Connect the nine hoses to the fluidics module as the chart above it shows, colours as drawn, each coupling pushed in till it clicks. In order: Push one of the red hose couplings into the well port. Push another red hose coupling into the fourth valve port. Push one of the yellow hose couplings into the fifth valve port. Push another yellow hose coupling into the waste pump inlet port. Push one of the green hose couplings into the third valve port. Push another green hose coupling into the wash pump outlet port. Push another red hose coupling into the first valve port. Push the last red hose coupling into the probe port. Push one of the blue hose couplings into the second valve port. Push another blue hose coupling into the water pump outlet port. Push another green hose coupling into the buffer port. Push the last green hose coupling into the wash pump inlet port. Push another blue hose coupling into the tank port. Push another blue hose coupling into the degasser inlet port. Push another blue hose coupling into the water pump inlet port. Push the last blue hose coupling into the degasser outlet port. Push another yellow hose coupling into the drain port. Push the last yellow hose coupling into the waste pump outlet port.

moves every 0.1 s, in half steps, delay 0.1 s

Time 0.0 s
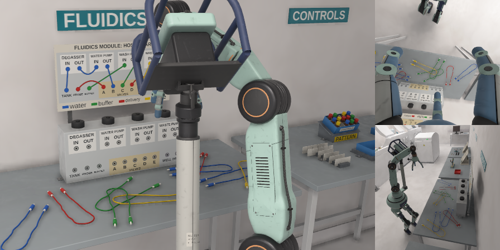C518 R489592571500600501401500486142t500418647i571541647m429541647e545574522

hold
R511502504500502500500
R526506510500506500500
R548512521499510502500
R566516529499516502500
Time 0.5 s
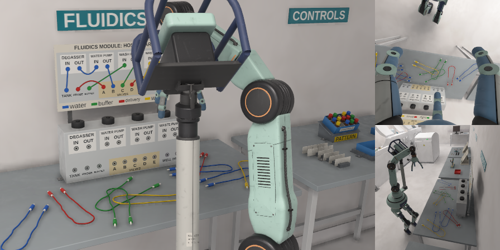C518 R492593572499600500401499489142t500418647i571541647m429541647e547574521

R582518532499522502500
R590520534501526503500
R594522536502530501500
R596524534502532501500
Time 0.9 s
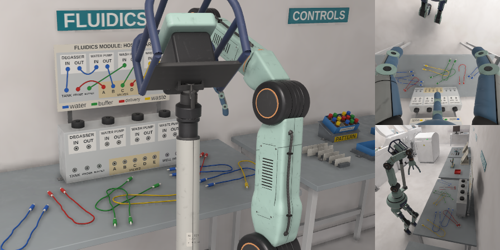C518 R511597580497600500400497507142t500418647i571541647m429541647e553572514

R593524531502534501500
R592522529502536501500
R590520526502536501500
R587520523502536501500
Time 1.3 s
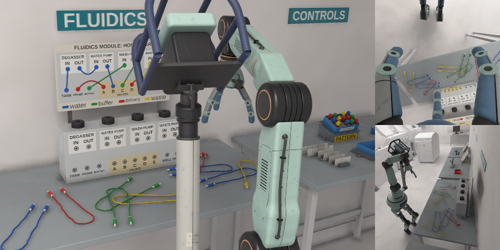C518 R531602586495600502405495532142t500418647i571541647m429541647e553572507

R584522520502536501500
R584522518502538501500
R583520516502536501500
R579520514502536501500
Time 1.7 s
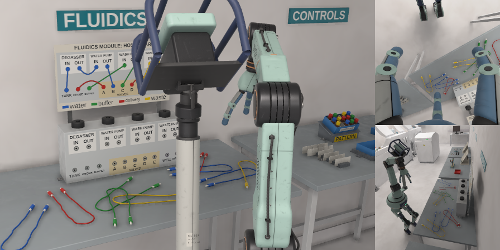C518 R550607590493600504418492557142t500418647i571541647m429541647e549572505

R582522513502536501500
R581522511503536499500
R581522511503536499500
R582522507502536501500
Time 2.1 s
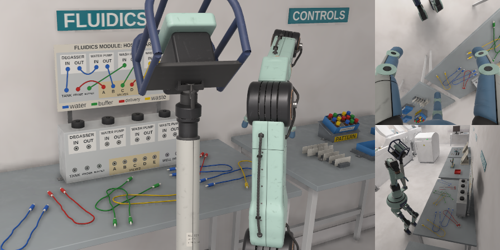C518 R567612593493599508437490577142t500418647i571541647m429541647e546572508

R582522505502536501500
R585522504503536499500
R585524504504536499500
R588526500504536499500
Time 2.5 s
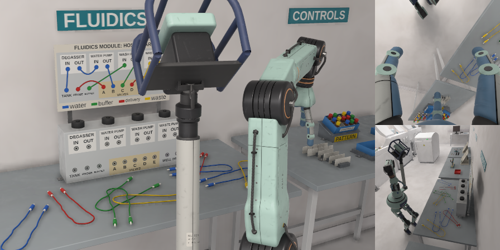C518 R586616594494599511460487591142t500418647i571541647m429541647e546573513

R591524497503536499500
R594524496503536499500
R597526493503534499500
R598528489503532499500
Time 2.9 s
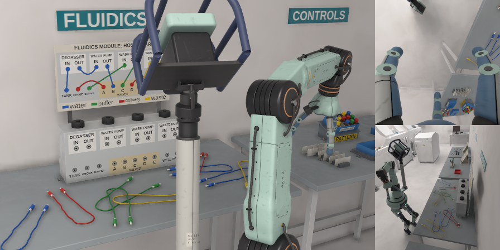C518 R606622593497599515485485598142t500418647i571541647m429541647e550573519

R595526486503530499500
R586524487503524499500
R573520487501520498500
R558516489501514498500
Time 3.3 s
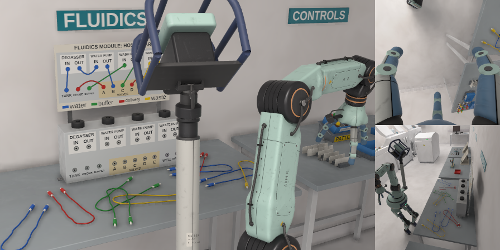C518 R626627590500599517506483598142t500418647i571541647m429541647e558575525

R543512490501510498500
R529508494501506498500
R516504497
R506502500
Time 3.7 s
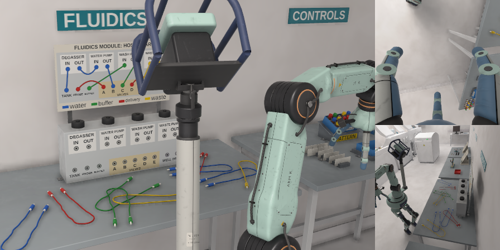C518 R635629588502598517512483598142t500418647i571541647m429541647e563576527

hold
hold
hold
B504499503
B513498511
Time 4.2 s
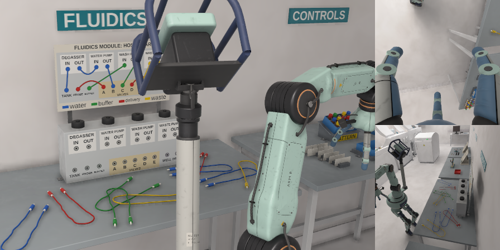C518 R635630588502598517512482598142t500418647i571541647m429541647e563576528

B526496522
B539494532
B549493540
B557493547
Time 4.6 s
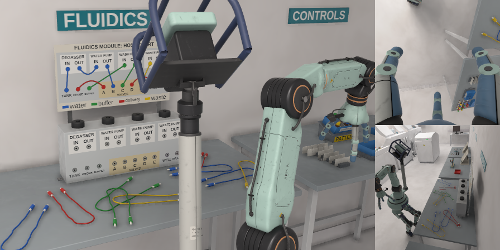C518 R628629612500598518503482598142t500418647i571541647m429541647e561576545

B560493550
B562492551
B559492549
B555493546
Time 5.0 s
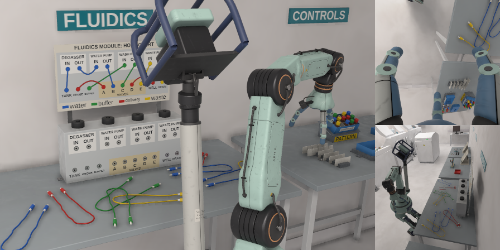C518 R612630645498598517490483598142t500418647i571541647m429541647e557576566

B547494540
B537495531
B525497521
B511498510
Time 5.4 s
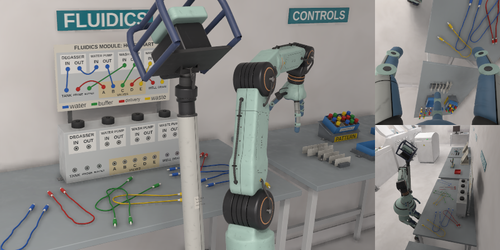C518 R596630671496599517479483596142t500418647i571541647m429541647e549576588

hold
hold
hold
hold
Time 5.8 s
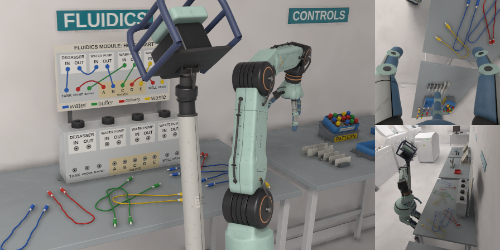C518 R595629672496598517478482596142t500418647i571541647m429541647e548576591

hold
hold
Rt500502500i497498500m503498500
Rt500504500i494496501m506496501
Rt500524507i479488506m521488506
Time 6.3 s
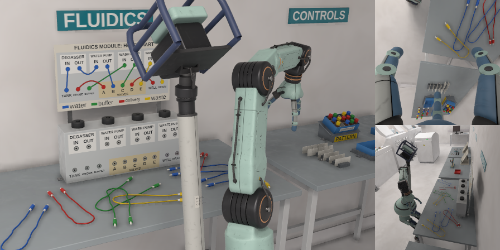C518 R595630672496598517478482596142t500420647i569539647m431539647e548576591

Rt500531507i479488505m521488505
Rt500531505i479488503m521488503
Rt500536498i479488501m521488501
Rt500538492i480488499m520489499
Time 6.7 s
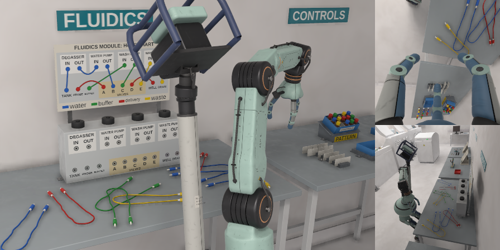C518 R595630673496598517478482596075t500460654i542524652m458524652e548576591

Rt500537487i484491498m516491498
Rt500534481i489494497m511494497
Rt500530476i493496496m508496496
Rt500525474i494497496m506497496
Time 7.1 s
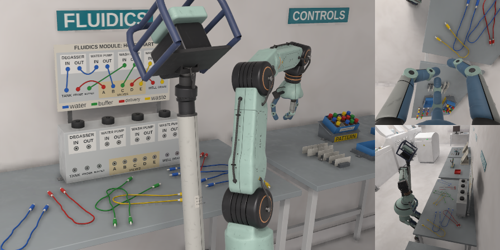C518 R595630673496598517478482596026t500503636i526515650m474515650e548576591

Rt500519477
Rt500513483 E498502
Rt500506487 E482518
E456545
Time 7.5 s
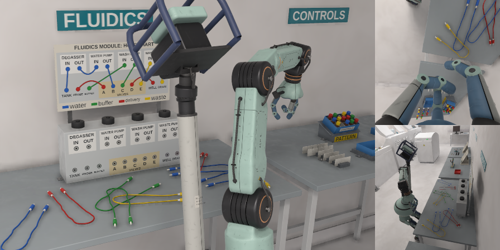C518 R595630673496598517478483596035t500528608i521512646m479513646e548576591

Rt500500495 E434567
Rt500499496 E429572
E447554
Rt500499498
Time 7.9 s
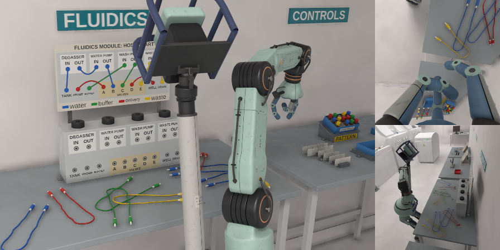C518 R595630673496598517478482596035t500528601i521512646m479513646e548576591

hold
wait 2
Rt500500501
Rt500501501
Rt500500499
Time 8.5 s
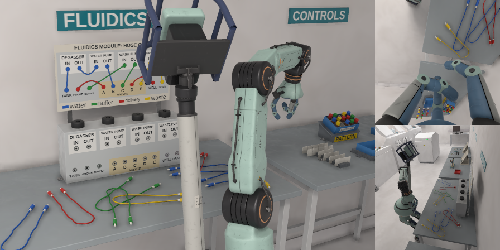C518 R595630673496598517478482596035t500528600i521512646m479513646e548576591

R490506509t500500499
R478516520
R464526532t500500501
R450534542502502501500t500500502
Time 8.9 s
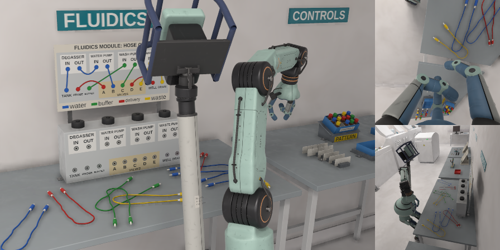C518 R592632676496598517478483596035t500528599i521512646m479513646e548576591

R440542552506504502500
R435546556508506501500t500501502
R432546557510508501500t500501502
R432548557514510503500
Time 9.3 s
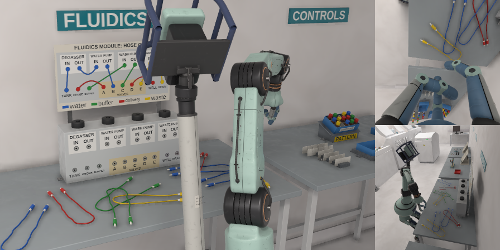C518 R579641687497598521481479596035t500528602i521512646m479513646e546577594

R434548558516510503500
R432548557516512503500
R432548557516512503500
R432546557516512501500
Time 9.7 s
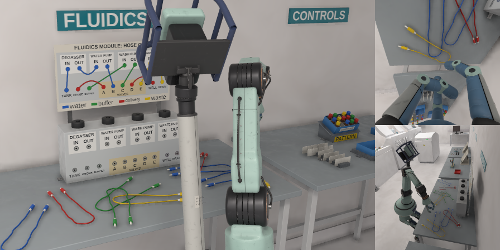C518 R564652700497595531490469595036t500529603i521512646m479513646e544579597

R435548556516512501500
R432550557516512501500
R432548557516512501500
R432548559516512501500
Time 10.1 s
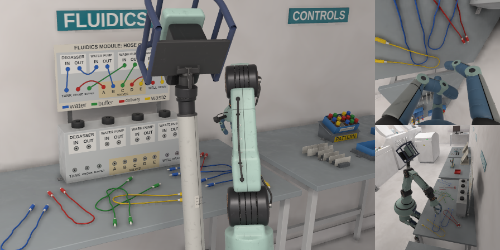C518 R547664715500590543499457590036t500529603i521512646m479513646e540582605

R434548558516512501500
R435552556517510499500
R439558556515510499500
R444562553513508500500
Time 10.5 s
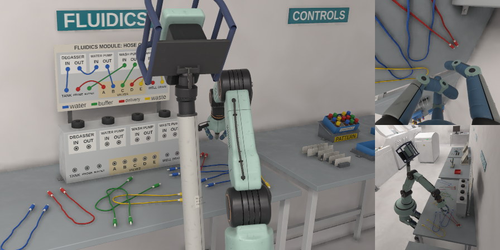C518 R533675728504585552506448585036t500529603i521512646m479513646e536589615

R453568545511508499500
R464568537509506499500
R477562526506504500500
R486554516
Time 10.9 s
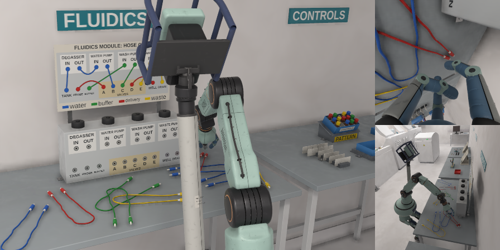C518 R525688736507583556510444582036t500529603i521512646m479513646e532596623

R494540511
R498528506
R499514502
hold
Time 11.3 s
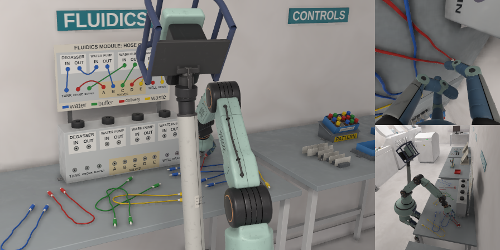C518 R524696738507582557510443581036t500529603i521512646m479513646e530600628

hold
hold
Ri496498501m504497501
Ri494497499m506496499
Ri492495497m508495497
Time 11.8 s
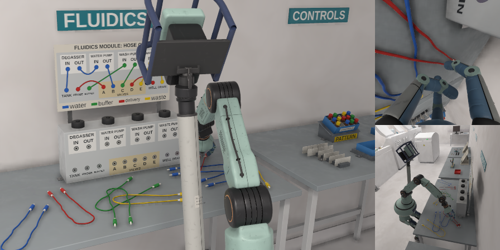C518 R524696738507582557510443581031t500529603i518511647m482511647e530601628

Ri492495497m508495497
Ri492495496m508496496
Ri492495496m508496496
Ri493496496m507496496
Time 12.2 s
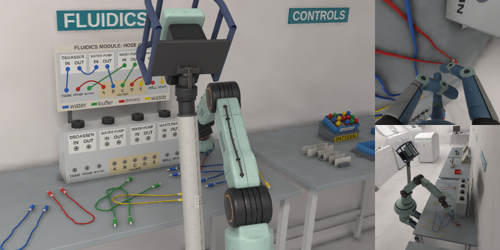C518 R524696738507582557510443581018t500529603i510506643m490506643e530601628

Ri493496495m507496495
Rt500499499i493496495m507496495
Ri493497495m507496495
Rt500499499i492497495m508497495
Rt500500499i492498495
R501502503i492498495m508498495
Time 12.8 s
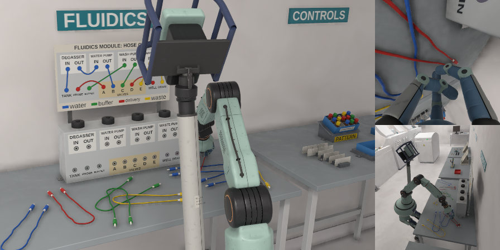C518 R524696738507582557510443581010t500528601i506500639m494501639e530601628

R506512508t500500499
R511522512t500499499m508498495
R509524510
R503522503t500499499i492499495
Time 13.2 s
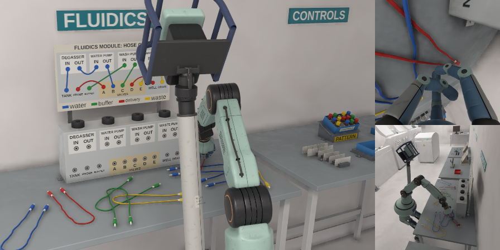C518 R525699739507582557510443582010t500527600i506500639m494500639e530602630

R499518502t500500498
R500514500
R500512500
R500508500t500500501
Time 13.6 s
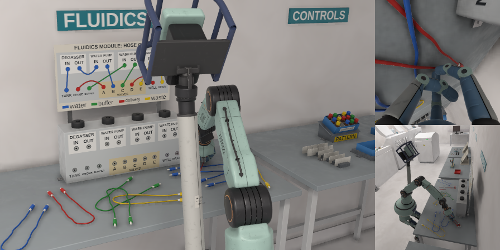C518 R525703740507582557510443581010t500527598i506500638m494500639e530604631

R500504500
Rt500501502i492499495
R500502500t500500501
Rt500499498
Rt500499499m508499495
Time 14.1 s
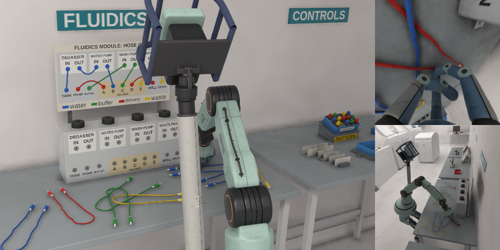C518 R525704740507582557510443581009t500527599i505500638m494500639e530605632

R500504500t500500498
R500506500t500500499
R500506500
Rt500500501
hold
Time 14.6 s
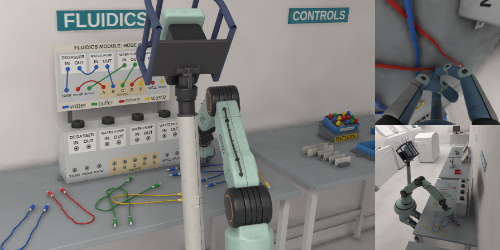C518 R525704740507582557510443581009t500527597i505500638m494500638e530605632

Rt500501502
R502504501t500501504i486494491m515495490
R508504503t500501503
R515504505t500501500
R523506508t500500498
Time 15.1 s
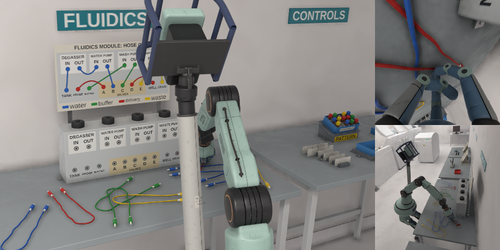C518 R526704740507582557510443581010t500528602i505498637m495498638e531605632

R530506512t500500499
R539506515
R549506518t500500501
R552506522t500500501
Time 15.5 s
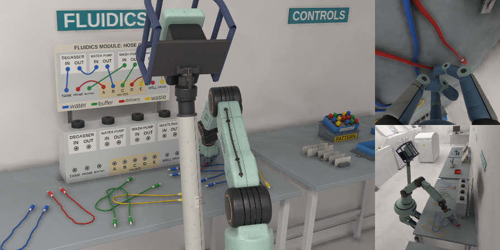C518 R531704742507582557510443581011t500528600i506497637m495497637e533606633

R552508522t500500502
R547508518
R541508516
R530508512
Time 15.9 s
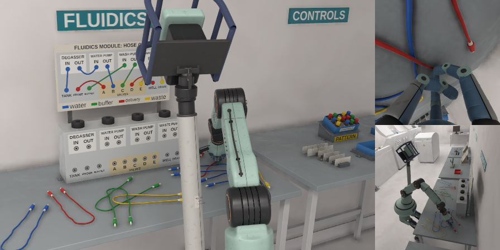C518 R542704746507582557510443581011t500528602i505497636m495497637e537608636

R520506509t500500498
R511498506
R506488502
R502470501
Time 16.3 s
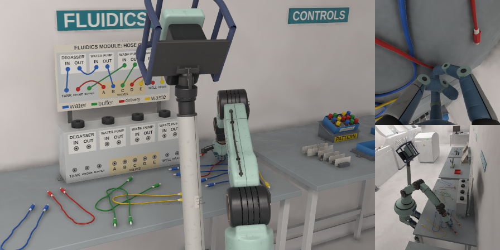C518 R546703748507582557510443582011t500528601i505496637m495496637e539609636

R500452500
R500440500t500500501
R502440501t500500502
R502462501
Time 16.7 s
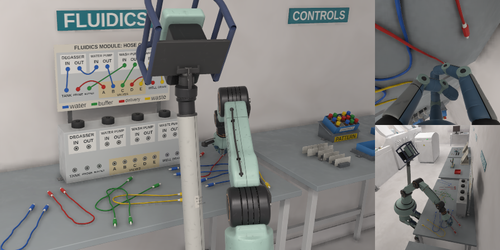C518 R546694748507582557510443581011t500528601i505496637m495496637e540605634

R500488500
hold
Rt500500498
Ri500507505m499508506
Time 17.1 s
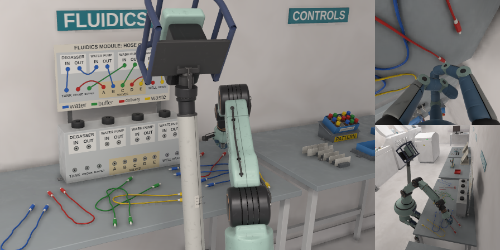C518 R546689748507582557510443581011t500528602i505496637m495496637e540604632

Ri514515510m486515509
hold
Rt500500501i513509505m487509504
Ri507504501
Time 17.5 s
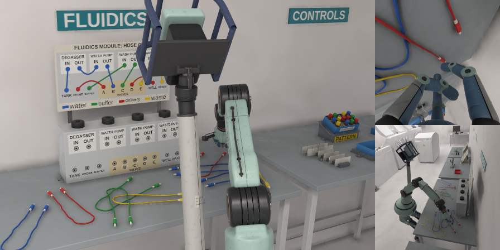C518 R546689748507582557510443581028t500528601i516509646m483509646e540604632

Rt500500501
Rt500500501
hold
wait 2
R501506515500506500500
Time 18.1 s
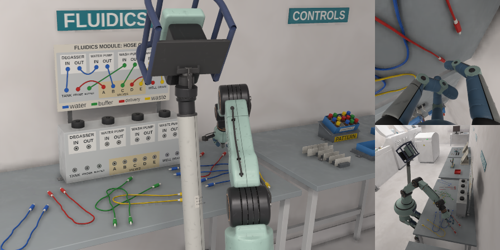C518 R546689748507582557510443581036t500528602i521512646m479512647e540604632

R503510528500514500500
R504516537500522500500
R505514542500526500500
R506514540501524498500
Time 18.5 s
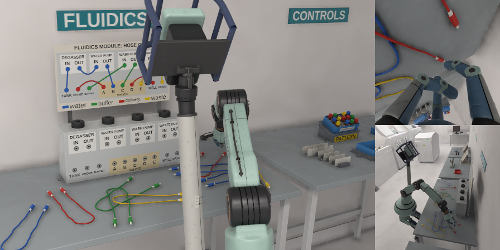C518 R547692754514582555520443580035t500528603i521512646m479512647e539609637

R504512533501520498500
R504510527502514501500
R504506520502508501500
R503504509
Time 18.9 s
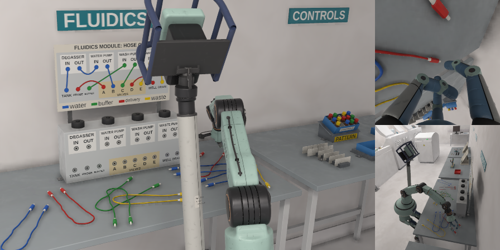C518 R548694761521582553531443576036t500528602i521512646m479512647e538619643

R499500502500502500500
R500500500
hold
R500502500
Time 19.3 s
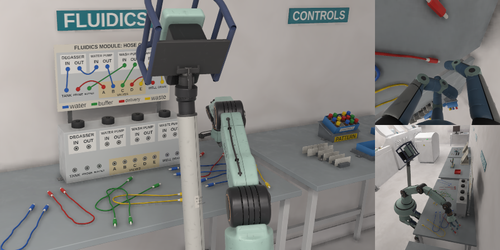C518 R549694762522582553532443576036t500528602i521512646m479512647e538621644

R500510500503500503500
R500518500506500506500
R503522499508500509500
R503524499508500509500
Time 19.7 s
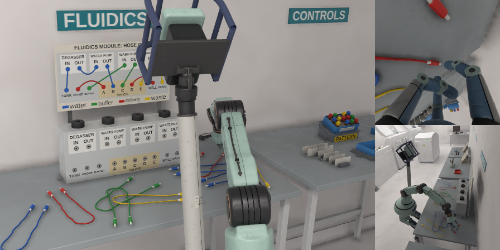C518 R548697762519581555534442574036t500528602i521512646m479512647e538621644

R503524499506500508500
R500522500504500506500
R500518500
R500514500
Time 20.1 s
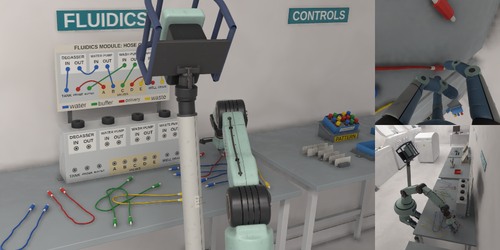C518 R549702762515580558537441572036t500528602i521512646m479512647e539620644

R500510500
R500508500
R500506500
hold
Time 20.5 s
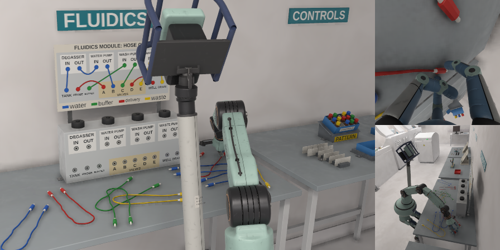C518 R549704762515580558537441572036t500528603i521512646m479512647e539621644

hold
R497500501496502492500m500499500
R497500501494502487500
R497500501491504489500
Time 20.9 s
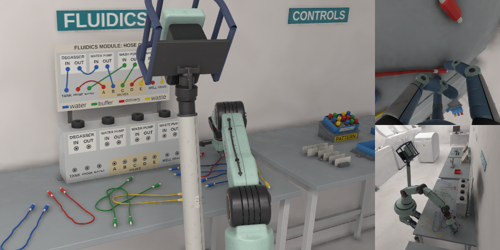C518 R549704762520580556534441573036t500528602i521512646m479512647e538623645

R498502499492506493500
R498504499495504496500
hold
hold
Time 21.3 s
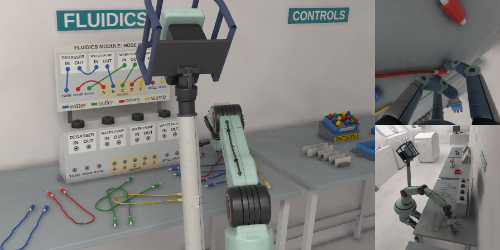C518 R549704761524582552534442574035t500528602i521512646m479512647e537625646

R500500500
R500498500m499500500
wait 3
Ri491495500m509495500
Ri484491493m516491494
Ri482490491m518490491
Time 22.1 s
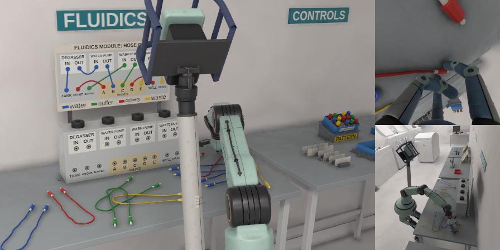C518 R549704761524582552534442574030t500528602i517510647m482511647e537625646

Ri483490489m517490489
Ri482492488m517491488
Ri481495488m518494488
Ri482497489
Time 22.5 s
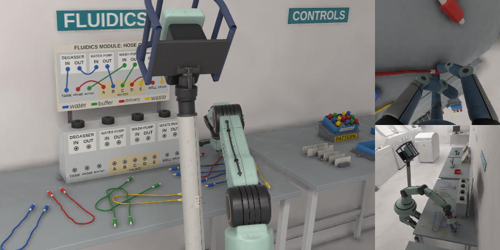C518 R549704762524582552534442574018t500528603i511501641m488502642e537625646

Rt500500499m518497490
Rt500500498
Rm518498490
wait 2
R497488497
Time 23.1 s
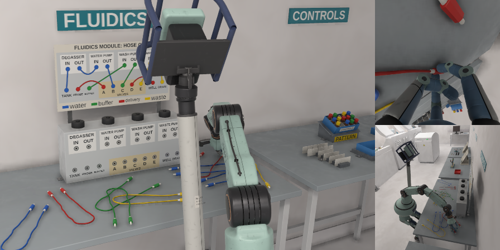C518 R548704761524582552534442574018t500528600i511501641m488502642e537625646

R496472492
R494454487503498499500
R493444483507494498500
R492436478510490495500
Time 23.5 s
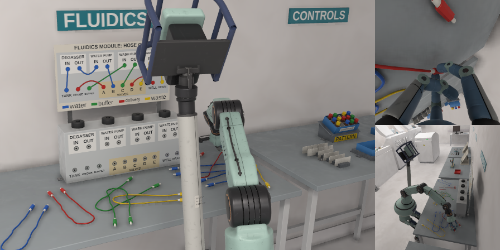C518 R547697760524581554533441574018t500528601i511501641m488502642e536621644

R493432477515488494500
R493430477517486493500
R493430477517484493500
R492430478519484494500
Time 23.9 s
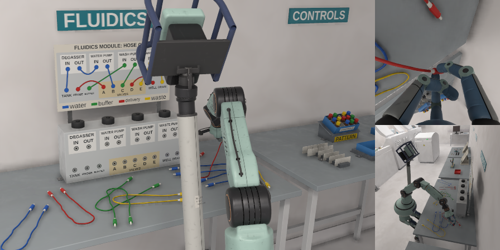C518 R545679754521571567521430568018t500528600i511501641m488502642e536603631

R492430478518484496500
R492430478518484496500
R492430478516486497500
R493430477513490498500
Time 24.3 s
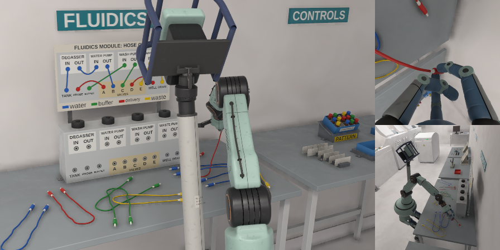C518 R544665750516562577512421561018t500528600i511501641m488502642e537595623

R495430477509492499500
R497430478504492499500
R499428477502490501500
R501428477502490501500
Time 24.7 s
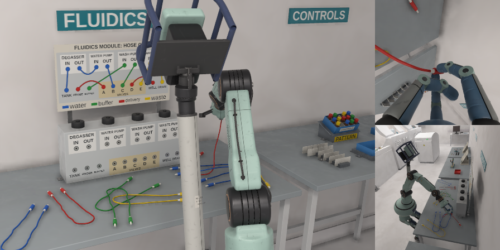C518 R543649745510557582507418556018t500528601i511501641m488502642e537587613

R499430477503490499500
R499430477504488499500
R501430477504486501500
R501428477502486501500
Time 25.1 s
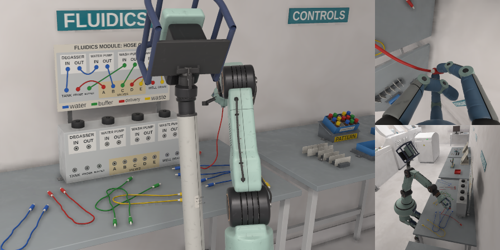C518 R543632739502554584502416554018t500528600i511501641m488502642e539581601

R501428479503484499500
R499430478504484499500
R501428477506484502500
R501428477504484501500
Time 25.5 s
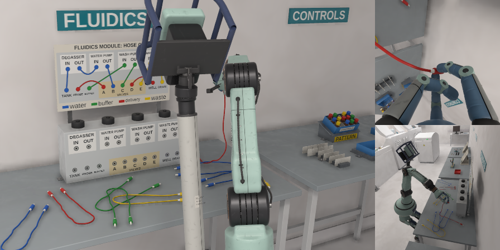C518 R542618735494552585496415552018t500528601i511501641m488502642e540578596

R501428477504484499500
R501430477504484501500
R501430477504484501500
R503430480504484501500
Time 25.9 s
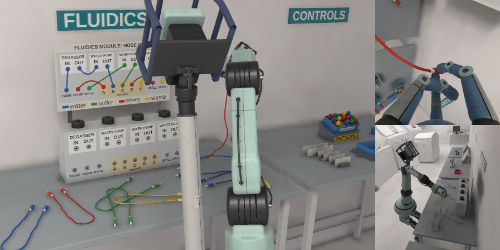C518 R542602730483550585491413549018t500528600i511501641m488502642e541576591

R501428479504484501500
R501428477504484501500
R501430477504484501500
R501428479504486501500
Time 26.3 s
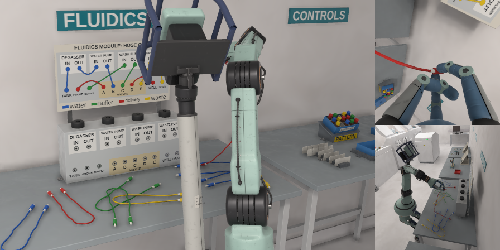C518 R542586724473547584486412545018t500528600i511501641m488502642e541576589

R501430479504486501500
R501430479504486501500
R503430480503488503500
R500434481503490503500
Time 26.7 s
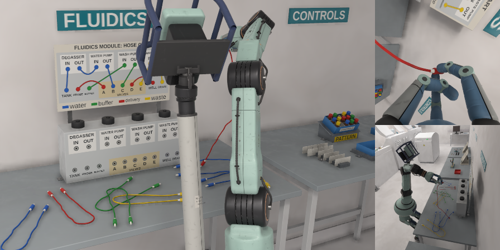C518 R542570719464545582482410541018t500528601i511501641m488502642e543576590

R499442483504492501500
R501452485502494501500
R500462487502496501500
R501472492502496501500
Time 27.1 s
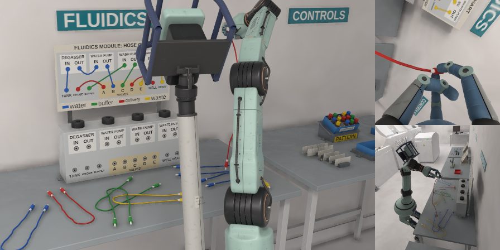C518 R542558716459543580480410538018t500528600i511501641m488502642e546577594

R499482496
R500492500
hold
hold
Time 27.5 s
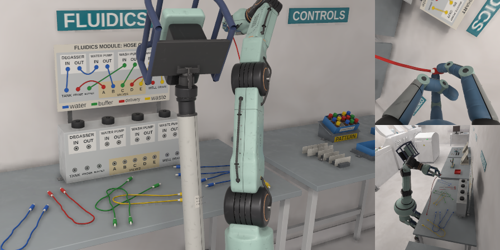C518 R542555715458543580480409537018t500528601i511501641m488502642e547578596

hold
hold
hold
hold
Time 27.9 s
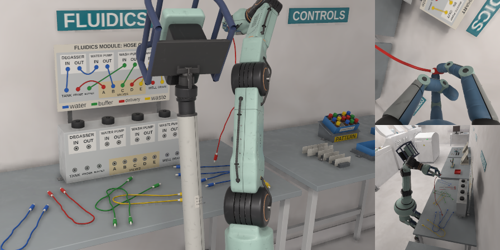C518 R542555715458542580480409537018t500528600i511501641m488502642e547578596

hold
hold
hold
hold
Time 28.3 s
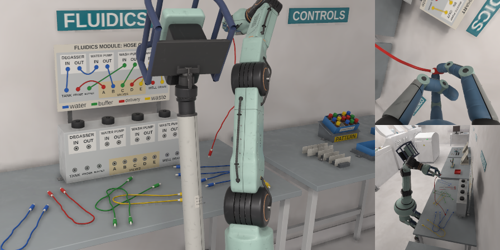C518 R542555715458542580480409537018t500528600i511501641m488502642e547578596

hold
hold
hold
hold
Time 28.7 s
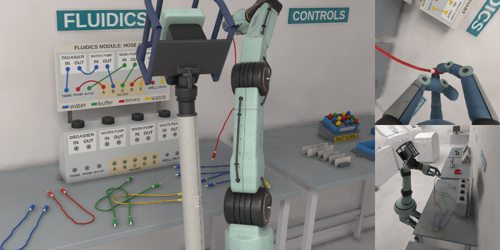C518 R542555715458542580480409537018t500528601i511501641m488502642e547578596

hold
hold
hold
hold
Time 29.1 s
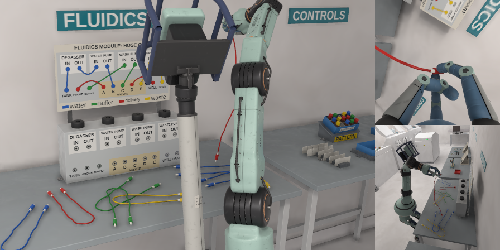C518 R542555715458542580480409537018t500528600i511501641m488502642e547578596

hold
hold
hold
hold
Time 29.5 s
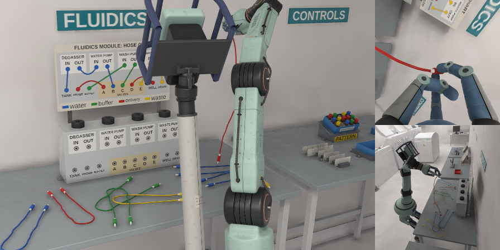C518 R542555715458542580480409537018t500528601i511501641m488502642e547578596

hold
hold
hold
hold
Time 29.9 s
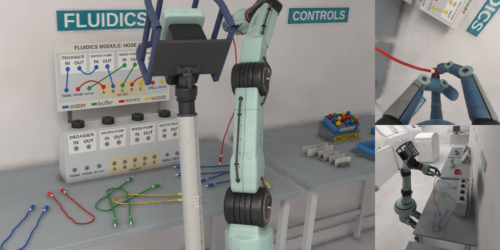C518 R542555715458542580480409537018t500528600i511501641m488502642e547578596

hold
hold
hold
hold
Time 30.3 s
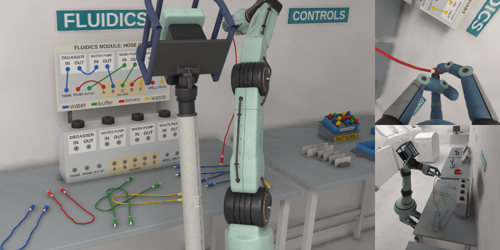C518 R542555715458542580480409537018t500528600i511501641m488502642e547578596

hold
hold
hold
hold
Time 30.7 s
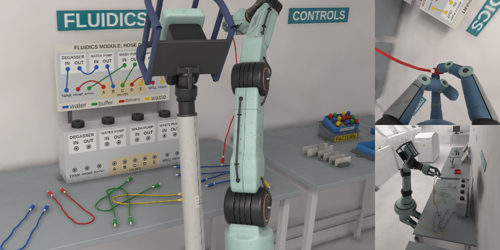C518 R542555715458542580480409537018t500528601i511501641m488502642e547578596

hold
hold
hold
hold
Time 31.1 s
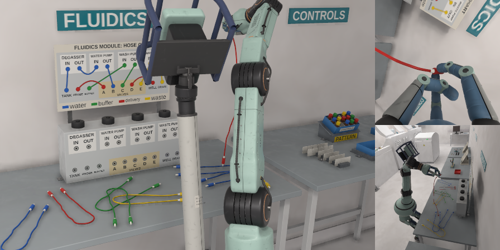C518 R542555715458542580480409537018t500528600i511501641m488502642e547578596

hold
hold
hold
hold
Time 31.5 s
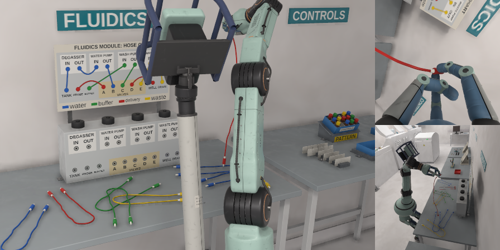C518 R542555715458542580480409537018t500528601i511501641m488502642e547578596

hold
hold
hold
hold
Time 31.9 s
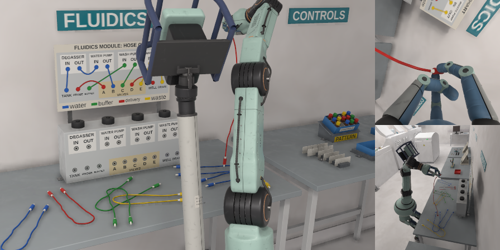C518 R542555715458542580480409537018t500528600i511501641m488502642e547578596

hold
hold
hold
hold
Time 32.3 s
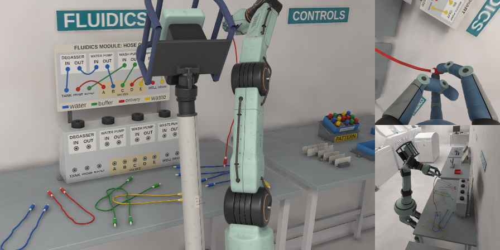C518 R542555715458542580480409537018t500528600i511501641m488502642e547578596

hold
hold
hold
hold
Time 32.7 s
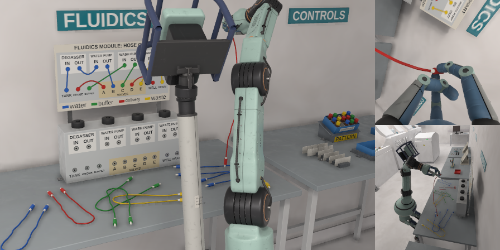C518 R542555715458542580480409537018t500528601i511501641m488502642e547578596

hold
hold
hold
hold
hold
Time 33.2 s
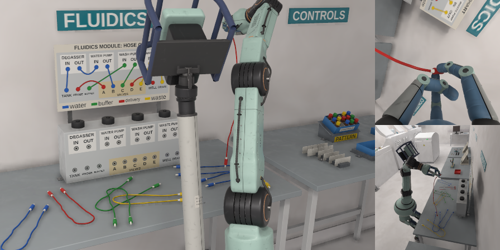C518 R542555715458542580480409537018t500528600i511501641m488502642e547578596

hold
hold
hold
R500500487498498499500
R501502473494498498500
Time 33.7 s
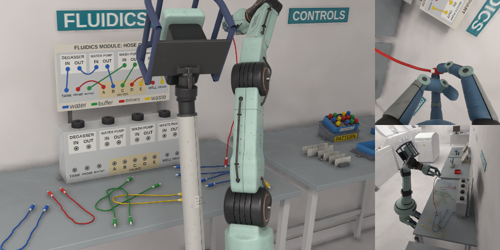C518 R542555714457543580480410538018t500528601i511501641m488502642e547578596

R501504458493496496500
R503504448490494492500
R501504439486492491500
R503504435482490490500
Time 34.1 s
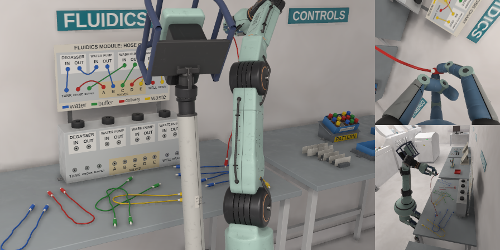C518 R542556704457549576475413542018t500528600i511501641m488502642e545576591

R503504434480488489500
R503504434479488489500
R501504433479488487500
R500504432480488485500
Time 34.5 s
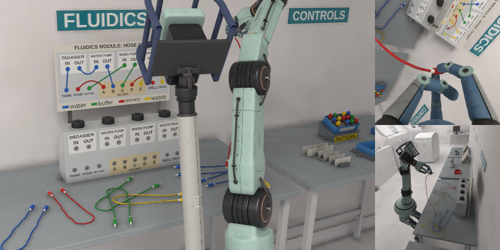C518 R543557689456562564464422551018t500528601i511501641m488502642e545576589

R500506432480488485500
R501506433479488487500
R502506431481488487500
R499508434485490487500
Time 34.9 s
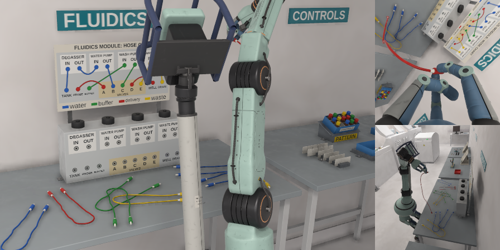C518 R543559674458575551452434558018t500528600i511501641m488502642e546575588

R491520446489492490500
R480534464490494492500
R472546490493500496500
R466552512
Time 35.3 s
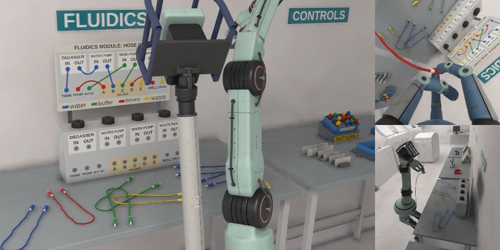C518 R539566664461581543446442561018t500528600i511501641m488502642e539573578

R465554522499504497500
R465554524
R465554524500506500500
R465554524500506500500
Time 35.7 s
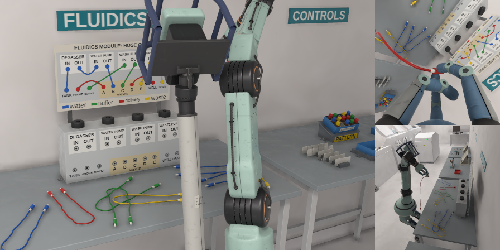C518 R532577669462582543446443562018t500528601i511501641m488502642e536573572

R465554524500506500500
R465552524500506500500
R465554524500506500500
R465552524500506500500
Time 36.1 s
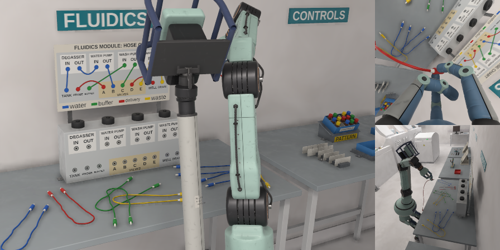C518 R525589674464582545449443565018t500528600i511501641m488502642e536572568

R465552524500508500500
R467554523502508501500
R467554523502506501500
R467554523500506500500
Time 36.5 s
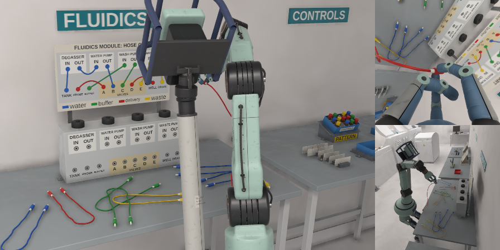C518 R516602680467582547453443567018t500528601i511501641m488502642e539572567

R468558519500506500500
R471560518500506500500
R477562513500506500500
R479564512500506500500
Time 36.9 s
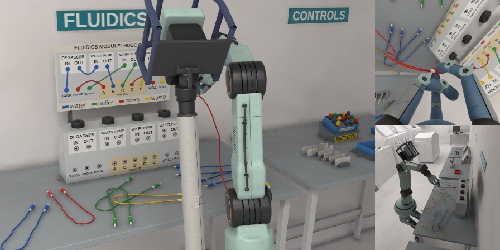C518 R510614684469582548456443569018t500528600i511501641m488502642e539572568

R482566509500506500500
R483566507500506500500
R485566506500506500500
R486566504
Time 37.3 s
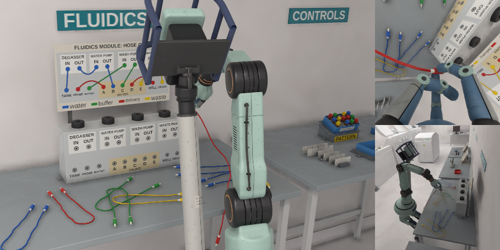C518 R506628686471582549459443571018t500528600i511501641m488502642e540572570

R488560504500504500500
R490554505
R491546503500502500500
R493536502502502501500
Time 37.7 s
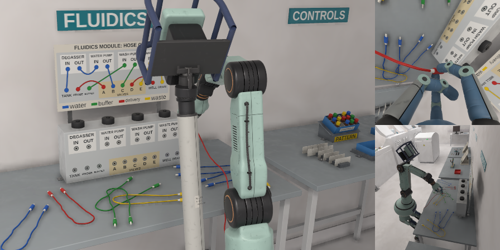C518 R504641688473582550461443572018t500528601i511501641m488502642e540572573

R496526501
R497516501
R497508501
hold
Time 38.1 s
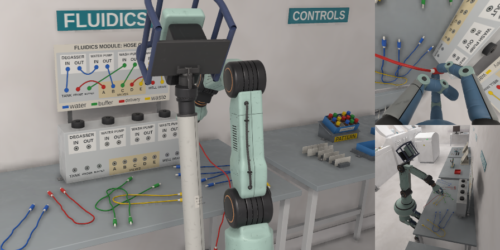C518 R503646688473582551462442572018t500528600i511501641m488502642e539573574

R500500500
hold
hold
hold
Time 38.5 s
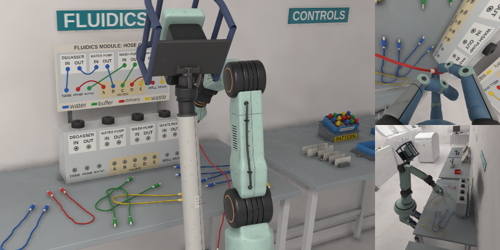C518 R503646688473582551462442572018t500528601i511501641m488502642e539573574

hold
hold
hold
hold
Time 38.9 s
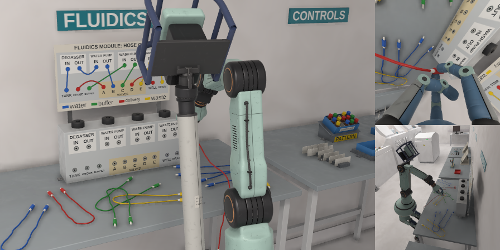C518 R503646688473582551462442572018t500528600i511501641m488502642e539573574

hold
hold
hold
hold
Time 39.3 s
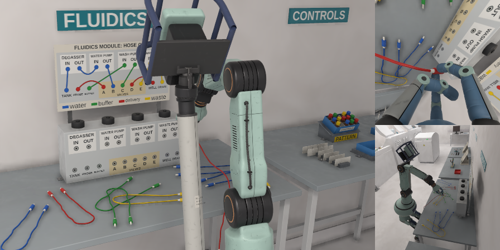C518 R503646688473582551462442572018t500528600i511501641m488502642e539573574

hold
hold
hold
hold
R505490504
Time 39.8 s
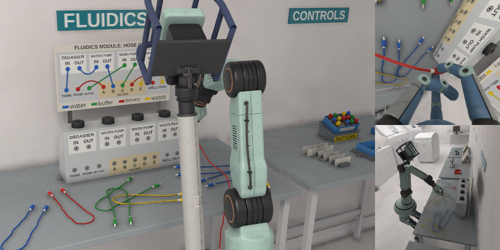C518 R503646688473582551462442572018t500528600i511501641m488502642e539573574

R509476510
R516464516502500501500
R521454520
R524446523502500501500
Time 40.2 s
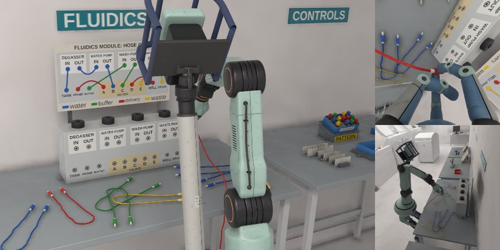C518 R505640690472581551462442572018t500528600i511501641m488502642e539573574

R525442525502500501500
R528440524504500501500
R528440522504500501500
R529440520503500503500
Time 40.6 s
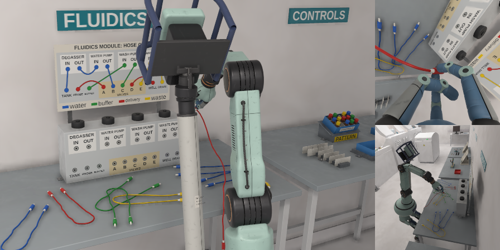C518 R512626696472580553462440570018t500528601i511501641m488502642e539573576

R530442518503500503500
R532442517504500501500
R533440515504500501500
R533440513504502501500
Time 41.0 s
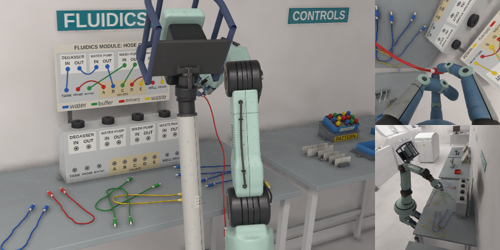C518 R519613700470578555463437569018t500528600i511501641m488502642e539574579

R533440513504502501500
R532442511504500501500
R535440508504500501500
R536442506504500501500
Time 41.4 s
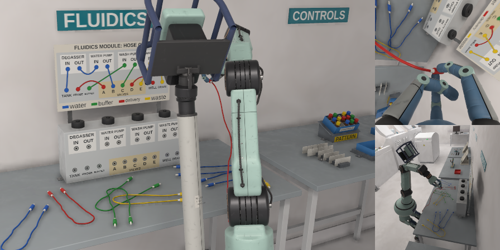C518 R525601702470577557464436568018t500528600i511501641m488502642e539574581

R536442506504500501500
R534446507
R530452506502500501500
R524462504
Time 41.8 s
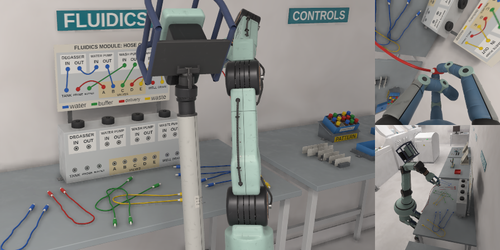C518 R533589703469575558464434566018t500528601i511501641m488502642e540575586

R518468502501500503500
R514478503
R510484501
R504492501
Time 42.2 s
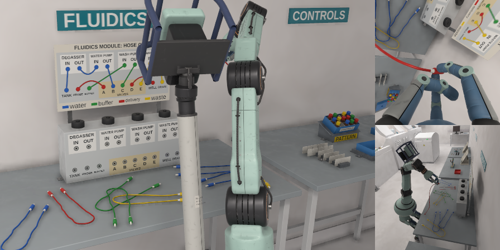C518 R537582703468574559465433566018t500528600i511501641m488502642e542576591

hold
hold
hold
hold
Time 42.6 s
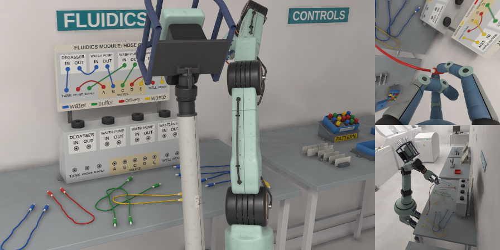C518 R537582703468574559465433566018t500528601i511501641m488502642e543576591

hold
hold
hold
hold
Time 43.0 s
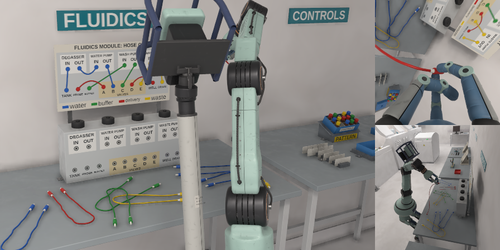C518 R537582703468574559465433566018t500528600i511501641m488502642e543576591

hold
hold
hold
hold
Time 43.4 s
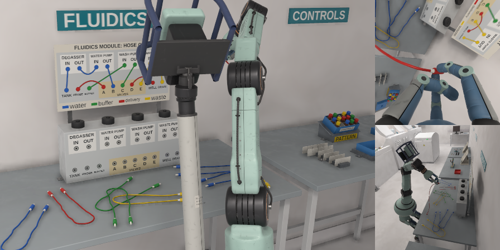C518 R537582703468574559465433566018t500528600i511501641m488502642e542576591

hold
hold
R489508496
R473516491
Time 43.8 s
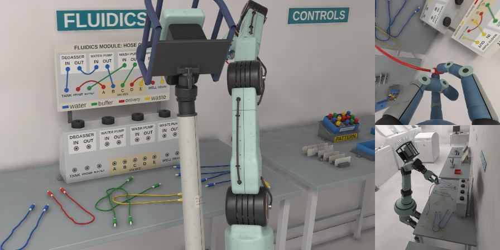C518 R537582703468574559465433566018t500528601i511501641m488502642e543576591

R456524485501500498500
R443530481499500496500
R433536480499500496500
R429538478499500496500
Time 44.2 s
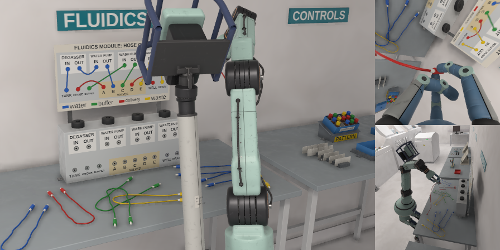C518 R526588700470575559464434566018t500528600i511501641m488502642e540575584

R427540478499500496500
R427540478499500496500
R427538478500500494500
R428540476500500494500
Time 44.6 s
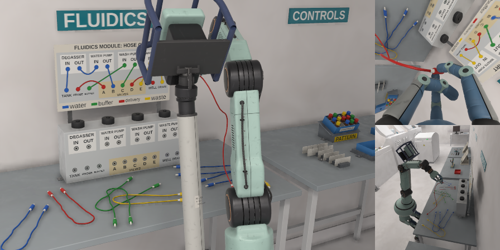C518 R510597696473576559462435566018t500528601i511501641m488502642e539573576

R432542477499500496500
R435548480499498496500
R441556482500498494500
R449566483500500494500
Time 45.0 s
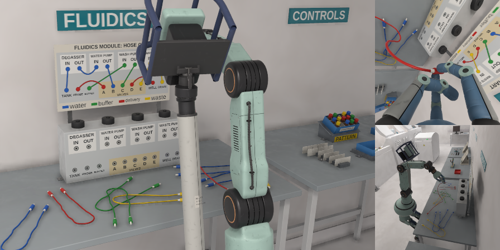C518 R496607691476577559459437566018t500528600i511501641m488502642e540573573

R460572487500500494500
R472578490500500494500
R483582494500500494500
R491584495500500494500
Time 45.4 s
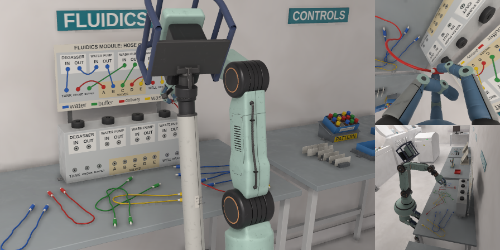C518 R487626689481578560455439566018t500528601i511501641m488502642e540573574

R495584496499500496500
R497586497499500496500
R499584502500500494500
R504584506500500494500
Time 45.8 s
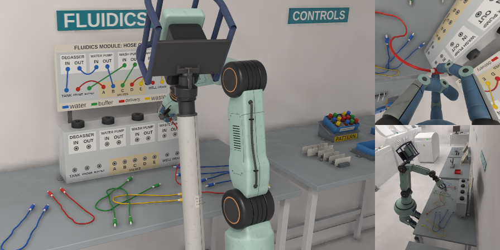C518 R487642688484579560453441566018t500528601i511501641m488502642e539573577

R511582512500500494500
R517580518500502494500
R523574527
R527572532499500496500
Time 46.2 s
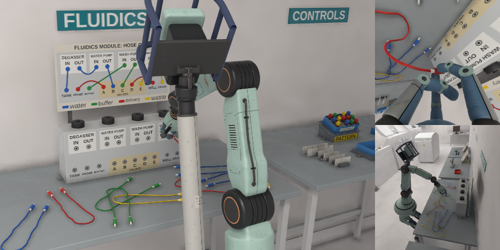C518 R490662692488579560451443566018t500528600i511501641m488502642e534575585

R525566544
R516560552501500496500
R506550557
R495538558
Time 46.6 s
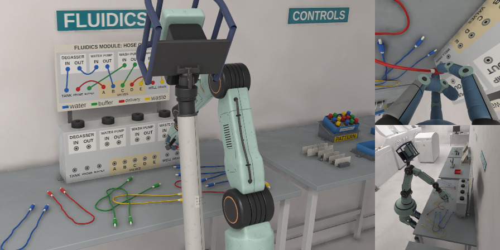C518 R494674702490580559449444566018t500528601i511501641m488502642e531579594

R491526552
R489516540
R490510528
R494506519
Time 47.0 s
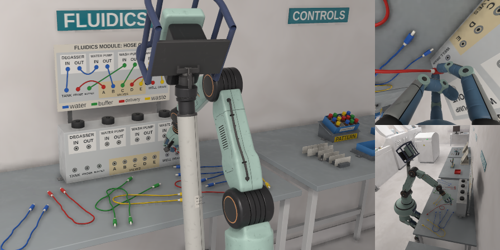C518 R492680712490580560449444566018t500528600i511501641m488502642e527584605

R497502509
hold
hold
hold
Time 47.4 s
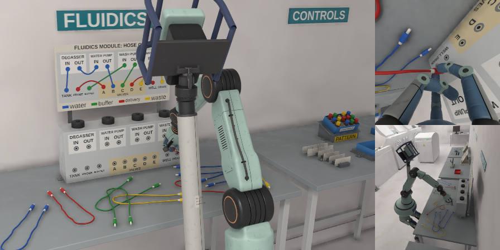C518 R491680714490580560449444566018t500528600i511501641m488502642e526586607

R498512499501504498500
R496526501499508497500
R492536504
R492538510
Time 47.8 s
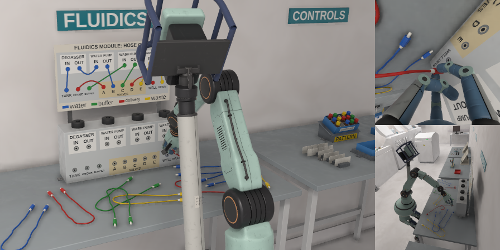C518 R491684714493580560451445568018t500528601i511501641m488502642e525587608

R491536514
R490528518
R489518520
R490510518
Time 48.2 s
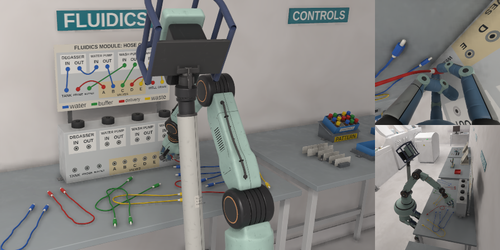C518 R489691718493580560451445568018t500528600i511501641m488502642e522592615

hold
R499500502
hold
hold
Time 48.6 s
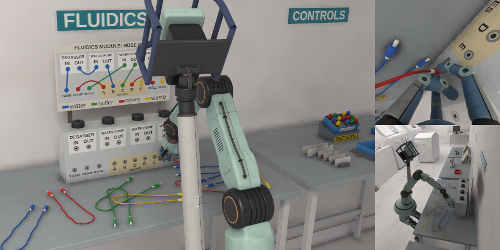C518 R488692719493580560451445568018t500528601i511501641m488502642e521593616

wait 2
R499500504
R498500506
R496502507
R496500507
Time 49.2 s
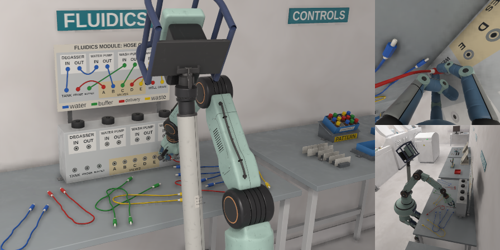C518 R488692720493580560451445568018t500528600i511501641m488502642e521593616

R496500507
R497498508
R497498508
R498500506
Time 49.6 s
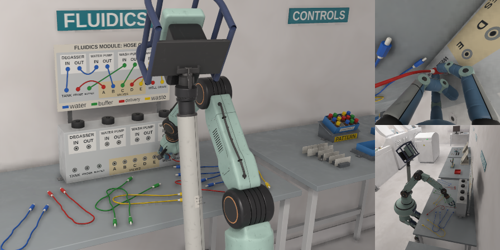C518 R487692721493580560451445568018t500528601i511500641m488502642e520594617

hold
hold
R497500503499500504500
R494500506497500508500
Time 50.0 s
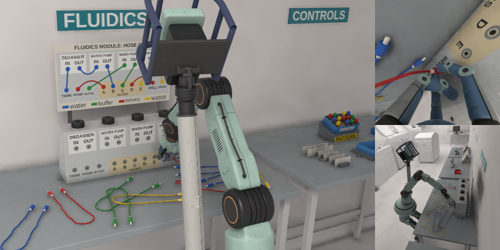C518 R486692722493580560451445568018t500528600i511500641m488501641e520594617

R495500509496500507500
R494500513495500509500
R493500515494500513500
R494500517492500518500
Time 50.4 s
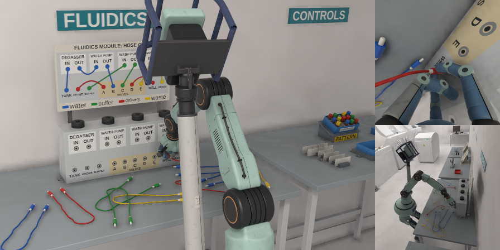C518 R486691723487582556456445571018t500528601i510497640m488499640e521595619

R497500516488500523500
R497500516487498527500
R495502515487498527500
R495502515487500527500
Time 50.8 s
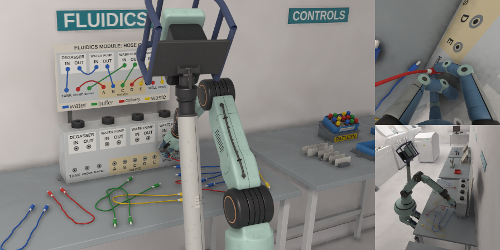C518 R485691725472583548466445576019t500528600i511494639m488496639e525597622

R496502513487500527500
R496502513489500526500
R494502513494500517500
hold
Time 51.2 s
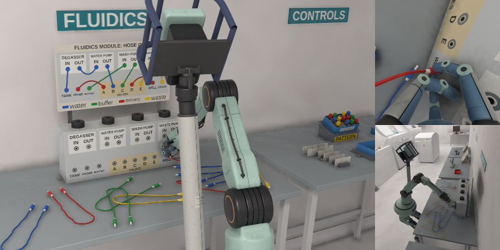C518 R485691725459581541475446580020t500528600i510493638m488495639e527599625

R493502508499500502500
hold
hold
R490502509503500499500
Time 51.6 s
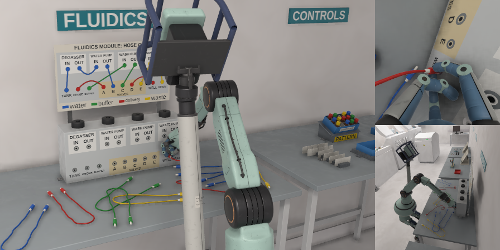C518 R485691725458581541475447581020t500528601i510493638m487495639e527599625

R489502509504500495500
R489502509509500486500
R489502509511500479500
R487502508513500473500t500498498
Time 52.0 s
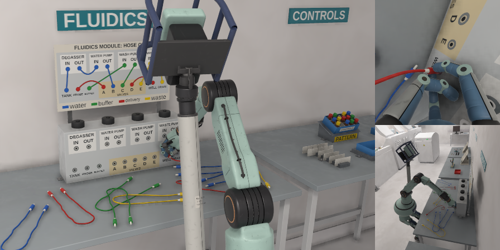C518 R485691726464582544471445579020t500528599i510493638m487495639e526598624

R489500507516500472500t500497498
R490500505516498472500t500496498
R490500505515498473500t500499500
R490502505515500473500t500502504i483504492
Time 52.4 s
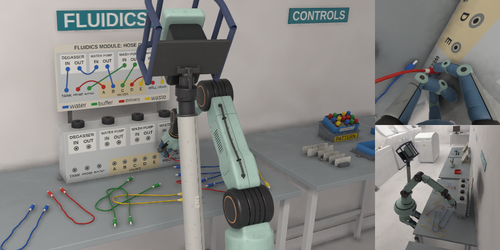C518 R484691726481583553459444572017t500525596i510494638m487495640e522597622

R492500506515500473500t500503504
R492500506510500482500
Rt500501499
Rt500499495
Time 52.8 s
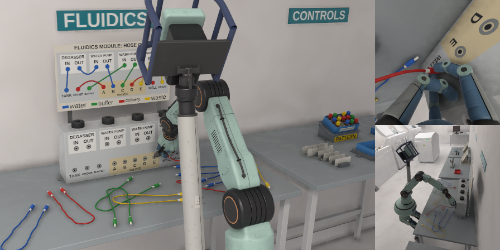C518 R484691726493580559451445568019t500527599i510494638m487496640e519597620

Rt500498496
R494500506499500502500t500499498
R496500507494500513500t500501503
R498500506487500525500t500502505
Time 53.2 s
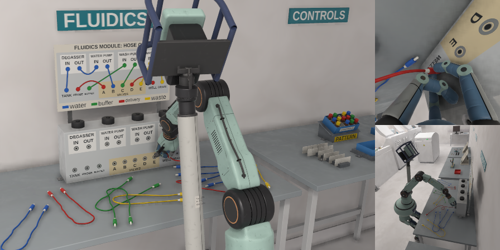C518 R484691726492581558452445569018t500526595i510494638m487495640e519597620

R501500503486500529500
R505500497489500528500
R504500493492500516500t500501505
R505500491t500501503i482501490m519501491
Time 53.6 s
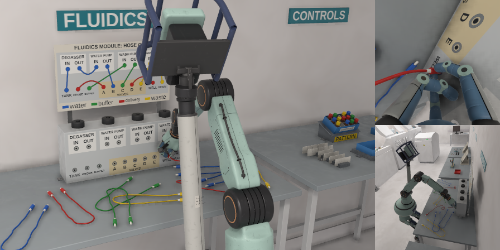C518 R485691725476583551463444574018t500528601i510497640m487499641e523597621

R503500492t500500499i482499489m519499490
Rt500500498
R501500496i482497488m519496489
hold
Ri502502499m502501497
Rt500500501i508505499m492505499
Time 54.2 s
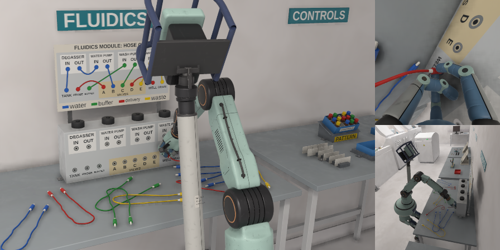C518 R485692724476583550464444574018t500528601i510499641m488501642e524596621

Rt500500502i508505499m492505499
Ri509504498m491504498
Ri510508504m491507503
Ri505507506m496506505
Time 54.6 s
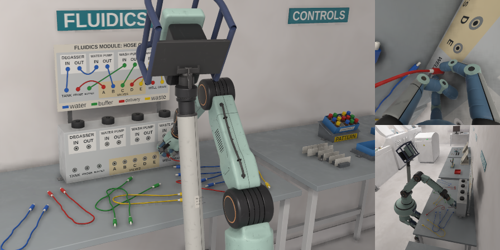C518 R485692724475583550464444574029t500528603i518504639m480506640e524596621

Rt500500498i499505504m502504504
Ri495506503m506503503
Ri492508503m509503503
Ri492510503m508504503
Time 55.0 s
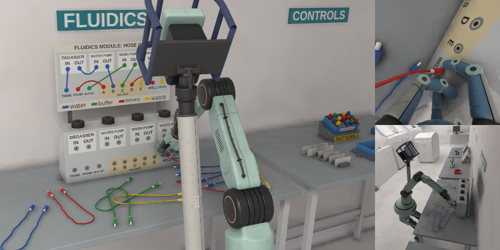C518 R485692723475583550463444574033t500528601i521509644m479510645e524596620

Ri496512503m504506503
Rt500500501i502514503m498508502
Rt500500502i508515502m491509500
R498498506
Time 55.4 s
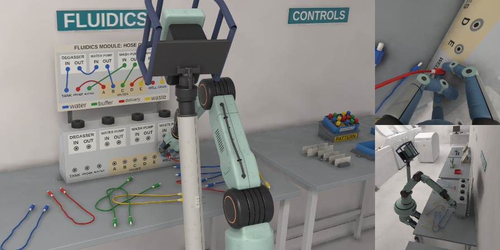C518 R486692723475583550463444575029t500528601i516511646m484511647e524596620

R503484497502500501500
R510468482
R522458465500506500500i504496499m500495499
R531454451500514500500i503488498m502493499
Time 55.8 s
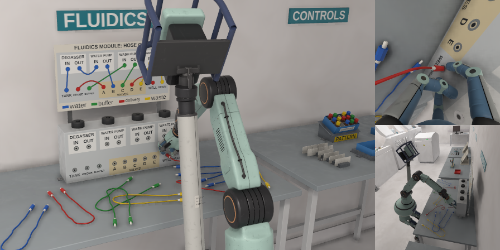C518 R487687720475583551464444574044t500528603i522522648m476518647e526591615

R532458449500522500500i500491499m502495500
R525472462500522500500i498499500
hold
Rm501500500
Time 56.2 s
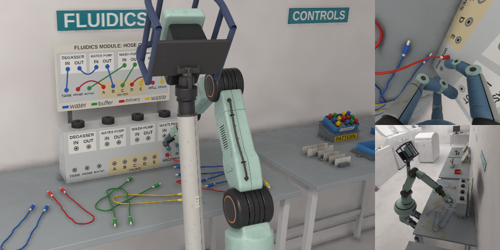C518 R493680711482582554474443578037t500528603i523511646m478512646e528585606

R499502502498500499500
hold
hold
R505496491500504500500
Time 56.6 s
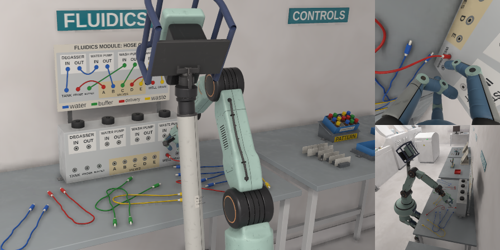C518 R494680711483583554475444579036t500528603i522512646m478512646e529585606

R510492482498508499500
R518488472498516499500
R524486466500526500500
R529486463500532500500
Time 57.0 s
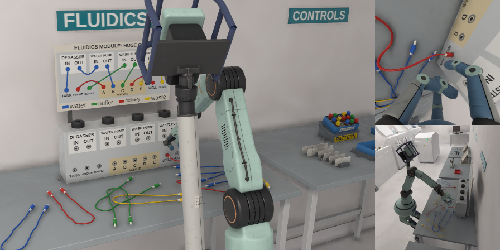C518 R497678706488583554482444581036t500528603i522512646m478512646e530582600

R533488465501536498500
R535492465501540498500
R537494464500544500500
R545498460500550500500
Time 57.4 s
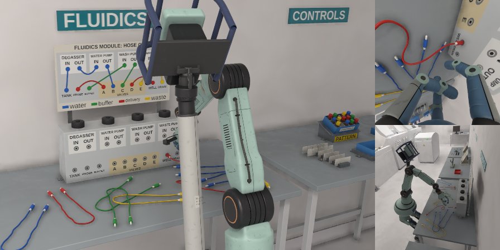C518 R503676699501583556502444583036t500528603i522512646m478512646e531579595

R548502459500556500500
R549504460501560498500
R549504462499560497500
R549506462498560499500
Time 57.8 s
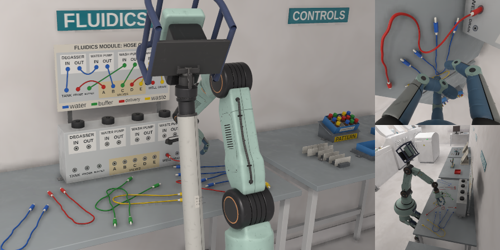C518 R514676690523582552534443575036t500528603i522512646m478512646e532578592

R551506462500562500500
R553506463501562498500
R553506463499560497500
R555508462498560499500
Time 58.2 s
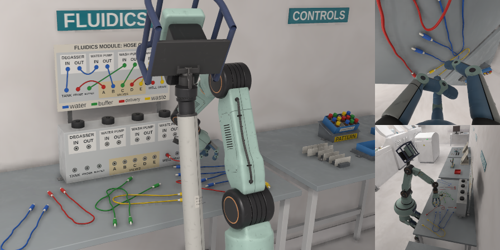C518 R526677682544582537564443552036t500528603i522512646m478512646e531578593

R558510460498560499500
R563518458498560499500
R565530458499560497500
R560548461499554497500
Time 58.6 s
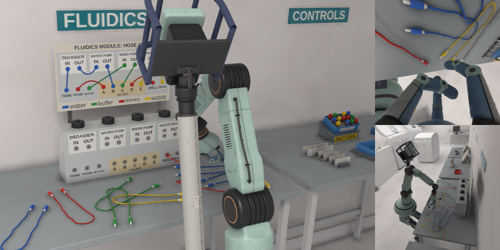C518 R541680671556582510581443515036t500528603i522512646m478512646e531580598

R546562469498544499500
R527564482500528500500
R513556492500512500500
R504542495
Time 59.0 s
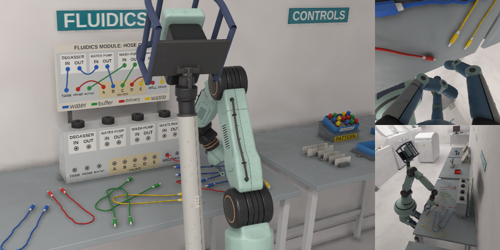C518 R550693665557582494582443492036t500528603i522512646m478512646e530584606

R501528498
R500514500
hold
R500500500
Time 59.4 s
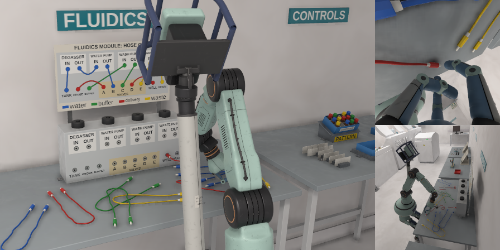C518 R550698665557582494582443491036t500528603i522512646m478512646e530586608

hold
R498500499503500499500
R494508498509500499500
R493514496515500499500
R493516496513500498500
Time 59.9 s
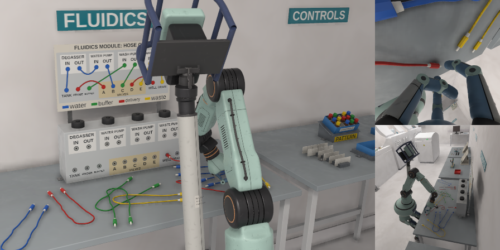C518 R550699664557582496581443490036t500528603i522512646m478512646e529585608

R495518496509500499500
R498516499
R500514500502500501500
R500510500
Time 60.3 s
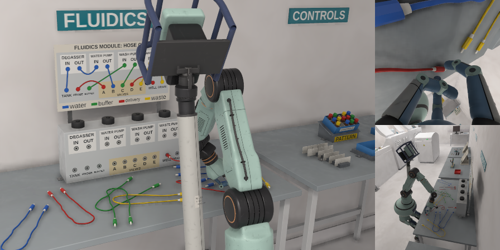C518 R549703664558581502581443486036t500528603i522512646m478512646e528586608

R500508500
hold
hold
hold
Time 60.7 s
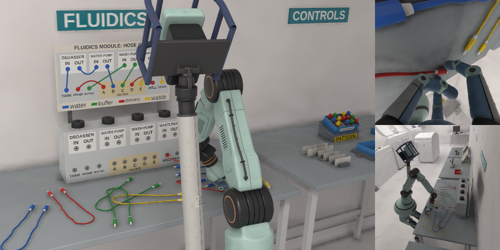C518 R549704664558581502581443485036t500528603i522512646m479512646e528586609

Rm500500501
hold
R500500500491500501500
R500498500485500501500m499499501
R502500501487498502500m500499500
R504504501491498501500
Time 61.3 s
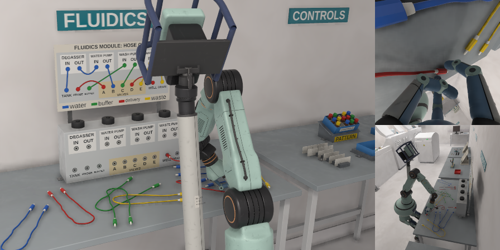C518 R549704664557582497581443489036t500528603i522512646m478512647e528587610

R503504499m500500499
R501502498498500499500
hold
hold
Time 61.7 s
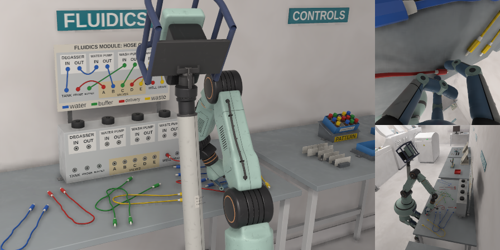C518 R549705664557582494582443492036t500528603i522512646m479512647e528588612

Ri491495501m509495500
Ri484491494m517491493
Ri482490491m518490491
Ri486491491m517489489
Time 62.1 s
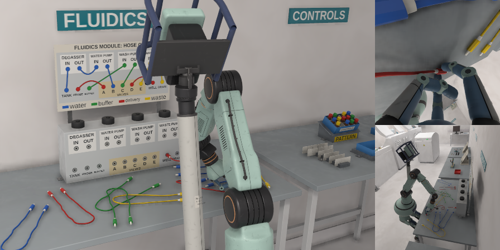C518 R549704664557582494581443492021t500528603i512506644m488506643e528588611

Ri488494493m517491488
Rm518493488
Rm517495489
Rt500500499m516496490
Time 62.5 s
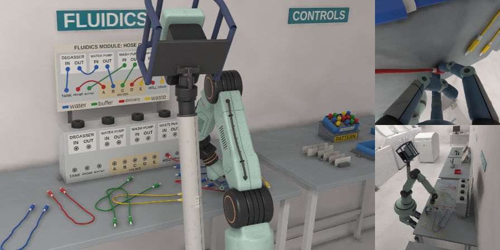C518 R549704663557582494581442492019t500528603i513504643m490502642e528588611

Rt500500498
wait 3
R493482502
R487458502500498500500
R480432497498490499500
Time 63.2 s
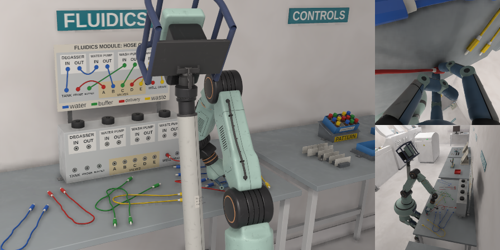C518 R548702664557582495581443492018t500528601i514502643m490502641e529586609

R472414497497480501500
R468400495496468501500
R468396494494458498500
R466394495494450498500
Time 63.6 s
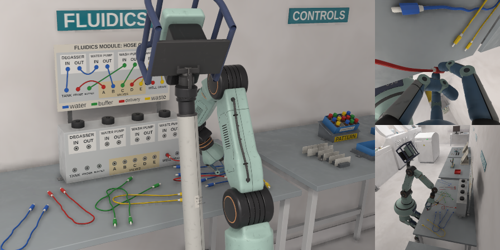C518 R543685663557582502582443505018t500528601i514502643m490501641e531580597

R461394495494446500500
R453406501492442497500
R442424510493442496500
R426454519495442496500
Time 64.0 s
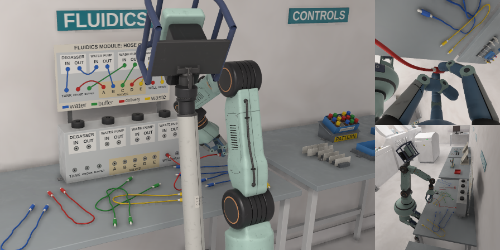C518 R534662663553582521572443540018t500528601i514502643m490501641e537574580

R419484528495440496500
R418510531495440496500
R421528533495440496500
R423536533495440496500
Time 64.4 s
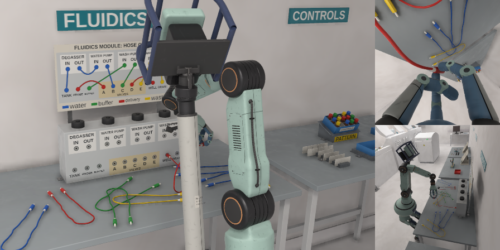C518 R517657669542581540544443569018t500528601i514502643m491501641e538574579

R425540534497440495500
R422542537499440496500
R422544537499440496500
R421548541499440496500
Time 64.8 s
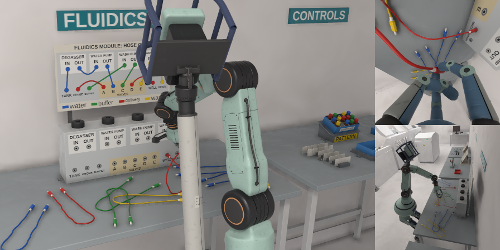C518 R499665677525581553506444582018t500528601i514502643m491501641e533575584

R416552548499440496500
R418556555501442496500
R425560561501446498500
R439560562501456498500
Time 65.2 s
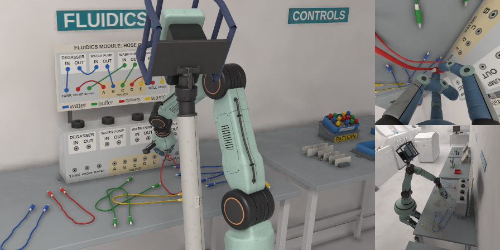C518 R481675687504580559467445577018t500528601i514502643m491501641e526579593

R451558559503466499500
R463550553502480501500
R475540544501492503500
R485530533
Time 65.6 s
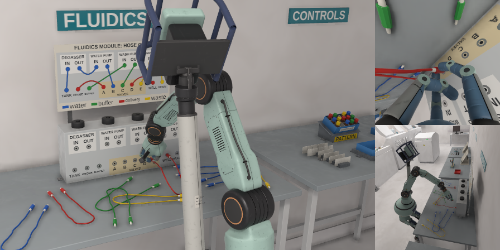C518 R469687700491580559448446566018t500528601i514502643m491501641e518587605

R491520520
R497510509500500500500
hold
hold
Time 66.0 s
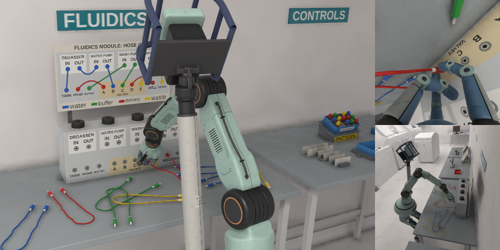C518 R466692705490580559447445565018t500528601i514502643m491501641e515592610

hold
R499500504502502501500
R495500509
R495500509
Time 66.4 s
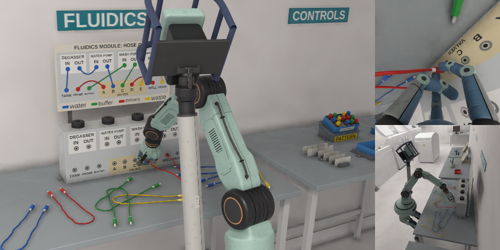C518 R466692705490580560448445565018t500528601i514502643m491501641e514592610

R495498509
R494498513
R492500516
R493502515
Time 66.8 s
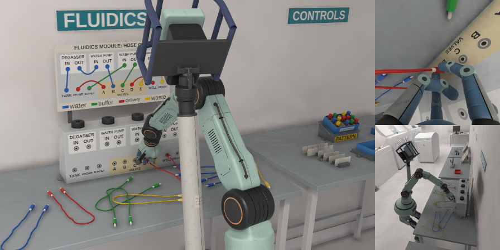C518 R465692708490580560448445565018t500528601i514502643m491501641e514593611

R495500509
R498498506
R498498506
hold
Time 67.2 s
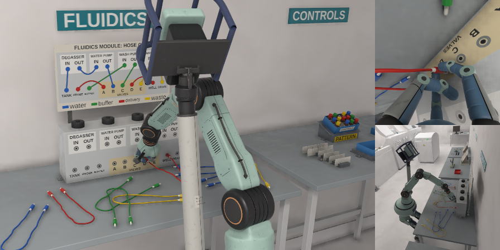C518 R464691710490580560448445565018t500528601i514502643m491501641e513594613

hold
hold
hold
R499500504499500504500
R498500506497500508500
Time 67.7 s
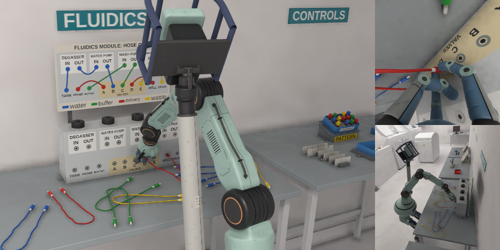C518 R464691710490580560448445565018t500528601i514501643m491501641e513594613

R498500506494500511500
R497500508493500515500
R499500510492500518500
R498500512490500518500
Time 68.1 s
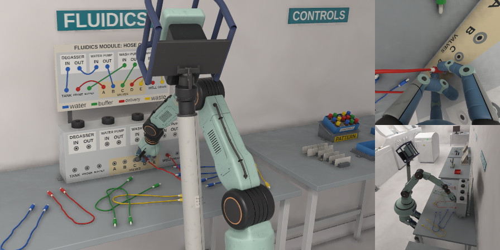C518 R463691711484581557453443567018t500528601i514500642m491499640e514594614

R496502511490500518500
R496502511492500516500
hold
R496500507499500504500
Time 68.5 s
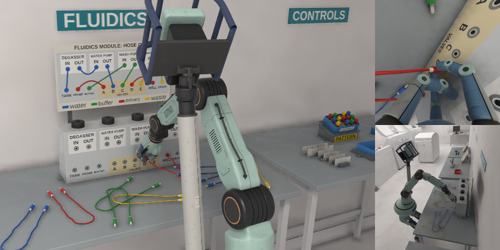C518 R463691712474582551460442571018t500528601i514498641m491498640e516595616

hold
hold
hold
hold
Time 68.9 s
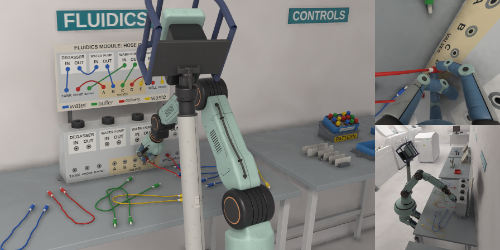C518 R463691712473582551461442572019t500528601i514497641m490497639e516595616

R499502502
R500502500
R501502498
R501500496
hold
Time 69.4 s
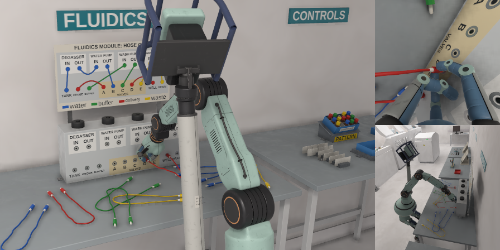C518 R463691712472582551461442572018t500528601i514498642m491499640e517594615

hold
hold
Ri508505499m492505499
hold
Ri508505498m491504498
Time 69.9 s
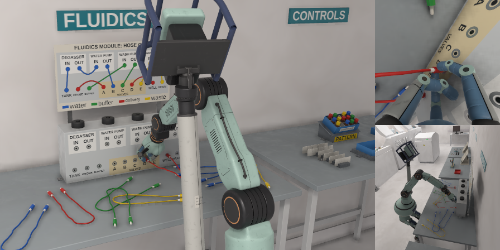C518 R463691711472582551461442572019t500528601i515500642m490500640e517594615

Rt500500501i510508500m488508502
Rt500500502i505508504m492508506
Ri500506505m498505505
Ri496503504m502503504
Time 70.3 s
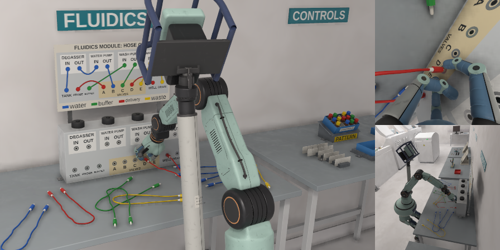C518 R463691711472582551461442572037t500528602i525509642m477509641e517594615

Rm502501503
Ri498501501m501501502
hold
Rm500502502
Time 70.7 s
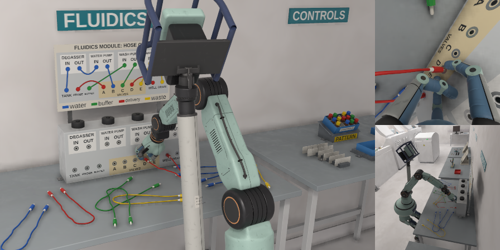C518 R463691711472582551461442572035t500528603i522513646m479511647e517594615

Rm500503502
R500502500
R502504494m499504500
R506506487t500500499m499505499
R508506484500502500500m499502499
R508506484m500498500
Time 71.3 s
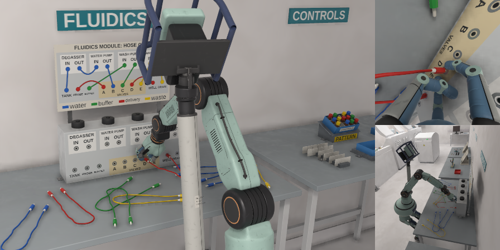C518 R464692710472582551461442572037t500528602i522513646m479515647e517594614

R506506483m500497500
R505508485498500499500t500500501
R503504491
hold
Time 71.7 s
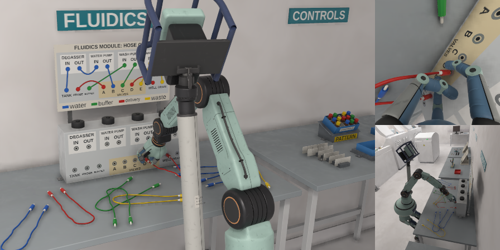C518 R465694706473582551462443572036t500528602i522513646m478513647e518592613

hold
hold
Ri496498501m503498501
Ri492495497m508495497
Rm508495497
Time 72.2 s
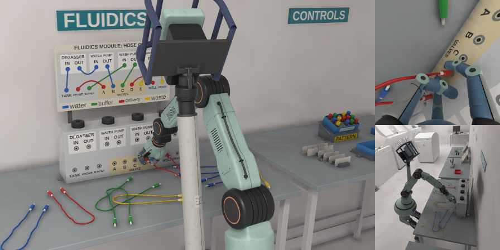C518 R466694706473582551461443572036t500528603i521512646m479512647e518592613

Ri492495496m508495496
Ri492496496m508496496
Rt500500499i492496496m508496496
Ri493496496m507496496
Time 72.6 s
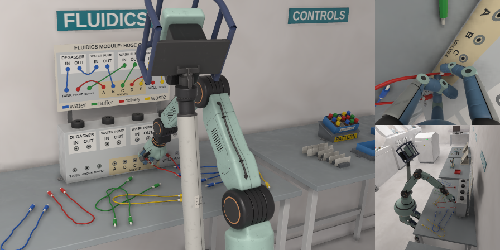C518 R466694706473582551461443572019t500528603i510506642m489506643e518592613

Ri493496495m507496495
Ri493497495m508496495
Rt500499499i493498496m508497496
Rm507499497
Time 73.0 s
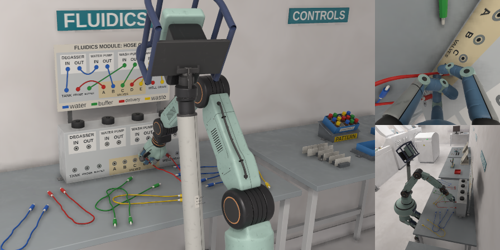C518 R465694706473582551461443572015t500528602i509503640m491504641e518592613

Ri493500497
Rt500500498
R498500506
R494500511
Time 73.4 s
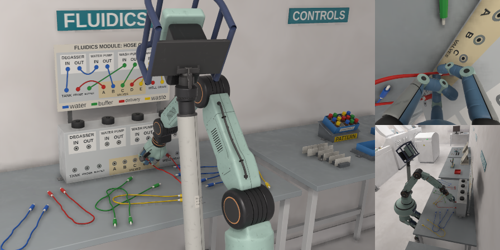C518 R466694706473582551461443572015t500527600i509502640m491503641e518592613

R493498515
R491496514
R491496514
R489498515
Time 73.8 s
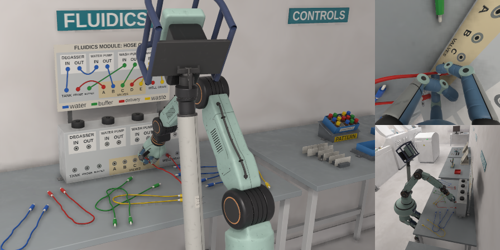C518 R465693708473582550461443572014t500527599i509499639m491499640e517593614

R490498518
R490498518t500499499m505504500
R489500520i495505500m505506500
R489500521i496507501
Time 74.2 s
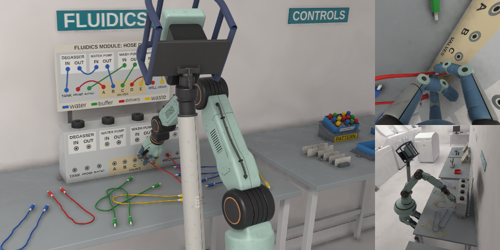C518 R464693709473582550461443573016t500527598i509495637m491495638e517594615

R489500520m505509502
Ri494507500m506508500
Rt500501500m504506500
R494498511
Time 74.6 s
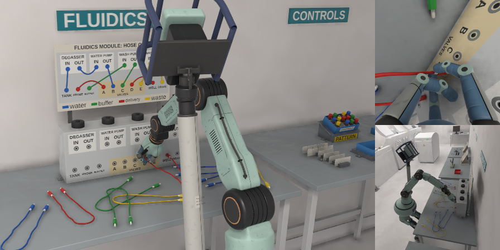C518 R463693711473582550461443573017t500527598i509494637m491494638e516595616

Rt500501503
R496500507t500501504
R500502500t500500501
R501502496
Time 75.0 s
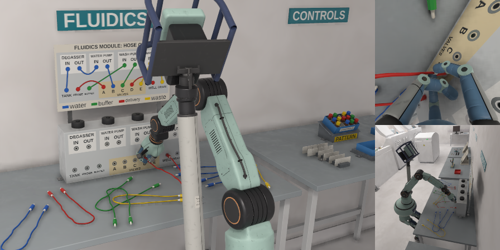C518 R463693710473582550461443572017t500528601i509494636m490494637e516595616

R504502493m505505499
R505502491i494503498m506502498
R505502491t500500501
R504500493
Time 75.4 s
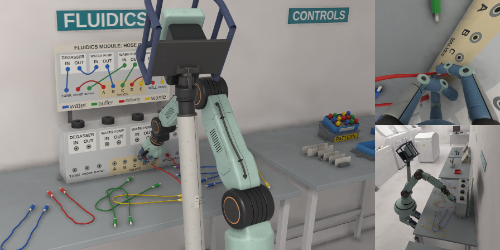C518 R464693709473582551461443572015t500528600i509500639m490500639e517594614

R504500495
R502500494
hold
hold
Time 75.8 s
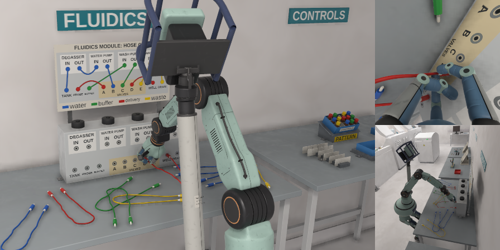C518 R464693708473582551462443572015t500528601i509502639m490501640e517593614

hold
Rt500500499i499500500m501500500
Ri509505499m492505498
Rm492505499
Rt500500501i508505498m492505498
Ri511508504m490508504
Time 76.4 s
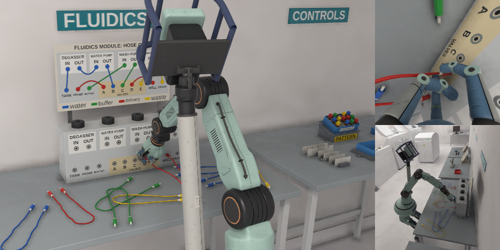C518 R464693708473582551461443572025t500528600i516506638m484505639e517593614

Rt500501502i505505506m495506506
Ri500502504m500503504
Ri499500504m501502504
Ri500501503
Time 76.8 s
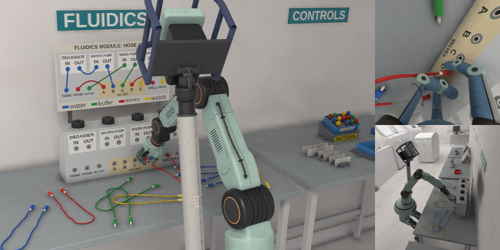C518 R464693708473582551461443572035t500528602i521511643m478511644e517593614

hold
hold
R508484488
R515466473
R521458463500506500500
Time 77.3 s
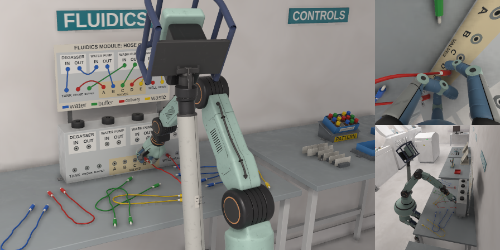C518 R465691706473582551461443572037t500529602i522513646m478512646e519590610

R520460458500512500500
R517466461498518499500
R517472463498524499500
R518476466501532498500
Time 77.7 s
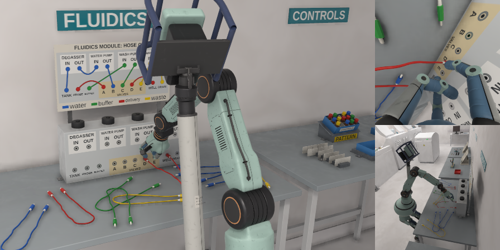C518 R469684698477582553468443575037t500529602i522513646m478512646e522585603

R519478462501538498500
R523480457500546500500
R524480453500554500500
R527486452498560499500
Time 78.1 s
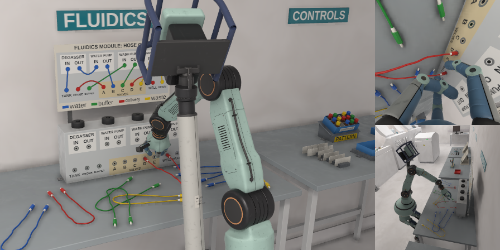C518 R474678690493582557490442581036t500529602i522513646m478512646e524581596

R526490454498564499500
R526496454501566498500
R528500455501564498500
R530504455498564499500
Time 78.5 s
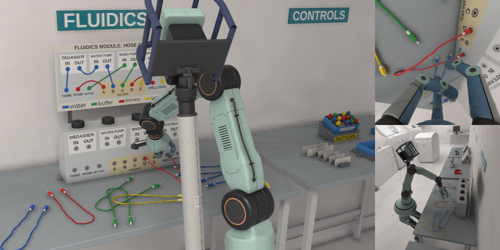C518 R481676679519582555528442577037t500529602i522513646m478512646e523580593

R529508457498566499500
R529512457498566499500
R531516458498566499500
R534522456498566499500
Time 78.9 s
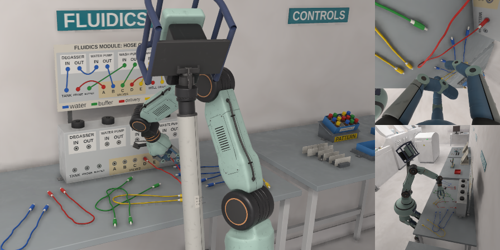C518 R488677669542582539561442555036t500529602i522513646m478512646e519582595

R534532456498564499500
R530546460498560499500
R527558469498552499500
R520562479498534499500
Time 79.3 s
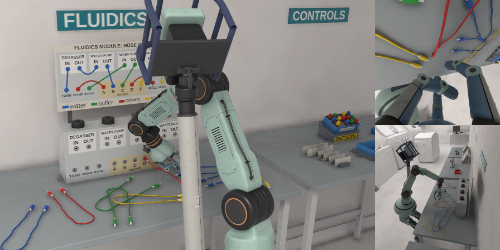C518 R496684659555582516579443521037t500529602i522513646m478512646e515586600

R510560489498518499500
R504546495
R501530498
R501514498
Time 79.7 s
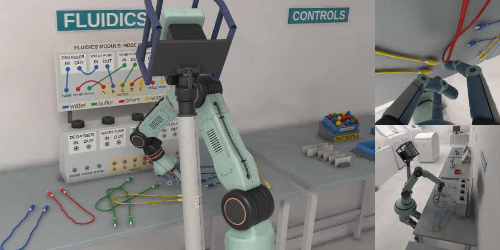C518 R498697656557582505581442508037t500529602i522513646m478512646e510591606

hold
hold
hold
R496508499508502501500
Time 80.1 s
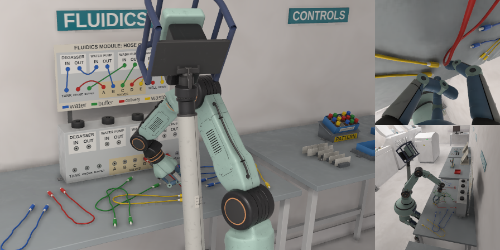C518 R499698656557582505581443508036t500529602i522513646m478512646e510591606

R492516497516504501500
R493520496515504501500
R497518497510502501500
R499516497
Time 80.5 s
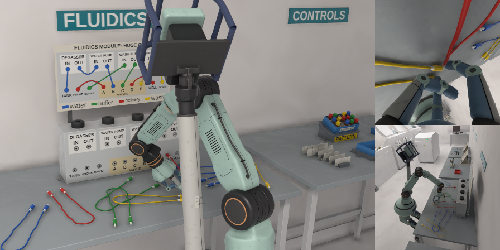C518 R497702655557581511582442501037t500529602i522513646m478512646e509591605

R500514500
R500510500
R500508500
Rm501500501
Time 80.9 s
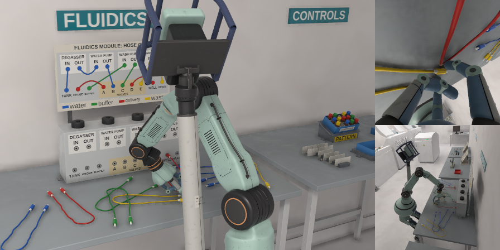C518 R497704655557581512582443500036t500529602i522513646m479513646e508592606

hold
Rm499499502
Rm498498502
hold
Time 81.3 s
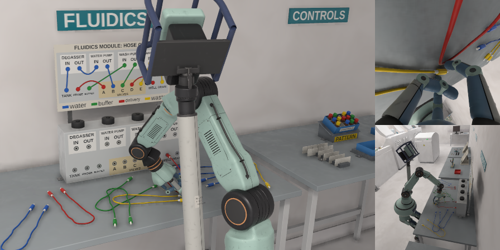C518 R497704655557581512582443500036t500529602i522513646m480513647e508592606

Rm496497500
Rm495497499
Rm494497499
R500500500494500500500m494497499
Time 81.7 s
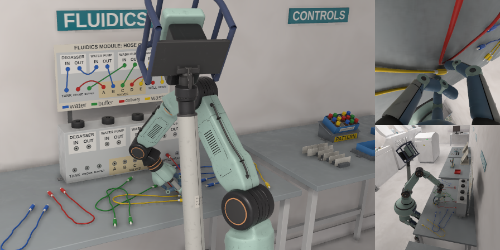C518 R497704655557581512582443500036t500529602i522513646m479512646e508593606

R499498502485500499500
R499500502485502499500m499499500
R502504501489502501500m503502500
Rm504502501
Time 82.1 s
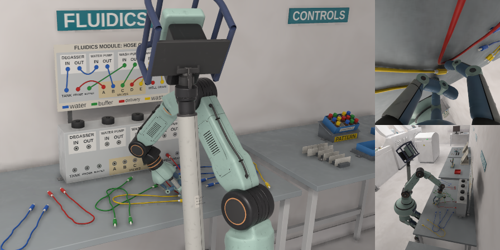C518 R497704655557582505582443504038t500529602i522513646m474510646e507594608

hold
hold
Rm501501500
Ri491495501m509496500
Ri485491495m516491494
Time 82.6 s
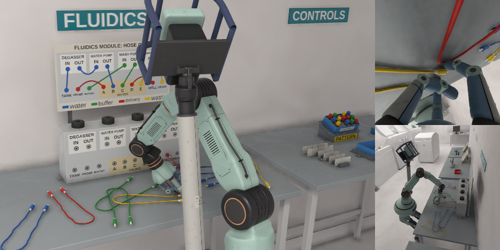C518 R497704655557582504582443505037t500529602i522513646m478512647e507594608

Ri482489491m518490491
Ri483489490m517490489
Ri484489489m517492488
Ri484489489m518494488
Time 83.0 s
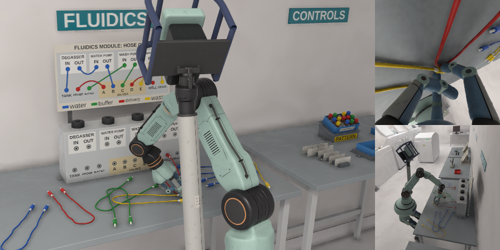C518 R498704656557582504582443505019t500529602i513508643m491502642e508594608

Ri484489489
hold
Rt500500499i484491489m517498489
Rt500499498
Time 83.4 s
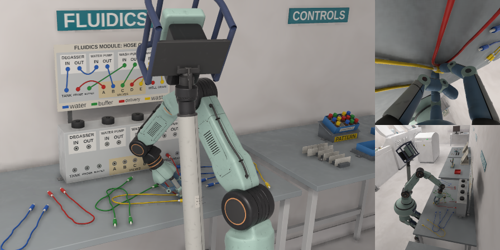C518 R498704655557582504582443505018t500529602i513506642m491499641e508594608

hold
hold
hold
Rt500501501i500500498m496503501
Rt500501502i508505498m492505499
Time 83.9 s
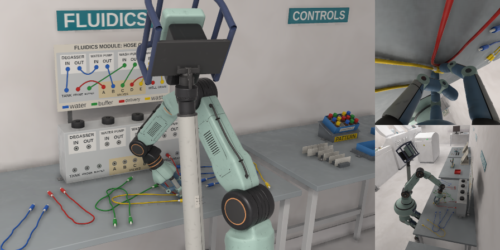C518 R498704655557582504582443505018t500528600i513505642m491499640e508594608

Rm492505499
Ri508505498m492505499
Ri507505503m489509504
Rt500499499i501502505m493508506
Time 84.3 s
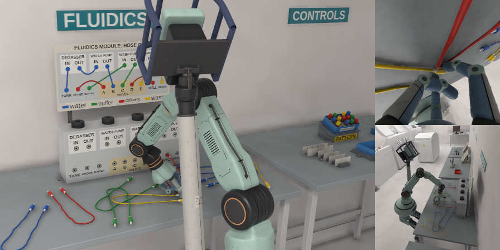C518 R497705655557582504582443505029t500529602i520510639m484504639e507594609

Rt500499498i497499503m498505504
Ri497499503m501502503
Ri499500503
Rt500500501m501501502
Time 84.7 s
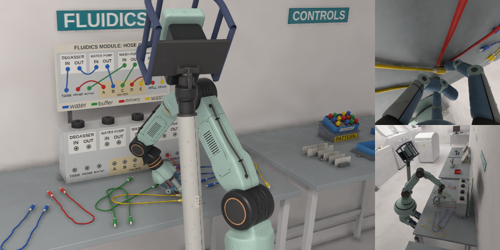C518 R497705655557582504582443505035t500528601i521512644m478511645e507594608

hold
hold
R502486501t500501501
R502470501
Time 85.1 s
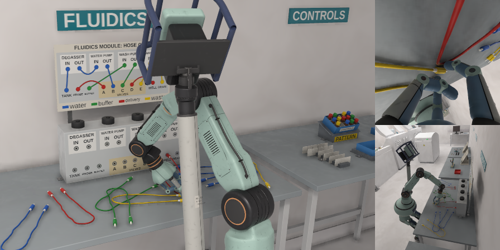C518 R497704655557582504582443505035t500528602i521512646m478512647e507594608

R502470501
R500478500
hold
R500496500
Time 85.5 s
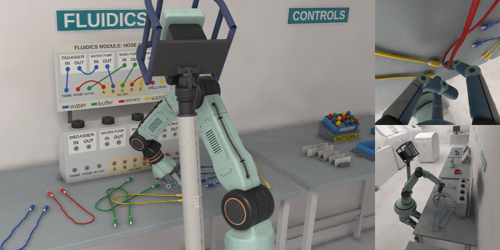C518 R497698655557582504582443505036t500529602i521512647m478512647e510592606

hold
hold
R495508503508504501500
R492516504515508501500
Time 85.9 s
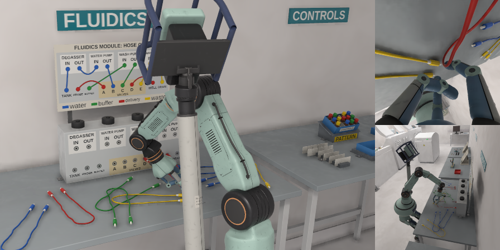C518 R497699656557582505582443503036t500529602i521512647m478512647e509592606

R493520502515506501500
R496520501511504499500
R497518501
R497514501
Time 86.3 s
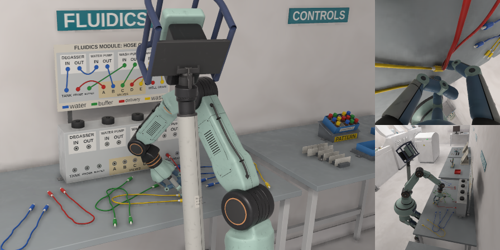C518 R496703656557582509582443495036t500529602i521512647m479512647e508593607

R500510500
R500506500
R500504500
hold
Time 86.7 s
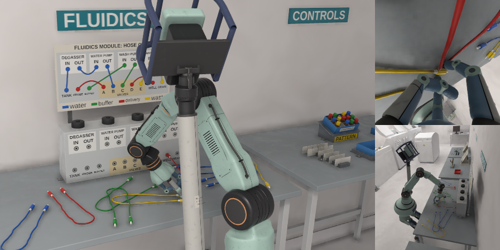C518 R496704656557582509582443495036t500529602i521512647m479513647e507594607

Rm500498500
hold
Rm499496500
R499500502492500499500
R499498502485500499500m499495500
R502502501487500500500
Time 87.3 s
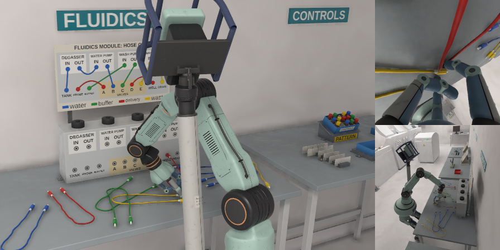C518 R496704656558582506582442498036t500529602i522512647m478511647e507594608

R502504501491500501500m500500501
R503504499494500500500m501503500
Rm500506500
Rm500507500
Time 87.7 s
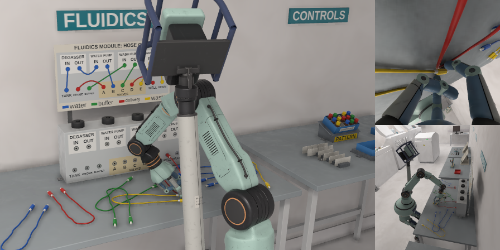C518 R496705656558582501582442501035t500529602i521512646m479511647e506596610

Rm500502500
Ri491495500m507494500
Ri484491493m514488494
Ri482489491m517488491
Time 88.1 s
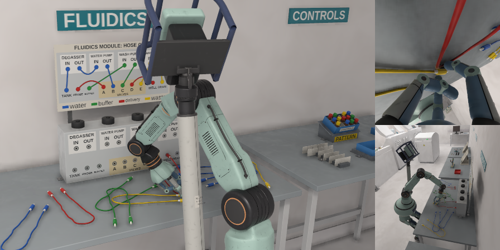C518 R496705656558582501582442501028t500529602i516511646m485510646e506596610

Ri483489490m517489489
Ri484489489m517491488
Ri484490489m517493488
Ri483491489m518495488
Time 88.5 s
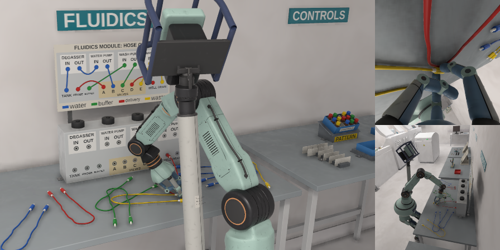C518 R496704656558582501582442501019t500529602i513506643m490502641e506596610

Ri483493490
Rt500499498
hold
hold
hold
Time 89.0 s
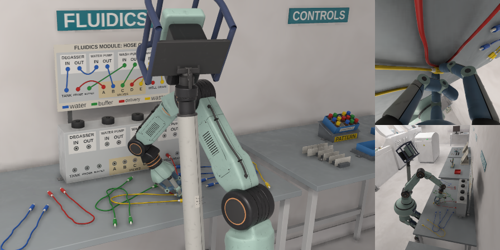C518 R496704656558582501582442501018t500528600i513505642m490501641e506596610

R499482502
R499456502500498500500
R500430500500488500500
R501412498500476500500
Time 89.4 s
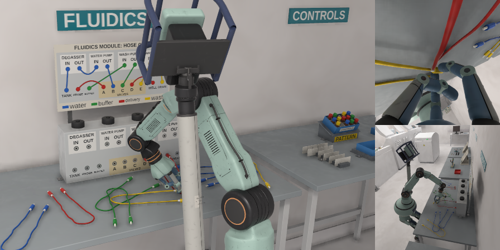C518 R496698656558582502582442503018t500528600i513503642m490499640e508594608

R501400496498462499500
R501398496498450499500
R498404506498444499500
R494414517498442499500
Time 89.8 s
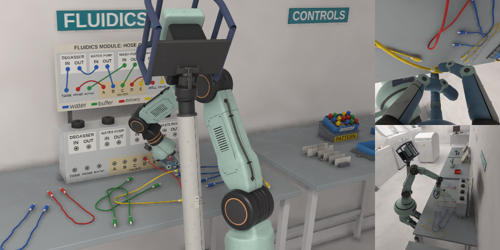C518 R496676656554582519577443529018t500528600i513502642m490499640e518583596

R489428534499442497500
R484442547499442497500
R481462557498442499500
R480478565500442500500
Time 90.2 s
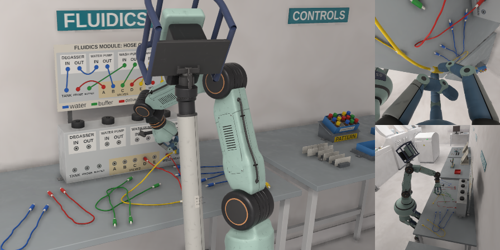C518 R493661667539582542553443563018t500528600i513502642m490499640e528577587

R479490569500440500500
R479500569500442500500
R478510571500440500500
R476520570500440500500
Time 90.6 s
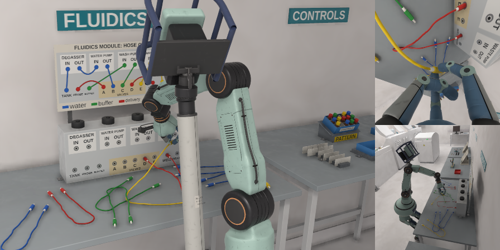C518 R488659681521582553524443578018t500528601i513502642m490499640e530577587

R476530570500442500500
R480540567500444500500
R482550559500448500500
R482554553501452503500
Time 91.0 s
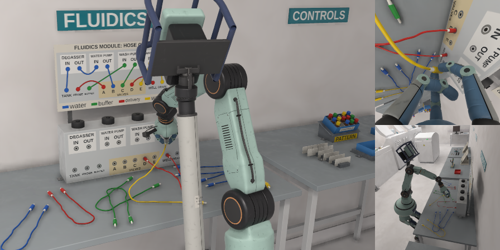C518 R483666696498582557488443582018t500528600i513502642m490499640e528579593

R485558545501458503500
R487560538502464501500
R489558532500472500500
R490554528500478500500
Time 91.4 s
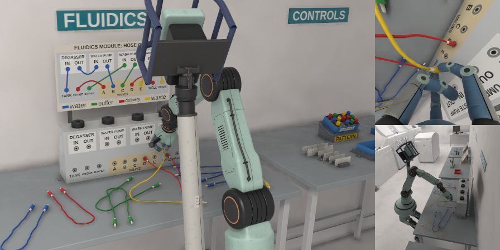C518 R479679705482582554464443574018t500528600i513502642m490499640e525584603

R490552524499486502500
R489548520499494502500
R490536516
R494526511
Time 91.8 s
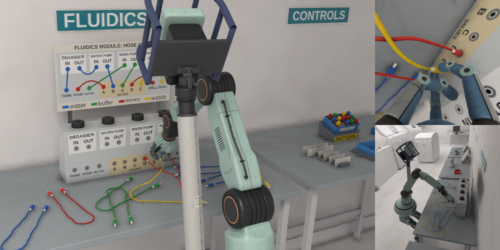C518 R476689710477582552458443571018t500528600i513502642m490499640e522589611

R496512505
R499504502502498501500
R500500500
R501500498500500500500
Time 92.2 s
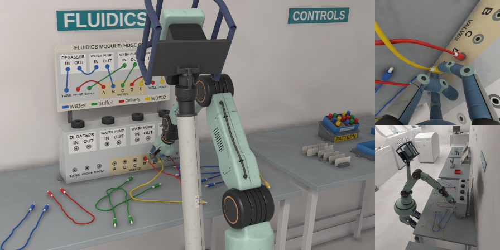C518 R476692712476582552458442570018t500528600i513502642m490499640e521591613

hold
hold
R500500500
hold
R501500504499494497500
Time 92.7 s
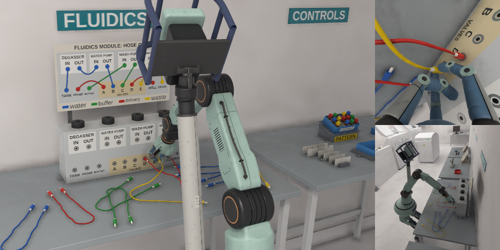C518 R476692711476582552458443570018t500528600i513502642m490499640e521591613

R497498509497488497500
R494498511496490499500
R493500508
R492500510
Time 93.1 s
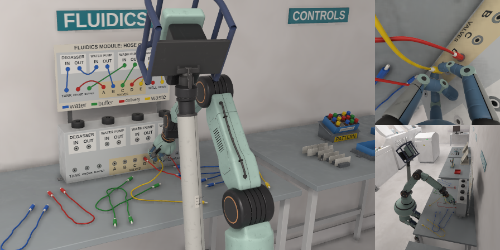C518 R475692713474583549453445569018t500528600i513502642m490498640e521592615

R492500510
R494500511
R495498509
R498498506
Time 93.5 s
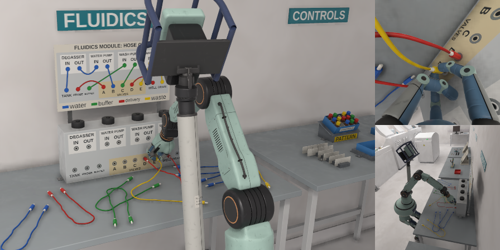C518 R474692715474583549453445569018t500528601i513502642m490498640e520594616

R498498506
hold
hold
hold
R499502504499500502500
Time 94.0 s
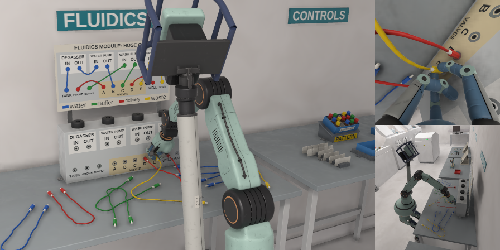C518 R473691716474583549453445569018t500528600i513502642m490497640e520594617

R498502506498500506500
R497500509497500508500
R496500513497500508500
R495502515495500509500t500501502
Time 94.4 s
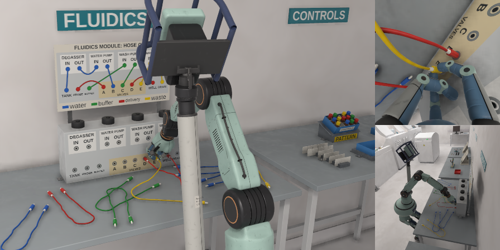C518 R473691717471583548455444570018t500528600i513500641m490496639e520595618

R494502517494500513500m517503491
R495502515492500516500t500500499i483500492
R495502515492500518500i483502493
R495502515492500518500m517505493
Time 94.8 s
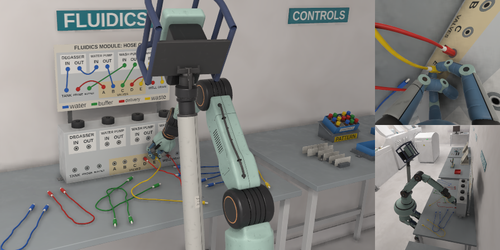C518 R472691718464582544460444572020t500529602i513497640m491493638e521597620

R497502516491500520500i483503494m517506493
R497502514489500520500
R496502513492500518500
R496502513496502513500t500499500
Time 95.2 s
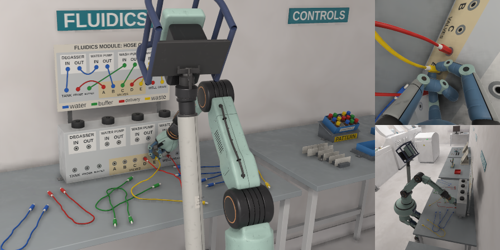C518 R472691719453580538467445576019t500528599i513497640m490492638e524599624

Rt500498500
hold
R496502511500500500500t500498499
Rt500499498
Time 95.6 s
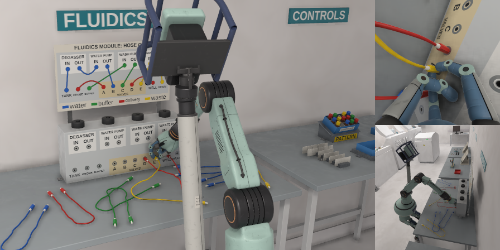C518 R472691720449578536471445578018t500526598i513497639m490492637e524599625

hold
R497500509501500496500
R497500509504500493500
R497500509508502488500
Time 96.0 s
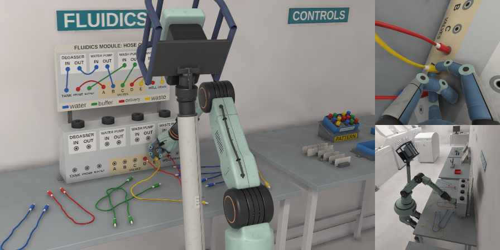C518 R472691720450579536470445578018t500525596i513497640m490492637e524599625

R497500509510502482500
R497500509511500479500
R497500509511500479500
R497500509513500479500
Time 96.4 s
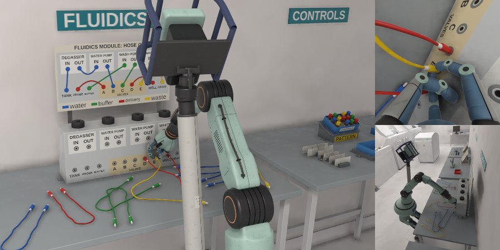C518 R472691720459582541463444574018t500525596i513496640m491492637e522598623

R497500508513500481500
R499500504508500488500
R503500499
R504500495
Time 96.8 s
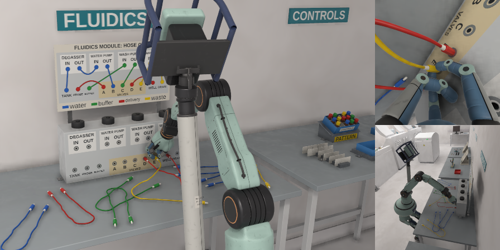C518 R472691720469583547456444570018t500525596i514497640m491492638e520597620

R504500495
R501500496
hold
hold
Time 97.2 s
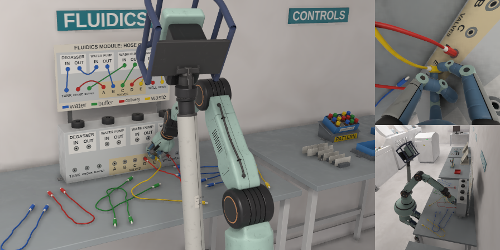C518 R472691718470583547456444570016t500525596i513501642m490497640e520596619

hold
Rt500503505i508505499m491505500
Rt500503506m492505499
Ri508505498m491505499
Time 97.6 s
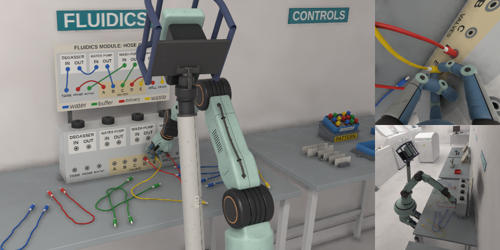C518 R472691718470583547456444570020t500527599i515503640m488499639e520596619

Ri509504498m491505499
Rt500500499i509504500m490507501
Rt500500498i506503501m487509503
Rm484513507
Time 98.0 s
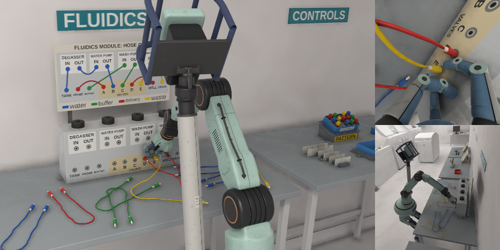C518 R472691718470583547456444570035t500528601i526508640m479501637e520596619

Rm485515507
Rt500500501m487518506
Rm489520505
Rt500500502m492521505
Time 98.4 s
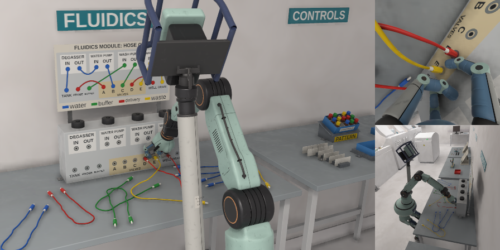C518 R473692717470583548456444570041t500528601i527509640m472505641e520596619

Rm494521504
R499498510t500500499m498508502
R501500504500500500500t500500499m499504501
R502504494500502500500t500500501m498505501
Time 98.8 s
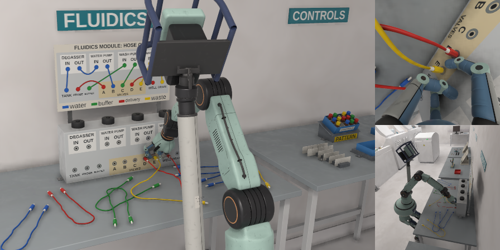C518 R473692717470583548457443571040t500528601i527509640m473506642e521595619

R504508487501504498500
R506508483501504498500t500500501i499500501
R506506481500504500500i495501501
R508504484502506501500i494502502
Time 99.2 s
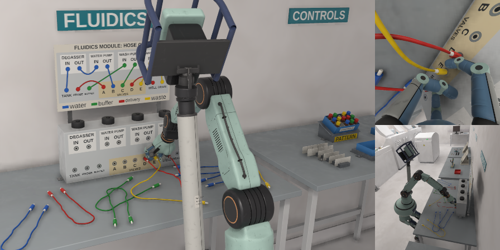C518 R474693714472582550459443572043t500528603i527509641m471511643e521594617

R506504489i495501501
Ri495500501
Ri496499501
hold
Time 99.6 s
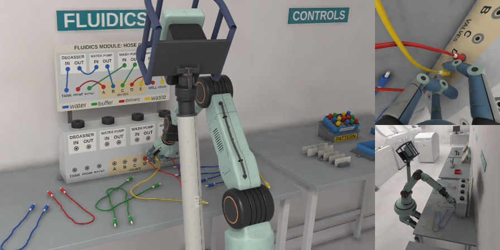C518 R475693713473582551461442572039t500528602i520511642m470511643e521593615

Ri496499501m507504501
Ri493497497m506503501
Ri492496496m509499498
Ri493496496m508496497
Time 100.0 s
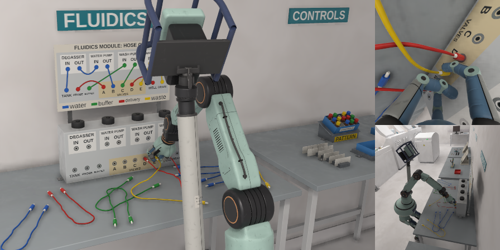C518 R475693713473582551461443572031t500528603i513508641m477514644e521593615

Ri493496496m507495497
Ri493496496m506496498
Ri493496495m506496498
Ri493497496m506497498
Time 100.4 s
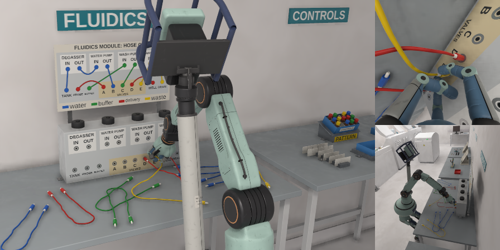C518 R475693713473582551461443572022t500528602i509504638m484509641e521593615

Ri493499497m506496498
Rt500499499i493500497m506496497
hold
Rt500499499m506497497
Rt500500498
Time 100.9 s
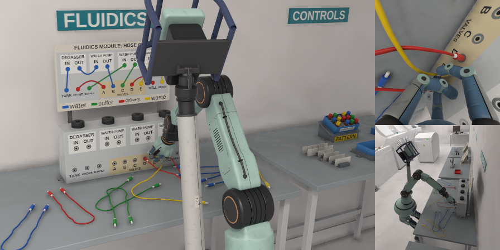C518 R475693713473582551461443572018t500527601i507502637m485508641e521593615

R500500500
R498500506
R494500511
R492498512
R489496513
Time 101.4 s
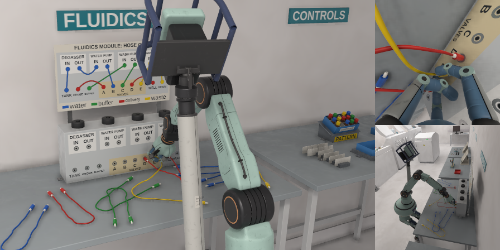C518 R474693714473582550461443572017t500527600i506498635m484505640e520594616

R487494515t500499499
R486496516i496507501m506502499
R488498517t500500498i497509502m506503499
R487498519t500500499i499510504
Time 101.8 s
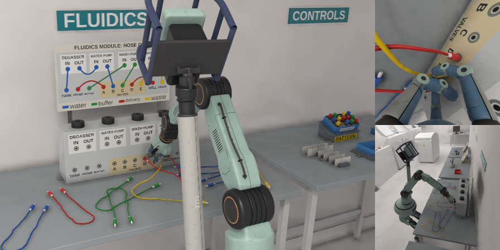C518 R473693715473582550461443572019t500527599i505493632m483504641e520594617

R487498521i502508505
R489498521t500500501i503510506
R490498518
hold
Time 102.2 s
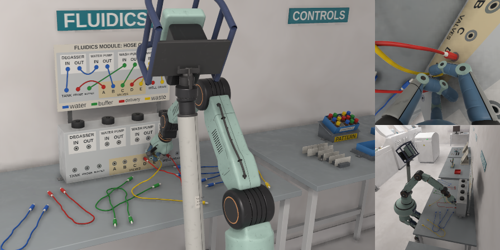C518 R472692717473582550461443572023t500527598i506487629m484505640e519595618

hold
hold
R492504512499500502500
R490506511498500506500
R491504514497500509500
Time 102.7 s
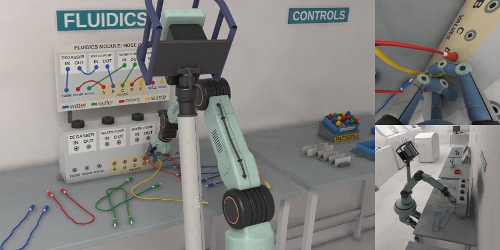C518 R471693717473582550462443573022t500527599i507488630m484505640e519596619

R492502512494500511500
R492502512494498511500m504501499
R491502514496498511500i500507503
R492504510497498508500t500500501i498496497
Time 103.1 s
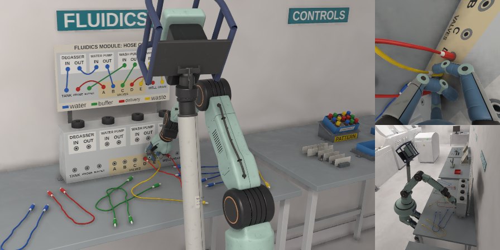C518 R471692718467582547466443575019t500527599i509498636m485501639e520597620

R493504508497498503500i498493496m503506501
Ri498495497m502506501
Rt500500498i499498499m501504501
R494506504t500501500m500505501
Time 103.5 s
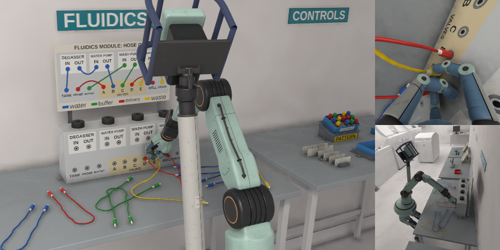C518 R470692718465581546468443576020t500527600i510493634m485499639e520597620

R499506497501498496500
R503504491503498492500
R507502485503498491500t500500502i499500500m500504502
R508502484505498491500t500500502
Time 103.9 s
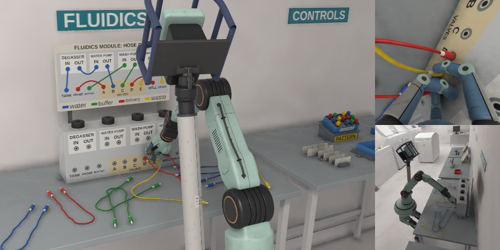C518 R471693717468582548465443574022t500528600i510493634m483504640e520596619

R506502483505500491500m501501500
R504500487504500493500t500500501i500507503m503501499
R503500492m503501499
R502500494501500498500m502501499
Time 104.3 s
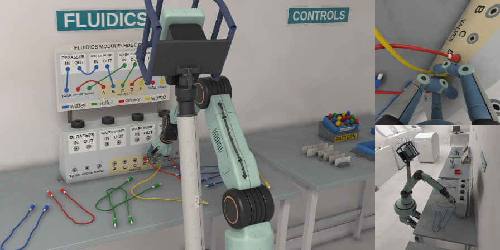C518 R473693714472582550462442572021t500528602i509496636m483507641e520594616

Rt500500499m502501500
R500500500t500500498m502502500
R500500500
R499500497m502502500
R500500494t500500501m502502500
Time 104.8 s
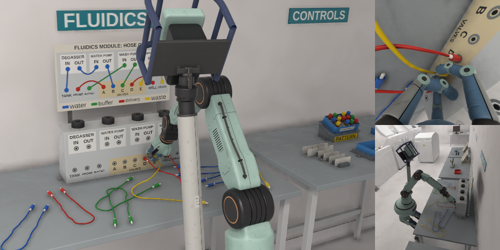C518 R473693713473582550462443572021t500528600i509500637m484509642e520593616

R500502494500502500500m502502500
R500502494t500500502m502502500
hold
R501500498m502501499
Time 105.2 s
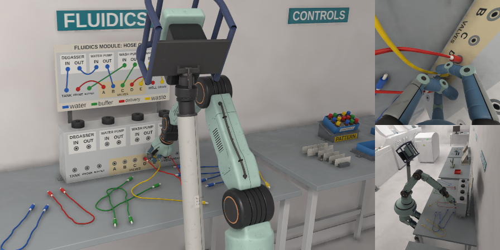C518 R473693712473582551462442573022t500528602i509500637m484512643e520593615

Rm502502499
Rt500500498
Ri495500501m497502500
Ri510512508m491504500
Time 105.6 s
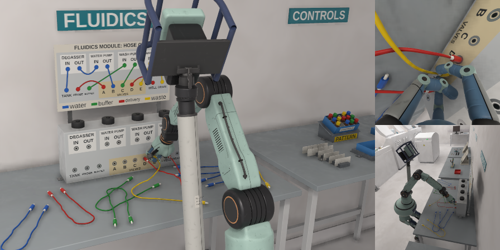C518 R473693712473582551462443573023t500528601i509500637m484514643e520593615

Ri512512508m489504499
Rt500500501i512510507m495501501
Rm501498503
Rt500500501m504496503
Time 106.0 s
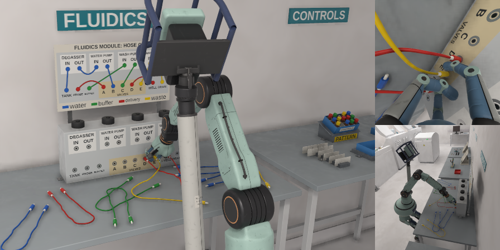C518 R473693712473582551462443573038t500528601i520512646m475516644e520593615

Rt500500501m503496502
Rm502497501
Rm501499501
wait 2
R506484487
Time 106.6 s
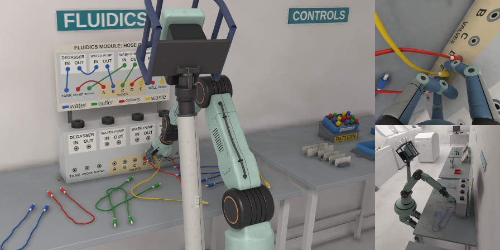C518 R473693712473582551462443573036t500528602i521512647m478513646e520593615

R513468473
R519458462500504500500
R522458459500510500500
R520464460500518500500
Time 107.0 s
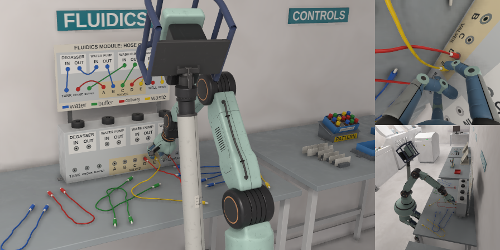C518 R476687707474582551463442573035t500528602i521512647m478513646e523588609

R518472464498522499500
R516478465498524499500
R516480465498528499500
R518480464501534498500
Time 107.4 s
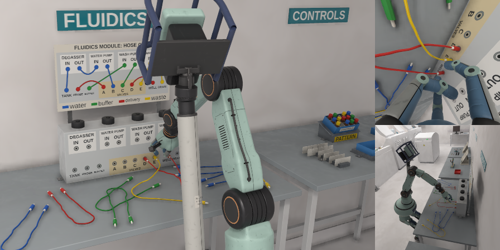C518 R480681699481582554475443578035t500528602i521512647m478513646e526582600

R520484458501538498500
R524484453500544500500
R528486448500552500500
R529492446498560499500
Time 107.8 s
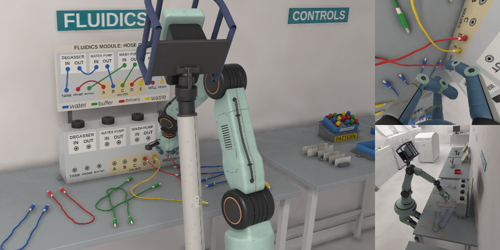C518 R486676688500582558501442582035t500528602i521512647m478513646e528578591

R529496446498564499500
R530502447499564497500
R530506449499564497500
R529506451498562499500
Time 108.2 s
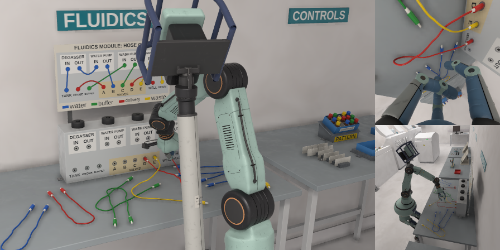C518 R492675678523582553534442574035t500528602i521512647m478513646e527578590

R529506451498564499500
R531506451498564499500
R531508451498564499500
R534508450498564499500
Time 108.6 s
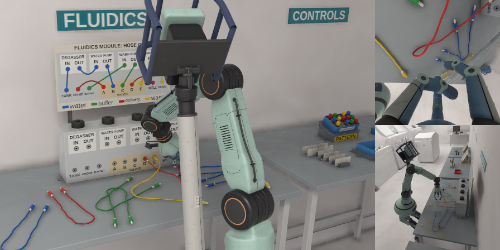C518 R500677666544582536564443551035t500528602i521512647m478513646e525579592

R537512447498564499500
R540520444498564499500
R540530444498564499500
R538546449498558499500
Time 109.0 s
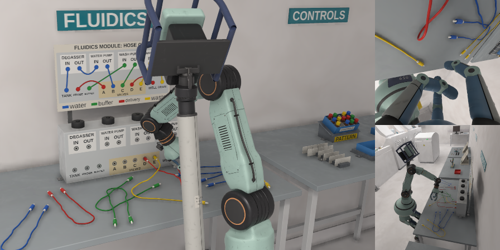C518 R508679654556582512581443516035t500528602i521512647m478513646e523580594

R531560458498550499500
R522564473498532499500
R511560487498516499500
R504546495
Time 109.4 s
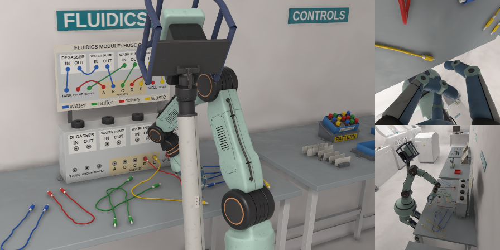C518 R515693645557582490580442486035t500528602i521512647m478513646e520584601

R501530498
R500514500
hold
hold
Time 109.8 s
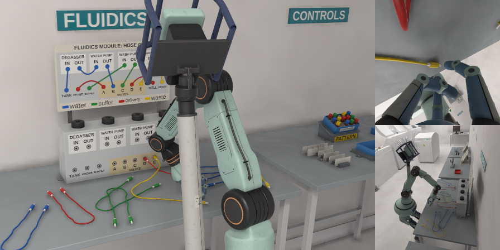C518 R515698644557582489580442485035t500528602i521512647m478513646e519586603

hold
R496508499509502499500
R493516496516504497500
R493518496513502498500
R496516499511500499500
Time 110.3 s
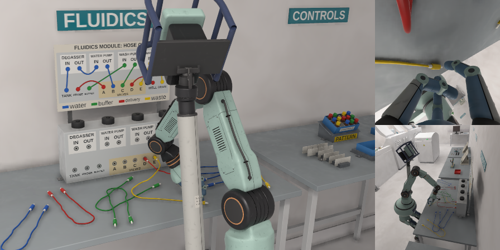C518 R515700644558581493579442480035t500528602i521512647m478513646e518586602

R499514497
R498512499
R500510500
R500508500
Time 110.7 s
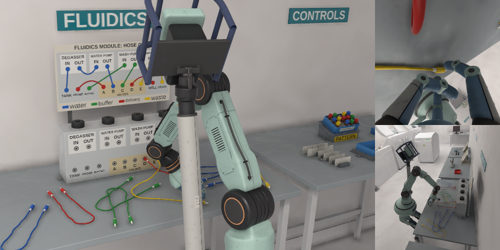C518 R514703644558581497579443478035t500528602i521512647m478513646e516587603

R500506500
hold
Rm500499500
Rm500498501
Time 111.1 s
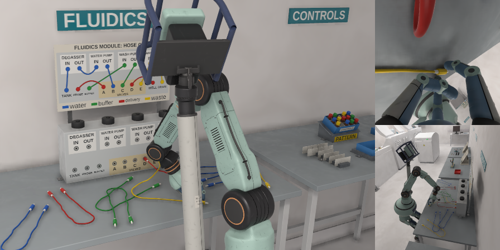C518 R514705644558581497579443478035t500528602i521512647m479513646e516587604

Rm500497501
R500498500491500501500m500496501
R502498501484500503500
R502502501486500504500m500497500
R503504499491500503500m500501499
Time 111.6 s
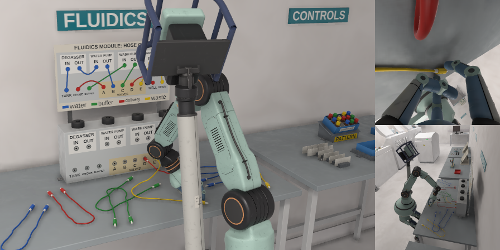C518 R514704643556582490580443483034t500528602i521512647m479510647e516588605

R503504499m500503499
Rm499505499
Rm498506499
Ri501500500m499502500
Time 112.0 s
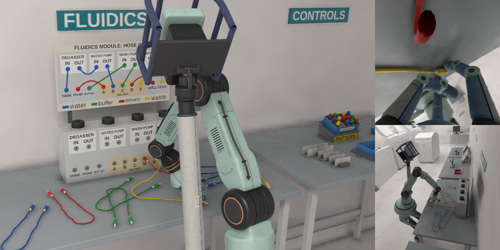C518 R515705643556582488580443484036t500528602i521512647m479514646e516588606

Ri502500499m500499500
Ri501500500m500497501
hold
R500498500
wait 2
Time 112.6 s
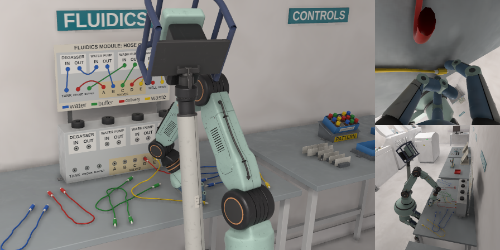C518 R515705643556582489580443484036t500528602i522512647m478513647e516588606

hold
R500502500
hold
R500502500
hold
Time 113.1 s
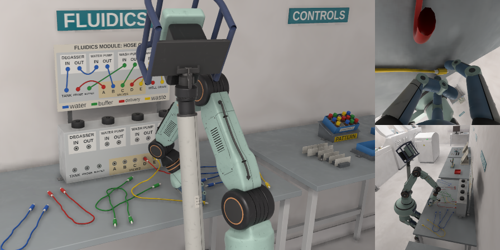C518 R515705643556582489580443484036t500528602i522512647m478513647e516588606

Ri499500500
Ri499499500
Ri501500500m508495500
Ri492495501m516491494
Rm513492494
Ri482489491m505495498
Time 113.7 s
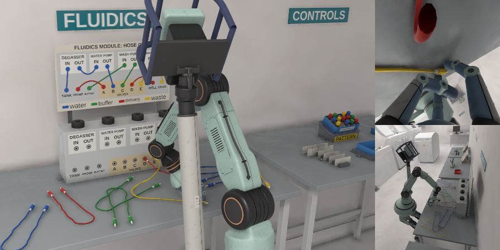C518 R515705643556582489580443484028t500528602i519512648m488508644e516588606

Ri497497496m513492494
Ri494495498m516491488
Ri483490490m516492488
Ri482490489
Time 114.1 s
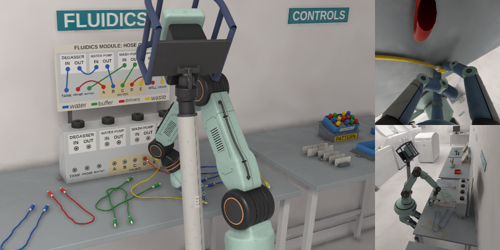C518 R515705643556582489580443484020t500528602i517510647m494500640e516588606

Rm510501495
Rt500500499i485490491m508504498
Rt500500498i486489491
Ri487488492m507506499
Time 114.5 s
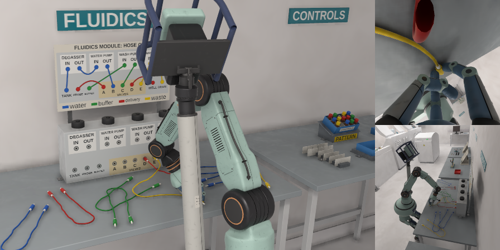C518 R515705643556582489580443484019t500528601i515509645m495497637e516588606

hold
Rt500500501i487488491m506507500
R501504498
Rt500500502i510506500m488506503
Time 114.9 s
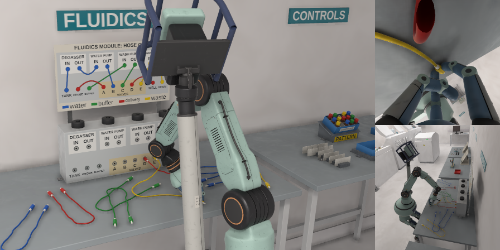C518 R515705643556582489580443484019t500528601i516508645m494497638e516588606

Ri508506498m491505500
Ri508507498m491504499
Ri505504500m489503499
Rt500500498i500500502m486509505
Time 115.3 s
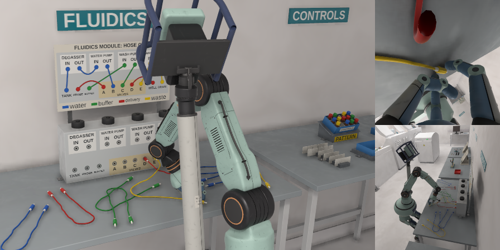C518 R515705643556582489580443484032t500528603i524514643m484503638e516588606

Ri498499503m493508506
Rm501505504
Ri498499501m503503504
Rm502502503
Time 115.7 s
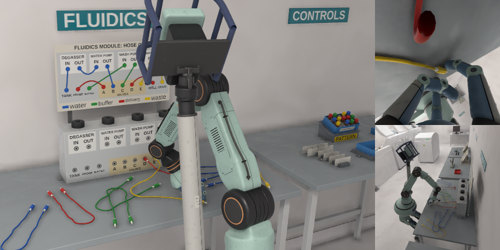C518 R515705643556582489580443484037t500528601i523513646m478510643e516588606

Rt500500501
Rt500500502i498499501
Ri499500500m500500501
hold
R500492500i499499499
R499474502
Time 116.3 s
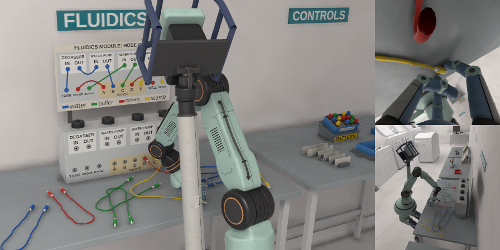C518 R515705643556582489580443484036t500528602i521512646m478512647e516588606

R502466501
R502472501i501500501
R500484500
hold
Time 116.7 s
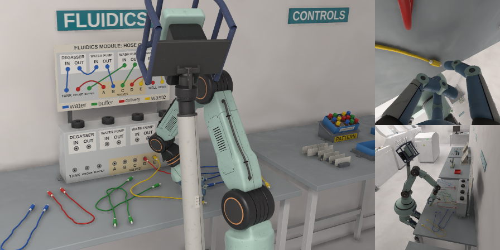C518 R515699643556582489581443484036t500528603i521512647m478512647e519586603

hold
R500500500
hold
R499502502503504499500
R499506504505510497500
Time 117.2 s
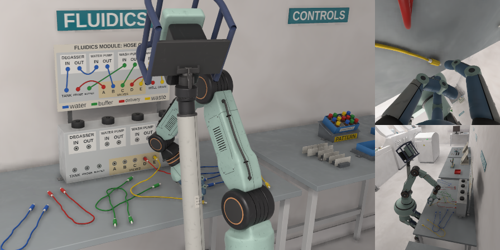C518 R515698643556582489580443483036t500528603i522512647m478512647e519586602

R496510507508514496500
R495510509509516497500
R496510507509516499500
R498514506509516499500
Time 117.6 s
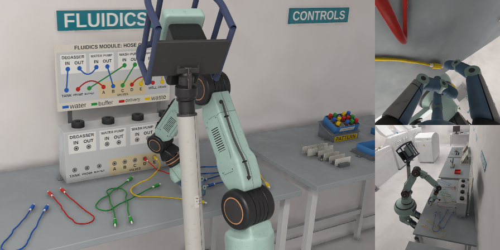C518 R514700645556582487577443471036t500528603i522512647m478512647e517587605

R499518504507510498500
R499516502503504499500
R500512500
R500508500
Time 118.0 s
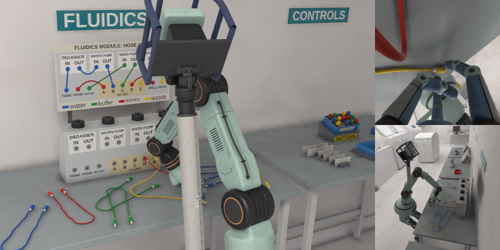C518 R514704645556581487574443464036t500528603i522512647m478512647e516589607

R500506500
hold
hold
hold
R502498501492500504500m500498500
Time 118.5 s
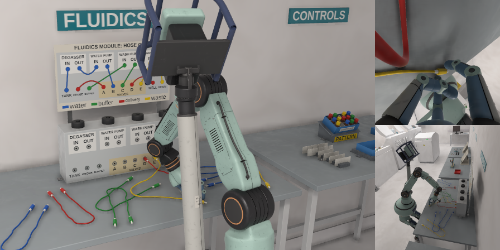C518 R513705645556581486574443464036t500528603i522512647m479513647e515590607

R501496503485500506500m500497500
R501498503488500504500m500499500
R500504500492500504500m500501500
hold
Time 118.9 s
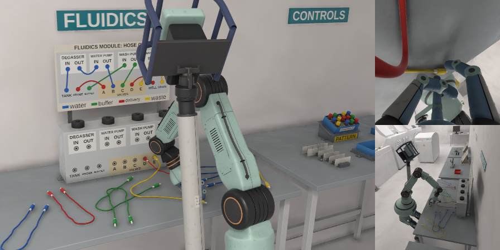C518 R514704646554582480576443469035t500528603i522512647m479511647e516590609

hold
hold
Ri490494500m511494499
Ri482490491m518490491
Ri482490491m518490491
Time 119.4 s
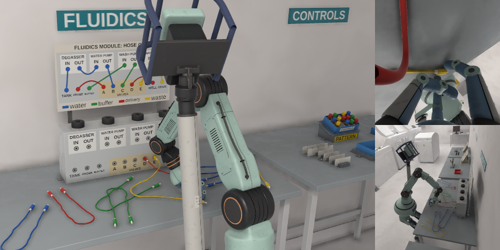C518 R514705645553582479576443469033t500528603i520511647m481511647e516591609

Ri483490489m517490489
Ri482493488m518493488
Ri481494488m518495488
Ri482496489m518497489
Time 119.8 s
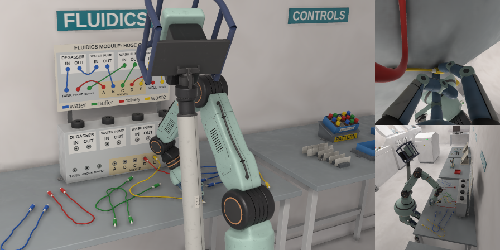C518 R514704645553582479576443469018t500528603i512503643m489502642e516591609

Rt500500499i482497490
Rt500500498
hold
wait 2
R499480504
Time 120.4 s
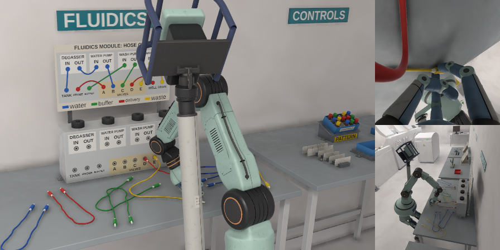C518 R514704645553582479576443469018t500528601i512503642m489501642e516591609

R497454508500498500500
R496426511497484501500
R496408511496468501500
R495400509496454501500
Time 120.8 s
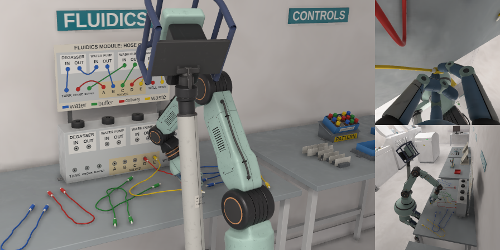C518 R513689648555582485580443480018t500528601i512502642m489501642e520585602

R495402509494444500500
R494406511494438500500
R494416513494436498500
R491424520494436498500
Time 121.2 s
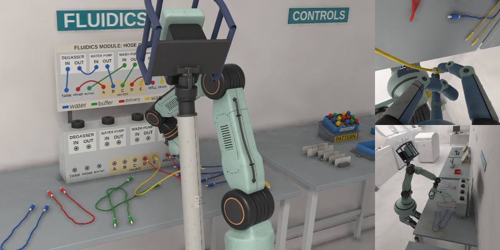C518 R512671650557582504581443514018t500528601i512502642m489501642e526579592

R488436530494438498500
R483450543495438496500
R481466551495438496500
R479482556495438496500
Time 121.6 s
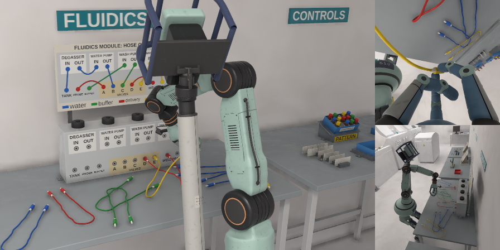C518 R509658658551582527564443552018t500528601i512502642m489501642e533575584

R478494560496438494500
R477504562497438495500
R477510562497436495500
R479514563497436495500
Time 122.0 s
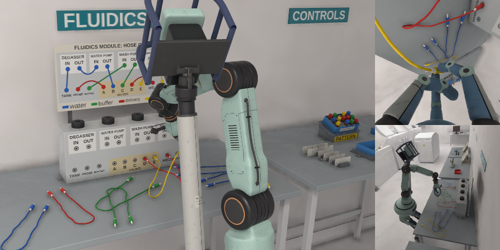C518 R503657672537581545530443577018t500528601i512502642m489501642e534575583

R478518564499438496500
R476520570499436496500
R475520576499436496500
R471522579501438496500
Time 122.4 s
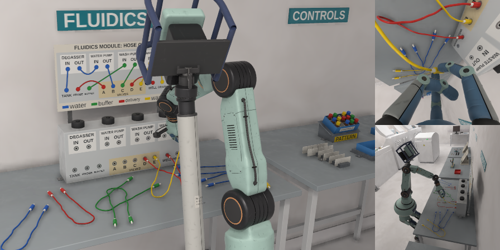C518 R498660687516581557488445582018t500528601i512502642m489501642e533576585

R471524581503444497500
R472522577503452497500
R472522571503462499500
R473522561502478501500
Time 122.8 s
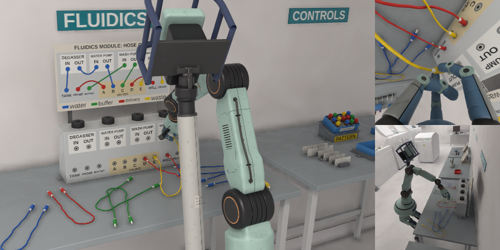C518 R491665705496580560455445570018t500528601i512502642m489501642e530579594

R476520553502488501500
R481516538
R487512525
R494506511
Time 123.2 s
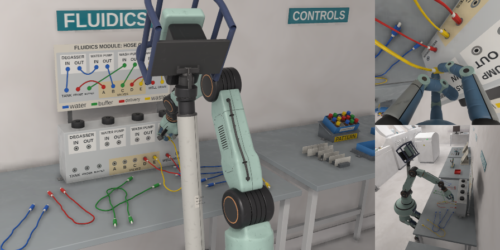C518 R486669715491580560449445566018t500528601i512502642m489501642e526584604

R499502504
hold
hold
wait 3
R496498505491504495500
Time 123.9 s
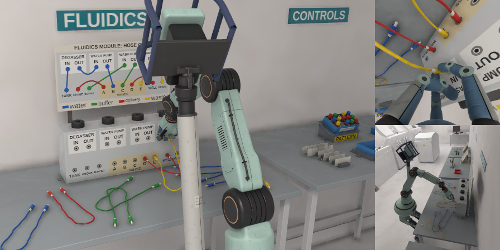C518 R485669716491579560450444566018t500528601i512502642m489501642e525585606

R493494508484506492500
R492498510
R495500509496500499500
R497500508
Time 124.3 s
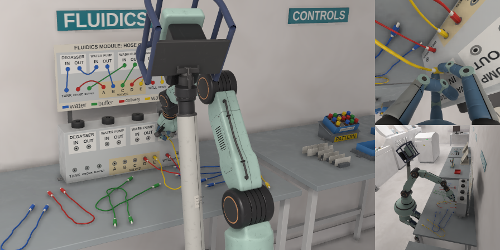C518 R484669717495584554449451571018t500528601i512502642m489501642e523588609

R497500508
R496500507
R496498507
R497498508
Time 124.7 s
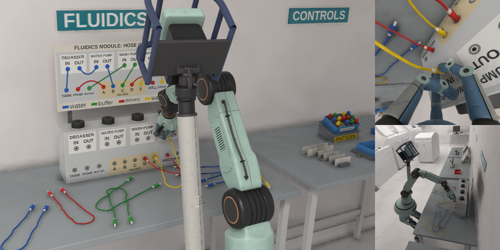C518 R483668719495584554449452571018t500528601i512502642m489501642e522589611

R498500506
hold
hold
hold
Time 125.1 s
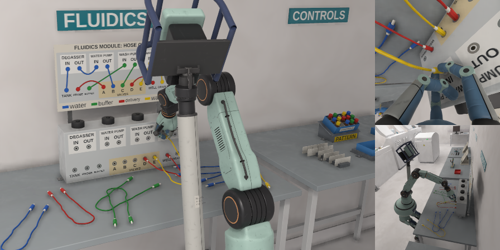C518 R483668719495584554449452571018t500528601i512502642m489500641e522589611

hold
R499502504499500502500
R497502508498500506500
R498500512496500507500
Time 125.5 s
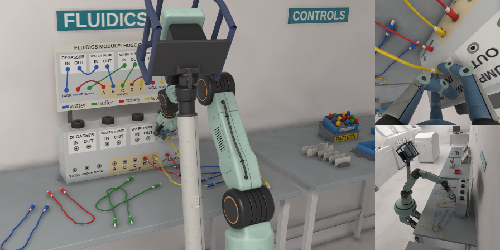C518 R483669720494584553450451571018t500528601i512502642m489500641e522590611

R495500515495500509500
R495502515493500515500
R496502518492500518500
R499502516489500521500
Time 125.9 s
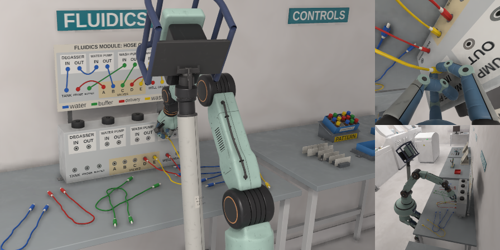C518 R482668722487586549454450574018t500528601i512498641m490496640e523591613

R499504516487500525500
R498504518487500527500
R499502516487500527500
R497502514486500529500
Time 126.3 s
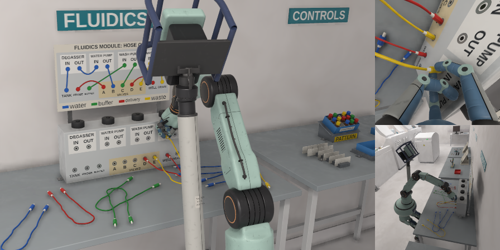C518 R482668723471587541463451579019t500528600i512495639m490495639e525593617

R497502516487500527500t500499499
R496502513492500516500t500498497
Rt500498496
hold
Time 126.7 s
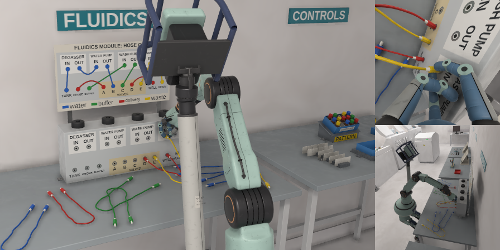C518 R482668724459584535470452582018t500526597i512494639m489494639e528594620

R495502509t500501502
hold
R492502510501500498500
R490504511504500495500
R488504511509500486500t500500499
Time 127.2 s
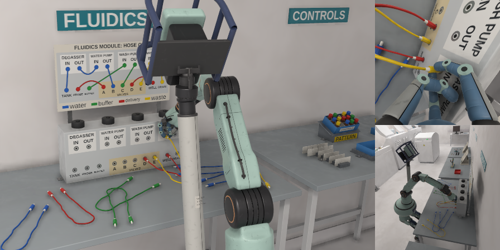C518 R482668724460585535470452582019t500527597i512494639m489494639e528595621

R488504511512500477500
R486502510513500473500t500499498
R487502508513500473500t500499500
R489502509516500472500t500499502
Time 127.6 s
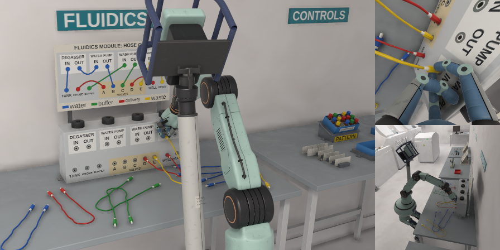C518 R481669724475587543461450577018t500526594i511494639m489493639e524593618

R489502509516500472500t500501506
R489502507516500472500
R489502507513500473500t500503503
R490502509508500482500t500502501
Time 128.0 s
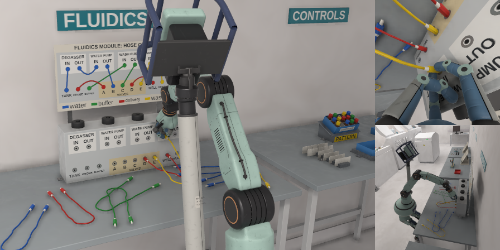C518 R481669724493585553451451572017t500526596i512495640m489495639e521593615

Rt500501499
Rt500500498
Rt500499498
R492502510498500499500t500499500
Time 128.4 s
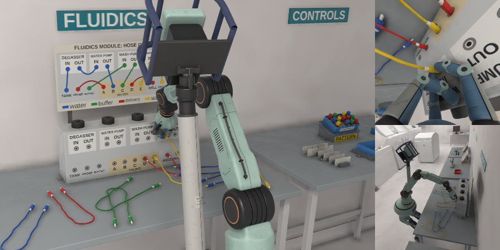C518 R481669724495584554450451571018t500526594i512494640m489494639e520593615

R495502509492500512500t500502507
R497500508487500525500
R503500505486500529500t500503510
R506500502485500525500t500503513
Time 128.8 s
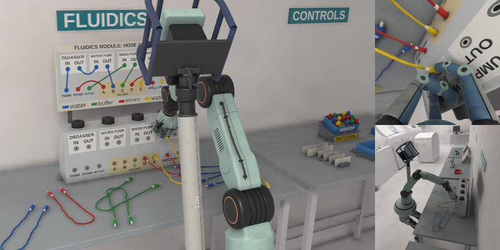C518 R481669724485586549455449574018t500527596i511496640m488495640e522593616

R505500497489500515500t500501512i483502491m519502490
R503500497t500499506i483499490m519500489
R503500499
hold
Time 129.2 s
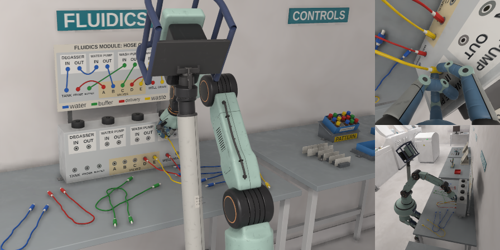C518 R482669723477586545460449576018t500528602i511500642m489500641e525591615

Rt500498496
Rt500497497
Rt500499496i501502498m500502498
Rt500501500i508505499m492505499
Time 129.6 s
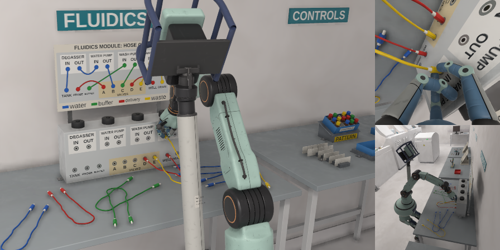C518 R482669723477587544460450577016t500526600i511500642m489500641e525592616

Rt500502502
Rt500502503i508505498m492505498
Ri512510503m491508503
Rt500500499i514514505m487512505
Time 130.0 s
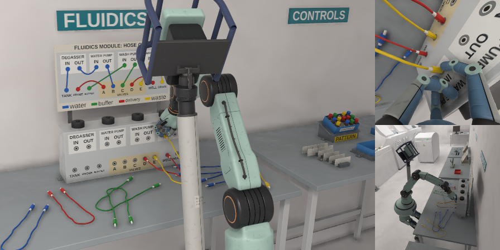C518 R482669722477587544460450577028t500528602i519505639m481504639e525592616

Ri515517506m488514506
Ri510517505m490515505
Ri504516504m494514504
Ri498513503m499511503
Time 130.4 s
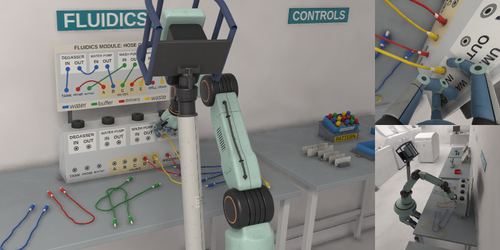C518 R483669721477587544460450577044t500528600i529512645m472512645e525591615

Rt500501501i492509502m504508502
hold
hold
R497506501506500502500i499499498m503498498
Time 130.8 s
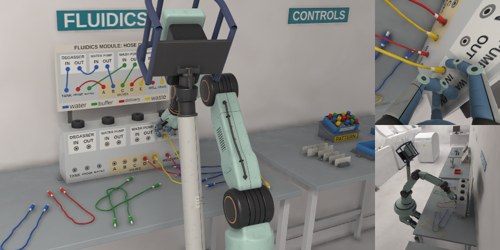C518 R483668721477587544460450577041t500528601i525512646m473511646e525591615

R503510492509500505500i502499499m501499499
R508514484509500505500t500500501m499499499
R511510480509500503500i500499500m500499500
R507506485508500503500
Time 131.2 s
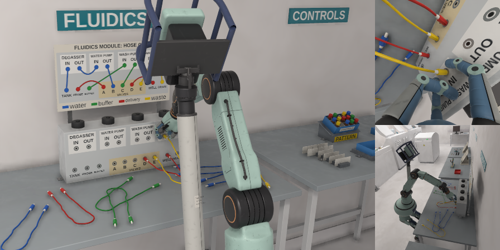C518 R484670719474583549461444574041t500529602i526511645m474511645e526589612

hold
hold
R504500495
R506498489
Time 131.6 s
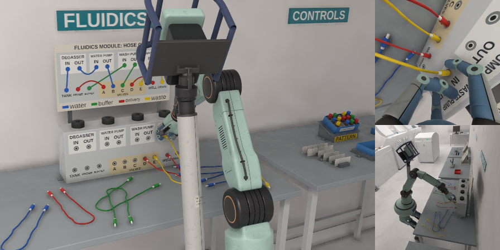C518 R484671718473582551462442572039t500529602i525511645m475510645e527587610

hold
hold
hold
hold
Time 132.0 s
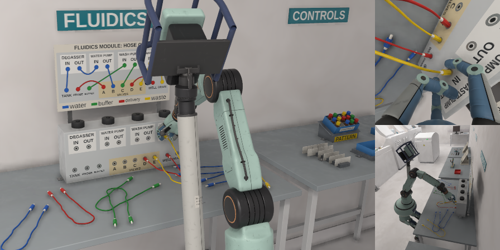C518 R485671717473582551462442572039t500529602i525511645m475510645e528586608

Ri495501501m505501501
Ri493500499m507500499
Ri491498497m509498497
Ri492496496m508497496
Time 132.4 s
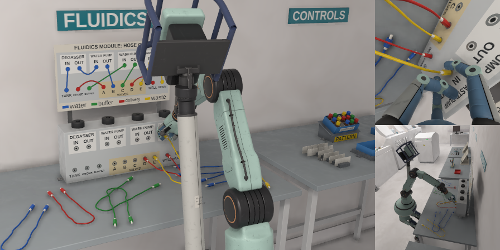C518 R485671717473582551462442572033t500529602i520511645m480511645e528586608

Ri492496496m508496496
Ri493496496m508496496
Ri493496496m507496496
Ri494496496m507496496
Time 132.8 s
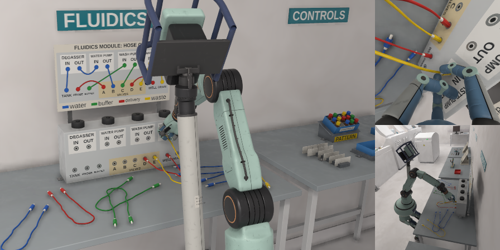C518 R485671717473582551462442572019t500529602i511506640m489506640e528586608

Ri494496496m506497496
Ri493496496m507497496
Rt500499499i493497496
Rt500499500
hold
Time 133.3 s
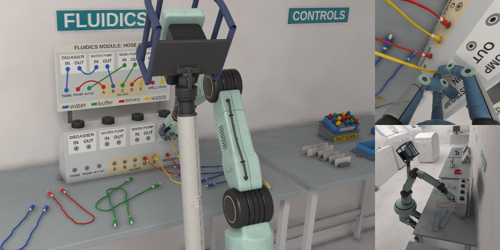C518 R485671717473582551462442572015t500528602i509504639m491504639e528586609

R499500504t500499499
R496500507
R495500509
R494500511
R494502513
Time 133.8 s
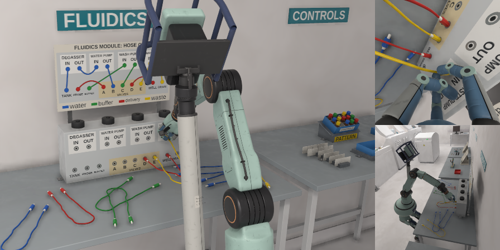C518 R484671718474582551462443572014t500527601i509502638m491501638e527587610

R494502513500500500500t500501499m506502498
R493502515t500501500i494503499
R493500515t500500499m506505499
R492500516i494506500m506506500
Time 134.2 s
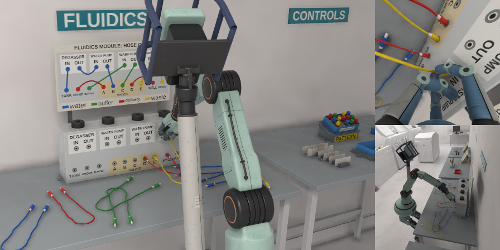C518 R484671719474582551462443573014t500528600i509498636m491497636e527588611

R492500516t500499499i496506500m504506500
Rt500499499m504506501
hold
hold
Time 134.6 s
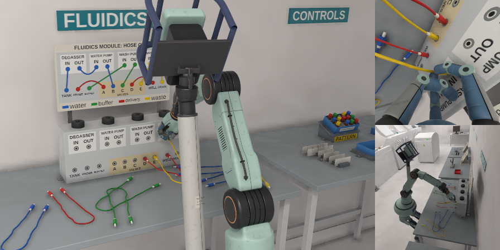C518 R483670720474582551462443573014t500527599i509496635m491496635e526589612

hold
R496502507t500502503
R499502504
R500502500t500501503
R501502496i495506500
R503502497t500500499i495504499m504504500
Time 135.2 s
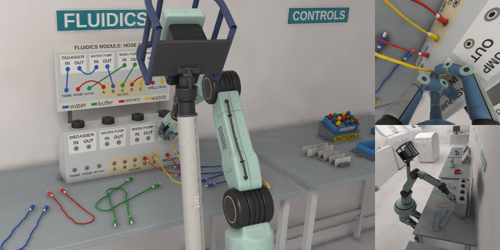C518 R484670719474582551462443573015t500528602i509499636m491499636e527588611

R503502497t500500498i495501498m505502499
hold
R501502498
hold
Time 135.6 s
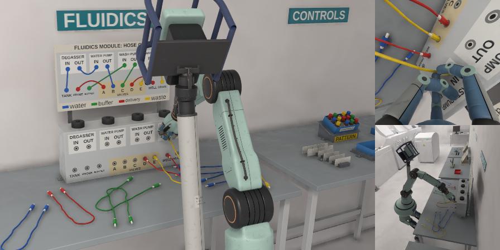C518 R484671719473582551462442572015t500528600i509501637m492501638e527587610

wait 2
Rt500500502i509506500m491506500
Ri509507500
Ri509507500m491507500
Rt500500499i512508506m488509506
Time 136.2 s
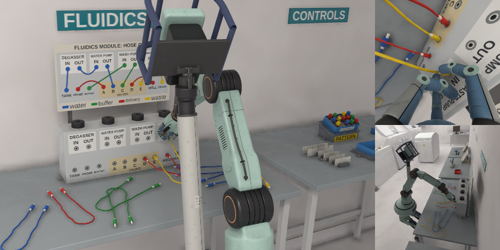C518 R484671718474582551462443572023t500528602i515506637m486505637e527587610

Rt500500498i504504505m495504505
Ri499501504m500501504
Ri498500504m501500504
Rt500500501
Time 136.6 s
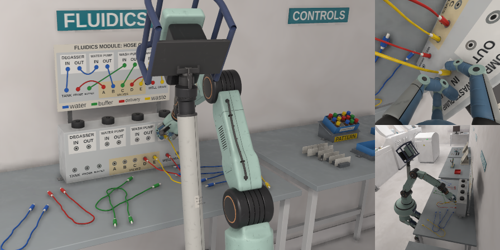C518 R484671718474582551462443572036t500528600i522512642m478511643e527587610

Ri500501503m499501503
Rt500500502
Ri500500501
Rm501500500
R501498498
R506488489
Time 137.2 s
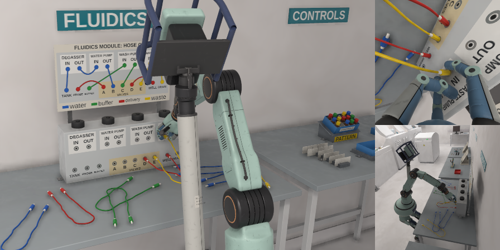C518 R484671718474582551462443572036t500528602i522512647m478512647e527587610

R512476477
R513460460500504500500
R510452444500508500500
R495462439500514500500
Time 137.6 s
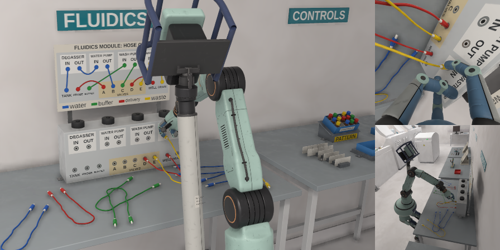C518 R487664712474582552464442573036t500528603i521512647m479512647e529584604

R479478442498518499500
R467496455498520499500
R460508463498522499500
R455516472498524499500
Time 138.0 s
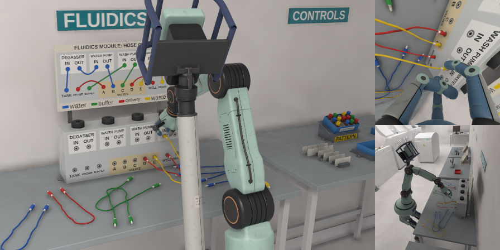C518 R482661700482582555474442577036t500528602i521512647m479512647e531579594

R451520477500526500500
R446526478500528500500
R444528479500530500500
R441532480500534500500
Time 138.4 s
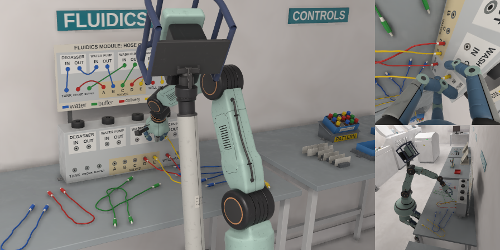C518 R471665695493582557490443581036t500528603i521512647m479512647e525580595

R439534480500534500500
R439538480500534500500
R441544480500534500500
R441554482500534500500
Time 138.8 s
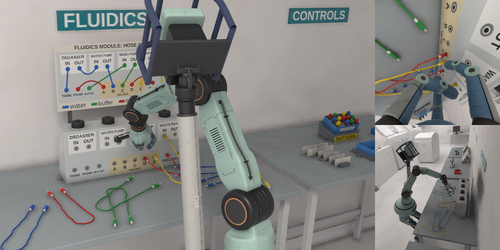C518 R458673691508582557511443581036t500528602i522512647m479512647e514586600

R444562483502534501500
R456568485502528501500
R466570489500522500500
R481562494500512500500
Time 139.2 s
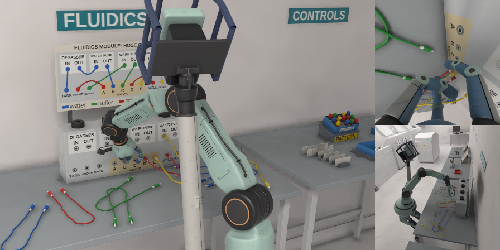C518 R448687687521582554530442576036t500528603i522512647m479512647e499598606

R492552497499504502500
R498536499
R500524500
hold
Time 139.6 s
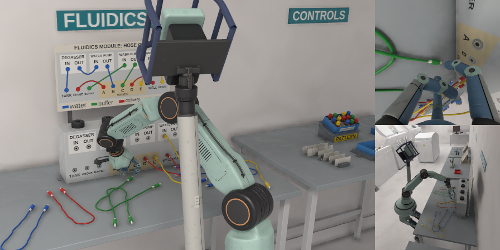C518 R446698687523582552533443575036t500528603i522512647m479512647e493604609

R500504500
hold
hold
R502508501504500508500
R501516503506498515500
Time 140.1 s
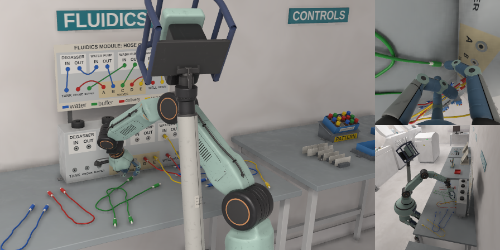C518 R446699687521582553534443575036t500528602i522512647m479512647e494604609

R502518501506498513500
R501518498504498508500
R500516500503500505500
R501514503
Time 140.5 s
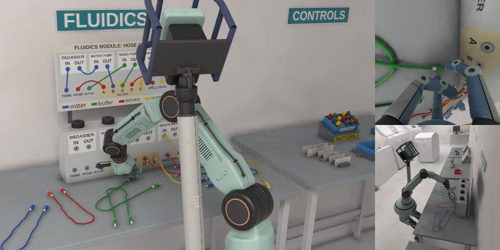C518 R446703687515582556537443573036t500528603i521512647m479512647e495603609

R502510501
R501508498
hold
R500504500m499499500
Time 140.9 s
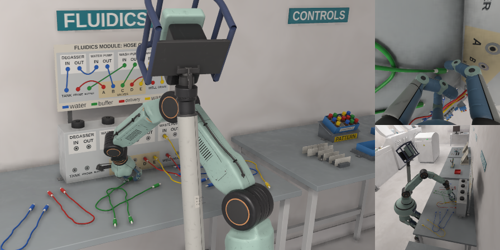C518 R446704687514581556538443573036t500528602i521512647m479514646e495604609

Rm498497501
Rm497496501
R499502502498500499500m497494501
R499500502496500492500m496493501
R500498500494500485500
R498502499494500487500m497495500
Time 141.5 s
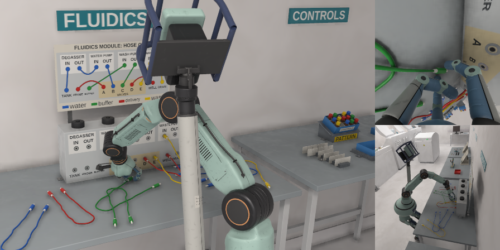C518 R446704687517582555536443574035t500528602i521512647m478511647e494604610

R499506502494500492500m499499499
Rm501502498
Rm503506498
Rm505508499
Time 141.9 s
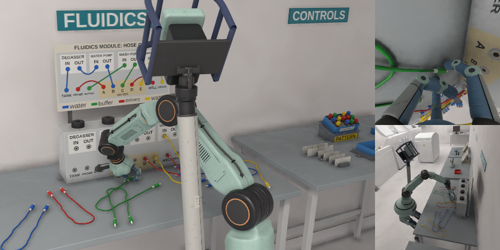C518 R446704687522582553532443576036t500528603i521512647m477509646e492607611

Rm502504500
Rm499499501
Rm498497501
R498498499m499497501
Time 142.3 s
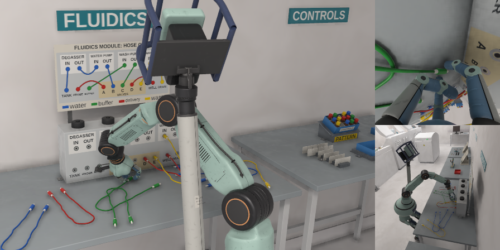C518 R446705687522582553532443576036t500528602i521512647m480515646e492607611

hold
hold
hold
Ri492496500m508495500
Ri484491494m516491494
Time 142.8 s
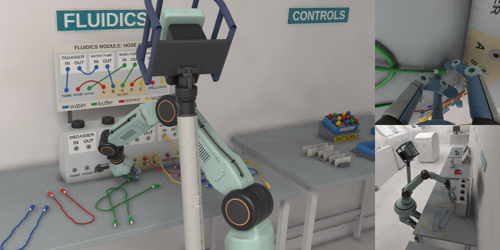C518 R446704687522582553532443576033t500528602i520511647m480512647e492607611

Ri482490491m518490491
Ri483490489m517489489
Ri482492488m517491488
Ri481494488m518494488
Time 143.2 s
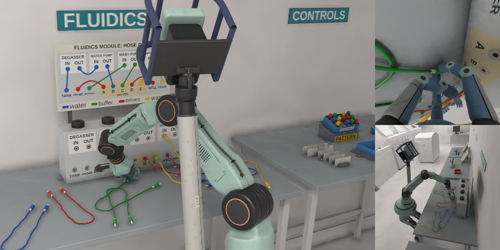C518 R446704687522582553532443576019t500528603i512503643m488503643e492607611

Ri481497489
Rm518497490
hold
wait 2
R500488500
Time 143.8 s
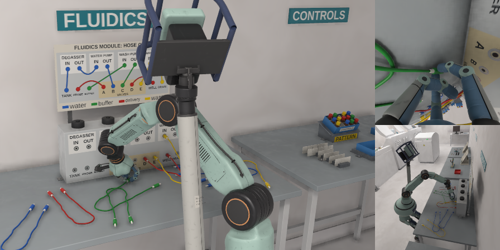C518 R446704687522582553532443576018t500528603i511502642m489502642e492607611

R500470500
R497452495503498499500
R495440490503496499500
R494434481505492497500
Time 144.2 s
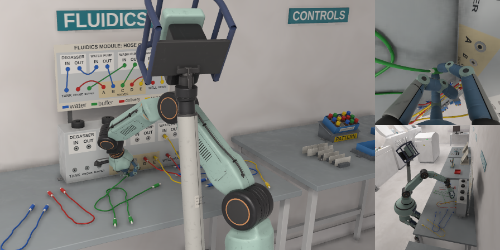C518 R445696686522582554531442575018t500528602i511502642m488501642e494604609

R494432475509490497500
R491430470512486496500
R490428467512484496500
R491428470514484496500
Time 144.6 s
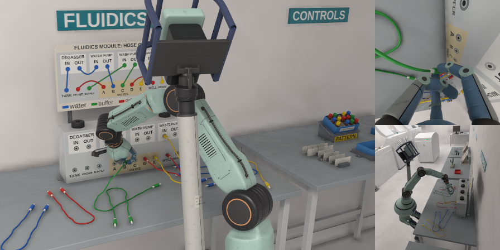C518 R444681681518577561523436574018t500528603i511502642m488501642e498596602

R493430470514484496500
R491430470514484496500
R491430470514486496500
R491430472511486497500
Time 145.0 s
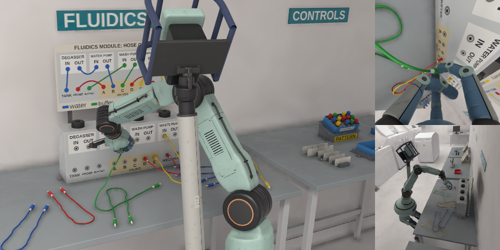C518 R442665674512569571512428568018t500528602i511502642m488501642e505588595

R492430474509486499500
R492428478507488498500
R493426483504488499500
R492426487504486499500
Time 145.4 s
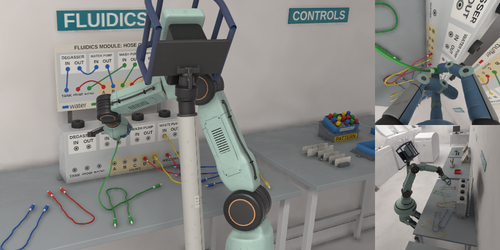C518 R439647668504564576504423564018t500528603i511502642m488501642e513582588

R493426489504482499500
R494424492504480501500
R494422492504478501500
R494424492504476499500
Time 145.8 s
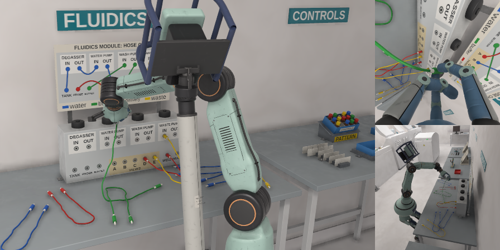C518 R438632667494562578496422562018t500528603i511502642m488501642e520579585

R494424492504476501500
R496424492504474501500
R496426492504472501500
R496424492506472502500
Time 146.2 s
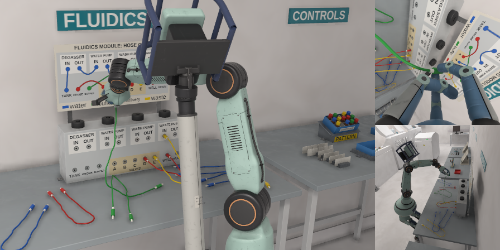C518 R436615665479560578484420557018t500528602i511502642m488501642e528576582

R494422492506472502500
R494424494504472501500
R496424494503472503500
R496424494505472504500
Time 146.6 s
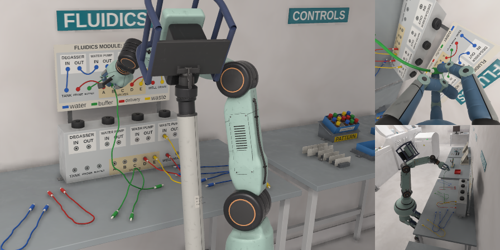C518 R435598663462557573474418550018t500528603i511502642m488501642e535574579

R496422494505472504500
R496424494503474503500
R494424494503474503500
R494424494503476503500
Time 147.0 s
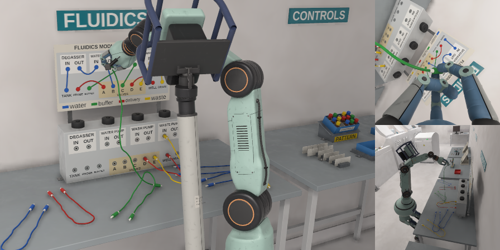C518 R433581661447553566466416542018t500528602i511502642m488501642e538573578

R494424494503478503500
R494430494503482503500
R493438496501484503500
R493450496501488503500
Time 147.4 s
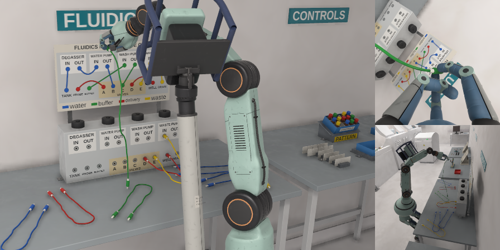C518 R432565659436551558462414534018t500528602i511502642m488501642e536574579

R495460496502492501500
R499470497502494501500
R498480499
hold
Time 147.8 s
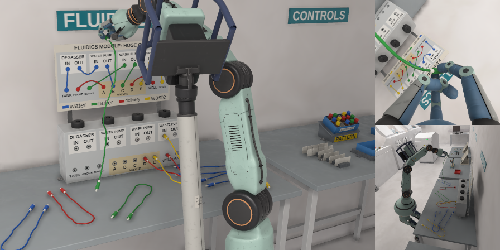C518 R431557658432550554461413531018t500528603i511502642m488501642e531575582

hold
R500500500
hold
hold
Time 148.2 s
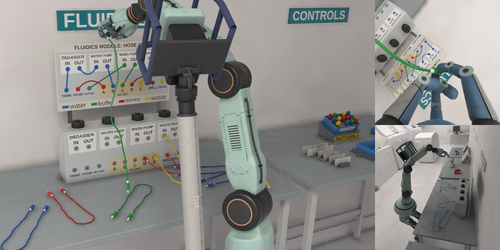C518 R431556658432550554461413531018t500528602i511502642m488501642e530575583

hold
hold
hold
hold
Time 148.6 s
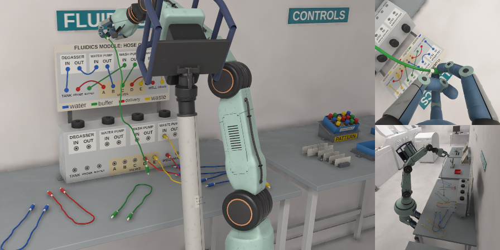C518 R431556658432550554461413531018t500528603i511502642m488501642e530575583

hold
hold
hold
hold
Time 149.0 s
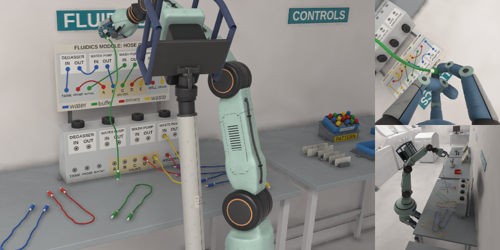C518 R431556658432550554461413531018t500528602i511502642m488501642e530575583

hold
hold
hold
hold
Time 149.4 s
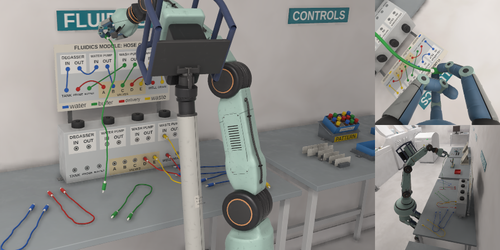C518 R431556658432550554461413531018t500528602i511502642m488501642e530575583

hold
hold
hold
hold
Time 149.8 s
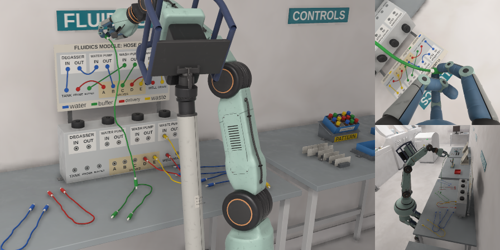C518 R431556658432550554461413531018t500528603i511502642m488501642e530575583

hold
hold
hold
hold
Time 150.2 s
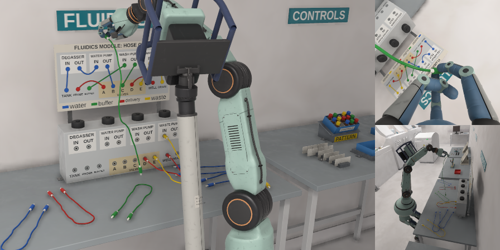C518 R431556659432550554461413531018t500528602i511502642m488501642e530575583

hold
hold
hold
hold
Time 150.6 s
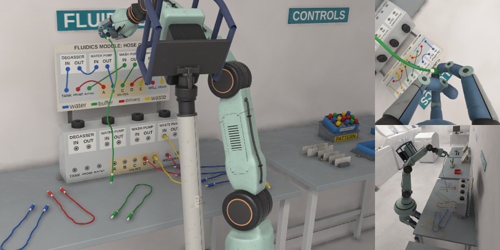C518 R431556658432550554461413531018t500528603i511502642m488501642e530575583

hold
hold
hold
hold
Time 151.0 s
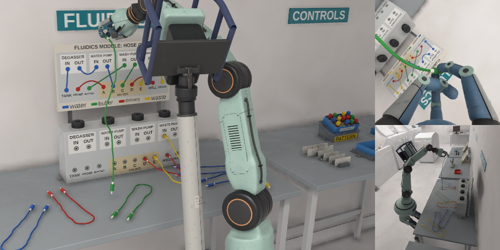C518 R431556658432550554461413531018t500528602i511502642m488501642e530575583

hold
hold
hold
hold
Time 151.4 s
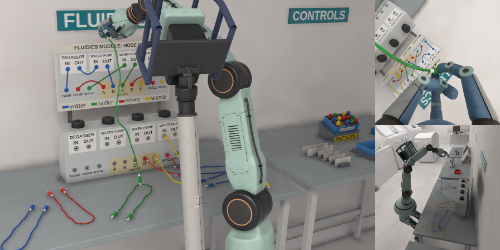C518 R431556658432550554461413531018t500528603i511502642m488501642e530575583

hold
hold
hold
hold
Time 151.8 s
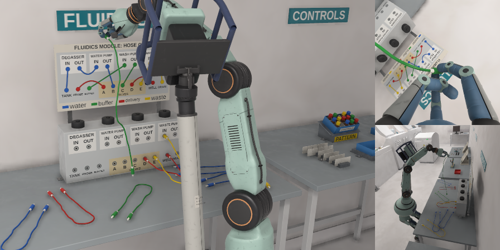C518 R431556659432550554461413531018t500528603i511502642m488501642e530575583

hold
hold
hold
hold
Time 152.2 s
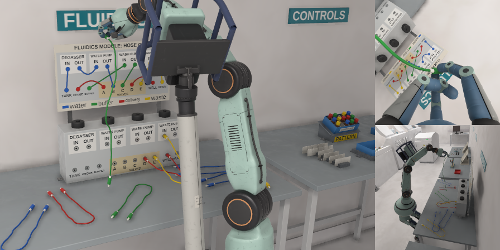C518 R431556658432550554461413531018t500528602i511502642m488501642e530575583

hold
hold
hold
hold
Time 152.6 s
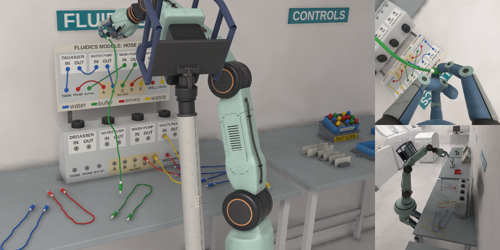C518 R431556658432550554461413531018t500528603i511502642m488501642e530575583

hold
hold
hold
hold
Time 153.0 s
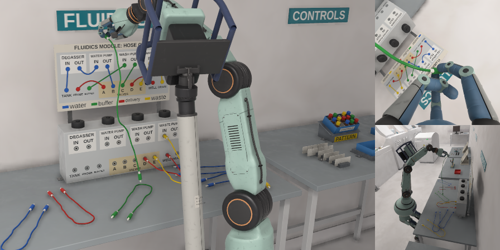C518 R431556658432550554461413531018t500528602i511502642m488501642e530575583

hold
hold
hold
hold
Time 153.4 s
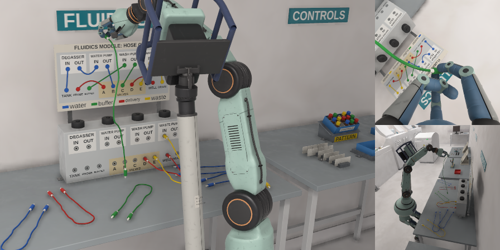C518 R431556659432550554461413531018t500528602i511502642m488501642e530575583

hold
hold
hold
hold
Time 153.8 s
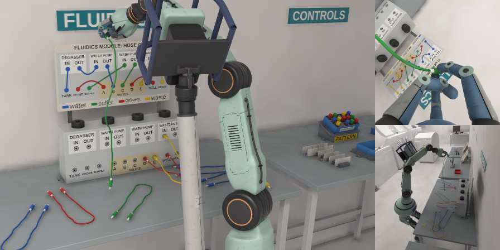C518 R431556658432550554461413531018t500528603i511502642m488501642e530575583

hold
hold
hold
hold
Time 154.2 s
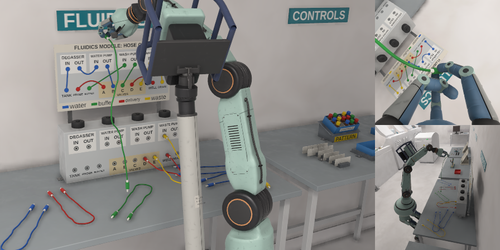C518 R431556658432550554461413531018t500528602i511502642m488501642e530575583

hold
hold
hold
hold
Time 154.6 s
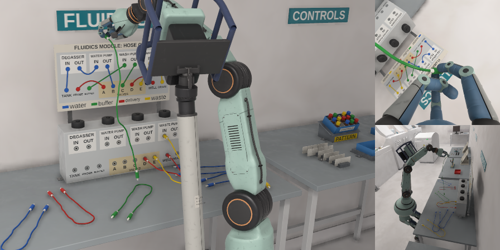C518 R431556659432550554461413531018t500528603i511502642m488501642e530575583

hold
hold
hold
hold
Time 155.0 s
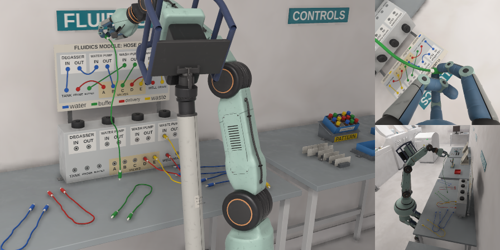C518 R431556659432550554461413531018t500528602i511502642m488501642e530575583

hold
hold
hold
hold
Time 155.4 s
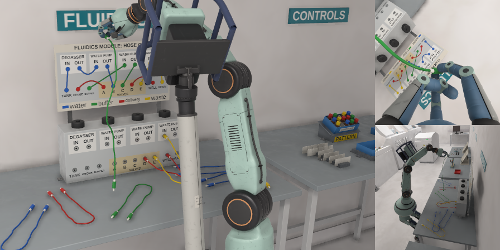C518 R431556658432550554461413531018t500528602i511502642m488501642e530575583

hold
hold
hold
hold
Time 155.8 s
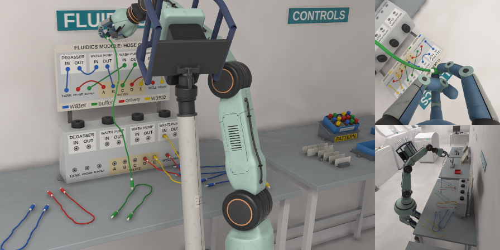C518 R431556658432550554461413531018t500528603i511502642m488501642e530575583

hold
hold
hold
hold
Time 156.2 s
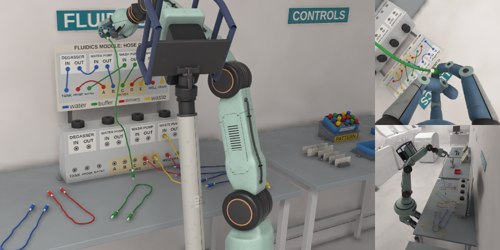C518 R431556658432550554461413531018t500528602i511502642m488501642e530575583

hold
hold
hold
R515502501499502497500
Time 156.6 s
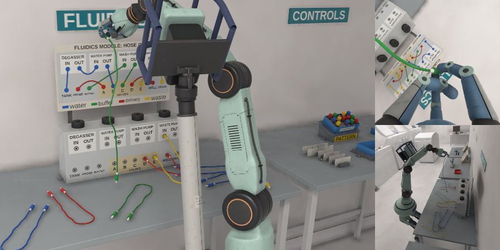C518 R431556658432550554461413531018t500528603i511502642m488501642e530575583

R531504502497504497500
R549504504494504494500
R561506506491506490500
R570508506489510488500
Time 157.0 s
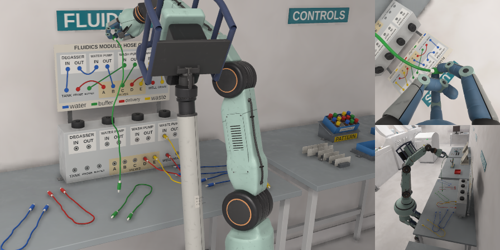C518 R439557659436554554459416535018t500528602i511502642m488501642e533575581

R574508506488512485500
R578508505487514483500
R580508506485514482500
R578510507482512484500
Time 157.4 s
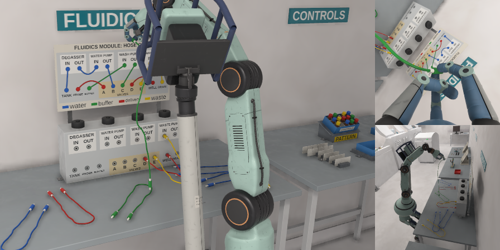C518 R458560660448567554453425548018t500528603i511502642m488501642e537574579

R578510507482512485500
R575512508485512487500
R573518510487512487500
R556538510489510490500
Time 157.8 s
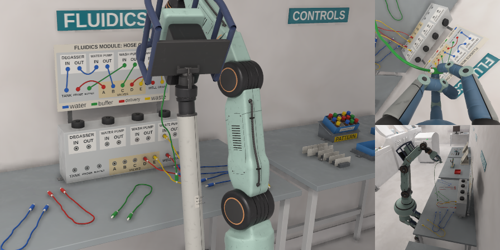C518 R473562662458576550452435558018t500528603i511502642m488501642e537574579

R530558510492506493500
R501570509496504494500
R477570507499504497500
R460566506501504498500
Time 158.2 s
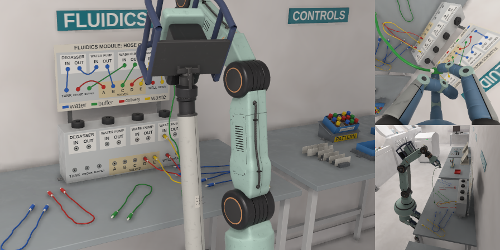C518 R477575664463580548451440564018t500528602i511502642m488501642e541573574

R451562502498506499500
R445558500498508499500
R443558500498508499500
R444556498498508499500
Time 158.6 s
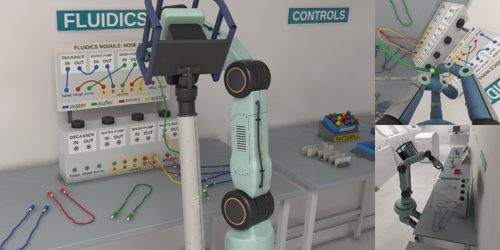C518 R467589665467581549454441566018t500528603i511502642m488501642e542573575

R441556499498510499500
R441554499498510499500
R443556500498508499500
R445560500500506500500
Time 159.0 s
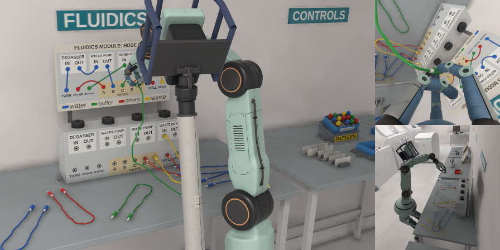C518 R454601665471582550459442571018t500528602i511502642m488501642e537574579

R451562501500506500500
R461570502
R474572502500502500500
R487576502
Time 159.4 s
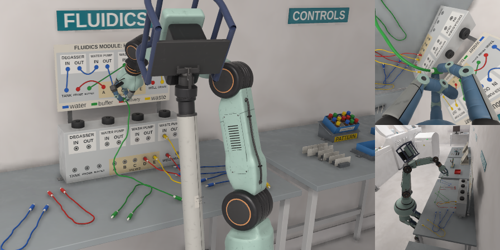C518 R444618665473582551462443572018t500528603i511502642m488501642e531575583

R495578503
R499578504
R499578504
R499580504
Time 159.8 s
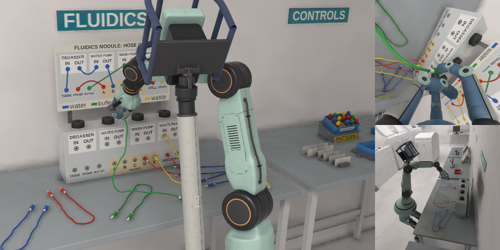C518 R443633666473582551462442572018t500528603i511502642m488501642e530576583

R501580504
R508576509
R514576515
R528570524
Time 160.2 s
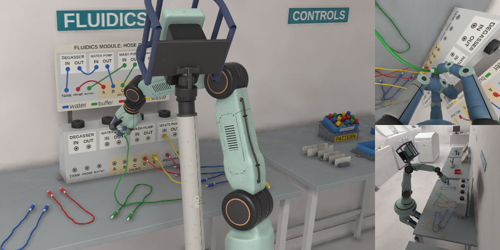C518 R443650668473582551462443572018t500528602i511502642m488501642e528577585

R539562530
R547552535
R549548537
R550548540
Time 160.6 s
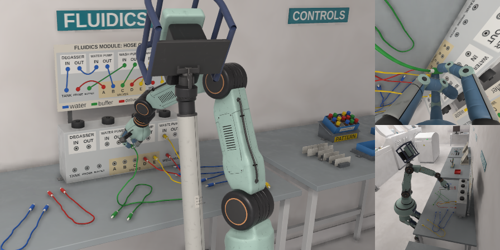C518 R452664675473582551462443572018t500528603i511502642m488501642e527577588

R547548543501502498500
R536548550505502491500
R521544556507500485500
R504534556511500479500
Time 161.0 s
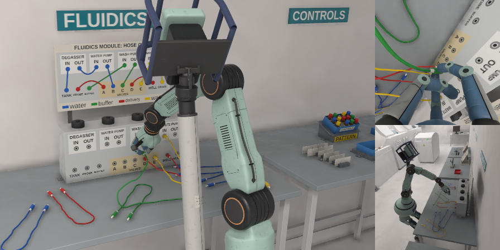C518 R461674685477582552460443571018t500528602i511502642m488501642e525580593

R491524552515500475500
R485516544514500477500
R486510535510500482500
R490506524508500488500
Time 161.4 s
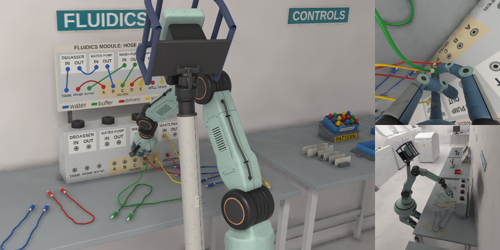C518 R460679696490580559450445567018t500528602i511502642m488501642e517586601

R492506516505500491500
R495504509504500495500
hold
hold
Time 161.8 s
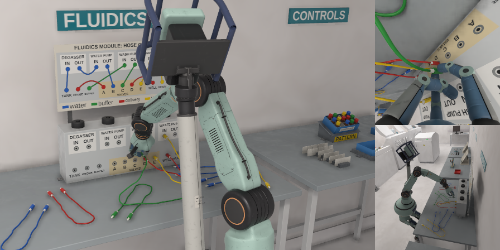C518 R459681699494578562447445565018t500528602i511502642m488501642e514589604

hold
hold
hold
R498512499
R494526500500502500500
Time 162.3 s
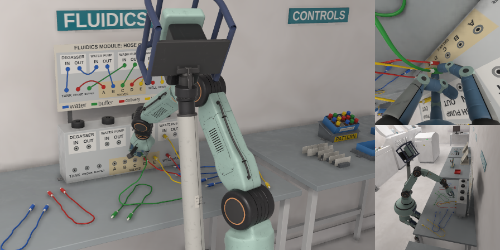C518 R459681699494578562447445565018t500528602i511502642m488501642e514589604

R489538501
R486540504
R487534508
R488526511
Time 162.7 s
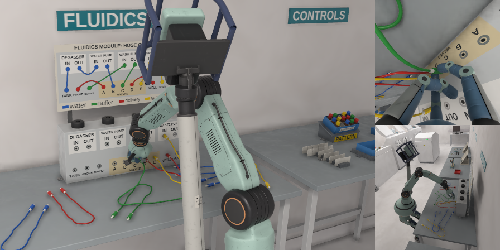C518 R456689700495578562448445565018t500528603i511502642m488501642e510592607

R490518511
R492508512
R495502509
hold
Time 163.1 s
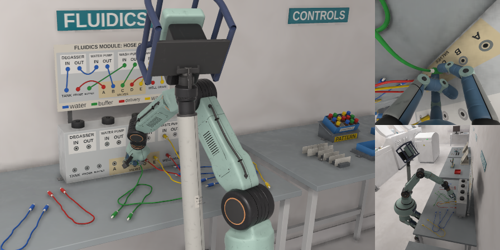C518 R454692702495578562448445565018t500528602i511502642m488501642e507595610

R500500500
hold
hold
R499500502
R496500505
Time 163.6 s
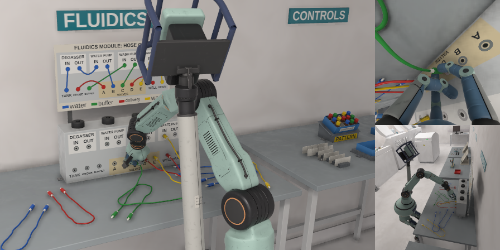C518 R454692702495578562448445565018t500528603i511502642m488501642e507595610

R496502507
R496502507
R497500508
R497500508
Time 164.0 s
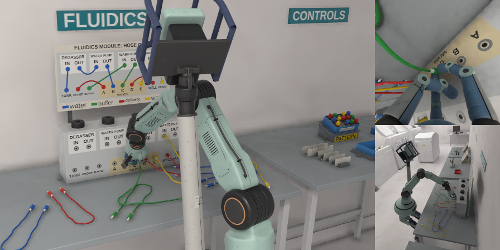C518 R453692704495578562448445565018t500528602i511502642m488501642e507596611

R497500508
R496498505
hold
hold
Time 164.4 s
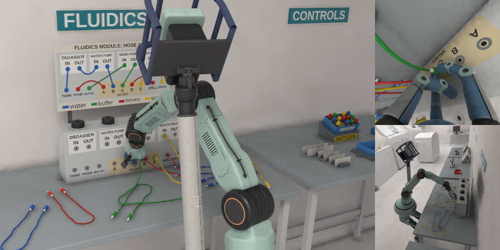C518 R453692705495578562448445565018t500528602i511501642m489500642e506597612

R499500502
hold
hold
R499498504499500502500
R497498508499500504500
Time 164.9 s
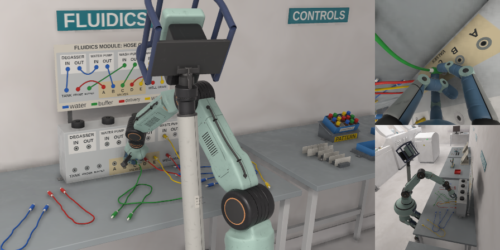C518 R452692705495578562448445565018t500528602i511501642m489500642e506597612

R496498511498500506500
R496498513496500507500
R495500515495500509500
R496500518494500513500
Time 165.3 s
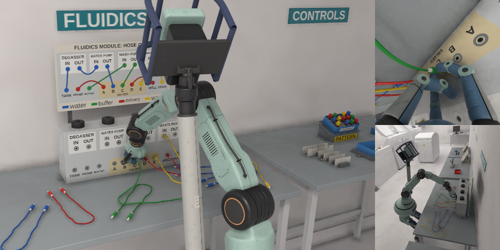C518 R452691707491580560450444567018t500528602i511498641m489498641e507597613

R497500516492500516500
R497500516491498520500
R497500516491498520500
R497500516491500520500
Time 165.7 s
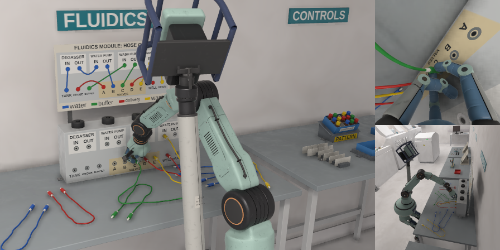C518 R451691708481582555457443570019t500528603i512495639m489495639e509597614

R496502513491500520500
R496502513492500518500
R496500513494500513500t500498496
Rt500497498
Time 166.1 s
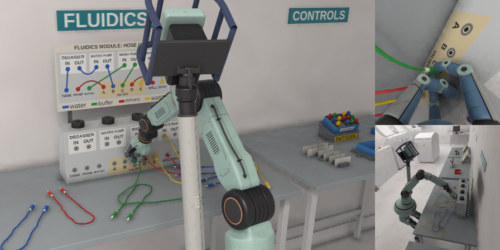C518 R451691709471582549465443574020t500528602i511494639m489494639e512597615

R494502511t500498496
Rt500501501
R497502509502500501500t500502503
hold
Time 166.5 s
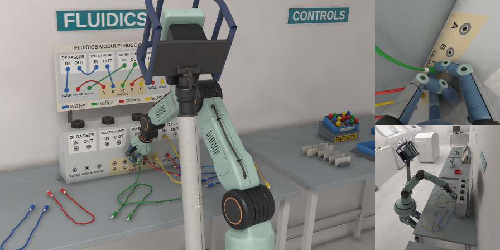C518 R451691709470582548465443575019t500527599i511494639m489493639e512597616

R494502511503500499500
Rt500500497
R494502511503500497500t500498496
hold
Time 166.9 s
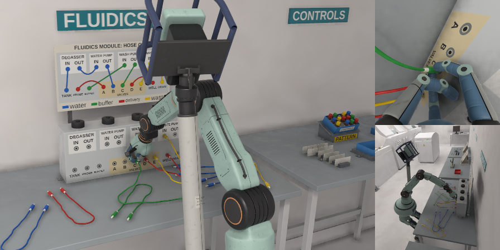C518 R451691709471582549465443574020t500528599i511494639m489493639e512597616

R494502511503500497500t500499500
R495500509503500497500t500501502
R496500507503500497500t500502503
R497502501
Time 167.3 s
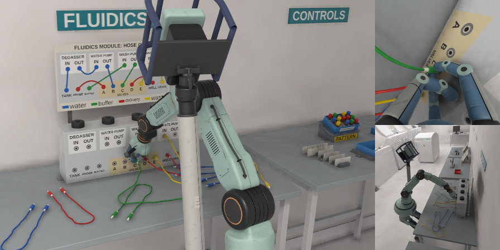C518 R451691709473582550463443573019t500527599i511494639m489493639e511597616

R501502496
R504502493
R505502491
hold
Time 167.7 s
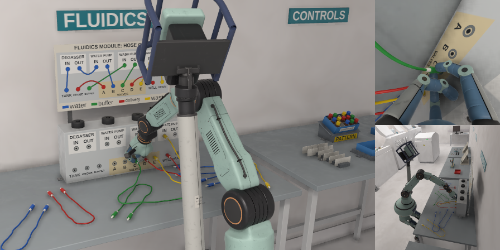C518 R452691708474582551463442573018t500528600i511498641m489497641e512596615

hold
R500500500
hold
Rt500500501i502503499m498503499
Rt500500502i508505499m492505499
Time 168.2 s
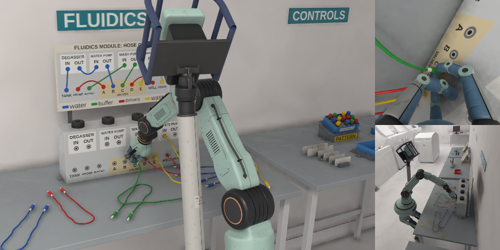C518 R452692707474582551462442573018t500528600i511499641m489499641e512596614

Ri509505499m491505499
Ri509504498m492505498
Ri510508503m491508503
Rt500500498i504507505m496507505
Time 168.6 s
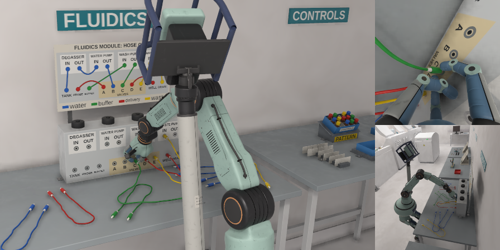C518 R452692707474582551463442573030t500528602i520505639m480505639e512596614

Ri499505504m501505504
Ri494504503m505504503
Ri490505502m508504503
Rt500500501i489506502m509505502
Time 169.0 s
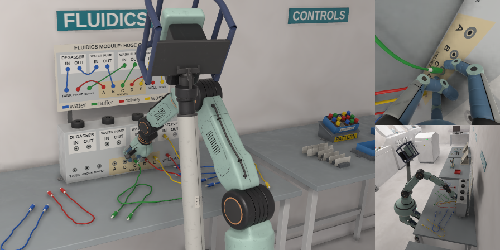C518 R452692707474582551463442573034t500528600i522509644m478509644e512596614

Ri493508503m506508503
Rt500500502i501510504m499510503
Ri511511504m492511503
R498502506t500500499i503503500m497505500
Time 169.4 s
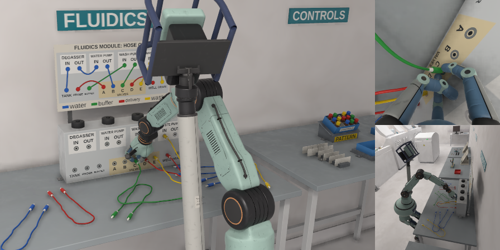C518 R452692706474582551462443573026t500528602i513511647m485511647e512595614

R501504498t500500499i505500499m496502499
R506506487t500500501i506498499m495500499
R508506482i506497499m494498499
R510506482t500500501i505501500m495500500
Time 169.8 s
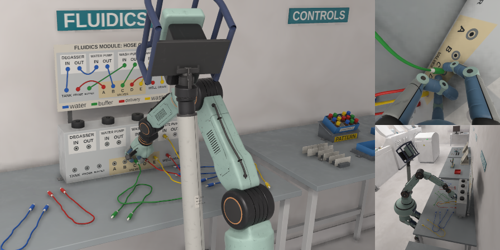C518 R453692705473582551463442573031t500528601i518511646m482512646e513595613

R508508484i502503501m498501501
R506506489m500502501
Rm501501501
R500500500
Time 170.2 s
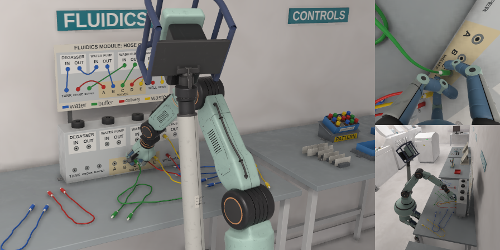C518 R455694702473582551463442573036t500528603i522512646m478512646e513593612

R500500500
R501502498
R504502495
hold
R501500498
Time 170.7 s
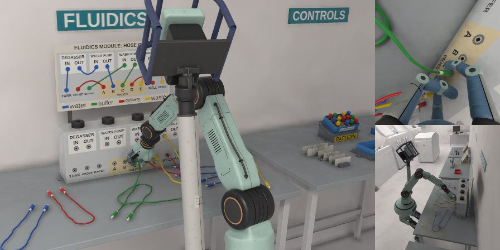C518 R455694701474582551463442573036t500528603i522512646m478512647e514593611

hold
hold
Ri496498500m504498500
Rm505497500
Ri492496497m508495497
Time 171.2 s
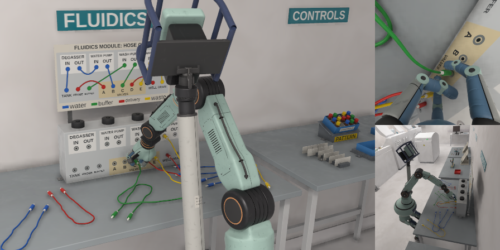C518 R455694701474582551463442573034t500528602i520511646m480511647e514593611

Ri492496496m508495496
Ri492496496m508496496
Ri492496496m508496496
Ri493496496m507496496
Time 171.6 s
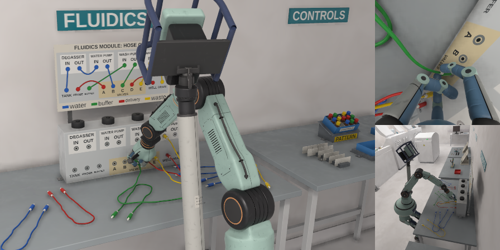C518 R455694701474582551463442573020t500528603i511507643m489506643e514593611

Ri493496495m507496495
Rt500500499i493496495m508496495
Rt500499499i493497496m507497496
hold
Rt500499499
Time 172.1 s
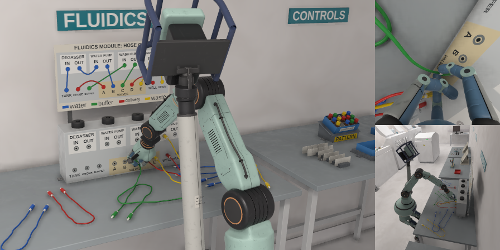C518 R455694701474582551463442573016t500528602i510504641m491504641e514593611

Rt500500499
R499500504
R495498509
R494496513
R493496515500498500500
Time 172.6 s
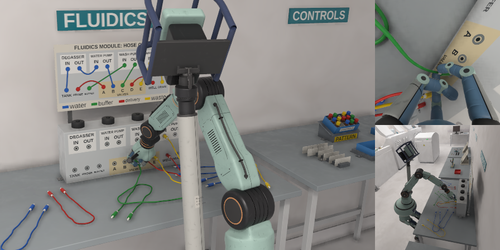C518 R454694702474582551462443573015t500528600i510501640m491501640e513593612

R492496516
R492496516t500500499
R492496518i495504500m504504500
R492496518t500499499m504506501
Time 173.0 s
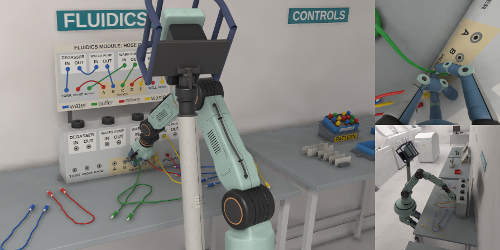C518 R454693704474582550462443573016t500527600i510497638m491496638e513594613

R491498520t500499499i496508502m503508502
R489500520t500500498i497510502
R490500518i495507500m505507500
hold
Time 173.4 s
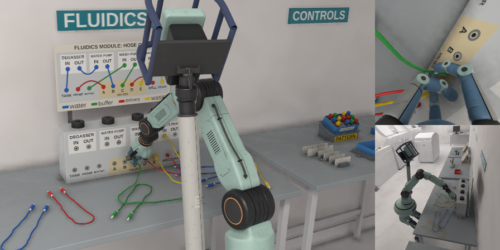C518 R453693705474582550462443573017t500527598i510495638m491494638e512595614

R494500513t500500501
Rt500500502
Rt500501504m504508501
R498500506
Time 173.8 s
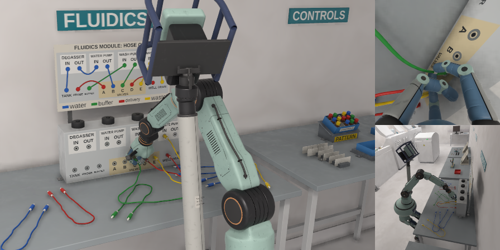C518 R453693706474582550462443573018t500527600i510493637m491493637e512596614

R501500498t500501500i496508501
R504500493t500500499
R505500491i495505500m505505500
R505500491i494502498m505502498
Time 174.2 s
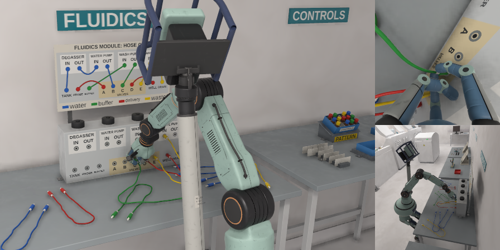C518 R454693704473582551462443572016t500528600i510500639m491499639e513594613

R505500491
R504500493
R504500493
hold
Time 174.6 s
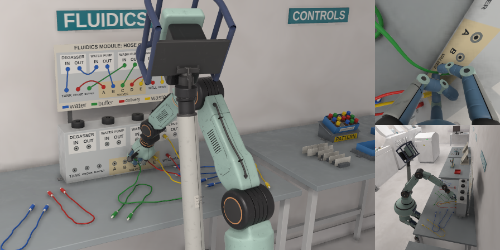C518 R454693703473582551462442572016t500528600i510502640m491502640e513594612

hold
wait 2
Ri509505500m491505500
Ri508505499m492505499
R501498498i508505498m492505498
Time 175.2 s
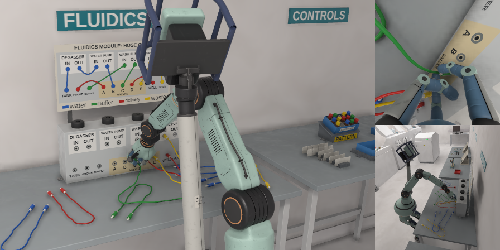C518 R454693703473582551462443572020t500528600i513504639m488503639e513593612

Rt500500501i511508503m489508503
Ri506506506m494506506
Rt500500502i500503505m499503505
Ri498501504m501501504
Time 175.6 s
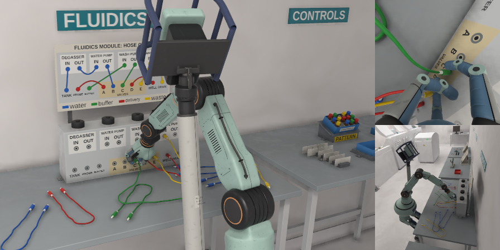C518 R454693702473582551462443572037t500528602i523512644m478511644e513593612

Rm501501503
Ri500500502
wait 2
R505482491
R510460482
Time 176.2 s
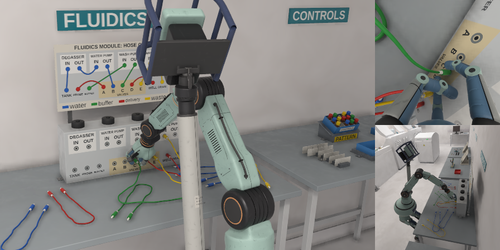C518 R454693703473582551462443572036t500528603i522512647m478512647e513593612

R514436471500508500500
R519420462500516500500
R525410451500528500500
R532410443498542499500
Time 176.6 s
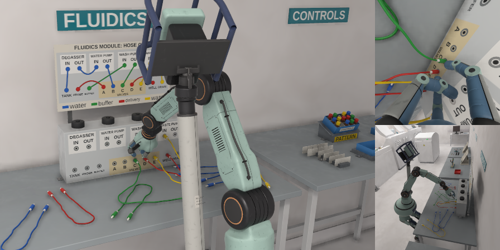C518 R458680697476582553466442574036t500528603i521512647m479512647e519586603

R545420435499552497500
R556436432499558497500
R565454433501562498500
R571472433501564498500
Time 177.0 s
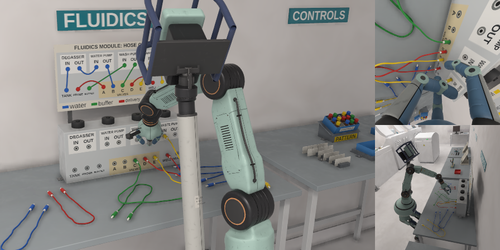C518 R468663683496582557495443582036t500528603i521512647m479512647e527578590

R572488438499564497500
R573498440498564499500
R573504440498564499500
R573510440499564497500
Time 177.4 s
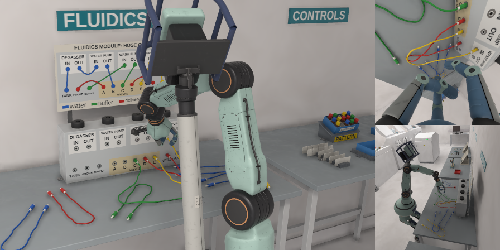C518 R484659669522582553533443575036t500528603i521512647m479512647e532575583

R572528444499564497500
R568552449499564497500
R553582461499562497500
R531602477498556499500
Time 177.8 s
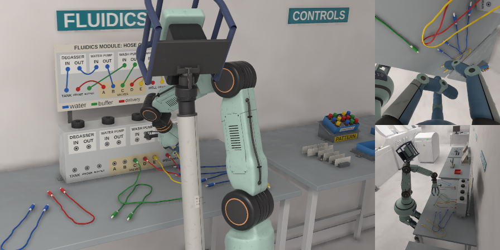C518 R500665656544582537564443551036t500528603i521512647m479512647e533575583

R514604490498546499500
R504598499498536499500
R501580503500522500500
R500564500500510500500
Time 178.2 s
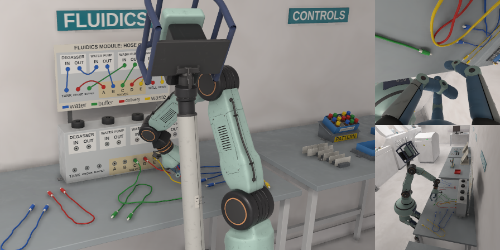C518 R505687653554582519577442527036t500528603i521512647m479512647e521582595

R501544498
R500528500
R500514500
hold
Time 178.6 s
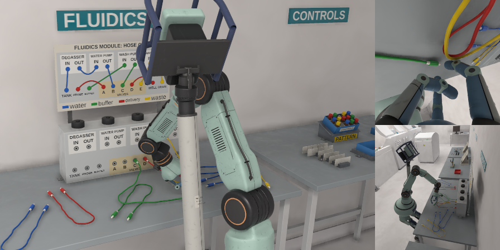C518 R505698653555582516578442523036t500528603i521512647m479512647e515586600

hold
hold
R499508497508502503500
R497518495515502505500
R497520495513502504500
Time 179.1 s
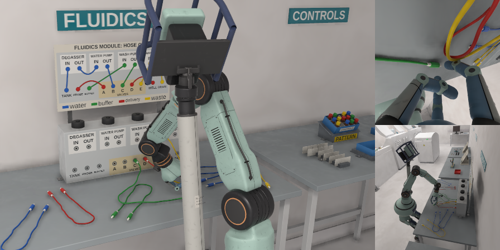C518 R505700653554582519579443520036t500528603i521512647m479512647e515586600

R497518497509502503500
R498516499
R500514500
R500510500
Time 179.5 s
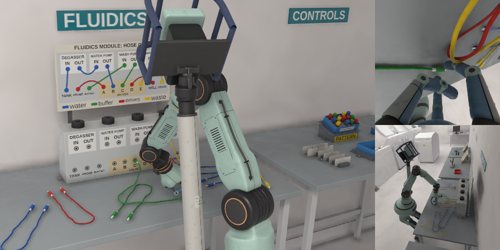C518 R504703652553581523581443516036t500528603i521512647m479512647e514587601

R500508500
hold
hold
Rm499498501
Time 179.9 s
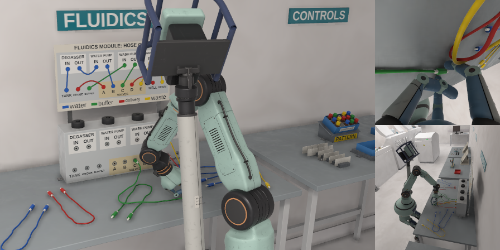C518 R504705652553581523581443516036t500528603i521512647m479513647e513587601

Rm498497501
Rm497496501
R499500502492500497500m497495501
R499498502484500497500m496495501
R499500502486500497500
R500504500492500497500m499498499
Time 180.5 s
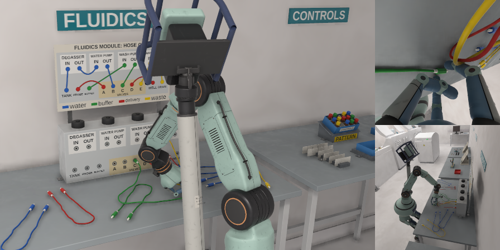C518 R504704652555582517580443520036t500528603i521512647m477510647e513588602

R500504500496500499500m501501498
Rm502503498
Rm503504498
Rm501502500
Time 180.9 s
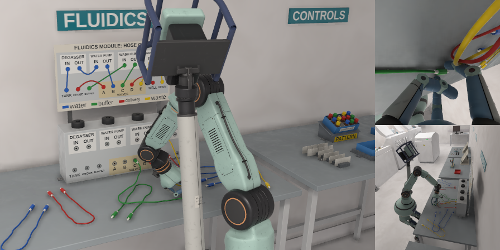C518 R504705652555582515579443522035t500528603i521512647m479513645e512589603

Ri492495500m508495501
Ri484491494m514490495
Ri482490491m517489491
Ri483489490m517490489
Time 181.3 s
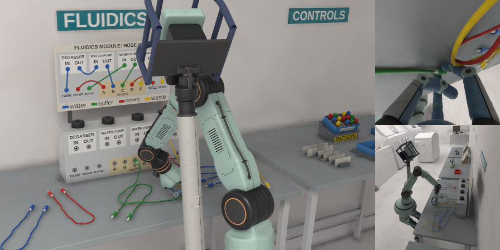C518 R504705652555582515579443521022t500528603i513508645m488507644e512589603

Ri483490489m517492489
Ri483491488m519495488
Ri483493489
Rt500500499m519498489
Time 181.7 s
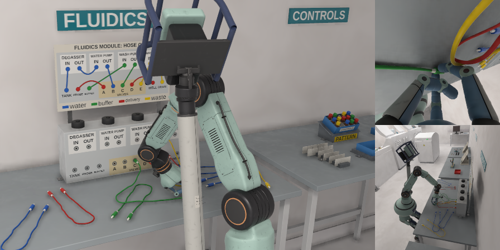C518 R504704652555582515579443521018t500528603i512503642m489501641e512588603

Rt500500498i483496490
hold
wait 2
R497482503
R496456505500498500500
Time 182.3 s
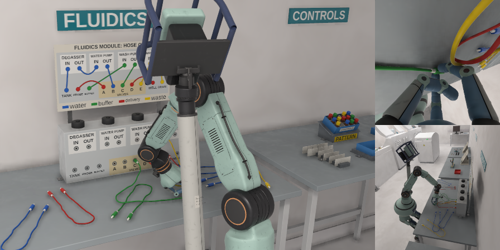C518 R504704652555582515579443522018t500528601i512503642m489501641e512588603

R494430504498490499500
R492410504496478499500
R492396504496464499500
R493390502495454496500
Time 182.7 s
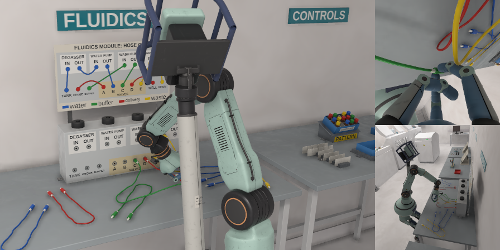C518 R503687653553582521576443532018t500528601i512502642m489501641e519583596

R494390504493448496500
R490394509493444496500
R490402516494442494500
R485412525494440492500
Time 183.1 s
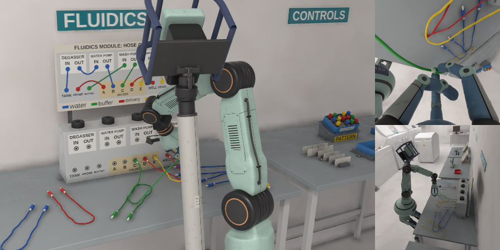C518 R500661656542582539551443565018t500528601i512502642m489501641e535574581

R476432540496440492500
R468456559496440492500
R460488569496440492500
R455514571499440491500
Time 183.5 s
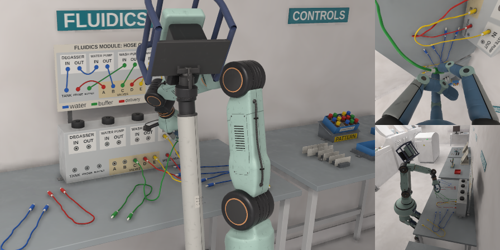C518 R495650666528582550519444581018t500528601i512502642m489501641e539573578

R450532574501438492500
R449544576500440494500
R447548581502442494500
R449548584502444494500
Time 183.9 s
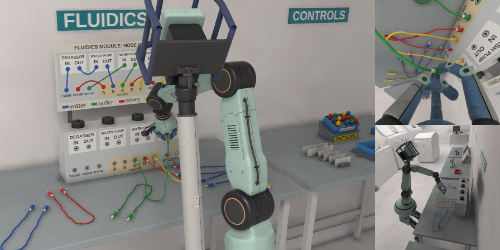C518 R483657682509581558478445580018t500528601i512502642m489501641e533575584

R451546583501452496500
R457542576503464497500
R465534566503478499500
R472526552502490501500
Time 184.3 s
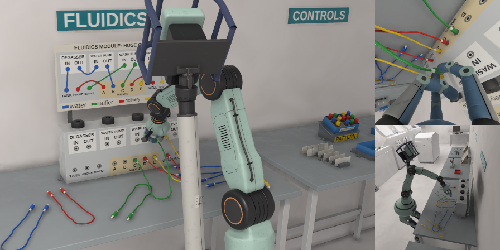C518 R473666700494580560451445568018t500528601i512502642m489501641e525581596

R479518537
R488512523
R494506511
hold
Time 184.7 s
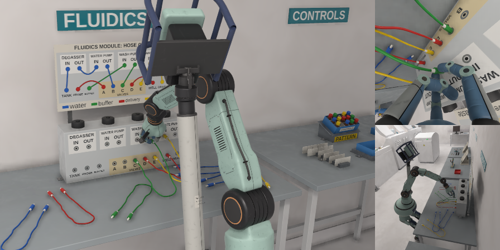C518 R469669707492580560450445567018t500528601i512502642m489501641e520586603

hold
R500500500500498500500
hold
hold
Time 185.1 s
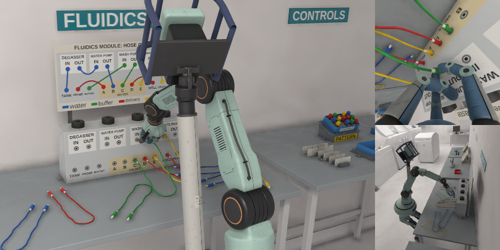C518 R469669707491580560450445566018t500528601i512502642m489501641e520586604

R496498505493504496500
R492496510484508492500
R492498510487506494500
R495500509
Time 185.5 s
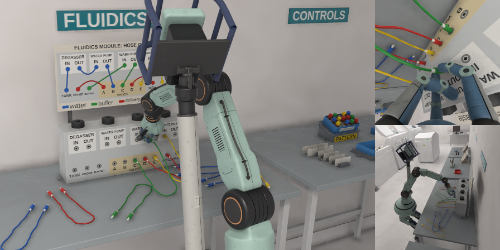C518 R468669709496584554450452572018t500528601i512502642m489501641e517589607

R497500509
R495500509
R495500509
R496500507
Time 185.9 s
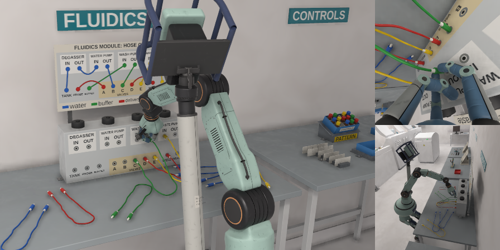C518 R467669710497584554450452572018t500528601i512502642m489501641e517590608

R498500506
R498498506
hold
hold
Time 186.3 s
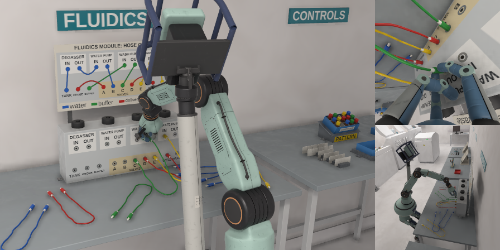C518 R466669711497584554450452572018t500528601i512501642m489500641e516591609

hold
hold
R497502503499500504500
R496502507496500507500
R494500511496500507500
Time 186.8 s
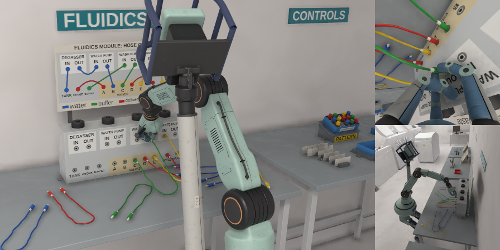C518 R466669712495585553451452573018t500528601i512501641m489500641e516591609

R494500513495500509500
R495500515494500513500
R496502518492500518500
R497502516488498523500
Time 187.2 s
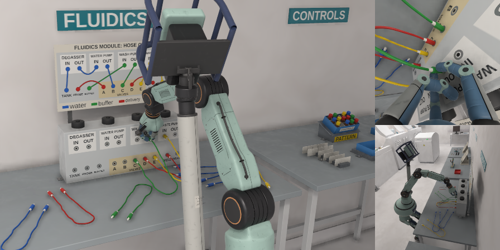C518 R465669713489586549455451575018t500528601i512498640m489497639e517592611

R497502516487498527500
R497502516487500527500
R497502514487500527500
R497502514487500527500t500500501
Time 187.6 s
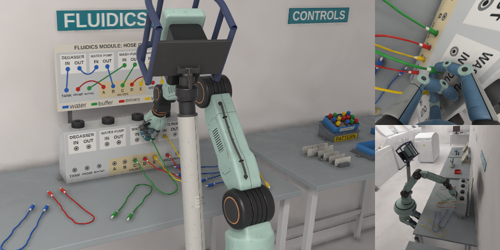C518 R465669714472587540464452580018t500528600i511495639m489496639e519592614

R497502516489500526500t500498496
R495500515492500516500t500497498
Rt500496499
R495502509t500500499i483506494
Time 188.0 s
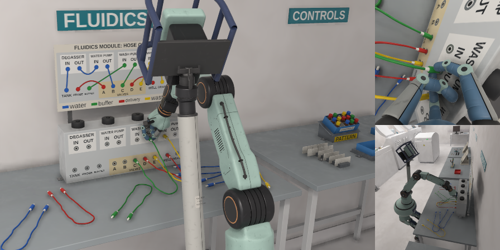C518 R465669715460585534471453583018t500525597i511494639m489495639e522593616

Rt500502500
hold
R495500509503500499500
R492498510504500495500t500503504
R490498511507500485500t500504505
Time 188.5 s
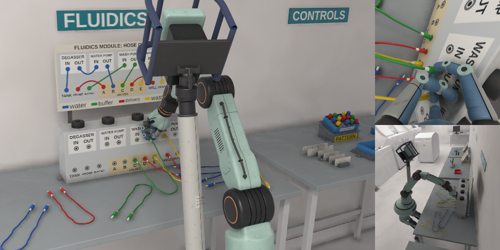C518 R465669715460585534471453583018t500526597i511494639m489495639e522593616

R487498513512500477500t500504506
R484500511513500473500
R483500513514500471500t500501501
R483500513513500468500t500498499
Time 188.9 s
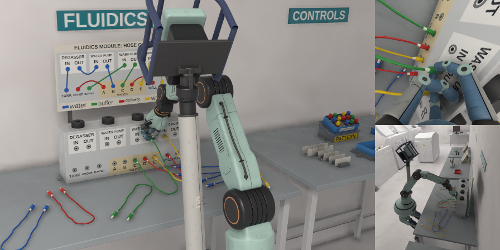C518 R465669715471586542465450579019t500528597i512494639m489496640e520592614

R483500513513498468500
R484500511513498468500t500500503
R486500510514500471500t500500504
R488500511508500482500t500500506
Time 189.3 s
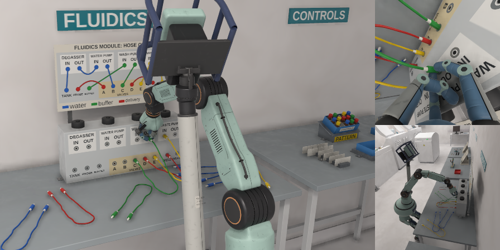C518 R464669716489586550454451574018t500526594i511494639m489495639e515593613

Rt500500507
Rt500500509
Rt500500511
R492502512498500499500
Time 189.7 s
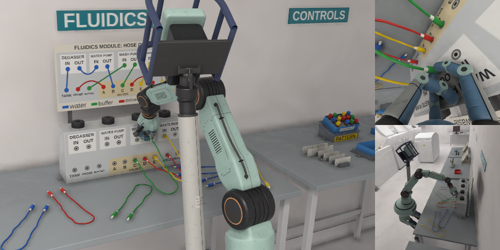C518 R464668716496584554451451572018t500526595i512494639m489495639e514594613

R492502512492500510500
R496502511484500522500
R501502509482500528500
R503502503483500524500
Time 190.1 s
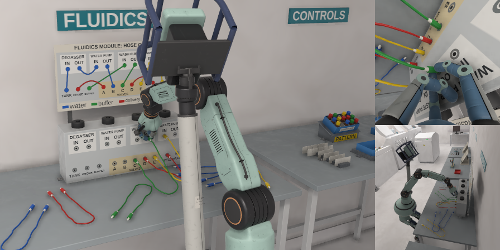C518 R464668715488585550454450574017t500525598i511496640m488495640e516593613

R505502497489502515500
R506502496
Rt500503495
R501500498t500503495i483500491m519499489
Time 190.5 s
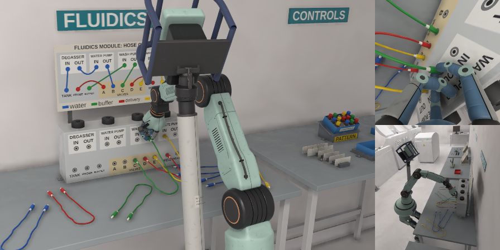C518 R465669714478587545461450577016t500526605i511499641m489500641e519591612

Rt500502499
hold
Rt500499500i503504500m499503499
Rt500499498i508505499m492505499
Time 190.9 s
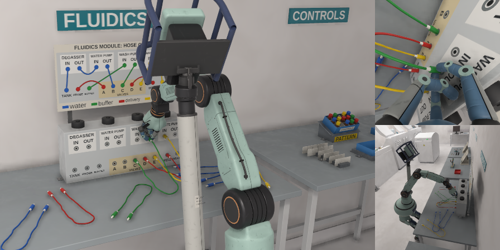C518 R465669714478587544461450578018t500528602i511499641m489500641e519591612

Ri508505499m492505499
Ri509505499m491505499
Rt500500501i512510504m490508503
Ri516516507m489510506
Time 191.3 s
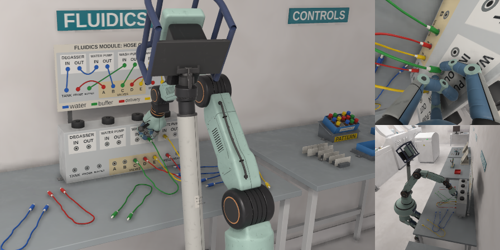C518 R465669714478587544461451578028t500528600i519504640m482505640e519591612

Rt500501502i513518506m491511506
Ri510520505m493512505
R496500507500500500500i506519503m496512504
Ri501518502m499510502
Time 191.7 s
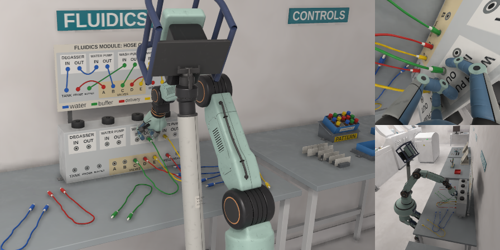C518 R466669713478587544461451578043t500528602i529512645m473512645e520591612

Ri497515501m502507501
hold
hold
R499504502505500504500i498498499m503498498
R505510491509500505500
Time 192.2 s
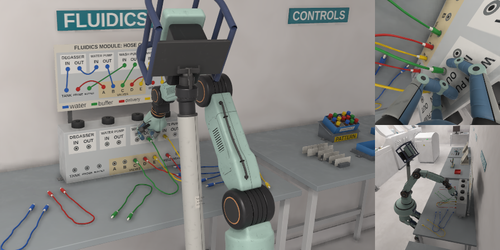C518 R466669712477586545460449576043t500528602i527513646m474513646e520590611

R510512482511500506500i498498499
R511512479511500506500
R508506484
hold
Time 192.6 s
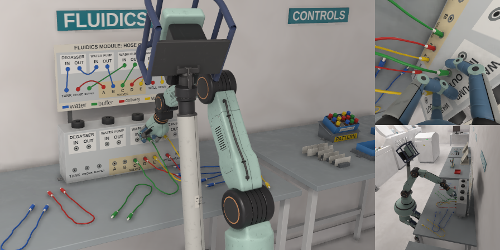C518 R468671709474582551462443573040t500529602i526511645m475511644e522587607

hold
R504500495
R507500492
R504500493
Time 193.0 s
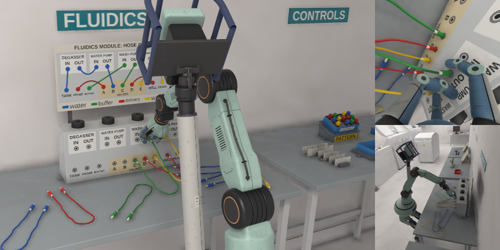C518 R468671708474582551462443573040t500528602i526511645m475511644e523586606

hold
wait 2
Ri495501501m505501501
Ri491498497m509498497
Ri491498497m509497497
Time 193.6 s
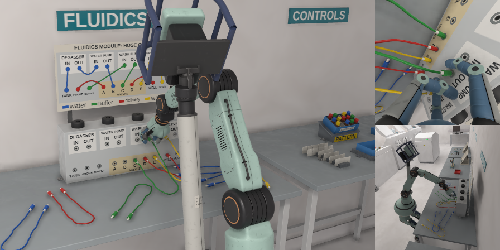C518 R469671708474582551462443573039t500529602i525511645m476511644e523586605

Ri492496496m508496496
Ri492496496m507496496
Ri493496497m507496497
Ri494497497m506497497
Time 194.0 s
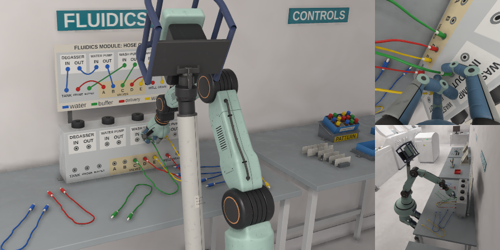C518 R469671708474582551462443573022t500529602i513507640m488507640e523586605

Ri494497497m505497498
Ri494497497m506497498
Rt500499499i494497497
Rt500499500
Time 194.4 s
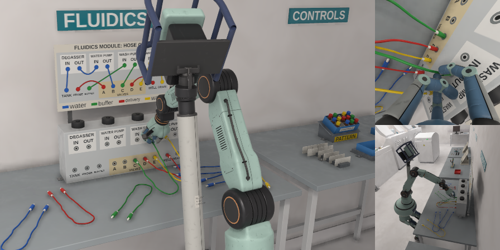C518 R468671708474582551462443573017t500528602i510505639m491504639e523586605

Rt500499499m505499497
R500500500
R498500506t500500498
R494500511
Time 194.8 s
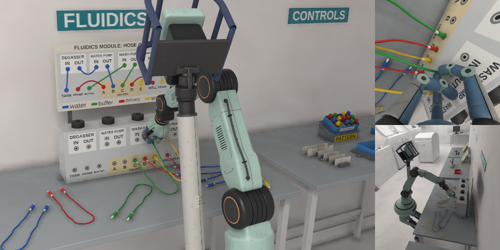C518 R468671708474582551462443573015t500527601i510504639m492504639e523586605

R493498515
R491496514
R491496514
R492496516
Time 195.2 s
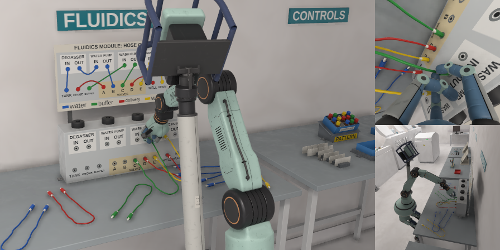C518 R467671710474582550462443573014t500528600i509499637m491499637e522587607

R492496518t500499499i496505500m505506500
R489498520i496507501m503506501
R489498521t500499499i498507502m502508502
R489498521t500500499i496506501m504507501
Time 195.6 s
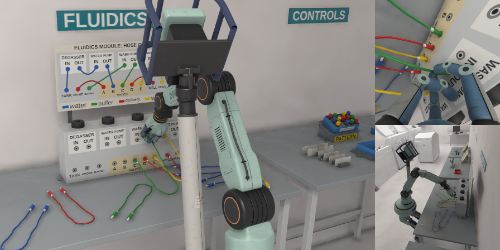C518 R467670711474582550462443573016t500527599i509494635m491494635e521588608

hold
hold
hold
R496502507t500501504
R500502500t500501505
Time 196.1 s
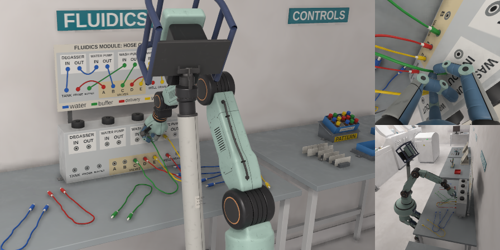C518 R466670712474582550462443573017t500527598i509494635m491494634e521589609

R504502495
R504502493i495505500m505506500
R504502493t500500499i495502499m505503499
R504502493t500500498i494500498m505501498
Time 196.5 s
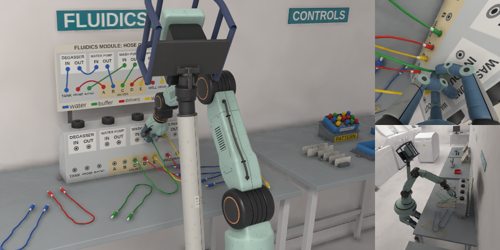C518 R467670711474582551462443573015t500528603i510499637m491499637e522587608

R503502492
R502500494
hold
hold
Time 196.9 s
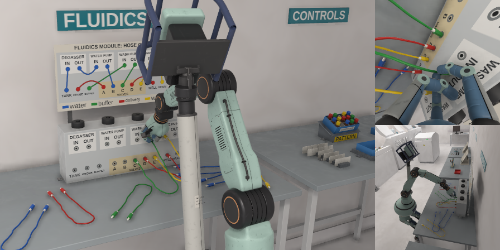C518 R467671710474582551462443573015t500528601i509502639m491502638e522587607

Rt500500502i509505502m491505502
Ri509506500m491506500
Ri508506498m492506498
Ri512509504m488509504
R500500500t500500498i506505505m495505505
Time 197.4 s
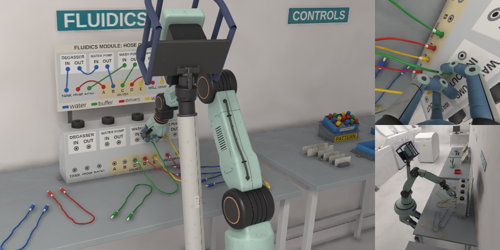C518 R468671709474582551462443573028t500528603i517508638m483508637e523587606

Ri501502504m500501504
Ri498500504m502499504
Ri499500504m501500504
hold
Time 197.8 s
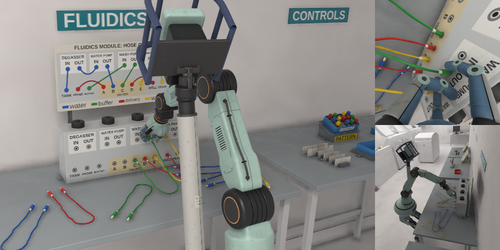C518 R468671709474582551462443573035t500528601i522512644m479511643e523587606

Rt500500501i500500501
Rt500500502
hold
R501498498
R506488487
R513472475
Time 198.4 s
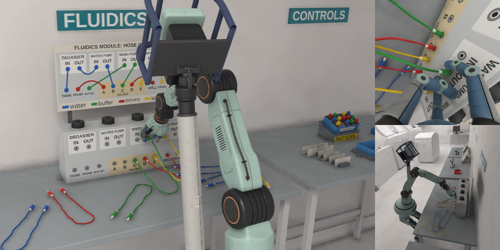C518 R468669708474582551462443573035t500528603i522512647m479512646e523586605

R515456456
R507448441
R482454428500498500500
R455470426498496499500
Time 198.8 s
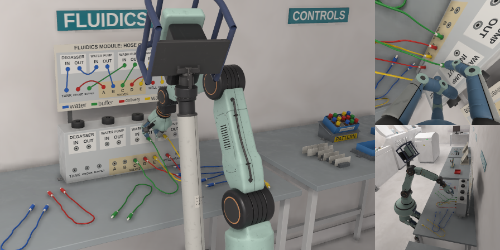C518 R470660698473582551462442573035t500528603i522512647m479512646e527581597

R431492435498496499500
R417512447500496500500
R408522454500496500500
R406526458500494500500
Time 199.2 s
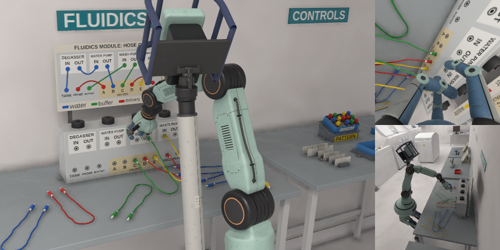C518 R454660685472582550460442571035t500528603i522512647m479512646e527579592

R406528460500494500500
R406528460499494502500
R406528460499494502500
R406530460500494500500
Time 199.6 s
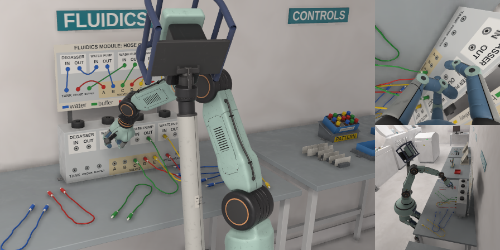C518 R433666676470582549457443570035t500528603i522512647m479512646e517583595

R406530460500494500500
R406528460499494502500
R406530460499494502500
R406534460
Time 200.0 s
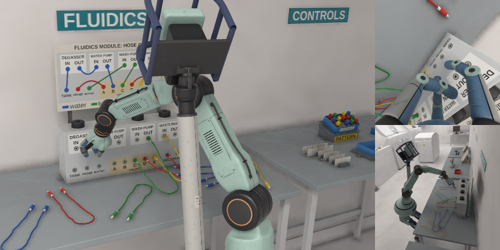C518 R412672667469582548455443568035t500528603i522512647m479512646e505589597

R412542462500496500500
R421552465501494503500
R439564473501496503500
R458570482
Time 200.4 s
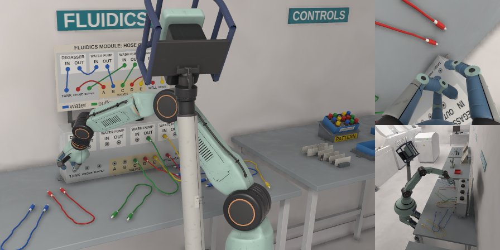C518 R393683659467582547453443567035t500528603i522512647m479512646e490599597

R476564490500498500500
R491554497
R498540499499498502500
R500526500
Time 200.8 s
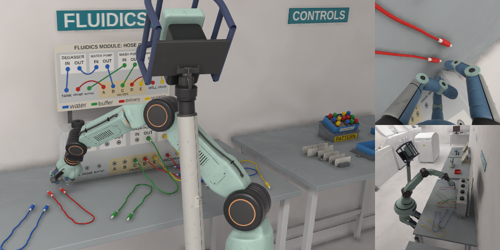C518 R389696657467582546452443567035t500528603i522512647m479512646e483607598

R500514500
R500504500
hold
hold
hold
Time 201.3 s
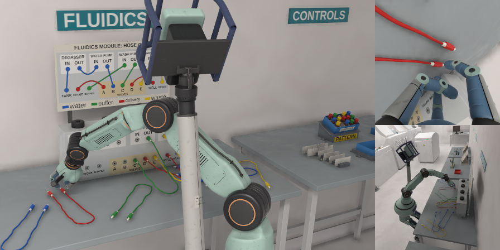C518 R389698657466582546452443566035t500528603i522512647m479512646e482608599

R499508504496500507500
R498516506492502512500
R498518506492502512500
R497518503495500509500
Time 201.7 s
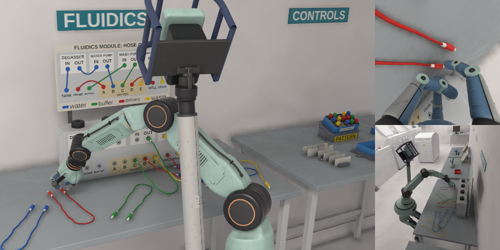C518 R388701658461582543456443569035t500528603i522512647m479512646e483609600

R499516502
R500514500
R501512498
R500510500
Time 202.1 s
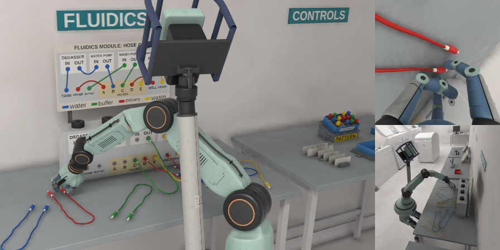C518 R388704658460581542457443570035t500528603i522512647m479512646e483609601

hold
R500504500498500499500m498499501
hold
Rm496498502
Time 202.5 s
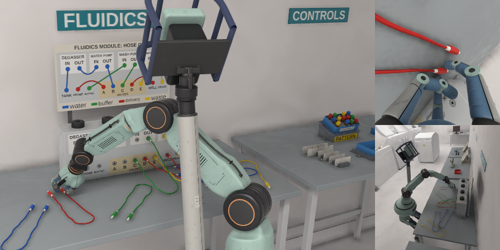C518 R388704658460581542457443570035t500528603i522512647m480513646e482610601

hold
R498500499504500493500m495497502
R499496497508500488500m494497501
R499498497508500488500
R499502497507500492500m499500499
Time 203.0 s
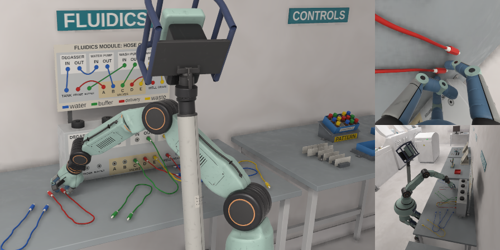C518 R388704658464582545454443568037t500528603i522512647m475510648e481611600

Rm503502499
Rm506503499
R500500500m504502499
hold
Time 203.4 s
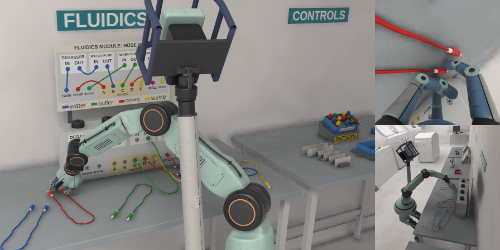C518 R388704657466582547453442566037t500528603i522512647m477512647e480611599

hold
R500502500
Rm499500500
R500502500
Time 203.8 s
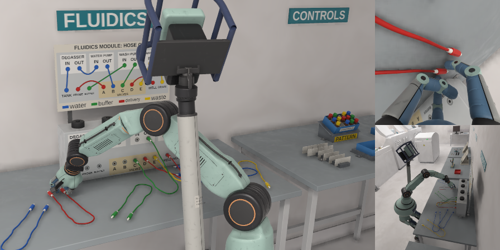C518 R388704657466582547453442567036t500528603i522512647m479513646e480611600

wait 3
Ri492495500m508495500
Ri484491494m515491495
Ri482490491m518490491
Ri483490490m517490490
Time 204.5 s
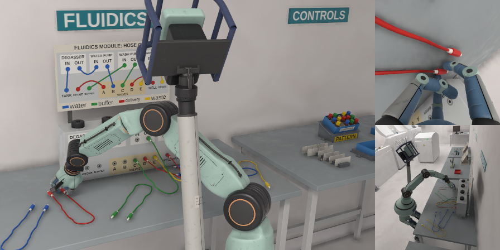C518 R388704657466582547453442566026t500528603i515509646m485509646e480611599

Ri483491489m517491489
Ri482493488m518493488
Rm518495489
Rt500500498i482496489m518497489
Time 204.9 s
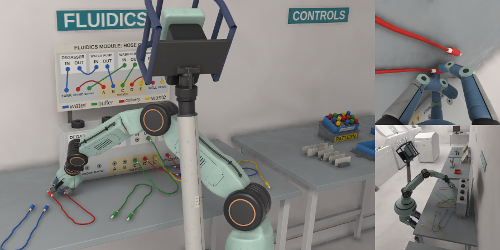C518 R388704657466582547453442566018t500528603i511502642m489502642e480611599

Ri483497490
hold
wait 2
R500484500
R502460501
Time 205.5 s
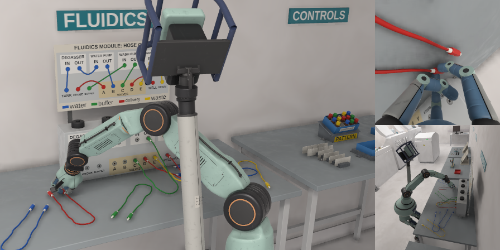C518 R388704657466582547453442567018t500528601i512502642m489502642e480611599

R506436502
R515424505501502496500
R534420511504504495500
R556424517504506493500
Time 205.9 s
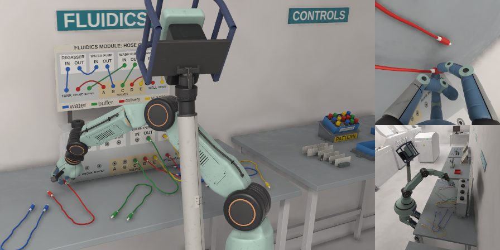C518 R390692658467582547452442566018t500528601i512501642m489502641e484606598

R576444524505506491500
R588466527506506489500
R594482529506508487500
R596494528506508487500
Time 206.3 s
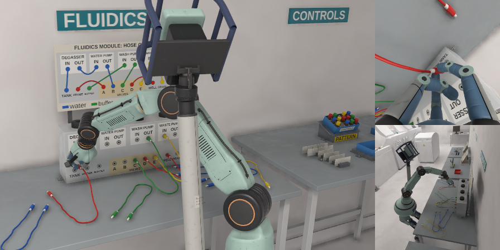C518 R408679663475581553452442566018t500528601i512501642m489502641e498593596

R595500530506508489500
R594502534506508489500
R586512546506508489500
R574524555504506489500
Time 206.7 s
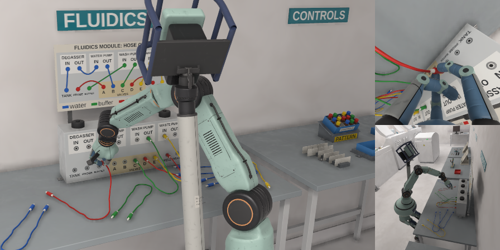C518 R426679670483580557451443566018t500528601i512501642m489502641e505589596

R545536560503506491500
R519544561
R497542554501502496500
R490534543
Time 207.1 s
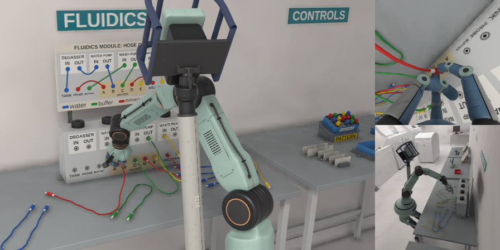C518 R438687684491580559450445567018t500528601i512501642m489502641e503594604

R489524528
R492514516502500501500
R496506507
R497502501
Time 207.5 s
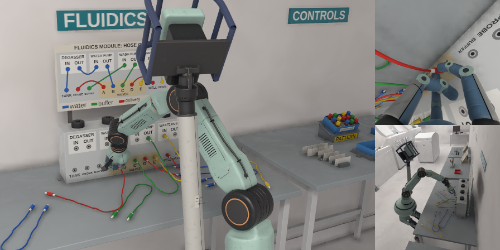C518 R435692690491580560450445567018t500528601i512501642m489502641e500597607

hold
hold
R497500503
R496502507
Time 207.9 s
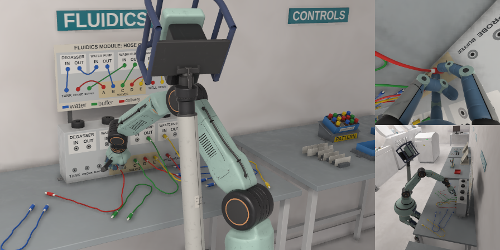C518 R435692690491580560450444566018t500528601i512501642m489502641e500598607

R497502509
R494502511
R494500513
R493500515
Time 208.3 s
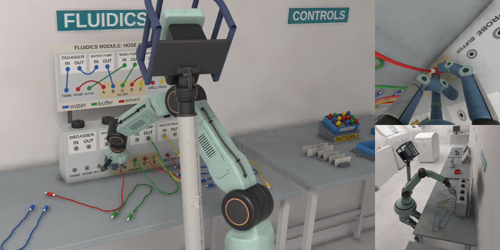C518 R434692691491580560450445567018t500528601i512501642m489502641e499599608

R494500511
R496500507
R497498508
R497498508
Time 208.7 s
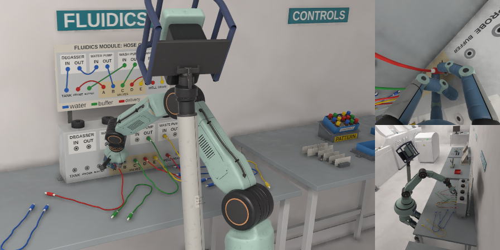C518 R433692694491580560450445567018t500528601i512501642m489501641e498600609

hold
hold
hold
R501502498
R502502494
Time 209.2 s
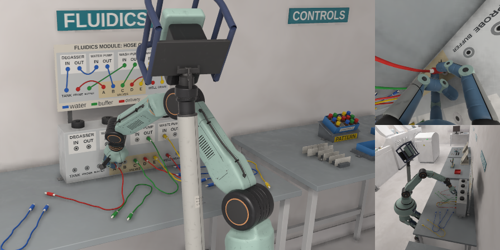C518 R433692694491580560450445567018t500528601i512499641m489500640e498601609

R504500493
R505498491
hold
hold
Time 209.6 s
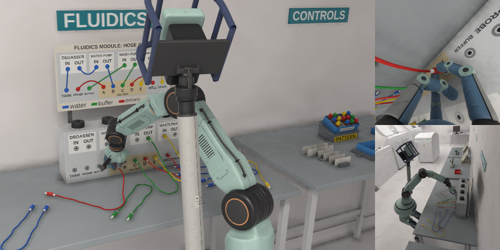C518 R434692693491579560450444566018t500528601i512499641m489500641e499600608

hold
R499500502
R501498504
R500498506
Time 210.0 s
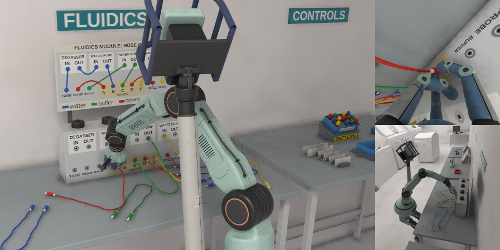C518 R433692693491580560450444566018t500528601i512499641m489500641e499600608

R498498506
R496500507
R496500507
R498500506
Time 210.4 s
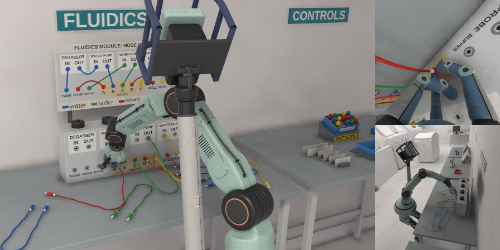C518 R433692694491580560450444567018t500528601i512499641m489500641e498601609

R498498506
hold
R497500503
hold
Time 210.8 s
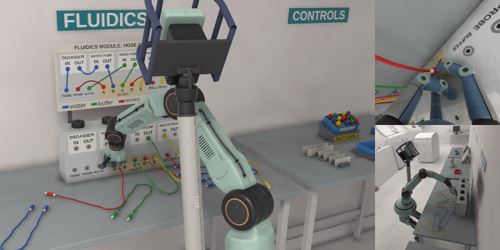C518 R433691695491580560450445567018t500528601i512499641m489500641e498601609

hold
R499500504499500504500
R498500506497500508500
R497500508494500511500
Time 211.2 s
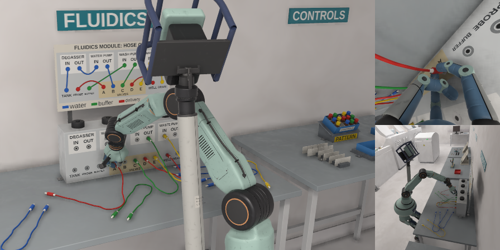C518 R433692695491580559451444567018t500528601i512499641m489500641e498601609

R497500509493500515500
R496500511492500516500
R497502514490500518500
R498502512490500518500
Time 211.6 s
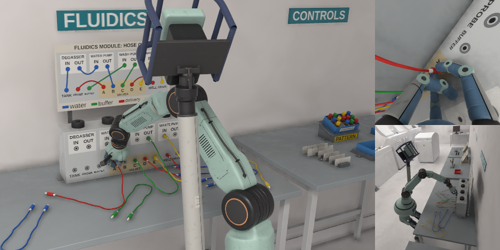C518 R432691696483581556456443570018t500528601i512497640m489498640e500600610

R496500511492500516500
R495500509496500511500
hold
hold
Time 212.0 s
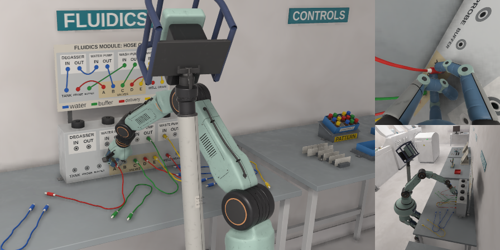C518 R432691697475582551463443573018t500528601i512496640m489497639e503599612

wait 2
R499502504
R499502502
R500502500
R500500500
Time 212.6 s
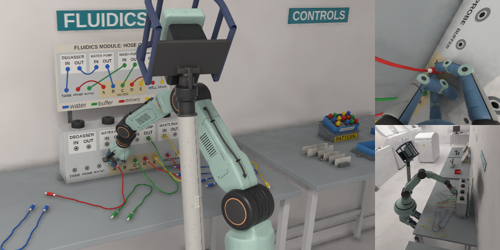C518 R432692697474582551463443573018t500528601i512496640m489497640e503599611

R500500500
hold
hold
Rt500500499i503503500m498503500
Ri508505499m492505499
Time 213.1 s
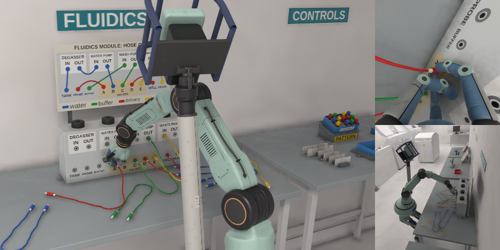C518 R432692697474582551463443573018t500528601i512497640m489498640e503598611

Ri508505499m492505499
Rt500500501i508505498m492505498
Rt500500502i509509504m490509504
Ri504509506m496508506
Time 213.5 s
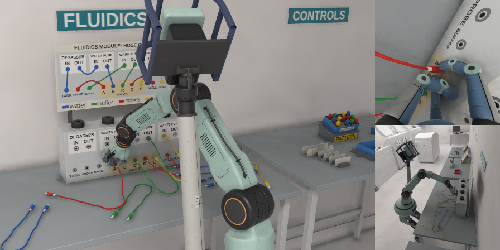C518 R432692697474582551463443573029t500528600i520503639m481504638e503599611

Rt500500502i499506505m501505505
Ri498504504m503503504
Ri495504503m506503503
Ri493506503m506505503
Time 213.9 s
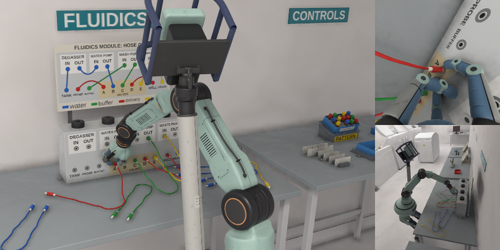C518 R432691697474582551463443573035t500528603i523509645m478510644e503598611

Ri494508503m504507503
R497502503i497510502m500509502
R497502503i501507500m498507500
R501504496i502505499m498505499
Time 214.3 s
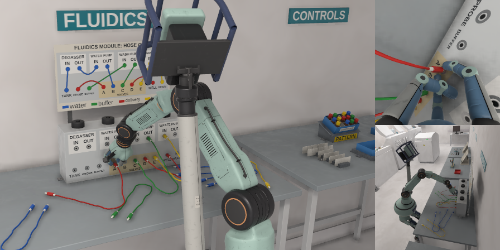C518 R433692696474582551463443573030t500528603i518511648m482511648e503598611

R506506487i503504499m497504499
R508506484t500500499i504501499m496501499
R508506482i503498500m497498500
R506506483500498500500
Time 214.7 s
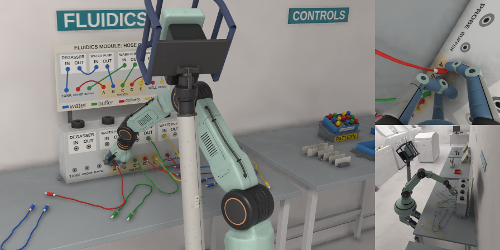C518 R434693694474582551463443573036t500528603i520515646m479515646e504597610

R504504489m500498500
Ri499499500m501499500
hold
hold
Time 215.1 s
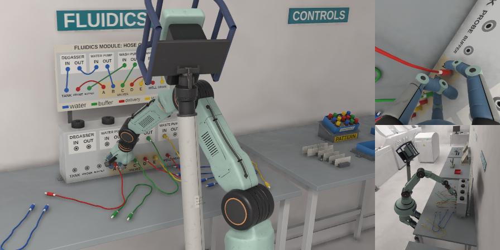C518 R435693691473582551462442572036t500528602i521512646m478513646e505596609

R501502498
R502504494
R502502494
hold
hold
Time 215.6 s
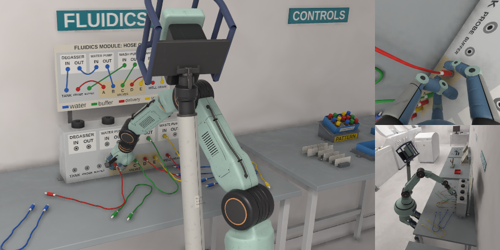C518 R435694691473582551462442572035t500528602i521512646m479512646e505596609

Ri497498500m503498500
Ri495497500m504497500
Ri492495497m508495497
Ri492495496m508496496
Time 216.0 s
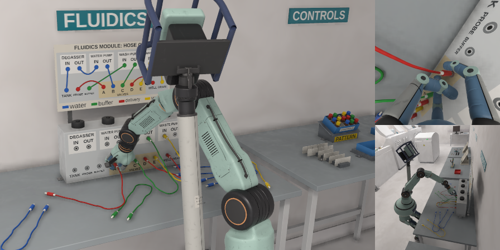C518 R435694690473582551462443572030t500528602i518510646m481510646e505596609

Ri492495496m508496496
Ri492496496m508496496
Ri493496496m507496496
Ri493496495m507496495
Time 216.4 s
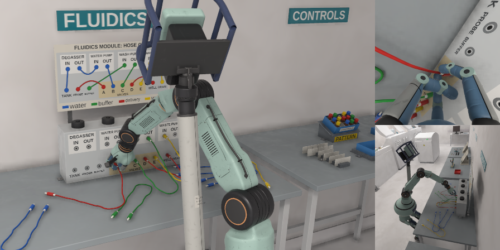C518 R435694691473582551462442572018t500528602i510505642m490506642e505596609

Rt500500499i492497496
Rt500500498m507497496
Rt500500499
Ri493498496
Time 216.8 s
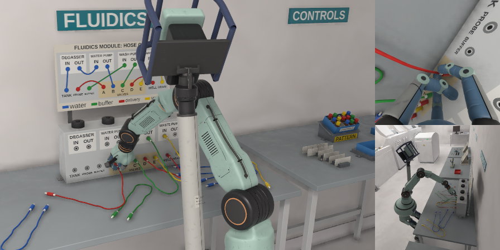C518 R435694691473582551462443573016t500528600i509504642m490505641e505596609

R500500500
R498500506
R494498511
R494496513
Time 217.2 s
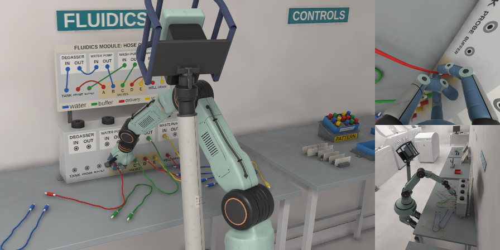C518 R435694691473582551462443573015t500528601i509502641m490503641e505596609

R494496513
R491498514
R490498516
R490496518t500500499
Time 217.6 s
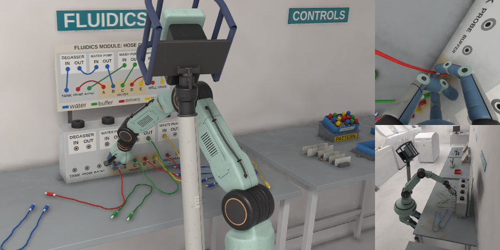C518 R434694693474582551462443573015t500528601i509497639m490498639e504597610

R490496518i494506499m505505500
R489498520t500500501i496507500m504507501
R489498520t500499500i496508501m503509502
Rt500499499i494507501m505508501
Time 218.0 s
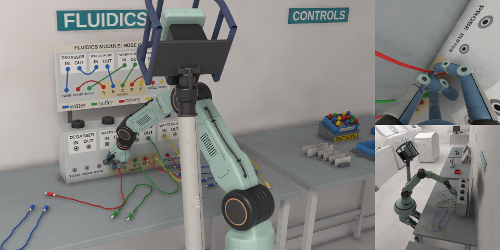C518 R432693695474582551462443573017t500528601i509495638m490494637e503598611

Ri494506500m506507500
hold
hold
R498502506t500501501
R500502500t500501502
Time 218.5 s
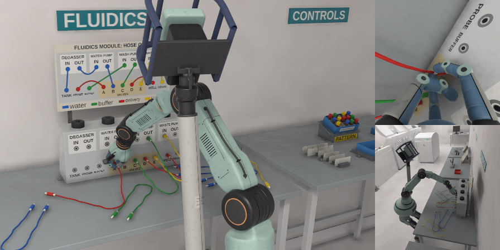C518 R433693695474582551462443573017t500527599i509494637m490494637e503598611

R504502495t500501502
R505504491t500501502
R503502491i493502498m507502498
R503502492i493499497
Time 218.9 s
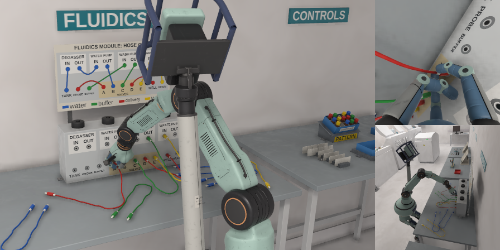C518 R433693693473582551462442572016t500529602i509501640m490500640e504597610

R503502492
R502500494
hold
R501500496
hold
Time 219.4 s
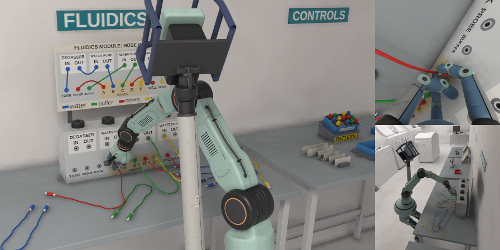C518 R434693693473582551462442572016t500529602i509502641m490502641e504597610

hold
Ri509505500m491505500
Ri508505499m492505499
Ri508505498m492505498
Ri512508502m488508502
Rt500499499i507506505m493506505
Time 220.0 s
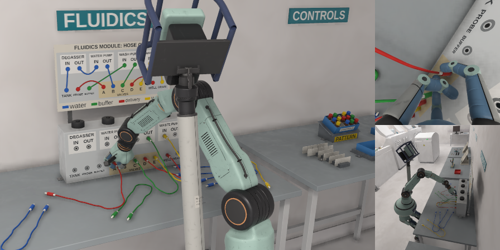C518 R434693692473582551462442572026t500529602i516506639m483506639e504596609

Rt500499498i502503504m499503504
Ri499501504m502501504
Rm502500503
Rt500500501i499501502
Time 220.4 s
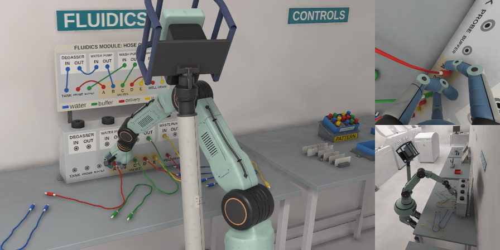C518 R434693692473582551462443572036t500528600i522512644m478512644e504596609

hold
Rt500501502
hold
R503498499
R506486489
R510472476
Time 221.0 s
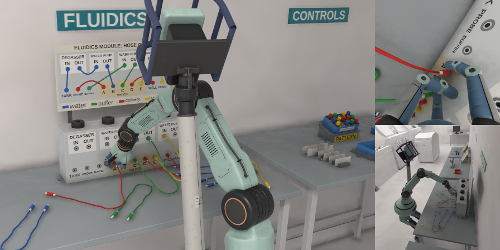C518 R434692691473582551462442572036t500529603i521513646m478512646e505595608

R513458460500498500500
R511446449500494500500
R495442439500488500500
R474448434498480499500
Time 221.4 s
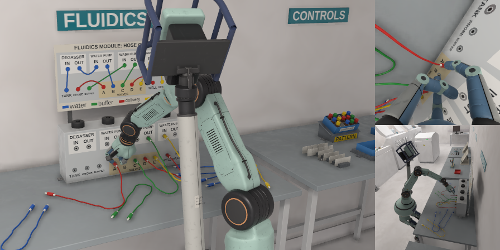C518 R436683682471581551460442571036t500529603i521513646m478512646e510589603

R447464438498474499500
R427480446500472500500
R415496452500468500500
R410504459498466499500
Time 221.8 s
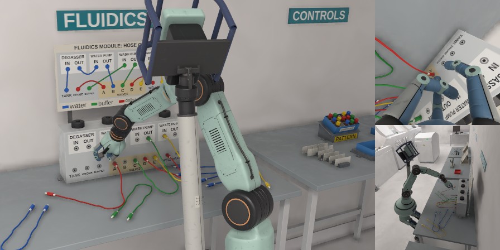C518 R423676669463582544447442562036t500529602i521513646m478512646e512586597

R409506463498464499500
R408508465499464502500
R408510465499466502500
R408514465499468502500
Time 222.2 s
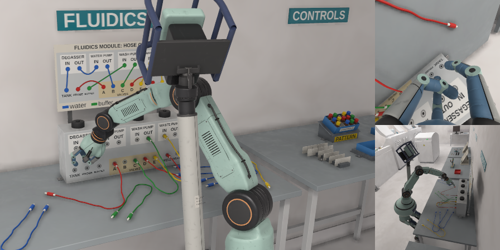C518 R403677661453582532432443546036t500529603i521513646m478512646e503591599

R410524466499470502500
R418538468499472502500
R437554475499476502500
R456562485501484503500
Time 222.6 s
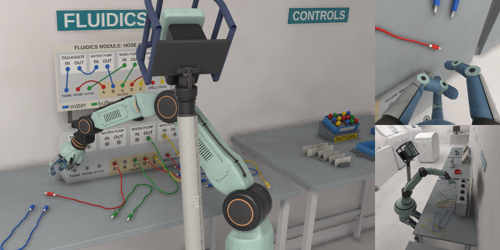C518 R383686652447582520423443529036t500529602i521513646m478512646e489604602

R475560492501492503500
R489552494499496502500
R496536499
R500526500
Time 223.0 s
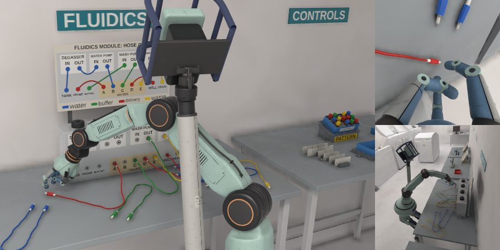C518 R380696651446582518422443526036t500529603i521513646m478512646e485609603

R502514501
hold
hold
hold
R499508504493500502500
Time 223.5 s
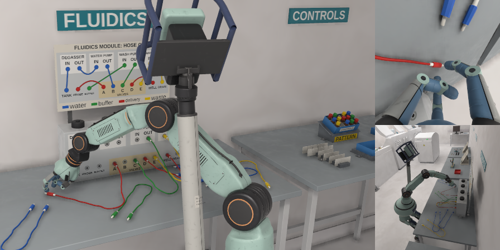C518 R380699651445582518422443526036t500529603i521513646m478512646e484610604

R496516505486500504500
R496520505486502504500
R497516503491502503500
R499514502495500503500
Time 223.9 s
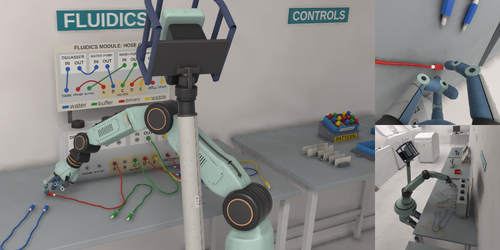C518 R379701652444582512424443531036t500529603i521513646m478512646e483613606

R500514500
R500512500
R500508500
Rm500500501
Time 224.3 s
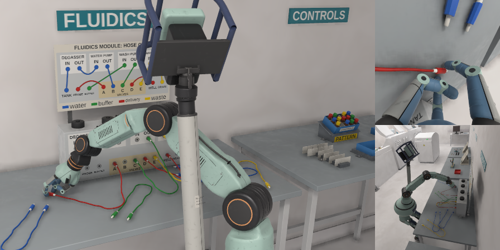C518 R379704652443581510424443532036t500529603i521513646m479512646e482614607

Rm499500501
Rm498499502
Rm497498502
Rm496497502
R500502500508500496500m495497501
R501500498515500494500
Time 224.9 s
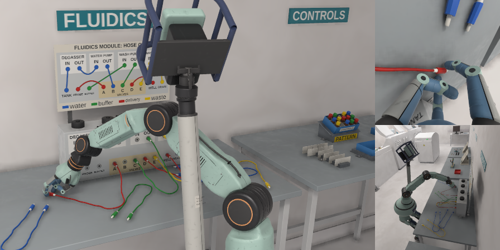C518 R379704652443581511425443532036t500529603i521513646m480513647e483614607

R499500497512500496500m494496500
R499504496508500496500m496498499
R501504498505502497500m500500498
Rm504502497
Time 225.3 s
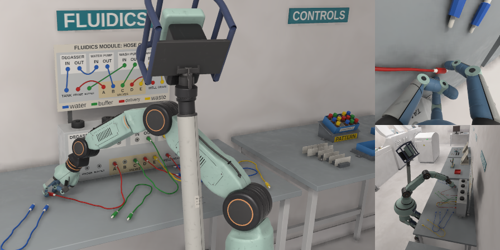C518 R379704652445582518423442527038t500529603i521513646m475511647e482613605

R500502500500500500500m508503498
Rm505502500
Rm501500501
Ri491495500m508494501
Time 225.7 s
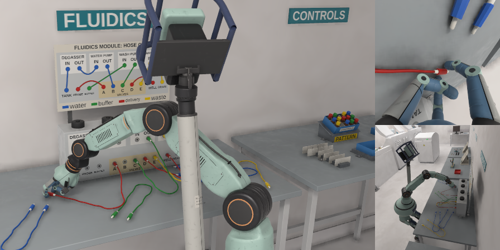C518 R379705652446582519423443527035t500529603i521513646m481513645e482613605

Ri484490493m515489493
Ri482489490m517489490
Ri483489489m516488489
Ri483492488m517491488
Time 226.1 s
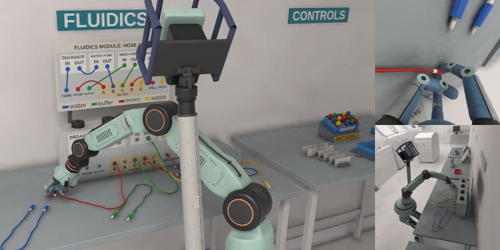C518 R379704652446582519423442527021t500529603i512506643m489505643e482613605

R500502500i481494488m518494488
Ri481497489m518496489
Rm518497489
hold
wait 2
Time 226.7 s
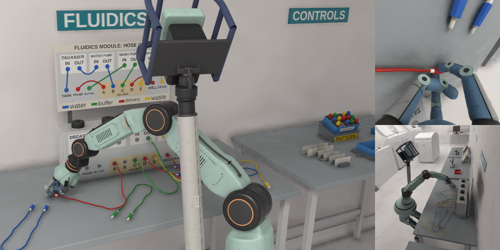C518 R379704652446582519423442527018t500529603i512501641m489501641e482613605

R500484500
R502462501
R506438502502506501500
R512424502504512499500
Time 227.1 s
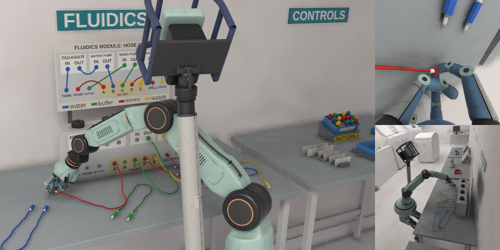C518 R380697652446582520423442528018t500529603i512501641m489501641e484609603

R524422504508522496500
R538432506508528494500
R549446510508532494500
R554462514508534494500
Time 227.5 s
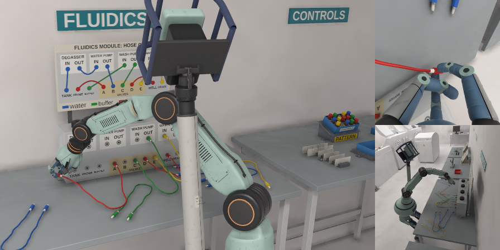C518 R388682654453581534428442539018t500529603i512501641m489501641e491599598

R558478515509534492500
R560490516510534491500
R561498518510532491500
R559504524507534492500
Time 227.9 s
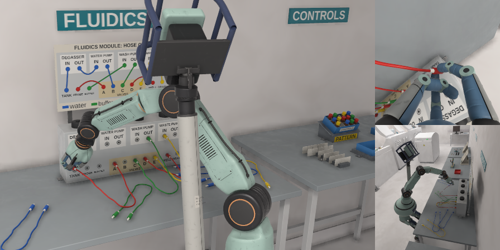C518 R399679657466581548435443551018t500529603i512501641m489501641e494595596

R556514534507534492500
R548526546506532489500
R528538554506530489500
R508544558504524493500
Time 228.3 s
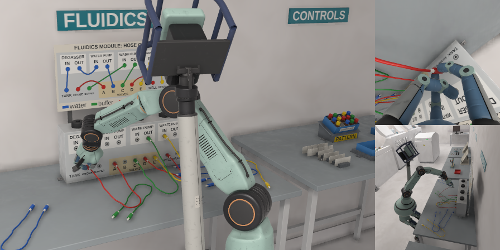C518 R411682666484580557446444563018t500529602i512501641m489501641e495596596

R494542551503514497500
R487532538
R489524528
R490514516
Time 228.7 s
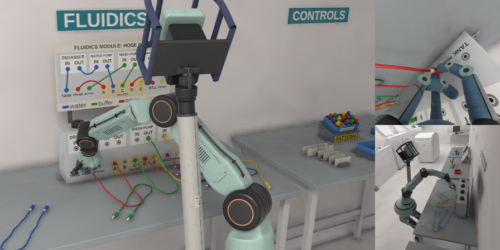C518 R410691676491580560450444566018t500529603i512501641m489501641e487605602

R496508507
hold
hold
hold
R499500504
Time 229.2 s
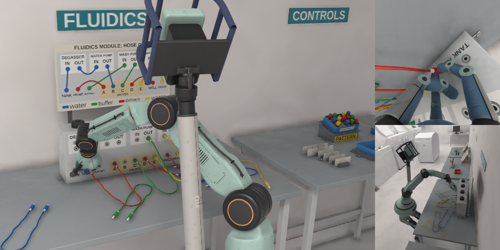C518 R409692677491579560450444566018t500529602i512501641m489501641e486607603

R497500508500498500500
R495502509
R495502509
R494502511
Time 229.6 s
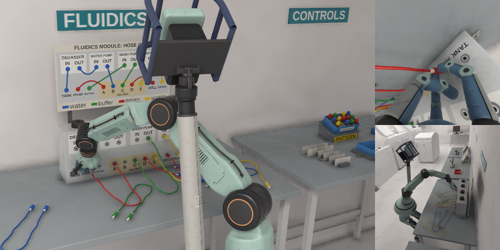C518 R408692679490579560449444566018t500529603i512501641m489501641e485609604

R494500513
R494498511
R496498507
R496500505
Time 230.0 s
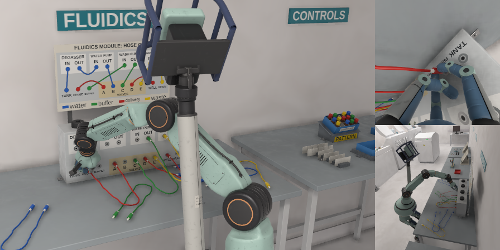C518 R407692681490579560450444566018t500529603i512501641m489501641e484610605

R498500506
R499500504
hold
hold
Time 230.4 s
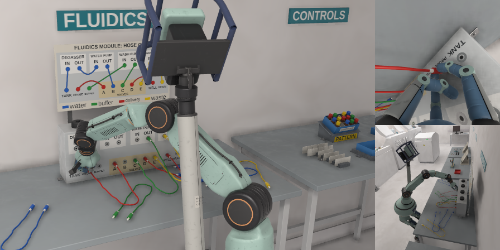C518 R407692682490579560450444566018t500529602i511500641m489500640e484611605

R499500504497500501500
R498500506496500505500
R497500508494500511500
R498500512493500515500
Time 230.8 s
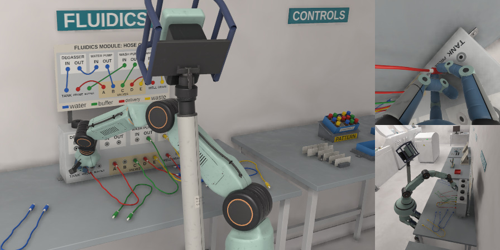C518 R407692682489580559450444567018t500529603i511500641m489499640e484611605

R497500514492500518500
R497500514491500520500
R498500512490500518500
R498502512490500516500
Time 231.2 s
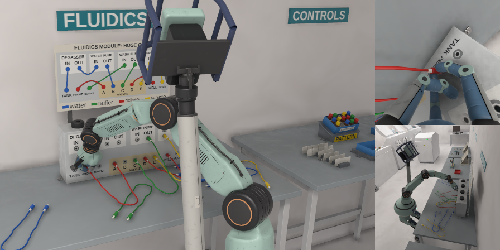C518 R406692684479581554458442570019t500529602i511498640m489497639e488608607

R496502511
hold
hold
hold
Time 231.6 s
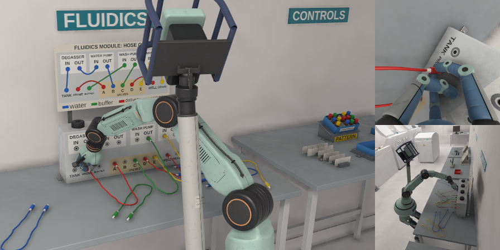C518 R406692684473582551461443572019t500529603i511496639m489495639e489607608

R498500506
R499502502
R502502501
R503502497
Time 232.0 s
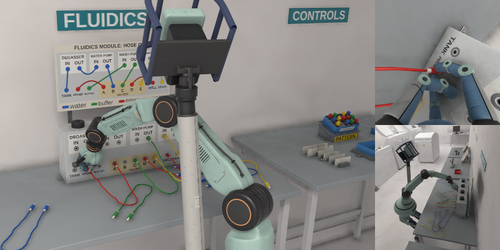C518 R406692684473582551461443572019t500529603i511497639m489496639e490607608

R503502497
R501502498
hold
hold
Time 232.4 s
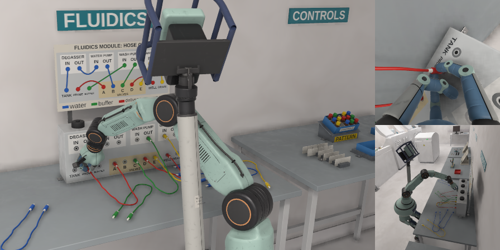C518 R407692683473582551462443572018t500529602i511499641m489498640e490606608

R500500500i501503499m498503499
Ri508505499m492505499
Rt500499499i508505499m492505499
Rt500499498i509505498m492505498
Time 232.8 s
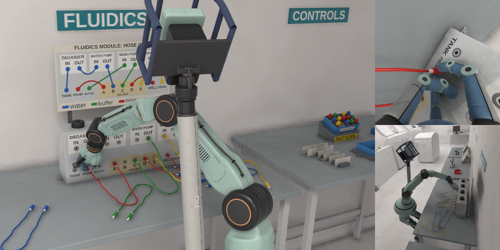C518 R407692683473582551462443572025t500529602i517503639m483502639e490606608

Ri510508504m491509504
Ri504507505m497507505
Ri498504504m502504504
Rt500500501i497503504m502502504
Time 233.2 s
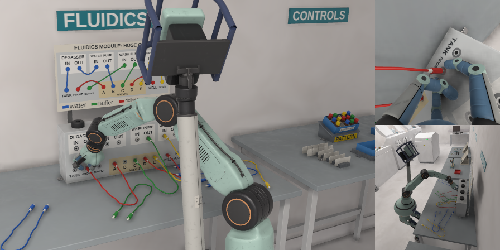C518 R407692683473582551462443572036t500528601i523510643m477510643e490606608

Rt500501502m505502503
Ri500503504m506502503
Ri501504503m505504503
Ri501505503m501506503
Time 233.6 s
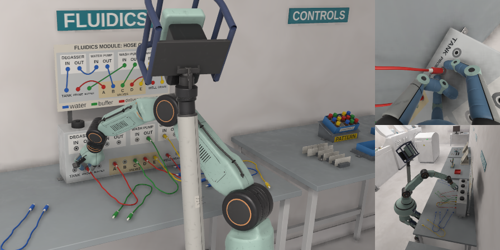C518 R407692683473582551462443572032t500529603i521510647m483510647e490606607

R499502502i500506501m499506501
R502504494i500507499m498505499
R506506487i501507499
R510506484i502505499m496501499
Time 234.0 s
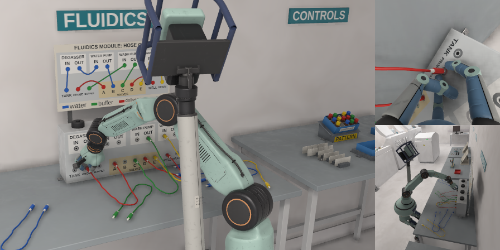C518 R407692682473582551462443572035t500529603i521515647m482514647e490606607

R508504482i501498500m496499500
R508506482i500495500m497498500
hold
Rm500499500
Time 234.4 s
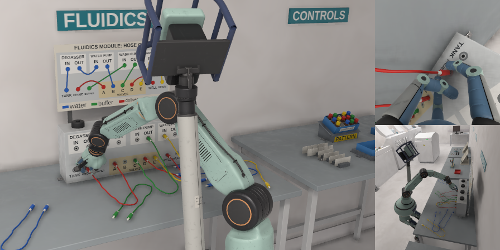C518 R409694678473582551462442572037t500529603i522513647m478513646e492603605

hold
R499500502
R496498505
R500500500
R505504491
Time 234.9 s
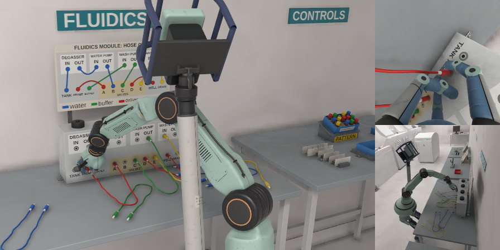C518 R409693679473582551462443572036t500529603i522513647m478512646e492603606

R506502489
hold
R500500500
hold
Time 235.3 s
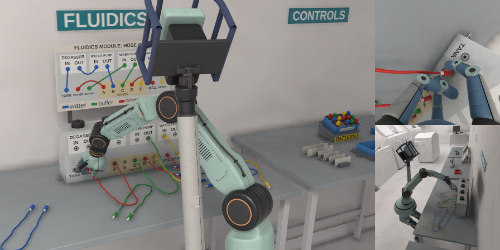C518 R410694677473582551462443572036t500529603i522513647m478512646e492602605

Ri497498500m503498500
Ri495497500m504498500
Ri492495497m508495497
Ri492495497m508495497
Ri492495496m508496496
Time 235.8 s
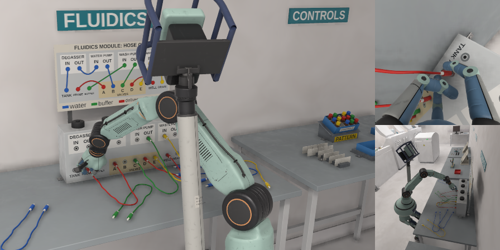C518 R410694677473582551462443572027t500529603i515509645m484509645e492603605

Ri492496496m508496496
Ri492496496m507496496
Ri493496496m507496496
Ri493496496m507496496
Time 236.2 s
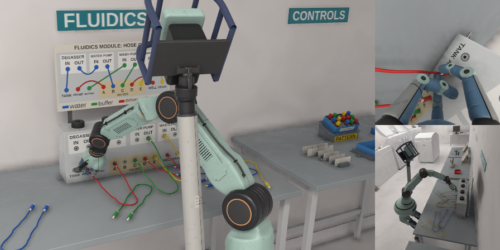C518 R410694678473582551462443572018t500529603i510505642m490506642e492603605

Rt500499500i493497496
Rt500498500m507498496
Ri493498496
Rt500499499
Rt500500497
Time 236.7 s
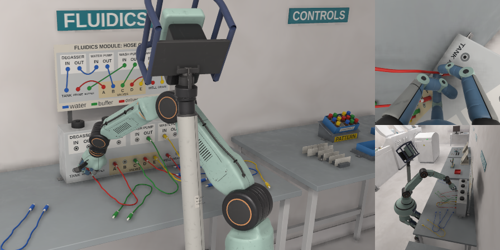C518 R409694678473582551462443572016t500527602i509504642m490504642e492603605

R499500504
R495498509
R492498512
R492498512
R491496514
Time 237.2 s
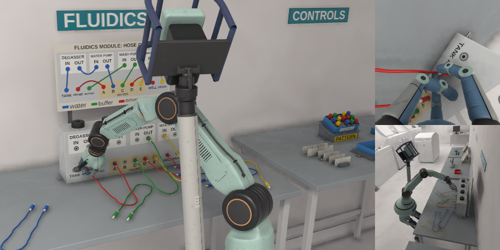C518 R409694679473582551461443572014t500527600i509500640m490500640e491604606

R491496514
R490498516t500500499
R492498518t500500498i494505499m505505500
R491498520m504507501
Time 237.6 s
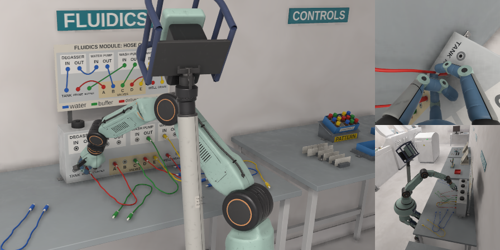C518 R408693680474582551461443572015t500527599i509497639m491496638e491605606

R489500520i496507501m503509502
R490500518t500500501i495506501m505508501
R494502513i495506500m506507500
hold
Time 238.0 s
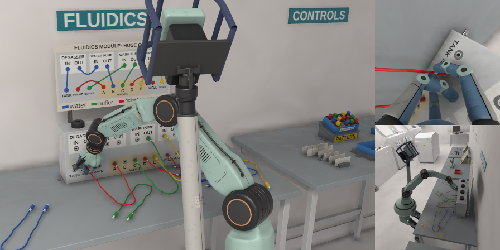C518 R407693682474582551461443572017t500527598i509494638m490494637e490606607

hold
R499502504t500501504
R503504499t500501501
R504504495
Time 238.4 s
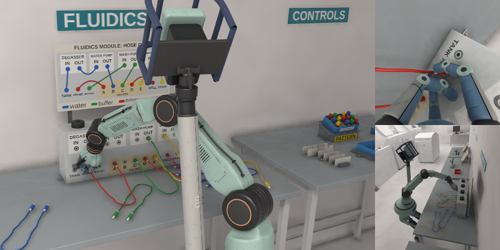C518 R407693682473582551461443572017t500527600i509494638m490494637e490606607

R505502491t500500499i494504499m506505499
R505502491i493501498m506502498
R503502491t500500501i493499497
R503502492
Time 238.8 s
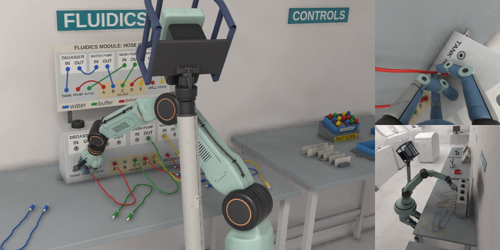C518 R408693680473582551462442572015t500528600i510500641m491500640e491604606

hold
R502500494
hold
hold
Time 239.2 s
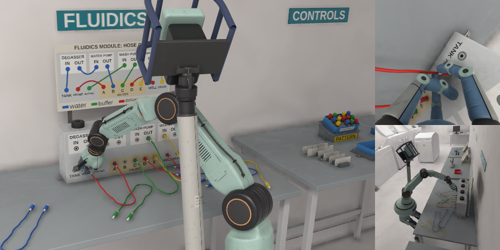C518 R408693680473582551462442572016t500528601i509502641m490502640e491604606

hold
Rt500500499i509505500m491505500
Ri508505499m492505499
Ri508505498m492505498
Rt500500501i512508503m488508503
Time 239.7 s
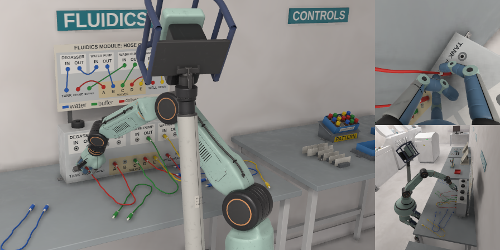C518 R408693679473582551462443572026t500528600i516506640m483506639e491604606

Ri507507505m493506505
Rt500500502i502504505m499503505
Ri499502504m502501504
hold
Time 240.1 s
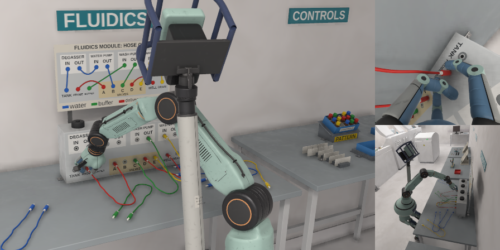C518 R408693679473582551462443572037t500528602i523512645m477512644e491604606

Ri499500501
hold
hold
R504484493
R508464484
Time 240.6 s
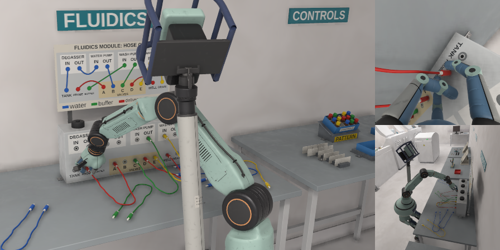C518 R409692678473582551462443572036t500528602i522512646m479512646e492603605

R513442473500498500500
R520428467500494500500
R529416465500486500500
R537412464498480499500
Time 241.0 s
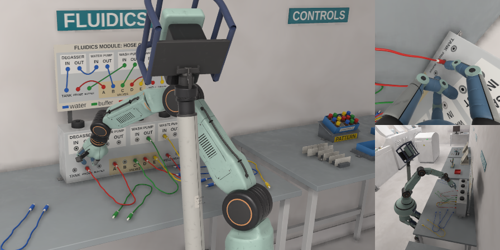C518 R413677672470581550458442570036t500528602i522512646m479512646e501593599

R554420470498476499500
R570432479498474499500
R581448491498474499500
R585466499500472500500
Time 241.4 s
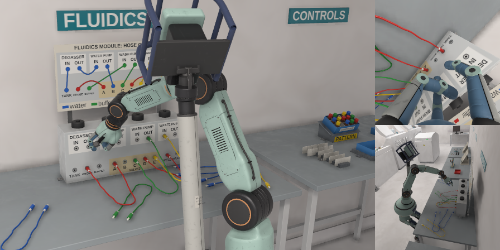C518 R425663667462582544447442562036t500528602i522512646m479512646e514584594

R582482507500474500500
R575492510498476499500
R570498513499476497500
R567502514501478498500
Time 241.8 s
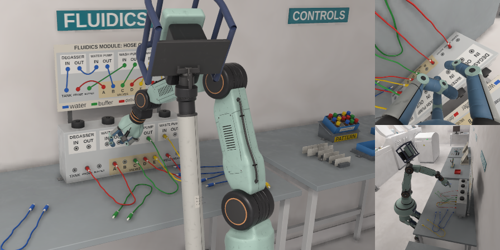C518 R444659668454582535435442549036t500528602i522512646m479512646e529577588

R570502513500476500500
R571500513498474499500
R577500515498472499500
R585500518500468500500
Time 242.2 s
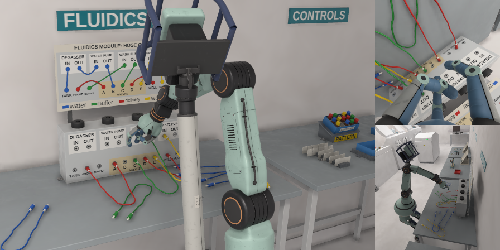C518 R460659671448582525427442536035t500528602i522512646m479512646e534576586

R591500518500464500500
R595500519501462498500
R596500522501462498500
R596502522500462500500
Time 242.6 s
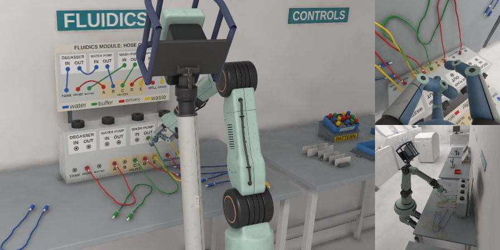C518 R480659674443582510420442514036t500528602i521512646m479512646e535576589

R597502520500464500500
R599502520501464498500
R601502521499462497500
R601504521499462497500
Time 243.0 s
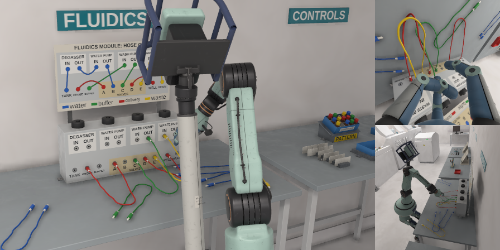C518 R499659678442581497419442495035t500528602i521512646m479512646e537579596

R602512522499464497500
R601524521499464497500
R588546519501466498500
R575568517501468498500
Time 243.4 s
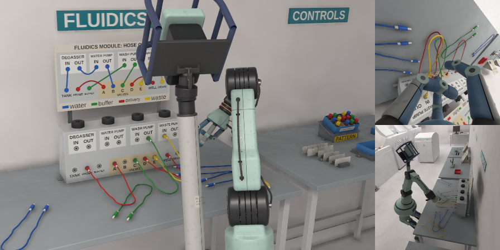C518 R521662682445582481423442473036t500528602i521512646m479512646e542585609

R549586510499472497500
R527598507499474497500
R509594503501480498500
R502588501501484498500
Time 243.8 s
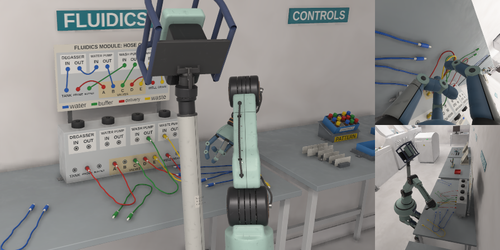C518 R531681684451582470430442458036t500528602i521512646m479512646e547594623

R500574500500490500500
R500556500
R500540500
R500526500
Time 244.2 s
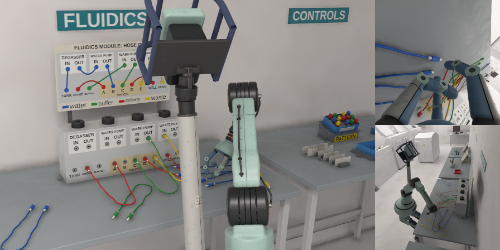C518 R531696684452581467433442454035t500528602i521512646m479512646e547601630

hold
R500504500
R500500500
hold
R500500500
R501508496494500494500
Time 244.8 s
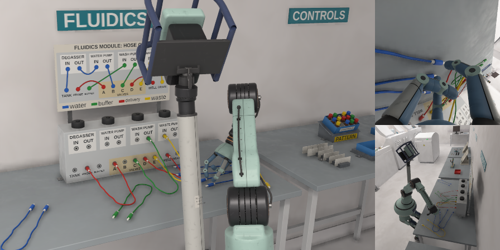C518 R531699684452582467433442454036t500528602i521512646m479512646e547602631

R503516492487498489500
R502518494488498492500
R501518496493500496500
R501514498
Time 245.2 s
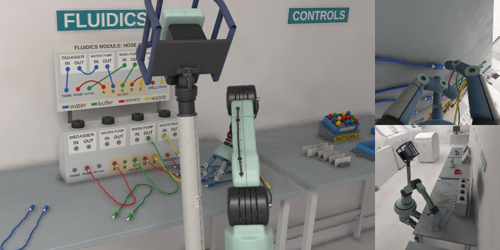C518 R531701683457582461430443457036t500528602i521512646m479512646e546605634

R501512498498500499500
R500512500
R500510500
hold
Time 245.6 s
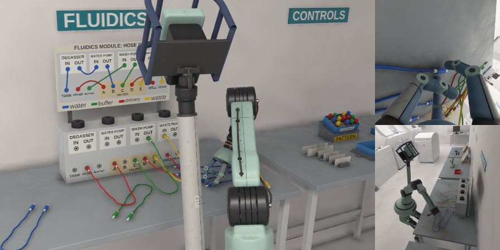C518 R532704682457581460429443458035t500528602i521512646m479512646e547607635

Rm499500501
Rm498499502
Rm498498503
Rm497497503
R501500498507500504500
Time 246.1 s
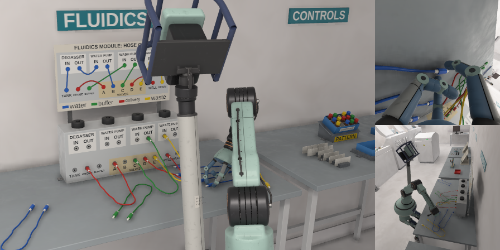C518 R532704682457581460430443458036t500528602i521512646m479513647e547606635

R501496498512500508500m495496501
R501498498511500506500m494496500
R503502499509502505500m497499498
Rm501502497
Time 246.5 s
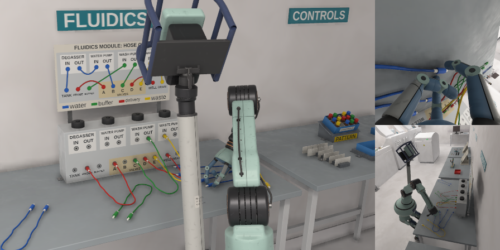C518 R532704682454582466432442455036t500528602i521512646m476510648e547604633

R500502500m505505496
Rm504504499
R500500500m501501501
Ri491495500m508494501
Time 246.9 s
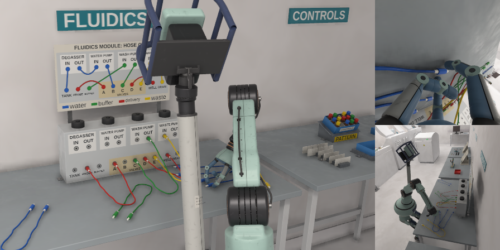C518 R532704682452582468432442454036t500528602i521512646m479513645e548603632

Ri484491493m514490494
Ri482490490m517489490
Ri483490489m517490489
Ri483492488m517492488
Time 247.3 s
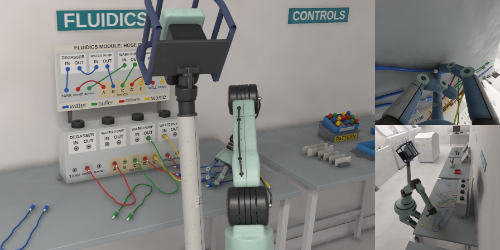C518 R532704682452582468432442454020t500528602i511505643m488505642e548603632

Ri481495488m519495488
Rm518497489
Rt500500499i481498489
Rt500500498
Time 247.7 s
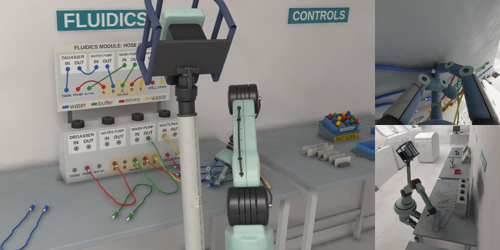C518 R532704682452582468432442454018t500528601i511501641m488502641e548603632

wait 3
R501482503
R505460504
R508434507501504498500
R508416507501508498500
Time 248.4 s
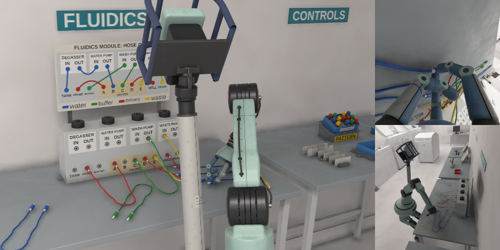C518 R533700683452582468432443454018t500528600i511501641m488502641e548602631

R508404507503514497500
R510398508504518495500
R510394508504520493500
R510394508503520492500
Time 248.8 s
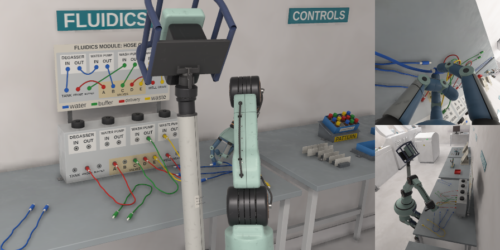C518 R535679684452584475426446460018t500528600i511501641m488502641e548593622

R510394508503522492500
R508394507503524492500
R503396499503526492500
R494400487503528492500
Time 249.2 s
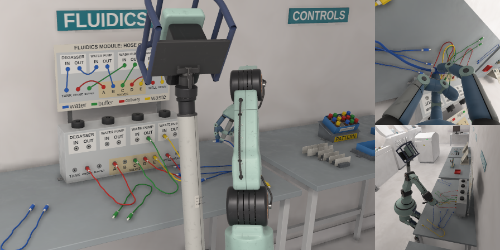C518 R537656686454587485417451472018t500528600i511501641m488502641e547586612

R470424465503530492500
R446452440503530492500
R434488425502530494500
R434518421500530494500
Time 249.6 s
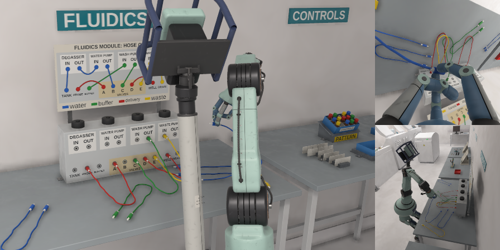C518 R529639677458591499410458493018t500528600i511501641m488502641e540576589

R434532421499532496500
R433536423499532496500
R435536423501532498500
R434536425500532500500
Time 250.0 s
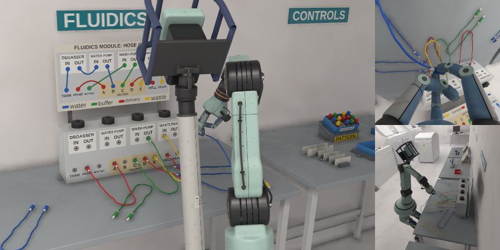C518 R516645662461592508409460513018t500528600i511501641m488502641e539572572

R432538426500532500500
R427538433502532501500
R422542450503532503500
R416546474503532505500
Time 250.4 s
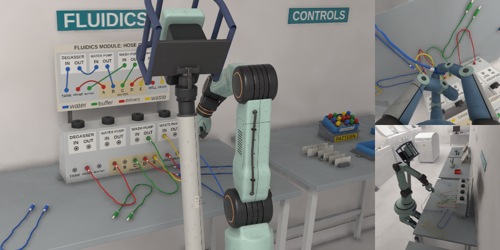C518 R500654647465592518415460534018t500528600i511501641m488502641e545572555

R413546507503532505500
R416544537504530506500
R421540558506528508500
R428536571506528508500
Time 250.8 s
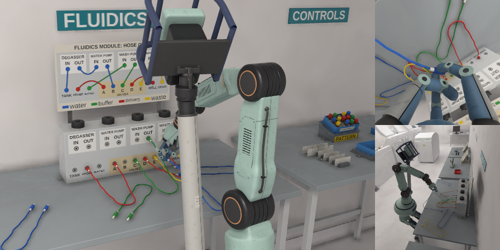C518 R482663647467590529427456552018t500528600i511501641m488502641e548572564

R432534576506528506500
R433536581509528505500
R434538583509526505500
R437540580509524505500
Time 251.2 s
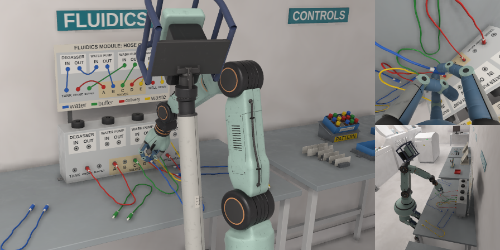C518 R467671663471587540441451564018t500528600i511501641m488502641e535574581

R441544581509522505500
R445548581509520505500
R451550576508516503500
R460550569508514503500
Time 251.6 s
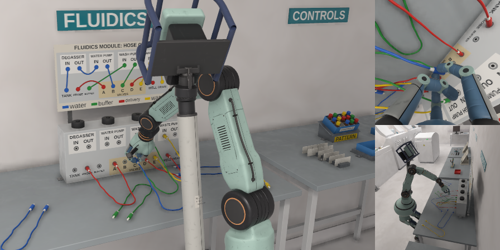C518 R453680680475584549455445570018t500528600i511501641m488502641e521582596

R469544559
R480536548
R489526534503502499500
R492518523
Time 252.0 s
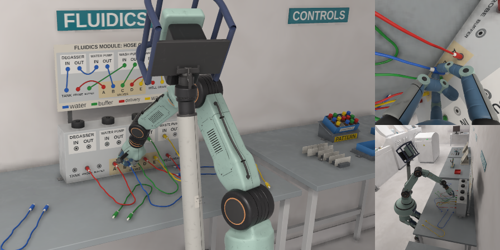C518 R446690692477582552459443571018t500528600i511501641m488502641e511591606

R496508511
hold
hold
hold
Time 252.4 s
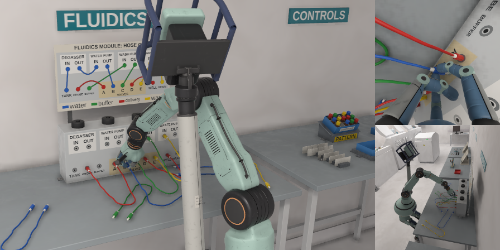C518 R445692695477582553460442571018t500528600i511501641m488502641e509593609

R502492501
R504484499
R507478498
R507478498
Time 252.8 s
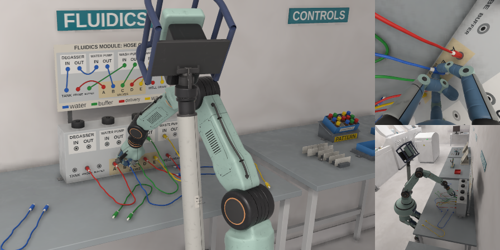C518 R445690695477581553460442571018t500528600i511501641m488502641e510593608

R507480498
R506480500
R506480500
R506480500
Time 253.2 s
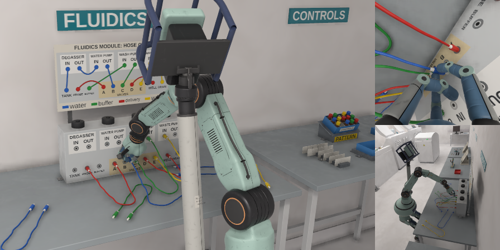C518 R447685695477581553460442571018t500528600i511501641m488502641e512590606

R505478497498500499500
R505480497
R504488499
hold
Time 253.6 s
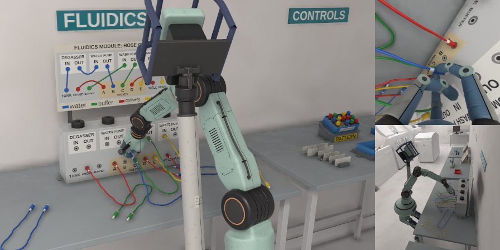C518 R448681694478582553460443571018t500528600i511501641m488502641e514589605

hold
hold
R506486487
R513472473500498500500
R523456457499492502500
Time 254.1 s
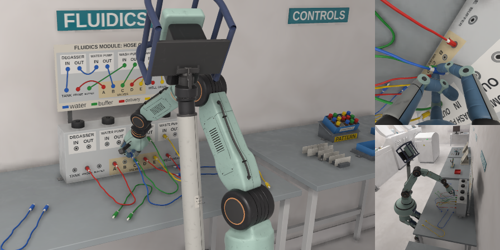C518 R449680694478582553460443572018t500528600i511501641m488502641e515588603

R526452448499484502500
R519478443497476501500
R506514443497470503500
R497544465497470503500
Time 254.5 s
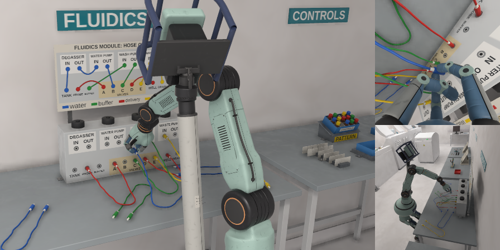C518 R453672682471582550452443567018t500528600i511501641m488502641e523581594

R493562489497474503500
R494564500497478501500
R496556501497482501500
R498552499497484501500
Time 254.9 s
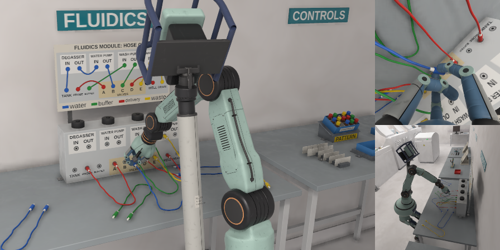C518 R452683678460582541441443557018t500528600i511501641m488502641e522582597

R498550499499486502500
R500546500499490502500
R500542500500492500500
R500538500
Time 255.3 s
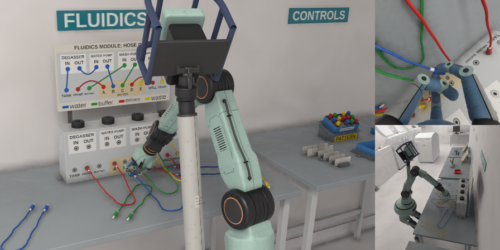C518 R452695678456582536436443552018t500528600i511501641m488502641e519586603

R500534500
R500526500
R500514500
R500506500
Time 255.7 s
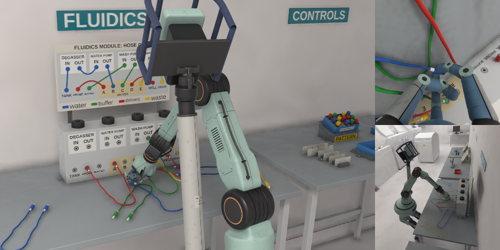C518 R452702678455582535435443550018t500528600i511501641m488502641e517589607

hold
hold
hold
Rt500500502i501503499m500502498
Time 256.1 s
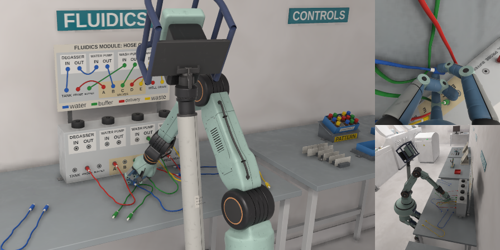C518 R452703678455582535435443550018t500528600i511501641m488502641e516589607

Ri508506499m492506499
Ri508506499m492506499
Ri510507500m491506500
Ri509507504m492506504
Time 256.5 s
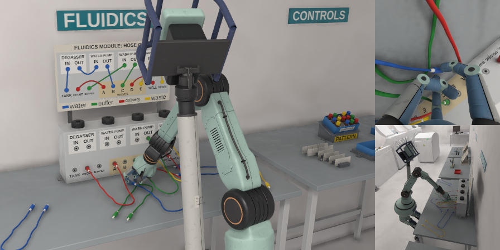C518 R452703678455582535435443550028t500528602i517506640m482507640e516589607

Rt500500499i504505505m497504505
Rt500500498i499502504m501502504
Ri498501503m502501503
hold
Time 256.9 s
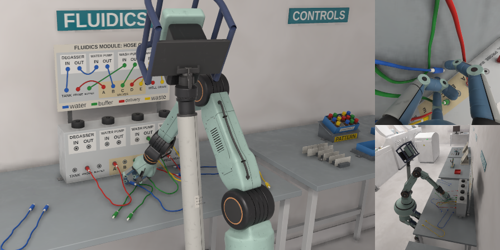C518 R452703678455582535435443550036t500528601i522512645m478512644e516589607

Rt500500501m500500502
hold
Rt500500502
hold
R498490499
R500480500
R500478500
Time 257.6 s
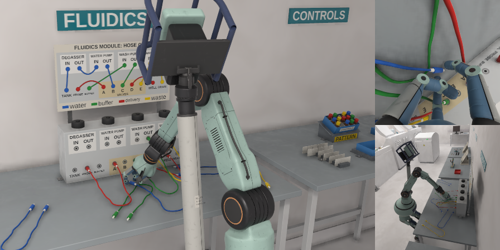C518 R451702678455582535435443550036t500528603i522512646m478512647e517589607

R500484500
R500492500
hold
hold
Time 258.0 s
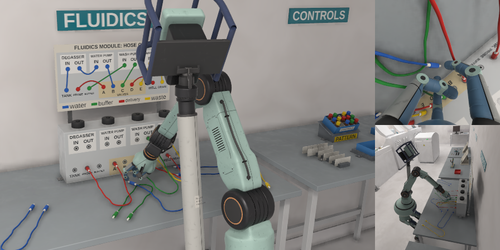C518 R452698678455582535435443550036t500528603i521512646m478512647e518587605

hold
R504508499492500506500
R508516501486502510500
R508518503489502509500
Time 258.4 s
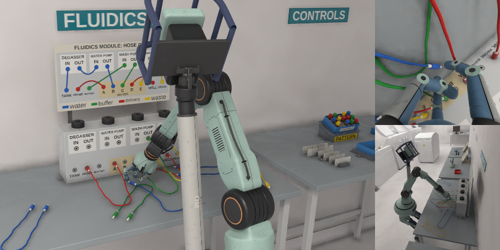C518 R452700678453582532437443553036t500528603i521512646m478512647e518588606

R504518499494502506500
R503516499
R502512501
R499510502
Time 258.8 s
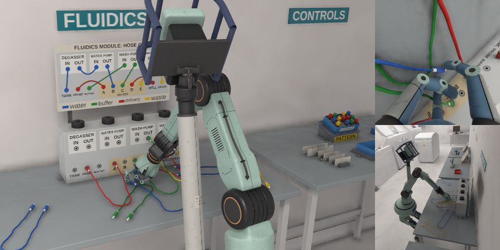C518 R453703678450582529440443556036t500528603i521512646m478512647e518589609

R500508500
hold
hold
Rm500497500
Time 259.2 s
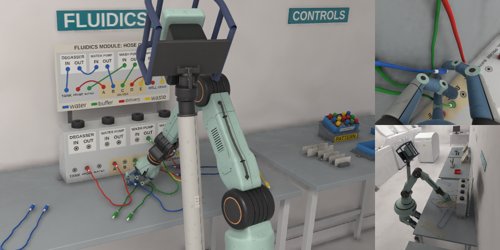C518 R453704678450581530440443555036t500528603i521512646m479513647e517590609

Rm499496500
Rm499495500
R498498499506500496500m499494500
R499496497511500491500m499494500
R499500496510500491500m499495500
R501504498506500494500m500501500
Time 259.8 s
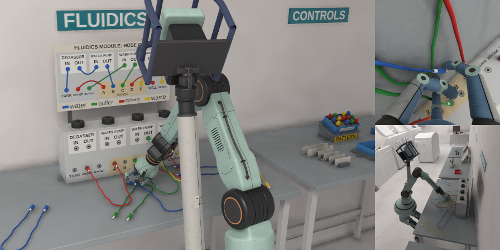C518 R453704678454582534437442552035t500528603i521512646m478508647e517589608

R500504500m501504500
Rm502508500
Rm501508500
Rm500502500
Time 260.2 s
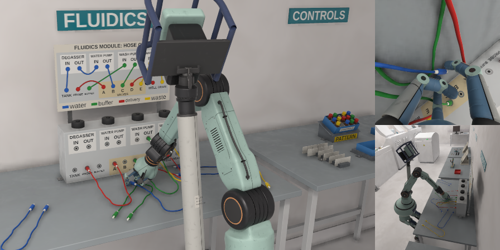C518 R453704678455582536436443551036t500528603i521512646m480514647e517589607

Rm499498500
Ri491495502m507492502
Ri482490491m517488491
Ri482490491m518489491
Ri483490489m517489489
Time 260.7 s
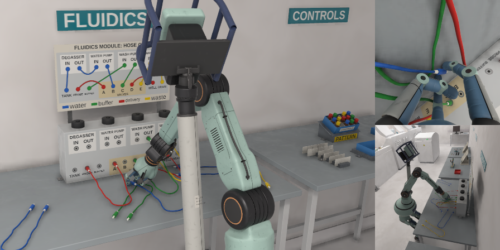C518 R453704678455582536436443551025t500528603i514508646m486509646e517589607

Ri482493488m517491488
Ri481495488m518493488
Ri482498489m518495489
Rm518497490
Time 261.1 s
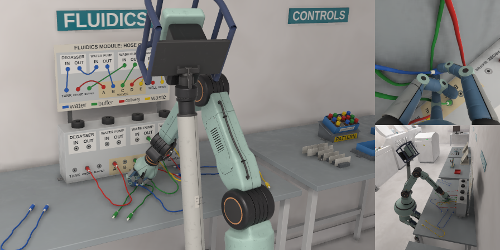C518 R453704678455582536436443551018t500528603i511500641m488502642e517589607

Rt500500498
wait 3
R500492500
R500480500
R500464500
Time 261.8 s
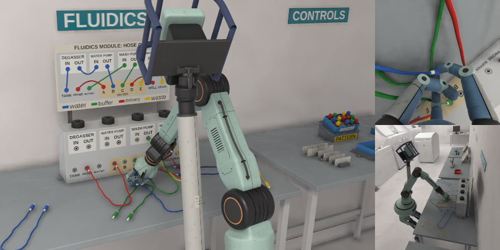C518 R453703678455582536436443551018t500528601i511500641m488502642e517589607

R500452500500502500500
R500450500502506501500
R498454499502510501500
R498462499501512498500
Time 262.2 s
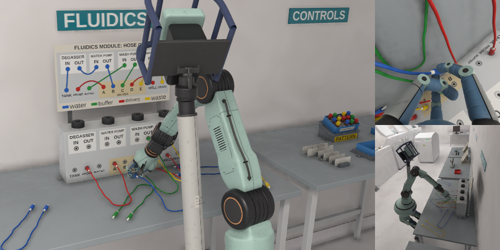C518 R453694678456582537437442552018t500528601i511500641m488502642e520585602

R498464499501514498500
R499464502503514499500
R499466502503516499500
R500464506503518499500
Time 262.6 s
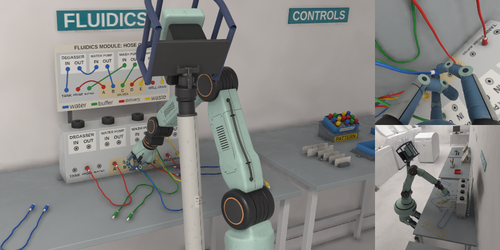C518 R453686678460582542442442557018t500528601i511500641m488502642e522582598

R497466514503522499500
R491488527503524499500
R485518539503524499500
R476536547504524499500
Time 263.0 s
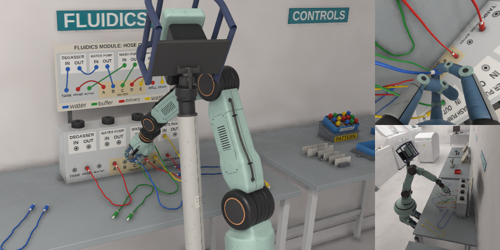C518 R452680681468581549451441565018t500528601i511500641m488502642e522582596

R471542549504524499500
R474540546503516499500
R481536538
R489526528
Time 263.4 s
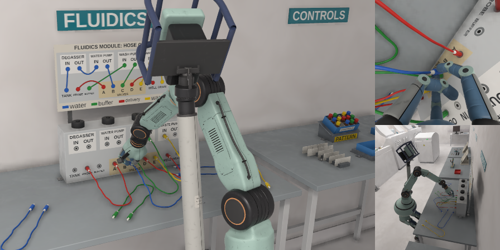C518 R447688691477580555461441571018t500528601i511500641m488502642e512590605

R492516518
R495508509
hold
hold
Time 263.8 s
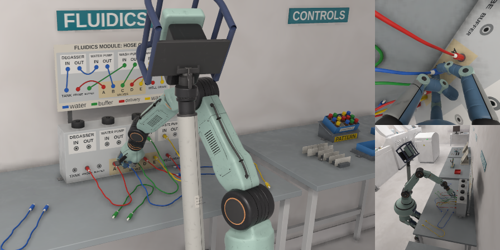C518 R445693696477580555461440570018t500528601i511500641m488502642e509594609

hold
R503490499
R505482497
R508478496498498499500
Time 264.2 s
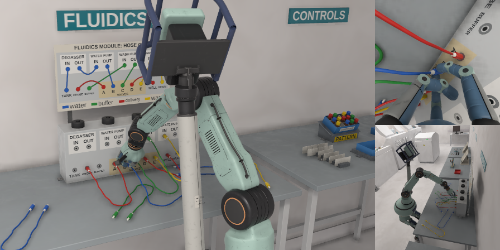C518 R445690695477580555461440570018t500528601i511500641m488502642e510592608

R507480498
R507478498498500499500
R507476498498500499500
R507478498
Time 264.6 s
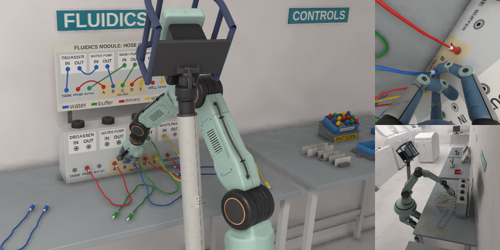C518 R447686695477581554461441571018t500528601i511500641m488502642e512590606

R505478497499498497500
R505478497
R507480498498500499500
R505488497
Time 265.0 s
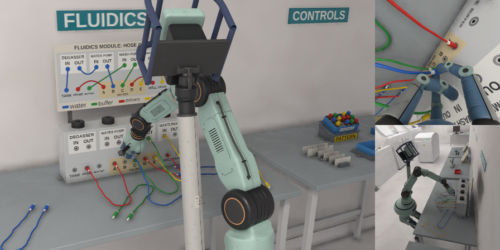C518 R448681694477581553459442571018t500528601i511500641m488502642e514589605

hold
R500500500
hold
R500502500
R498516499509506503500
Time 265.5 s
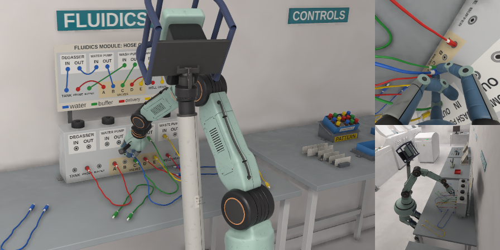C518 R449680694477582553460443571018t500528601i511500641m488502642e514588604

R493532496518510508500
R487540496512506508500
R487540500503502503500
R489534509
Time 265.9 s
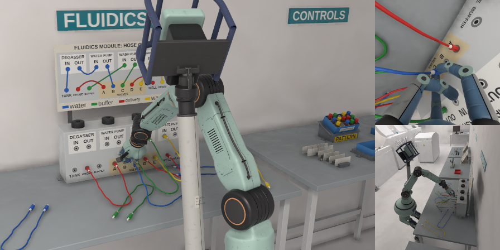C518 R447687694477576560466435568018t500528601i511500641m488502642e512589605

R487526513502500501500
R489516513
R492508512
R497504509
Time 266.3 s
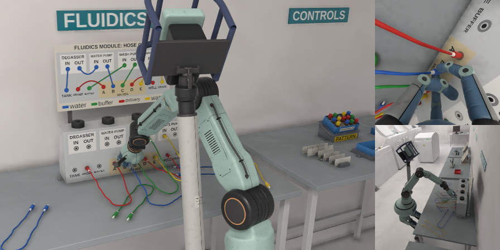C518 R444692697477576561466435568018t500528601i511500641m488502642e509593608

R499500504
hold
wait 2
R499500504
R498500506
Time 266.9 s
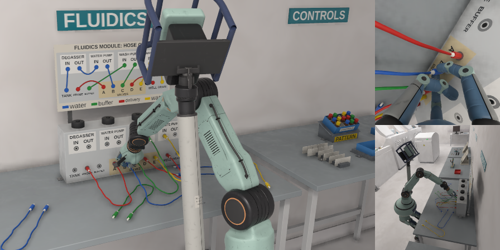C518 R444692697476576561466435568018t500528601i511500641m488502642e508594609

R497500508
R497500508
R496500507
R496500507
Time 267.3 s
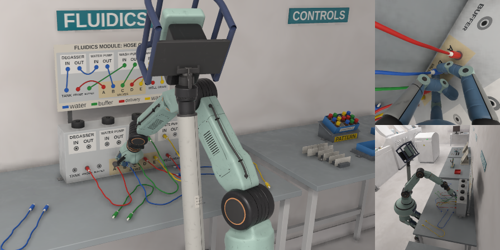C518 R443692699477576561466435568018t500528601i511500641m488502642e507595610

R498500506
R498500506
hold
R497500503
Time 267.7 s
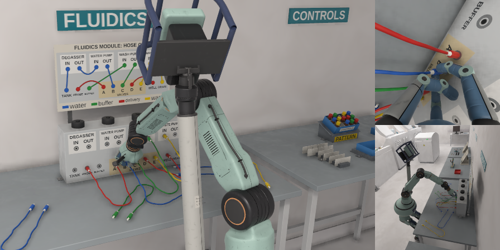C518 R443692700477576561466435568018t500528601i511500641m488501642e507595610

hold
hold
R499500504
R498500506
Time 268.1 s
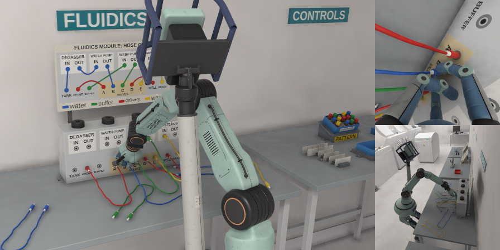C518 R443692700477576561466435568018t500528601i511499640m487501642e507595610

hold
hold
R496500505
R496500507499500502500
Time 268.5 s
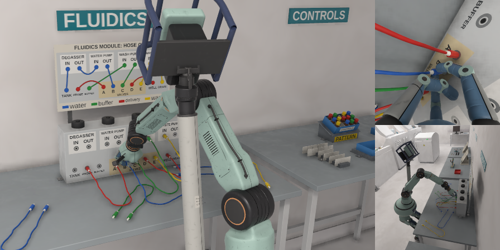C518 R443692700477576561466435568018t500528601i511499640m488500642e507596610

R495500509
R494500513499500502500
R491500514499500504500
R494502513498500506500
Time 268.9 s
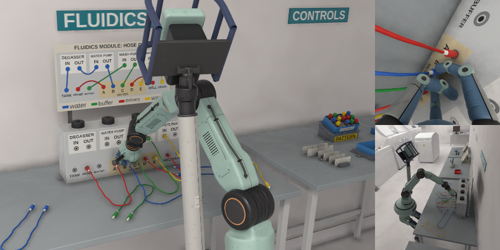C518 R442692702476576561467435568018t500528601i510497639m487499641e507596611

R494502513496500505500
R493502515496500505500
R493502515498500506500
R494502513498500506500
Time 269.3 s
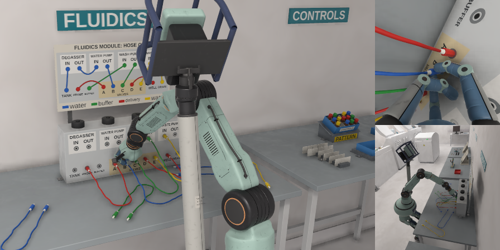C518 R441692703473576559469435570019t500528601i510494638m487496640e507597612

R494502513498500506500
R494504513498498506500
hold
R494504511499500502500
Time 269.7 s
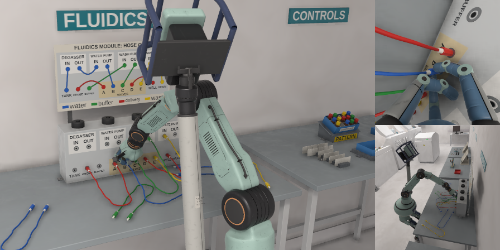C518 R441692703470576557471435571020t500528601i510494638m487495639e508597612

hold
hold
hold
R492504510
R492504510503500499500
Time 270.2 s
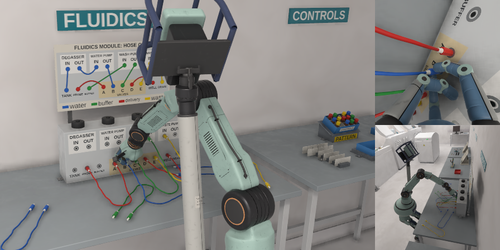C518 R441692703470576557472436571020t500528601i510493638m487495639e508597612

R492504510503500497500
hold
R492504510501500496500
R494504511501500496500
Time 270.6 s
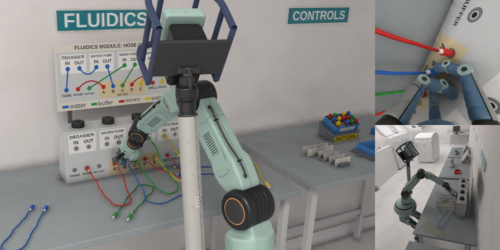C518 R441692703472576558471435570020t500528601i510493637m487494639e507597612

R495504509503500497500
R497504503
R501504496
R504502493
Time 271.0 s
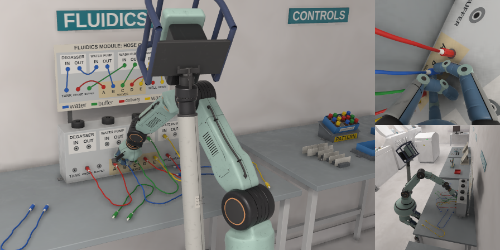C518 R441692703473576559469435570019t500528601i510494638m487495639e507597612

R504502493
R502502494
hold
hold
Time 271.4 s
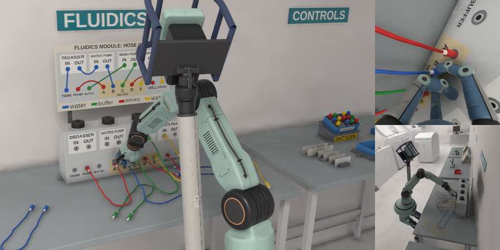C518 R442692701473576559469435569018t500528601i511500641m488501642e508596611

Ri502503500m500502498
Ri508505499m492505499
Rt500500501i509504498m492505498
Rt500500502i509504498m491504498
Ri510508503m491507502
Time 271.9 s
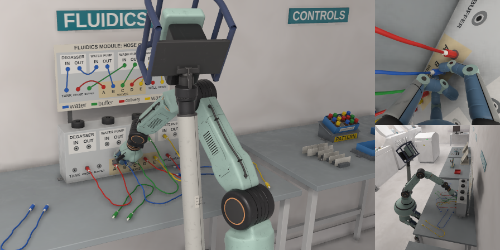C518 R442692701473576559469435569026t500528601i516503639m482505640e508596611

Ri504507505m496506505
Ri498504504m502504504
Ri497502504m503502504
Ri493502503
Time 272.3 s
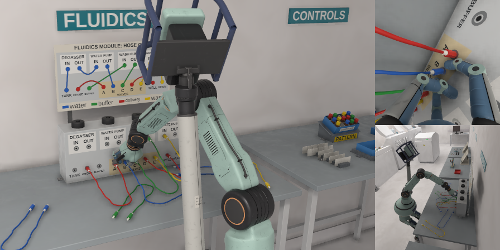C518 R442692701473576559469435569037t500528603i523510643m476511644e508596611

Ri492503503
Ri494505503
Ri500508504m501501501
R502500501498500499500i503507501
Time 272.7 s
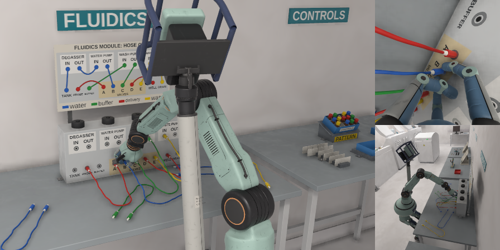C518 R442692701473576559469435569031t500528603i515509646m478512646e508596611

R504502493494496498500t500500499i502505499m501500500
R507504485491494495500i503503499m500499499
R507504485i505500499
Rt500500501i505499500
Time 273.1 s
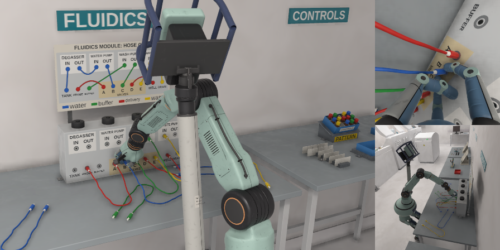C518 R443693699473579555466439571034t500528602i518514646m479512646e509595610

hold
Rm500501501
R504502495496498499500i500500501
R509504486493494496500t500500499
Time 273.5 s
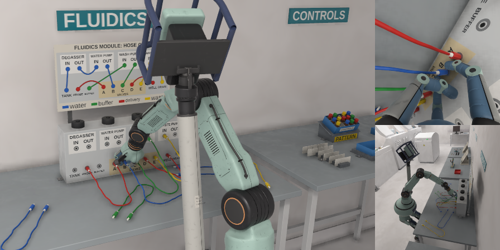C518 R443693698473579555466439571036t500528603i521513646m478512646e509595610

R509504486493494496500
hold
hold
hold
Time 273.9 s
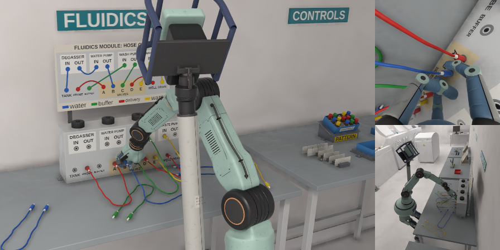C518 R445694696473582551462442572036t500528602i521513647m478513647e509594610

Ri497498501m504498501
Ri492495497m508495497
Rm508495497
Ri492495496m508495496
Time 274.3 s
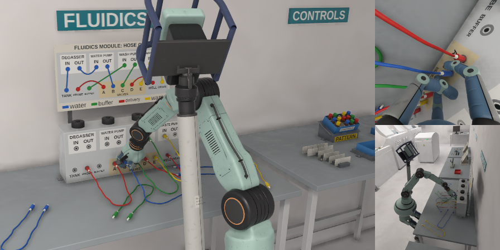C518 R445694696473582551462443572031t500528602i518511647m482511647e509594610

Ri492495496m508496496
Ri493496496m508496496
Ri493496496m507496496
Ri493496495m507496495
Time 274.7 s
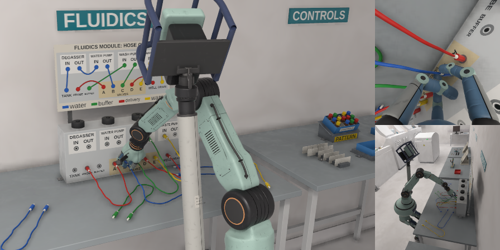C518 R445694696473582551462443572018t500528602i510505642m490506643e509594610

Rt500500498
Rt500499499m507497496
Rt500499499i493498497
Rt500500499
hold
R499500504
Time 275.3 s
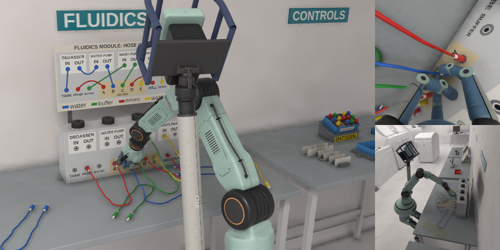C518 R445694696473582551462443572016t500528600i509504642m490505642e509594610

R497498509
R494498513
R493496515
R493496515
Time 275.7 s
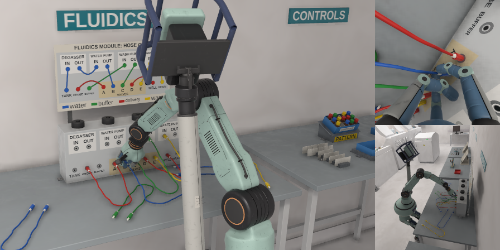C518 R444694698474582551462443573015t500528600i508500640m490500641e509595611

R492496516
R490496516t500499499
R490498516i494505499m507505499
R490498518i495506500m506506500
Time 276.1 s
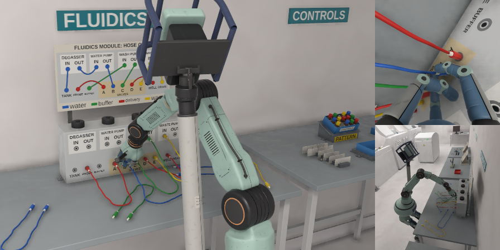C518 R443693699474582551462443573015t500528599i509496639m490497639e508596612

R489498520t500500501m504507501
Rt500501502i495509502
Rt500500501i494508501m505507501
hold
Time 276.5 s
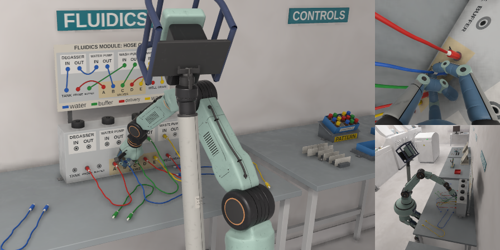C518 R443693701474582551462443573018t500527600i509492638m490492638e508597613

hold
R496500505
R501502498
R502502494t500501501
R503502492i493506499m506505499
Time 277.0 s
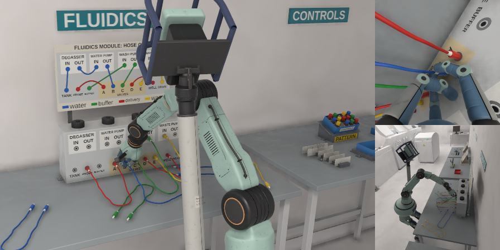C518 R443693700474582551462443572016t500527600i509496639m490496640e508596612

R503502491t500501502i493503498m507502498
R505500491i493500497m507500497
R504500493
hold
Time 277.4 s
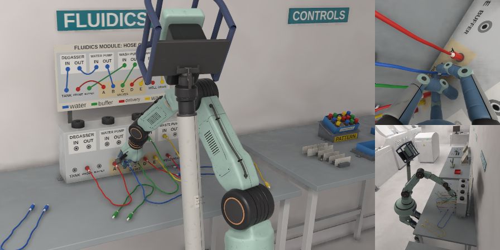C518 R444693698473582551462442572015t500528602i509500641m490500642e509595611

R502500494
hold
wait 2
Ri508505499m492505499
hold
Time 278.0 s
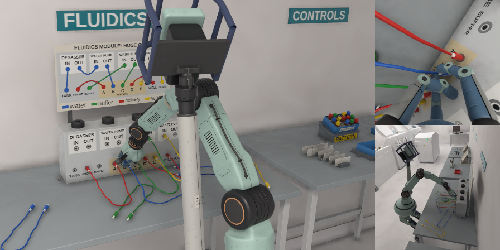C518 R444693698473582551462442572015t500529602i509501642m490501642e509595611

Ri508505499m492505499
Ri512508502m488508502
Ri508507504m493507504
Ri503505505m497505505
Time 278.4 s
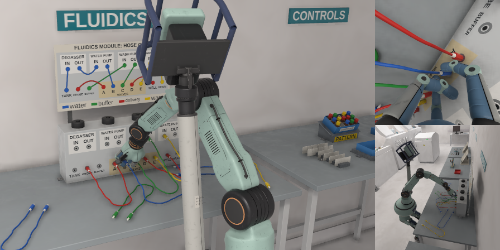C518 R444693697473582551462443572033t500528602i521509641m478509642e509595610

Rt500500499m501502504
Rt500499498i499500502
Ri499500501m502500501
hold
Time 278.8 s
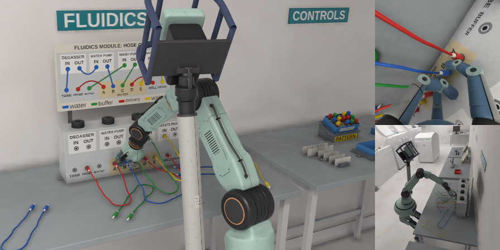C518 R444693697473582551462443572036t500528601i522512646m478512646e509595610

Rt500500501
hold
R501498498t500501502
R504484493
R510464484
R513442475
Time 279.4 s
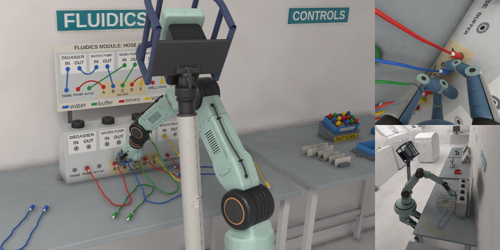C518 R445691696473582551462443572036t500528602i522512646m479512647e510594610

R518428466500498500500
R527418463500496500500
R538412462498494499500
R553420467498494499500
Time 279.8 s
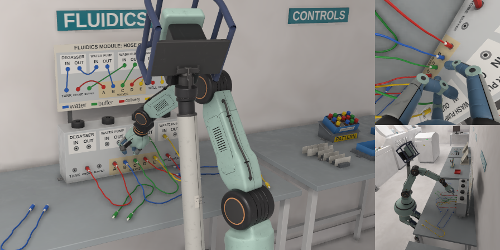C518 R451672688472582550460442571036t500529602i522512646m479512647e521583598

R570430475498494499500
R585450484498492499500
R597468495500492500500
R602484505500492500500
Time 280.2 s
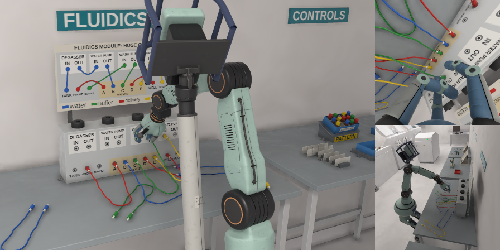C518 R466661684469582549457442569036t500529602i522512646m479512647e530577589

R604494510498490499500
R604498512499490497500
R604500512501490498500
R604502512500490500500
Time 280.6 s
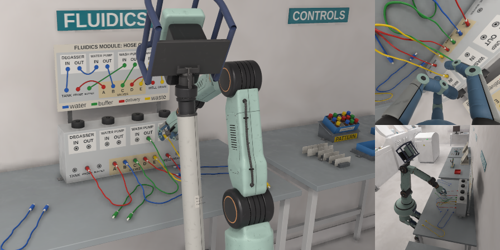C518 R492659686465582546451442565036t500529603i522512646m479512647e538574580

R603500514500492500500
R606500517499492497500
R599506520499490497500
R559532531501490498500
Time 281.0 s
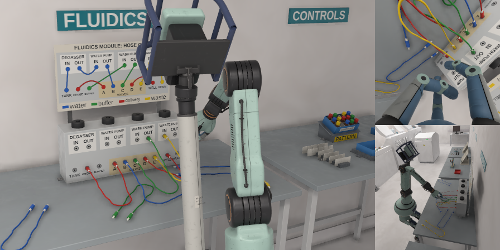C518 R512659689462582544447442562036t500529602i522512646m479512647e538574580

R523562539501492498500
R500586532501494498500
R494598519500494500500
R494596511500494500500
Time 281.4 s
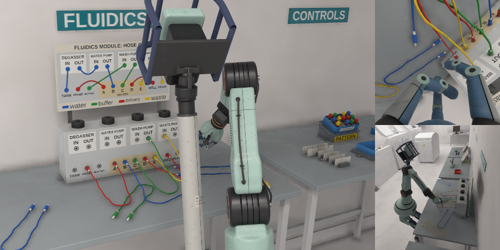C518 R517674695460582541443443559036t500529603i521512646m479512647e539577593

R496588507
R496574505
R499558504
R499540502
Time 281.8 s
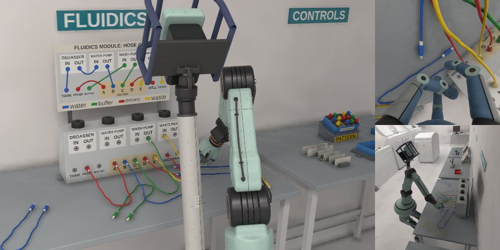C518 R516692697459582540442443558036t500529602i522512646m479512647e538583605

R499526502
R498512499500498500500
hold
R500500500
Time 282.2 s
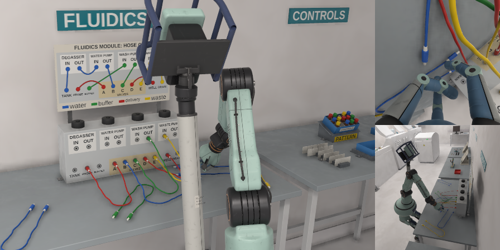C518 R516697697459582540441443557036t500529602i522512646m479512647e538585609

hold
Ri491495500m508495500
Ri491495501m509494500
Ri490495500m510494500
Ri494497500
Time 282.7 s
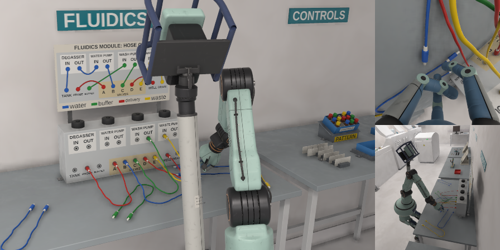C518 R516697697459582540441443557026t500529603i515509647m485508647e538585610

hold
hold
hold
hold
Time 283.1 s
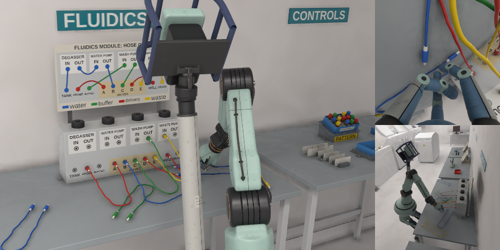C518 R516697697459582540441443557019t500529603i510506647m490506647e538585610

Rt500500499
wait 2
R500510500
R500522500
R500526500t500500501
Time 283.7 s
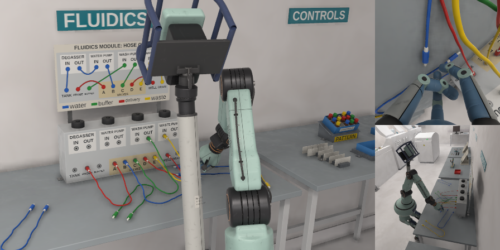C518 R516698697459582540441443557019t500529601i510506647m490506647e538585610

R500524500
R500518500
R500514500
R500510500t500499499
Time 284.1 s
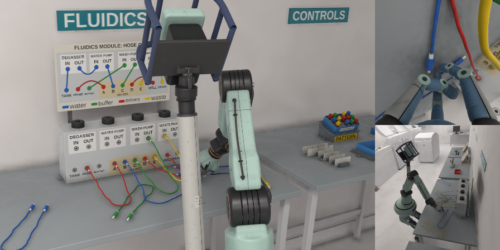C518 R516703697459582540441443557019t500529603i510506647m490506647e538588614

Rt500499498
R504504495
R506502489m499499500
R510502482i500499500m499497499
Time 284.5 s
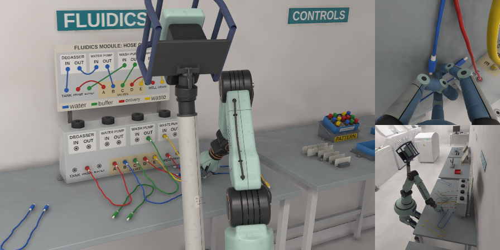C518 R516704696459582540441443557019t500528601i510507647m490508647e538587613

R513502479t500501501i501498499m498496498
R517502474t500501502i501497499m499495498
R521502469m499495499
R522502467i501497500
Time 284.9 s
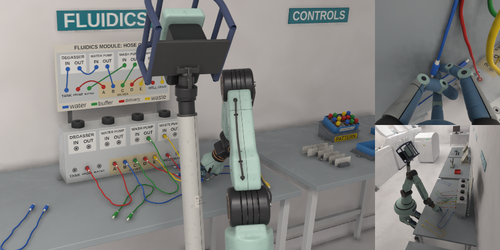C518 R520704691459582540441442557019t500529602i510505646m489505646e539585610

R522502467m500497501
R522502467t500499498i500500501m502498502
R522502467i500501501m503499502
R522504467
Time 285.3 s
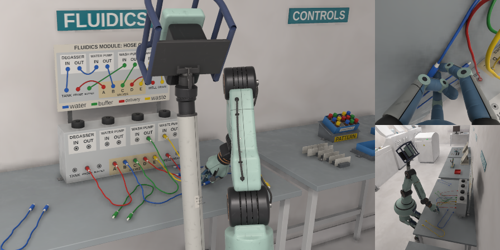C518 R524703685459582540441442557019t500528601i511505647m489506648e540584608

R522504467i499501500m500499497
R522502465i499501499m496498498
R522502467t500501501i499500498m492498498
R522502467m494498498
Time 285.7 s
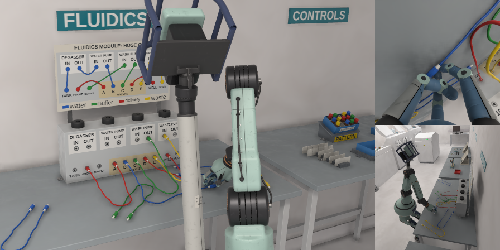C518 R529704677459582540441442557019t500528601i510507647m489506646e542582604

R522502467t500500502i500499500m497497499
R522500467t500500501m502497500
R521500469i501500501m508497501
R521502469t500500498m511499500
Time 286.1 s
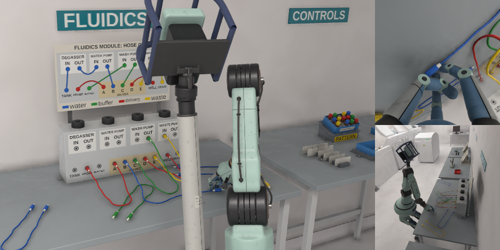C518 R534704669459582540441442557020t500528603i510506646m487505646e543580600

R518500470m511500500
R508492490m509498499
R495480509m501499500
R492464510t500500501m495500500
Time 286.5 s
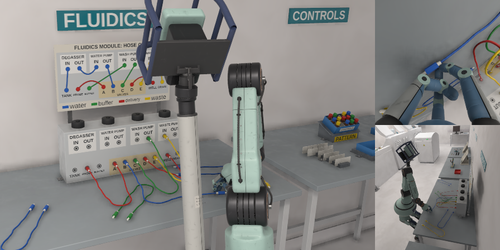C518 R536702666459582540441443557015t500528601i511506647m497505647e543579597

R497450503i499500500m494501500
R499444502t500500502m495501500
R499448502t500500501
R500468500
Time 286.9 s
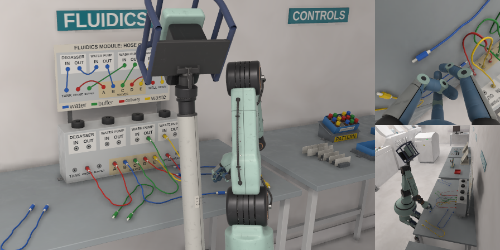C518 R536690667459582540441443557018t500528602i510506647m491506647e541575587

Rm499500500
Rt500500498
hold
Ri509505500m490506500
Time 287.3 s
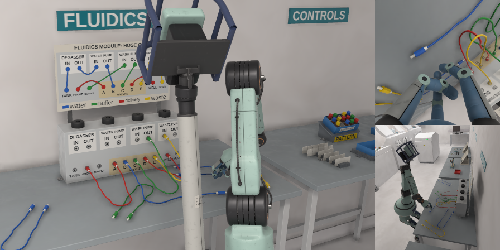C518 R536689667459582540441443557018t500528601i510506647m490506647e540575586

Rm491505500
Rt500500501i510505500m490505500
hold
Rt500500502i503502500m497502500
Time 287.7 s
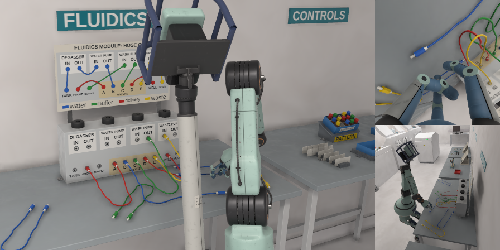C518 R536689667459582540441443557033t500528601i519511647m481511646e540575586

hold
hold
hold
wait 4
R500480500
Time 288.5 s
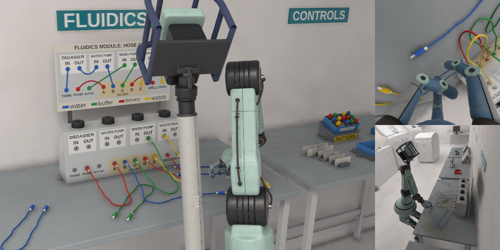C518 R536689667459582540441443557036t500528603i521512647m479512647e540575586

R501458496500502500500
R506454489497508497500
R507462485490518492500
R504478489487526489500
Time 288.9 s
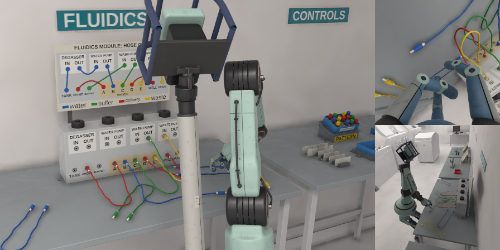C518 R537681666462584540443445561036t500528603i521512647m479512647e539573579

R501494492485532489500
R498502493483532488500
R497502497485532489500
R498504499484534490500
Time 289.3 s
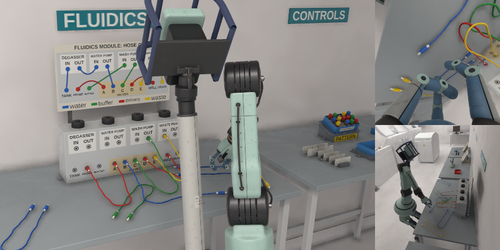C518 R537680664479591537455457579036t500528603i521512647m479512647e538572571

R498504499484536492500
R498506499483536494500
R496506499482538496500
R496506499484544497500
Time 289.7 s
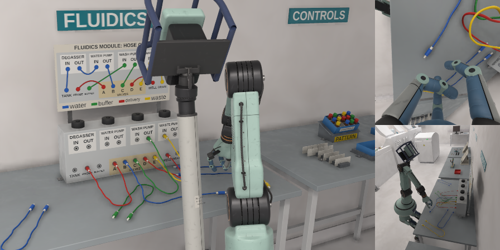C518 R537681663492595529476470592036t500528603i521512647m479512647e539573572

R496506499484550499500
R496508501485556499500
R495510503489560501500
R496510501496562501500
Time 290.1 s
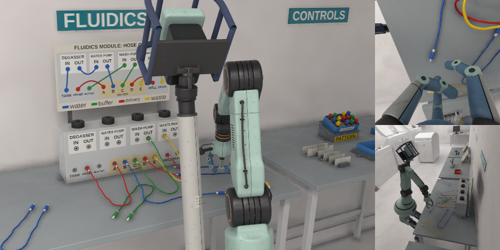C518 R536683663503598519514481597036t500528603i521512647m479512647e539573578

R496510501503560499500
R496510499506556496500
R496510499508554494500
R496510501511552493500
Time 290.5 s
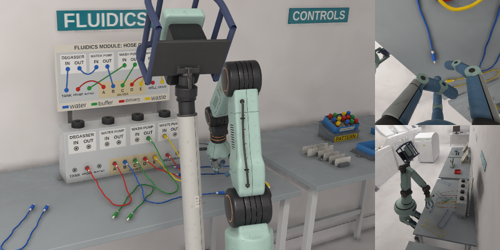C518 R536685663512598518554478581036t500528603i521512647m479512647e538574581

R495510503512548489500
R495510503513546485500
R496510501514546484500
R497512503513548479500
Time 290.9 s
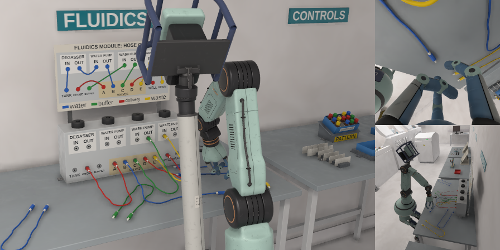C518 R535687663528594519577466555036t500528603i521512647m479512647e537575584

R497514503512548477500
R494514504510546476500
R494518504508544475500
R497530503504530482500
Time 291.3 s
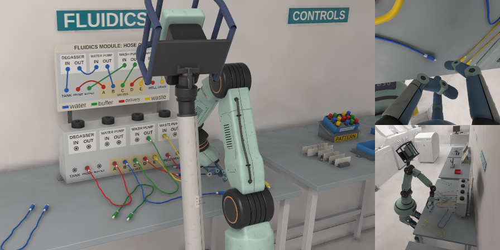C518 R535690664552585512583447519036t500528603i521512647m479512647e529580597

R499540502502516488500
R500538500502508494500
R501528498
R501514498
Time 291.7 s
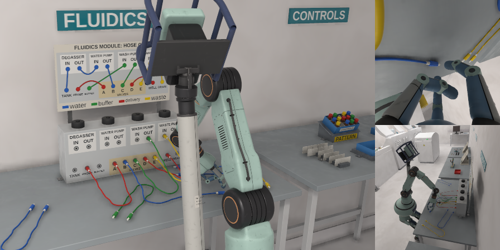C518 R535697664557582508581442511036t500528603i521512647m479512647e526584603

hold
hold
R499508497508502503500
R497516495516504503500
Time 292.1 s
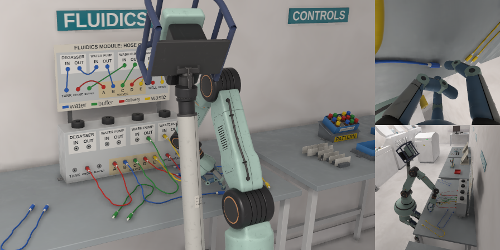C518 R535699664557582509581443511036t500528603i521512647m479512647e525585604

R497518495514502503500
R499518496510502501500
R501516498
R500512500
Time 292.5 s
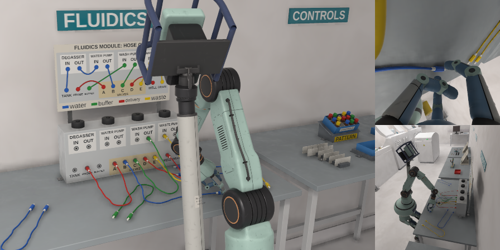C518 R534703663556582515582443503036t500528603i521512647m479512647e525584604

R500510500
R500508500
hold
hold
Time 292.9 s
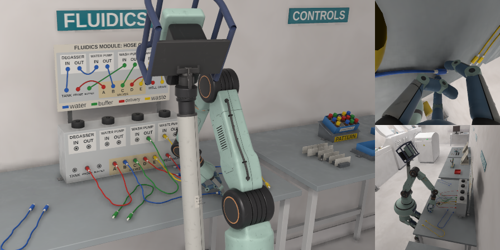C518 R534704663556582515582443503036t500528603i521512647m479513646e524585605

Rm499498501
hold
Rm498497501
R500500500492500499500m498496501
R502500501485500499500m497496501
R502502501485498499500m497497500
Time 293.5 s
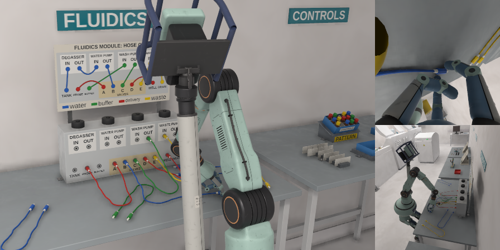C518 R534704663556582510582443507035t500528603i521512647m478511647e524586606

R503504499490498499500m498499499
R503504499m499501499
Rm499503499
Rm500504500
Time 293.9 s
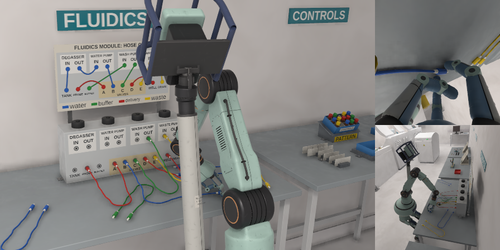C518 R535705663557582507581443510036t500528603i521512647m478511646e523587608

hold
Ri492495500m509496501
Ri491495501m514491496
Ri482489491m517489491
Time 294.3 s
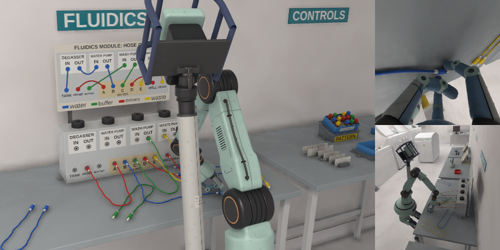C518 R535705663557582508581443510029t500528603i517512648m485510646e524587608

Ri484489490m517489490
Rm516490488
Rm518494488
Ri488495493
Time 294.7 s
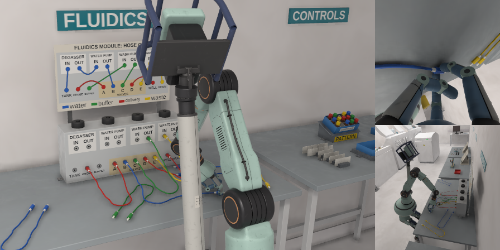C518 R535704663557582507581443510019t500528603i514506644m491501641e524587607

Rm516498490
Rt500500499
Rm515498491
Ri487495493
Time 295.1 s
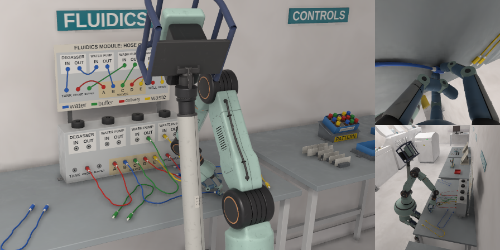C518 R535704663557582507581443510019t500528602i514506644m491501640e524587607

hold
hold
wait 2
Rt500500499i508505498m491505499
Rm492505499
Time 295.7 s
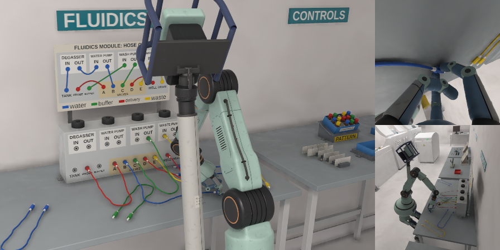C518 R535704663557582507581443510019t500528602i514506644m491500640e524587607

Ri508505498m492505499
Ri508505501m487508503
Ri503503503m491508506
Rt500500501i499501504m497505505
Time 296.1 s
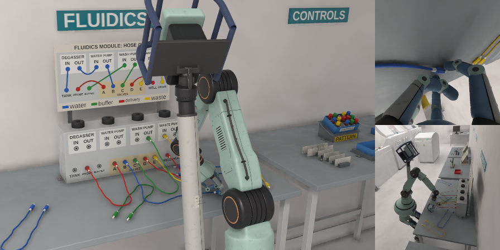C518 R535705663557582507581443510032t500528601i523511642m482506639e524587608

Rt500500502m502502504
Ri497499502m502501503
hold
hold
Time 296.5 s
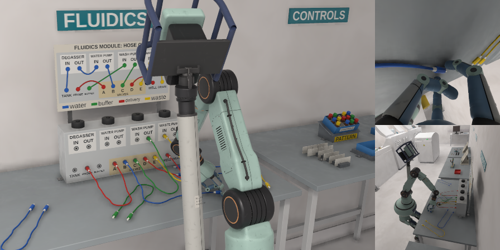C518 R535705663557582507581443510036t500528603i522513646m478512646e524587608

hold
R500484500
R499468502
R499468502
R500478500
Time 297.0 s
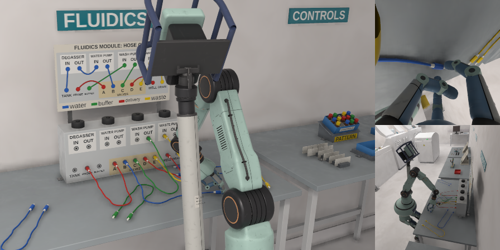C518 R535700663557582507581443510036t500528603i521512647m478513646e525585605

R500490500
hold
hold
R492508504506506500500
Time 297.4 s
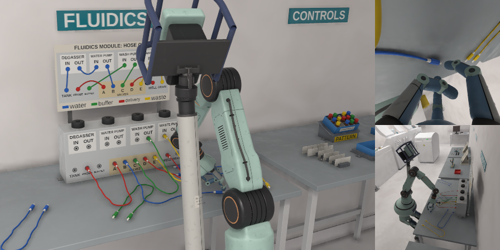C518 R535698663557582507581443510036t500528603i521512647m478513646e525584604

R487516508515512501500
R489518509515512501500
R492518506510508501500
R496516501
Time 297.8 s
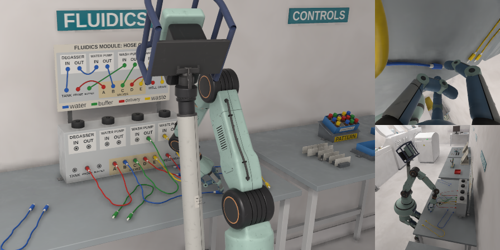C518 R533702665557582510582443499036t500528603i521512647m478513646e523586606

R500514500
R500510500
R500508500
hold
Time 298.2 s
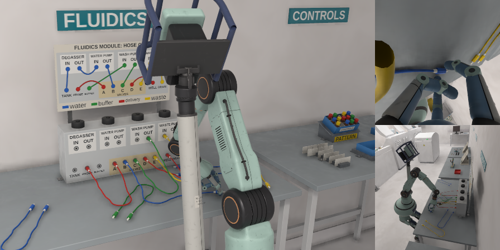C518 R532704665557582510582443498036t500528603i521512647m478513646e523587608

hold
Rm499498501
Rm499497501
Rm498496501
R499500502494500500500m498495501
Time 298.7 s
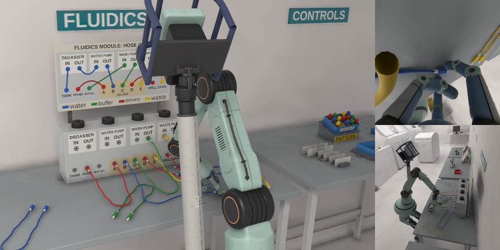C518 R532704665557582510582443498036t500528603i521512647m479513647e523587608

R501498503485500499500m497494501
R502502501485500499500m498495500
R502506501489500501500m499498499
Rm500500499
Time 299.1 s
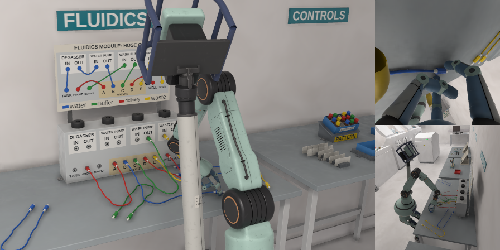C518 R532704665557582503582443503035t500528603i521512647m478510647e522588610

Rm500503498
Rm500504499
Rm501505500
Rm500501501
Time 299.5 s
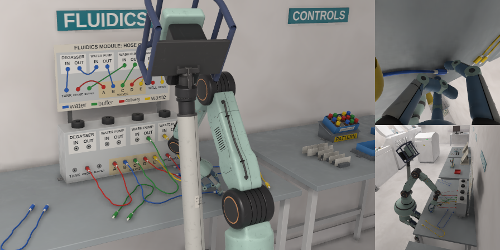C518 R533705665557582502582443504036t500528603i521512647m479513645e522589610

Rm500499501
R500498500i501500500
hold
R500500500m500499500
hold
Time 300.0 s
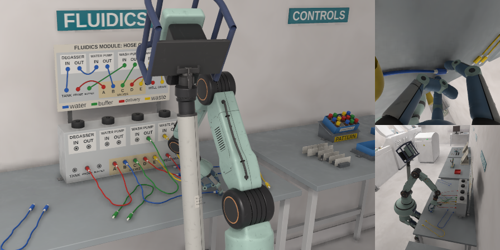C518 R533705665557582502582443504036t500528603i522512647m478513646e522589610

Ri499500500
Ri491495500m508495500
Ri484491494m515491494
Ri482490491m518490491
Ri483489489m517490489
Ri483490488m517491488
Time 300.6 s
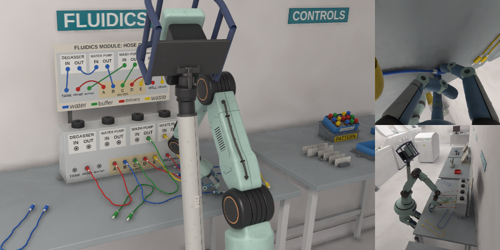C518 R533704665557582502582443503021t500528603i512506644m488506643e522589610

Ri483492488m518494488
Ri483494489
Rt500500498i483496490m518498490
hold
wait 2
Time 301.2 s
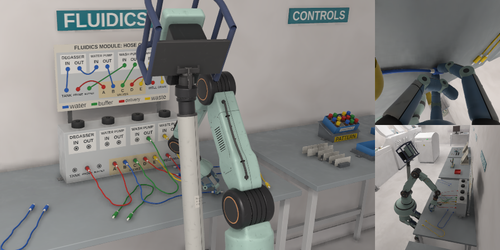C518 R533704665557582502582443503018t500528601i511502642m489502641e522589610

R492482499
R484458499500498500500
R477434494498492499500
R471416492498484499500
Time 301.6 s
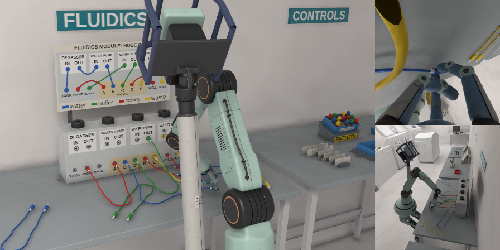C518 R529696664557582504582443506018t500528601i511502642m489502641e524585605

R468402489496474499500
R464394488494464498500
R462392487494456498500
R462394487494454498500
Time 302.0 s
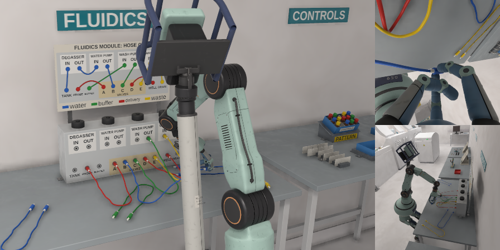C518 R523676662556582514578443525018t500528601i511502642m489502641e528579594

R456396487494450498500
R446402486493446496500
R429420485493444496500
R414438486496440494500
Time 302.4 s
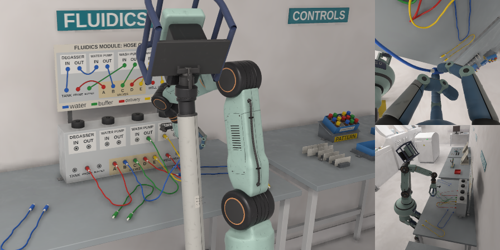C518 R511654659548582531561443555018t500528601i511502642m489502641e536574581

R403462486496440494500
R398484489496440494500
R395504498496440494500
R393516510496440494500
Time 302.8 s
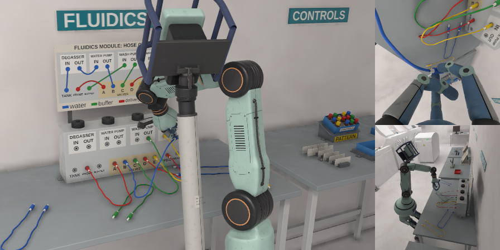C518 R490647657534581548527443578018t500528601i511502642m489501641e538574578

R395528524497440495500
R401536538499442496500
R408542549499442496500
R414546560501446496500
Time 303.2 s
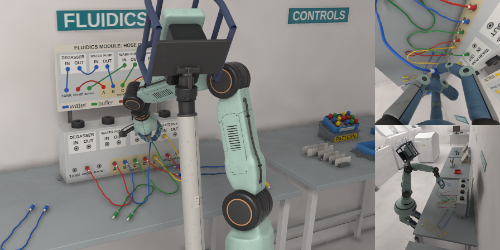C518 R467653664515581557488444582018t500528601i511501642m489502641e529576583

R420550568501450496500
R425550572501456496500
R435546575503464499500
R447538571502472501500
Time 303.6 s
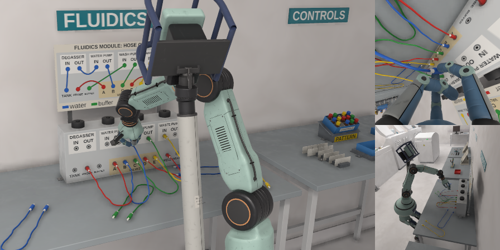C518 R449663678498580560457445572018t500528601i511501642m489502641e518581592

R461532561502482501500
R470526551502492501500
R480518540
R489512526
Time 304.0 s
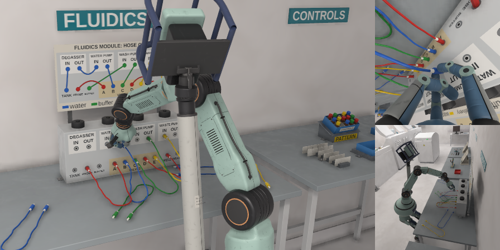C518 R440669691492580560449445566018t500528601i511501642m489502641e508590602

R496506513
hold
hold
hold
R498498506494502498500
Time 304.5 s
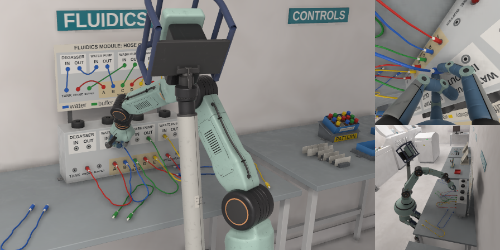C518 R439670693491579560450444566018t500528601i511501642m489502641e508591603

R495496509487506494500
R492498510
R495500509496502499500
R497500509
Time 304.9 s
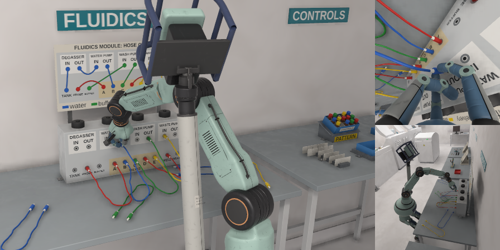C518 R438669694495583556450450570018t500528601i511501642m489502641e505593605

R495500509
R496502507
R496500507
R497498508
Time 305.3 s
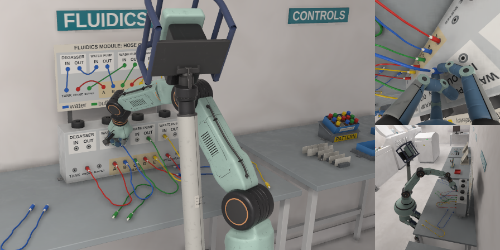C518 R438669696495583555450450571018t500528601i511501642m489502641e504595606

R498498506
hold
R499500504
hold
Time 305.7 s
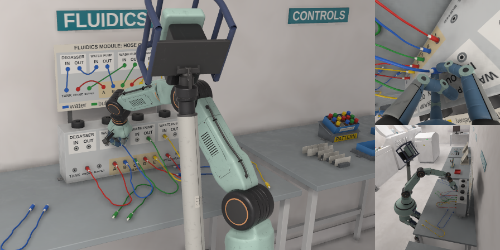C518 R437669697495583555450450571018t500528601i512499641m489500641e504595607

hold
hold
hold
R501500498
R502500494
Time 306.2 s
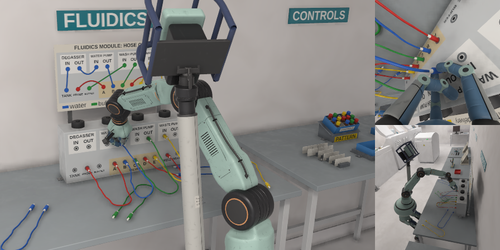C518 R437669697495583555450450571018t500528601i512499641m489500640e504595607

R505500491
R505500491
hold
R501502498
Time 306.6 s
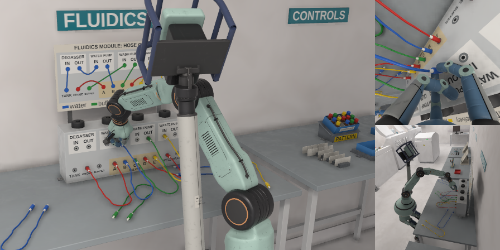C518 R438669696495583556450450571018t500528601i512499641m489500641e505594606

hold
hold
hold
R499498504
R498496506
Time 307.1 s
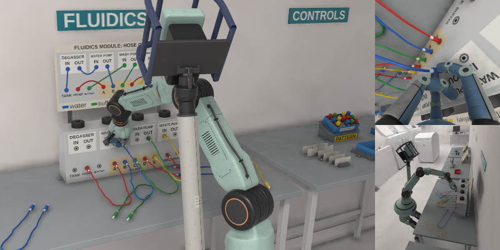C518 R438669695495583555450450571018t500528601i512499641m489500641e505594606

R498498506
R496498505
R496498507
R497500508
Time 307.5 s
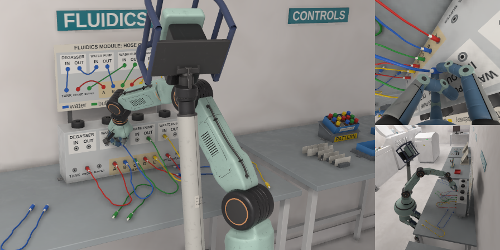C518 R437669696495583555450450571018t500528601i512499641m489500641e504595606

R498500506
R496498505
hold
R499500504
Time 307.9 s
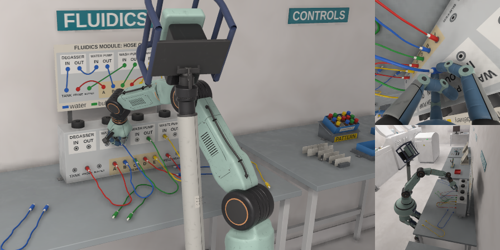C518 R437668697495583555450450571018t500528601i512499641m489500641e503596607

hold
hold
hold
hold
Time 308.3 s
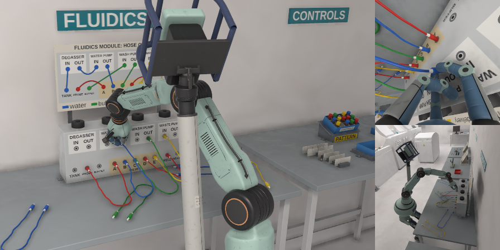C518 R437668698495583555450450571018t500528601i512499641m489500641e503596607

hold
hold
R498504506499500502500
R497506508498500506500
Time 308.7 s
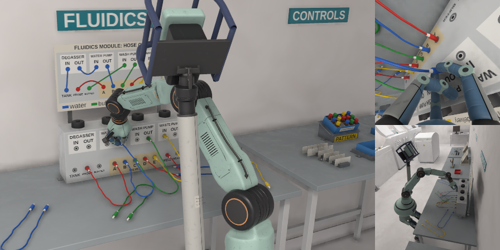C518 R437668698495583555450450571018t500528601i512499641m489500641e503596607

R497504508494500511500
R499502510490500516500
R497502514492500518500
R497502514492500518500
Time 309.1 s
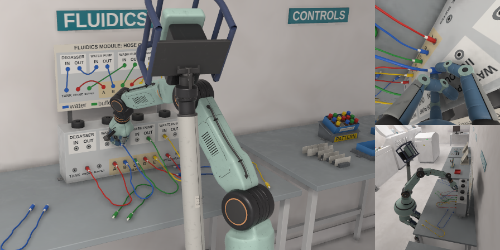C518 R437669699486585551456449574018t500528601i511497640m489498640e506595608

R496502511490500518500
R496502511492500516500
R496502511496498511500
hold
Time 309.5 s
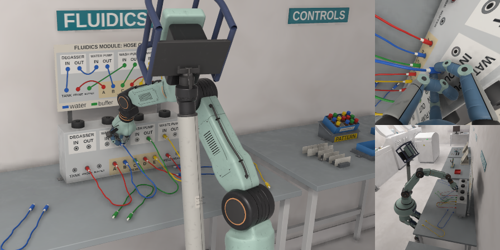C518 R436669700477586546461448576019t500528601i511495639m489497639e508594609

R496504507500500500500
hold
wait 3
R498502506
R499502504
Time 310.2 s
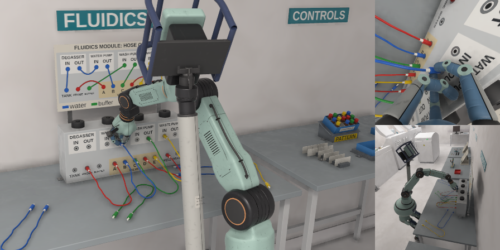C518 R436669700477586546461449576019t500528601i511495639m489497639e508594609

R500502500
R501500498
R501500496
hold
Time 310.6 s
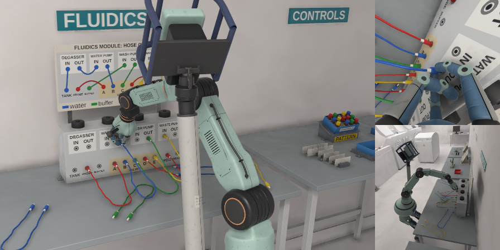C518 R437669699477586546461449576018t500528601i511496640m489499640e508594609

hold
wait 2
Rt500500499i503503500m498503500
Ri508505499m492505499
hold
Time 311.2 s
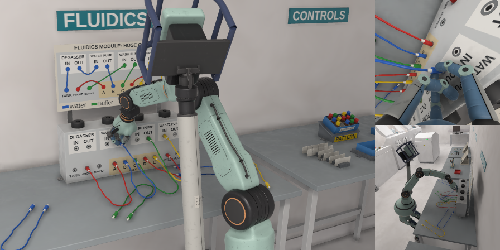C518 R437669699477586546461448576019t500528600i513498640m488500640e509593608

Rt500500501i508506499m492505499
Rt500500502i509509504m491508504
Rt500500502i504509505m496507505
Ri499506504m500505504
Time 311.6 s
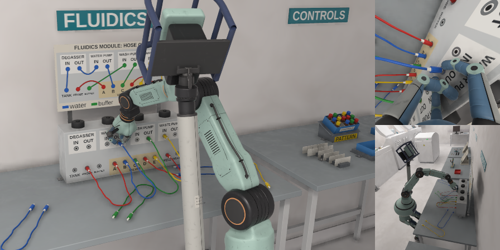C518 R437669699477586546461449576035t500528602i523507642m478508642e509593608

Ri495505504m505505504
Ri492507503m508506503
Ri491509502m508508502
Ri495511502m504510502
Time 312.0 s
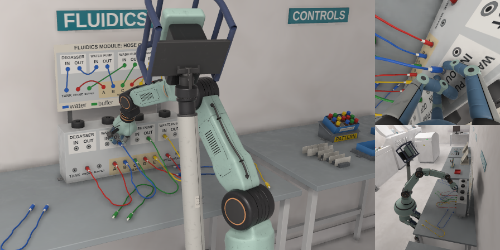C518 R437669698477586546461448576031t500528602i519510646m482510646e509593608

Ri501511502m498511502
R498500506i504505501m496505501
R501504498502500501500i504502499m496502499
R506506487505500504500i505499499m495500499
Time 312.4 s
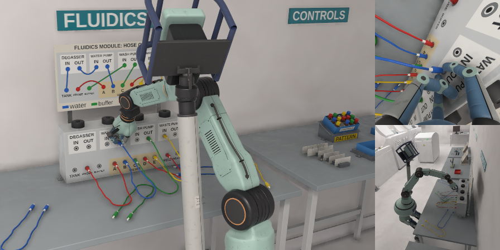C518 R437669698477586546461448576029t500528602i516511646m484512646e509593608

R511508480505500504500i506497499m494498499
R511508480506498502500i504500500m496499500
R508508482506498502500i501502501m499501501
hold
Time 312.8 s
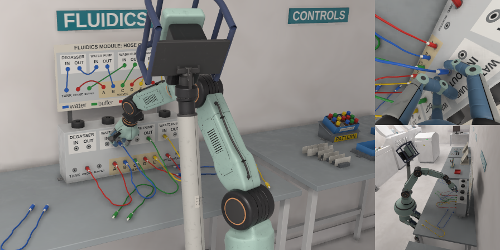C518 R439671694474583550462444573036t500528602i522511645m477511645e512589604

R501502496i499501501m501501501
hold
R500500500
R501502496502500501500
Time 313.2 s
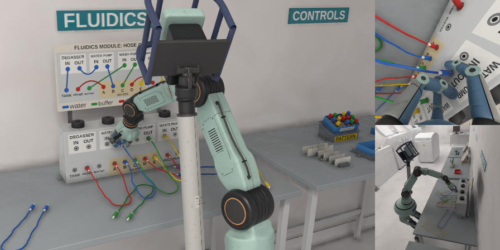C518 R439671694474583550462443573036t500528602i522512646m478512646e512589604

R504504493
hold
hold
hold
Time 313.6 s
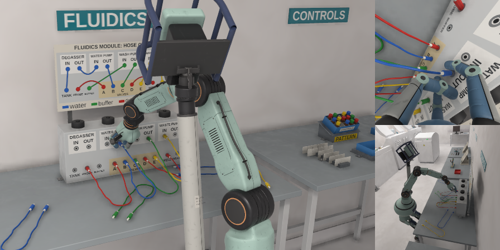C518 R440671693474582551462443573036t500528602i522512646m478512646e513588603

Ri496498501m504498501
Ri492495497m508496497
Ri492495497m508496497
Ri492495496m508495496
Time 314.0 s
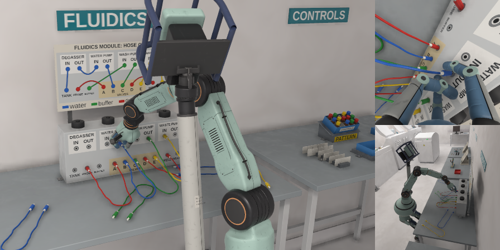C518 R440671693474582551462443573028t500528602i516509645m483510645e513588603

Ri492496496m508495496
Ri492496496m507495496
Ri493496495m507496495
Ri492496495m508496495
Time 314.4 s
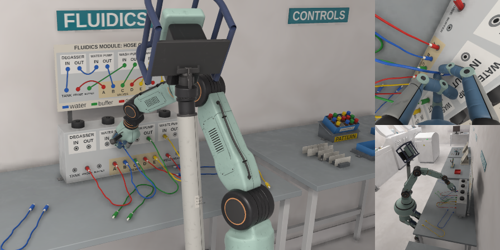C518 R440671693474582551462443573017t500528602i509505642m490505642e513588603

Rt500499498i493497496
Rt500499499m507498497
Rt500499499
Rt500500498
Rt500500499
R496498505
R494498511
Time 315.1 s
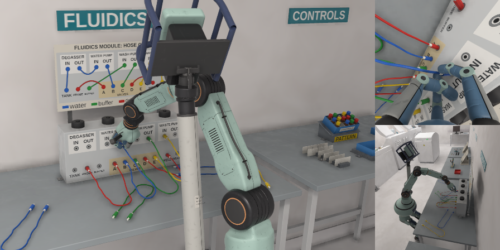C518 R440672693474582551462443573016t500527599i509504641m490504642e513588603

R492498512
R490498511
R489496513
R490496516
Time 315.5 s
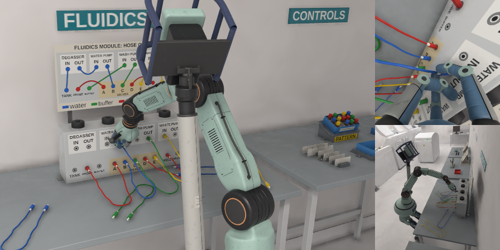C518 R439671694474582551462443573015t500527600i509499640m490499640e512589604

R490498518t500500498m506505499
R490498518i494505499m505506500
R489500520t500500499i496506500m504508501
R489500520t500500501i496507501
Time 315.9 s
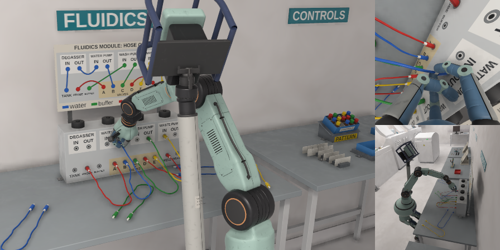C518 R438670696474582551462443573016t500527598i509495638m490495638e511591605

R492500518i495506500m505508501
Rt500500502i494505500
hold
hold
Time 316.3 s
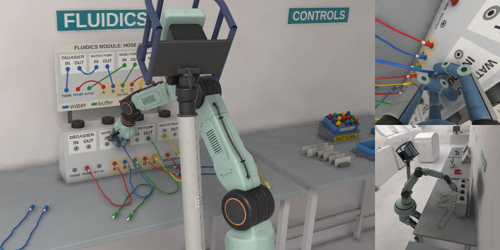C518 R437670697474582551462443573017t500527600i509494637m490494637e510591606

hold
R497502503
R501502498
R502504494
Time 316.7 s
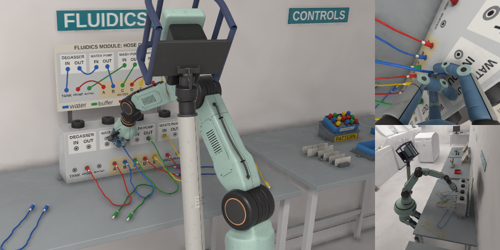C518 R437670697474582551462443573017t500528600i509494638m490494638e510591606

R503504492t500501501i494503498m506505499
R504502493t500501502m507503498
R504502493i494499497m507500497
R503502492
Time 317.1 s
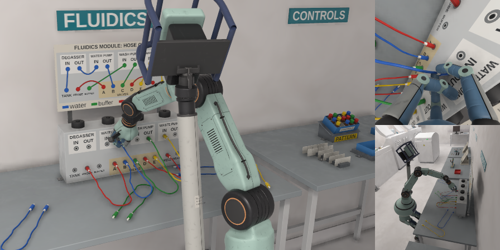C518 R438671696474582551462443573015t500528602i509500640m490500640e512590605

R503500492
hold
hold
hold
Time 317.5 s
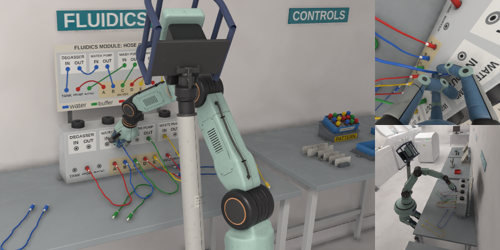C518 R438671695474582551462443573016t500529602i509501641m490502641e512589604

hold
Ri508505499m492505499
hold
Ri508505498m492505498
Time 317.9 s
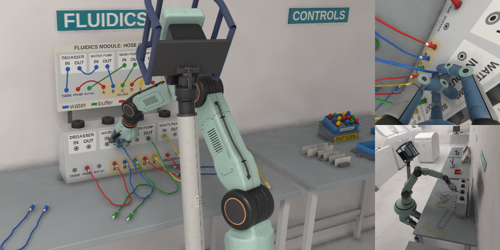C518 R438671695474582551462443573017t500529602i510502640m489502640e512589604

Ri512508503m488508503
Ri507507505m493506505
Ri502504504m499504504
Rt500500499i499502504m502501504
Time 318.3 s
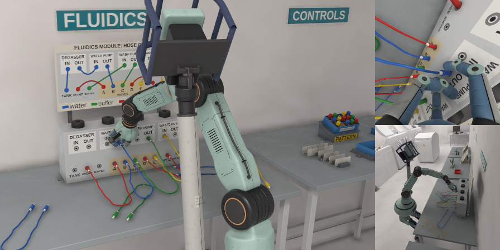C518 R438671694474582551462443573037t500528602i523511643m476511643e512589604

Rt500499498m502501503
Ri500500502
hold
Rt500500501
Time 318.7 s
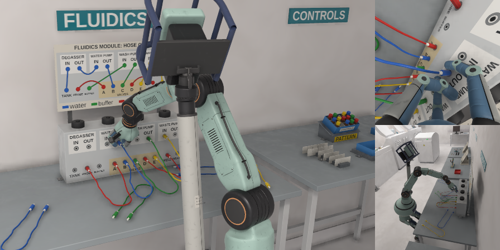C518 R438671694474582551462443573036t500528600i522512646m478513647e512589604

hold
R501498498t500501502
R506486487
R516470472500498500500
R525454451500490500500
R530446436500480500500
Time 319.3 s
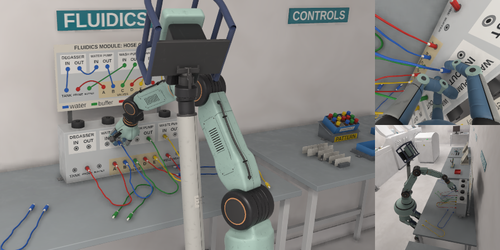C518 R440668691473582551462443572036t500529603i522512646m479513647e514587601

R532454431500470500500
R529464432498460499500
R524476436498456499500
R520484441498456499500
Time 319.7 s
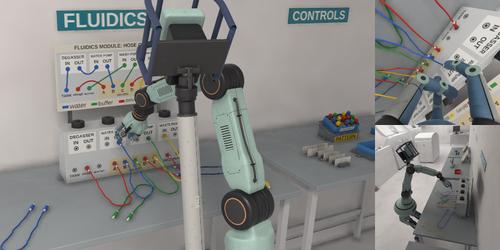C518 R447657675461582543444442560036t500529603i522512646m479513647e529577588

R517490444498456499500
R517494444498454499500
R515500444498452499500
R513504443497448501500
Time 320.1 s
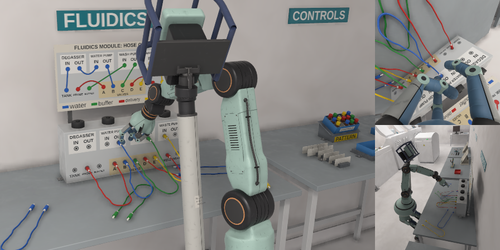C518 R450655663451582530429443541036t500529603i522512646m479513647e534575583

R512506439497442501500
R513506437500438500500
R512506434500436500500
R509506436497438501500
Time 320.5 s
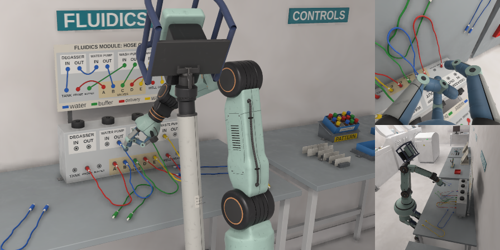C518 R453656649443582507418443508036t500529603i522512646m479513647e537574580

R508508437498436499500
R508512437498436499500
R508518437498438499500
R508528439498436499500
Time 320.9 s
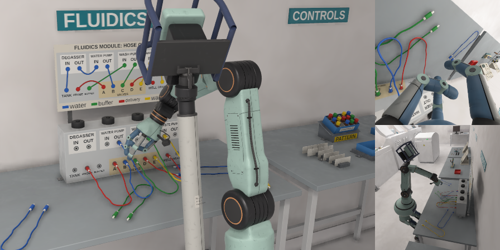C518 R455658634446582480424443470036t500529603i522512646m479513647e536574581

R505544442498436499500
R502558450498436499500
R500574462498438499500
R498588476498440499500
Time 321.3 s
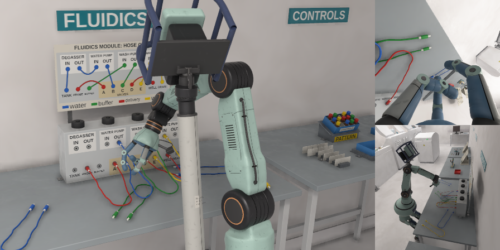C518 R456669620464582455450443435036t500529603i522512646m479513647e527578591

R495594490500444500500
R494592498500454500500
R496580499500470500500
R500566500500486500500
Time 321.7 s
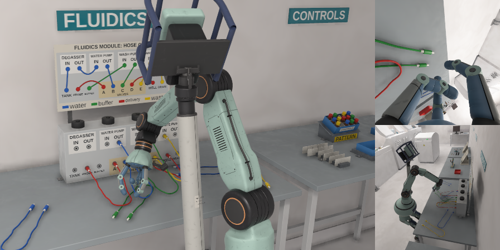C518 R456687618483582445475442422036t500529603i522512646m479513647e516586601

R500546500
R500528500
R500514500
hold
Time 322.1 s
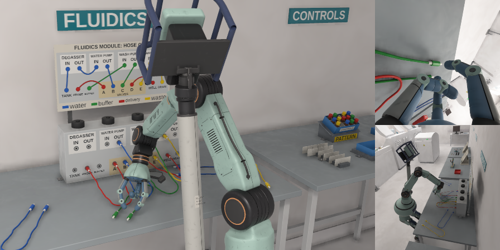C518 R456698618486581444480442421036t500529603i522512646m479513647e511591606

hold
hold
R498508499499500491500
R496516499497500484500
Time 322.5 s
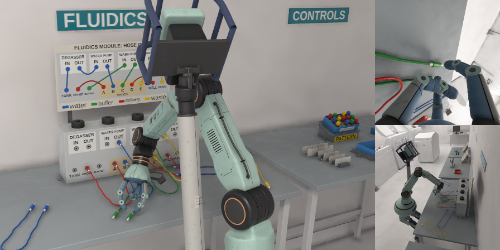C518 R456699618487582444480442421036t500529603i522512646m479513647e511591606

R496518499496500486500
R499518497499502491500
R500516500
R500512500
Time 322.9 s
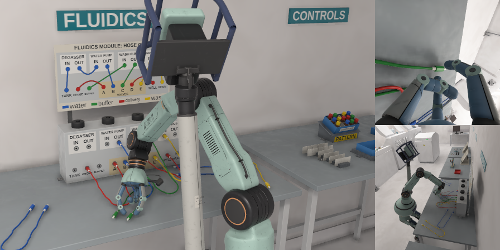C518 R455703617494582443474443422036t500529603i522512646m479513647e507594608

R500510500498500499500
R500508500
hold
R500502500m500499500
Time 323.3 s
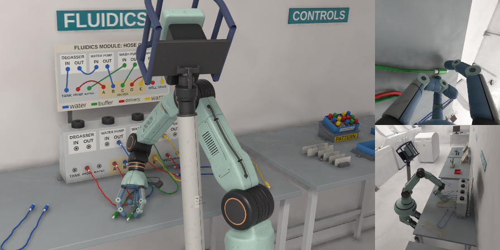C518 R455705617494581442474442423036t500529603i522512646m479513646e506595609

hold
Rm499497501
R500500500502500501500m498497501
R502498501502500507500m498496501
R503498499504500514500m497495500
R501500498504500514500
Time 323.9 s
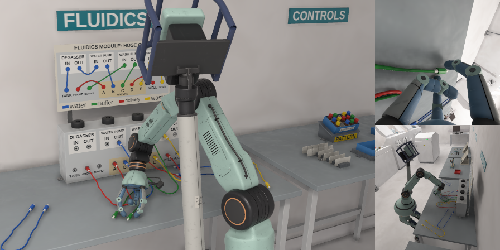C518 R455704617489582443477442422036t500529603i522512646m477510647e508594608

R501504498503500509500m500499499
Rm501503499
Rm502505499
Rm502505499
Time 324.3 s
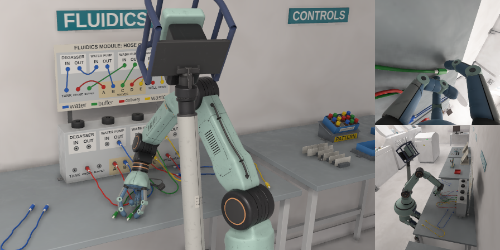C518 R455705617486582444480442421036t500529603i522512646m479512646e509593608

Rm501501500
Ri491495501m508494501
Ri484491494m514489494
Ri482490491m517489491
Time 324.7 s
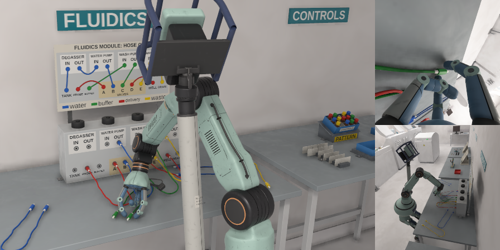C518 R455705617486582444479443421030t500529603i518510647m483511647e509593608

Ri483490489m517489489
Ri482492488m517492488
Ri481494488m518494488
Ri481496489m519496489
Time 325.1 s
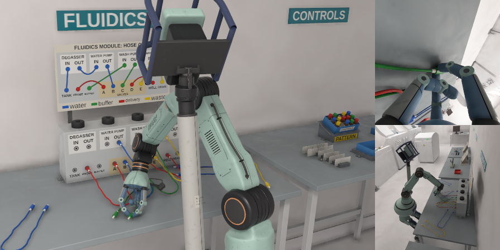C518 R455704617486582444479442421018t500529603i512502642m489502641e509593608

Rt500500499i482497490m519498489
Rt500499498
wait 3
R502486501
R500468500
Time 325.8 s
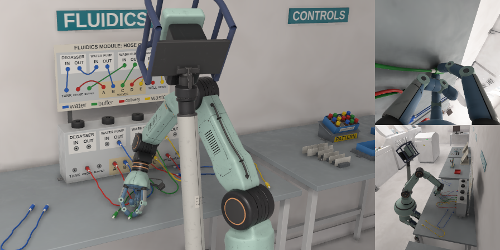C518 R456704617486582444479442421018t500528601i512502642m489502641e509592607

R492454493500504500500
R484444484498510499500
R475440473497516501500
R468440464497522501500
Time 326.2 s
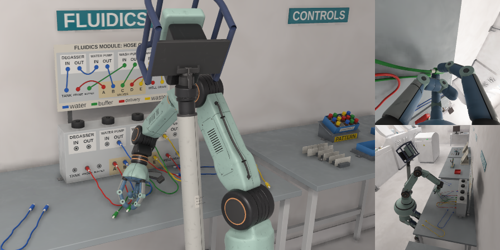C518 R454695616484582445476442422018t500527601i512502642m489502641e512589603

R465438461496524501500
R464438463495524503500
R464436469497522503500
R465434473497520501500
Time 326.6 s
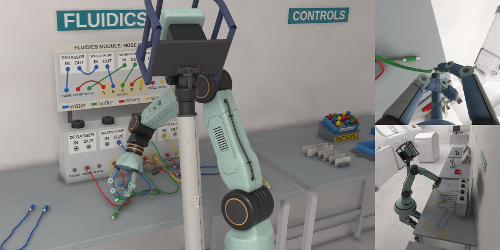C518 R445680607472580447463440429018t500528601i512502642m489502641e520581593

R463430479496520501500
R465430486495520503500
R465428490496522505500
R468430489496522505500
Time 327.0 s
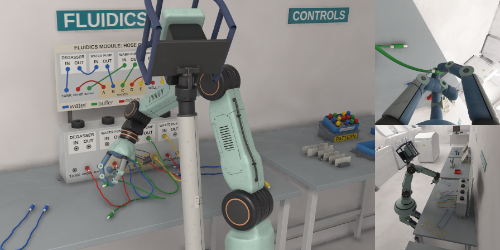C518 R438666603465579450454439436018t500528601i512502642m489502641e523579589

R468428489494524504500
R465428490494524504500
R465428490497522503500
R469426492497520503500
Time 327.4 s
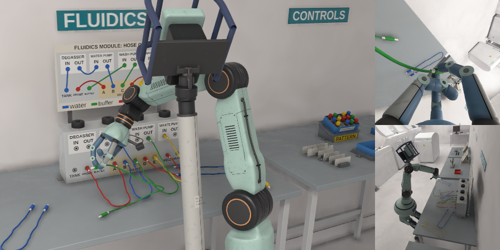C518 R429648601453576455444435448018t500528601i512502642m489502641e530576583

R475424498497518503500
R484424505499516504500
R492424512499516504500
R501422517499518504500
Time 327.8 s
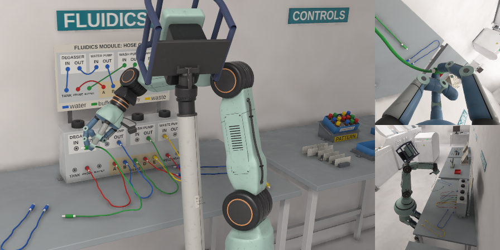C518 R424634600446575461440433456018t500528601i512502642m489502641e532575581

R506422521499522502500
R506422521497524501500
R506424521497524503500
R506424521499524504500
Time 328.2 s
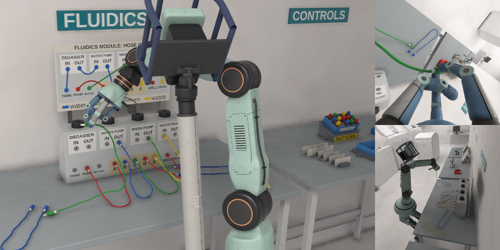C518 R425614605438573470434432469018t500527601i512502642m489502641e538573578

R506424519501524503500
R506424519499524502500
R504430518499520502500
R502436518499516502500
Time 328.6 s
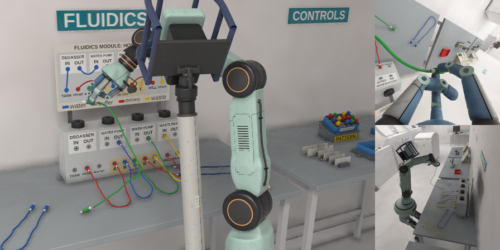C518 R426599609433572480431430480018t500528601i512502642m489502641e540573577

R502446513499512502500
R503458511499510502500
R501472509
R500482506502504501500
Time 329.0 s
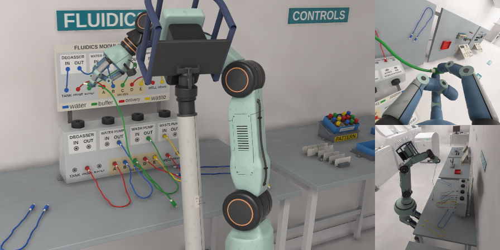C518 R427587613431571487430429487018t500528601i512502642m489502641e539573577

R499492504
R500496500
hold
hold
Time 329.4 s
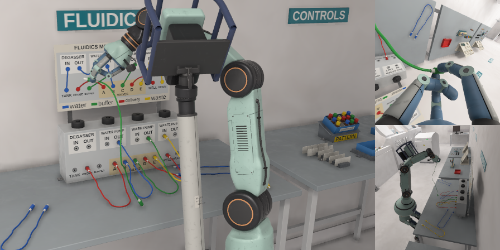C518 R427585614430571488430429488018t500528601i512502642m489502641e538573578

hold
hold
hold
hold
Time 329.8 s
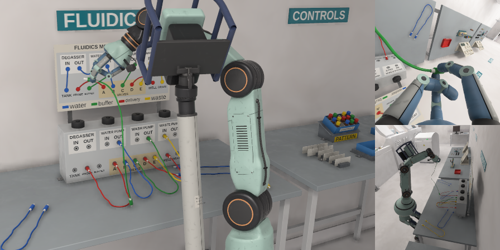C518 R427585614430571488430429488018t500528601i512502642m489502641e539573578

hold
hold
hold
hold
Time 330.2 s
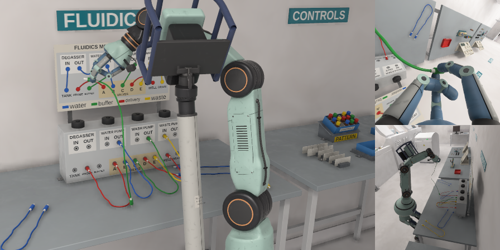C518 R427585614430571488430429488018t500527601i512502642m489502641e539573578

hold
hold
hold
hold
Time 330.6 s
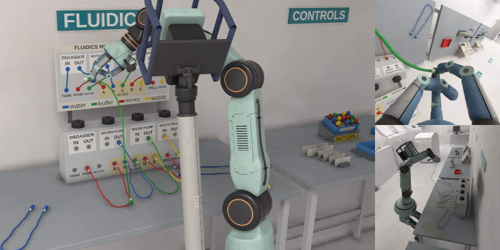C518 R427585614430571488430429488018t500528601i512502642m489502641e539573578

hold
hold
hold
hold
hold
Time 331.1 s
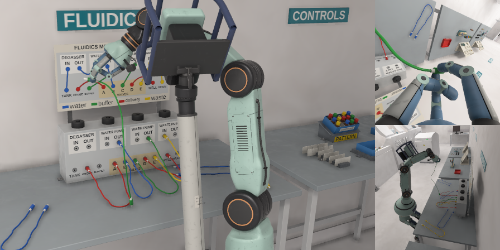C518 R427585614430571488430429488018t500528601i512502642m489502641e539573578

hold
R510488501500502500500
R521474505500504500500
R535460508500506500500
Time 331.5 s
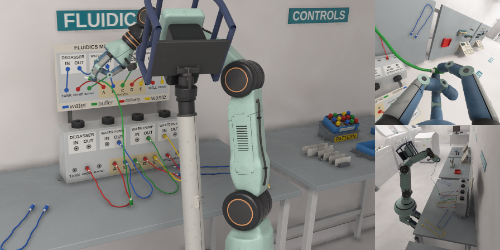C518 R428583614430571489430429489018t500528601i512502642m489502641e539573577

R542450508500508500500
R548442508500510500500
R549444510500512500500
R538478513499514497500
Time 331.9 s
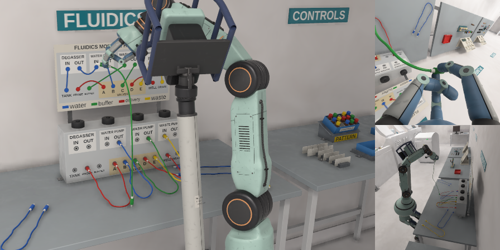C518 R438571616429570494430429493018t500528601i512502642m489502641e542573576

R520516515500514494500
R495546515500512494500
R472566514500508494500
R457570515499508496500
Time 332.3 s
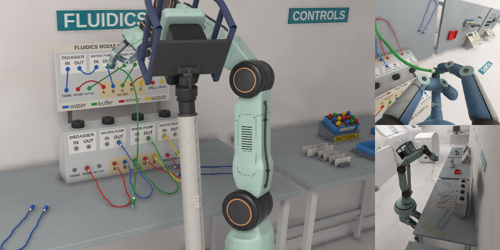C518 R440576619431573500427431501018t500528601i512502642m489502641e545572574

R448566516501510496500
R446562516502512494500
R444560517500512494500
R444560517499512496500
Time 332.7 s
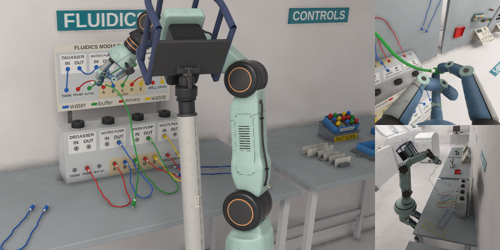C518 R429591623435576505425435506018t500528601i512502642m489502641e541573576

R444562517499514496500
R446560518499514496500
R446560518501512496500
R452564518501512496500
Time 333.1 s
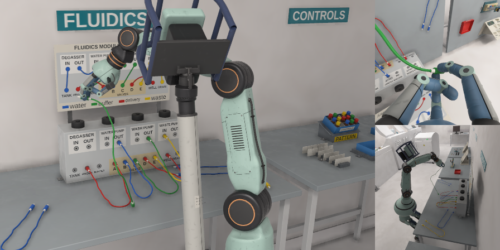C518 R417604627438578511423437514018t500528601i512502642m489502641e532575581

R460570518499516497500
R473576518499522497500
R484578518501528498500
R490576518501532498500
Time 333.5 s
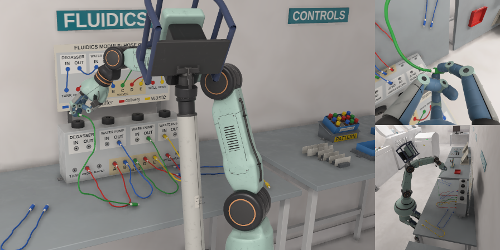C518 R409623632443580521425440528018t500528601i512502642m489502641e524577584

R492574516499536497500
R492574516499536497500
R492574518499536497500
R492578518499536497500
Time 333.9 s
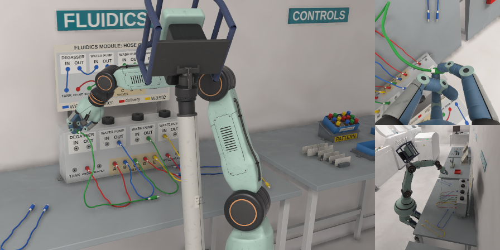C518 R407639636452581534434441548018t500528601i512502642m489502641e518579585

R495578521499534497500
R507574530499528497500
R521566539501522498500
R535556548500518500500
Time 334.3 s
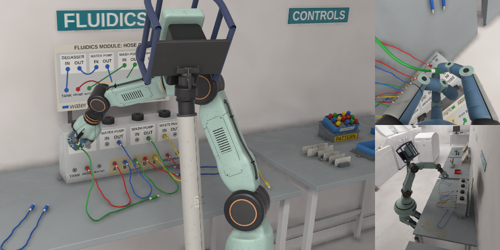C518 R408654642461582542444443560018t500528601i512502642m489502641e512582586

R544548551500516500500
R548542552500518500500
R548542552500518500500
R547542554500518500500
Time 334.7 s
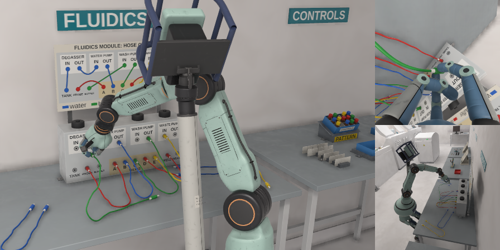C518 R418664653467582546453443567018t500528601i512502642m489502641e512583589

R549542555501516498500
R540542558503514497500
R530542561504512495500
R509534562506506489500
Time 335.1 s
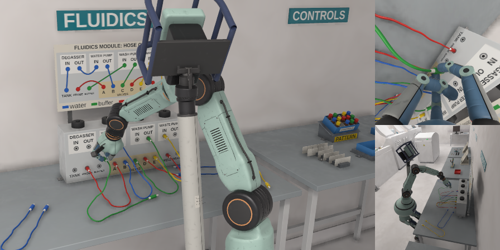C518 R427674666473582551460443571018t500528601i512502642m489502641e512584593

R490526560507502485500
R479518550509502486500
R480514540508502488500
R487510527504500493500
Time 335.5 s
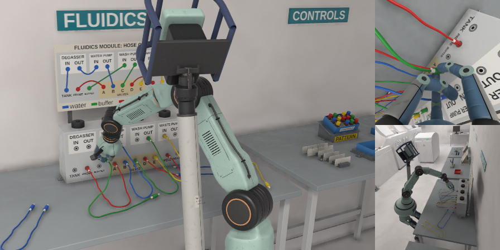C518 R426679678483582555456444570018t500528601i512502642m489502641e504591600

R492506518504500495500
hold
hold
hold
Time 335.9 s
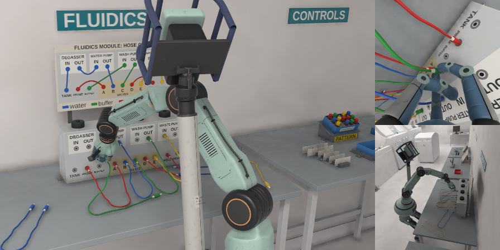C518 R424680682485581557454444569018t500528601i512502642m489502641e500595602

hold
R498512499
R494526500498502499500
R491536501
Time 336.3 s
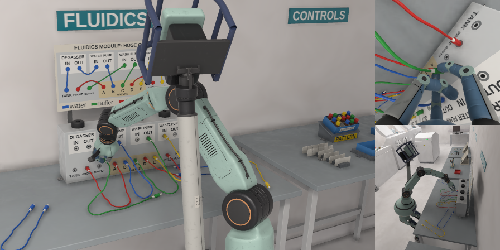C518 R424682681485581557454444569018t500528601i512502642m489502641e500595602

R489540503
R487534506
R488528511
R489518513
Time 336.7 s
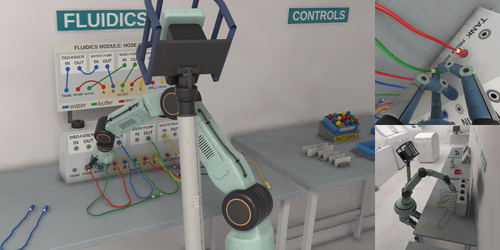C518 R421691683486581556455444570018t500528601i512502642m489502641e495600605

R492510512
hold
hold
hold
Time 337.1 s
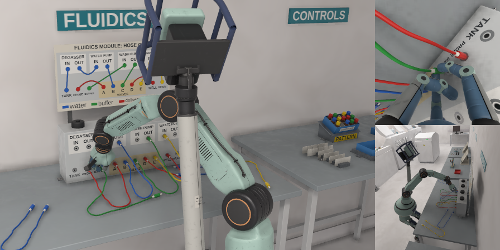C518 R420692685486581556455444570018t500528601i512502642m489502641e494602606

hold
R499500504
R498500506
R496502507
R496500507
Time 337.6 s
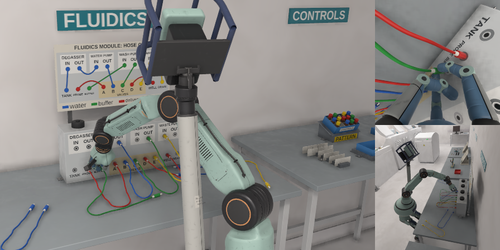C518 R420692685486581556455444570018t500528601i512502642m489502641e493603607

R496500507
R496498507
R498500506
R498500506
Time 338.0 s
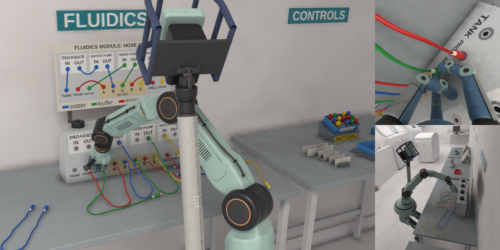C518 R419692687486581556455444570018t500528601i512501642m489502641e493604607

hold
hold
R497500501
hold
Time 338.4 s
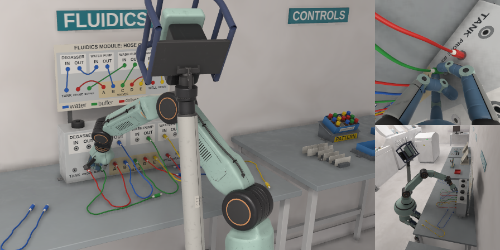C518 R419692687486581556455444570017t500528601i512500642m489501641e493604607

hold
R497500503499500502500
R496500505498500506500
R496500507496500507500
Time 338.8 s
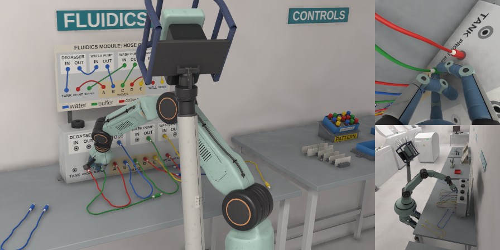C518 R419692687486581556455444570017t500528601i512500641m489501641e493604608

R497500509495500509500
R496502511494500511500
R496500513494500513500
R496500513494500513500
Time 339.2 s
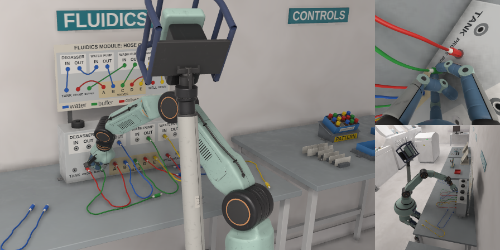C518 R418692688480583553459444572017t500527601i512498641m489499640e494604609

R496500511494500511500
hold
hold
hold
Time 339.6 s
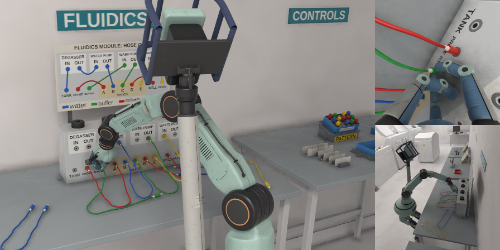C518 R418692689475583550463444574018t500528601i512497640m489497639e495603610

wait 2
R497502501
R501502498
R501502496
R502502494
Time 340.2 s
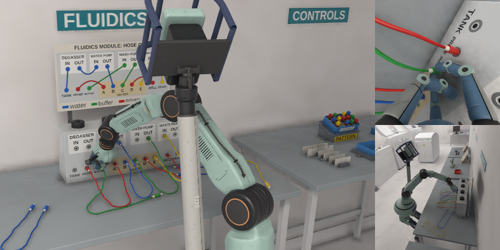C518 R418692689475583550463444574018t500527601i512497640m489498640e496603609

hold
hold
hold
Ri508505499m492505499
Rt500501501
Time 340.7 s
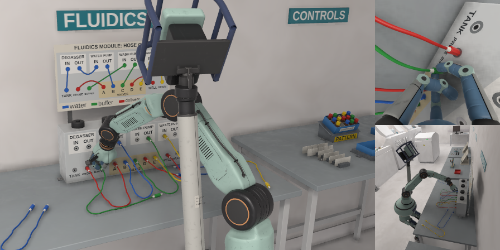C518 R418692688475583550463444574017t500528601i511500641m489500641e496602609

Ri509504498m491504498
Rt500500501i511507501m489507501
Rt500500501i507508505m493507505
Ri501506505m499505505
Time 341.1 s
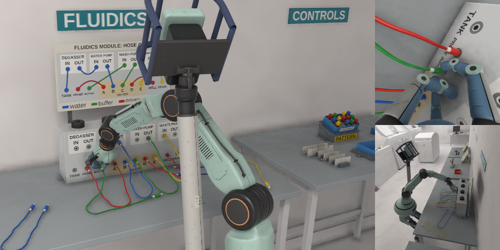C518 R418692688475583550463444574034t500528602i523507640m478507640e496602609

Rt500500499i497503504m503502504
Rt500500498i497501502m502501503
Rm501501502
Ri499501501
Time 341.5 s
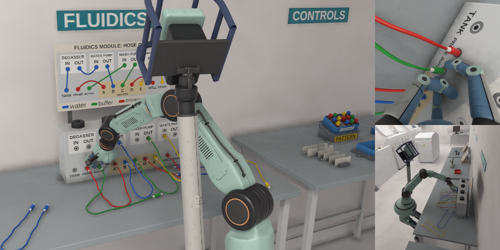C518 R418692688475583550463444574036t500528601i522512646m478511646e496602609

Rt500500501
hold
R501500498t500499499
R505504491t500500499
R508508482502498501500
R510508476t500500501
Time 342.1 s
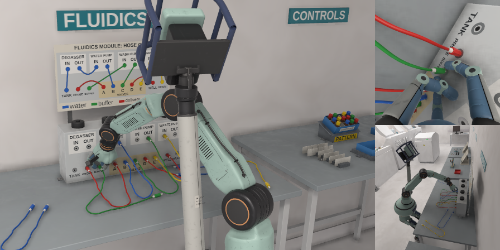C518 R419693687475583550463444574036t500528600i521513646m478512646e496602609

R511508479502498501500t500500502
R506506487
hold
hold
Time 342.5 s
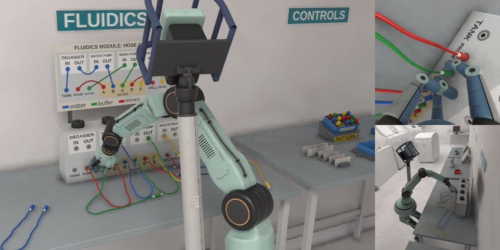C518 R420694683474582551462443573036t500528602i521513646m478512646e498599607

hold
Ri497498501m504498501
Ri492495497m508496497
Rm508496497
Ri492495496m508496496
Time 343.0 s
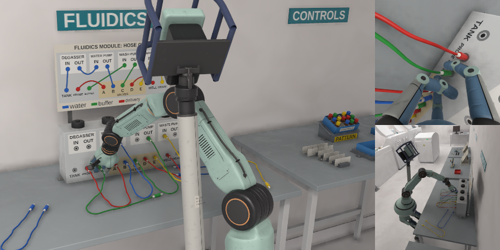C518 R420694683474582551462443573031t500528602i518511646m482510646e498599607

Ri492495496m508496496
Ri493496496m508496496
Ri493496495m507496495
Ri492496496m507496496
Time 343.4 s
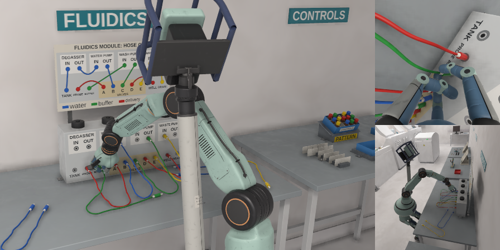C518 R420694683474582551462443573018t500528602i510505642m490506642e498599607

Ri493497496
Rt500500498
Rt500499499
hold
Rt500499499
R499500504
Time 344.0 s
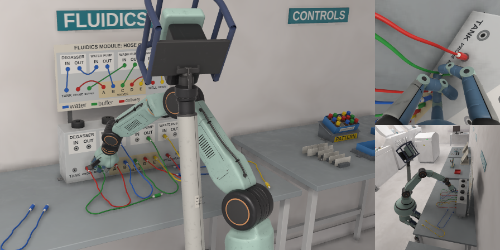C518 R420694683474582551462443573016t500527601i510504641m490504641e498599607

R495498509
R494496513
R493496515
R493496515
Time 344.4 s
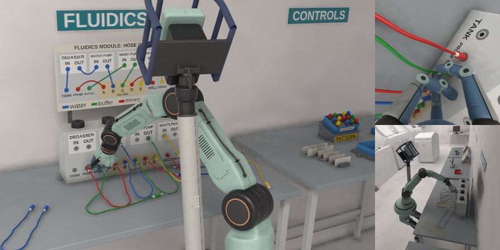C518 R420694685474582551462443573015t500527600i510501640m491500640e497600607

R492498516t500501500
R492498518i494505499m505505500
R491498520t500500498i496505500m504506501
R491498520t500499499i496507501m503508502
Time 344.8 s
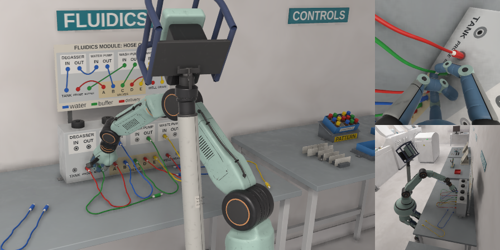C518 R419693686474582551462443573016t500528600i510496638m491495638e496602608

R491498520t500499499i497508502m502510503
Rt500500499i494507500m504508501
hold
R494500513
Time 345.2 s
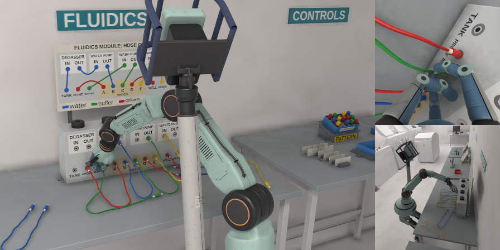C518 R418693688474582551462443573017t500527598i510495638m491494638e496602609

hold
R496502511t500501504
R498502506t500501505
R503502499
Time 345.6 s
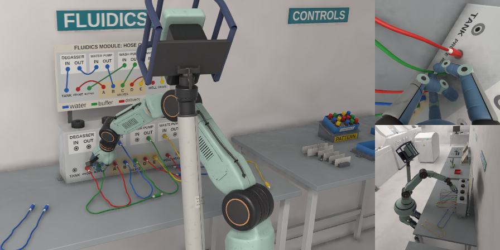C518 R418693688474582551462443573018t500528601i510494637m491494637e496602609

R504504495t500500499
R504504493i494505499m505505499
R505502491i493502498m506502498
R504502493
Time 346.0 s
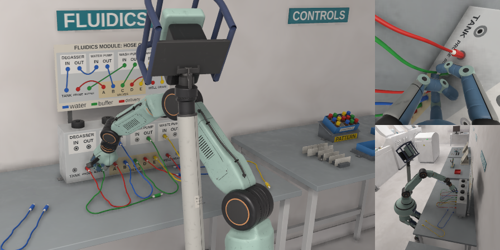C518 R419693686474582551462443573016t500528601i510501640m491500639e497601608

R504500493
hold
R503500497
hold
hold
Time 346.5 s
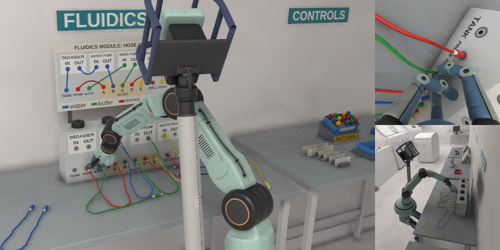C518 R420693685474582551462443573016t500528600i510503641m491502640e497600608

Rt500500502i509505500m491505500
Rt500499500i508505499m492505499
Rt500500499i508505498m492505498
Rt500500499i512508502m488508503
Ri507506505m493506505
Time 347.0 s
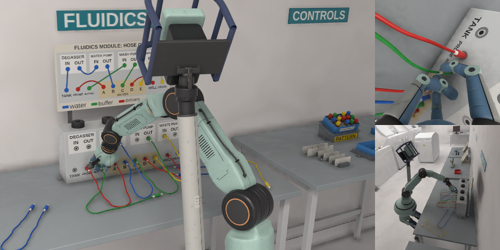C518 R420693685474582551462443573026t500528601i517507640m484506639e497600607

Rt500500501i501503505m499503505
Ri498500503m502501503
Rt500500502i498500503m501500503
Ri499500502m500500502
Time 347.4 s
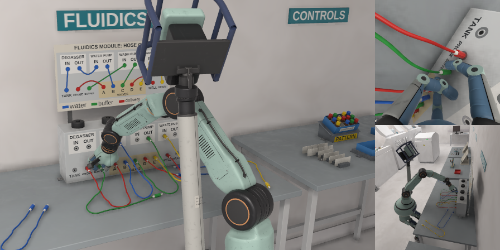C518 R420693685474582551462443573036t500528601i522512645m478512645e497600607

hold
hold
hold
R504484493
R510464484
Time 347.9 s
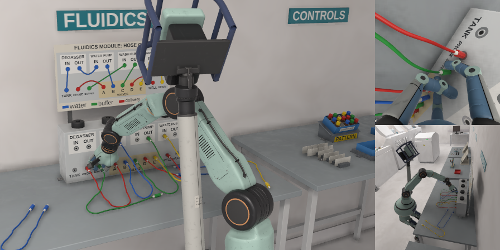C518 R420693685474582551462443573036t500528603i521512647m478512647e497600607

R513442475
R517430468500498500500
R523418461
R533418458498496499500
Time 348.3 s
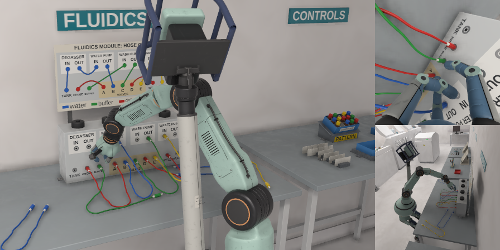C518 R423679679473582551461442572036t500528603i521512647m478512647e503593602

R546422456498494499500
R560430455500494500500
R573446457500494500500
R585462459499492497500
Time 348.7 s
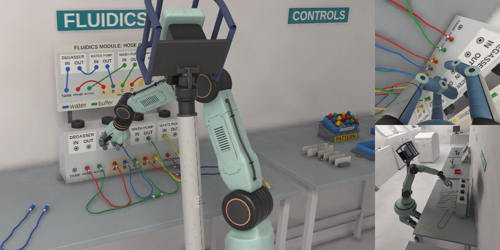C518 R436662668470581550458442570036t500528603i521512647m478512647e521580590

R594480464499492497500
R597492467498494499500
R599502470498494499500
R599514470498494499500
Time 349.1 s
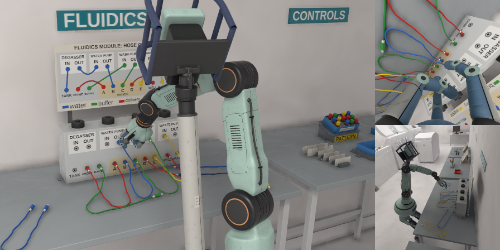C518 R455659661468581548455442568036t500528603i521512647m478512647e534574581

R591534476498494499500
R578554482499494497500
R554568491499496497500
R530574499500496500500
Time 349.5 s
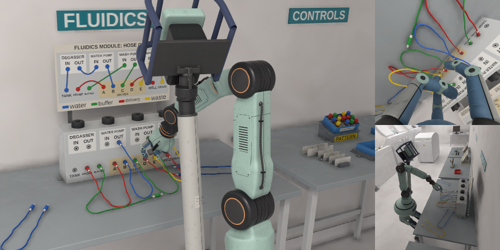C518 R473668656466582546451442566035t500528603i521512647m478512647e544572572

R513568504
R504556506
R499538504
R499524504
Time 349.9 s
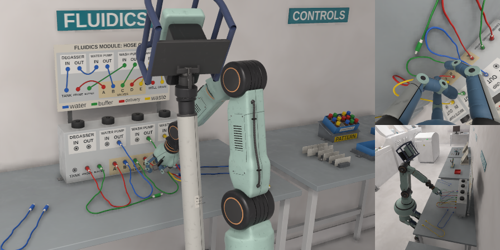C518 R475682657465582546450442565036t500528603i521512647m478512647e538573578

R500514500
R500504500
hold
hold
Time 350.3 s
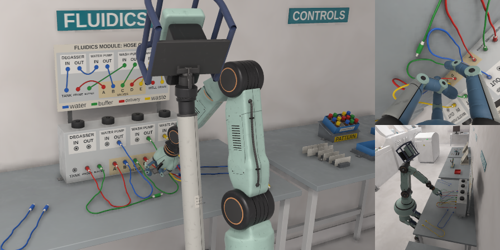C518 R475684657465582546450442565035t500528603i521512647m478512647e537574579

Ri492495500m508496500
Ri491495501m509496501
Ri491495500m509495501
Ri492496499m508495499
Ri495497499
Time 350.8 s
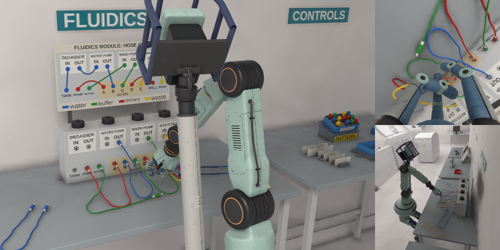C518 R475684657465582546450442565022t500528603i513507647m487508648e537574579

hold
hold
Rm501500500
hold
Rt500500498
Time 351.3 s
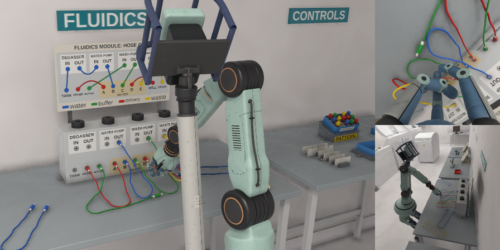C518 R475684657465582546450442565016t500528603i509505647m491505646e537574579

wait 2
R503512503
R506524506
R504528506t500500501
R503526503t500500502
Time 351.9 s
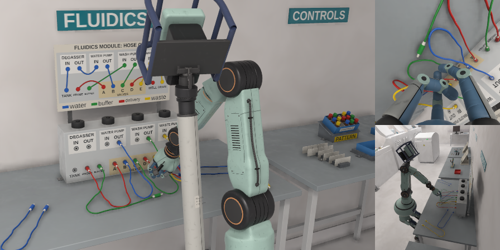C518 R476687658465582546450442565016t500528601i509505647m492505646e536574581

R502524501
R500516500
hold
Rt500500498
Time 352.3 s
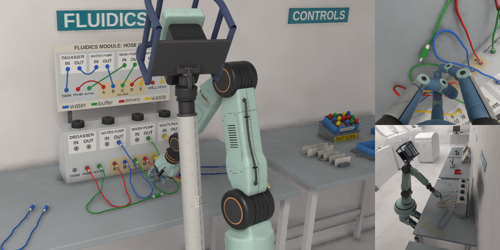C518 R476692658465582545450442565016t500528603i509505647m492505646e534575584

R499500497
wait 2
R500500500500500500500i509505499m490505500
Rt500500501m491505499
Rt500500502i510506500m490506500
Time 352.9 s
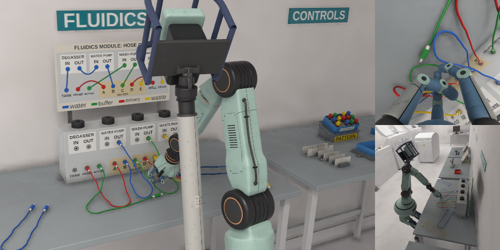C518 R476692658464582545450443565018t500528601i510506646m490506646e534575584

Ri507504501m493504501
hold
hold
hold
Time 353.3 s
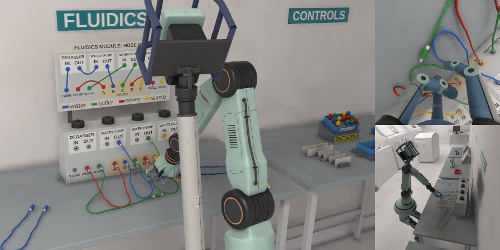C518 R476692658464582545450443565034t500528603i520512646m479512647e534575584

hold
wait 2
Ri491495501m509495501
hold
Ri490494500m510494500
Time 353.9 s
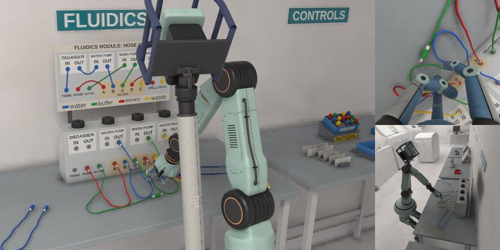C518 R476692658464582545450443565029t500528603i517510648m482510648e534575584

Ri493496499m507496499
hold
Rm502499499
hold
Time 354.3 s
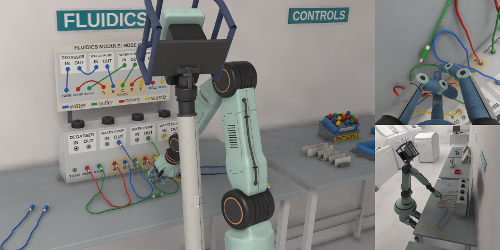C518 R476692658464582545450443565016t500528603i509505647m491505647e534575584

hold
Rt500500499
Rt500500498
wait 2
R499500502494500494500
R497502501485500489500t500500501
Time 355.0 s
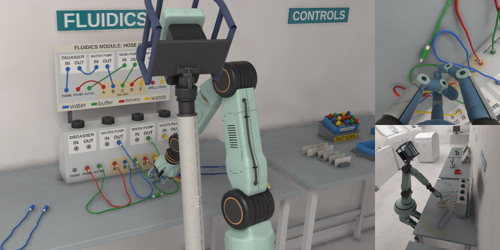C518 R476692658466583544449445566016t500528601i509505647m491505647e533575585

R497504501478498484500t500500502
R497508501477498482500
R497514503479500482500
R497518503482500485500
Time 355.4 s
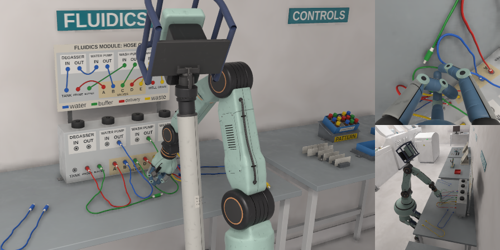C518 R476694658477593529443463573016t500528603i509505647m491505647e530577589

R499524502487500489500t500500498
R500528500
R500526500498500499500
R500522500
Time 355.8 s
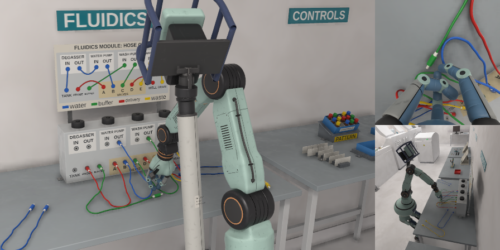C518 R476699658481595523441470575016t500528601i509505647m491505647e527579593

R500518500
R500516500t500500501
R500510500t500500502
R501506498
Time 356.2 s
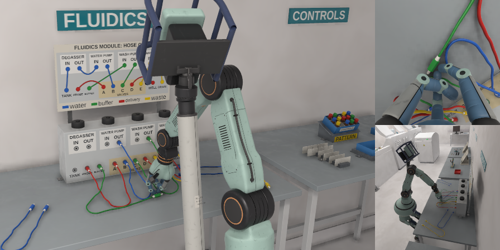C518 R476703658481596523441470575016t500528602i509505647m491505647e525581596

R504502493
R506502487498500499500
R508502484t500500498m500498500
R511502479499500497500i501498500m500497500
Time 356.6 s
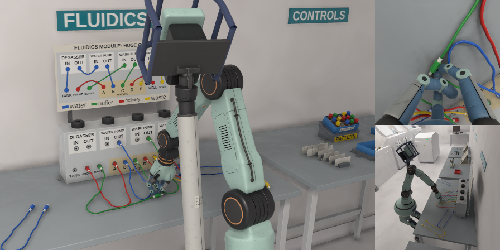C518 R477703656481596523441471576016t500528603i508506647m492506647e525580595

R516502472497500497500m500496500
R518502466i501497500
R519502462497500497500m499497500
R519502462497500497500
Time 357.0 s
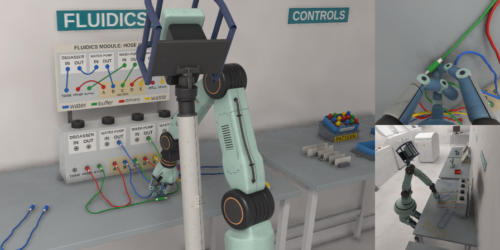C518 R480703650483596522441472576015t500528601i509504647m492504646e527579592

R519502462497500497500
R519502462495500496500
R519502462
R517500468496500499500t500501501i500503500m499504500
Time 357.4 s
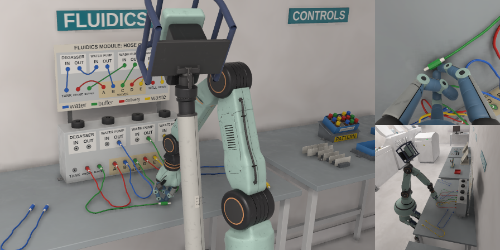C518 R484703642485597519440476576014t500528601i509503647m492503646e531577587

R506492487t500500499i499505500m499506501
R495482509t500500499i500503500
R494470511i501500500m500501500
R499458504t500500501i500498500m500498500
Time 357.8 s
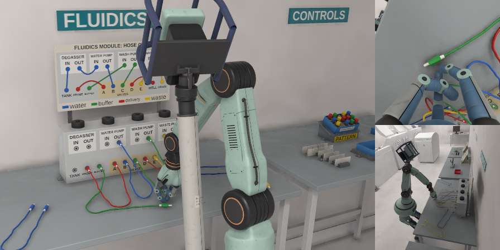C518 R485700640485597518440477577018t500528600i508507647m491508647e533576585

R502454501m500497500
R499458502i500499500
R499476502t500500502
R500492500
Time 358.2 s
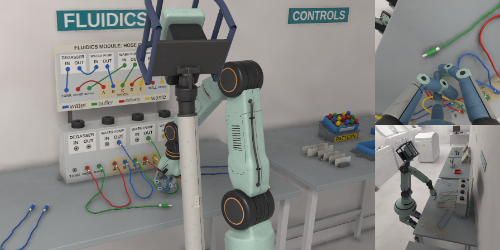C518 R485691641485597518440477577016t500528601i508505647m491505647e537574579

Rt500500501
hold
Rt500500498i510505500m491505499
Ri509505499
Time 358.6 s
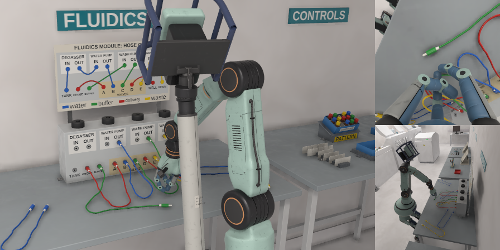C518 R485691641485597518440477577016t500528603i509505647m491505647e538574579

Ri510506500m491505500
Ri507504501m493504501
hold
Rt500500501
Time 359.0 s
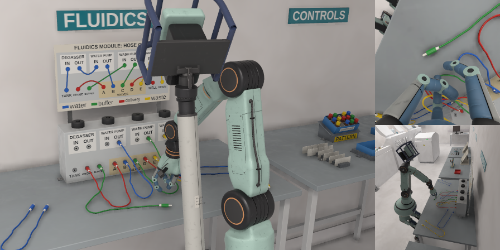C518 R485691641485597518440477577033t500528601i520511647m481511647e538574579

Rt500500502i501501500
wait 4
R499502497501508503500
R499504496503516503500
R497504495503524503500
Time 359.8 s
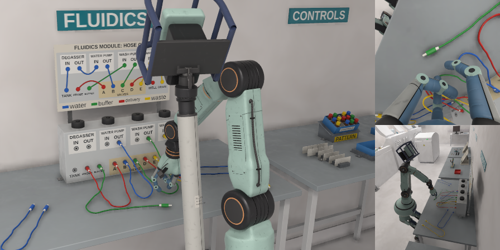C518 R485691640485597519443476578035t500528603i521512647m479512647e538574579

R498504493504532501500
R498504493506538502500
R496506494508540503500
R496506494508540503500
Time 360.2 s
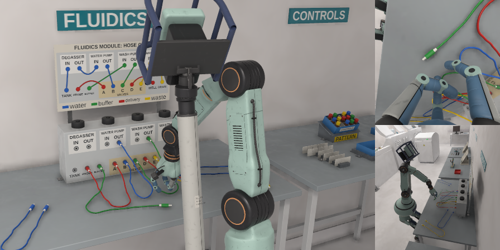C518 R485692639488596525462473588035t500528603i521512647m479512647e538573578

R496506494506542502500
R496504494506544500500
R496504494508548501500
R493506496511554499500
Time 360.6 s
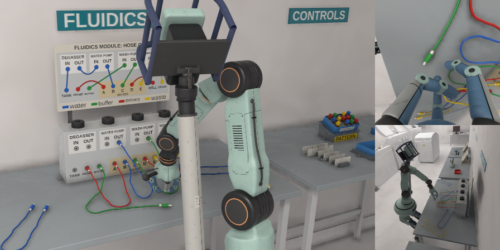C518 R484693638496595532492468594035t500528603i521512647m479512647e536574580

R493506496509556499500
R493506496509558497500
R492506497509560497500
R492506497510560495500
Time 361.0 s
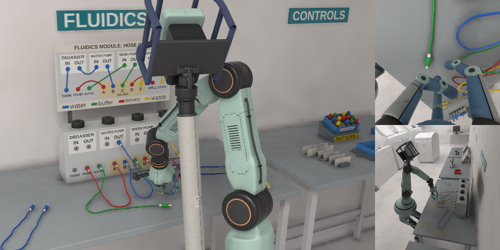C518 R483694637515592537535460585035t500528603i521512647m479512647e527577585

R494506498508560494500
R492508499506560494500
R493508502507560492500
R494508500508560490500
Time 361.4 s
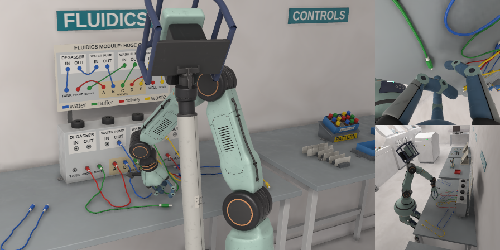C518 R482696637535588531567453558035t500528603i521512647m479512647e516582590

R494506500505558491500
R496506501503554491500
R497508501503550491500
R497508501501540492500
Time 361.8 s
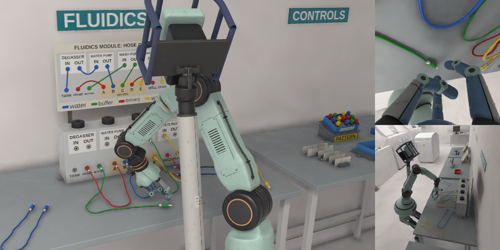C518 R481697636551584515581446524035t500528603i521512647m479512647e506588596

R497506501500532494500
R500504500501522496500
R500502500501514498500
R500502500500508500500
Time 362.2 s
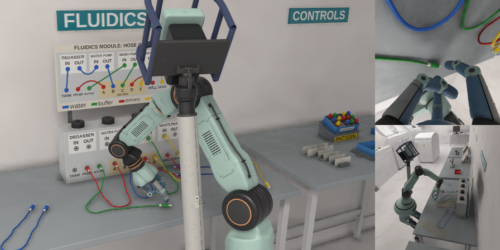C518 R481698636557582504582443506035t500528603i521512647m479512647e503591599

hold
R500500500
hold
hold
R499508497508500501500
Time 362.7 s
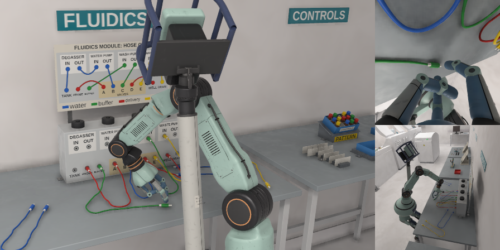C518 R481698636557582502582443503035t500528603i521512647m479512647e503592600

R496516494516502501500
R496518494515502501500
R499518497509502499500
R500516500
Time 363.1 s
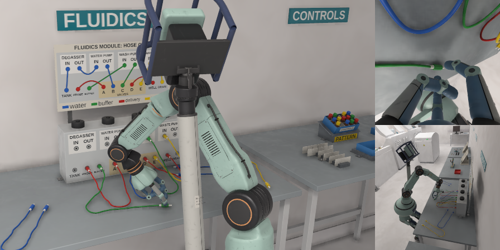C518 R480701635556582509582444498035t500528603i521512647m479512647e502592599

R500512500502500501500
R500510500
R500508500
hold
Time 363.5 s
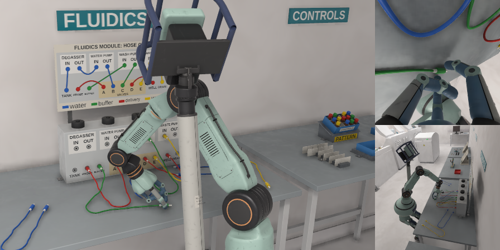C518 R480704635557582510582443496035t500528603i521512647m479512647e501593599

R500502500
R500502500m499499499
Rm498499499
R500502500498500499500
R500498500491500501500m497498500
R499496502485500501500
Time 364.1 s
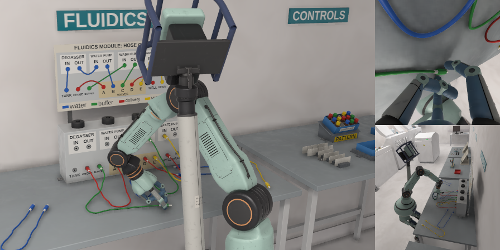C518 R480705635557582509582443497036t500528603i521512647m478512646e500593600

R502498501487502500500m500499501
R502504501490502499500m501501501
Rm502501501
Rm502501500
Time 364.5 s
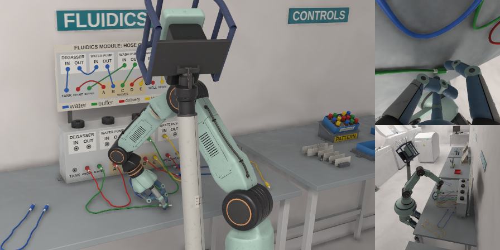C518 R481705635557582502582443501036t500528603i521512647m477511647e500594602

hold
hold
Ri492495500m508495500
Ri484491494m516491494
Ri482490491m518490491
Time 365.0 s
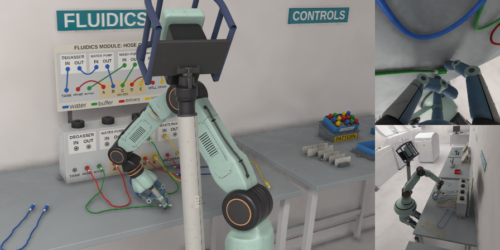C518 R481705635557582501582443502033t500528603i520512647m480511647e500594602

Ri483490489m517489489
Ri483491489m517491489
Ri482494488m518493488
Ri481496489m518495489
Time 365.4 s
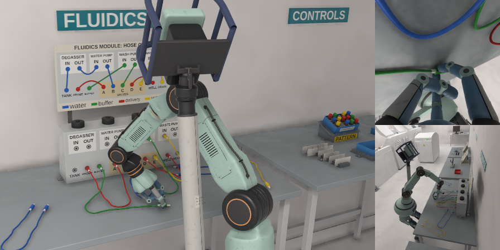C518 R481704635557582501582443501019t500528603i511503643m488503643e500594602

Rt500500499
Rt500500498
hold
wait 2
R499482502
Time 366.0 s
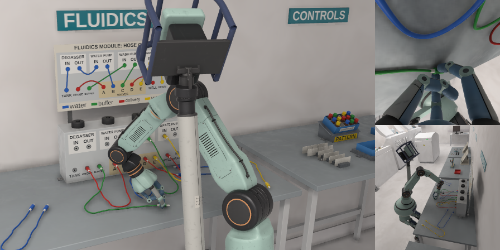C518 R481704635557582501582443502018t500528601i511502642m489502642e500594602

R500456506499498502500
R499432508497488501500
R499412510496476499500
R499400510496462499500
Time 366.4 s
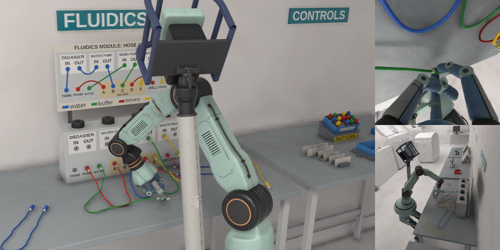C518 R481695636556583503583444505018t500528601i511501642m488501642e504591599

R499394508494450498500
R499400508493444496500
R499406510491442495500
R496412513491442495500
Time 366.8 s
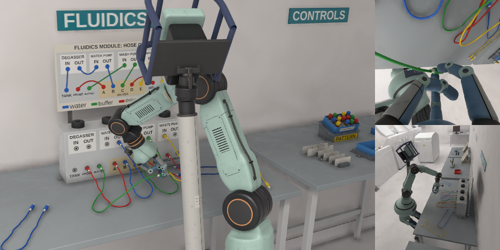C518 R480673639553583519575444536018t500528601i511501642m488501642e515582590

R492420518494442494500
R483428526496442492500
R476440534496442492500
R471458547496442492500
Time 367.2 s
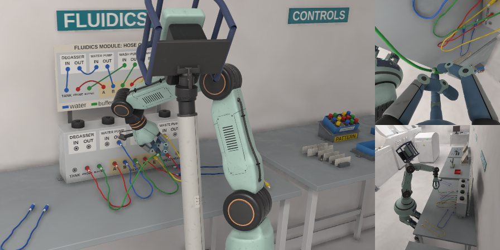C518 R478655643544582537549444567018t500528601i511501642m488501642e525577584

R471476560496442492500
R476490572496440492500
R483498576498442493500
R490506581500442494500
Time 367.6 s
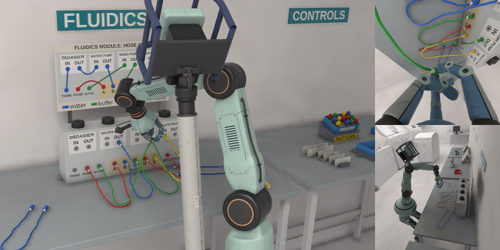C518 R472648657529581551511444582018t500528601i511502642m488501642e527576584

R492512586503440492500
R490518594503442492500
R485524601502442494500
R480528597502450494500
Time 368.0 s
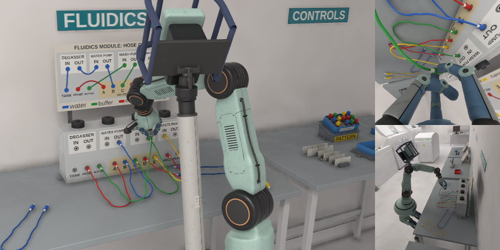C518 R469650676510580560472445578018t500528601i511501642m488500642e528577586

R477526587503460497500
R475524570503476499500
R477520556502490501500
R483516537
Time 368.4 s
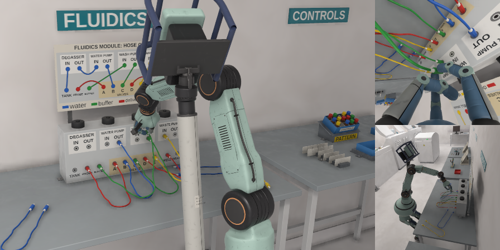C518 R463656696495579561447446565018t500528601i511502642m488500642e521582597

R488512523
hold
R499500504
hold
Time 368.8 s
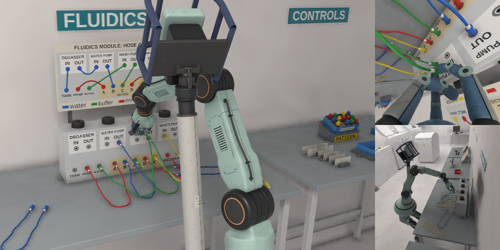C518 R461658701494579562447445565018t500528601i511501642m488500642e519584599

hold
hold
hold
R498510499493500496500
R494520500485500493500
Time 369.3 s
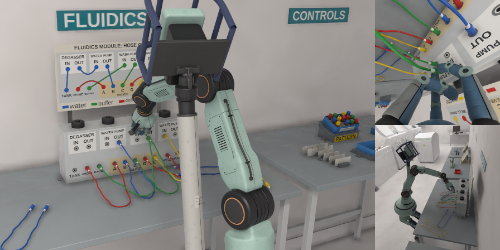C518 R461658701495579561447446565018t500528601i511502642m488500642e519584599

R489532501487500494500
R489538503
R488536504
R487528508
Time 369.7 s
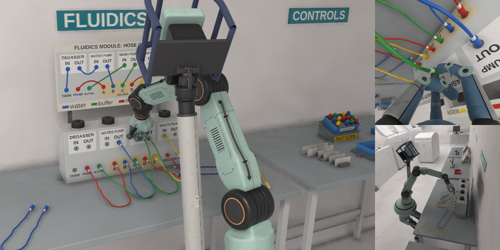C518 R458665701498583556446452569018t500528601i511502642m488500642e515587603

R488518511
R492510510
hold
R499500502
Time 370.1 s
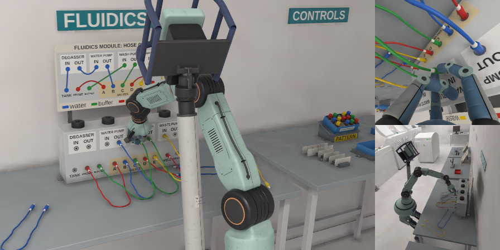C518 R456669703498583556445452569018t500528601i511502642m488500642e513590606

hold
hold
R499500504
R497500508
R497500508
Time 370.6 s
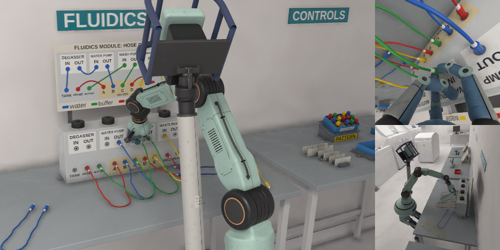C518 R456669704497583556446452569018t500528601i511502642m488500642e512590606

R496500507
R496500507
R496500507
R498500506
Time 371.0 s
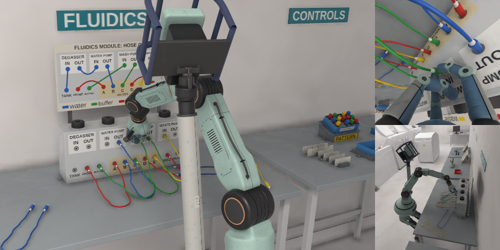C518 R455669705497583556445452569018t500528601i511502642m488500642e511592608

R498500506
hold
hold
R499498502
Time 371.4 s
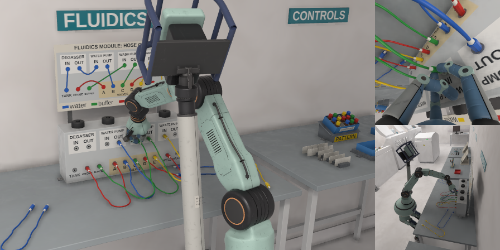C518 R455669706498583556445452569018t500528601i511501642m489499642e511592608

hold
hold
R501498504499500504500
R500498506497500508500
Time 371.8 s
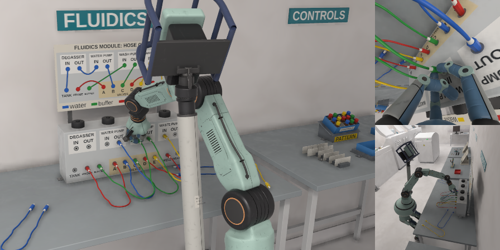C518 R455669706497583556445452569018t500528601i511501642m489498642e511592608

R499498508494500513500
R499498510490500518500
R500498513489500521500
R499498515488500523500
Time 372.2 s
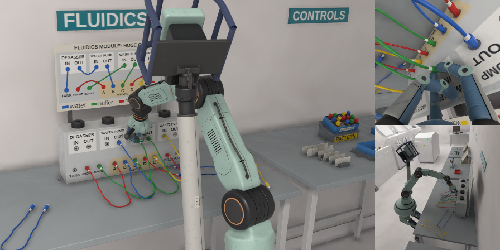C518 R455669707490585551450451571018t500528601i511499642m489497641e513592609

R497498514490500522500
R498500512492500518500
R499500508494500513500
R498500506
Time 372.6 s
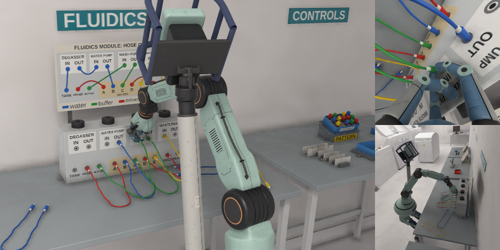C518 R454668709476587544458450576019t500528601i512496641m489496640e516592611

hold
hold
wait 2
R499500502
R500500500
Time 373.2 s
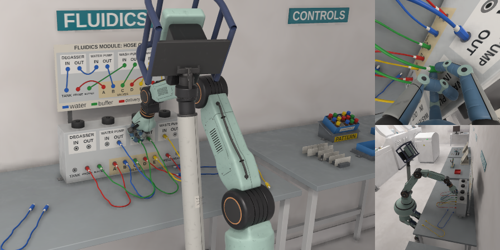C518 R454668709475587543458450576019t500528601i511496641m489496640e516592611

R501502496
R502502494
hold
hold
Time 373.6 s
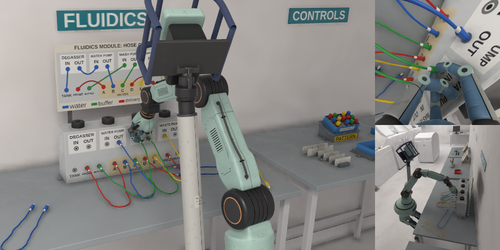C518 R455668708475586544459450576018t500528601i511499642m489498641e516591610

hold
Ri508505499m492505499
hold
Rt500500501i509504498m491505498
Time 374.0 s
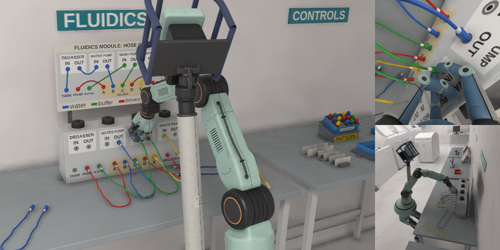C518 R455668708475586544459450576020t500528601i513501640m487500640e516591610

Rt500500502i512508502m488509502
Ri507508505m493508505
Ri502507505m499506505
Ri499503504m505505504
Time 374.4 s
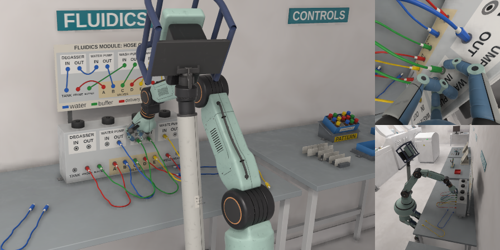C518 R455668708475586544459450576037t500528603i524510644m476508644e516591610

Ri498501502m509507503
Ri497502502m510509503
Ri496502501m507511502
Ri496503500m501512501
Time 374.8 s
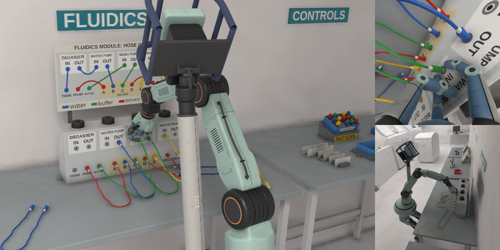C518 R455668707475586544459450576032t500528603i522511647m483510647e517591610

Rm494513500
R497500503i499502498m498504499
R501502496504500501500t500500499i503502499m496502499
R508506488505500504500i505500499m495500499
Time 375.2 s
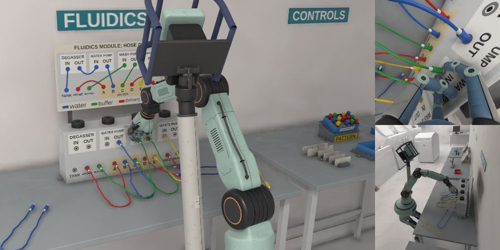C518 R455669707475586544459449576031t500528603i519513645m483511645e517591610

R511508480507502504500i504499500m494499500
R509508480508502503500t500500501i501499501m497500501
R505508485506502502500i499500501
Rm501501501
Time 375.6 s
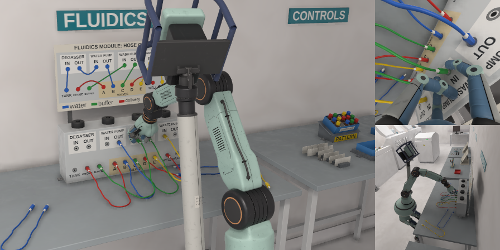C518 R457670703473583549461444574037t500528602i523512646m477512646e519587606

hold
R500500500t500500499
R499500502
R499498502499500497500
R501502496501500498500
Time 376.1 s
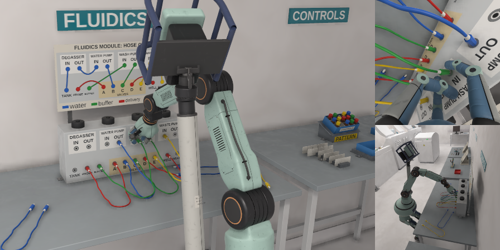C518 R457671703473583549462444573036t500528602i522512646m478512646e519587605

R504506489504500501500
R506506489
hold
hold
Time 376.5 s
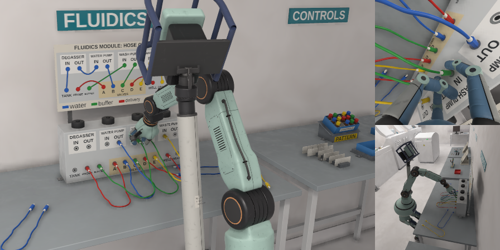C518 R458671702473582551462443573036t500528602i522512646m479512646e520586604

Ri497498500m503498500
Ri496498500m504497500
Ri492496497m508495497
Ri492496497m508496497
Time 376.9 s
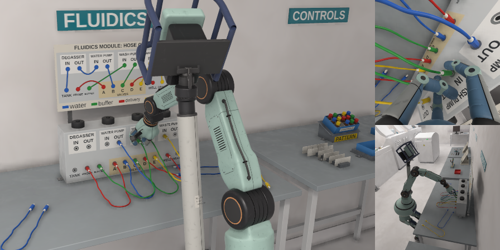C518 R458671702473582551462443573032t500528602i519511646m481510646e520586604

Ri492496496m508496496
Ri492496496m508496496
Ri493496496m507496496
Ri493495495m507496495
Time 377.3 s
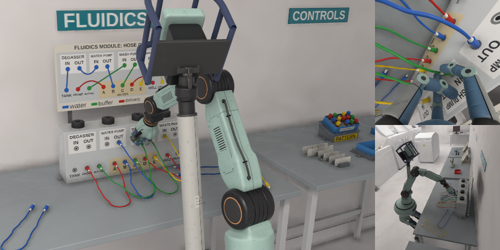C518 R458671702473582550462443573018t500528602i511506642m490506642e520586604

Rt500500499i493496495m507496495
Rt500499499m507497496
Ri494498497
Rt500499499
Rt500500498
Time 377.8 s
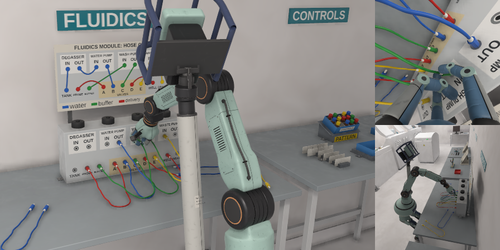C518 R458671702473582550462443573016t500527601i510505641m491504641e520586604

R497498503
R495498509
R494498513
R493496515
R490496516
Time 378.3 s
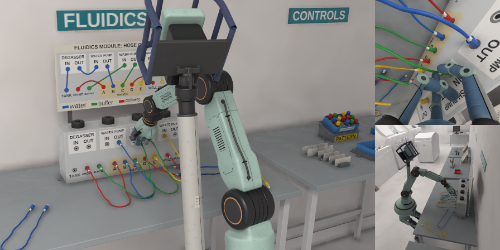C518 R457671703474582550462443573015t500528599i510501640m491500640e519587606

R490496516t500500501
R492498516t500499498i494505499m506505499
R492498518t500499499i496505500m505506500
R491498520t500499498i496507501m503507501
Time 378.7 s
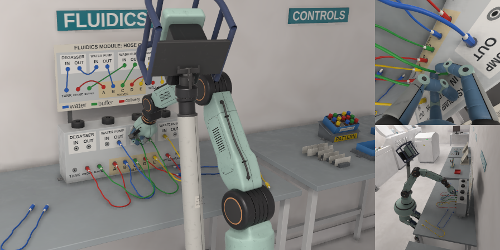C518 R456670705474582550462443573015t500527599i510497638m492496638e518588607

R489498520m502508502
R490500518i494507501m504506501
R494502513
hold
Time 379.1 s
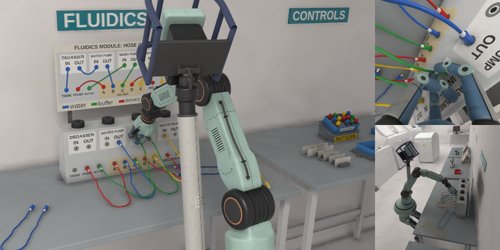C518 R455670706474582550462443573016t500526597i510494638m491494637e517589608

hold
R498502506t500502506
R501504498t500502505
R504504495t500501501
R504504493i494505499m506503499
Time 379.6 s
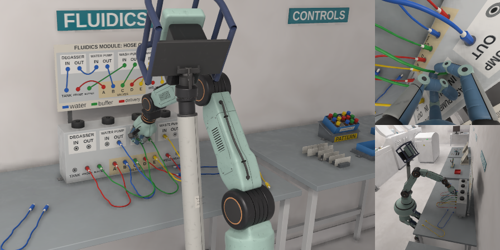C518 R456670706474582550462443573016t500528602i510497639m491497639e518588607

R505502491t500500499i494502498m506501498
R505502491
hold
R502500494
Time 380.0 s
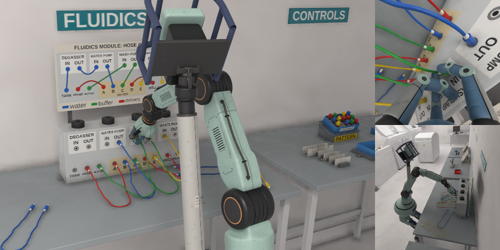C518 R456671704473582551462443573016t500528600i510502641m491501641e519587606

R502500494
hold
hold
hold
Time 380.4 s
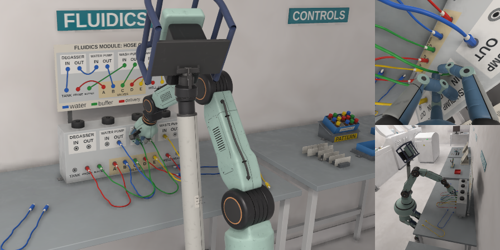C518 R456671704473582551462443573016t500528600i510503641m491501641e519587605

Ri508505499m491505501
Rm492505499
Ri508505498m492505498
Ri511507502m488509502
Rt500500501i506505505m493507505
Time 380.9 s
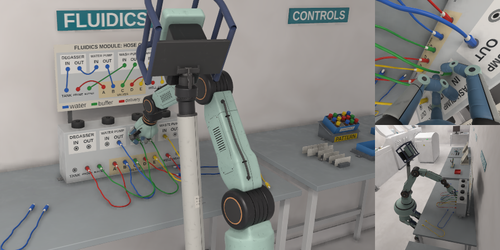C518 R457671703474582550462443573026t500528600i517507639m484505640e519587605

Ri501502504m498504504
Rt500500502i498501504m501501504
Ri499500503
hold
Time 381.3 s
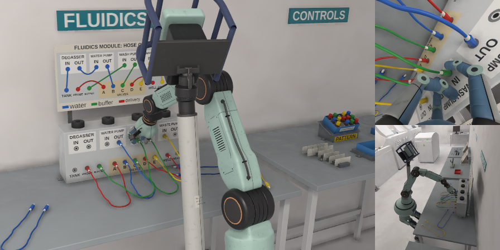C518 R457671703474582550462443573036t500528602i522512645m478512645e519587605

Ri500500501m501500501
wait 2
R506488489
R513474475
R517458457
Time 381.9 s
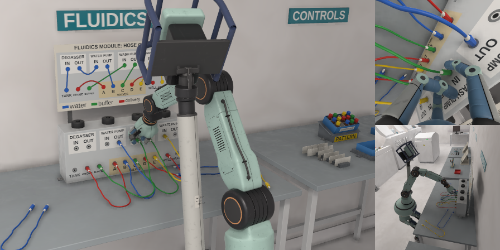C518 R457670703474582550462443573036t500528603i522512646m479512647e520586604

R513450443500502500500
R499452428500508500500
R481460418498510499500
R460478417498512499500
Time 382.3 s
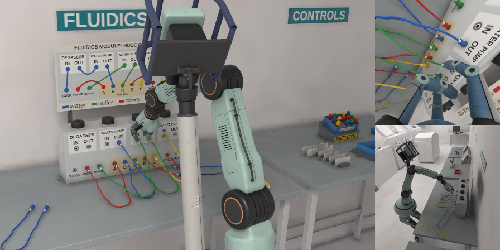C518 R458659688475582552465442574036t500528602i522512646m479512647e527578591

R445494420498514499500
R432508426501514498500
R428516432500514500500
R426520433500516500500
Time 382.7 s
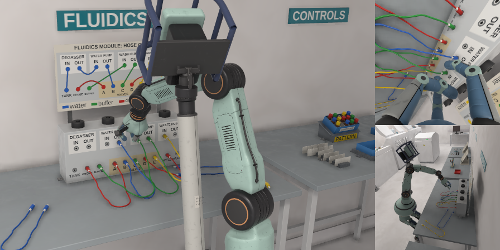C518 R448658673480582554471443577035t500528603i522512646m479512647e525578588

R425520435498518499500
R425520435500518500500
R425520435499516502500
R427520435499516502500
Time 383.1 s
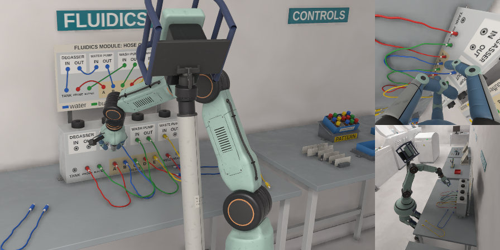C518 R430662657488582556482442580036t500528602i522512646m479512647e511583589

R425520435500516500500
R425520435500516500500
R423520434500516500500
R425522435500514500500
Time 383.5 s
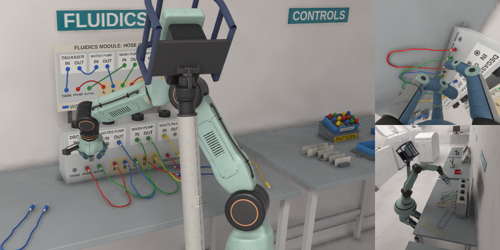C518 R415666644494582557492443582035t500528603i522512646m479512647e499589587

R429524436500512500500
R433526442500512500500
R443528449500510500500
R458532463
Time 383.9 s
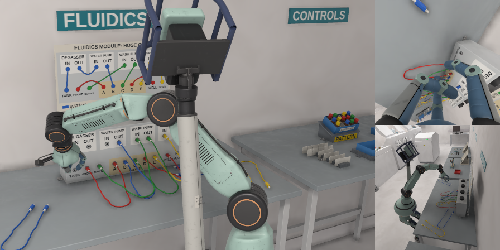C518 R400671630501582557500443582036t500528602i522512646m479512647e483600583

R470534475501502503500
R485530487501502503500
R494522494
R498512499
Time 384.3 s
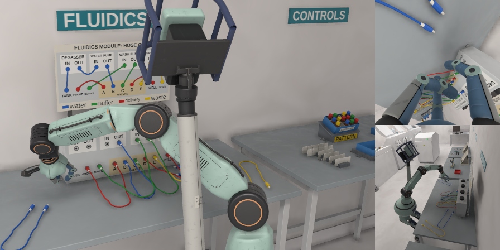C518 R393679624502582558503442582035t500528602i522512646m479512647e475607580

hold
hold
hold
B501502500
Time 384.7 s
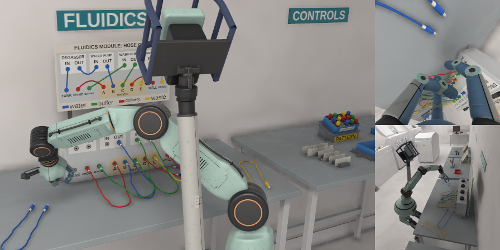C518 R393680624502582558503442582035t500528603i522512646m479512647e475607580

B503509500
B505517500
B507524500
B507525500
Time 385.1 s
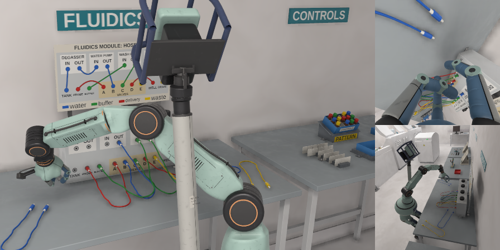C518 R388680623502582557503443582036t500528602i522512646m479512647e472607579

B506520500
B504513500
hold
hold
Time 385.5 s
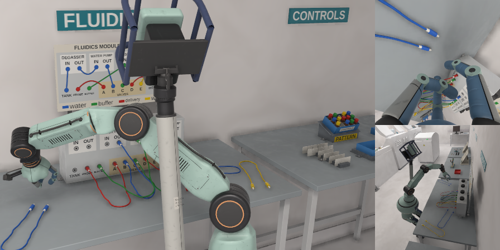C518 R379680621502582557503442582035t500528603i522512646m479512647e462607577

hold
hold
hold
hold
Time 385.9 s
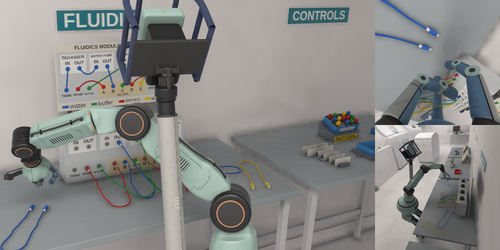C518 R380680621502582557503442582036t500528602i522512646m479512647e463607577

hold
R500514500
R499530502
R499550502
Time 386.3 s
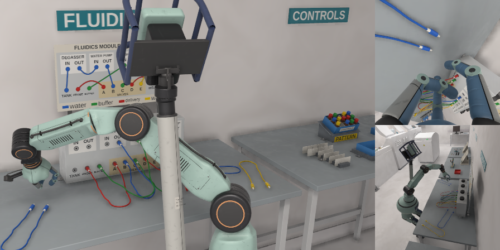C518 R380682621502582557503443582035t500528603i522512646m479512647e462608577

R500562500
R502560501
R500548500
R500534500
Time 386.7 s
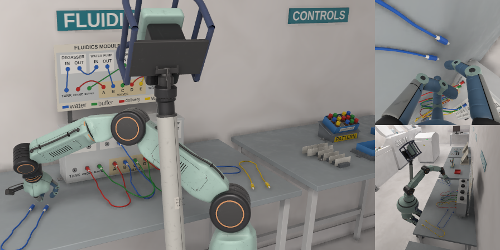C518 R380694622502582558503442582036t500528602i522512646m479512647e460611578

R500522500
hold
R500502500
hold
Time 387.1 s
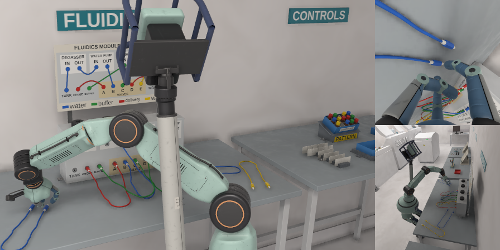C518 R380698621502582558503442582036t500528602i522512646m479512647e458613578

hold
R498508499499502508500
R498516499499504515500
R497518501501502515500
R498518499501502511500
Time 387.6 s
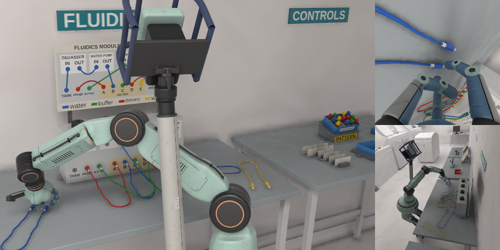C518 R379700622497582558508443582035t500528603i522512646m479512647e459612579

R498518499
R500514500
R500510500
R500508500
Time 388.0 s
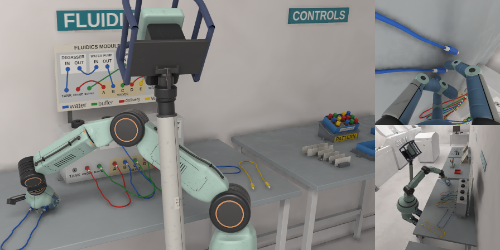C518 R379704622495582558511443581036t500528602i522512646m479512647e459613579

hold
Rm499500500
Rm498499500
Rm498498500
Rm497497501
R500500500498500493500
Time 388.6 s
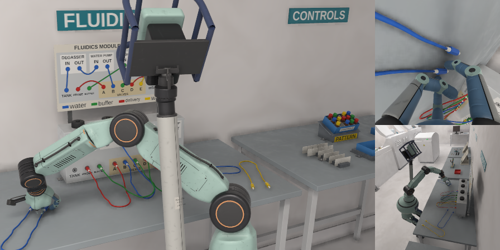C518 R379704621495581558511443581036t500528602i522512646m479513646e459613579

R500498500499500485500m497496502
R497502501501500485500
R497504501499500489500m501499501
R499504502m503502499
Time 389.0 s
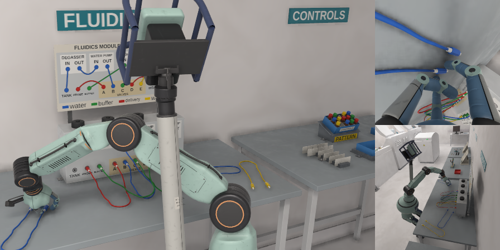C518 R379704621503582557505443582036t500528603i522512646m476510648e456617578

Rm505503498
Rm505504496
Rm502502498
Rm498500500
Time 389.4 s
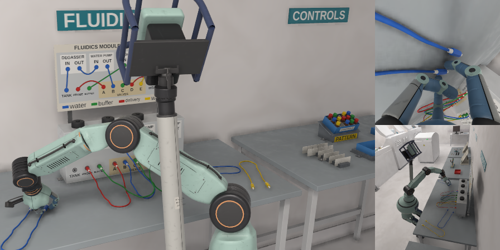C518 R379705622504582557505443582034t500528602i522512646m482514645e456618579

Rm497498502
hold
R500498500m499499501
hold
R500500500
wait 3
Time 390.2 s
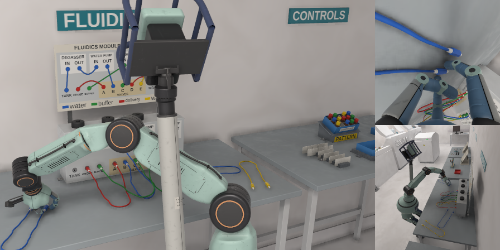C518 R379705622503582557505443582036t500528602i522512646m479512647e456617579

R500502500
hold
hold
hold
Ri490495501m511494499
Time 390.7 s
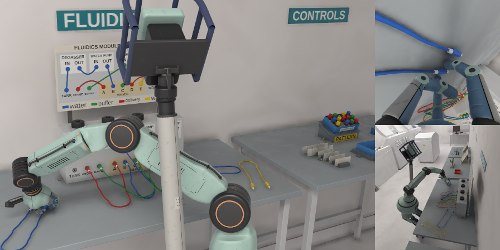C518 R379705622503582557505443582036t500528602i522512646m479512647e456617579

Ri482490491m506497500
Ri482489491m515491494
Ri488492492m517488490
Ri492497496
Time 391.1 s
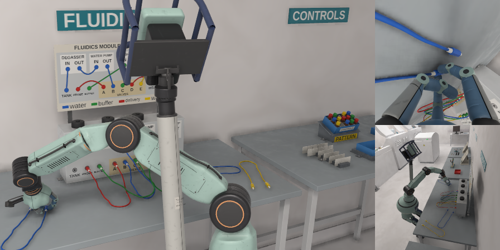C518 R379704622503582557505443582021t500528603i509503642m486509646e456617579

Ri490499496m514491492
Ri489501495m512494493
Rt500500498
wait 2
Ri489500495
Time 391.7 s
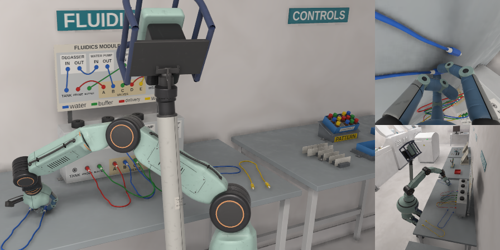C518 R379704622503582557505443582019t500528601i510502642m487506645e456617579

hold
R500502500
R500484500
R500460500
R505436504501496498500
R513422513499490496500
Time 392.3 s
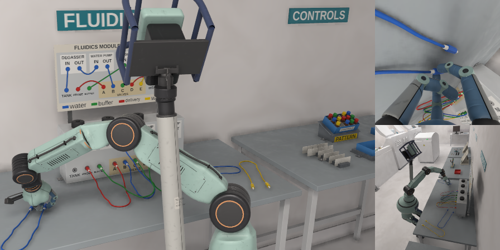C518 R379700622503582557505443582019t500528601i510502642m487505645e457615578

R525418525499484491500
R539422541501478485500
R552438553501474484500
R561458563503470484500
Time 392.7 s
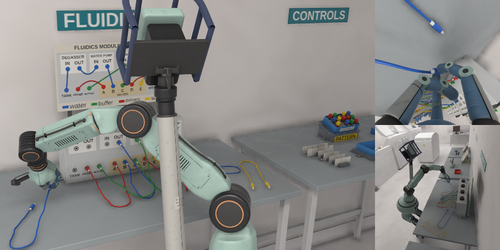C518 R384683627502582557491443582019t500528601i510502642m487504644e465605580

R565474570503470484500
R566486575504470482500
R559496583506472483500
R547502585504474487500
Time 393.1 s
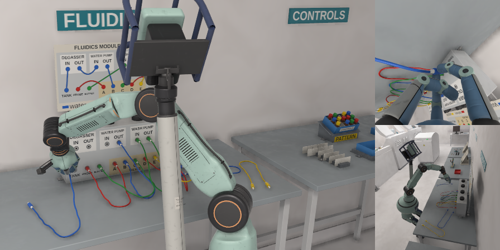C518 R398676643498580560466444575019t500528601i510502642m487504644e478595586

R528508585504478489500
R509512579503484491500
R495516566502492494500
R487516551503496499500
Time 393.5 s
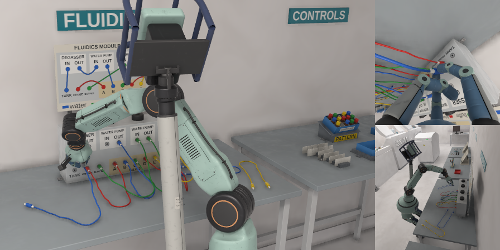C518 R405678661495579561449445566019t500528601i510502642m487504644e482595592

R487512533
R489508521
hold
hold
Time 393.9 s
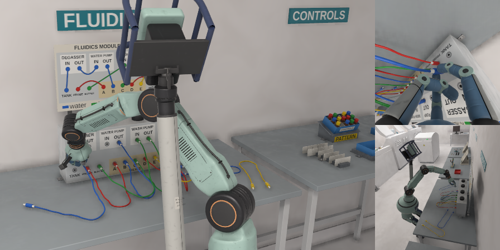C518 R402680670495578562447445565019t500528601i510502642m487504644e479599596

R500500500
hold
R500502500
R496512499498502499500
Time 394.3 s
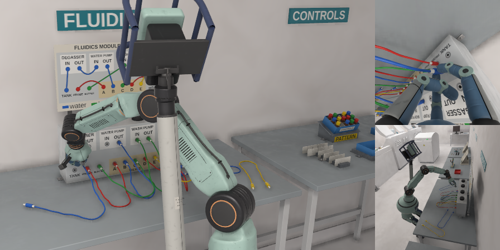C518 R402680670495578562447445565019t500528601i510502642m487504644e478599596

R492524497
R488536498
R487540502500502500500
R485536508
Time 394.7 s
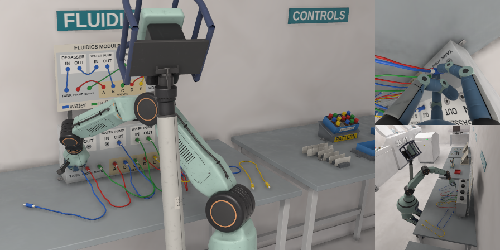C518 R400688670496579562448446566019t500528601i510502642m487504644e475604597

R486528510
R489516513
R492510512
hold
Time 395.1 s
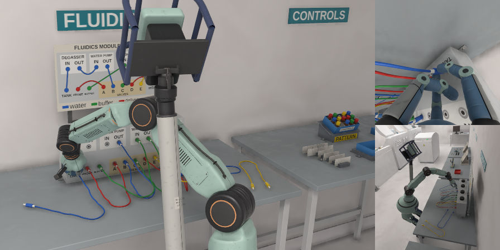C518 R397692672496579561448446566019t500528601i510502642m487504644e472607599

R499502502
hold
hold
R499500502
R496500505
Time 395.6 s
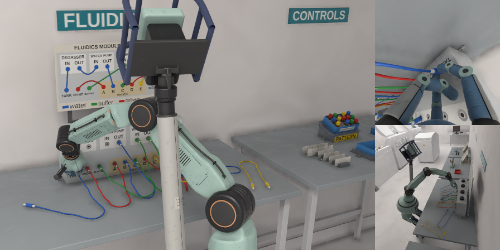C518 R397692673496579562448446566019t500528601i510502642m487504644e471608599

R496500507
R497500508
R497500508
R496500507
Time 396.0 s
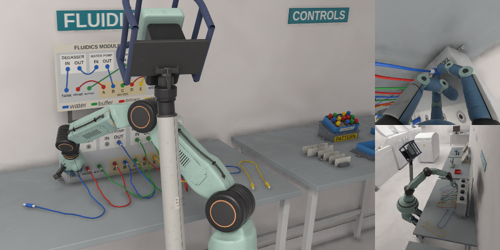C518 R396692674496579561448446566019t500528601i510502642m487504644e471609600

R496500507
R496498505
R499498504t500500502
Rt500500499m511499495
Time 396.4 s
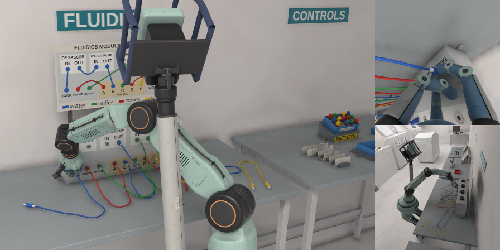C518 R396692675496579561448446566018t500528601i510501642m488502644e470610600

Rt500500499
hold
hold
R499500502496498499500t500500501
R499500504492494497500
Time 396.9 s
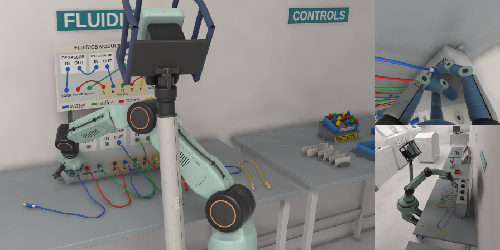C518 R396692675496579561448446566018t500528600i510501642m488502644e470610600

R499500504493494496500
R499498504493496496500
R499498504494498498500
R499498504
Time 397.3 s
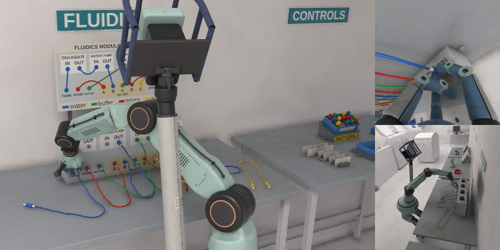C518 R396692675496582557444451567018t500528601i510501642m488502643e470611601

hold
hold
hold
R501498504499500504500
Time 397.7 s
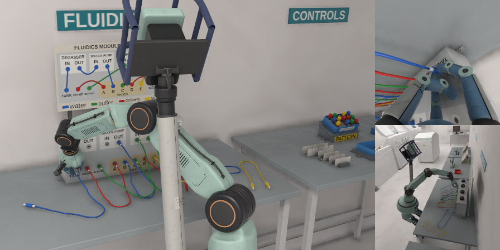C518 R395692676496583556444452567018t500528601i510501642m488501643e470611602

R502496507496500507500
R501496509494500513500
R501498511492500518500
R501498511489500521500
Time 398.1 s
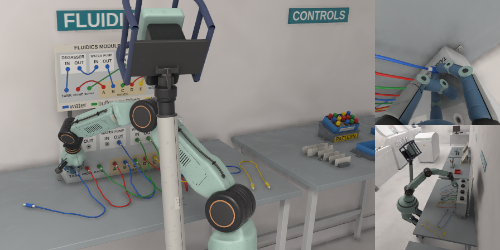C518 R395691676490584553448450569018t500528601i510501642m488500643e472610602

R501498511489500521500
R502502507489500521500t500500501
R500498506491500520500t500500499
hold
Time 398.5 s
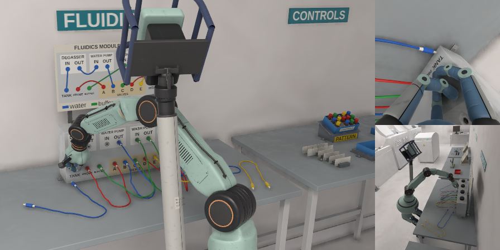C518 R395691678477586546456448573011t500528602i505503640m493502641e477606605

R500500500497500503500
hold
Rt500500501
Ri512507507m489509505
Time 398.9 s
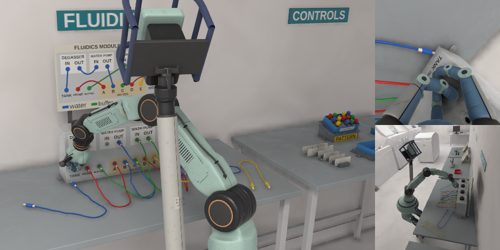C518 R395691678474586545457448574011t500528600i505503640m493502641e478605605

Rt500500502i516509507m486510505
Ri515508505m486511505
Ri513508503m486514505
Ri514510502m486517505
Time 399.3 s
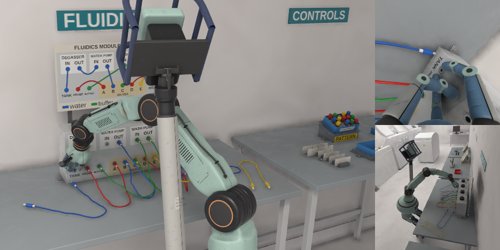C518 R395691678474586545457448574028t500528602i518509646m484506645e478605605

Rt500500498i514512502m486520504
Ri511513502m487522503
Ri506513503m489524503
Ri499511503m489525502
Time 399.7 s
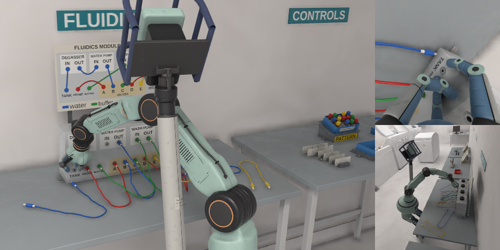C518 R396691677475586544457449575039t500528601i528514647m478511647e479605605

Ri492509502m490525502
hold
hold
R503486505i497498498m502500500
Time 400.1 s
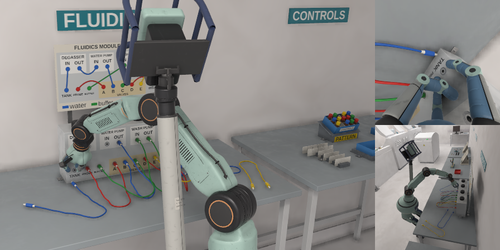C518 R396691676474586544457449575038t500528600i523514648m477512647e479605604

R509472492m501500500
R518460472t500500501
R525452449502498501500t500500502i500499500
R533448439504494501500
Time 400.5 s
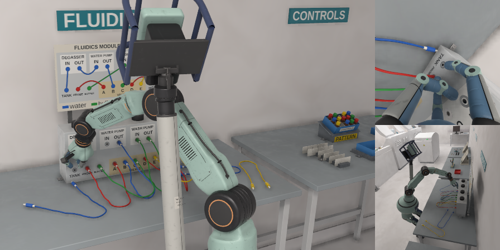C518 R399683671473585545457448574036t500528601i521512646m478513647e484597600

R524468460
R509490486
hold
hold
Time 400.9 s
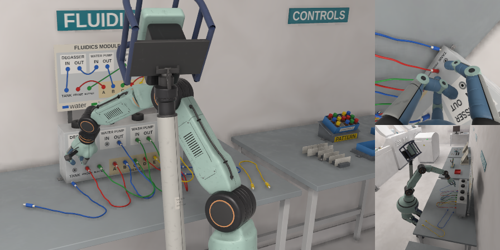C518 R402679666472585545456447572036t500528602i521512647m478513647e489592596

hold
R493510508498502499500
R489518509496504499500
R506496481500500500500
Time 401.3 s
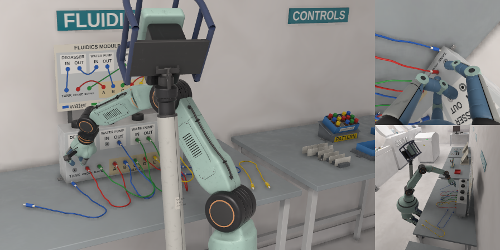C518 R401680666473585545457448573036t500528602i521512647m478513647e488593597

R531472445504494501500
R544486431507490504500
R542524438507490504500
R525554462503492503500
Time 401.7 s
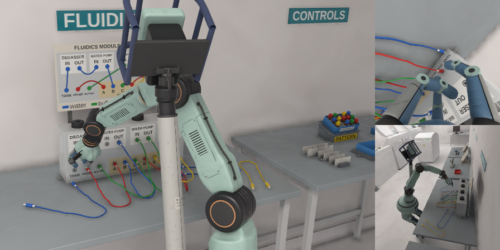C518 R408679655469583547454444569036t500528602i521512647m478513647e494587592

R511568487502494501500
R502566501
R498556506
R498538506
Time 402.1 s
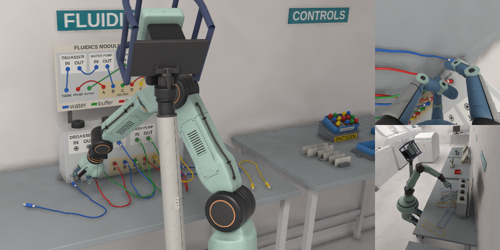C518 R410692653467582547452443567036t500528602i521512647m478513647e493588592

R499522504
R499510502
hold
hold
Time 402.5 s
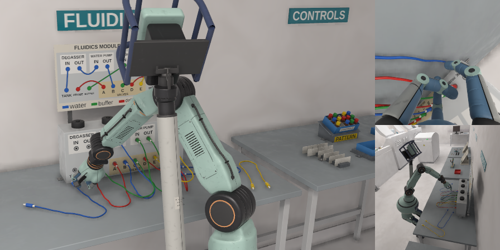C518 R409697653467582547452443567036t500528602i521512647m478513647e490590594

R500500500
Ri497498501m504498501
Ri492495497m508496497
Rm508496497
Ri492495497m508495497
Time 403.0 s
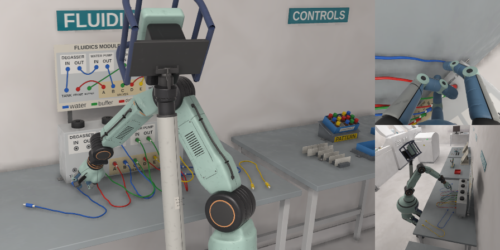C518 R409697653467582547452443567026t500528602i515509645m484509645e490590594

Ri492496496m508495496
Ri492496496m508496496
Ri493496496m508496496
Ri493496495m507496495
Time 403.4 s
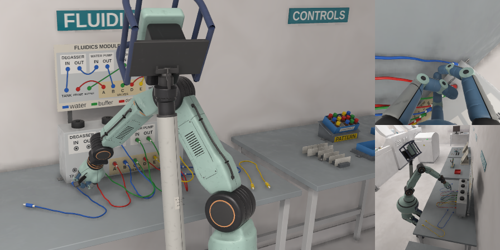C518 R409697653467582547452443567014t500528602i507505641m492505641e490590594

Rt500500498i493496495m507496495
Ri493496495m507496495
Ri492497495m508497495
hold
Rt500500499i492498495m508498495
R499502502t500499499
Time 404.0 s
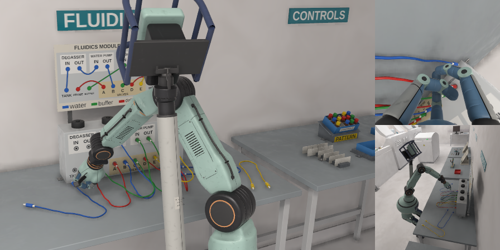C518 R409697653467582547452443567010t500528601i505500639m494500639e490590594

R494512506
R488522511t500499499
R490526509t500500498i492499495m508499495
R497524503t500500499
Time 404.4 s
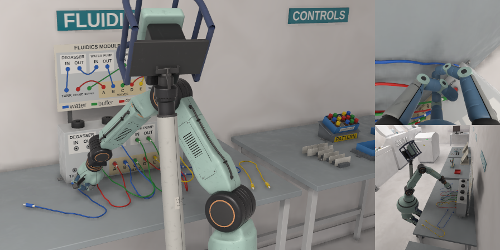C518 R408701655467582547452443567010t500527599i505500638m494500639e487593596

R500518500
R500516500t500500501
R500512500
R500506500t500501502i492499495
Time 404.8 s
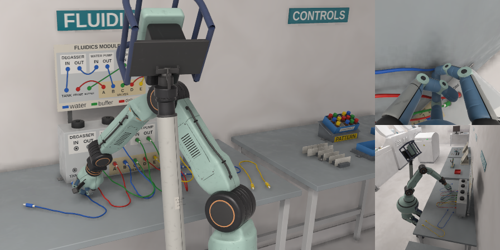C518 R407704655467582547452443567010t500527599i505500638m494500638e486594597

Rt500500501
R502502501t500499499
Rt500499499
Rt500499499m508499495
R501500498t500501501i485495490m515495490
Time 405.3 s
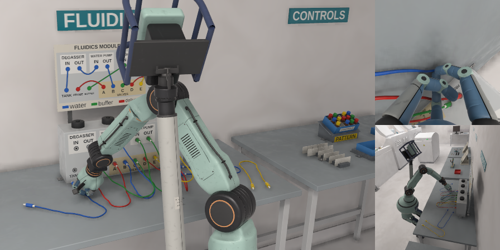C518 R408704655467582547452443567009t500527599i505500638m494500638e486594597

R498500493t500501502
R496500486
R496502475t500501502i486497491m515496491
R492502466t500501502i486497491
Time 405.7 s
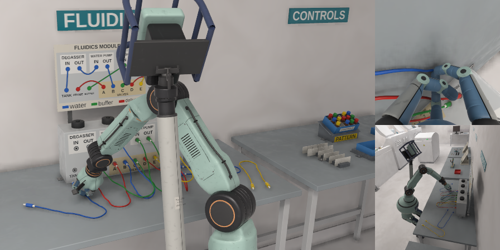C518 R407704654467582547452443567010t500528600i505498638m494498638e486594596

R491502457
R489502450
R489502446t500500499
R489502444t500499498
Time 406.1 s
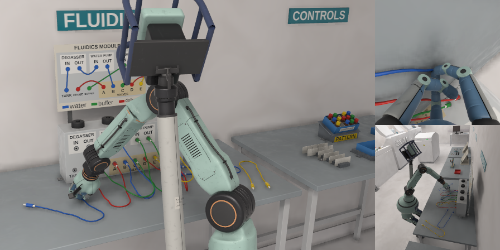C518 R406704645467582547452443567010t500529603i505497638m495498638e485593593

R490502448
R491502457
R493502470t500500501
R496502480
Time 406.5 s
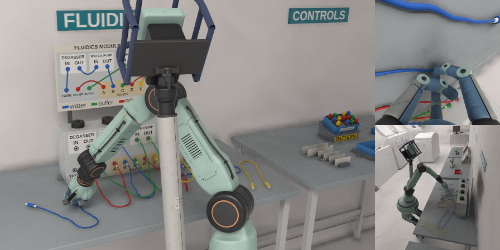C518 R404704634467582547452443567010t500528600i505497638m495498638e484592589

hold
Rt500501501
R499500497
hold
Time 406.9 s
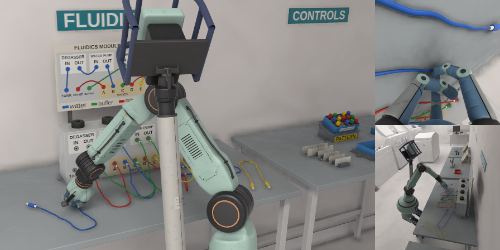C518 R403704632467582547452443567010t500528602i505497638m495498638e484591588

Rt500500499
R500498500t500499498
hold
R500498500
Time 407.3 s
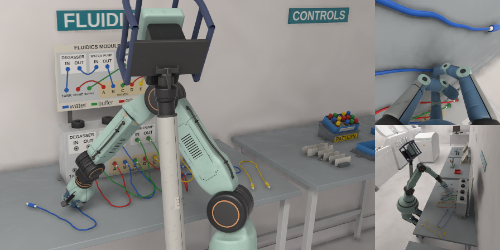C518 R403704632467582547452443567011t500528601i505497637m495497638e484591588

R500496500t500500501
R500490500
R498474499t500500502
R500456500
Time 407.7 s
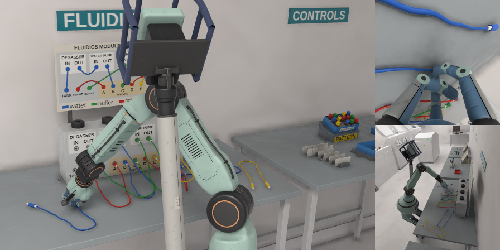C518 R403702632467582547452443567011t500528601i505496637m495497638e486590587

R500444500
R500440500
R500462500t500500498
R499486502
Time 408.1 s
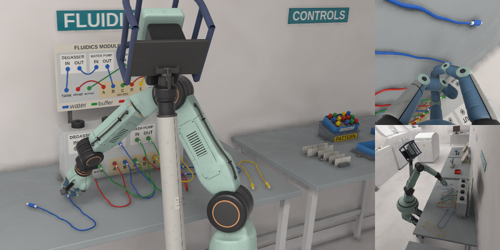C518 R403692632467582547452443567011t500528603i505496637m495497638e490587586

hold
hold
Ri502508506m498507506
Rt500500501i514515509m486514508
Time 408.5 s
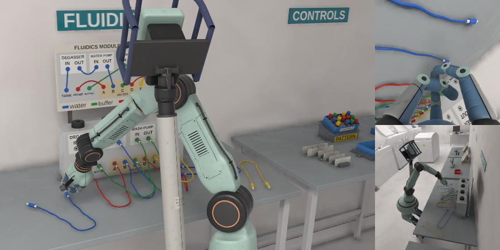C518 R403690632467582547452443567011t500528601i505496637m495497638e491586585

Rt500500502
Ri513509504m488509504
hold
hold
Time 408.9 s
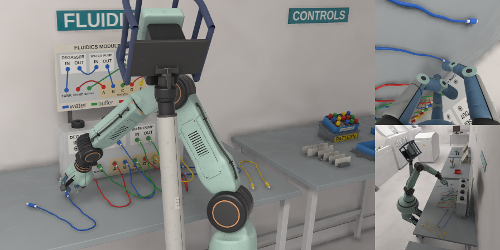C518 R403690632467582547452443567030t500528602i518510646m482510646e491586585

Rt500500498i501501500
hold
Rm499500500
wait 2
R504482501t500500501
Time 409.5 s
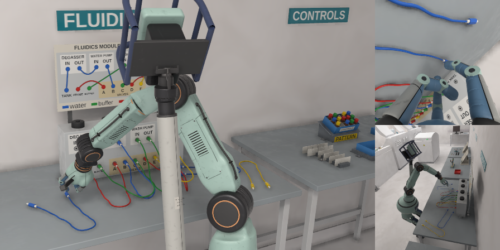C518 R403690632467582547452443567035t500528601i521512647m479512647e491586585

R510462501t500500502
R533450509
R557450519
R577456528498500499500
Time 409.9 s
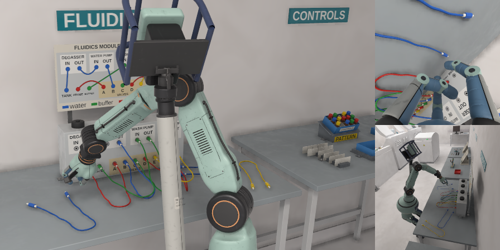C518 R408682633467582547452443567035t500528602i521512647m479512647e497583584

R590466532497500497500
R596474534495500496500
R597480532495502496500
R595482532496502494500
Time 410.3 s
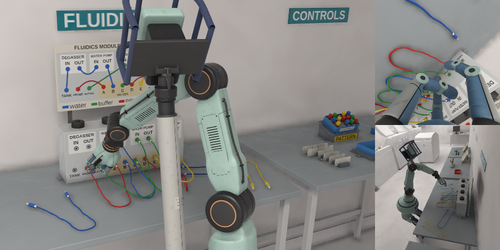C518 R428674640468584544452445568035t500528603i521512647m479512647e513577581

R596482534494500494500
R598482535493500496500
R598482535494500494500
R596482534494500494500
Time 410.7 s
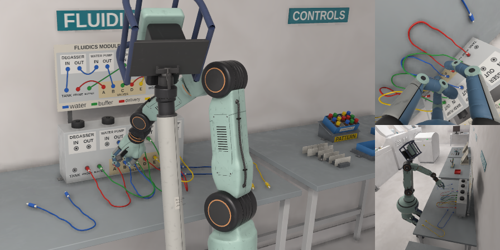C518 R452670648471587540450450571035t500528603i521512647m479512647e528573573

R594482534494502494500
R598482535494502494500
R598482535494500494500
R596482534494500494500
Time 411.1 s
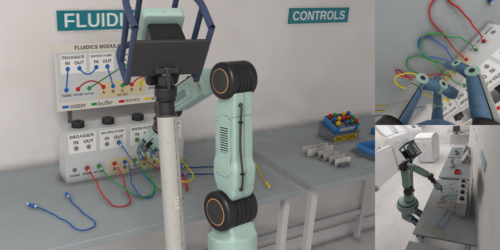C518 R471666655473589536449455573035t500528603i521512647m479512647e531572568

R596484534492500491500
R598482535492500491500
R598482535492500493500
R598482535492500493500
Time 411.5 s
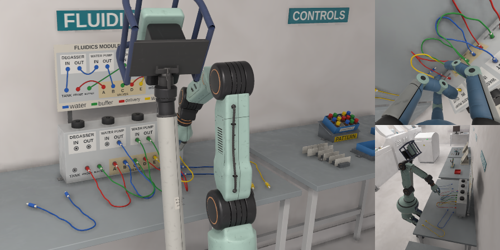C518 R493662662477592531447461575035t500528603i521512647m479512647e529572564

R597484537492502493500
R595484536492502491500
R598484535494500492500
R600484536494500494500
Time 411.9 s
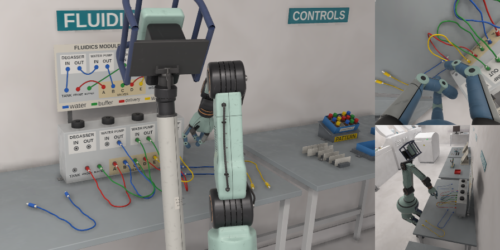C518 R514658669480595526445467577035t500528603i521512647m479512647e526572569

R598484535492500493500
R598484535492500493500
R598484535494502494500
R598484535494502494500
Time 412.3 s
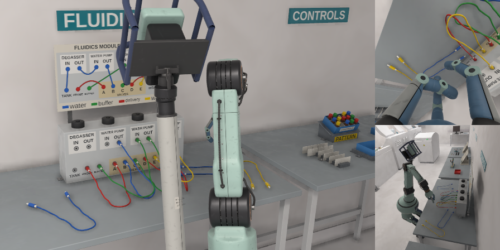C518 R536654677483596521444473578035t500528603i521512647m479512647e526574579

R598484535494500494500
R600484536494500494500
R598484535496500494500
R590484532497500495500
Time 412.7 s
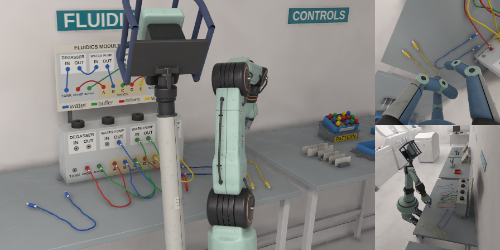C518 R558651684487598517443479580035t500528603i521512647m479512647e532577592

R579486529497500497500
R566486524497500497500
R551490519
R536490512
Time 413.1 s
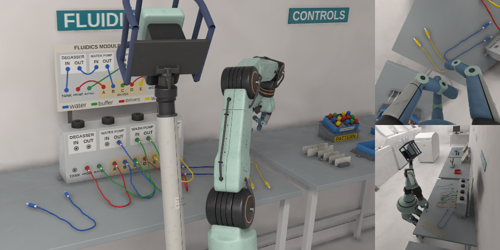C518 R574647690489598514443482580035t500528603i521512647m479512647e541582603

R523490508
R509494503
R502500501499500497500
hold
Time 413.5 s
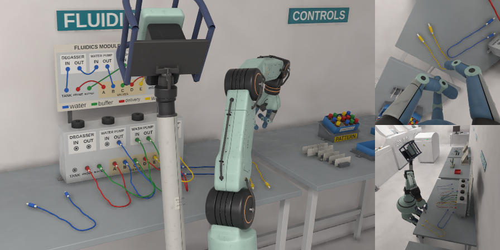C518 R579646691489598514443482580035t500528603i521512647m479512647e544584606

hold
R482502496
R461502489
R436502483
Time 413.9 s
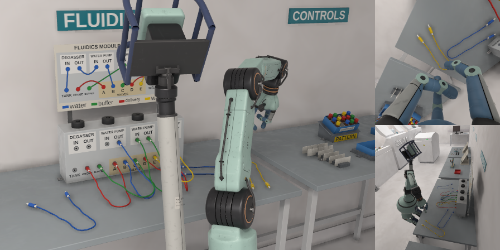C518 R576646690490599514443483580035t500528603i521512647m479512647e543584605

R420504480
R406506477501500503500
R400508477503502503500
R396508476505502504500
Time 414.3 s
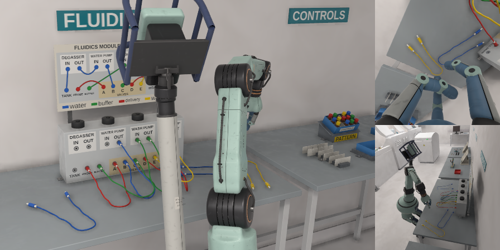C518 R557647686490598515443482580035t500528603i521512647m479512647e535579597

R397506474
R397506474505500504500
R398506476504502506500
R396506476504502506500
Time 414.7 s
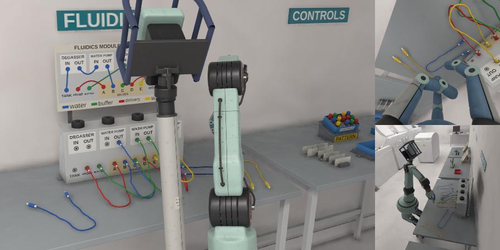C518 R532649680487597519445477580035t500528603i521512647m479512647e527575583

R396506476504502506500
R396506476506502506500
R398506476507502504500
R396508476507502504500
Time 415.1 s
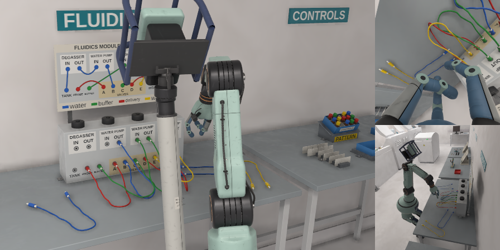C518 R512651676485596523447472580035t500528603i521512647m479512647e526574577

R398508476506502506500
R398508476506500506500
R396506476506500506500
R396506476506502506500
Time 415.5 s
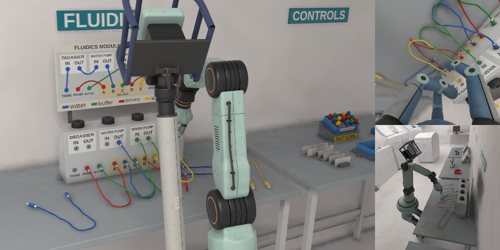C518 R486652670482594529449466579035t500528603i521512647m479512647e527573573

R396508476506502506500
R396508476506502506500
R396508478506502506500
R398508478506502506500
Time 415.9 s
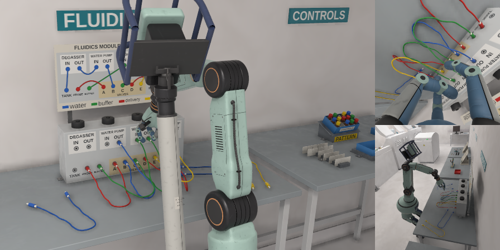C518 R466654665480592533451461578035t500528603i521512647m479512647e526573574

R396508476506502506500
R396508476507502504500
R396508478509502505500
R396508478508502507500
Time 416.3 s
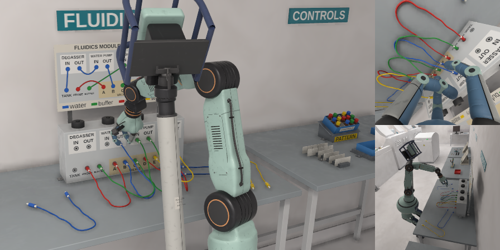C518 R443655660478590538454456577035t500528603i521512647m479512647e521575580

R398508476506500506500
R396508476507500504500
R396510476507502504500
R398516476505502504500
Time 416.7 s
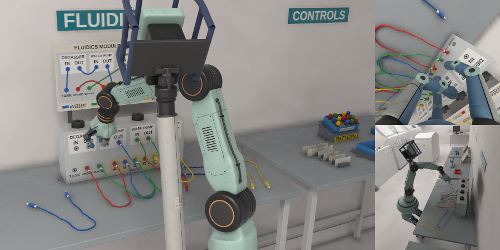C518 R417657654476586544457450575035t500528603i521512647m479512647e506580586

R403526476505500504500
R412548479506500506500
R429568485506502506500
R451586488
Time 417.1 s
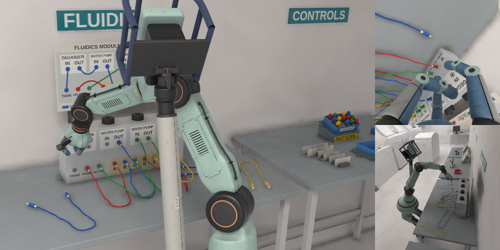C518 R398667650474584548460446574035t500528603i521512647m479512647e491588589

R471598492505500504500
R489596496
R499588497503500503500
R502574501
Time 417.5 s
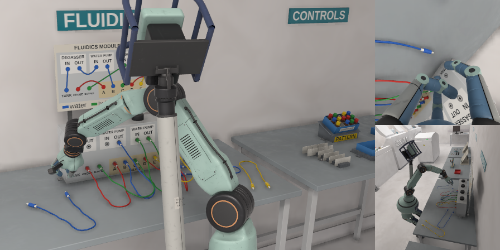C518 R394688649473582550461443572035t500528603i521512647m479512647e482594591

R502558501
R502542501
R500526500
R500514500
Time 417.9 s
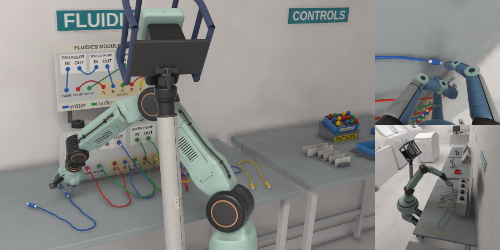C518 R394697649472582550461443572035t500528603i521512647m479512647e479597593

hold
hold
hold
R500508500496500507500
R499516502493500515500
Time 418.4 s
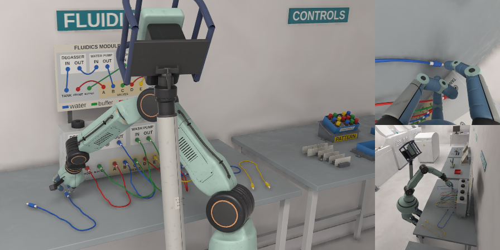C518 R394698649472582550461443572035t500528603i521512647m479512647e478598593

R501518504494500513500
R499518502496500507500
R500516500497500503500
R500514500
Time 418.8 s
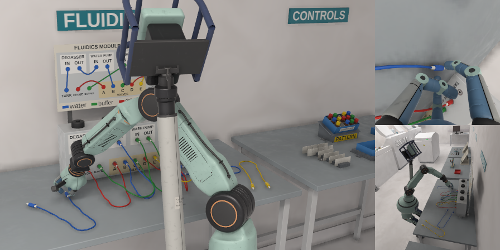C518 R393702649466582547466443575035t500528603i521512647m479512647e479598594

R500512500
R500508500
R500506500
Rm499499500
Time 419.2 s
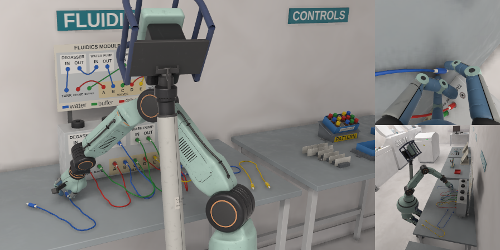C518 R393704649465582546466443575035t500528603i521512647m479513647e478599595

Rm499498500
Rm498497500
Rm498496500
R500500500504500493500m497495500
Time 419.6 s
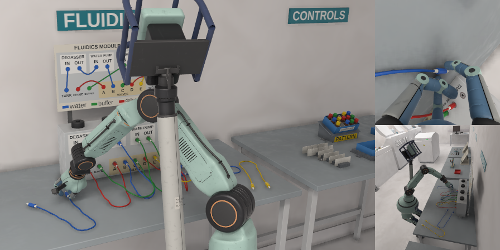C518 R393704649465581547466443575035t500528603i521512647m479513646e478599595

R500498500506500487500
R498500499506500487500m498496501
R499504497505502491500m500500501
Rm502503501
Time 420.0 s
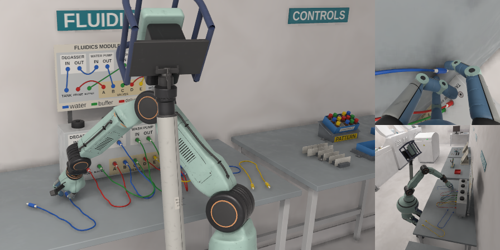C518 R393704649472582550462443572036t500528603i521512647m477509647e476600594

Rm503505501
R499502502m504506500
Rm503503499
Ri492495500m508494499
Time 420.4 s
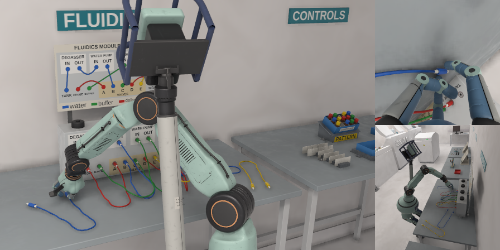C518 R393705649473582551462442572035t500528603i521512647m481516647e476601594

Ri484490493m515487493
Ri482490491m516487491
Ri483489489m516488489
Ri482492489m517490489
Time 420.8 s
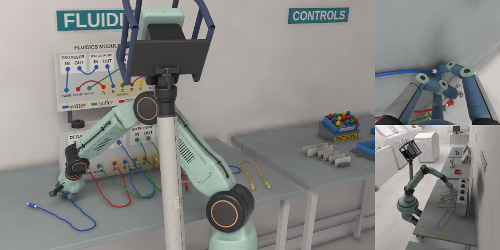C518 R393704649473582551462442572020t500528603i512505643m489505644e476601594

Ri481495488m517492488
Rm517494489
Rm517495490
Ri482498490m517496490
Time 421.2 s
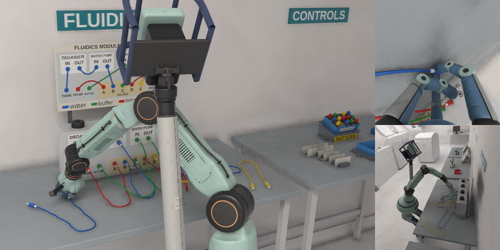C518 R393704649473582551462442572018t500528601i511501642m489502642e476600594

Rt500500498
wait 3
R500484500
R500462500
R502436501503500497500
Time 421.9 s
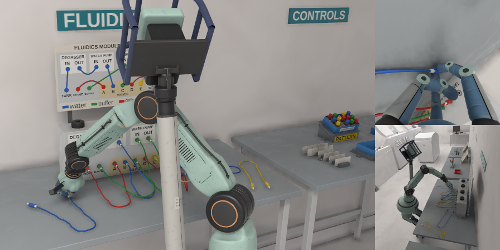C518 R393702649473582551462442572018t500528601i511501642m489501642e476600594

R506422502504500493500
R513414504507500485500
R527414509510500478500
R545432522512502477500
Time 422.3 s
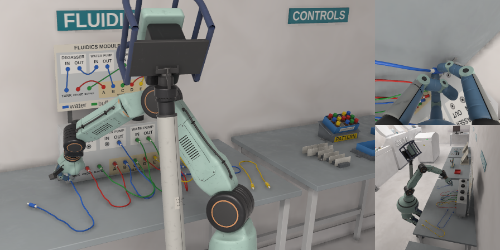C518 R397682650481581555456443569018t500528601i511501642m489501642e483593590

R557456536512502477500
R537486554511500480500
R507508568508500484500
R488518561
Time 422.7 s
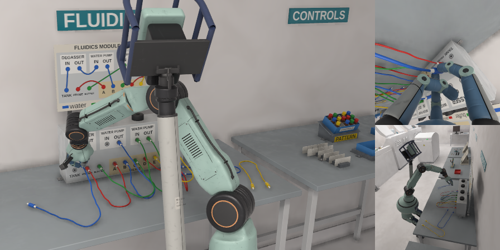C518 R405677660492579561448445565018t500528601i511501642m489501642e485592591

R484518547503502497500
R487512533
R489508521
R492504510
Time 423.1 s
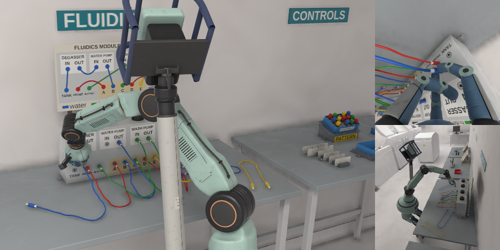C518 R402680669495578562447445565018t500528601i511501642m489501642e479599596

hold
hold
hold
R500502500
R499512497502498501500
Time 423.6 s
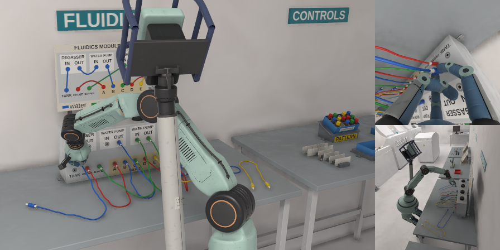C518 R402681670495578562447445565018t500528601i511501642m489501642e478600596

R496526499504496501500
R492536499
R489538503
R487534508
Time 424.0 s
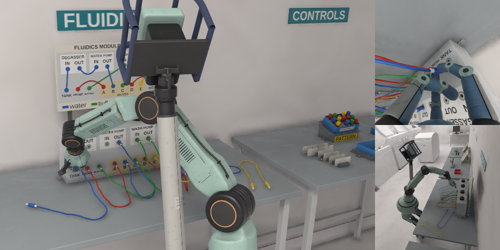C518 R400686670493577563447444563018t500528601i511501642m489501642e477601597

R485528512
R487518513
R492508512
R496504507
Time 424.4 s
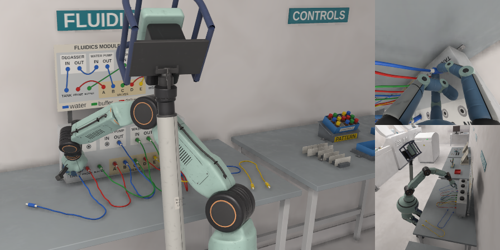C518 R397691672493577563447444563018t500528601i511501642m489501642e473606599

hold
hold
hold
R499500504
R498500506
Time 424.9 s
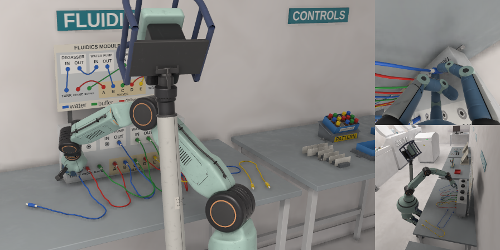C518 R397692673493577563447444563018t500528601i511501642m489501642e472607599

R497502508
R497502508
R496500507
R496498507
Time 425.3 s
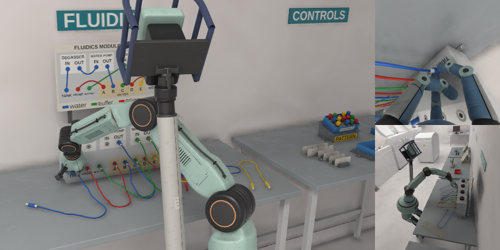C518 R397692675493577563447444563018t500528601i511501642m489501642e472608600

R496500507
R496500505
hold
hold
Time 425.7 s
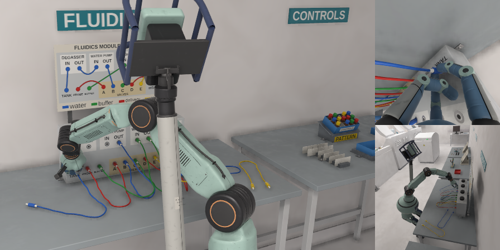C518 R396692676493577563447444563018t500528601i511501642m488500642e471609600

hold
R501500504499500504500
R500500506495500509500
R501500509493500515500
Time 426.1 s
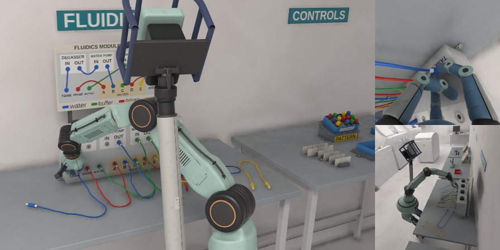C518 R396692676492578563448443564018t500528601i511500641m489499641e472609600

R501500511490500518500
R500500513489500520500
R497500514489500521500
R497500514489500521500
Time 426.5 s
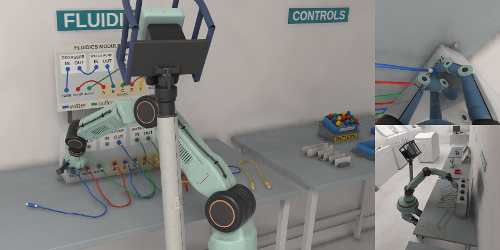C518 R395691677481580557456441568018t500528601i511498641m489498641e475606602

R498500512489500520500
hold
R499502508499500504500
hold
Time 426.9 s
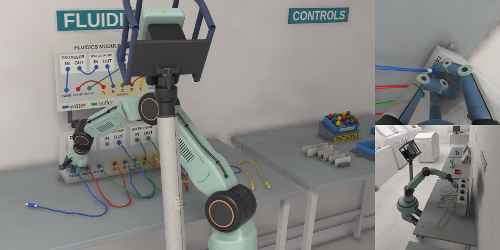C518 R395691678473581552462441571018t500528601i512496640m489496640e479604603

hold
hold
R499502504
R499504502
R501504498
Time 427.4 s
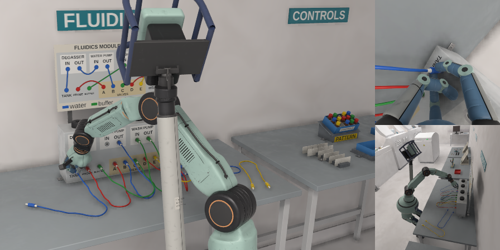C518 R395691678472581552462441571018t500528601i512496640m489496640e479604603

R501502496
R501502496
R501502496
hold
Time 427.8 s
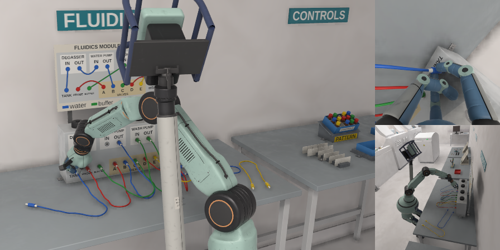C518 R396692677472581552462441571018t500528601i511499641m489499641e479603603

hold
hold
Rt500500502i502503500m498503500
Ri508505499m492505499
Rt500500499i508505498m492505498
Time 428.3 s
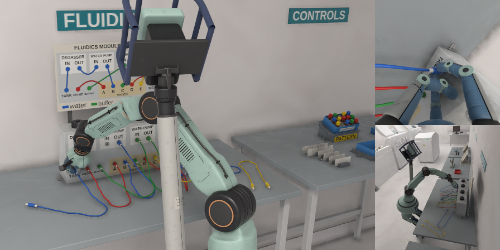C518 R396692677472581552462441571019t500528602i513500641m487500641e479603603

Ri508505498m492505498
Ri509508504m491508504
Ri504507505m496507505
Ri500505504m500505504
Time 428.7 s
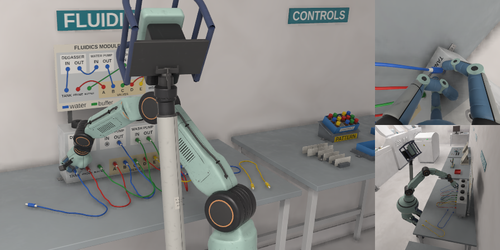C518 R396692677472581552462441571035t500528600i523508642m477508642e479603603

Rt500500501i498502503m502503503
Rt500500502i499501502
Rm501502503
Rm501503503
R499500502m502504503
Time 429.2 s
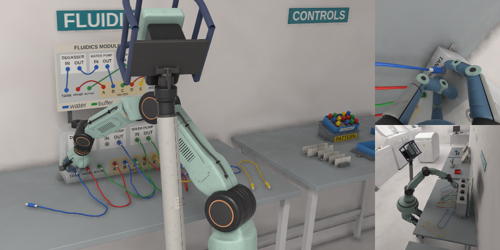C518 R396692677472581552462441571035t500528602i522512646m478511646e479603603

R500500500m504503500
R502504494m503505499
R506506487498500499500m499507499
R510506484m497503499
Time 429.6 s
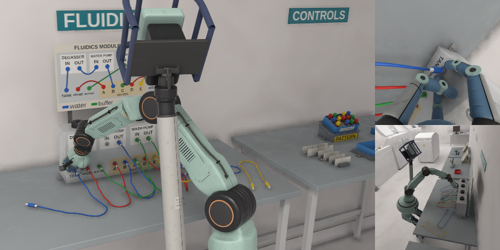C518 R396692677472580552462441571034t500528602i522512646m482513647e479602603

R510506482498500499500i499500501m497498500
R508508482
R507506485498502499500m499497500
R505504491
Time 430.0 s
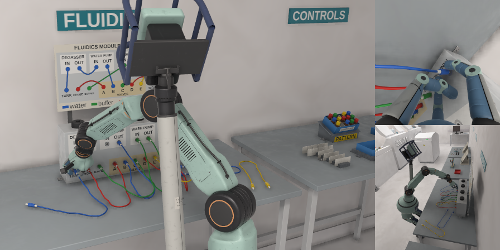C518 R398693673473581551462442572036t500528602i522512647m479514647e481601601

Rm500499500
hold
hold
Ri496498501m504498501
Ri492496497m508495497
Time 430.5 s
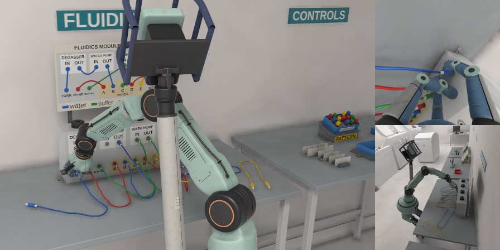C518 R398694672473582551463442573034t500528602i521512647m479512647e481600601

Ri492496497m508495497
Ri492496496m508495496
Ri492496496m508496496
Ri493496496m508496496
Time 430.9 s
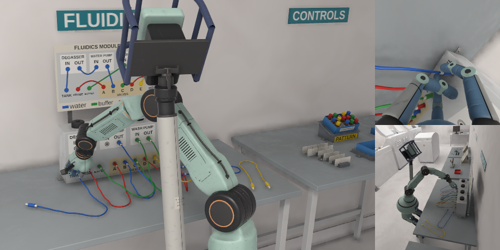C518 R398694672473582551463442573019t500528602i511506643m489506643e481600601

Ri493495495m507496495
Ri493496495m507496495
Rt500500498m507497496
Ri493498497
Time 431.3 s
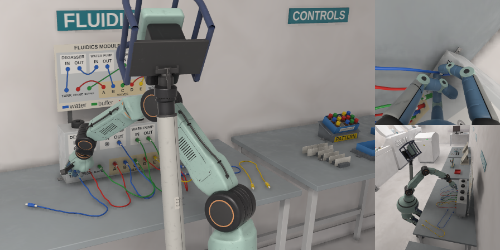C518 R398694672473582551463442573016t500528602i510504642m491504641e481600601

hold
Rt500500499
hold
R496498505
R494498511
R494498513
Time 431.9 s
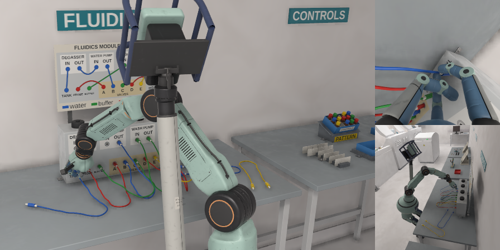C518 R398694672473582551463442573016t500528600i509503642m490503641e480601601

R493498515
R491496514
R490496516t500499499
R492498516i494505499m506505499
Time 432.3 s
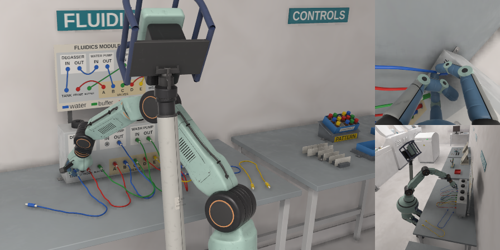C518 R397693674473582551462442573015t500528600i509498640m491498639e480602602

R492500518t500499499
R491500520i496507500m503507501
R491500520500500500500i496508501m503508502
R492500518t500501501i494506501m505507501
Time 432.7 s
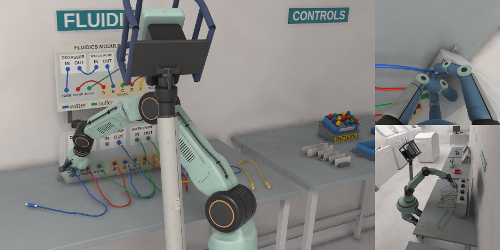C518 R396693675474582551462443573016t500527598i510495638m491494637e479603603

hold
hold
hold
R498502506
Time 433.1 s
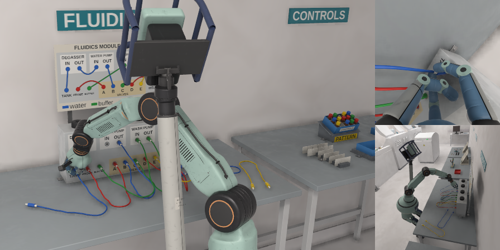C518 R396692676474582551462443573018t500528599i509494639m490493637e479604603

R503504499t500500501
R504504495
R504504493i494504499m507505499
R505504491t500500502i493502498m507502498
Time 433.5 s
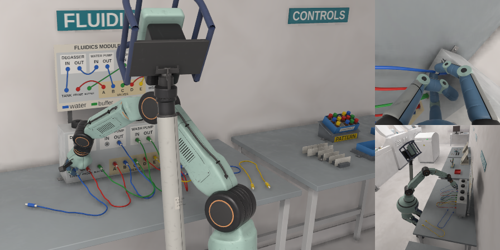C518 R396693675474582551462443573016t500528600i509498640m490497639e479603603

R505502491i493499497
R504502493
hold
R502500494
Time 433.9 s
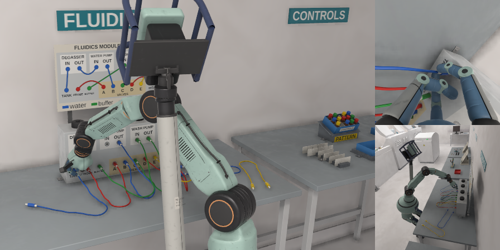C518 R397693674473582551462442573015t500528602i509502642m490501641e480602602

hold
hold
hold
Rt500500499i508505499m492505499
hold
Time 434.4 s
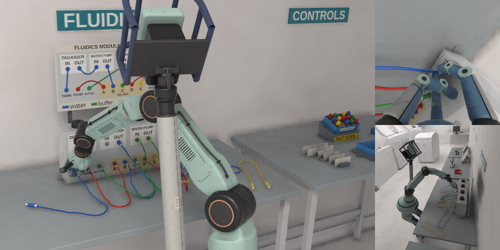C518 R397693674473582551462442573016t500528602i509502642m490502641e480601602

Ri508505498m492505498
Rt500500501i512508501m488508502
Ri507506504m493506505
Ri503504505m498504505
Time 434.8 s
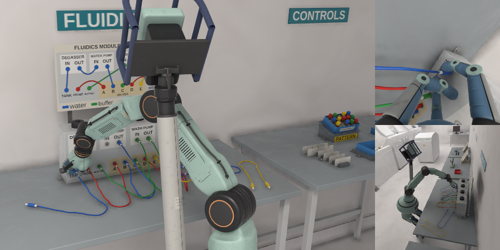C518 R397693673474582551462443573036t500528602i522511642m477511642e480601601

Rm501501504
Ri498500502m502500502
Ri499500501m501500501
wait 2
R506486489
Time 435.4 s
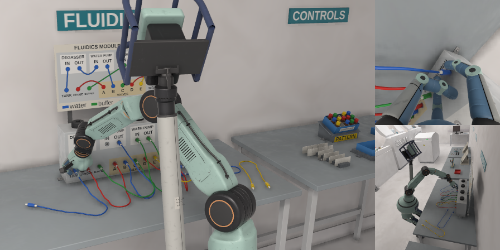C518 R397693673474582551462443573036t500528602i522512646m478512646e480601601

R513470475
R517452457500496500500
R513444443500490500500
R501446433500478500500
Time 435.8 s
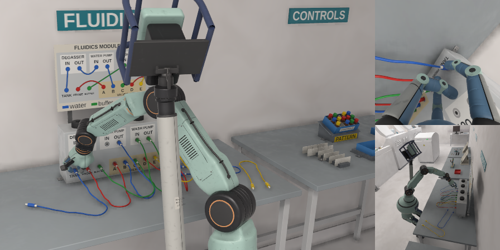C518 R399687668473582551462442572036t500528602i522512646m478512646e484596598

R485454425498468499500
R469468430498464499500
R457484439500464500500
R450496449500464500500
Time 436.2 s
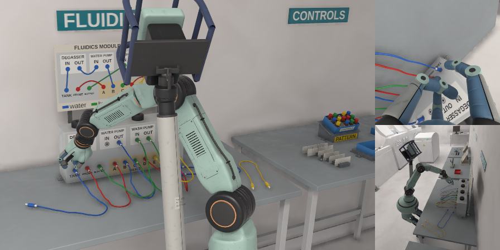C518 R395676651461582543445442560036t500528602i522512646m478512646e491588591

R446504452498462499500
R445508456498462499500
R444514458500462500500
R443522457499462502500
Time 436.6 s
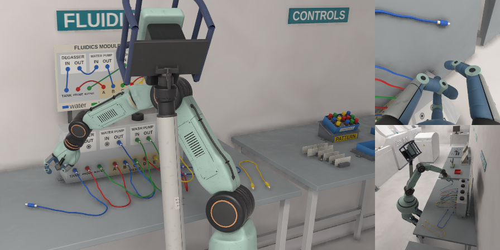C518 R385677641453582532432443545036t500528602i522512646m478512646e488590591

R443534457499464502500
R449550464499466502500
R461562472499472502500
R476564483500484500500
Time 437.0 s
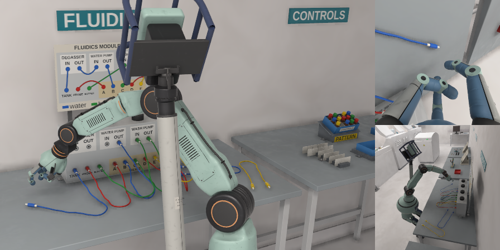C518 R371686631445582517422443523036t500528602i522512646m478512646e478598593

R491556490500494500500
R497540495
R500526500
R502512501
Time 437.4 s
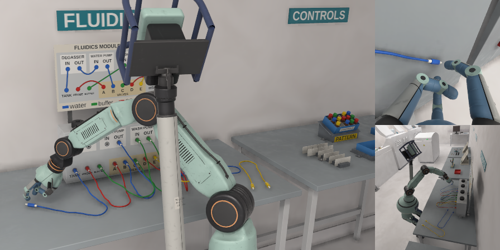C518 R369697629444582514420443520036t500528602i522512646m478512646e474602594

hold
R500500500
hold
R500502500498500499500
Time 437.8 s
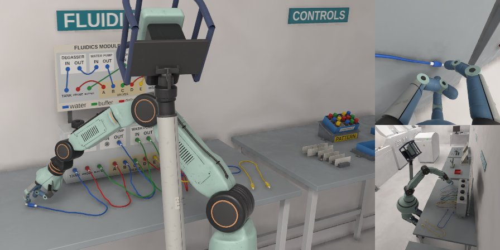C518 R369698629444582514420443520036t500528602i522512646m478512646e474602594

R499508502491500501500
R497516503486500504500
R497520503486500504500
R497518501491502503500
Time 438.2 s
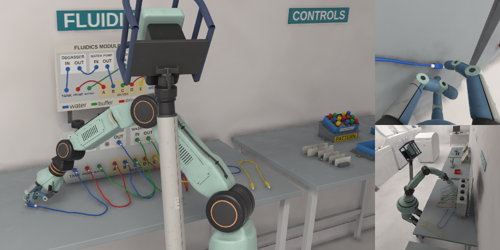C518 R368701629443582507421443524036t500528602i522512646m478512646e473605596

R497516501
R500514500497500501500
R500512500
R500508500
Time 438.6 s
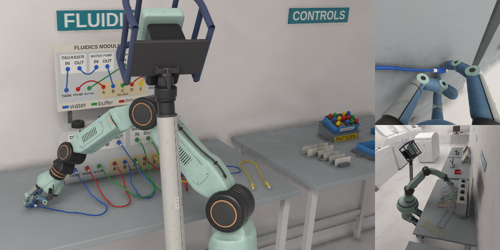C518 R368704630442581506422443526036t500528602i522512646m479512646e472606597

Rm500500501
hold
Rm499499502
Rm498498502
R500504500501500498500m498497502
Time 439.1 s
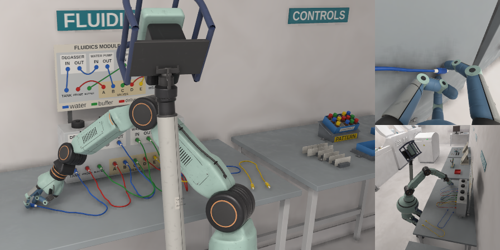C518 R368704630442581506422442526035t500528602i522512646m479513647e472606597

R500502500508500496500m497496501
R501500498514500496500m496495500
R499500497514500496500m494495499
R499504497509500497500m495497498
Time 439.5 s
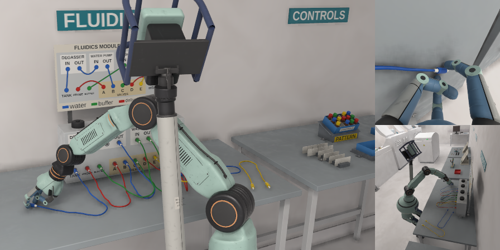C518 R368704630443582512421442522036t500528602i522512646m478510648e472605596

Rm497500498
R501502498m500503498
Rm503505499
R500500500m505505501
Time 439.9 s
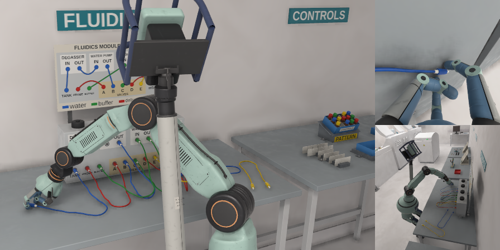C518 R368705629444582514421443520037t500528602i522512646m476511645e471605595

Ri491495500m510497501
Ri484491493m513491496
Ri482490490m517488490
Ri483490489m517489489
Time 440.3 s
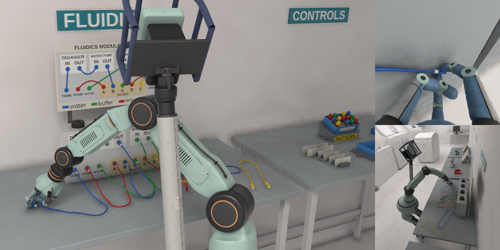C518 R368704629444582514421443520022t500528602i512506643m487508644e471605595

Ri483492488m517491489
Ri482495488m518493488
Rm518496488
Rt500500499i482498489m518497489
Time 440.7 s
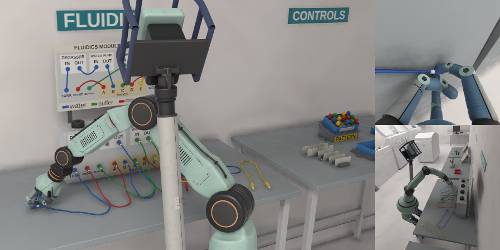C518 R368704629444582514421442520018t500528602i511501640m488502641e471605595

Rt500500498
hold
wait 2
R500482500
R502462501
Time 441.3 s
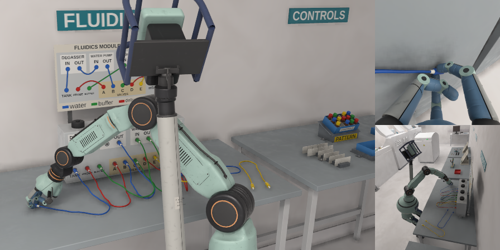C518 R368704629444582514421443520018t500528600i511501640m488502641e471605595

R506438502502504501500
R509422505504510499500
R518414510505518497500
R528414516505526497500
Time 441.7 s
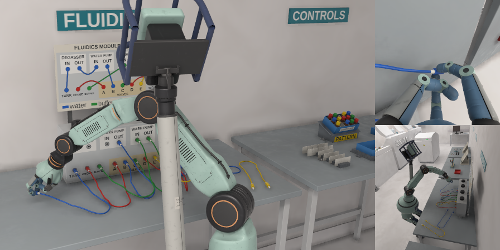C518 R370690630445582518422442523018t500528600i511501640m488502641e476599593

R541420522508530496500
R550430527510532495500
R553442530510534495500
R556452534508534494500
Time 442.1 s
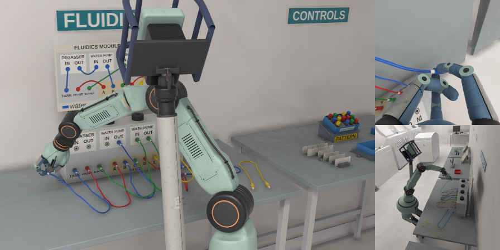C518 R381671637455581537429442539018t500528600i511501640m488502641e487589588

R557460536507534492500
R557462536507534492500
R559462539507534492500
R562462542508534490500
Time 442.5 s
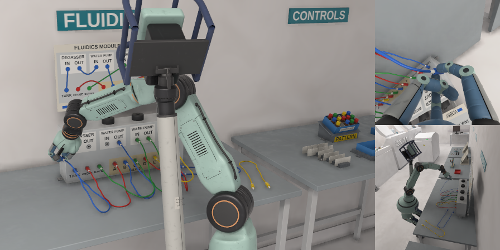C518 R393663644467581549436443552018t500528600i511501640m488502641e491587586

R561464552508532490500
R554468565505532491500
R535480573504526493500
R513496574503520492500
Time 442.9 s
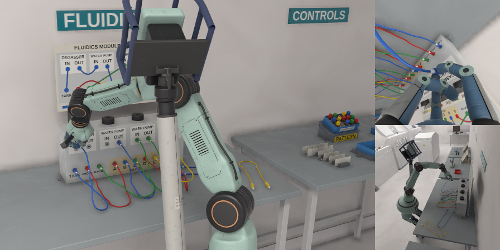C518 R406656657485580558447444563018t500528600i511501640m488502641e494585587

R495508564
R487512551503504499500
R487510533
R489508520
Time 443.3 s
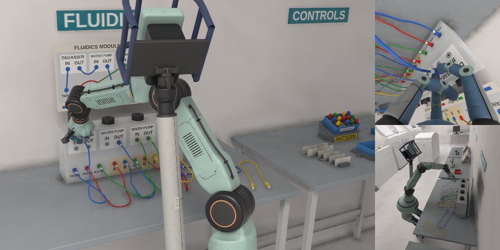C518 R405657670491580560450444566018t500528600i511501640m488502641e486592593

R495506509500500500500
hold
R500500500
hold
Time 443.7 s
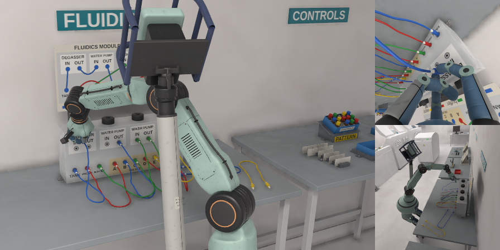C518 R404658671491580560450444566018t500528600i511501640m488502641e486593594

hold
hold
hold
R497510501493504496500
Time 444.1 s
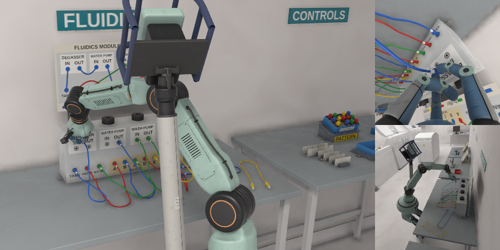C518 R404658671491580560450444566018t500528600i511501640m488502641e486593594

R493520502485506493500
R489534503489504494500
R487540502
R487536506
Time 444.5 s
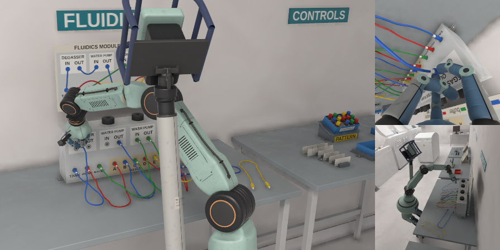C518 R402664672496584554450451572018t500528600i511501640m488502641e481597596

R488526511500500500500
R490518511
R492510510
R496504507
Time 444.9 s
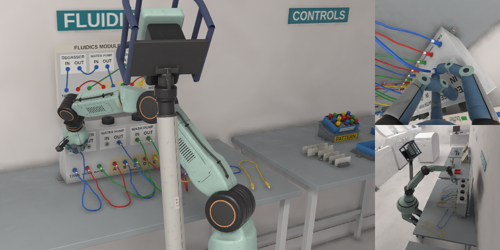C518 R400669674496584554450451572018t500528600i511501640m488502641e478601598

hold
hold
hold
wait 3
R499500504
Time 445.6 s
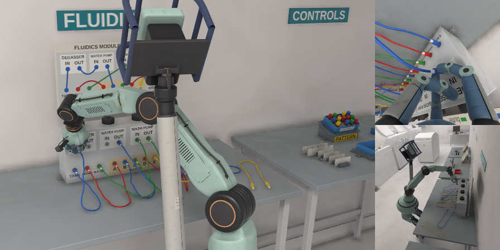C518 R400669674496584555450451572018t500528600i511501640m488502641e477602599

R496502505
R496502507
R496500507
R496500507
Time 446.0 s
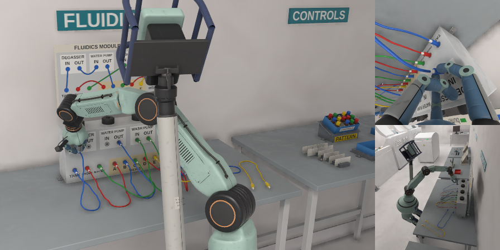C518 R399669675496584554450451572018t500528600i511501640m488502641e476603599

R497500508
R497500508
R496498507
hold
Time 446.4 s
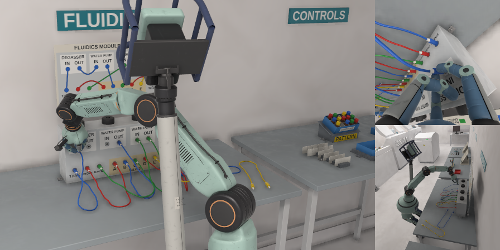C518 R398669677496584554450451572018t500528600i511500640m488502641e476604600

hold
hold
hold
hold
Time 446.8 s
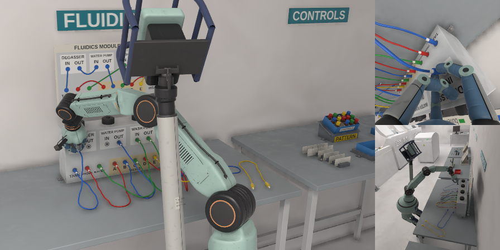C518 R398669677496584554450451572018t500528600i511499640m488501640e475605600

hold
R499500504
hold
R499500504
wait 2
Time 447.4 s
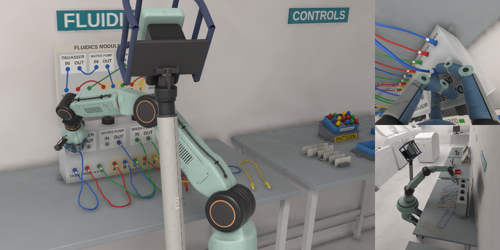C518 R398669677496584554450451572018t500528600i511499639m488500640e475605600

hold
R501500498
R504500493
R506500489
R506500489
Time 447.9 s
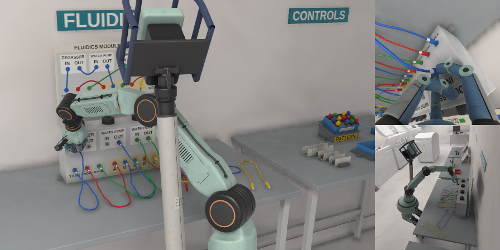C518 R399669676496584555450451572018t500528600i511499640m488501640e476603600

hold
hold
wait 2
R501500503
R501502504
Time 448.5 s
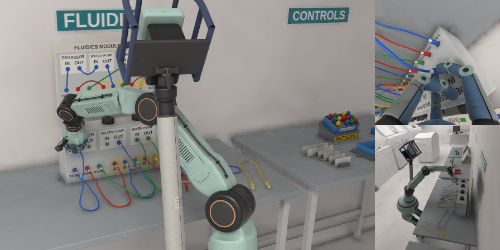C518 R399669675496584555450451572018t500528600i511499640m488501640e477603599

R500502506
R498500506
R498500506
R496500505
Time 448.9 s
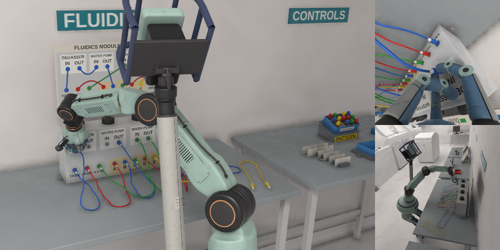C518 R399669676496584555450451572018t500528600i511499640m488501640e476603600

R496500507
R496500507
R497500508
R498500506
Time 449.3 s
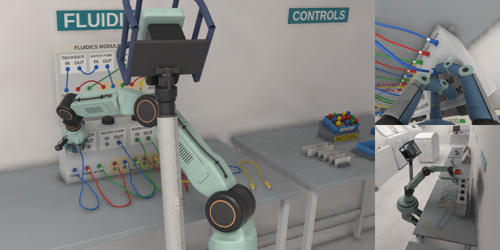C518 R398669677496584554450451572018t500528600i511498639m488499639e475605600

hold
hold
hold
R499500504
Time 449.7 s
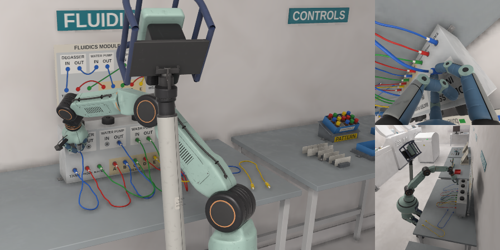C518 R398669677496584554450451572018t500528600i510497639m488499639e475605600

R500500500
R503500497
R504500493
R505500491
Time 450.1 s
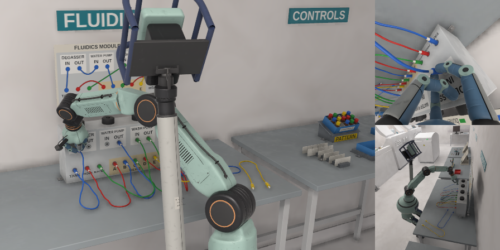C518 R399669677496584555450451572018t500528600i510498639m488500640e476604600

hold
R501500498
hold
hold
hold
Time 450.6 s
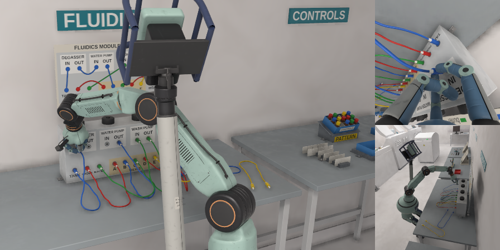C518 R399669676496584555450451572018t500528600i510499639m488501640e477603599

hold
R497502501
R497502503
R496500505
R496500505
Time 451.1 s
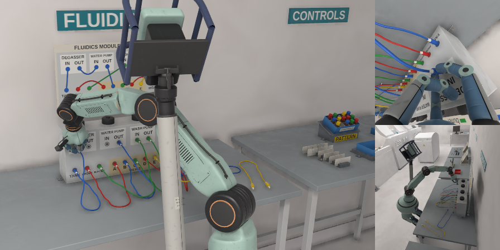C518 R399669676496584555450451572018t500528600i511499640m488501640e476604600

R496500505
R497498508
R497498508
hold
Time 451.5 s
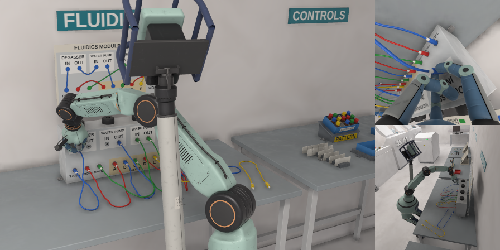C518 R398669677496584554450451572018t500528600i511498639m488500640e475605600

hold
hold
hold
hold
R497500503499500504500
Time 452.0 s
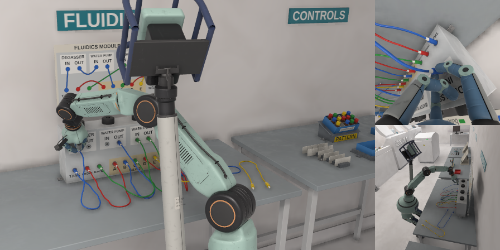C518 R398669677496584554450451572018t500528600i511498639m488500640e475605600

R496500505496500507500
R497500508494500511500
R499500510493500515500
R498500512492500516500
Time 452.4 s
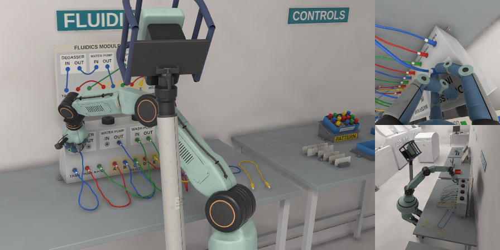C518 R398669678492585552453451573018t500528600i511497639m488499640e476604601

R497502514492500518500
R498502512490500518500
R498502512490500516500
R497502509494500511500
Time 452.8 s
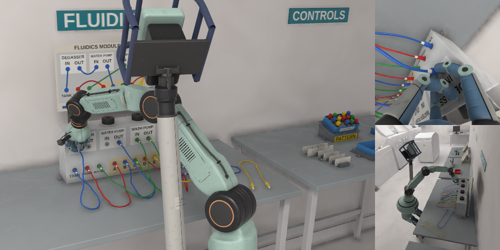C518 R398669679482587547459450576018t500528600i511496638m488498639e480602602

hold
hold
hold
hold
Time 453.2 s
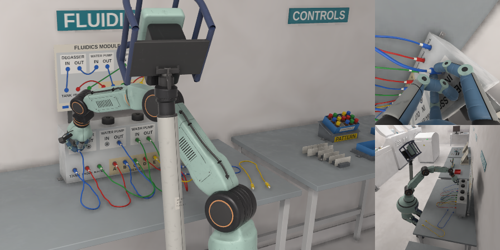C518 R397669679478587544461450578019t500528600i511495638m488498639e482601603

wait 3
R499500504
R500500500
R501500498
R501500496
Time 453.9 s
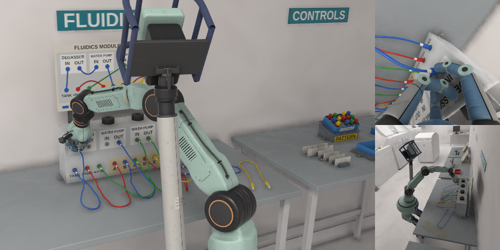C518 R398669679478587544461450578018t500528600i511496638m488498639e482600602

hold
hold
hold
Rt500500502i509506500m492506499
Ri507506499
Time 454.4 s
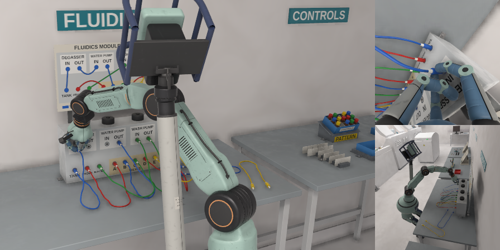C518 R398669679478587545461450578018t500528600i511497639m488500640e482600602

Ri507507499m493506499
Ri513510504m488509503
Rt500500498i507508506m495507505
Ri501505505m500503504
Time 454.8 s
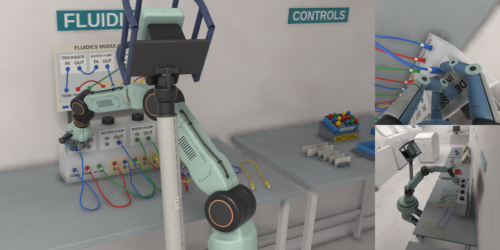C518 R398669679478587545461450578031t500528602i519505639m479507639e482600602

Ri495503504m507501503
Ri492504503m511500502
Rt500500501i491505503m512500502
Ri495508503m508501502
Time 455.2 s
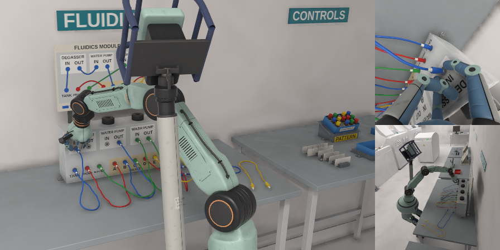C518 R398669678478587545461450577031t500528600i520509645m482510644e482600602

R499500502500500500500t500500502i501509503m498503504
Ri508510501m487504503
Ri508508499m486500500
Ri508505498m487497498
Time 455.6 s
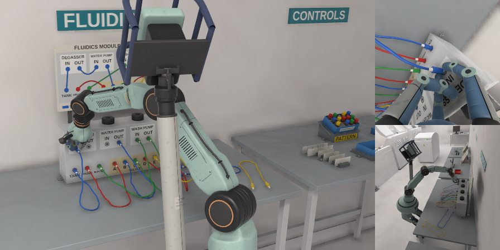C518 R398669678478587544461450577029t500528602i516511647m484511647e483599602

R500502500502500501500i504501499m494497499
R505504491506500502500i507502501m501501499
R508506484505500504500i507502502m504503500
R507504485i502500502m504503500
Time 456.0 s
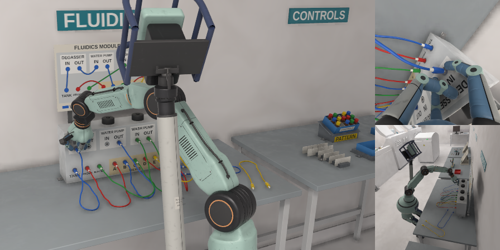C518 R398670678477586546461448576038t500528602i522512645m473509646e484598601

R502502494i498500501m503501500
Ri496499500
hold
Rm501501501
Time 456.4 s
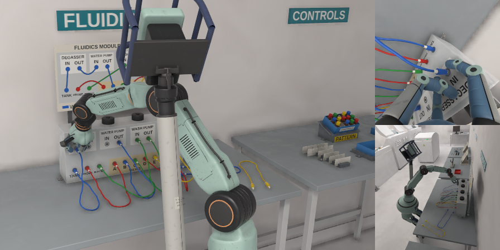C518 R399670676476585547462447576037t500528602i523512646m478512646e485596600

R499498504i499500500
R500500500502500501500i499500500
R506504489504498501500
R510506484506498502500
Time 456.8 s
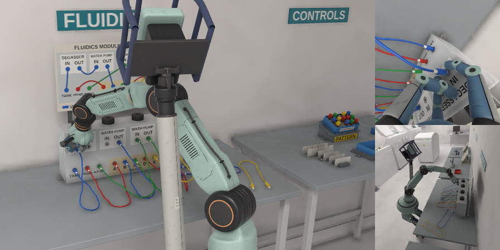C518 R399670676476584548462446575036t500528603i522512646m478513647e485596600

R510508482508500503500
R506506487505500504500
hold
hold
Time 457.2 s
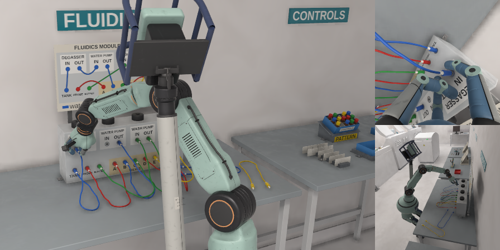C518 R401671673473582551462442573036t500528602i522512646m479513647e488593597

hold
Ri497498500m503498500
Ri495498500m505497499
Ri492496497m508495497
Ri492496496m508495496
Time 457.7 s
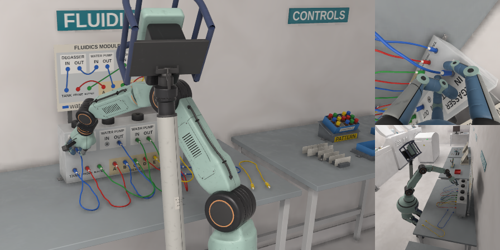C518 R401671673473582551462443573031t500528603i518511646m482511646e488593597

Ri492495496m508495496
Ri493495496m508496496
Ri493496496m507496496
Ri493496495m507496495
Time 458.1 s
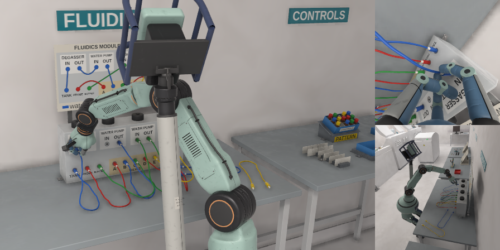C518 R401671673473582551462443573018t500528602i510505642m490506642e488593597

Ri492497496m507496496
Rt500499499i493497496
R501500498
Rt500499499
Rt500500498m507498496
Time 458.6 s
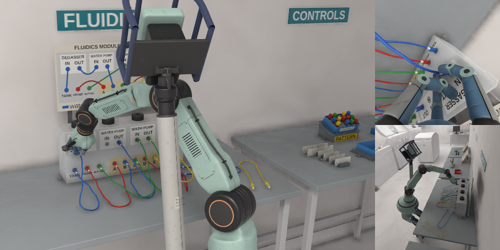C518 R401672673473582551462443573016t500527602i510504641m491504642e488593597

R499500504
R495498509
R494496513
R493496515
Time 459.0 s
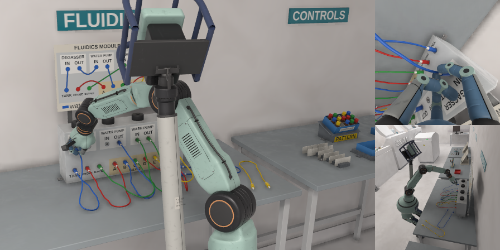C518 R400671674473582551462443573015t500527600i510501640m491502641e487594598

R493496515
R492496516
R492498516t500499498m506505499
R492498518i494506499m504506500
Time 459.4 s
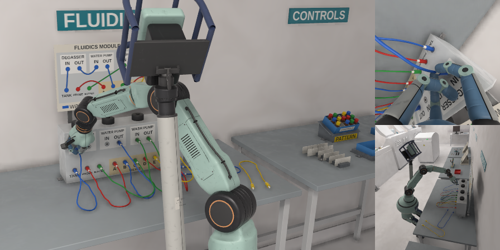C518 R399671676474582551462443573015t500527599i510497638m491496638e486595599

R491498520i495506500m504507501
R491500520t500500499i496507501m503509502
R492502518i494506501m505507501
hold
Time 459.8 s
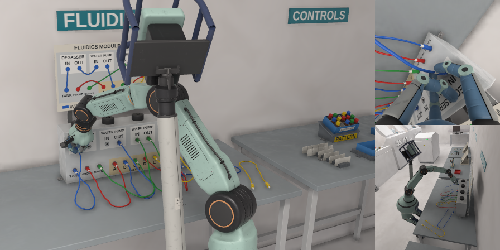C518 R398670677474582550462443573016t500527597i509495637m491494637e485597600

hold
hold
R498502506t500502506
R503502499t500502505
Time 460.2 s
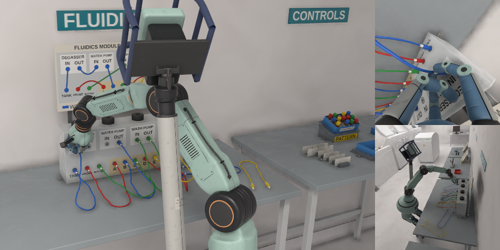C518 R398670677473582551462443573017t500527598i509494638m490494638e485597600

R504502495t500501501
R504502493i494504499m506505499
R504502493i493501498m506502498
R505502491t500500501i493499497
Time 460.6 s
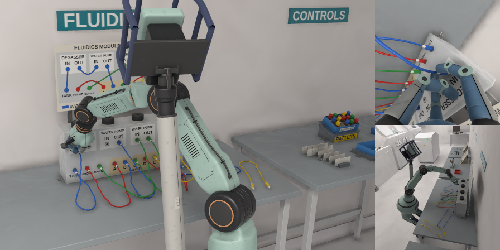C518 R399670676473582551462443573016t500528600i510500640m490499640e486595599

R504502493
R504500495
hold
hold
hold
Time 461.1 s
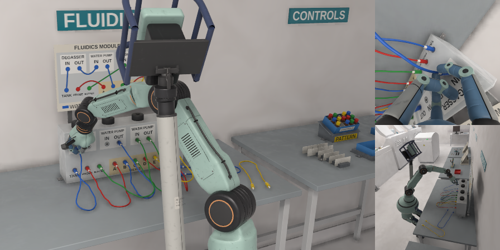C518 R400671675473582551462443573016t500528601i509502641m490502641e487594598

Rt500500501i509505500m491505500
Rt500500499i508505499m492505499
Ri508505499m492505499
Ri512508502m488508502
Ri507506505m493506505
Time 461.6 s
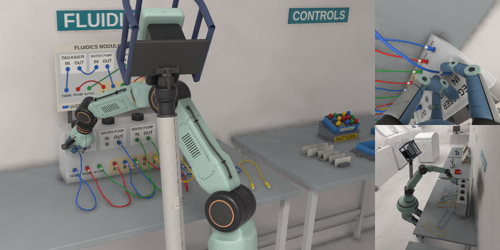C518 R400671674473582551462443573031t500528600i519508641m480508640e487594598

Rt500500501i502504505m498504505
Ri499502504m502501504
Rt500500502m502500502
Ri499500501
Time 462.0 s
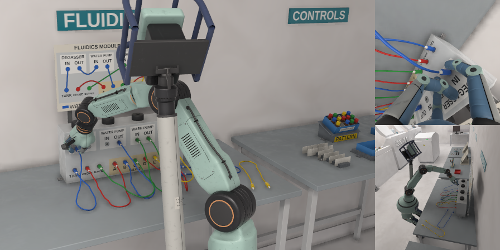C518 R400671675473582551462443573037t500528601i522512646m478512646e487594598

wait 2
R506486487
R513470475498500499500
R522454459
R530442449497500497500
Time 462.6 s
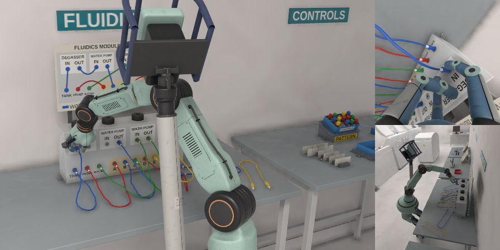C518 R401668672473582550462443573036t500528603i522512647m478512646e489592596

R545434448495496496500
R560436453495492496500
R582448469495486496500
R597464486493478496500
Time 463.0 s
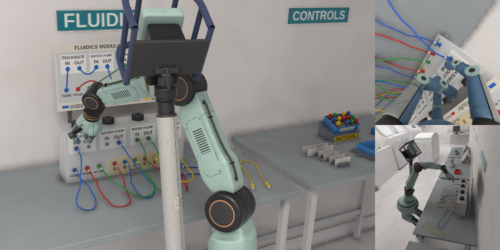C518 R411654661473584548459445573036t500528603i522512647m478512646e501583589

R606472500491472495500
R606474504491470495500
R608476507493470496500
R607480513495472496500
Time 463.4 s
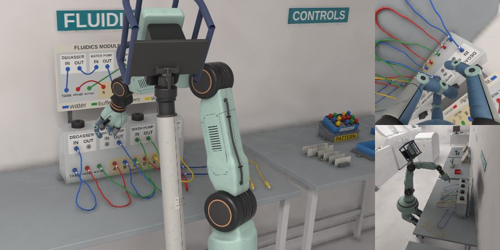C518 R436647659466587537442450564036t500528603i522512647m478512646e522574579

R601490526497474497500
R594500540499476497500
R589506549501474498500
R588508551500470500500
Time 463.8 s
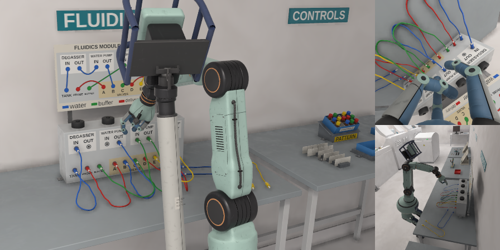C518 R455645664462588529431452554036t500528603i522512647m478512646e526573575

R586508552500468500500
R585508554502464501500
R587510555502462501500
R589508555502464501500
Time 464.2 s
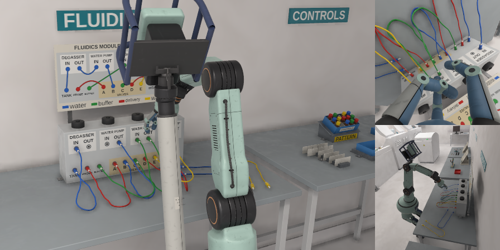C518 R474646675455587519420451535036t500528603i522512647m478512646e524575581

R590508558502466501500
R590512558502466501500
R588522559499468502500
R579534560499472502500
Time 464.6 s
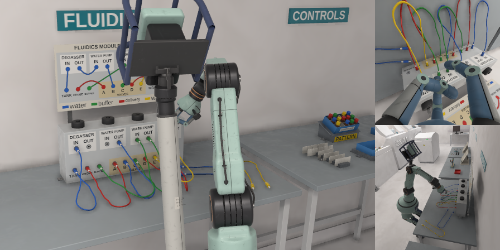C518 R494648687450587507414450512036t500528603i522512647m478512646e526580597

R564556562501472504500
R549574561501470509500
R539584560501470511500
R528590554499472508500
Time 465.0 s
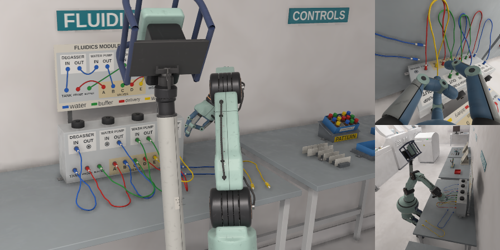C518 R510662702446584493417446490036t500528603i522512647m478512646e533597624

R506596534501480504500
R483600513501490503500
R469592498
R465582490500500500500
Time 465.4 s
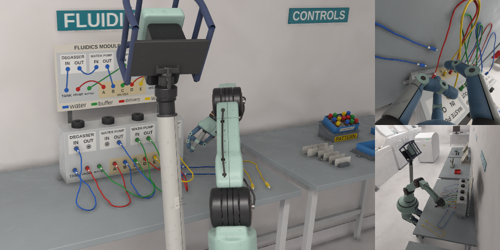C518 R510680708444582486421443480036t500528603i522512647m478512646e534607633

R469566492
R473552493
R481534494
R489522496
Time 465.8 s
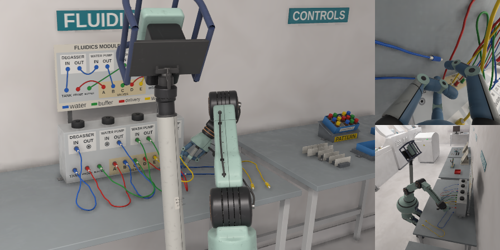C518 R504695706444582485421442480036t500528603i522512647m478512646e531610635

R494512498
hold
hold
hold
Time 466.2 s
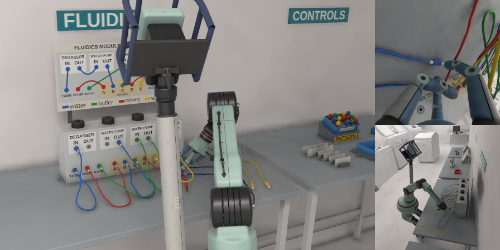C518 R502699706444582486421443480036t500528603i522512647m478512646e530611636

R503508499492500497500
R503516497485500495500
R503520497486500497500
R501518496490500499500
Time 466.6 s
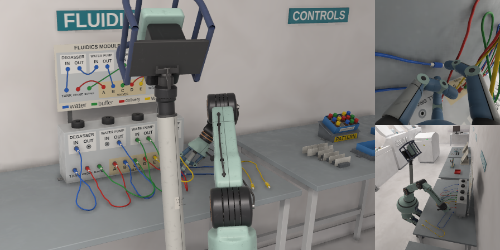C518 R502700705446582481420443483036t500528603i522512647m478512646e530614638

R501514498
R500514500
R500510500
R500508500
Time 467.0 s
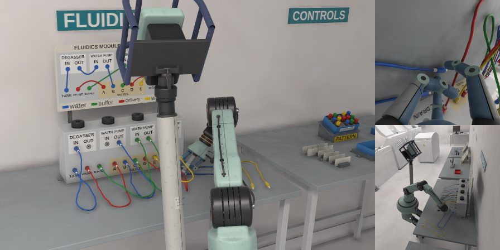C518 R503704705446581477419443485036t500528603i522512647m478512646e531617640

hold
Rm500499501
hold
Rm500498502
Rm499497502
R499500497506500500500m498496501
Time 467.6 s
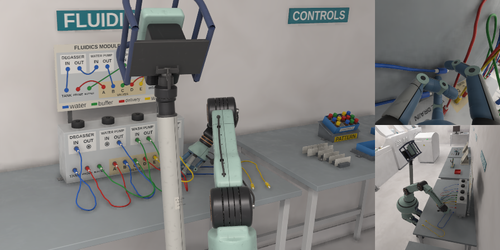C518 R503704705446581478419443485036t500528603i522512647m479513647e531617640

R501498498514500503500m497495500
R501502498514500503500m496496499
R501504498510498501500m497498498
R501504498m499501498
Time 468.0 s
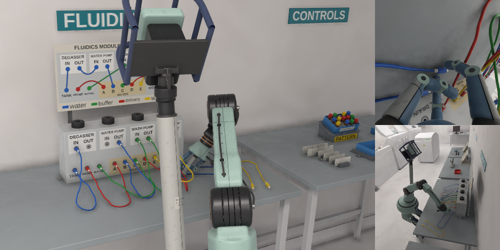C518 R503704705445582484420442481036t500528603i522512647m478510647e531613637

R500502500500500500500m500503498
Rm503505499
R500500500m502503501
Ri492495500m509496502
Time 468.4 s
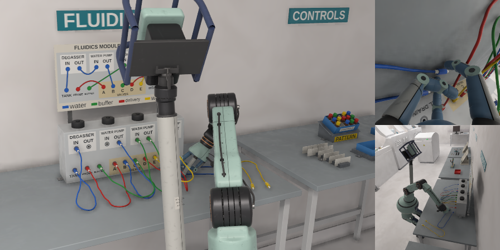C518 R503705705445582485421443479036t500528603i522512647m478513645e531613637

Ri484491494m513491496
Ri482490491m517488491
Ri483489490m517489490
Ri483491489m517491489
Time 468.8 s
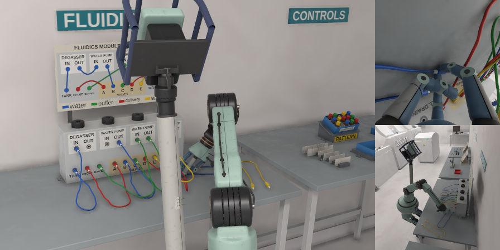C518 R503704704445582485421443479020t500528603i511505643m487505643e531613637

Ri482493488m518493488
Rm518495489
Rt500500499i483496489m518497489
Rt500500498i483497490
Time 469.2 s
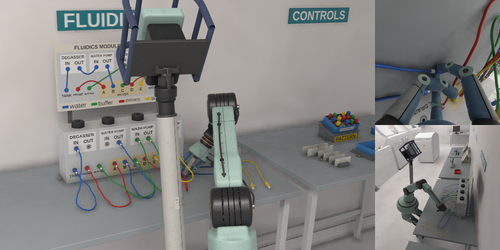C518 R503704704445582485421443479018t500528603i511502642m488502642e531613637

hold
hold
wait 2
R508494503
R518486504
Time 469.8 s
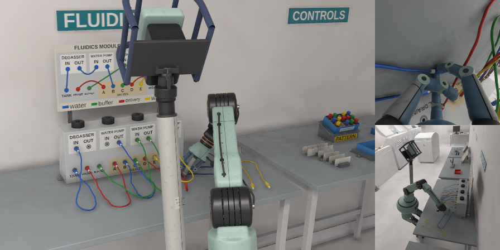C518 R503704704445582485421443479018t500528601i511501642m488502642e531613637

R532482506
R542480508
R546466507
R547450505
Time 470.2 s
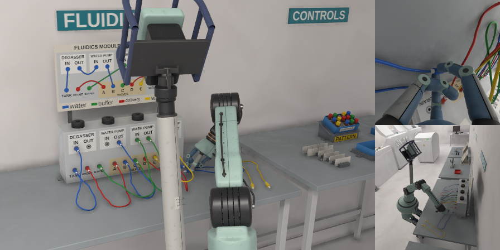C518 R510700706445582485421443479018t500528601i511501642m489502641e534612637

R542436499
R542428495500502500500
R540426488500510500500
R538426481499518502500
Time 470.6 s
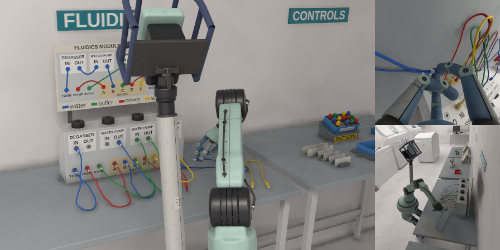C518 R521683705444582488420443482018t500528601i511501642m489502641e539606632

R539426479499524502500
R539428479499526502500
R539428479499526502500
R537428479499524502500
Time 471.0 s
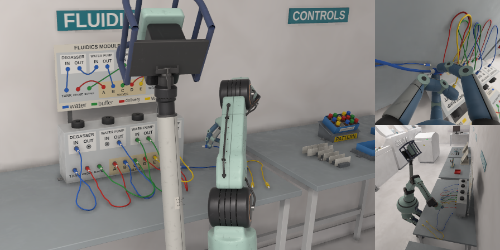C518 R529669701442581497419442496018t500528601i511501642m489502641e540597624

R533428477498520499500
R531424477498518499500
R523422474499518497500
R516422472499518497500
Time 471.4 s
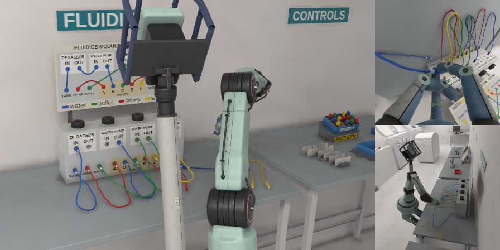C518 R536653696442581506419442509018t500528601i511500642m489502641e541589613

R512422470499520497500
R512420470499522496500
R514422471499522496500
R514420471497524495500
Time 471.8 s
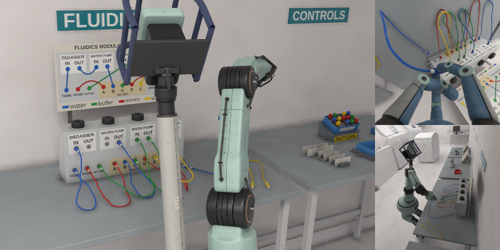C518 R539635690446583515420444522018t500528601i511500642m489502641e538582602

R512422470497528495500
R510424472497528497500
R512422470497528497500
R513422473497528495500
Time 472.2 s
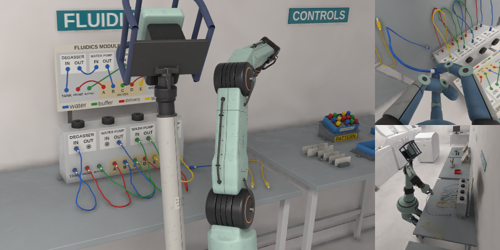C518 R542618683453585525425447539018t500528601i511500642m489502641e534577592

R511422472497528495500
R511422472497526497500
R512422470497524497500
R511424472497524497500
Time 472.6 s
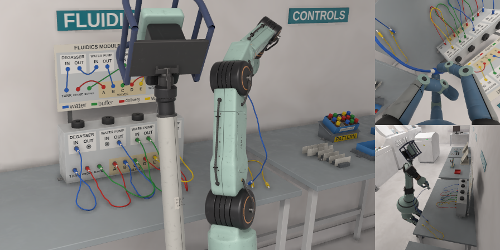C518 R545600677462587532433450555018t500528601i511500642m489502641e531575585

R511428474497520497500
R510434478497516497500
R508448482498512499500
R507458485498508499500
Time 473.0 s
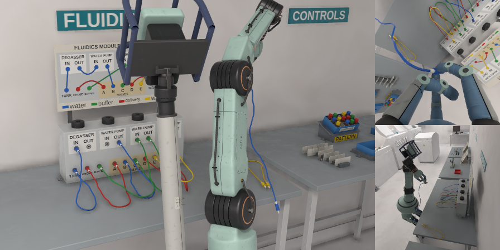C518 R547584671469588536442452566018t500528601i511500642m489502641e532575584

R505470491498506499500
R504482495
hold
hold
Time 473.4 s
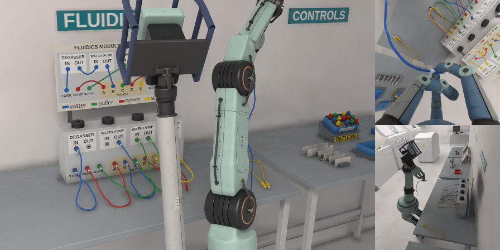C518 R548579670470588536444453568018t500528601i511500642m489502641e533575585

R500500500
hold
hold
hold
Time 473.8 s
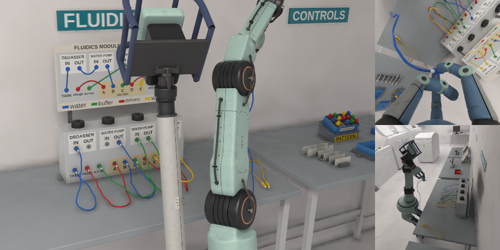C518 R548579670470588536444453568018t500528601i511500641m489502641e534575586

hold
hold
hold
hold
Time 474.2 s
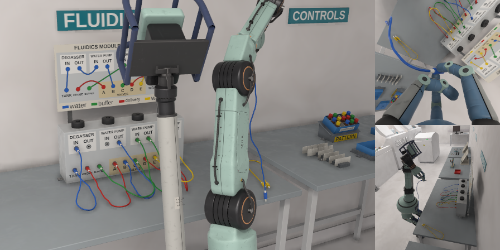C518 R548579670470588536444453568018t500528601i511500641m489502641e534575586

hold
hold
hold
hold
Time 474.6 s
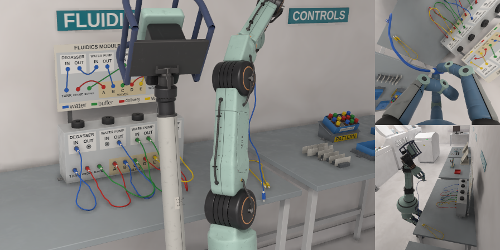C518 R548579670470588536444453568018t500528601i511500641m489502641e534575586

hold
hold
hold
hold
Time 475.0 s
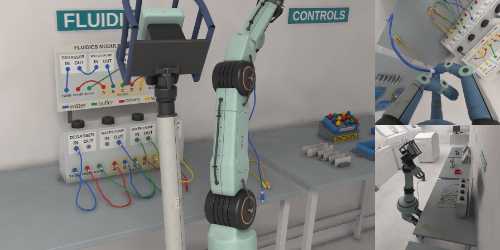C518 R548579670470588536444453568018t500528601i511500641m489502641e534575586

hold
hold
hold
hold
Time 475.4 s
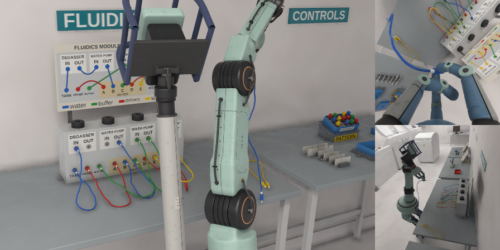C518 R548579670470588536444453568018t500528601i511500641m489502641e534575586

hold
hold
hold
hold
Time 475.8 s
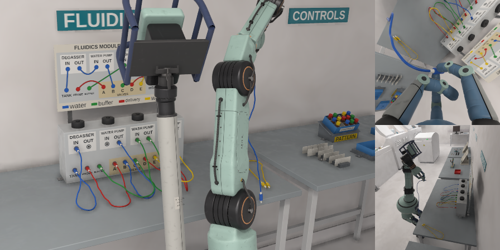C518 R548579670470588536444453568018t500528601i511500641m489502641e534575586

hold
hold
hold
hold
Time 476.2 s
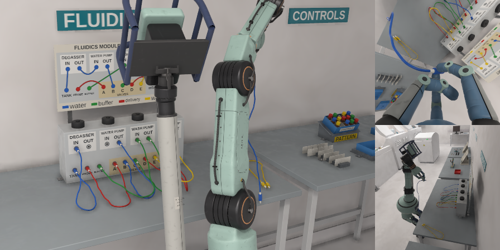C518 R548579670470588536444453568018t500528601i511500641m489502641e534575586

hold
hold
hold
hold
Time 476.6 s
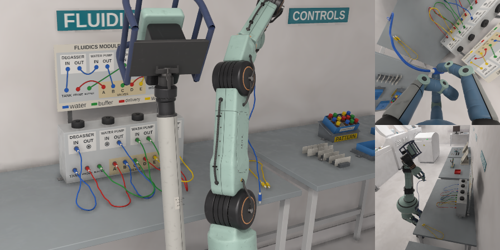C518 R548579670470588536444453568018t500528601i511500641m489502641e534575586

hold
hold
hold
hold
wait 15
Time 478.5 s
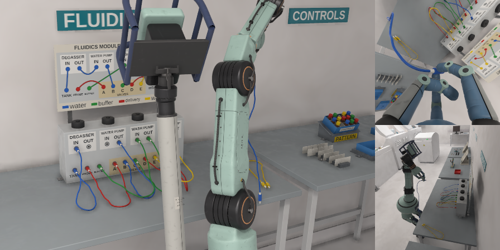C518 R548579670470588536444453568018t500528601i511500641m489502641e534575586

hold
hold
hold
hold
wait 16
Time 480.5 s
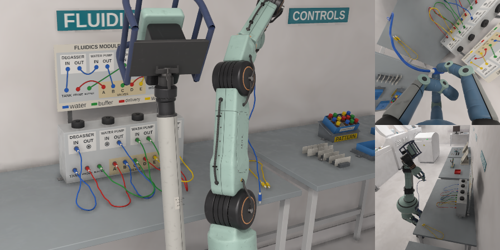C518 R548579670470588536444453568018t500528601i511500641m489502641e534575586

hold
hold
hold
hold
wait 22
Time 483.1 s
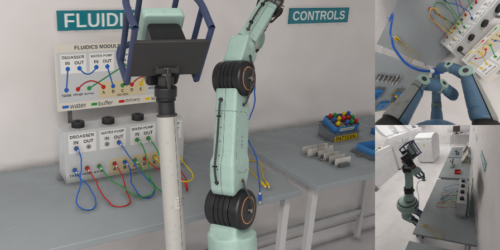C518 R548579670470588536444453568018t500528601i511500641m489503641e534575586

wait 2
R492492510
R482484521500502500500
R474478533502502501500
R463472540503502503500
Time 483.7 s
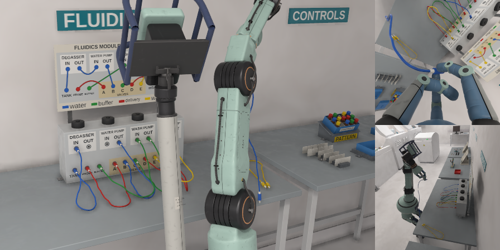C518 R545577673470588536444453568018t500528601i511500641m489503641e535576588

R447482537
R435498531501502503500
R425512521504502501500
R422522512504502501500
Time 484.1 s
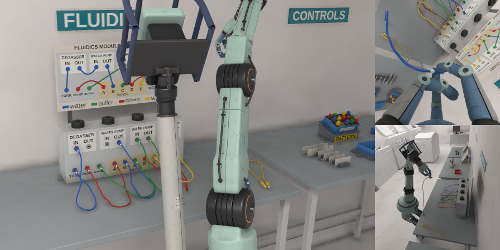C518 R531575681470587538446451569018t500528601i511500641m489503641e534578594

R425528504502502501500
R429534499
R434542488501502503500
R439548480
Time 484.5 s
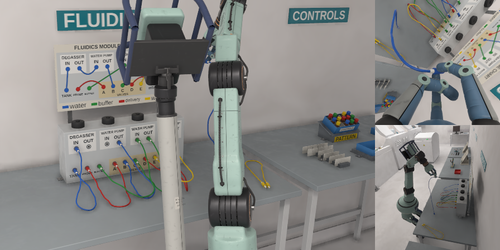C518 R515583681470587539447450569018t500528601i511500641m489503641e527575583

R442552472500502500500
R444552473
R443552475500502500500
R443552475
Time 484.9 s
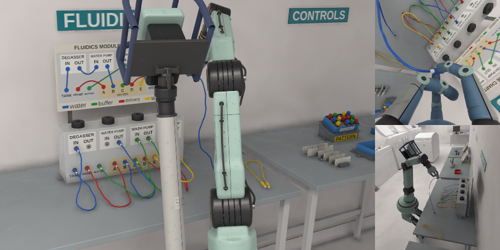C518 R504593676470587540448450569018t500528601i511500641m489503641e526573573

R446552473500502500500
R444552473
R443552475500502500500
R444552477
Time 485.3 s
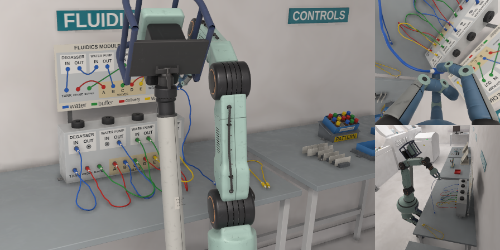C518 R490606670471587541450450570018t500528601i511500641m489503641e529572562

R444554479499502502500
R441554480501502503500
R442552483502502501500
R442554483502504501500
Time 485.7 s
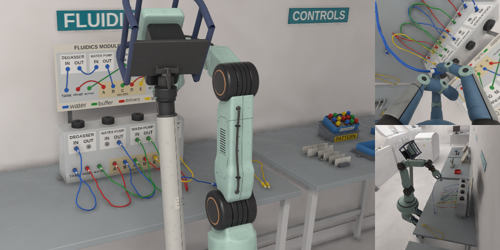C518 R479616666471586542451449571018t500528601i511500641m489503641e532572561

R442556483501506503500
R442554483503504503500
R442554483503504503500
R442554483501504503500
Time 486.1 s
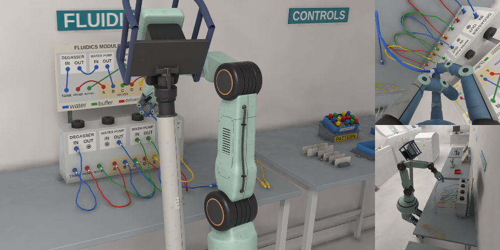C518 R466628663472585545454447572018t500528601i511500641m489503641e534572564

R442554483501504503500
R443554487501504503500
R445554500503504503500
R446554518504504501500
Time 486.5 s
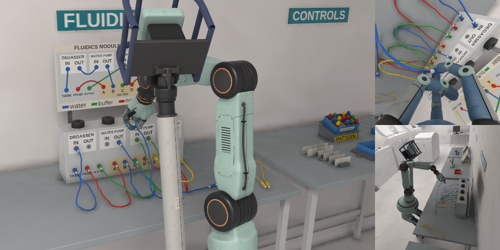C518 R453640660473584547458446573018t500528601i511500641m489503641e532572569

R447554531504506501500
R451550540504506499500
R454540550509504492500
R459532558512502483500
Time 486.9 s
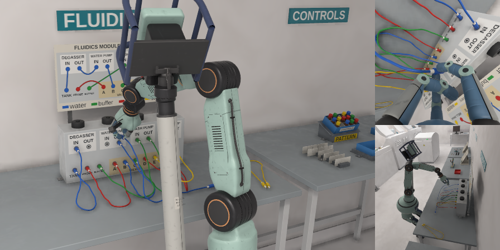C518 R442652668476583551460444572018t500528601i511500641m489503641e521575579

R464522557513500479500
R467516554514500477500
R474512546513500479500
R479510537510500484500
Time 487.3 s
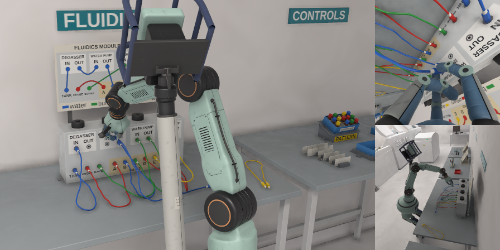C518 R434657680489581558451445568018t500528601i511500641m489503641e507581590

R485506527508500490500
R490504518504500493500
hold
R499500502
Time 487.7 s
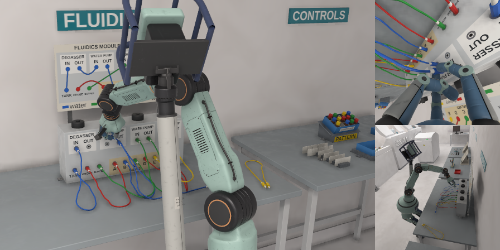C518 R432658686495579561447446565018t500528601i511500641m489503641e500585594

hold
hold
R500502500
R494510500495512496500
R488522498489522494500
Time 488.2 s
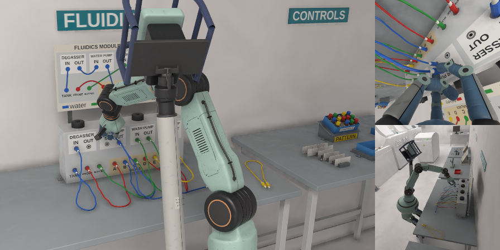C518 R432658686495579562447445565018t500528601i511500641m489503641e500585595

R485534501491514495500
R491538503
R492534506500502500500
R490528509
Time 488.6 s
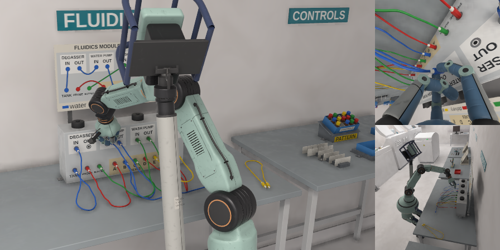C518 R429665686504582557452451573018t500528601i511500641m489503641e494590599

R489518513
R492508512
hold
R499500502
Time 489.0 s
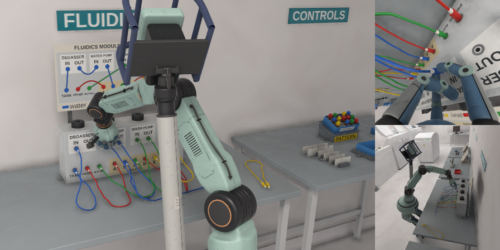C518 R427669688504582557453451573018t500528601i511500641m489503641e491593601

R500500500
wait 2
R499500502
R498502506
R497502508
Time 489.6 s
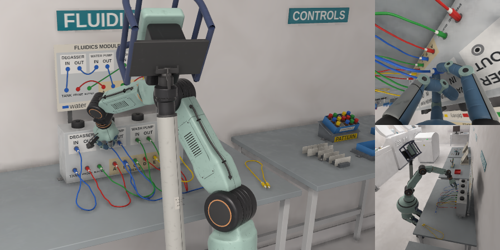C518 R427669688504582557453451573018t500528601i511500641m489503641e490594601

R496500507
R496500507
R496500507
R496500507
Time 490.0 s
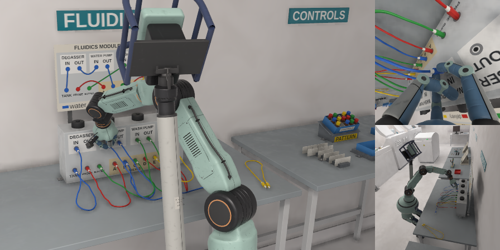C518 R426669690504582557453451573018t500528601i511500641m489503641e490595602

R498498506
hold
R499500504
hold
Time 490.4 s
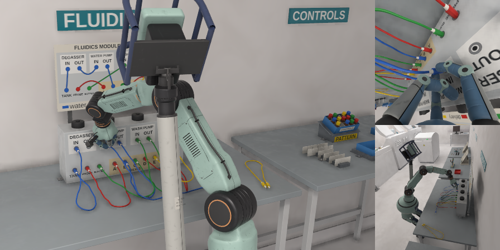C518 R426669691504582557453451573018t500528601i511498641m489501641e489595603

hold
R501500498
R502500494
R503500491
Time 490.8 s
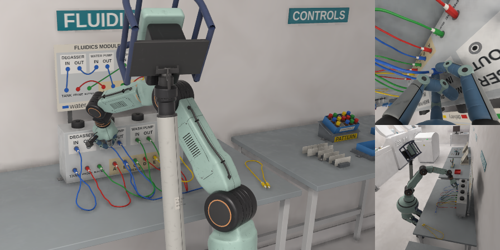C518 R426669691504582557453451573018t500528601i511498641m489502640e489595602

R505500491
R504500495
hold
hold
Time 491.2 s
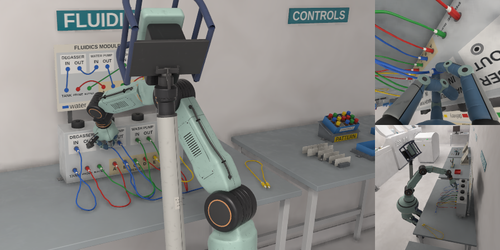C518 R427669689504582557453451573018t500528601i511498641m489502641e490594601

R499498502
R501498504
R500498506
R498500506
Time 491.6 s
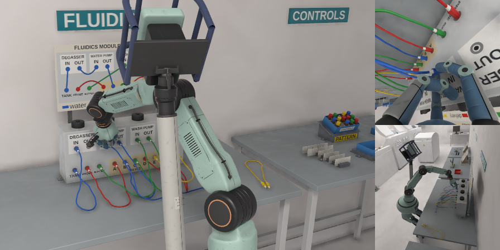C518 R427669690504582557453451573018t500528601i511498641m489502641e490594602

R498500506
R497500508
R496498507
R496498505
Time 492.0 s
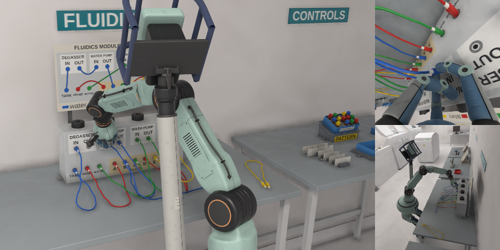C518 R426669691504582557453451573018t500528601i511498641m489502641e490595602

hold
hold
R497502503499500504500
R496504505495500509500
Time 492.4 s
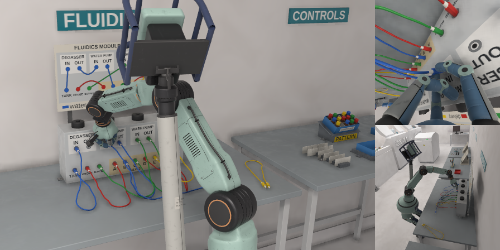C518 R426669692504582557453451574018t500528601i511497641m489502641e489595603

R496502507493498515500
R496502511492498518500
R498502512489500520500
R497504514489500521500
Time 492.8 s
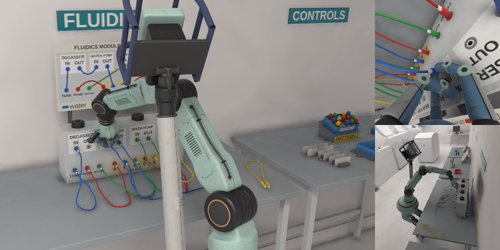C518 R426669692494585552459450576018t500528601i511496640m488500640e492594603

R497502514489500521500
R497502514491500520500
R496502511496500513500
hold
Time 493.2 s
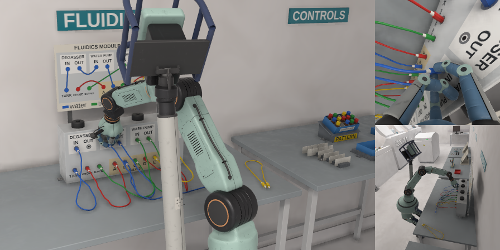C518 R425669694482587546466450580019t500528601i510493639m488498639e495593605

hold
hold
R496502505
R497502501
R500502500
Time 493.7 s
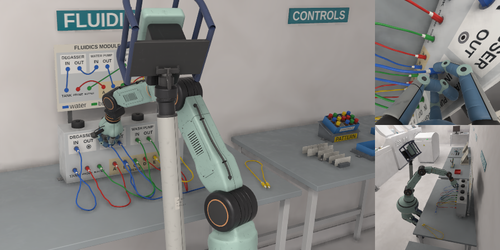C518 R425669694481587546467450580019t500528601i510493639m488498639e496593605

R501500498
R501500496
hold
hold
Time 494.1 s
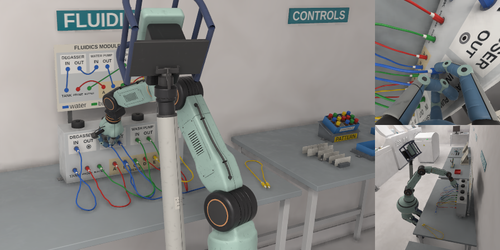C518 R426669693481587546467450580018t500528601i511496640m489500640e496592604

hold
Ri509506500m492505499
R500500500i508506499
Rt500500501i508506499m492506499
R500500500498500499500i512510503m488509502
Rt500500502i507510506m493507506
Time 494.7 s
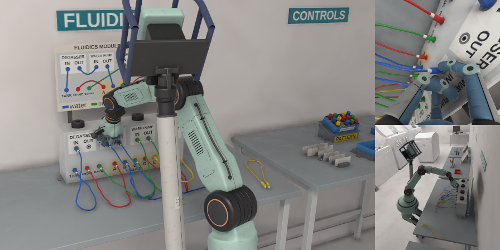C518 R426669693481587546467450580027t500528601i517501639m482505639e496592604

Rt500500501i501507505m500504504
Ri495508504m502501504
Ri492511503m502500502
R501500503500500500500i492514503
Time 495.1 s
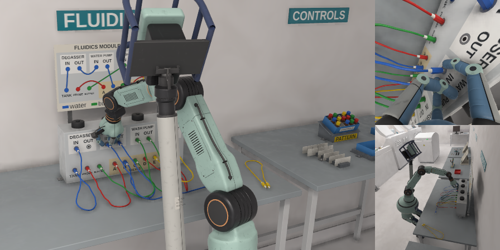C518 R426669692481587545466451580035t500529602i522507644m478512644e496592604

R501500504i496516503
Ri501517503
Ri506517501
R500500506i503504499
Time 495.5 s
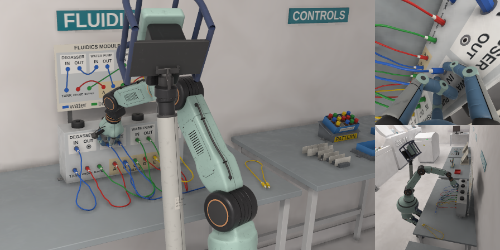C518 R426669692481587545465451580034t500529602i517511647m478512645e497592604

R502502501504500501500i504502499
R506506496507498504500i505500499
R508508488507496504500i506499499
R510508484507494504500i503499500
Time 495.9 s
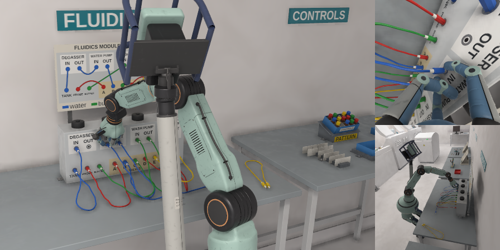C518 R427670691478585548465447577036t500529602i522512645m478512645e499589602

R510506482507494504500i500501501m501500501
R510506484506494502500i498501501
R505504491504496501500i498501501
hold
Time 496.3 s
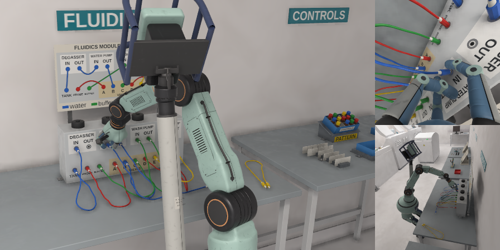C518 R429671688474582551463443573037t500528602i523512646m478512646e501587599

Rm500501500
Ri499500500
Ri496498501m504498501
Ri492496497m508495497
Ri492495497
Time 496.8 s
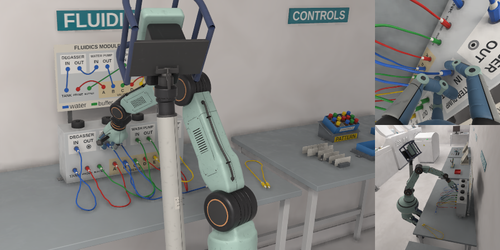C518 R429671688474582551463442573035t500529602i521512647m479512647e502587599

Ri492495496m508496496
Ri492496496m508496496
Ri492496496m508496496
Ri492497496m508496496
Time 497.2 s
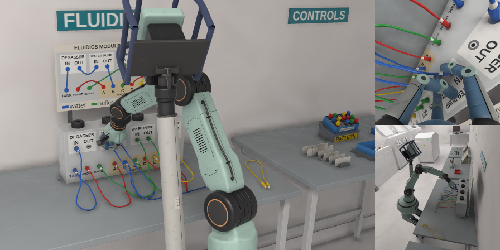C518 R429671688474582551463443573022t500529602i513507643m488507643e502587599

Ri492498495m508497495
Rt500499498i491499495m508497495
Rt500499499i491500496m508498496
Rt500499498
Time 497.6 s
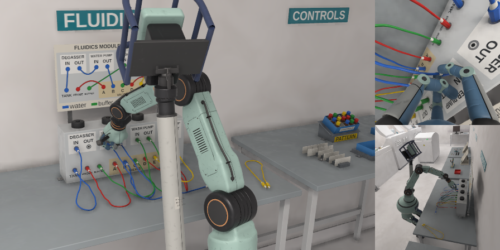C518 R429671688474582551463443573016t500528602i509503641m490505641e502587599

hold
hold
R498500506
R494498511
R492498512
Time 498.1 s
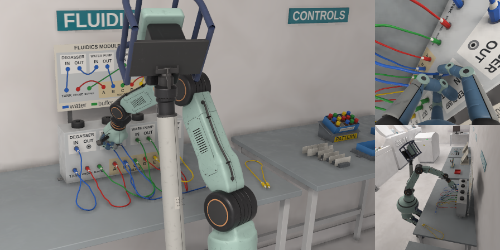C518 R429671688474582551463443573015t500527600i509503641m490504641e501587599

R489498513
R489498515t500499499m507501498
R488498517m506503499
R489496520t500500499i494507500m506505500
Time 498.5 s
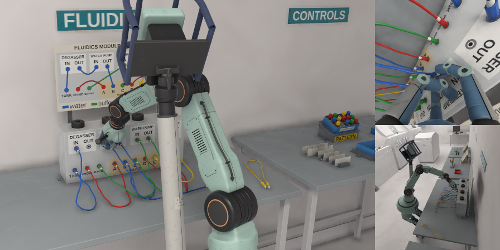C518 R427671690474582551463443573015t500527599i508498639m490499640e500588600

R489498520i495509501m506507500
R489500521i496505500m507507499
R488500523t500501501m505505500
hold
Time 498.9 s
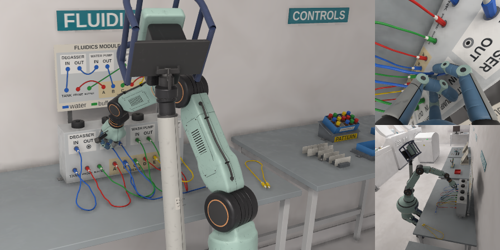C518 R426670691474582551463443573017t500527598i508493637m489494638e499589601

hold
hold
hold
R490502516499500502500
R489504515498500506500
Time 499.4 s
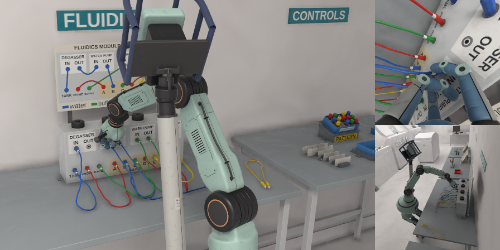C518 R426670692474582551463443573021t500528600i508489635m489490637e499589602

R489504515497500509500
R491504514494500511500
R493500515496500513500
R492500516496500513500
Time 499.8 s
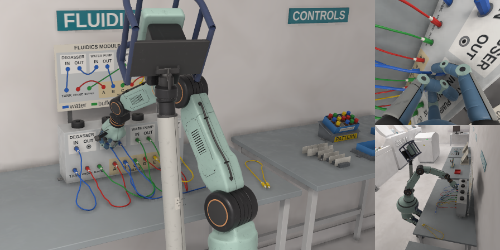C518 R425670693468582548468443576021t500528600i508490636m489491637e500589603

hold
hold
R491502514
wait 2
R496502507503498497500t500500501
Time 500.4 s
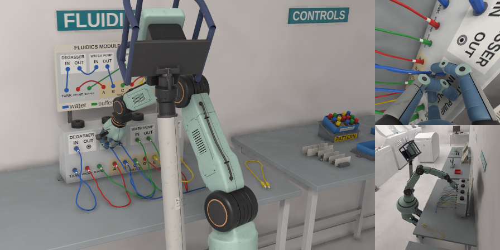C518 R425670693466582547469443576021t500528600i508490635m489490636e500589603

R500504500504498493500
R502506494505500491500t500500502
R503504491505500491500i494507500m505507501
R503504491505500491500t500500502i493504498m506504499
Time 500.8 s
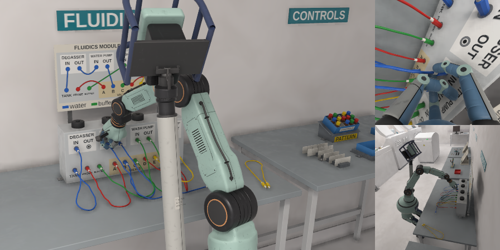C518 R426670691469582549466443575017t500528601i509494638m490495639e501589601

R503502492504500493500
R503502492502500494500
hold
hold
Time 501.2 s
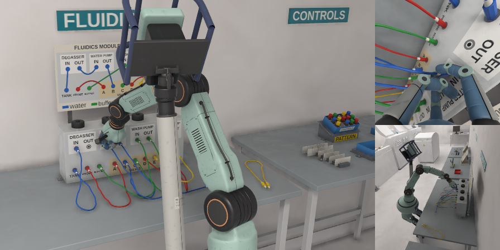C518 R427671690473582551463443573015t500528603i508500639m490500641e500588600

hold
Rt500500499i509505500m492505499
Ri508505499
Ri509505499m491505499
Rt500500501i513509504m488509503
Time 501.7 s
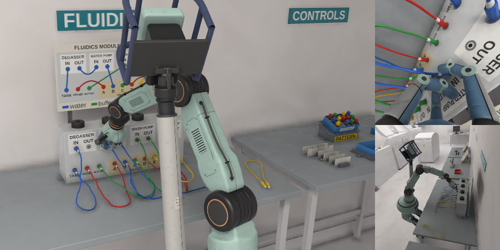C518 R427671689474582551463443573024t500528602i514504639m484504640e500588600

Rt500500501i508507506m494507505
Ri502504505m499505505
Ri499502504m502502504
Rt500500498
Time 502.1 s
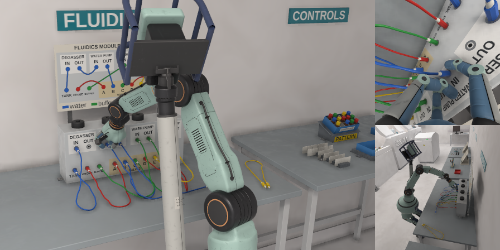C518 R427671689474582551463443573037t500528603i523511644m476512644e500588600

R501500498
hold
hold
hold
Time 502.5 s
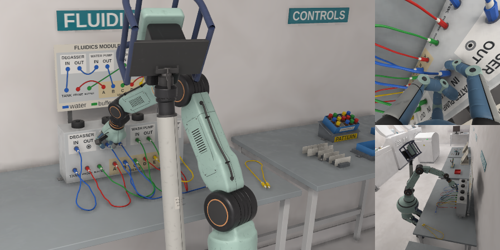C518 R427671689474582551463443573036t500528601i522512646m478512646e500588600

R507486492t500500501
R515470482500502500500
R527456465500506500500t500500501
R541448455500510500500t500500501
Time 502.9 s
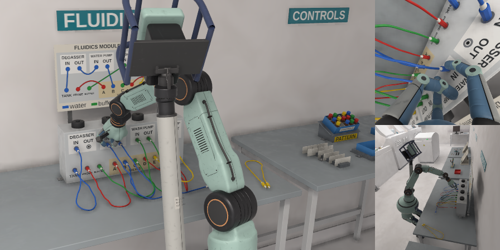C518 R429667686474582551464443574036t500528602i522512646m478512646e503586598

R561448451500516500500
R578454457500524500500
R592470470498532499500
R601486483499536497500
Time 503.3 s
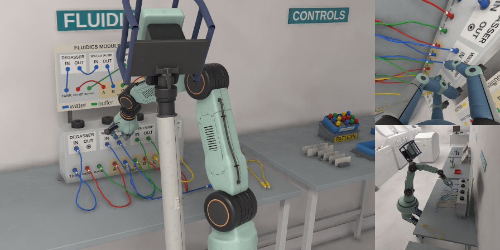C518 R444656676481581555476442578036t500528602i522512646m478512646e514578586

R599496493499536497500
R597504499499538497500
R594506502499540497500
R592506503501540498500
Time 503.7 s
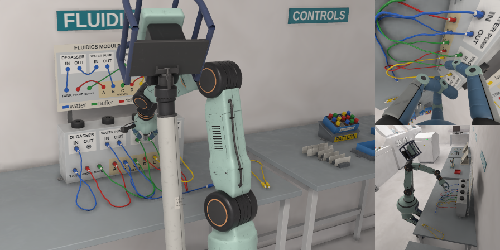C518 R466655675497582557498443582036t500528603i522512646m478512646e522574579

R587506504501538498500
R585506503500540500500
R583506505498540499500
R585506505499538497500
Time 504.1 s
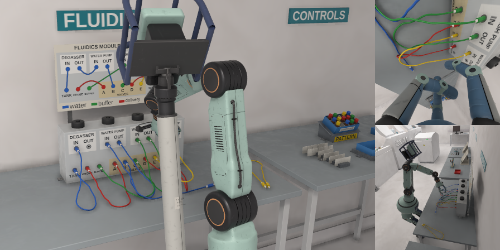C518 R488657676516582555524443579036t500528603i522512646m478512646e525573576

R587506506501538498500
R587508504501540498500
R587514506499538497500
R587524506499538497500
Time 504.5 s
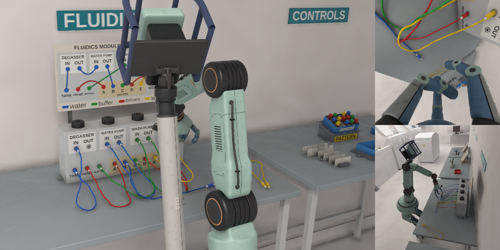C518 R505658676529582549543443570036t500528602i522512646m478512646e526573575

R580544506501538498500
R570566505501538498500
R551586505501536498500
R528596503501532498500
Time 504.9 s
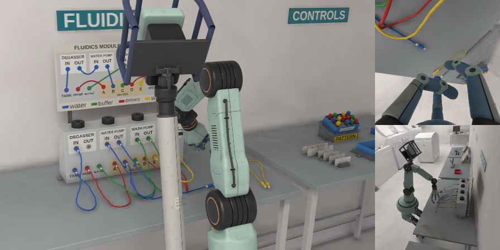C518 R522670677542582538561443555036t500528603i522512646m478512646e523575581

R511596504500526500500
R504590501500520500500
R500576500500512500500
R498558499
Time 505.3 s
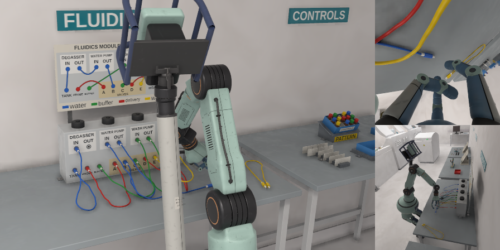C518 R525690678549582530570443543036t500528602i522512646m478512646e518581596

R499542497
R498526499
R500512500
hold
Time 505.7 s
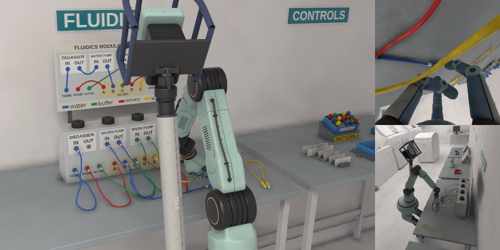C518 R525698678549582530570443543036t500528603i522512646m478512646e515584602

R500500500
hold
R500502500502500501500
R499508497507502504500
R500514494512502508500
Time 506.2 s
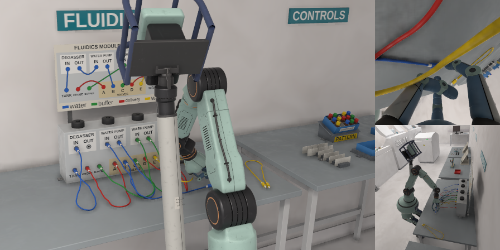C518 R525699678548582531571443542036t500528602i522512646m478512646e515584602

R502518494513502506500
R501518496509500505500
R501514498
R500512500
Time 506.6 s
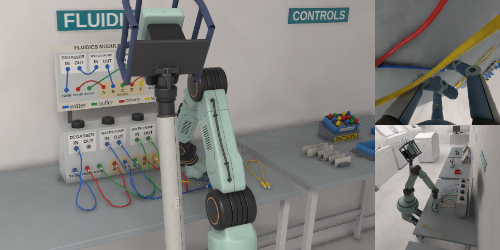C518 R525703677545582537573443537036t500528602i522512646m478512646e515584602

R500510500
R500508500
R500506500
Rm500499501
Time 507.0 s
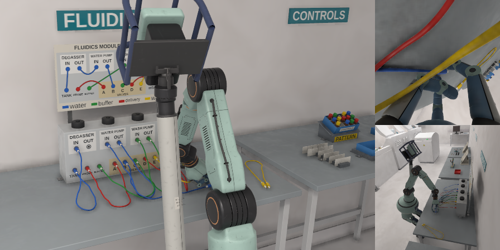C518 R525704677545582537573443537036t500528603i522512646m479514646e515585603

Rm499498502
Rm499496502
R501502503500500500500m498495502
R499498502493500496500m497494501
R495494503487502494500m496493500
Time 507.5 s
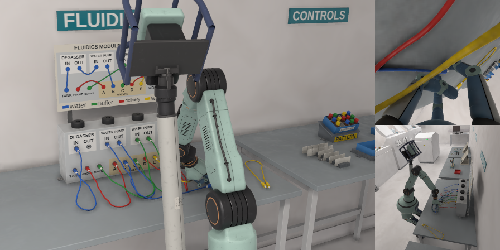C518 R525704677546581535572442538036t500528602i522512646m479511648e514585604

R493498502487500494500m496495499
R493502502491498495500m499501499
Rm502505499
Rm503506500
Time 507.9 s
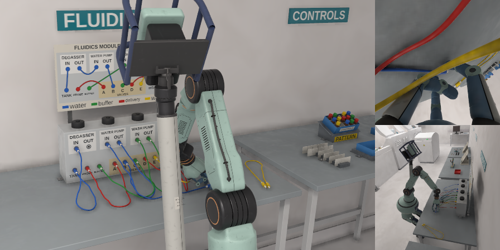C518 R524704677549582529570443542036t500528602i522512646m477509647e513587606

hold
Rm501501500
Ri491495501m508495500
Ri485492495m516490494
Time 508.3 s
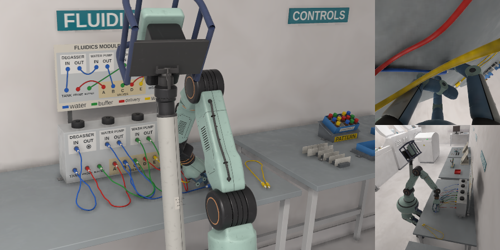C518 R524704677549582529570443542034t500528603i520511647m480512647e513586606

Ri482490491m518489491
Ri483490489m517490489
Ri483492488m517492488
Ri481494488m519495488
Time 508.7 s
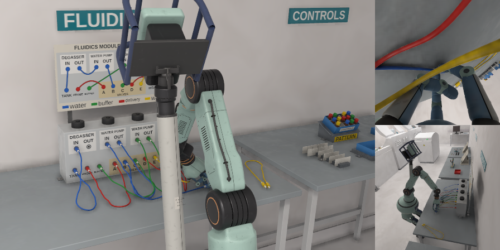C518 R524704677549582529570443542018t500528602i512503643m489502643e513586605

Ri481496489
Rt500500498i481497489m519498489
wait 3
R501492496500502500500
R506482489
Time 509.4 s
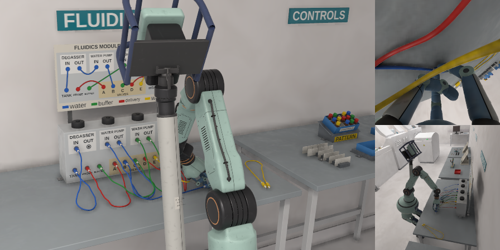C518 R524703677549582529570443542018t500528601i512502642m489501642e513586605

R511478474500504500500
R518480458500508500500
R524480443500510500500
R524474434500508500500
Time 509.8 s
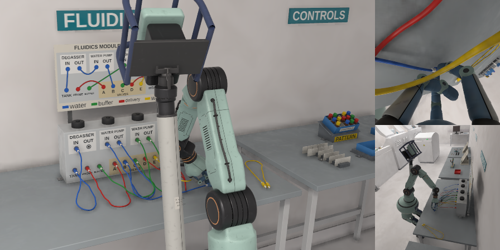C518 R526700671550582528572443539018t500528601i512502642m489501642e515583600

R515454437500500500500
R502434450498490499500
R494420462498482499500
R487416468498476499500
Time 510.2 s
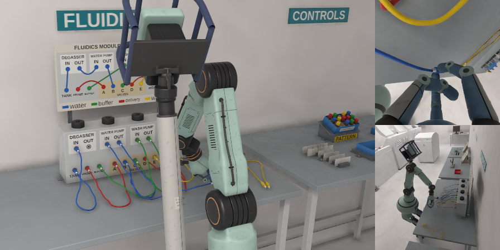C518 R529690658550582529572443540018t500528601i512502642m489501642e521576585

R482416473498476499500
R475416475498476499500
R460426480499476502500
R444436483499474502500
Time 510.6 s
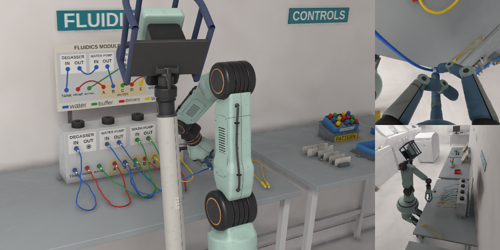C518 R525671652544582537563443552018t500528601i512502642m489501642e531572565

R436440485497470501500
R433442486497468501500
R432444488497466501500
R434446488497464501500
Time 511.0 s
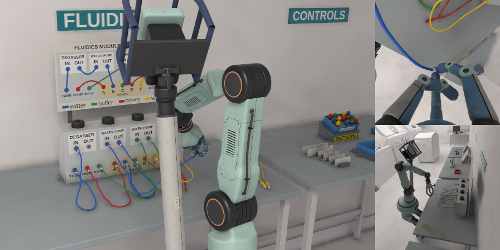C518 R510656648533583546548444567018t500528601i512502642m489501642e542572557

R436448489497464501500
R434446488497464501500
R432446488497466501500
R428448488499470502500
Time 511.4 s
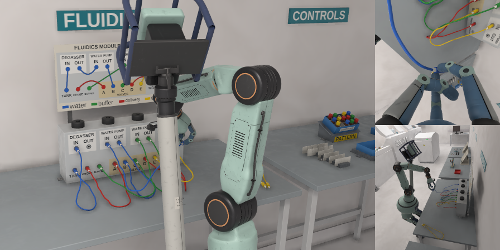C518 R497645646521583551531445577018t500528601i512502642m489501642e546572556

R421464490499474502500
R414480492500476500500
R411494495500474500500
R409502495499470502500
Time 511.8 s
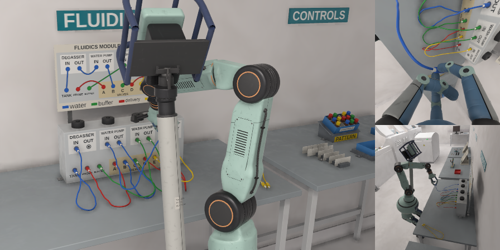C518 R480637643510584554515445582018t500528601i512502642m489501642e545572562

R409506495499466502500
R411506495499464502500
R411506495499466502500
R410506497499468502500
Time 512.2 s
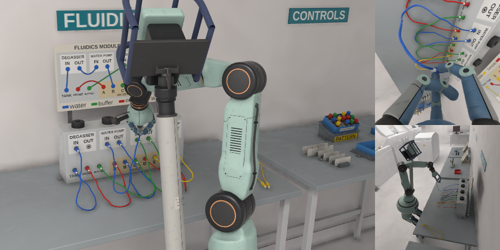C518 R459638642497584554494446584018t500528601i512502642m489501642e538572569

R410510504500470500500
R416516512502476501500
R430530531501478503500
R443542550503480503500
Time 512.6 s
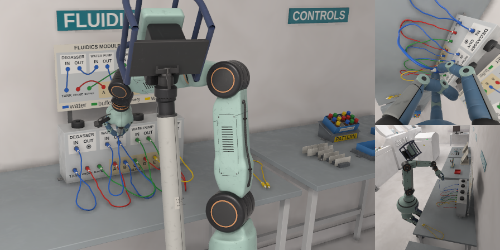C518 R437641643484584552475445580018t500528601i512502642m489501642e524574576

R451546564503480503500
R454546567503482503500
R457544570504486499500
R459536571506492496500
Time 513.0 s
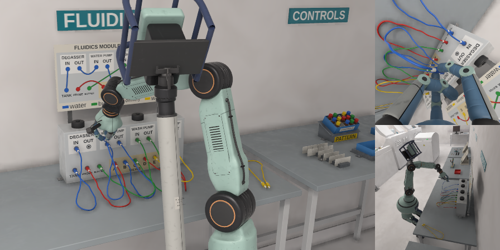C518 R427649655477583551465444575018t500528601i512502642m489501642e515576581

R462528569508496490500
R468522565509498486500
R473516556508500488500
R478512545507500492500
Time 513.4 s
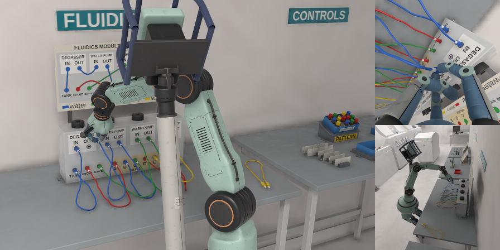C518 R419656670481582554458444571018t500528601i512502642m489501642e501583590

R485508531506500496500
R491506520503500497500
R494502511
R499500504
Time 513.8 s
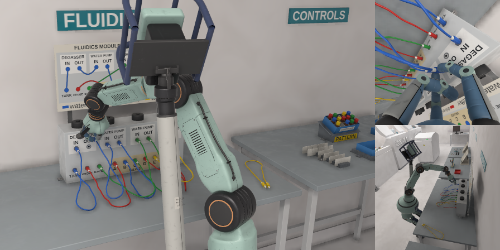C518 R415658677485581556455444569018t500528601i512502642m489501642e495588595

hold
hold
hold
hold
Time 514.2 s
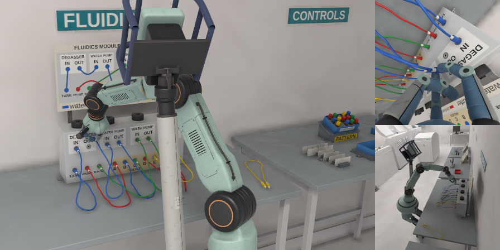C518 R415658678485581557455443569018t500528601i512502642m489501642e495588595

R498502499
R496508501493498496500
R494518500486496491500
R491530501489498494500
R489538501
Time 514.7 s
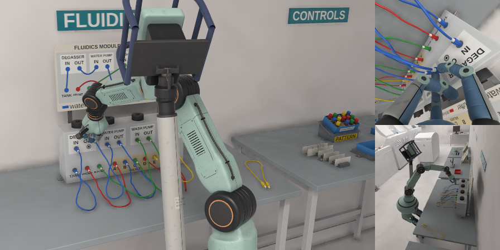C518 R414660678487584552452448571018t500528601i512502642m489501642e493590596

R489534501
R491526503
R492518506
R494508506
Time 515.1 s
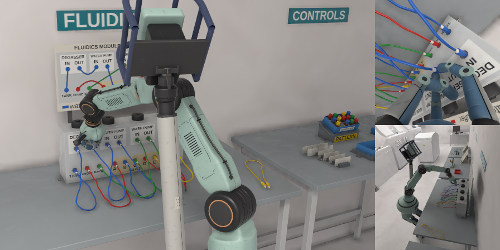C518 R412668678488585551452450572018t500528601i512502642m489501642e489593599

R496502505
hold
hold
hold
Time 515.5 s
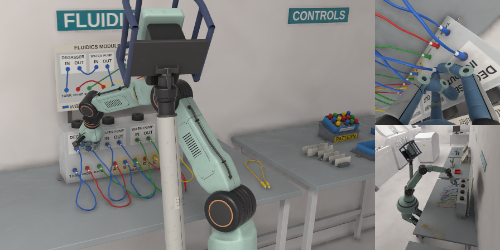C518 R411668679487585551452450572018t500528601i512502642m489501642e488594599

R499500502
R499502504
R498502506
R496500507
R496500507
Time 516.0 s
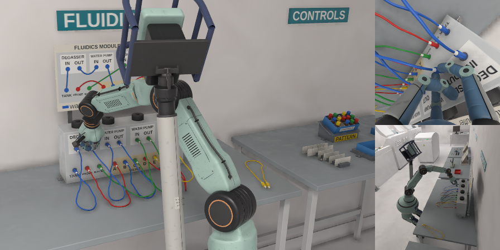C518 R411669680487585551452450572018t500528601i512502642m489501642e488594600

R496500507
R496498507
R498498506
hold
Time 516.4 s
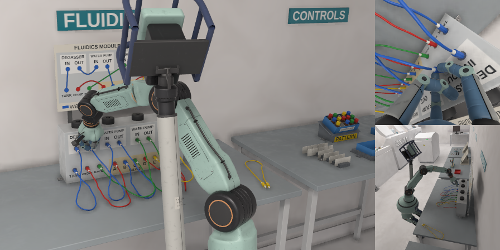C518 R410668682488585551452450572018t500528601i512501642m489501642e487595601

hold
R497500501
hold
hold
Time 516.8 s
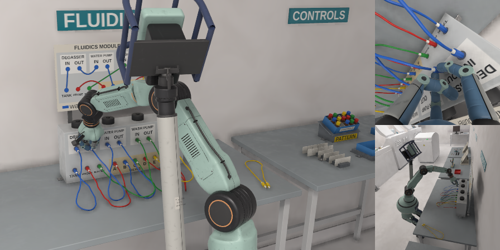C518 R410668682488585551452450572018t500528601i512500642m489500642e487596601

R499500504499500502500
R498500506497500503500
R497500508496500507500
R497500509495500509500
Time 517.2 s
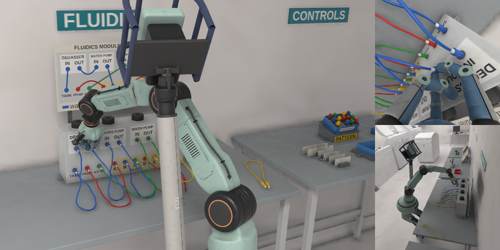C518 R410668682486586550453450573018t500528601i512500642m489499641e487596601

R496500511494500511500
R496500513496500513500
R496500513496500513500
R496500511494500511500
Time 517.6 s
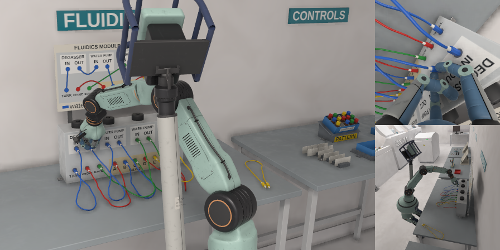C518 R409668684479586546457449575011t500528601i506499639m494499639e489595602

Rt500500502
hold
Rt500500499
hold
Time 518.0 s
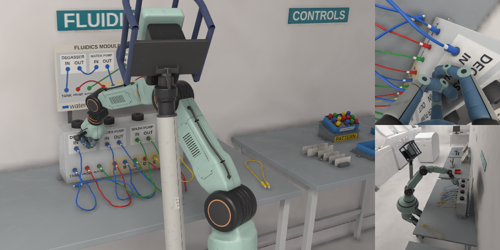C518 R409668685476586544459450576010t500528602i506499639m495500639e489595603

hold
hold
Rt500500501i511510508m489509508
Ri515513508m485512508
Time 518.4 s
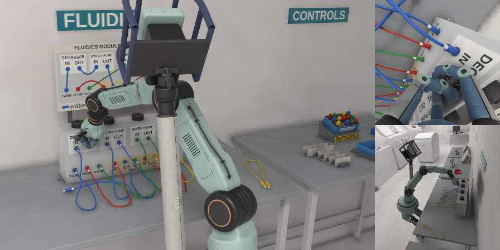C518 R409668685476586544459450576010t500528600i506500639m495501639e489595603

Rt500500502i515511506m485510506
Rm486509503
Ri511508502m487511503
Ri512510502m487514502
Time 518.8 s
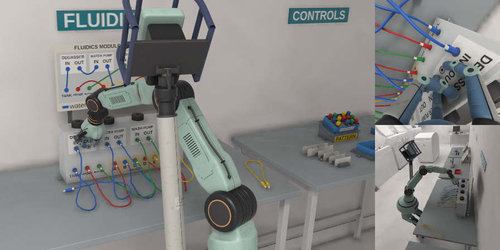C518 R409668684476586545459450576033t500528603i521510646m479509646e490595603

Rt500500499i512512503m487517503
Rt500500498i508512503m490518502
Ri503512503m494519503
Ri499511503m499518503
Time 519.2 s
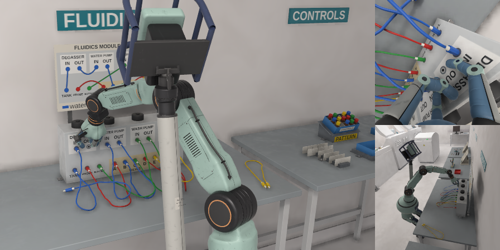C518 R409668683476586544459450576041t500528601i526513647m475513646e490595603

hold
hold
hold
hold
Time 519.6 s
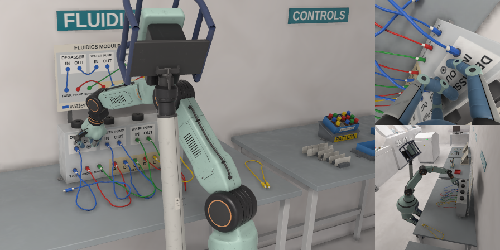C518 R409668683476587544459450576041t500528600i525514649m475513648e490595602

hold
hold
hold
hold
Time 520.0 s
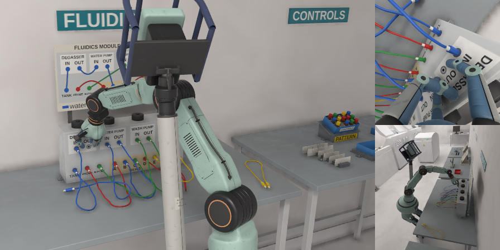C518 R409668683476587544459450576041t500528600i525514649m475513648e490595602

hold
R502490501502498501500
R508474488502494501500
R518456470504488501500t500500502i495495497m504496498
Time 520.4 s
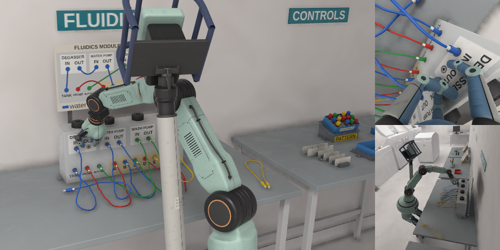C518 R410667682476586544458450575043t500528601i524518649m476517648e491594602

R528446455504484501500i496488496m506488496
R534448444500480500500i497491497m505486496
R535458446498476499500i499498499m501497499
R521478469498484499500i500501500m498502501
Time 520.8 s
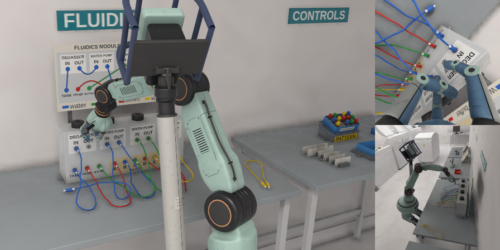C518 R416656672469585542449448568033t500528603i521511646m481509645e500585594

hold
Ri501501501m499502501
R499500502498500499500
hold
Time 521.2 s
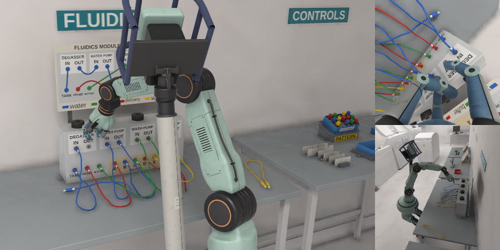C518 R417654670468586540446448566035t500528603i521512647m479512646e504582591

hold
R502498494
R504498487
R513500481497488497500
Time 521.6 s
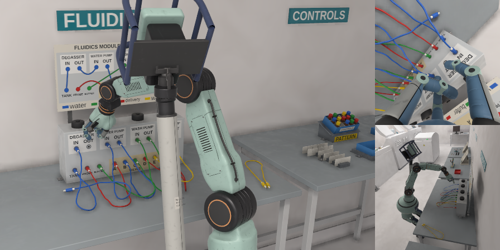C518 R418654669468586540445449566036t500528603i522512647m479512647e505582591

R517502480492474493500
R518506483492466493500
R517508487492464493500
R516506489492466491500
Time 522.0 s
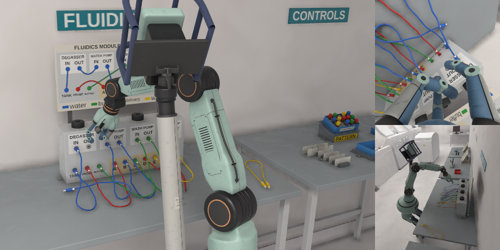C518 R421655665465589529431454556036t500528603i522512647m479512647e507581590

R515504488493466489500
R513506487493466489500
R515508488493466489500
R515508486495468490500
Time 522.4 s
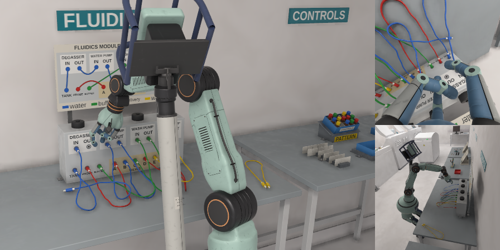C518 R425656661466593515416463538036t500528603i522512647m479512647e508582592

R515508486497468489500
R515514486497466489500
R513522487497466489500
R508536496497466489500
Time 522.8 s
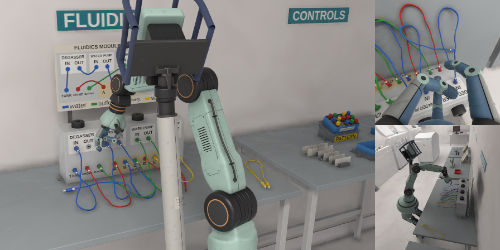C518 R428659658471596505406471516036t500528603i522512647m479512647e507583594

R503548505497466489500
R499554510499468489500
R496556511501468490500
R497562508501474492500
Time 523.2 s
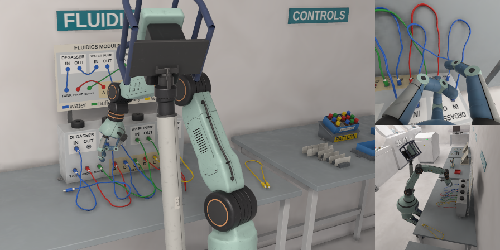C518 R429670659479598498403479492036t500528603i522512647m479512647e502587599

R497566508502482494500
R497554508
R500542506
R501536504500500500500
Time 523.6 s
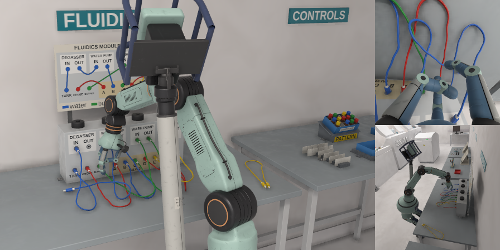C518 R428682661483598497403483480036t500528603i522512647m479512647e497592604

R499536502
R500536500
R500532500
R500530500
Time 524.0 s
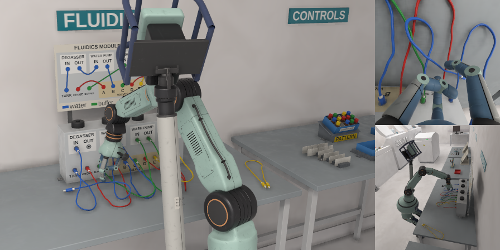C518 R428690661483598496404483480036t500528603i522512647m479512647e495594606

R500530500
R500526500
R501518498
R501514498
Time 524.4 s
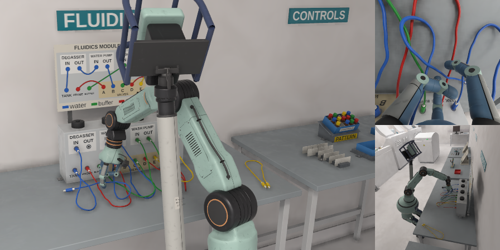C518 R428697661483598496403483480036t500528603i522512647m479512647e493596607

R500510500
hold
hold
hold
R500502500
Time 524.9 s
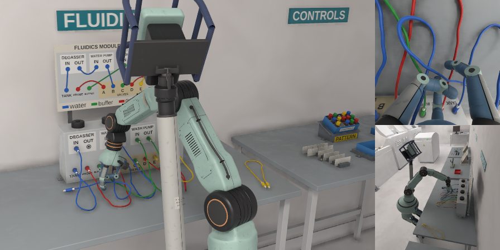C518 R428698661483598496403483480036t500528603i522512647m479512647e493596608

R500504500
hold
hold
hold
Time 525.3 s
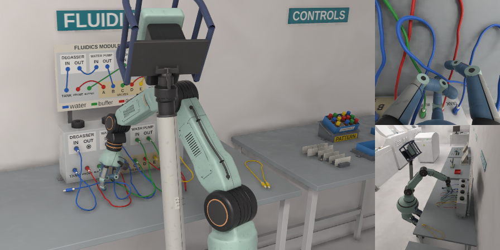C518 R428698661483598496403483480036t500528603i522512647m479512647e493596608

Ri496498501m504498501
Ri492496497m508495497
Ri492496497m508495497
Ri492495496m508495496
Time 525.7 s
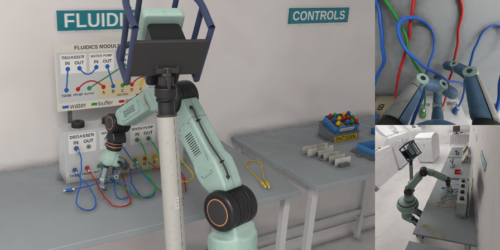C518 R428698661483598496403483480028t500528603i517510646m484509646e493596608

Ri492495496m507496496
Ri493496497m507496497
Ri493496497m506496497
Rt500500499i494497497m506497497
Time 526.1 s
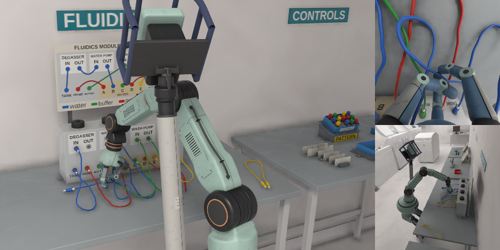C518 R428698661483598496403483480013t500528603i507504642m493504641e493596608

Rt500500498i494497497m506497497
Rt500499499i494497497
Rt500499499i494497497m506498497
Rt500499499i493498497m507498497
Rt500500498i493498496
R502494501t500500498
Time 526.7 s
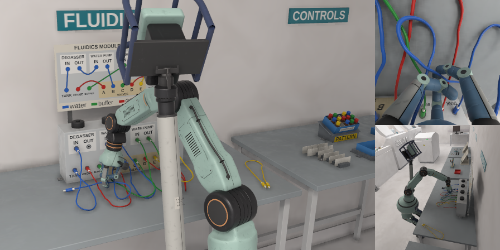C518 R428698661483598496403483480010t500527600i506501641m494501641e493596608

R503488499i492498496m507498496
R504480499
R507474498t500500501
R507466498t500501502m508499496
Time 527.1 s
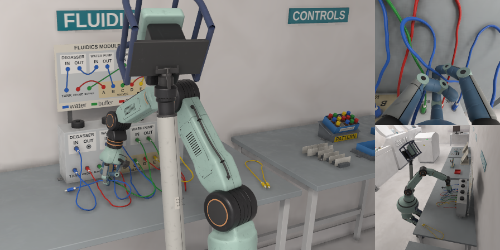C518 R429695661483598496403483480010t500527599i506500641m494500641e494595607

R509462497t500500501
R518464498t500499498
R526466498t500499499
R535472497499500502500t500499498
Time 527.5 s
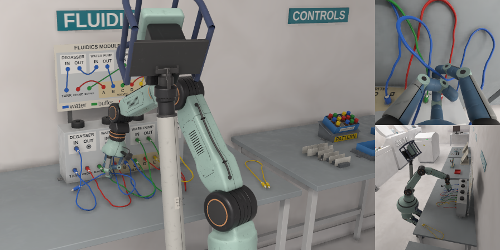C518 R432687660483598497404482480010t500527599i506500641m494500641e497592604

R539478496t500500499
R541478497499500502500
R543480498
R541480497499500502500t500500501
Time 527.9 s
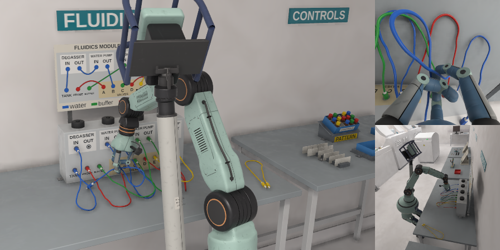C518 R441682660481598497404481481009t500527598i506500641m494500641e503587601

R540478499
R541478497499500502500t500501502
R539476496t500501501
R535472497497500501500t500500498m508499496
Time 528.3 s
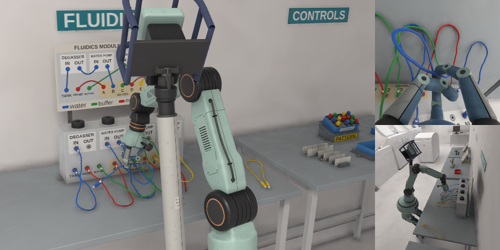C518 R450677659479598496404479481009t500527599i505500641m495500641e509583597

R535470497t500499499i492498495
R533470496499500502500t500499499
R532468498
R530470498499500502500i492499496
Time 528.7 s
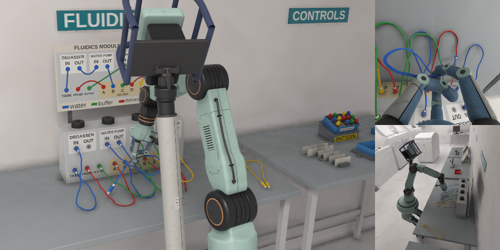C518 R457671658478597496405477481009t500527598i505500641m495500640e514580592

R526472498
R522478497t500501501
R518482498499500502500
R513488500t500501502
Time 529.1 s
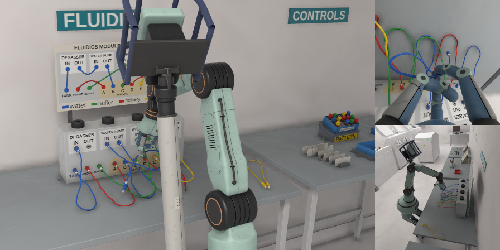C518 R463665658477597496405476481009t500527598i506500641m495500640e518578588

R506492500t500500501
R503496499t500499499
Rt500499499
Rt500499498
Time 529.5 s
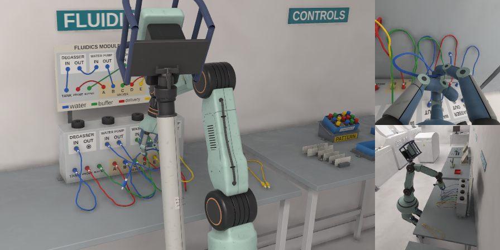C518 R464663657476597495405476481009t500527599i506500641m495500640e519577587

Rt500500499
hold
hold
Rt500500501
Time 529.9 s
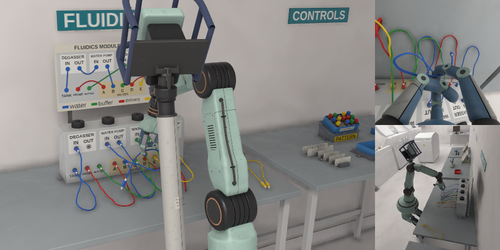C518 R464663657476597495405476481009t500527597i506500641m495500640e519577587

Rt500501502
Rt500501502
hold
Rt500499499
R500496494500498500500t500499499
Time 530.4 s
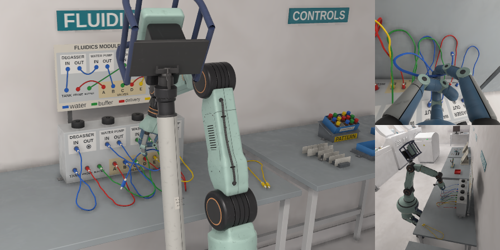C518 R464663657476597495405476481010t500528600i506500641m495500640e519577587

R498492487t500499499
R497488478500498500500t500500499
R495484471500496500500
R494478462500492500500
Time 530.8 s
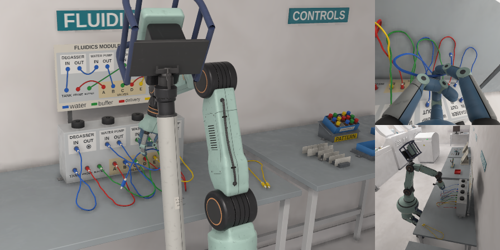C518 R464662655476597495405476480009t500527598i506500641m495500640e520576585

R494476456500492500500t500500501
R493474453500490500500
R493472451498490499500t500501502m508499496
R489472450498490499500
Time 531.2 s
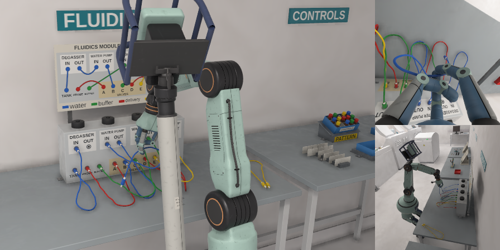C518 R462657645477597494407476474009t500527599i506500641m495500640e523574579

R486476449500490500500t500499498
R479482451500488500500t500499499
R471488454498488499500t500499499
R462494458497486501500t500500499
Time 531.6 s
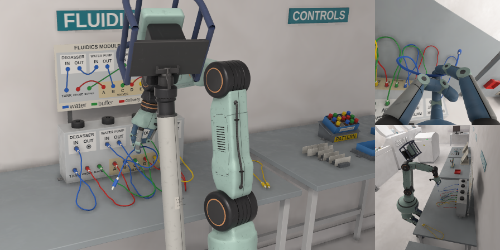C518 R459652634477597492409476466009t500527598i506500641m495500641e527573573

R458498461497484501500
R456500460500484500500t500500501
R456500460500484500500
R456502460499484502500t500501502
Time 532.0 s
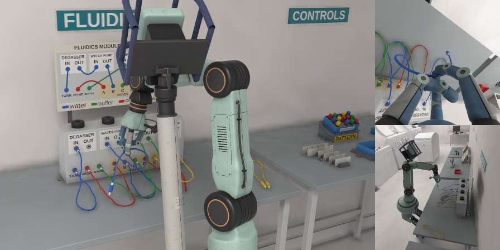C518 R450651625479597490413476456009t500527598i506500641m495500641e527573574

R455506464499486502500
R453512470497486501500
R451516475498486499500t500499499
R450522479500486500500
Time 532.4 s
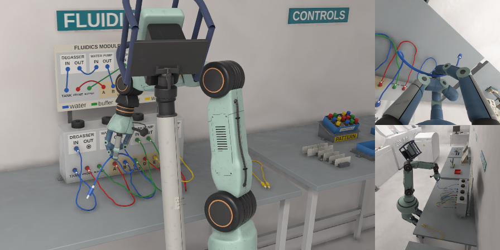C518 R440652617480597487419476447010t500528600i506500641m495500641e523574577

R449524481499486502500t500499499
R455524483499488502500t500500499
R460522487499488502500
R466518489499490502500
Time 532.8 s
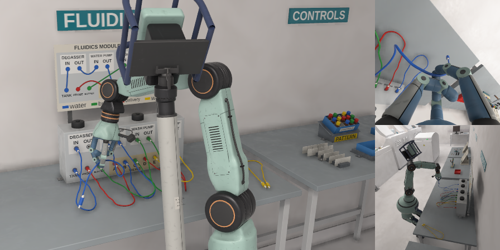C518 R430657613482597485424476439009t500527598i506500641m495500641e515576581

R473514491500494500500t500500501
R481508494500496500500
R489506496t500501502
R494502498
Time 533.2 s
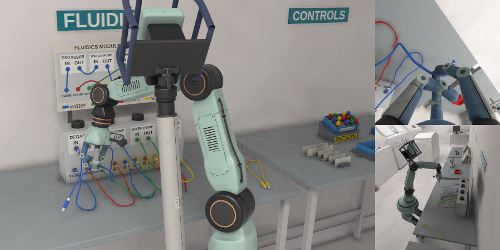C518 R424661610483597483428476435009t500527599i506500641m495500641e510578583

Rt500499498
Rt500499499
R500500500t500499499
Rt500500499
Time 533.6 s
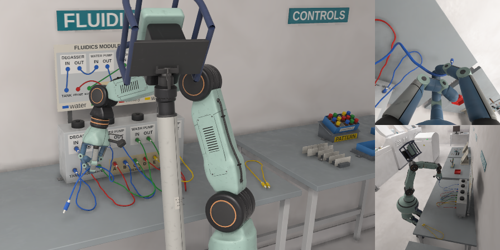C518 R423661610482597483428476435009t500527598i506500641m495500641e509578583

hold
Rt500500501
hold
Rt500501502
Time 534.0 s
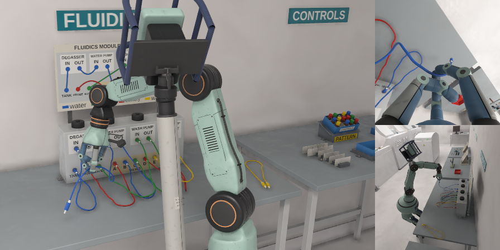C518 R423661610482597483428476435009t500527598i506500641m495500641e509578583

Rt500502504i490497494m510498495
R500506500t500501503
R500514500499502502500t500500501
R497524501t500500499
R497532501497504501500
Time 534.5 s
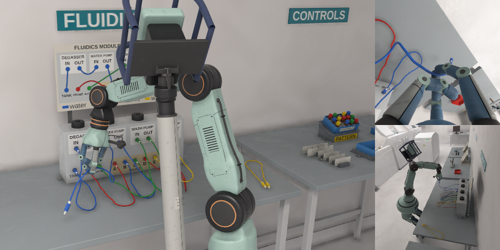C518 R423662610482597483428475435010t500528602i506499641m495499641e509578583

R496540499497506501500
R494544498499508504500
R496548499498510506500t500500501
R496548501496510505500t500500502
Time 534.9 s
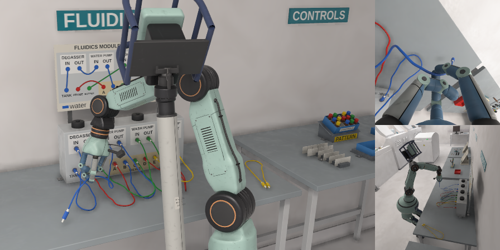C518 R422671610480596483426473439010t500528601i506499641m495499641e507579585

R494548498497508503500
R494548498499506504500
R496546499499506504500
R498548499499506504500t500500498
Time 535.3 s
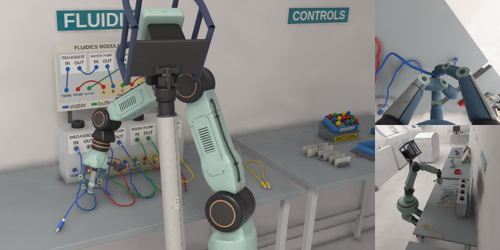C518 R420681610476595482423470444010t500528603i506499641m495499641e504581586

R498550499496508505500
R498548499496508505500
R499544497498506506500
R499538497499506504500t500500501
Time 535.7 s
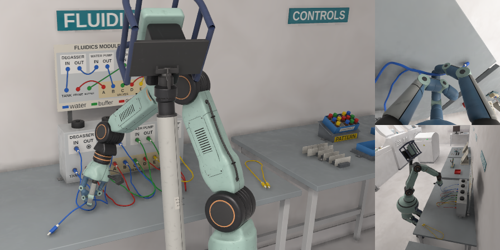C518 R420693610471594481421465449010t500528601i506499641m495499641e500583589

R499532497499506504500
R500528500t500500502
R500518500499502502500t500500501
R500512500
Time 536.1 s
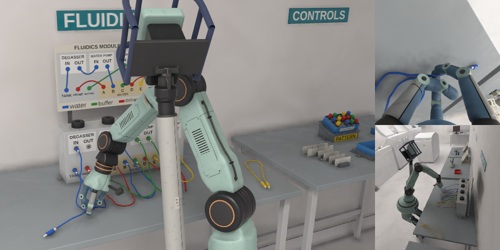C518 R419700609468593481420463452010t500528602i506499641m495499641e498585591

R500506500
Rt500500499
Rt500500498
hold
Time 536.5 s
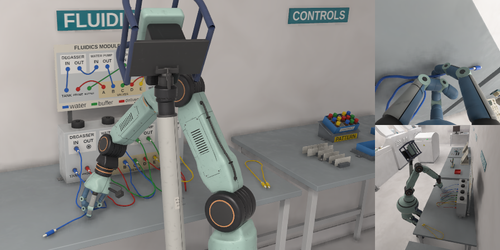C518 R419701609468593481420463453010t500528602i506499641m495499641e497585591

Ri504507506m495507506
Rt500500501i512512505m488511505
hold
Rt500500502i511508502m489508502
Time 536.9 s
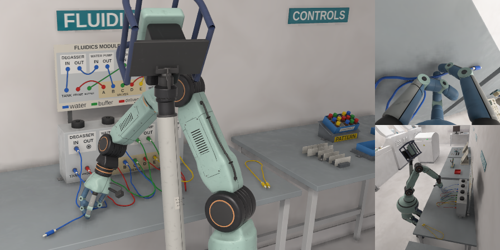C518 R419701609468593481420463453021t500529601i512507645m488506645e497585591

Rt500500501i507504501m492505501
Rm495503501
hold
hold
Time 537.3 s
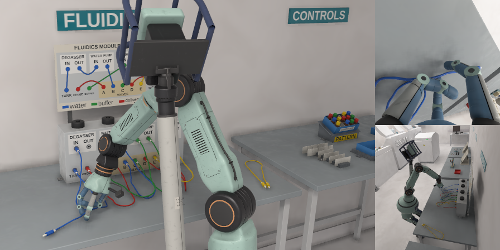C518 R419701609468593481420463453035t500529602i521512647m479512647e497585591

hold
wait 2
R500482500
R497466497499498502500
R479464480496490505500
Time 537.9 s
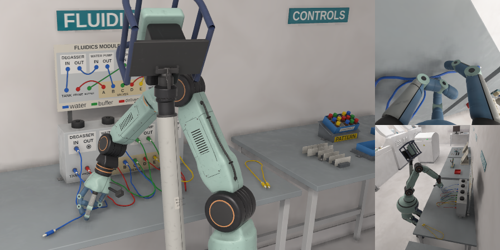C518 R419700609468593481420463453035t500528603i521512647m479512647e498585591

R460470463493482508500
R445482450492476512500
R436492445489474515500
R440508446487474513500
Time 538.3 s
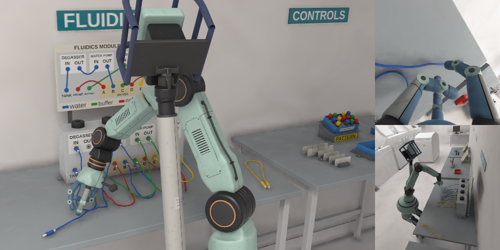C518 R411693602465590474429456445035t500529602i521512647m479512647e497585589

R448520453488476511500
R456522460490482511500
R466518470492486510500
R476514477494490506500
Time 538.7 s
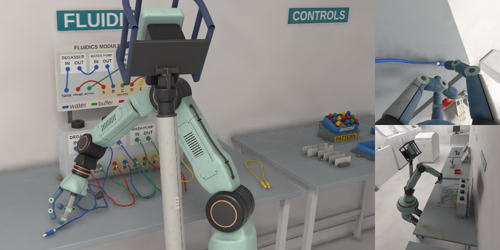C518 R400696591464584460443446438035t500529602i521512647m479512647e487591591

R484510484497494503500
R492504493497496501500
hold
hold
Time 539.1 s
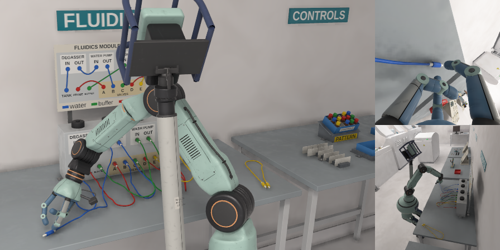C518 R396698587464582455448443436035t500529602i521512647m479512647e483594592

R500500500
R500502500
R497508501496500494500
R496514501491500489500
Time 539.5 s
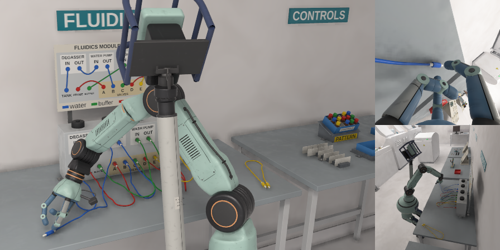C518 R396699587465582454447443437035t500529602i521512647m479512647e482595592

R496520501491500489500
R496518501494500492500
R498516499
R500512500
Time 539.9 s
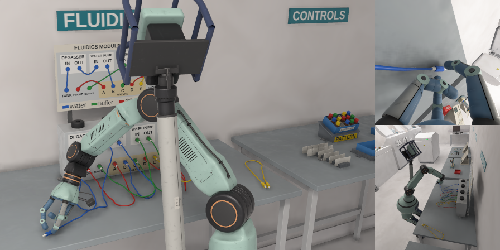C518 R395702587471582450444443440035t500528602i521512647m479512647e478598594

R502512501
R500510500
hold
Rm498500500
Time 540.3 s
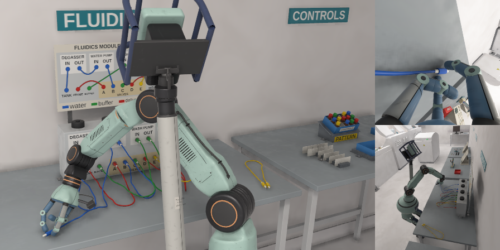C518 R395704587470582450444443440035t500529602i521512647m480513646e477599594

Rm497499501
hold
Rm496498502
R501500498504500506500m495498502
R501498498509500511500m495497502
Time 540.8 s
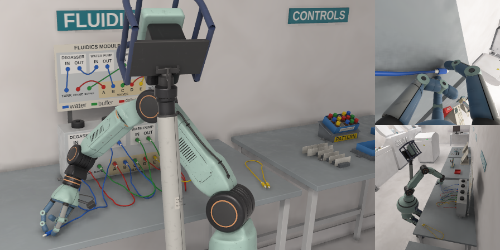C518 R395704587469582451445443439036t500529602i521512647m479512647e478598594

R501500498509498511500m495498501
R498504499506498506500m497499500
R498504499503500503500m501501499
Rm503502498
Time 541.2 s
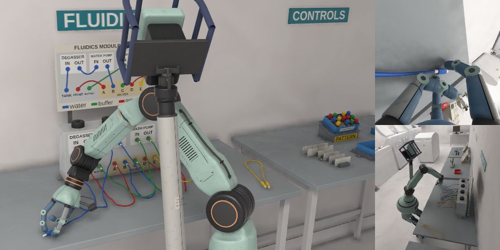C518 R395704587465582455449443436037t500529602i521512647m476511647e480597593

Rm505504498
Rm503502499
Rm500500501
Ri491495500m508493501
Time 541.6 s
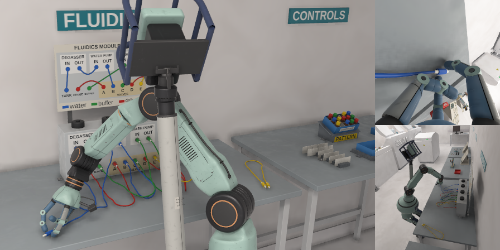C518 R395705587464582455449443436035t500529602i521512647m480514646e480597593

Ri482490491m516489492
Ri482490490m517489490
Ri483490489m516489489
Ri482493488m517492488
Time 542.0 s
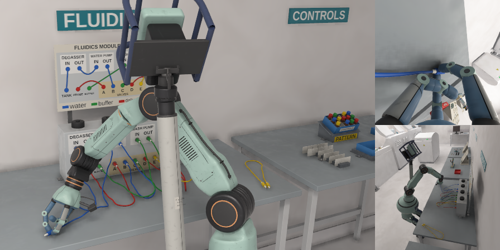C518 R395705587464582455449443436019t500528602i511503642m488504642e480597593

Ri481495488m518494488
Ri482497489
Rt500500498m518497489
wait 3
R500500500
R502490501
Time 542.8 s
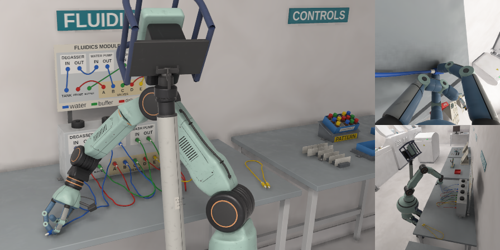C518 R395704587464582455449443436018t500529600i511501641m488502641e480597593

R504474501
R508458501
R512446502500504500500
R521438507500508500500
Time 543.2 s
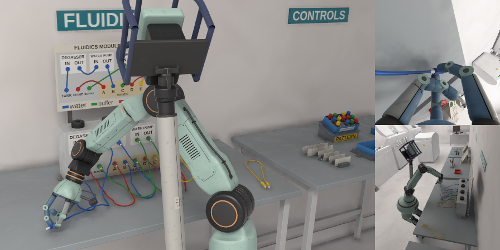C518 R396698587464582455449443436018t500528601i511501641m488502641e483594592

R530428510500512500500
R538420513500516500500
R540416513500518500500
R539418515498518499500
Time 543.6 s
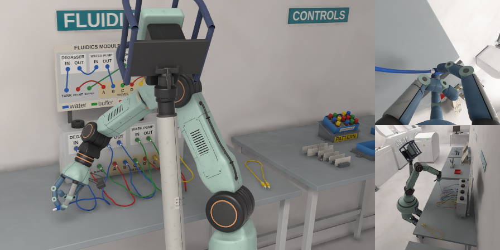C518 R403681590459582460442443442018t500529600i511501641m488502641e495585588

R540418518499520497500
R541424529501524498500
R538434536500530500500
R533448539500534500500
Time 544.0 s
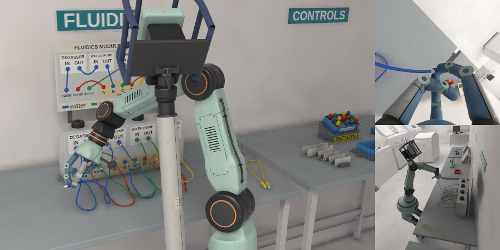C518 R412664595453582467433443453018t500529600i511501641m488502641e511577582

R528456535500536500500
R527462532501538498500
R525464532501538498500
R524464529500538500500
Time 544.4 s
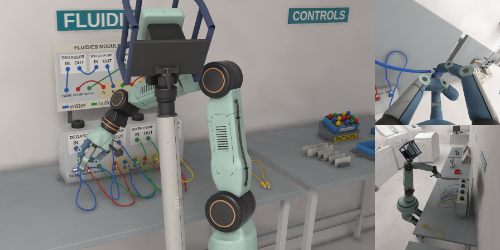C518 R418654603446582481423443473018t500528601i511501641m488502641e523574577

R524462529500538500500
R525460532501538498500
R526460536501538498500
R526462542500538500500
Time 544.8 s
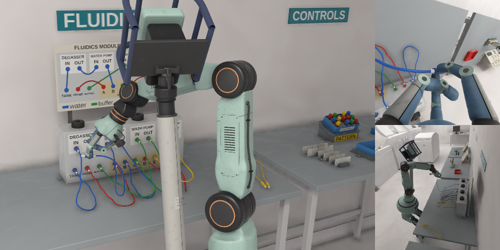C518 R424646610443582497418443497018t500529600i511501641m488502641e532572572

R526466549500538500500
R519480551501536498500
R513494551501538498500
R509502547503538499500
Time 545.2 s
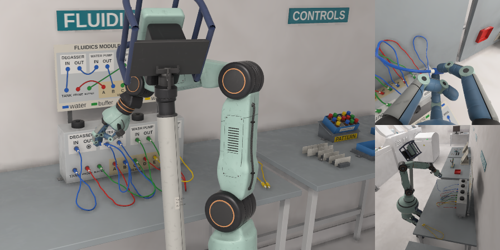C518 R429640622444582513420443520018t500528601i511501641m488502641e536572569

R507504542502538501500
R506504540500540500500
R505504542501538498500
R506504544503538499500
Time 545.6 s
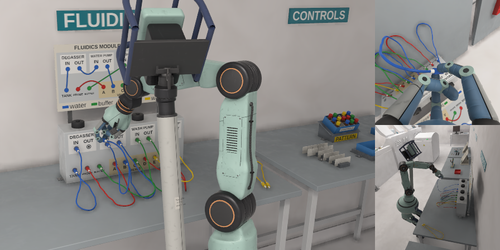C518 R431641633452582531431443544018t500529600i511501641m488502641e534572570

R505508548502538501500
R498516556500538500500
R488524566500538500500
R476538570500538500500
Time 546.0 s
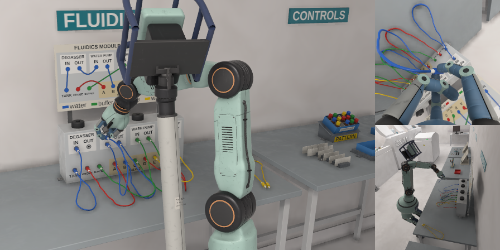C518 R431643644461582541444443560018t500529600i511501641m488502641e530573573

R468546571503536499500
R461544571504530495500
R461538573504520493500
R461530571508510490500
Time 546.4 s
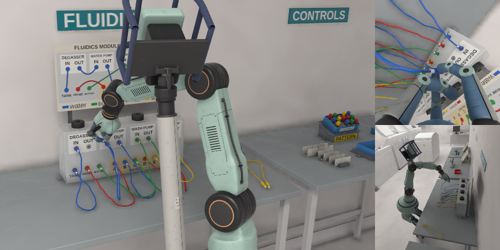C518 R424652660474582550459443571018t500528601i511501641m488502641e514577582

R463522566509504486500
R469518555508500488500
R475514544507498492500
R483508530506500494500
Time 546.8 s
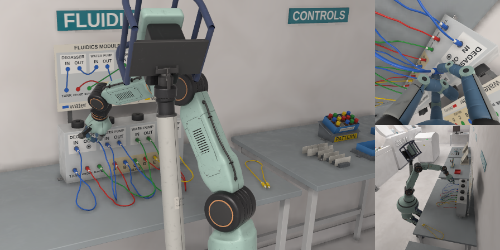C518 R417657673483582555456444570018t500529600i511501641m488502641e500584592

R490506518504500495500
R495504509
R499500504
hold
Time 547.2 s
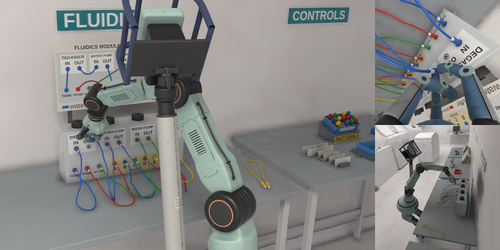C518 R415658677485581557454444569018t500528601i511501641m488502641e495588594

hold
hold
R496510501494502498500
R494524500491502495500
R491536501493502496500
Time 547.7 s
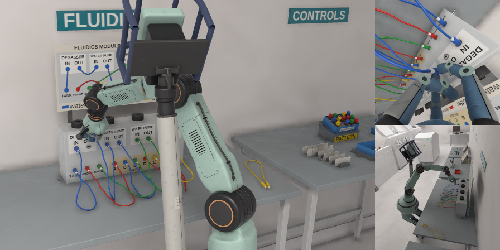C518 R415659677486583555454446570018t500529600i511501641m488502641e493589596

R488538504
R487534508
R486528510
R490518511
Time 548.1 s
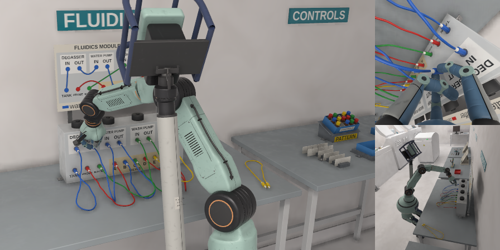C518 R412667678488584553454448572018t500529600i511501641m488502641e490592598

R492508510
R496504507
hold
hold
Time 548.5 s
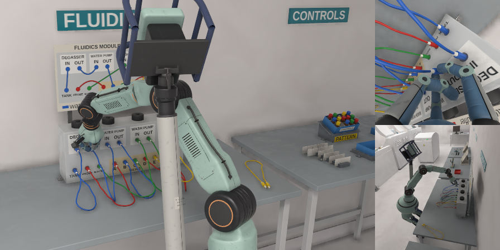C518 R411669680488584553454448572018t500528601i511501641m488502641e488594599

hold
R499498502
R499498504
R498500506
R497500508
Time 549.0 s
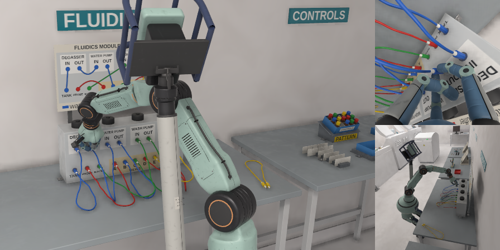C518 R410669681488584553454448572018t500529600i511501641m488502641e487595600

R496500507
R496500507
R496500507
R498500506
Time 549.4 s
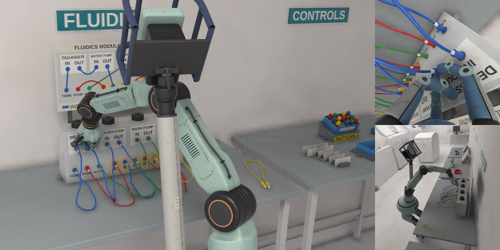C518 R410669682488584553454448572018t500528601i511501641m488501641e487596600

R499500504
hold
hold
R499502504499500502500
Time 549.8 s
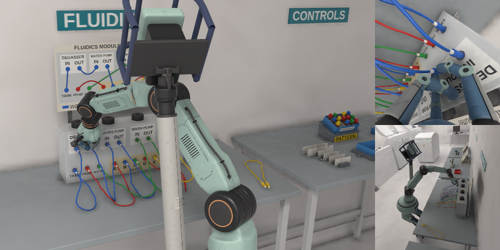C518 R409669683488584553454448572018t500529600i511500641m488501641e486596601

R498504506499500504500
R497504508496500507500
R497502509495500509500
R496502511494500511500
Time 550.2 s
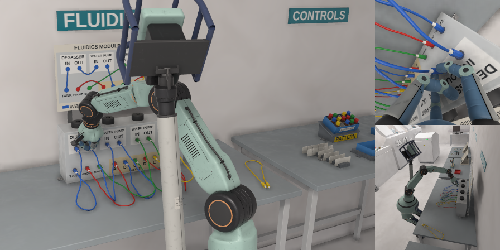C518 R409669683485584551456448573018t500528601i511499640m488500640e487596601

R497502514494500513500
R497502514494500513500
R496502511494500511500
hold
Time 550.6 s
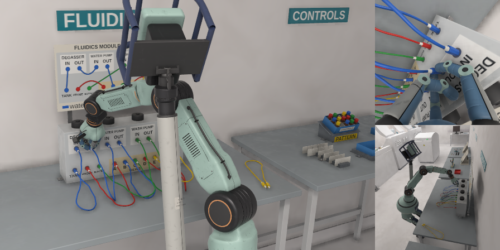C518 R409669685478585548460447575019t500529600i511497639m488498639e489595602

hold
hold
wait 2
R499502504
R501500498
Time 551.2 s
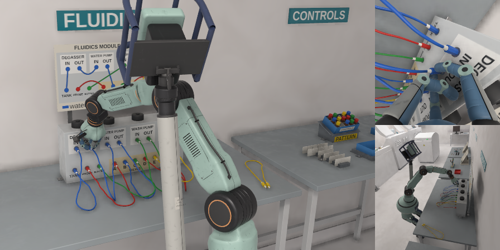C518 R409669685476585547461447576019t500528601i511496639m488497639e489595603

R501500496
R502500494
hold
R501500498
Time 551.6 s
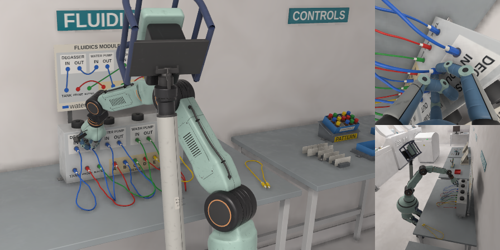C518 R409669684476585547461447576018t500529600i511499640m488500640e490594602

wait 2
Rt500500502i502503500m500502498
Ri508506499m492506499
hold
Ri508506498m492506498
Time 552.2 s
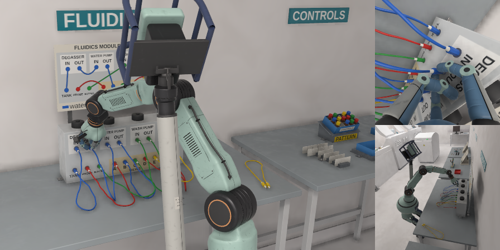C518 R409669684476585547461447576021t500529602i513501640m486502639e490594602

Rt500500498i509508504m492507503
Ri504506505m497505505
Ri499503504m502502504
Ri498502504m503501504
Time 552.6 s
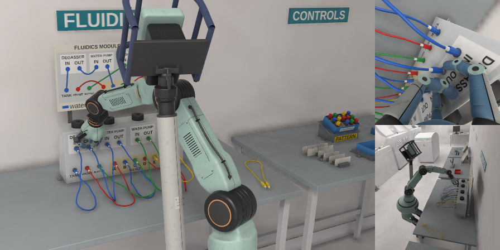C518 R409669684476585547461447576037t500529601i523510642m477510642e490594602

Rt500500501m501501503
Ri500501502
Rt500500502i500502502
Ri500503502m500501501
R500500500t500499499
R504502493502500501500t500499500i500504501
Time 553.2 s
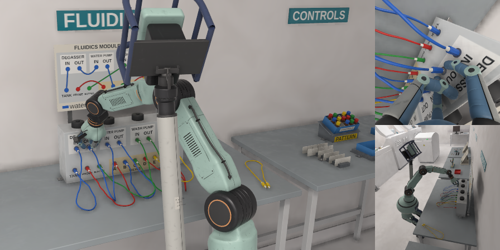C518 R409669684476585547461447576035t500529602i521511647m479512646e490594602

R506504489i501504500
R504502493502500501500t500500501i501501499
Ri501498499
Ri500498499
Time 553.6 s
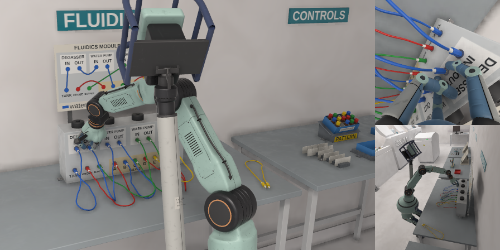C518 R410669682476584548461446575036t500528602i521515647m479513647e491593601

hold
R501502498
R501504496
R505506491504500501500
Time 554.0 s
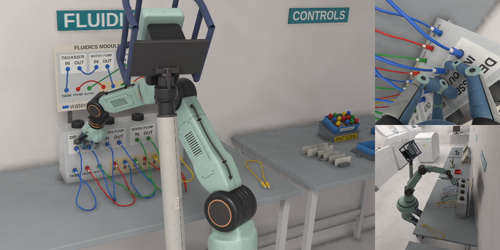C518 R410670682476584548461446575036t500528602i521513646m479513647e491593601

R507506485505500504500
R508506482503498503500
R508506484504498501500
R505504491502500501500
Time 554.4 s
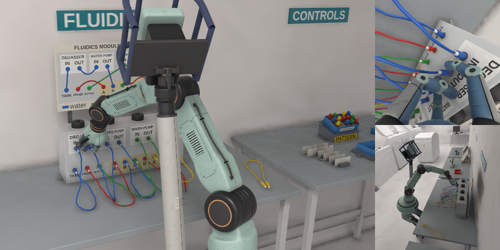C518 R411671679474582550462443573036t500528602i521513646m479513647e493591599

R501502498
hold
hold
Ri497498501m503498501
Ri492495497m508495497
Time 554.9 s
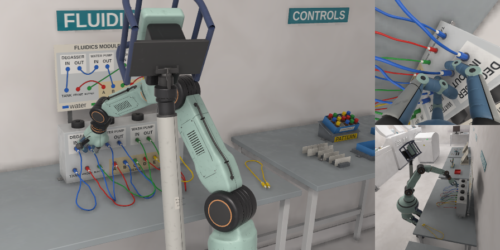C518 R412671678474582551462443573036t500528602i521513646m479513647e494590598

hold
Ri492495496m508495496
Ri493495496m508496496
Ri493495496m508496496
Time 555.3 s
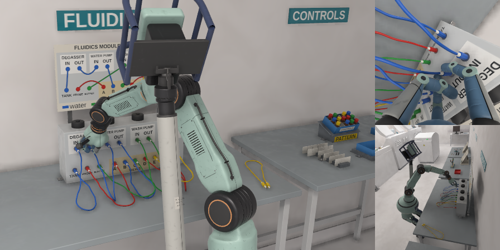C518 R412671678474582551462443573022t500528602i512507643m488507643e494590598

Ri493496496m507496496
Rt500500499i492496495m507496495
Rt500500498
Ri493498496m507497496
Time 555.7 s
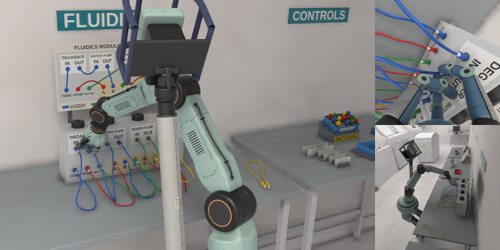C518 R412671679474582551462443573017t500528602i510504641m490505642e494590598

Rt500500498
hold
Rt500499500
R499498504
R494498511
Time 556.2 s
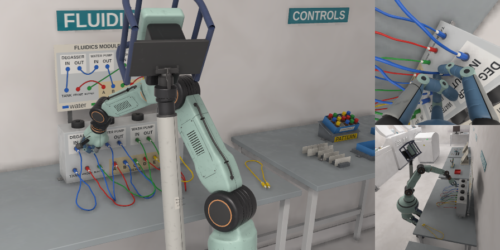C518 R412671679474582551462443573016t500527600i509504641m490504641e494590598

R494498513
R493496515
R493496515
R492496516
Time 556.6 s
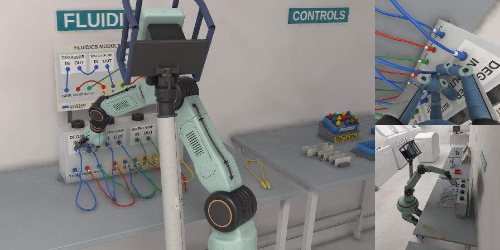C518 R411671681474582551462443573015t500527600i509499639m490498640e492591599

R492496518t500500498
R492498518i494506500m506506500
R489500520t500500499i496507501m504506501
R489500520t500500501i497508502m504508501
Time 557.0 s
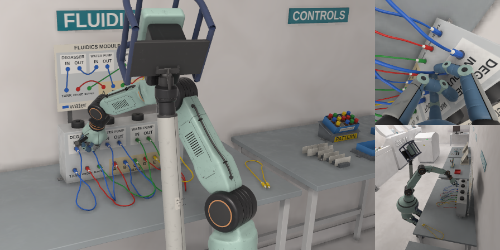C518 R410670682474582551462443573016t500527598i509495637m490495638e492592600

R492500518t500501502i495507501m506507500
R496500513t500500501i495506500
hold
hold
R498500506
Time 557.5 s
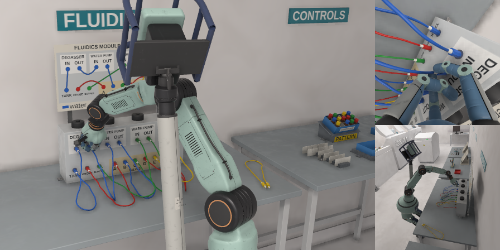C518 R409670683474582551462443573017t500527600i509494637m490494638e491593601

R503502499t500501501
R504502495
R504502493i494504499m506504499
R504502493t500500502i493501498m507502498
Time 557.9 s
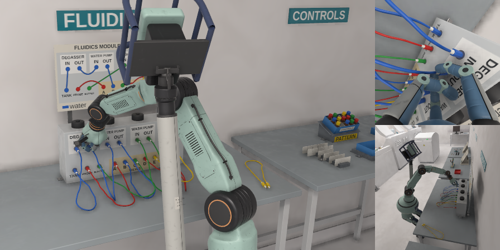C518 R410670682473582551462443573015t500528601i509499639m490499640e492592600

R504502493i494500497
R504500493
R504500495
hold
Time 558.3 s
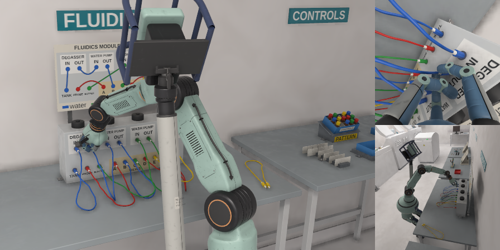C518 R411671681474582551462443573016t500528603i510503640m491502641e493591599

hold
Rt500500498i509505500m491505500
R501500496i508505499m492505499
Rt500500499i508505498m492505498
Rt500500501i511508503m488508503
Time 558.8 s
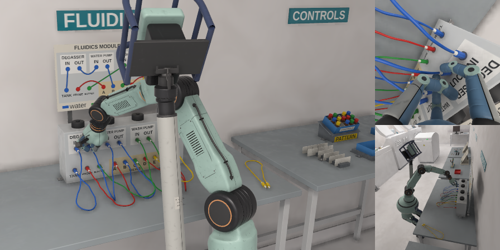C518 R411671680474582551462443573025t500528601i516506639m485505640e493591599

Ri506506506m493506505
Rt500500501i501502504m498504504
Ri498500504m501501504
hold
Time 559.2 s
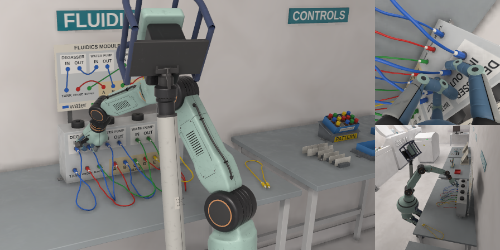C518 R411671680474582551462443573036t500528602i522512644m478512645e493591599

Ri500501502
Rm501500500
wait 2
R506484487
R518468472
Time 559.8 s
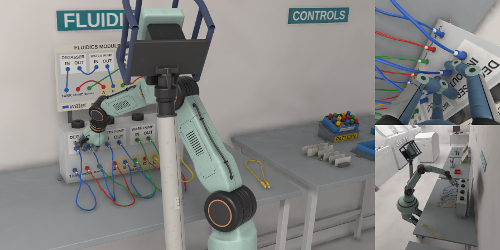C518 R411671680474582551462443573035t500528602i522512646m479512647e494590598

R533454458500508500500
R550444451498516499500
R573450457496528499500
R594462471497540497500
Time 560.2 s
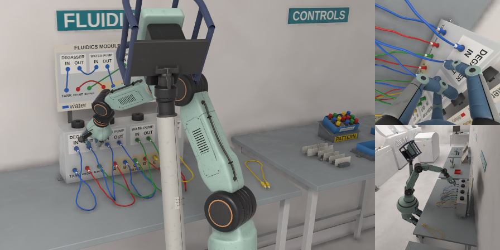C518 R418661672476582552467443575036t500528602i522512646m479512647e501584592

R604484491497550497500
R609500509494556498500
R607512521494560498500
R606516525494562498500
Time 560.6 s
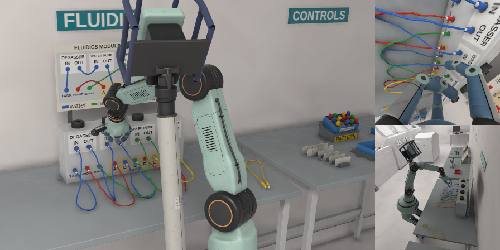C518 R443657670498584554499446584036t500528602i522512646m479512647e511578586

R599516525494564498500
R595516524494564500500
R591516524496562501500
R588516526496564501500
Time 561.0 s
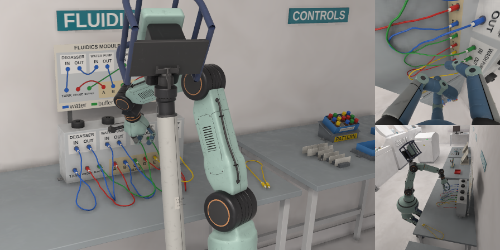C518 R463660674519586547533449579036t500528602i522512646m479512647e512579588

R587516525496562501500
R586514527497562501500
R584514526497562501500
R584514526497562501500
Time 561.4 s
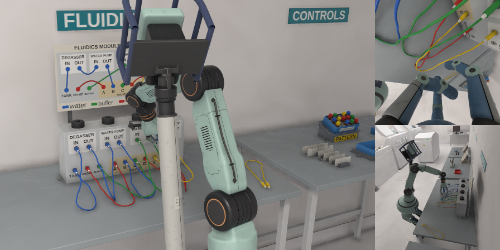C518 R483664679536588531567452557036t500528602i522512646m479512647e511581594

R584514526497560503500
R587514525499560504500
R588512526499560502500
R588512526499560502500
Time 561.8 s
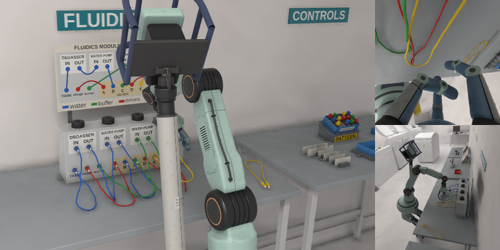C518 R502667684543590510587456521036t500528602i522512646m479512647e512585603

R590516526501562504500
R592516527501560504500
R595514526501558503500
R599514527501560503500
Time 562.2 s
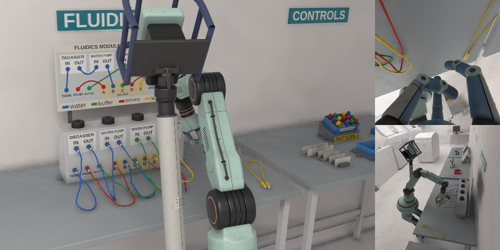C518 R522670689540591490589459479036t500528602i522512646m479512647e516591613

R604516529503562503500
R609516528503560503500
R613516527503558503500
R611520527504554501500
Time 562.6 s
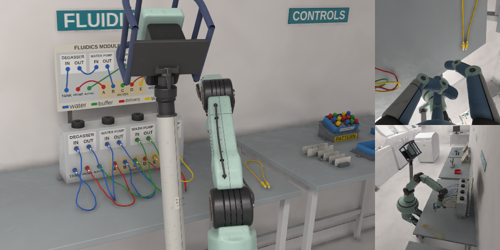C518 R545673695529592475571462440036t500528602i522512646m479512647e526599625

R611528527504552501500
R607536527504548501500
R590550528502540501500
R564560524503530499500
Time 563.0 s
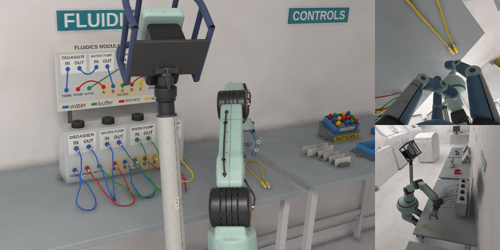C518 R569679700515594468542465416036t500528602i522512646m479512647e541611635

R538564519503518499500
R514558515503508499500
R503542511
R498528506500500500500
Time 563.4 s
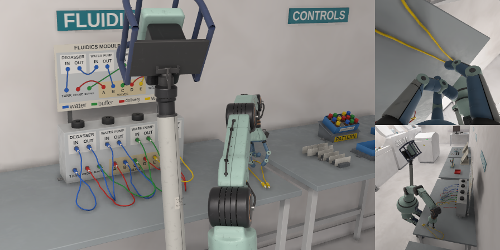C518 R578692705510594467528466410036t500528602i522512646m479512647e548623642

R497514501
hold
hold
R500500500
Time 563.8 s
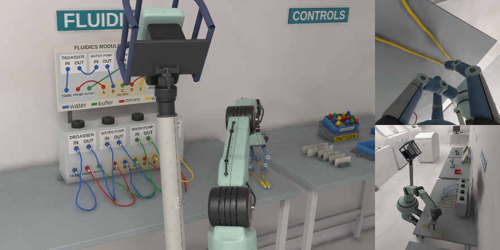C518 R578696705510594467528466410036t500528602i522512646m479512647e549625643

Ri496498501m504498501
Ri492496497m508496497
Ri492495497m508496497
Ri492495496m508495496
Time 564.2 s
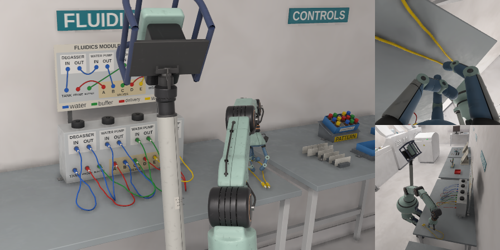C518 R578696705510594467528466410026t500528602i515509645m485509645e548625643

Ri492495496m508495496
Ri492496496m507496496
Ri493496495m507496495
Ri493496495m507496495
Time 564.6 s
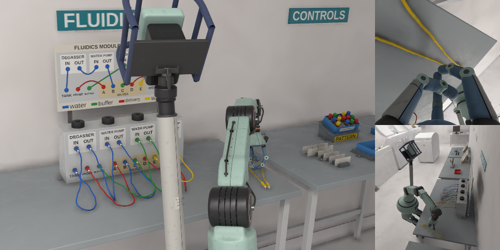C518 R578696705510594467528466410014t500528602i507504641m493504641e548625643

Rt500499498i493496495m507496495
Rt500499499i493497495m507497495
Rt500499499i492497495m508497495
Rt500500498m508498495
Rm508498495
R501502498t500501500
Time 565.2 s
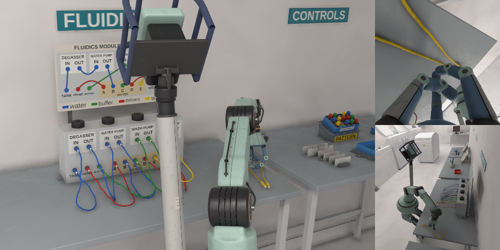C518 R578696705510594467528466410010t500527600i506500638m494500638e548625643

R505516491
R509528486i492499495
R508528490t500499499
R504524495
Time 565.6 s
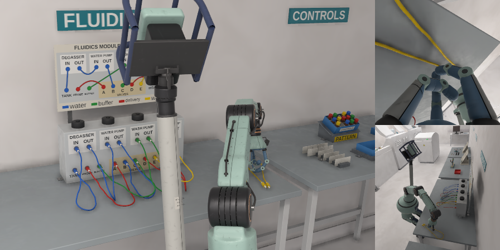C518 R579700703510594467528466410010t500528600i506500638m494500638e549624642

R500520500
R500516500t500500498
R500512500t500500499
R500506500
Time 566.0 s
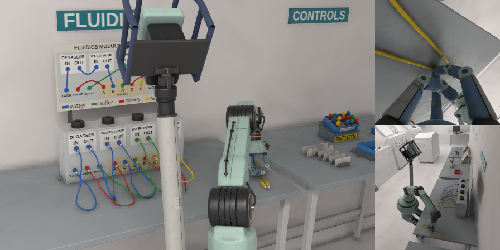C518 R579704703510594467528466411010t500527598i506500638m494500638e549625643

R500504500t500500501
Rt500500502
hold
hold
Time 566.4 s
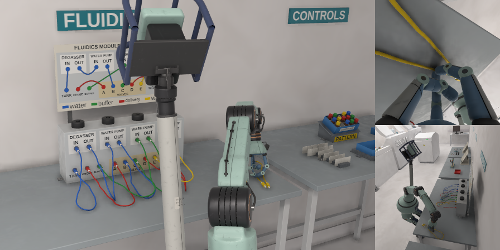C518 R579704703510594467528466410010t500527599i506500638m494500638e549625643

R493502496t500501500i486495491m515495491
R486502491
R477502486
R472502482t500500501i485497492
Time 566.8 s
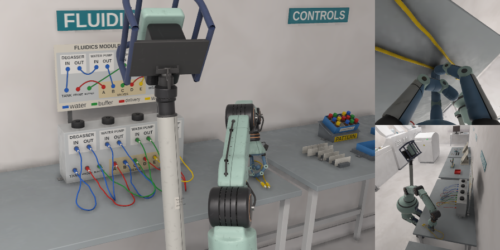C518 R577704702510594467528466410010t500528600i507497637m496497637e548623642

R467504478
R467504478t500500501
R474504483t500500501
R483502488t500500501
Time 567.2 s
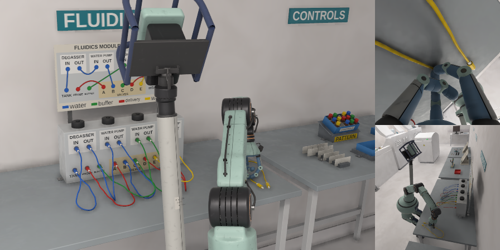C518 R571704698510594468528466410011t500528601i506497637m496496637e544617639

R490496492t500500501
R495488496i485498491
R500470500t500500499
R502454501
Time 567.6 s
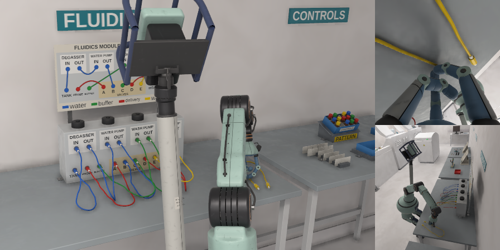C518 R569702696510594467528466410011t500528602i506496638m496496637e543614638

R500444500t500500499
R500440500
R500462500
R500488500t500500501
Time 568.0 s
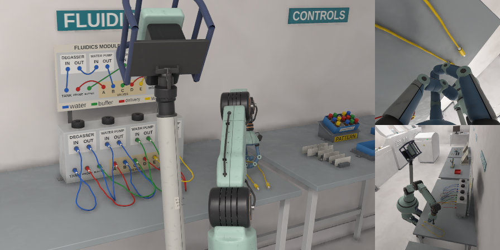C518 R569690697510594468528466410011t500528601i506496638m496496637e542611635

Rt500500502
hold
Ri501508506m500506506
Ri514515509m486515509
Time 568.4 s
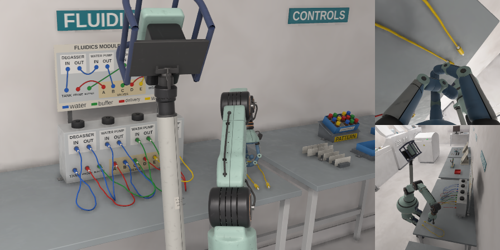C518 R569690697510594467528466410011t500528603i506497638m495496637e542610635

Rt500500498m487513507
Ri512509504m487509504
Ri506504501m492505501
Rm496503501
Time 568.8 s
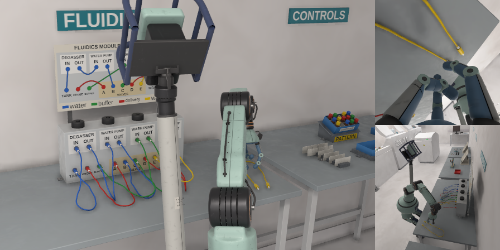C518 R569690697510594467528466410032t500528601i519511647m482510646e542611635

Rt500500501
hold
Rt500500501
Rt500500501
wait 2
R505502491496502499500
R509508480491504497500
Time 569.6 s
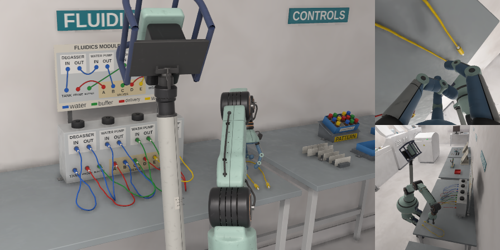C518 R570690696510594466528465411035t500528602i521512646m479512647e543611635

R511514472485506495500
R512516470482508496500
R511520472480508496500
R511522474481508494500
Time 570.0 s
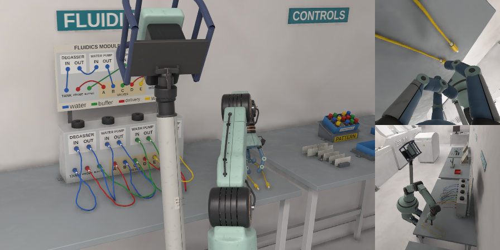C518 R572694689511588454522453414035t500528602i521512646m479512647e544614637

R508522477482508496500
R506518481486506497500
R507516485491504497500
R504512489494504498500
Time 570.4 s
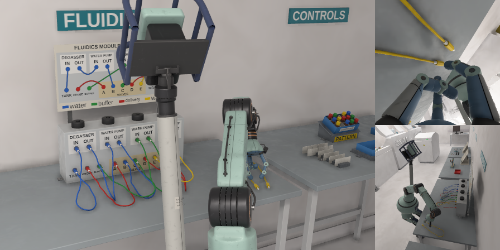C518 R574697685511583445517444419035t500528602i521512646m479512647e545618639

R503506492
hold
hold
hold
R499508496501500492500
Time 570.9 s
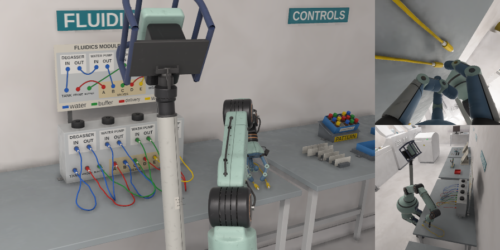C518 R574698684511582444515443419035t500528602i521512646m479512647e545618640

R501516490503502484500
R499518489503502486500
R500516494501500490500
R501516498
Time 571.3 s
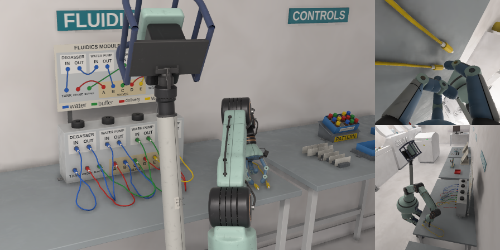C518 R574701682516582445510443418035t500528602i521512646m479512647e543617639

R500512500
R500510500
R500508500
R500506500
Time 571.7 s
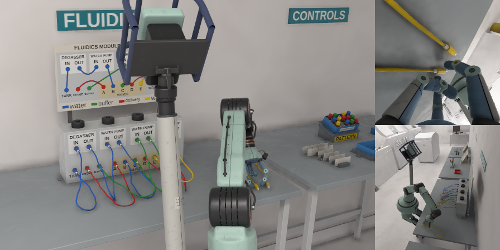C518 R575704682519581445509443418035t500528602i521512646m479512647e543617640

Rm499499500
R500502500m498498500
Rm497497500
Rm496496500
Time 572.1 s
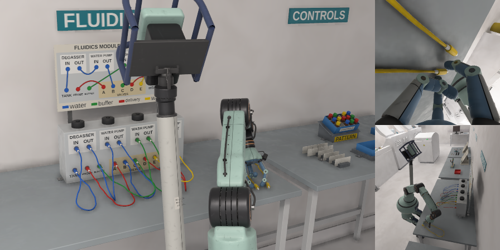C518 R575704682519581445509443418035t500528602i521512646m479513646e543618640

R500498500499500508500m496495501
R502496501497500516500m495494501
R502500501497500514500m497496501
R501504498499500510500m501500501
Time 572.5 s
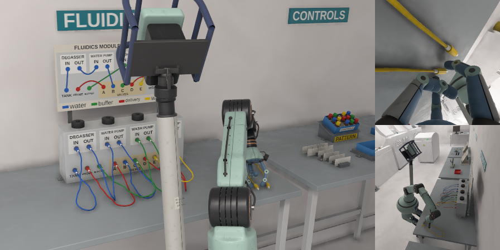C518 R575704682512582444514443419037t500528602i521512646m475509647e545619640

Rm504503500
R500504500m506507500
Rm507508499
Rm501502499
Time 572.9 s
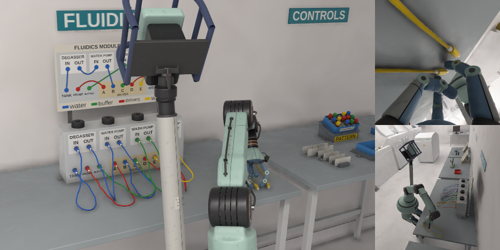C518 R574705682510582444515443419035t500528602i521512646m480514647e546619640

Ri491495500m507492499
Ri484491493m514486492
Ri482490490m516487490
Ri483489489m516489489
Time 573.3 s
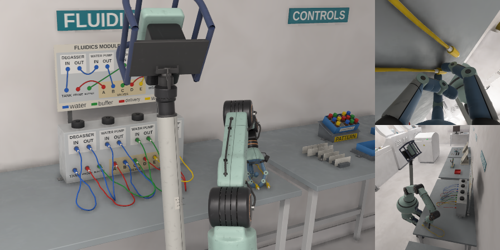C518 R574704682510582444515443419020t500528602i513506644m489505643e546619640

Ri483491489m517492488
R500502500i482493488m518494488
Ri482495489m518496488
Rm518497489
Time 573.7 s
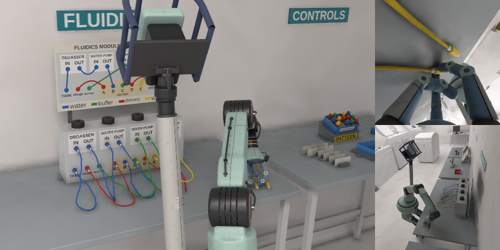C518 R574704682510582444515443419018t500528603i512502642m489501641e546619640

Rt500500498i483497490
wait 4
R502486501
R501466503
R498444506500496500500
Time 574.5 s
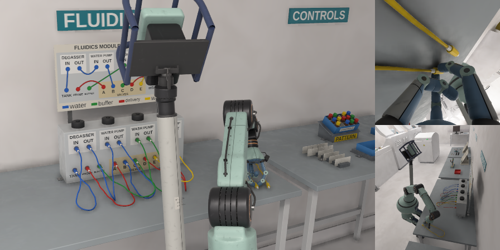C518 R575702682510582444515443419018t500528600i512502642m489501641e546618640

R494428511500488500500
R490418516502480501500
R489412520502474501500
R487410521502472501500
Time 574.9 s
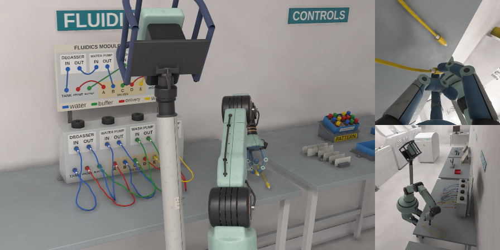C518 R573686685516583446524444421018t500528601i512502641m489501641e542612636

R487412521504470501500
R487414519504470501500
R484418518502468501500
R483430513502466501500
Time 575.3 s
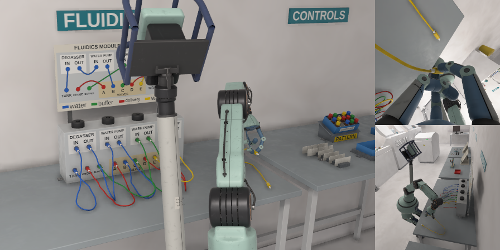C518 R571669689526584452540446426018t500528600i512502641m489501641e539608633

R484446509501464503500
R485452508501462503500
R485458506501462503500
R486462504501464503500
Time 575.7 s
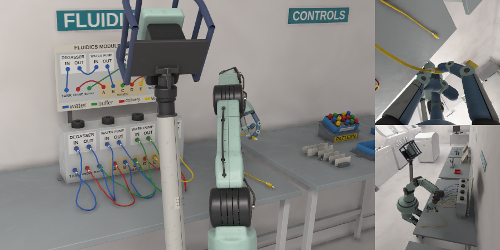C518 R568655692536585462559448439018t500528601i512502641m489501641e535602629

R488462504502464501500
R488462504501464503500
R488462504501464503500
R488462504503464503500
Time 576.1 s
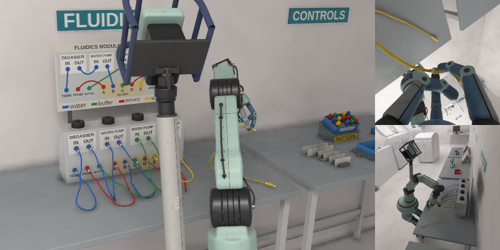C518 R565647693544586474575449457018t500528601i512502641m489501641e531596622

R489460503501464503500
R490458505501464503500
R487458506501464504500
R487454506501462504500
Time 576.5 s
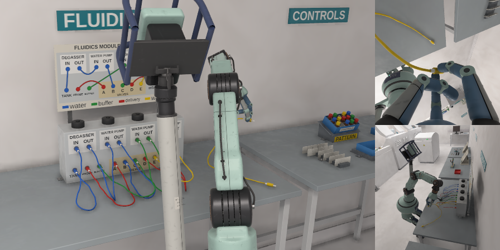C518 R562637694548587490585451482018t500528600i512502641m489501641e529589613

R486450504501462503500
R482446502501464503500
R478444503499464502500
R478450501500464500500
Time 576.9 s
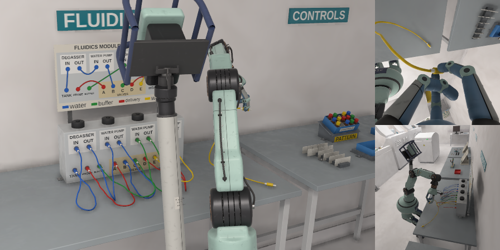C518 R559627695547588502588453504018t500528601i512502641m489501641e528586608

R480458497500464500500
R480460496500462500500
R482464496501464503500
R484466497501464503500
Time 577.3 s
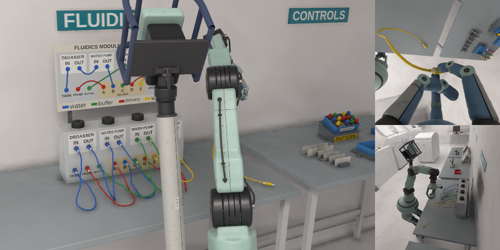C518 R554616696544588516582453531018t500528600i512502641m489501641e527581600

R486468497500462500500
R487470496500464500500
R486470497500464500500
R488470498500464500500
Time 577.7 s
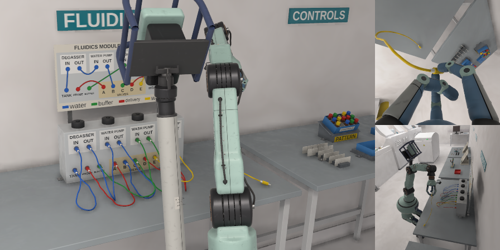C518 R551609695538588528571453553018t500528601i512502641m489501641e527578594

R488470498499462502500
R488468498499462502500
R486468497502464501500
R486468497502464501500
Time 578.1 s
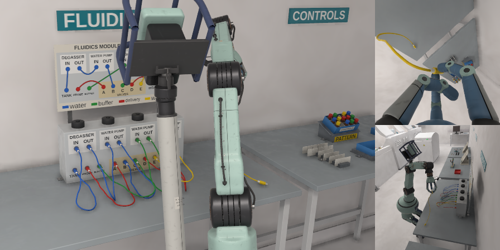C518 R548602695528588537553453571018t500528600i512502641m489501641e527577590

R486466497500464500500
R484464499500464500500
R482460498499462502500
R479456495499462502500
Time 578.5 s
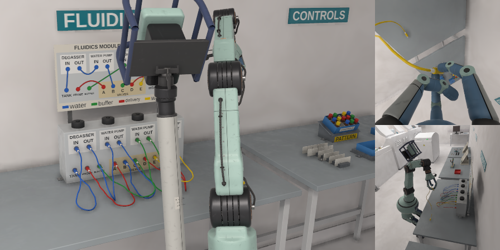C518 R544595695519588543534453581018t500528600i512502641m489501641e527576589

R477456494500464500500
R476460490502464501500
R475464487504464501500
R477468486504464501500
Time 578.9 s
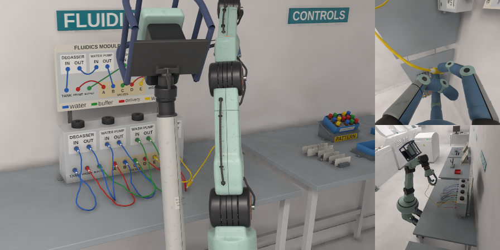C518 R539586693505588547510453587018t500528601i512502641m489501641e529577590

R479470487502462501500
R481472487502462501500
R480474489502464501500
R482474490502466501500
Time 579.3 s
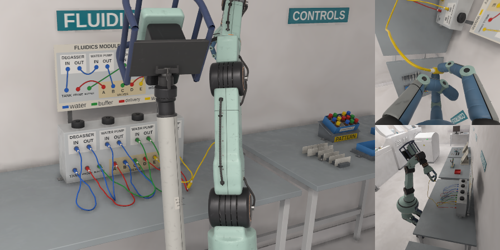C518 R533579690491587549485451586018t500528600i512502641m489501641e530577591

R482476490502470501500
R484478492501474503500
R485480493501480503500
R489486494502486501500
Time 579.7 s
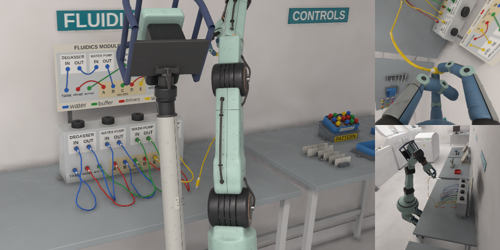C518 R529574688480586547466449579018t500528601i512502641m489501641e532579596

R491492495502490501500
hold
R500498500
hold
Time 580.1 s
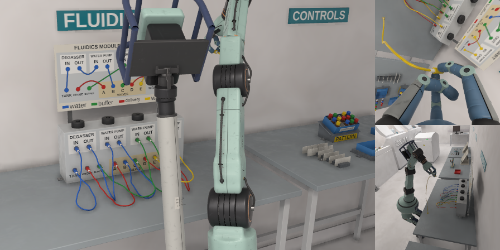C518 R527572687476585546460448576018t500528601i512502641m489501641e533580597

hold
hold
hold
hold
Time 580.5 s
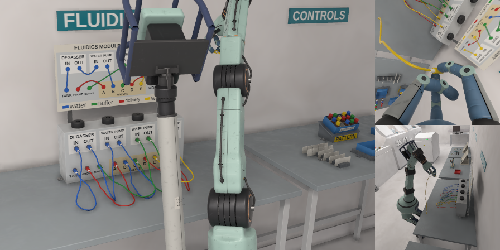C518 R527571687476585546461448576018t500528600i512502641m489501641e533580598

hold
hold
hold
hold
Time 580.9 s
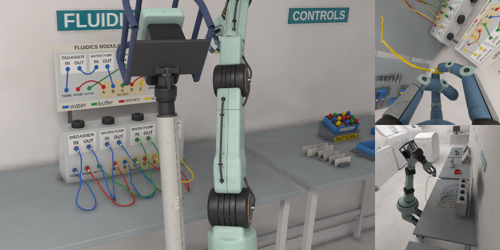C518 R527571687476585546461448576018t500528601i512502641m489501641e533580598

hold
hold
hold
hold
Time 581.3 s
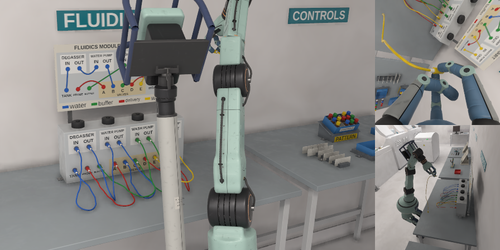C518 R527571687476585546461448576018t500528600i512502641m489501641e533580598

hold
hold
hold
hold
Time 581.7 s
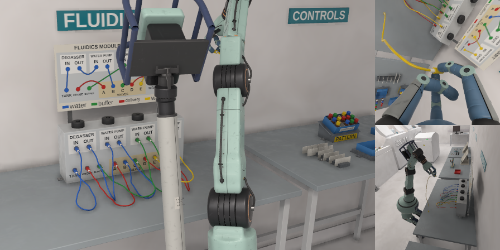C518 R527571687476585546461448576018t500528601i512502641m489501641e533580598

hold
hold
hold
hold
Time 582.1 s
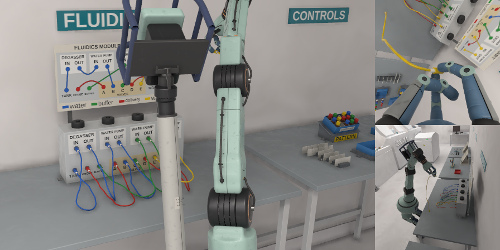C518 R527571687476585546461448576018t500528601i512502641m489501641e533580598

hold
hold
hold
hold
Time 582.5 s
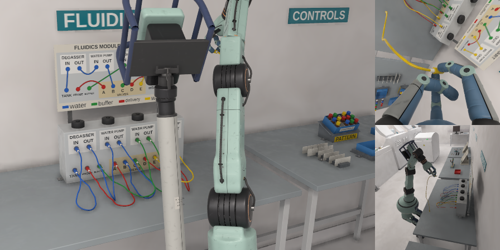C518 R527571687476585546461448576018t500528600i512502641m489501641e533580598

hold
hold
hold
hold
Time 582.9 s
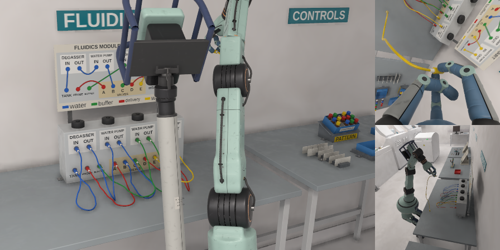C518 R527571687476585546461448576018t500528601i512502641m489501641e533580598

hold
hold
hold
hold
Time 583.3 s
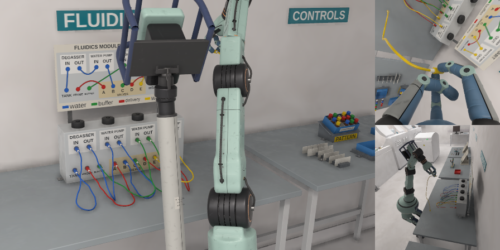C518 R527571687476585546461448576018t500528600i512502641m489501641e533580598

hold
hold
hold
hold
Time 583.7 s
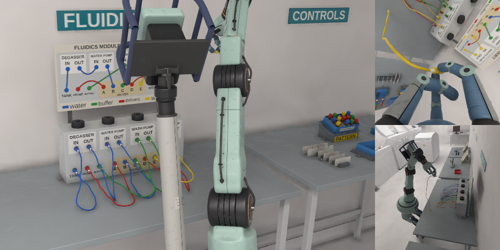C518 R527571687476585546461448576018t500528601i512502641m489501641e533580598

hold
hold
hold
hold
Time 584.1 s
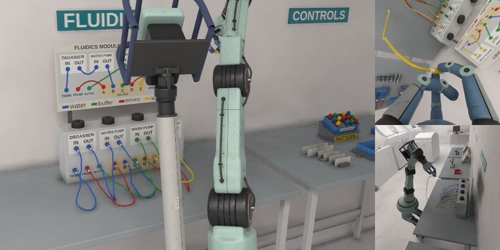C518 R527571687476585546461448576018t500528601i512502641m489501641e533580598

hold
hold
hold
hold
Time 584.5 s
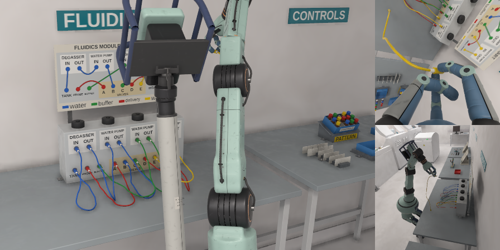C518 R527571687476585546461448576018t500528600i512502641m489501641e533580598

hold
hold
hold
hold
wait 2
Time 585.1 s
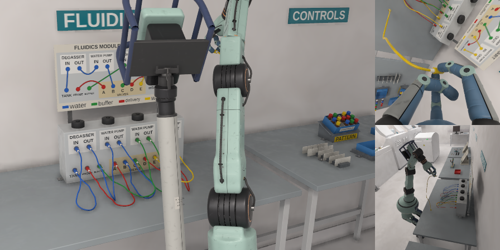C518 R527571687476585546461448576018t500528600i512502641m489501641e533580598

hold
hold
hold
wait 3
R500514500
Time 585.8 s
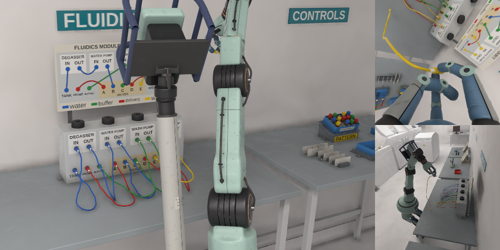C518 R527571687476585546461448576018t500528601i512502641m489501641e533580598

R500530500
R500548500
R503562505
R511570518
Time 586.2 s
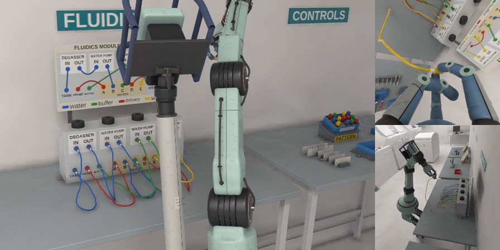C518 R528582688476585546461448576018t500528600i512502641m489501641e529576588

R518568534502500501500
R524562548
R528554556504500501500
R530552561504500501500
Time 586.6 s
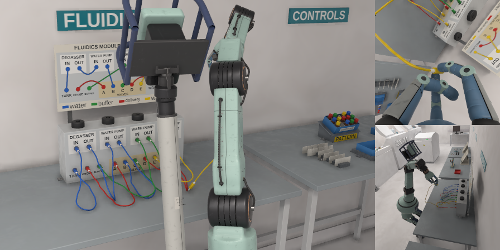C518 R532595698475585547461447575018t500528601i512502641m489501641e530577590

R531550559504500501500
R531550559506502502500
R529552558
R524558554504500501500
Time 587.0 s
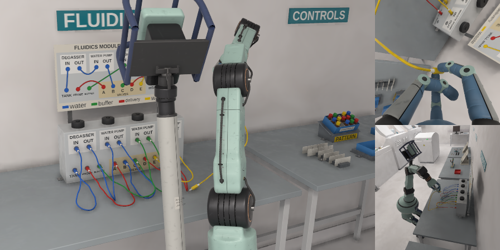C518 R538605709474583549462444574018t500528601i512502641m489501641e533579597

R520566547
R513574530502500501500
R504580514
R499582504
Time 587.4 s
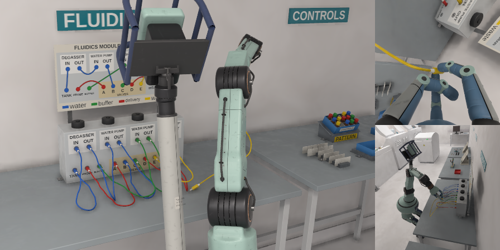C518 R542620718473582550462443573018t500528600i512502641m489501641e535583604

R497582503
R497584503
R497584503
R495582503
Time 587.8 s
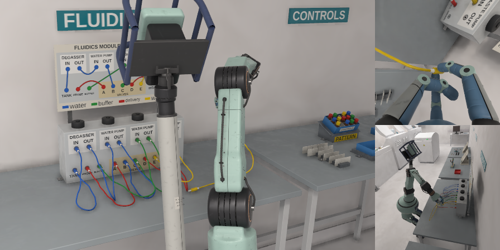C518 R542639719473582551462443573018t500528601i512502641m489501641e535583603

R489584501
R475578494
R458568488
R446560484
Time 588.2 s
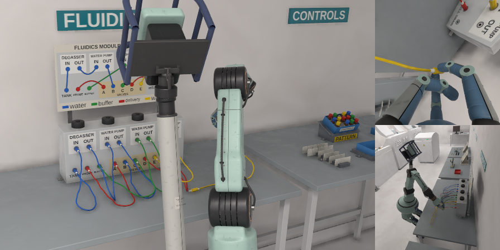C518 R537657718473582551462443573018t500528600i512502641m489501641e534583605

R441556482
R439554482
R436552483
R435548493501500498500
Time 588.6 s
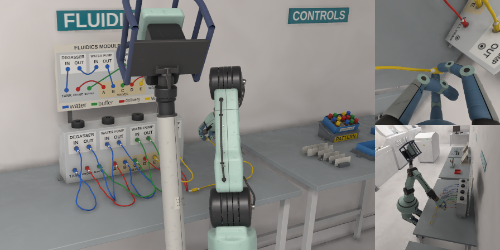C518 R522671714474582551462443573018t500528601i512501641m489501641e529583604

R433542505502500494500
R437534519505500491500
R444524530505500491500
R452516530505500491500
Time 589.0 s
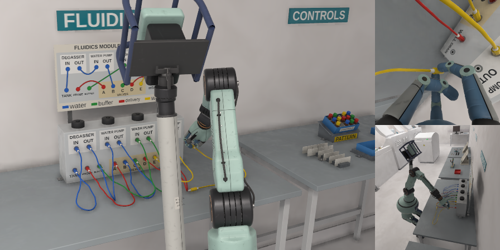C518 R510678717478582553459443571018t500528601i512501641m489501641e525585607

R463512523504500493500
R473508516504500495500
R484506511
R492502506503500499500
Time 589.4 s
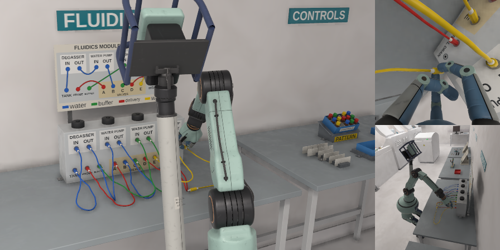C518 R503680722482582555457443570018t500528600i512501641m489501641e522588611

R497500501
hold
hold
R498512499498502499500
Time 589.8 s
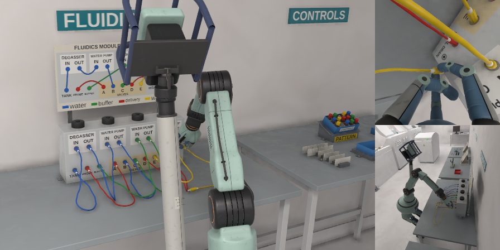C518 R502680722482581556456443569018t500528601i512501641m489501641e521588611

R496526501496502499500
R493536502
R491540501
R490534505
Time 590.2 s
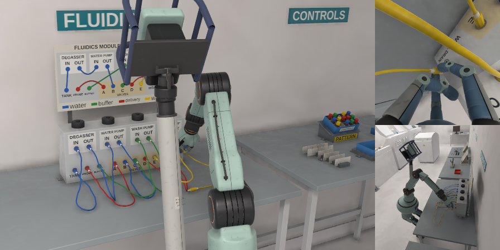C518 R501686723483582554457444571018t500528600i512501641m489501641e520590614

R491526508
R492516510
R493510508
R496504505
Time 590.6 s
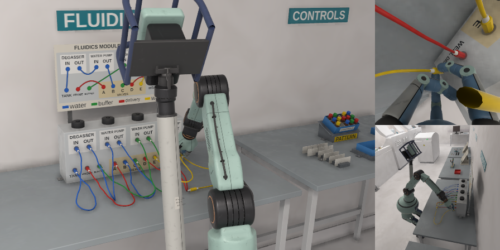C518 R499692725483582554457444571018t500528601i512501641m489501641e519593618

hold
hold
R499500502
R496500505
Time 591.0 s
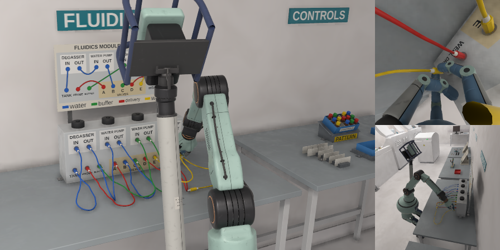C518 R499692725483582554457444571018t500528601i512501641m489501641e519594618

R496500507
R497500508
R497500508
R496500507
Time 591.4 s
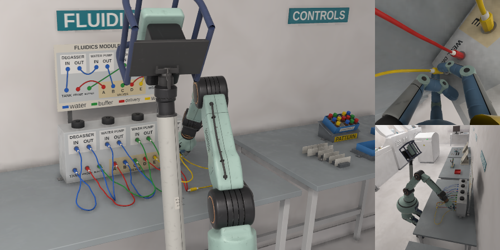C518 R498692727483582554457444571018t500528600i512501641m489501641e519595619

R496500507
R498500506
hold
R499500502
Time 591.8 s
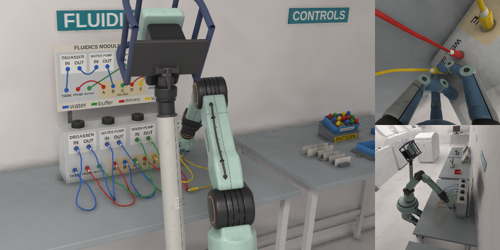C518 R498692728483582554457444571018t500528601i512501641m489500641e519595620

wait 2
R499500504499500502500
R498500506
R497500508497500503500
R497500509496500507500
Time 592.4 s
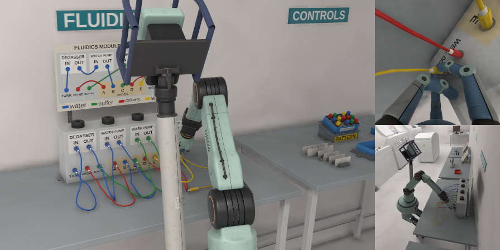C518 R497692728482582554457444571018t500528600i513500641m490500640e519596620

R496500511497502509500
R496500511497500509500
R494500513495500509500
R494500511496500507500
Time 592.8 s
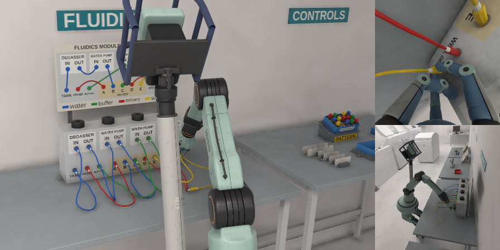C518 R497691729477583552460444573018t500528601i513498640m490498639e520597622

R497500509
R497502508501500503500
R496502507
hold
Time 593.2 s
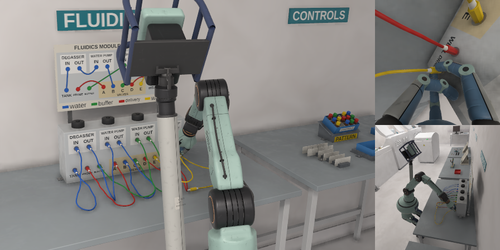C518 R497691730475583550462444574019t500528600i513496639m490496639e520598623

hold
hold
R498502506
R499502504
R500502500
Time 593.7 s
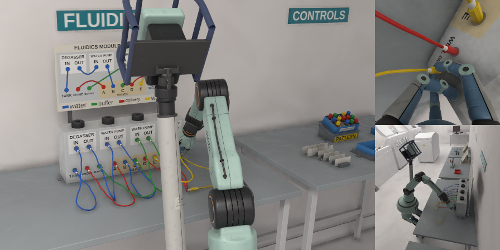C518 R497691730474583550462444574019t500528601i513496639m490496639e520598623

R501502498
R501502496
hold
hold
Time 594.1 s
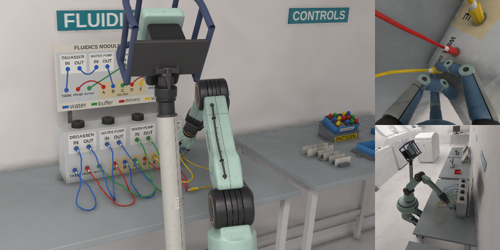C518 R497692729474583550462444574018t500528601i513498640m490498640e520597622

hold
Rt500500502i508505499m492505499
hold
Ri508505498m492505498
Ri511508502m489507502
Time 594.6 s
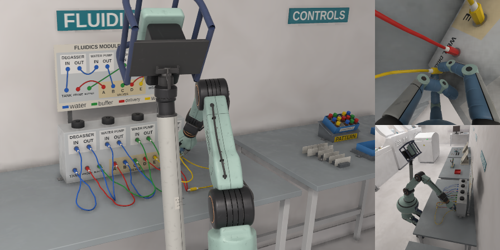C518 R497692729474583550463444574023t500528602i516502639m486501638e520597622

Ri506508505m492508506
Rt500500498i500506505m499506505
Ri496503504m502503504
Ri492502503m502502503
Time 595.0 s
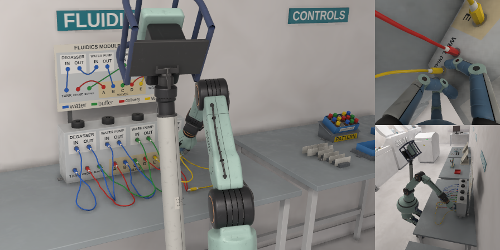C518 R497692729474583550462444574037t500528601i524510643m477510643e520597622

Ri490503502m500502503
Rt500500501i491505503m500503504
Ri497507503m500505504
Rt500500502i505509503m499506503
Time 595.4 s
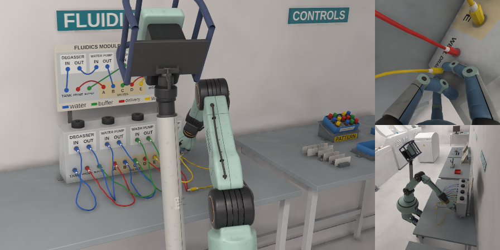C518 R497692729474583550462444574030t500528601i515510647m479510647e520597622

R499502502t500500499i503504499m501506499
R501504496t500500499i504502499m499507499
R506504487t500499500i505499499
R510504482t500500502i506498499m498504499
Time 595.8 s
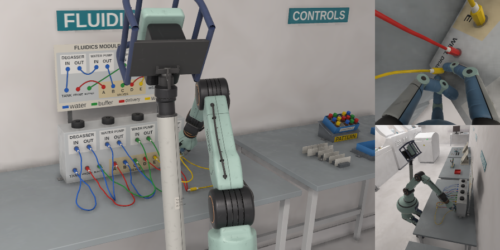C518 R497692728474583550463444574033t500528601i517513646m480513647e520596622

R510506482502498501500i504500500m498498499
R507506485m500496500
Ri500501501
hold
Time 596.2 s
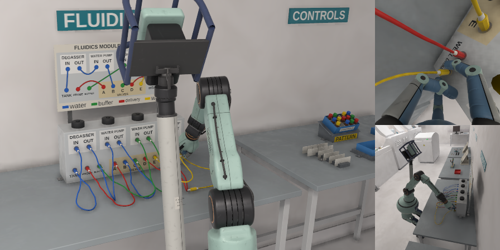C518 R499693724474582551462443573037t500528603i522512646m478514646e521594619

Rm501499500
R499500502t500500499
R497500503m500499500
R501502498
R506504489
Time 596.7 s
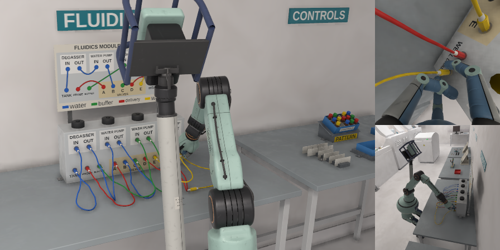C518 R499693725474582551462443573036t500528602i522512647m479513646e521595620

R506502489
hold
hold
R500502500i496499500m503498500
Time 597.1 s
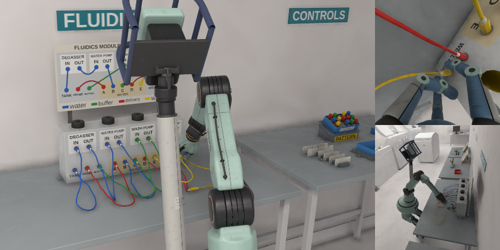C518 R500693723474582551462443573036t500528602i522512647m478512646e521594619

Ri495498500m505497500
Ri492496497m508496497
Ri492495497m508496497
Ri492495496m508496496
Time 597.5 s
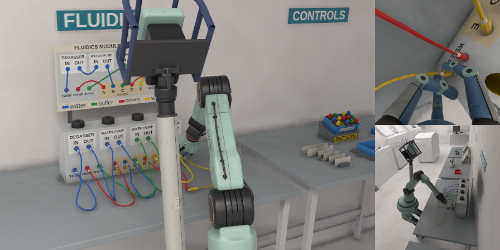C518 R500694723474582551462443573027t500528602i515509645m485509645e521594619

Ri492496496m508495496
Ri492496496m507495496
Ri493496495m507496495
Rt500500499i493496496m508496496
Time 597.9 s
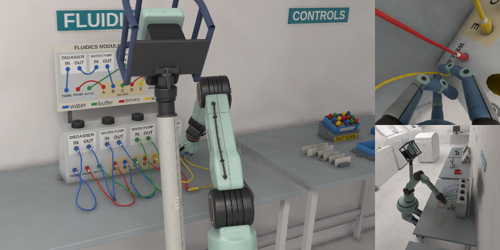C518 R500694723474582551462443573017t500528602i509505642m490505642e521594619

Rt500499499i493497496m507497496
hold
Rt500499499i493498496
Rt500499498
R499498504
R495498509
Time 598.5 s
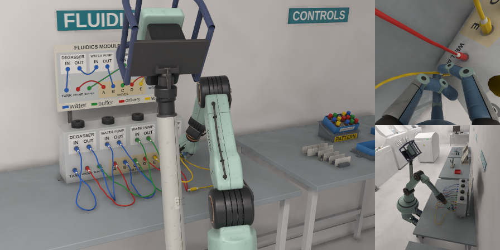C518 R500694723474582551462443573016t500527600i509504642m490504642e521594619

R494498513
R493496515
R491496514
R490496516
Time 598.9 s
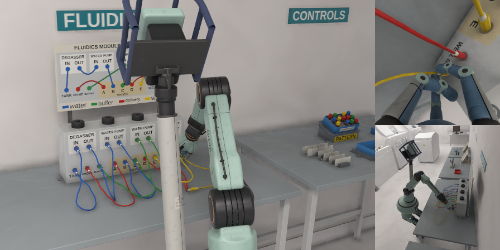C518 R499693725474582551462443573014t500527599i508499640m490500640e521595620

R490496518t500500498
R490498518i495506500m507506499
R490498518i497507502m504506501
R489498520i498509503
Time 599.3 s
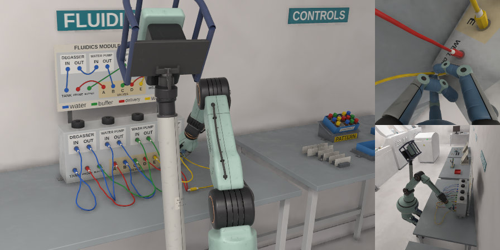C518 R498693727474582550462443573016t500527597i508494637m490495639e521596621

Ri496507501m506506500
Rt500500501
hold
hold
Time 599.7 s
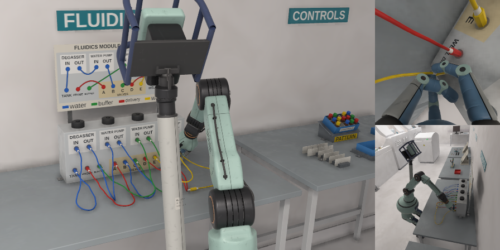C518 R498692728474582550462443573019t500527598i508491636m490492637e521597622

R489502513501500503500
R487504513499500504500
R489504513497500508500
R491502514496500511500
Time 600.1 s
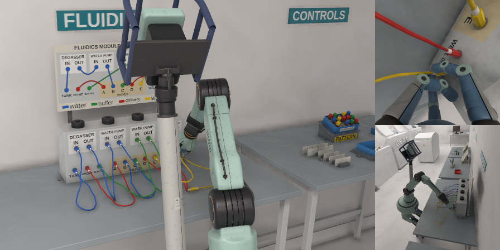C518 R497693728472582550463443574018t500527598i508492637m489492638e521597622

R493498515494500513500
R493500515494500513500
R491500514
hold
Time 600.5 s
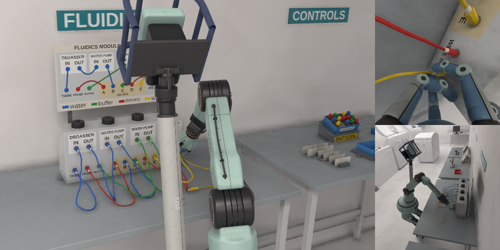C518 R497693728465582546468444576019t500527598i509491636m490491637e522599624

hold
R496500505503500497500t500502504
R501502498506500494500
R503504492507500492500
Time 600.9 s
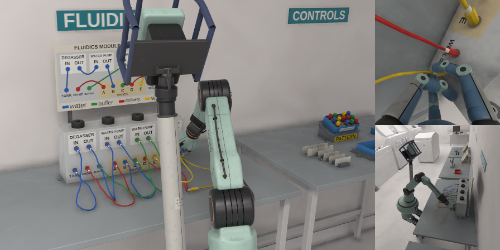C518 R497693728467582547467443575018t500528600i509493637m490493638e522598624

R504502489506498489500t500500501i494505499m506506499
R504502489503498491500t500500499i493502498m507502498
R503502491503500492500i493499497m507499497
R503502491
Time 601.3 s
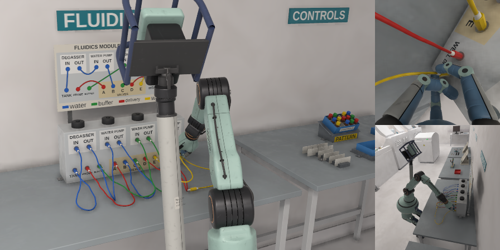C518 R498693726472582550463443573015t500528601i509500640m490500641e521596621

R503500492501500496500
hold
hold
Rt500500502i509505502m491505501
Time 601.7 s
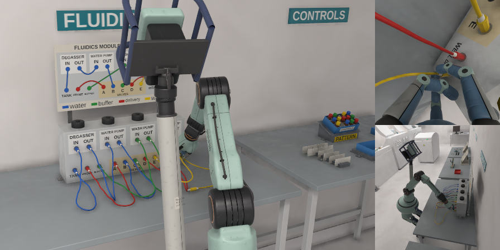C518 R498694725474582551462443573015t500529601i508500640m490500641e521595620

Ri508505499m492505499
Ri508505499m492505499
Ri512508502m489509502
R500500500t500500498i509508505m493507504
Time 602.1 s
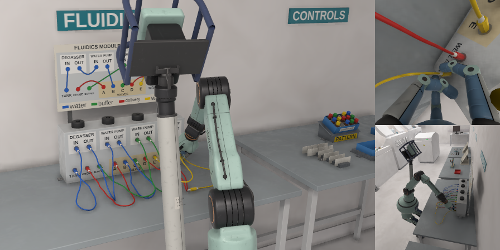C518 R498693725474582551462443573026t500528603i516505639m482505640e521595620

Ri504505505m498505505
Ri500503504m501502504
hold
hold
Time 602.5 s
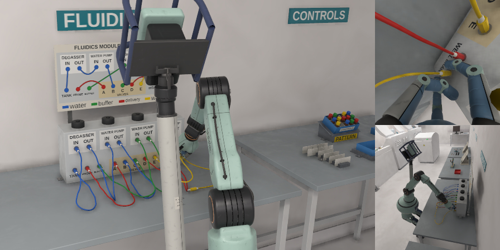C518 R498693725474582551462443573037t500529601i522512646m478512646e521595620

Rt500500501i499500501
Rt500500502
Rm501501500
R501498498t500499499
R505482491t500499500
R510460482
R515438473500492500500t500500501
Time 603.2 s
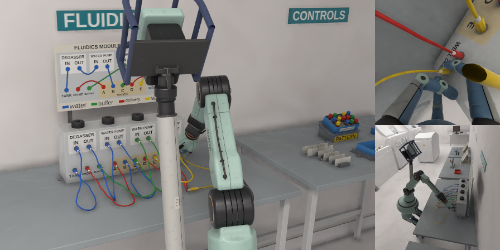C518 R499691724474582551462443573036t500528602i522512647m479513646e521594619

R520420465500482500500
R530410455500468500500
R538410449500454500500
R545418441497444501500
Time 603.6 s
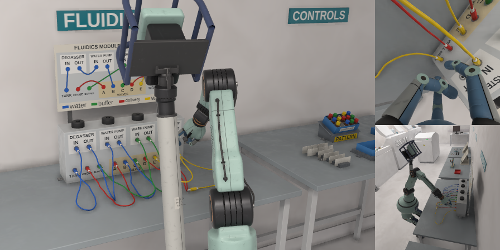C518 R504673715465582546449443564035t500528603i522512647m479513646e525586608

R549434434497440501500t500500499
R553454431499438502500t500501500
R553472429499438502500
R555488430497438501500
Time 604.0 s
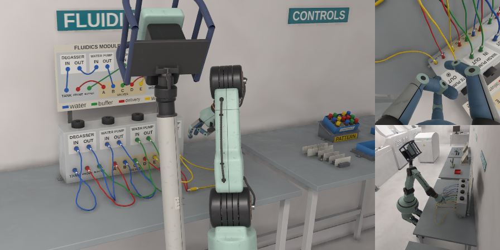C518 R515660699449582527427442536036t500529602i521512647m479513646e530582602

R555502430498436499500
R552524433498436499500t500499500
R548546438497438501500
R536576455497438501500
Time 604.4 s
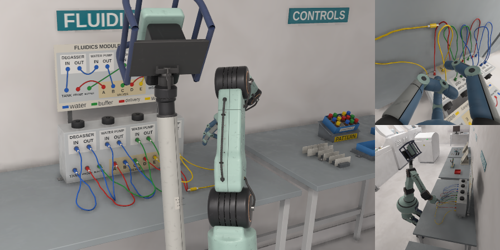C518 R526662683443582500418443499036t500528603i521512647m479513646e535583604

R523596476498442499500
R508604494498450499500
R499596504500462500500
R496580507500476500500
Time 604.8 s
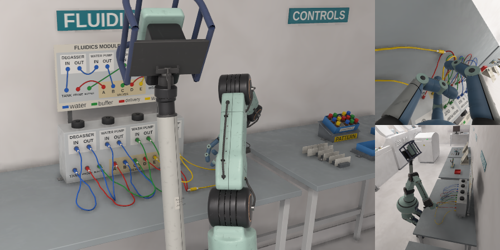C518 R530685679448582476426442465035t500528603i521512647m479513646e539594620

R496562505
R499546504501498498500
R499530502t500500499
R500514500
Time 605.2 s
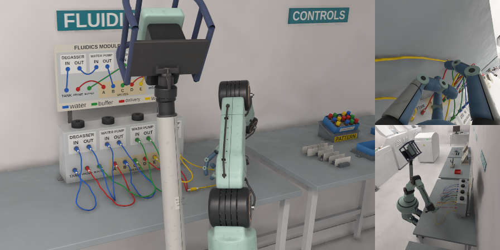C518 R530695680449582473427442462035t500528603i521512647m479513646e540599625

hold
Rt500500501
hold
Ri496498501m503498501
Ri492496497m508495497
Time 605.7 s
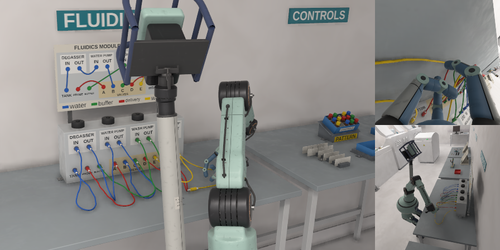C518 R530696680449582474427443462035t500528603i521512647m479513646e540599626

Rt500500499i492495497
Ri492495496m508495496
Ri492496496m507495496
Ri492496496m507496496
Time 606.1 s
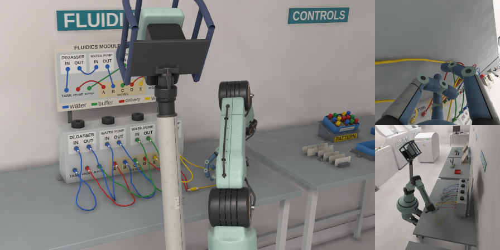C518 R530696680449582474427443462021t500528602i512507644m488507643e540599626

Rt500500501i493496496m507496496
Ri493496495m507496495
Rt500500498i493496495m507496495
Rt500499499i493496495m507497495
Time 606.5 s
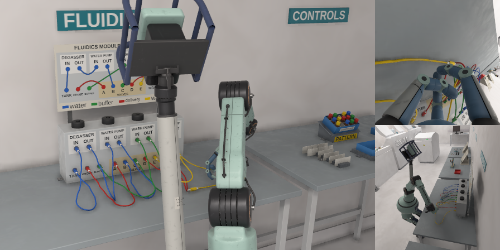C518 R530696680449582474427443462012t500528603i506503640m493503639e540599626

Rt500499499i492497495m507497495
Rt500500498i492498495m508498495
Ri492498495
R498502499t500500499i492498495
R491512495t500500501
R487524489t500500501
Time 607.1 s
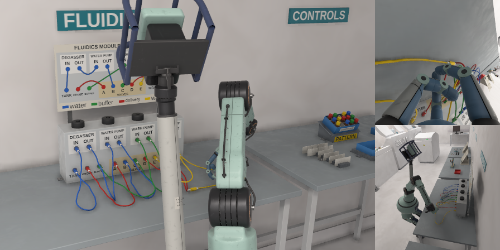C518 R530697680449582474427443462010t500528599i505500638m494500638e540599626

R490526492t500499499
R495522496
R498518499
R500514500t500500499
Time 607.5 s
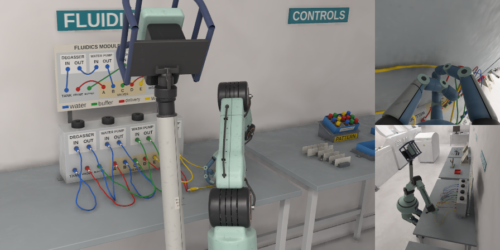C518 R528702678449582473427443462009t500527599i505500638m494500638e539600627

R502512501
R500508500
Rt500501501
R500500500
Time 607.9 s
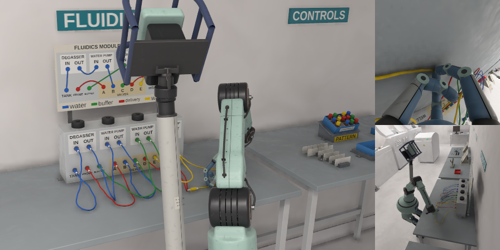C518 R528704678449582474427443462009t500527598i505500638m494500638e539601628

Rt500501502
Rt500500501
Rt500499499
R500502500t500499499
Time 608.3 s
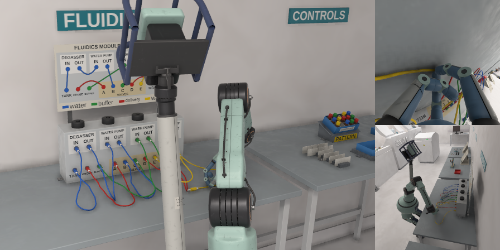C518 R528704678449582474427443462010t500528600i505500638m494500638e539601628

R500504500t500499499
R500504500t500500499
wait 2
R508502496t500501503i485495490m514495492
R515502492t500501504
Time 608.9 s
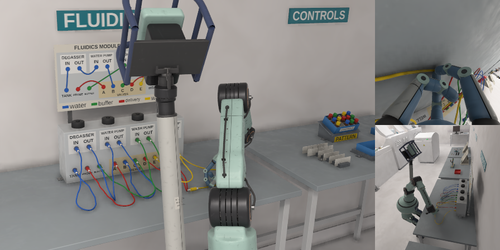C518 R528705678449582474427443462009t500527598i506500638m494501637e539601628

R525504489t500501504
R534504488m515495491
R543504485t500500499
R551504481t500500498
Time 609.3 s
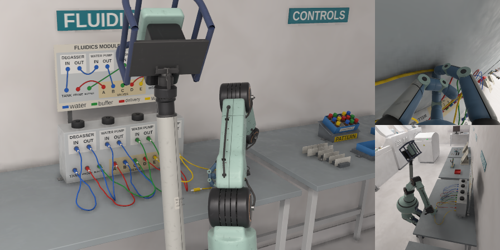C518 R534704676449582474427443462010t500528603i505498638m495500638e542601627

R549504481m514495491
R541504484
R532504487t500500501
R522504492
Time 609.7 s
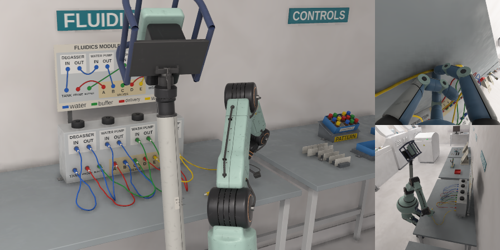C518 R543704672449582474427443462010t500528601i505498638m495500638e546600626

R512504496t500500502
Rt500500501
R503502499
hold
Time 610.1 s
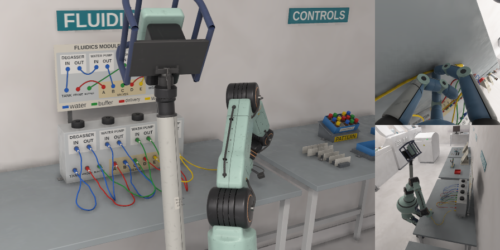C518 R545704672449582474427443462010t500528602i505498638m495500638e547600626

Rt500500498
R500500500
hold
R500498500
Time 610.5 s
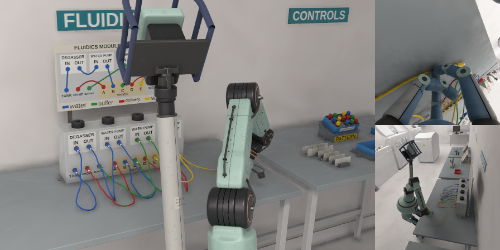C518 R545704672449582474427443462010t500528601i505497638m495499637e547600626

R500494500t500500501
R500486500
R500470500t500500502
R500456500t500500501
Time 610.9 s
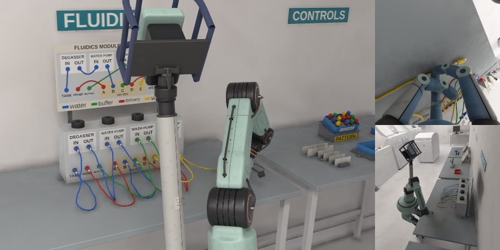C518 R545703672449582474427443462011t500528601i505496638m495497637e546600625

R500444500
R500442500
R500462500t500500499
Rt500500498
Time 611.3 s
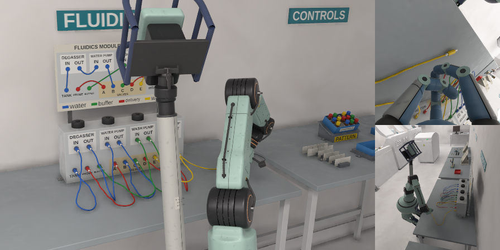C518 R545691672449582474427443462011t500528602i505496638m495497637e545595620

R502498501
hold
R500500500t500500501i502508506m498507506
Ri514515508m485514509
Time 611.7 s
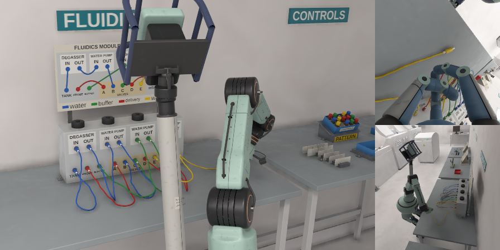C518 R545689672449582474427443462011t500528600i505496638m495497637e545595620

Rt500500502i513513507
Ri512509504m487509504
hold
Rm497502501
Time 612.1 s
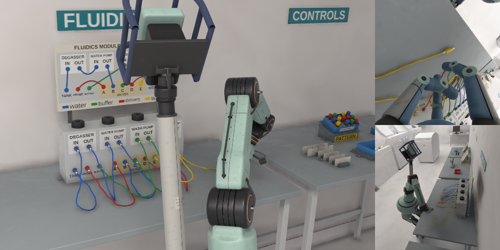C518 R545690672449582474427443462031t500528602i518510646m482510646e545595620

Rt500500498
hold
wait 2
R500482500t500500501
R499464496
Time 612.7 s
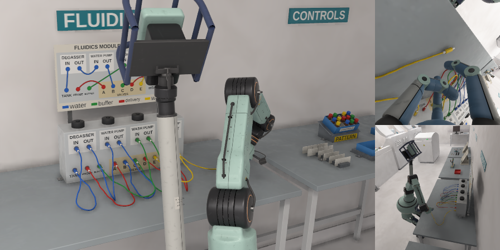C518 R545689672449582473427443462035t500528601i521512647m479512647e545594619

R489452484500494500500t500500502
R476454471500486500500t500500501
R471470467500476500500
R472492471499470502500
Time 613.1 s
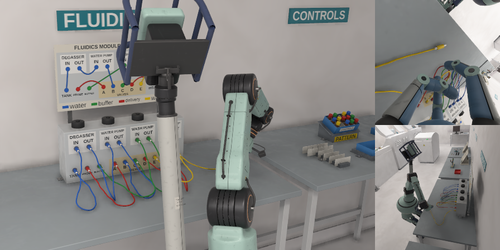C518 R543680668451582471429443459035t500529602i521512647m479512647e542590615

R476510477497466501500
R481520481498464499500
R484526486500464500500
R484532490499464502500
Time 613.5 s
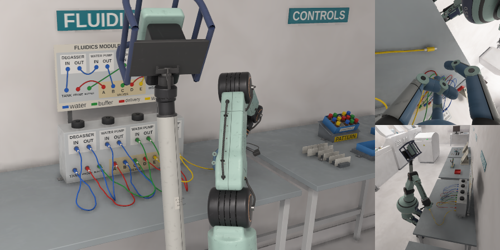C518 R538681662459582460441443443035t500529602i521512647m479512647e538590615

R489538494500466500500
R493542496500472500500
R495546496500484500500
R496546499500494500500
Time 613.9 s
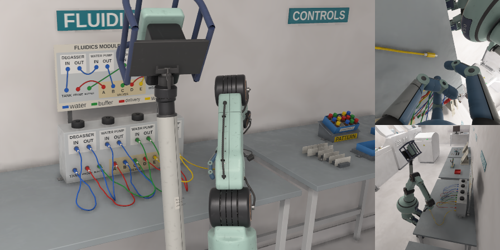C518 R535689660470582451458442430035t500529602i521512647m479512647e535593619

R500536500
R501526498
R501512498
R500504500
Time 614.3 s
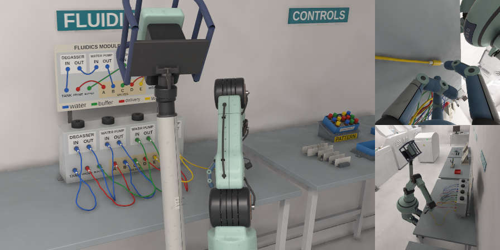C518 R535698660472582450460442429035t500529602i521512647m479512647e535596623

hold
hold
R500506500496496492500
R499514497492494485500
R496520499494496487500
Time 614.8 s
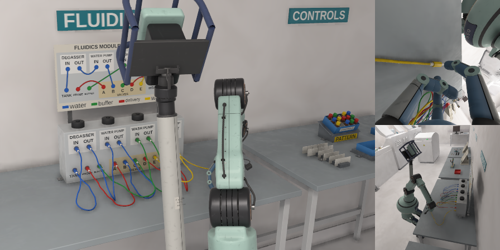C518 R535699660474582449459442429035t500529602i521512647m479512647e535597624

R498518499496496492500
R501516498
R500512500
R500510500
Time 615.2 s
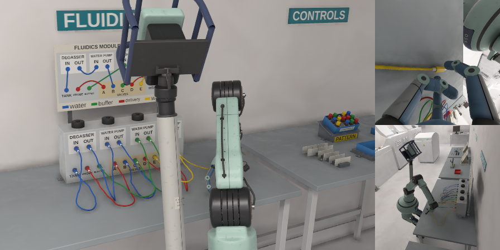C518 R535703660481581445457443430035t500529602i521512647m479512647e533600626

R500508500
hold
R500502500
hold
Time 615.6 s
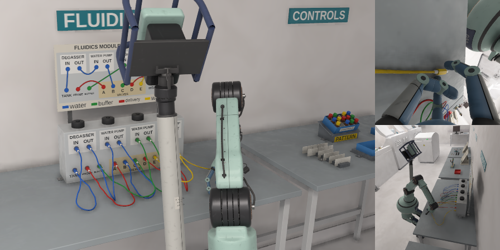C518 R535704660481581445457443430035t500529602i521512647m479512647e534600627

hold
R500498500504500506500m499499500
R501496498506500513500
R501500498506500513500
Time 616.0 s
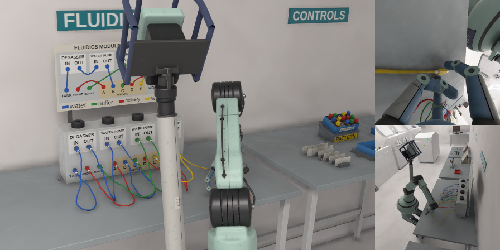C518 R535704660479582446458443429035t500529602i521512647m479512647e534600626

R498504499505500510500
Rm500501500
R500502500
hold
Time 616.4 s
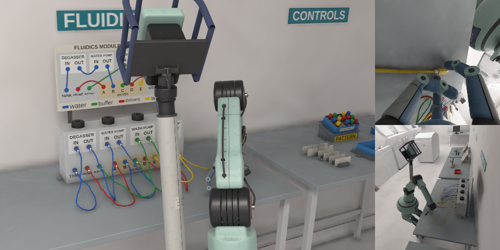C518 R535704660474582449463442427036t500529602i521512647m478512647e535599626

hold
Ri491495500m508495500
Ri483490492m516491494
Ri482490490m518490490
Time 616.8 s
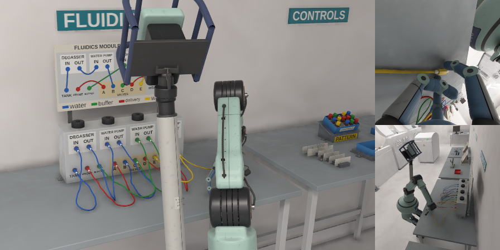C518 R535705660474582449463442427030t500529602i517510647m482511647e535599626

Ri483489489m517490489
Ri483492488m517491488
Ri482494488m518493488
Rm519496489
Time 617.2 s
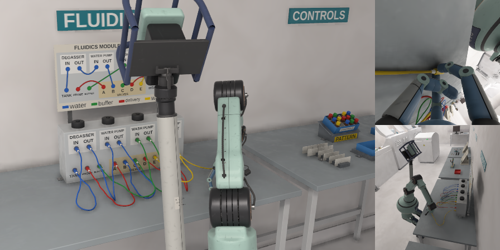C518 R535704659474582449463442427018t500528602i511502642m488503642e535599626

Ri482497489
hold
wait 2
R499480504
R498456506500502500500
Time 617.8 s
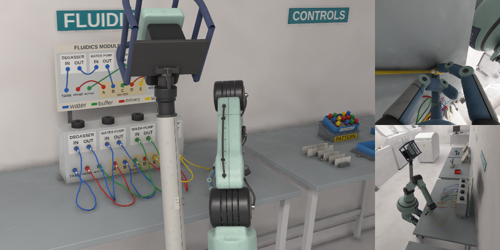C518 R535704660474582449463442427018t500529602i511501641m488502642e535599626

R497430508500514500500
R497410509501528503500
R497402508501542503500
R498398506501554503500
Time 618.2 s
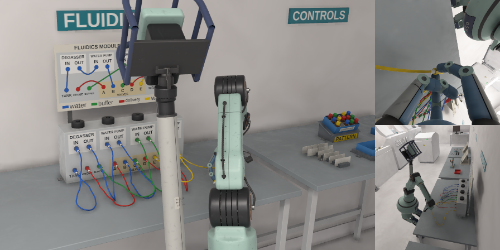C518 R534687662466582454452443433018t500529602i511501641m488502642e535593619

R497406508503560503500
R494414511503562505500
R490424518503560503500
R485432525503560503500
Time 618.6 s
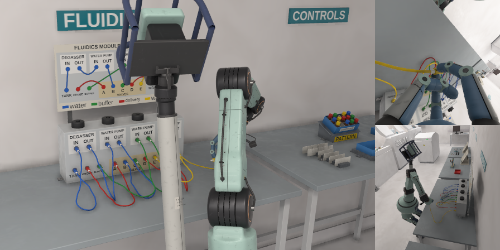C518 R532665665447582480427443463018t500529602i511501641m488502642e536582602

R480444533503560503500
R475454542504560501500
R471468547504560499500
R468476552504560499500
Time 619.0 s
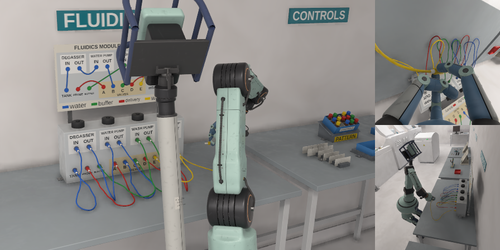C518 R527655673442582504418443493018t500529602i511501641m488502642e533578595

R465484554504560499500
R462492557504560499500
R461498561505560497500
R459500564506560496500
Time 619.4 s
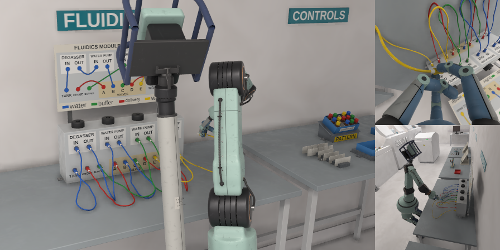C518 R519652686451581531423443529018t500528602i511501641m488502642e529576587

R457502566504558495500
R457506566503552497500
R460508563503546497500
R463510559503540497500
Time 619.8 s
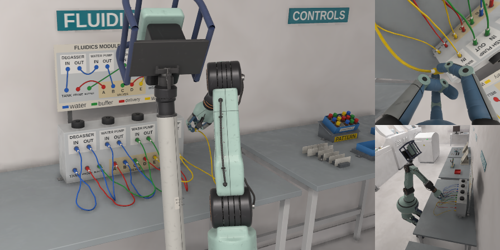C518 R511653701470582549440444557018t500529602i511501641m488502642e526576586

R464510557503532497500
R468512552503524497500
R471516549503516497500
R474516546503508499500
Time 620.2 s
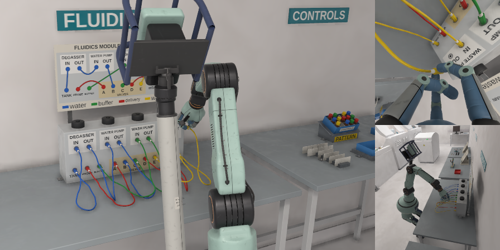C518 R504655713483581556453444568018t500529602i511501641m488502642e524579594

R480514535
R488510523
R494504511
hold
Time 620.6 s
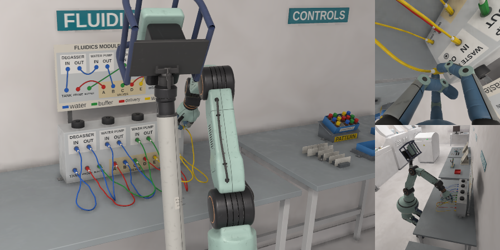C518 R500658720485581557454443569018t500529602i511501641m488502642e522583602

hold
hold
hold
hold
R496512501494504498500
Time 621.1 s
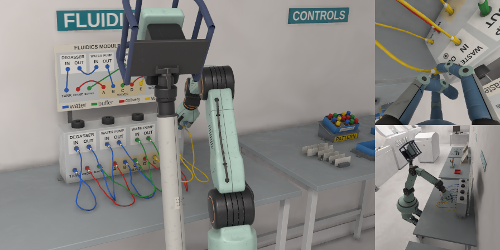C518 R500658720485581557454443568018t500529602i511501641m488502641e522583602

R492522499491506495500
R489534501493504496500
R489538503
R487534506
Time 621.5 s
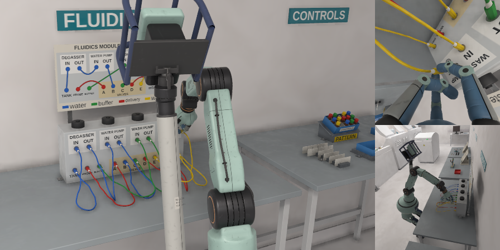C518 R499663720488584553455448572018t500528603i511501641m488502642e520584605

R486526510
R488518511
R492510510
R497502508
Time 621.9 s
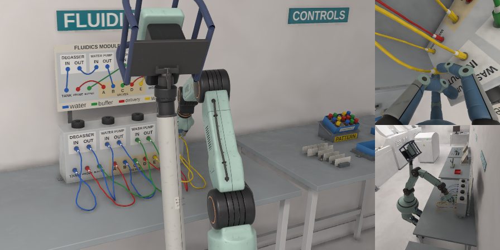C518 R496669722488584553455448572018t500529602i511500641m488502641e519587608

hold
R500500500
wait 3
R499502502
R498502506
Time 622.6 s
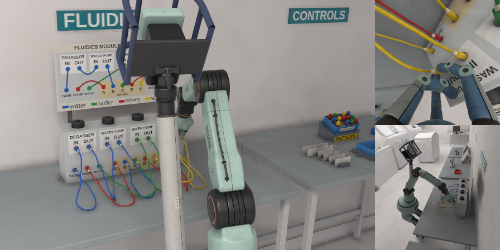C518 R496669723488584553455448572018t500528602i511500641m488502641e519587609

R496500507
R496500507
R496500507
R496498507
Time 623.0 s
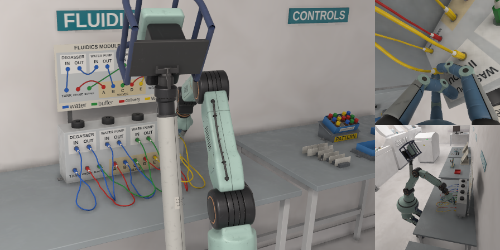C518 R495669724488584553455448572018t500529602i511500641m488502641e518588610

R496498505
R498500506
hold
hold
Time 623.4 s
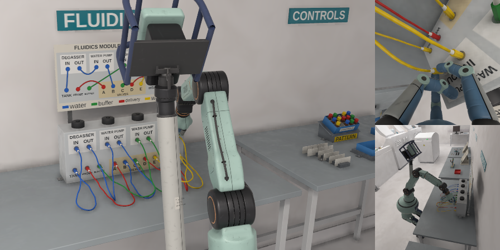C518 R494669725488584553455448572018t500529602i511500641m488501641e518589611

hold
R499502504499500502500
R498502506499500504500
R497502509497500508500
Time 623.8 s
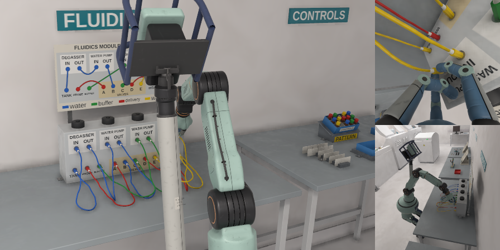C518 R494669726488584553455447572018t500529602i511499641m488500641e518589611

R496500511495500509500
R498500512494500511500
R496502513494500513500
R496502513494500513500
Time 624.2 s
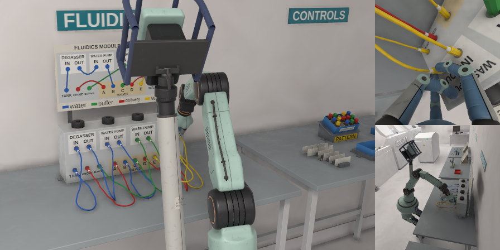C518 R494669727482585550459447574018t500529602i511497640m489499640e519590613

R496502511496500511500
R497502509
R496502507499500502500
R496502507
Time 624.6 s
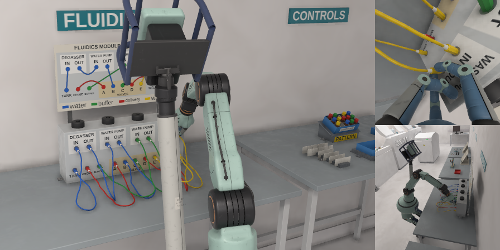C518 R494669728477585548462447576019t500528602i511495639m489497640e520591615

hold
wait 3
R497502503
R500502500
R501502496
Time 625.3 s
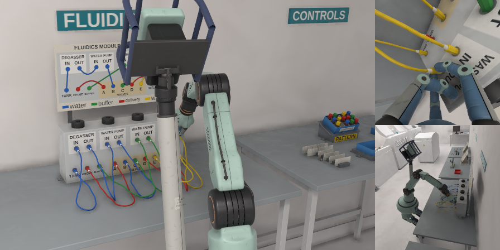C518 R494669728477585548462447576019t500529602i511496639m489497640e520591615

R502500494
hold
hold
hold
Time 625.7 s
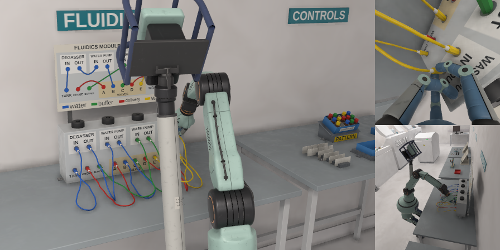C518 R494669727477585548463447576018t500529602i511498641m489500641e520591614

Rt500500499i508505499m492505499
hold
Ri509505498m491505498
Rt500500501i511509502m488508502
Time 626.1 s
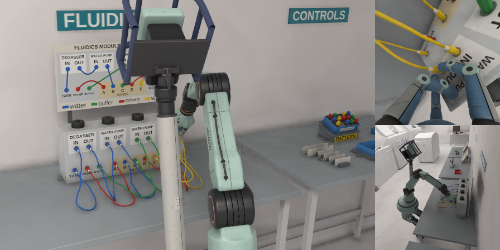C518 R494669727477585548463447576025t500529601i517502639m483503640e520591614

Ri507509505m493508505
Ri500506505m500505505
Ri497503504m503502504
Rt500500499i498501503m503501503
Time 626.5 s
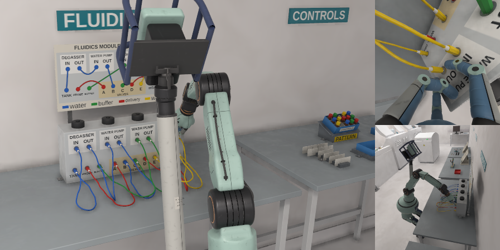C518 R494669727477585548463447576036t500529603i522511644m477511645e520591614

Rt500499498i499502503
Ri499503504
Ri499504503
Rt500500501i499505502
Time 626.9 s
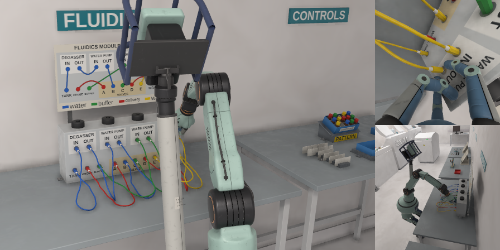C518 R494669727476585548462447576035t500528601i521511648m478512647e520591614

R500502500t500500499i498505499
R504506495502500501500i501507499
R508508488504500501500t500500499
R510508484504498501500t500500501i503503499
R508506484504498501500t500500502i501497499
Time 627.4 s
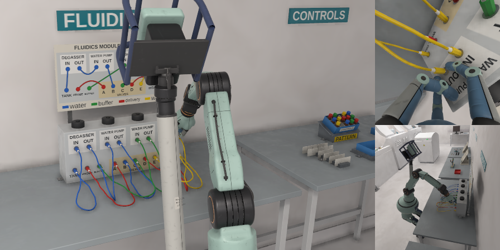C518 R495670725476584549463446575037t500528600i521517647m478512647e521589613

R508508484503498503500t500500502i500496499
R507508485503498503500i499496500
R505504491
hold
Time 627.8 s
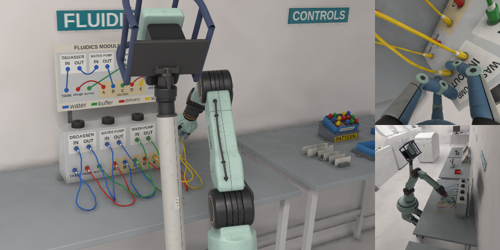C518 R497671722474582551462443573036t500528602i522513646m478512647e522587610

hold
hold
Ri496498501m504498501
Ri492495497m508496497
Ri492495497m508496497
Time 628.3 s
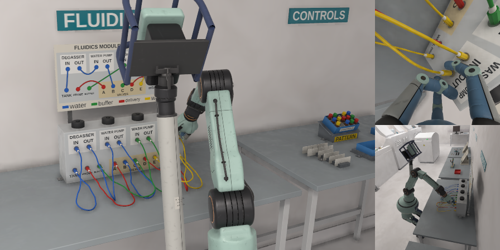C518 R497671722473582551462443573034t500528602i520512647m479512647e522587610

Ri492495496m508496496
Ri492496496m508496496
Ri492496496m507495496
Ri493496495m507495495
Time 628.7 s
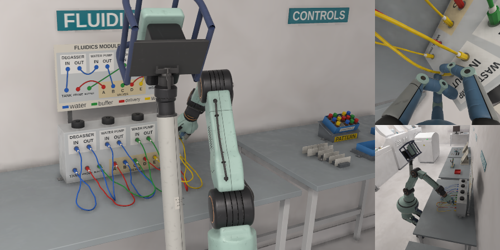C518 R497671722473582551462443573019t500528602i511506643m489507643e522587610

Ri493496496m507496496
Rt500500499i493497496
Rt500499499
hold
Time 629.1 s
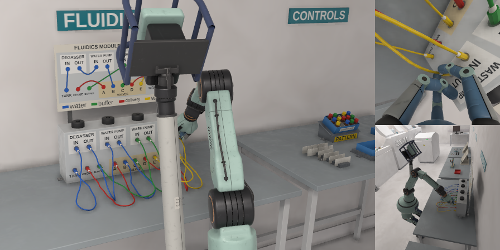C518 R497671722473582551462443573016t500527601i509504642m490505642e522587610

Rt500499499
Rt500500498
R499500504
R495498509
R494496513
R494496513
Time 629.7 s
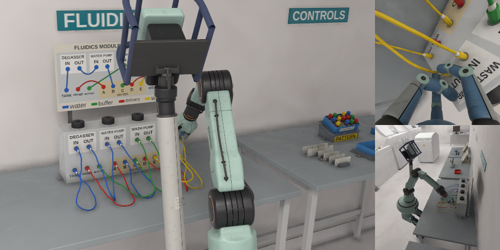C518 R496671723473582551462443573015t500527599i509501641m490501641e521588610

R491496514
R490496516
R490498516t500500498i494505499m506505499
R492498518i496506500m504506500
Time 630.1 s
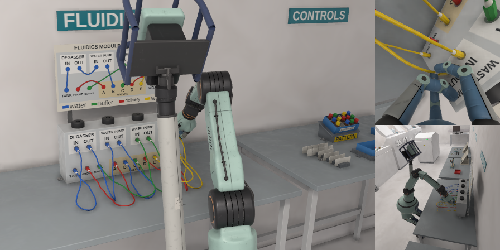C518 R495670724473582550462443573016t500527599i509496639m490496639e521589612

R491498520i496507501m504507501
R491498520i497508502m503508502
Ri495507501m505507501
R494500513
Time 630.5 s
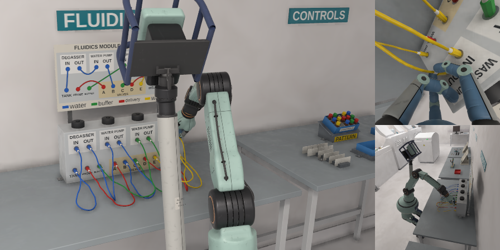C518 R494670726473582550462443573017t500527597i509494638m490494638e521590613

hold
R494502511
R495502509t500501505
R499502504
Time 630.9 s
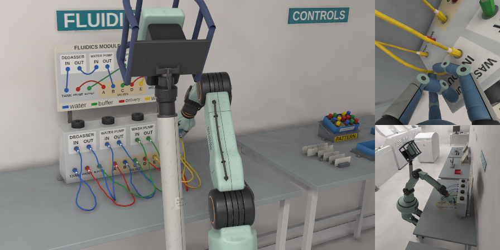C518 R494670726473582550462443573018t500527597i509493638m490493638e521590614

R501504498t500500501
R504504495t500500499
R504504493i494504499m506504499
R505504491i494501498m507502498
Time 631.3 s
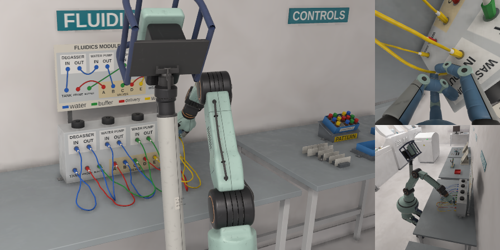C518 R495670725473582551462443573015t500528600i509499640m490499640e521589612

R505502491
R504502493
hold
R501500496
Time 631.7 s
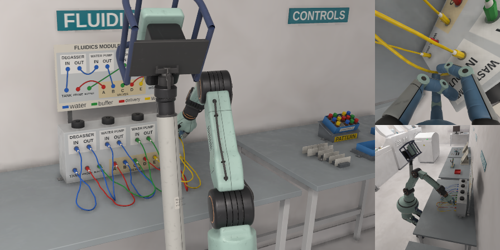C518 R495671724473582551462443573015t500528600i509501641m490502641e521588611

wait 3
Ri509505501m491505501
Ri508505499m492505499
Ri508505499m492505499
Rt500500501i511508502m488508502
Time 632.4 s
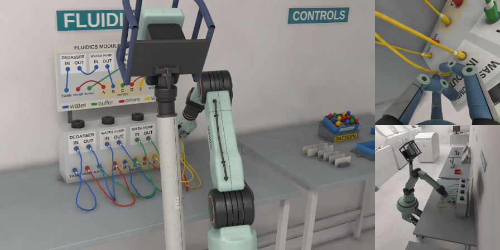C518 R496671723473582551462443573025t500528600i515505641m484506641e521588611

Ri507507504m493506504
Rt500500502i503505505m497504505
Rm501501503
Rm502500502
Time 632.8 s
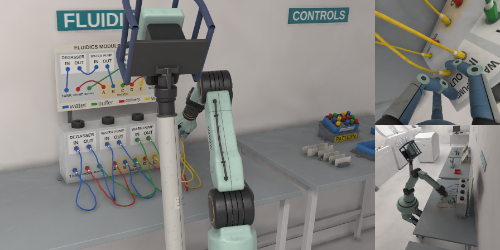C518 R496671723473582551462443573038t500528602i523513645m477512646e521588611

Ri499500501m502500501
hold
hold
R506486487
R513470473
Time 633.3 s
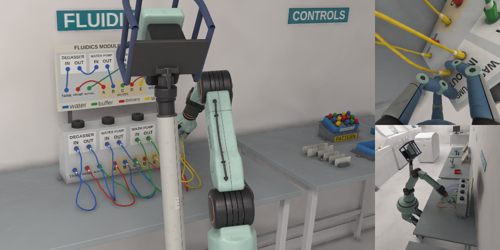C518 R496670723473582551462443573036t500528602i522513646m478512647e521588611

R523456457
R529444446
R534436436496502499500
R536436430492502497500
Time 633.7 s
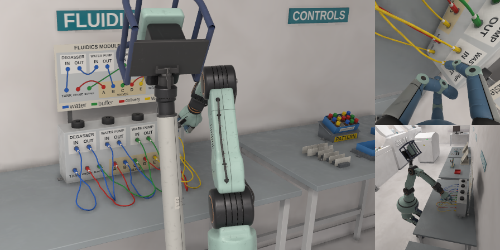C518 R502658711474582551463443573036t500528602i522513646m479512647e524580596

R540438425491504495500
R539446427489504494500
R524468453
R507490485
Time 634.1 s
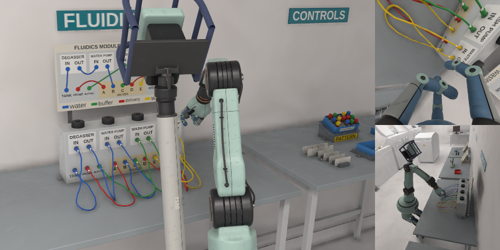C518 R509647697477585547463448577036t500528602i522513646m479512647e525575584

hold
hold
R510492484t500489519i498499500m502499500
R519482468498502499500t500456540i508505500m492505500
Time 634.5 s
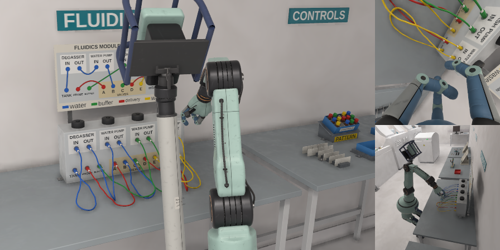C518 R510647696477586546462449577036t500528603i522513646m479512647e525575583

R534470455494502498500t500435539i519511500m481511500
R549466447493502496500t500432522i528516500m472516500
R568464449491504495500t500449508i532518500m468519500
R584464457487506494500t500453500i533519499m467519499
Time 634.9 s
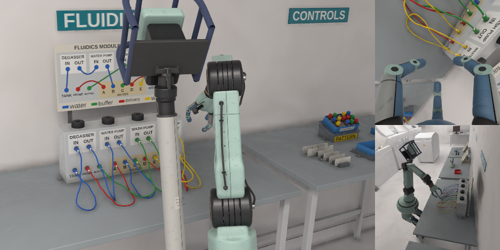C518 R519640686480588544463452579079t500456647i543525647m457525647e526573574

R594468471485506493500t500470499i523513499m477513499
R601472483485506493500
R602476490485506495500t500495499
R605478495485506495500
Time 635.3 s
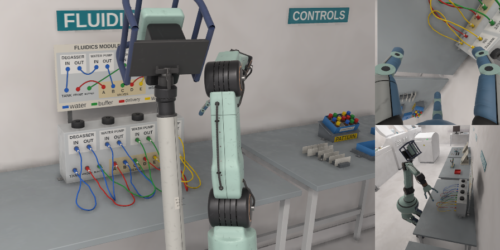C518 R539633680485592536465461585142t500419647i571541646m429541647e525573573

R604480497485506493500
R606480498485506493500
R606478498485506493500
R604480497485506493500
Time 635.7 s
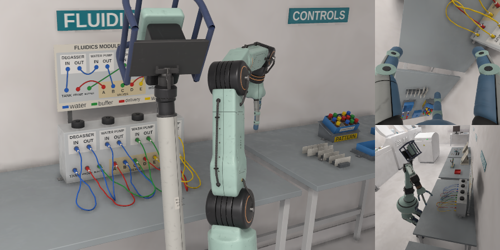C518 R562629678490596526467472590142t500418647i571541646m429541647e529575583

R598482497489506494500
R587484498491506495500
R570486498492504497500
R558490498494502498500
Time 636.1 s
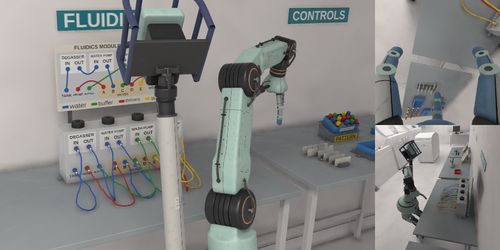C518 R583624677494598518470480593142t500418647i571541647m429541647e538578593

R540494499
R525496500
R511498499
hold
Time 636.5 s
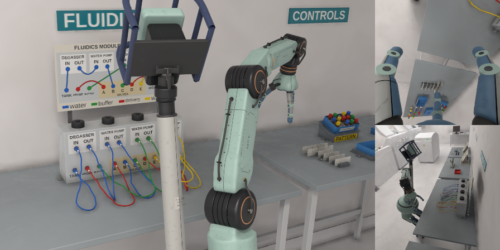C518 R591623677494598517470482594142t500418647i571541647m429541647e544580597

hold
hold
hold
hold
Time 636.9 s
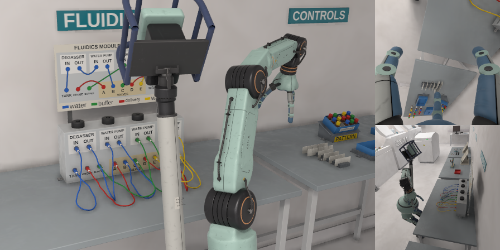C518 R591623677494598517470482594142t500418647i571541647m429541647e544580597

hold
hold
hold
hold
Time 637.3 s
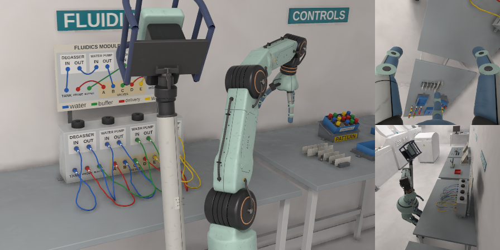C518 R591623677494598517470482594142t500418647i571541647m429541647e544580597

done
